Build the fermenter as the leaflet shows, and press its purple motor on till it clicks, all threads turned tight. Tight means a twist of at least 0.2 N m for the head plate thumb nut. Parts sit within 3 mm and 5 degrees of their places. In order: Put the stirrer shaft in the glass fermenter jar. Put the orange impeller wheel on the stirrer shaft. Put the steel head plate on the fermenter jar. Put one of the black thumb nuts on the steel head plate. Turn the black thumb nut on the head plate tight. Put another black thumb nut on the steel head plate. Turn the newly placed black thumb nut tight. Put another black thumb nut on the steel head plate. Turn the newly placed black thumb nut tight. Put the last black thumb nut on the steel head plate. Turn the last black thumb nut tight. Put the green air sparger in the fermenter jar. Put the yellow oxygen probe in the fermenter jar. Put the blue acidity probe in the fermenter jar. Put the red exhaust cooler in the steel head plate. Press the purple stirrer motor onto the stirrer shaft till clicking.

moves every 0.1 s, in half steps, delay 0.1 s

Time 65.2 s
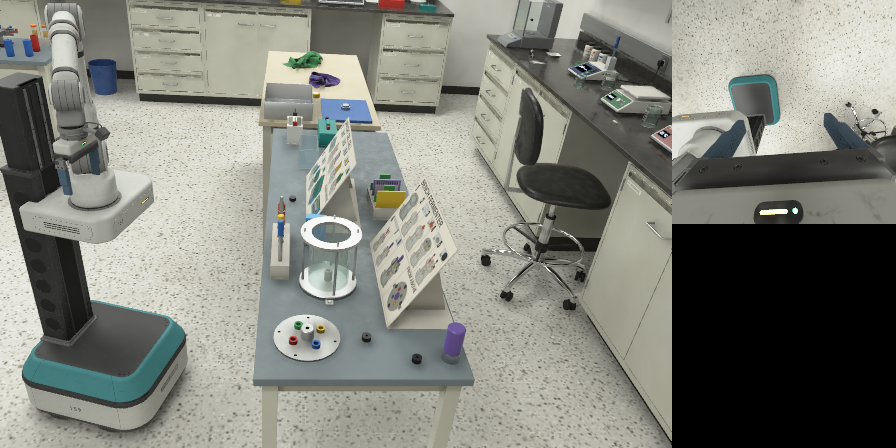C531 R349680580500600500476500403110e318598665

hold
R500494500
R500482500e500482500
R500464500e500464500
R500450500e500452500
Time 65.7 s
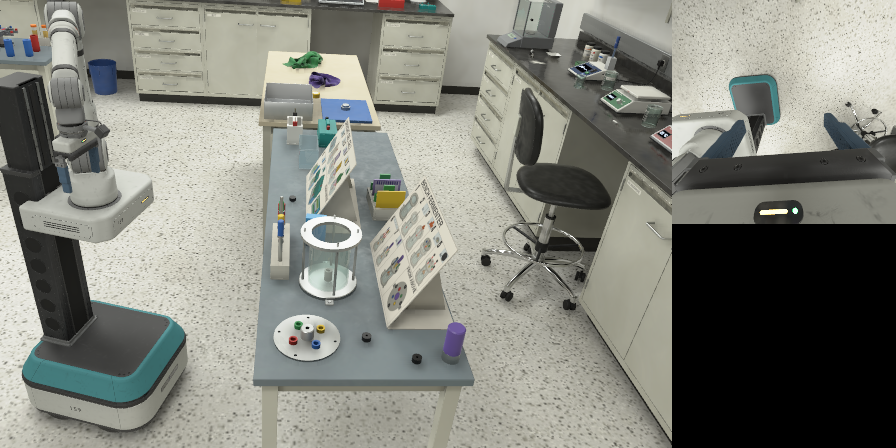C531 R349677580500600500476500403110e318597665

R500444500e499454502
R500448500e499456502
R500456500e500456500
R500458500e500456500
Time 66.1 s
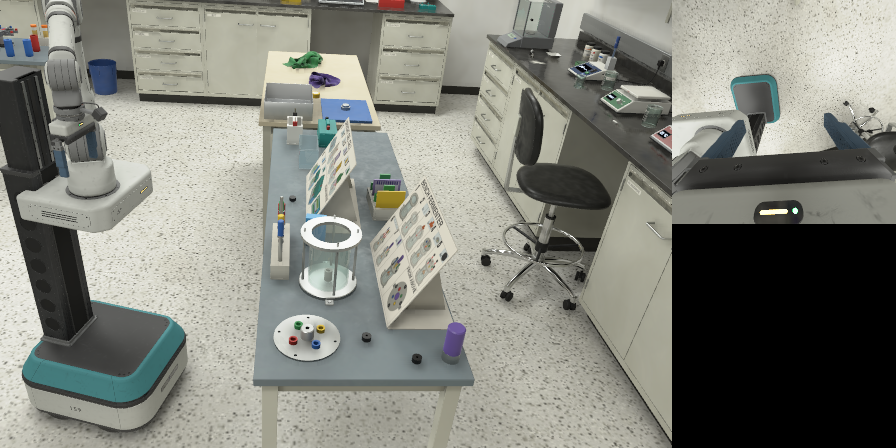C531 R349666580500600500476500403110e318588665

R500460500e501456498
R500472500e502460497
hold
hold
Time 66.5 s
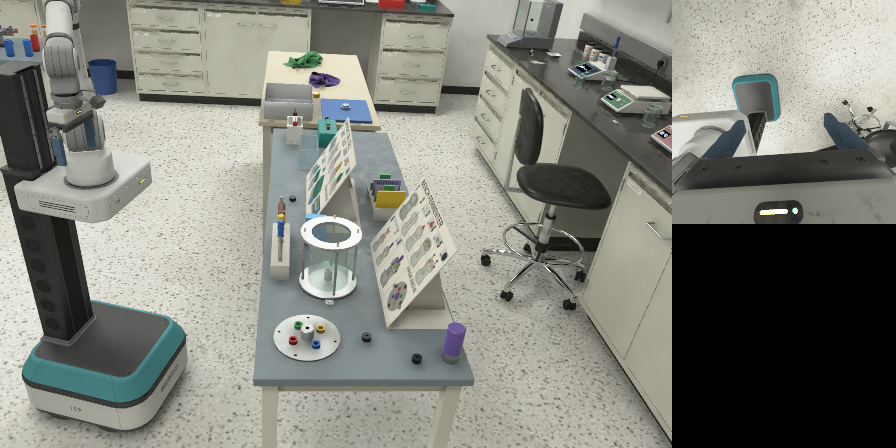C531 R349660580500600500476500403110e318579665

hold
hold
hold
hold
B504500504
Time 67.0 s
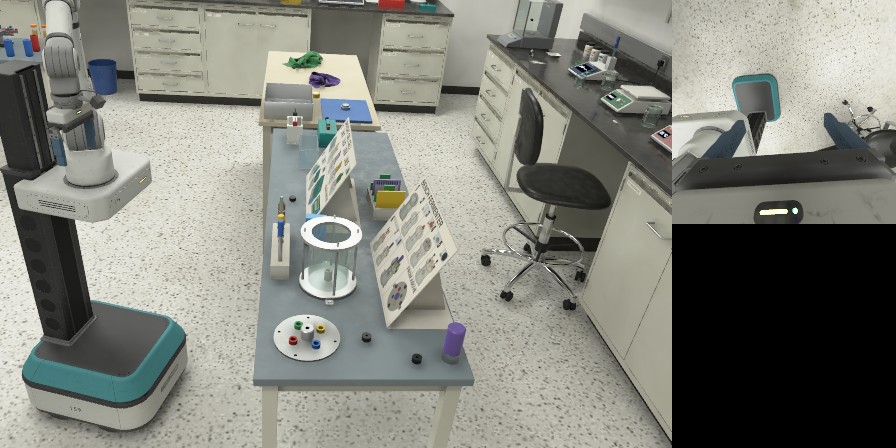C531 R349660580500600500476500403110e318578665

B509500509
B515500516
B520500524
B525500532
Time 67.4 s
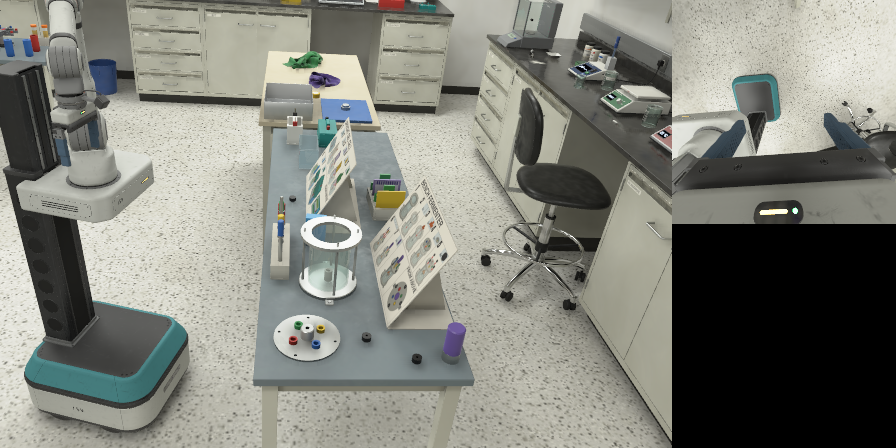C531 R353660579500600500477500403110e322578664

R502500501 B530501540
B535501547
B540502553
R503500500 B544502558
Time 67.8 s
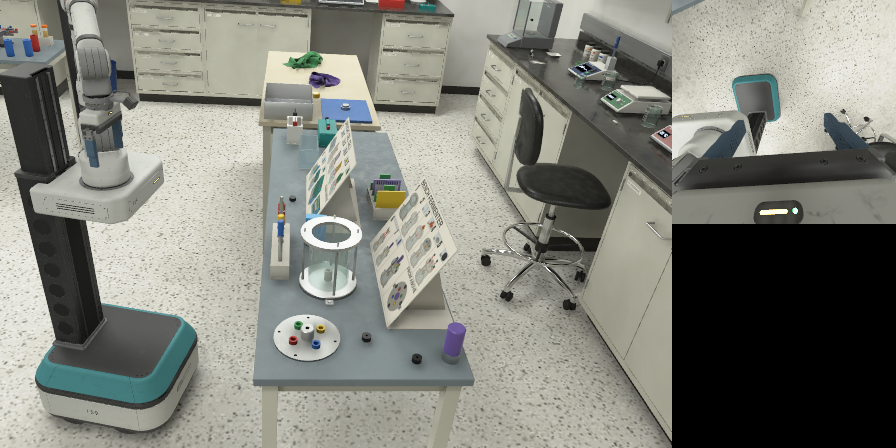C531 R370660581500600500484500401110e333578663

B548503564
B551503568
B553504573
B556505577
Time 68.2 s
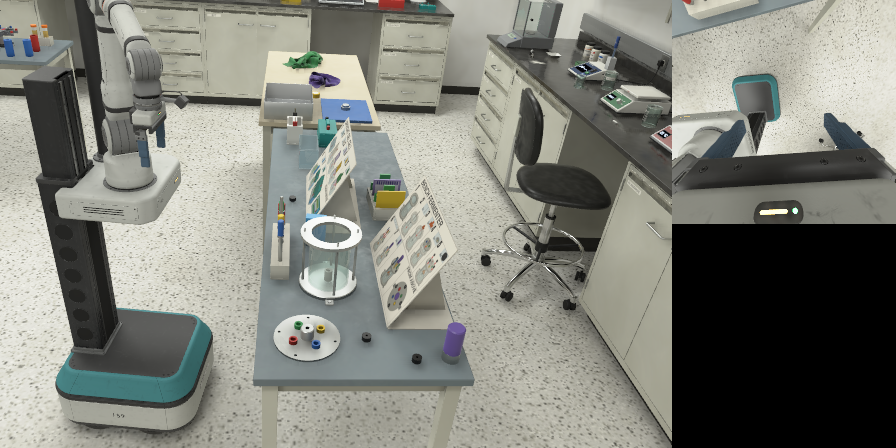C531 R399660586500600500495500400110e353578663

B558506578
B560507579
B560507578
R500500500 B561508576
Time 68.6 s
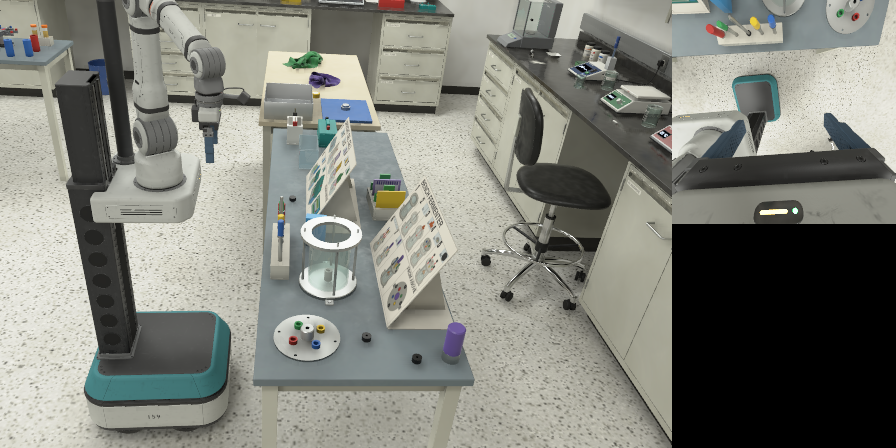C531 R435660598500600500512500401110e376578667

B559509573
B558509572
B557510567
B557511559
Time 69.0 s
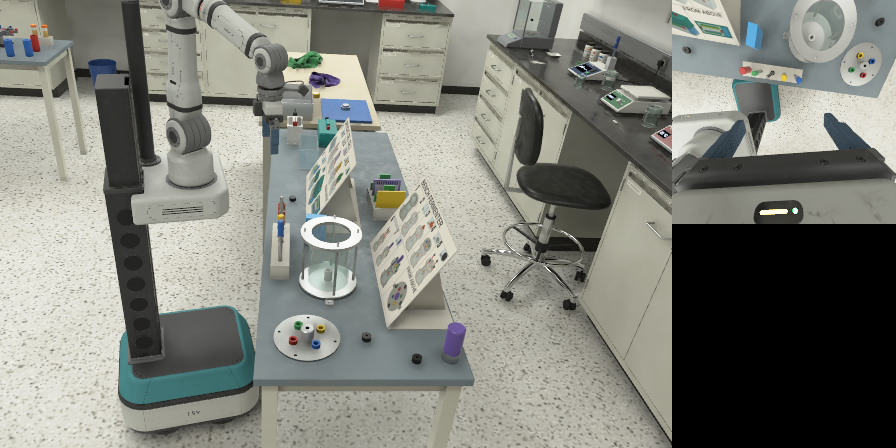C531 R470660617500600500530500405110e400578674

B553509553
R496500495 B550510547
B548511539
B544511536
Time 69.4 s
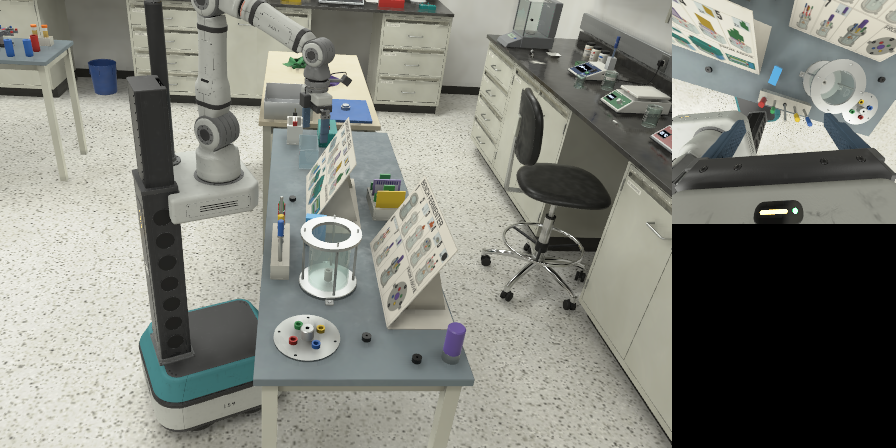C531 R499660640500600500545500411110e420578685

B540510532
B537511528
B533511524
B528511519
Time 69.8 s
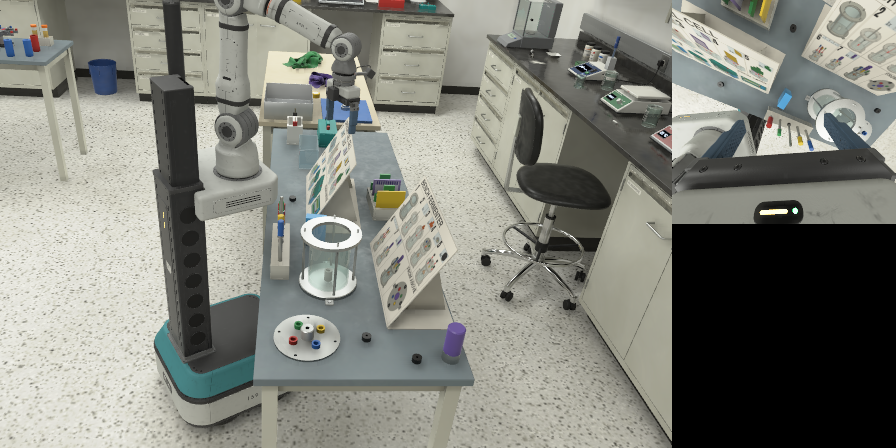C531 R517660659500600500555500416110e433578694

R498500496 B523511512
R498500496 B518511505
B512511499
R500498497
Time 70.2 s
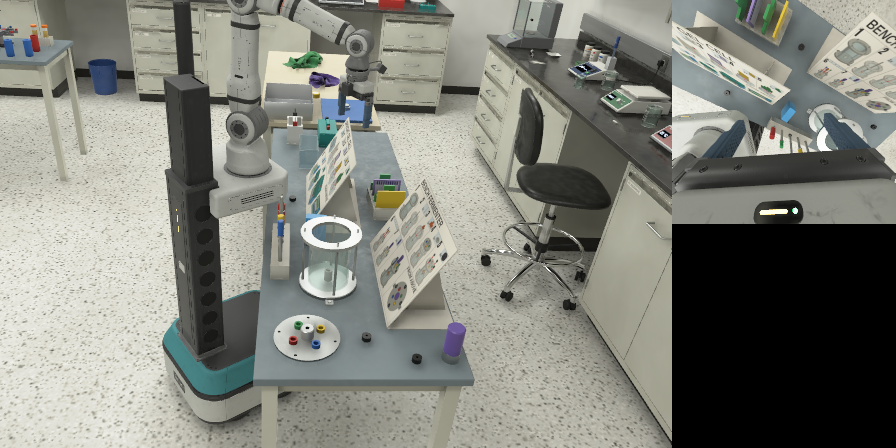C531 R526660670500600500560500420110e440578700

hold
hold
hold
hold
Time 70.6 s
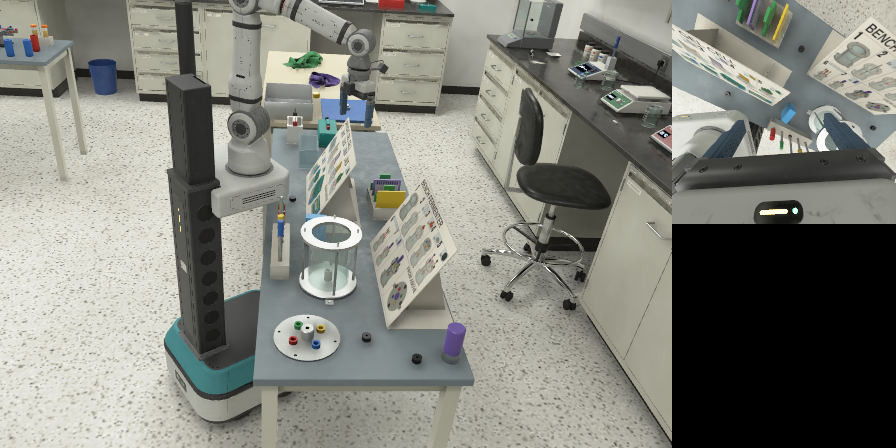C531 R526660670500600500560500420110e441578701

hold
R497502498500500500460 B500500500
R488508489500496500460
R472520478500490500460
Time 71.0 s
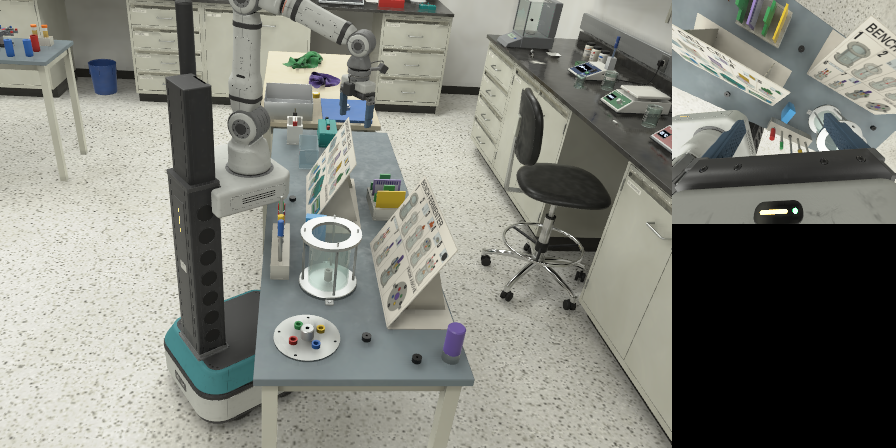C531 R526660670500600500560500420107e441578701

R447538458500482500460
R428554442500476500460
R412562431500472500460
R407564427499472502460
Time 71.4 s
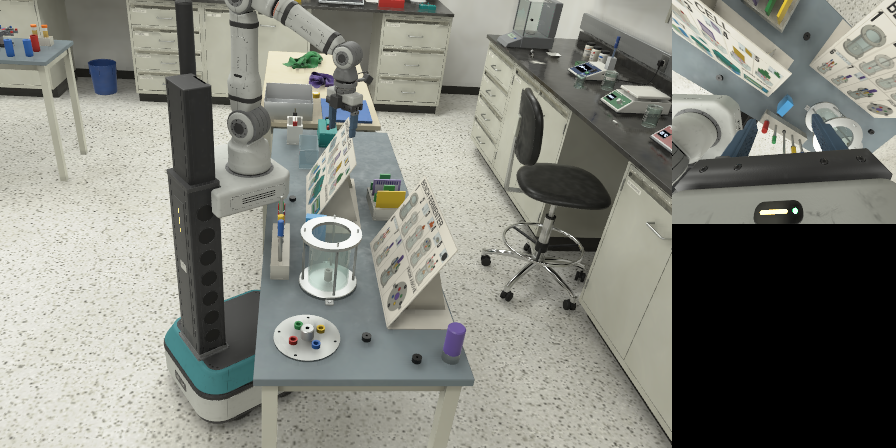C531 R514669661500600501570500429071e438578702

R406566424499470502460
R406568424499470502468
R406568424497470500500
R408566426497470500500
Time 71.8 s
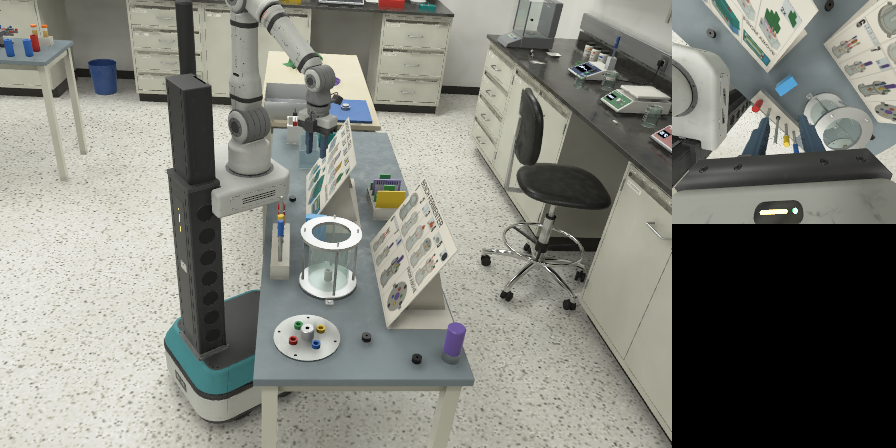C531 R495682646500600501583500445035e437579704

R410564427499470502500
R415562430499472502500
R433548446499478502500
R456530465499486502500
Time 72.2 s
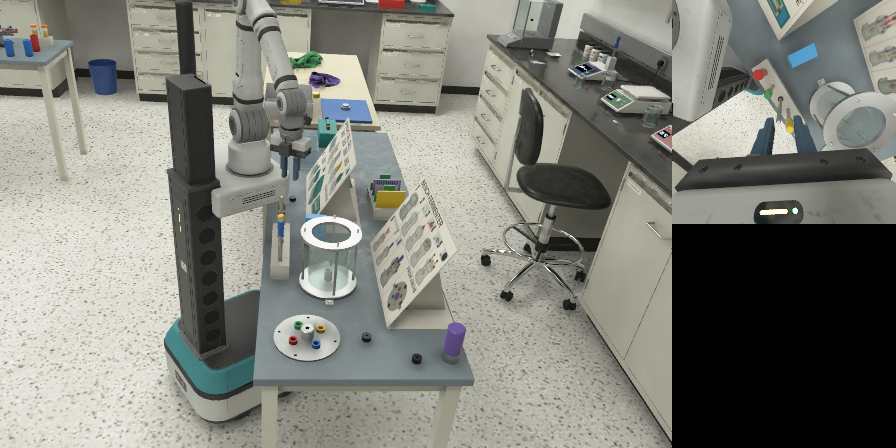C531 R477695632500600501593500463026e443578698

R480514483
R493506493
hold
hold
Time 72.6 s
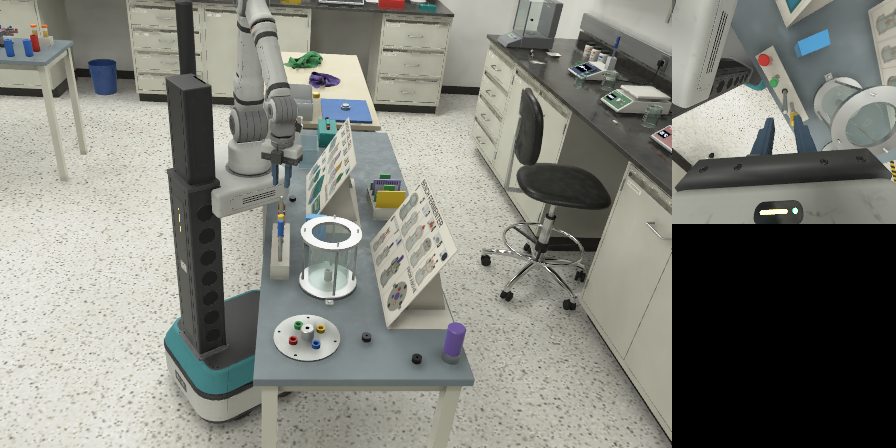C531 R473698629500600500594500466026e444579693

R503512500
R503528500
R503550500
R503564500
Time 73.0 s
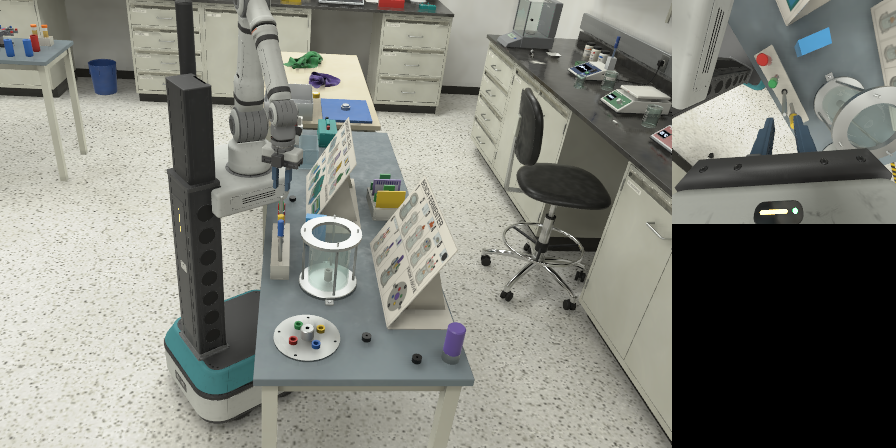C531 R474702628500600500594500466026e445579691

R502568501
R500564500
R500552500
R500536500498498499500
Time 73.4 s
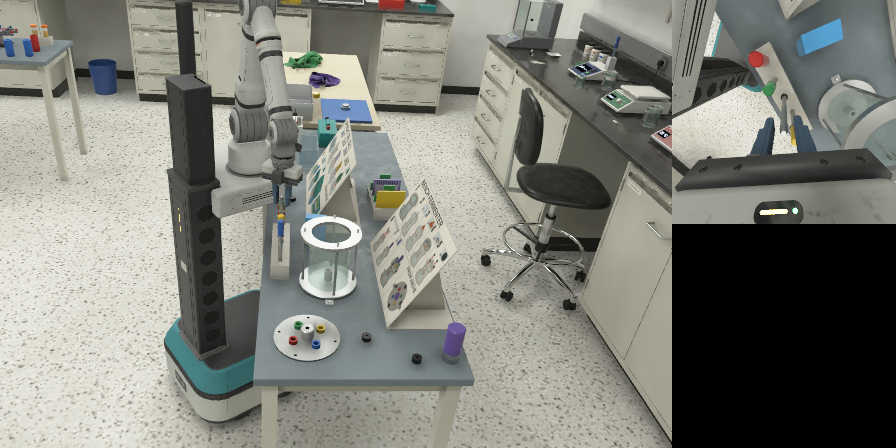C531 R474716628499600500594501466026e451582678

R500518500
hold
hold
R500498500500500500474
hold
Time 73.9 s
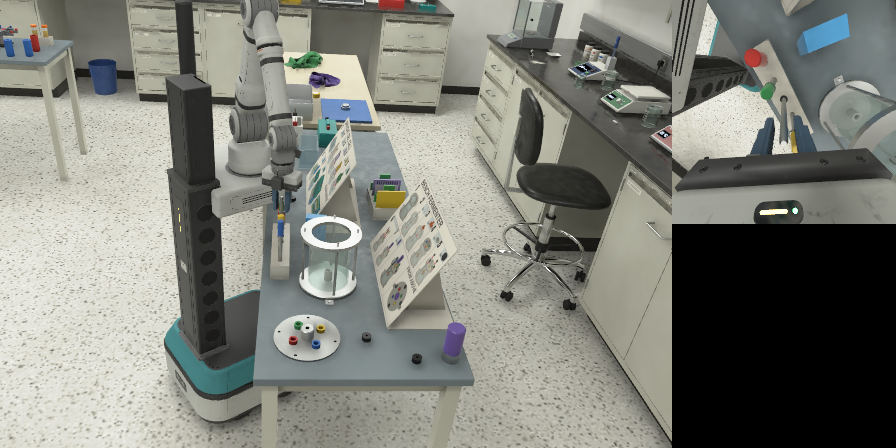C531 R474719628500600500594500467026e452582676

hold
hold
hold
hold
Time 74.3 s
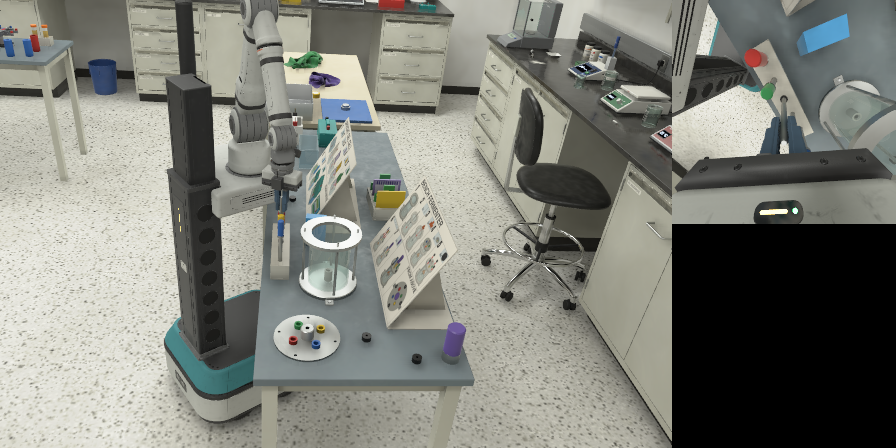C531 R474718629500600500594500467009e452582676

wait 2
R500482500
R500460500
R500428500
R502402501
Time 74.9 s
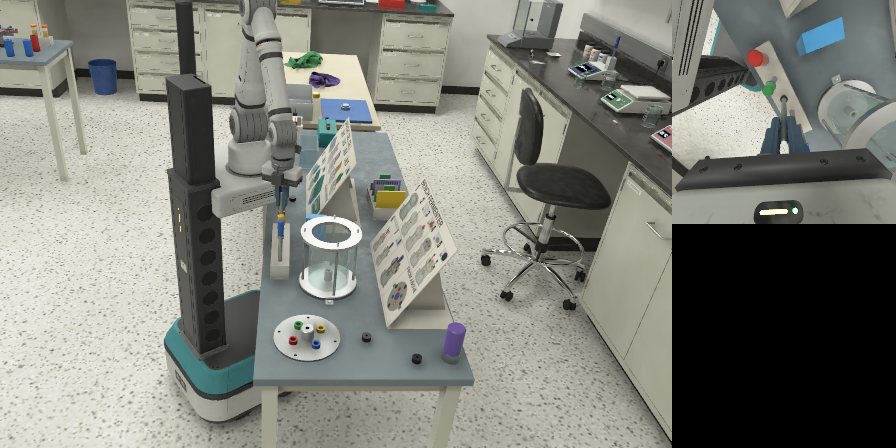C531 R474713628500600500594500467009e451581679

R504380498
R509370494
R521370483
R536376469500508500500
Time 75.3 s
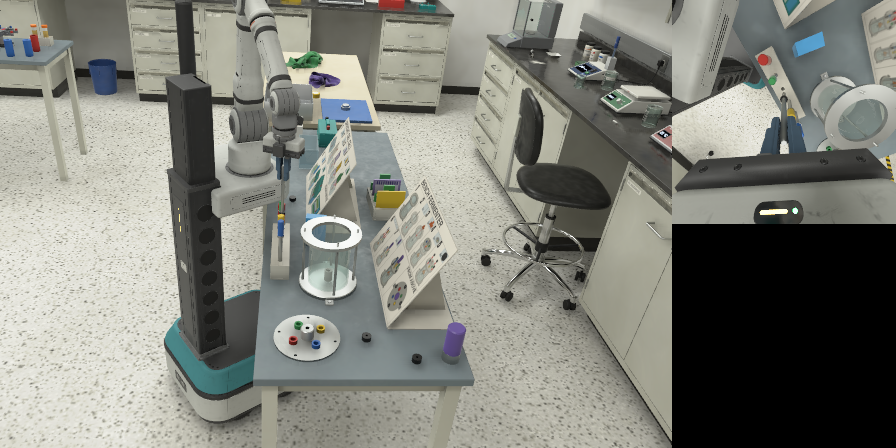C531 R475689628500600500595500467009e443579696

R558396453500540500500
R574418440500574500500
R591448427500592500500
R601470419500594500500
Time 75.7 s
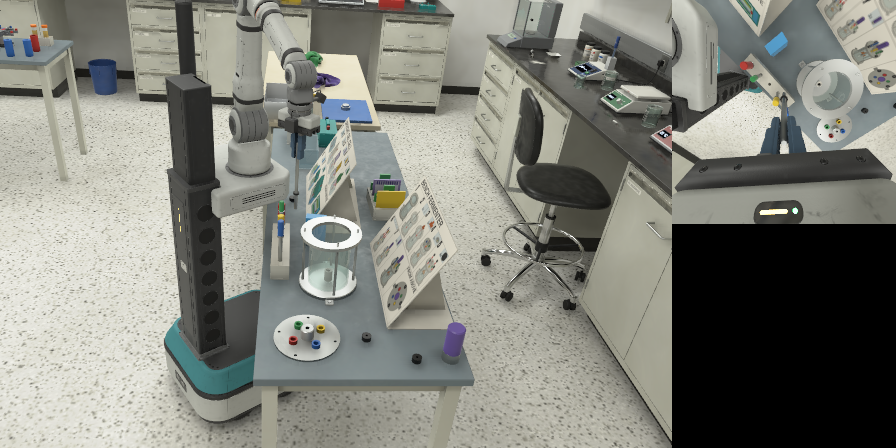C531 R487669617499600500578500437009e443579696

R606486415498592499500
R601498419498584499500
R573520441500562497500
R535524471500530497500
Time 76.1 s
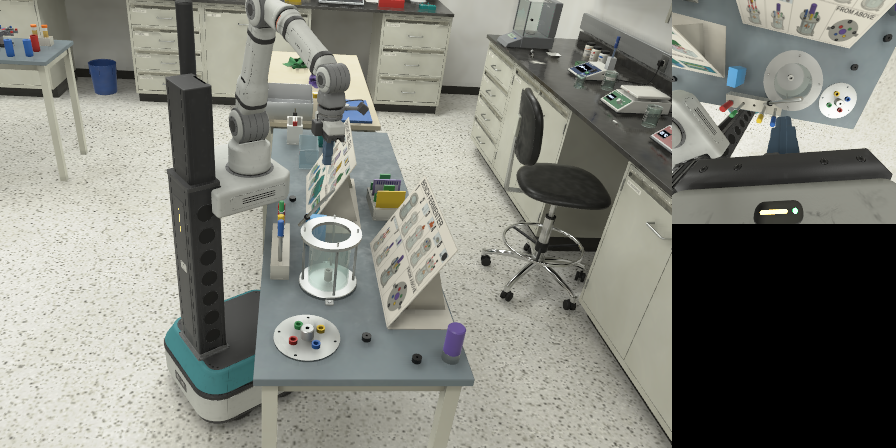C531 R508666601499600500528500404000e456582678

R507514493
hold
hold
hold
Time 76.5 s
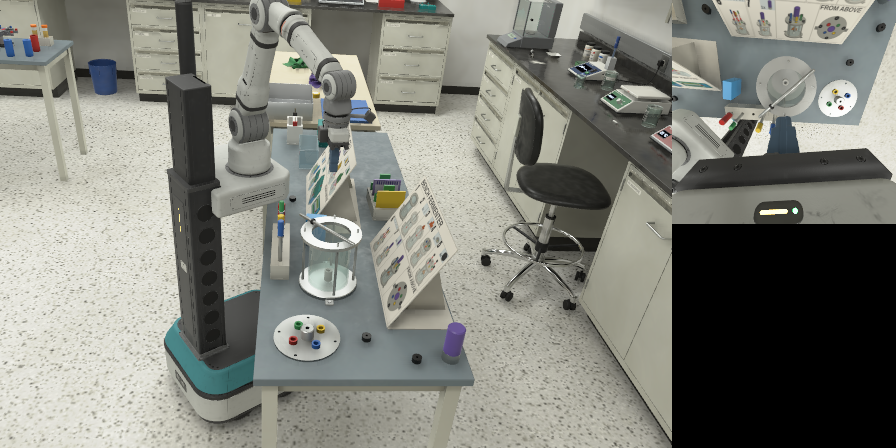C531 R510669599500600500520500402000e460584673

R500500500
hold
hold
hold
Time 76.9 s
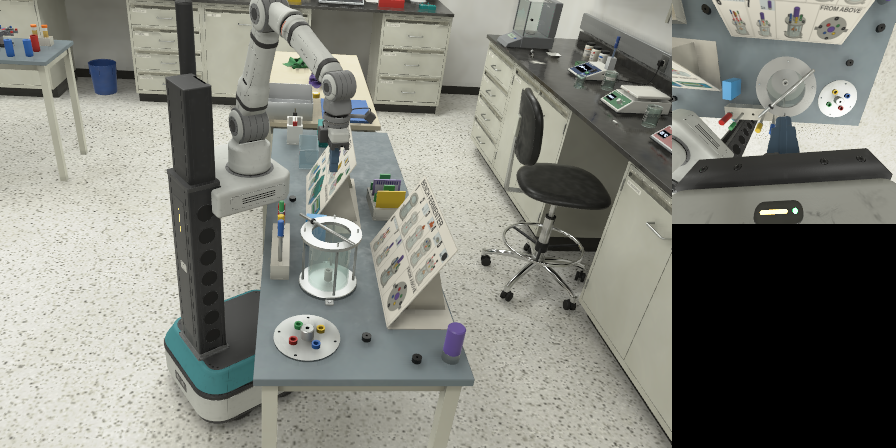C531 R510669599500600500521500402000e460584673

R498488499498508506522
R500480497498516513500
R504484491497522518500
R509498484499526522500
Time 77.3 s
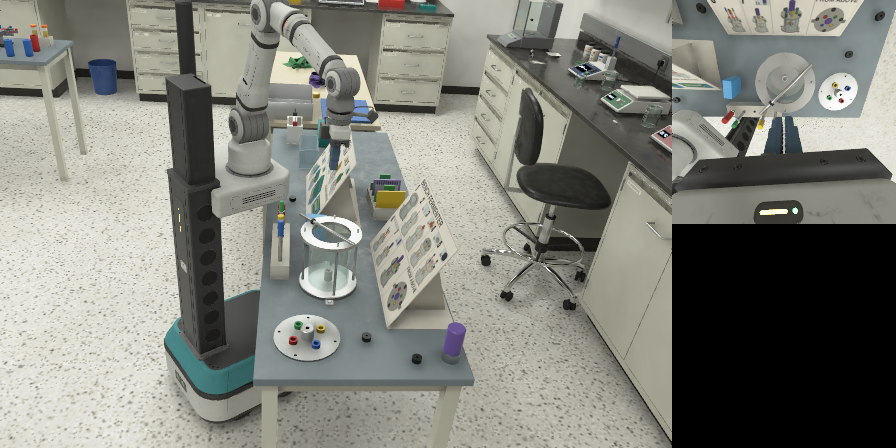C531 R510667599494600499514500401007e460584673

R517524473499534529500
R524548466502544538500
R523574470507554546500
R518588478510560551500
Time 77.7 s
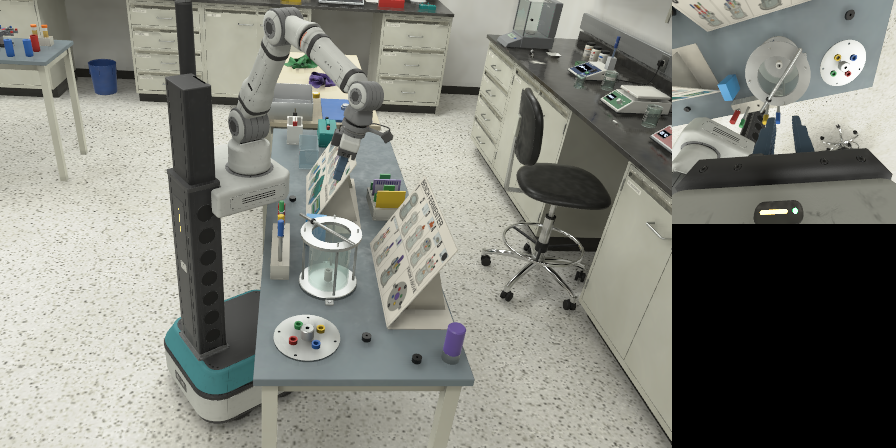C531 R514673593473596505487501401022e471591663

R511602488514560549500
R506610495516556543500
R503612500519548535500
R500602503519540528500
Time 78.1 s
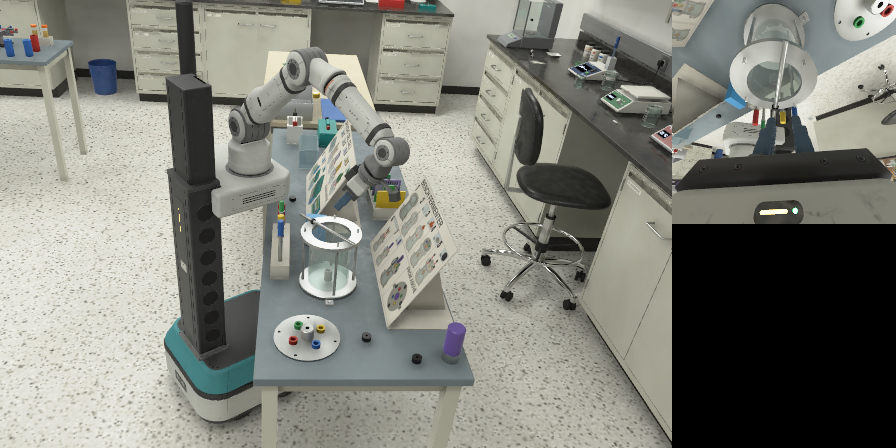C531 R516697591449579534445500416022e491618639

R501576506513528519500
R501550506509516511500
R499522504504508505500
hold
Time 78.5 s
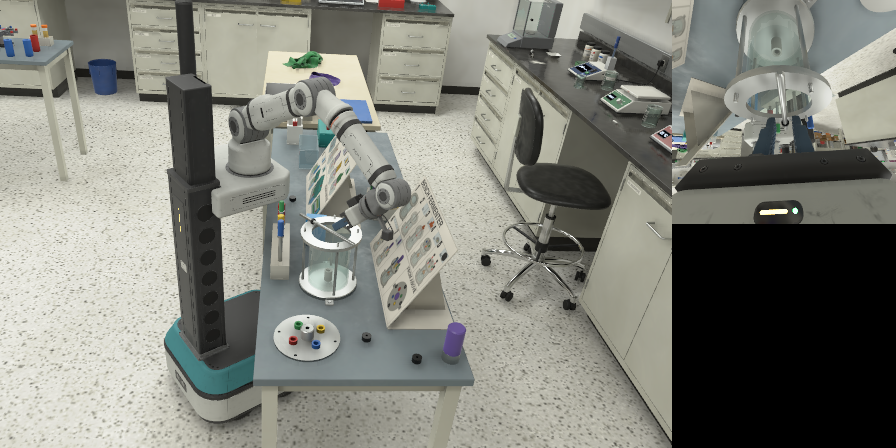C531 R516708592447570547434500425022e494629632

hold
hold
hold
hold
R500520500
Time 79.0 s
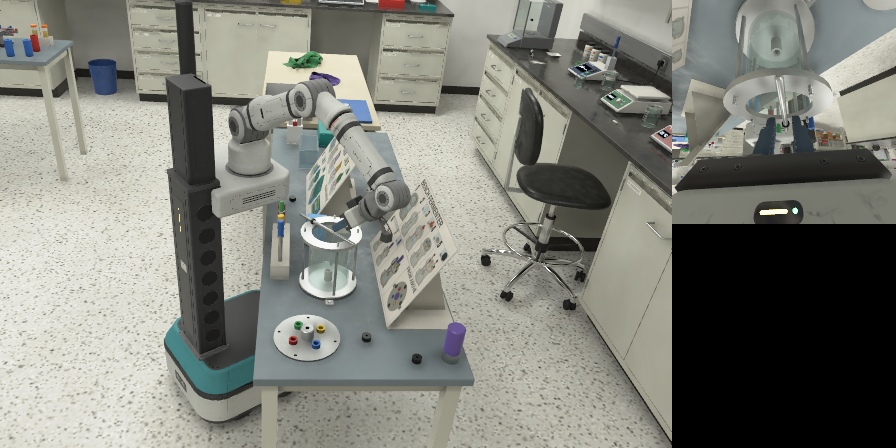C531 R516709592447570547433500425022e495630631

R500538500
R500546500
R500536500
R499520502
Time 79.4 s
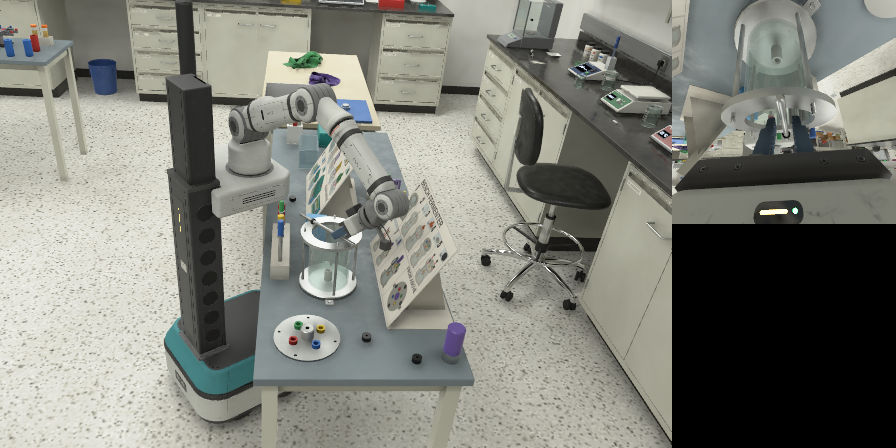C531 R516716592447570547433500425022e495633630

hold
hold
R500500500500502500478
hold
hold
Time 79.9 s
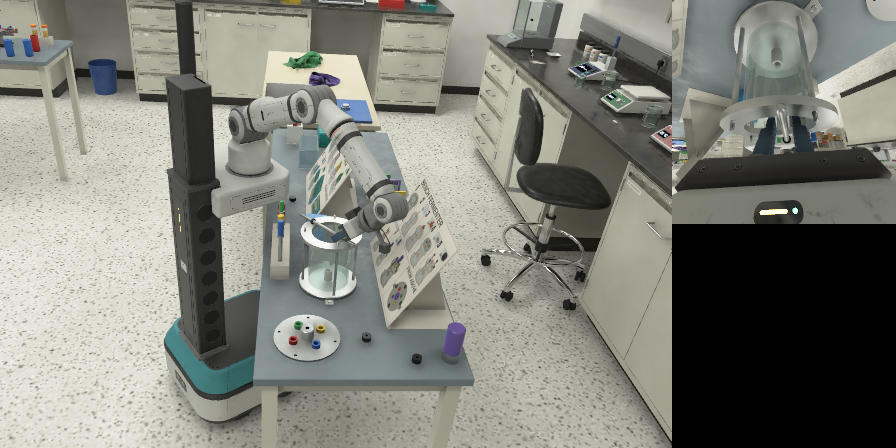C531 R516717592447570548433500426022e496634630

hold
hold
hold
hold
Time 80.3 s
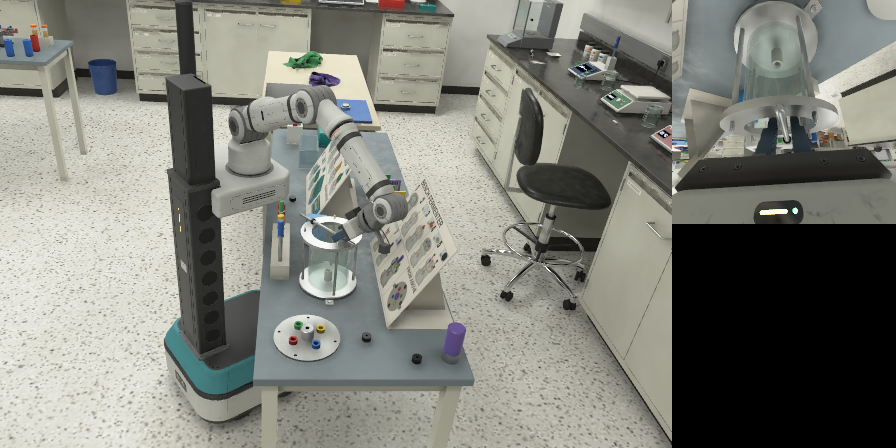C531 R516717592447570548433500426013e496634630

hold
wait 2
R500482500
R500462500500500497500
R500432500491500489500
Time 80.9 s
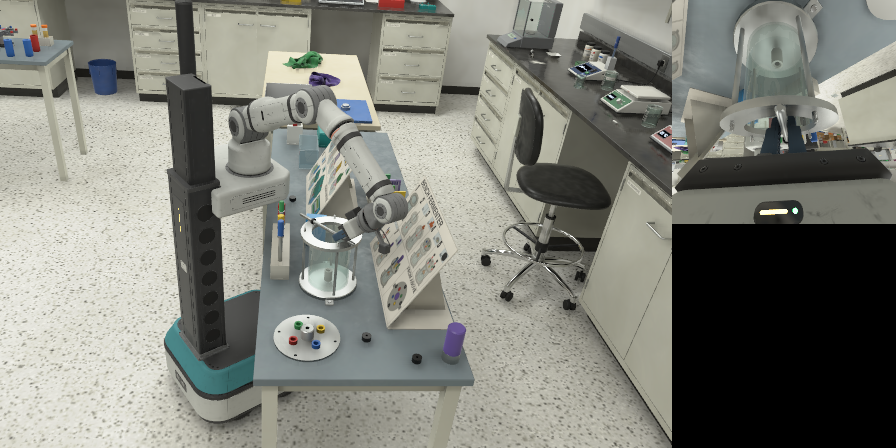C531 R516715592447570548433500426009e495632630

R499412502482502480500
R500400503472508470500
R499404504465518466500
R499416504459530464500
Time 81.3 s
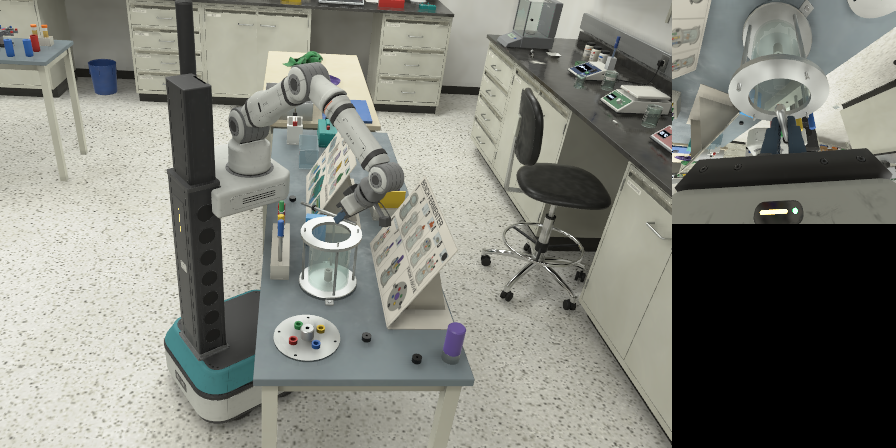C531 R516701592458582540431500427009e488617637

R497430505456540465500
R497444505454546468500
R497456505454548472500
R497466505454548478500
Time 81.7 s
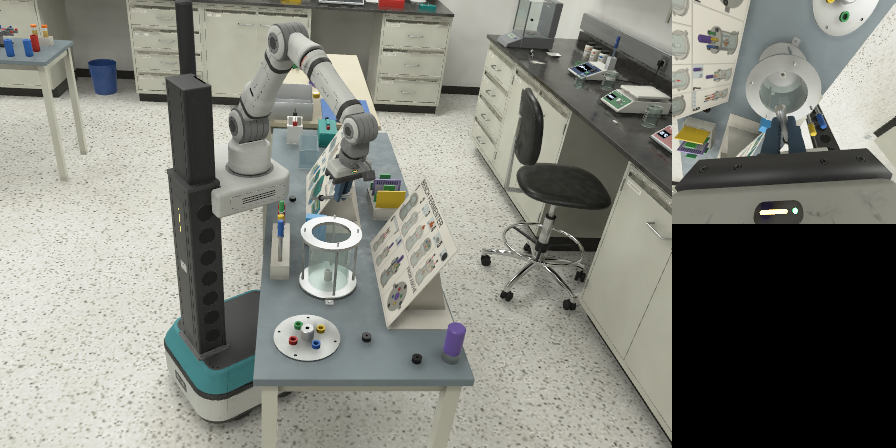C531 R515686593488598518415499448009e473596654

R498474503455548483500
R498482503460542487500
R498488503466536493500
R495494504471532497500
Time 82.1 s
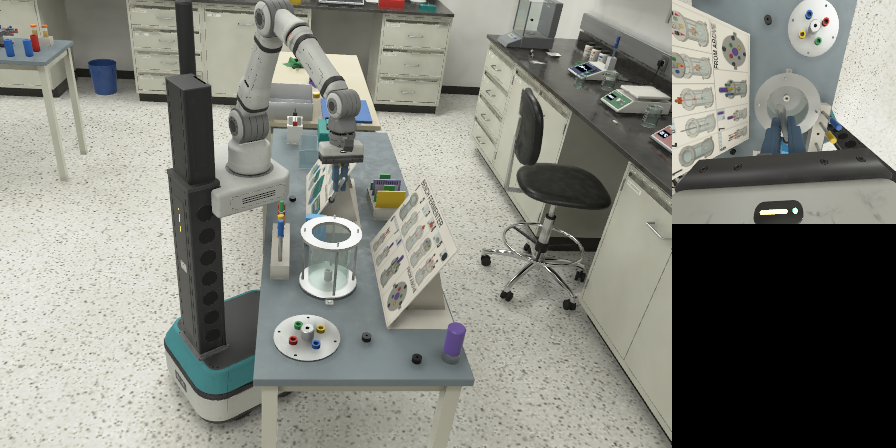C531 R515680594503599488402500479009e463586670

R496496502472530498500
R496498502472528498500
R495500504473530500500
R492504504468534504500
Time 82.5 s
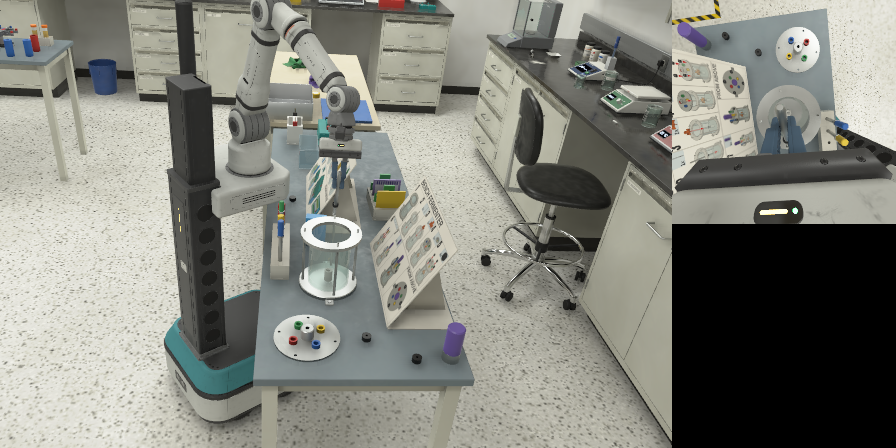C531 R514680594500594467400500500009e460583678

R492510504462538505500
R494522505457540509500
R492530504455540512500
R496532502460530511500
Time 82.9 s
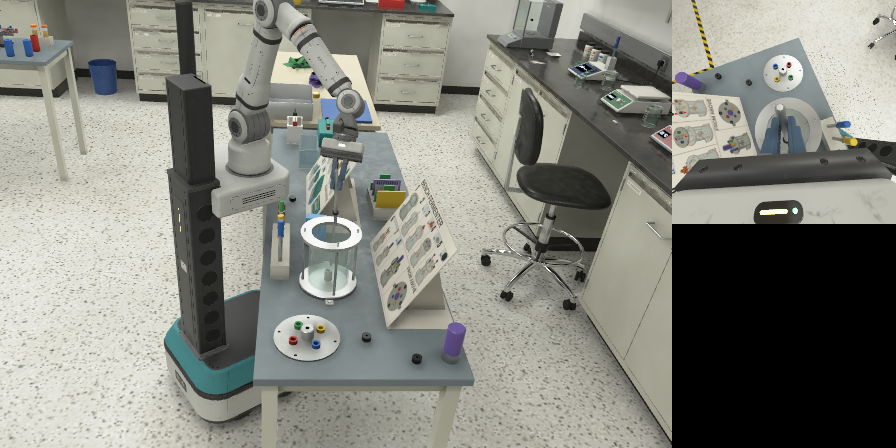C531 R512682595485583446403499525009e463583680

R499528502474516506500
R497518500489506502500
R497506500
hold
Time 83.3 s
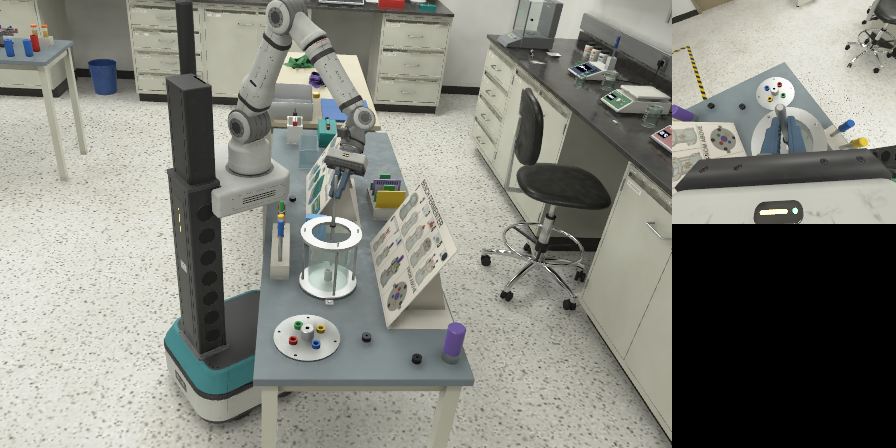C531 R512688596472570434408500539009e471586677

hold
R499512502
R499528502
R499550502
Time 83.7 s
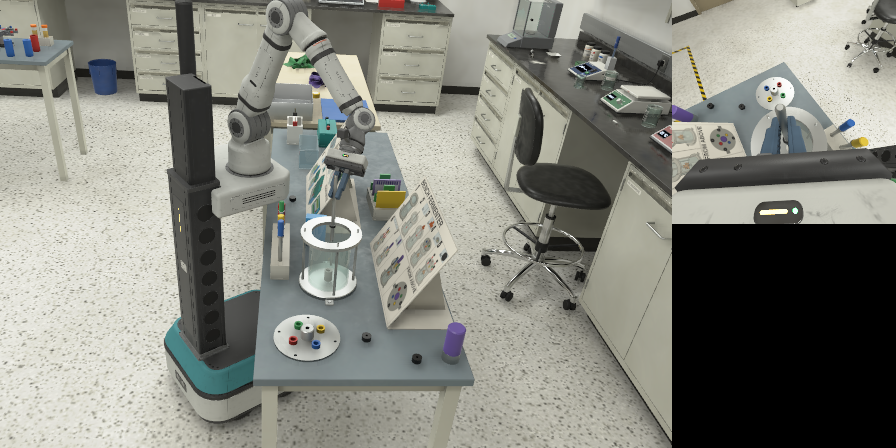C531 R512689596472570434408500539009e472586677

R499566502
R499576502
R499574502
R499558502
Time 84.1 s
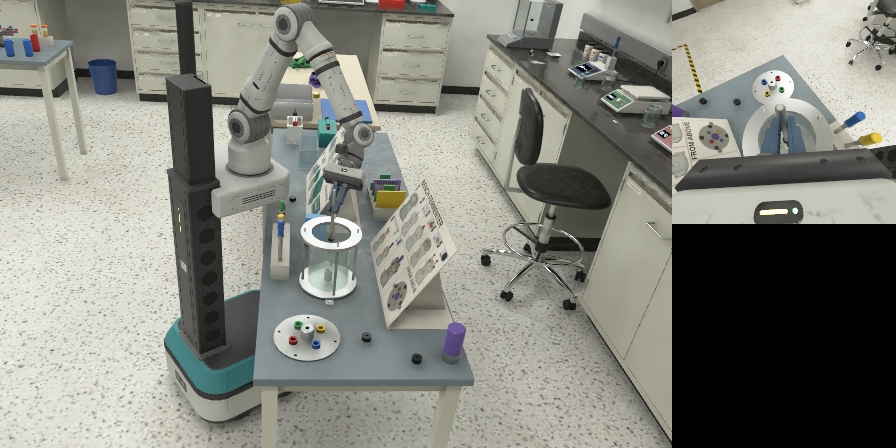C531 R511701596472570434408500539009e478590672

R500540500
R500518500
hold
R499498502
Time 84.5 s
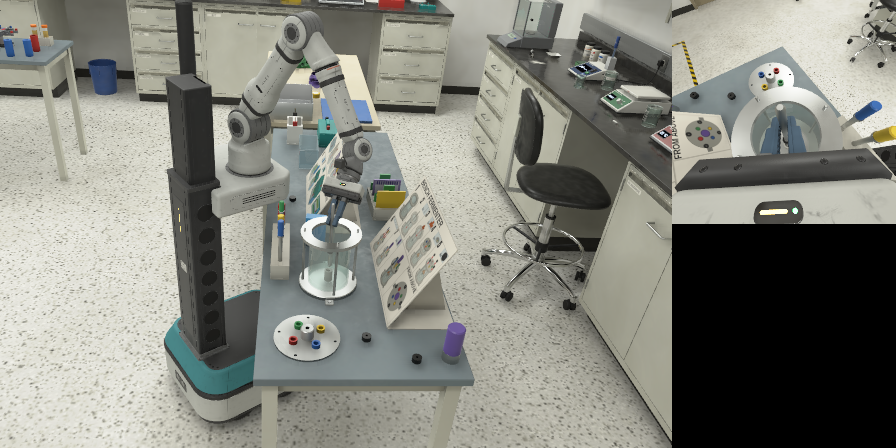C531 R511711596472570434408500539009e483594668

hold
R500500500
R500508500
R500518500
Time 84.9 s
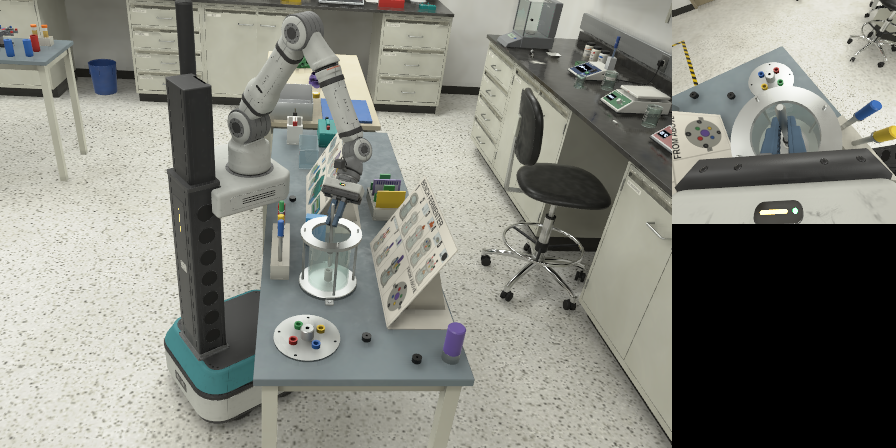C531 R511711596472570434408500539009e483594668

R500524500
R500528500
R499534502
R500540500
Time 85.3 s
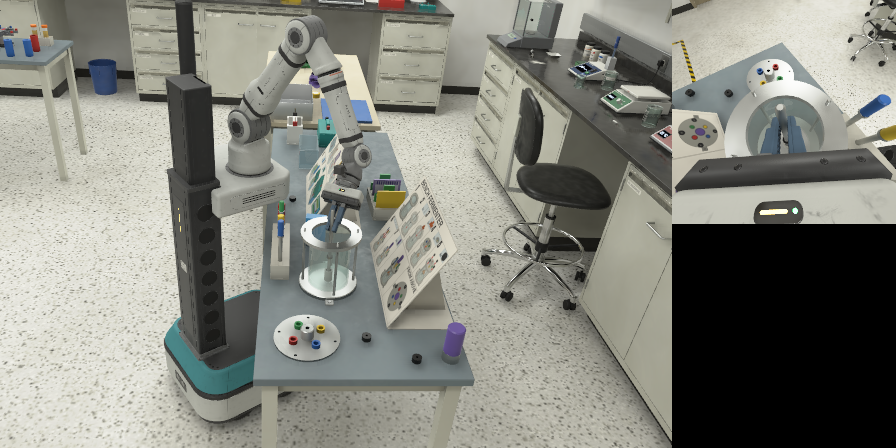C531 R511716596472570434408500539009e486596666

R502534501
R502522501
R499510502
hold
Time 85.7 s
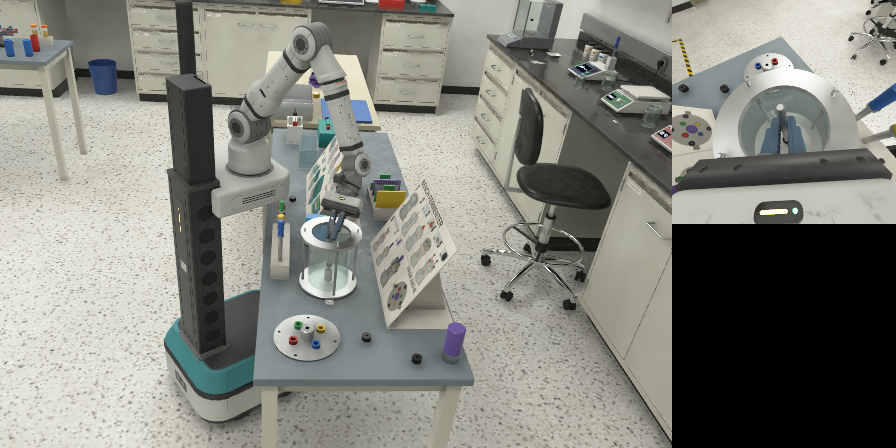C531 R511722596472570434408500539009e490600663

R500500500
hold
R500500500500500500515
hold
hold
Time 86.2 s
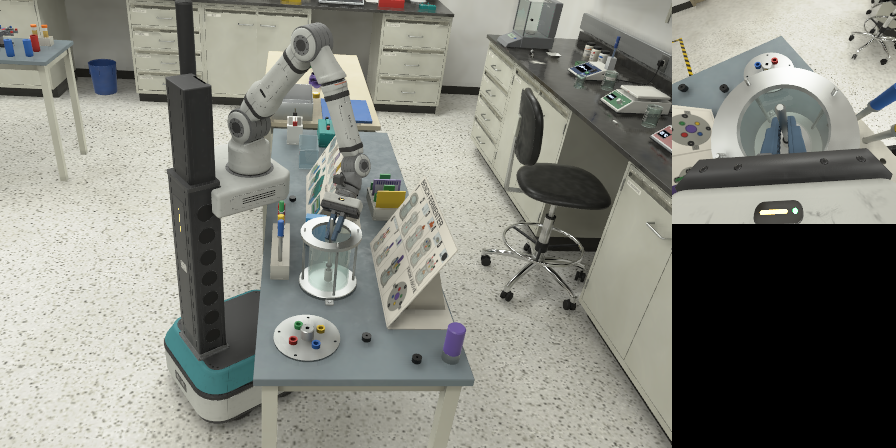C531 R511722596472570434408500539009e490600663

hold
hold
hold
hold
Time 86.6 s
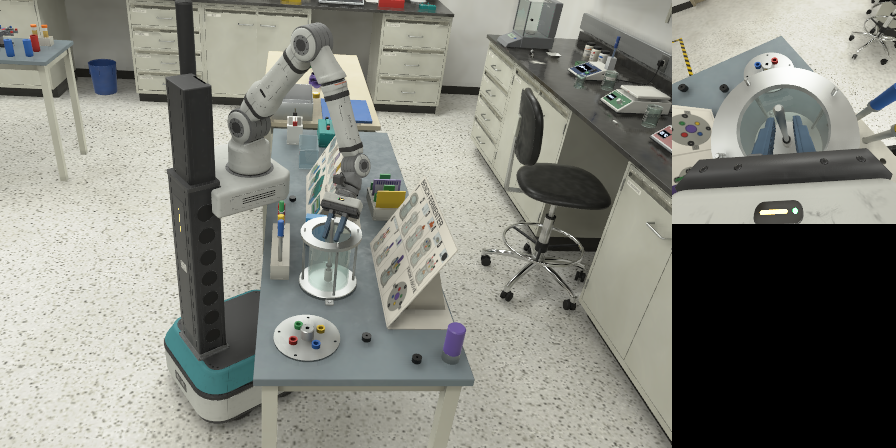C531 R511722596472570434408500539024e490600663

hold
R500482500
R500458500
R499422502
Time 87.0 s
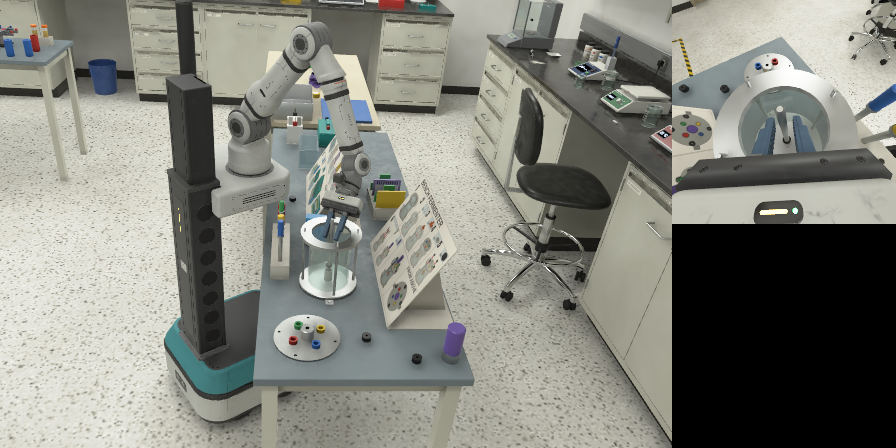C531 R511720596472570434408500539024e490600663

R501398506500500500512
R515396520503494500500
R529414542507484497500
R550454574514470498500
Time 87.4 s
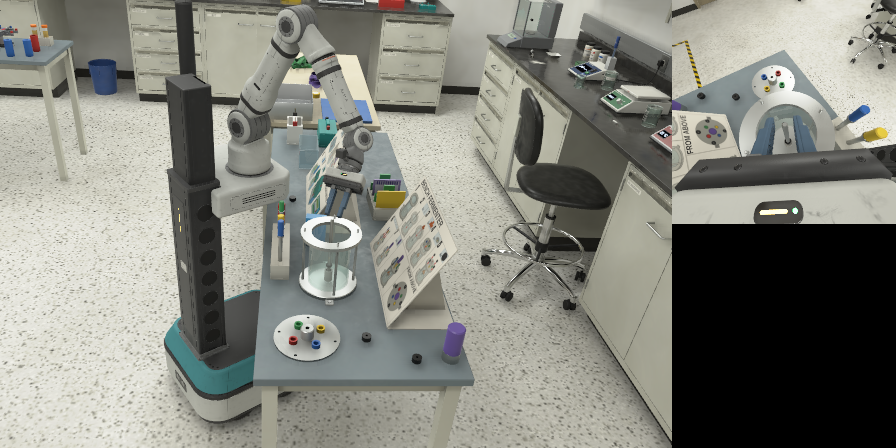C531 R513701599475571434407500536030e479591672

R566488600520456497500
R576512615521450498500
R573522619521450498500
R569524622523450499500
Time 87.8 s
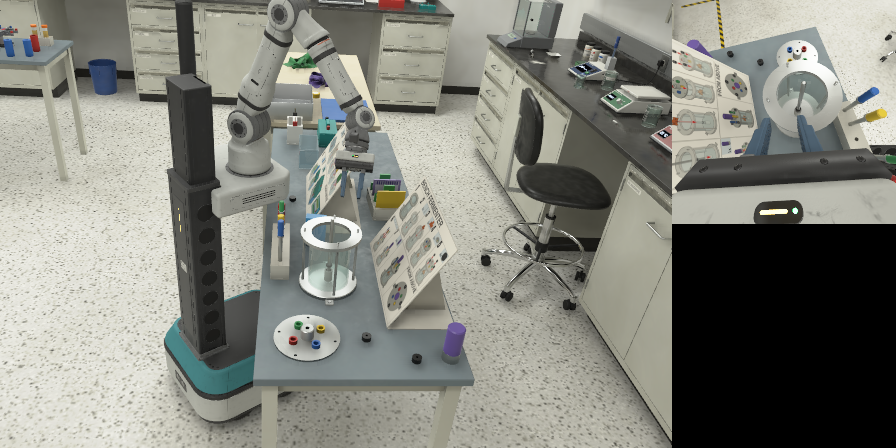C531 R526699619495579439400499507036e472585684

R567524623523450502500
R565524626524450504500
R561526629524450507500
R558524629524450507500
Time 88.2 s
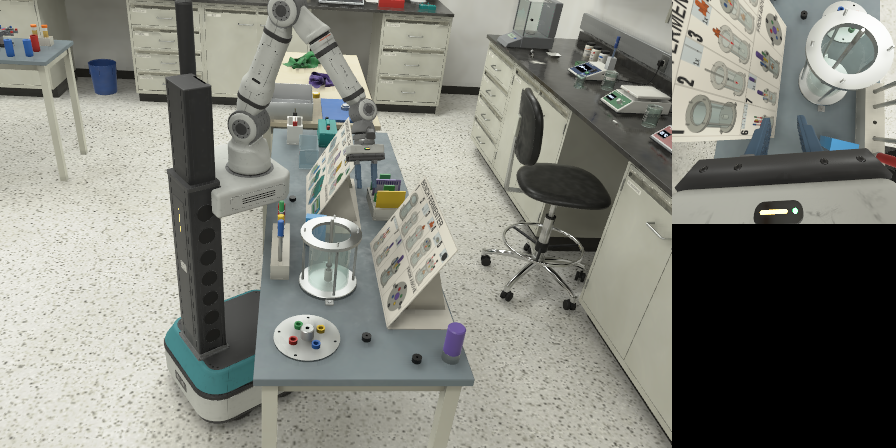C531 R540703644513588453404499472036e471584690

R554524631523450509500
R552524632521450512500
R546524633520450514500
R543522633520448514500
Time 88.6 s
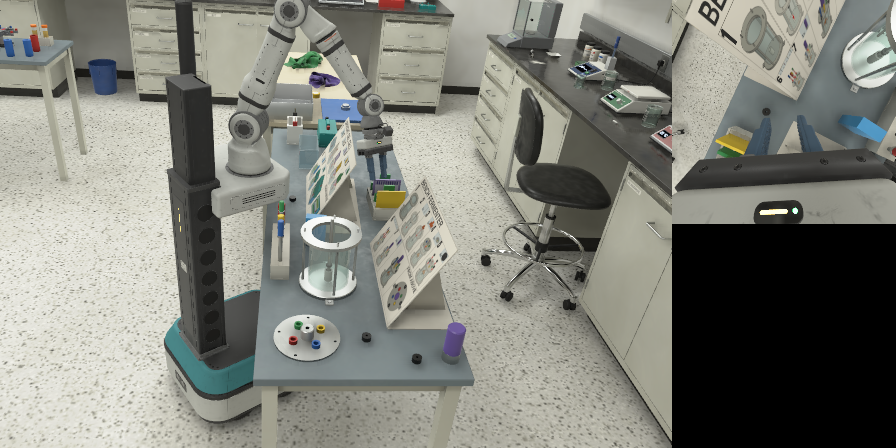C531 R550708671519594472419499441036e475584695

R539522632518448515500
R538522634516450519500
R535524635515450520500
R531522634512450521500
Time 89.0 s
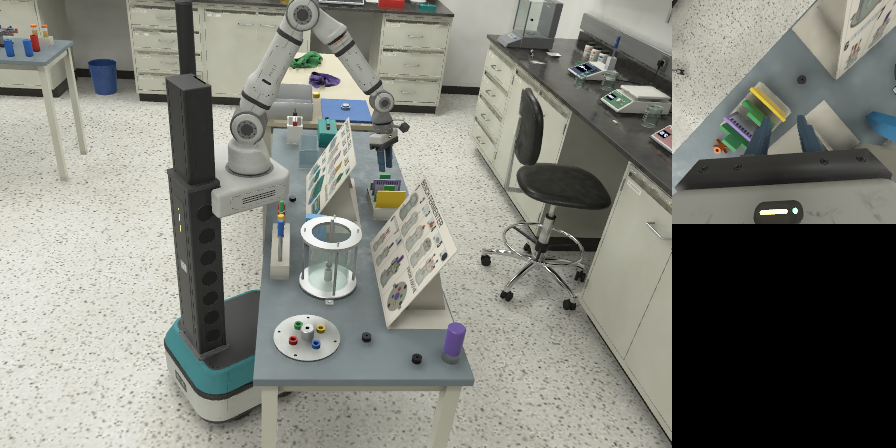C531 R558712698514598489445499417036e482587701

R526522633511450520500
R523522634509450521500
R522526633508452523500
R518534630506450523500
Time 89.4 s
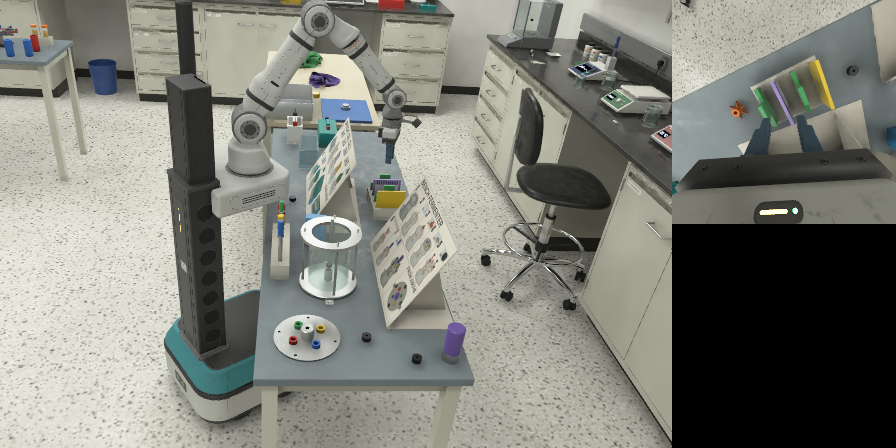C531 R564716724502600499477499403036e493594710

R513544624503446524500
R511562613499442526500
R507580598498440528500
R504598571493438527500
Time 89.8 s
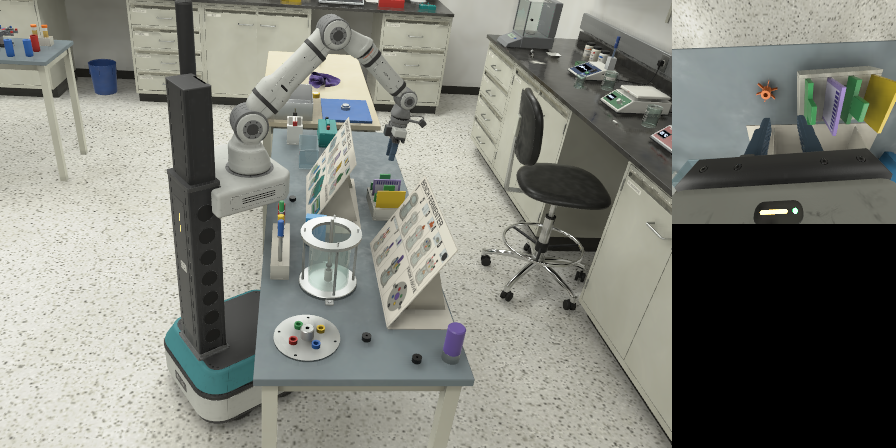C531 R567726749485599497516499401036e506606724

R499602546493442524500
R499584522493456517500
R500558507495472511500
R500528500
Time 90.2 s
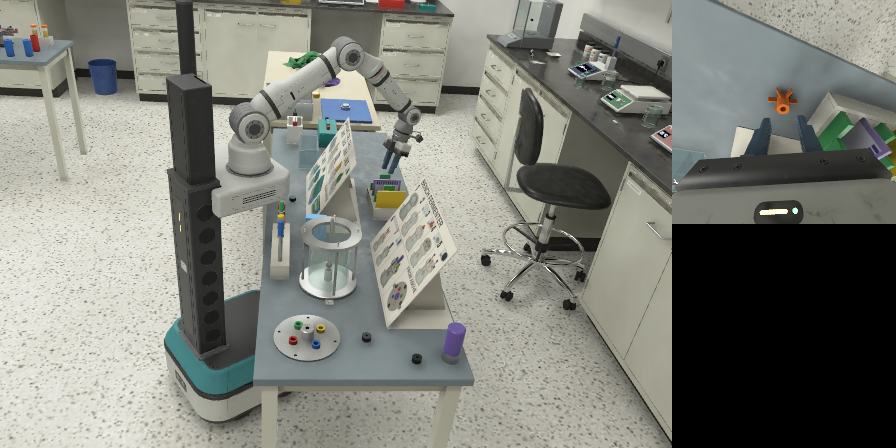C531 R567744757473595484550500414036e518626736

R498510499499496502500
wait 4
R501498498
hold
hold
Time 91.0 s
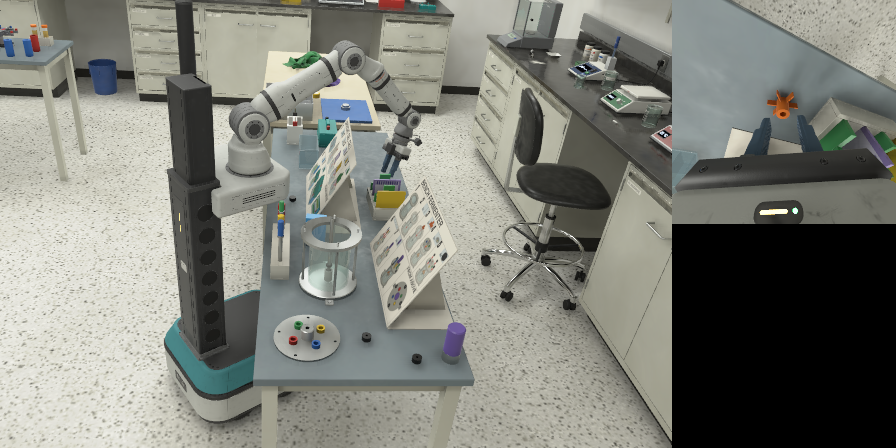C531 R567746757472594482553500415036e520629738

R498498499
hold
hold
R494520498
R488538496
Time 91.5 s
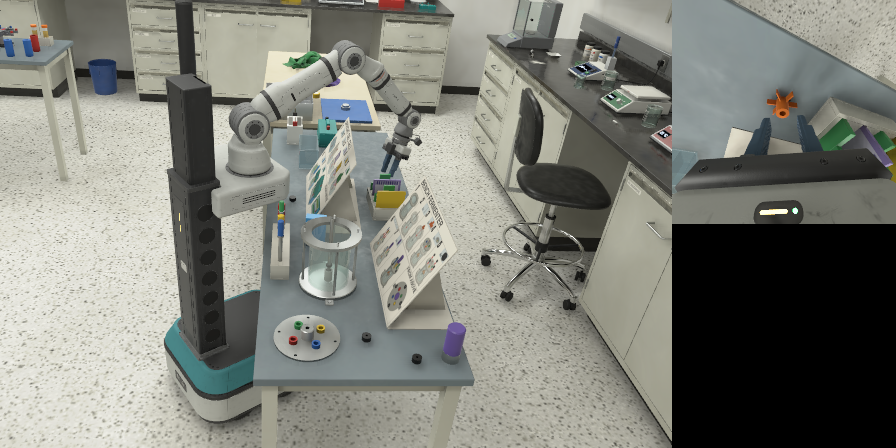C531 R567746757472594482553500415036e520630738

R488548496
R494540498
R498526499
hold
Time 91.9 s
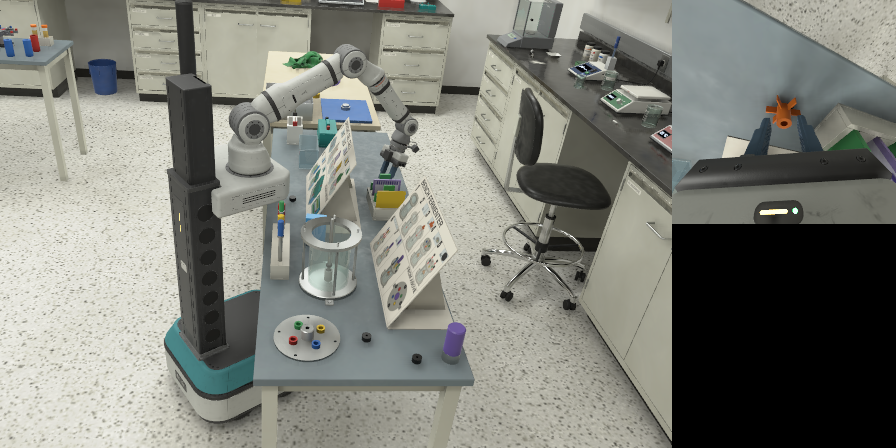C531 R565755756472594482553500415036e522633739

R500500500
R498500499501500498493
hold
hold
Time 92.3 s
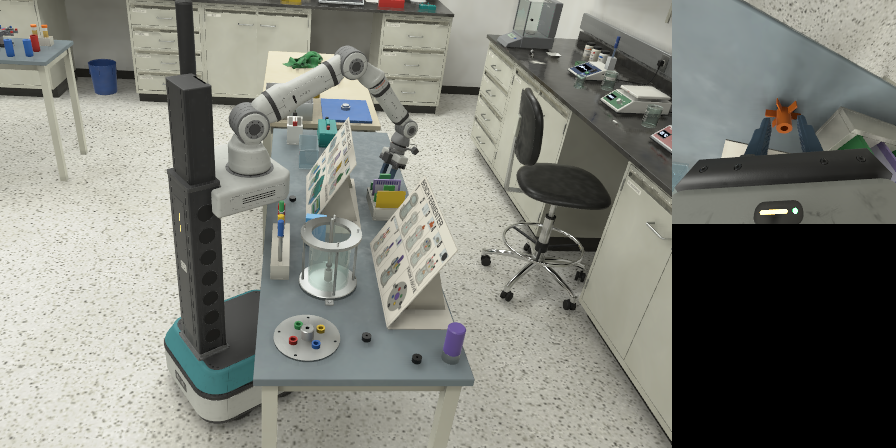C531 R565756756472594482553500415036e522634739

R500498500500500500493
hold
R500498500500500500493
hold
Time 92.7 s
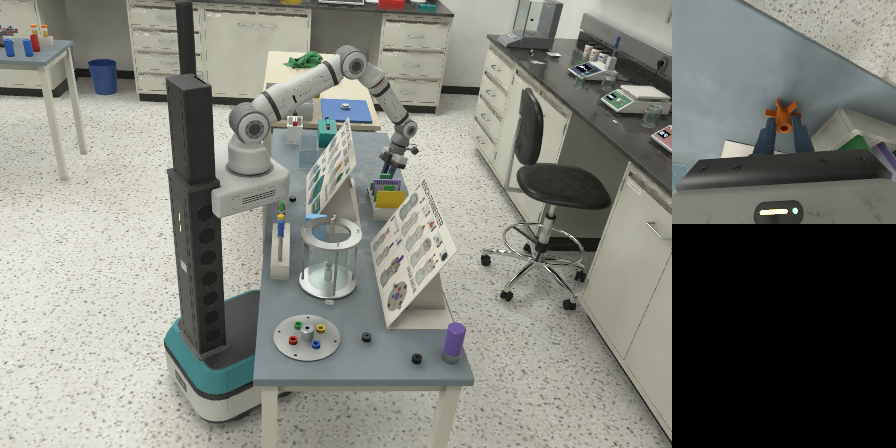C531 R565756756472595483553500415022e522633739

hold
R500500500
R500500500500500500493
R500500500500500500504
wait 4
R500482500500502500500
R500458500500508500500
R499422502500520500500
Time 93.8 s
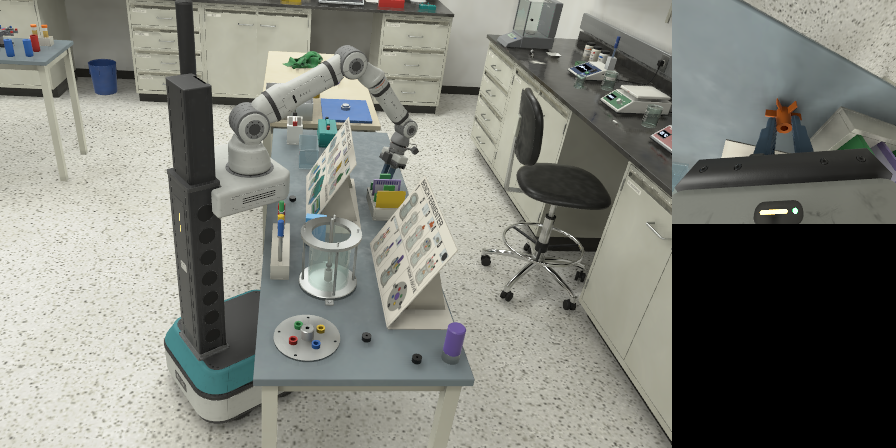C531 R565755757472594483553500415020e522633739

R497394500499532502500
R500374497500540500500
R499372487500544500500
R501386457502548501500
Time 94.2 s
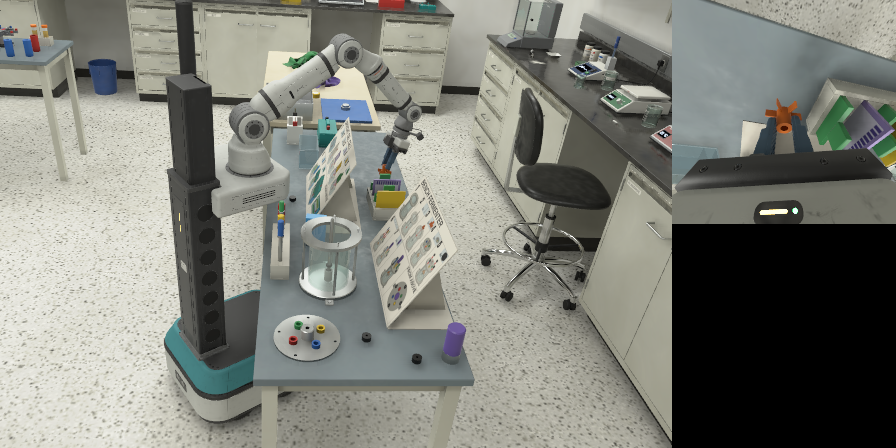C531 R565735757470595488535500406020e516621734

R505406423500550503500
R509434394500546503500
R509458379500540500500
R505474374500538500500
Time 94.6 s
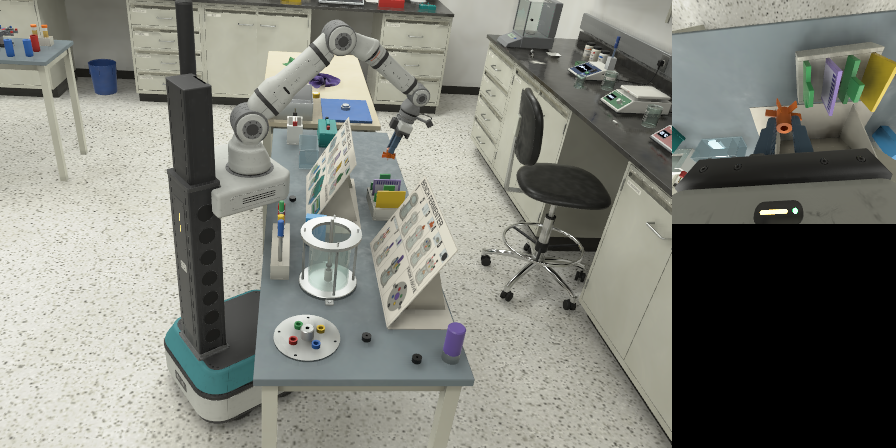C531 R566716743467594500502500400020e510609721

R500478371497540500500
R496480370497540500500
R492478372500540500500
R488478372500540500500
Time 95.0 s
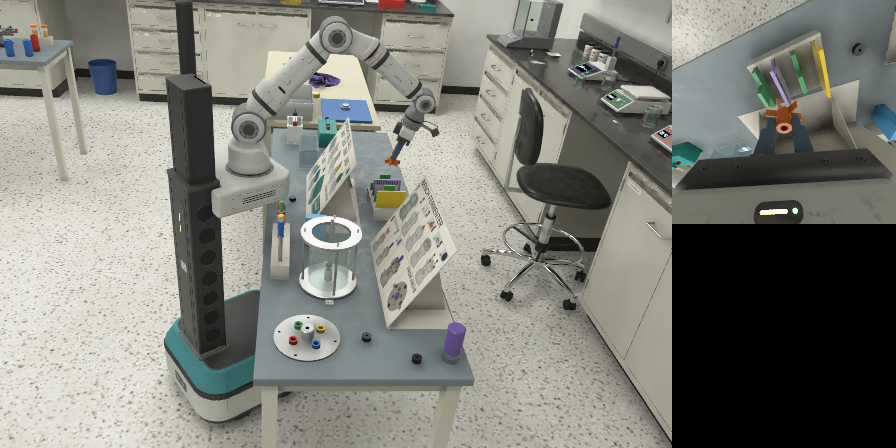C531 R566711717468594509474500403020e507604706

R485478372500540500500
R479478373497540500500
R474478374497540500500
R468478375500542500500
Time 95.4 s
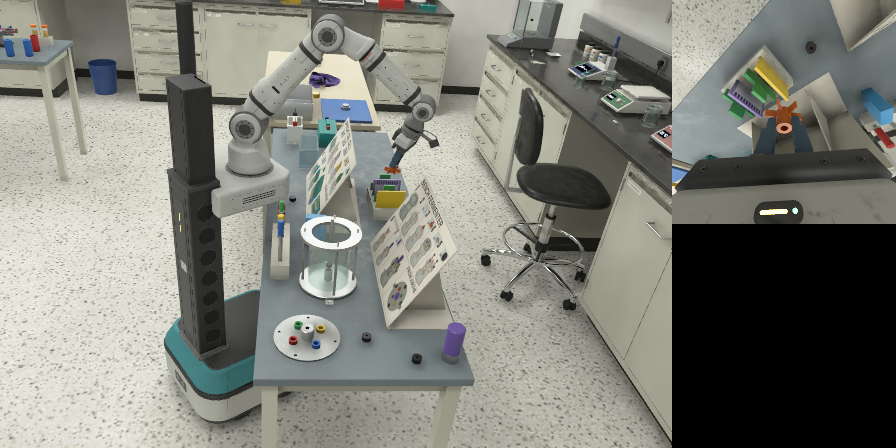C531 R563706691472594518447500415020e502600692

R464478377500542500500
R460478379500542500500
R456478381499540502500
R449478381499540502500
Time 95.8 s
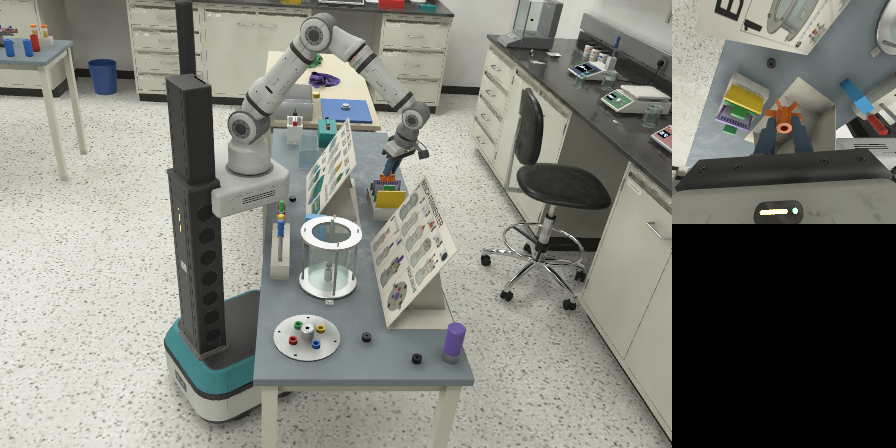C531 R556702665479594525424501434020e494597680

R446480382497540500500
R442478384498540499500
R440478387500540500500
R433478390499540502500
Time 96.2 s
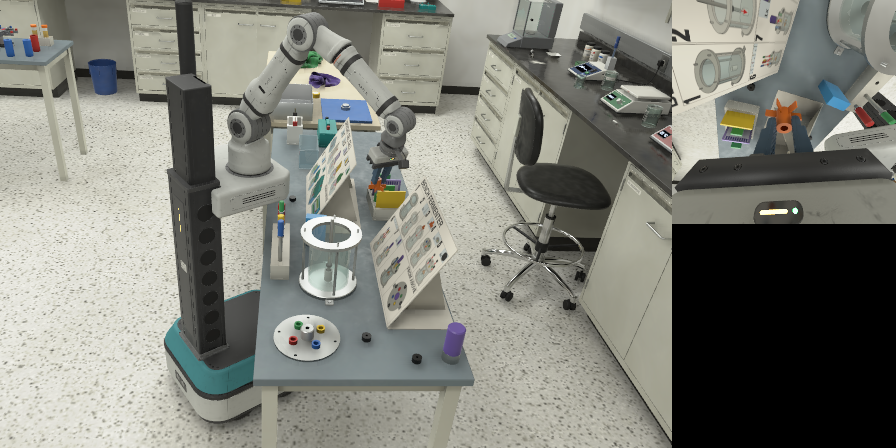C531 R545697641487594530409500459020e486595670

R429480392499540502500
R427478395499540502500
R424478395500540500500
R421480400500538500500
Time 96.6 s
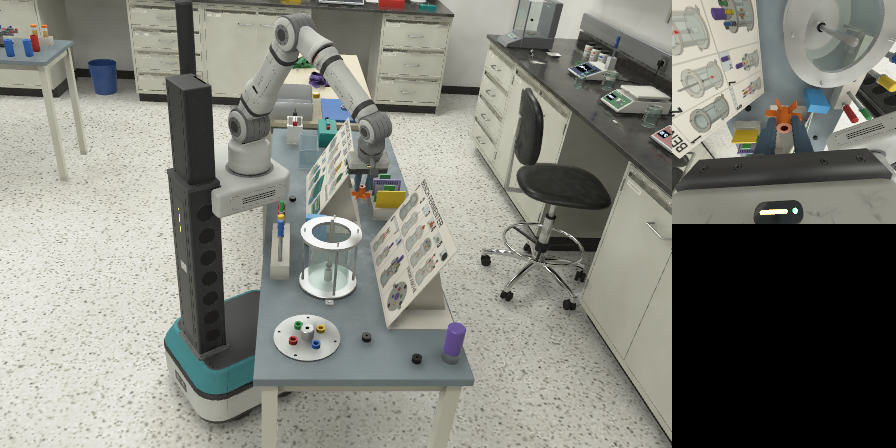C531 R531693619496594533401500486020e477594661

R422484406499536502500
R435498425499528502500
R454516448499520502500
R477532474500510500500
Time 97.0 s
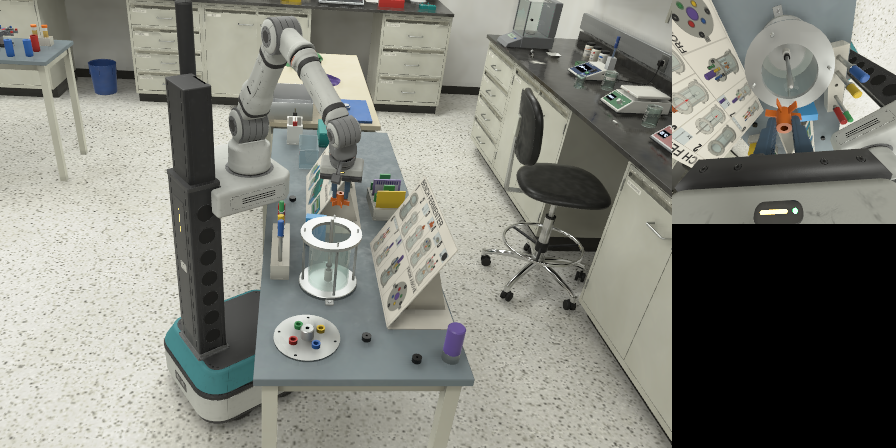C531 R515690600504594533401500512020e469595653

R493536493
R500526500
hold
hold
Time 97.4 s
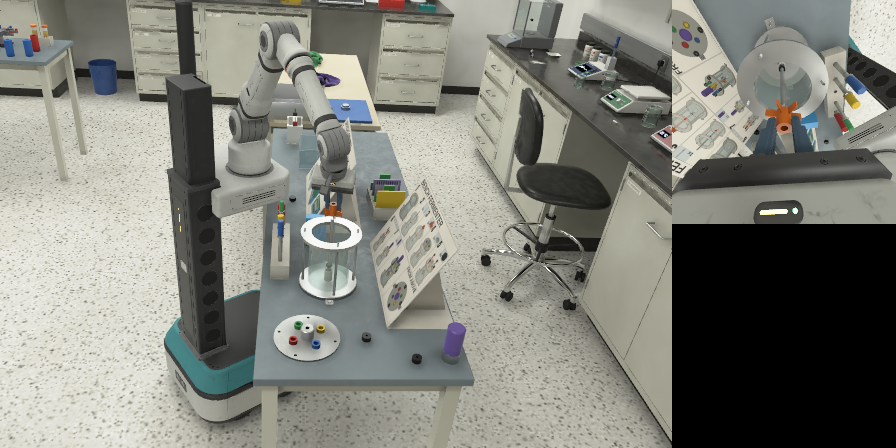C531 R512696597505594533401500516020e469597650

hold
R500510503
R500522503
R500530503
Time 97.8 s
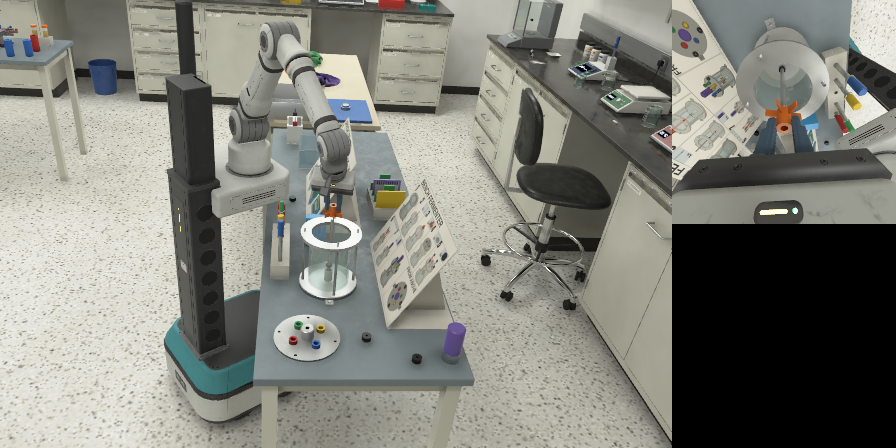C531 R512698597505594533401500516020e469597650

R500534500
R500554500
R500578500
R500594500
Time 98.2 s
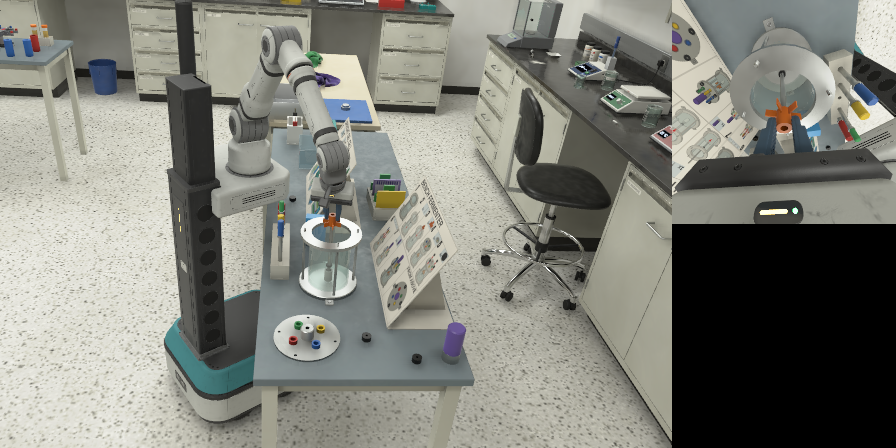C531 R512707597505594533401500516020e471600647

R500596500
R500590500
R500580500
R500560500
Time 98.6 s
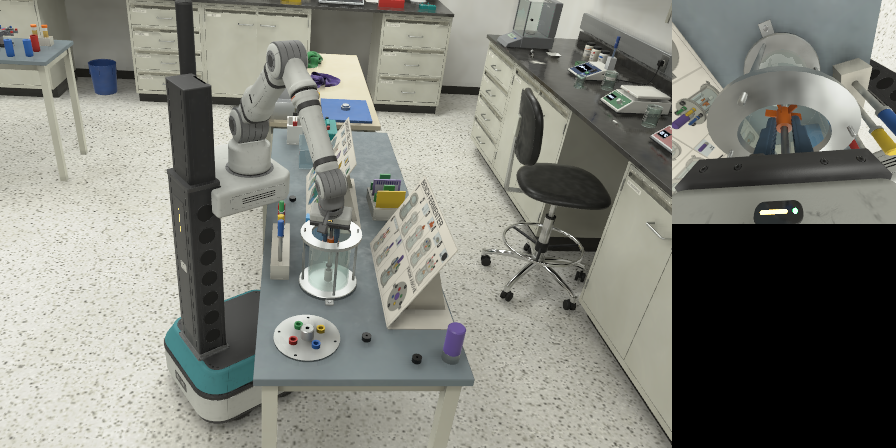C531 R512728597505594533401500516020e476609638

R500536500
R500516500
hold
hold
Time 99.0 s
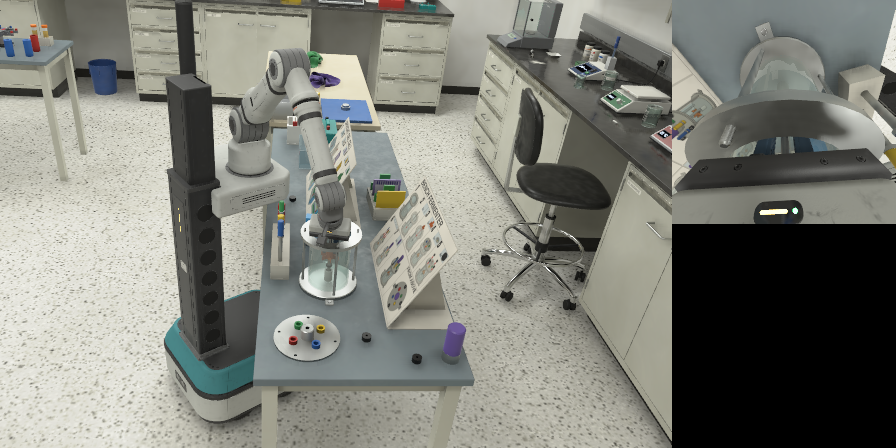C531 R512733597505594533401500516020e477611636

hold
R500498500500500500510
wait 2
R500500500
hold
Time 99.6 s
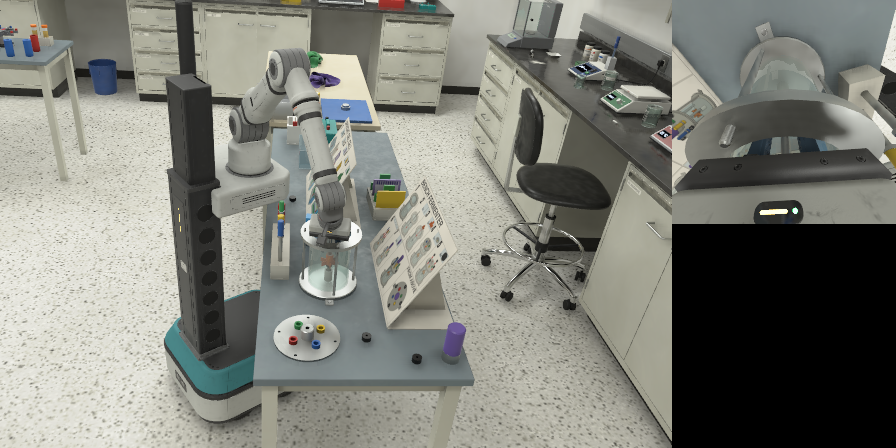C531 R512733597505594533401500516030e477611636

hold
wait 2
R500482500
R500458500
R500420500
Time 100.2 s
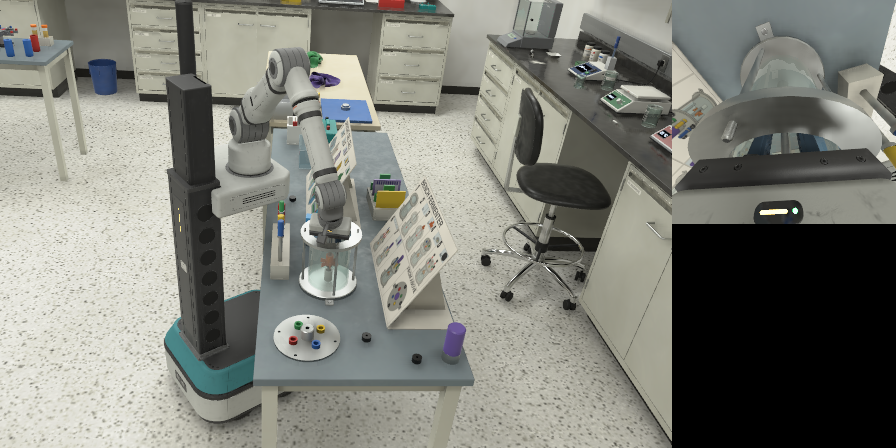C531 R512731597505594533401500516030e476611636

R500390500500500500522
R500372500497494500500
R497374500497486500500
R494400491497462500500
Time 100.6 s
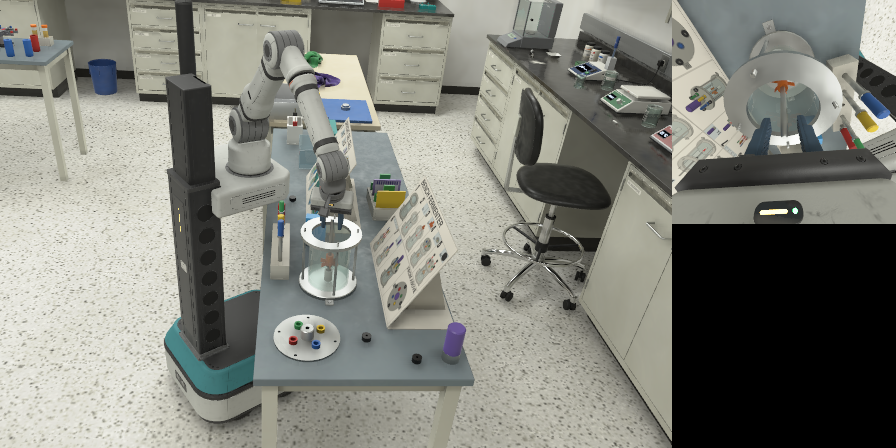C531 R512708597504595531401500513040e472602645

R491434479494436501500
R488468455493420500500
R483490434491414499500
R476516405491404496500
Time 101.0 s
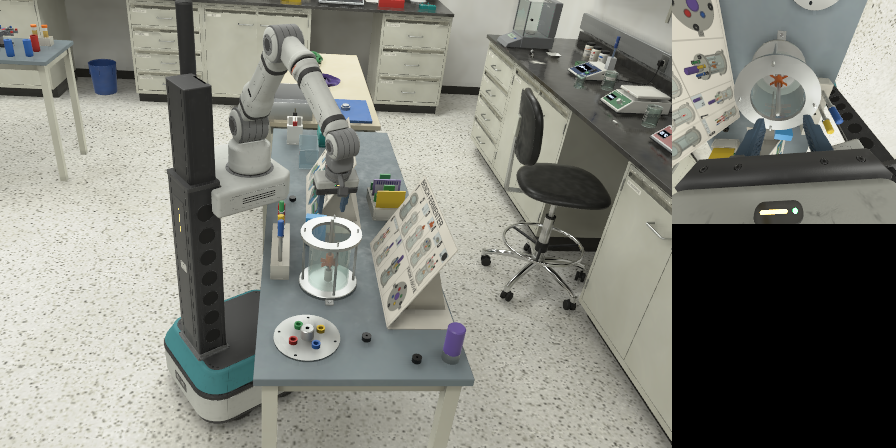C531 R510696591492596526405500469052e471599649

R472536383492394494500
R473548371493390493500
R475552372492388490500
R478558382494388488500
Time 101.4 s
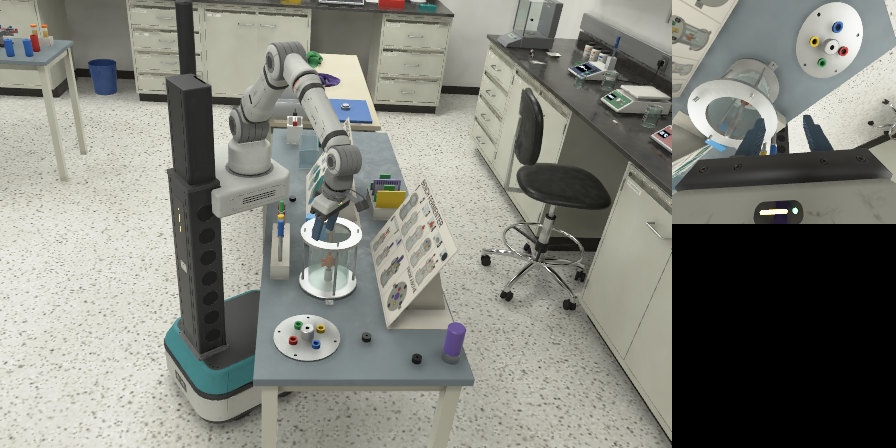C531 R504703567482598511451501413052e474608639

R481564391496388488500
R485574404499388487500
R488580416501388488500
R491590433504388488500
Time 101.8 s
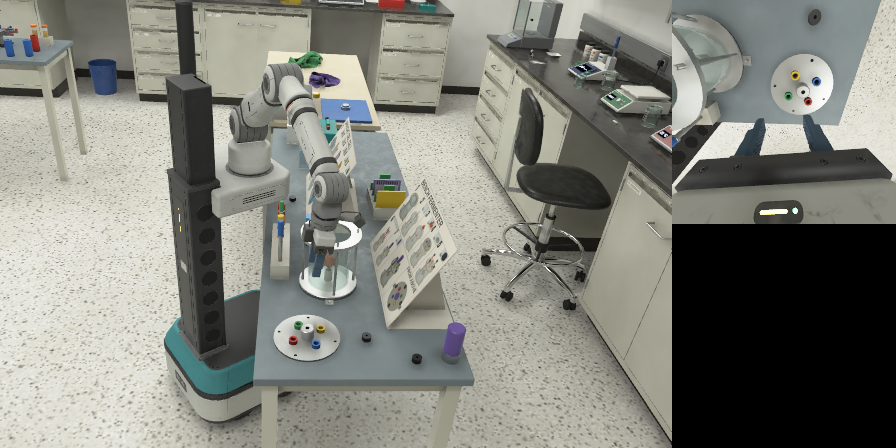C531 R500717546488599498527501404052e473619627

R495598448505388489500
R496606463507390490500
R497604476507398493500
R500584490506422495500
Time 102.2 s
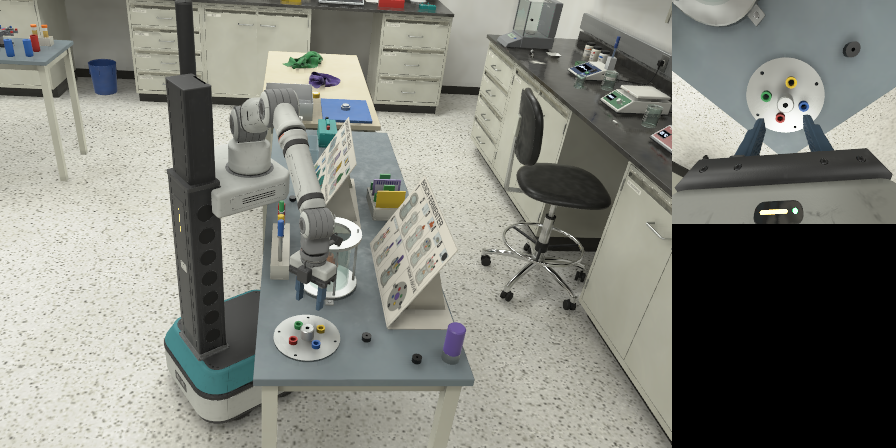C531 R499737537498600498587501451052e472633617

R501556496504448498500
R501526498501474498500
R500510500
hold
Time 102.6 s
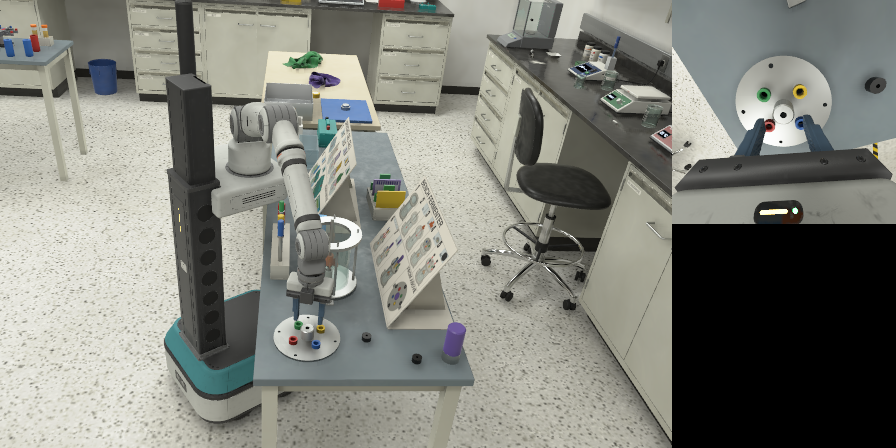C531 R499747536500600500598500481052e472643613

hold
R500500500500500500500
hold
R499506502
R500518503
R500534503
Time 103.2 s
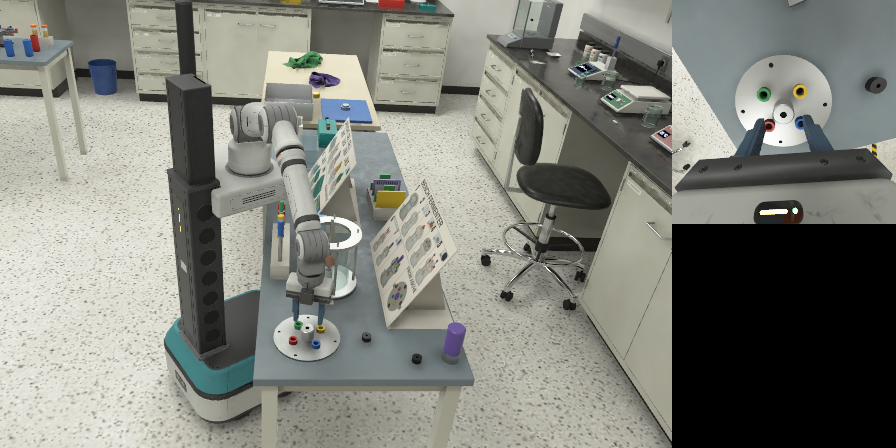C531 R499747535500600500598500481052e472643612

R500550500
R500552500
R500542500
R500524500
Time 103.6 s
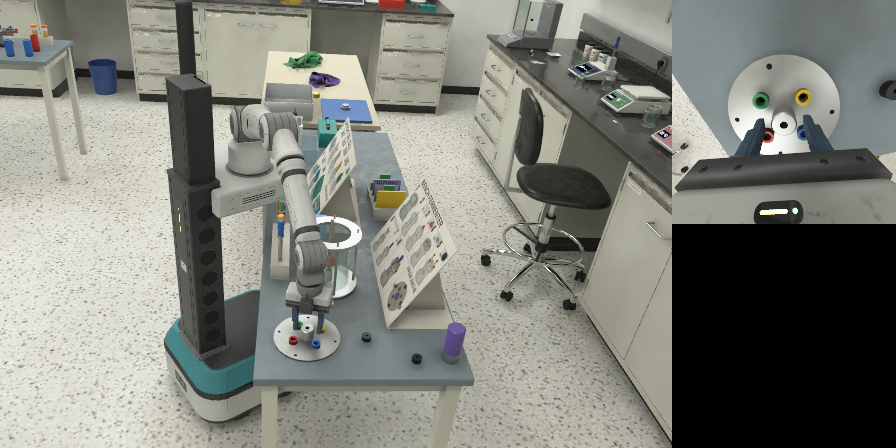C531 R499756536500600500598500481052e472648611

R500510500
hold
hold
R500500500500500500460
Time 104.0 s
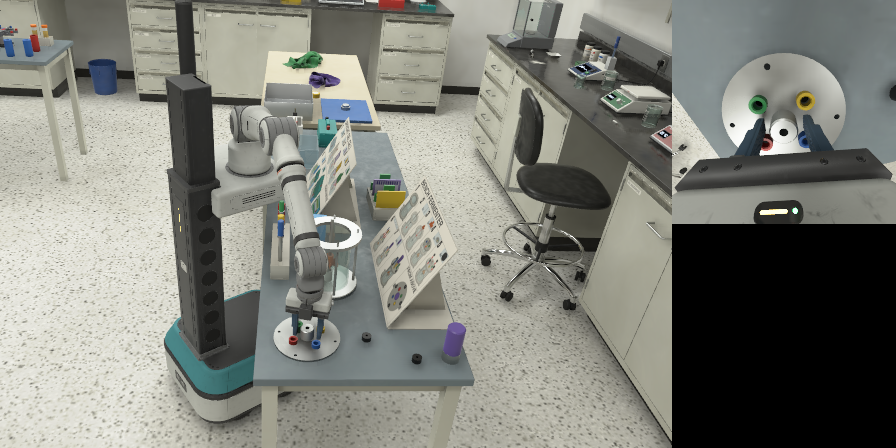C531 R499759536500600500598500481052e473650610

R500500500500500500460
R500500500500500500460
R500498500500500500460
R500498500500500500460
hold
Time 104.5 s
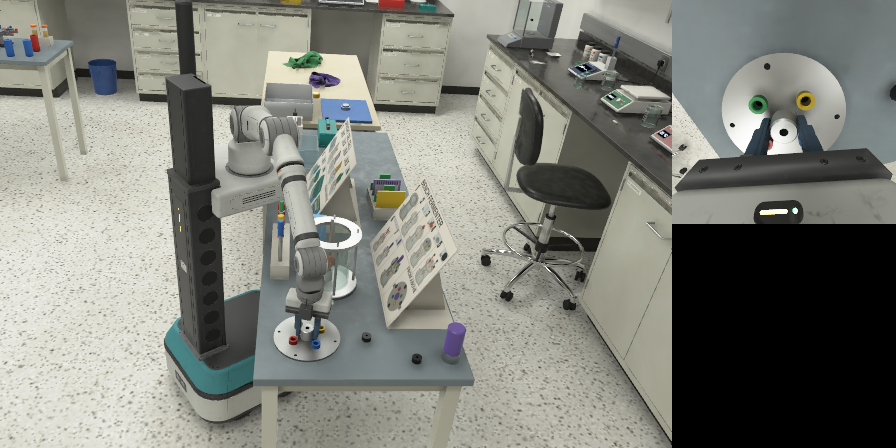C531 R499760536500600500598500481036e473651610

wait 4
R502480501500504500500
R502458501500514500500
R500414500500542500500
R499378502498570499500
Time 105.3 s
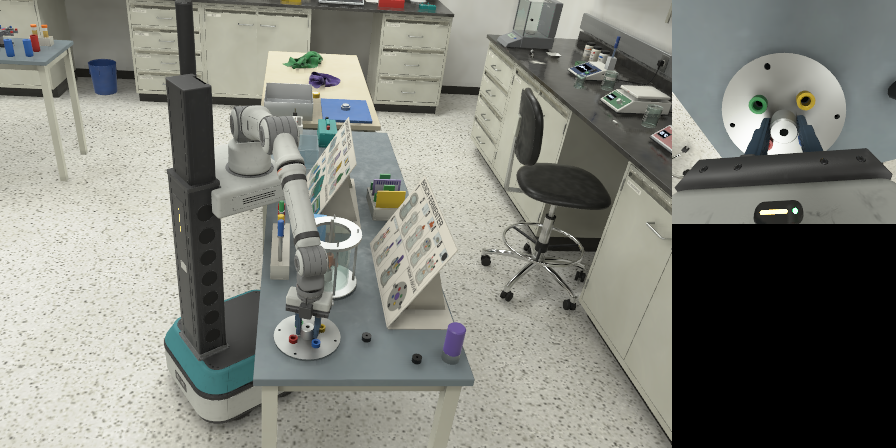C531 R499757536500600500597500477036e473649611

R501350506498590499500
R503350517500600500500
R507358532500606500500
R510372551500610500500
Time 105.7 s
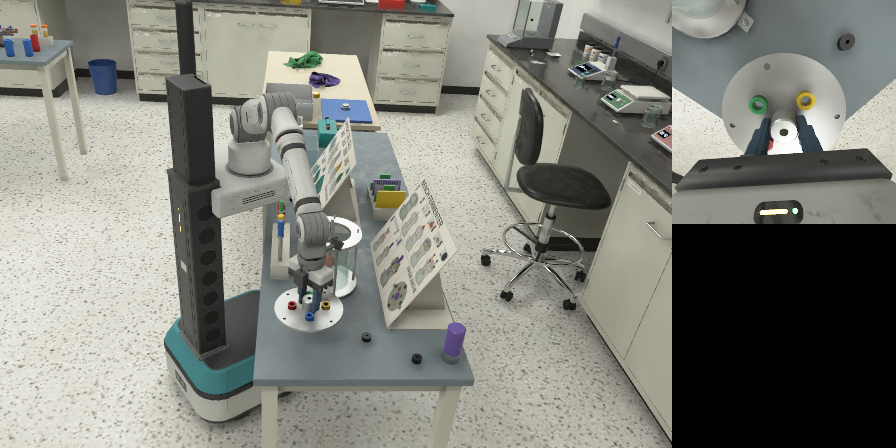C531 R499729538500600500561500421036e470629619

R515384572500610500500
R518398589500610500500
R521416605500608500500
R523430617500604500500
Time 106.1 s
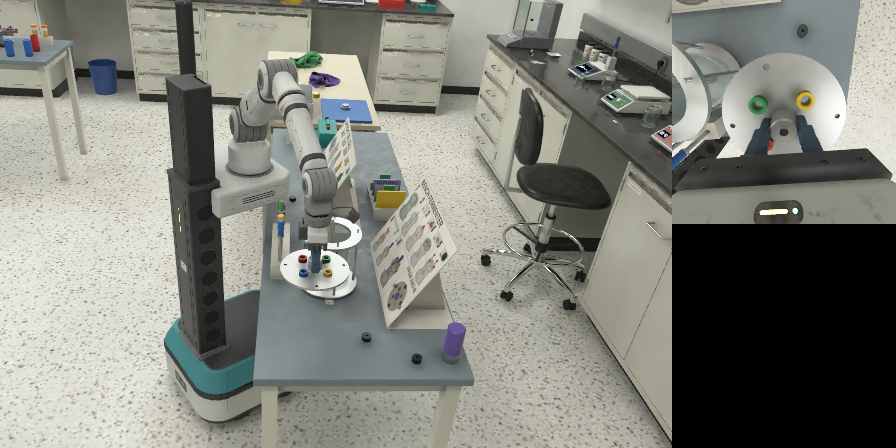C531 R502710550500600500496500400036e470614630

R526444626500600500500
R527450629500596500500
R526456630500594500500
R525460625501590498500
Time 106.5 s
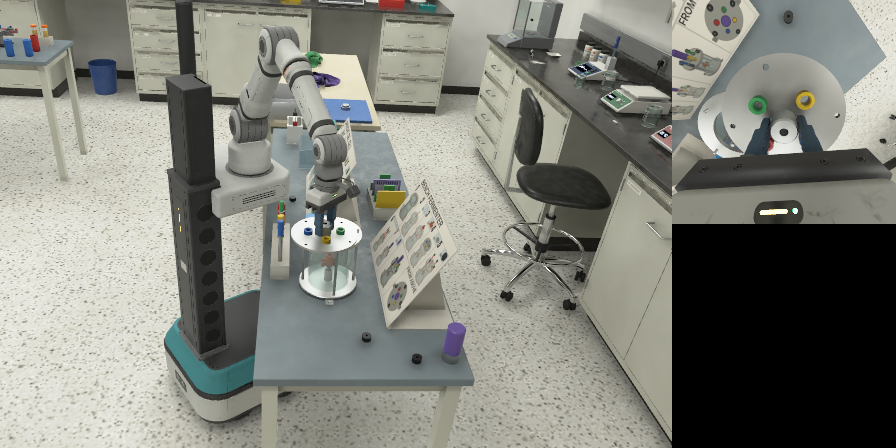C531 R507700574500600500430500428036e468598648

R521478603501580498500
R516496575500568500500
R508516540500550500500
R505524518500534500500
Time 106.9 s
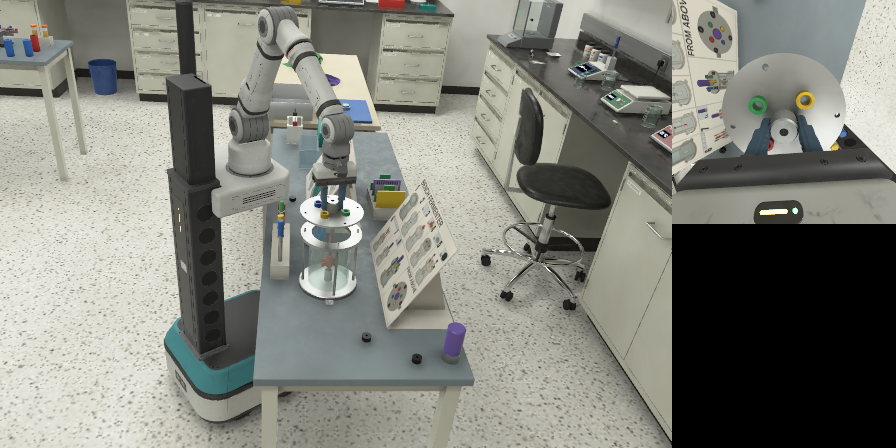C531 R511696595500600500402500479036e467590662

R499516504500518500500
hold
hold
hold
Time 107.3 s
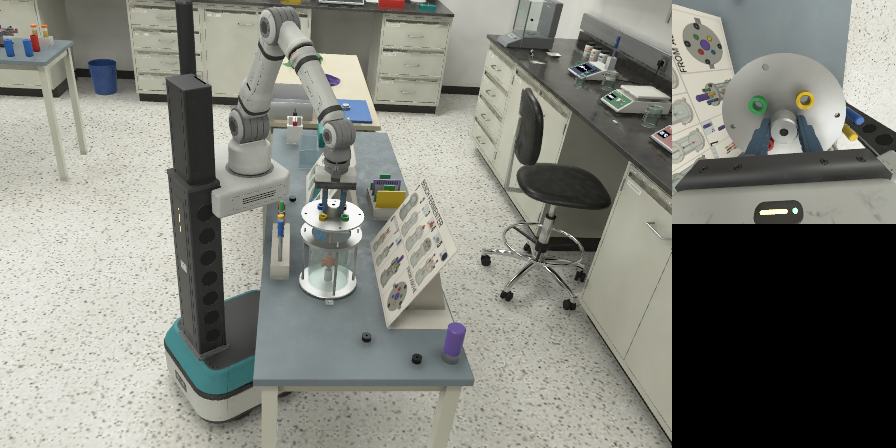C531 R512701598500600500400500495036e468590662

R500492500
hold
R500496503500502500500
R502504501500504500500
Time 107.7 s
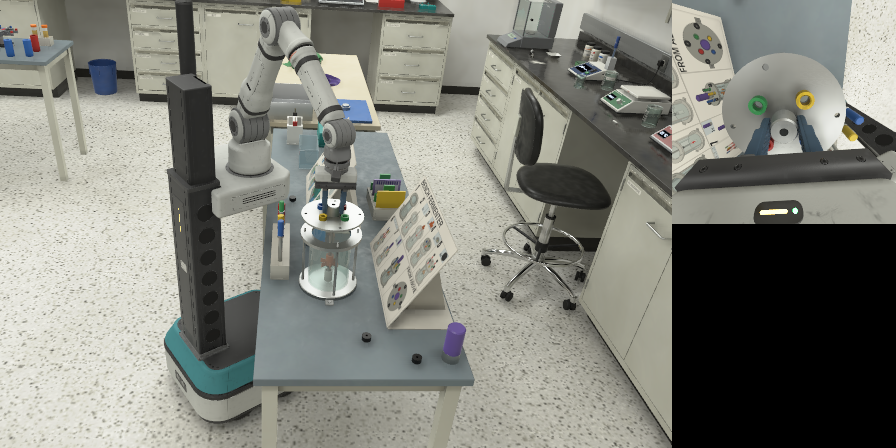C531 R512701598500600500400500495036e468590662

R500512500500504500500
R500516500
R499520502
R499528502
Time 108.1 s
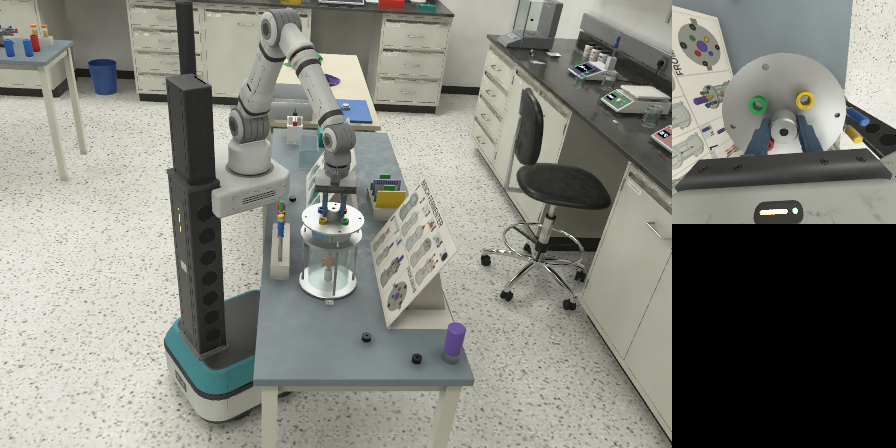C531 R512704597500600500400500497036e469591660

R499530502
R500520500
R499512502
R499508502
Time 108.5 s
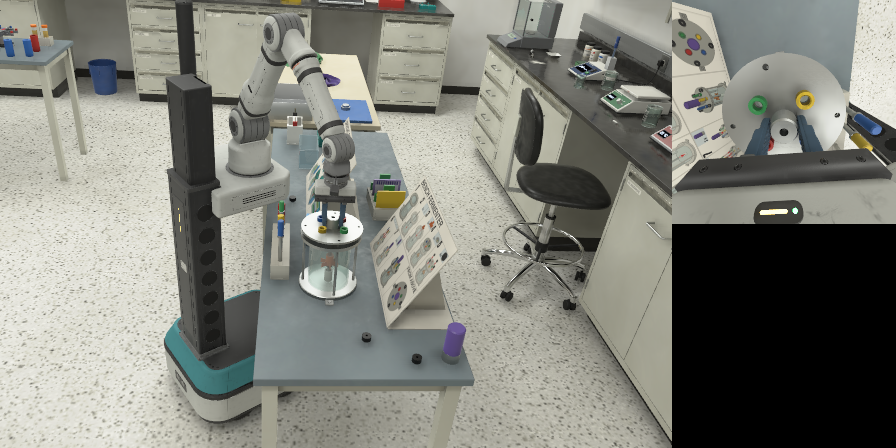C531 R512711598500600500400500497036e471594657

R499510502501500498500
R500508500
R499504502
hold
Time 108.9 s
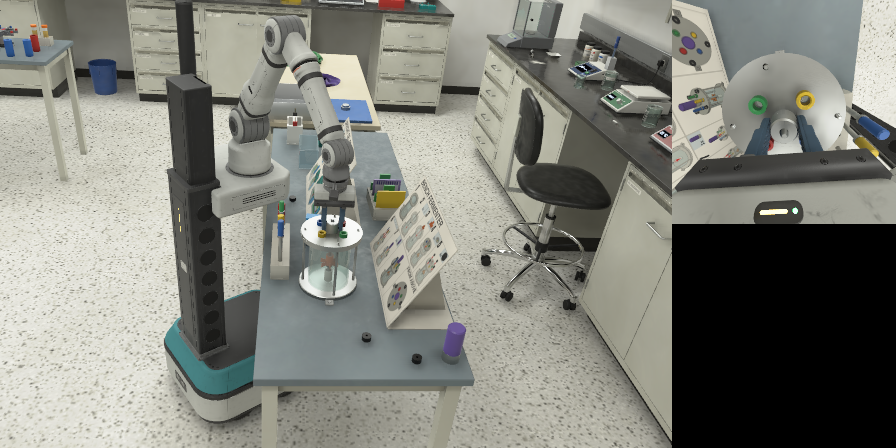C531 R512714598500600500400500497036e472595656

hold
R500492500
hold
hold
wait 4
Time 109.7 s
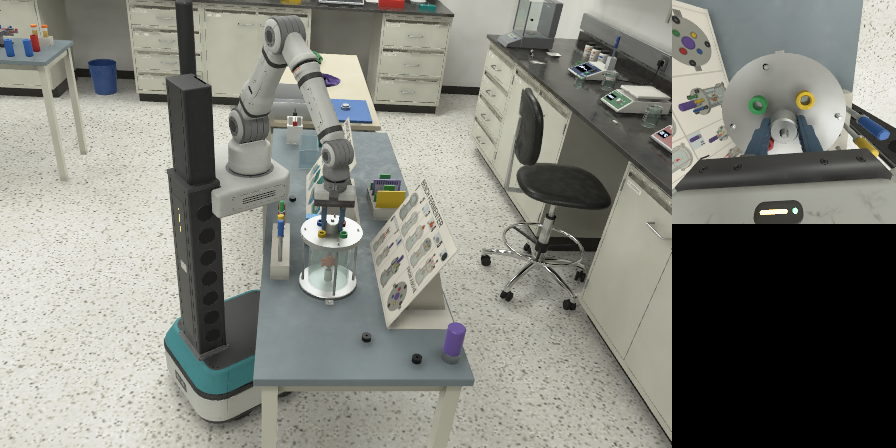C531 R512714598500600500400500497036e472595656

R499492502
R499500502500500500512
hold
hold
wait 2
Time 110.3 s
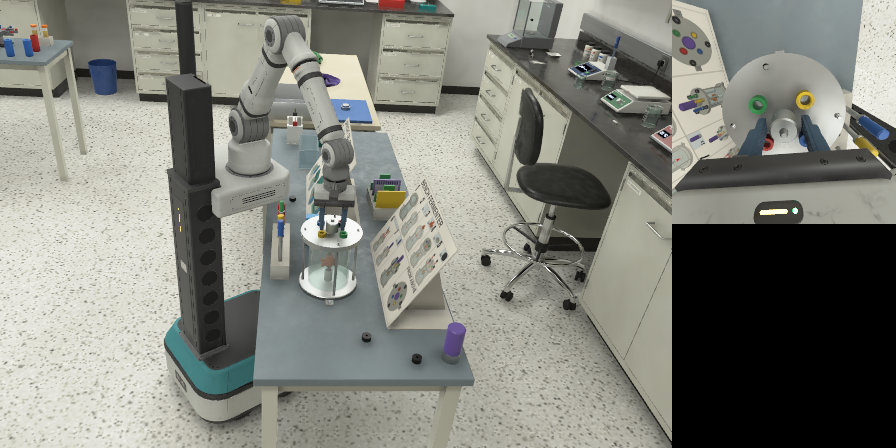C531 R512714598500600500400500497048e472595656

hold
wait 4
R499488502
R499472502500500500489
R500448503
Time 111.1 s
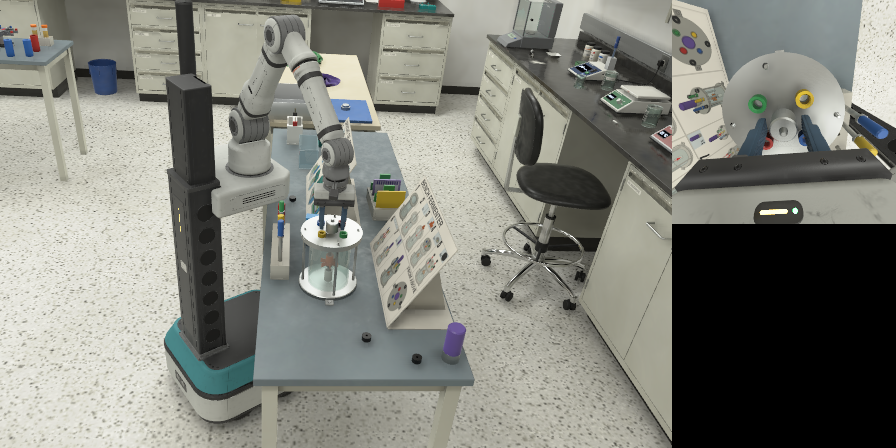C531 R512713598500600500400500497048e472594656

R504438508500496500500
R519456525500476500500
R533486547500450500500
R553514574499422502500
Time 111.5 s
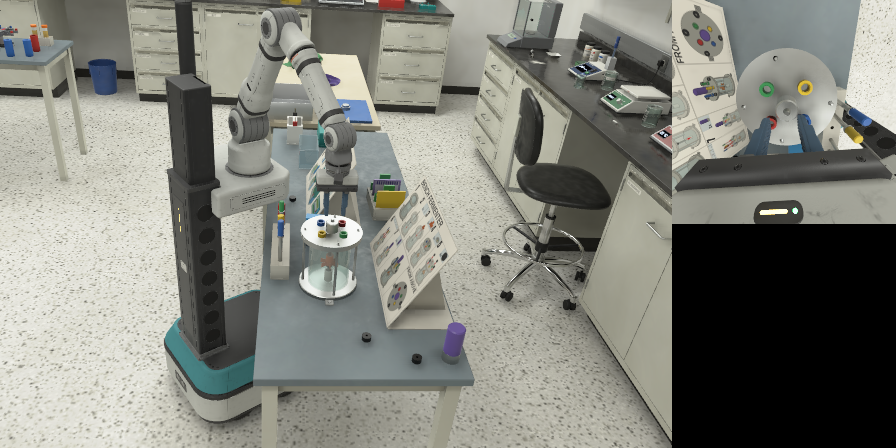C531 R514703601500600500401500486037e469591662

R564528594500402500500
R571534604500392500500
R571536604500392500500
R573536605500392500500
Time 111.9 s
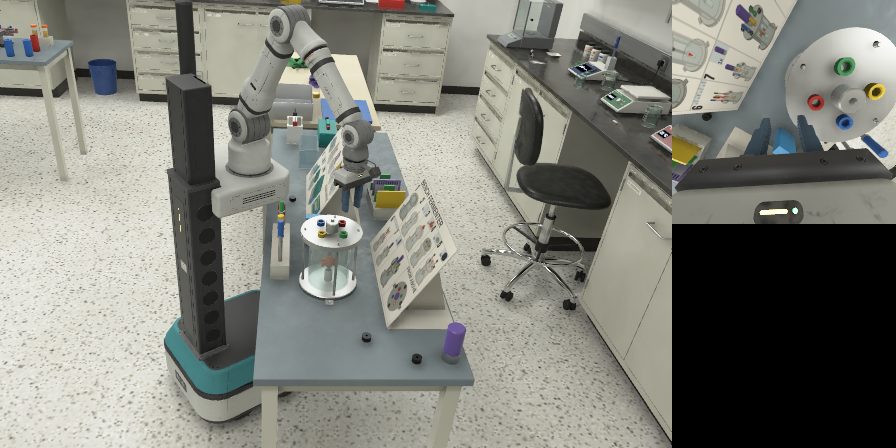C531 R527709620500600499432500426037e474590668

R573534605500392500500
R573534605502390501500
R571534604503390500500
R571534604503392500500
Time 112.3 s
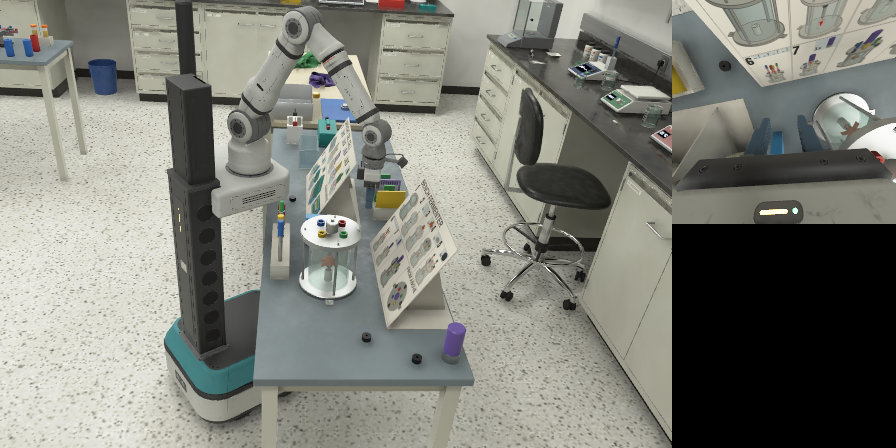C531 R542716641499600499503499400037e483592674

R571534604501392498500
R570538603500392500500
R567546596500396500500
R557564579501416498500
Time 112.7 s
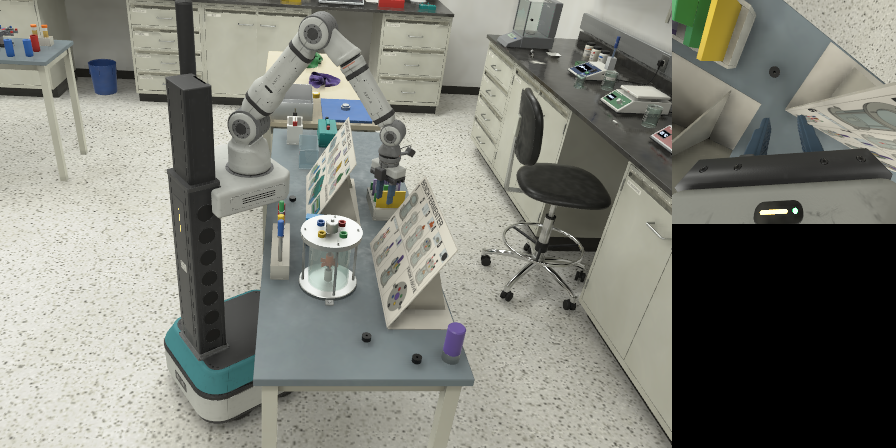C531 R557724662499600499571500430037e495596682

R541586560501438498500
R524606532501466498500
R509610511
R501588498
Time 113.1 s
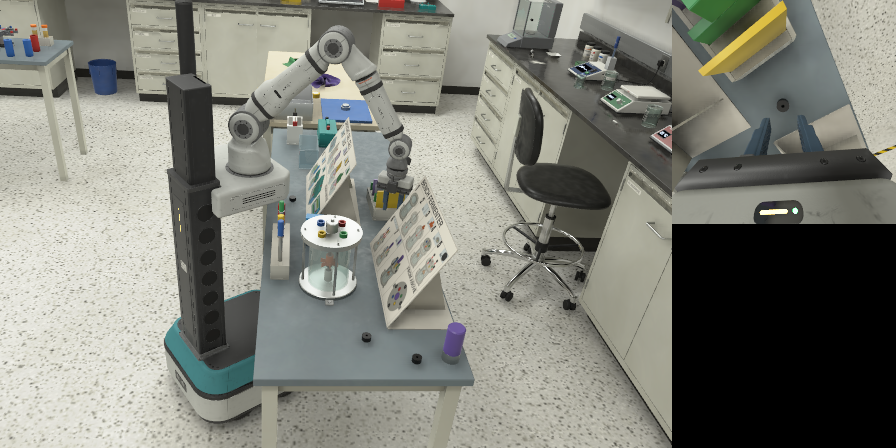C531 R564742673500600500592500462037e508606686

R500558497
R500526500
hold
R500500500
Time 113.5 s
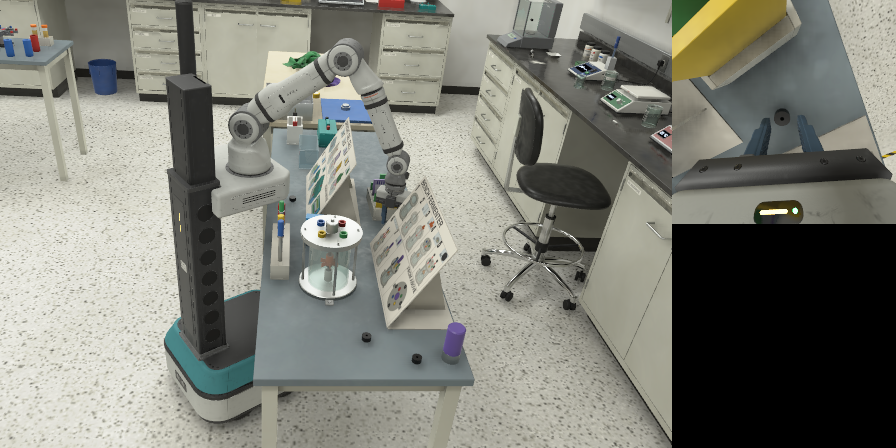C531 R564753673500600500592500461037e516615684

hold
R498502499
R497516498
R494532498
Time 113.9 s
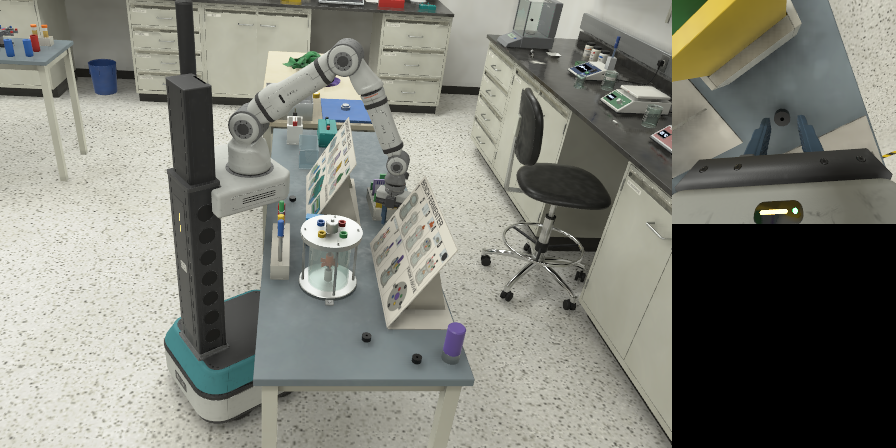C531 R564753673500600500592500461037e516615684

R496540499
R497536500
R498520499
hold
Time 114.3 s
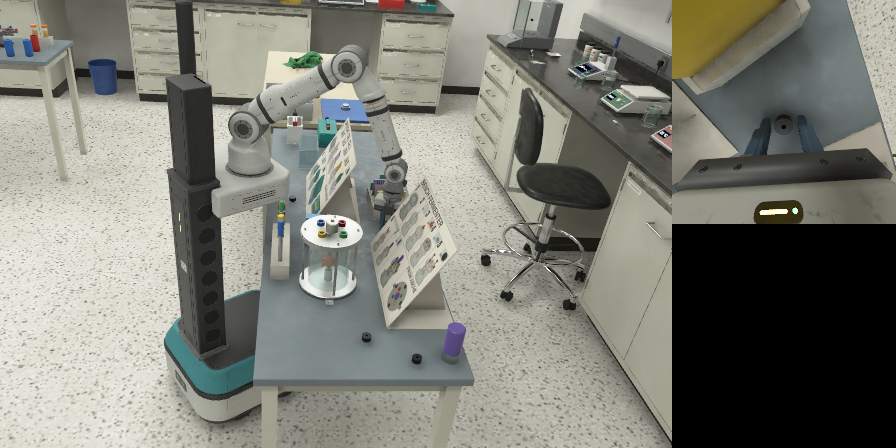C531 R563761673500600500592500461037e519619683

hold
R500500500500500500463
hold
hold
hold
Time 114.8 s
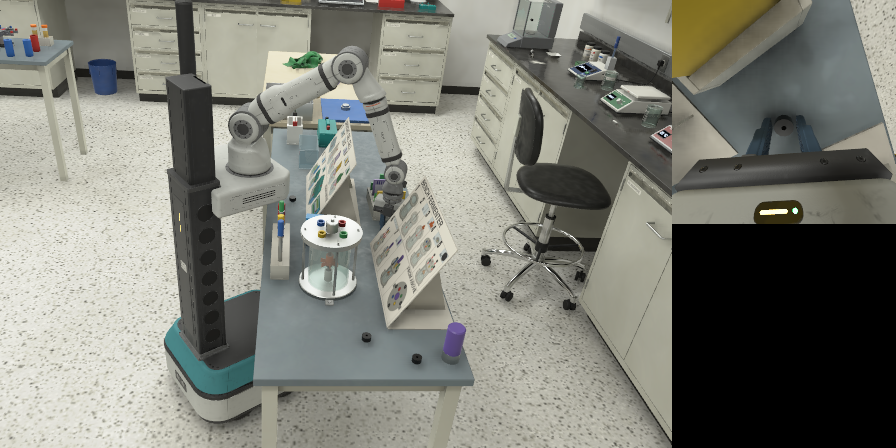C531 R563761672500600500592500461025e520620682

hold
hold
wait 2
R500480500500498500500
R500456500500494500500
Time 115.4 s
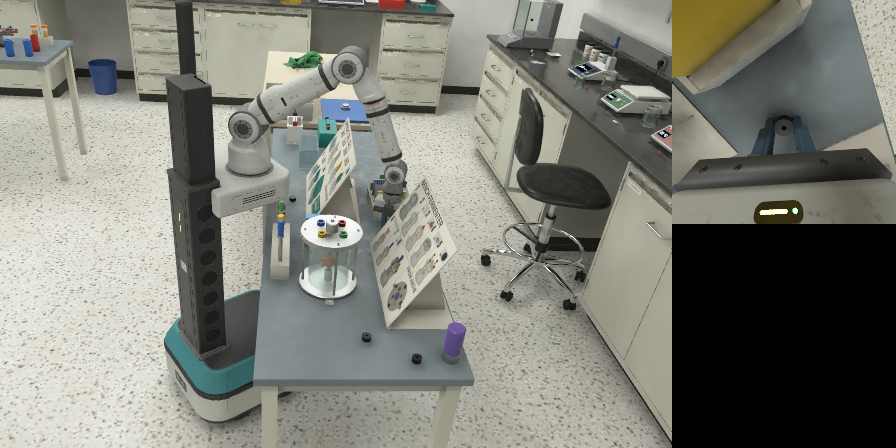C531 R563761673500600500592500461024e520620683

R495420497500482500500
R490394490500472500500
R478378475500466500500
R466378461502462501500
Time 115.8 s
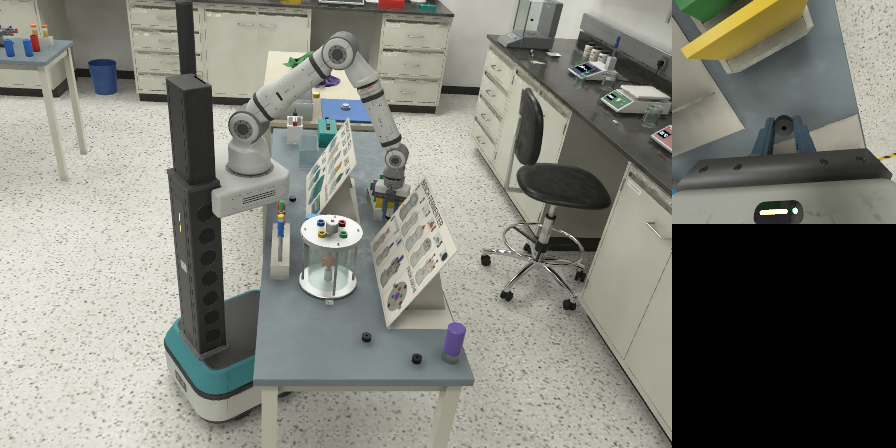C531 R562744671501600500597499475024e512610684

R451390444500462503500
R439406430499462502500
R429424416499464502500
R421438408500466500500
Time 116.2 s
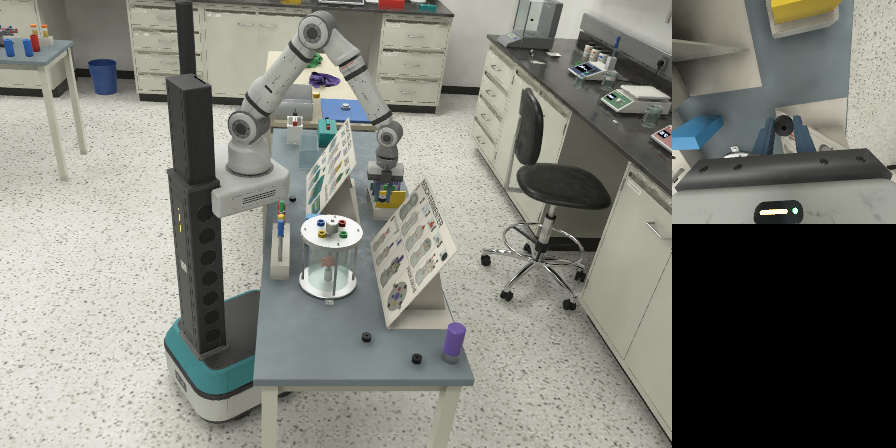C531 R551722659500600500600500502024e494596682

R417454403500468500500
R415464401499468502500
R415470399499468502500
R415470399499468502500
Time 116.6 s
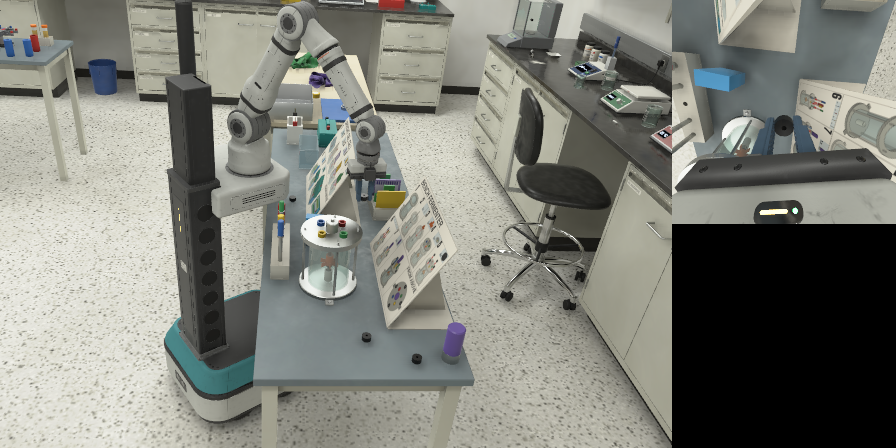C531 R534713640500600500597500525024e479589677

R416472400499470502500
R422474406499472502500
R441480427499478502500
R460488452499486502500
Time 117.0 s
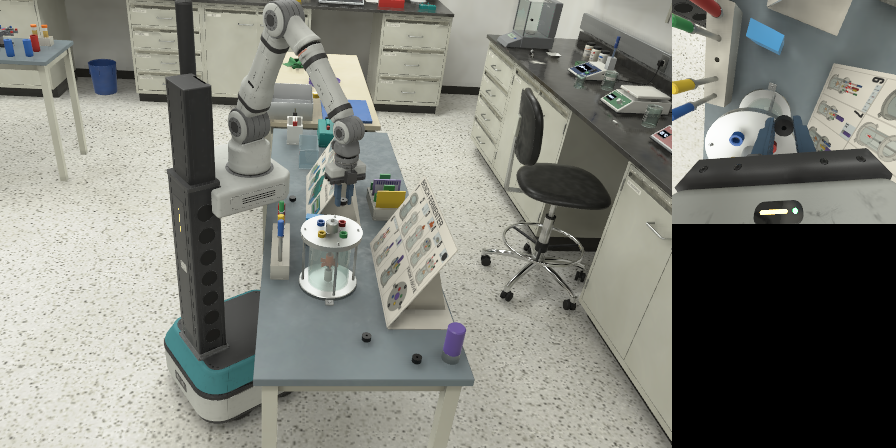C531 R518707620500600501590499544024e470587672

R482494477
R494498491500498500500
hold
hold
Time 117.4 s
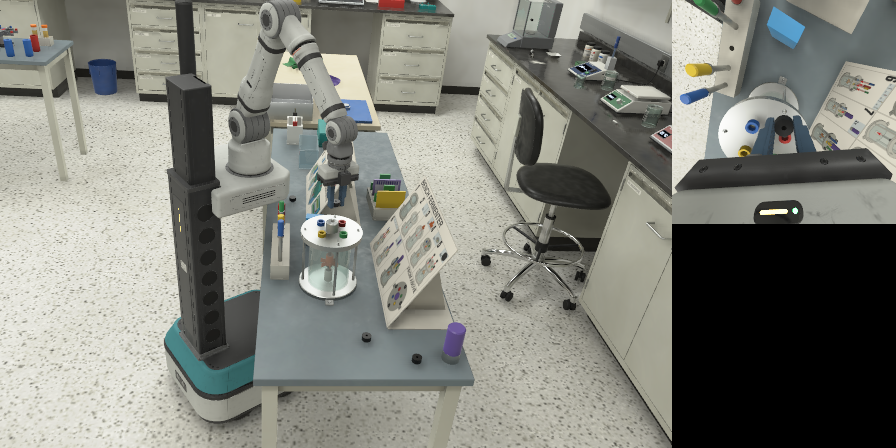C531 R514706616500600500588500548024e467587670

R502514501
R500526503
R502534501
R500530500
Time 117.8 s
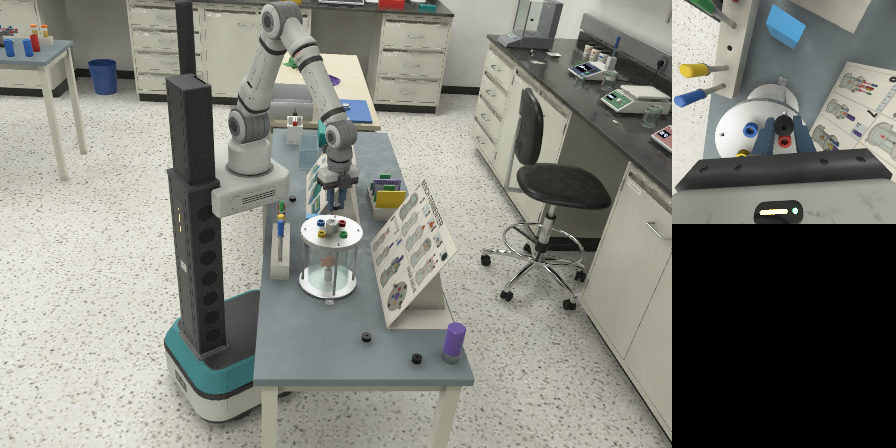C531 R514710616500600500588500548024e469588668

R500524500
R500518500498508499500
R500510500498550499500
R500506500500596500500
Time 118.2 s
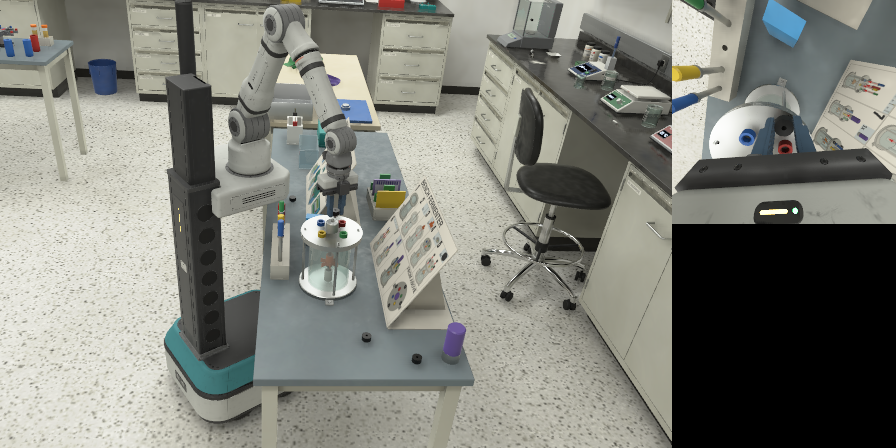C531 R514713616500600500590500544025e470589666

R501504498500622500500
R501502498500628500500
R503502500500628500500
R503502500500628500500
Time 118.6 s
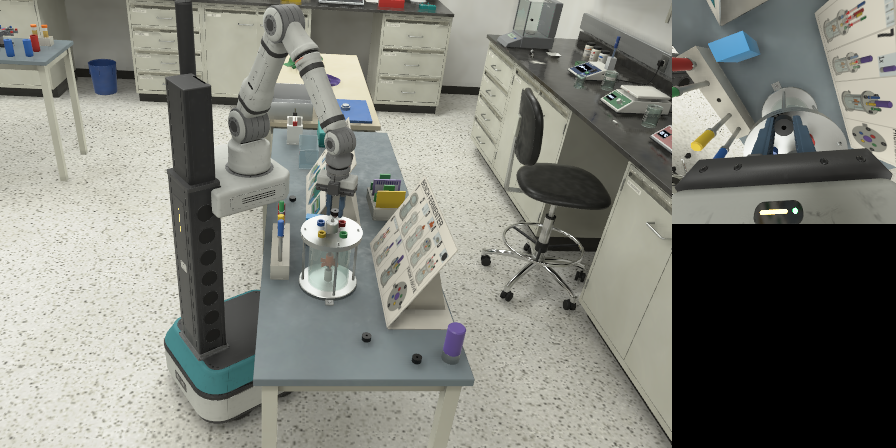C531 R514714616500600500593500462024e471589666

R503502500500628500500
R503502500500628500500
R504502498500628500500
R504502498500630500500
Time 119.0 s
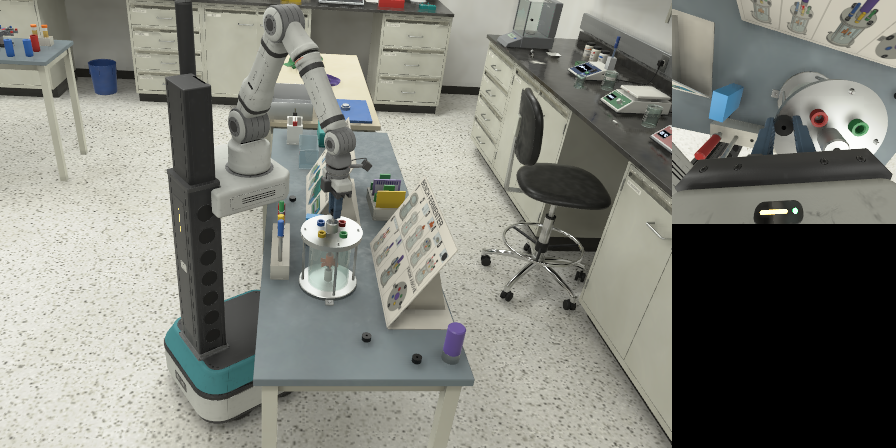C531 R514714616500600500528500404024e470589666

R504502498500630500500
R504502498500628500500
R505504496500628500500
R505504496500628500500
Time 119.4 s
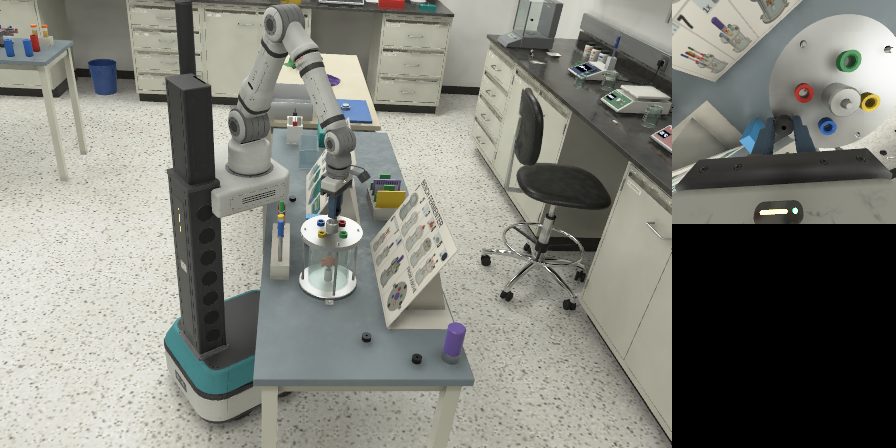C531 R514714617500600500443500418024e471589666

R503504495498628499500
R503504495498628499500
R503504495498630499500
R503504495498630499500
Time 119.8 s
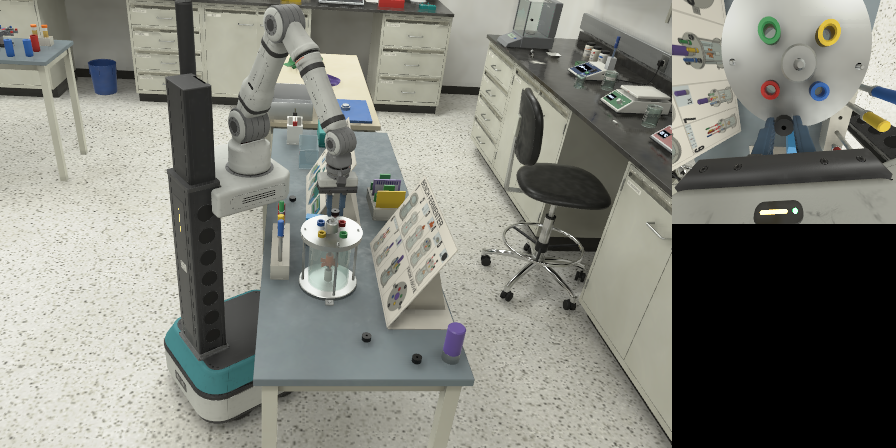C531 R514714617500600500400500494024e471589666

R502504494498628499500
R502504494498628499500
R501504496500630500500
R501504496500630500500
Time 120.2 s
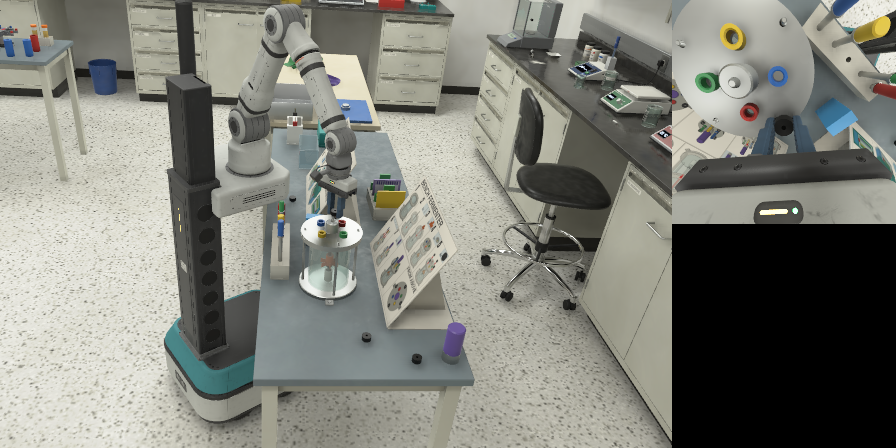C531 R514714617500600500433500575024e471589666

R501504496500628500500
R501504496500628500500
R500504497499628502500
R500504497500620500500
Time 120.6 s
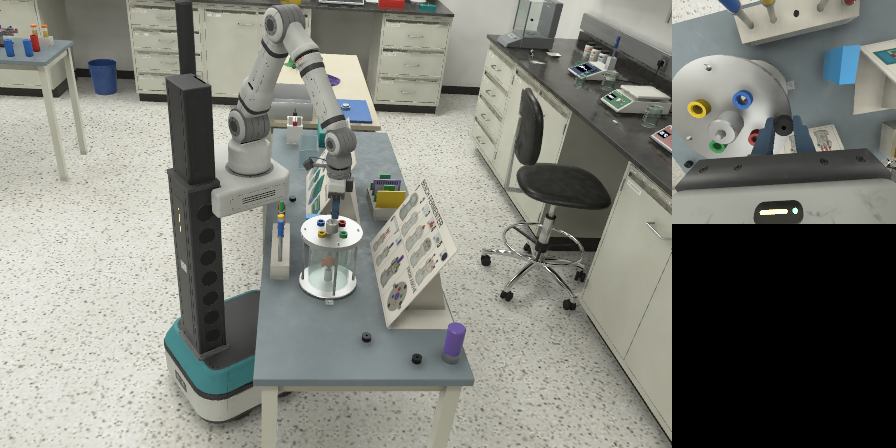C531 R514714616500600500517500599024e471590666

R500504497500578500500
R500504497500534500500
hold
hold
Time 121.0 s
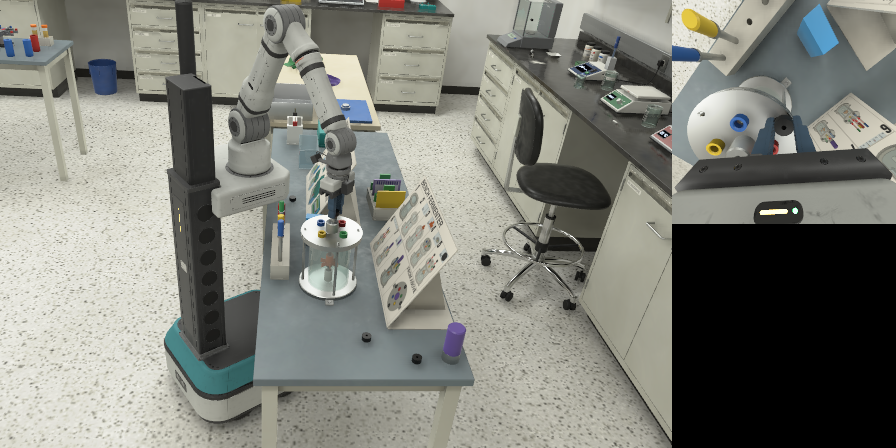C531 R514714616500600500559500580024e471590666

R501502498500450500510
R501500498500400500508
R501500498500372500500
R501500498500370500500
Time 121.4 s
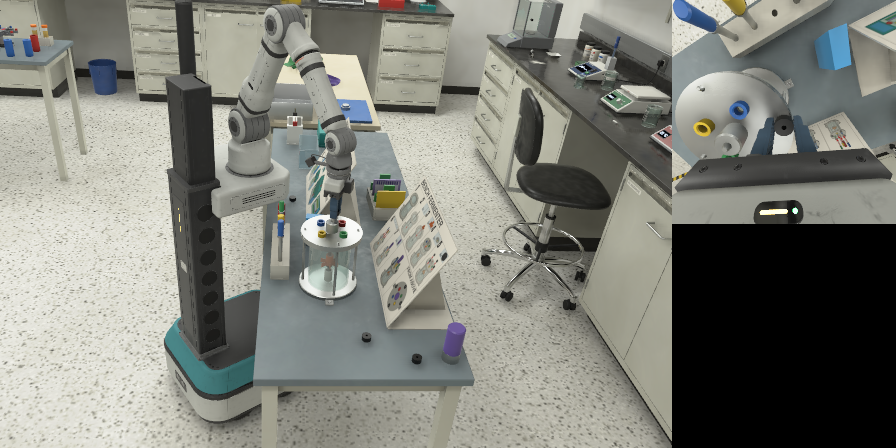C531 R514714616500600500520500598030e471589666

R500500500500372500500
R499500502500372500500
R500500500500372500500
R500498500500372500500
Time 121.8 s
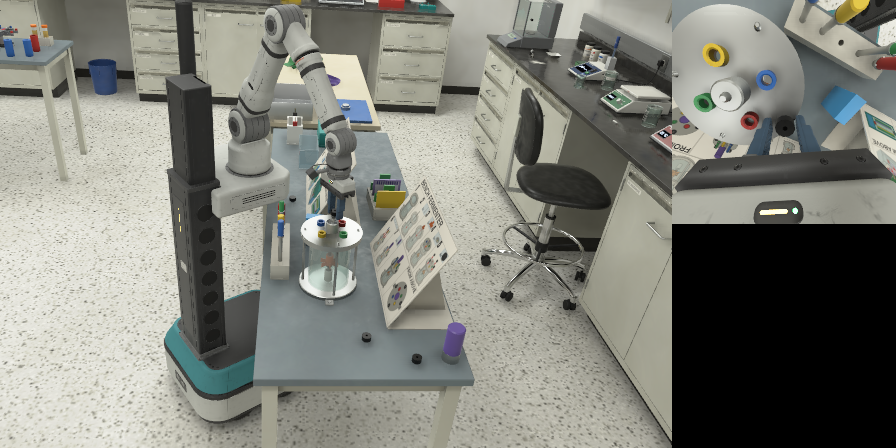C531 R514714616500600500435500576032e471590666

R500498500500372500500
R500500500500372500500
R500500500500372500500
R500500500500372500500
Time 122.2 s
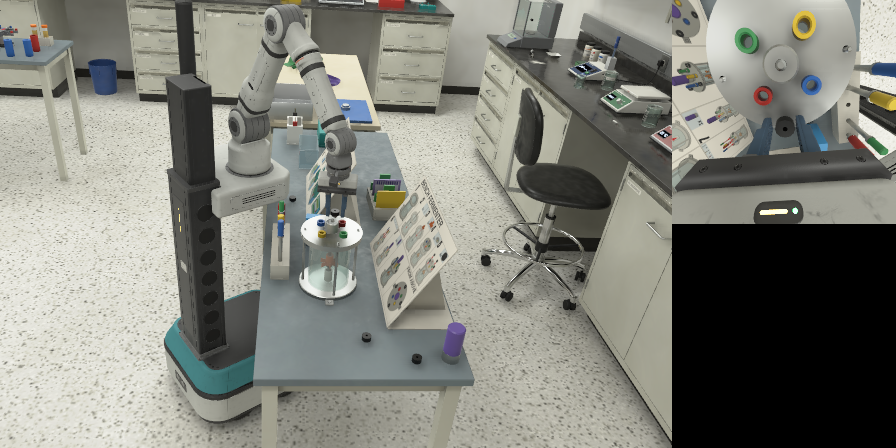C531 R514714616500600500400500496032e471589666

R500500500500372500500
R500500500500372500500
R500500500500372500500
R500500500500374500500
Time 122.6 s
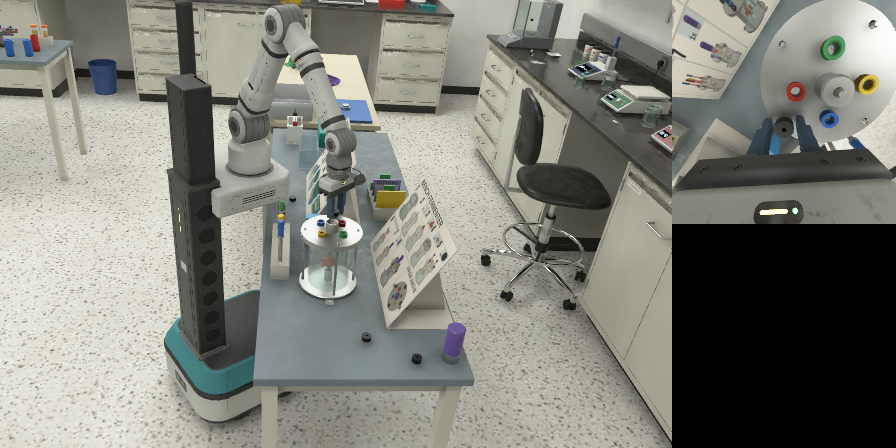C531 R514714616500600500441500419032e471590666

R500500500499374502500
R500500500499372502500
R500500500500372500500
R500500500500372500500
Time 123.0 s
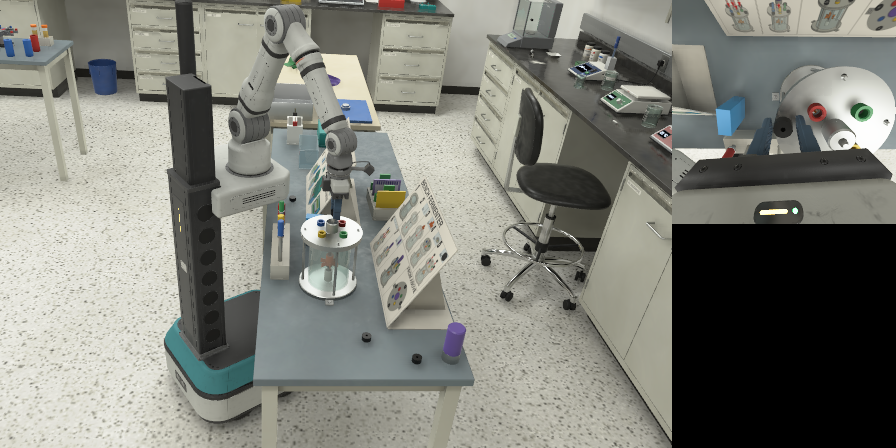C531 R514714616500600500526500403032e471590666

R500500500500372500500
R500500500500372500500
R500500500500372500500
R500500500500372500500
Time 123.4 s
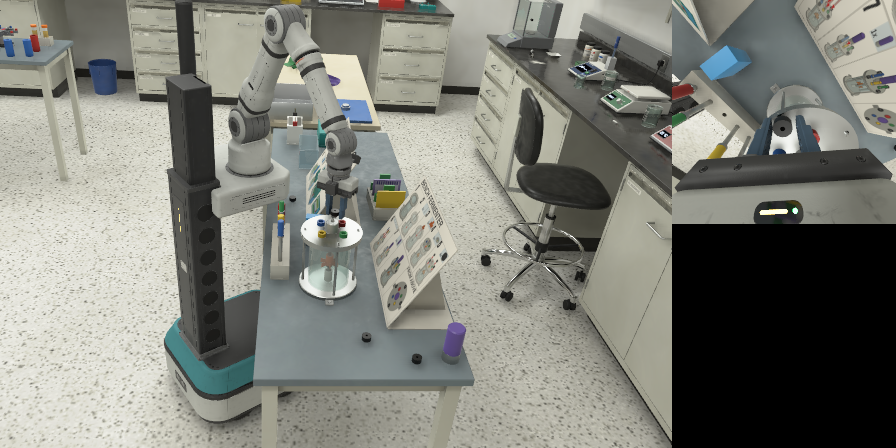C531 R514714616500600500592500460032e471590666

R500500500500372500500
R500498500500390500468
R500498500500472500500
R500500500500564500500
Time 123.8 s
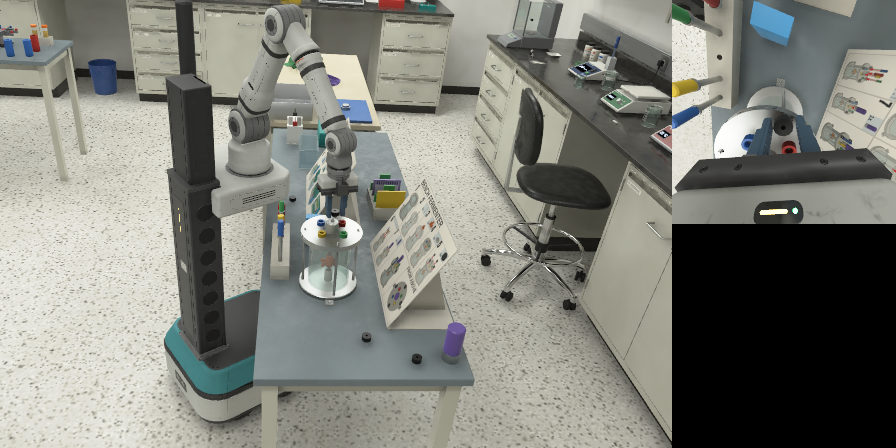C531 R514714616500600500594500534029e471589666

R500500500500616500500
R502500501500628500500
R502500501500630500500
R504500501500630500500
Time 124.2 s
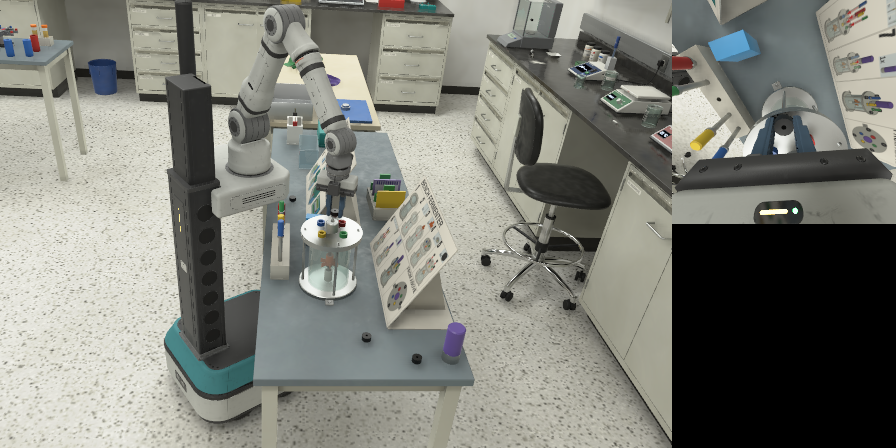C531 R514714616500600500593500463024e471589666

R504500501500628500500
R504500501498628499500
R506500499498628499500
R506500499500630500500
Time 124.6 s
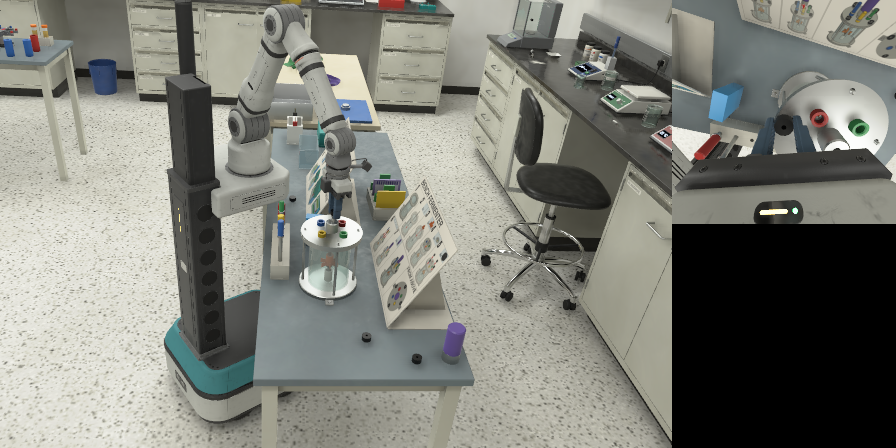C531 R514714616500600500529500404024e471589666

R506500499498630499500
R507500497498630499500
R505500496498628499500
R505500496498628499500
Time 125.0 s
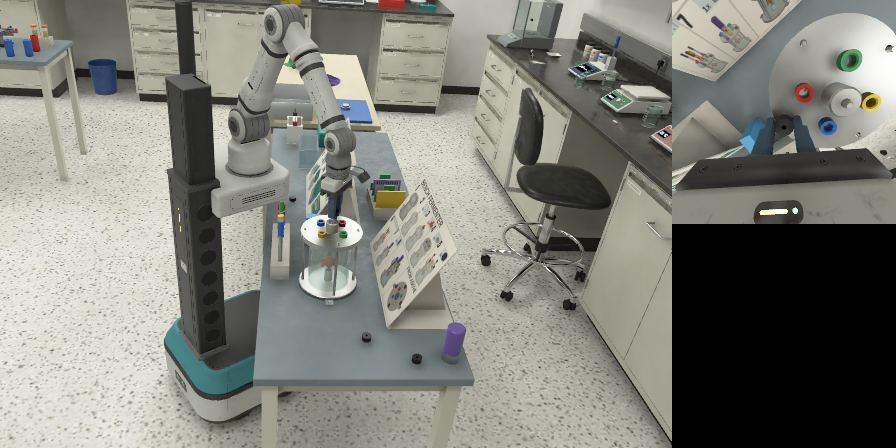C531 R514714617500600501442500418024e471589666

R505500496498628499500
R503500495498630499500
R503500495498630499500
R503500495499630502500
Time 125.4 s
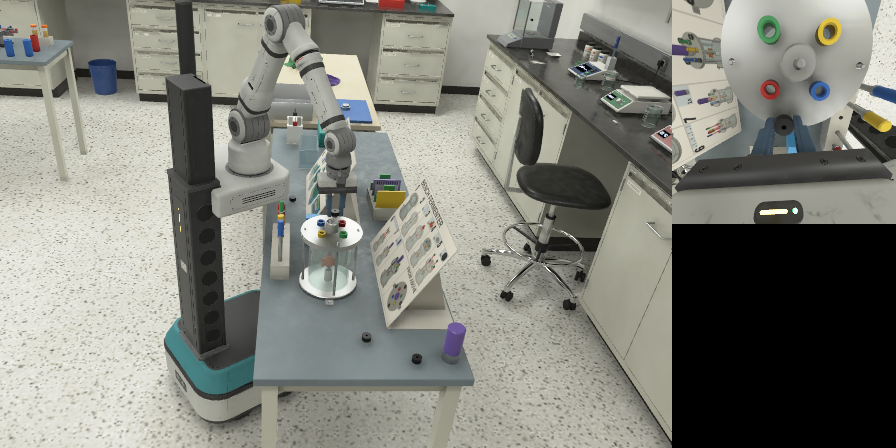C531 R514714617500600501400500494024e471589666

R502500494499628502500
R502500494500628500500
R501500496498628499500
R501500496499630502500
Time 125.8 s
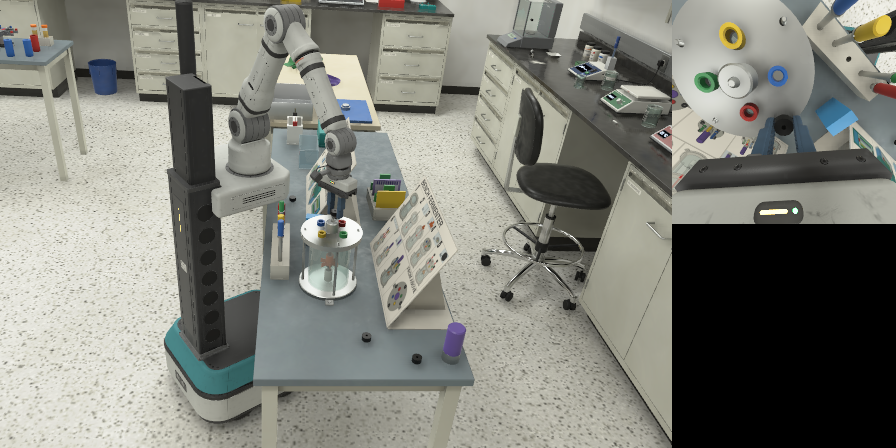C531 R514714617500600501433500575024e471590666

R501500496499630502500
R500498497499628502500
R500498497500628500500
R500498497500620500500
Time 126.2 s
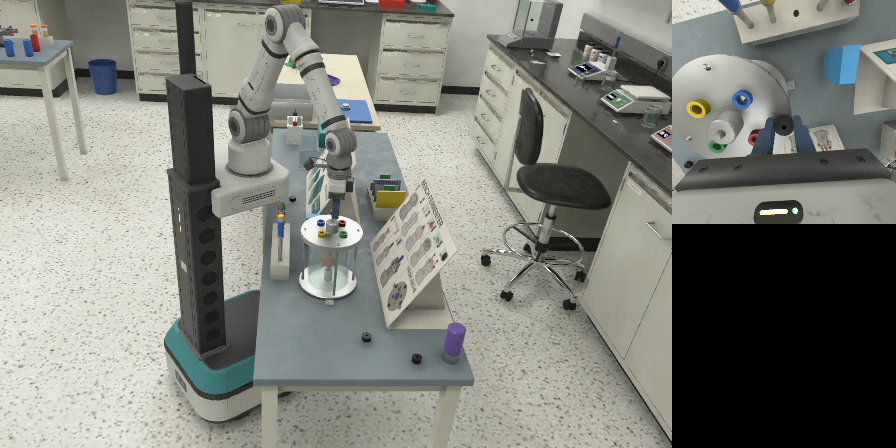C531 R514714616500600500528500596024e471590666

R498498499500578500500
R498498499500532500500
hold
hold
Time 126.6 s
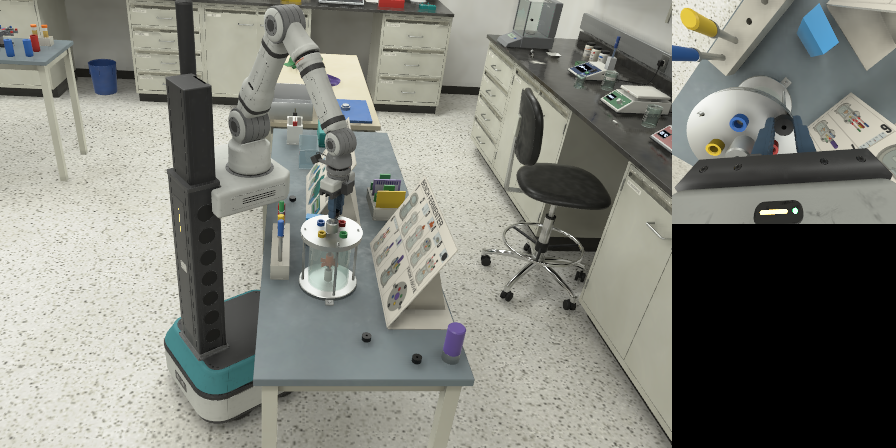C531 R514714616500600500559500580024e471590666

R500498500500450500510
R500498500499400502507
R500498500500374500500
R500500500500372500500
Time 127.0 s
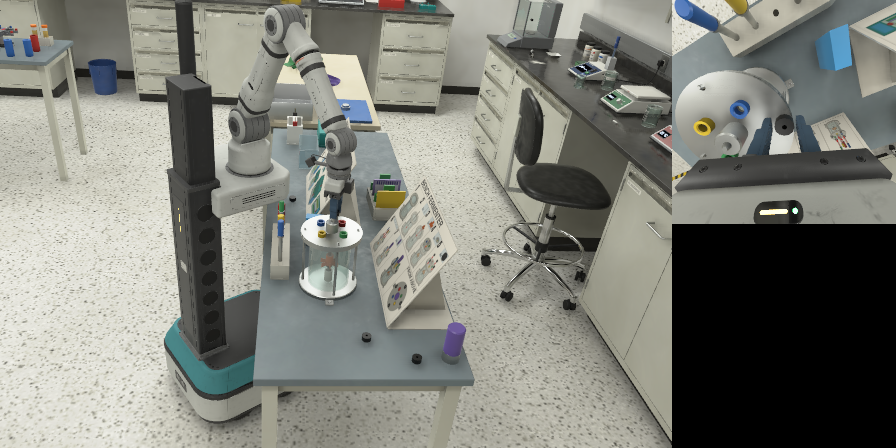C531 R514714616500600500519500598034e471590666

R500500500500372500500
R500500500500372500500
R500500500500372500500
R500500500500372500500
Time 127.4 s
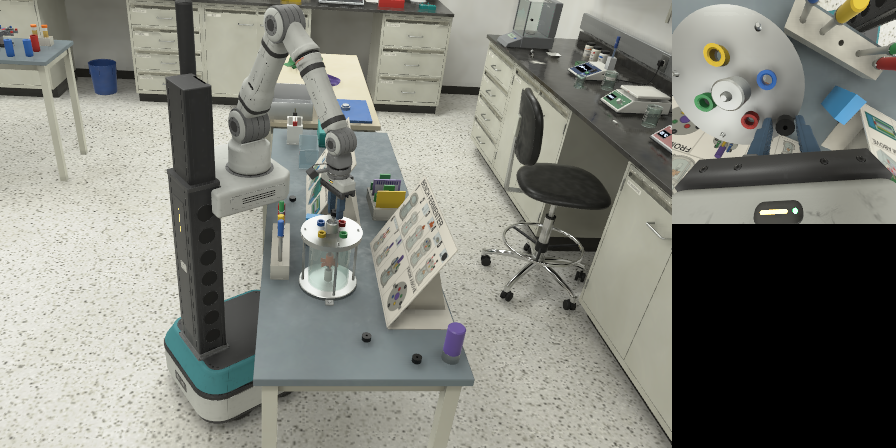C531 R514714616500600500435500576031e471589666

R500500500500372500500
R499500502500372500500
R500500500500372500500
R500500500500374500500
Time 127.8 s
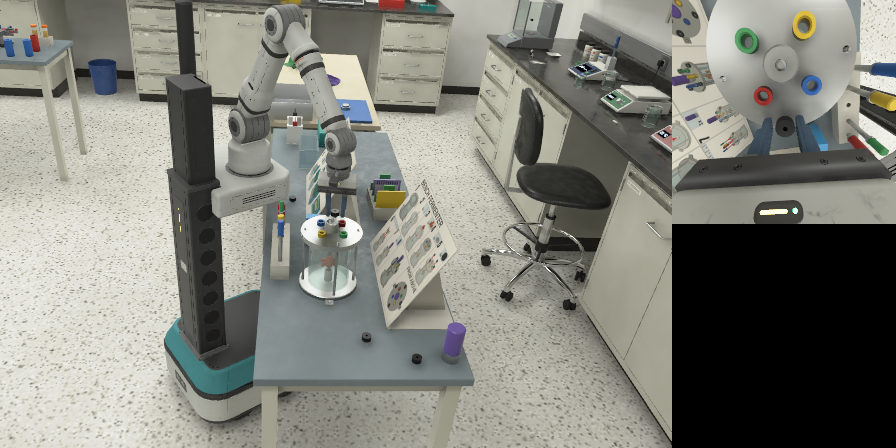C531 R514714616500600500401500485031e471589666

R500500500499374502500
R500500500499372502500
R500498500500372500500
R500500500500372500500
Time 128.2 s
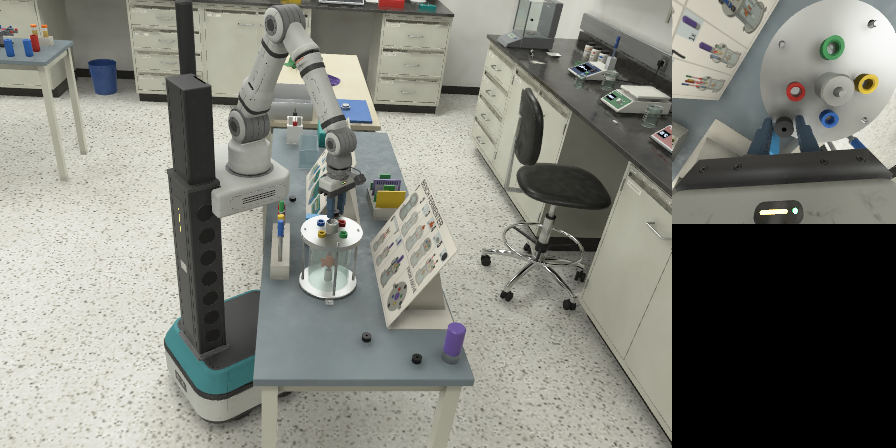C531 R514714616500600500440500420031e471589666

R500500500500372500500
R500500500499372502500
R500500500500372500500
R500500500500372500500
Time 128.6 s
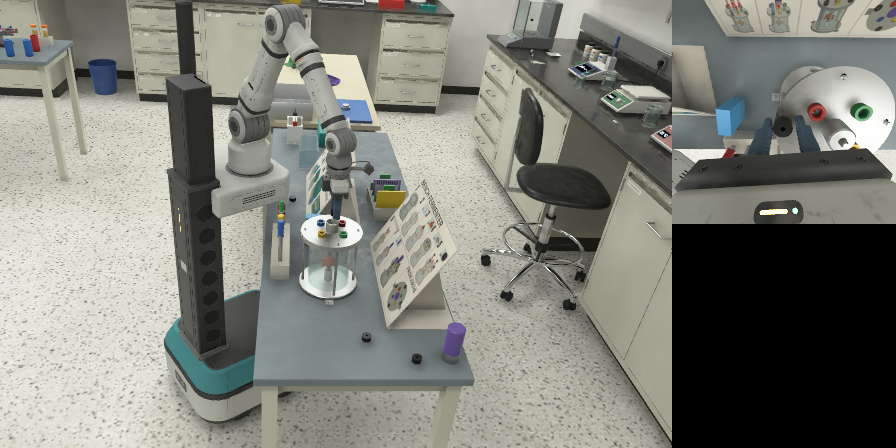C531 R514714616500600500526500403031e471589666

R500500500500372500500
R500498500499372502500
R500498500500372500500
R500500500500372500500
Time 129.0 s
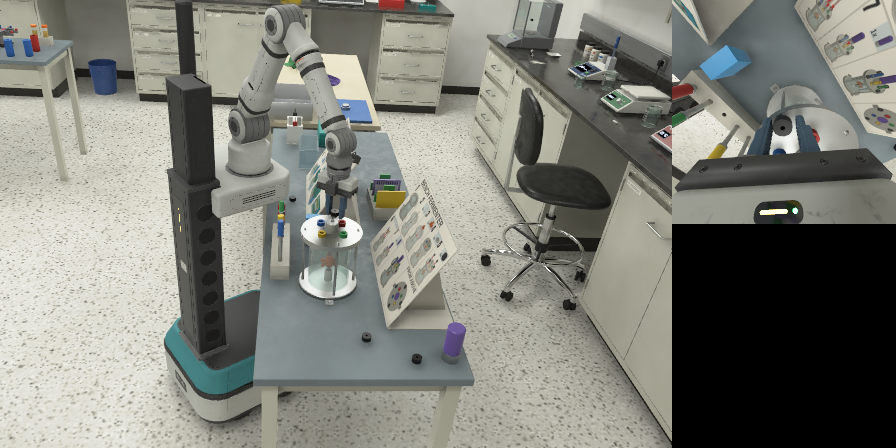C531 R514714616500600500592500460031e471590666

R500500500500374500500
R500500500500390500468
R500500500500472500500
R500500500500564500500
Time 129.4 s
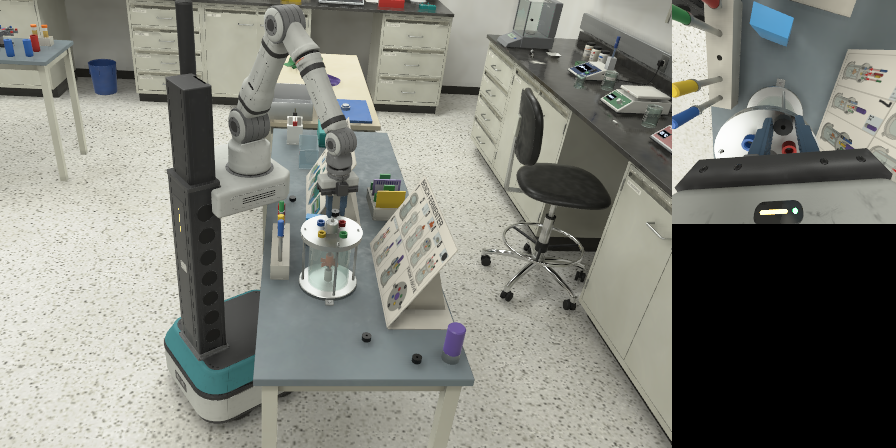C531 R514714616500600500593500538026e471590666

R502500501500616500500
R502500501500628500500
R502500501500630500500
R503500502500630500500
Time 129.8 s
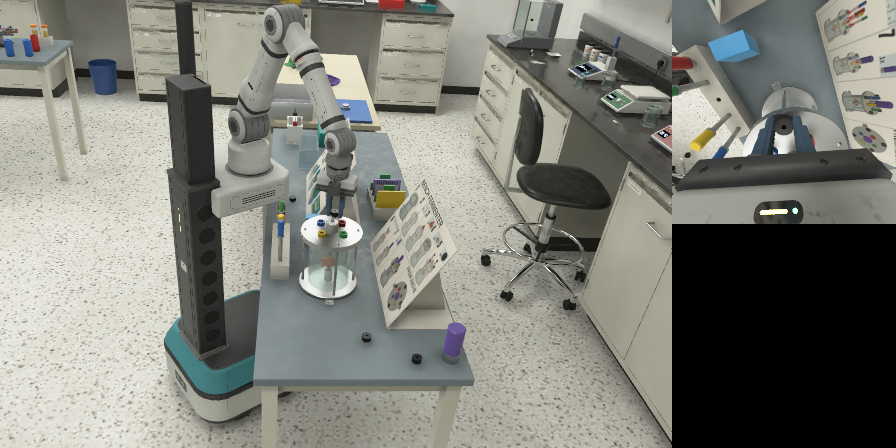C531 R514714616500600500593500463024e471590666

R504500501500630500500
R504500501500628500500
R504500501500628500500
R506500499500630500500
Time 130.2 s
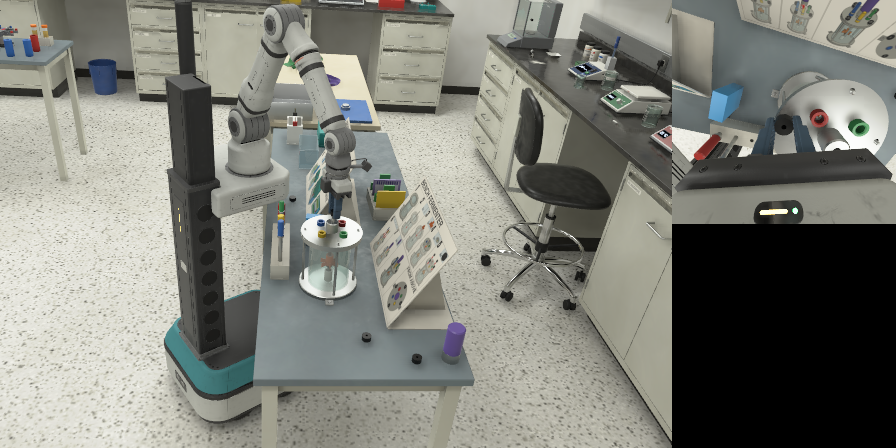C531 R514714616500600500518500402024e471589666

R506500499500630500500
R507500497500630500500
R507500497500628500500
R505500496498628499500
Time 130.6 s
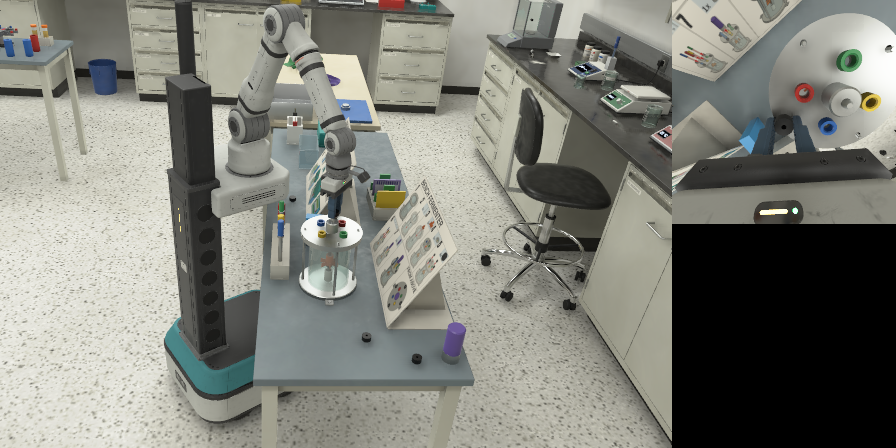C531 R514714617499600500442500418024e471589666

R505500496498630499500
R505498496498630499500
R503498495498630499500
R503498495498630499500
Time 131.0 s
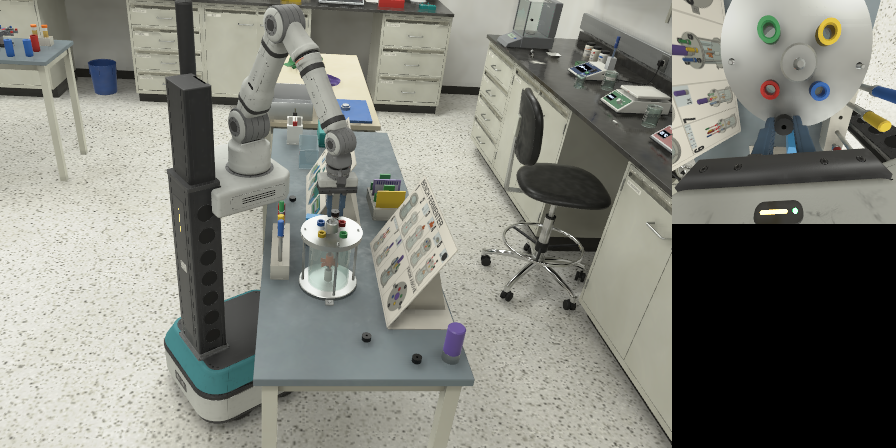C531 R514714617500600501400500494024e471589666

R502498494498630499500
R502498494498628499500
R501498496499628502500
R501498496499630502500
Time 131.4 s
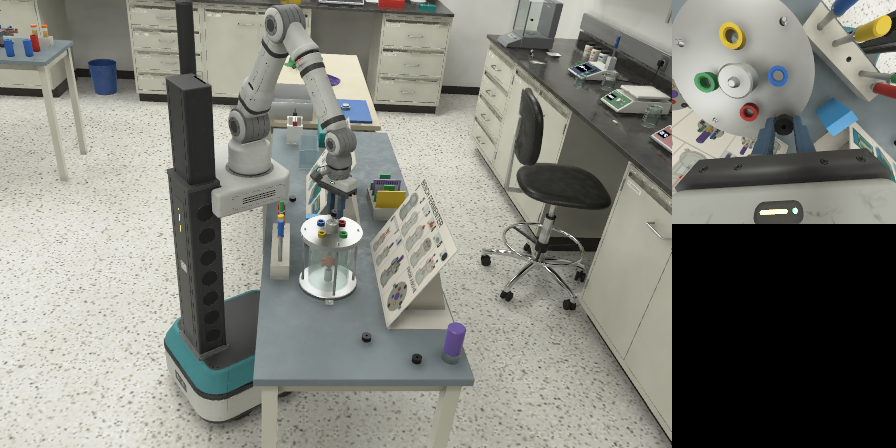C531 R514714617500600501433500574024e471589666

R501498496499630502500
R500498497500630500500
R500498497500630500500
R500498497500620500500
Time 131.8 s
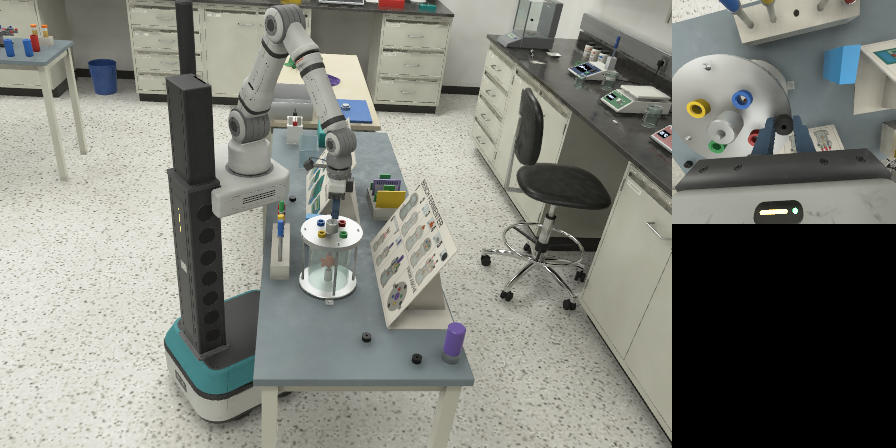C531 R514714616500600500529500596024e471590666

R498498499500578500500
hold
R500498500500506500500
hold
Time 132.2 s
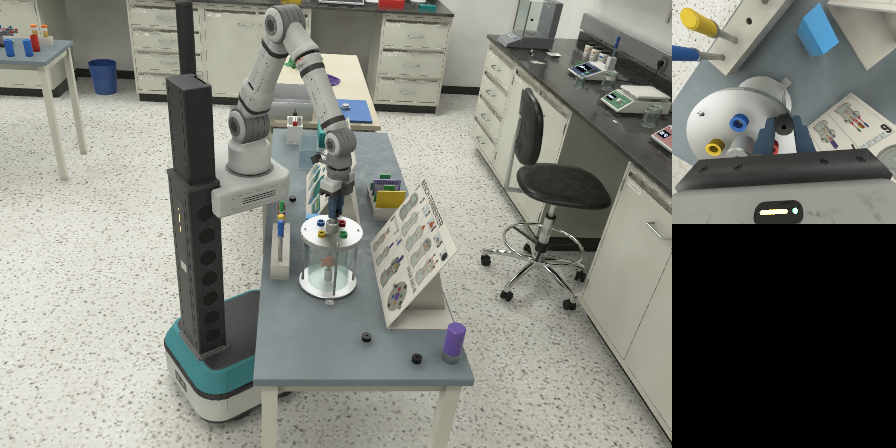C531 R514714616500600500559500581024e471590666

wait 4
R500496500
hold
hold
R500496500500450500510
R500496500499400502508
R500496500499374502500
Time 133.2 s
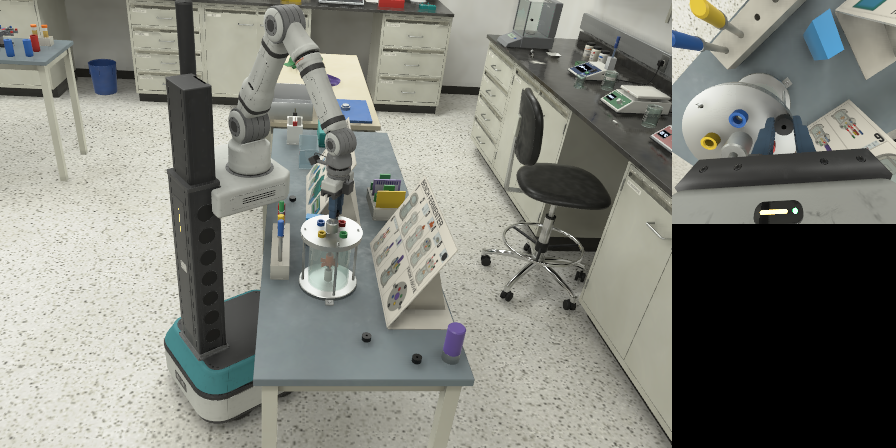C531 R514714616500600500541500591024e471590666

R500498500500372500500
R500500500500372500500
R500500500500372500500
R500500500500372500500
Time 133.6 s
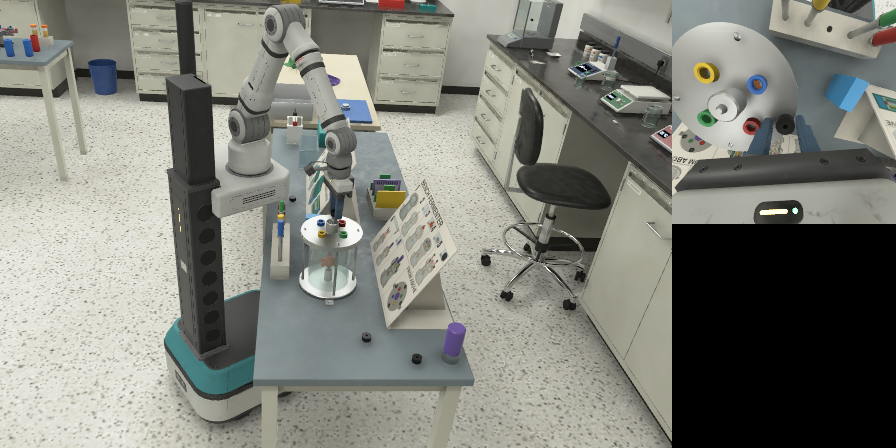C531 R515714616500600500444500583032e471589667

R500500500502372501500
R500500500502372501500
R500500500500372500500
R500500500500372500500
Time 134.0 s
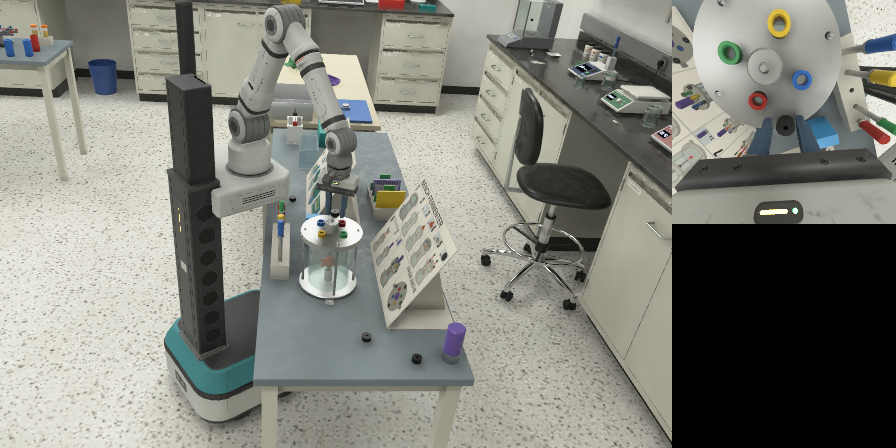C531 R515714616500600500402500519032e471589666

R500500500500374500500
R500500500500372500500
R500500500500372500500
R500498500500372500500
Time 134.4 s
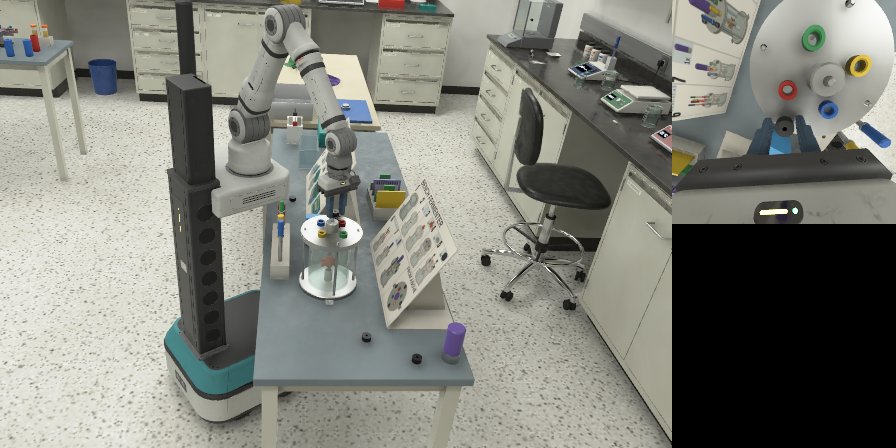C531 R514714616500600500424500435032e471589666

R500500500500372500500
R500500500500372500500
R500500500500372500500
R500500500500372500500
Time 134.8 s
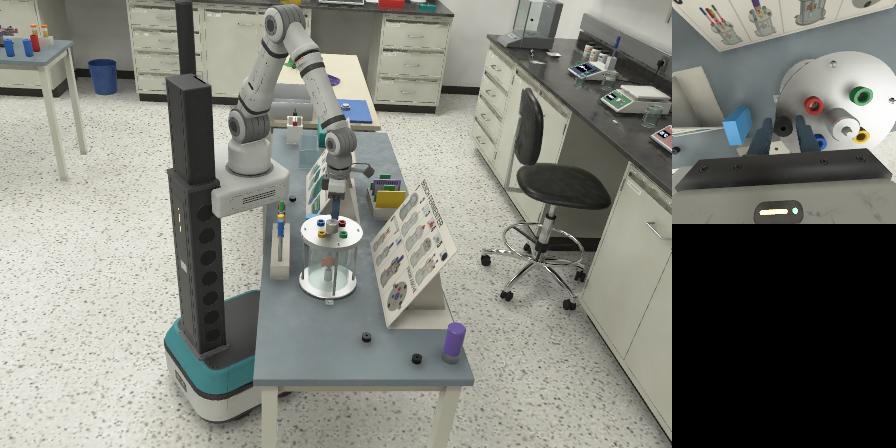C531 R514714616500600500504500400032e471590666

R500500500500372500500
R500500500500374500500
R500498500500374500500
R500500500498372499500
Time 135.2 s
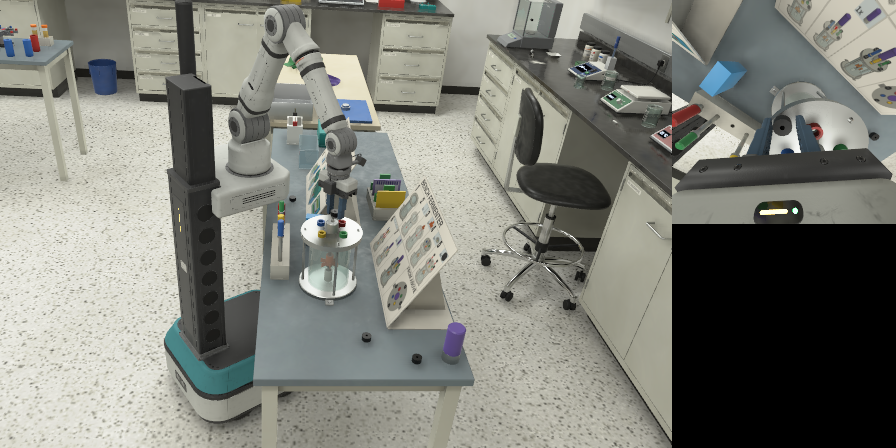C531 R514714616500600500580500441032e471590666

R500500500498372499500
R499500502500372500500
R500498500500388500468
R500498500500472500500
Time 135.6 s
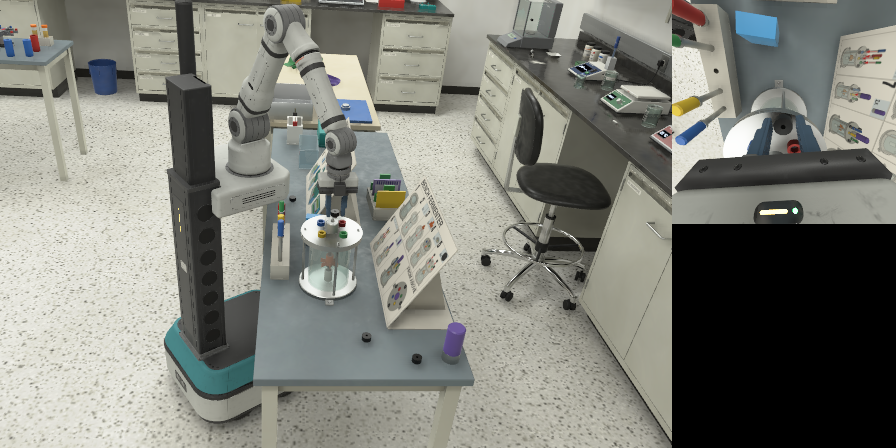C531 R514714616500600500597500526032e471589666

R500500500500564500500
R500500500500616500500
R502500501500628500500
R503500502500630500500
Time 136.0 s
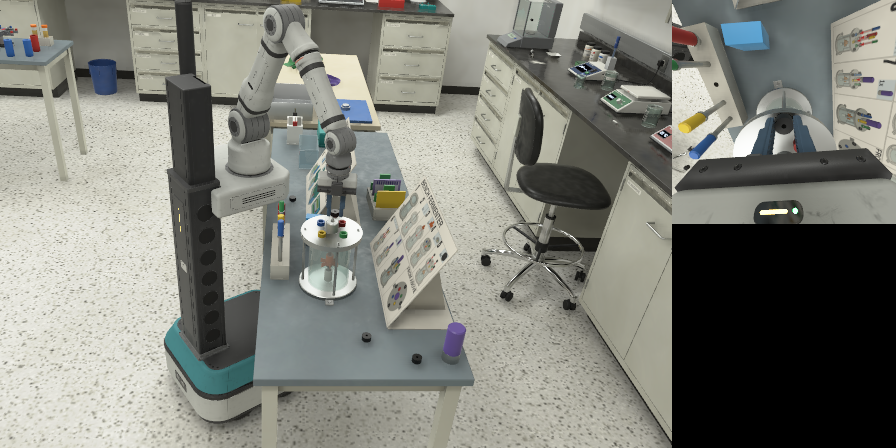C531 R514714616500600500599500484024e471589666

R504500501500630500500
R504500501500628500500
R504500501500628500500
R506500499500628500500
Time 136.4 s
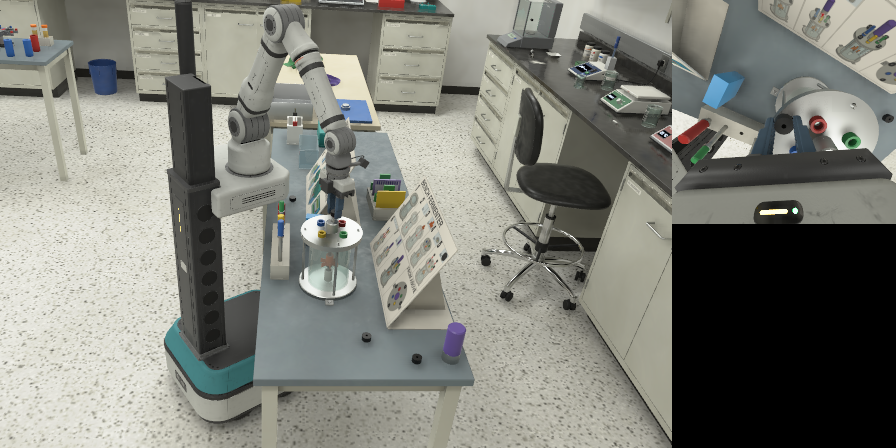C531 R514714616500600500549500413024e471589666

R506500499500628500500
R506500499500628500500
R507500497498630499500
R507500497498630499500
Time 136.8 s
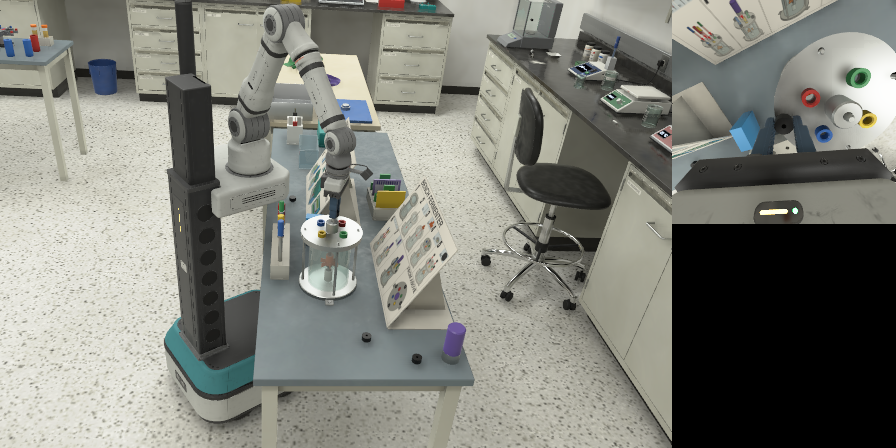C531 R514714617500600500462500407024e471589666

R505500496498628499500
R505500496498628499500
R505500496498628499500
R503500495498630499500
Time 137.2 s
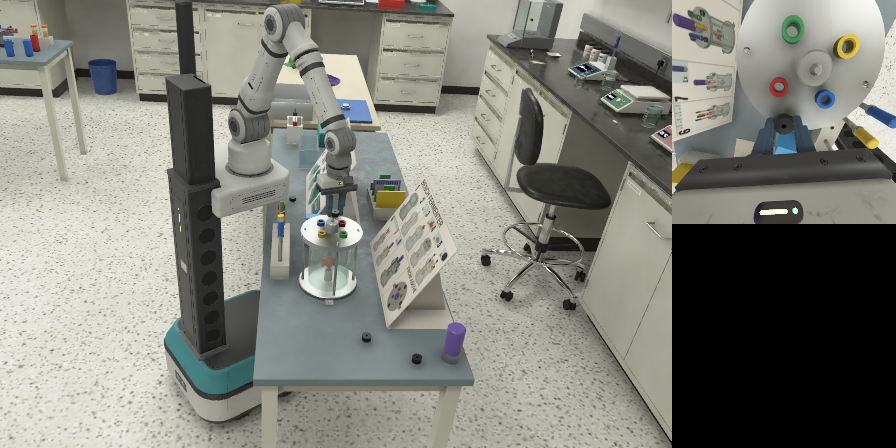C531 R514714617500600501404500472024e471589666

R503500495498630499500
R503500495498628499500
R502500494499628502500
R501500496499628502500
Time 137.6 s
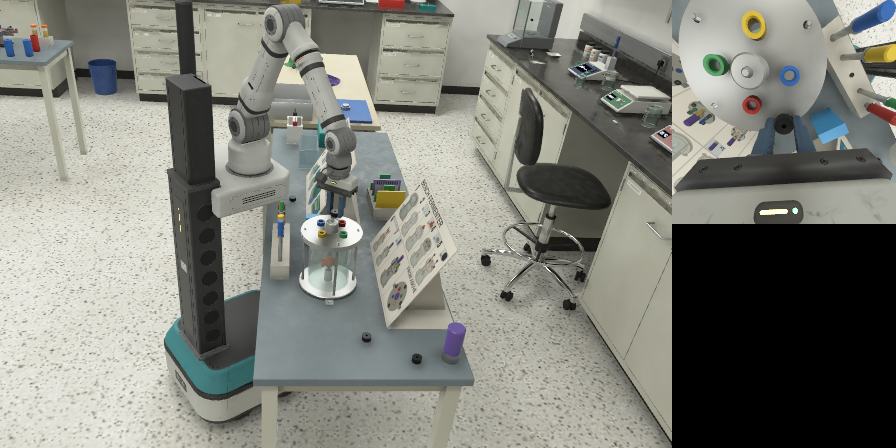C531 R514714617500600501418500558024e471589666

R501500496499628502500
R501500496500628500500
R500498497500630500500
R500498497500630500500
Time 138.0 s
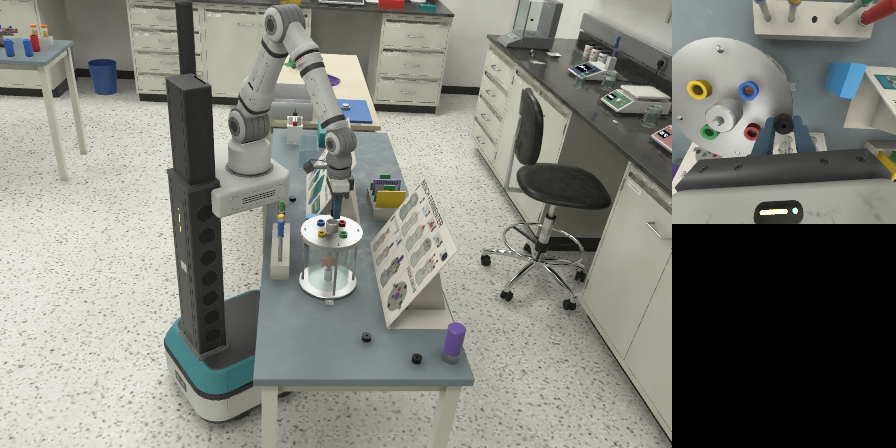C531 R514714617500600500494500600024e471589666

R500498497500620500500
R500498500500578500500
R500498500
R500498500500506500500
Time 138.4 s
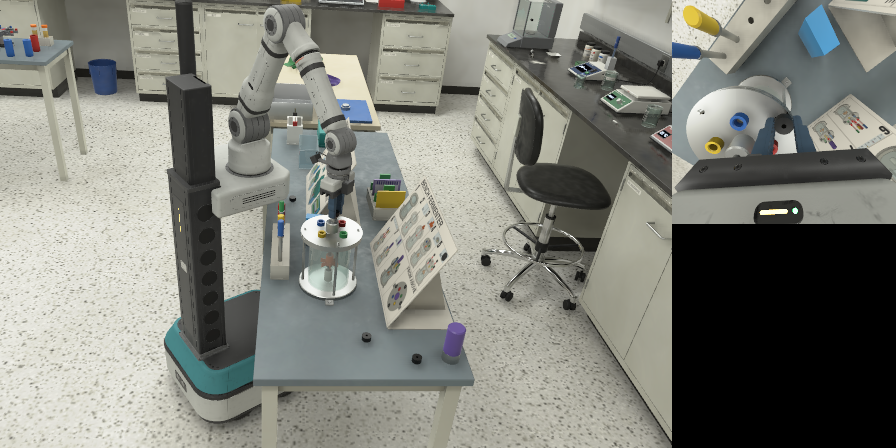C531 R514714616500600500559500581024e471589666

hold
hold
R500498500500450500510
R500498500500400500507
R500498500500374500500
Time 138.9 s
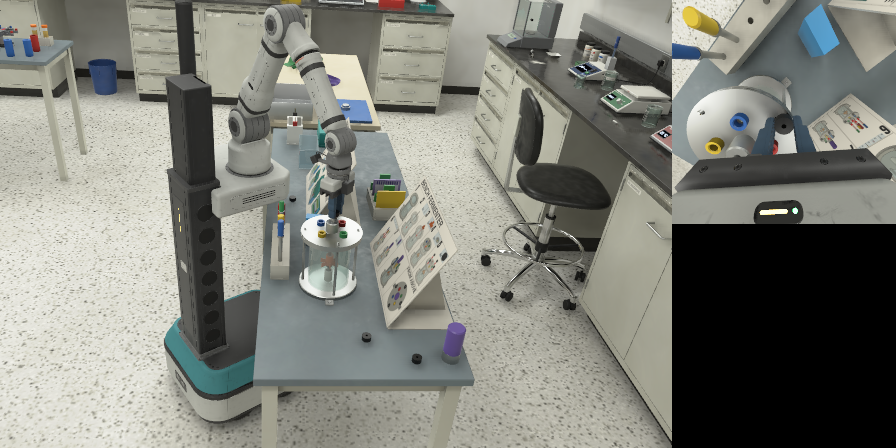C531 R514714616500600500550500586024e471589666

R500500500499374502500
R500500500499374502500
R500500500500374500500
R500500500500374500500
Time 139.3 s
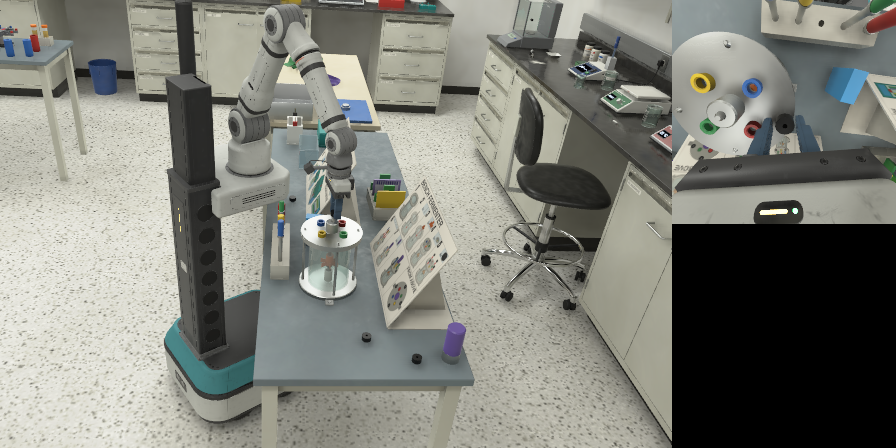C531 R515714616500600500465500594031e471589667

R500500500500374500500
R500500500502372501500
R500500500502372501500
R500500500500374500500
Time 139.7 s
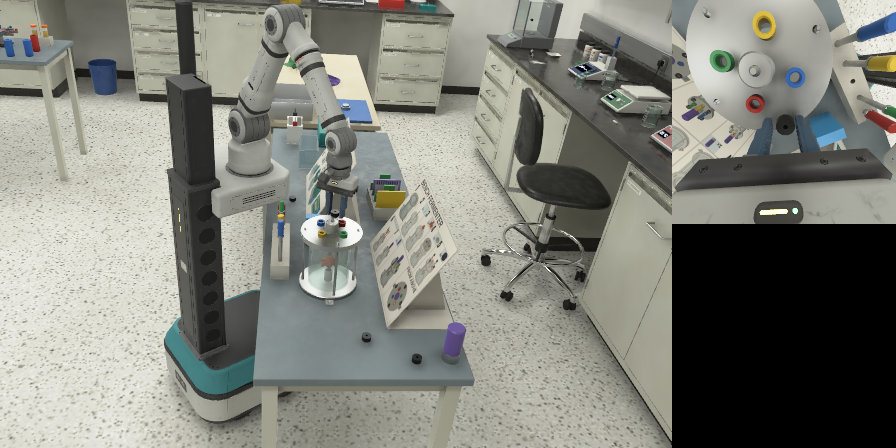C531 R515714616500600500405500531031e471589666

R500500500500374500500
R500500500500374500500
R500500500500374500500
R500500500500374500500
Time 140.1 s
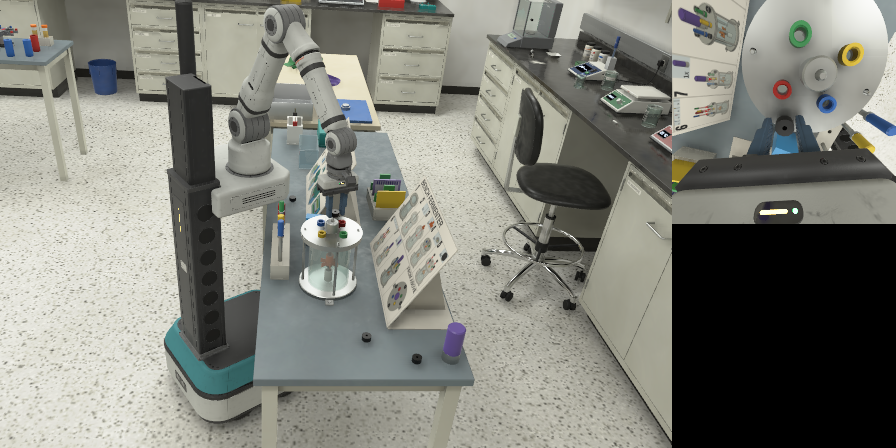C531 R515714616500600500422500437031e471589666

R500498500500372500500
R500500500500372500500
R500500500500374500500
R500500500500374500500
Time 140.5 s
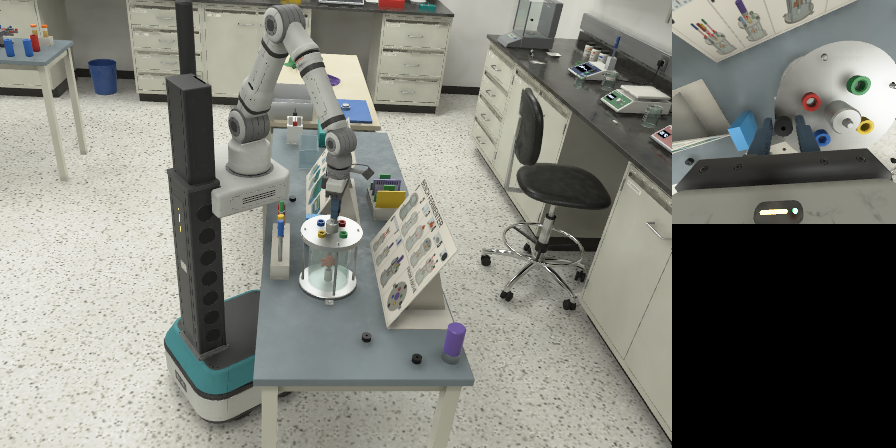C531 R514714616500600500490500401031e471589666

R500498500500374500500
R500500500500374500500
R500500500500374500500
R500500500498372499500
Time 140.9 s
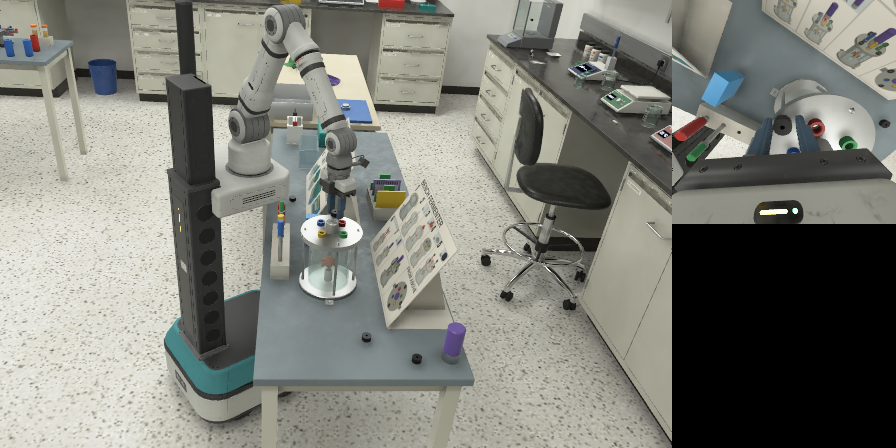C531 R514714616500600501570500429031e471589666

R500500500498388499468
R500500500500472500500
R500500500500562500500
R503500500500614500500
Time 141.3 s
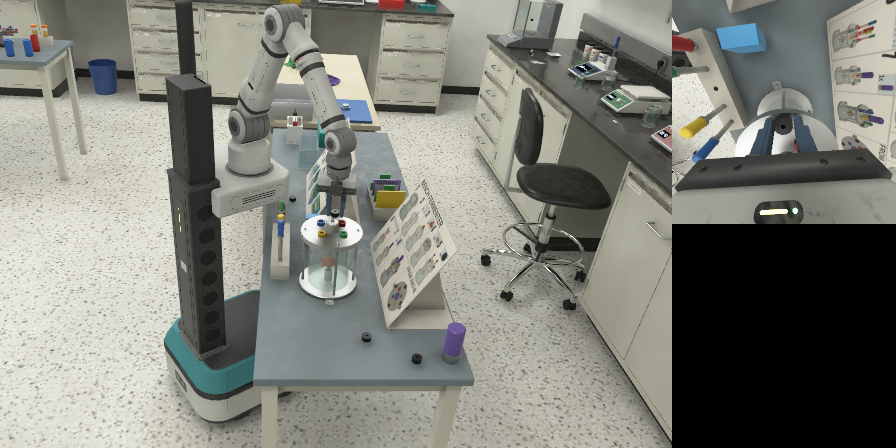C531 R514714616500600500599500486025e471589666

R503500500500626500500
R503500500500628500500
R503498500500628500500
R504498498500628500500
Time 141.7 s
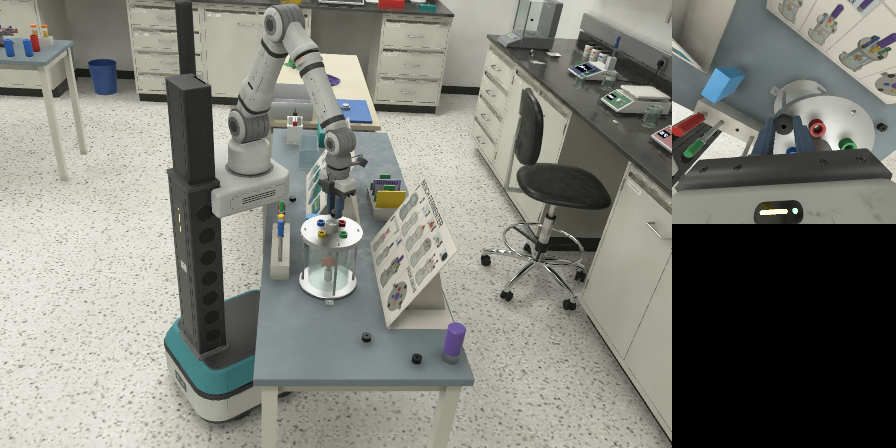C531 R514714616500600500557500418024e471589666

R504498498500628500500
R504498498500628500500
R504498498500628500500
R504498498500628500500
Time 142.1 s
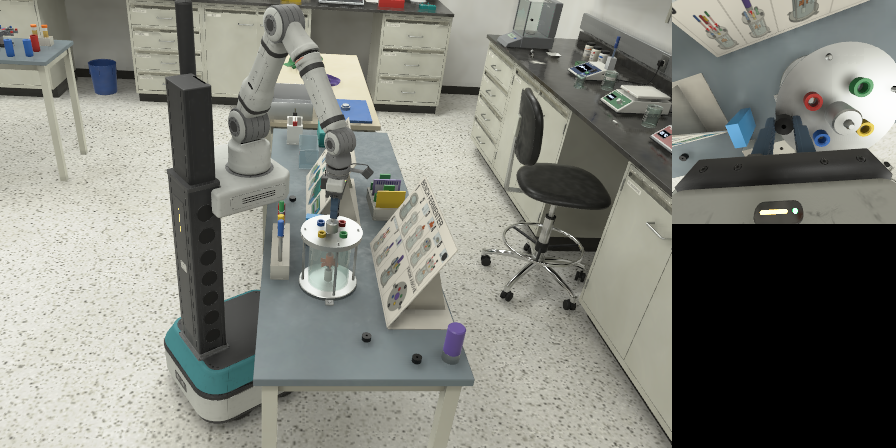C531 R514714617500600500473500404024e471589666

R505498496500628500500
R505498496500628500500
R505498496500624500500
R503498495498606499500
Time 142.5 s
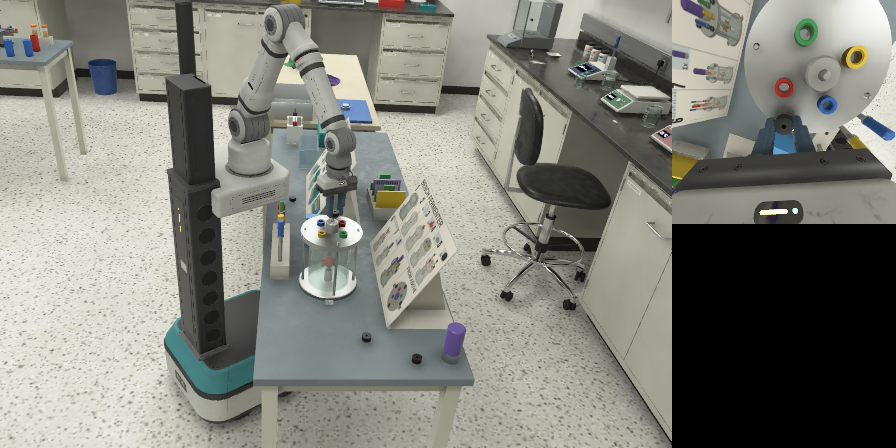C531 R514714617500600501409500460024e471589666

R503498495498588499500
R503498495500576500500
R502498497500574500500
R502498497500574500500
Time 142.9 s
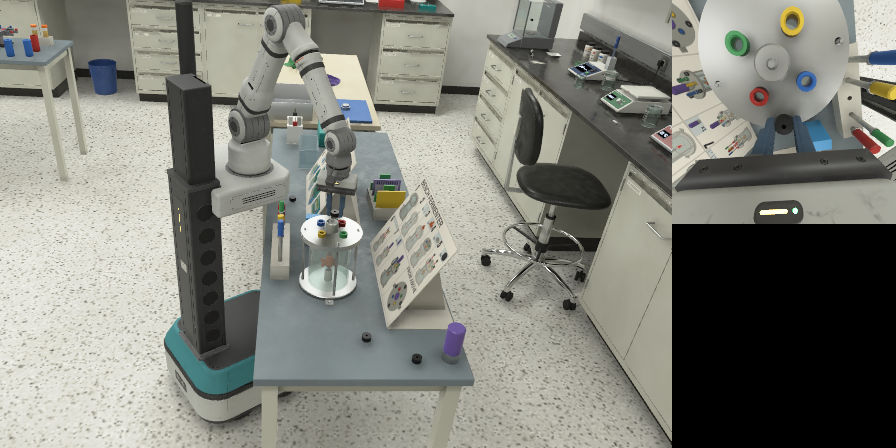C531 R514714617500600501403500523024e471589666

R501500498500488500500
hold
hold
hold
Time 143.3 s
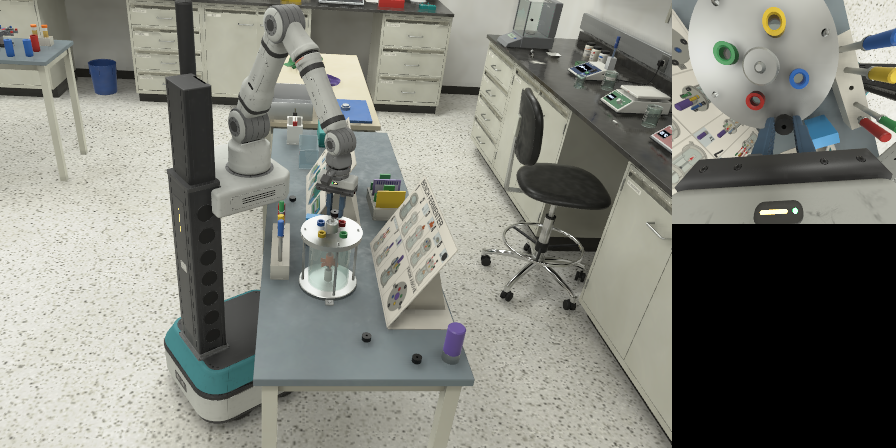C531 R514714617500600501405500530024e471589666

hold
R500500500500536500500
R500500500500568500500
R500500500500558500500
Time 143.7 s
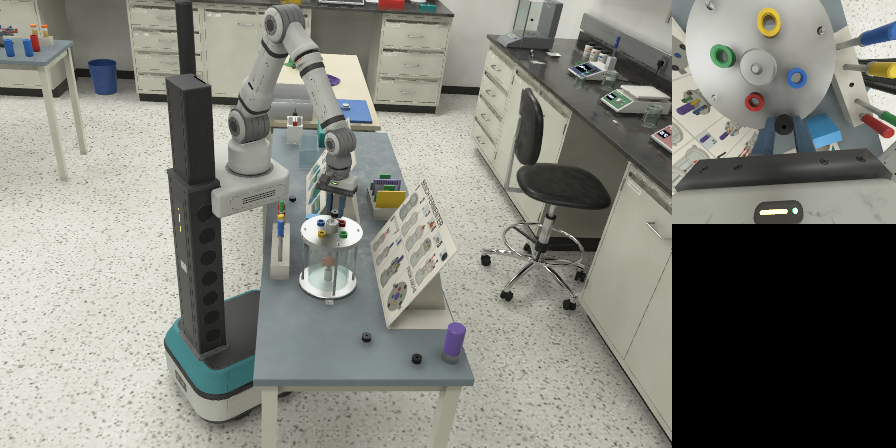C531 R514714617500600501410500543024e471589666

R500500500500528500500
hold
hold
hold
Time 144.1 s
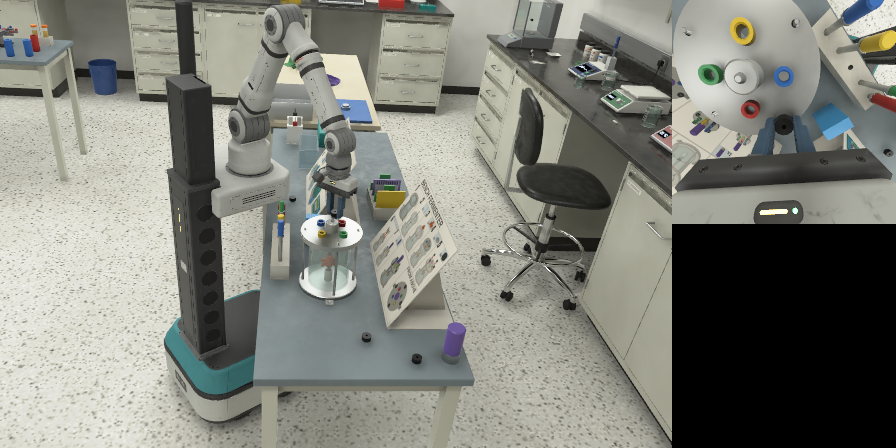C531 R514714617500600501419500558024e471589666

hold
R500500500500502500513
hold
hold
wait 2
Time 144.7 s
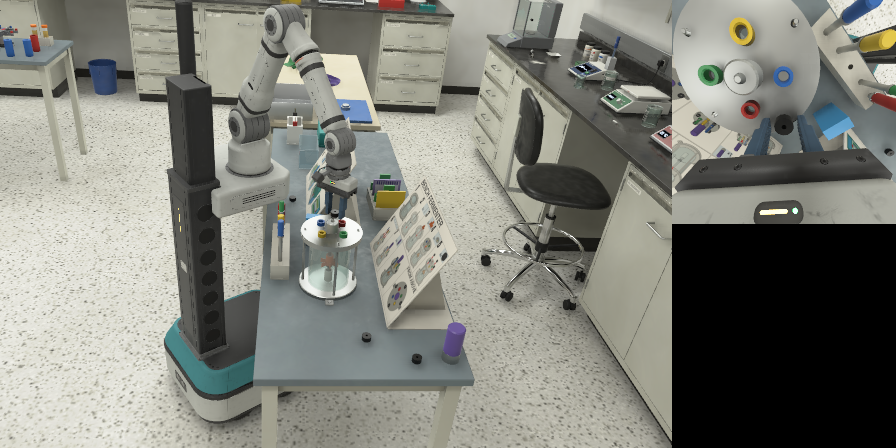C531 R514714617500600501419500559037e471589666

hold
hold
hold
R500502500
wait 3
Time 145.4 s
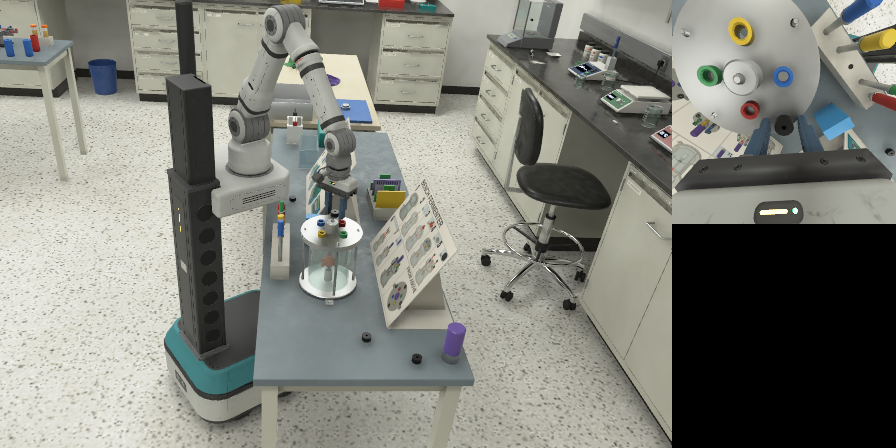C531 R514714617500600501419500559037e471590666

R500486500
R500470500
R500446500
R499432502
R500438500
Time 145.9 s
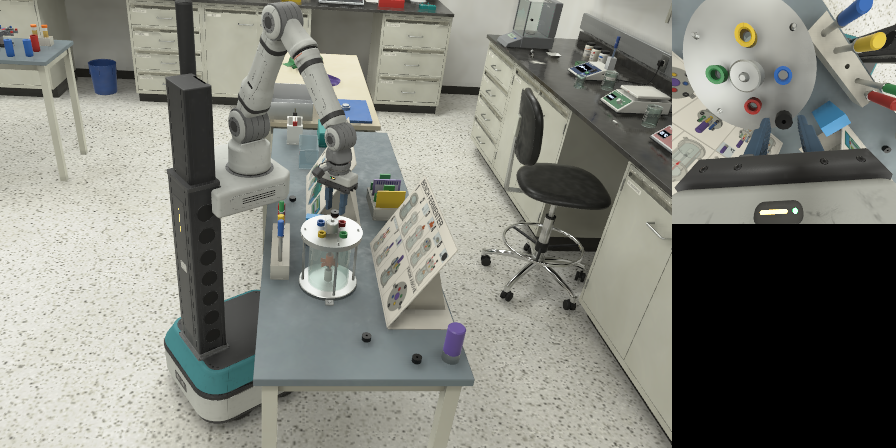C531 R514709617500600501419500559037e468588669

R500458500
R500480500
hold
hold
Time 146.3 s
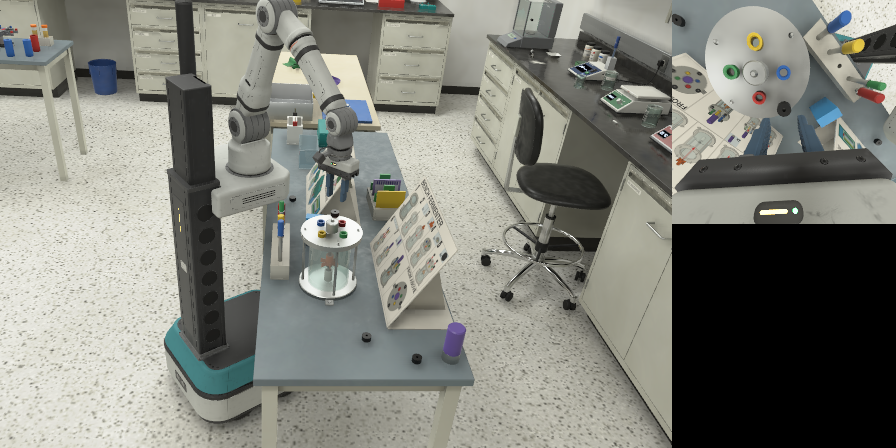C531 R514699617500600501419500559037e464585673

hold
hold
B497500505
B490500514
B483500526
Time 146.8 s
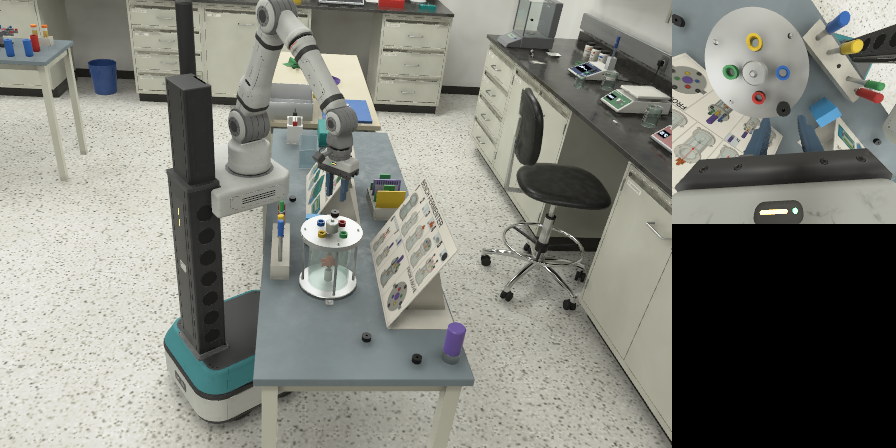C531 R514699616500600501419500559037e464585673

R500500497 B476499540
R502500501 B470499553
B463498566
B457497576
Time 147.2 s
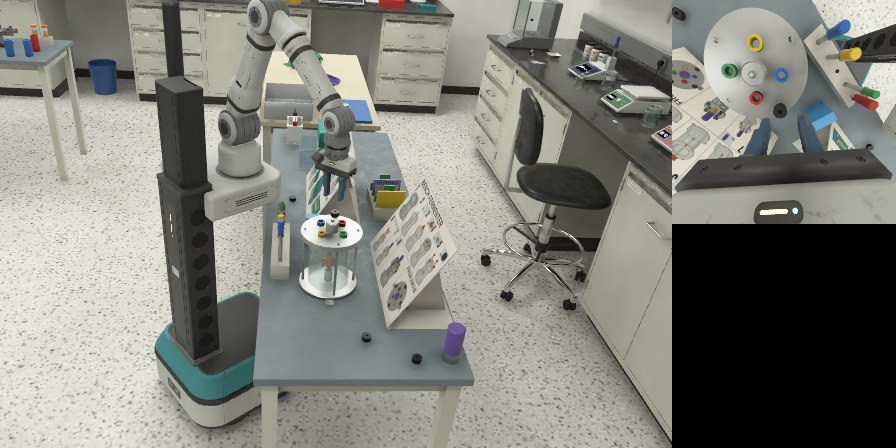C531 R512699617500600501414500551037e457585668

R498500499 B453496586
B449495595
R500500503 B446493601
B444492605
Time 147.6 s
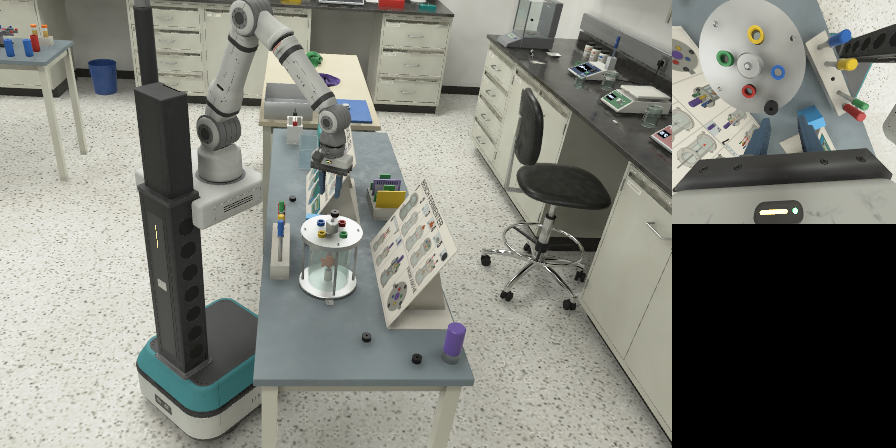C531 R509699620500600501407500537037e448585663

R501500498 B445492607
B444488605
B443485595
B448489584
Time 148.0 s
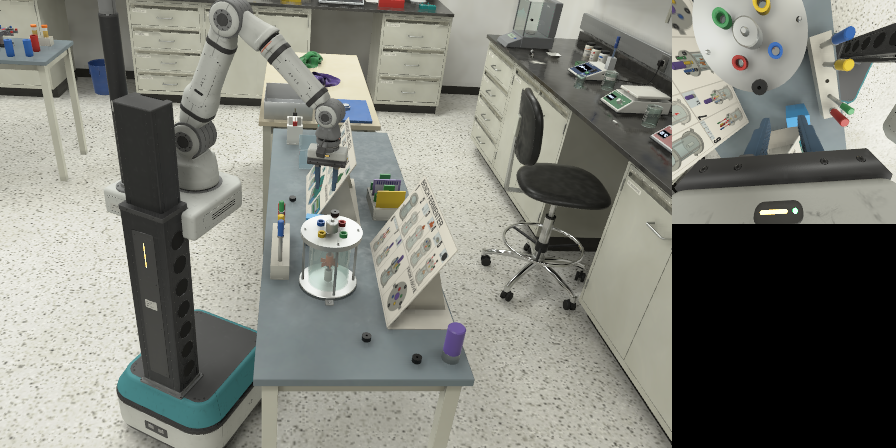C531 R506699628500600501401500511037e436585654

B454490573
R496496509 B456485555
B461485549
R503502495 B468487544
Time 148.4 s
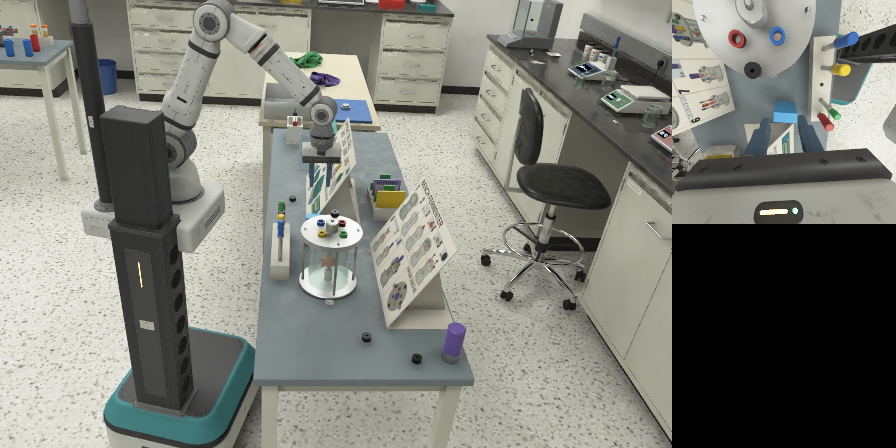C531 R502699632500600501401500490037e427585643

R492496511 B473484533
B480483522
R507504493 B489484514
R494496508 B496483502
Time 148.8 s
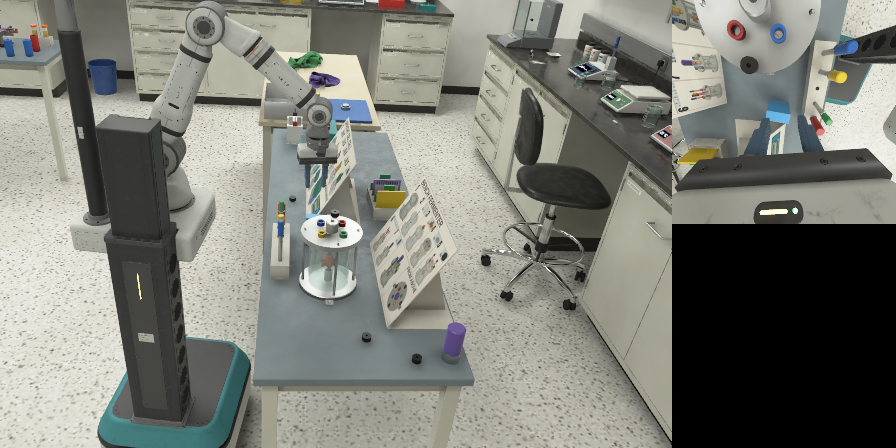C531 R498700634499600501402500478037e423585635

R499498502
hold
hold
hold
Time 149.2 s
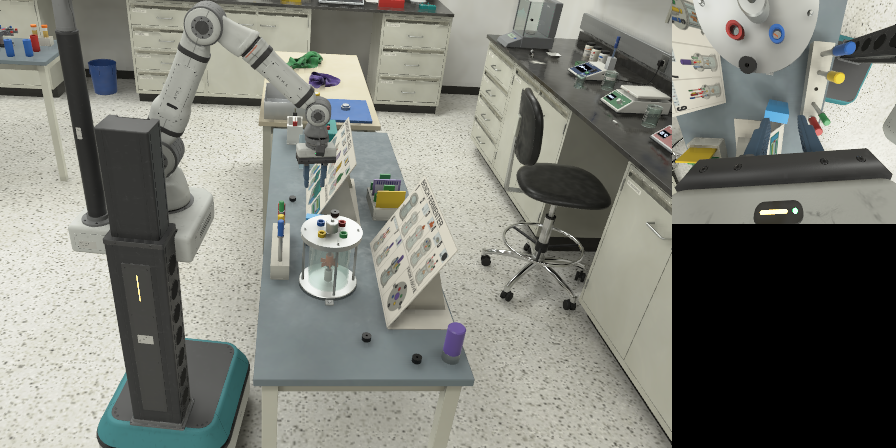C531 R497699633500600501402500479037e422585633

hold
hold
hold
hold
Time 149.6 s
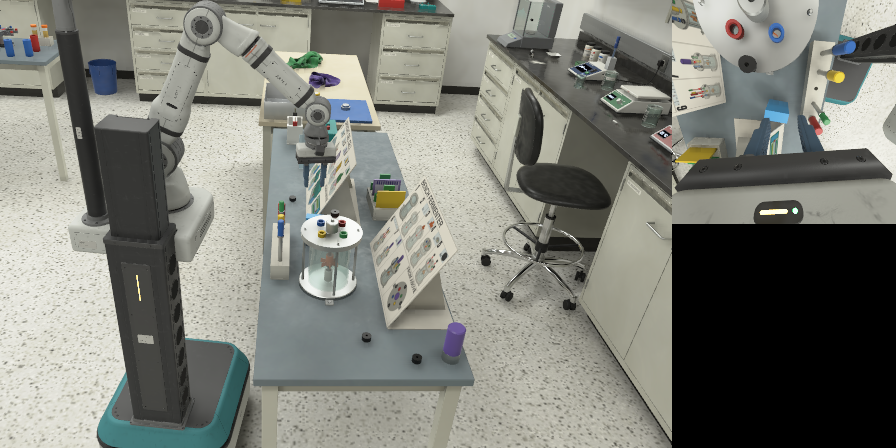C531 R497699633500600501402500479037e422585634

hold
R497508515500496500500 B500500500
R492520536500488500500
R486540566500478500500
R482554592500470500500
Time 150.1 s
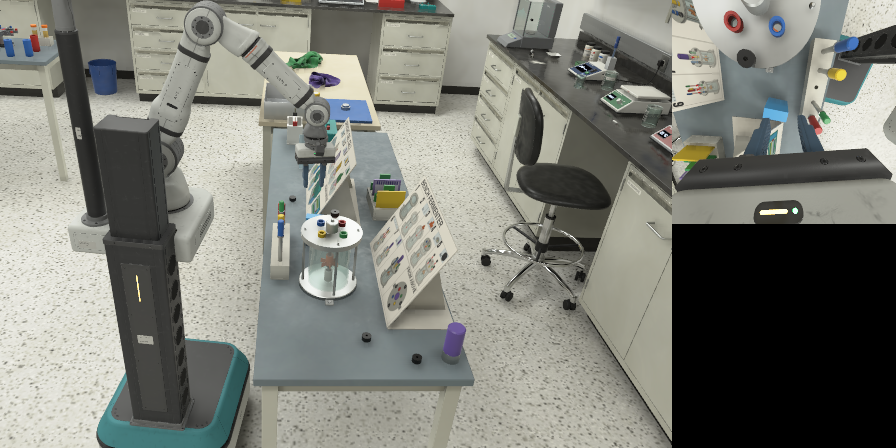C531 R497701636499600501403500475037e423586634

R476564610500466500500
R475566612500464500500
R474568614500464500500
R476568615501462498500
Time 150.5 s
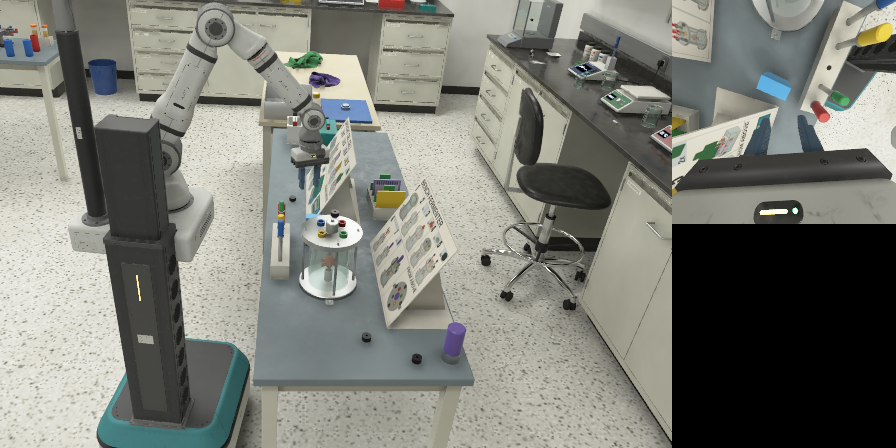C531 R492715659499600500413499451037e430590646

R476568615503462500500
R476568615502464501500
R476568615500464500500
R477568616501462498500
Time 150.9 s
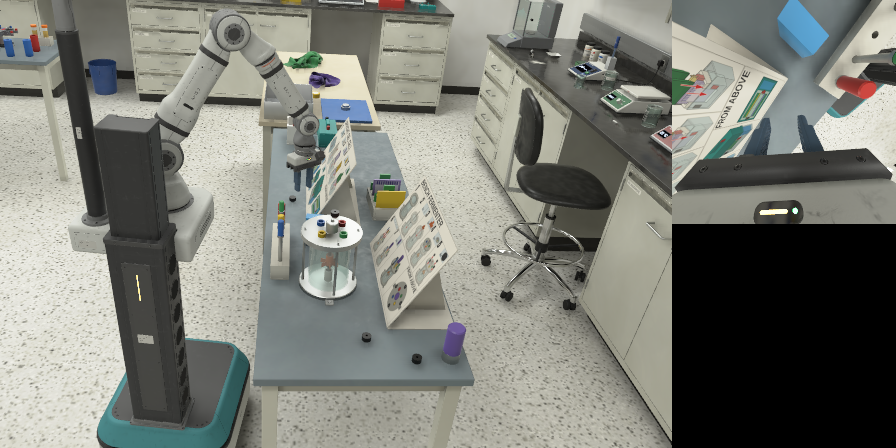C531 R487727680499600500426499432037e435595657

R476566615503462500500
R476566615502464501500
R475566612500464500500
R478562604501466498500
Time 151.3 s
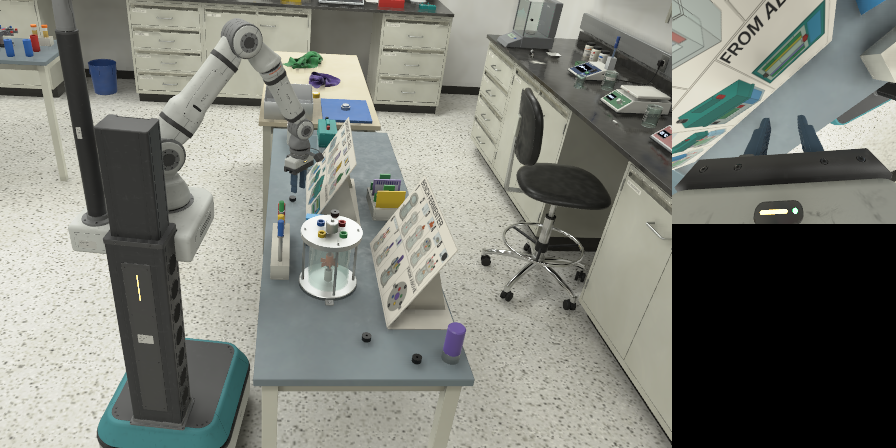C531 R482741703499600500447499416037e440604673

R484546579503474500500
R489530551503484500500
R496514524
R499504509500498500500
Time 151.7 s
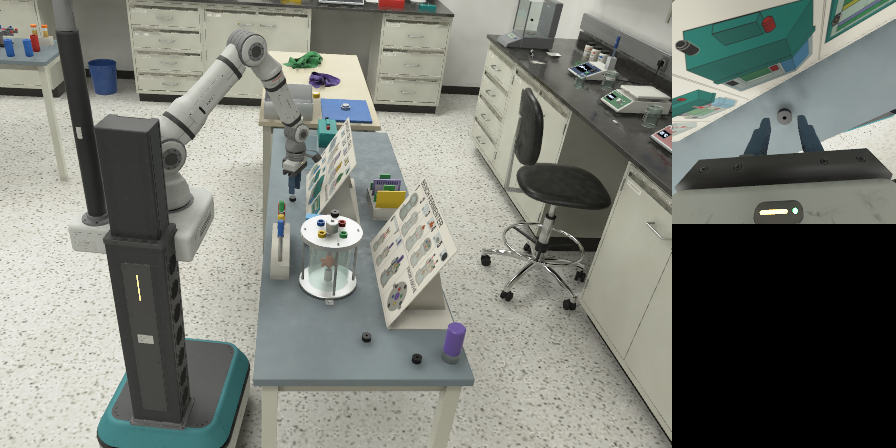C531 R479751720500600500463500407037e442614686

hold
hold
hold
hold
R497518493
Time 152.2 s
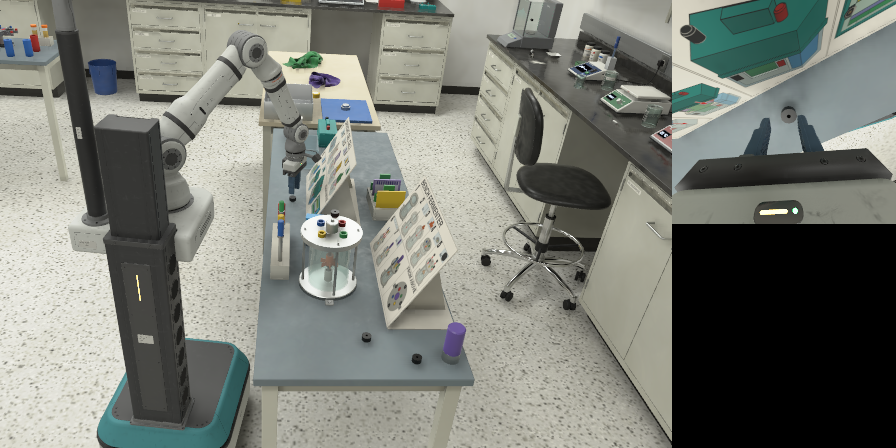C531 R478751721500600500464500407037e442614687

R495538487
R494548488
R498542496
R500526500
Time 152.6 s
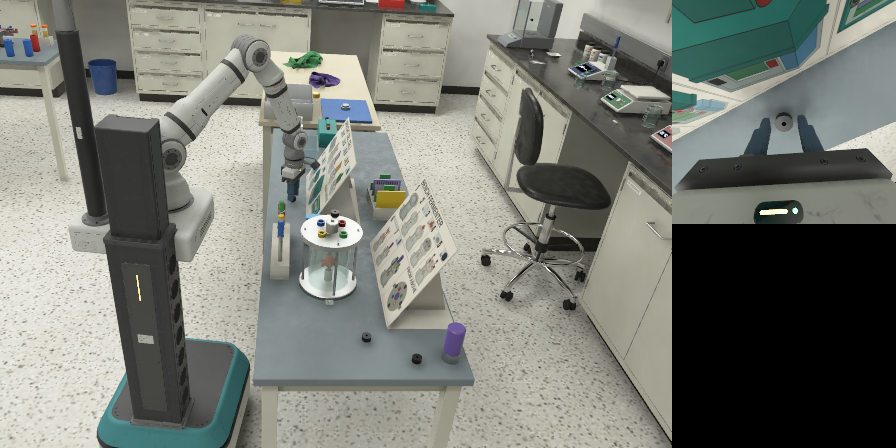C531 R478760719500600500464500407037e445619689

hold
hold
R498498499500500500463
hold
hold
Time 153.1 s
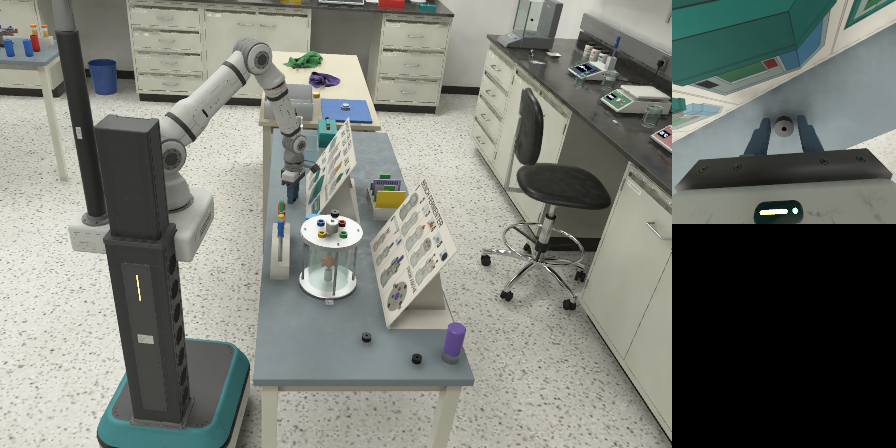C531 R478761719500600500464500407037e445620689

hold
hold
hold
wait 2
R501482498500494500500
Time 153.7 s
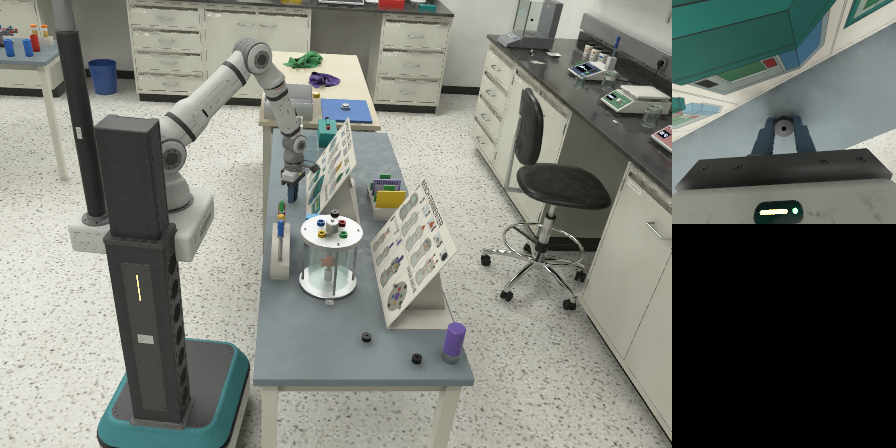C531 R478761719500600500464500407024e445620689

R502458494500484500500
R508428471500464500500
R516412445500444500500
R524416414500436500500
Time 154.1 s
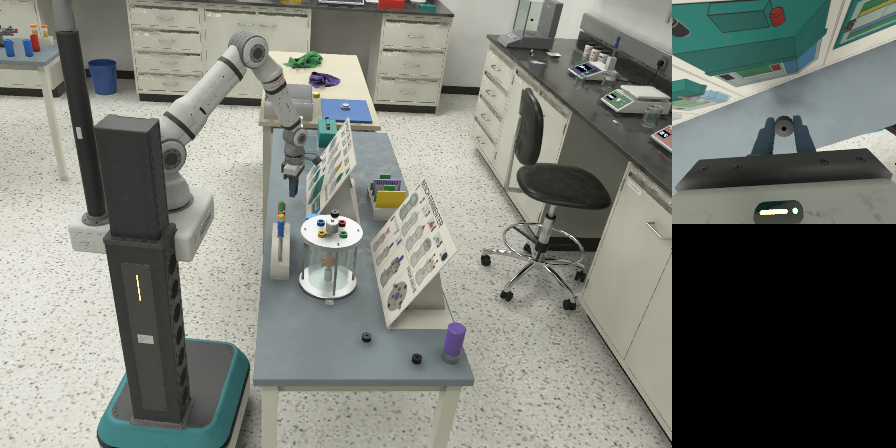C531 R479751716500600500481500402024e443614685

R530432391500438500500
R533444379500440500500
R535448378499438502500
R535450378497438500500
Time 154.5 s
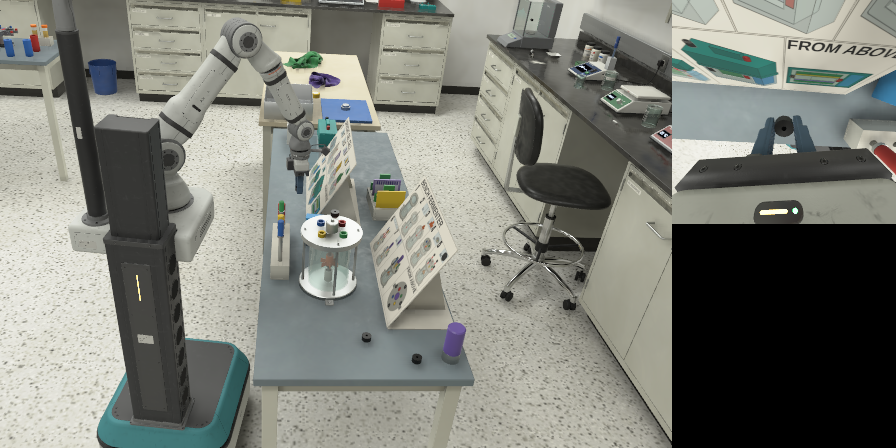C531 R485737694500600501525501403024e440602669

R536450376498438499500
R536450376498438499500
R536450376498436499500
R535450378498436499500
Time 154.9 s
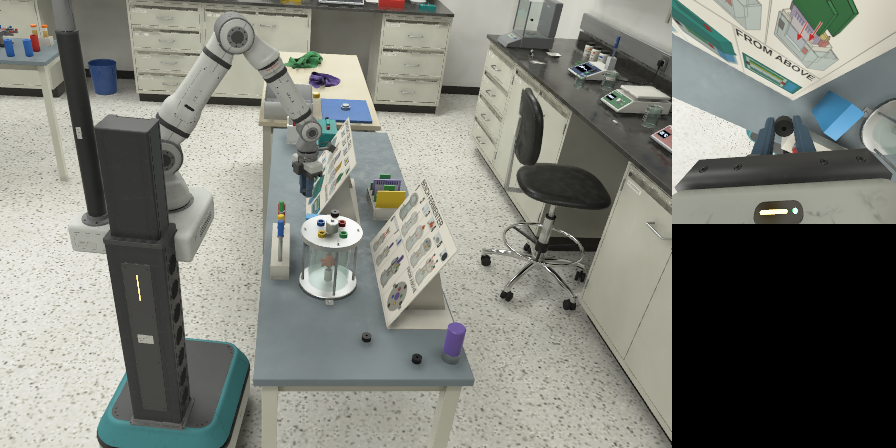C531 R492727669500600501564501423024e437595653

R536450376498438499500
R536450376497438500500
R537450377497438500500
R537450377497438500500
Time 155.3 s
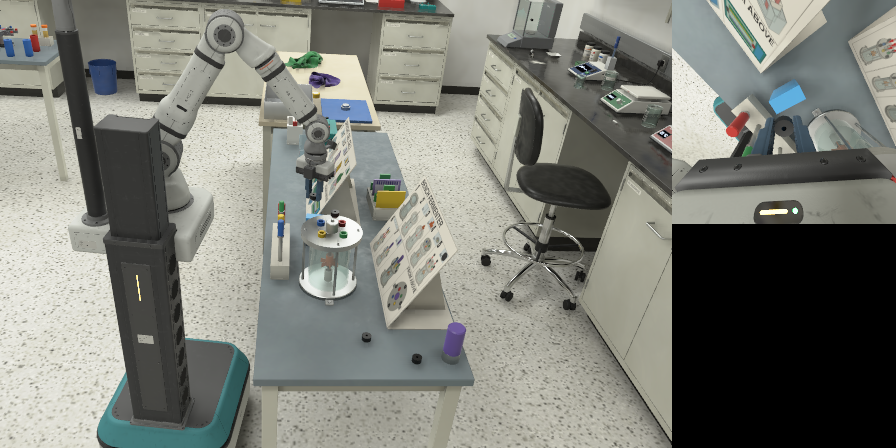C531 R498716644500600501591500458024e434591639

R536448376498438499500
R536448376500438500500
R535450378500438500500
R535450378498438499500
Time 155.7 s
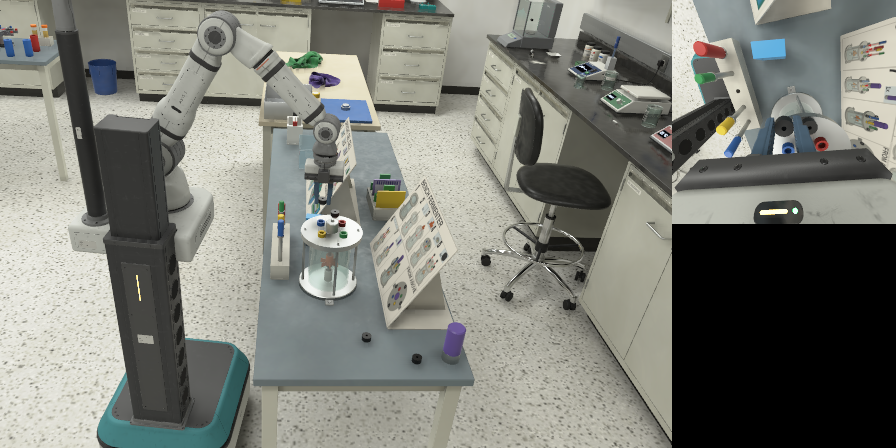C531 R505706619500600501600500500024e432590629

R536452376498436499500
R536456376498436499500
R536470379497432500500
R530504394497428500500
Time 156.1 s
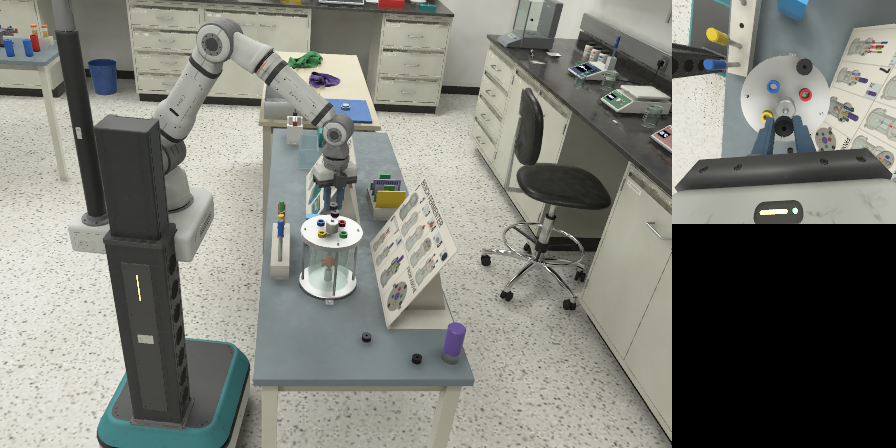C531 R512697594500600501590499543024e434592619

R523538418500426500500
R513554453500440500500
R507548480498460499500
R501528498498480499500
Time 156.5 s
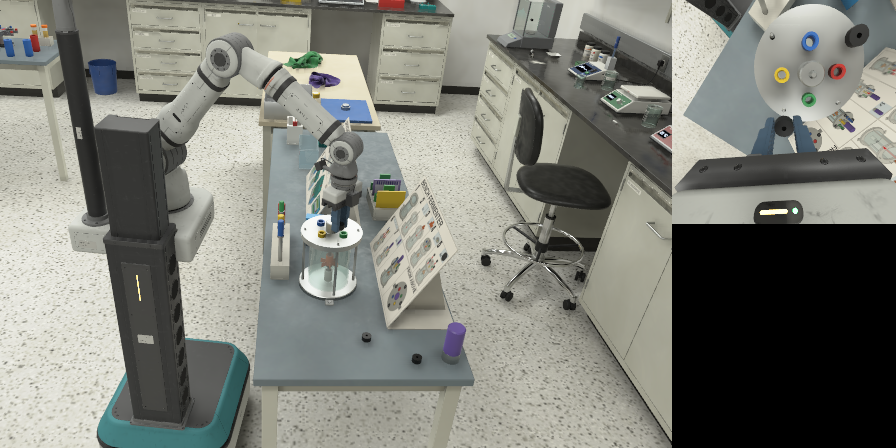C531 R517704579499600501562500579024e441599611

hold
hold
hold
R502510501
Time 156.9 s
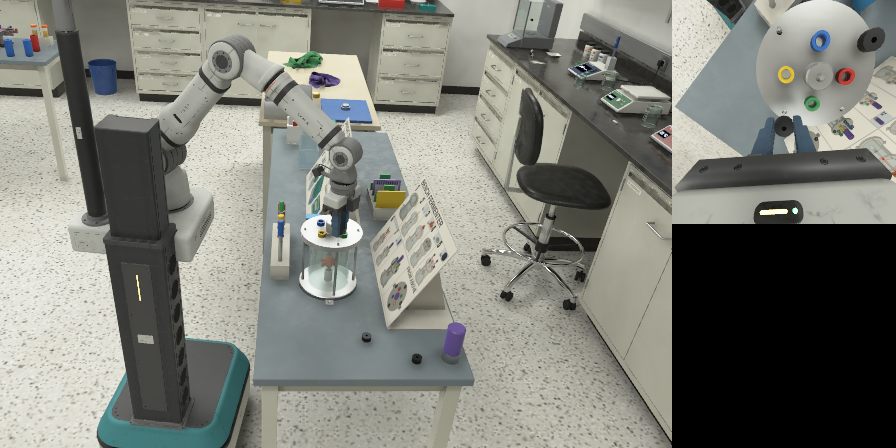C531 R516706579500600500557500582024e442600610

R502524501
R499532502
R499530502
R499524502
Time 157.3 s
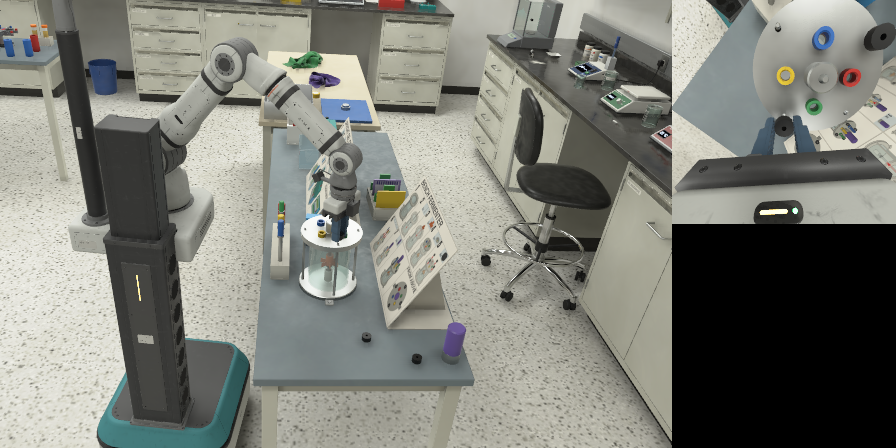C531 R517711579500600500558500582024e444601609

R500518500500508500500
R500510500500550500500
R502502501501596498500
R502502501500622500500
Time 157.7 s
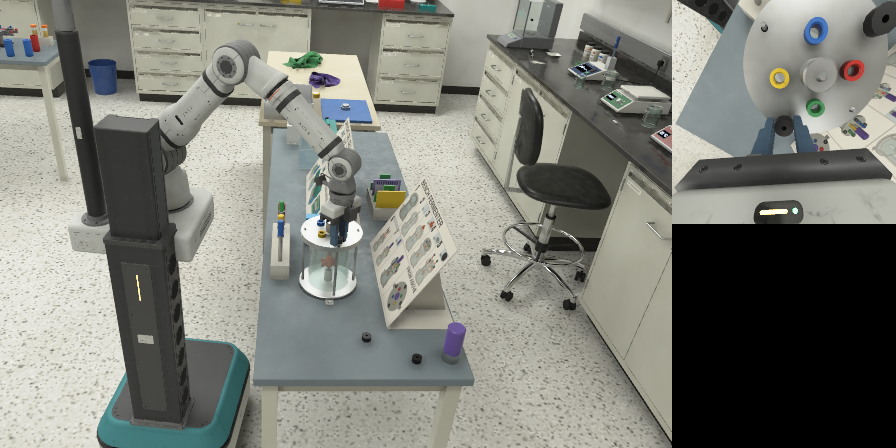C531 R516714579500600500574500567025e445602609

R502502501500628500500
R502502501500628500500
R502502501500628500500
R502502501500628500500
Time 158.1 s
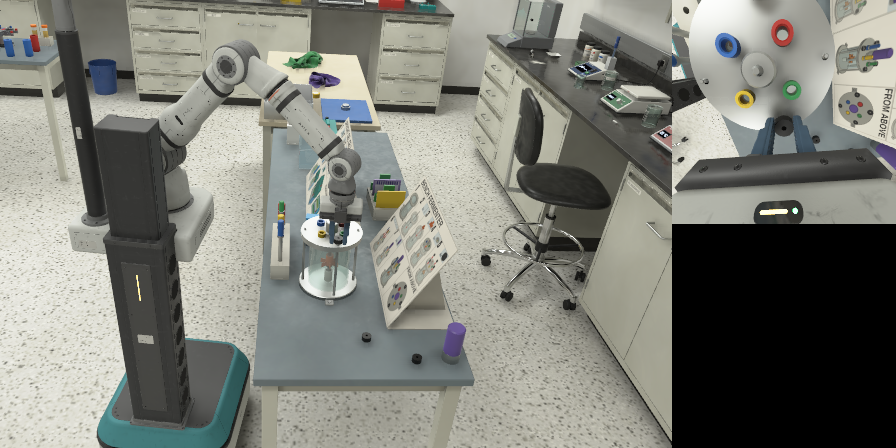C531 R516714579500600501599500485024e445602609

R502502501500628500500
R502502501500628500500
R502502501500628500500
R502502501500628500500
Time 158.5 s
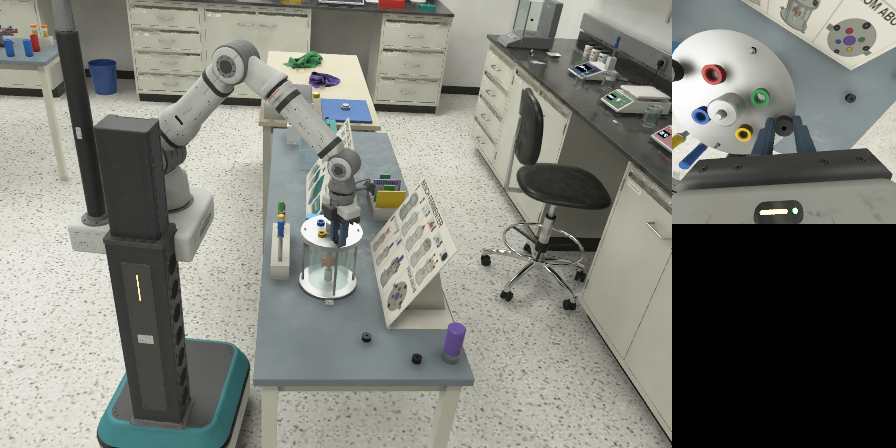C531 R516714579500600500549500413024e445602609

R502502501500628500500
R502502501500628500500
R502502501500628500500
R502502501500628500500
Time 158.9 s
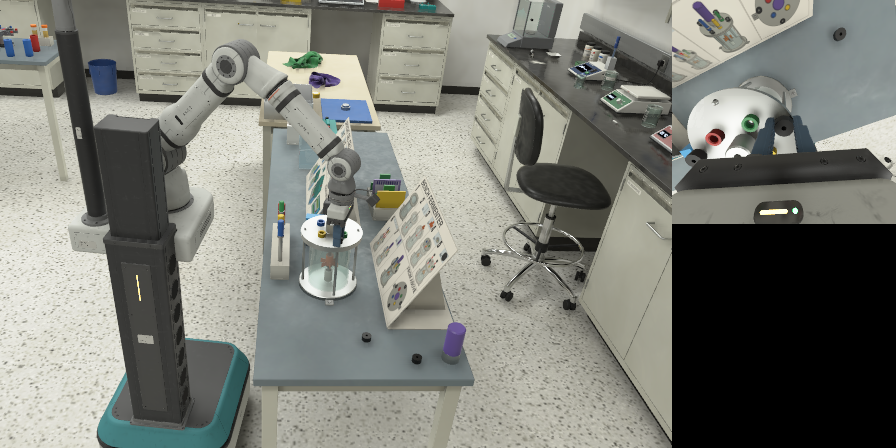C531 R516714579500600500463500407024e445602609

R502502501500630500500
R502502501502630501500
R502502501502628501500
R502502501500628500500
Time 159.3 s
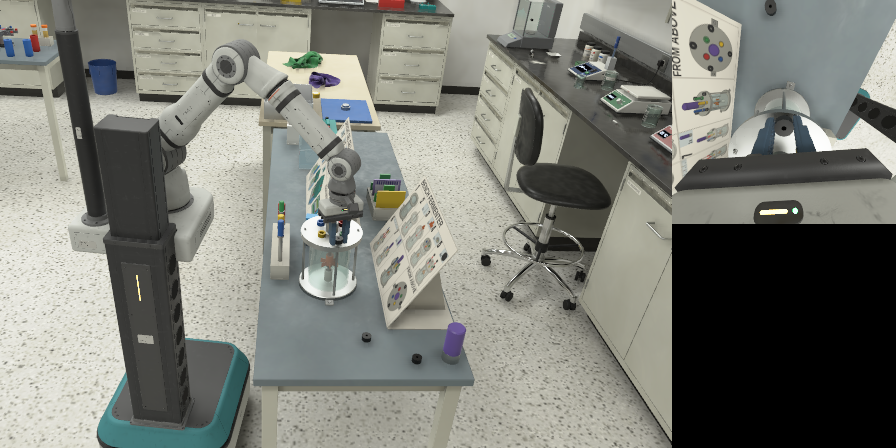C531 R516714579500600500402500483024e445602609

R502502501500628500500
R502502501500628500500
R502502501500628500500
R502502501500628500500
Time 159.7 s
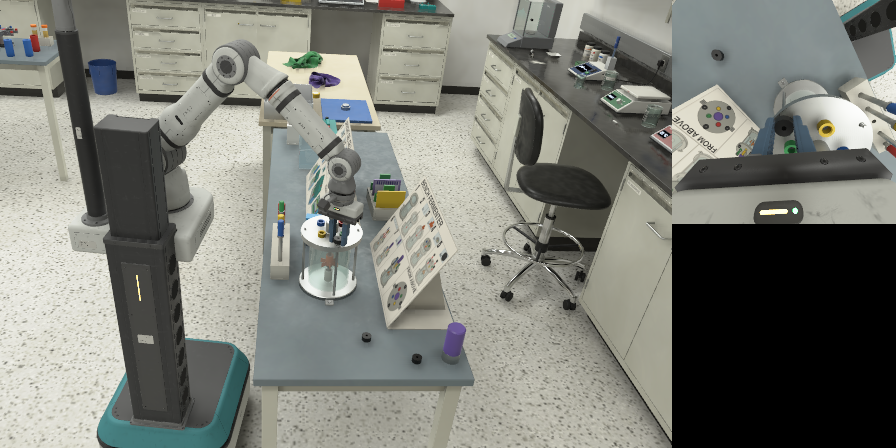C531 R516714579500600500418500557024e445602609

R502502501500628500500
R502502501500628500500
R502502501501620498500
R502502501501578498500
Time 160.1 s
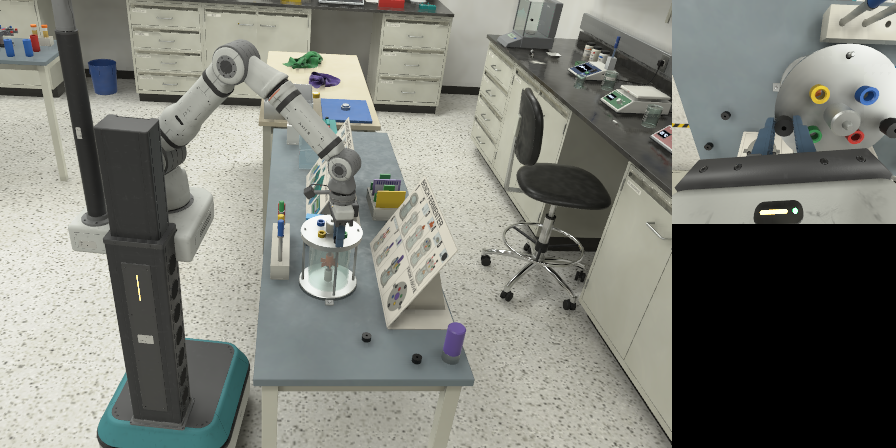C531 R516714579500600500494500600024e445602609

R502502501500532500500
hold
hold
R500500500
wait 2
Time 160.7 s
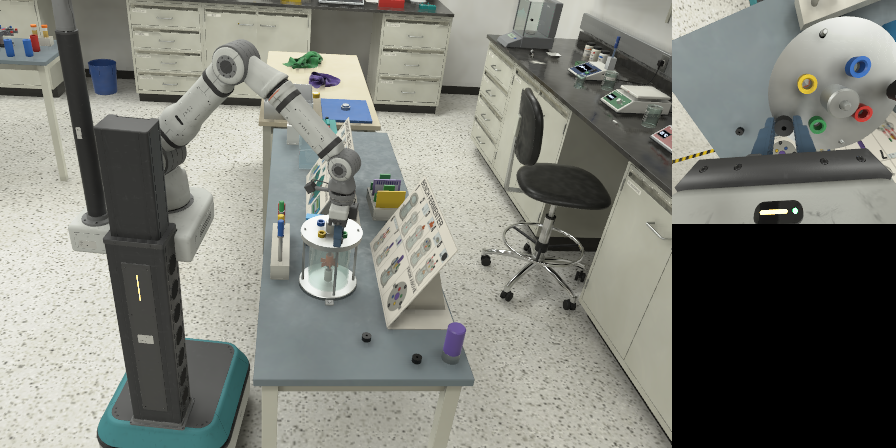C531 R516714579500600500517500598024e445602609

hold
R502500501500450500510
R502500501500400500507
R502500501500374500500
R502500501500374500500
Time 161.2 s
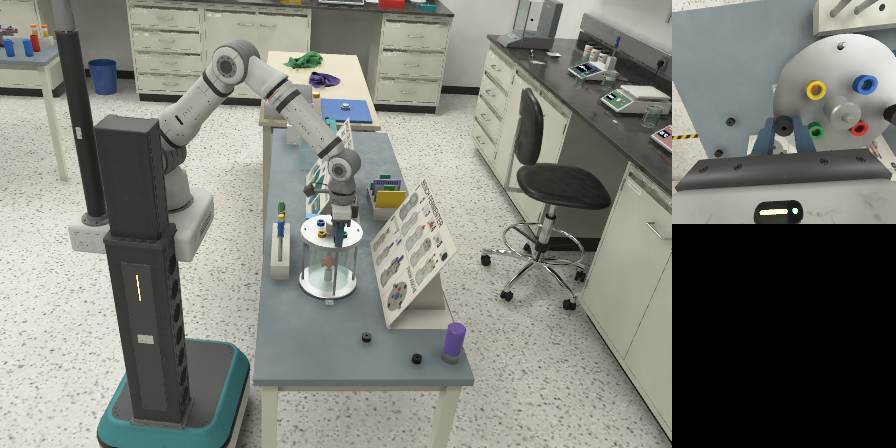C531 R516714579500600500485500599024e445602609

R502500501500372500500
R500500500500372500500
R500500500500372500500
R500500500500372500500
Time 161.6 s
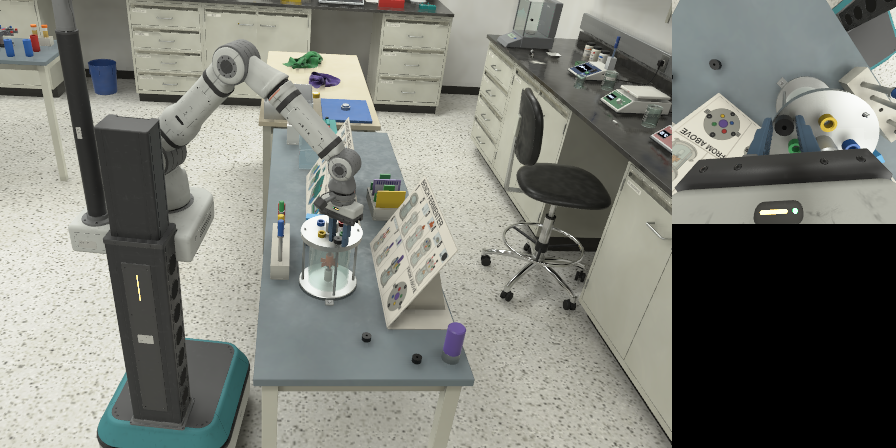C531 R516714579500600500413500550031e445602609

R500500500500372500500
R500500500500372500500
R500500500500372500500
R500500500500372500500
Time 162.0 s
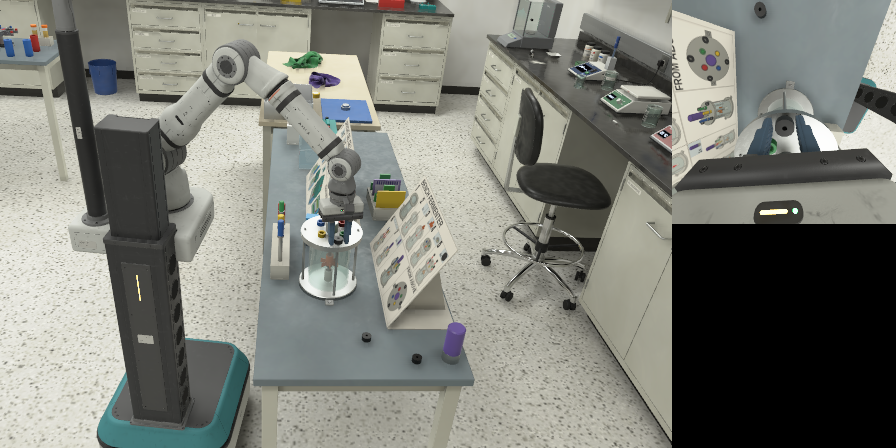C531 R517714579500600500412500453031e445602609

R500500500500372500500
R500500500500372500500
R500500500500374500500
R500498500500374500500
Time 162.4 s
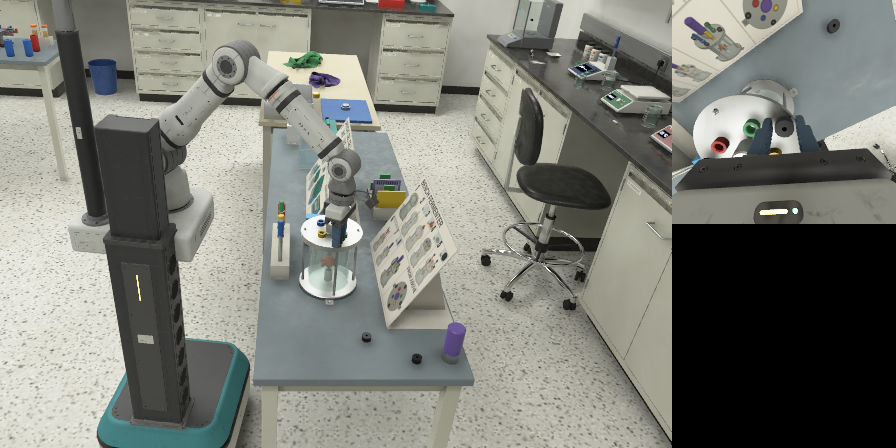C531 R517714579500600501482501402031e445602609

R500498500500372500500
R500500500498372499500
R500500500498372499500
R499500502500372500500
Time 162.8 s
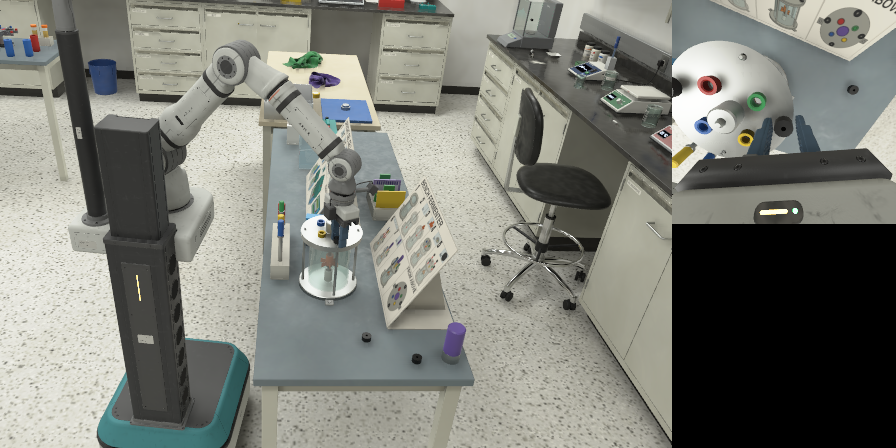C531 R517714579500600501557500418031e445602609

R499500502500372500500
R500500500500372500500
R500500500498372499500
R500500500500372500500
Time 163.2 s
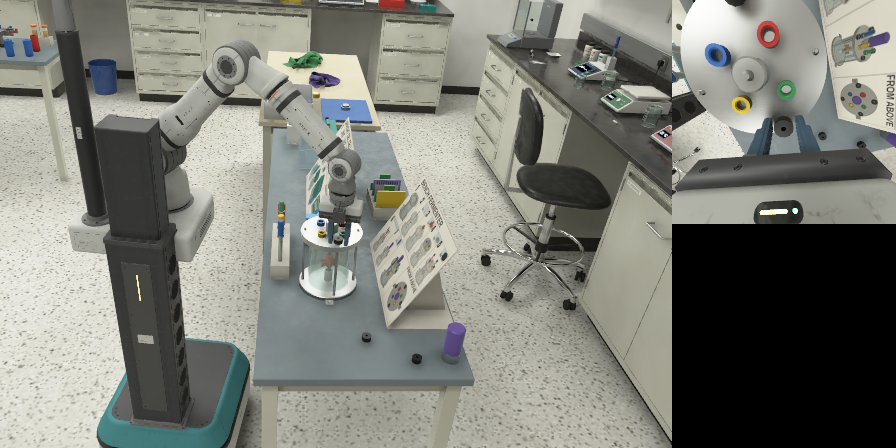C531 R516714579500600501600500505031e445602609

R500500500500372500500
R500498500500390500468
R500500500500472500500
R500500500500564500500
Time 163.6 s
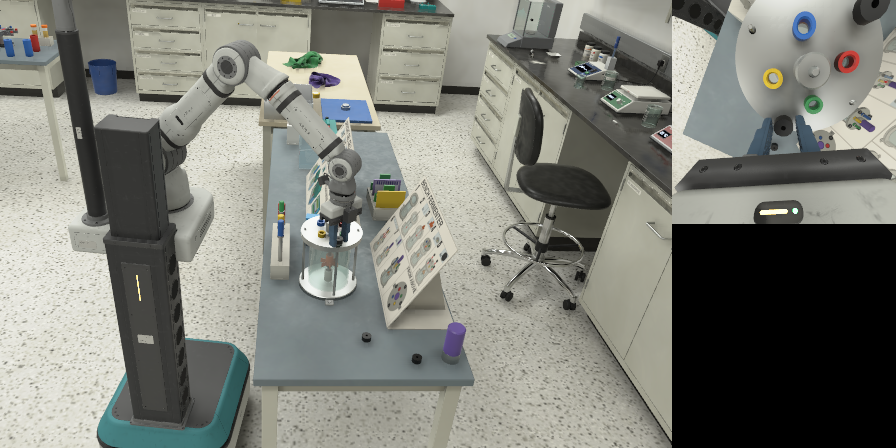C531 R517714579500600500570500572031e446602609

R500500500500616500500
R502500501500628500500
R502500501500628500500
R502500501500628500500
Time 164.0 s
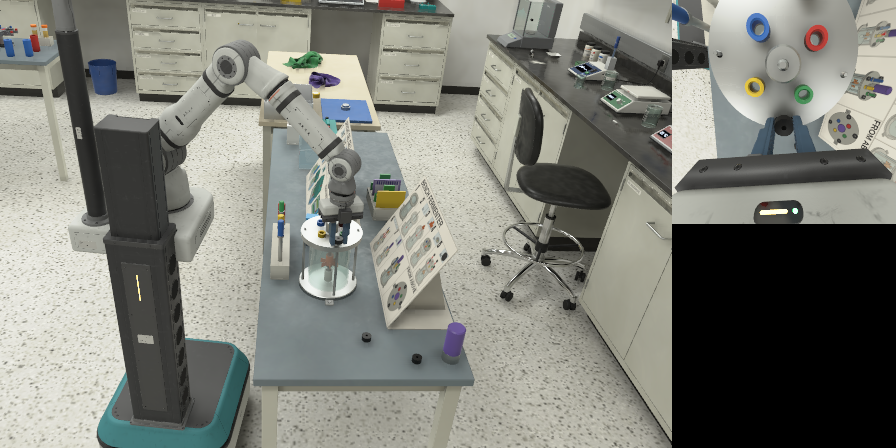C531 R516714579500600500598500518024e445602609

R502500501500628500500
R502500501500628500500
R502500501500628500500
R502500501500628500500
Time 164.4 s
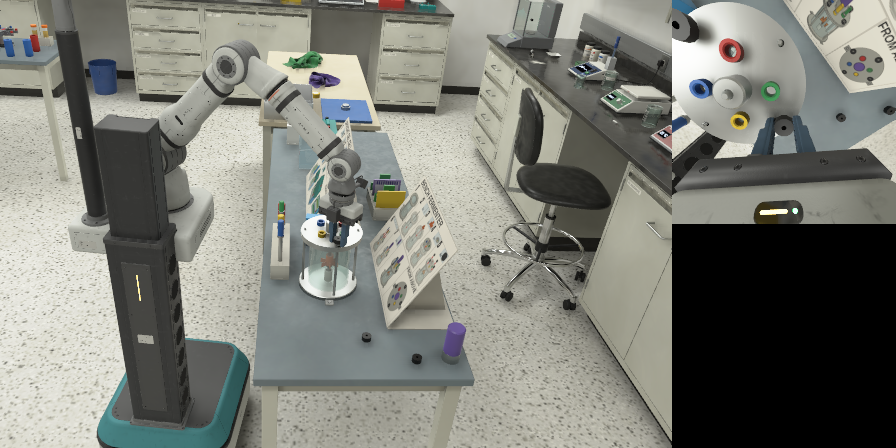C531 R516714579500600500575500434024e445602609

R502500501500628500500
R502500501500628500500
R502500501500628500500
R502500501502628501500
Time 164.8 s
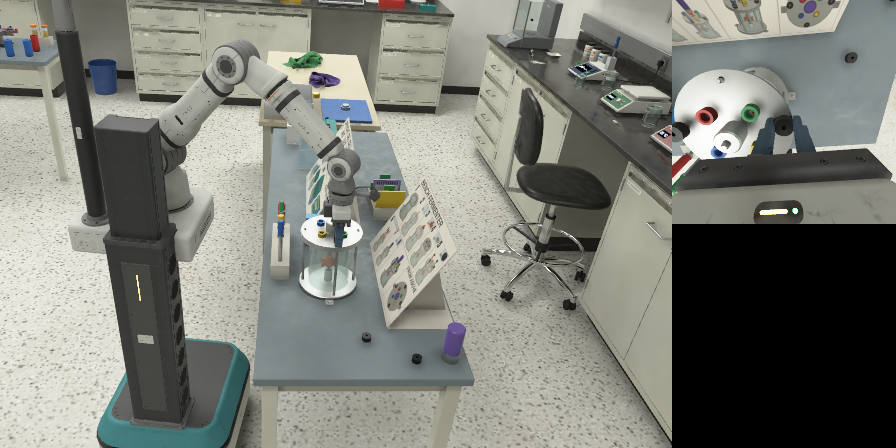C531 R516714579500600500495500400024e445602609

R503500500502628501500
R503498500500628500500
R503498500501628498500
R503498500501628498500
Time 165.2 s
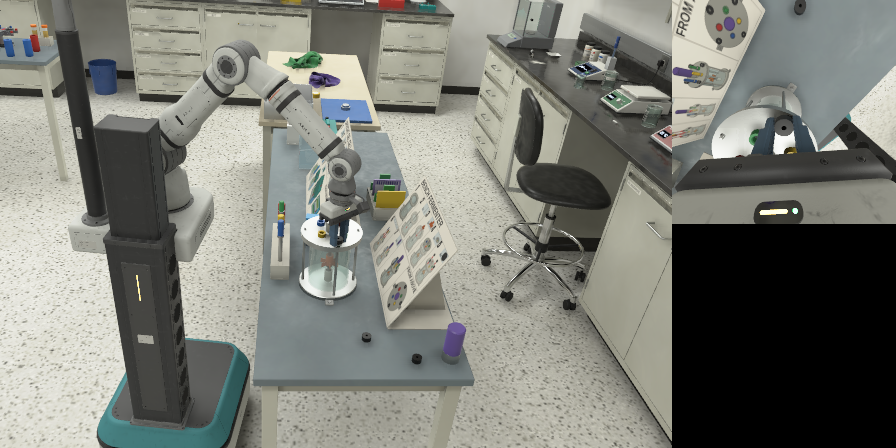C531 R516714579499600500419500442024e446602609

R503498500500628500500
R501498498500628500500
R501498498498628499500
R501498498500628500500
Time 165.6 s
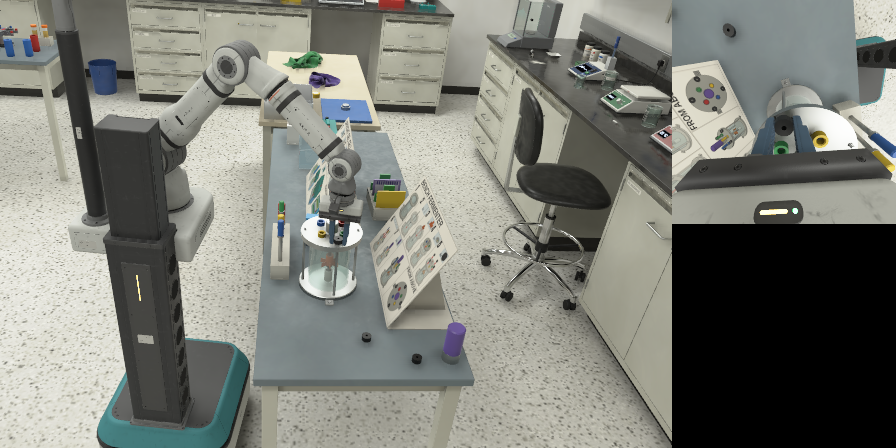C531 R516714579500600501404500527024e446602609

R500498500500628500500
R500498500500628500500
R500498500500628500500
R500498500500620500500
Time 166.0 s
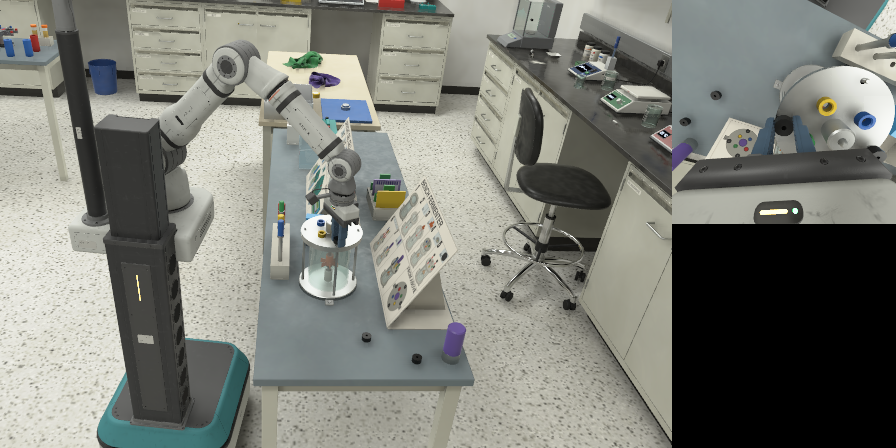C531 R516714579500600501462499592024e445602609

R500498500500578500500
R500498500500532500500
hold
hold
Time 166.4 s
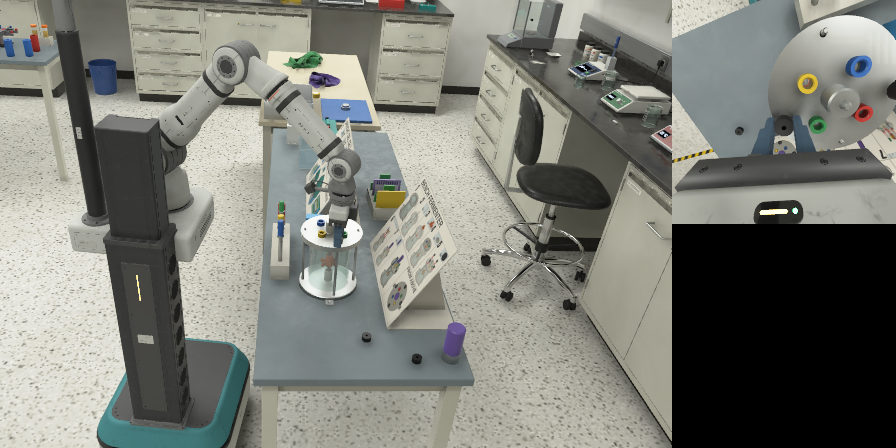C531 R516714579500600500518500598024e445602609

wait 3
R500496500
hold
hold
R500496500500450500510
R500496500500400500508
R500496500500374500500
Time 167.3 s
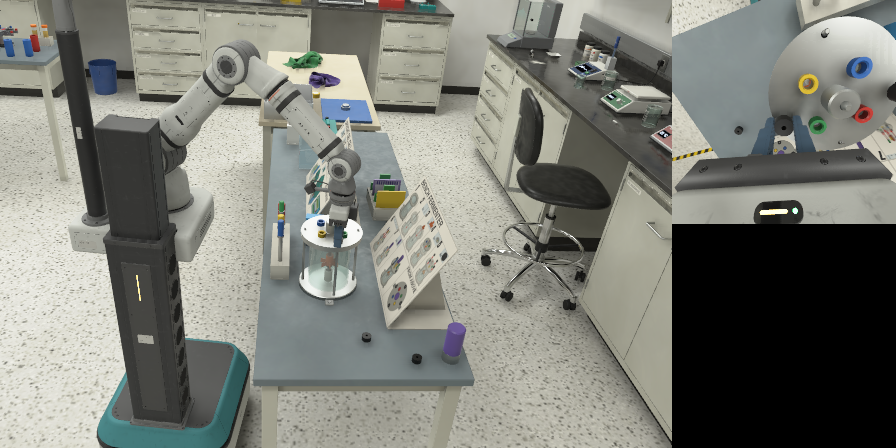C531 R516714579500600500507500600024e445602609

R500498500500372500500
R499500502500372500500
R499502502500372500500
R500500500500372500500
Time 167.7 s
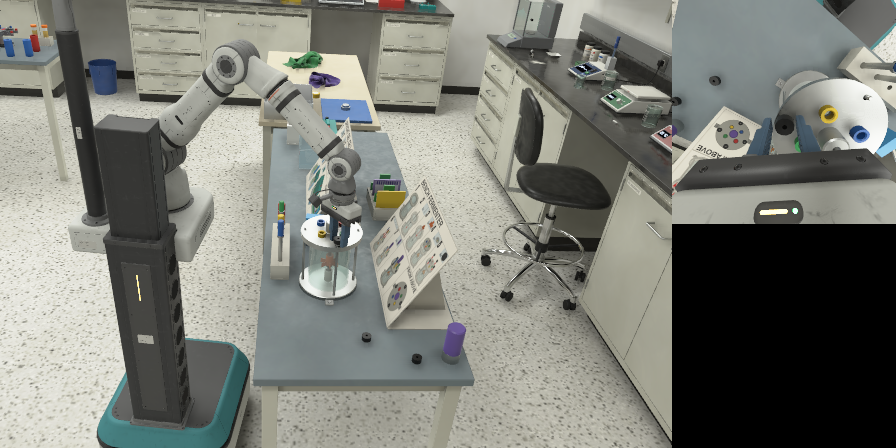C531 R517714579500600500427500568032e445602609

R500500500499372502500
R500500500499372502500
R499500502500372500500
R500500500500372500500
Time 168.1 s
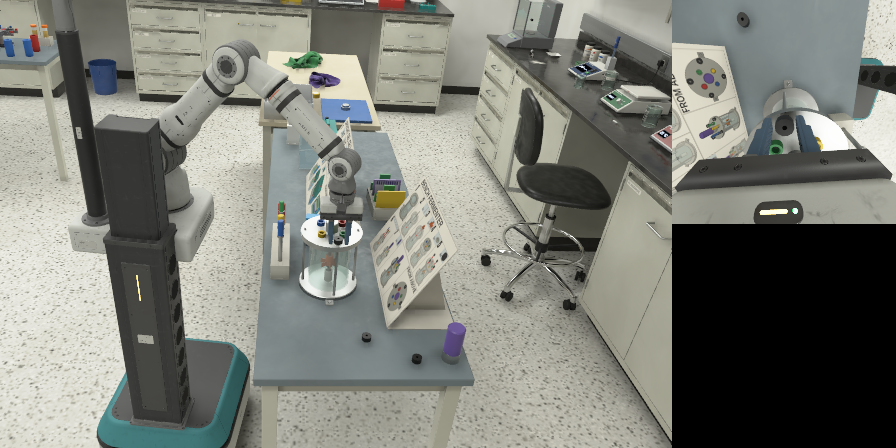C531 R516714579500600500404500473032e445602609

R500500500500372500500
R500500500500372500500
R500500500500374500500
R500498500500374500500
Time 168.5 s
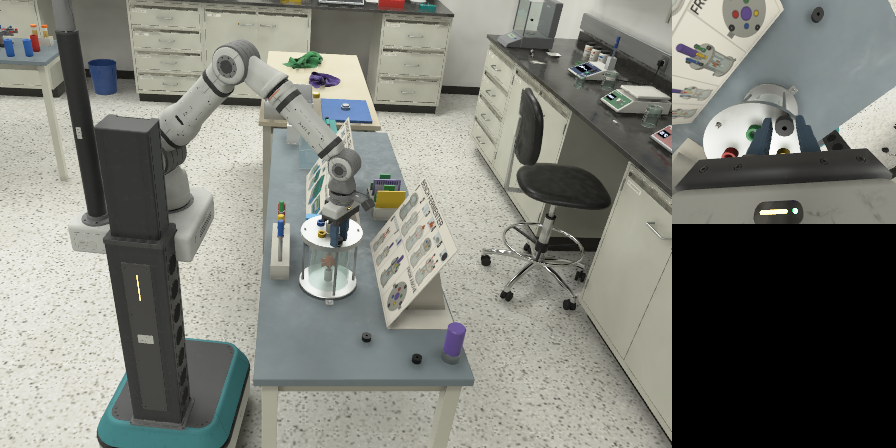C531 R516714579500600500461500408032e445602609

R500500500500372500500
R500500500500372500500
R500500500500372500500
R500498500500372500500
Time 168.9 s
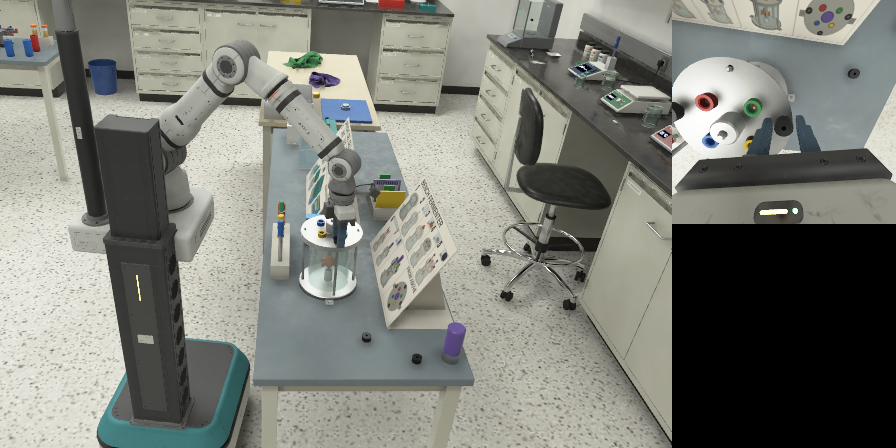C531 R516714579500600501537500407032e445602609

R500500500500372500500
R500500500498372499500
R500500500498372499500
R499498502500372500500
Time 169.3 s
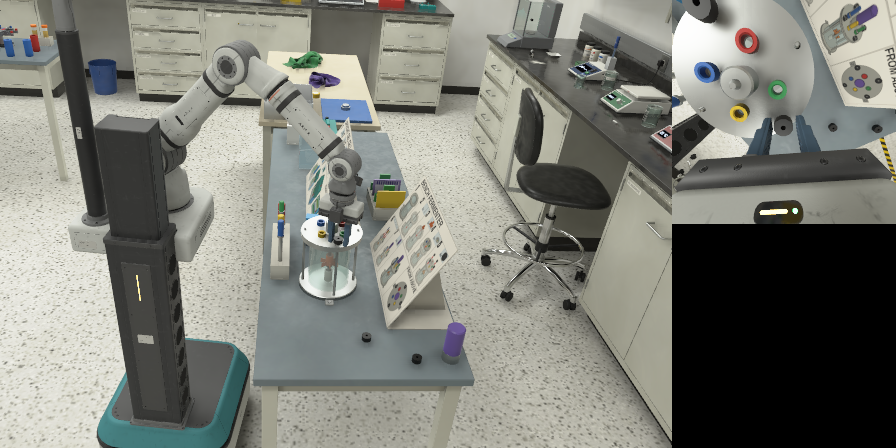C531 R517714579500600500598500483032e445602609

R499500502500372500500
R500500500500372500500
R500500500500390500468
R502500501500472500500
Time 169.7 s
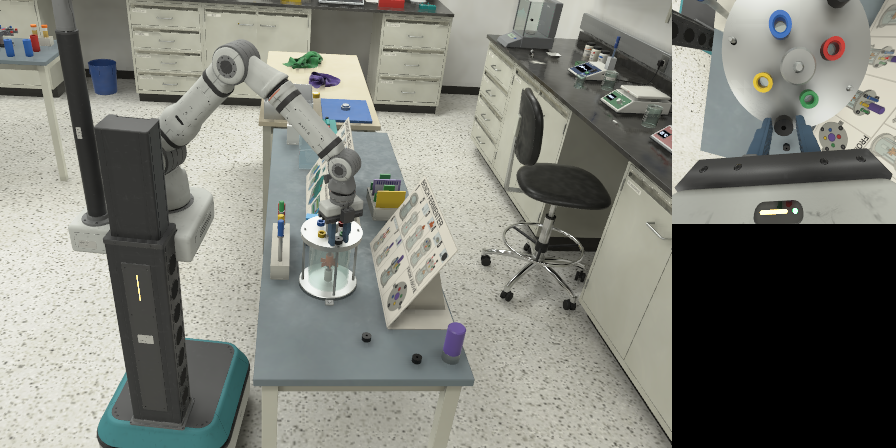C531 R516714579500600500582500558032e445602609

R502500501500564500500
R500500500500616500500
R500498503500628500500
R500498503500630500500
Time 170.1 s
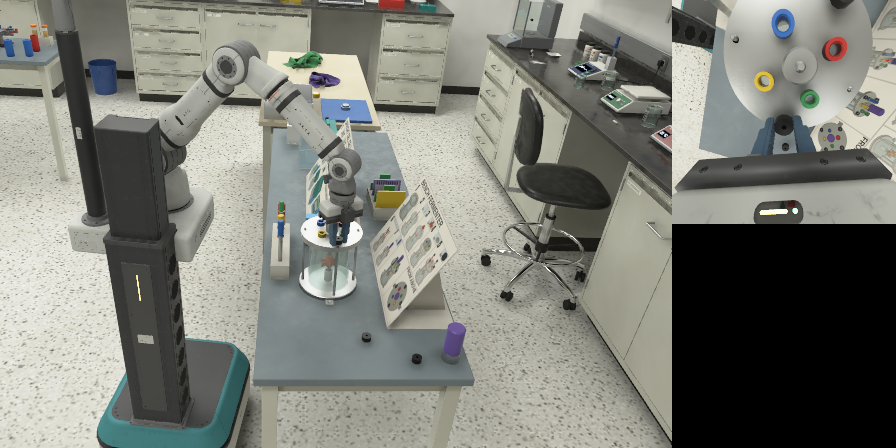C531 R516714579500600500592500540025e445602609

R502498501500630500500
R502498501500628500500
R502498501500628500500
R502498501500630500500
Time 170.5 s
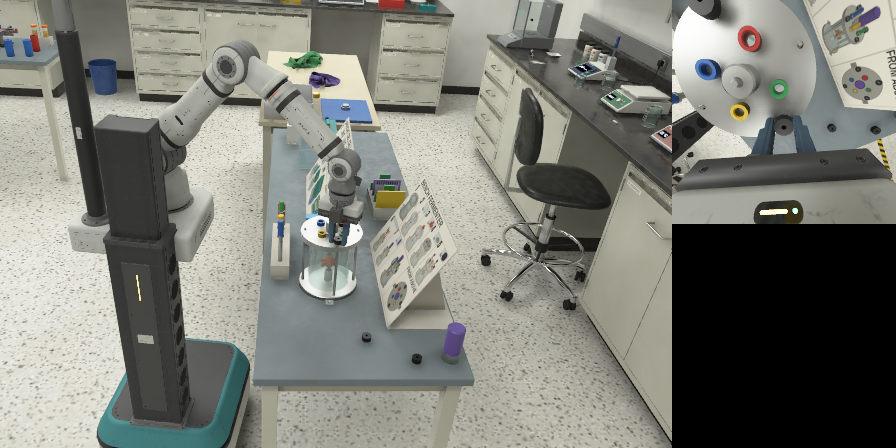C531 R516714579500600500588500453024e445602609

R503498502500630500500
R503498502500628500500
R503498502500628500500
R504498501500630500500
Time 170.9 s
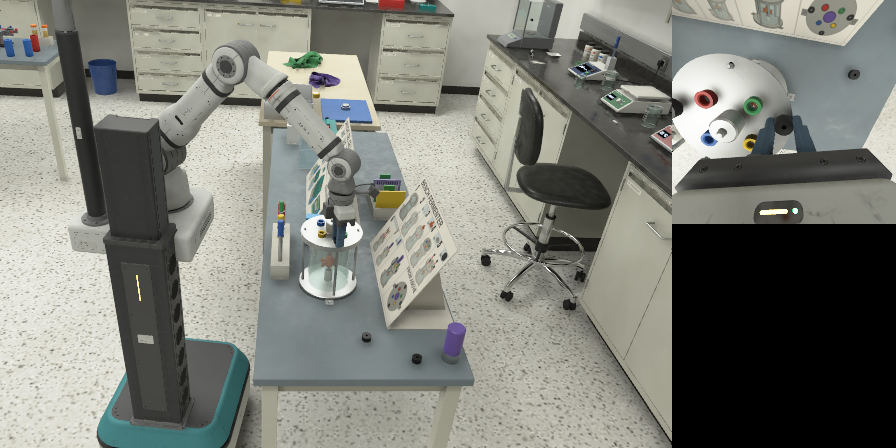C531 R516714579500600500518500402024e445602609

R503498500500630500500
R503498500500628500500
R503498500500628500500
R503498500500630500500
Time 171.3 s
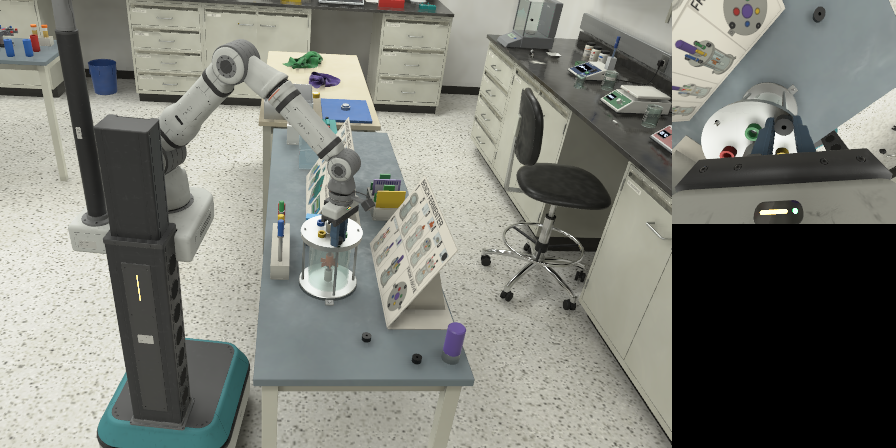C531 R516714579500600500435500424024e445602609

R503498500500630500500
R503498500500630500500
R501498498500628500500
R501498498500628500500
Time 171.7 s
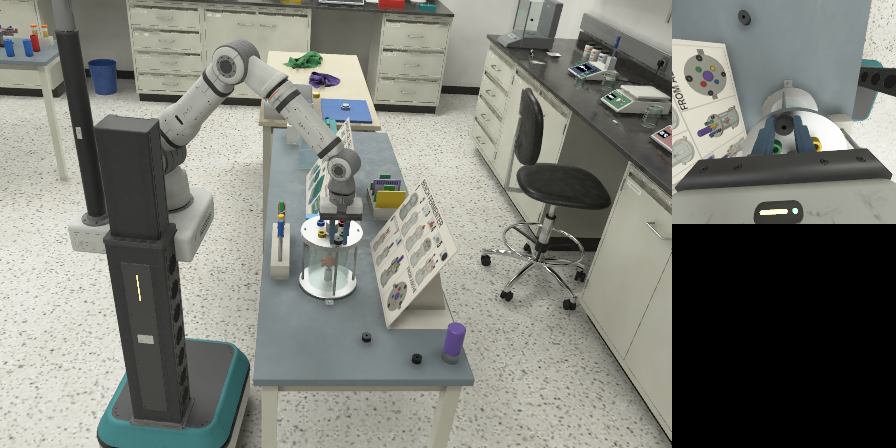C531 R516714579500600500400500505024e445602609

R501498498500628500500
R501498498500628500500
R500498500500628500500
R500498500500628500500
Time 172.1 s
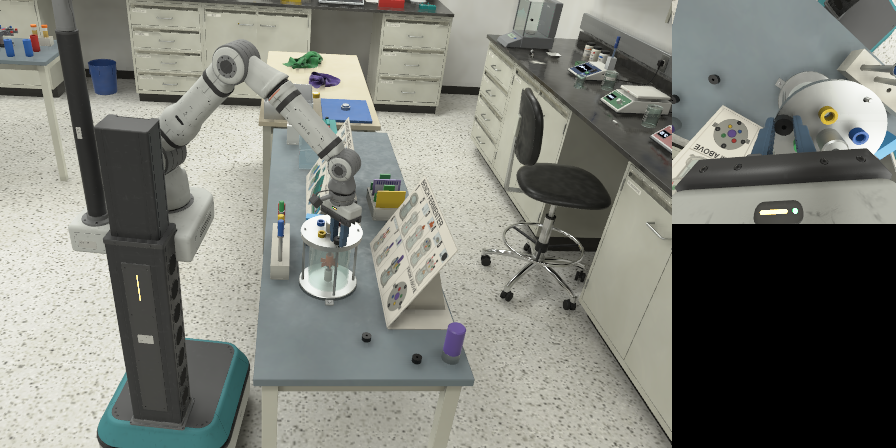C531 R516714579500600500442500581024e445602609

R500498500500620500500
R500498500500578500500
R500498500500532500500
hold
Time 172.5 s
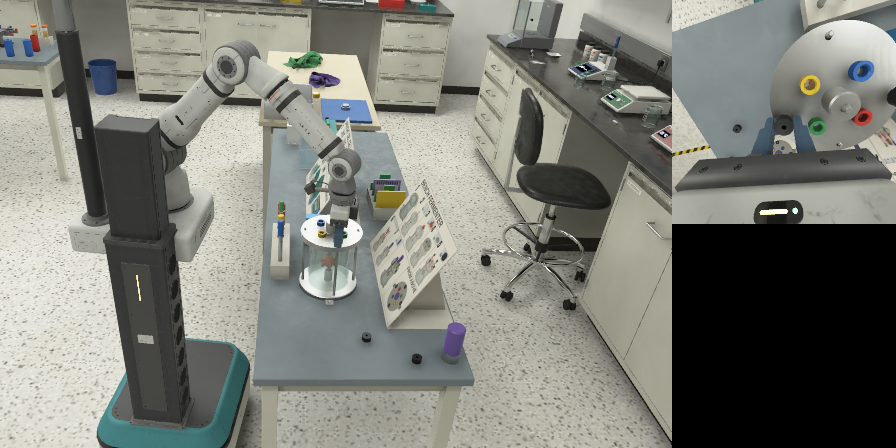C531 R516714579500600500515500599024e445602609

hold
R500498500500450500510
R500498500500400500507
R500498500500374500500
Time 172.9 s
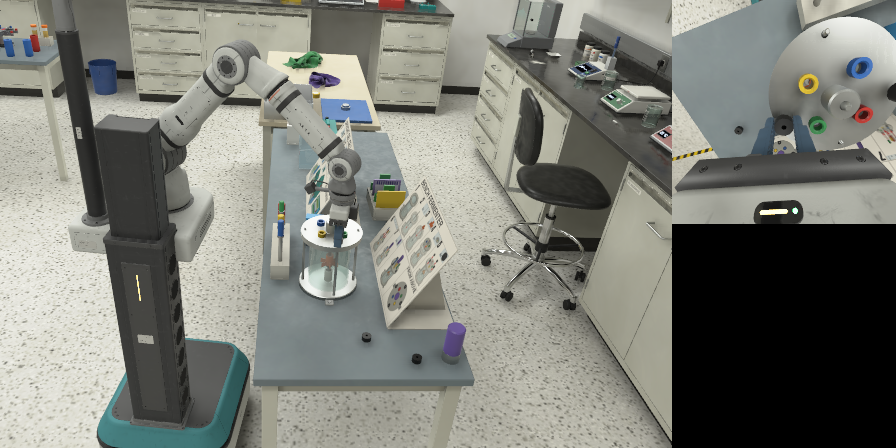C531 R516714579500600500506500600024e445602609

R500498500500374500500
R499498502502372501500
R499500502500372500500
R500500500500372500500
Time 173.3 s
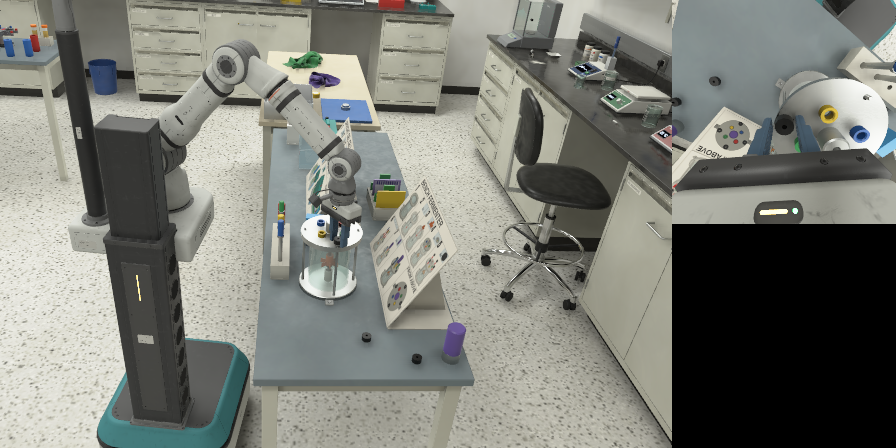C531 R516714579500600500427500568031e445602609

R500500500500372500500
R500500500500372500500
R500500500500372500500
R500500500500372500500
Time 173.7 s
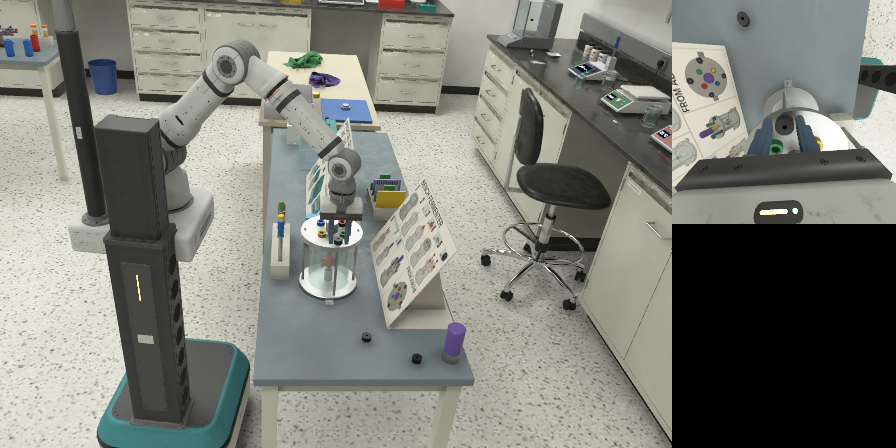C531 R517714579500600500401500484031e445602609

R500500500500372500500
R500500500500372500500
R500498500500372500500
R500498500500374500500
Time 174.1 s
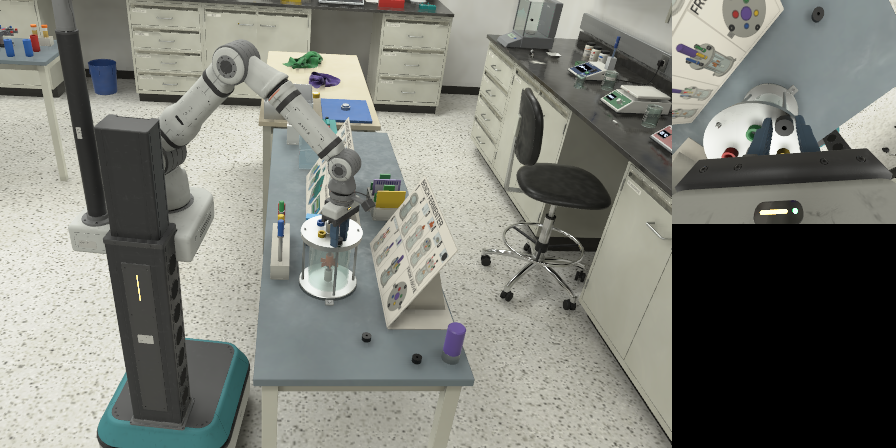C531 R516714579500600501451501413031e445602609

R500500500500374500500
R500500500500372500500
R500500500498372499500
R500500500498372499500
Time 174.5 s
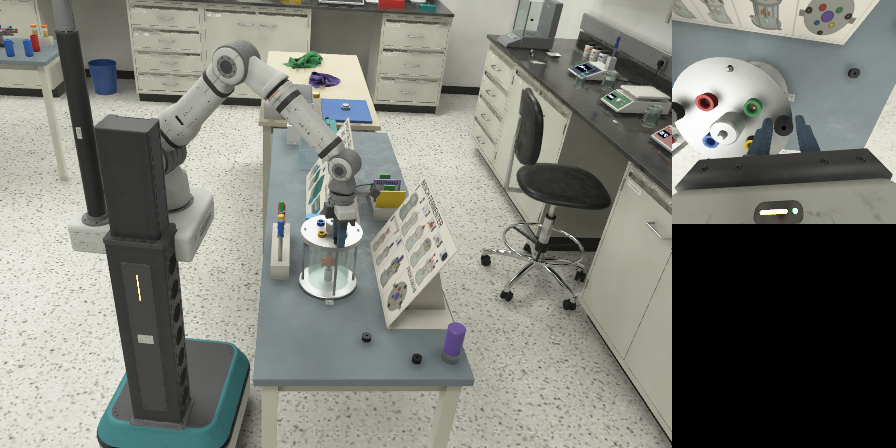C531 R517714579500600501537501407031e445602609

R499500502500372500500
R499500502500372500500
R500500500500372500500
R500500500500372500500
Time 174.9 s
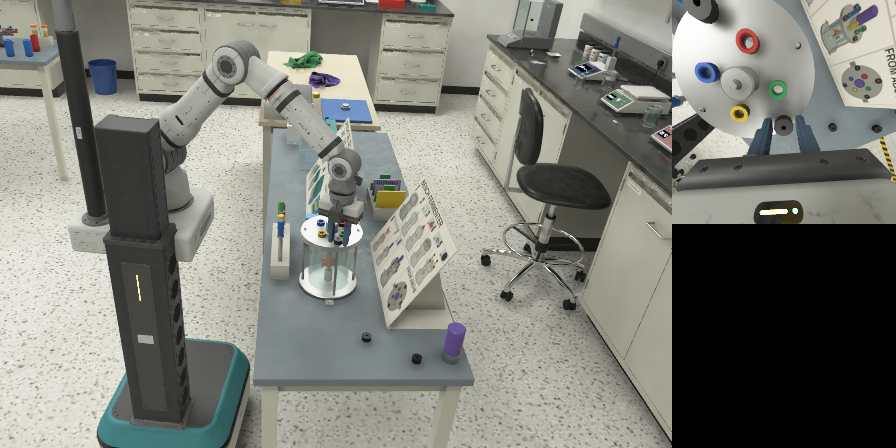C531 R516714579500600500596500472031e445602609

R500500500500372500500
R500500500500372500500
R500498500500388500468
R502498501500472500500
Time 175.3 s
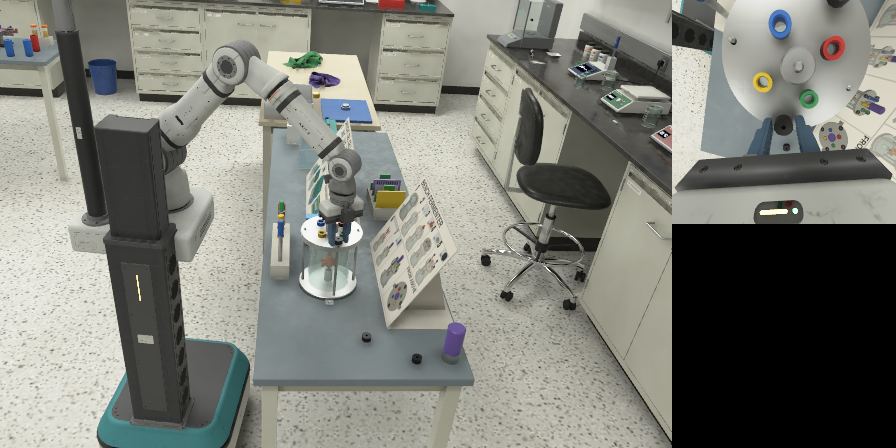C531 R516714579500600500582500558031e445602609

R502500501500564500500
R500500500500618500500
R500500503500628500500
R500500503500628500500
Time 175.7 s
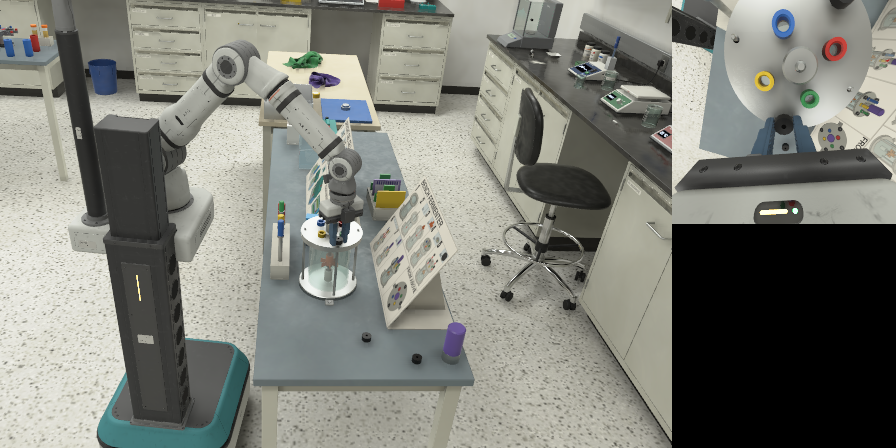C531 R516714579499600500592500540025e446602609

R500500503500628500500
R502500501500630500500
R502500501500630500500
R503500502500628500500
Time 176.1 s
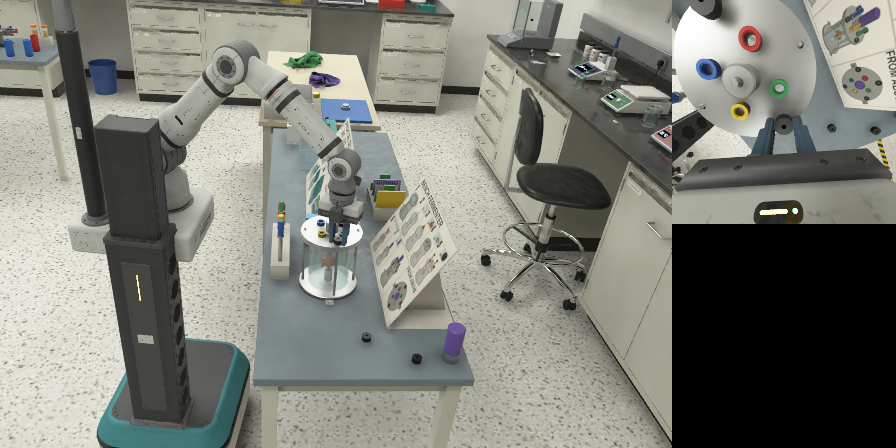C531 R516714579500600501582500443024e445602609

R503500502500628500500
R503500502500628500500
R503500502500630500500
R504500501500630500500
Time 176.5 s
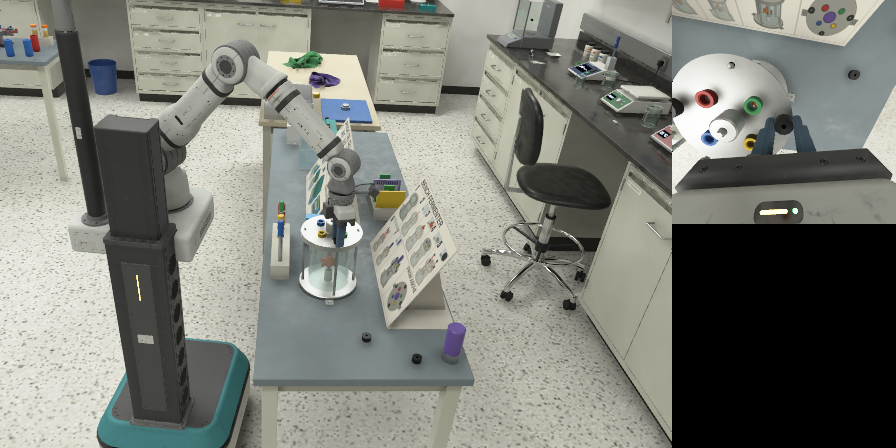C531 R516714579500600501518501402024e445602609

R504500501500628500500
R503500500500628500500
R503500500500628500500
R503500500500628500500
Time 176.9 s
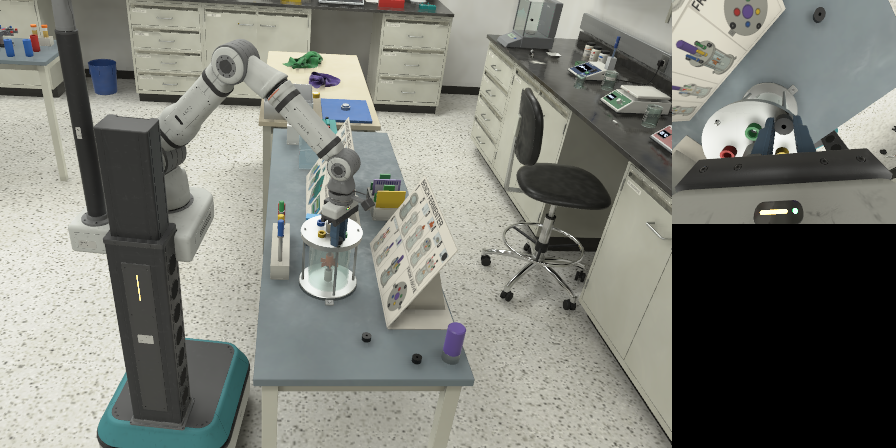C531 R516714579500600500434500425024e445602609

R503500500502630501500
R503500500502630501500
R501500498500628500500
R501500498500628500500
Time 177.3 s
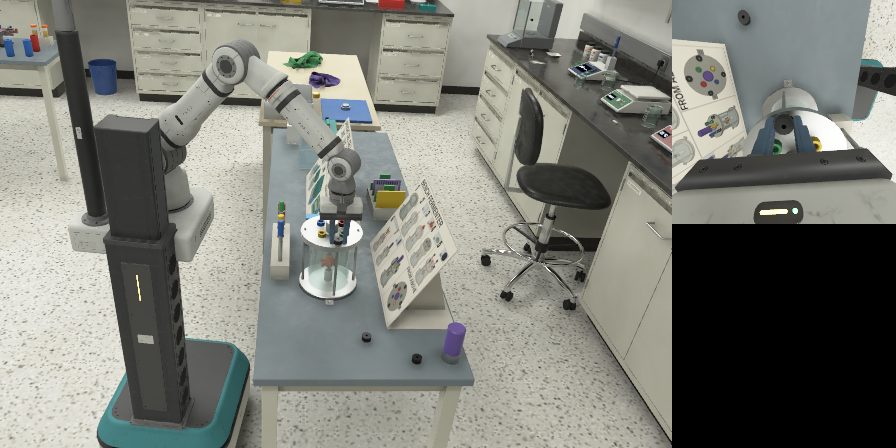C531 R516714579500600500400500505024e445602609

R501500498500628500500
R501498498500628500500
R500498500500628500500
R500498500500628500500
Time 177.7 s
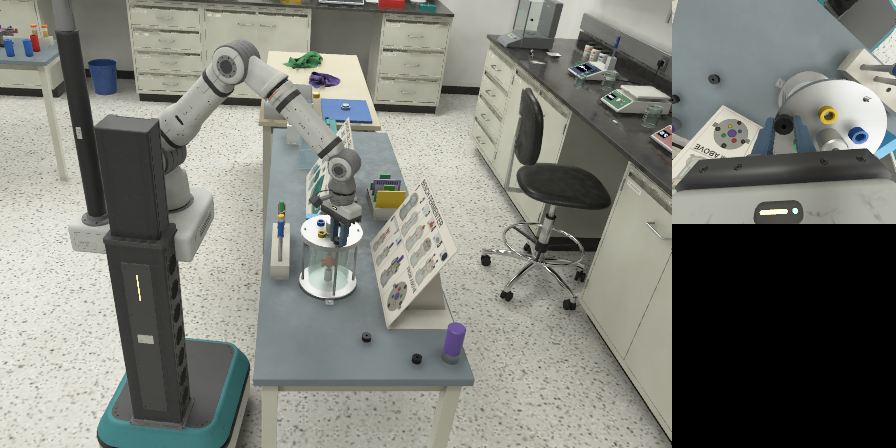C531 R516714579500600500451500587024e445602609

R500498500500620500500
R500498500500578500500
R500498500500532500500
hold
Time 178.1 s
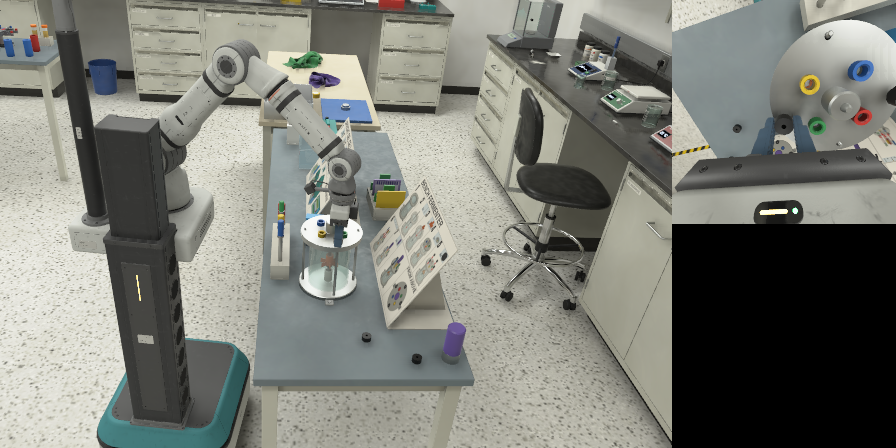C531 R517714579500600500515500599024e445602609

hold
R500498500500450500510
R500498500500402500507
R500498500500376500500
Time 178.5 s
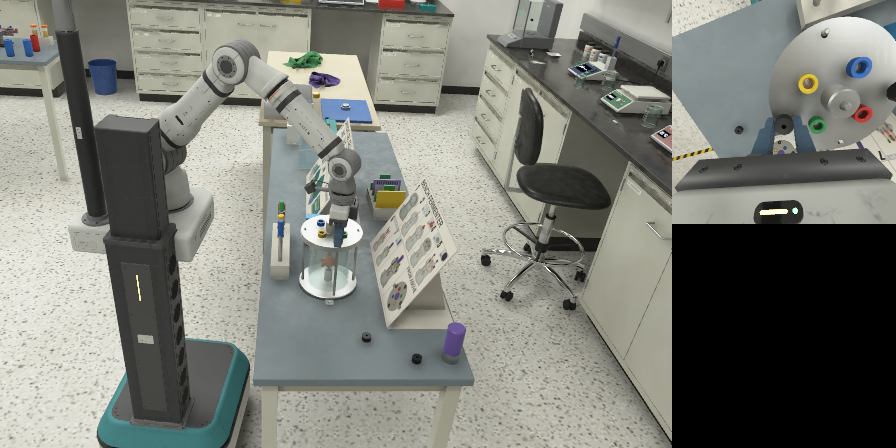C531 R517714579500600500496500600024e445602609

R500500500500374500500
R499500502500372500500
R499500502500374500500
R500500500500374500500
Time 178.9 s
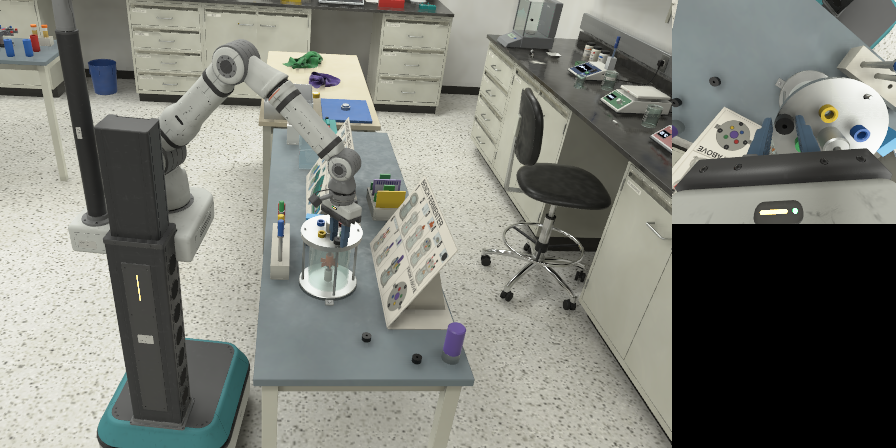C531 R516714579500600500420500560031e445602609

R500500500500374500500
R500500500500372500500
R500500500500374500500
R500500500500374500500
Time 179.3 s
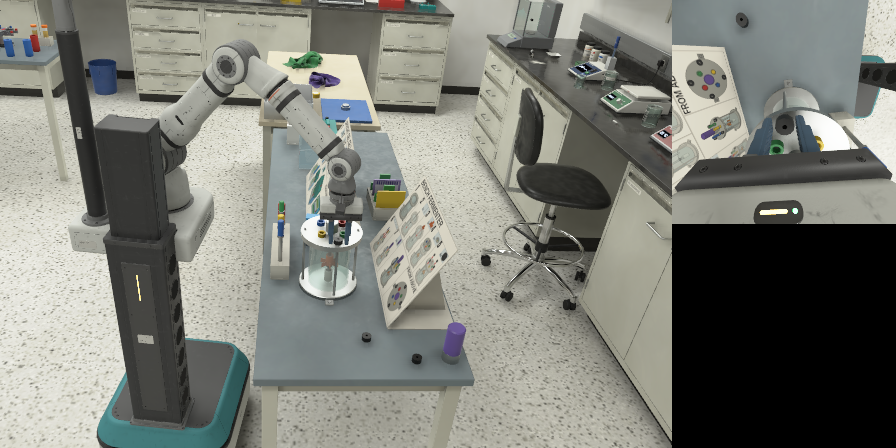C531 R517714579500600500401500486031e445602609

R500500500499374502500
R500500500500372500500
R499500502500372500500
R500500500500374500500
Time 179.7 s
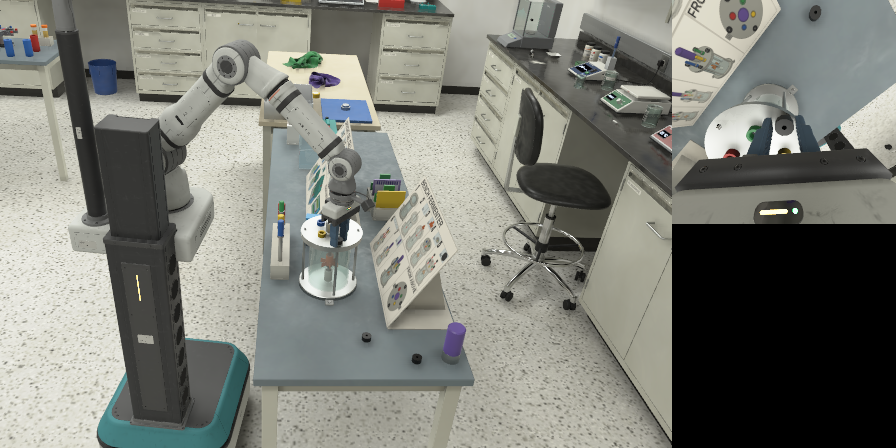C531 R517714579500600500448500414031e445602609

R500498500500374500500
R500500500500374500500
R500500500500374500500
R500500500498374499500
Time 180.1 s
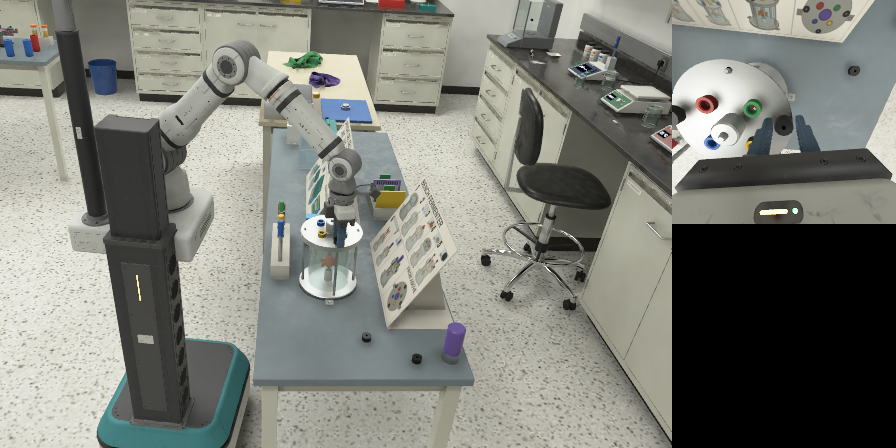C531 R516714579500600501544501410031e445602609

R500500500500374500500
R499500502500374500500
R500500500500374500500
R500498500500372500500
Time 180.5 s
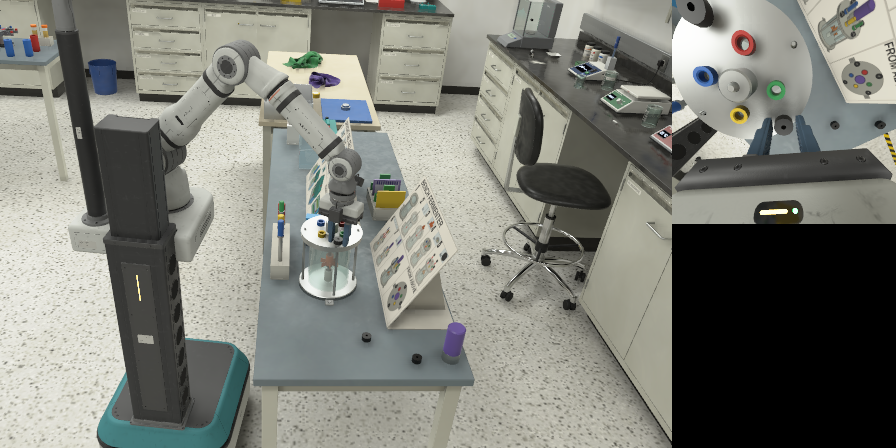C531 R516714579500600500594501467031e446602609

R500498500500388500468
R500500500500472500500
R500500500500562500500
R500500500500614500500
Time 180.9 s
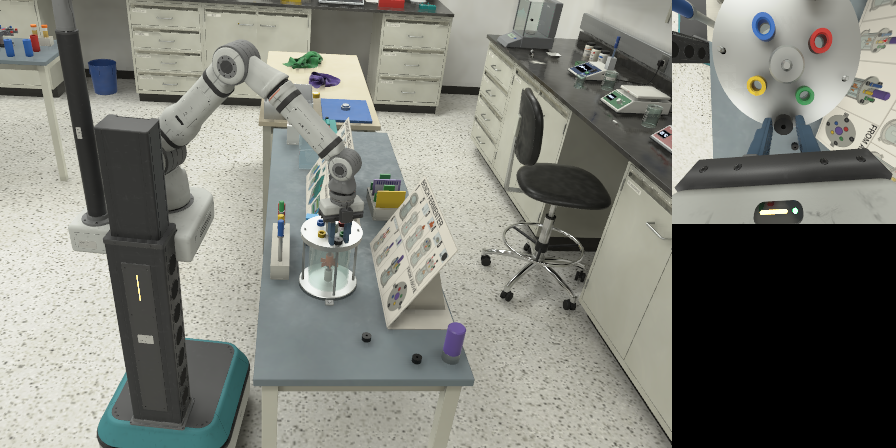C531 R516714579500600500595500530028e445602609

R502500501500624500500
R502500501500626500500
R502500501500626500500
R502500501500626500500
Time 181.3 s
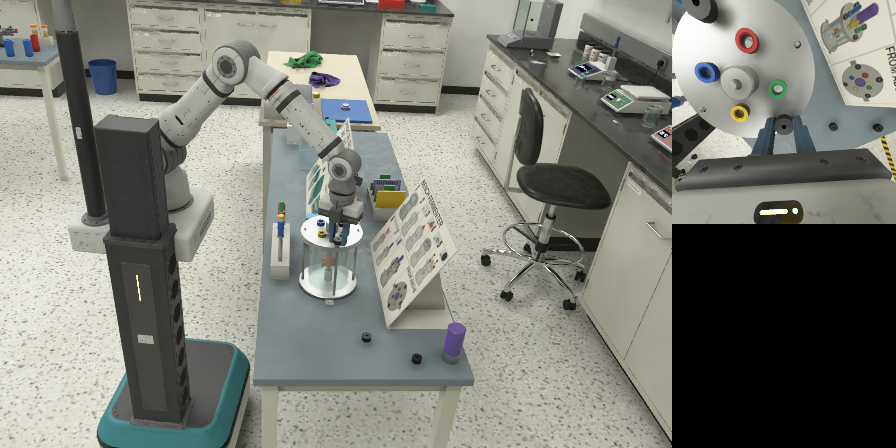C531 R516714579500600500587501450024e445602609

R502500501498624499500
R502500501498624499500
R502500501500624500500
R502500501500626500500
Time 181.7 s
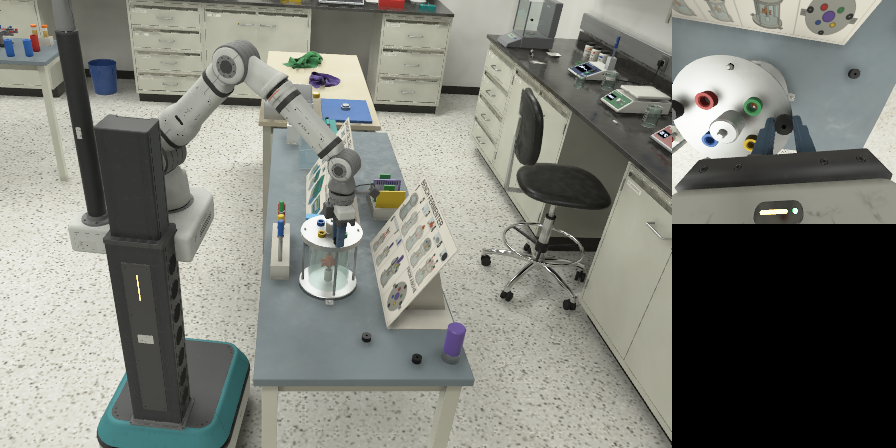C531 R516714579500600501517501401024e445602609

R502500501500626500500
R502498501500626500500
R503498500499622502500
R503498500499604502500
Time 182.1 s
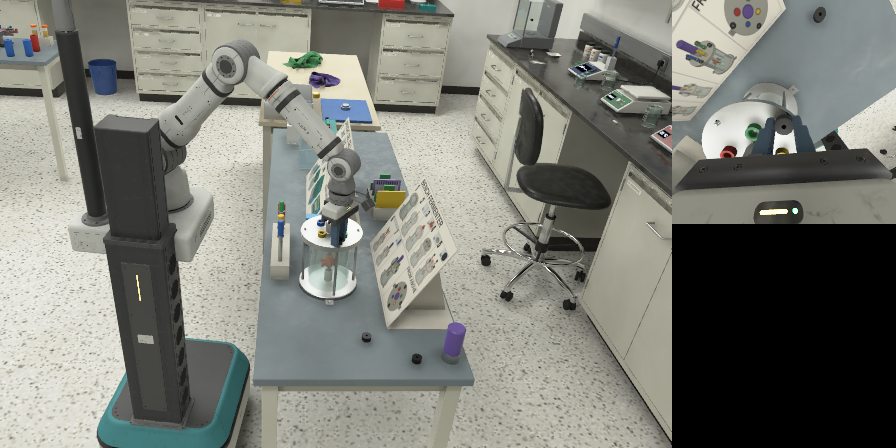C531 R516714579500600501435501424024e445602609

R503498500500584500500
R503498500500572500500
R503498500500570500500
R503498500500570500500
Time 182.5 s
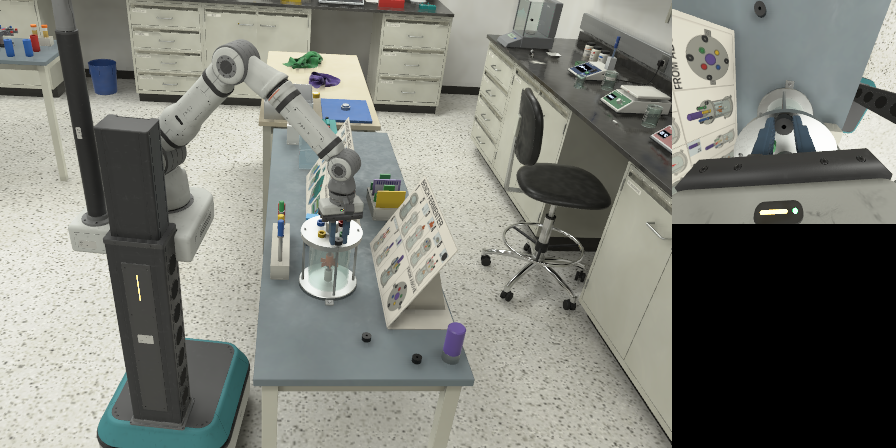C531 R516714579500600500402500479024e445602609

R502498501500570500500
R502498501500570500500
R502498501500570500500
R502498501500570500500
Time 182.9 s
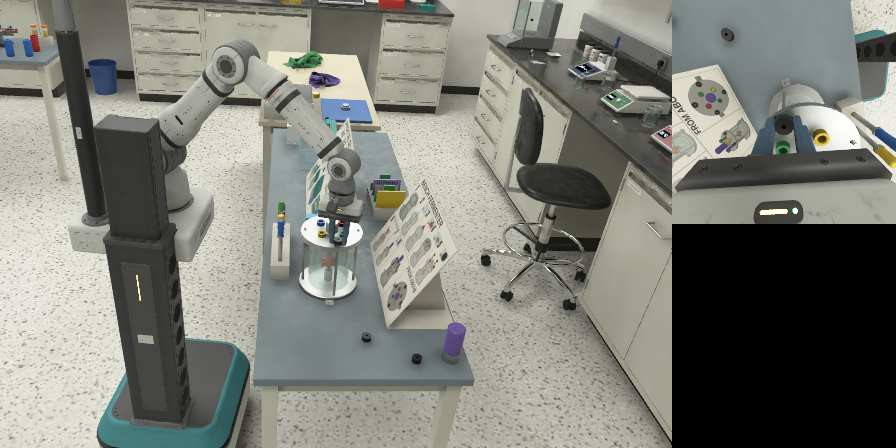C531 R516714579500600500404500528024e445602609

R502498501500570500500
R500500500500498500500
hold
hold
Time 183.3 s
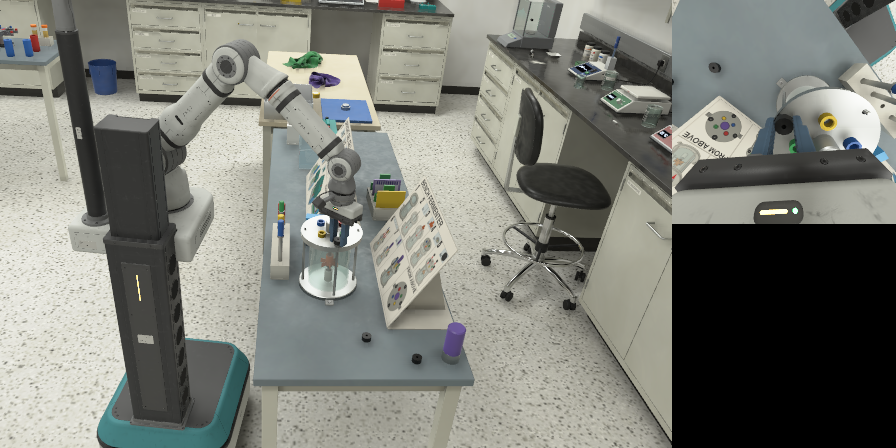C531 R516714579500600500418500558024e445602609

hold
hold
R500500500500534500500
R500500500500566500500
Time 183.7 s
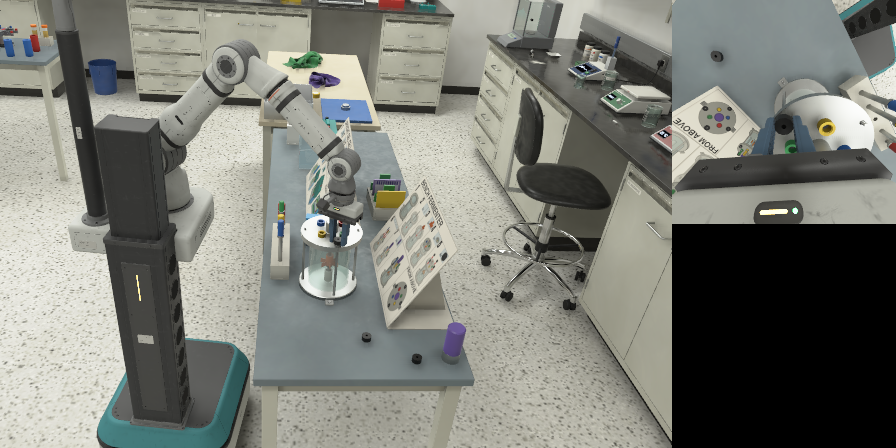C531 R516714579500600500414500551024e445602609

R500500500500556500500
R500500500500526500500
hold
hold
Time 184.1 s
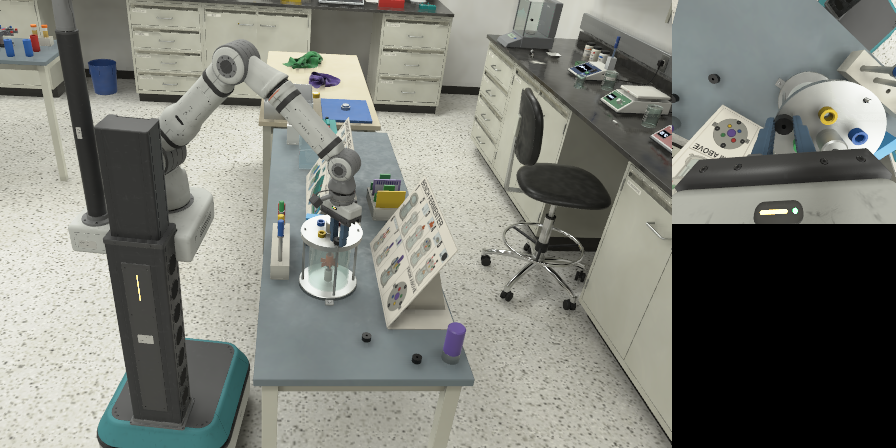C531 R516714579500600500432500574024e445602609

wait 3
R500502500
hold
hold
R500502500500502500513
hold
hold
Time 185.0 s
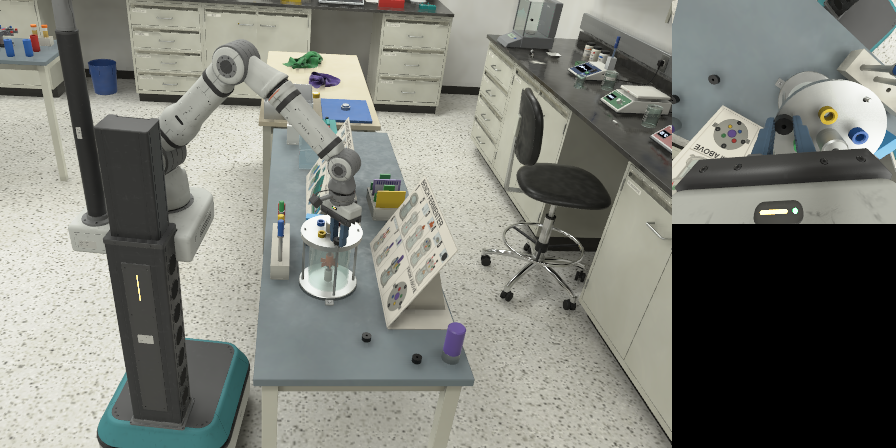C531 R516714579500600500433500574024e445602609

hold
hold
hold
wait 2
R500486500
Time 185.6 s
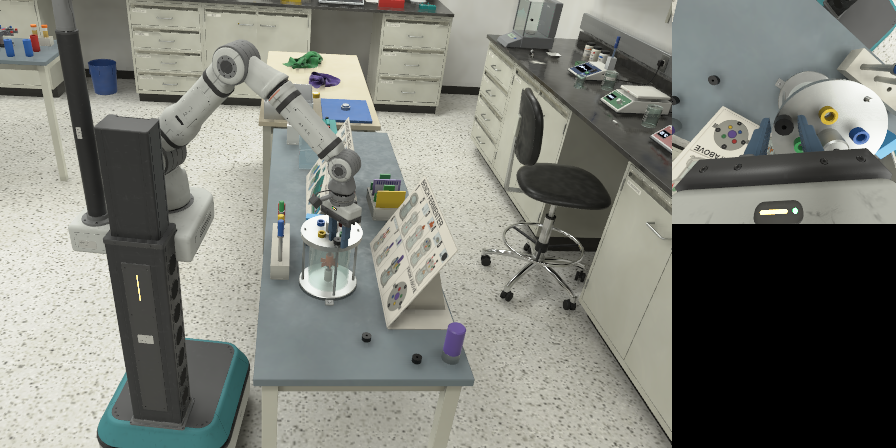C531 R516714579500600500434500575037e445602609

R500470500
R499446502
R499432502
R500438500
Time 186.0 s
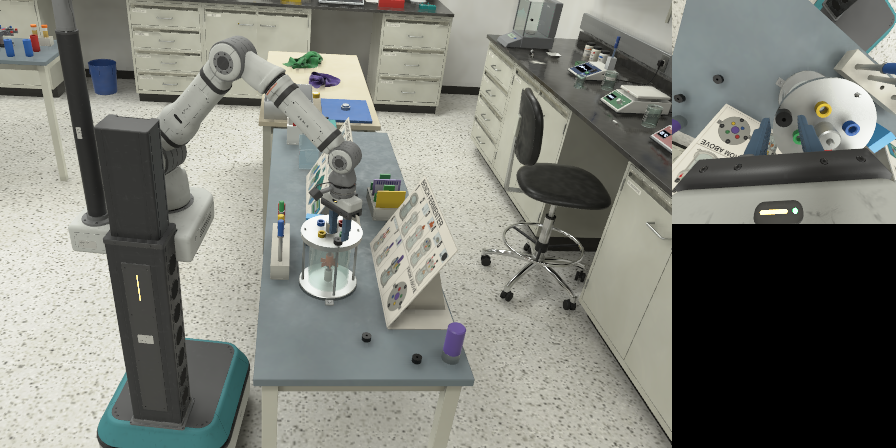C531 R516707579500600500434500575037e443600610

R500458500
R500480500
hold
hold
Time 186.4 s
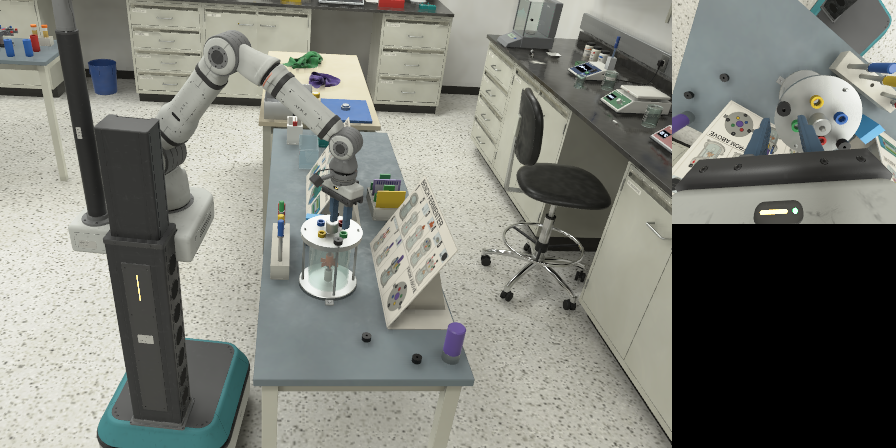C531 R516699579500600500434500575037e440597611

hold
B499500498
B495500492
B489500481
B483501467
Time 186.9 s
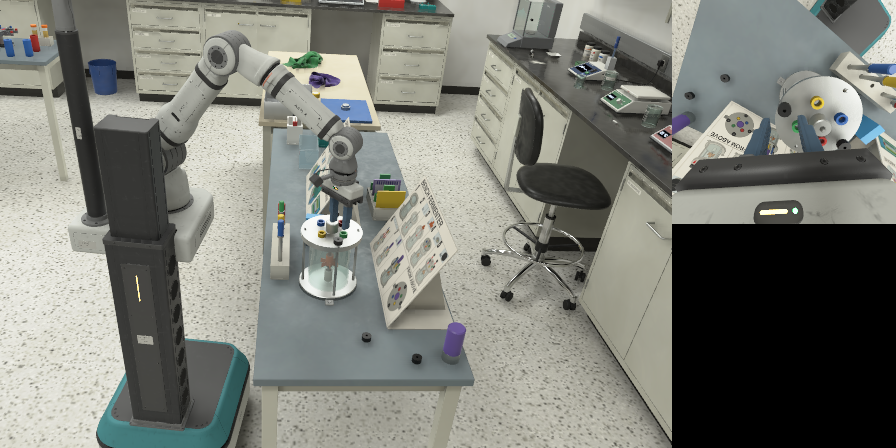C531 R516699578500600500434500575037e440597610

R499500494 B477501454
R500500497 B471502442
B466503431
R498500496 B461504421
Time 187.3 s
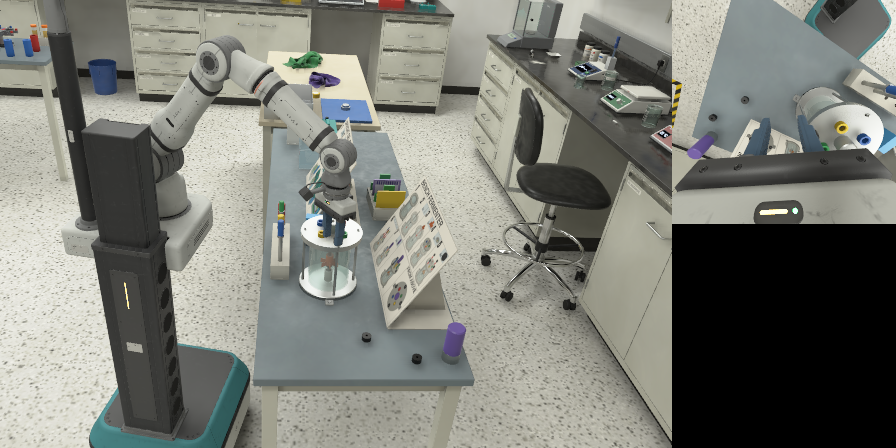C531 R509699551500600500443500582037e437598591

B458505412
B454507407
B452508403
R500500500500502500500 B449510401
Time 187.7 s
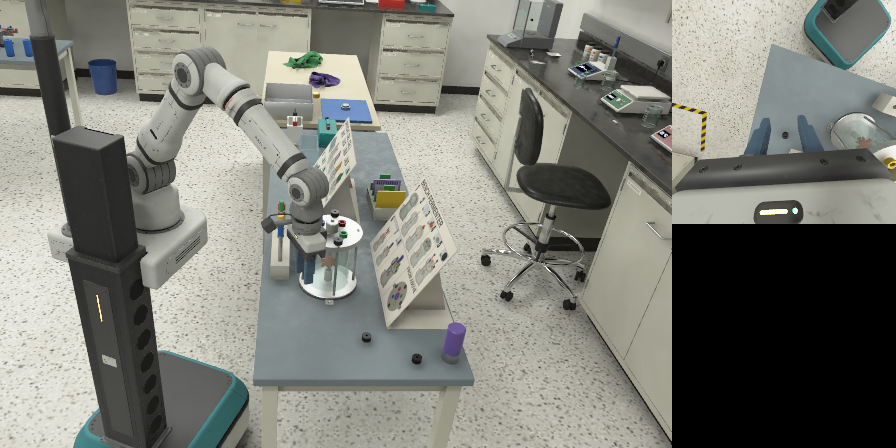C531 R492699512500600500459500591037e431598570

B447513403
B448513402
B450515402
B447521417
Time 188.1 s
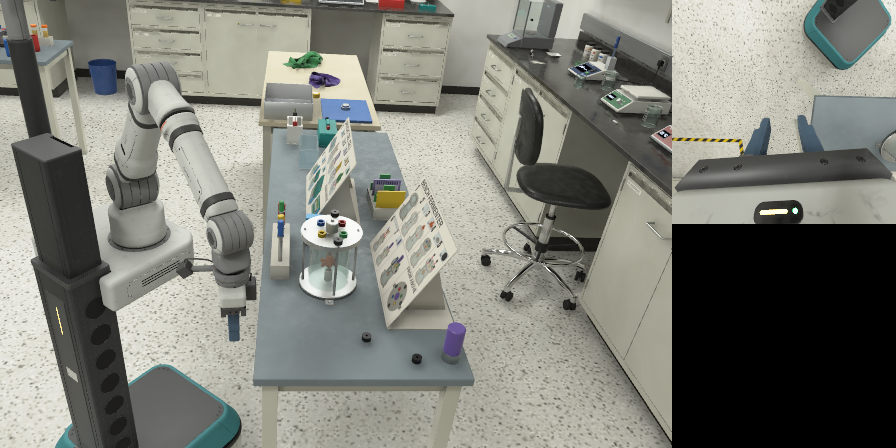C531 R459699463500600500486500599037e415597536

B448523420
B454521418
B454526430
B456529442
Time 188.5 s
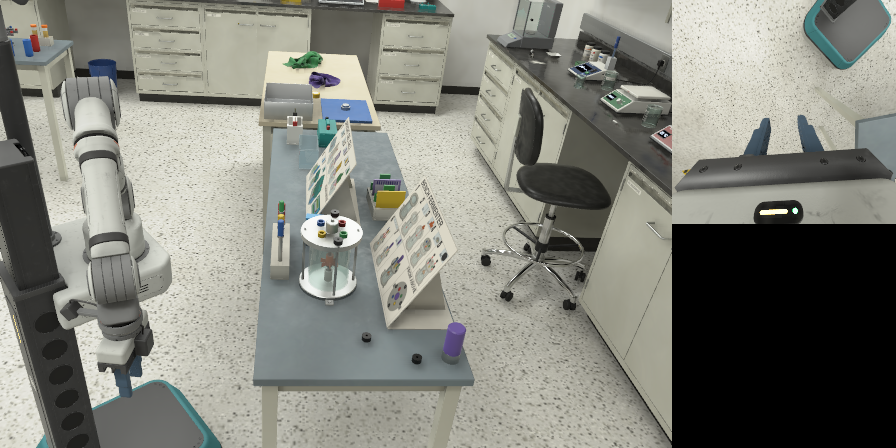C531 R419700428500600500510500600037e392597509

B463529440
R510504500 B469530448
B472535466
B479535471
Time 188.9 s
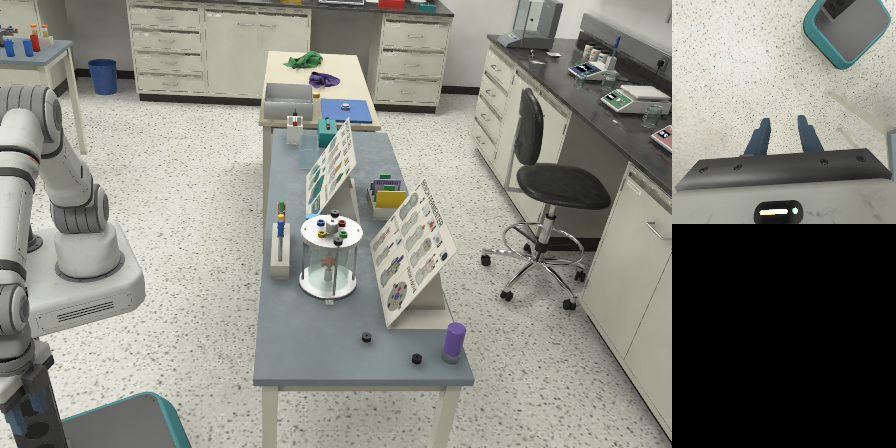C531 R384700409500600500526500597037e370598492

R502500501500498500500 B486536478
R508504499 B492538492
R502498504 B498539503
B505540502
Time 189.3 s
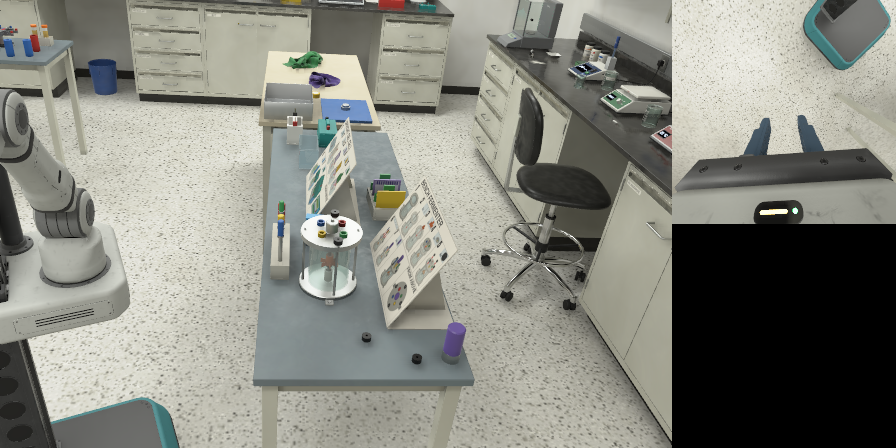C531 R368699402501600500532499595037e359597485

B512539490
B520537464
R497500498 B525536440
B530535419
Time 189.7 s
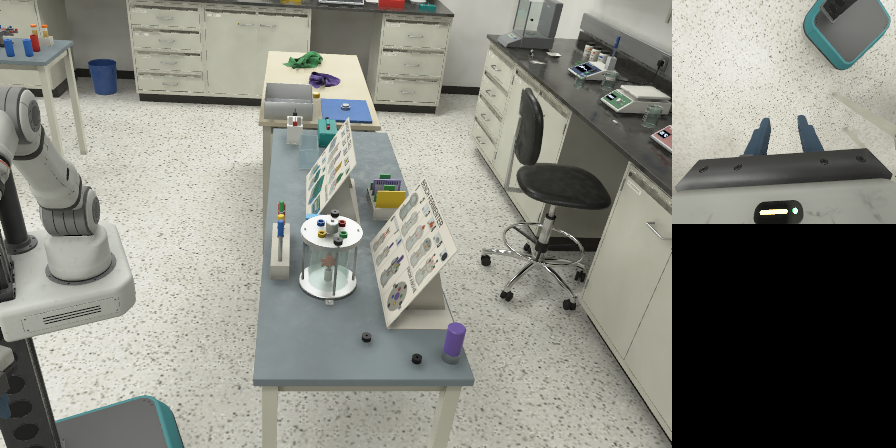C531 R375699406500600500531500595037e363597488

R497500500 B536533402
R497500500500502500500 B541532388
B545532377
R498500499 B547532369
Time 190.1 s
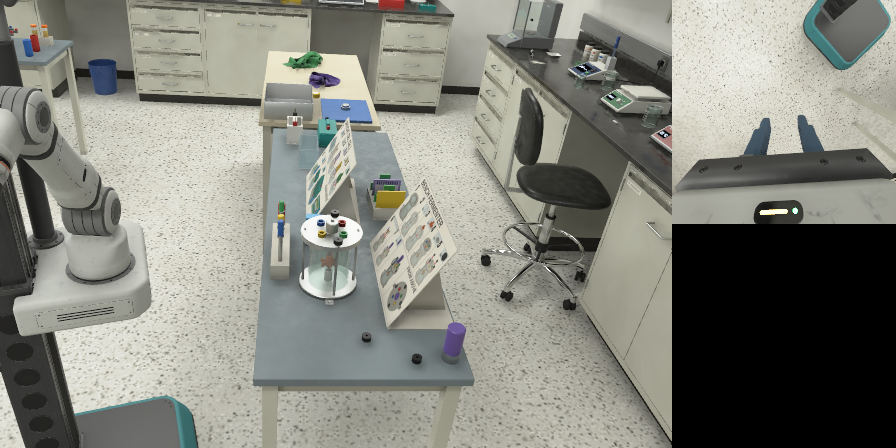C531 R365699406500600500547500588037e368597489

B548531363
B549530357
B549530355
B548530358
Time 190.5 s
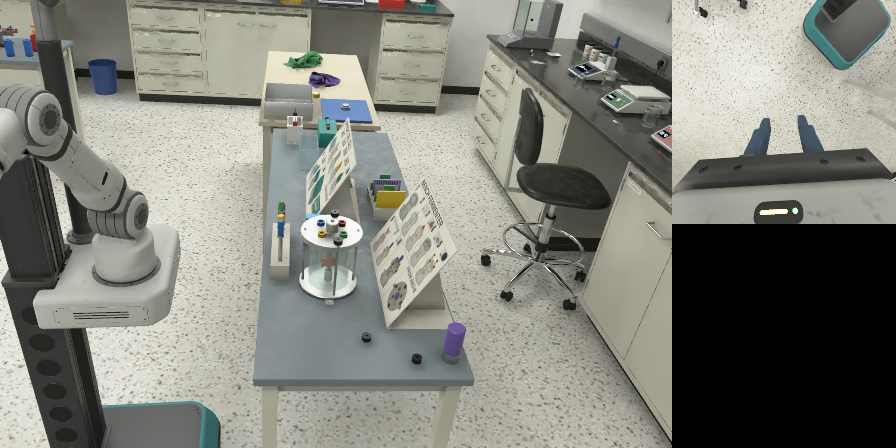C531 R352699408500600500563500578037e371597489

B545531363
B542532369
B537532376
B531533387
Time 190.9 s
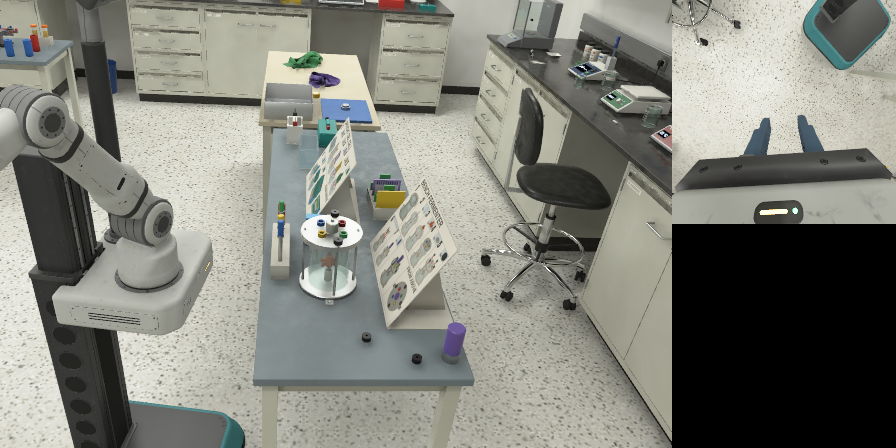C531 R338699414500600500578500562037e374597488

B522535401
R498500503 B514534415
R501500498 B507534430
R502502497
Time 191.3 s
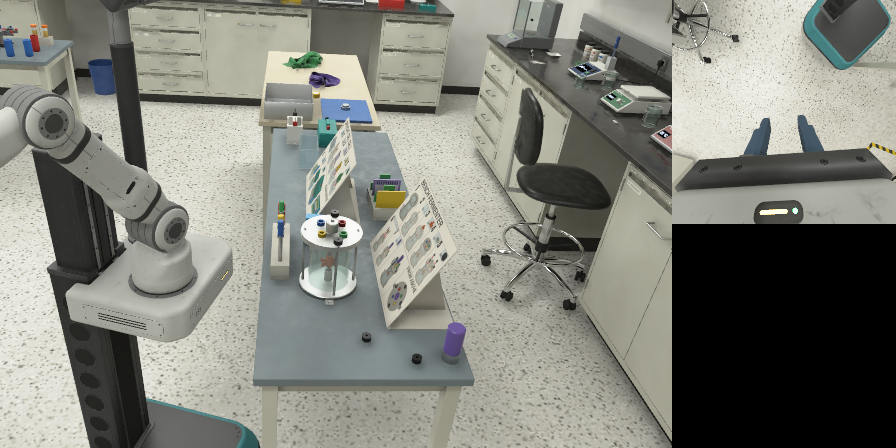C531 R330699419500600500586500551037e376597488

hold
R500500500
R502500497500498500500
hold
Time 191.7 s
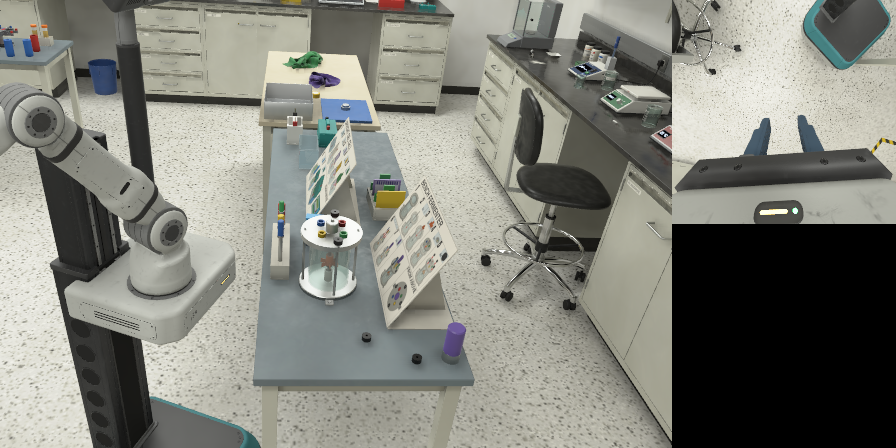C531 R320699424500600500590500544037e371597490

hold
hold
R500498500500498500500 B500500500
R506484502500488500500
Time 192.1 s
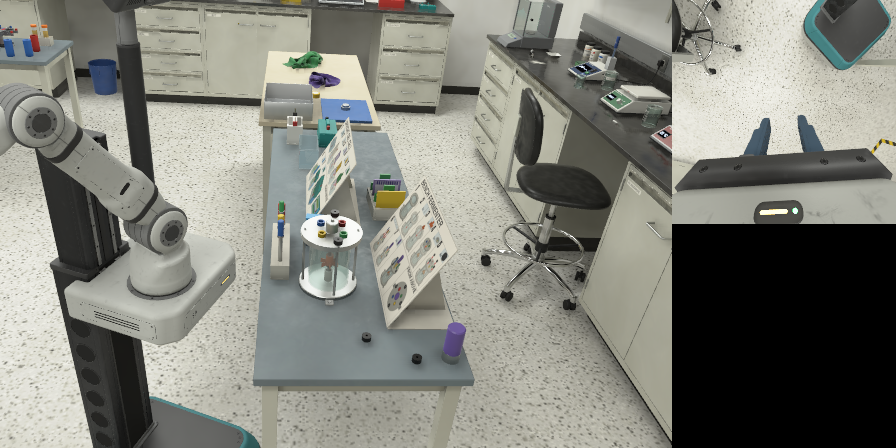C531 R320699424500600500590500545037e371597490

R520472507500476500500
R553478518500460500500
R586496531500448500500
R616514540500440500500
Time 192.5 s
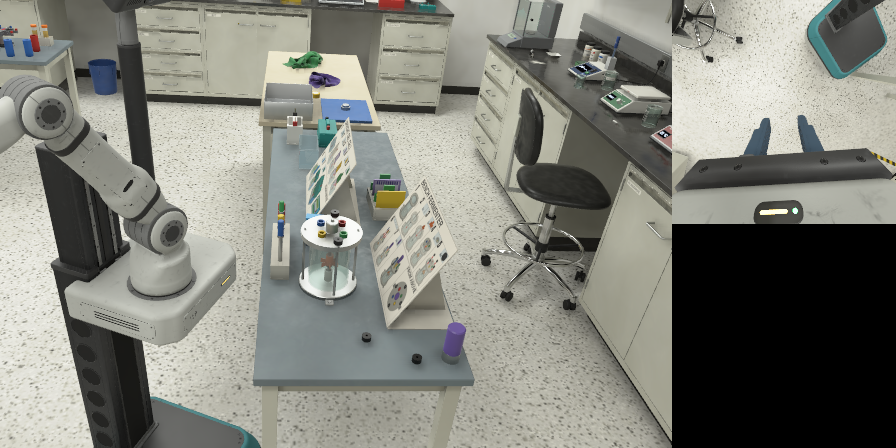C531 R326695427500600500579500561037e375594492

R625524544500438500500
R626530547500436500500
R626530547501436498500
R628530548501438498500
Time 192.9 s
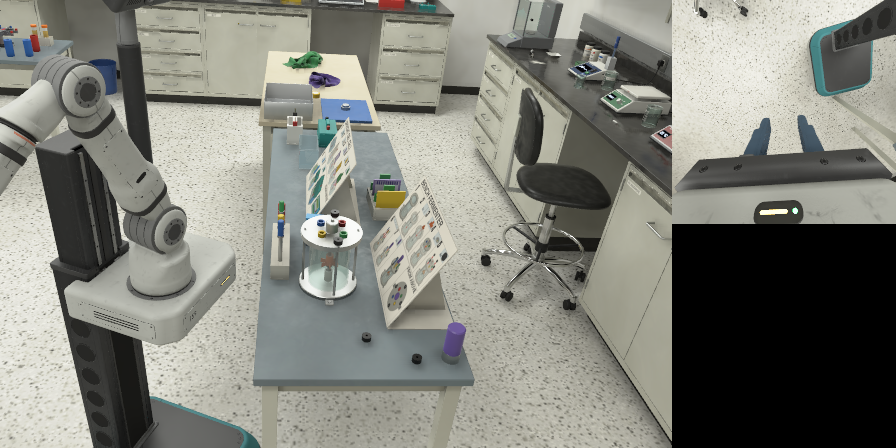C531 R351700436500600500544501590037e387587501

R626530547501438498500
R625530549500438500500
R625528549500438500500
R628528548501436498500
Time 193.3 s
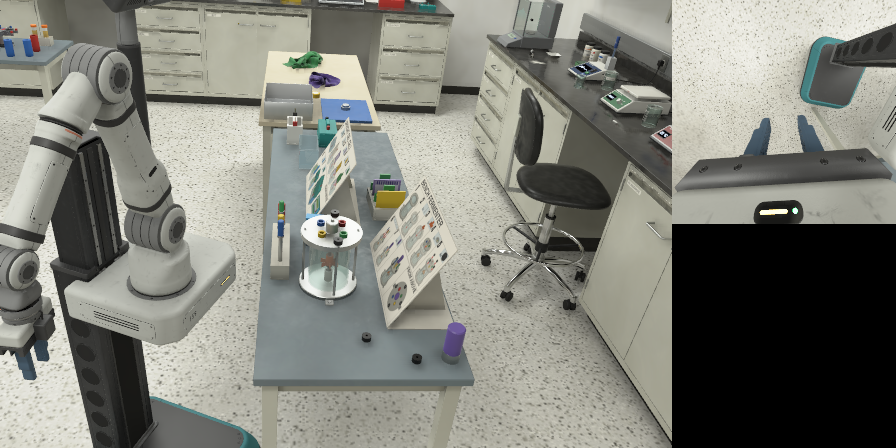C531 R377707446499600500502500600037e397583508

R626530547501436498500
R626530547501438498500
R626530547501438498500
R628530548501436498500
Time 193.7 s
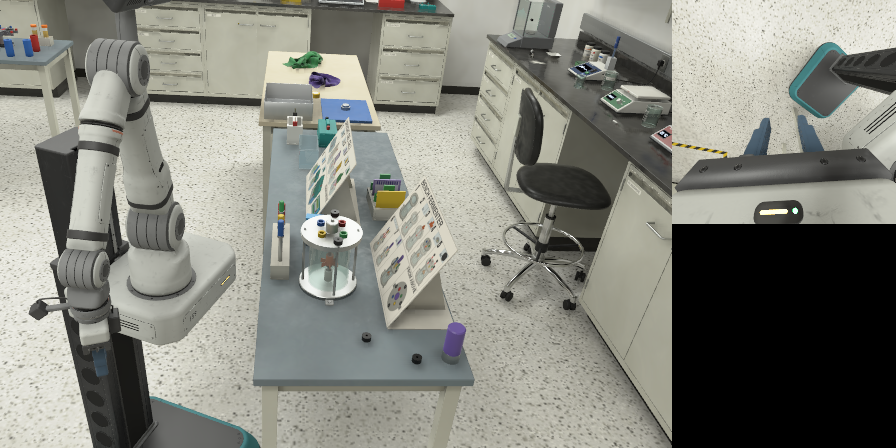C531 R403712456499600500458499591037e405581513

R627530545500436497500
R627528545500438497500
R629528546501438498500
R629530546501438498500
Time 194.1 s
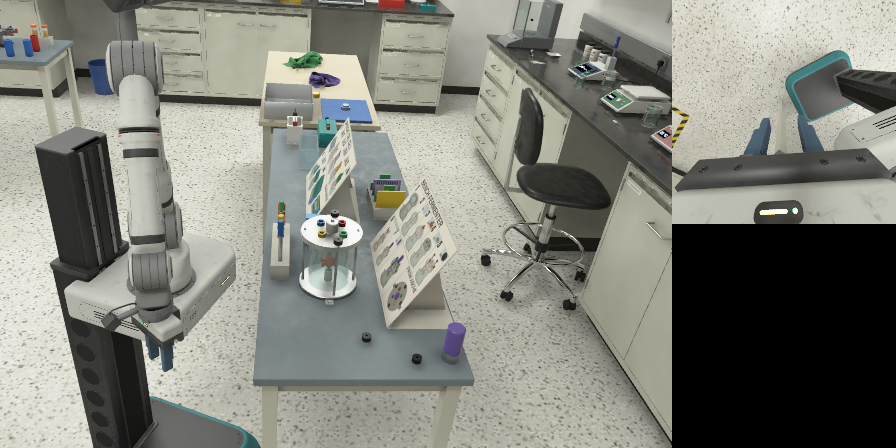C531 R428718465499600500423500563037e413581514

R629530546501438498500
R629530546501438498500
R630530548501436498500
R630530548502436497500
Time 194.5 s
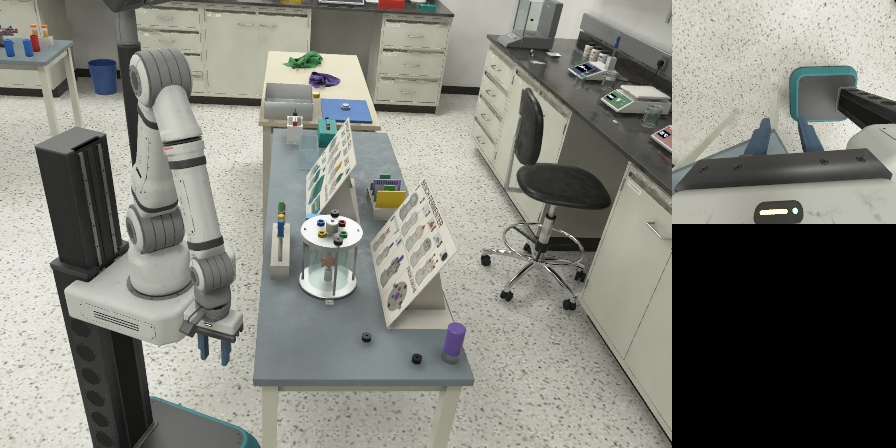C531 R454725475499600500403499524037e425583511

R631530546502438497500
R631530546501438498500
R630530548501436498500
R630530548501436498500
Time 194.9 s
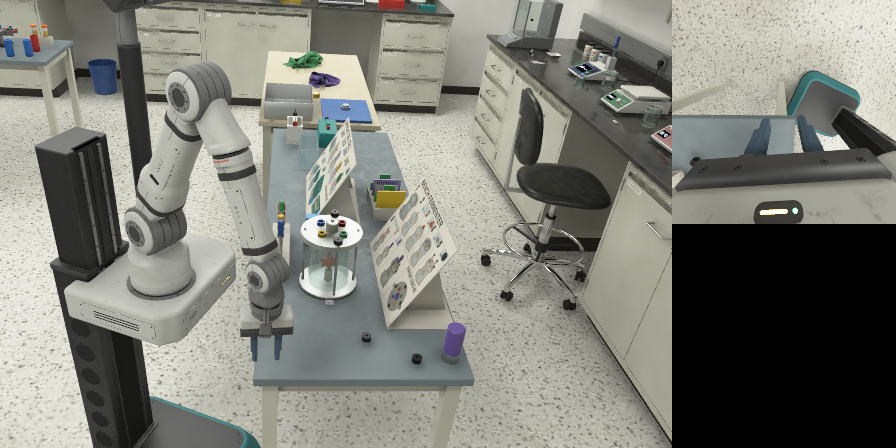C531 R480731485499600500402499479037e443589509

R630530548501438498500
R631530546501438498500
R631530546501438498500
R630530548501438498500
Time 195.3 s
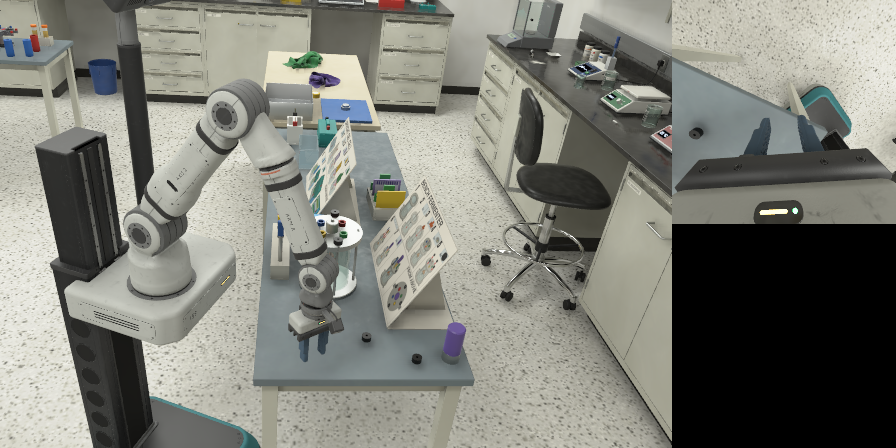C531 R506737495499600500421499438037e460597512

R630530548501436498500
R630530548500436497500
R629530546500438497500
R629530546501438498500
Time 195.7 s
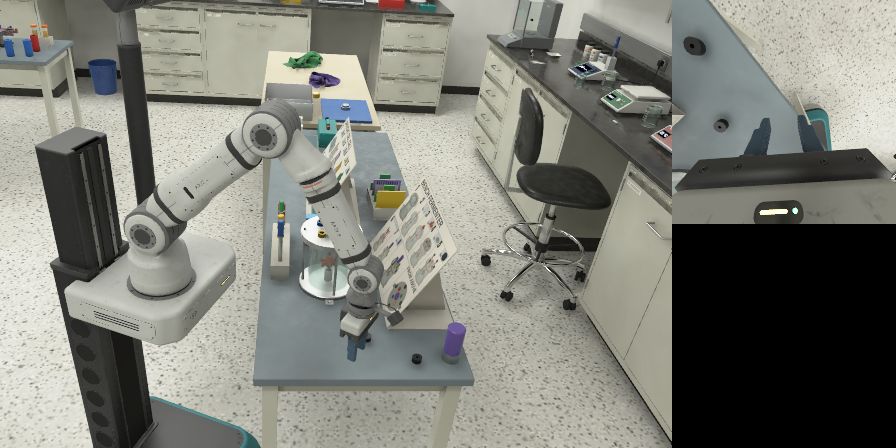C531 R532743504499600500456500410037e476608517

R629528546500438500500
R626528547500438500500
R618526544501442498500
R589522533501456498500
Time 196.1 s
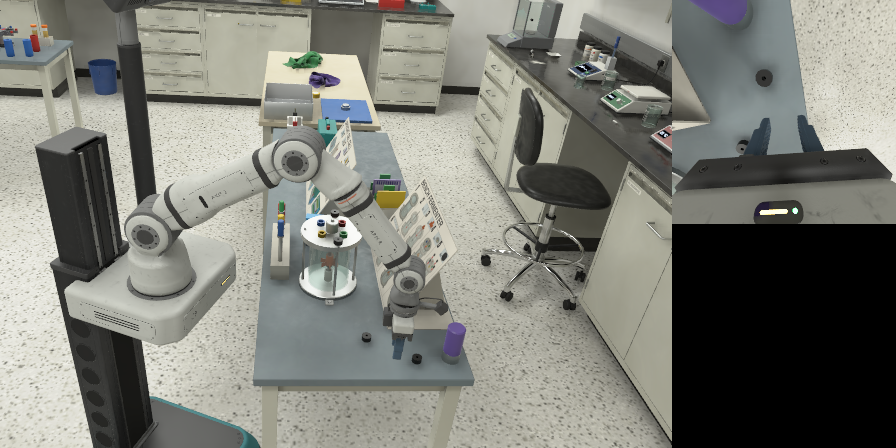C531 R557749514499600500499500400037e490623523

R559514520501472498500
R528506510500486497500
hold
R501498498
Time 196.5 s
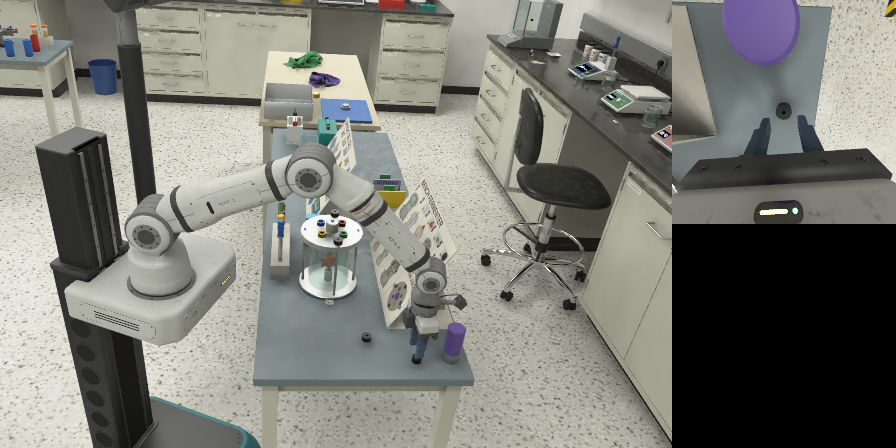C531 R568752518500600500517500401037e496633526

hold
R501502498
R504520501
R509538501
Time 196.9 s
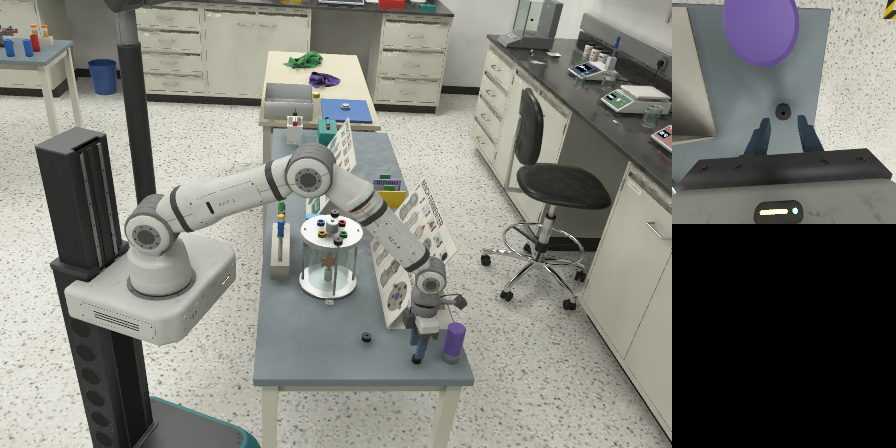C531 R568752518500600500517500401037e496633526

R509546501
R504540501
R500524500
hold
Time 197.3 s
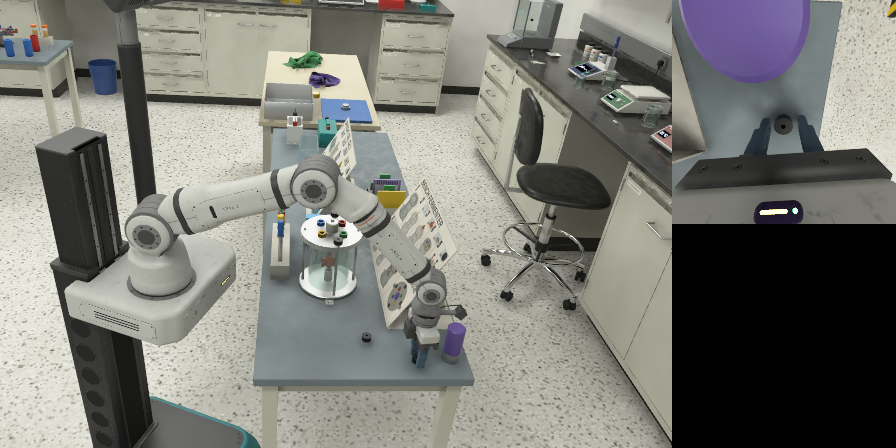C531 R569760518500600500517500401037e499640526

hold
R500500500500500500463
hold
hold
hold
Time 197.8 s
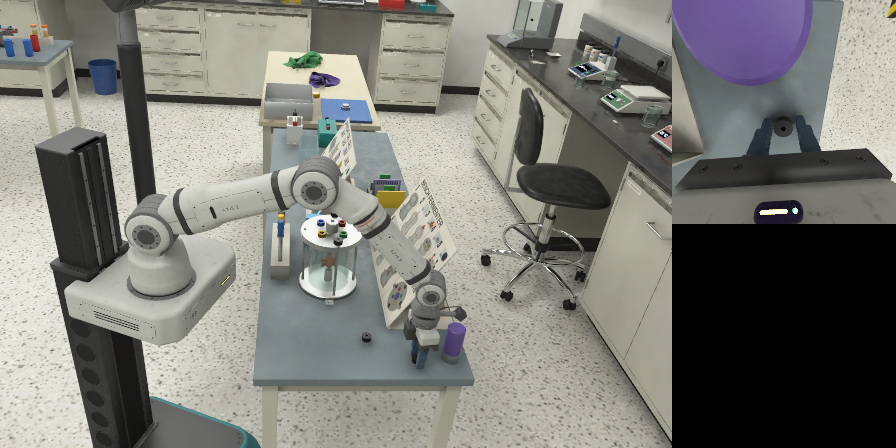C531 R570761518500600500517500401028e500641526

hold
hold
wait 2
R500484500500492500500
R499464502500480500500
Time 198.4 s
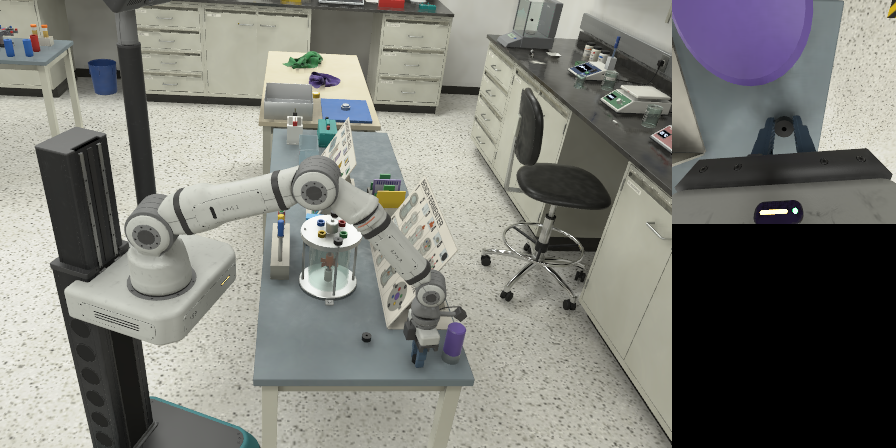C531 R570761518500600500517500401024e500641526

R495436511500448500500
R487416525500418500500
R477410547500398500500
R467414565499392502500
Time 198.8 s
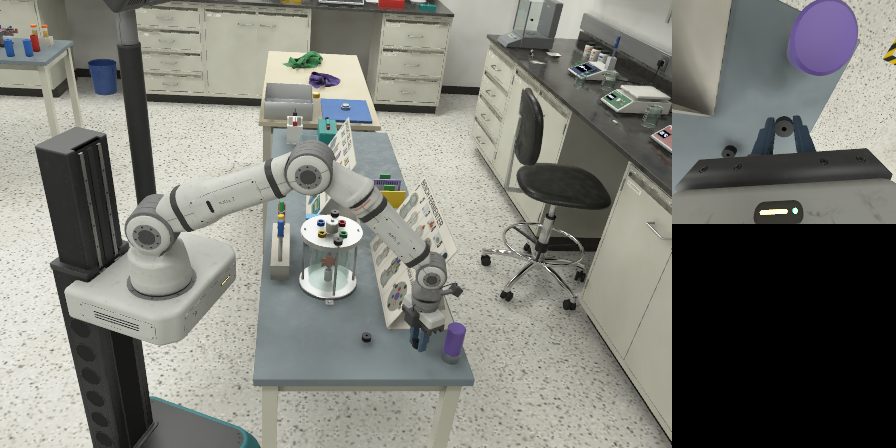C531 R568747521501600500556500417024e496632527

R457428585499392502500
R451438600500392503500
R447444610502392501500
R447448610502392501500
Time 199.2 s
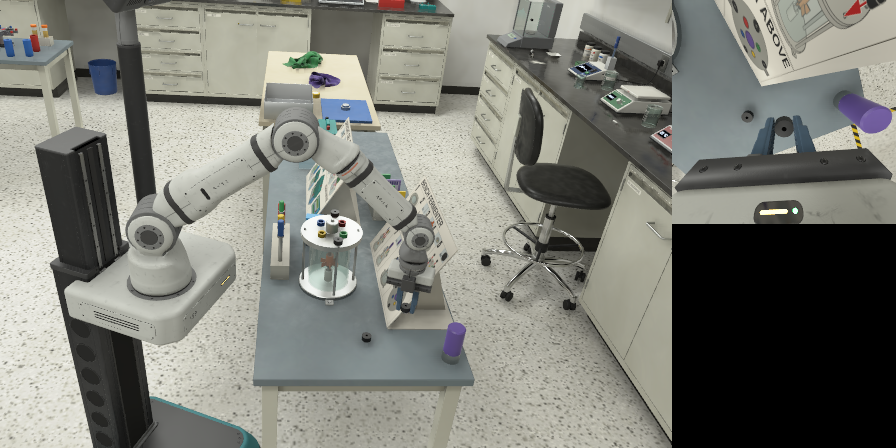C531 R559733539500600500598500480024e487618536

R445450610500392500500
R445450610500392500500
R445448610502390501500
R447450610502390501500
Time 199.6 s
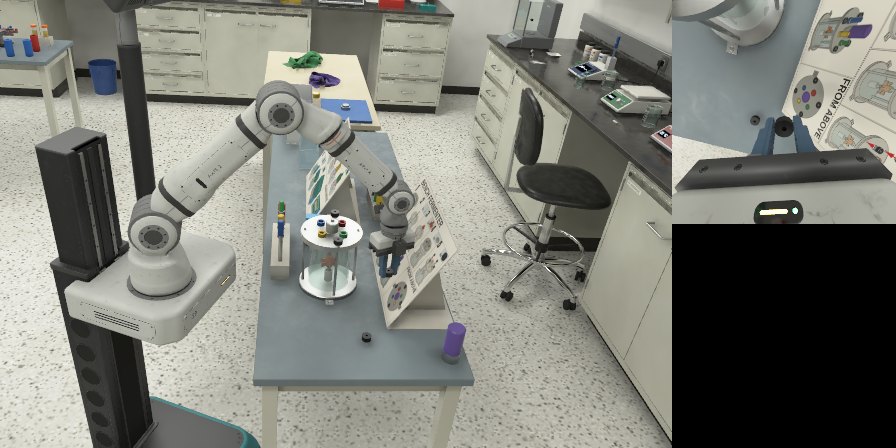C531 R548723562500600500585500553024e477607547

R447450610502390501500
R447450610500392500500
R448450605500396500500
R451454598500402500500
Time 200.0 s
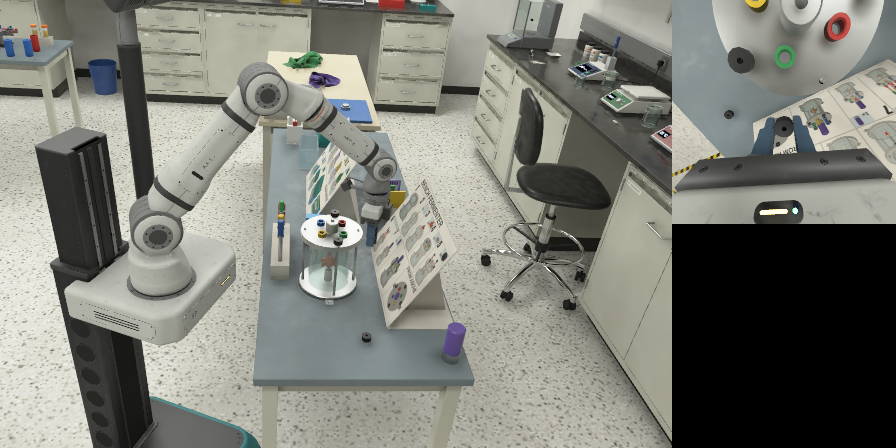C531 R538712584500600500523500597024e467601557

R463466574502424501500
R477478550502450501500
R489490522502476501500
R497496508
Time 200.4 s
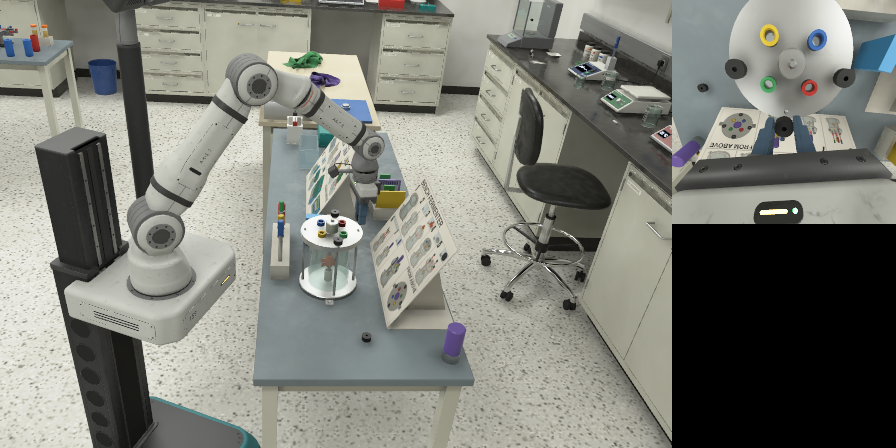C531 R531706598500600500476500597024e461598562

R499498502500500500500
hold
R500502500
R500512500
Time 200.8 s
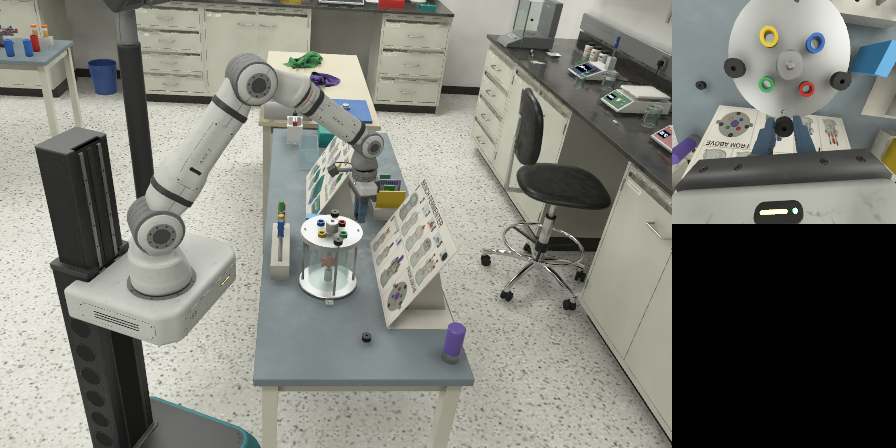C531 R531706599500600500475500597024e460598563

R498522499
R498530499
R498530499
R500524500
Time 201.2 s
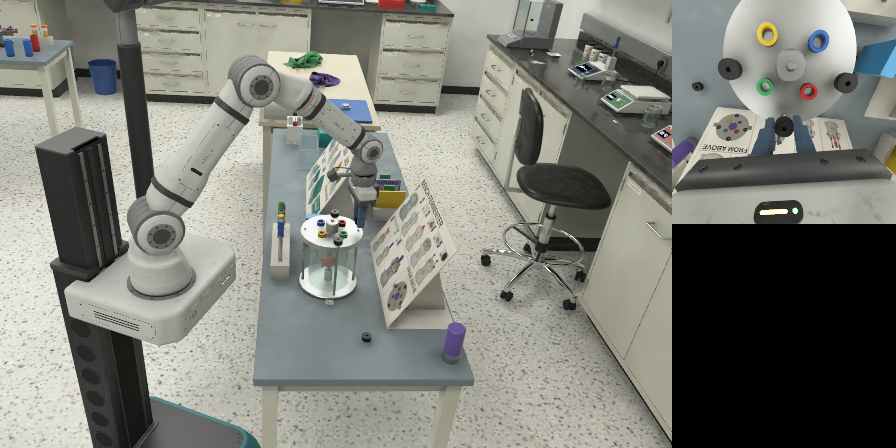C531 R531710599500600500475500597024e462599563

R500516500500508500500
R500508500500550500500
R500504500500596500500
R500502500500622500500
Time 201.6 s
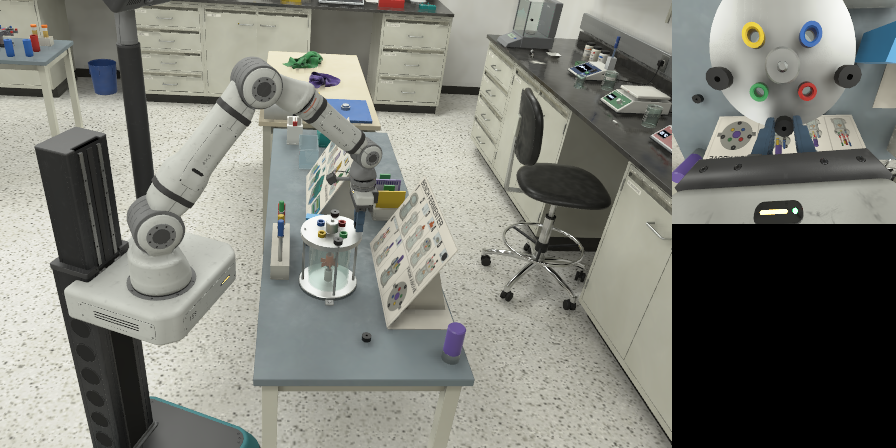C531 R531713599500600500507500600024e463600564

R500500500500628500500
R500500500500628500500
R500500500500628500500
R498500499500628500500
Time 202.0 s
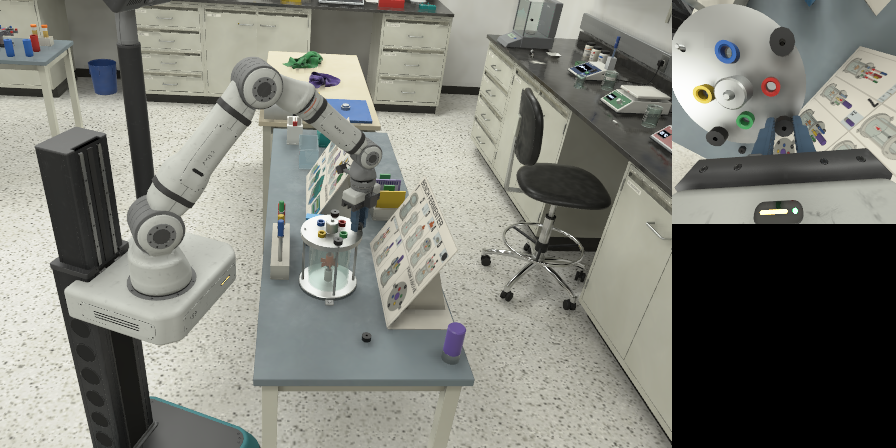C531 R531713599500600500576500565024e463600564

R498500499500628500500
R498500499500628500500
R498500499500628500500
R498500499500628500500
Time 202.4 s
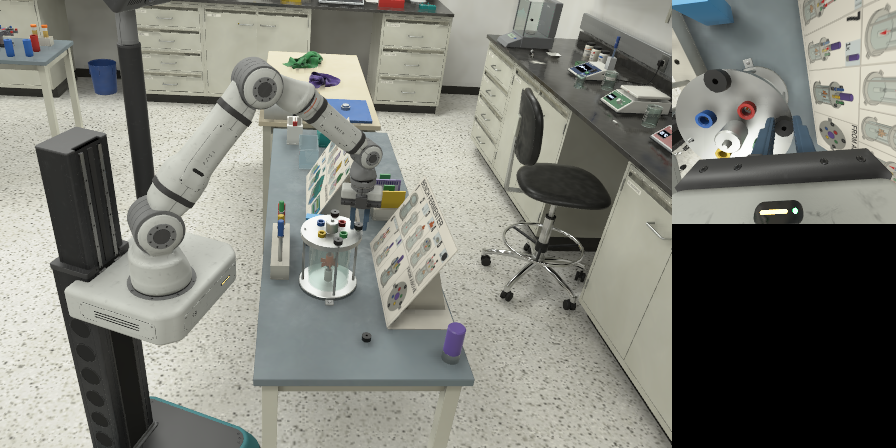C531 R531713599500600500598500481024e463600564

R497500498500626500500
R497500498500626500500
R497502498500628500500
R497502498500628500500
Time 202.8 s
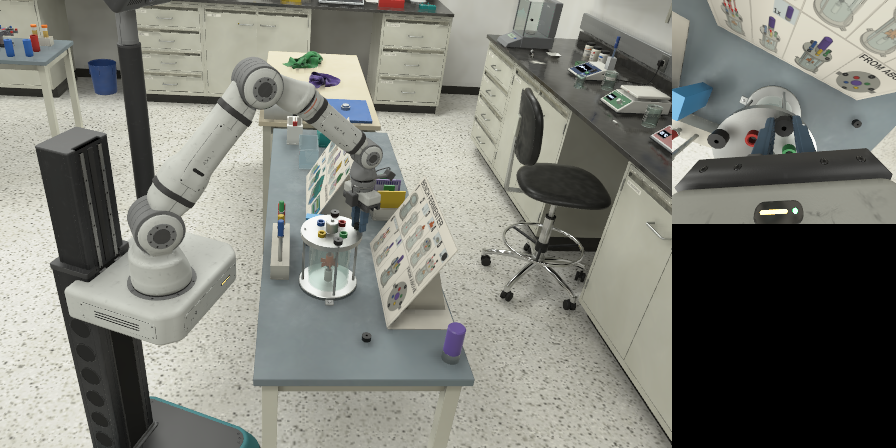C531 R531713599500600500547500412024e463600564

R496502499500628500500
R496502499500628500500
R497502500500628500500
R497502500500628500500
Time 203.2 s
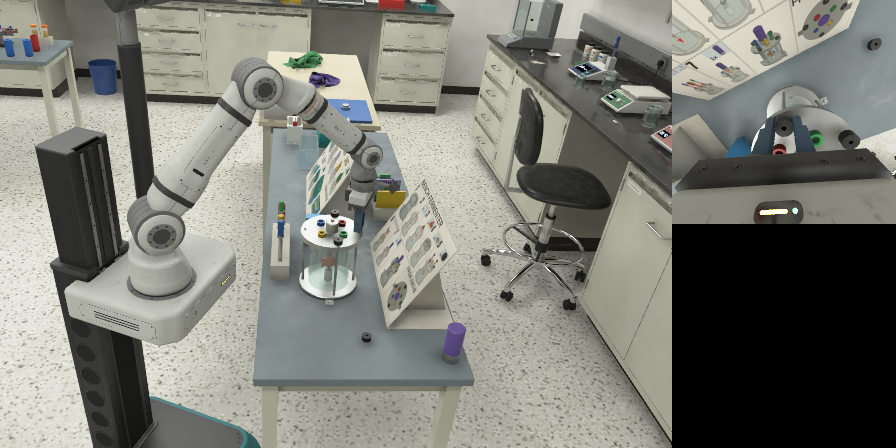C531 R531714599500600500460500408024e463600564

R497502500500628500500
R497502500500628500500
R497502500500628500500
R497502500500628500500
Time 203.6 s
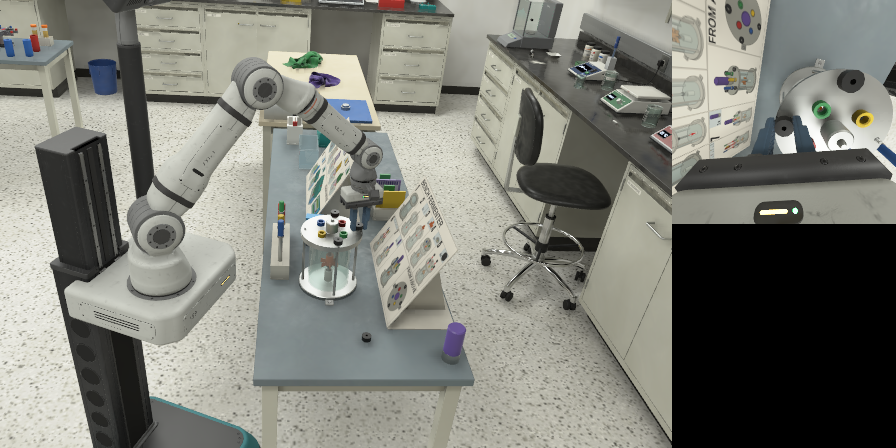C531 R531714598500600500401500486024e463600564

R499502502500628500500
R499502502500628500500
R499502502500620500500
R499502502500578500500
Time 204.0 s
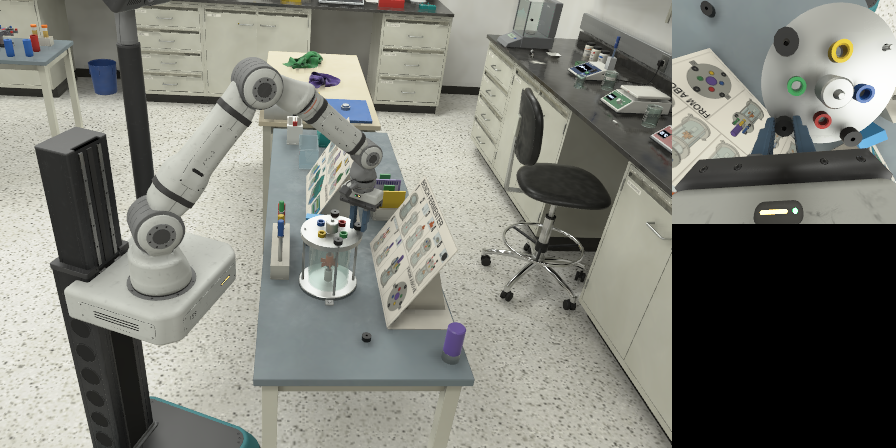C531 R531714598500600500420500560024e463600564

R499502502500532500500
hold
hold
R500500500500448500510
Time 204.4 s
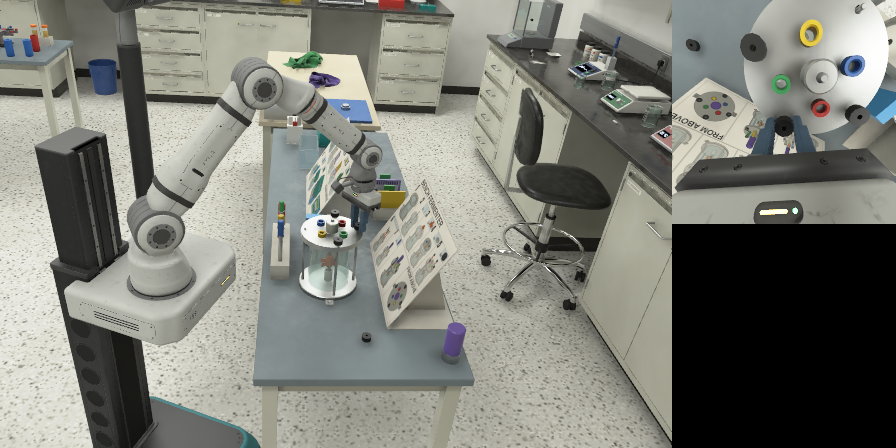C531 R531714599500600500437500577024e463600564

R500500500500398500508
R500500500500374500500
R500500500500372500500
R500500500500372500500
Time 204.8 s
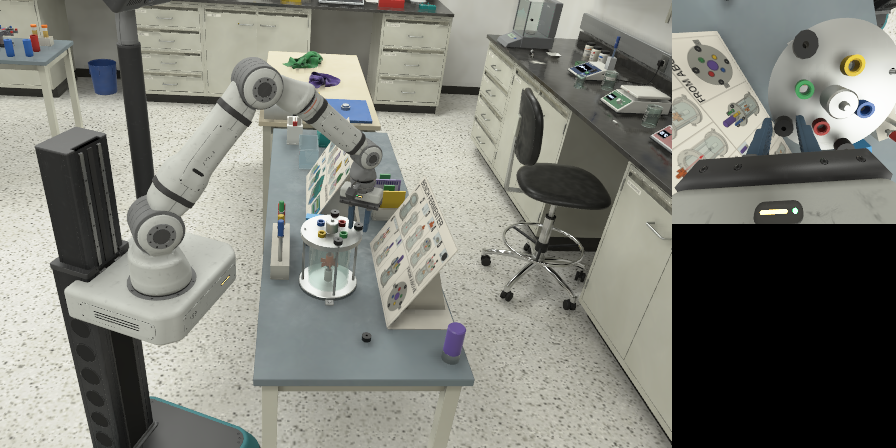C531 R531714598500600500402500521032e463600564

R499500502500372500500
R499498502500372500500
R500498500500372500500
R501500498500372500500
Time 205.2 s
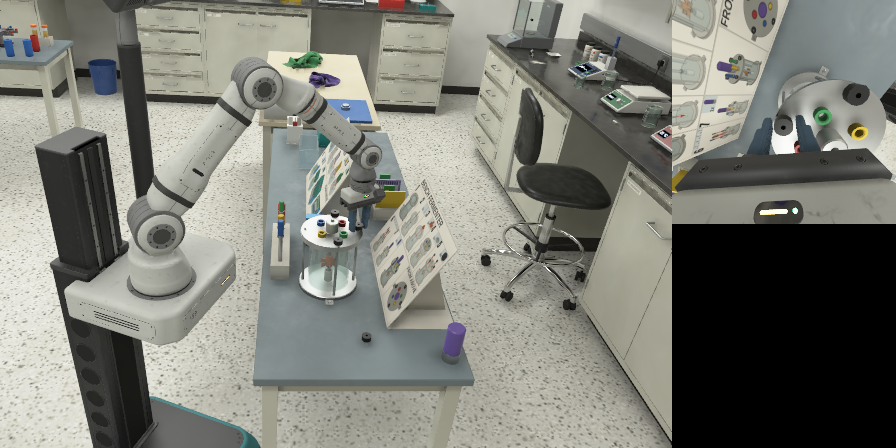C531 R530714599500600500423500436032e463600564

R500500500500372500500
R500500500500374500500
R500498500500374500500
R500500500500372500500
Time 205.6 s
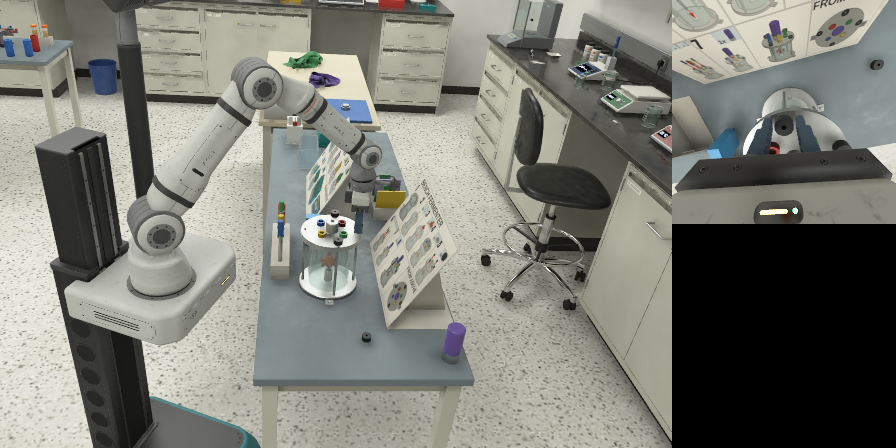C531 R531714599500600500501500400032e463600564

R500500500500372500500
R500500500500372500500
R498500499500372500500
R498500499500372500500
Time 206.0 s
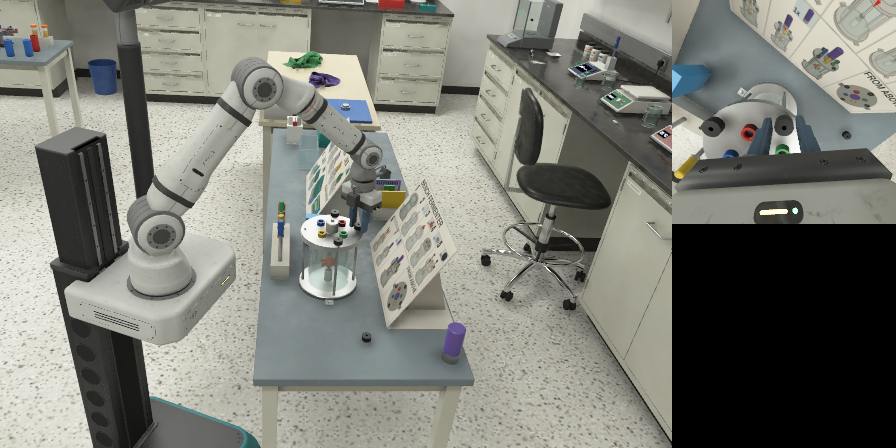C531 R531714599500600500579500439032e463600564

R500500500500372500500
R500498500500372500500
R500500500500372500500
R500500500500372500500
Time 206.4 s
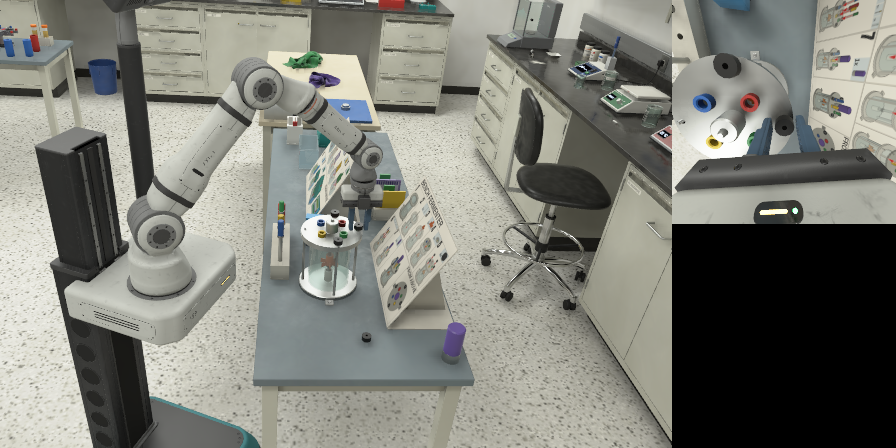C531 R531714599499600500597501524032e463600564

R500500500501372498500
R500500500501372498500
R500498500500372500500
R500498500500372500500
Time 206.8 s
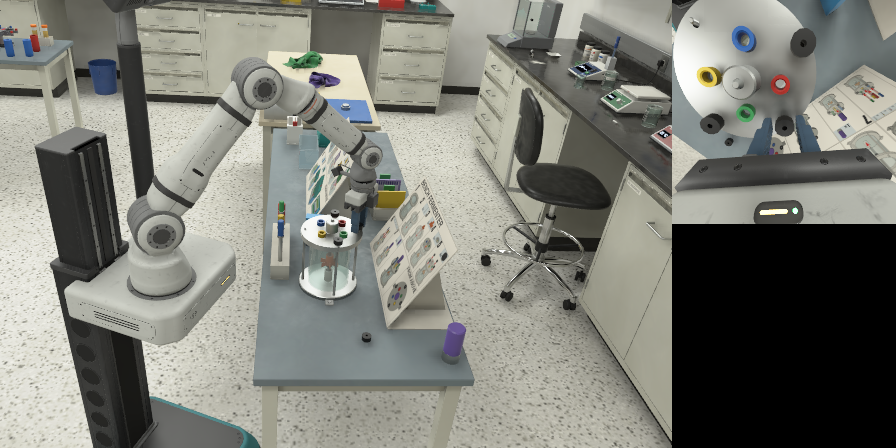C531 R531714598500600500541500591032e463600564

R500500500500390500468
R498500499500472500500
R500500500500564500500
R500500500500616500500
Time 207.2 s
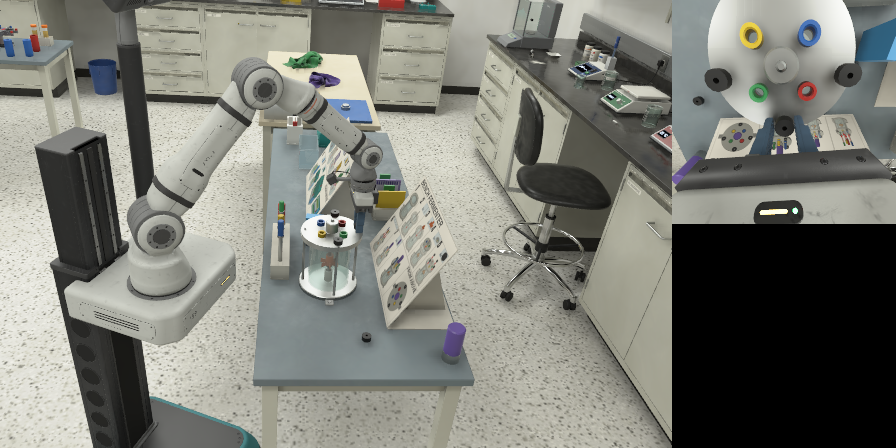C531 R530714599499600500507500600025e463600564

R500500500500628500500
R501500498498630499500
R501500498498628499500
R500500497500628500500
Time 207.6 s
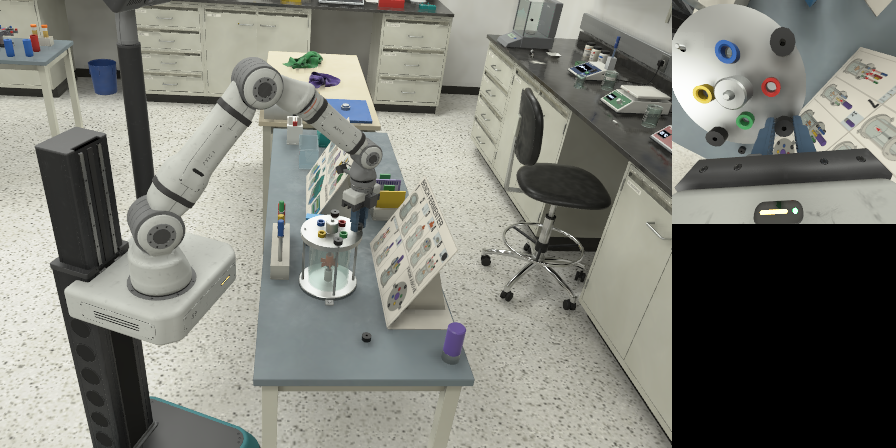C531 R531714599500600500576500565024e463600564

R500500497500628500500
R500500497500628500500
R500500497500628500500
R498500496500628500500
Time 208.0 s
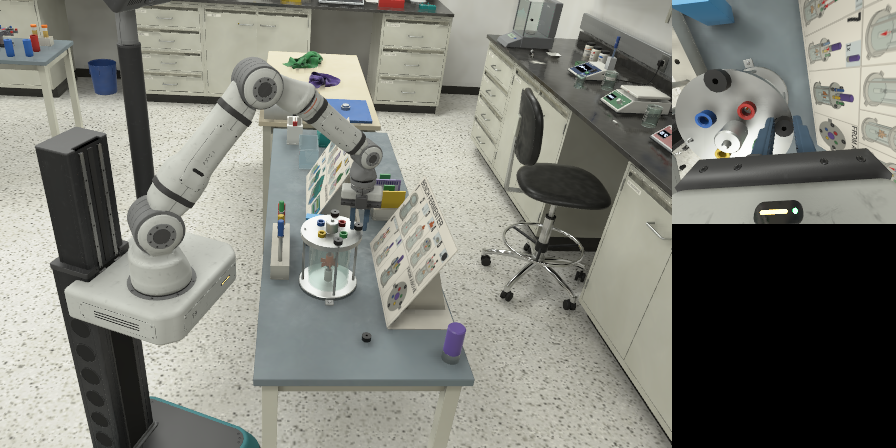C531 R531714599500600501598500482024e463600564

R497500498500628500500
R497500498499628502500
R497500498499628502500
R497500498500628500500
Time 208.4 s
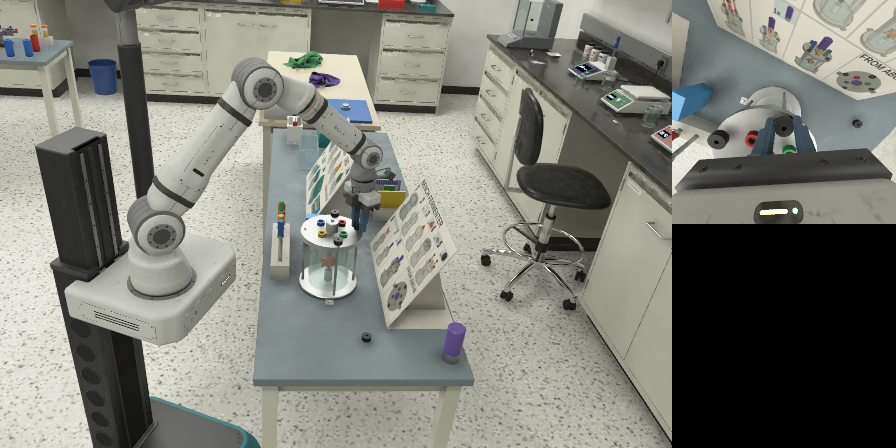C531 R531714599500600500547500411024e463600564

R497500498500628500500
R496500499499628502500
R496498499499628502500
R496498499502628501500
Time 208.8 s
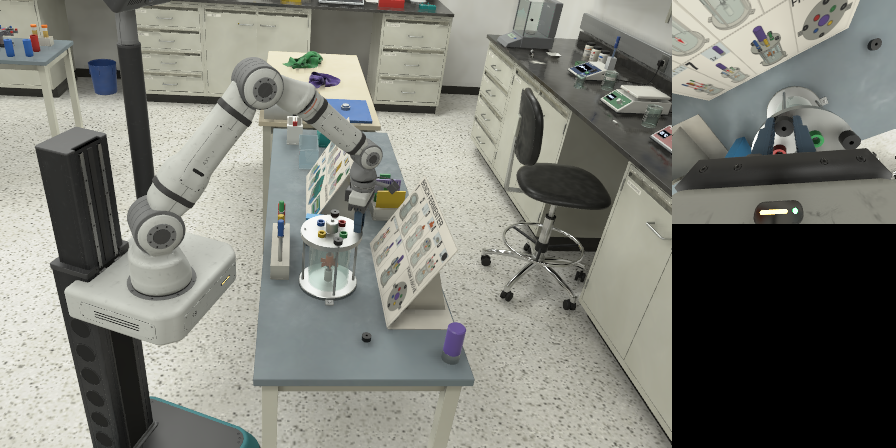C531 R531714599500600500460500409024e463600564

R497498500502628501500
R497498500500628500500
R497498500500628500500
R497498500502628501500
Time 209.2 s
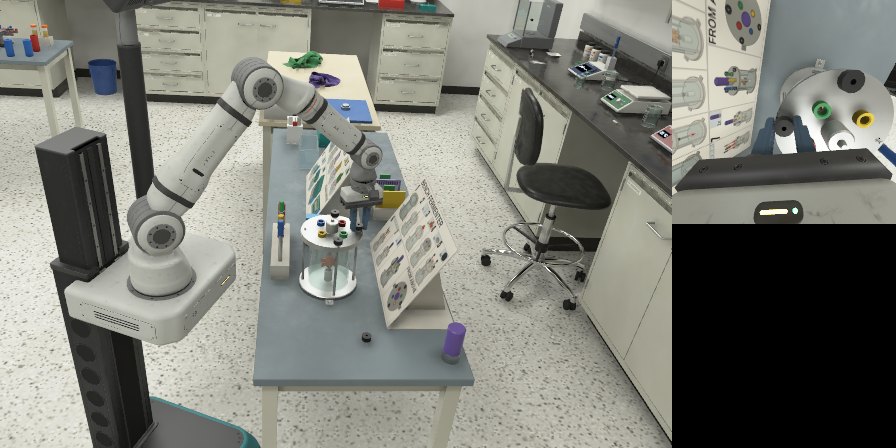C531 R531714598500600500403500475024e463600564

R499498502502628501500
R499498502500626500500
R499498502500618500500
R499498502500578500500
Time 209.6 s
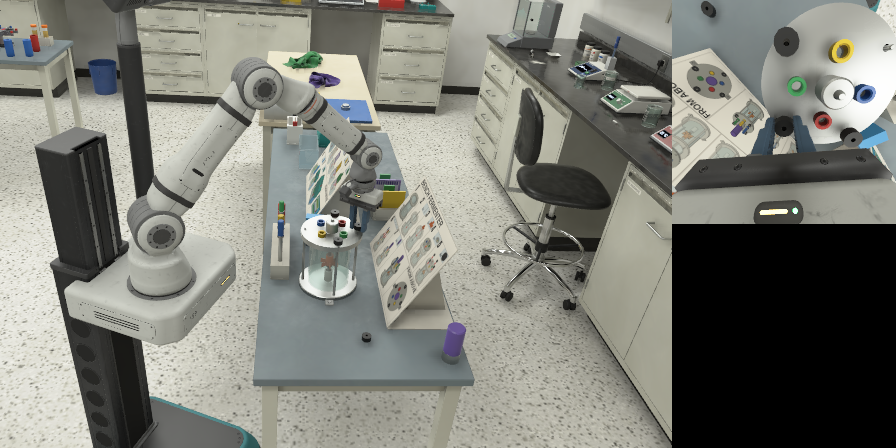C531 R531714598500600500420500559024e463600564

R499498502500534500500
hold
hold
R500498500500448500510
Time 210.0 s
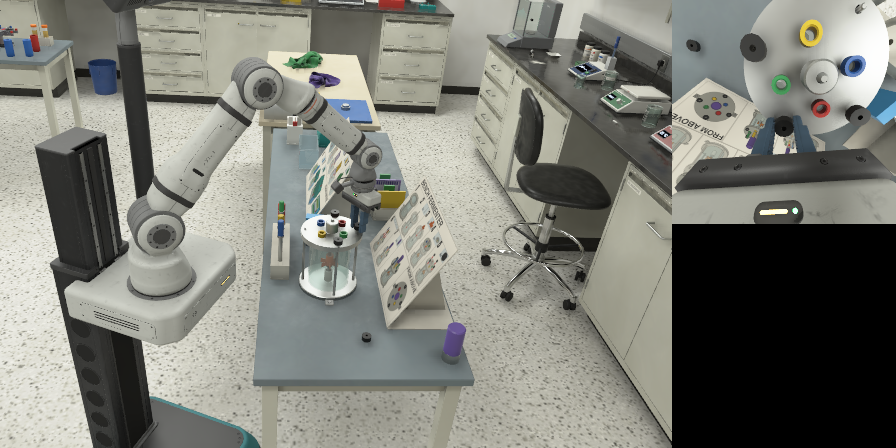C531 R531714598500600500437500577024e463600564

R500498500502398501507
R500498500502374501500
R500498500500374500500
R500500500500372500500
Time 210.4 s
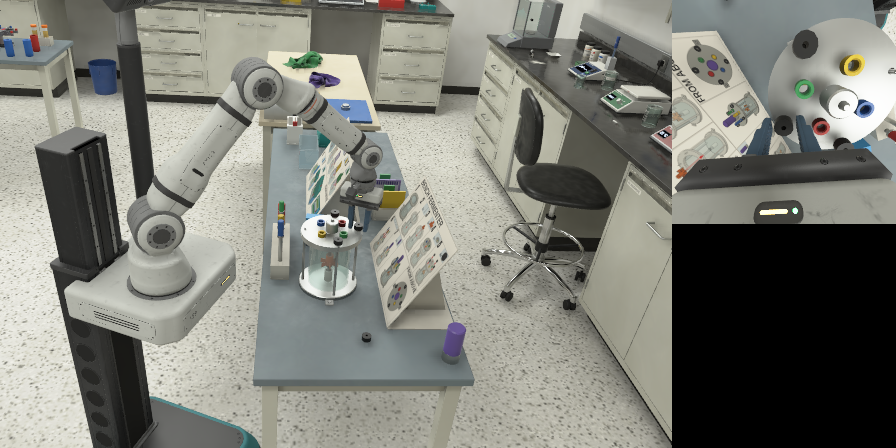C531 R531714598499600500402499522031e463600564

R499500502500372500500
R500500500500372500500
R500500500500372500500
R500500500500372500500
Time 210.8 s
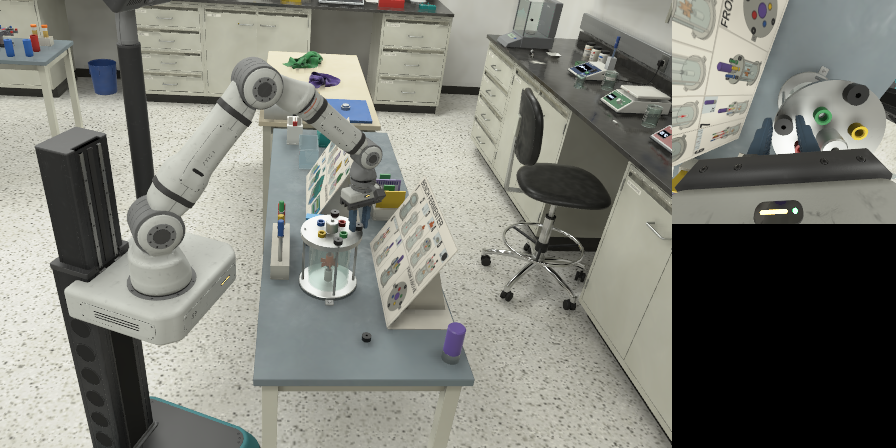C531 R531714599500600500423500437031e463600564

R500500500500372500500
R498500499500372500500
R498500499500372500500
R500500500500372500500
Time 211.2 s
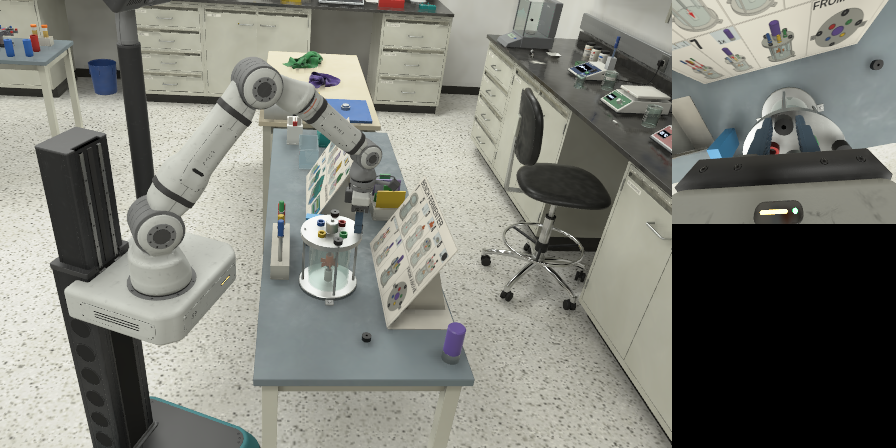C531 R530714599500600500502500400031e463600564

R500500500500372500500
R500500500500372500500
R500498500500372500500
R500498500500372500500
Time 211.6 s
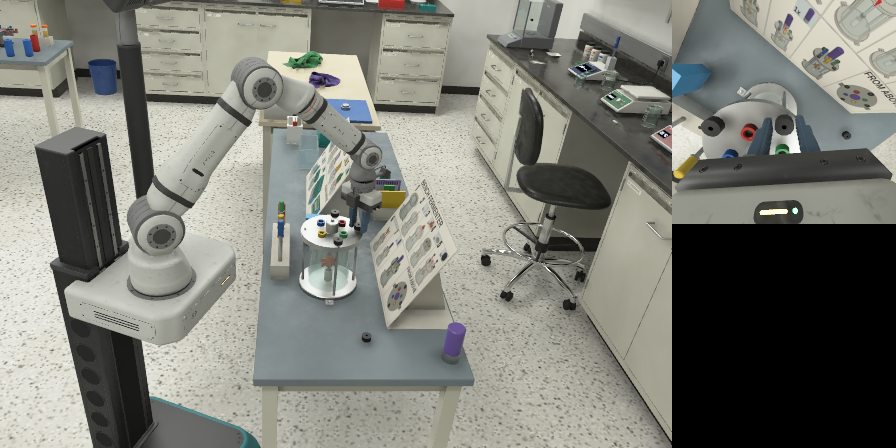C531 R531714599500600500579500439031e463600564

R500500500500372500500
R500500500500374500500
R500500500500374500500
R500500500500372500500
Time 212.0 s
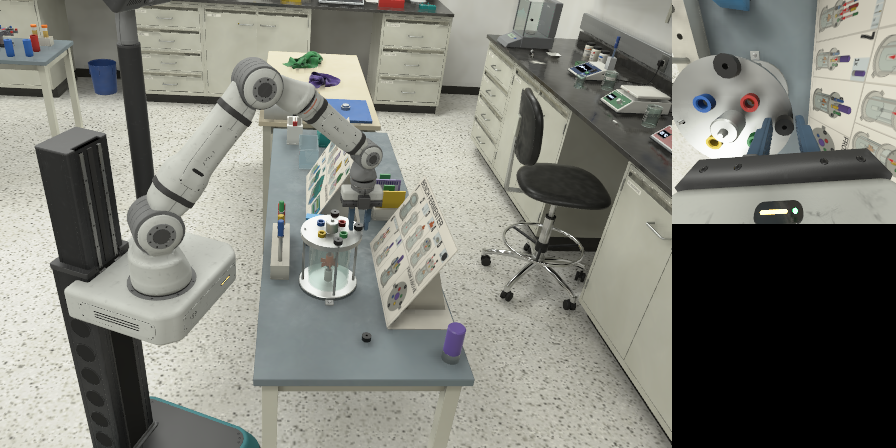C531 R531714599499600500597500524031e463600564

R500500500500372500500
R500500500501372498500
R500500500501372498500
R498498499500372500500
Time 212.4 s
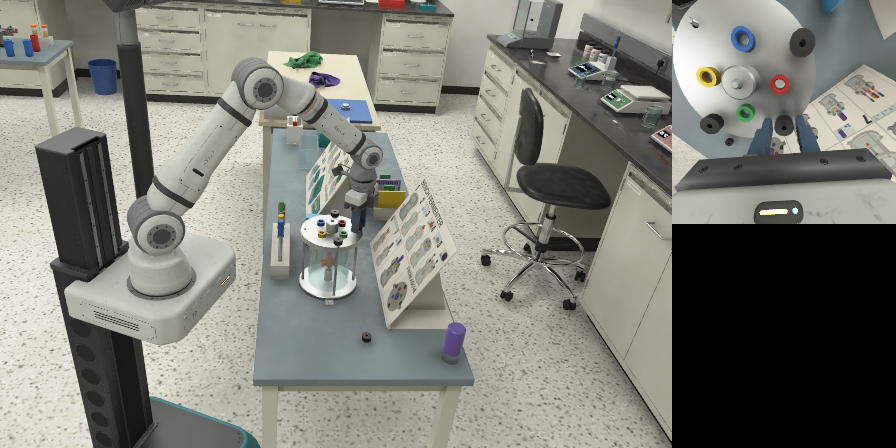C531 R531714599500600500541500591031e463600564

R500498500500388500468
R500500500500472500500
R500500500500564500500
R498500499500616500500
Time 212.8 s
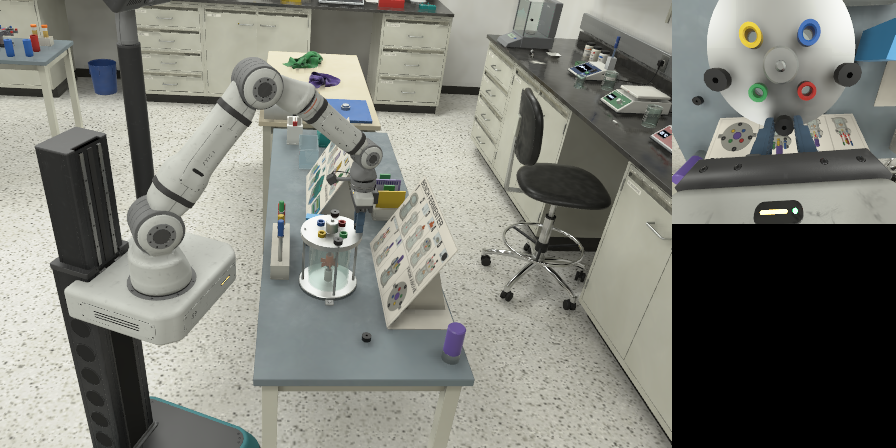C531 R531714599500600500497500600025e463600564

R498500499500628500500
R498500499500628500500
R498500499500628500500
R498500499500628500500
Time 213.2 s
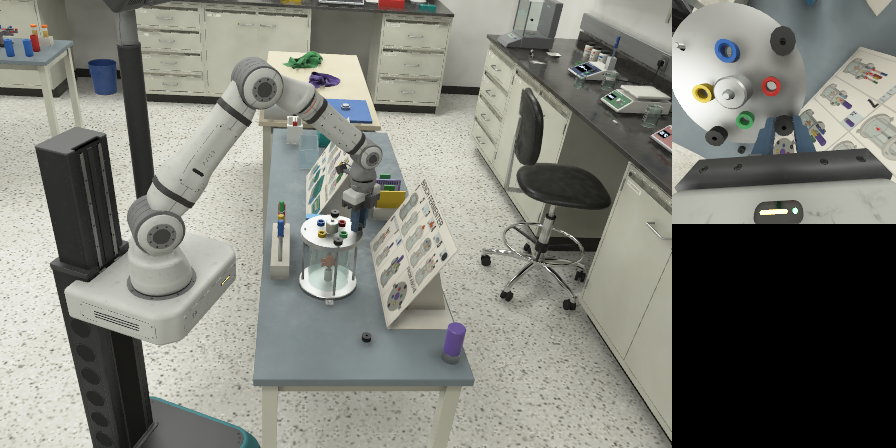C531 R531714599500600500575500566024e463600564

R498500499500628500500
R498500499500628500500
R498500499500628500500
R498500499500628500500
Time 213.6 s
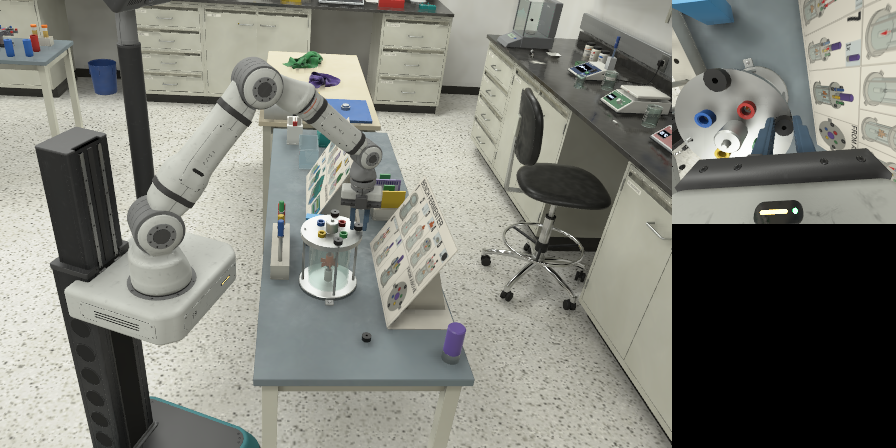C531 R531714599500600500598500482024e463600564

R498500499500628500500
R498500499500628500500
R498500499500628500500
R498498499500628500500
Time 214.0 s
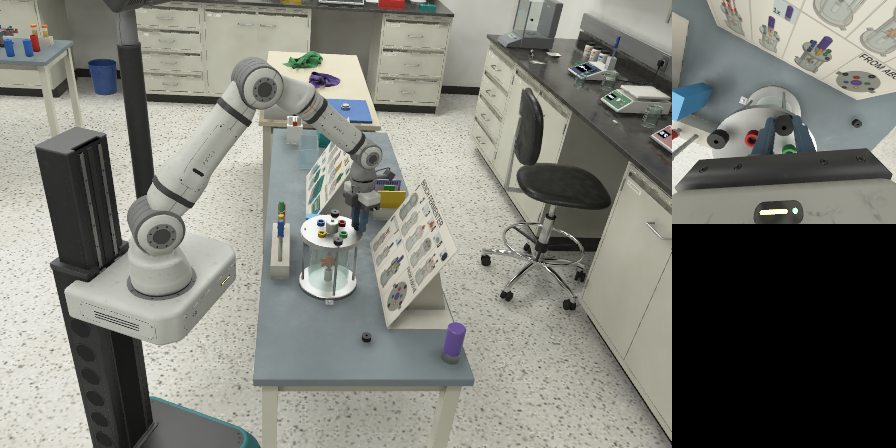C531 R531714599500600500547500412024e463600564

R498498499502628501500
R498498499502628501500
R498498499502628501500
R498498499500628500500
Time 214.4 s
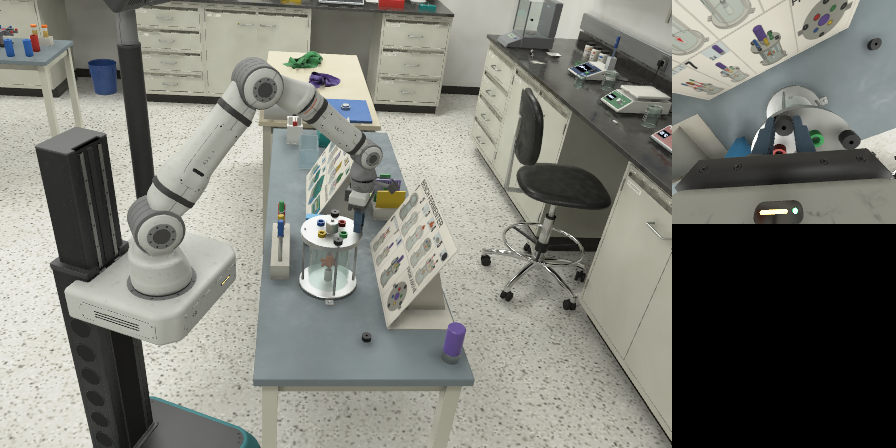C531 R531714599500600500460500408024e463600564

R498498499500628500500
R498498499500628500500
R498498499500628500500
R498498499500628500500
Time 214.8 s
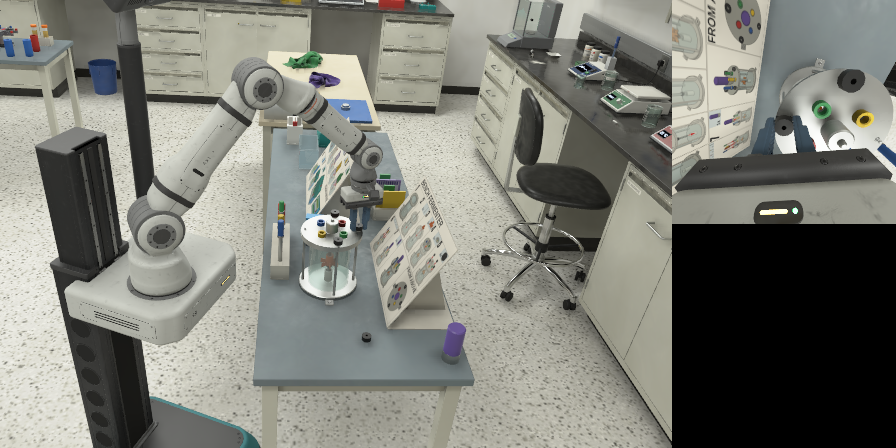C531 R531714599500600500403500475024e463600564

R498498499500628500500
R498498499500628500500
R498498499500620500500
R498498499500578500500
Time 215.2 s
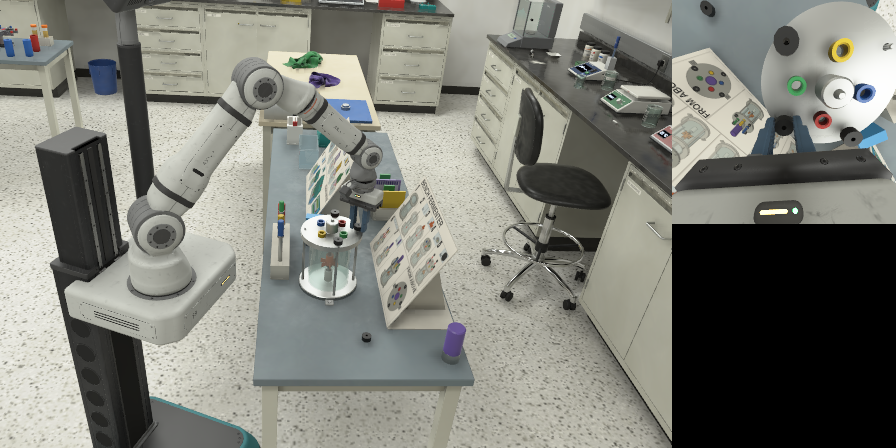C531 R531714599500600500420500560024e463600564

R498498499500532500500
hold
hold
R500498500500450500510
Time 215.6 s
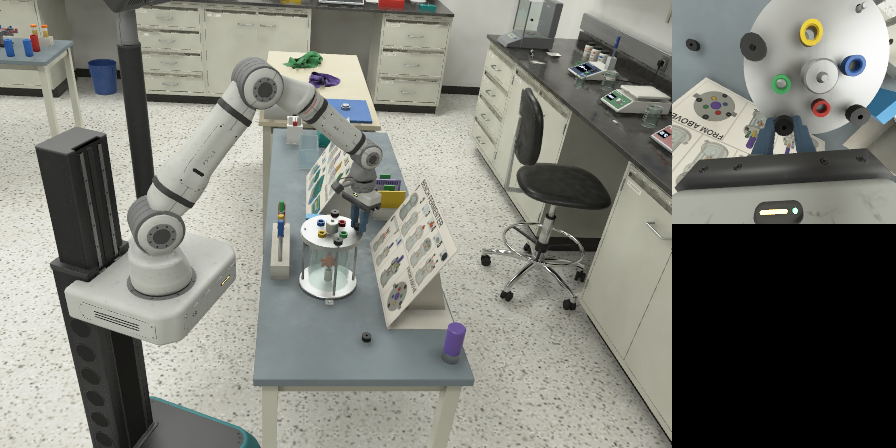C531 R531714599500600500437500577024e463600564

R500498500500398500508
R500498500500372500500
R500500500500372500500
R500500500500372500500
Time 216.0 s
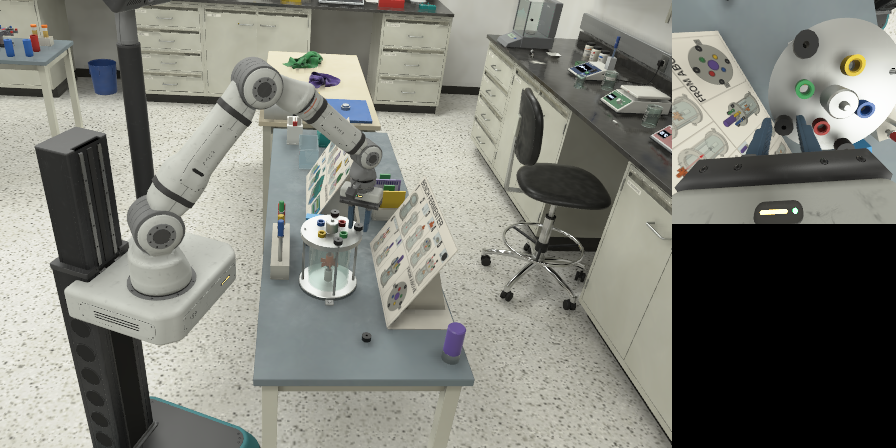C531 R531714599500600500402500521032e463600564

R500500500502372501500
R500498500500372500500
R500500500500372500500
R499500502500372500500
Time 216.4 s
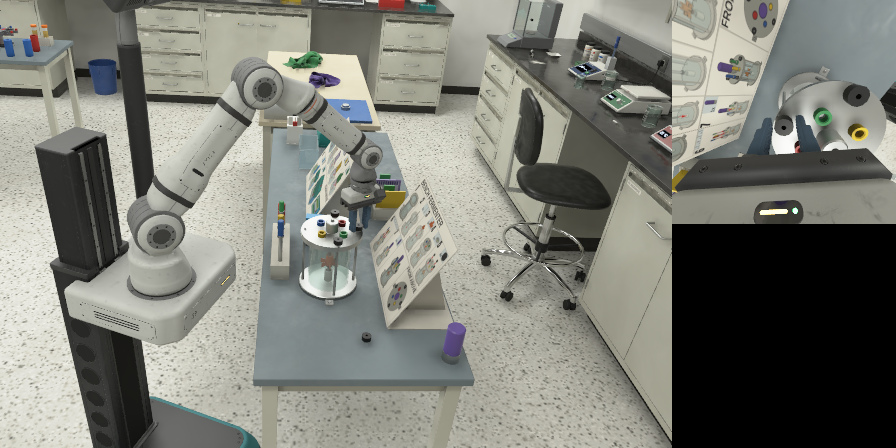C531 R531714599500600500423500436032e463600564

R500500500500374500500
R500500500500372500500
R498500499500372500500
R500500500500372500500
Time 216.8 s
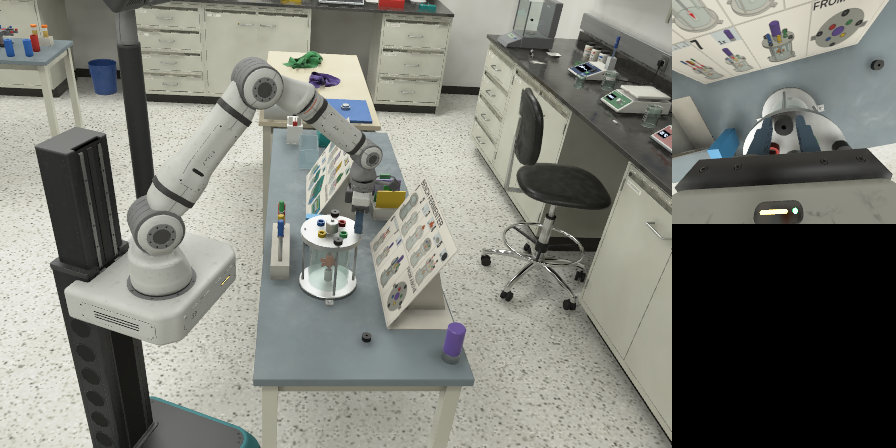C531 R531714599500600500502500400032e463600564

R500498500500372500500
R500498500500372500500
R500500500500372500500
R500500500498372499500
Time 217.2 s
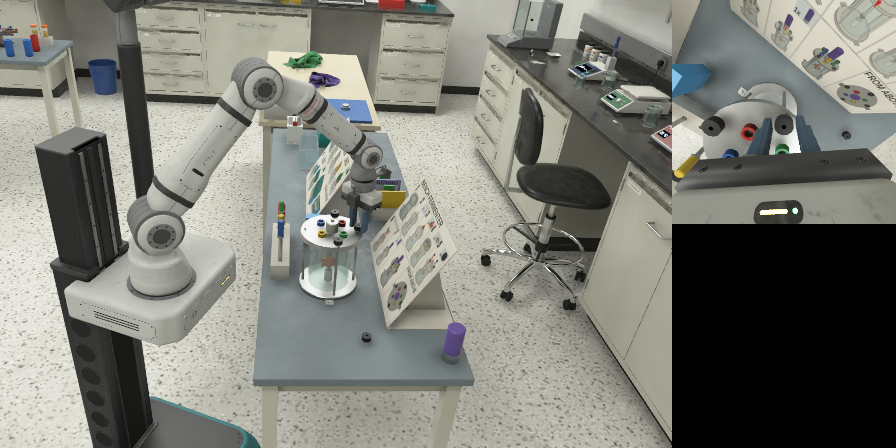C531 R531714599499600501579501439032e463600564

R500500500498372499500
R497500500500372500500
R498500499500374500500
R500500500500374500500
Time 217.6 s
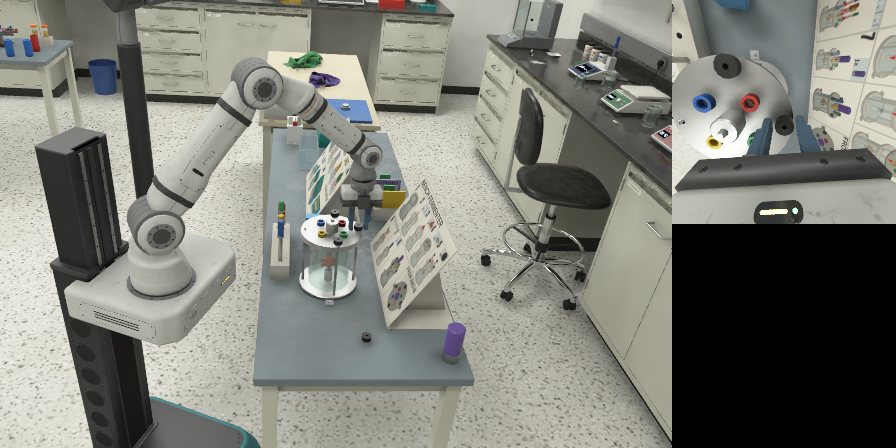C531 R530714599500600500597500525032e463600564

R500498500500372500500
R500498500500372500500
R500500500500372500500
R500500500500372500500
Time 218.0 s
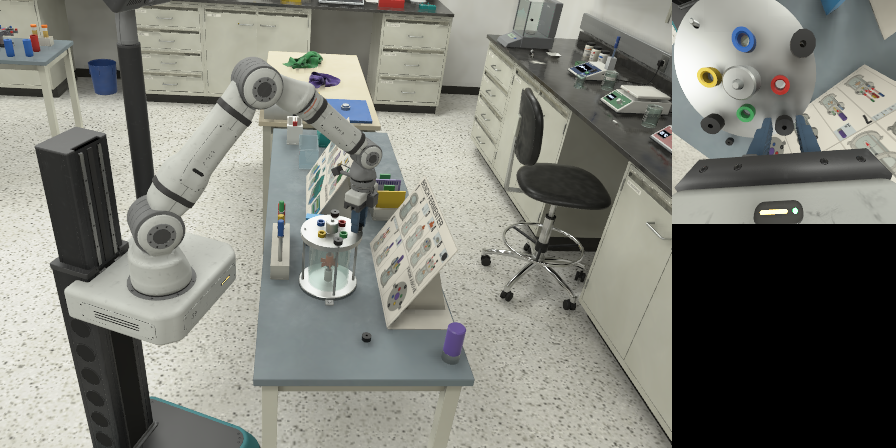C531 R531714599500600500542500591032e463600564

R500500500500388500468
R500500500500472500500
R500500500500564500500
R500500500500616500500
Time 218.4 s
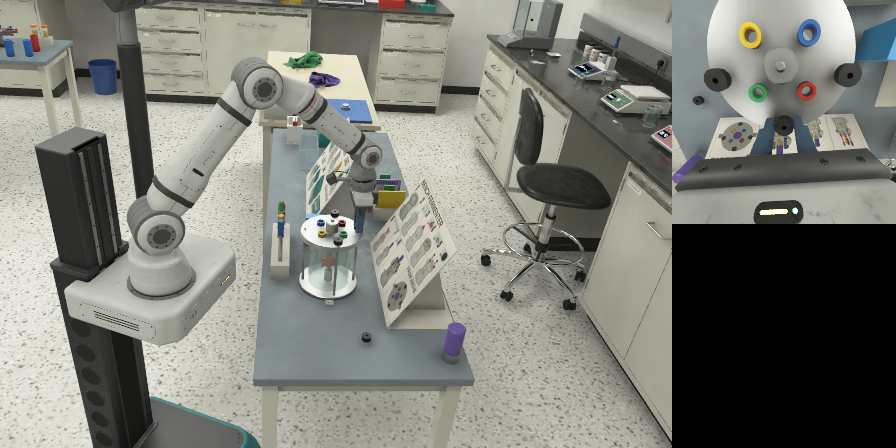C531 R531714599500600500497500600025e463600564

R500500500500628500500
R500500500500628500500
R500500500500628500500
R501500498500628500500
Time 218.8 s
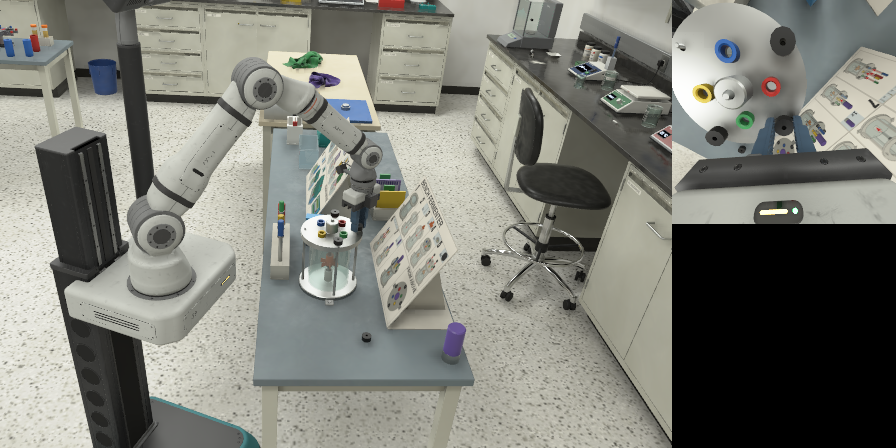C531 R531714599500600500575500566024e463600564

R500498497500628500500
R500498497500628500500
R498498499500628500500
R498498499500628500500
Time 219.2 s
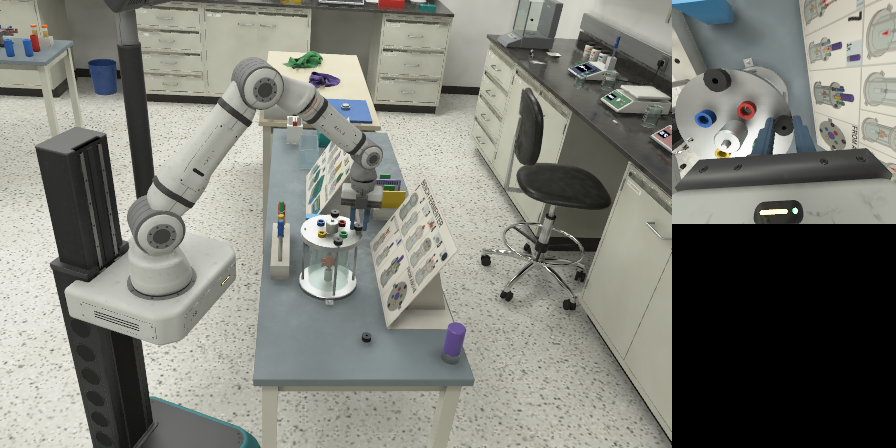C531 R531714599500600500596500471024e463600564

R498498499500628500500
R498498499500628500500
R498498499500628500500
R498498499500628500500
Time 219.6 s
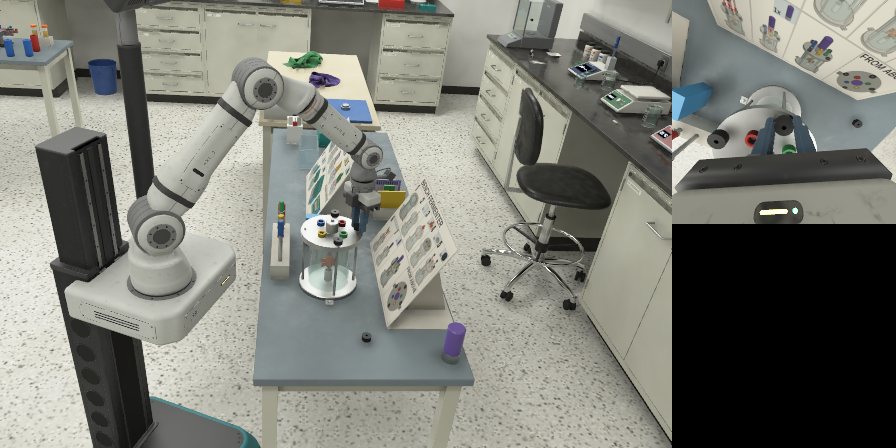C531 R531714599500600500547500412024e463600564

R498498499500628500500
R498498499500628500500
R497498500500628500500
R497498500500628500500
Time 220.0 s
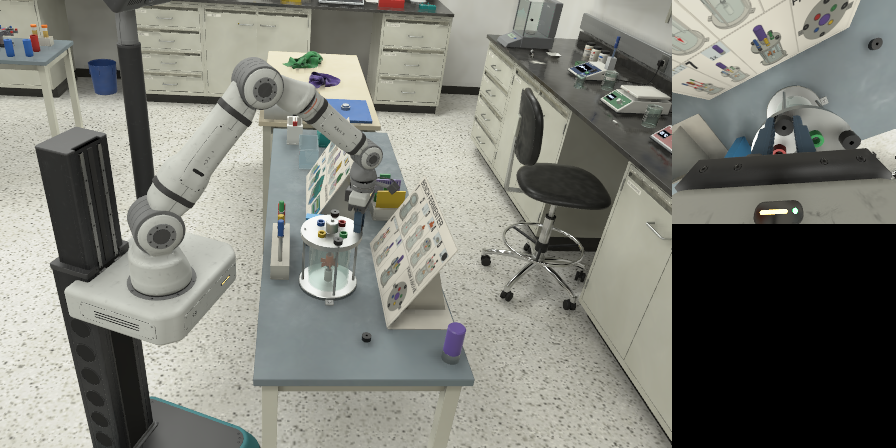C531 R531714599500600500460500408024e463600564

R497498500500628500500
R497498500500628500500
R497498500500628500500
R499498502500628500500
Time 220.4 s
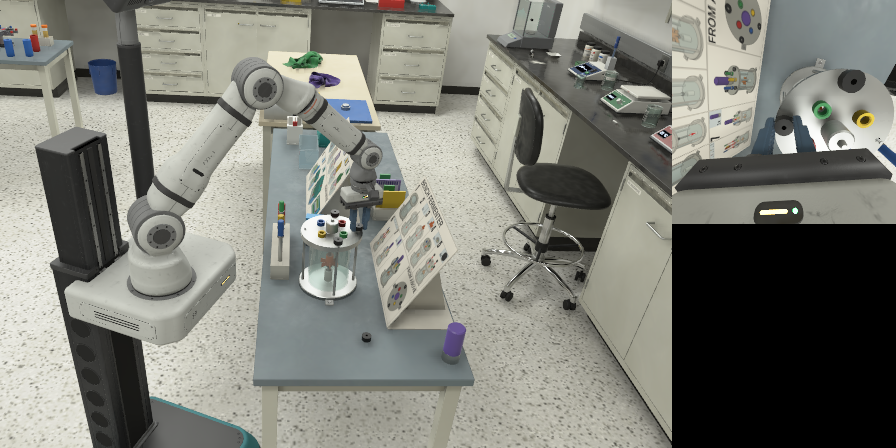C531 R531714598500600500403500475024e463600564

R499498502500628500500
R499498502500628500500
R499498502500620500500
R499498502500578500500
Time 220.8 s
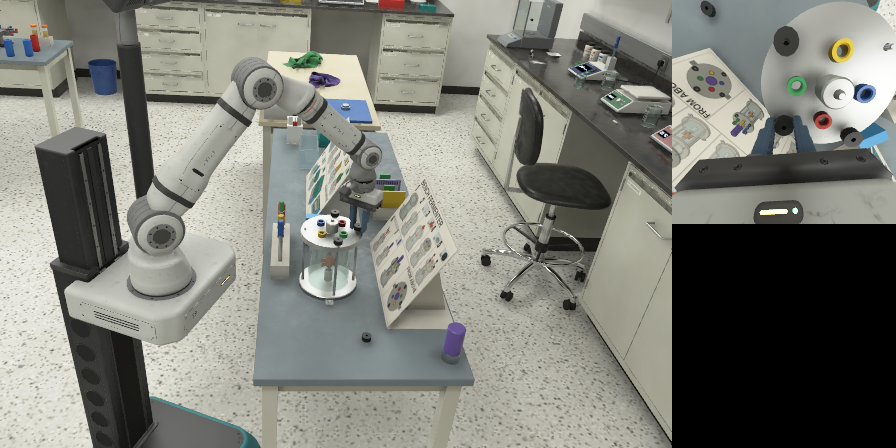C531 R531714599500600500426500567024e463600564

hold
R500498500500506500500
hold
hold
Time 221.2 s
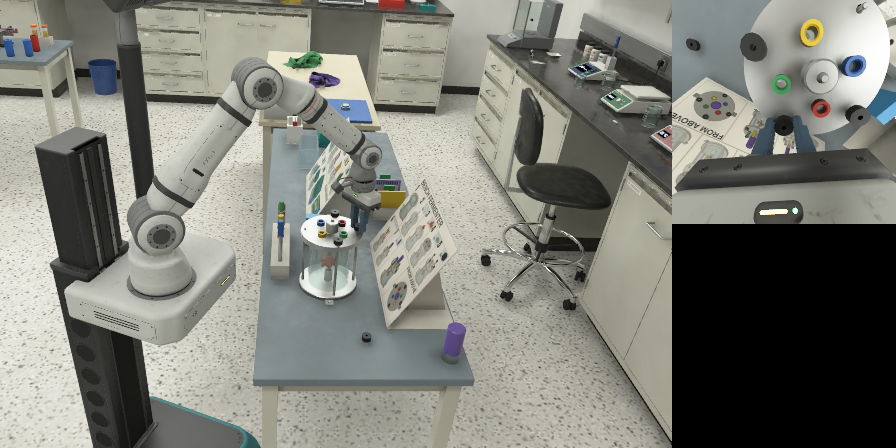C531 R531714599500600500437500577024e463600564

hold
hold
R500496500
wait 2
R500496500500450500510
R500496500500400500507
R500496500500376500500
R500496500500374500500
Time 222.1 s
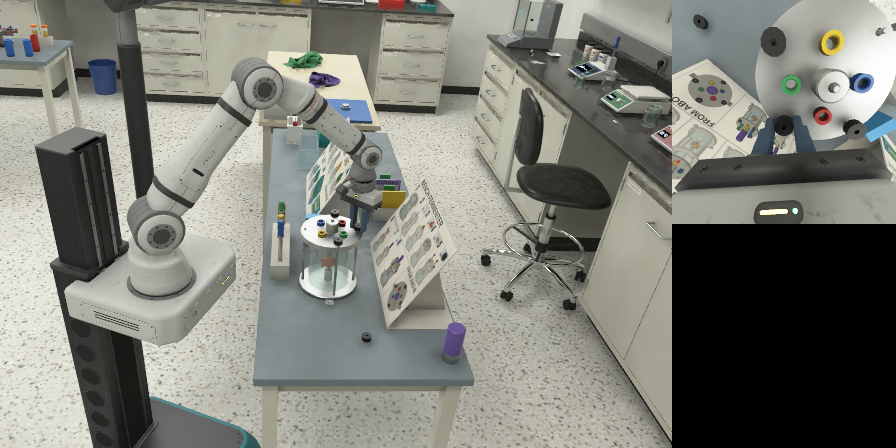C531 R531714599500600500415500553028e463600564

R500500500500372500500
R500500500499372502500
R498500499499374502500
R498500499500374500500
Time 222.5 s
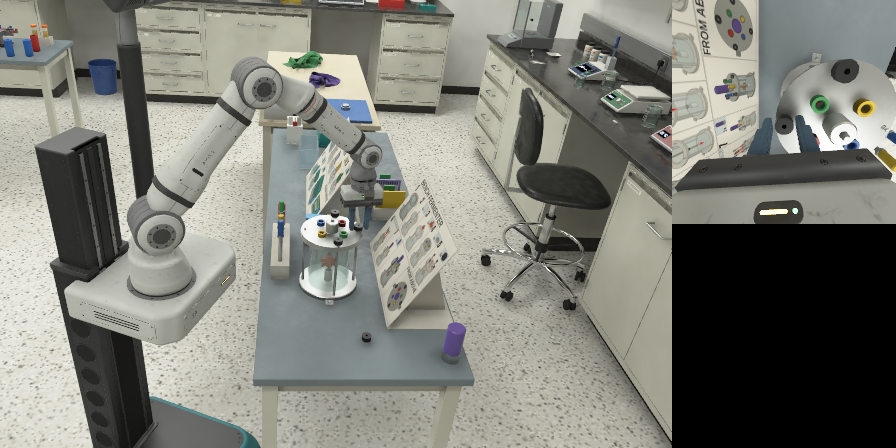C531 R531713599500600500406500467031e463600564

R498500499500374500500
R500500500500374500500
R500500503500374500500
R500500500500374500500
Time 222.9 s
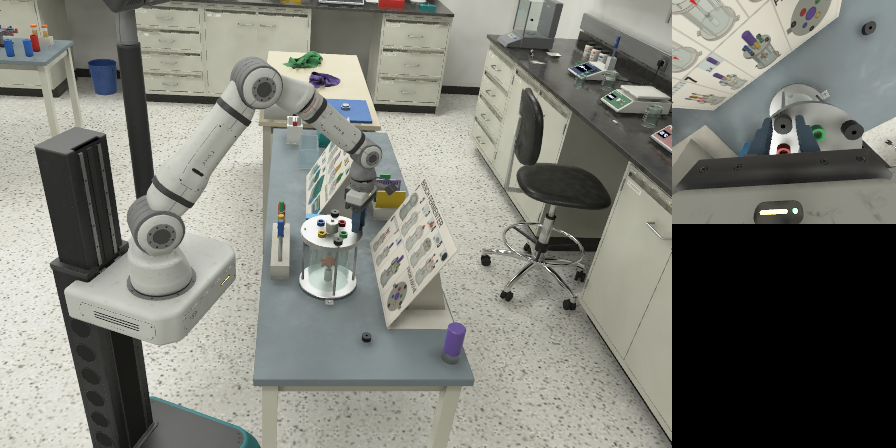C531 R531713598500600500466500406031e463600564

R498500499500374500500
R500500500500374500500
R500500500500372500500
R500500500500372500500
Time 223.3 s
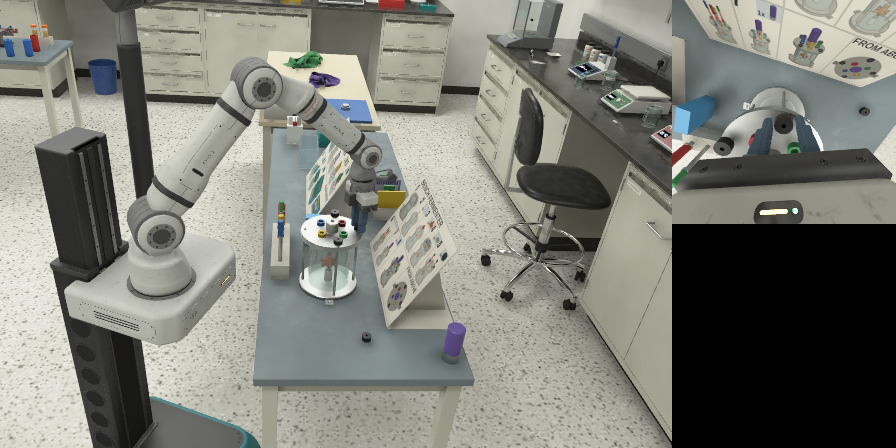C531 R531713599500600500552500414031e463600564

R498498499500374500500
R500498500500374500500
R500500500500374500500
R500500500500374500500
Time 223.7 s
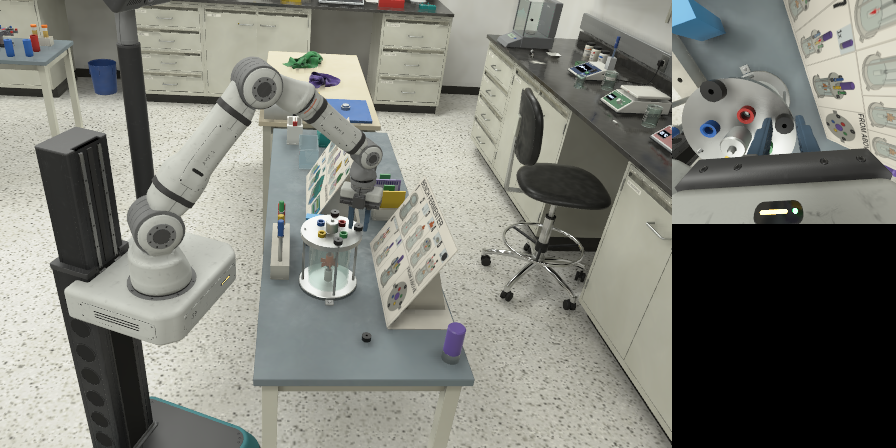C531 R531713599500600500599500487031e463600564

R500500500500374500500
R500500500500374500500
R500500500501374498500
R500500500501388498468
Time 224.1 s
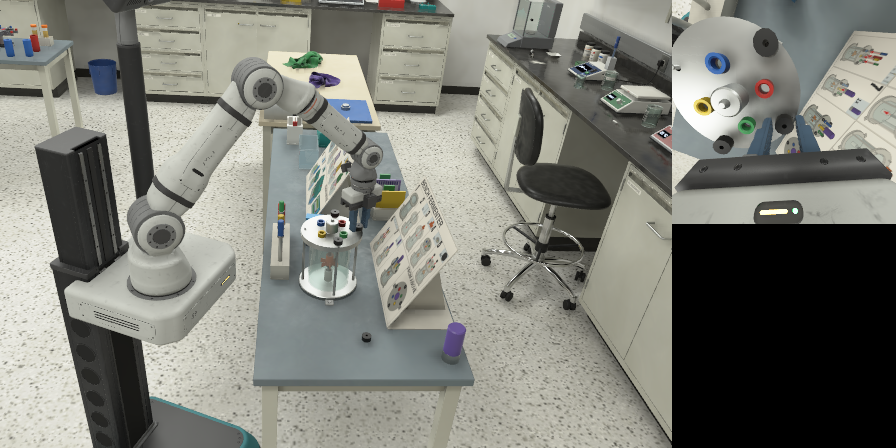C531 R531713599499600500573501568031e463600564

R500498500500470500500
R500500500500562500500
R498500499500614500500
R498500499500626500500
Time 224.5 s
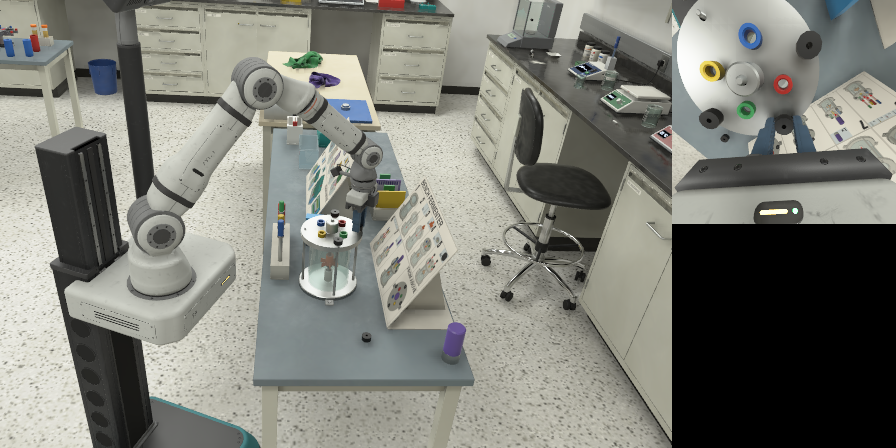C531 R531713599500600500554500584024e463600564

R498500499500626500500
R498500499500626500500
R498498499500624500500
R498498499500624500500
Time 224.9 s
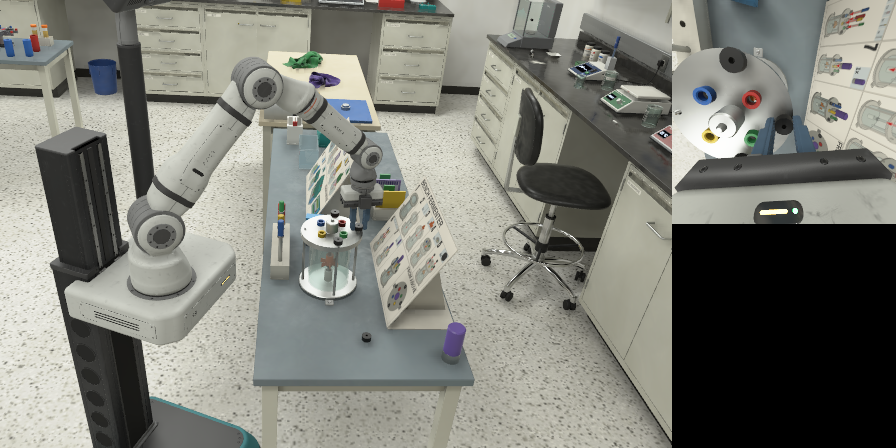C531 R531713599500600500599500512024e463600564

R498498499500624500500
R498498499500626500500
R498498499500626500500
R498498499500624500500
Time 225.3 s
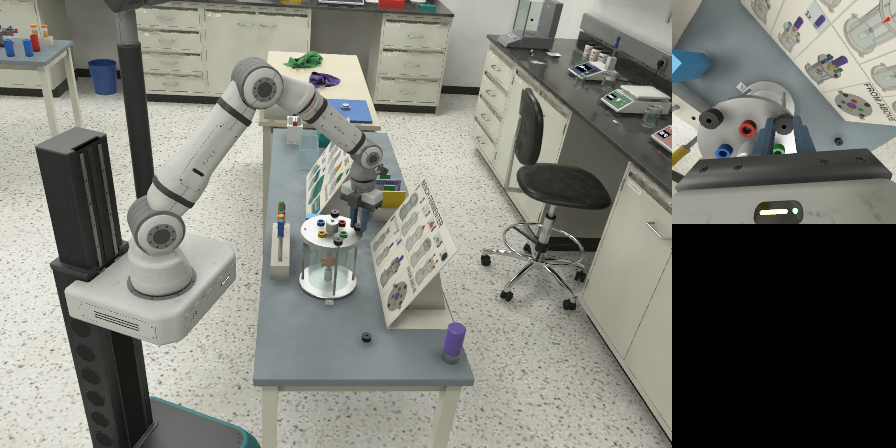C531 R531713599500600500573500432024e463600564

R498498499500624500500
R498498499500622500500
R498498499500604500500
R498498499499584502500
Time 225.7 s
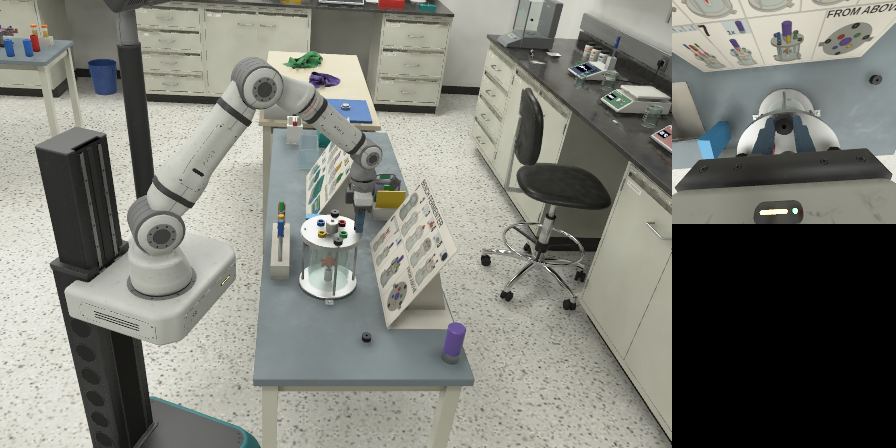C531 R531714599500600500485500401024e463600564

R498498499499572502500
R498498499500568500500
R500500500500486500500 B500500500
hold
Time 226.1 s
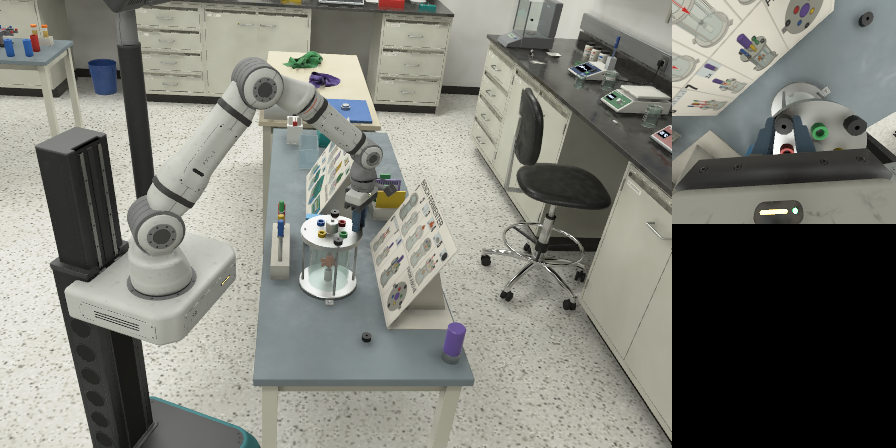C531 R531714599500600500444500417024e463600564

hold
hold
hold
R500500500500536500500
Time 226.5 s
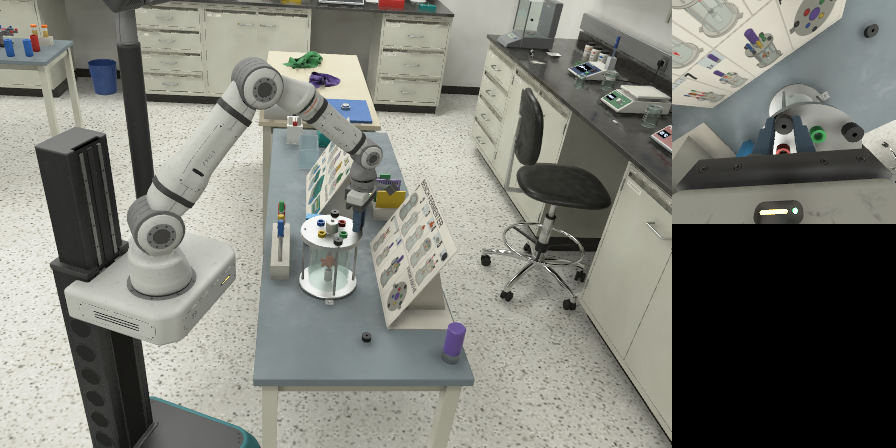C531 R531714599500600500459500409024e463600564

R500500500500568500500
R500500500500558500500
hold
hold
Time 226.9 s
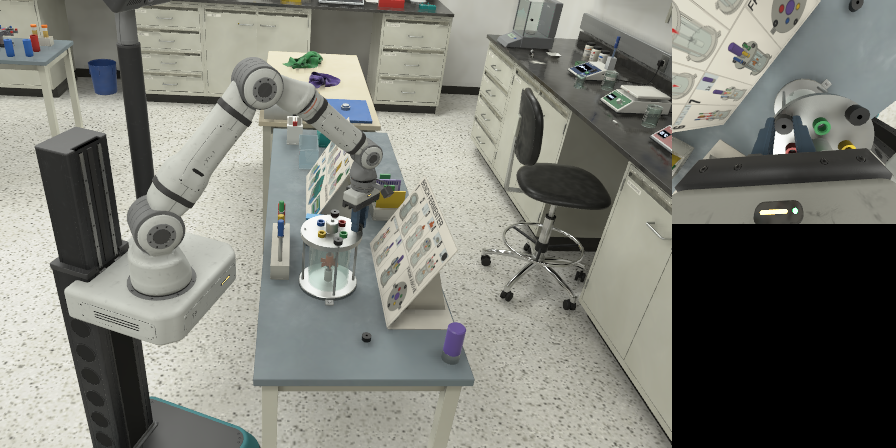C531 R531714599500600500434500425024e463600564

hold
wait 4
R500502500500502500513
hold
hold
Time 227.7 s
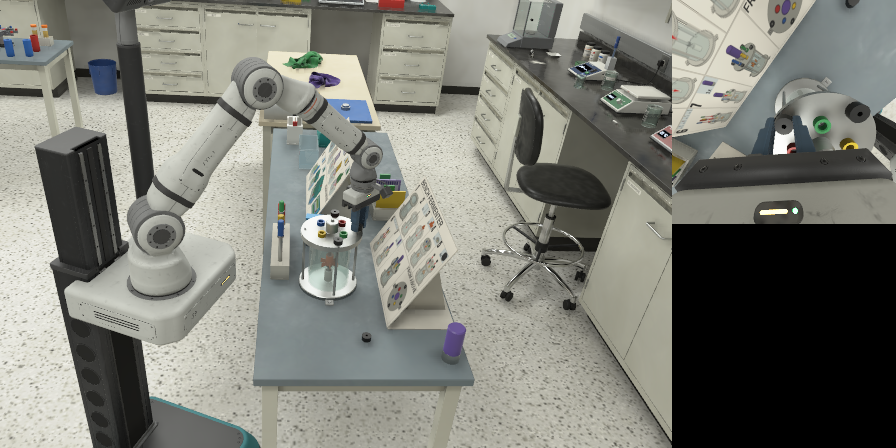C531 R531714599500600500432500426024e463600564

R500500500
hold
hold
hold
hold
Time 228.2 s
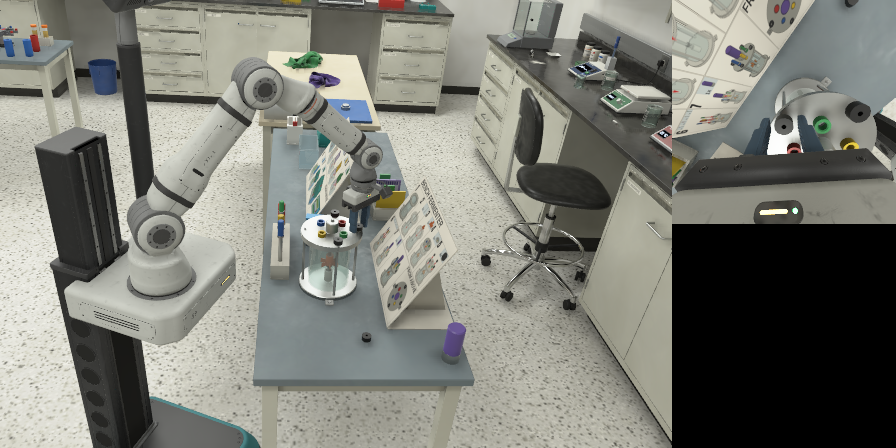C531 R531714599500600500432500427037e463600564

R498482499
R500466497500498500500
R502454484500484500500
R503458465500466500500
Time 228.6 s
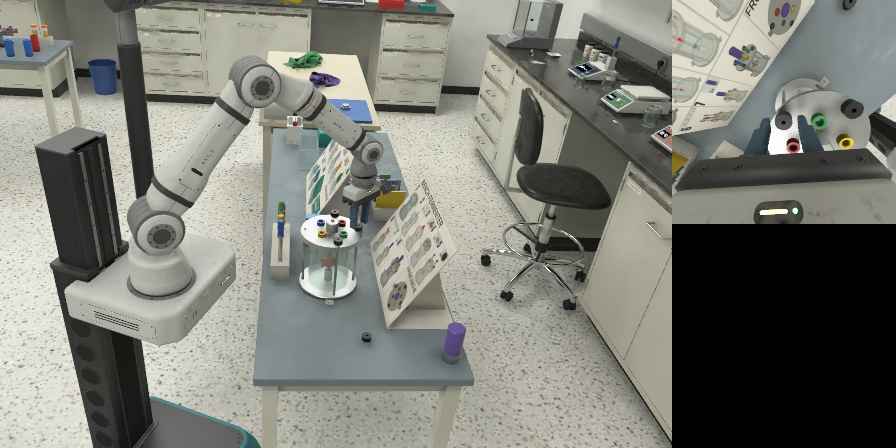C531 R531709598500600500433500426037e462599563

R507484431500456500500
R510516402500452500500
R513538384500448500500
R516544379500446500500
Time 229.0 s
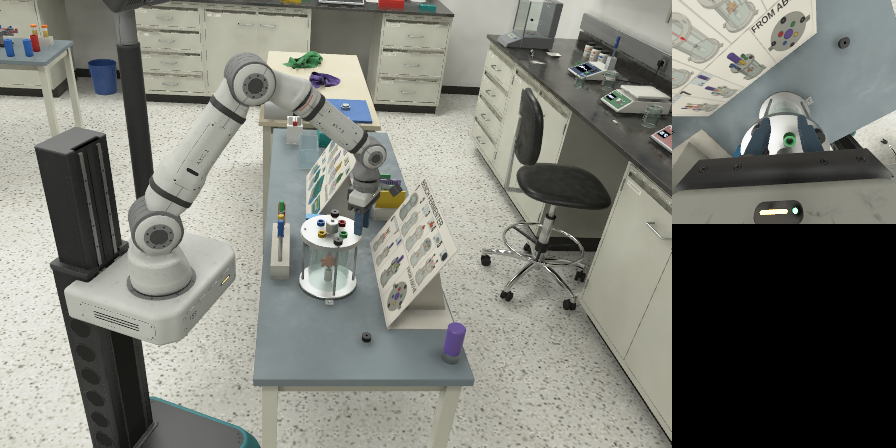C531 R532708583500600500459500409037e460596557

R515544378498446499500
R514548380498446499500
R513558384498444499500
R513570392500442500500
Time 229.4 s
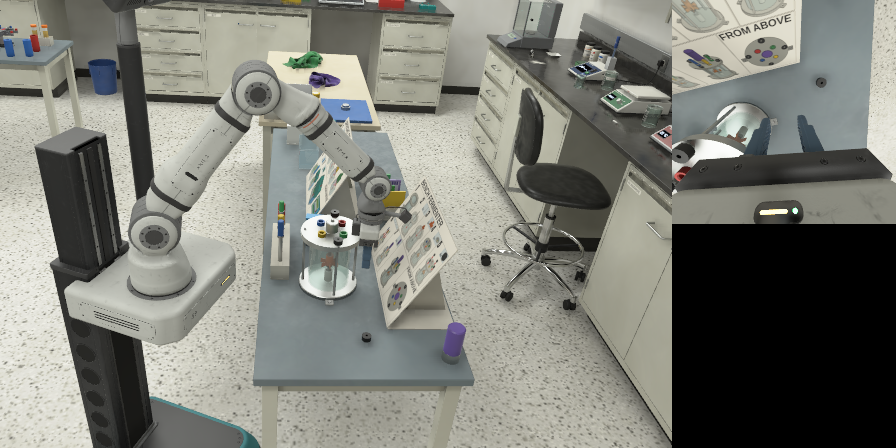C531 R535718558500600500496500400037e465597547

R512584403500438500500
R509596418498436499500
R507604439498436499500
R504604459498440499500
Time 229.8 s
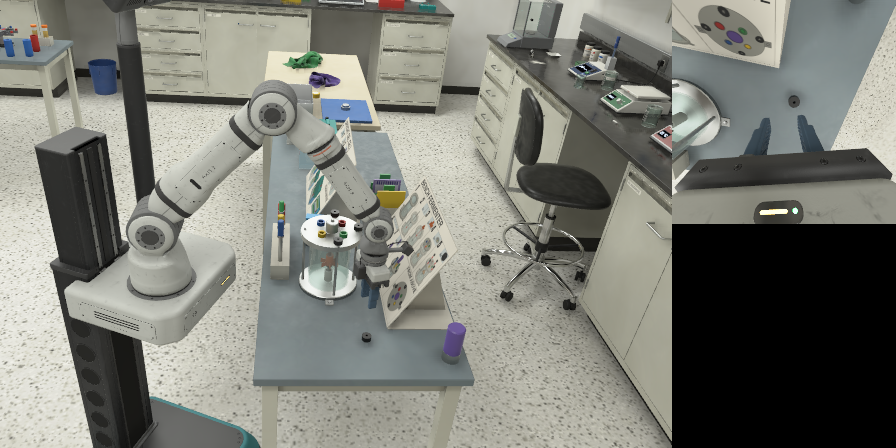C531 R537736540500600501539501408037e475604538

R503584478498452499500
R501556491498470499500
R498526499498486499500
hold
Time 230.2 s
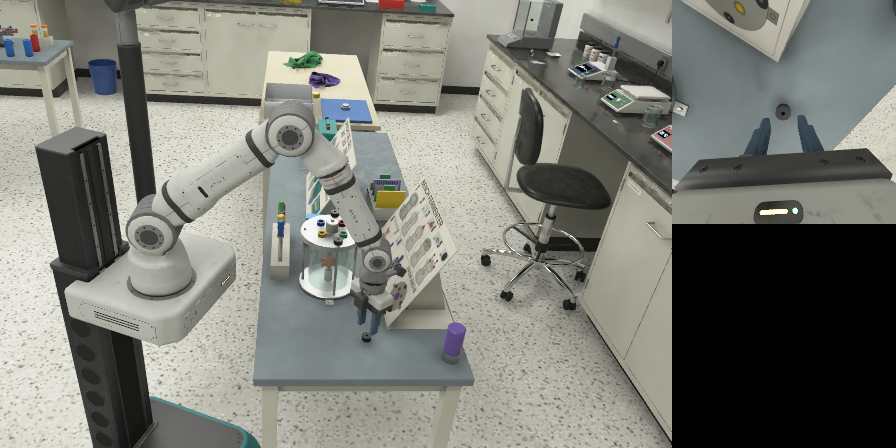C531 R537751535500600500564500423037e485614535

hold
R500498500500500500500
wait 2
R503520502
R505540506
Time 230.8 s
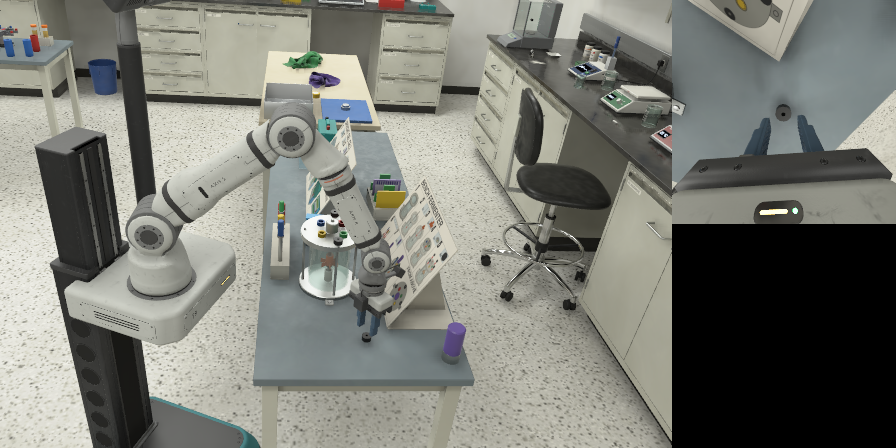C531 R537751535500600500564500424037e485615535

R505550506
R503540502
R498524499
hold
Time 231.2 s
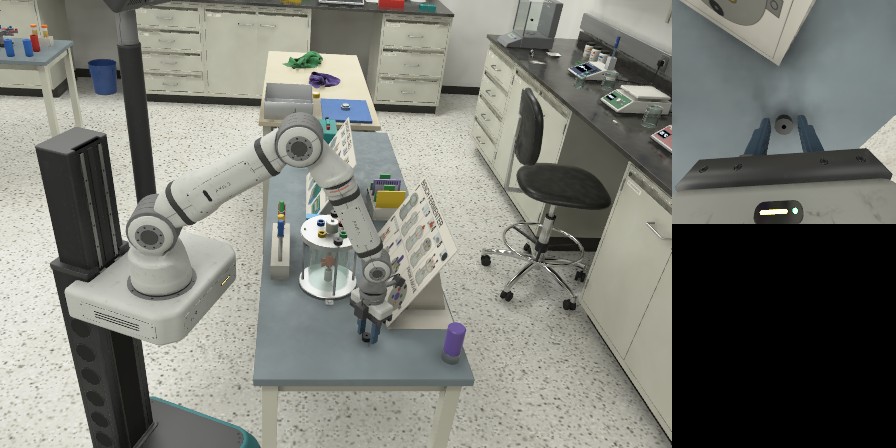C531 R538760536500600500564500423037e490621536

hold
R500498500500500500463
hold
hold
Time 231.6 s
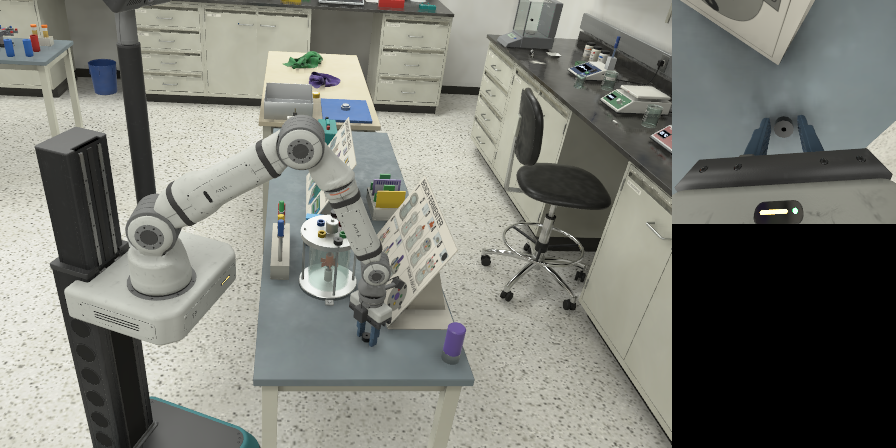C531 R538761536500600500564500423029e490622536

hold
hold
hold
R500480500500492500500
R499454502500476500500
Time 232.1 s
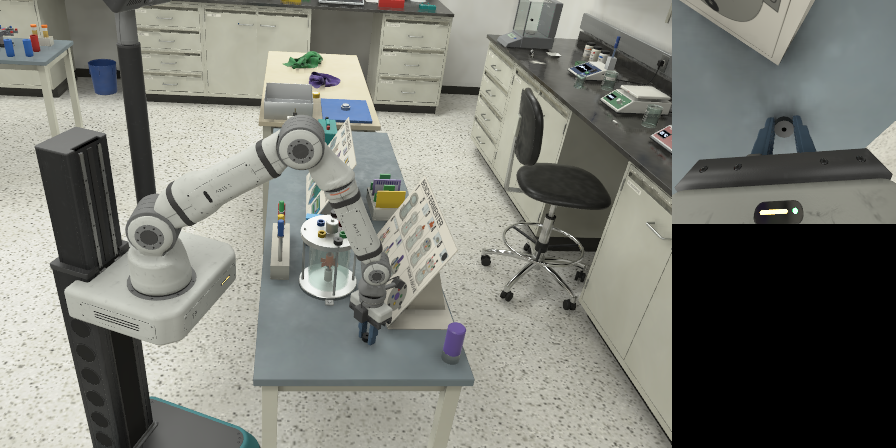C531 R538761536500600500564500423024e490622536

R492416504500442500500
R483388507500410500500
R467376516500390500500
R450384526500384500500
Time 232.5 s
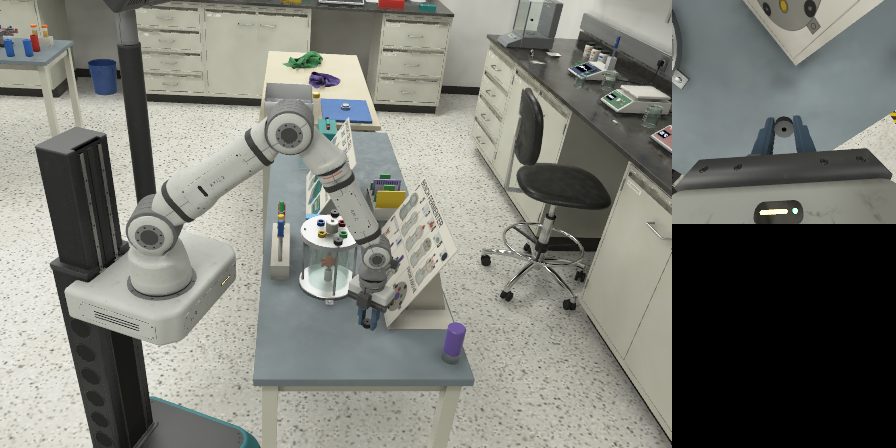C531 R537746537500600500588500452024e482611536

R432398541499382502500
R419410553499382502500
R409424570499386502500
R405436583502388501500
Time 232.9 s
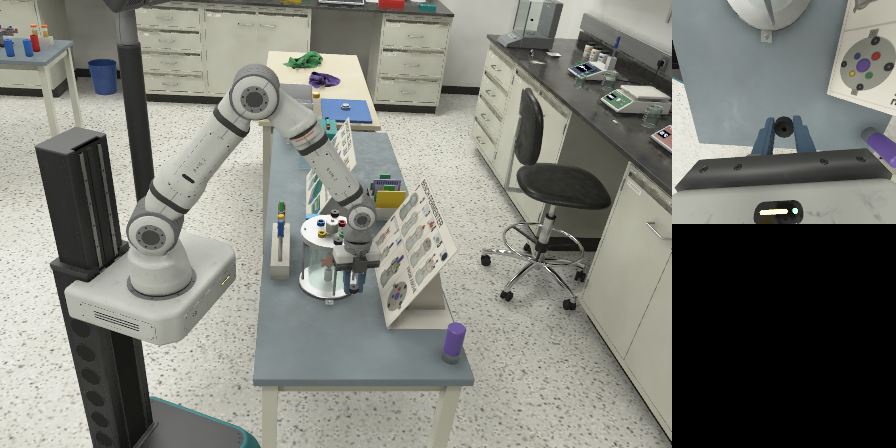C531 R522722546501600500591500542024e457592541

R409452595500394503500
R414462606500398503500
R426468616502400501500
R435470623502400501500
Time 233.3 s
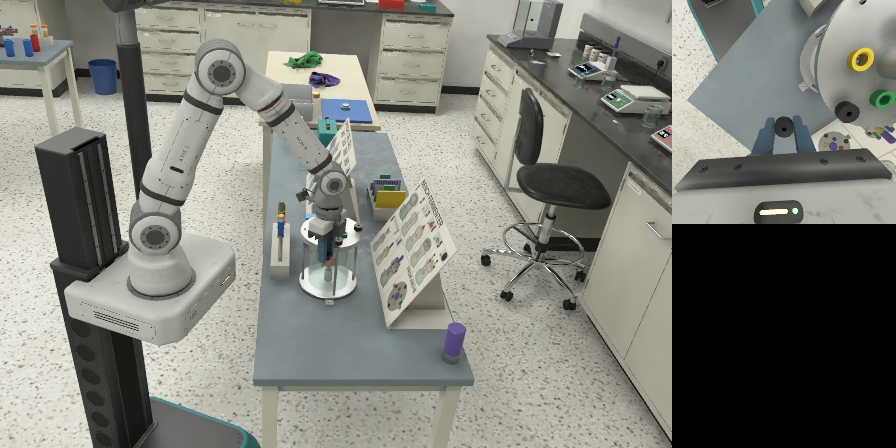C531 R506713563500600499547500588024e445586546

R447472627502402501500
R460474623502410501500
R473480598502432501500
R484486567502456501500
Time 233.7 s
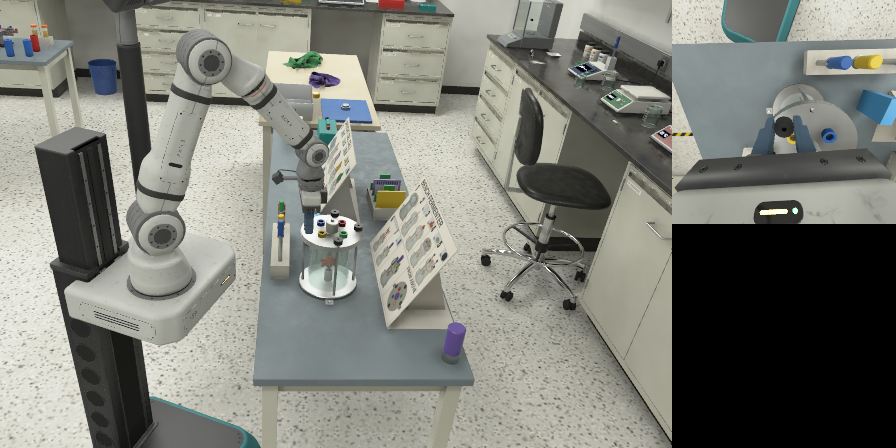C531 R495707588500600500481500598024e436584553

R496494534502478501500
hold
hold
R500500500
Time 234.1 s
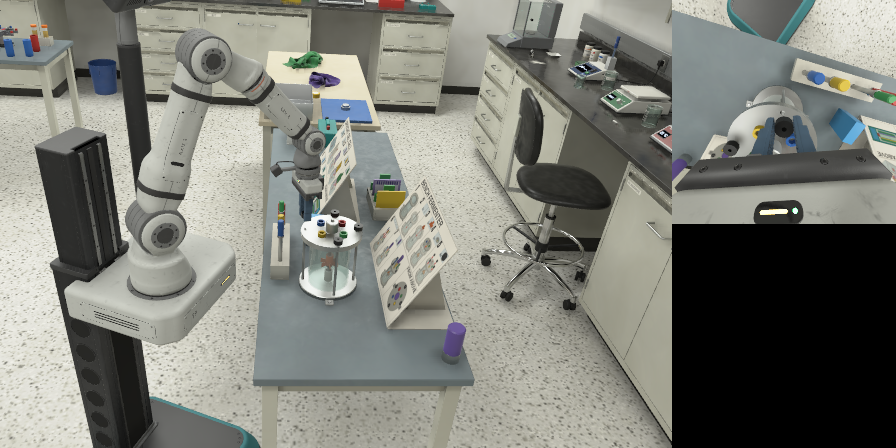C531 R493706597499600500460500592024e436585556

R500502500
R500512500
R501524498
R501530498
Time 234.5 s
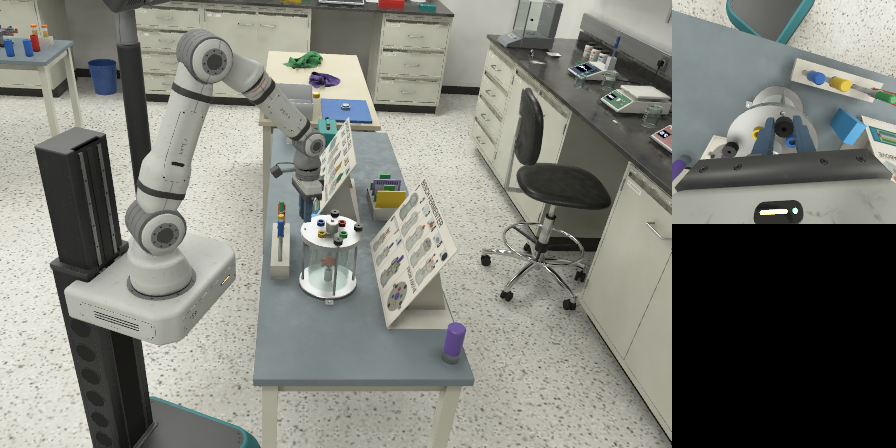C531 R493707597499600500461500592024e437585556

R501530498
R500526497
R501520498501508498500
R500508500501550498500
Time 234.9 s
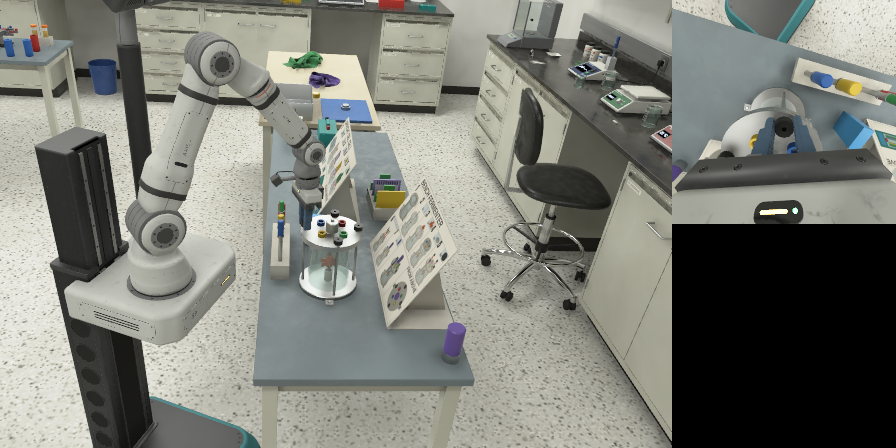C531 R493713596499600500461500592025e440587559

R502502501500596500500
R502502501500620500500
R502502501500626500500
R503502500500628500500
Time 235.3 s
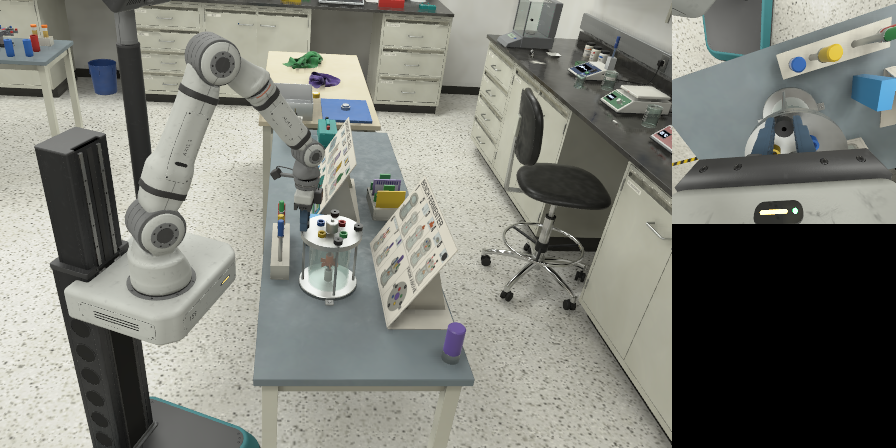C531 R493713596500600500525500597024e440587559

R501502498500630500500
R501502498500628500500
R501502498500628500500
R501502498500628500500
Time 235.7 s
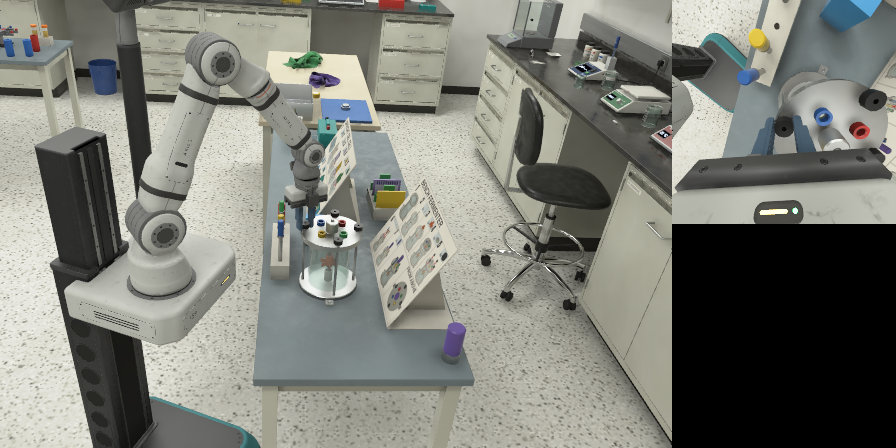C531 R493714597500600500591500541024e440587559

R500502497500628500500
R500502497500628500500
R500502497502628501500
R500502497500630500500
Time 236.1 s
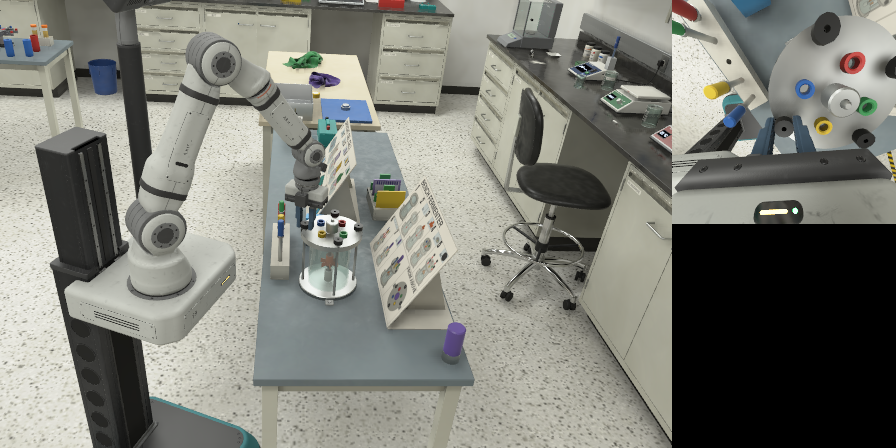C531 R493714597500600500589500454024e440587559

R498502499500630500500
R498502499502628501500
R498502499500628500500
R498502499500628500500
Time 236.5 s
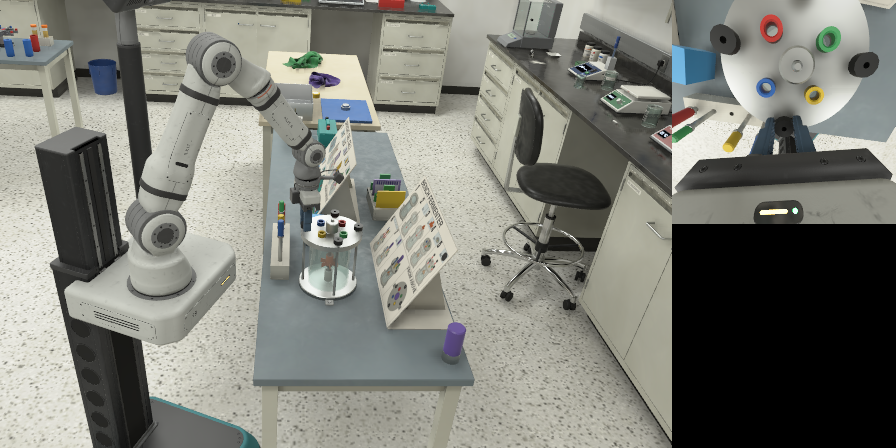C531 R493714596500600500519500402024e441587559

R497502500502628501500
R497502500502628501500
R497502500500628500500
R497502500500628500500
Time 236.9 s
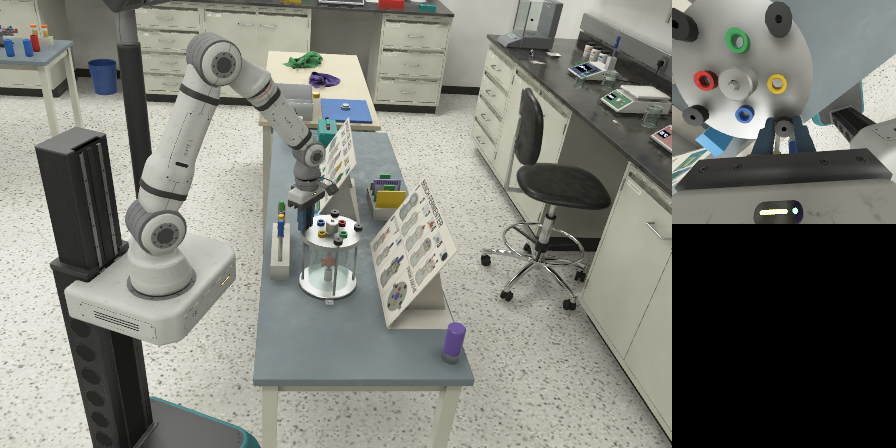C531 R493714596500600500435500424024e441587559

R499502502501628498500
R499502502501630498500
R499502502500630500500
R499502502501628498500
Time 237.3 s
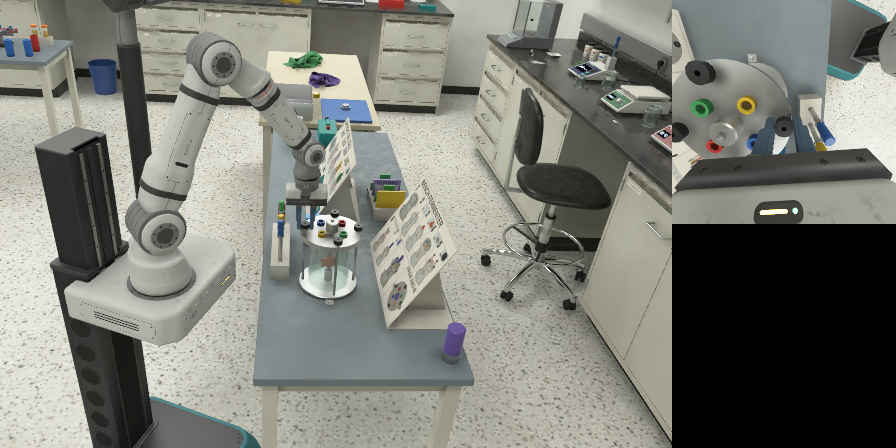C531 R493714596500600500401500516024e441587559

R500502503501620498500
R500502503500578500500
R500502503500532500500
hold
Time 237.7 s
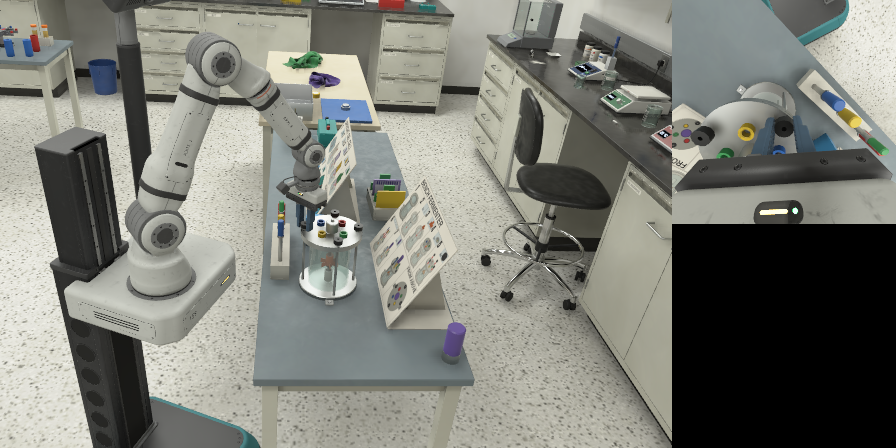C531 R493714596500600500425500566024e441587559

hold
R500500500
hold
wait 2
R502500501500450500510
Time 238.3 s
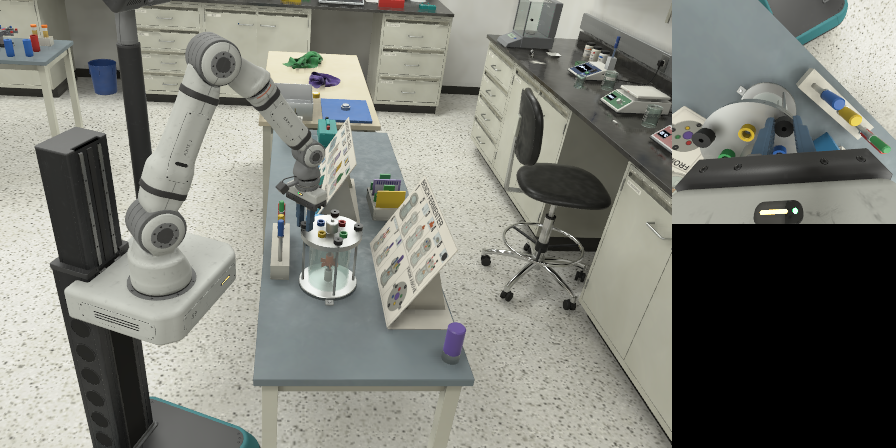C531 R493714596500600500425500567024e441587559

R502500501500400500507
R502500501500374500500
R500500500500374500500
R498500499500372500500
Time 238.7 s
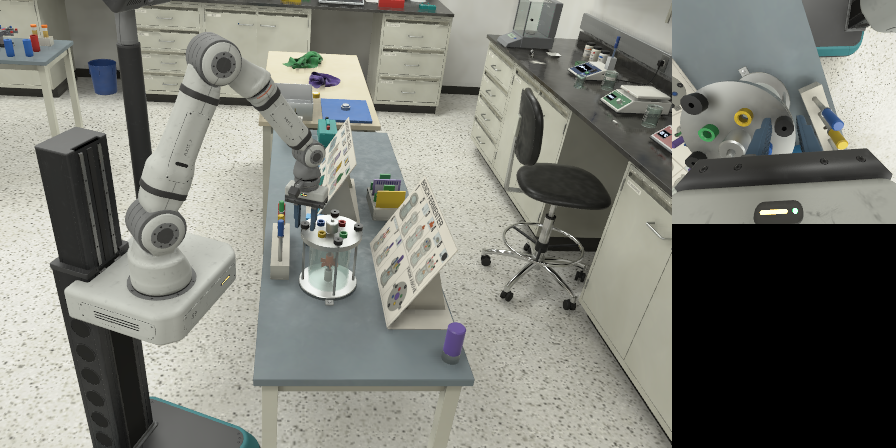C531 R493714596500600500402500517034e441587559

R500500500500372500500
R500500500500372500500
R500500500500372500500
R500500500500372500500
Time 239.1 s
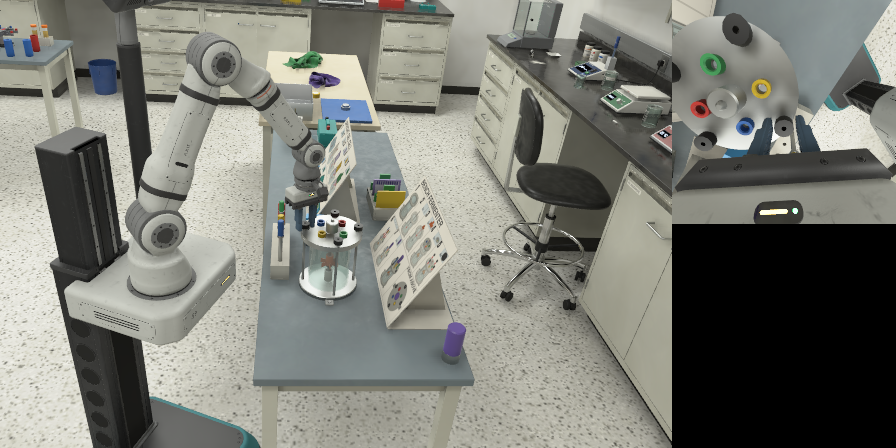C531 R493714596500600500425500434031e441587559

R500500500500372500500
R500500500500372500500
R500500500500372500500
R500498500500374500500
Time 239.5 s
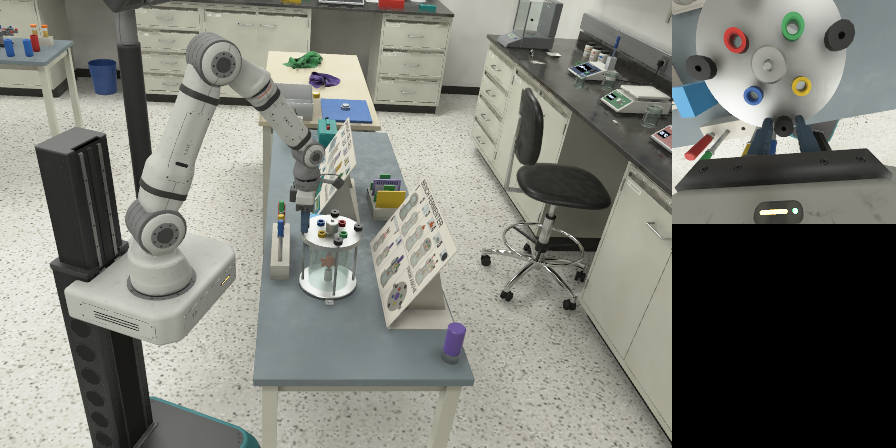C531 R493714596500600500505500400031e441587559

R500500500500374500500
R500500500500372500500
R498500499500372500500
R500498500498372499500
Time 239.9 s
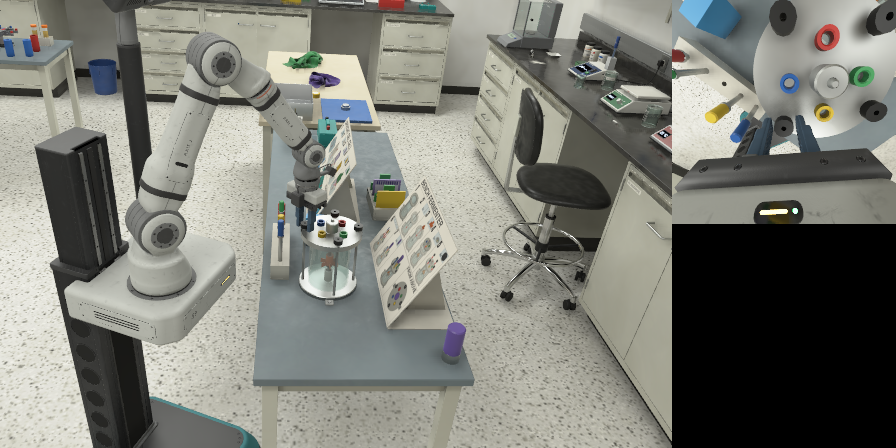C531 R493714596500600501581500442031e441587559

R500500500498372499500
R500500500500372500500
R500500500500372500500
R500500500500372500500
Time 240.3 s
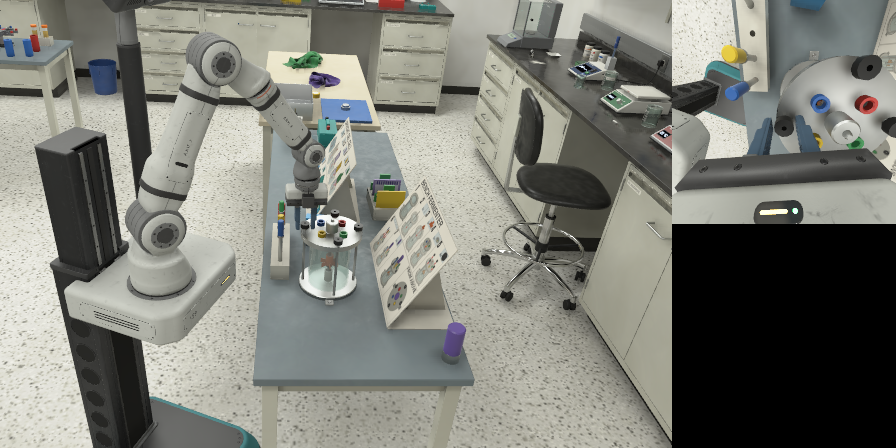C531 R493714596500600500596500528031e441587559

R500500500500372500500
R500500500500372500500
R500498500500372500500
R500498500500372500500
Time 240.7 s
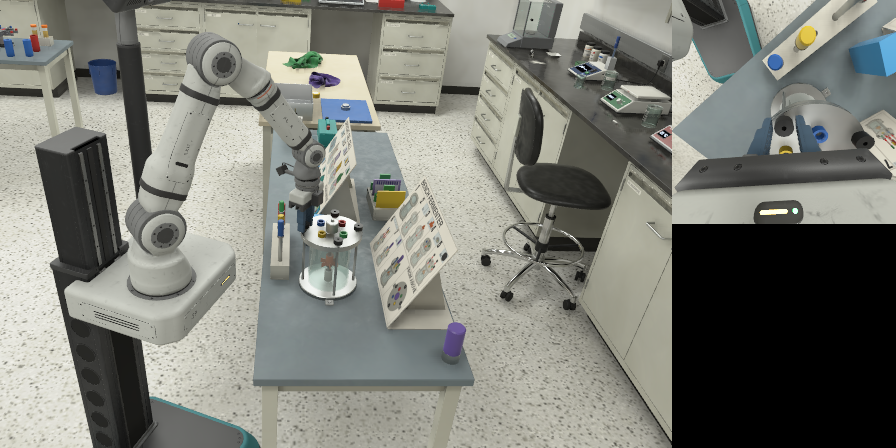C531 R493714596500600500538500593031e441587559

R500500500500390500468
R500500500500472500500
R500500500500564500500
R500500500500616500500
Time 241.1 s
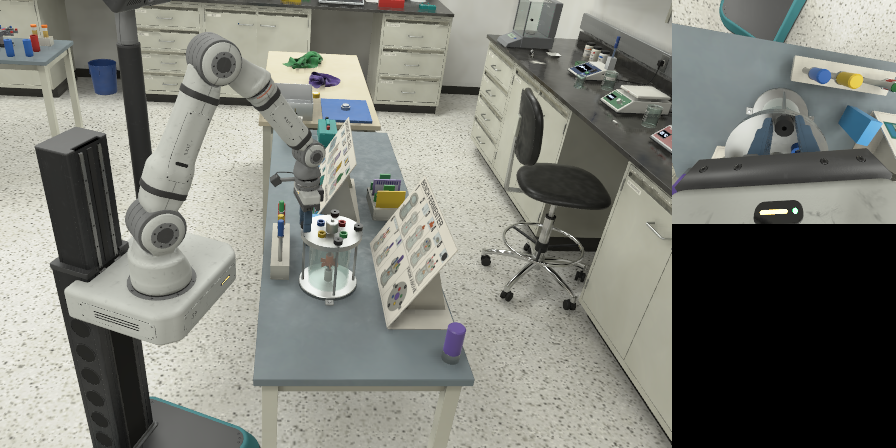C531 R493714596500600500475500597026e441587559

R500500500500628500500
R500500500500628500500
R500500500500628500500
R500500500500628500500
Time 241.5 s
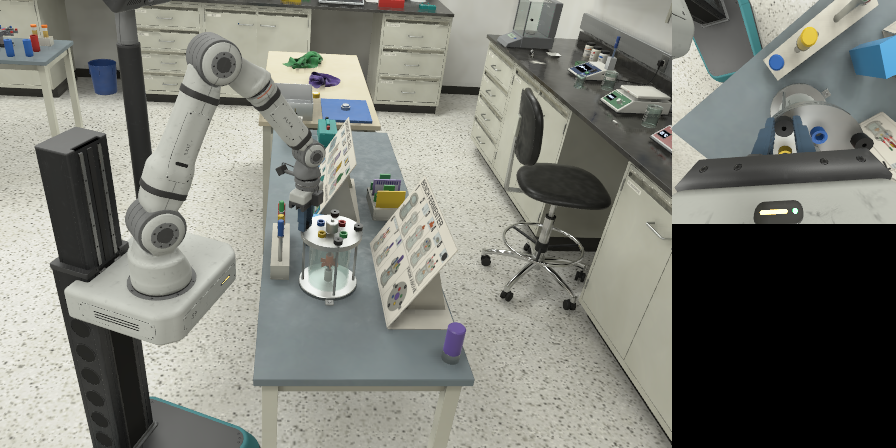C531 R493714596500600500556500583024e441587559

R501500498500628500500
R501500498500628500500
R501500498500628500500
R498500499500628500500
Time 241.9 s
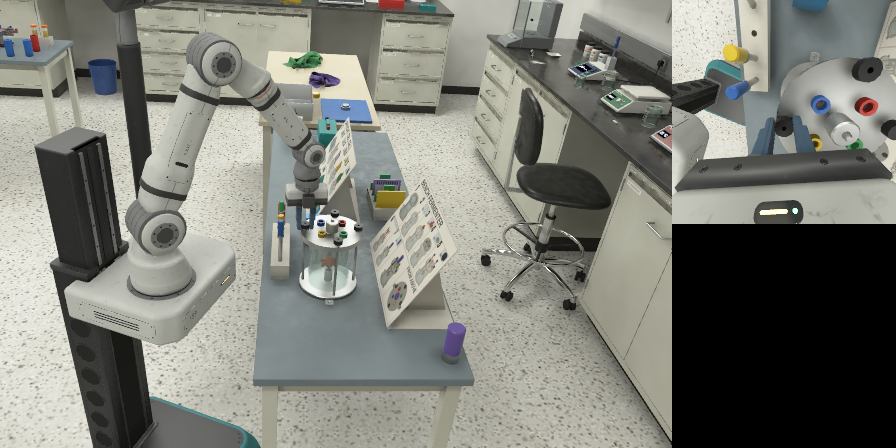C531 R493714596500600500600500508024e441587559

R498498499500628500500
R498498499500628500500
R498498499500628500500
R498498499500628500500
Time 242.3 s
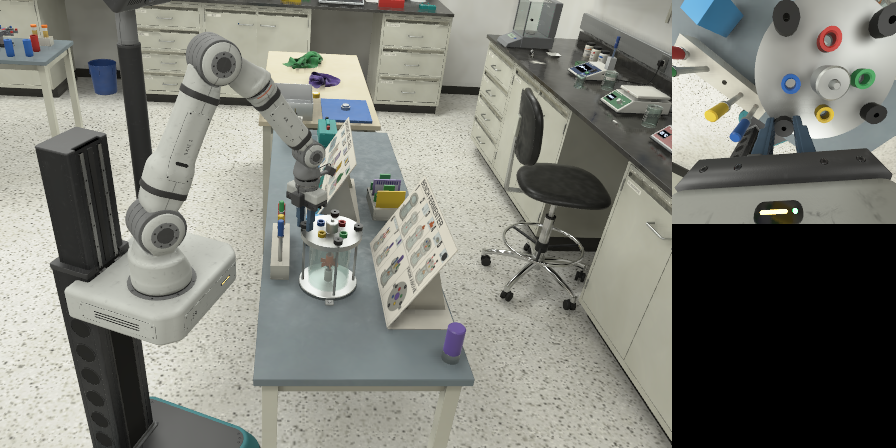C531 R493714596500600500568500427024e441587559

R498498499499628502500
R498498499499628502500
R498498499500628500500
R498498499500628500500
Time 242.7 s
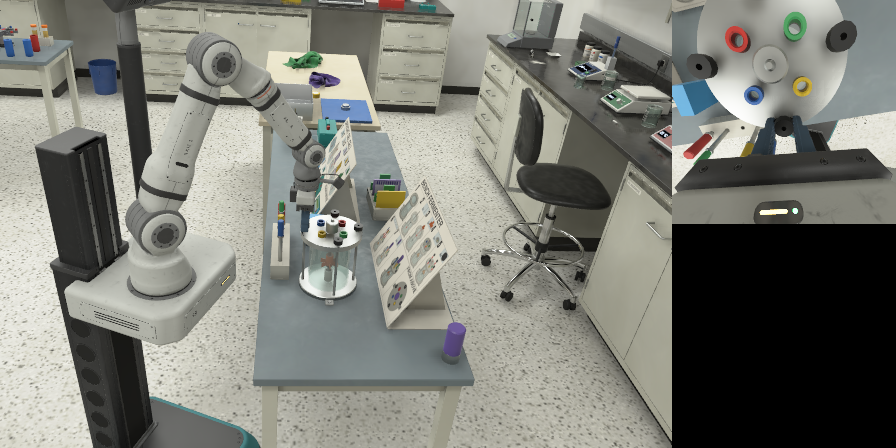C531 R493714596500600500485500401024e441587559

R498498499500628500500
R498498499500628500500
R500498500500628500500
R500498500500628500500
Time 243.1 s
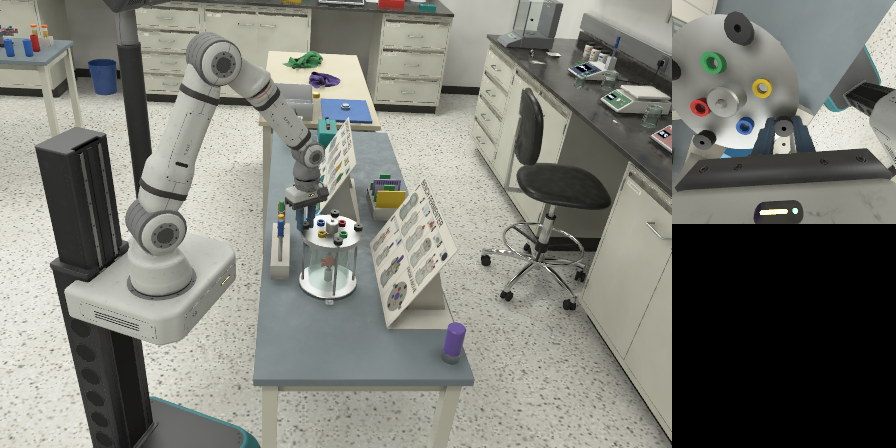C531 R493714596500600500413500451024e441587559

R500498500502628501500
R500498500502628501500
R500498500500620500500
R500498500500578500500
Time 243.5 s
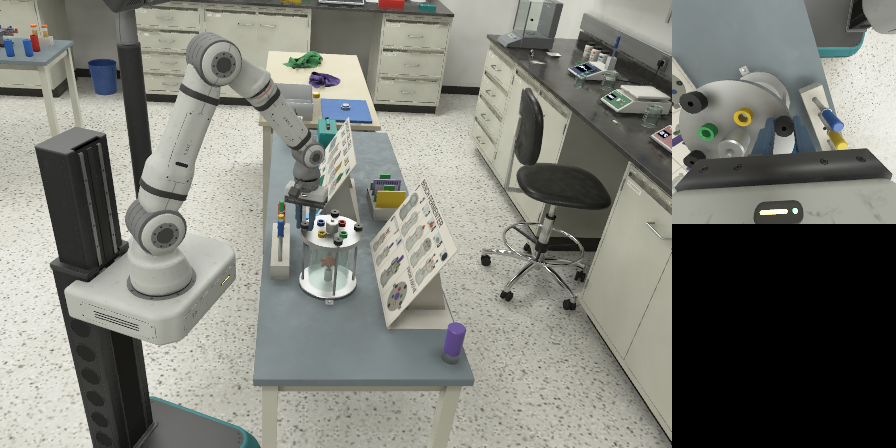C531 R493714596500600500407500537024e441587559

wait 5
R500496500
hold
hold
R500496500500452500510
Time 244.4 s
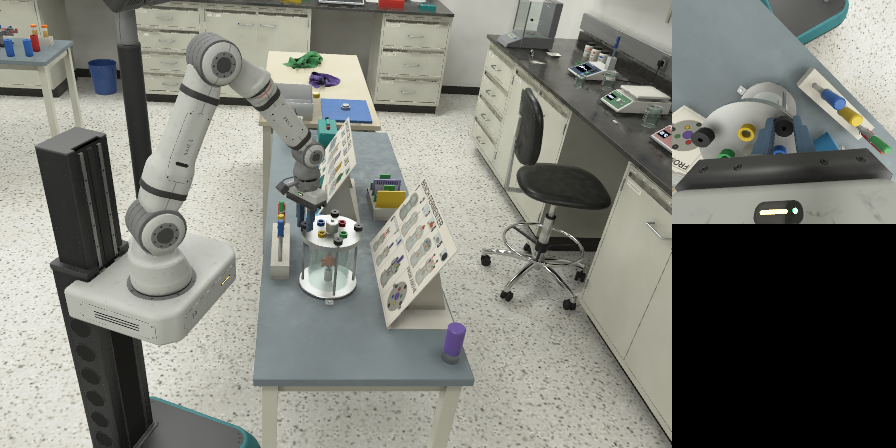C531 R493714596500600500425500566024e441587559

R500496500500402500508
R500496500500374500500
R500496500500372500500
R500500500500372500500
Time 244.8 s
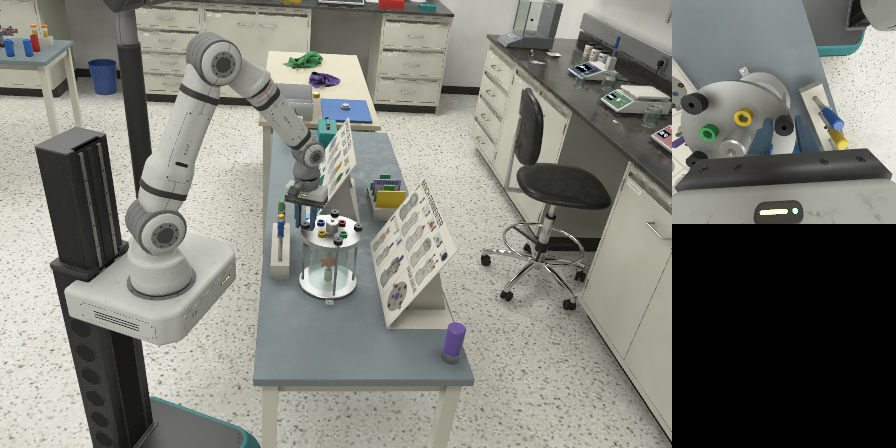C531 R493714596500600500402500518032e440587559

R500500500500372500500
R498500499499372502500
R498500499499372502500
R500500500500372500500
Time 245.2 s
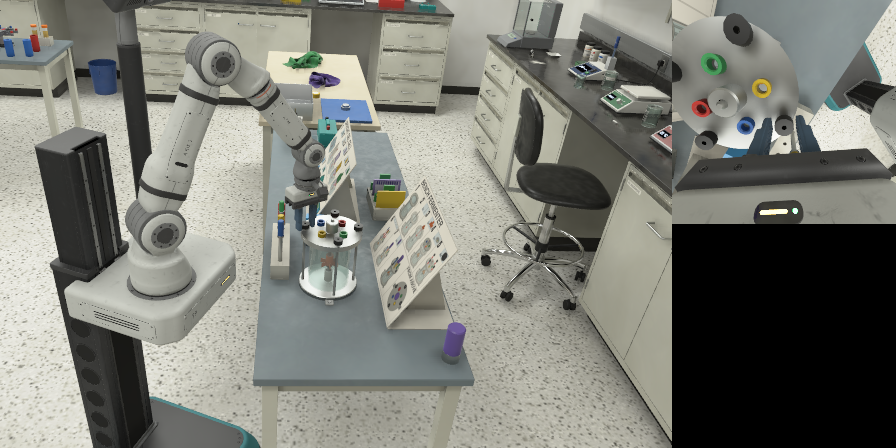C531 R493713596500600500425500434032e440587559

R501500498500372500500
R501500498500372500500
R500500500500372500500
R500500500500372500500
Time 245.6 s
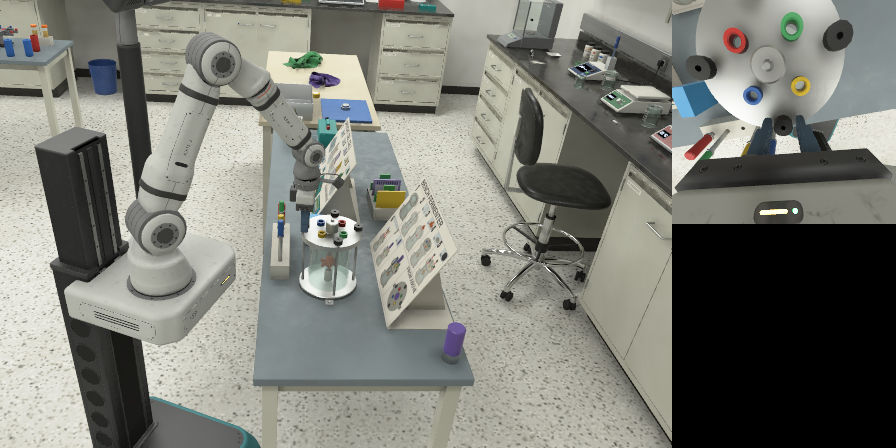C531 R493714596500600500505500400032e441587559

R500498500500372500500
R500498500500372500500
R500500500500374500500
R500500500500372500500
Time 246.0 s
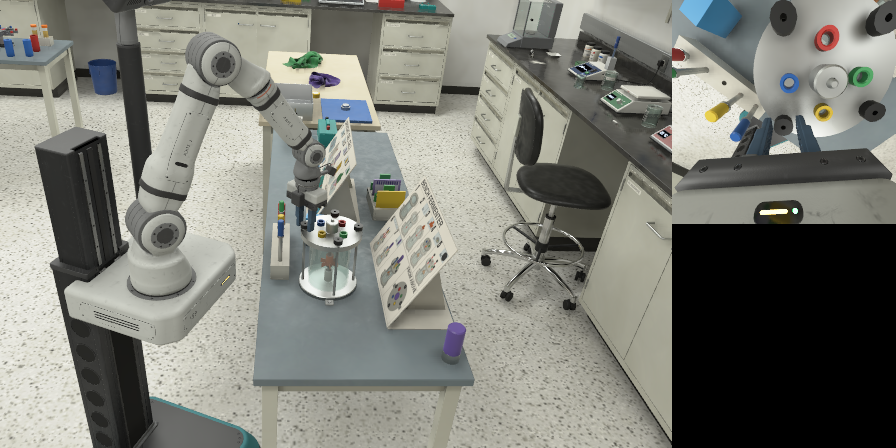C531 R493713596500600500588500452032e441587559

R500500500500372500500
R500500500500372500500
R500500500500372500500
R500500500500372500500
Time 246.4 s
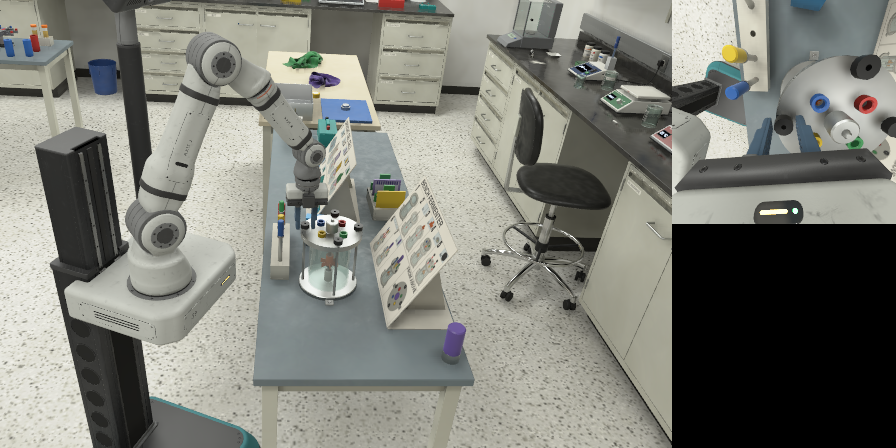C531 R493714596499600500596500528032e441587559

R500500500501372498500
R500500500501372498500
R500498500500372500500
R500498500500374500500
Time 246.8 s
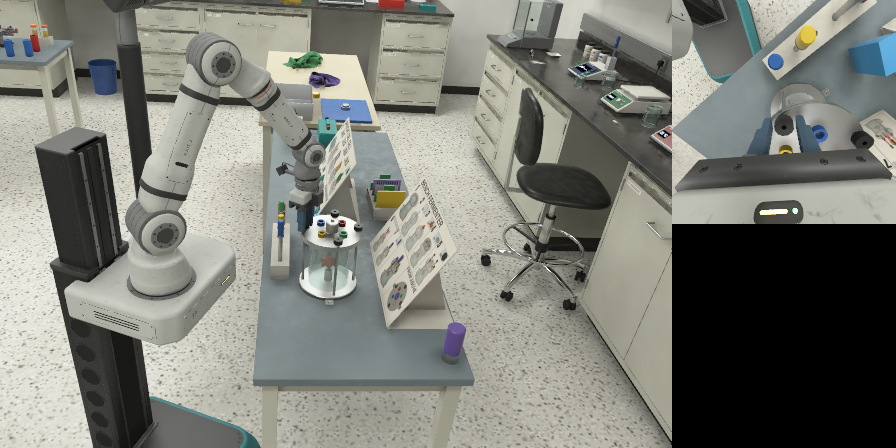C531 R493714596500600500538500593032e441587559

R500500500500390500468
R498500499500472500500
R500500500500564500500
R500500500500616500500
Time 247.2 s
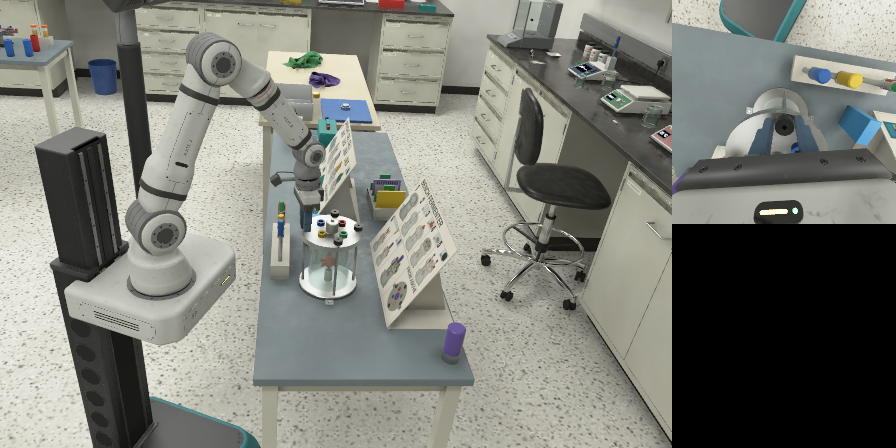C531 R493714596500600500475500597026e441587559

R501500498500628500500
R501500498500628500500
R501500498500628500500
R501500498500628500500
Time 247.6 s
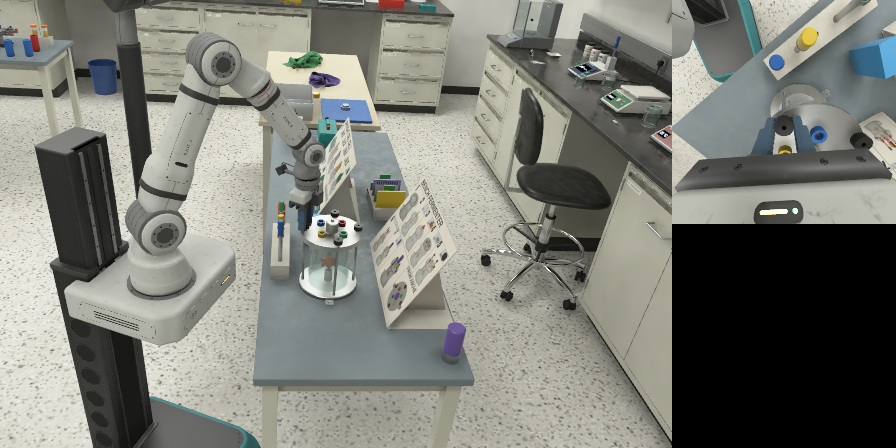C531 R493714596500600500556500583024e441587559

R501500498500628500500
R501500498500628500500
R501500498500628500500
R501498498500628500500
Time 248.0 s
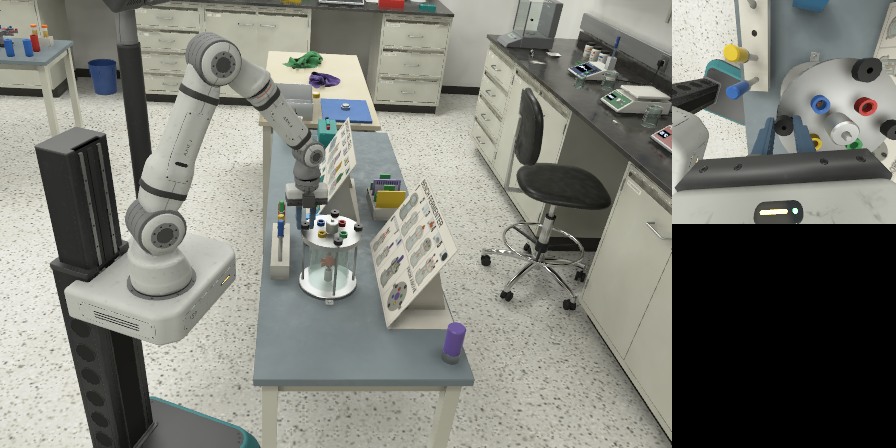C531 R493714596500600500600500508024e441587559

R501498498500628500500
R501498498500628500500
R501498498500628500500
R501498498500628500500
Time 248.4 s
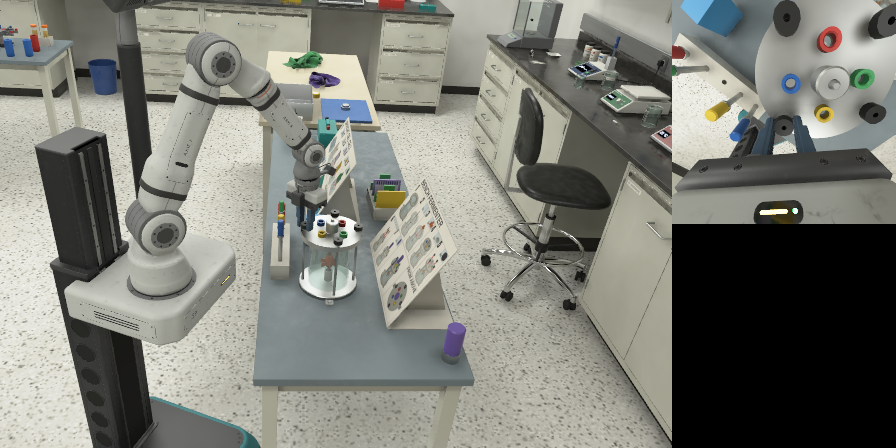C531 R493714596500600500568500427024e441587559

R501498498500628500500
R500498500500628500500
R500498500500628500500
R500498500500628500500
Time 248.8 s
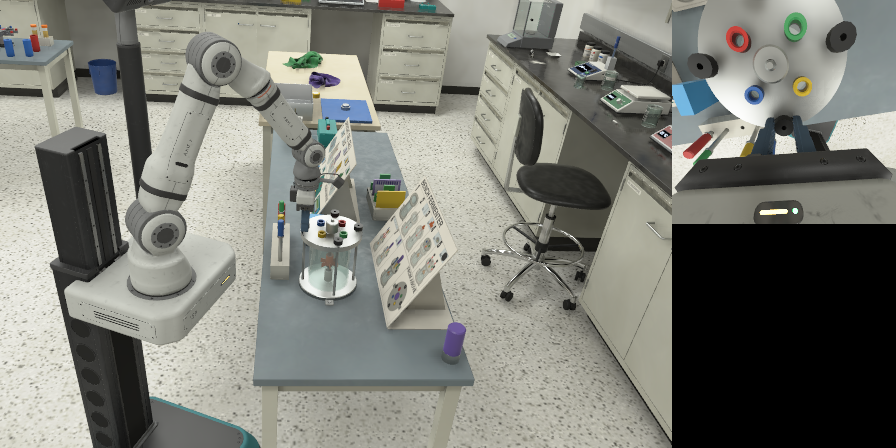C531 R493714596500600500485500401024e441587559

R500498500500628500500
R500498500500628500500
R500498500500628500500
R500498500500628500500
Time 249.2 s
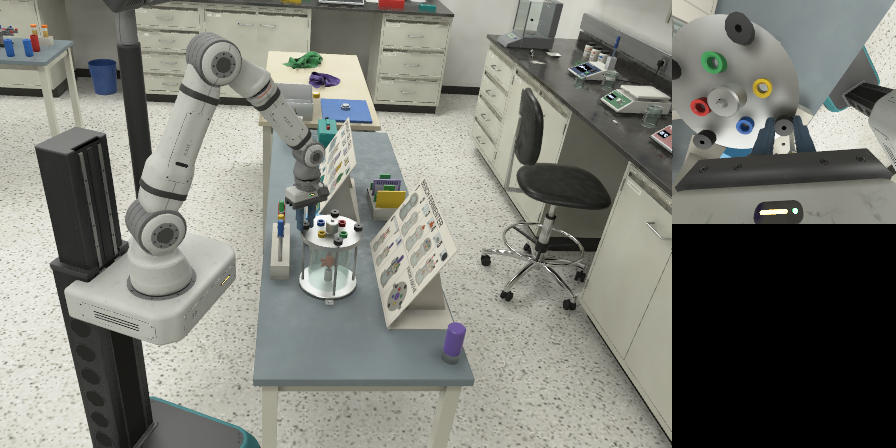C531 R493714596500600500413500450024e441587559

R500498500500628500500
R500498500500628500500
R500498500500620500500
R500498500500578500500
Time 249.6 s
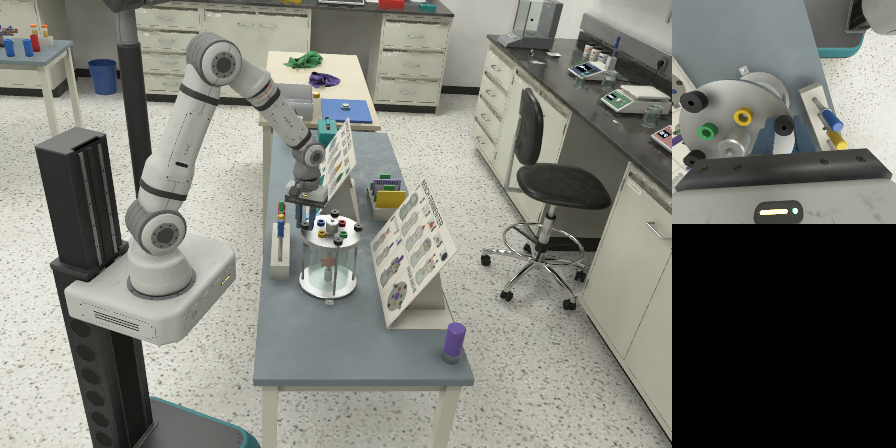C531 R493714596500600500412500547024e441587559

R500498500500532500500
hold
hold
R500498500500450500510
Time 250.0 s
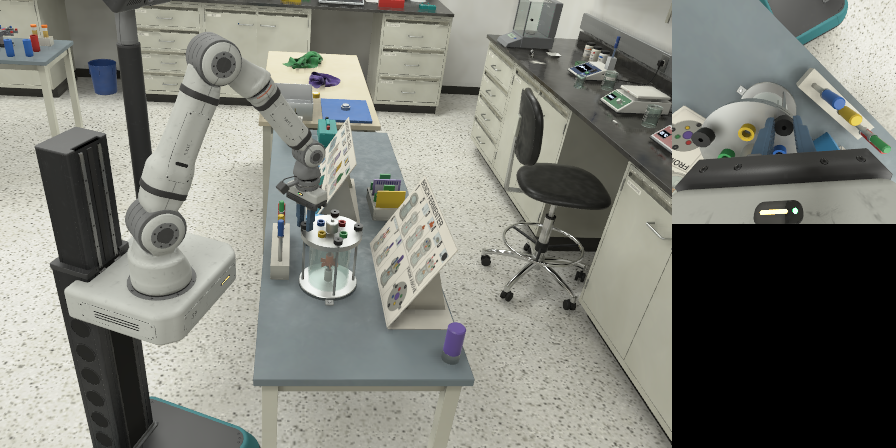C531 R493714596500600500425500567024e441587559

R500498500500400500507
R500498500500374500500
R500498500500374500500
R500500500500372500500
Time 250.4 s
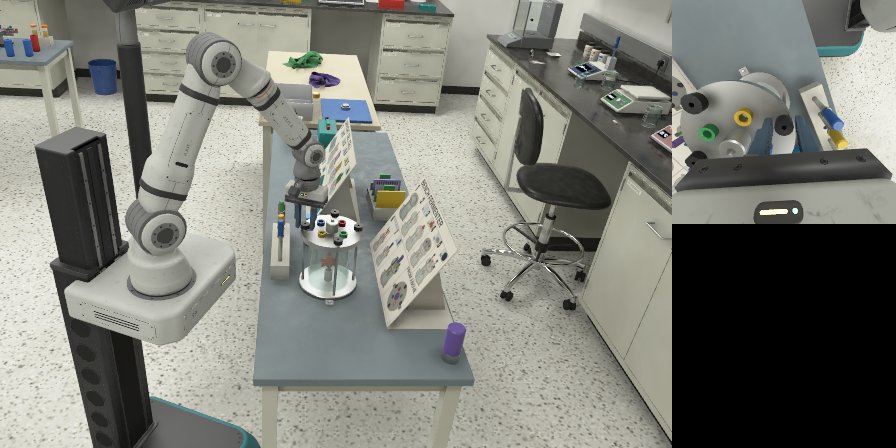C531 R493714596500600500400500506031e440587559

R500500500500372500500
R498500499500372500500
R498500499500372500500
R501500498500372500500
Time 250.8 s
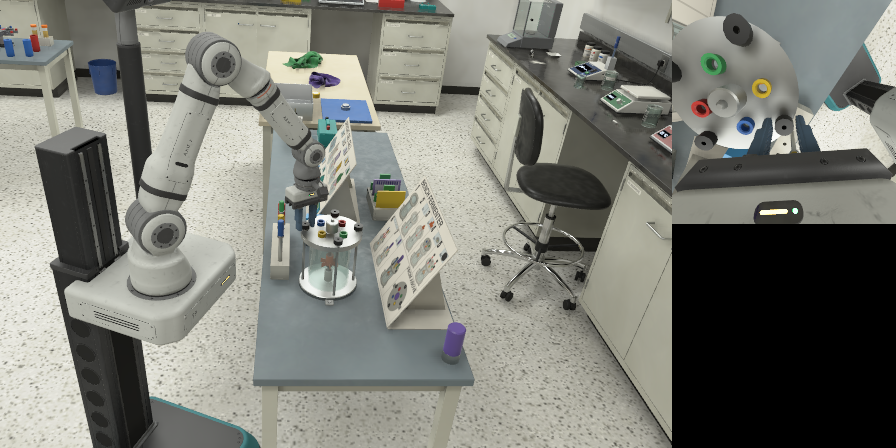C531 R493714596500600500425500434031e440587559

R501500498500372500500
R500500500500372500500
R500498500500372500500
R500498500500372500500
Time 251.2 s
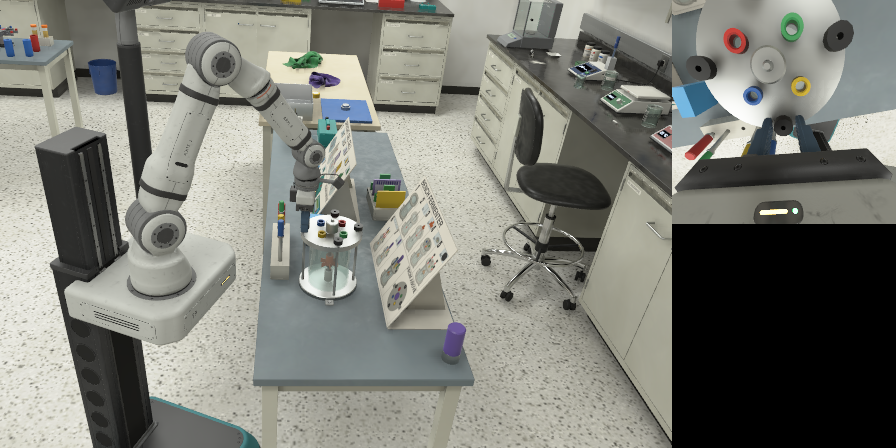C531 R493714596500600500505500400031e440587559

R500500500500374500500
R500500500498374499500
R500500500498372499500
R500500500500372500500
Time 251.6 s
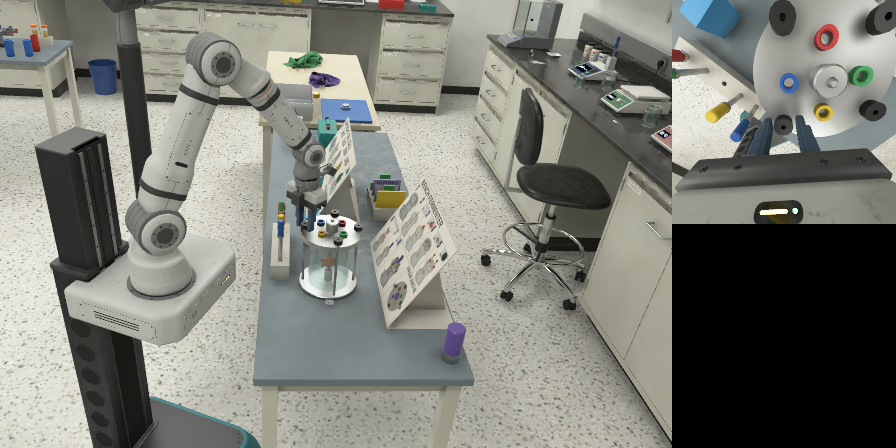C531 R493714596500600500581500442031e440587559

R500500500500372500500
R500500500500372500500
R500498500500372500500
R500500500500372500500
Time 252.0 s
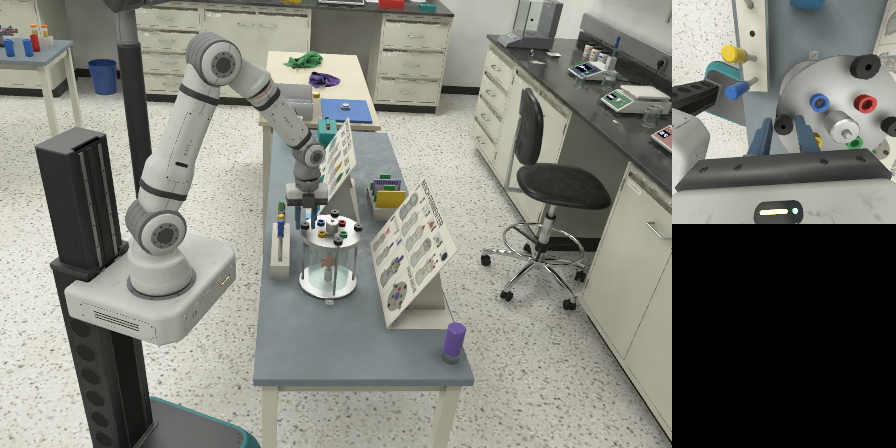C531 R493714596500600500596500528031e441587559

R500500500500372500500
R500500500500372500500
R500498500500372500500
R500500500501372498500
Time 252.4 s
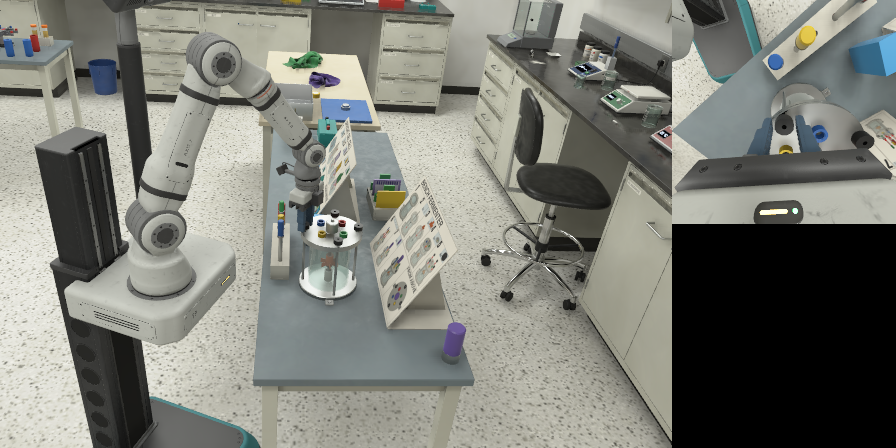C531 R493714596499600500538500593031e441587559

R500500500501390498468
R500500500500472500500
R500498500500564500500
R501500498500616500500
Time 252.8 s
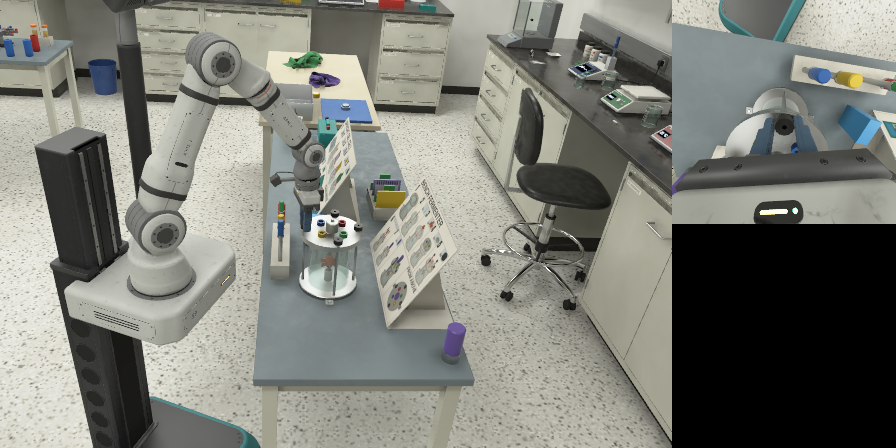C531 R493714596500600500475500597025e441587559

R500500500500628500500
R500500500500628500500
R500500500500628500500
R500498500500628500500
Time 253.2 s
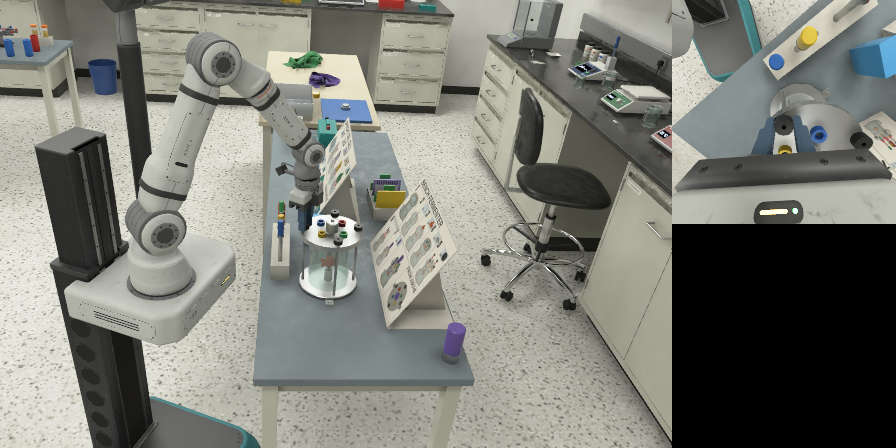C531 R493714596500600500556500583024e441587559

R500498500500628500500
R500498500500628500500
R500498500500628500500
R500498500500628500500
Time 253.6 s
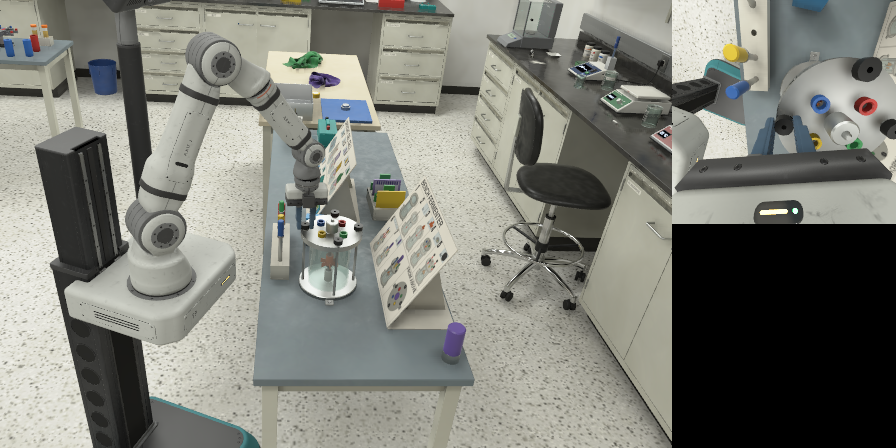C531 R493714596500600500600500508024e440587559

R500498500500628500500
R500498500500628500500
R500498500500628500500
R501498498500628500500
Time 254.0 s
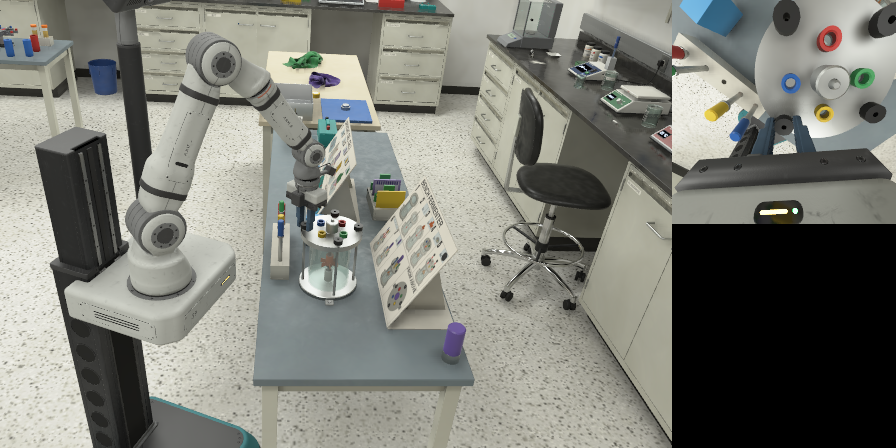C531 R493714596500600500568500427024e441587559

R501498498500628500500
R501498498500628500500
R501498498500628500500
R501498498500628500500
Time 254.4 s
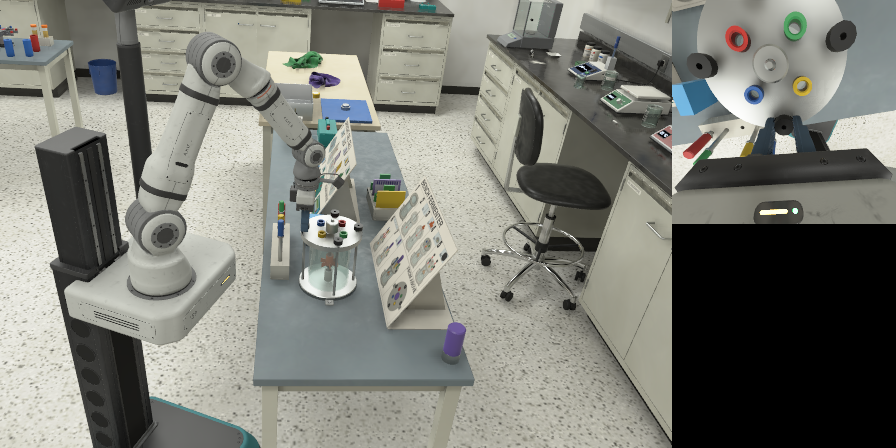C531 R493714596500600500485500401024e441587559

R501498498500628500500
R501498498500628500500
R501498498500628500500
R501498498500628500500
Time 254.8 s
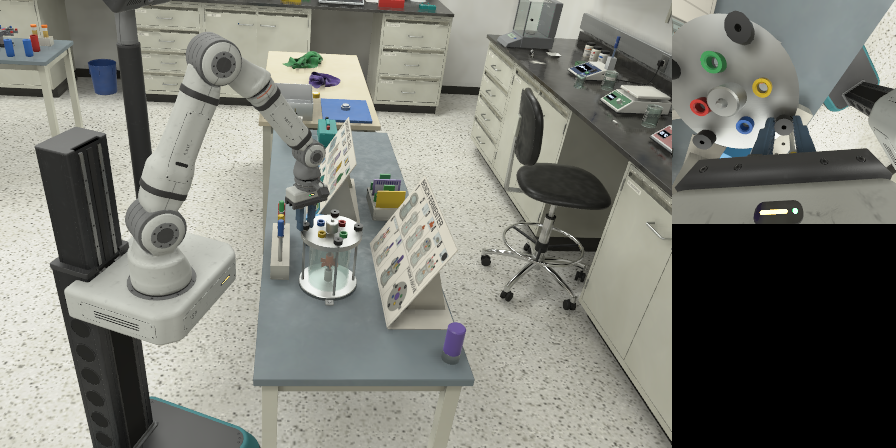C531 R493714596500600500413500450024e441587559

R501498498500628500500
R501498498500628500500
R501498498500620500500
R501498498500578500500
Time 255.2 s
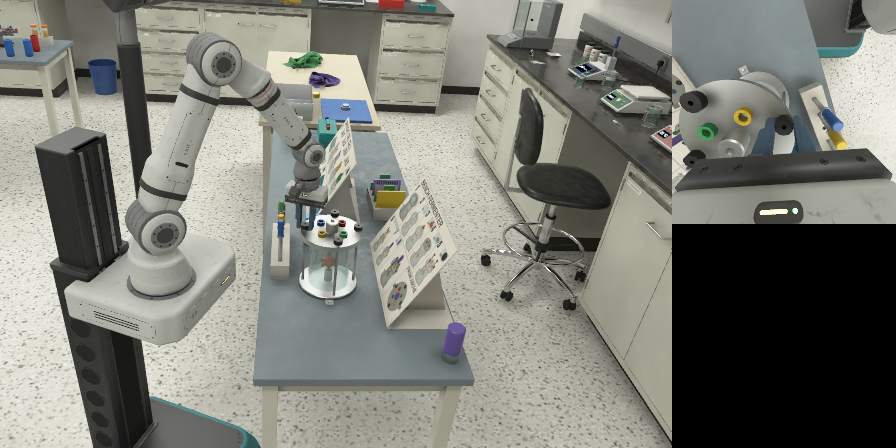C531 R493714596500600500407500537024e441587559

R501498498500532500500
hold
hold
R498498499500450500510
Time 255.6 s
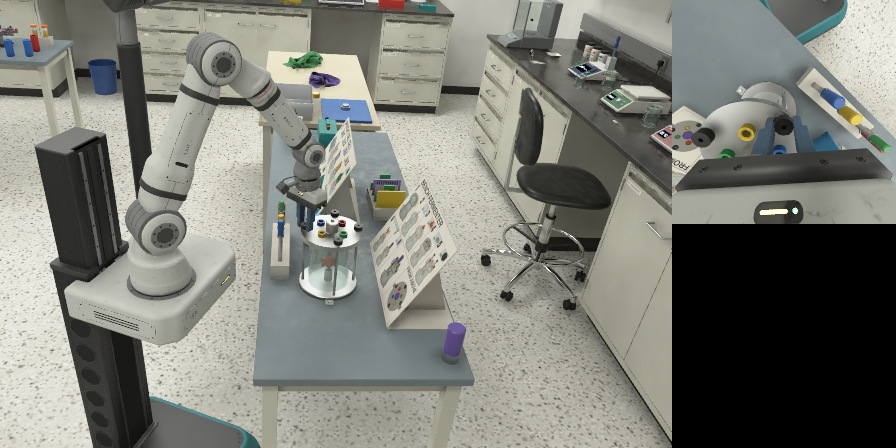C531 R493714596500600500426500567024e441587559

R498498499500400500508
R498498499500374500500
R500498500500374500500
R500500500500374500500
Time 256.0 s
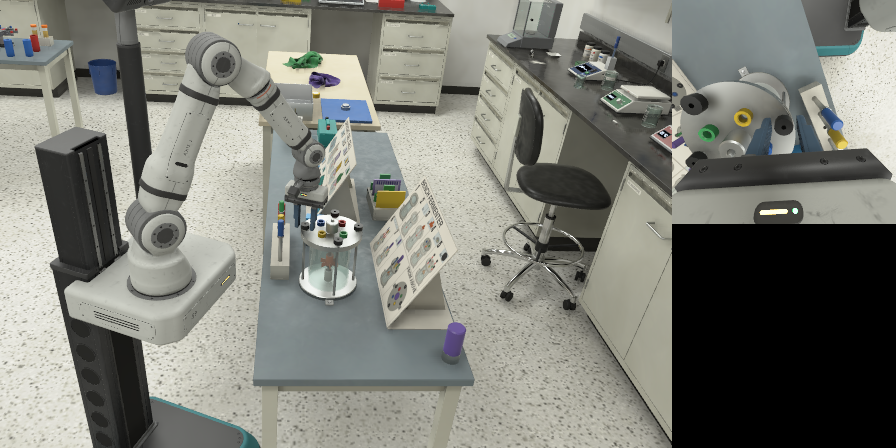C531 R493714596500600500402500518032e440587559

R500500500500372500500
R500500500500372500500
R500500500500374500500
R500500500500374500500
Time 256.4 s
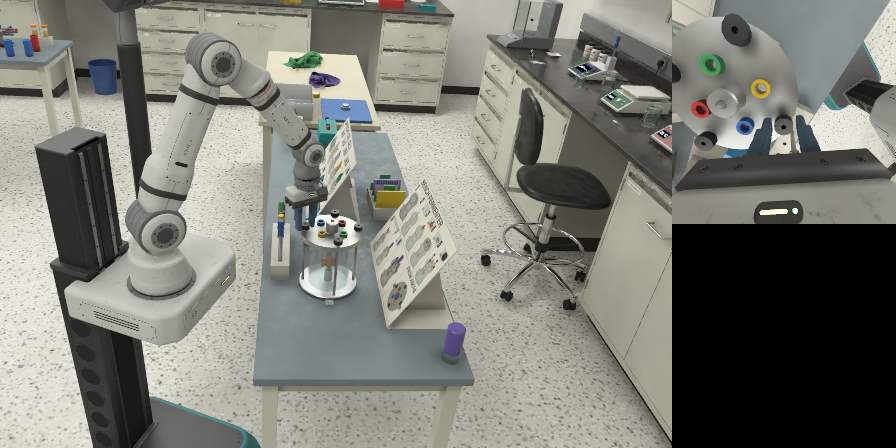C531 R493714596500600500424500434032e440587559

R500500500500374500500
R500500500500372500500
R500500500500372500500
R500500500500374500500
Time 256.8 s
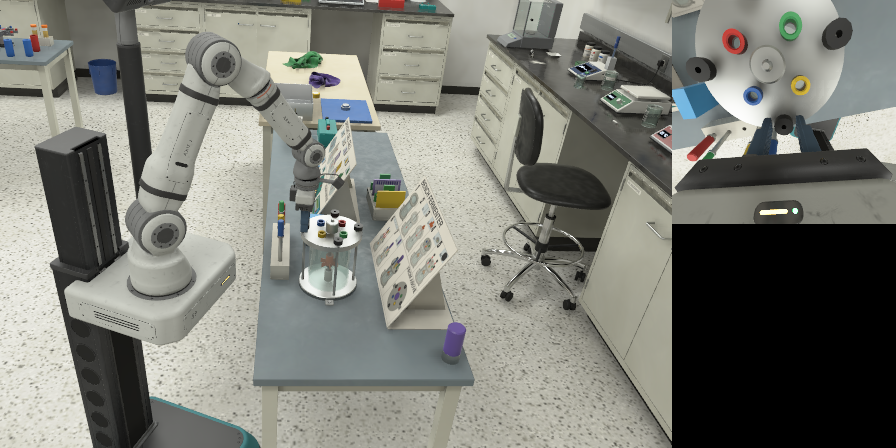C531 R493714596500600500515500401032e441587559

R500498500500374500500
R500498500500374500500
R500500500500374500500
R500500500500372500500
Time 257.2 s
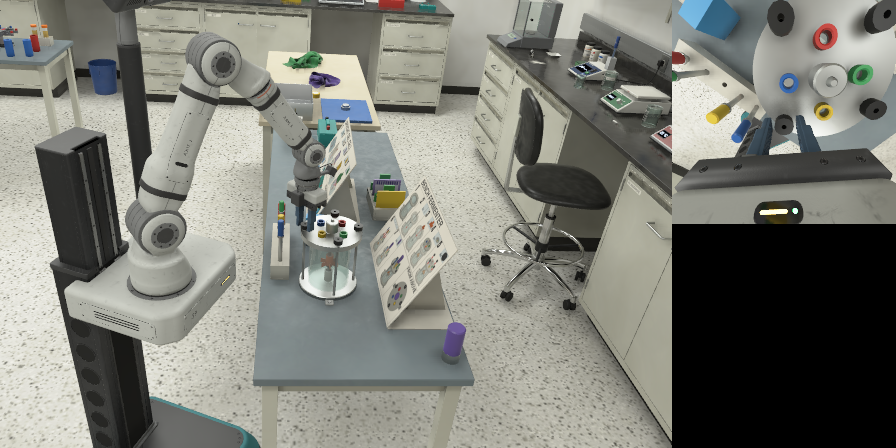C531 R493713596500600500586500449032e441587559

R500500500500372500500
R500498500500374500500
R500500500501374498500
R500500500501374498500
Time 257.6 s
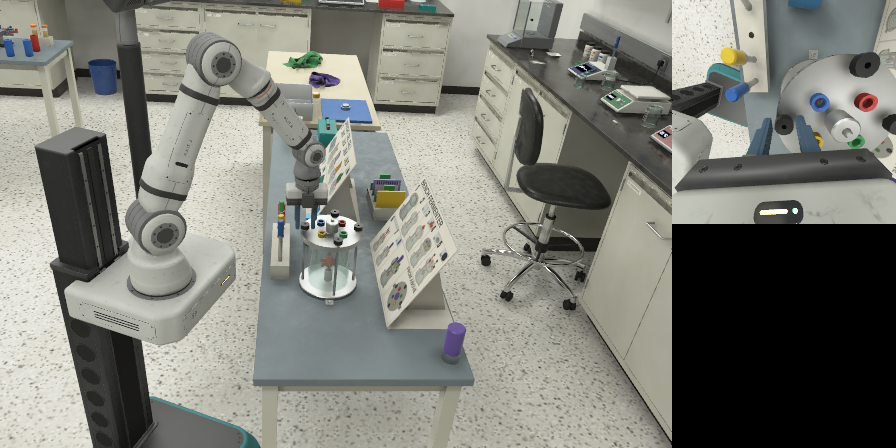C531 R493713596499600500597501525032e441587559

R498500499500372500500
R500500500500372500500
R500500500500390500468
R501500498500472500500
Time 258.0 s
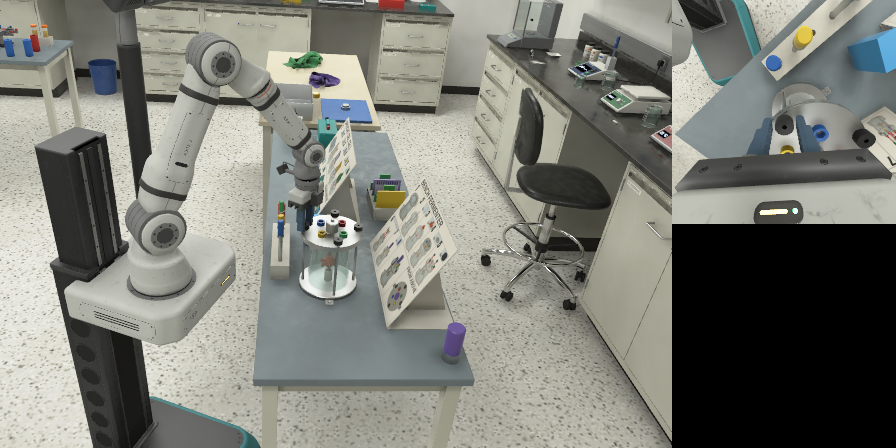C531 R493714596500600500541500591032e441587559

R500498500500562500500
R500498500500614500500
R500498500500626500500
R500498500500626500500
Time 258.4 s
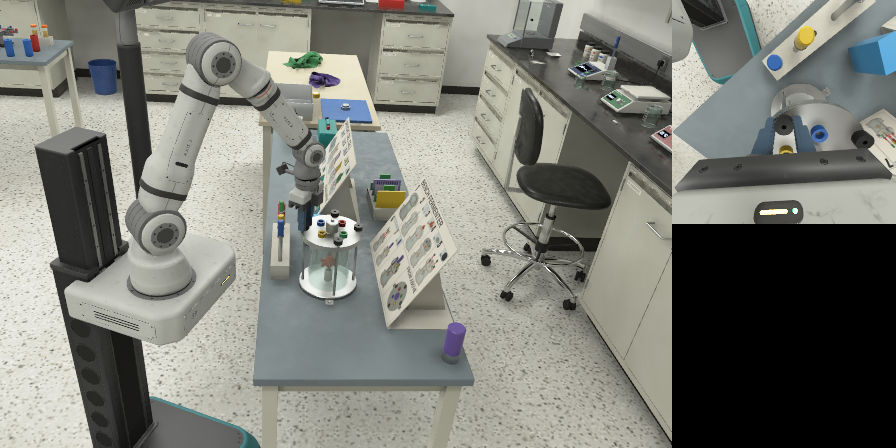C531 R493714596500600500558500581024e441587559

R500498500500626500500
R500498500500626500500
R500498500500626500500
R500498500500624500500
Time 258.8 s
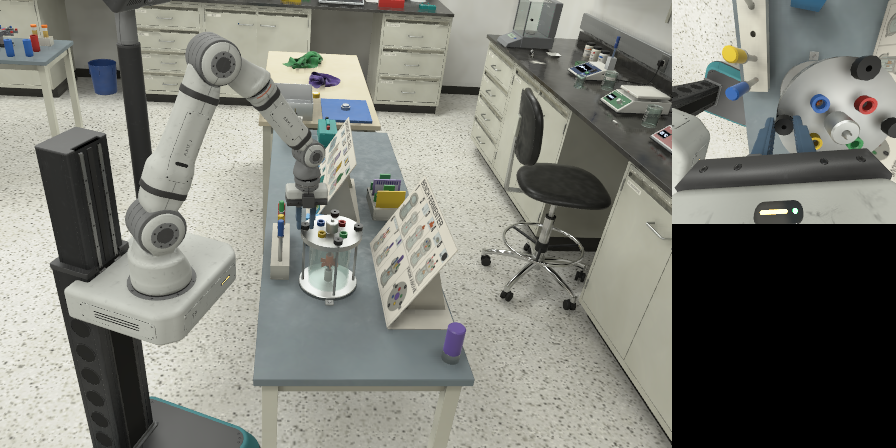C531 R493714596500600500600500506024e440587559

R500498500500624500500
R500498500500626500500
R500498500500626500500
R500498500500626500500
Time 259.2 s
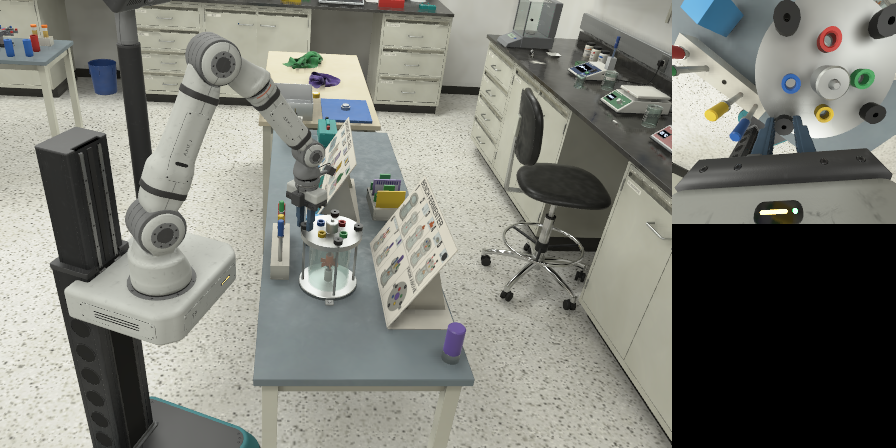C531 R493714596500600500568500427024e440587559

R500498500500622500500
R500498500500604500500
R500498500500584500500
R500498500500574500500
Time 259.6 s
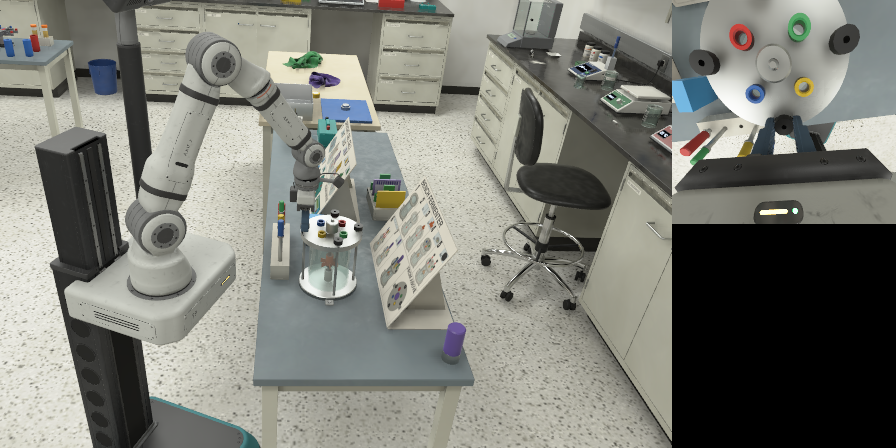C531 R493714596500600500492500400024e441587559

R500498500500570500500
R500500500500474500500
R500500500500448500500
hold
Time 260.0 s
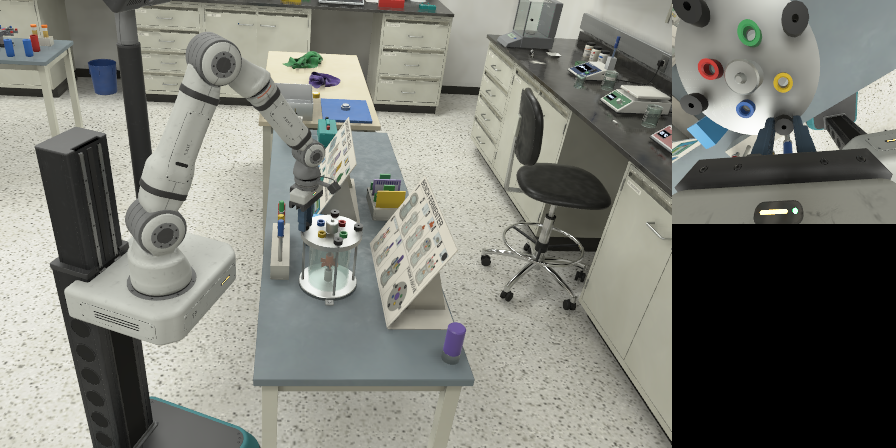C531 R493714596500600500475500403025e441587559

hold
hold
R500500500500536500500
R500500500500568500500
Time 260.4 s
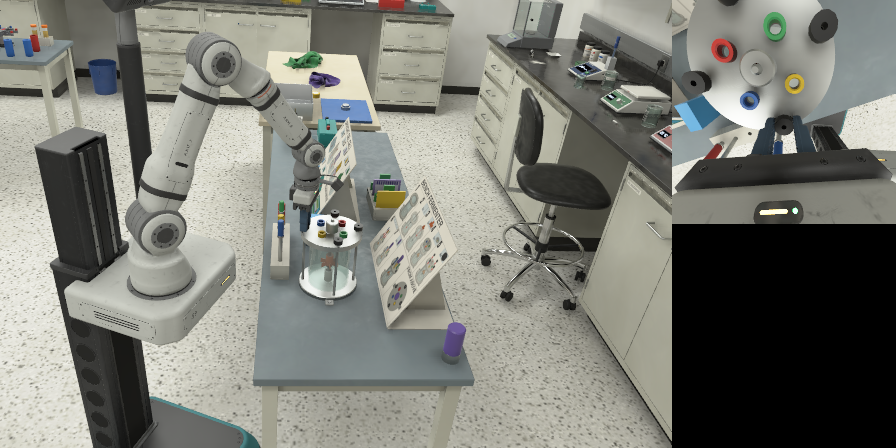C531 R493714596500600500478500402024e441587559

R500500500500558500500
hold
hold
hold
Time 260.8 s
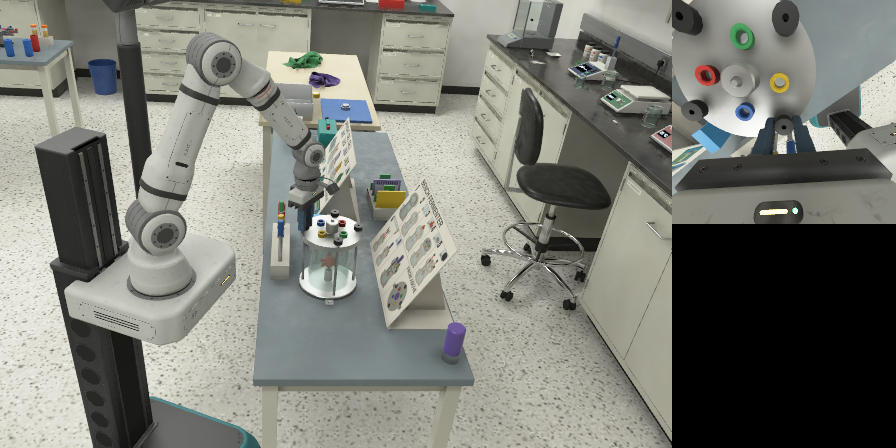C531 R493714596500600500448500415024e441587559

hold
R500500500500538500500
R500500500500568500500
R500500500500558500500
hold
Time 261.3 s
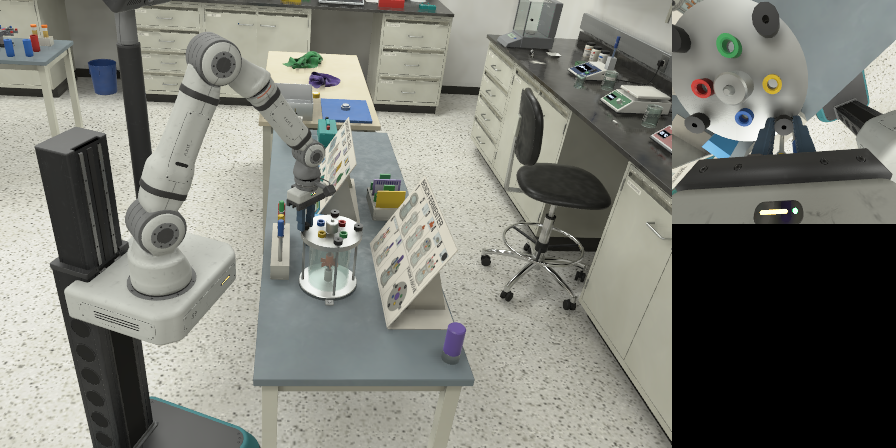C531 R493714596500600500430500428024e441587559

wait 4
R500502500
hold
hold
R500502500500518500500
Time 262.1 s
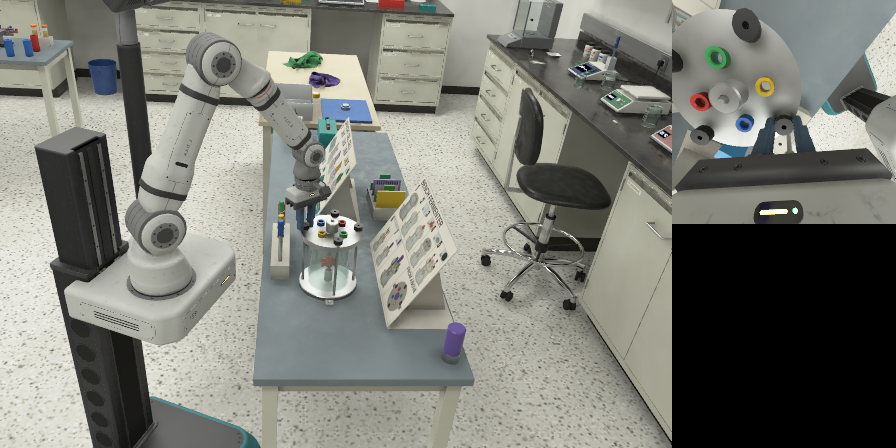C531 R493714596500600500423500436024e441587559

R500502500500532500500
R500502500500528500500
hold
hold
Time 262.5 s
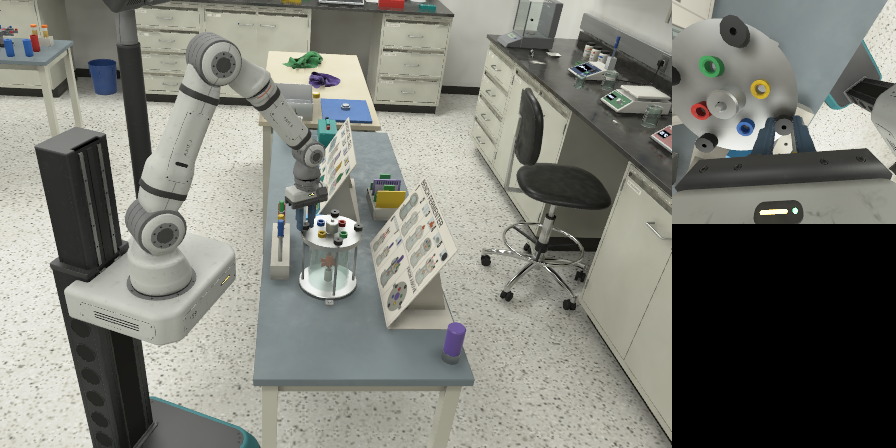C531 R493714596500600500416500446024e441587559

R500502500500504500512
hold
hold
hold
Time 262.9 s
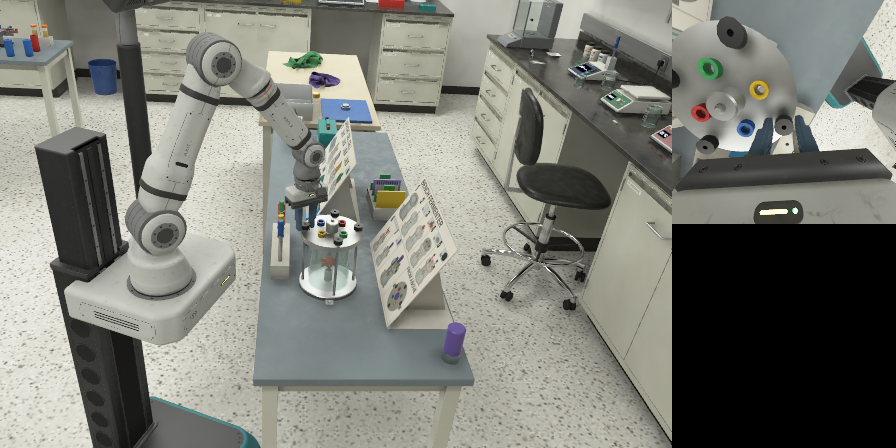C531 R493714596500600500415500447034e441587559

hold
hold
R500482500
R499464502500500500493
R495448507
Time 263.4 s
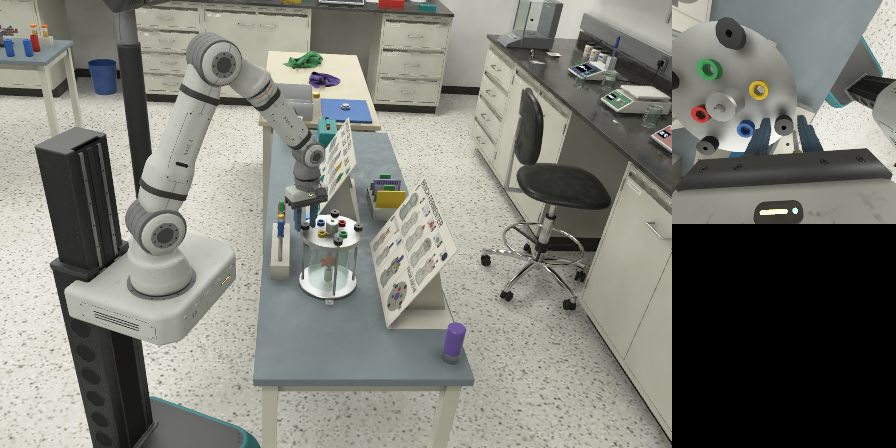C531 R493713596500600500415500448036e440587559

R490448518
R477466550
R463490584
R451506608
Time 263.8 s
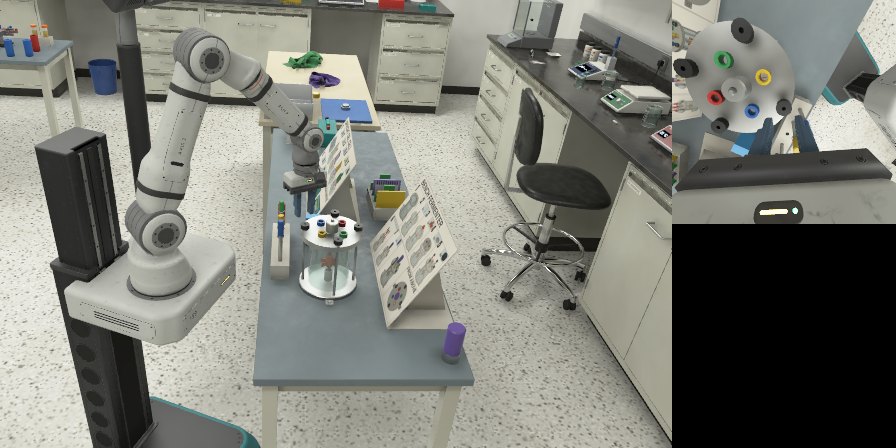C531 R491704601500600500414500448029e435585557

R447512617
R446512619
R447514617
R453520601
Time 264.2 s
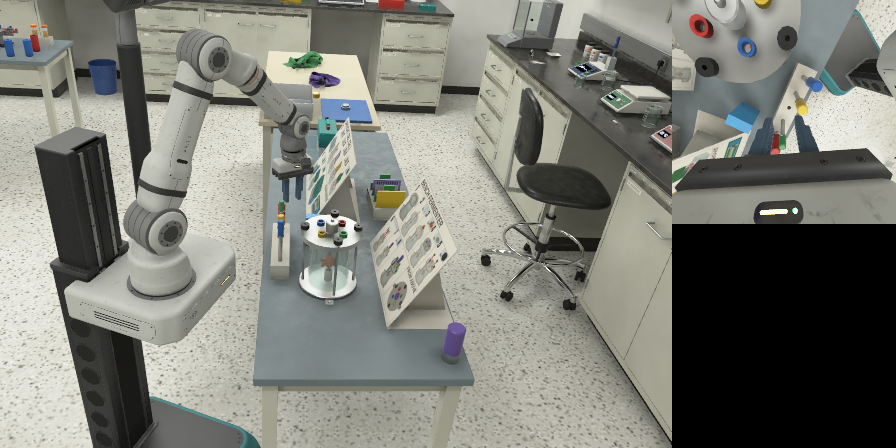C531 R481705624500600499415500448029e434588568

R464526580
R481534545
R493534517
R499524502
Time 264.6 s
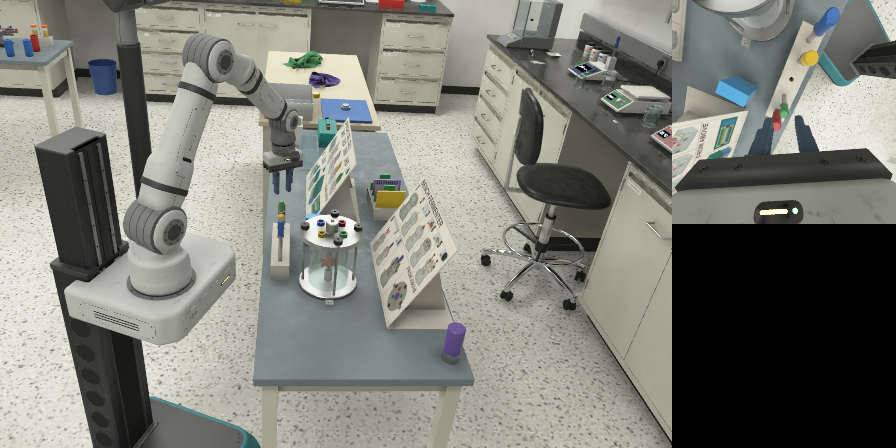C531 R473710640500600499415500448029e435593579

hold
hold
hold
R501510498
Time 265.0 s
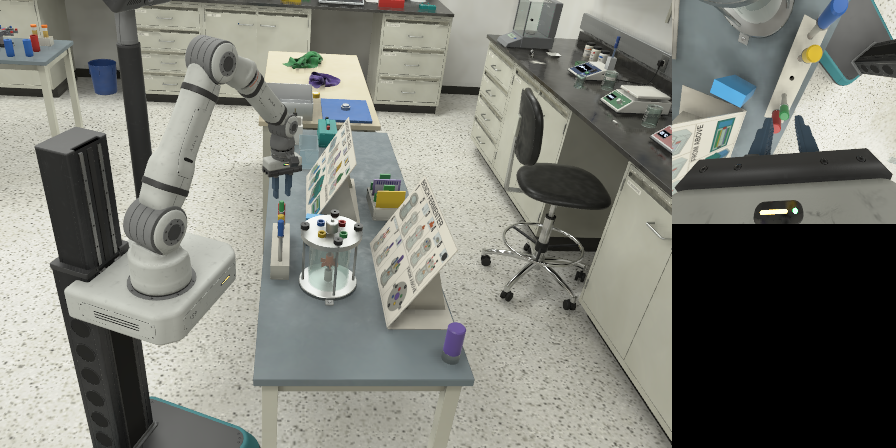C531 R473714640500600500415500448029e436594581

R500524497
R500540497
R500548500
R500544500
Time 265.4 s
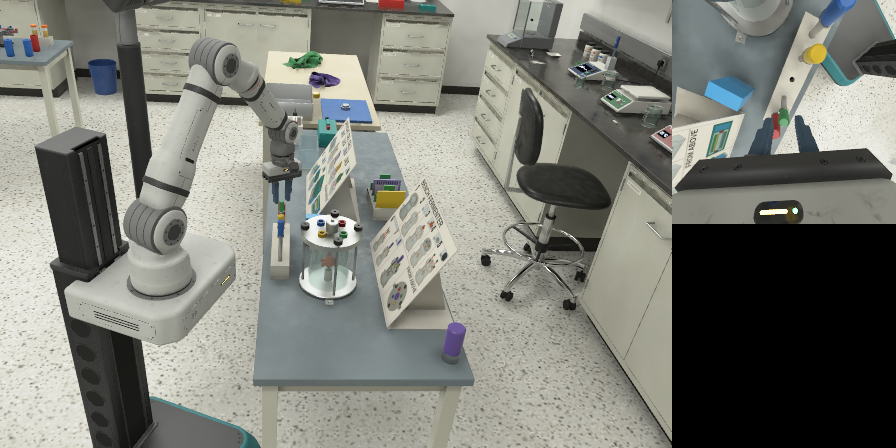C531 R473721640500600500415500448029e438596584

R500532500
hold
R500504500
hold
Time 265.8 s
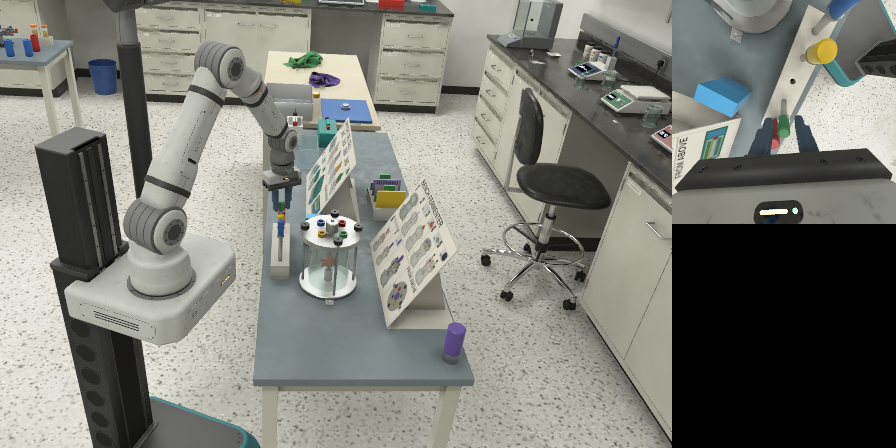C531 R473725640500600500415500448029e439598586

R500500500500500500471
hold
hold
hold
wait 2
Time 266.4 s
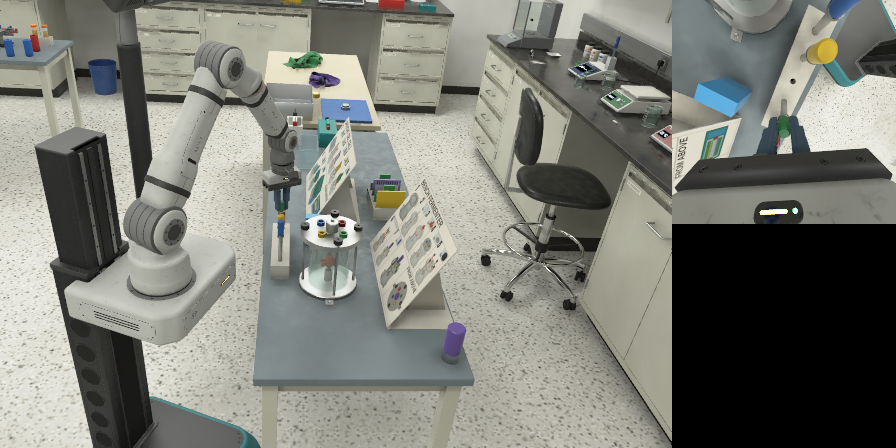C531 R473725640500600500415500448015e439598586

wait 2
R500482500
R500460500
R500428500
R502406497
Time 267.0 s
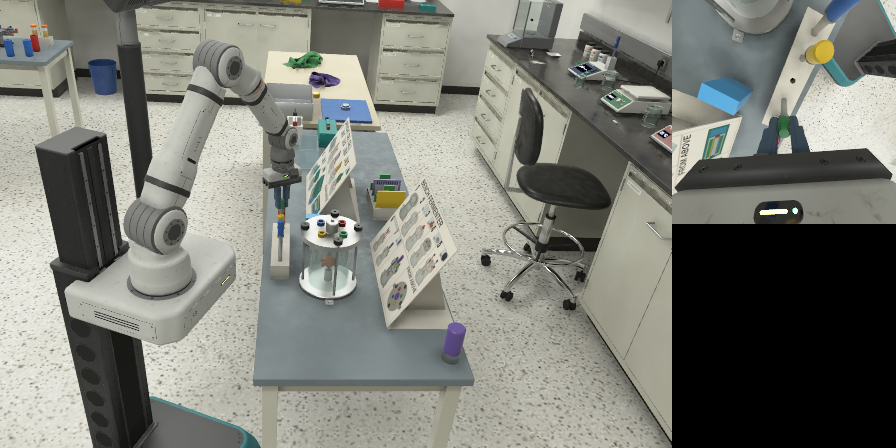C531 R473721640500600500415500448015e438596584

R511386488
R522380476
R539384459
R555396443500500500500
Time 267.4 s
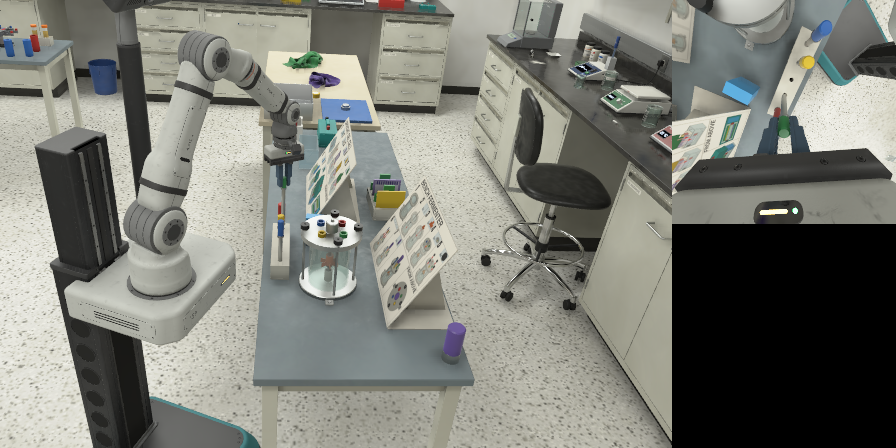C531 R475700638500600500415500448015e432589573

R569412429
R575426421
R581438415
R583444414
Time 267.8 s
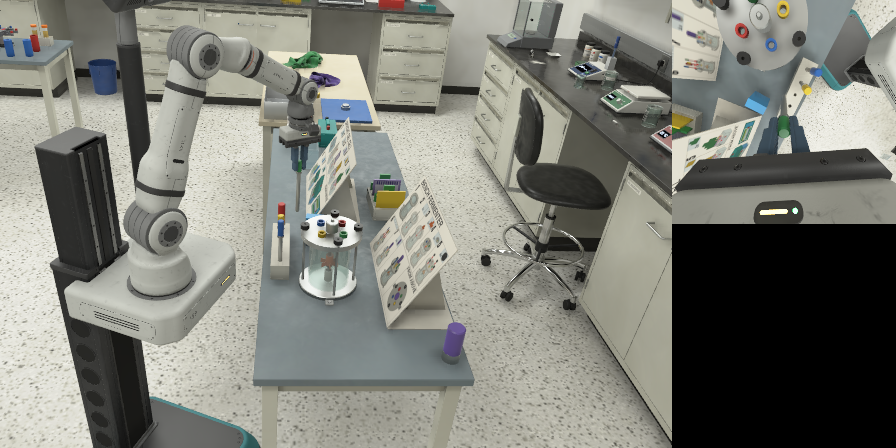C531 R488681624500600500415500448015e431584561

R584446412
R585446413
R587448412
R583458414
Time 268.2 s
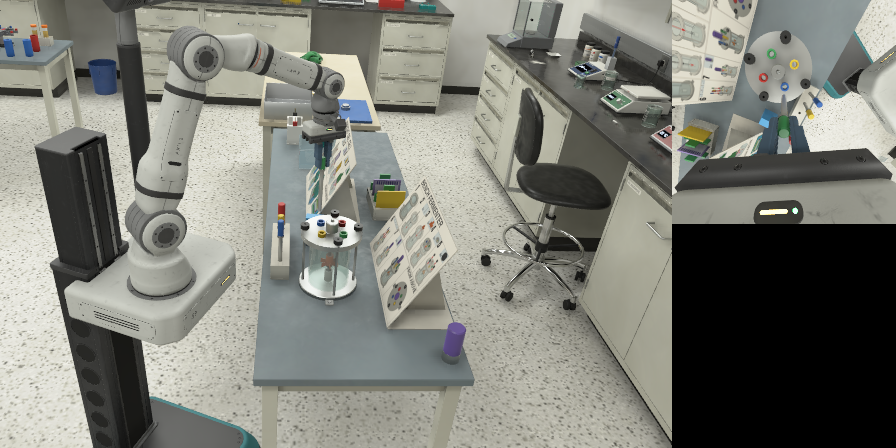C531 R505670607500600501415500448015e433583554

R569492429
R551526448
R528546474
R510542490
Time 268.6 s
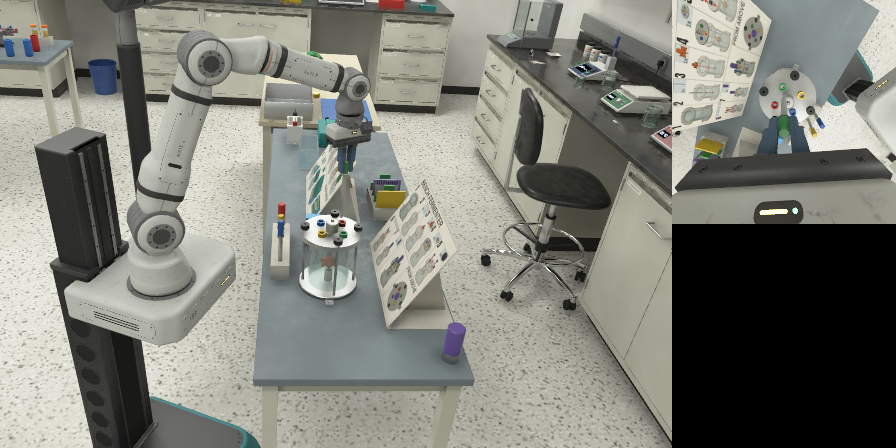C531 R519667592500600500415500448015e438585551

R501526498
hold
hold
hold
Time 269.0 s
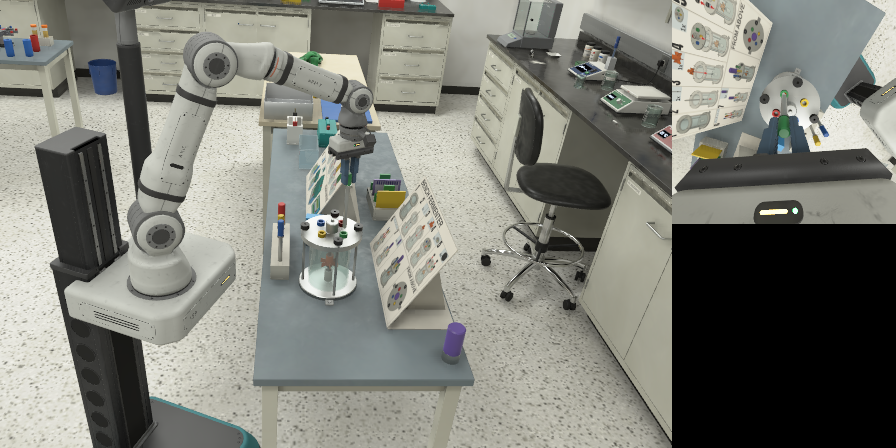C531 R520673590500600500415500448015e440585552

R497512500
R497524500
R499530502
R502530501
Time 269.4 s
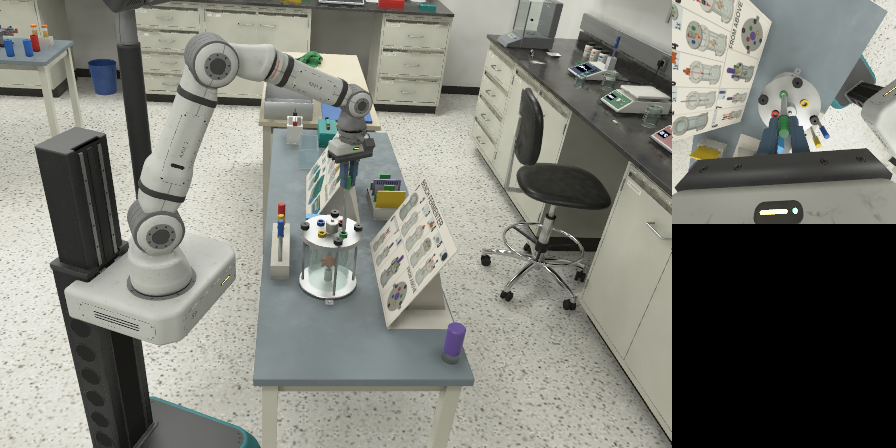C531 R520676590500600500415500448015e441586552

R500550500
R500574500
R500592500
R502598501
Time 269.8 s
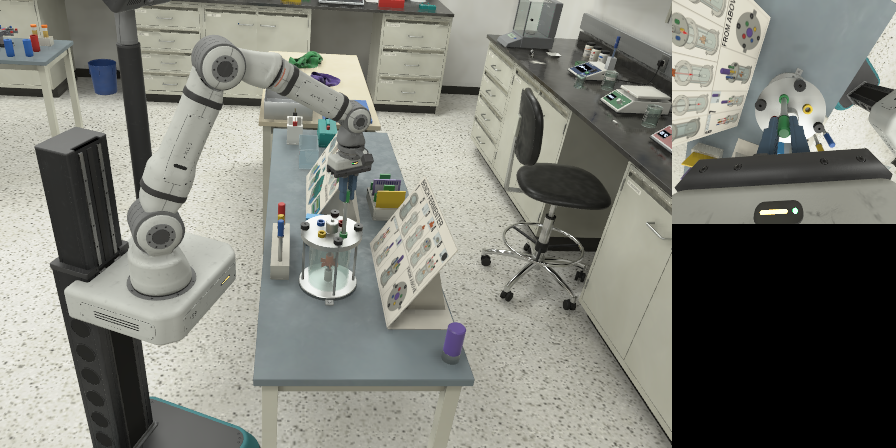C531 R520688590500600500415500448015e444587554

R500594500
R500584500
R500558500
R499534502
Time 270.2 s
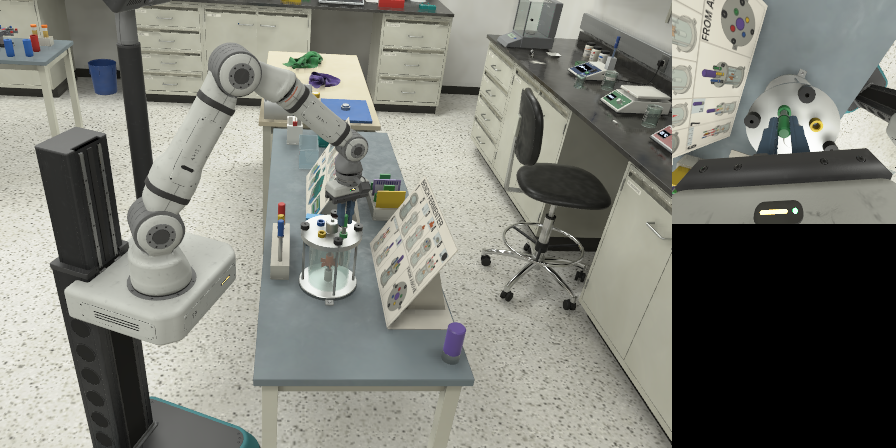C531 R520707590500600500415500448015e452591557

R499514502
hold
hold
R500500500502500501511
hold
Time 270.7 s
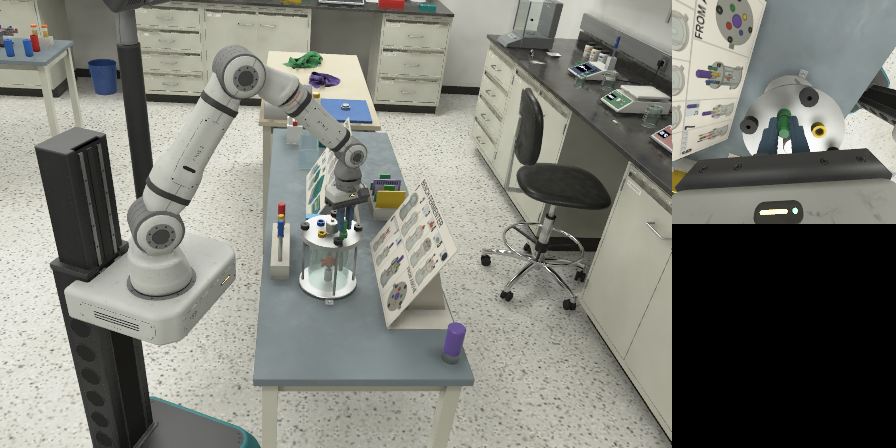C531 R520709590500600500415500448015e454593558

R500500500500500500500
R500500500
hold
hold
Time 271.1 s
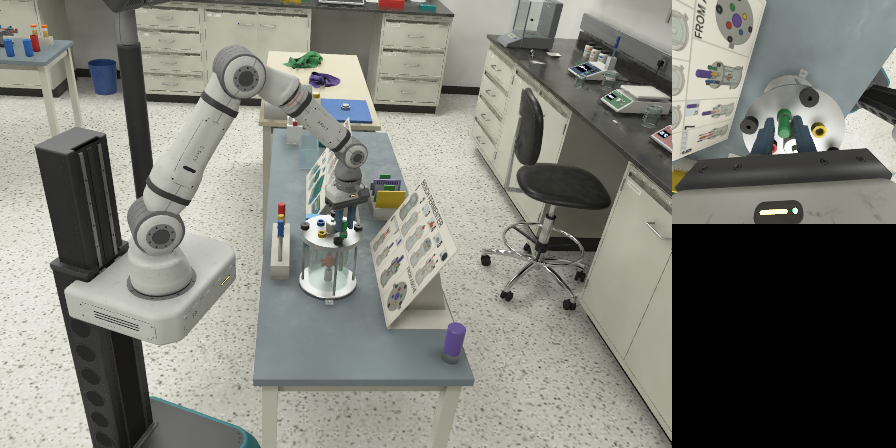C531 R520710591500600500415500448026e454593558

R500482500
R499464502500502500507
R493444503500510500500
R484438508500518500500
R457460523500528500500
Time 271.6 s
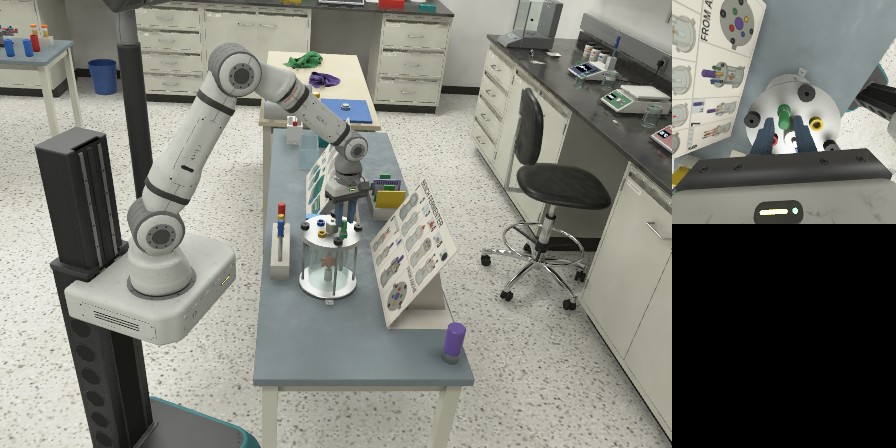C531 R520703591500600500413500450031e451591557

R427494541500536500500
R406522554500542500500
R399534561500544500500
R394540560502546501500
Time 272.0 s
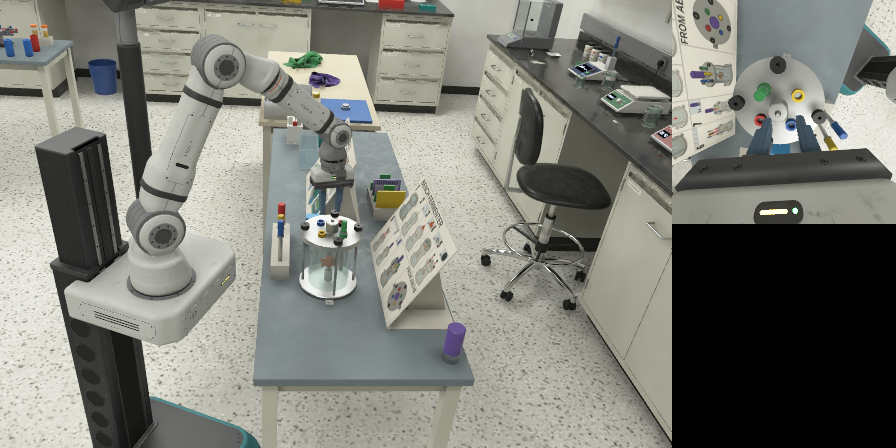C531 R507700598500600500404500472033e442587558

R393540562502544501500
R397538560502544501500
R405534555500540500500
R427526541500532500500
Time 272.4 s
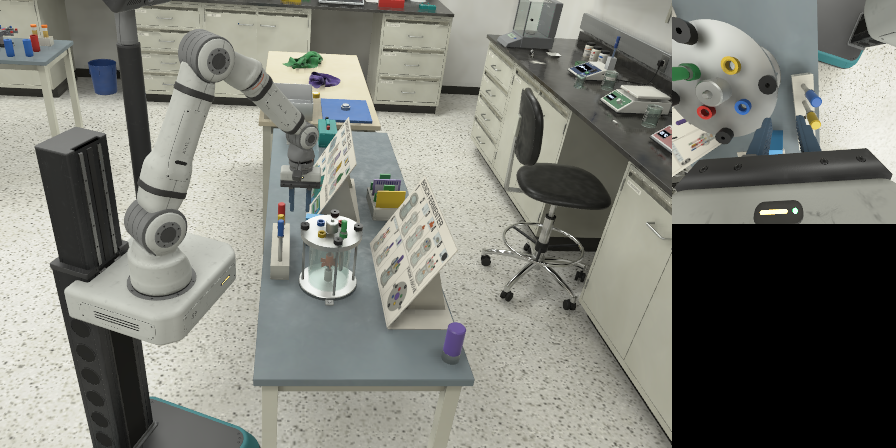C531 R486708611500600500400500503033e436586563

R452516527502520501500
R478508511502510501500
hold
hold
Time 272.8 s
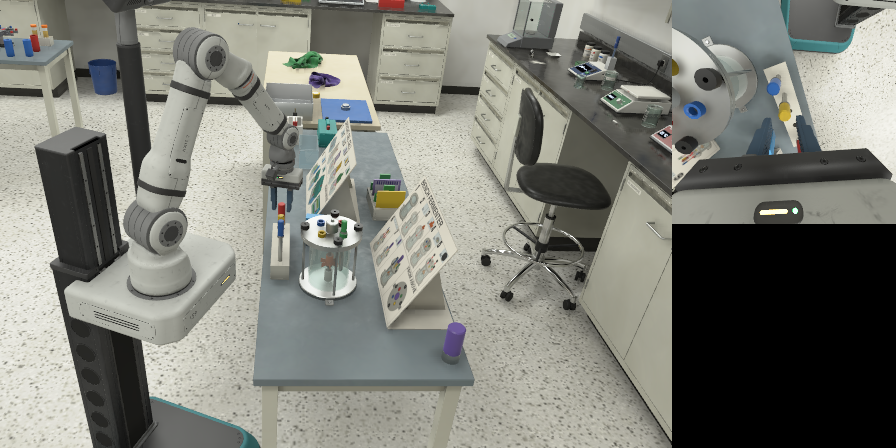C531 R474712617500600500402500520033e433587566

hold
hold
R500510500
R500524500
R500540500
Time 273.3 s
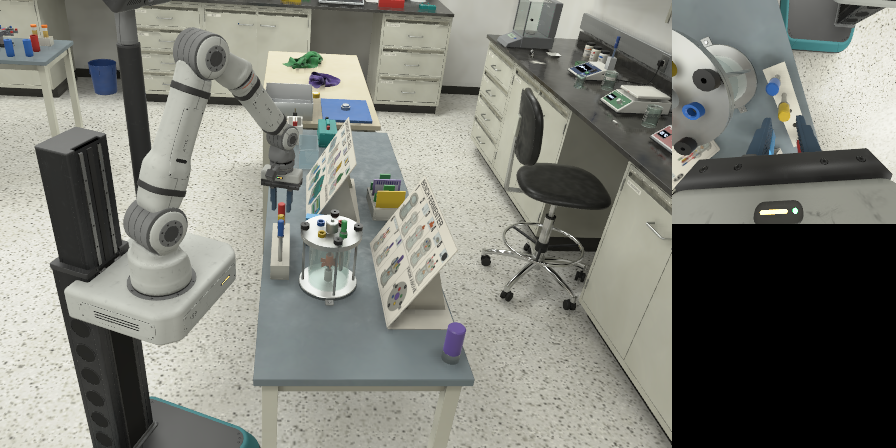C531 R474713617500600500402500520033e434587567

R500550500
R500544500
R498532499
hold
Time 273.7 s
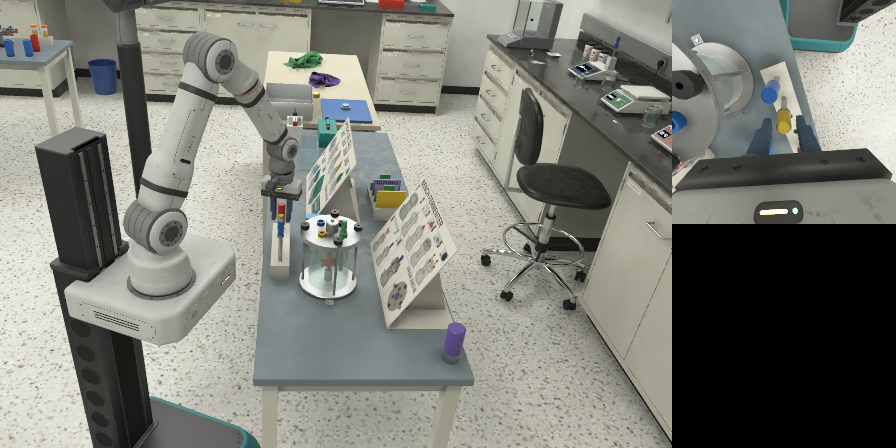C531 R474722617500600500402500520033e437590572

R498504499
hold
R502500501500500500467
hold
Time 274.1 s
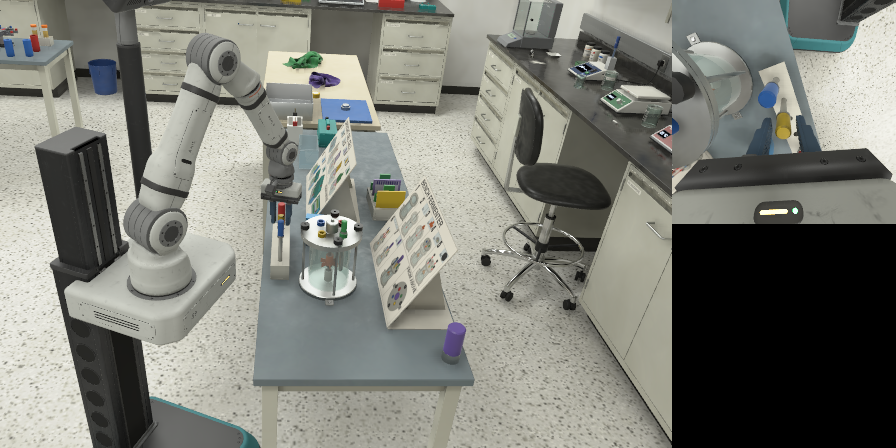C531 R474723617500600500402500520033e438591573

R501500498
hold
hold
hold
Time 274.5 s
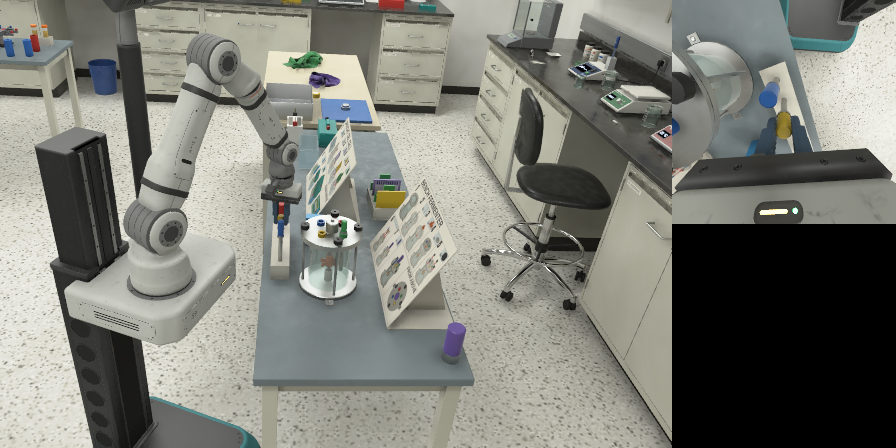C531 R474723617500600500402500520019e438591573

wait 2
R500480500
R500456500
R500422500500502500500
R498398499
R502376497500506500500
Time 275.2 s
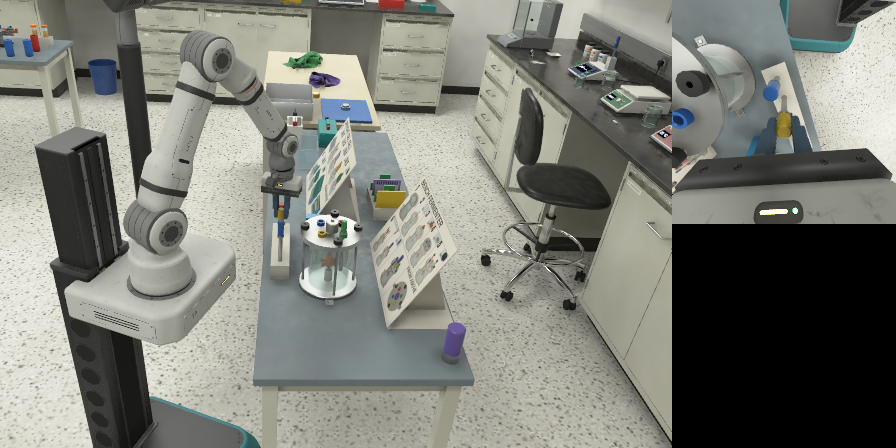C531 R474715617500600500402500520019e434588568

R509364491500508500500
R521362481499512502500
R533370470499514502500
R555386453500514500500
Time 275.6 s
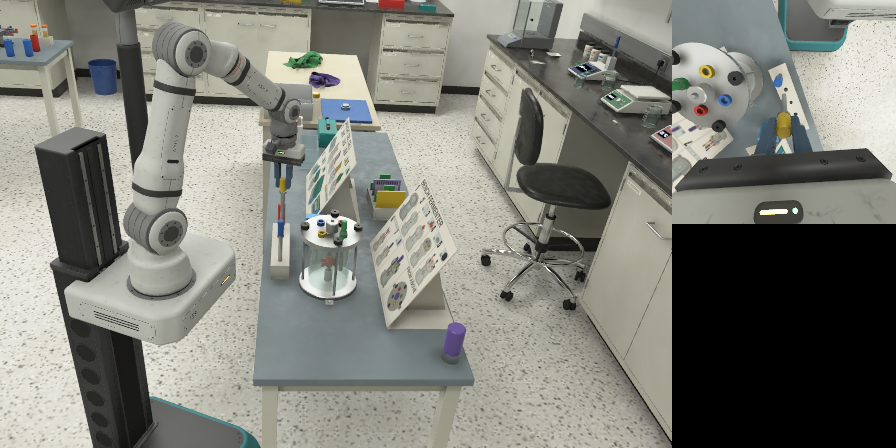C531 R476689615500600501403500525019e424582555

R573406439500514500500
R588430423500514500500
R596454419498512499500
R590480424498512499500
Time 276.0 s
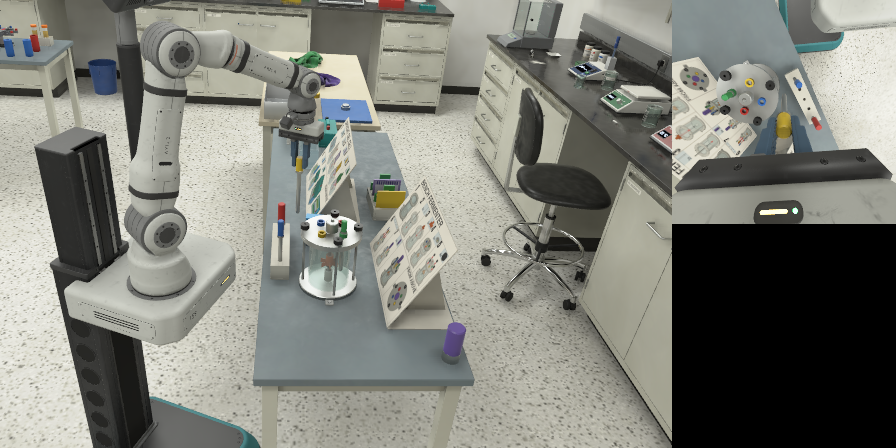C531 R490669603499600501406499535019e421580547

R573502439498510499500
R545526463498506499500
R520538485498504499500
R505528496
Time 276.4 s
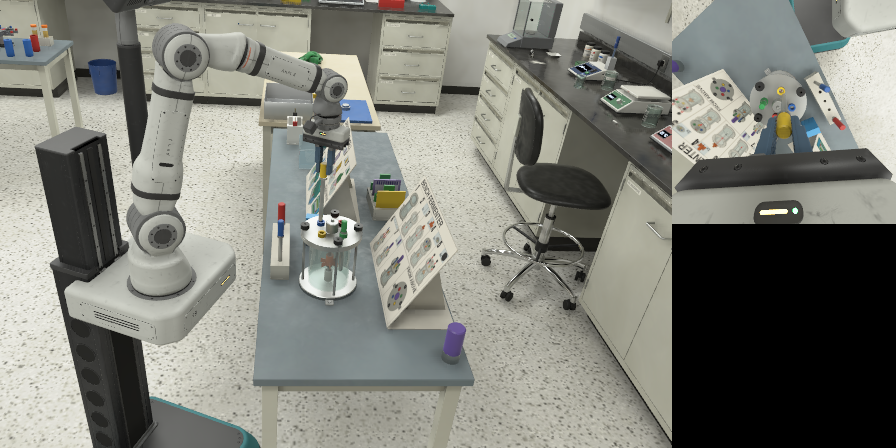C531 R505669590500600500409500541019e428581547

hold
hold
R499500502
hold
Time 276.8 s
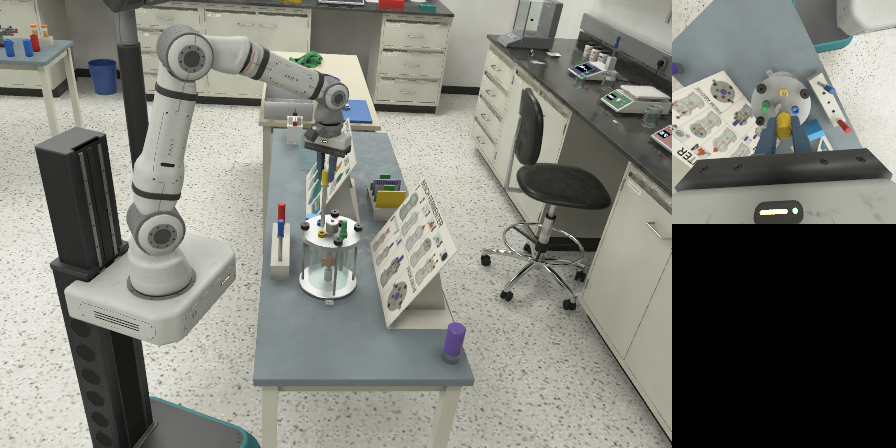C531 R505671590500600500409500542019e428581547

hold
R500512497
R500526497
R500530500
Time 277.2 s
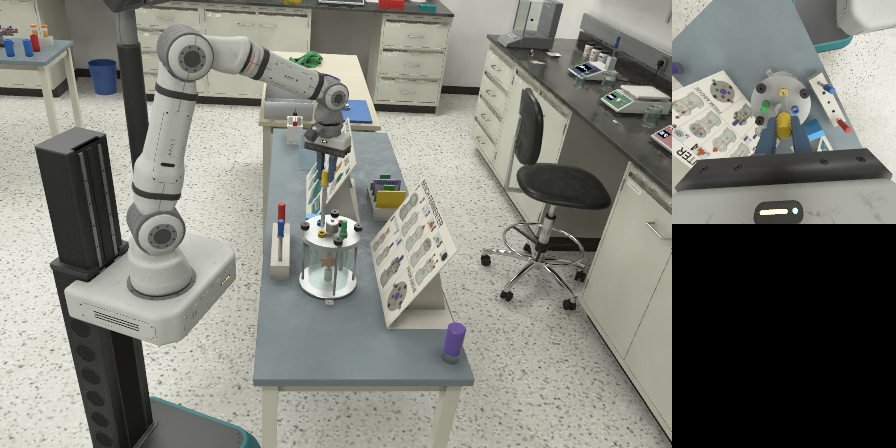C531 R505672590500600500409500542019e429581547

R502530501
R500548500
R500570500
R500590500
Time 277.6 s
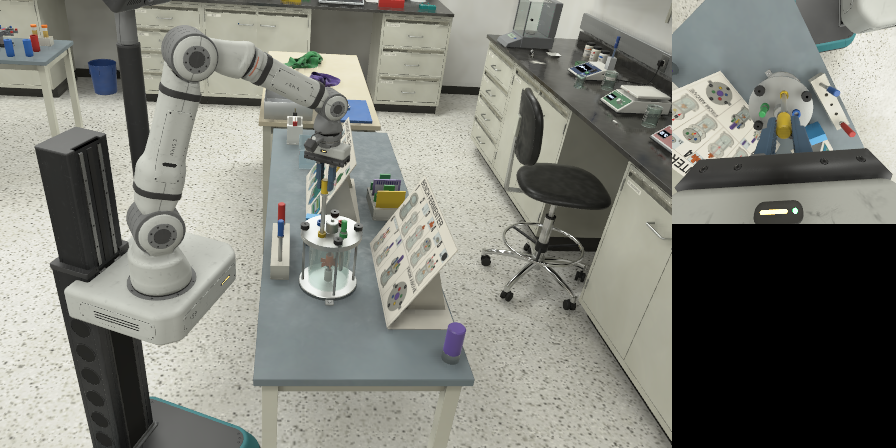C531 R505680590500600500409500542019e431582549

R500598500
R499596502
R499586502
R500560500
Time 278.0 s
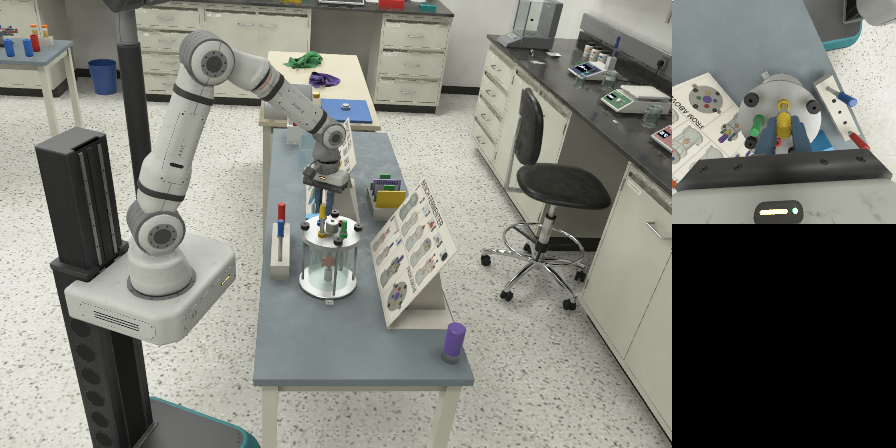C531 R505699590500600500409500542019e439585553

R500536500
hold
R499504502
hold
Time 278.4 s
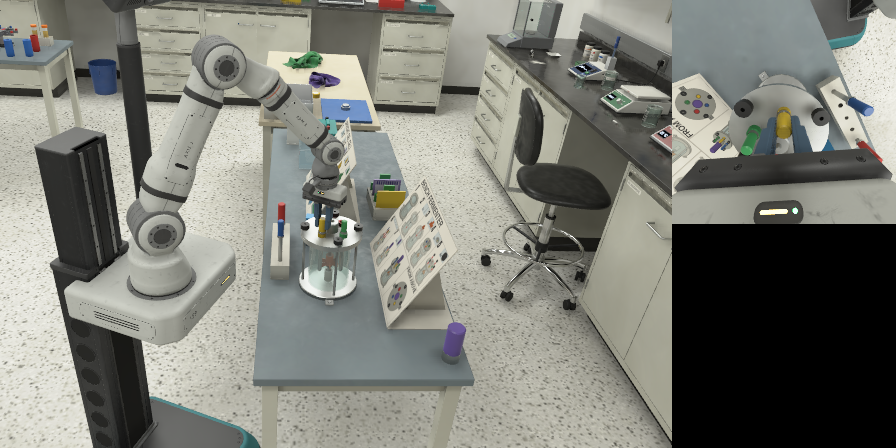C531 R505708590500600500409500542019e444587556

hold
R500500500
hold
hold
hold
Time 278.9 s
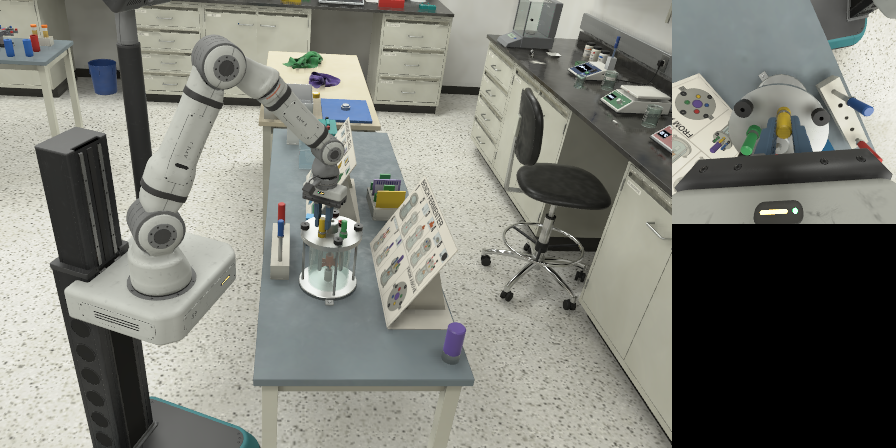C531 R505708590500600500409500542019e444587556

R500500500500500500511
hold
hold
hold
hold
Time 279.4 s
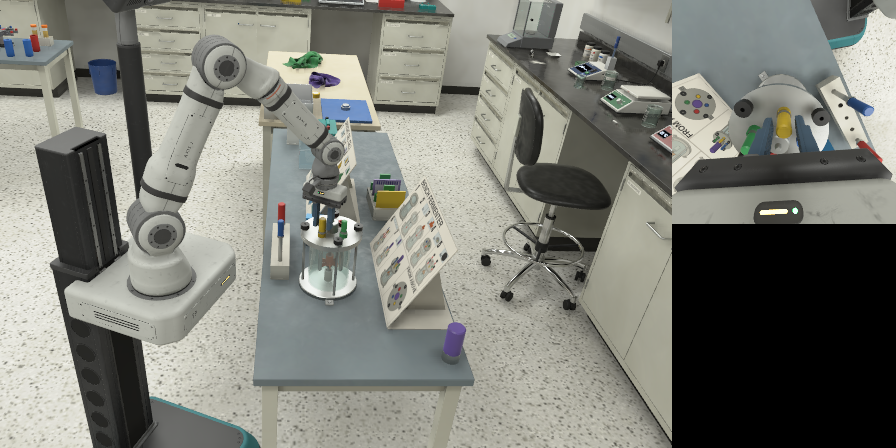C531 R505708590500600500409500542030e444588556

hold
R500496500
R500484500
R499468502
R495448504
R485438507
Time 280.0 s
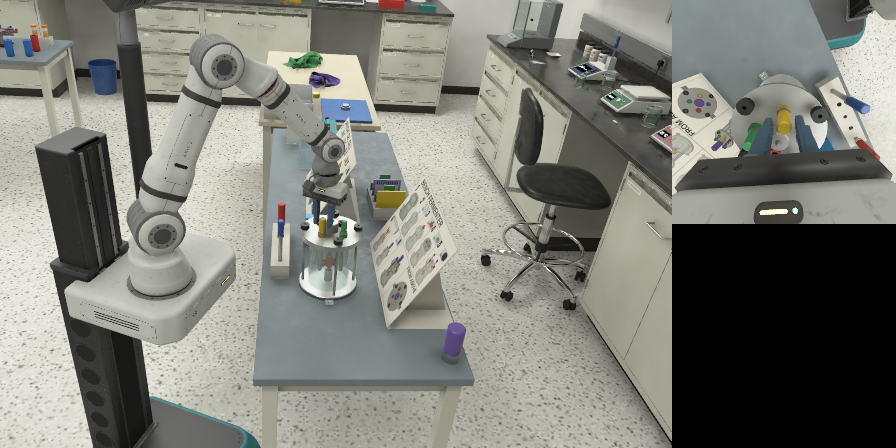C531 R505705590500600500409500542030e442587555

R459458520
R433488533
R409516546500498500500
R398528551
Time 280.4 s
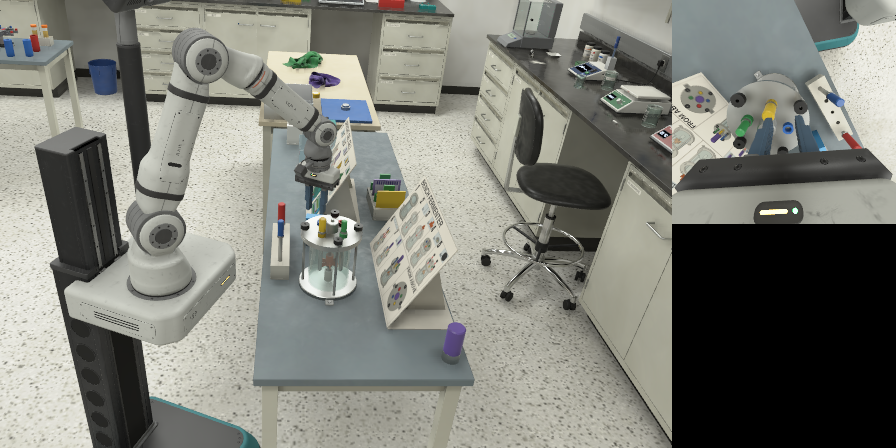C531 R498697594500600500409500542030e434584553

R402540549
R416546543
R446548528500498503500
R474540513
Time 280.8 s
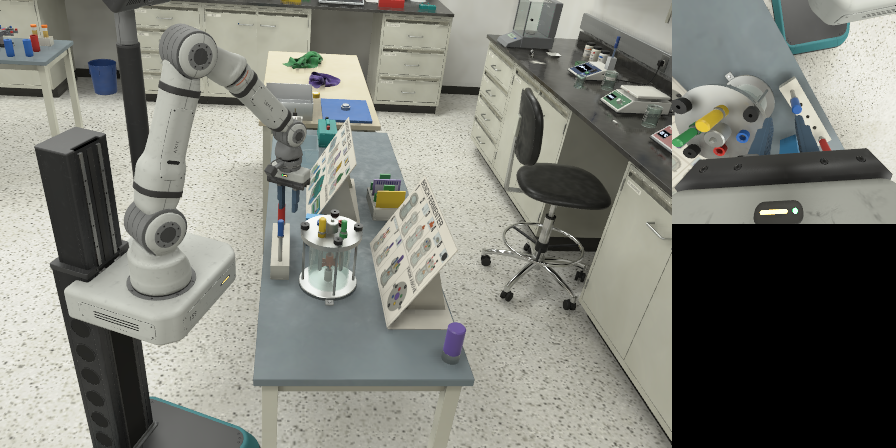C531 R478704603501600500409501541030e428583556

R493524503
hold
hold
hold
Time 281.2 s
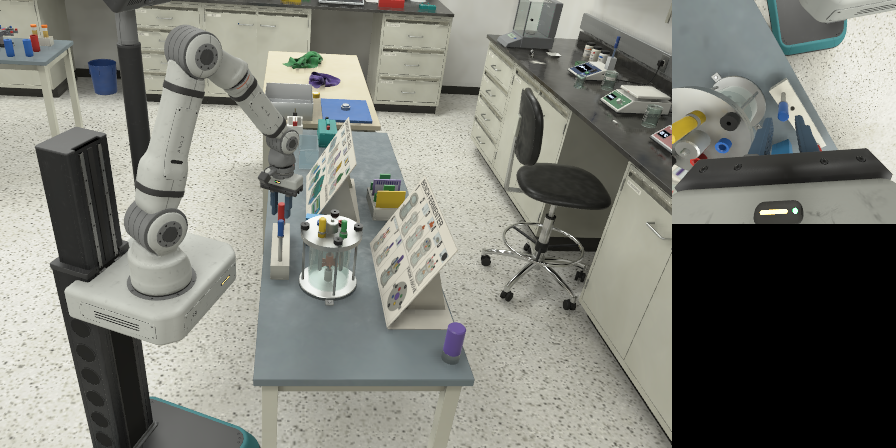C531 R475710605499600500409500541030e430584559

R501510498
R500524497
R500542497
R500550500
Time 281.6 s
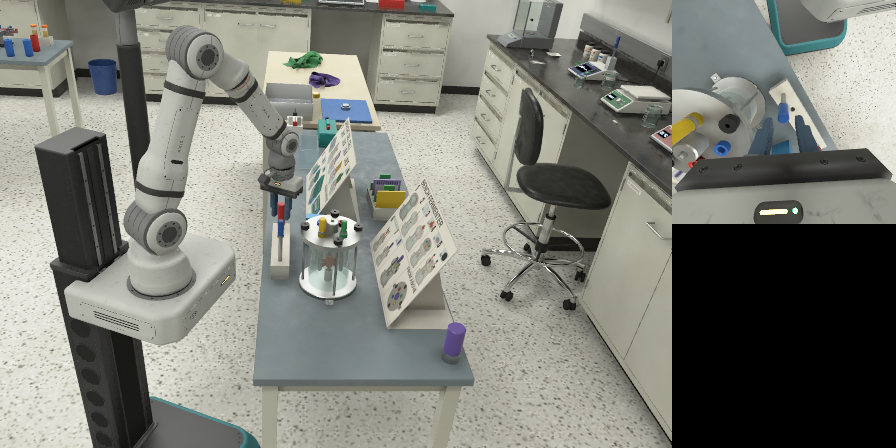C531 R475712605499600500409499541030e431584560

R500544500
R500530500
R498514499
hold
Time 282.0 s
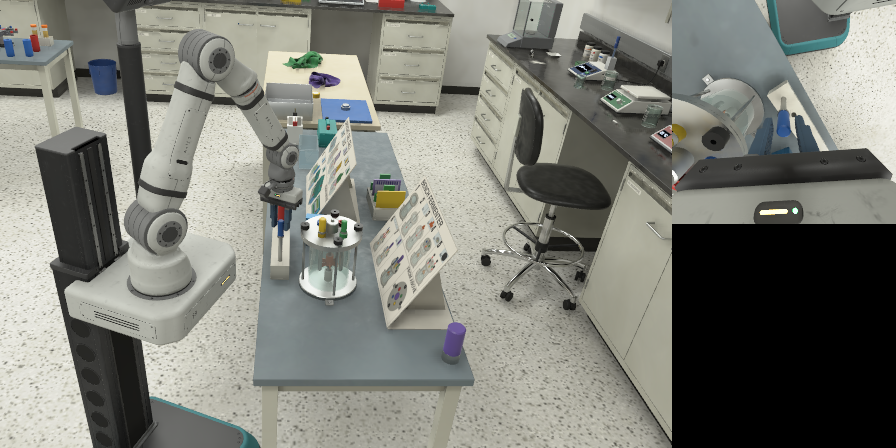C531 R475721605499600500409499541030e436587565

R500500500
R500500500500500500470
hold
hold
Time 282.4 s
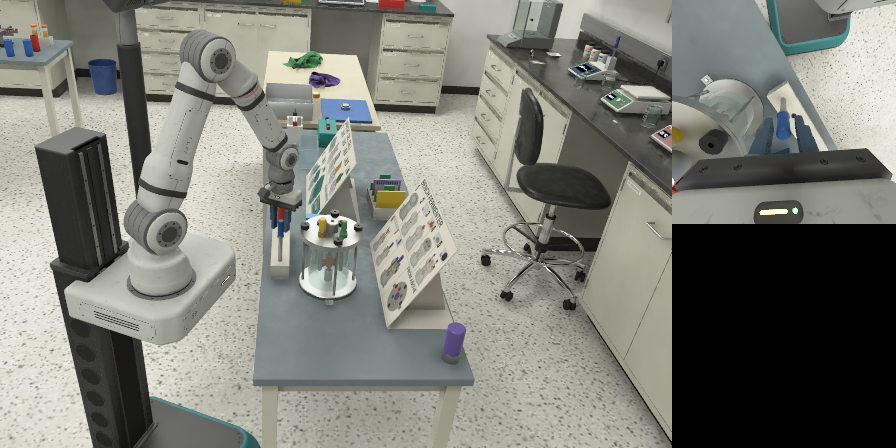C531 R475721605499600500409499541025e436587565

R500498500
hold
hold
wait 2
R500482500
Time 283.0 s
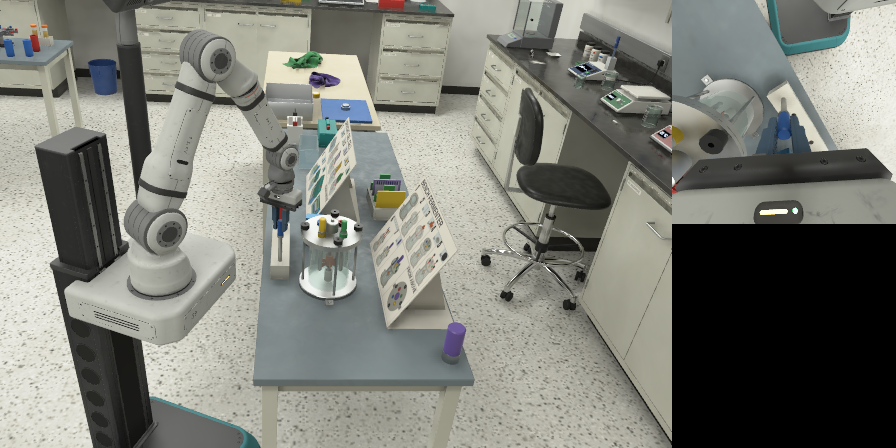C531 R475721605499600500409499541017e436587565

R500462500
R500432500
R501408498
R506386499
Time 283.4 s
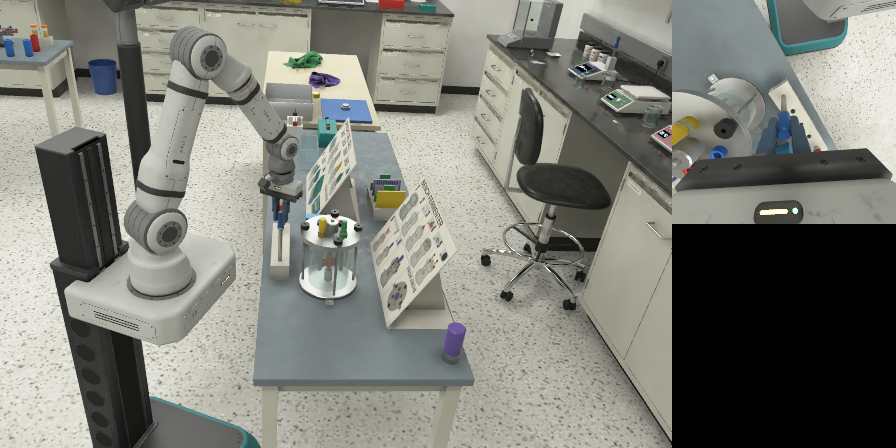C531 R475712605499600500409499541017e432585561

R508376499
R519374501
R532376500500496500500
R553384501500470500500
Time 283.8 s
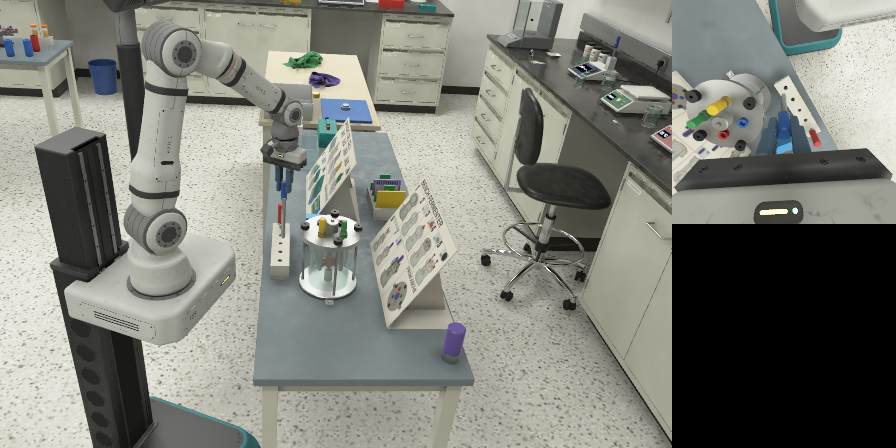C531 R478687605499600500408499540017e421580549

R572396499500440500500
R590416500498424499500
R599438501498424499500
R585470501500434500500
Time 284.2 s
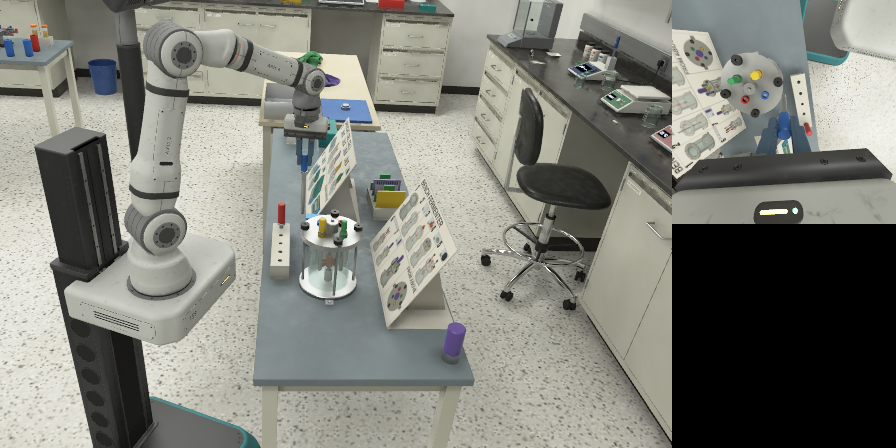C531 R493666605500600500400500501017e422580548

R560498501500444500500
R530522499501460498500
R512532501501474498500
R500524500
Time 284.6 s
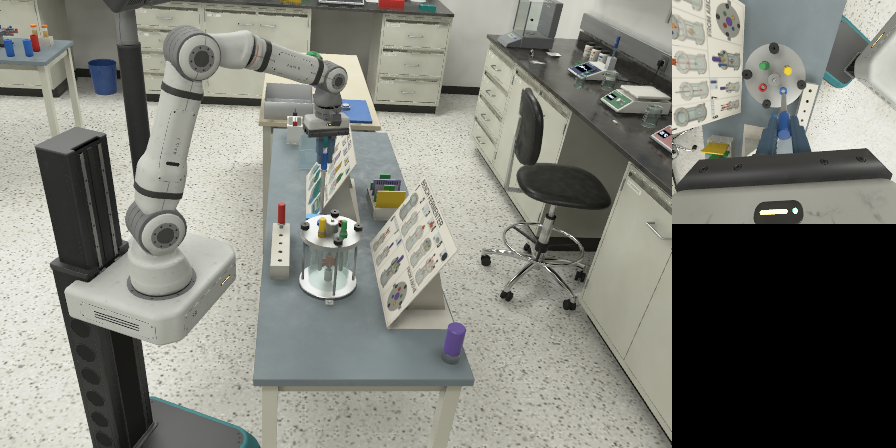C531 R504667605500600500406500466017e431583552

hold
R500500500
R500500500
R500502500
R501512498
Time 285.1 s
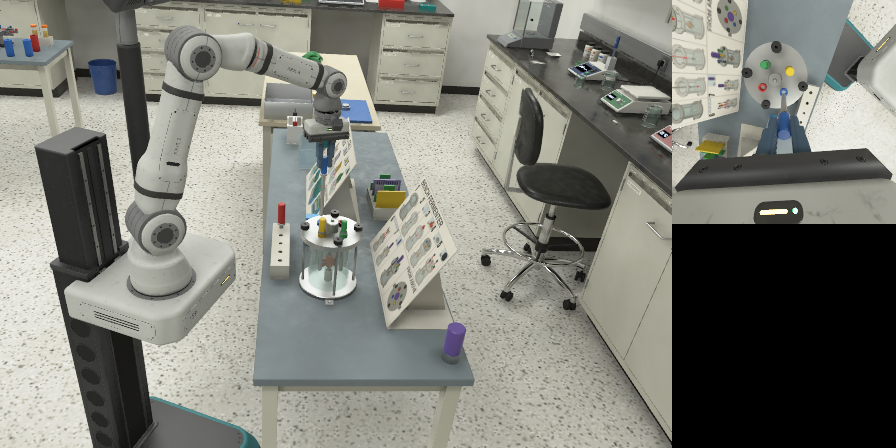C531 R504669605500600500407500463017e431583553

R500522497
R500528497
R501530498
R501548498
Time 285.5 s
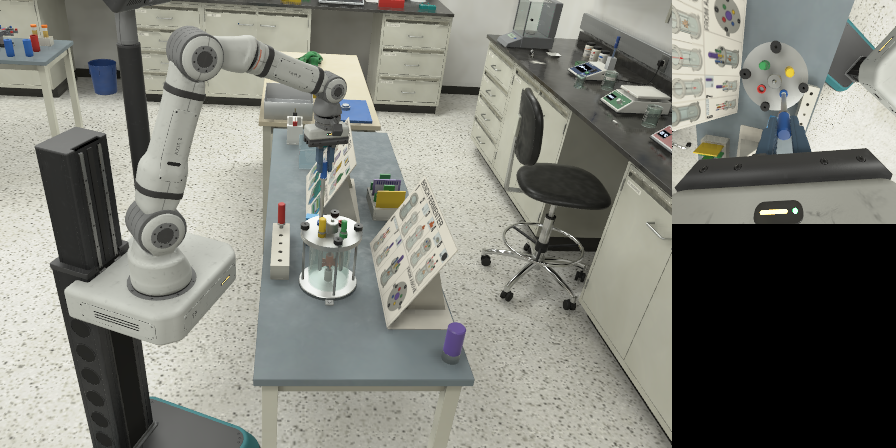C531 R504674604500600500407500463017e433583554

R500572500
R500592500
R500600500
R500594500
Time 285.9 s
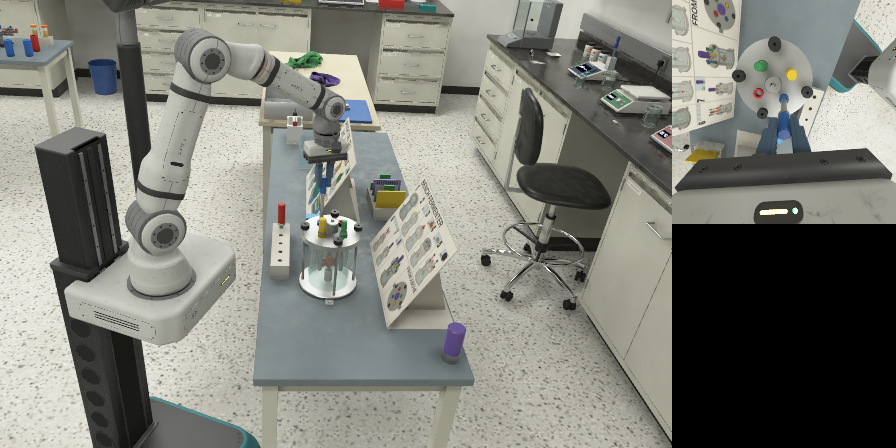C531 R504687604500600500407500463017e436585556

R500582500
R500560500
R500536500
R500514500
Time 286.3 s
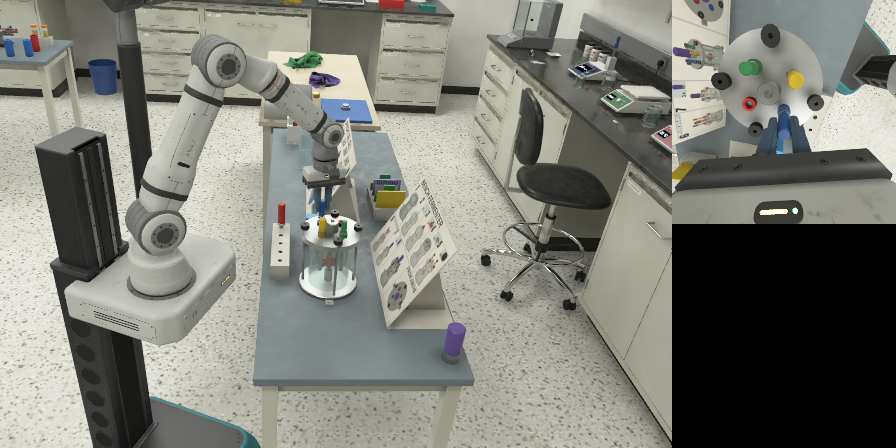C531 R504704604500600500407500463017e443589561

hold
hold
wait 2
R500500500500500500511
hold
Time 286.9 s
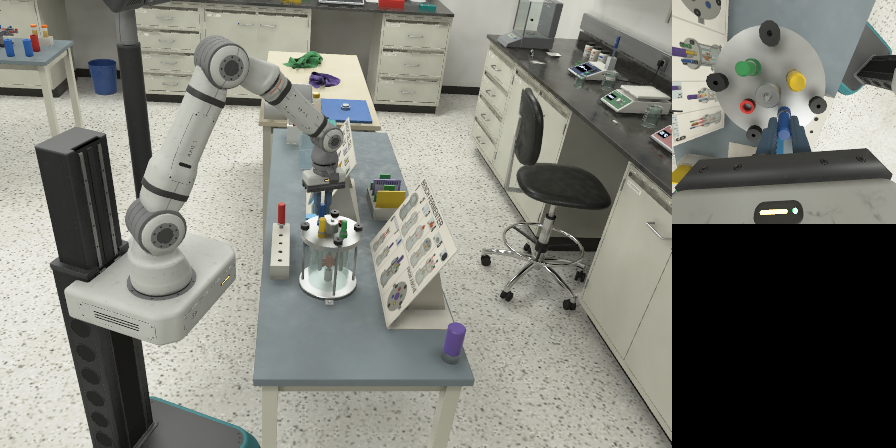C531 R504706604500600500407500463017e444589562

hold
hold
hold
hold
R500482500
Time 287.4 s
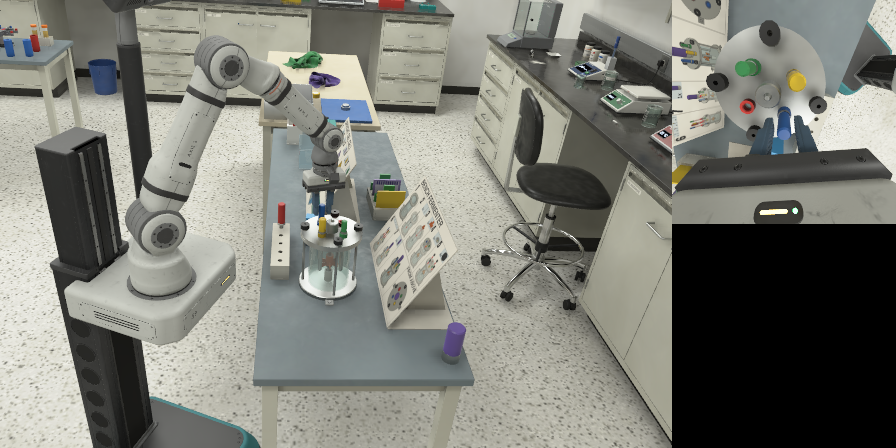C531 R504706604500600500407500463028e444589562

R498464499500500500509
R497442500
R494436505
R483462527
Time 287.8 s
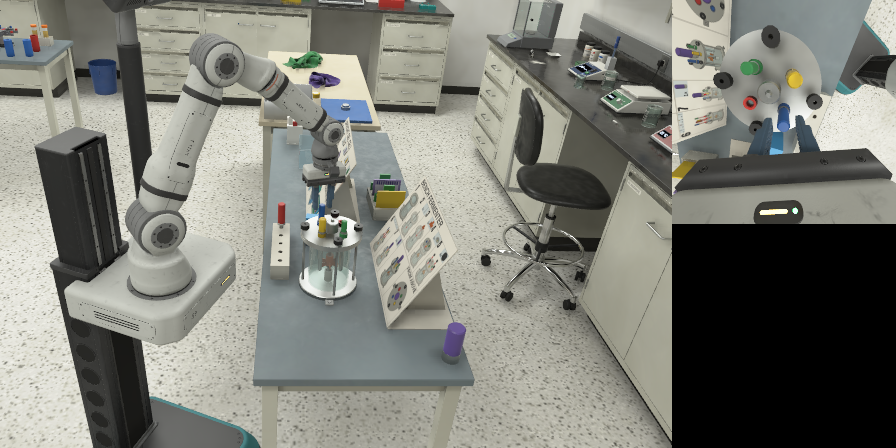C531 R504699604500600500407500463035e441587560

R469502551
R453538577
R443554592
R438560596
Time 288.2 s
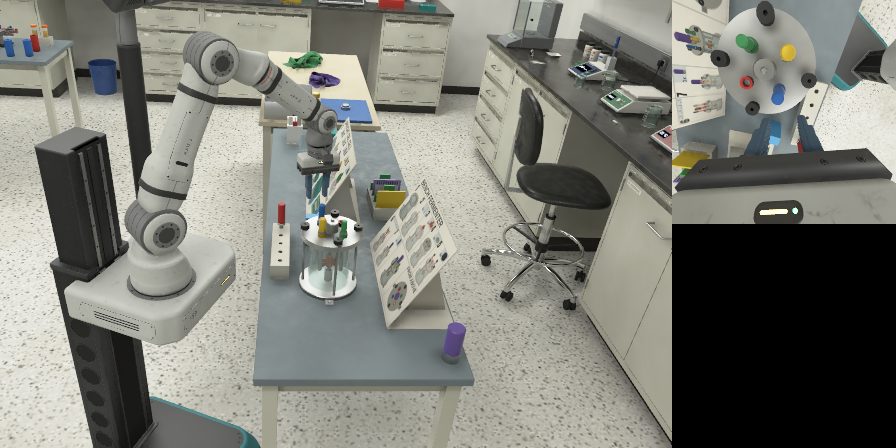C531 R498697614500600500407500463037e439587563

R437560597500500500500
R438560598
R439560597
R440560592
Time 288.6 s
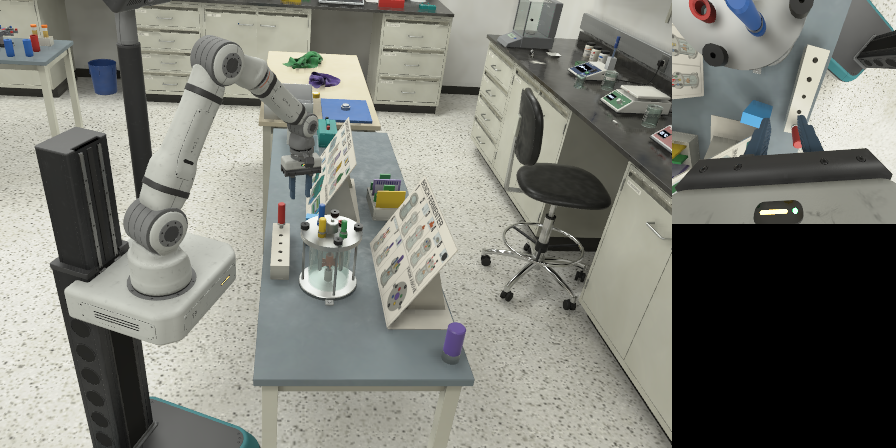C531 R486710633500600499407500463037e440593576

R445554586
R456542567
R472526544
R488512521
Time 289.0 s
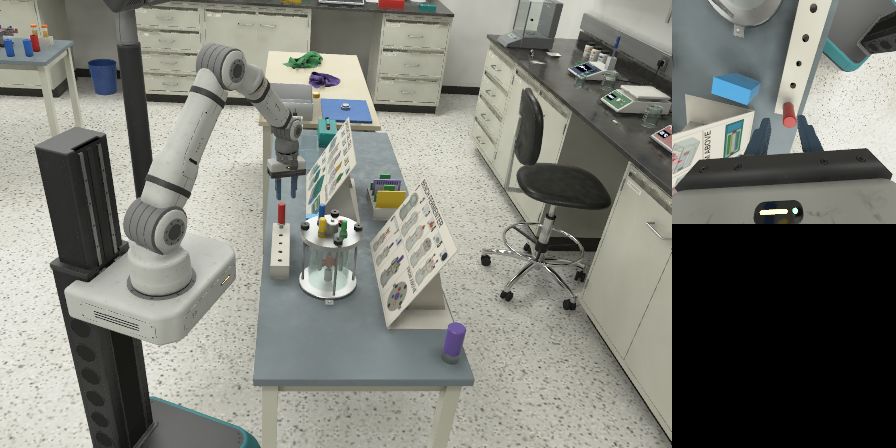C531 R475721650500600499407500463037e439601590

hold
hold
hold
hold
R496510495
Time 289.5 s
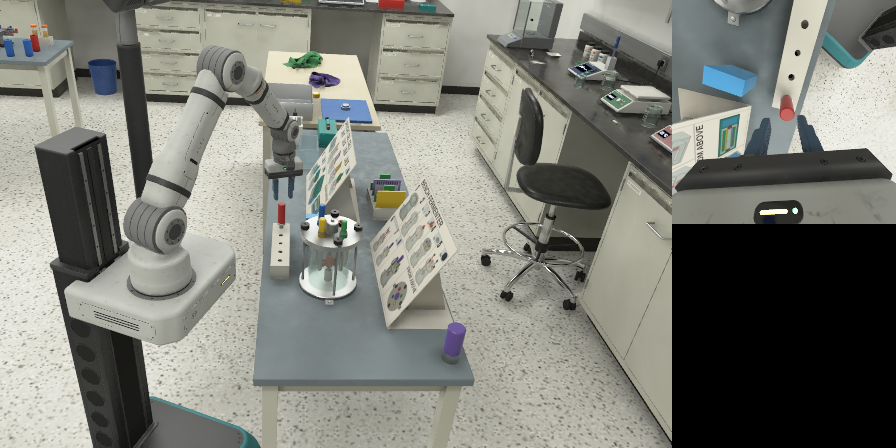C531 R473722653500600500407500463037e439602592

R494522491
R494540491
R497550493
R500546497
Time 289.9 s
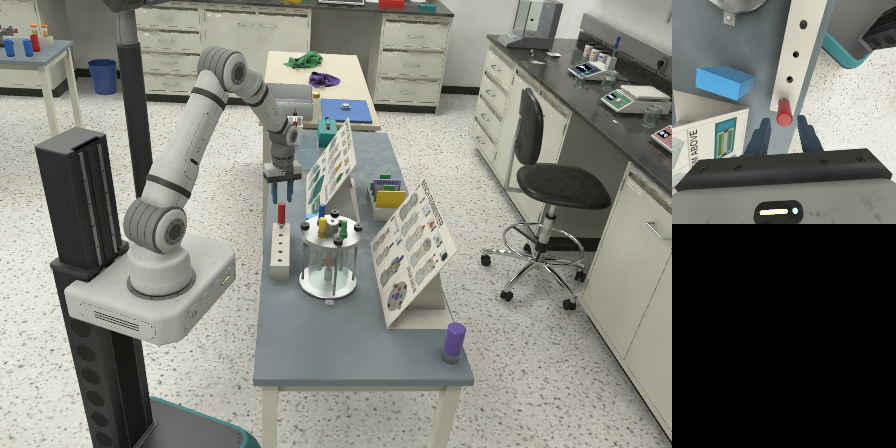C531 R472726652500600500407500463037e440603593

R500530500
R500514500
hold
hold
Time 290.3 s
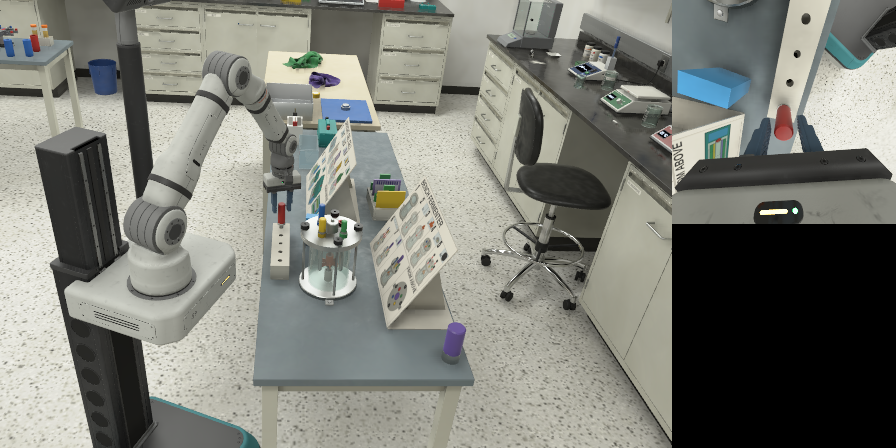C531 R472733652500600500407500463037e441606596

R500500500500500500463
hold
hold
hold
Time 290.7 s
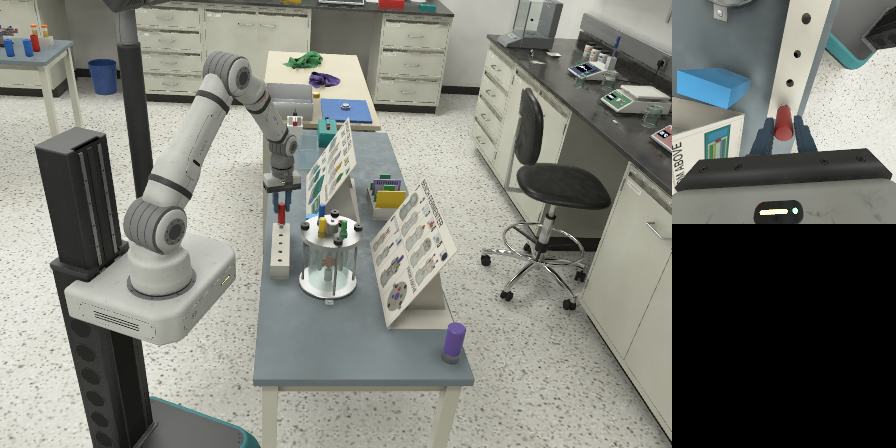C531 R472734652500600500407500463023e441606596

hold
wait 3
R500480500
R500456500
R501420498
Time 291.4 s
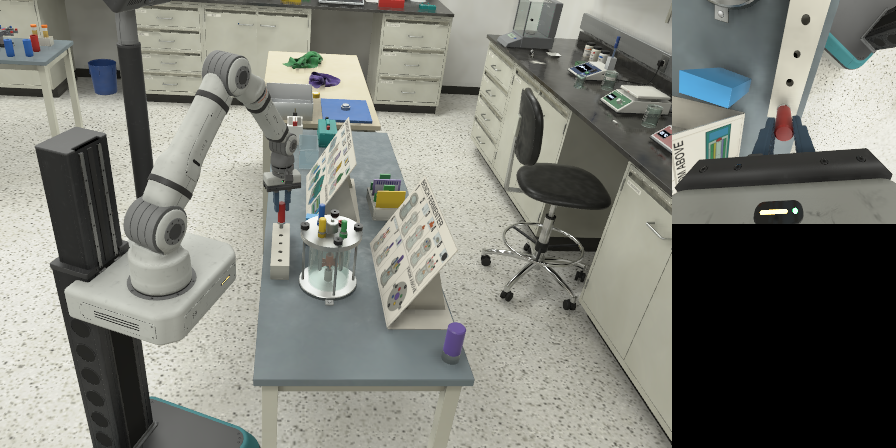C531 R472731652500600500407500463023e441606596

R503396495
R516378484
R531374470
R553382449
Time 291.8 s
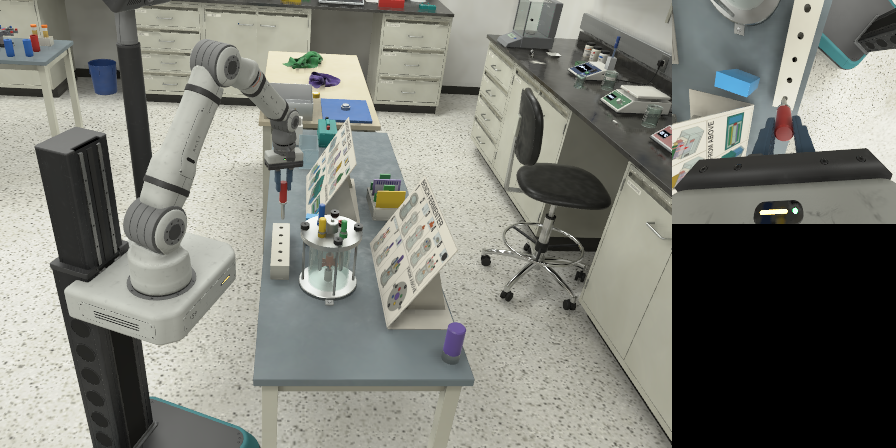C531 R474710650500600500407500463023e437597586

R569398433
R582420421
R590434414
R593444409
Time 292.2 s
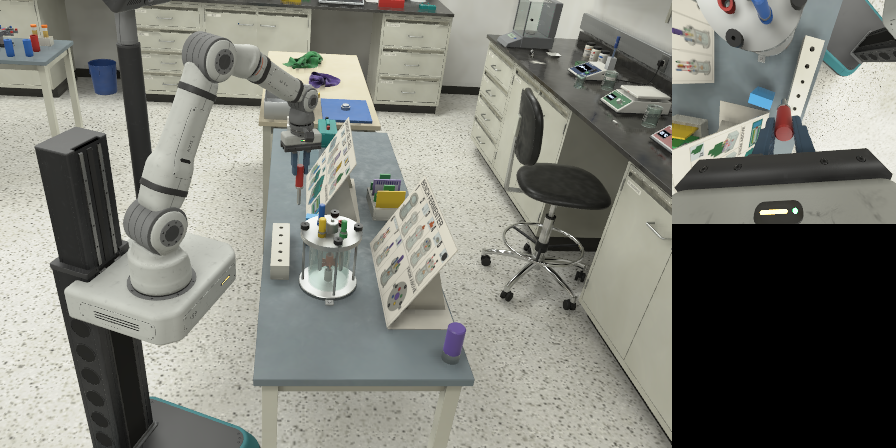C531 R488691636500600500407500463023e436590572

R594446407
R596448409
R594450412
R582466421
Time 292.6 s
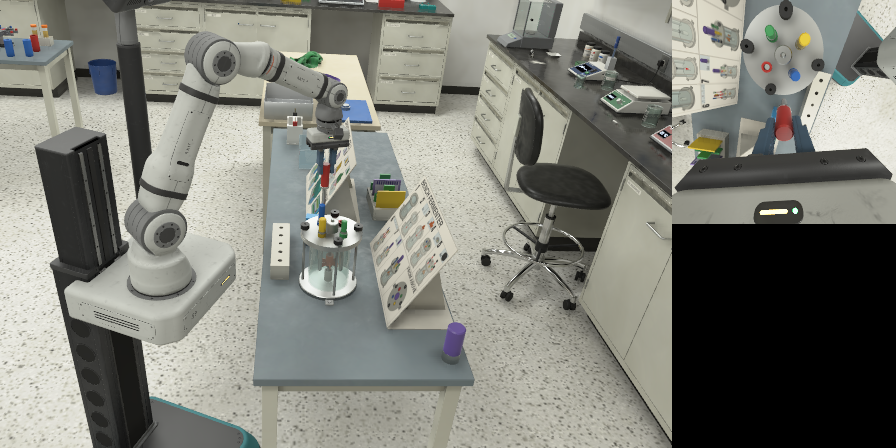C531 R508679617499600501407500463023e439588563

R566488437
R541518463
R518534485
R502528497
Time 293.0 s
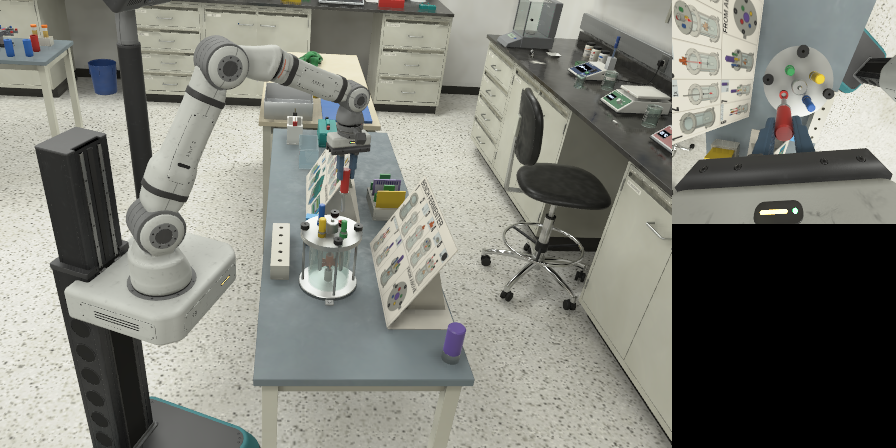C531 R519680606500600500407500463023e445589559

hold
hold
hold
R499510502
R498520499
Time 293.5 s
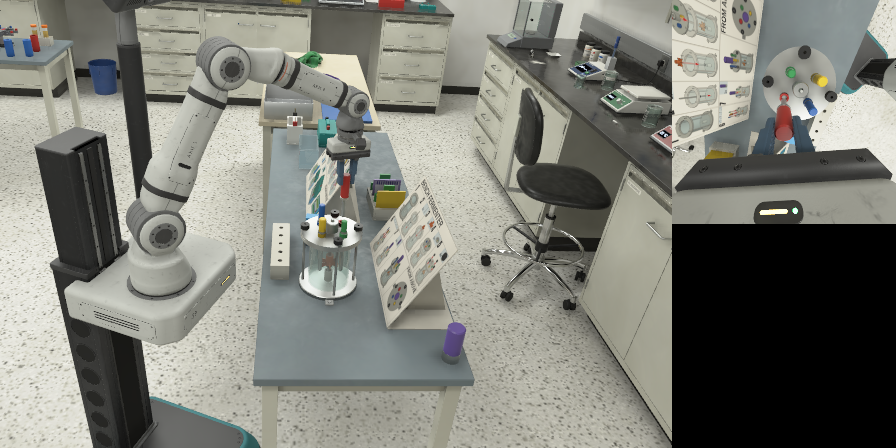C531 R519681606500600500407500463023e446589559

R498526499
R498524499
R500532500
R500546500
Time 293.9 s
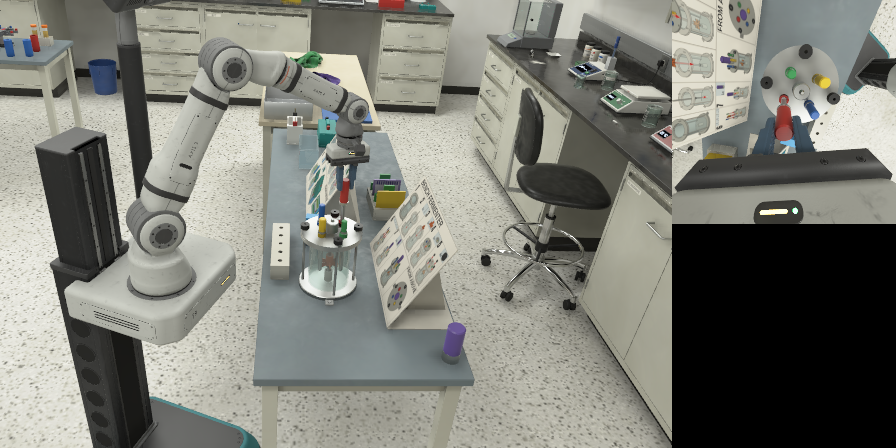C531 R519686605500600500407500463023e447590560

R500556500
R500556500
R500542500
R500528500
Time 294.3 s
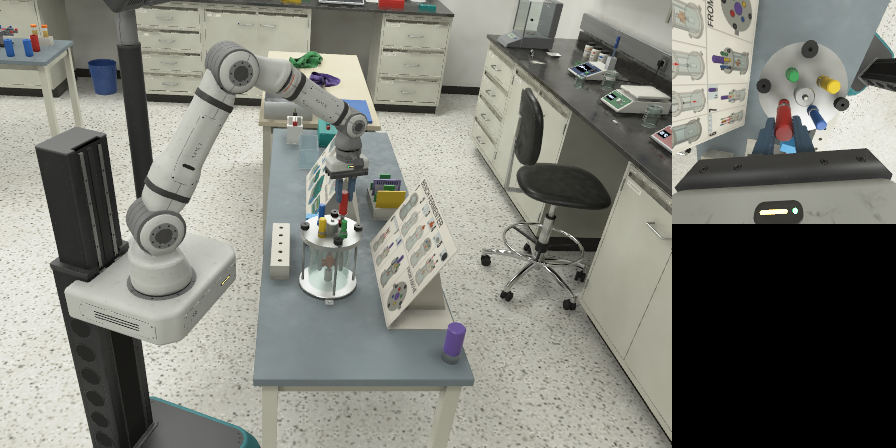C531 R519697605500600500407500463023e450592562

hold
hold
hold
R500500500500500500511
hold
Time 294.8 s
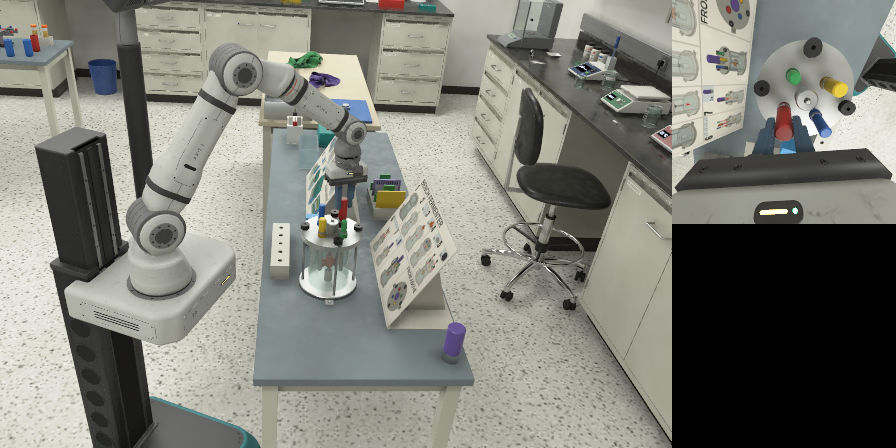C531 R519700605500600500407500463023e452593563

hold
hold
hold
hold
hold
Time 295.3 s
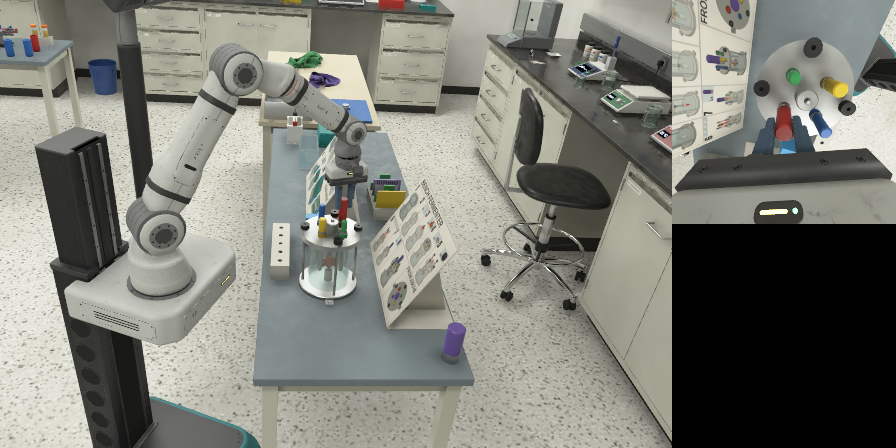C531 R519700605500600500407500463025e452593563

hold
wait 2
R499482502
R498462499500500500528
R501442491
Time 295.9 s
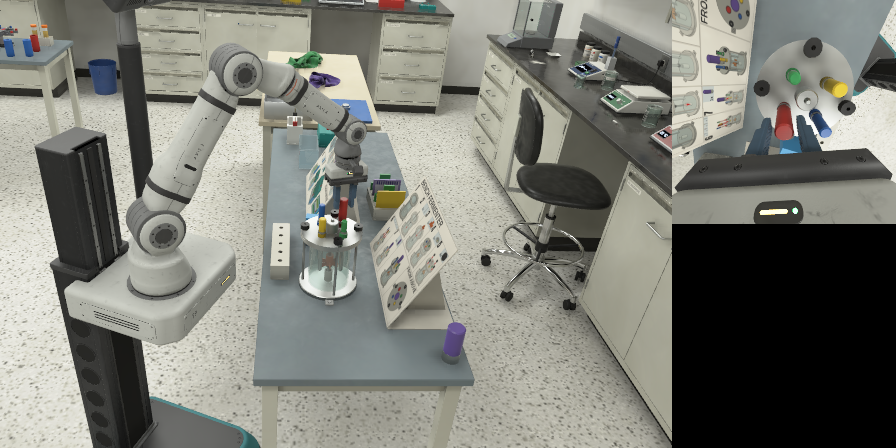C531 R519698606500600500407500463034e450592563

R508438479500498500500
R523462450500492500500
R536496420500486500500
R550524398500482500500
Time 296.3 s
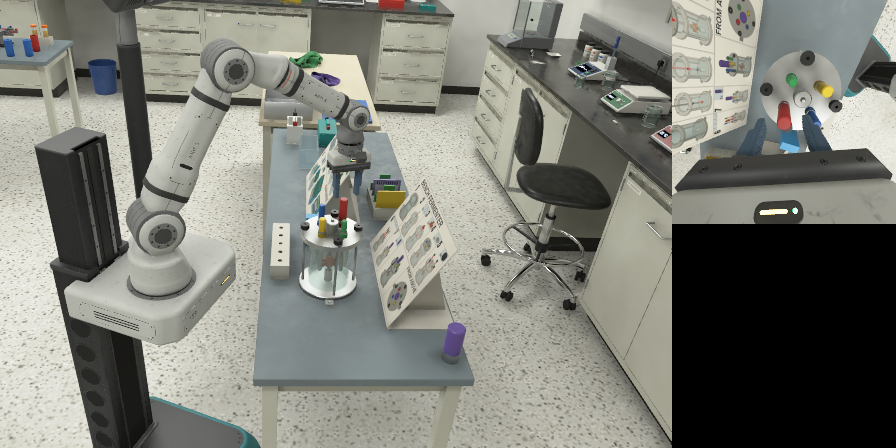C531 R521689601500600500408500461054e448590559

R557534391500482500500
R563538390500482500500
R568538393498482499500
R572540394498482499500
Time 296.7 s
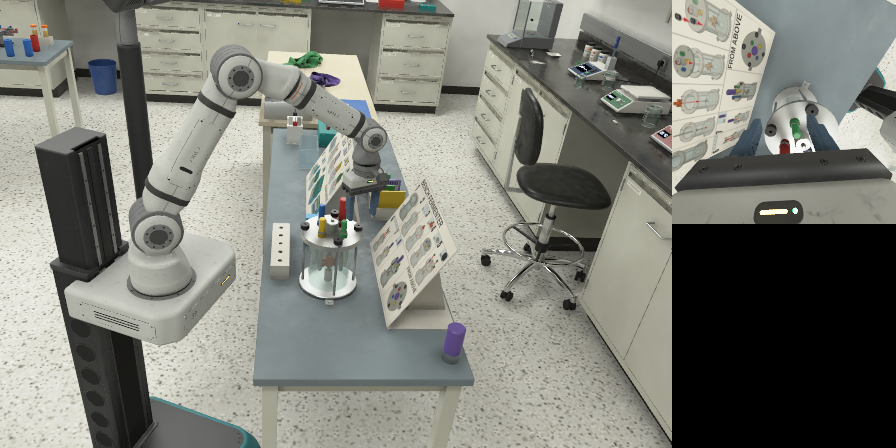C531 R532695579500600501413500450062e455592552

R576540399498482499500
R581540403500482500500
R584538405498482499500
R589538408498482499500
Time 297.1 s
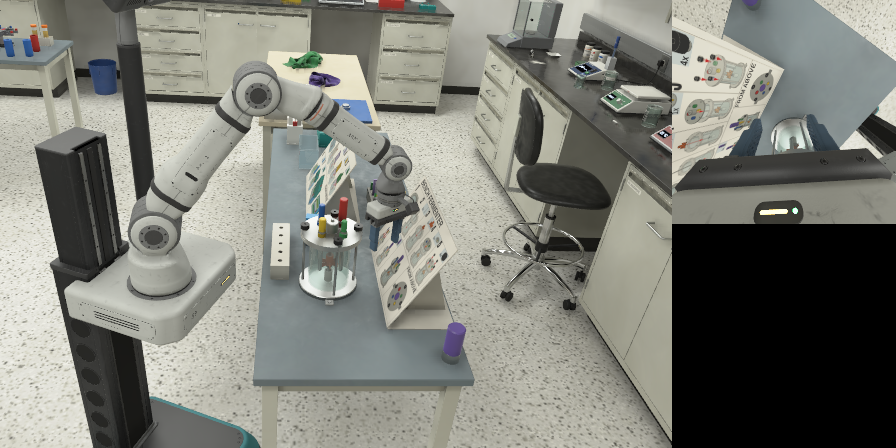C531 R547703559500600501421500439062e467599545

R591538412498480499500
R596538419500480500500
R598538423500482500500
R601540426500482497500
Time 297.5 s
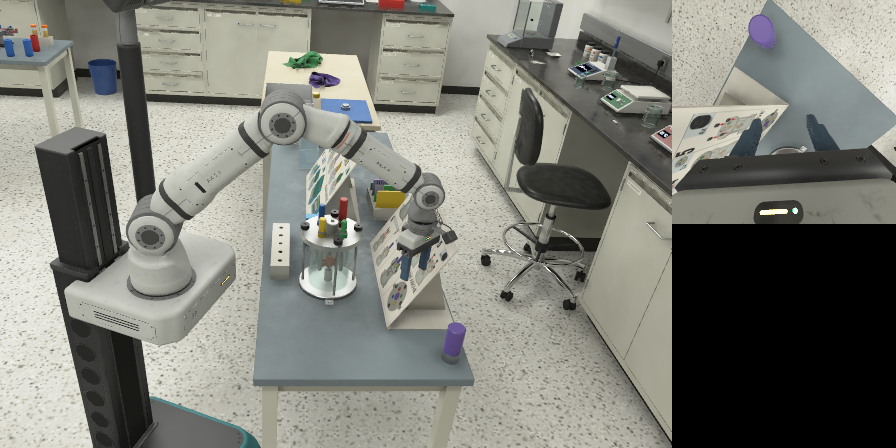C531 R566711540499600500430500429062e482612538

R600544431500484497500
R591560444498486499500
R574574457498488499500
R546568476498492499500
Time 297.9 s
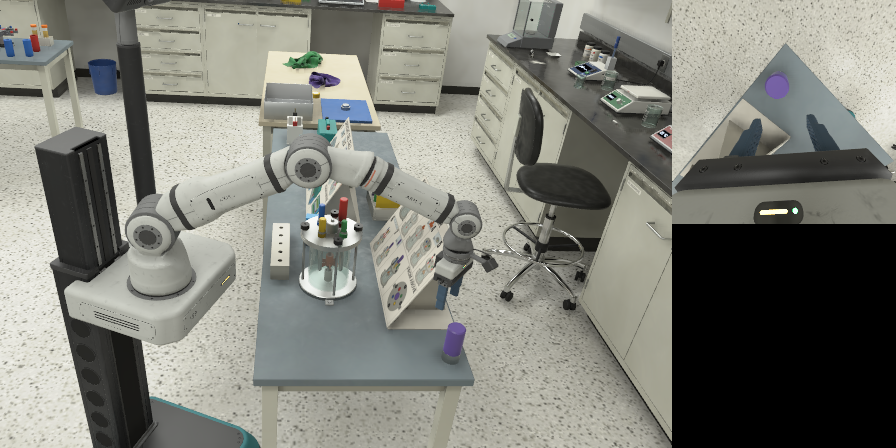C531 R586720526499600500438500421062e497634531

R520548492
R504524501
R500510503
hold
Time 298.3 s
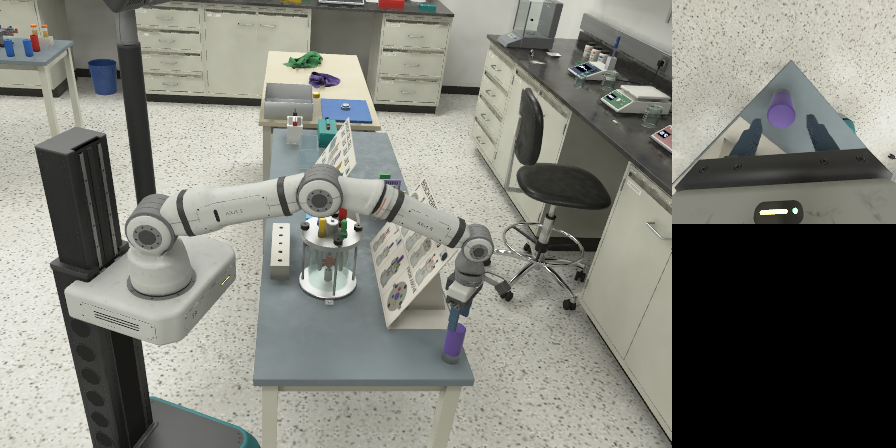C531 R592732523500600500441500419062e502647529

hold
hold
hold
R500516503
R504534505
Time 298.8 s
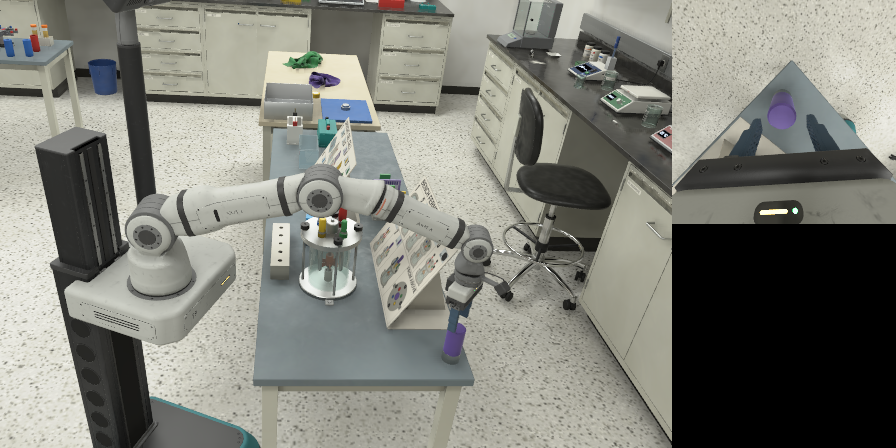C531 R592732523500600500441500419062e502647529

R504558505
R503570502
R500576500
R500574500
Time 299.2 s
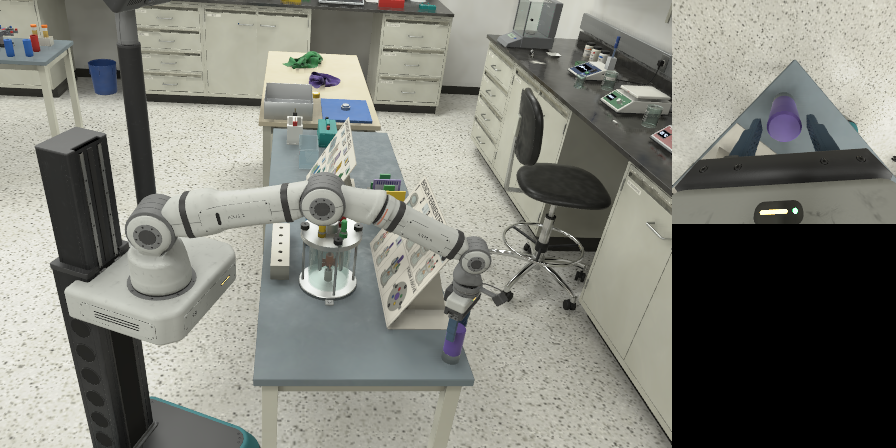C531 R592742524500600500441500419062e504653529

R500560500
R500544500
R500520500
hold
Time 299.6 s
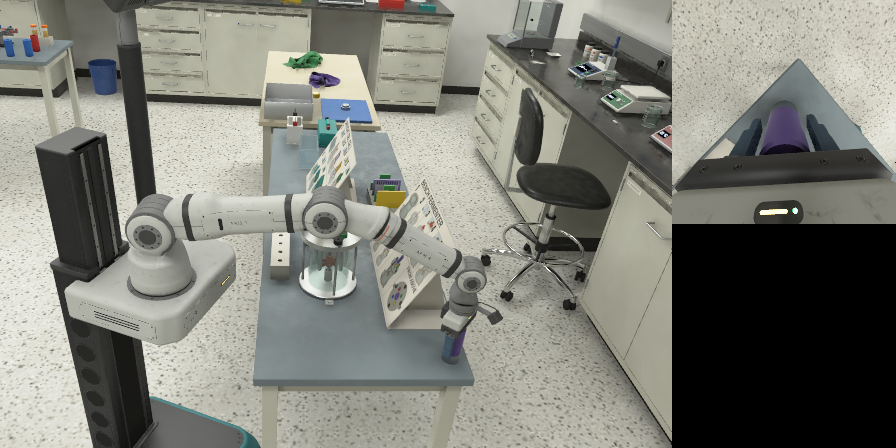C531 R592755524500600500441500419062e506661529

hold
R500500500500500500460
R500500500500500500460
R500500500500500500460
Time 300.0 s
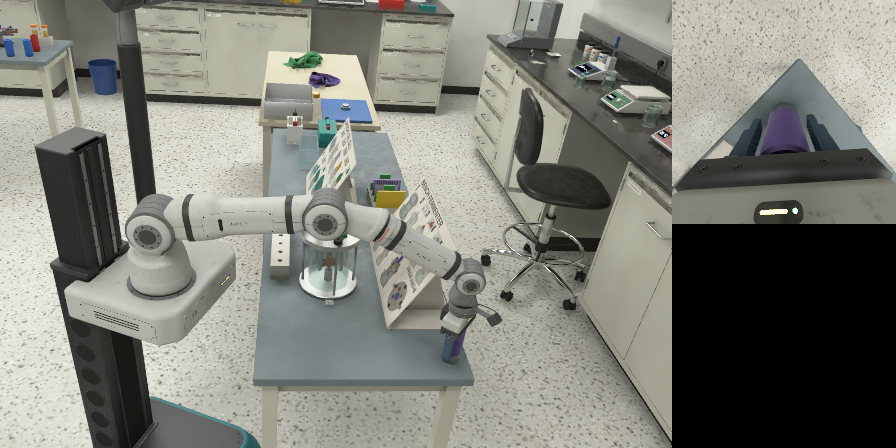C531 R592756524500600500441500419062e506662529

R500498500500500500460
R500500500500500500460
R499500502500500500490
R499500502500500500490
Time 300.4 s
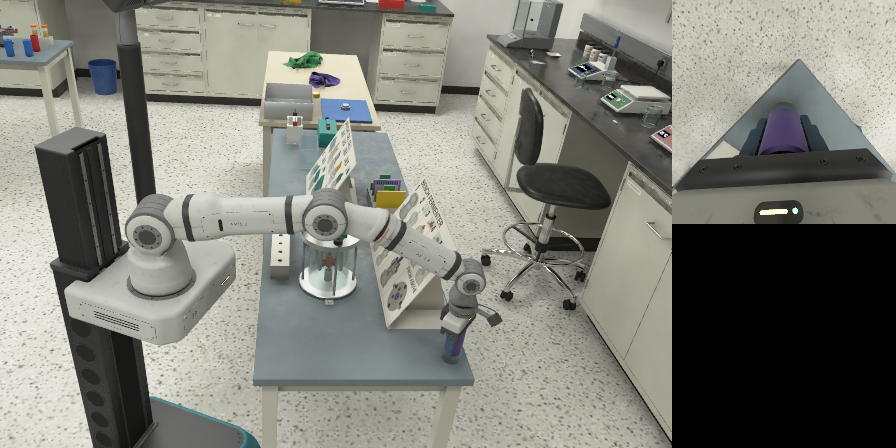C531 R592756523500600500441500419045e506662529

R499500502500500500490
hold
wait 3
R500480500500498500500
R496456502500494500500
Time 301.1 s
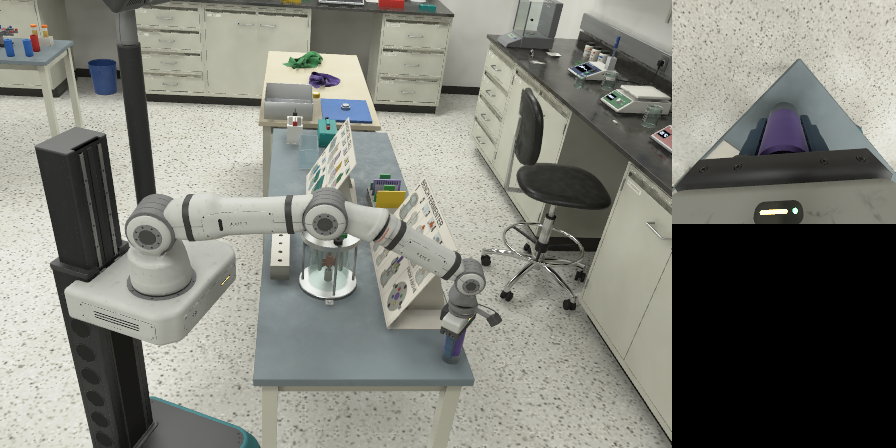C531 R592756524500600500441500419045e506661529

R487414505500488500500
R470384511500484500500
R451372522500482500500
R429382531500480500500
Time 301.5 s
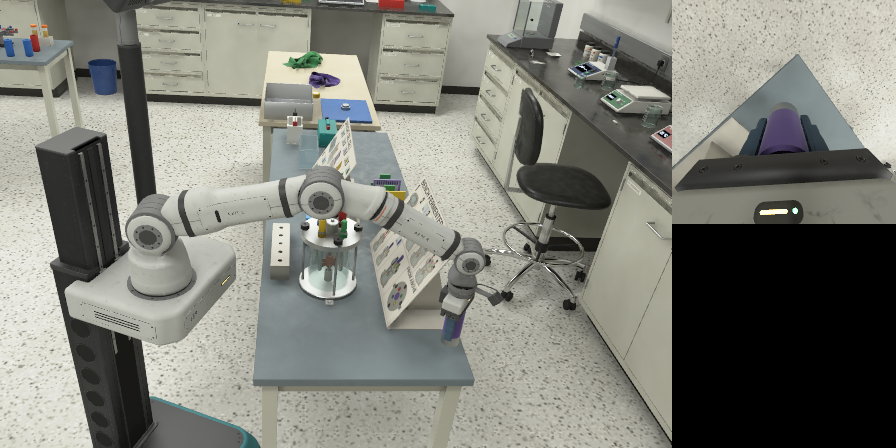C531 R589738525500600500449500414045e503648530

R411398543500480500500
R401410550502480501500
R394424560502482501500
R392436566500482500500
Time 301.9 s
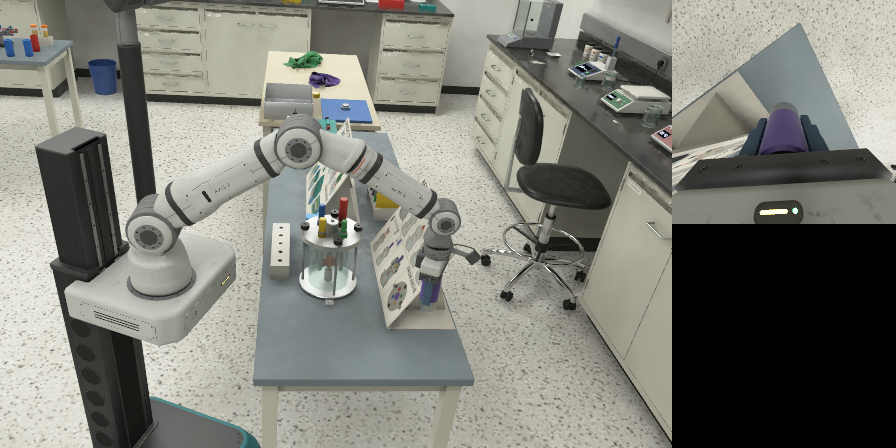C531 R568717536501600500462501407045e485615536

R392444573499482502500
R396444578500482503500
R400444584500484503500
R402446587500484500500
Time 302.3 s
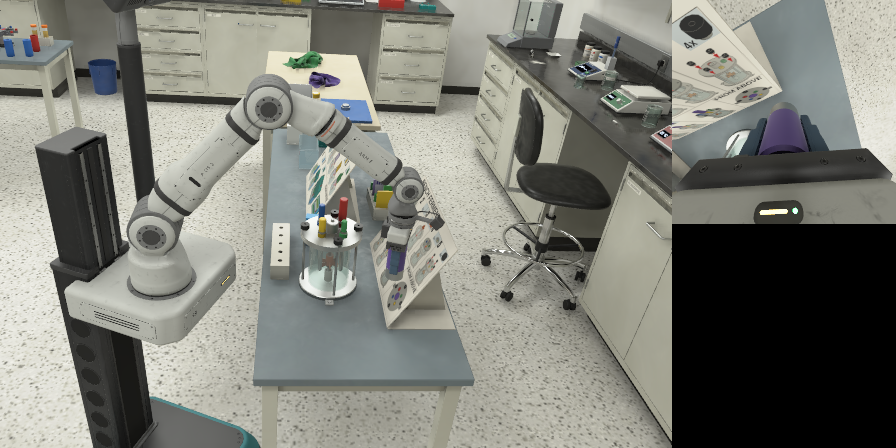C531 R550708549500600500473500404045e472602541

R404446591500482500500
R409446595502482501500
R415446599502482501500
R420446603502482501500
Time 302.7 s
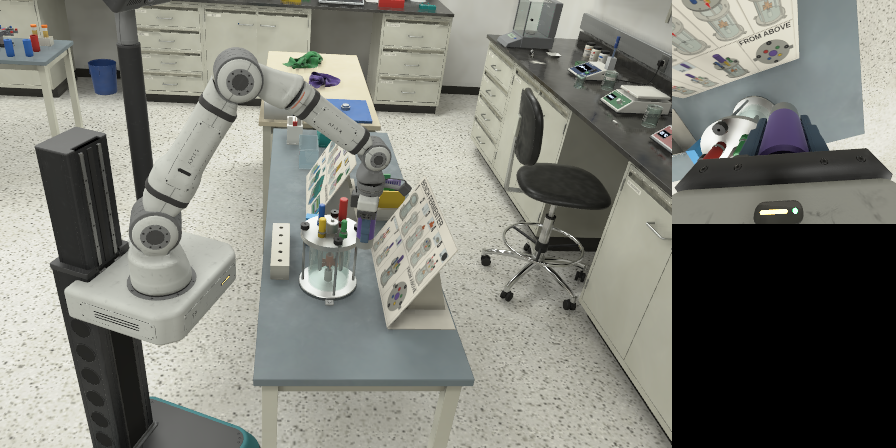C531 R531697568500600500485500401045e455591547

R424448608500482500500
R429456609500484500500
R441488595502482501500
R457522575500482503500
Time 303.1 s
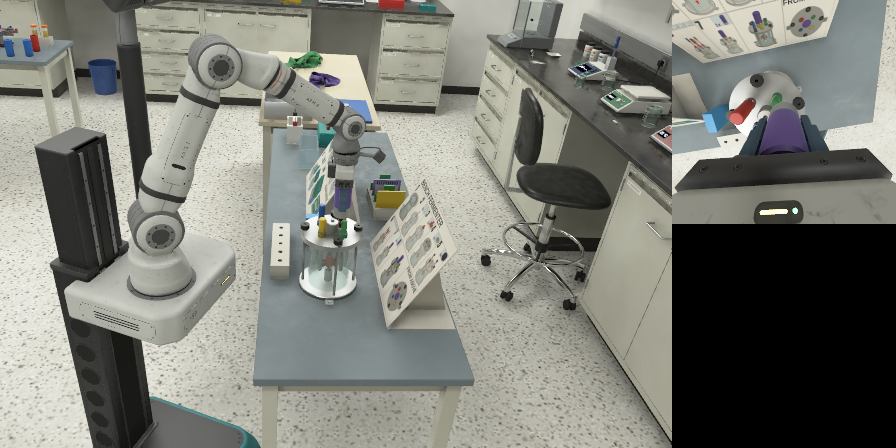C531 R516688589501600500497500400045e443586552

R476544544500486503500
R493544520500492500500
R499526504
hold
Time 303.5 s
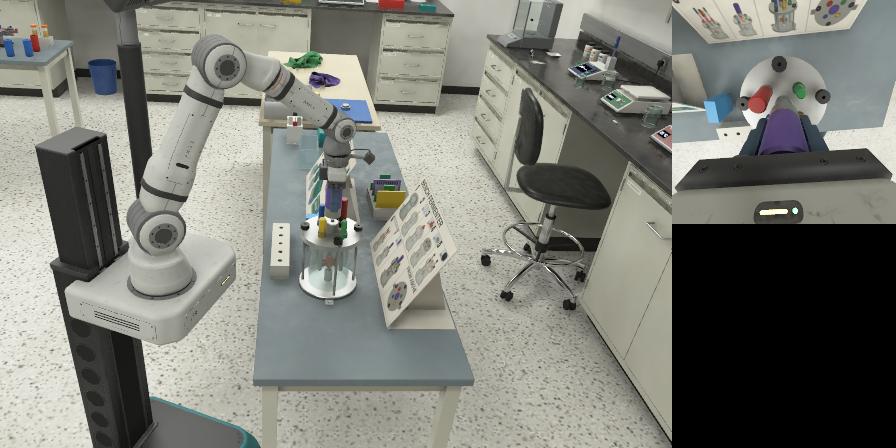C531 R512697597500600500506500400045e444588557

hold
hold
hold
R500508500
R503520500
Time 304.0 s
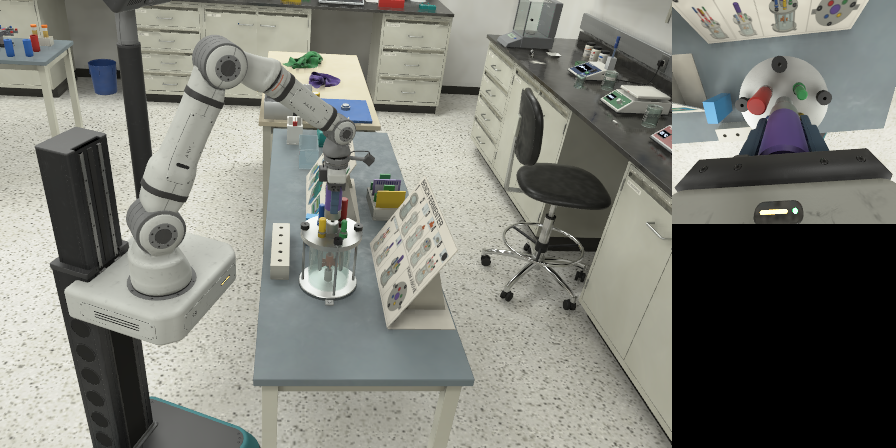C531 R512697597500600500506500400045e444588557

R503524500
R503520500
R500518500
R500520500
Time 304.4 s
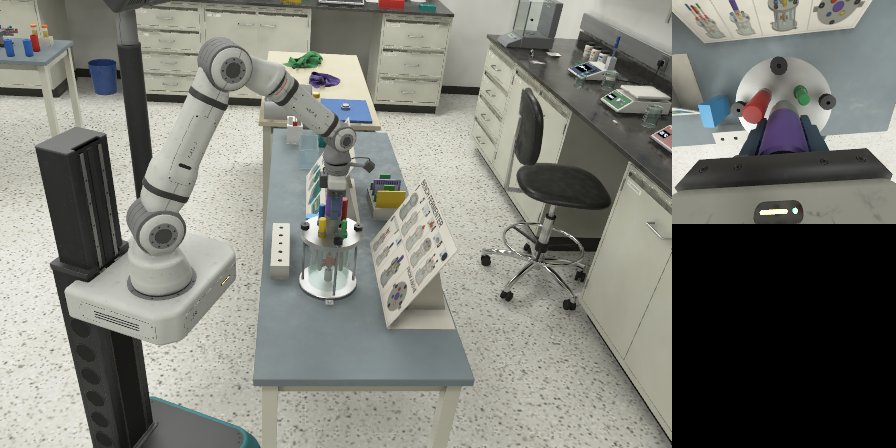C531 R512702597500600500506500400045e446589559

R500520500
R498518499
R500520500
R500526500
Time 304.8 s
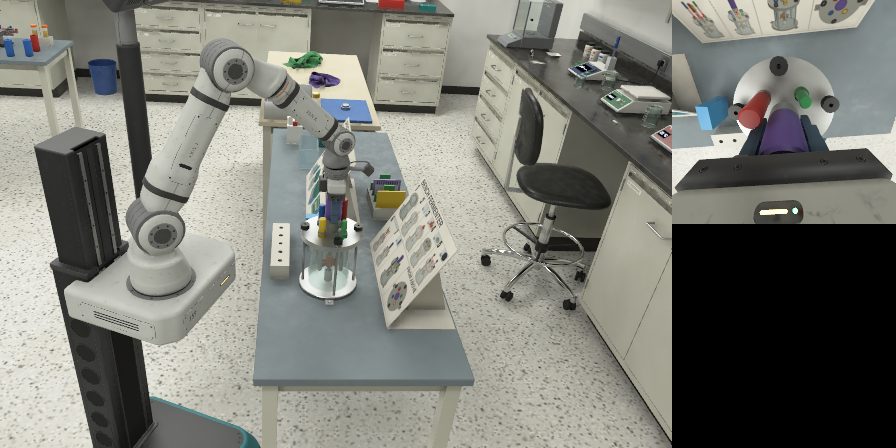C531 R512705597501600500506500400045e448590559

hold
hold
R500530500
R500534500
R500534500
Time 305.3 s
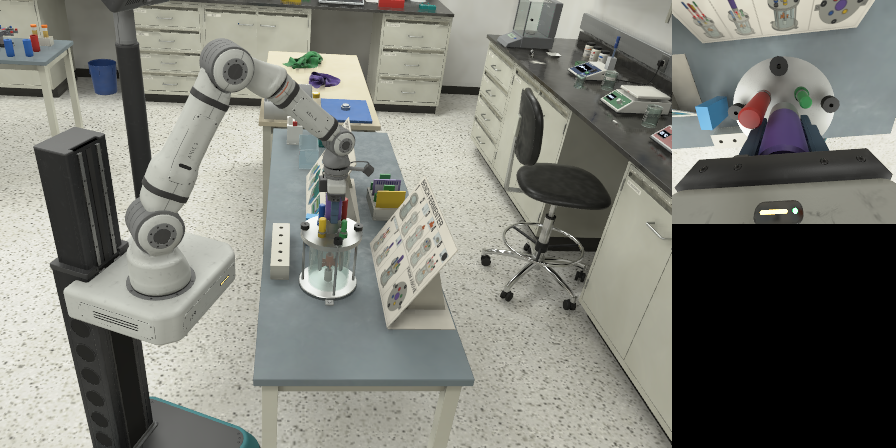C531 R512705597501600500506500400045e448590560

hold
hold
R500522500
R500514500
R500502500
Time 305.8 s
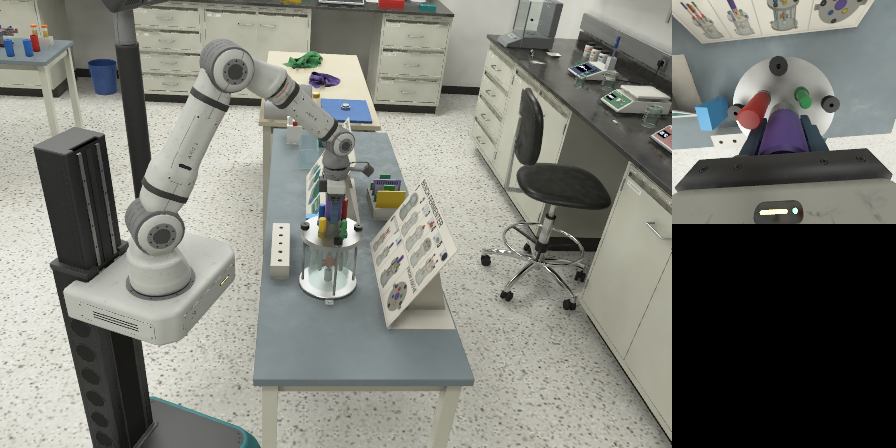C531 R512705597501600500505500400045e448590560

R500494500
R500492500
hold
hold
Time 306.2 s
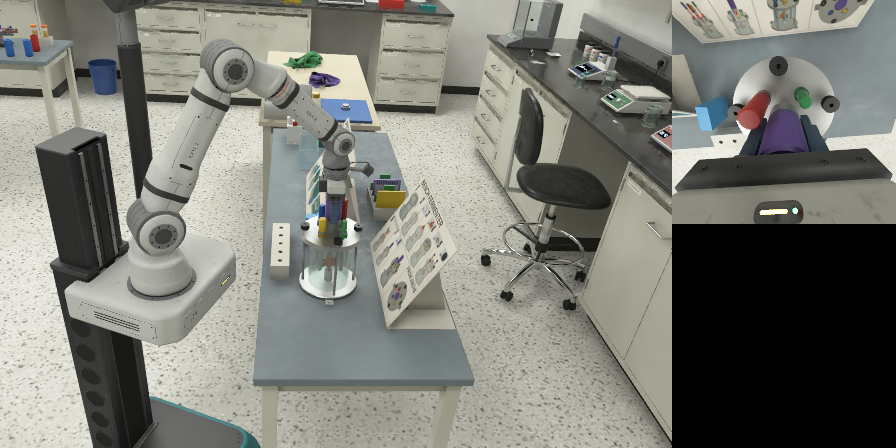C531 R512705597501600500505500400045e447590559

R500494500
R500498500500498503511
hold
hold
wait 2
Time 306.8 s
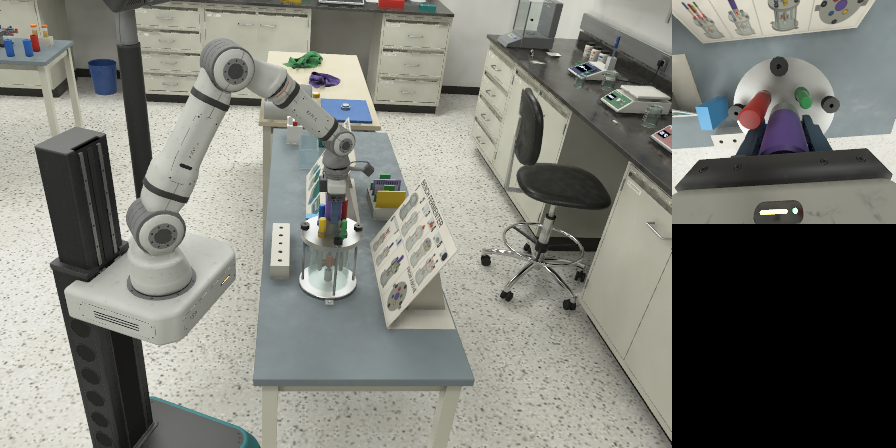C531 R512705597500600500506500400055e448590559

R497502500500500500500
hold
hold
hold
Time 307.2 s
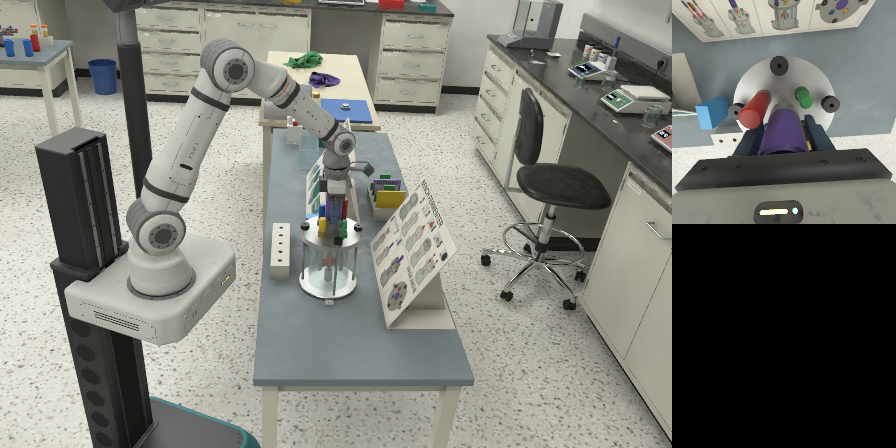C531 R512705597500600500506500400056e448590559

R500482500
R500460500
R498422499
R498396499
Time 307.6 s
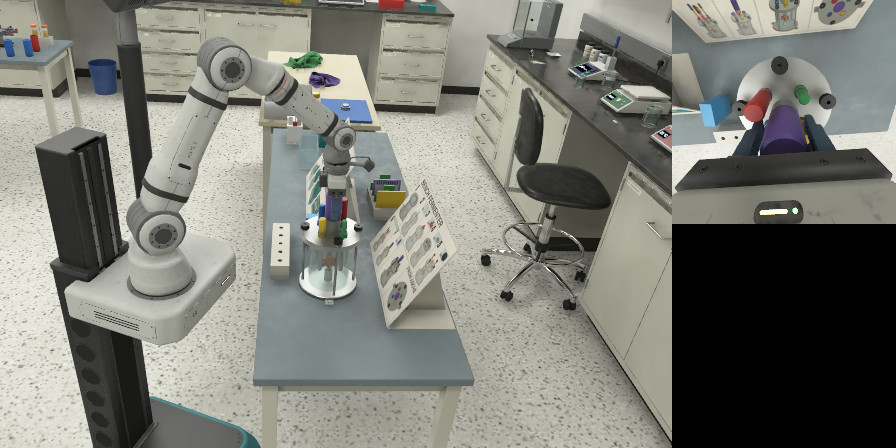C531 R512700597500600500506500400056e446589558

R498394499
R492412494
R466438479
R436458460
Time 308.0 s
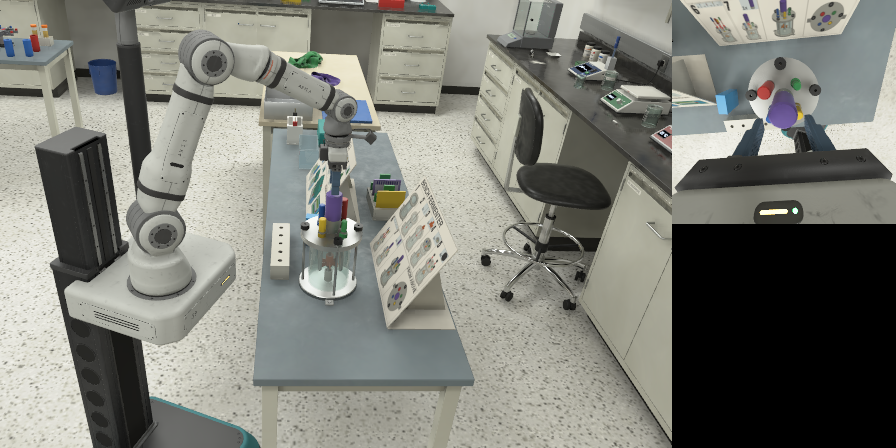C531 R511680597500600501506501400056e438585554

R407474444
R402482441
R420488454
R449492469
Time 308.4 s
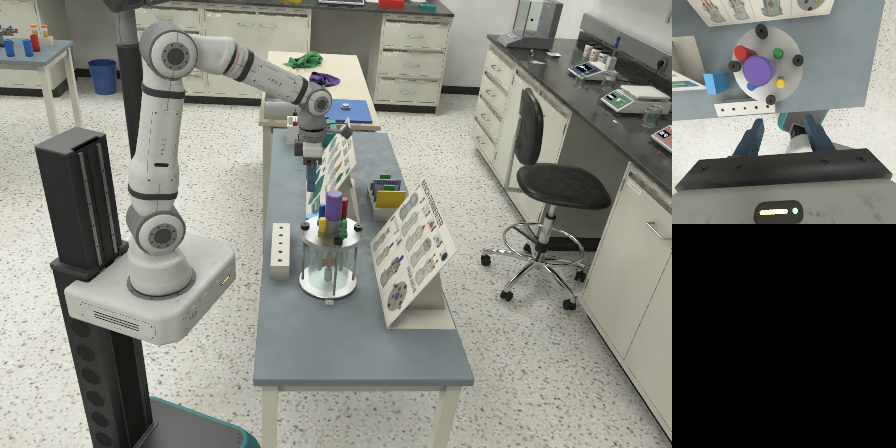C531 R493674586501600501506501400056e421580544

R476496486
hold
hold
hold
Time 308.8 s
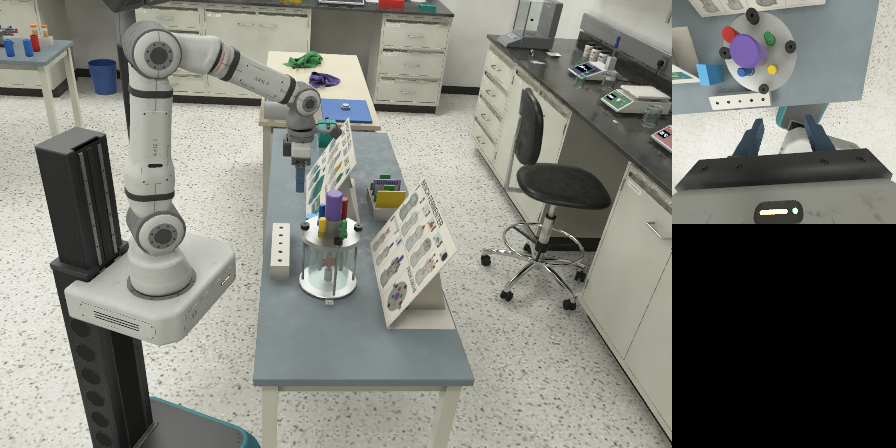C531 R488674583500600500506500400056e414579540

hold
hold
hold
hold
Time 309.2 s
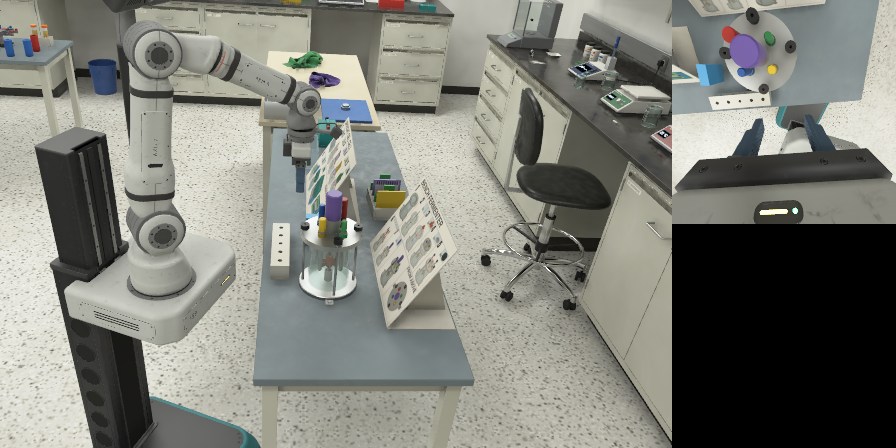C531 R489674583500600500506500400056e414579540

hold
hold
hold
hold
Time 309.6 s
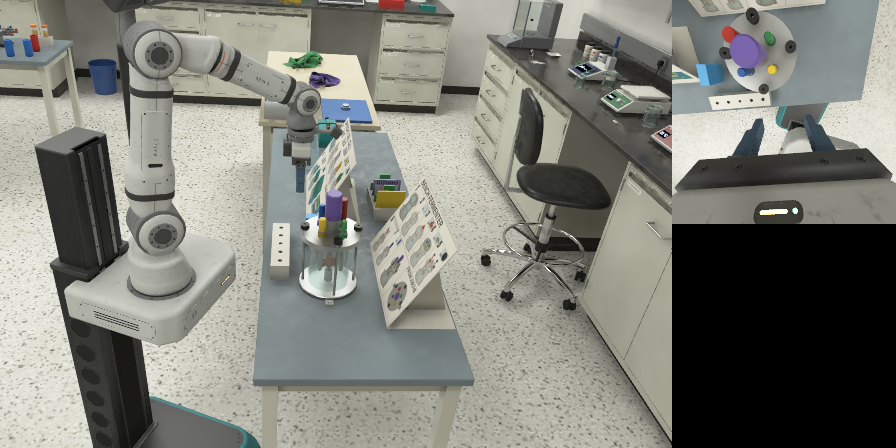C531 R489674583500600500506500400056e414579540

done
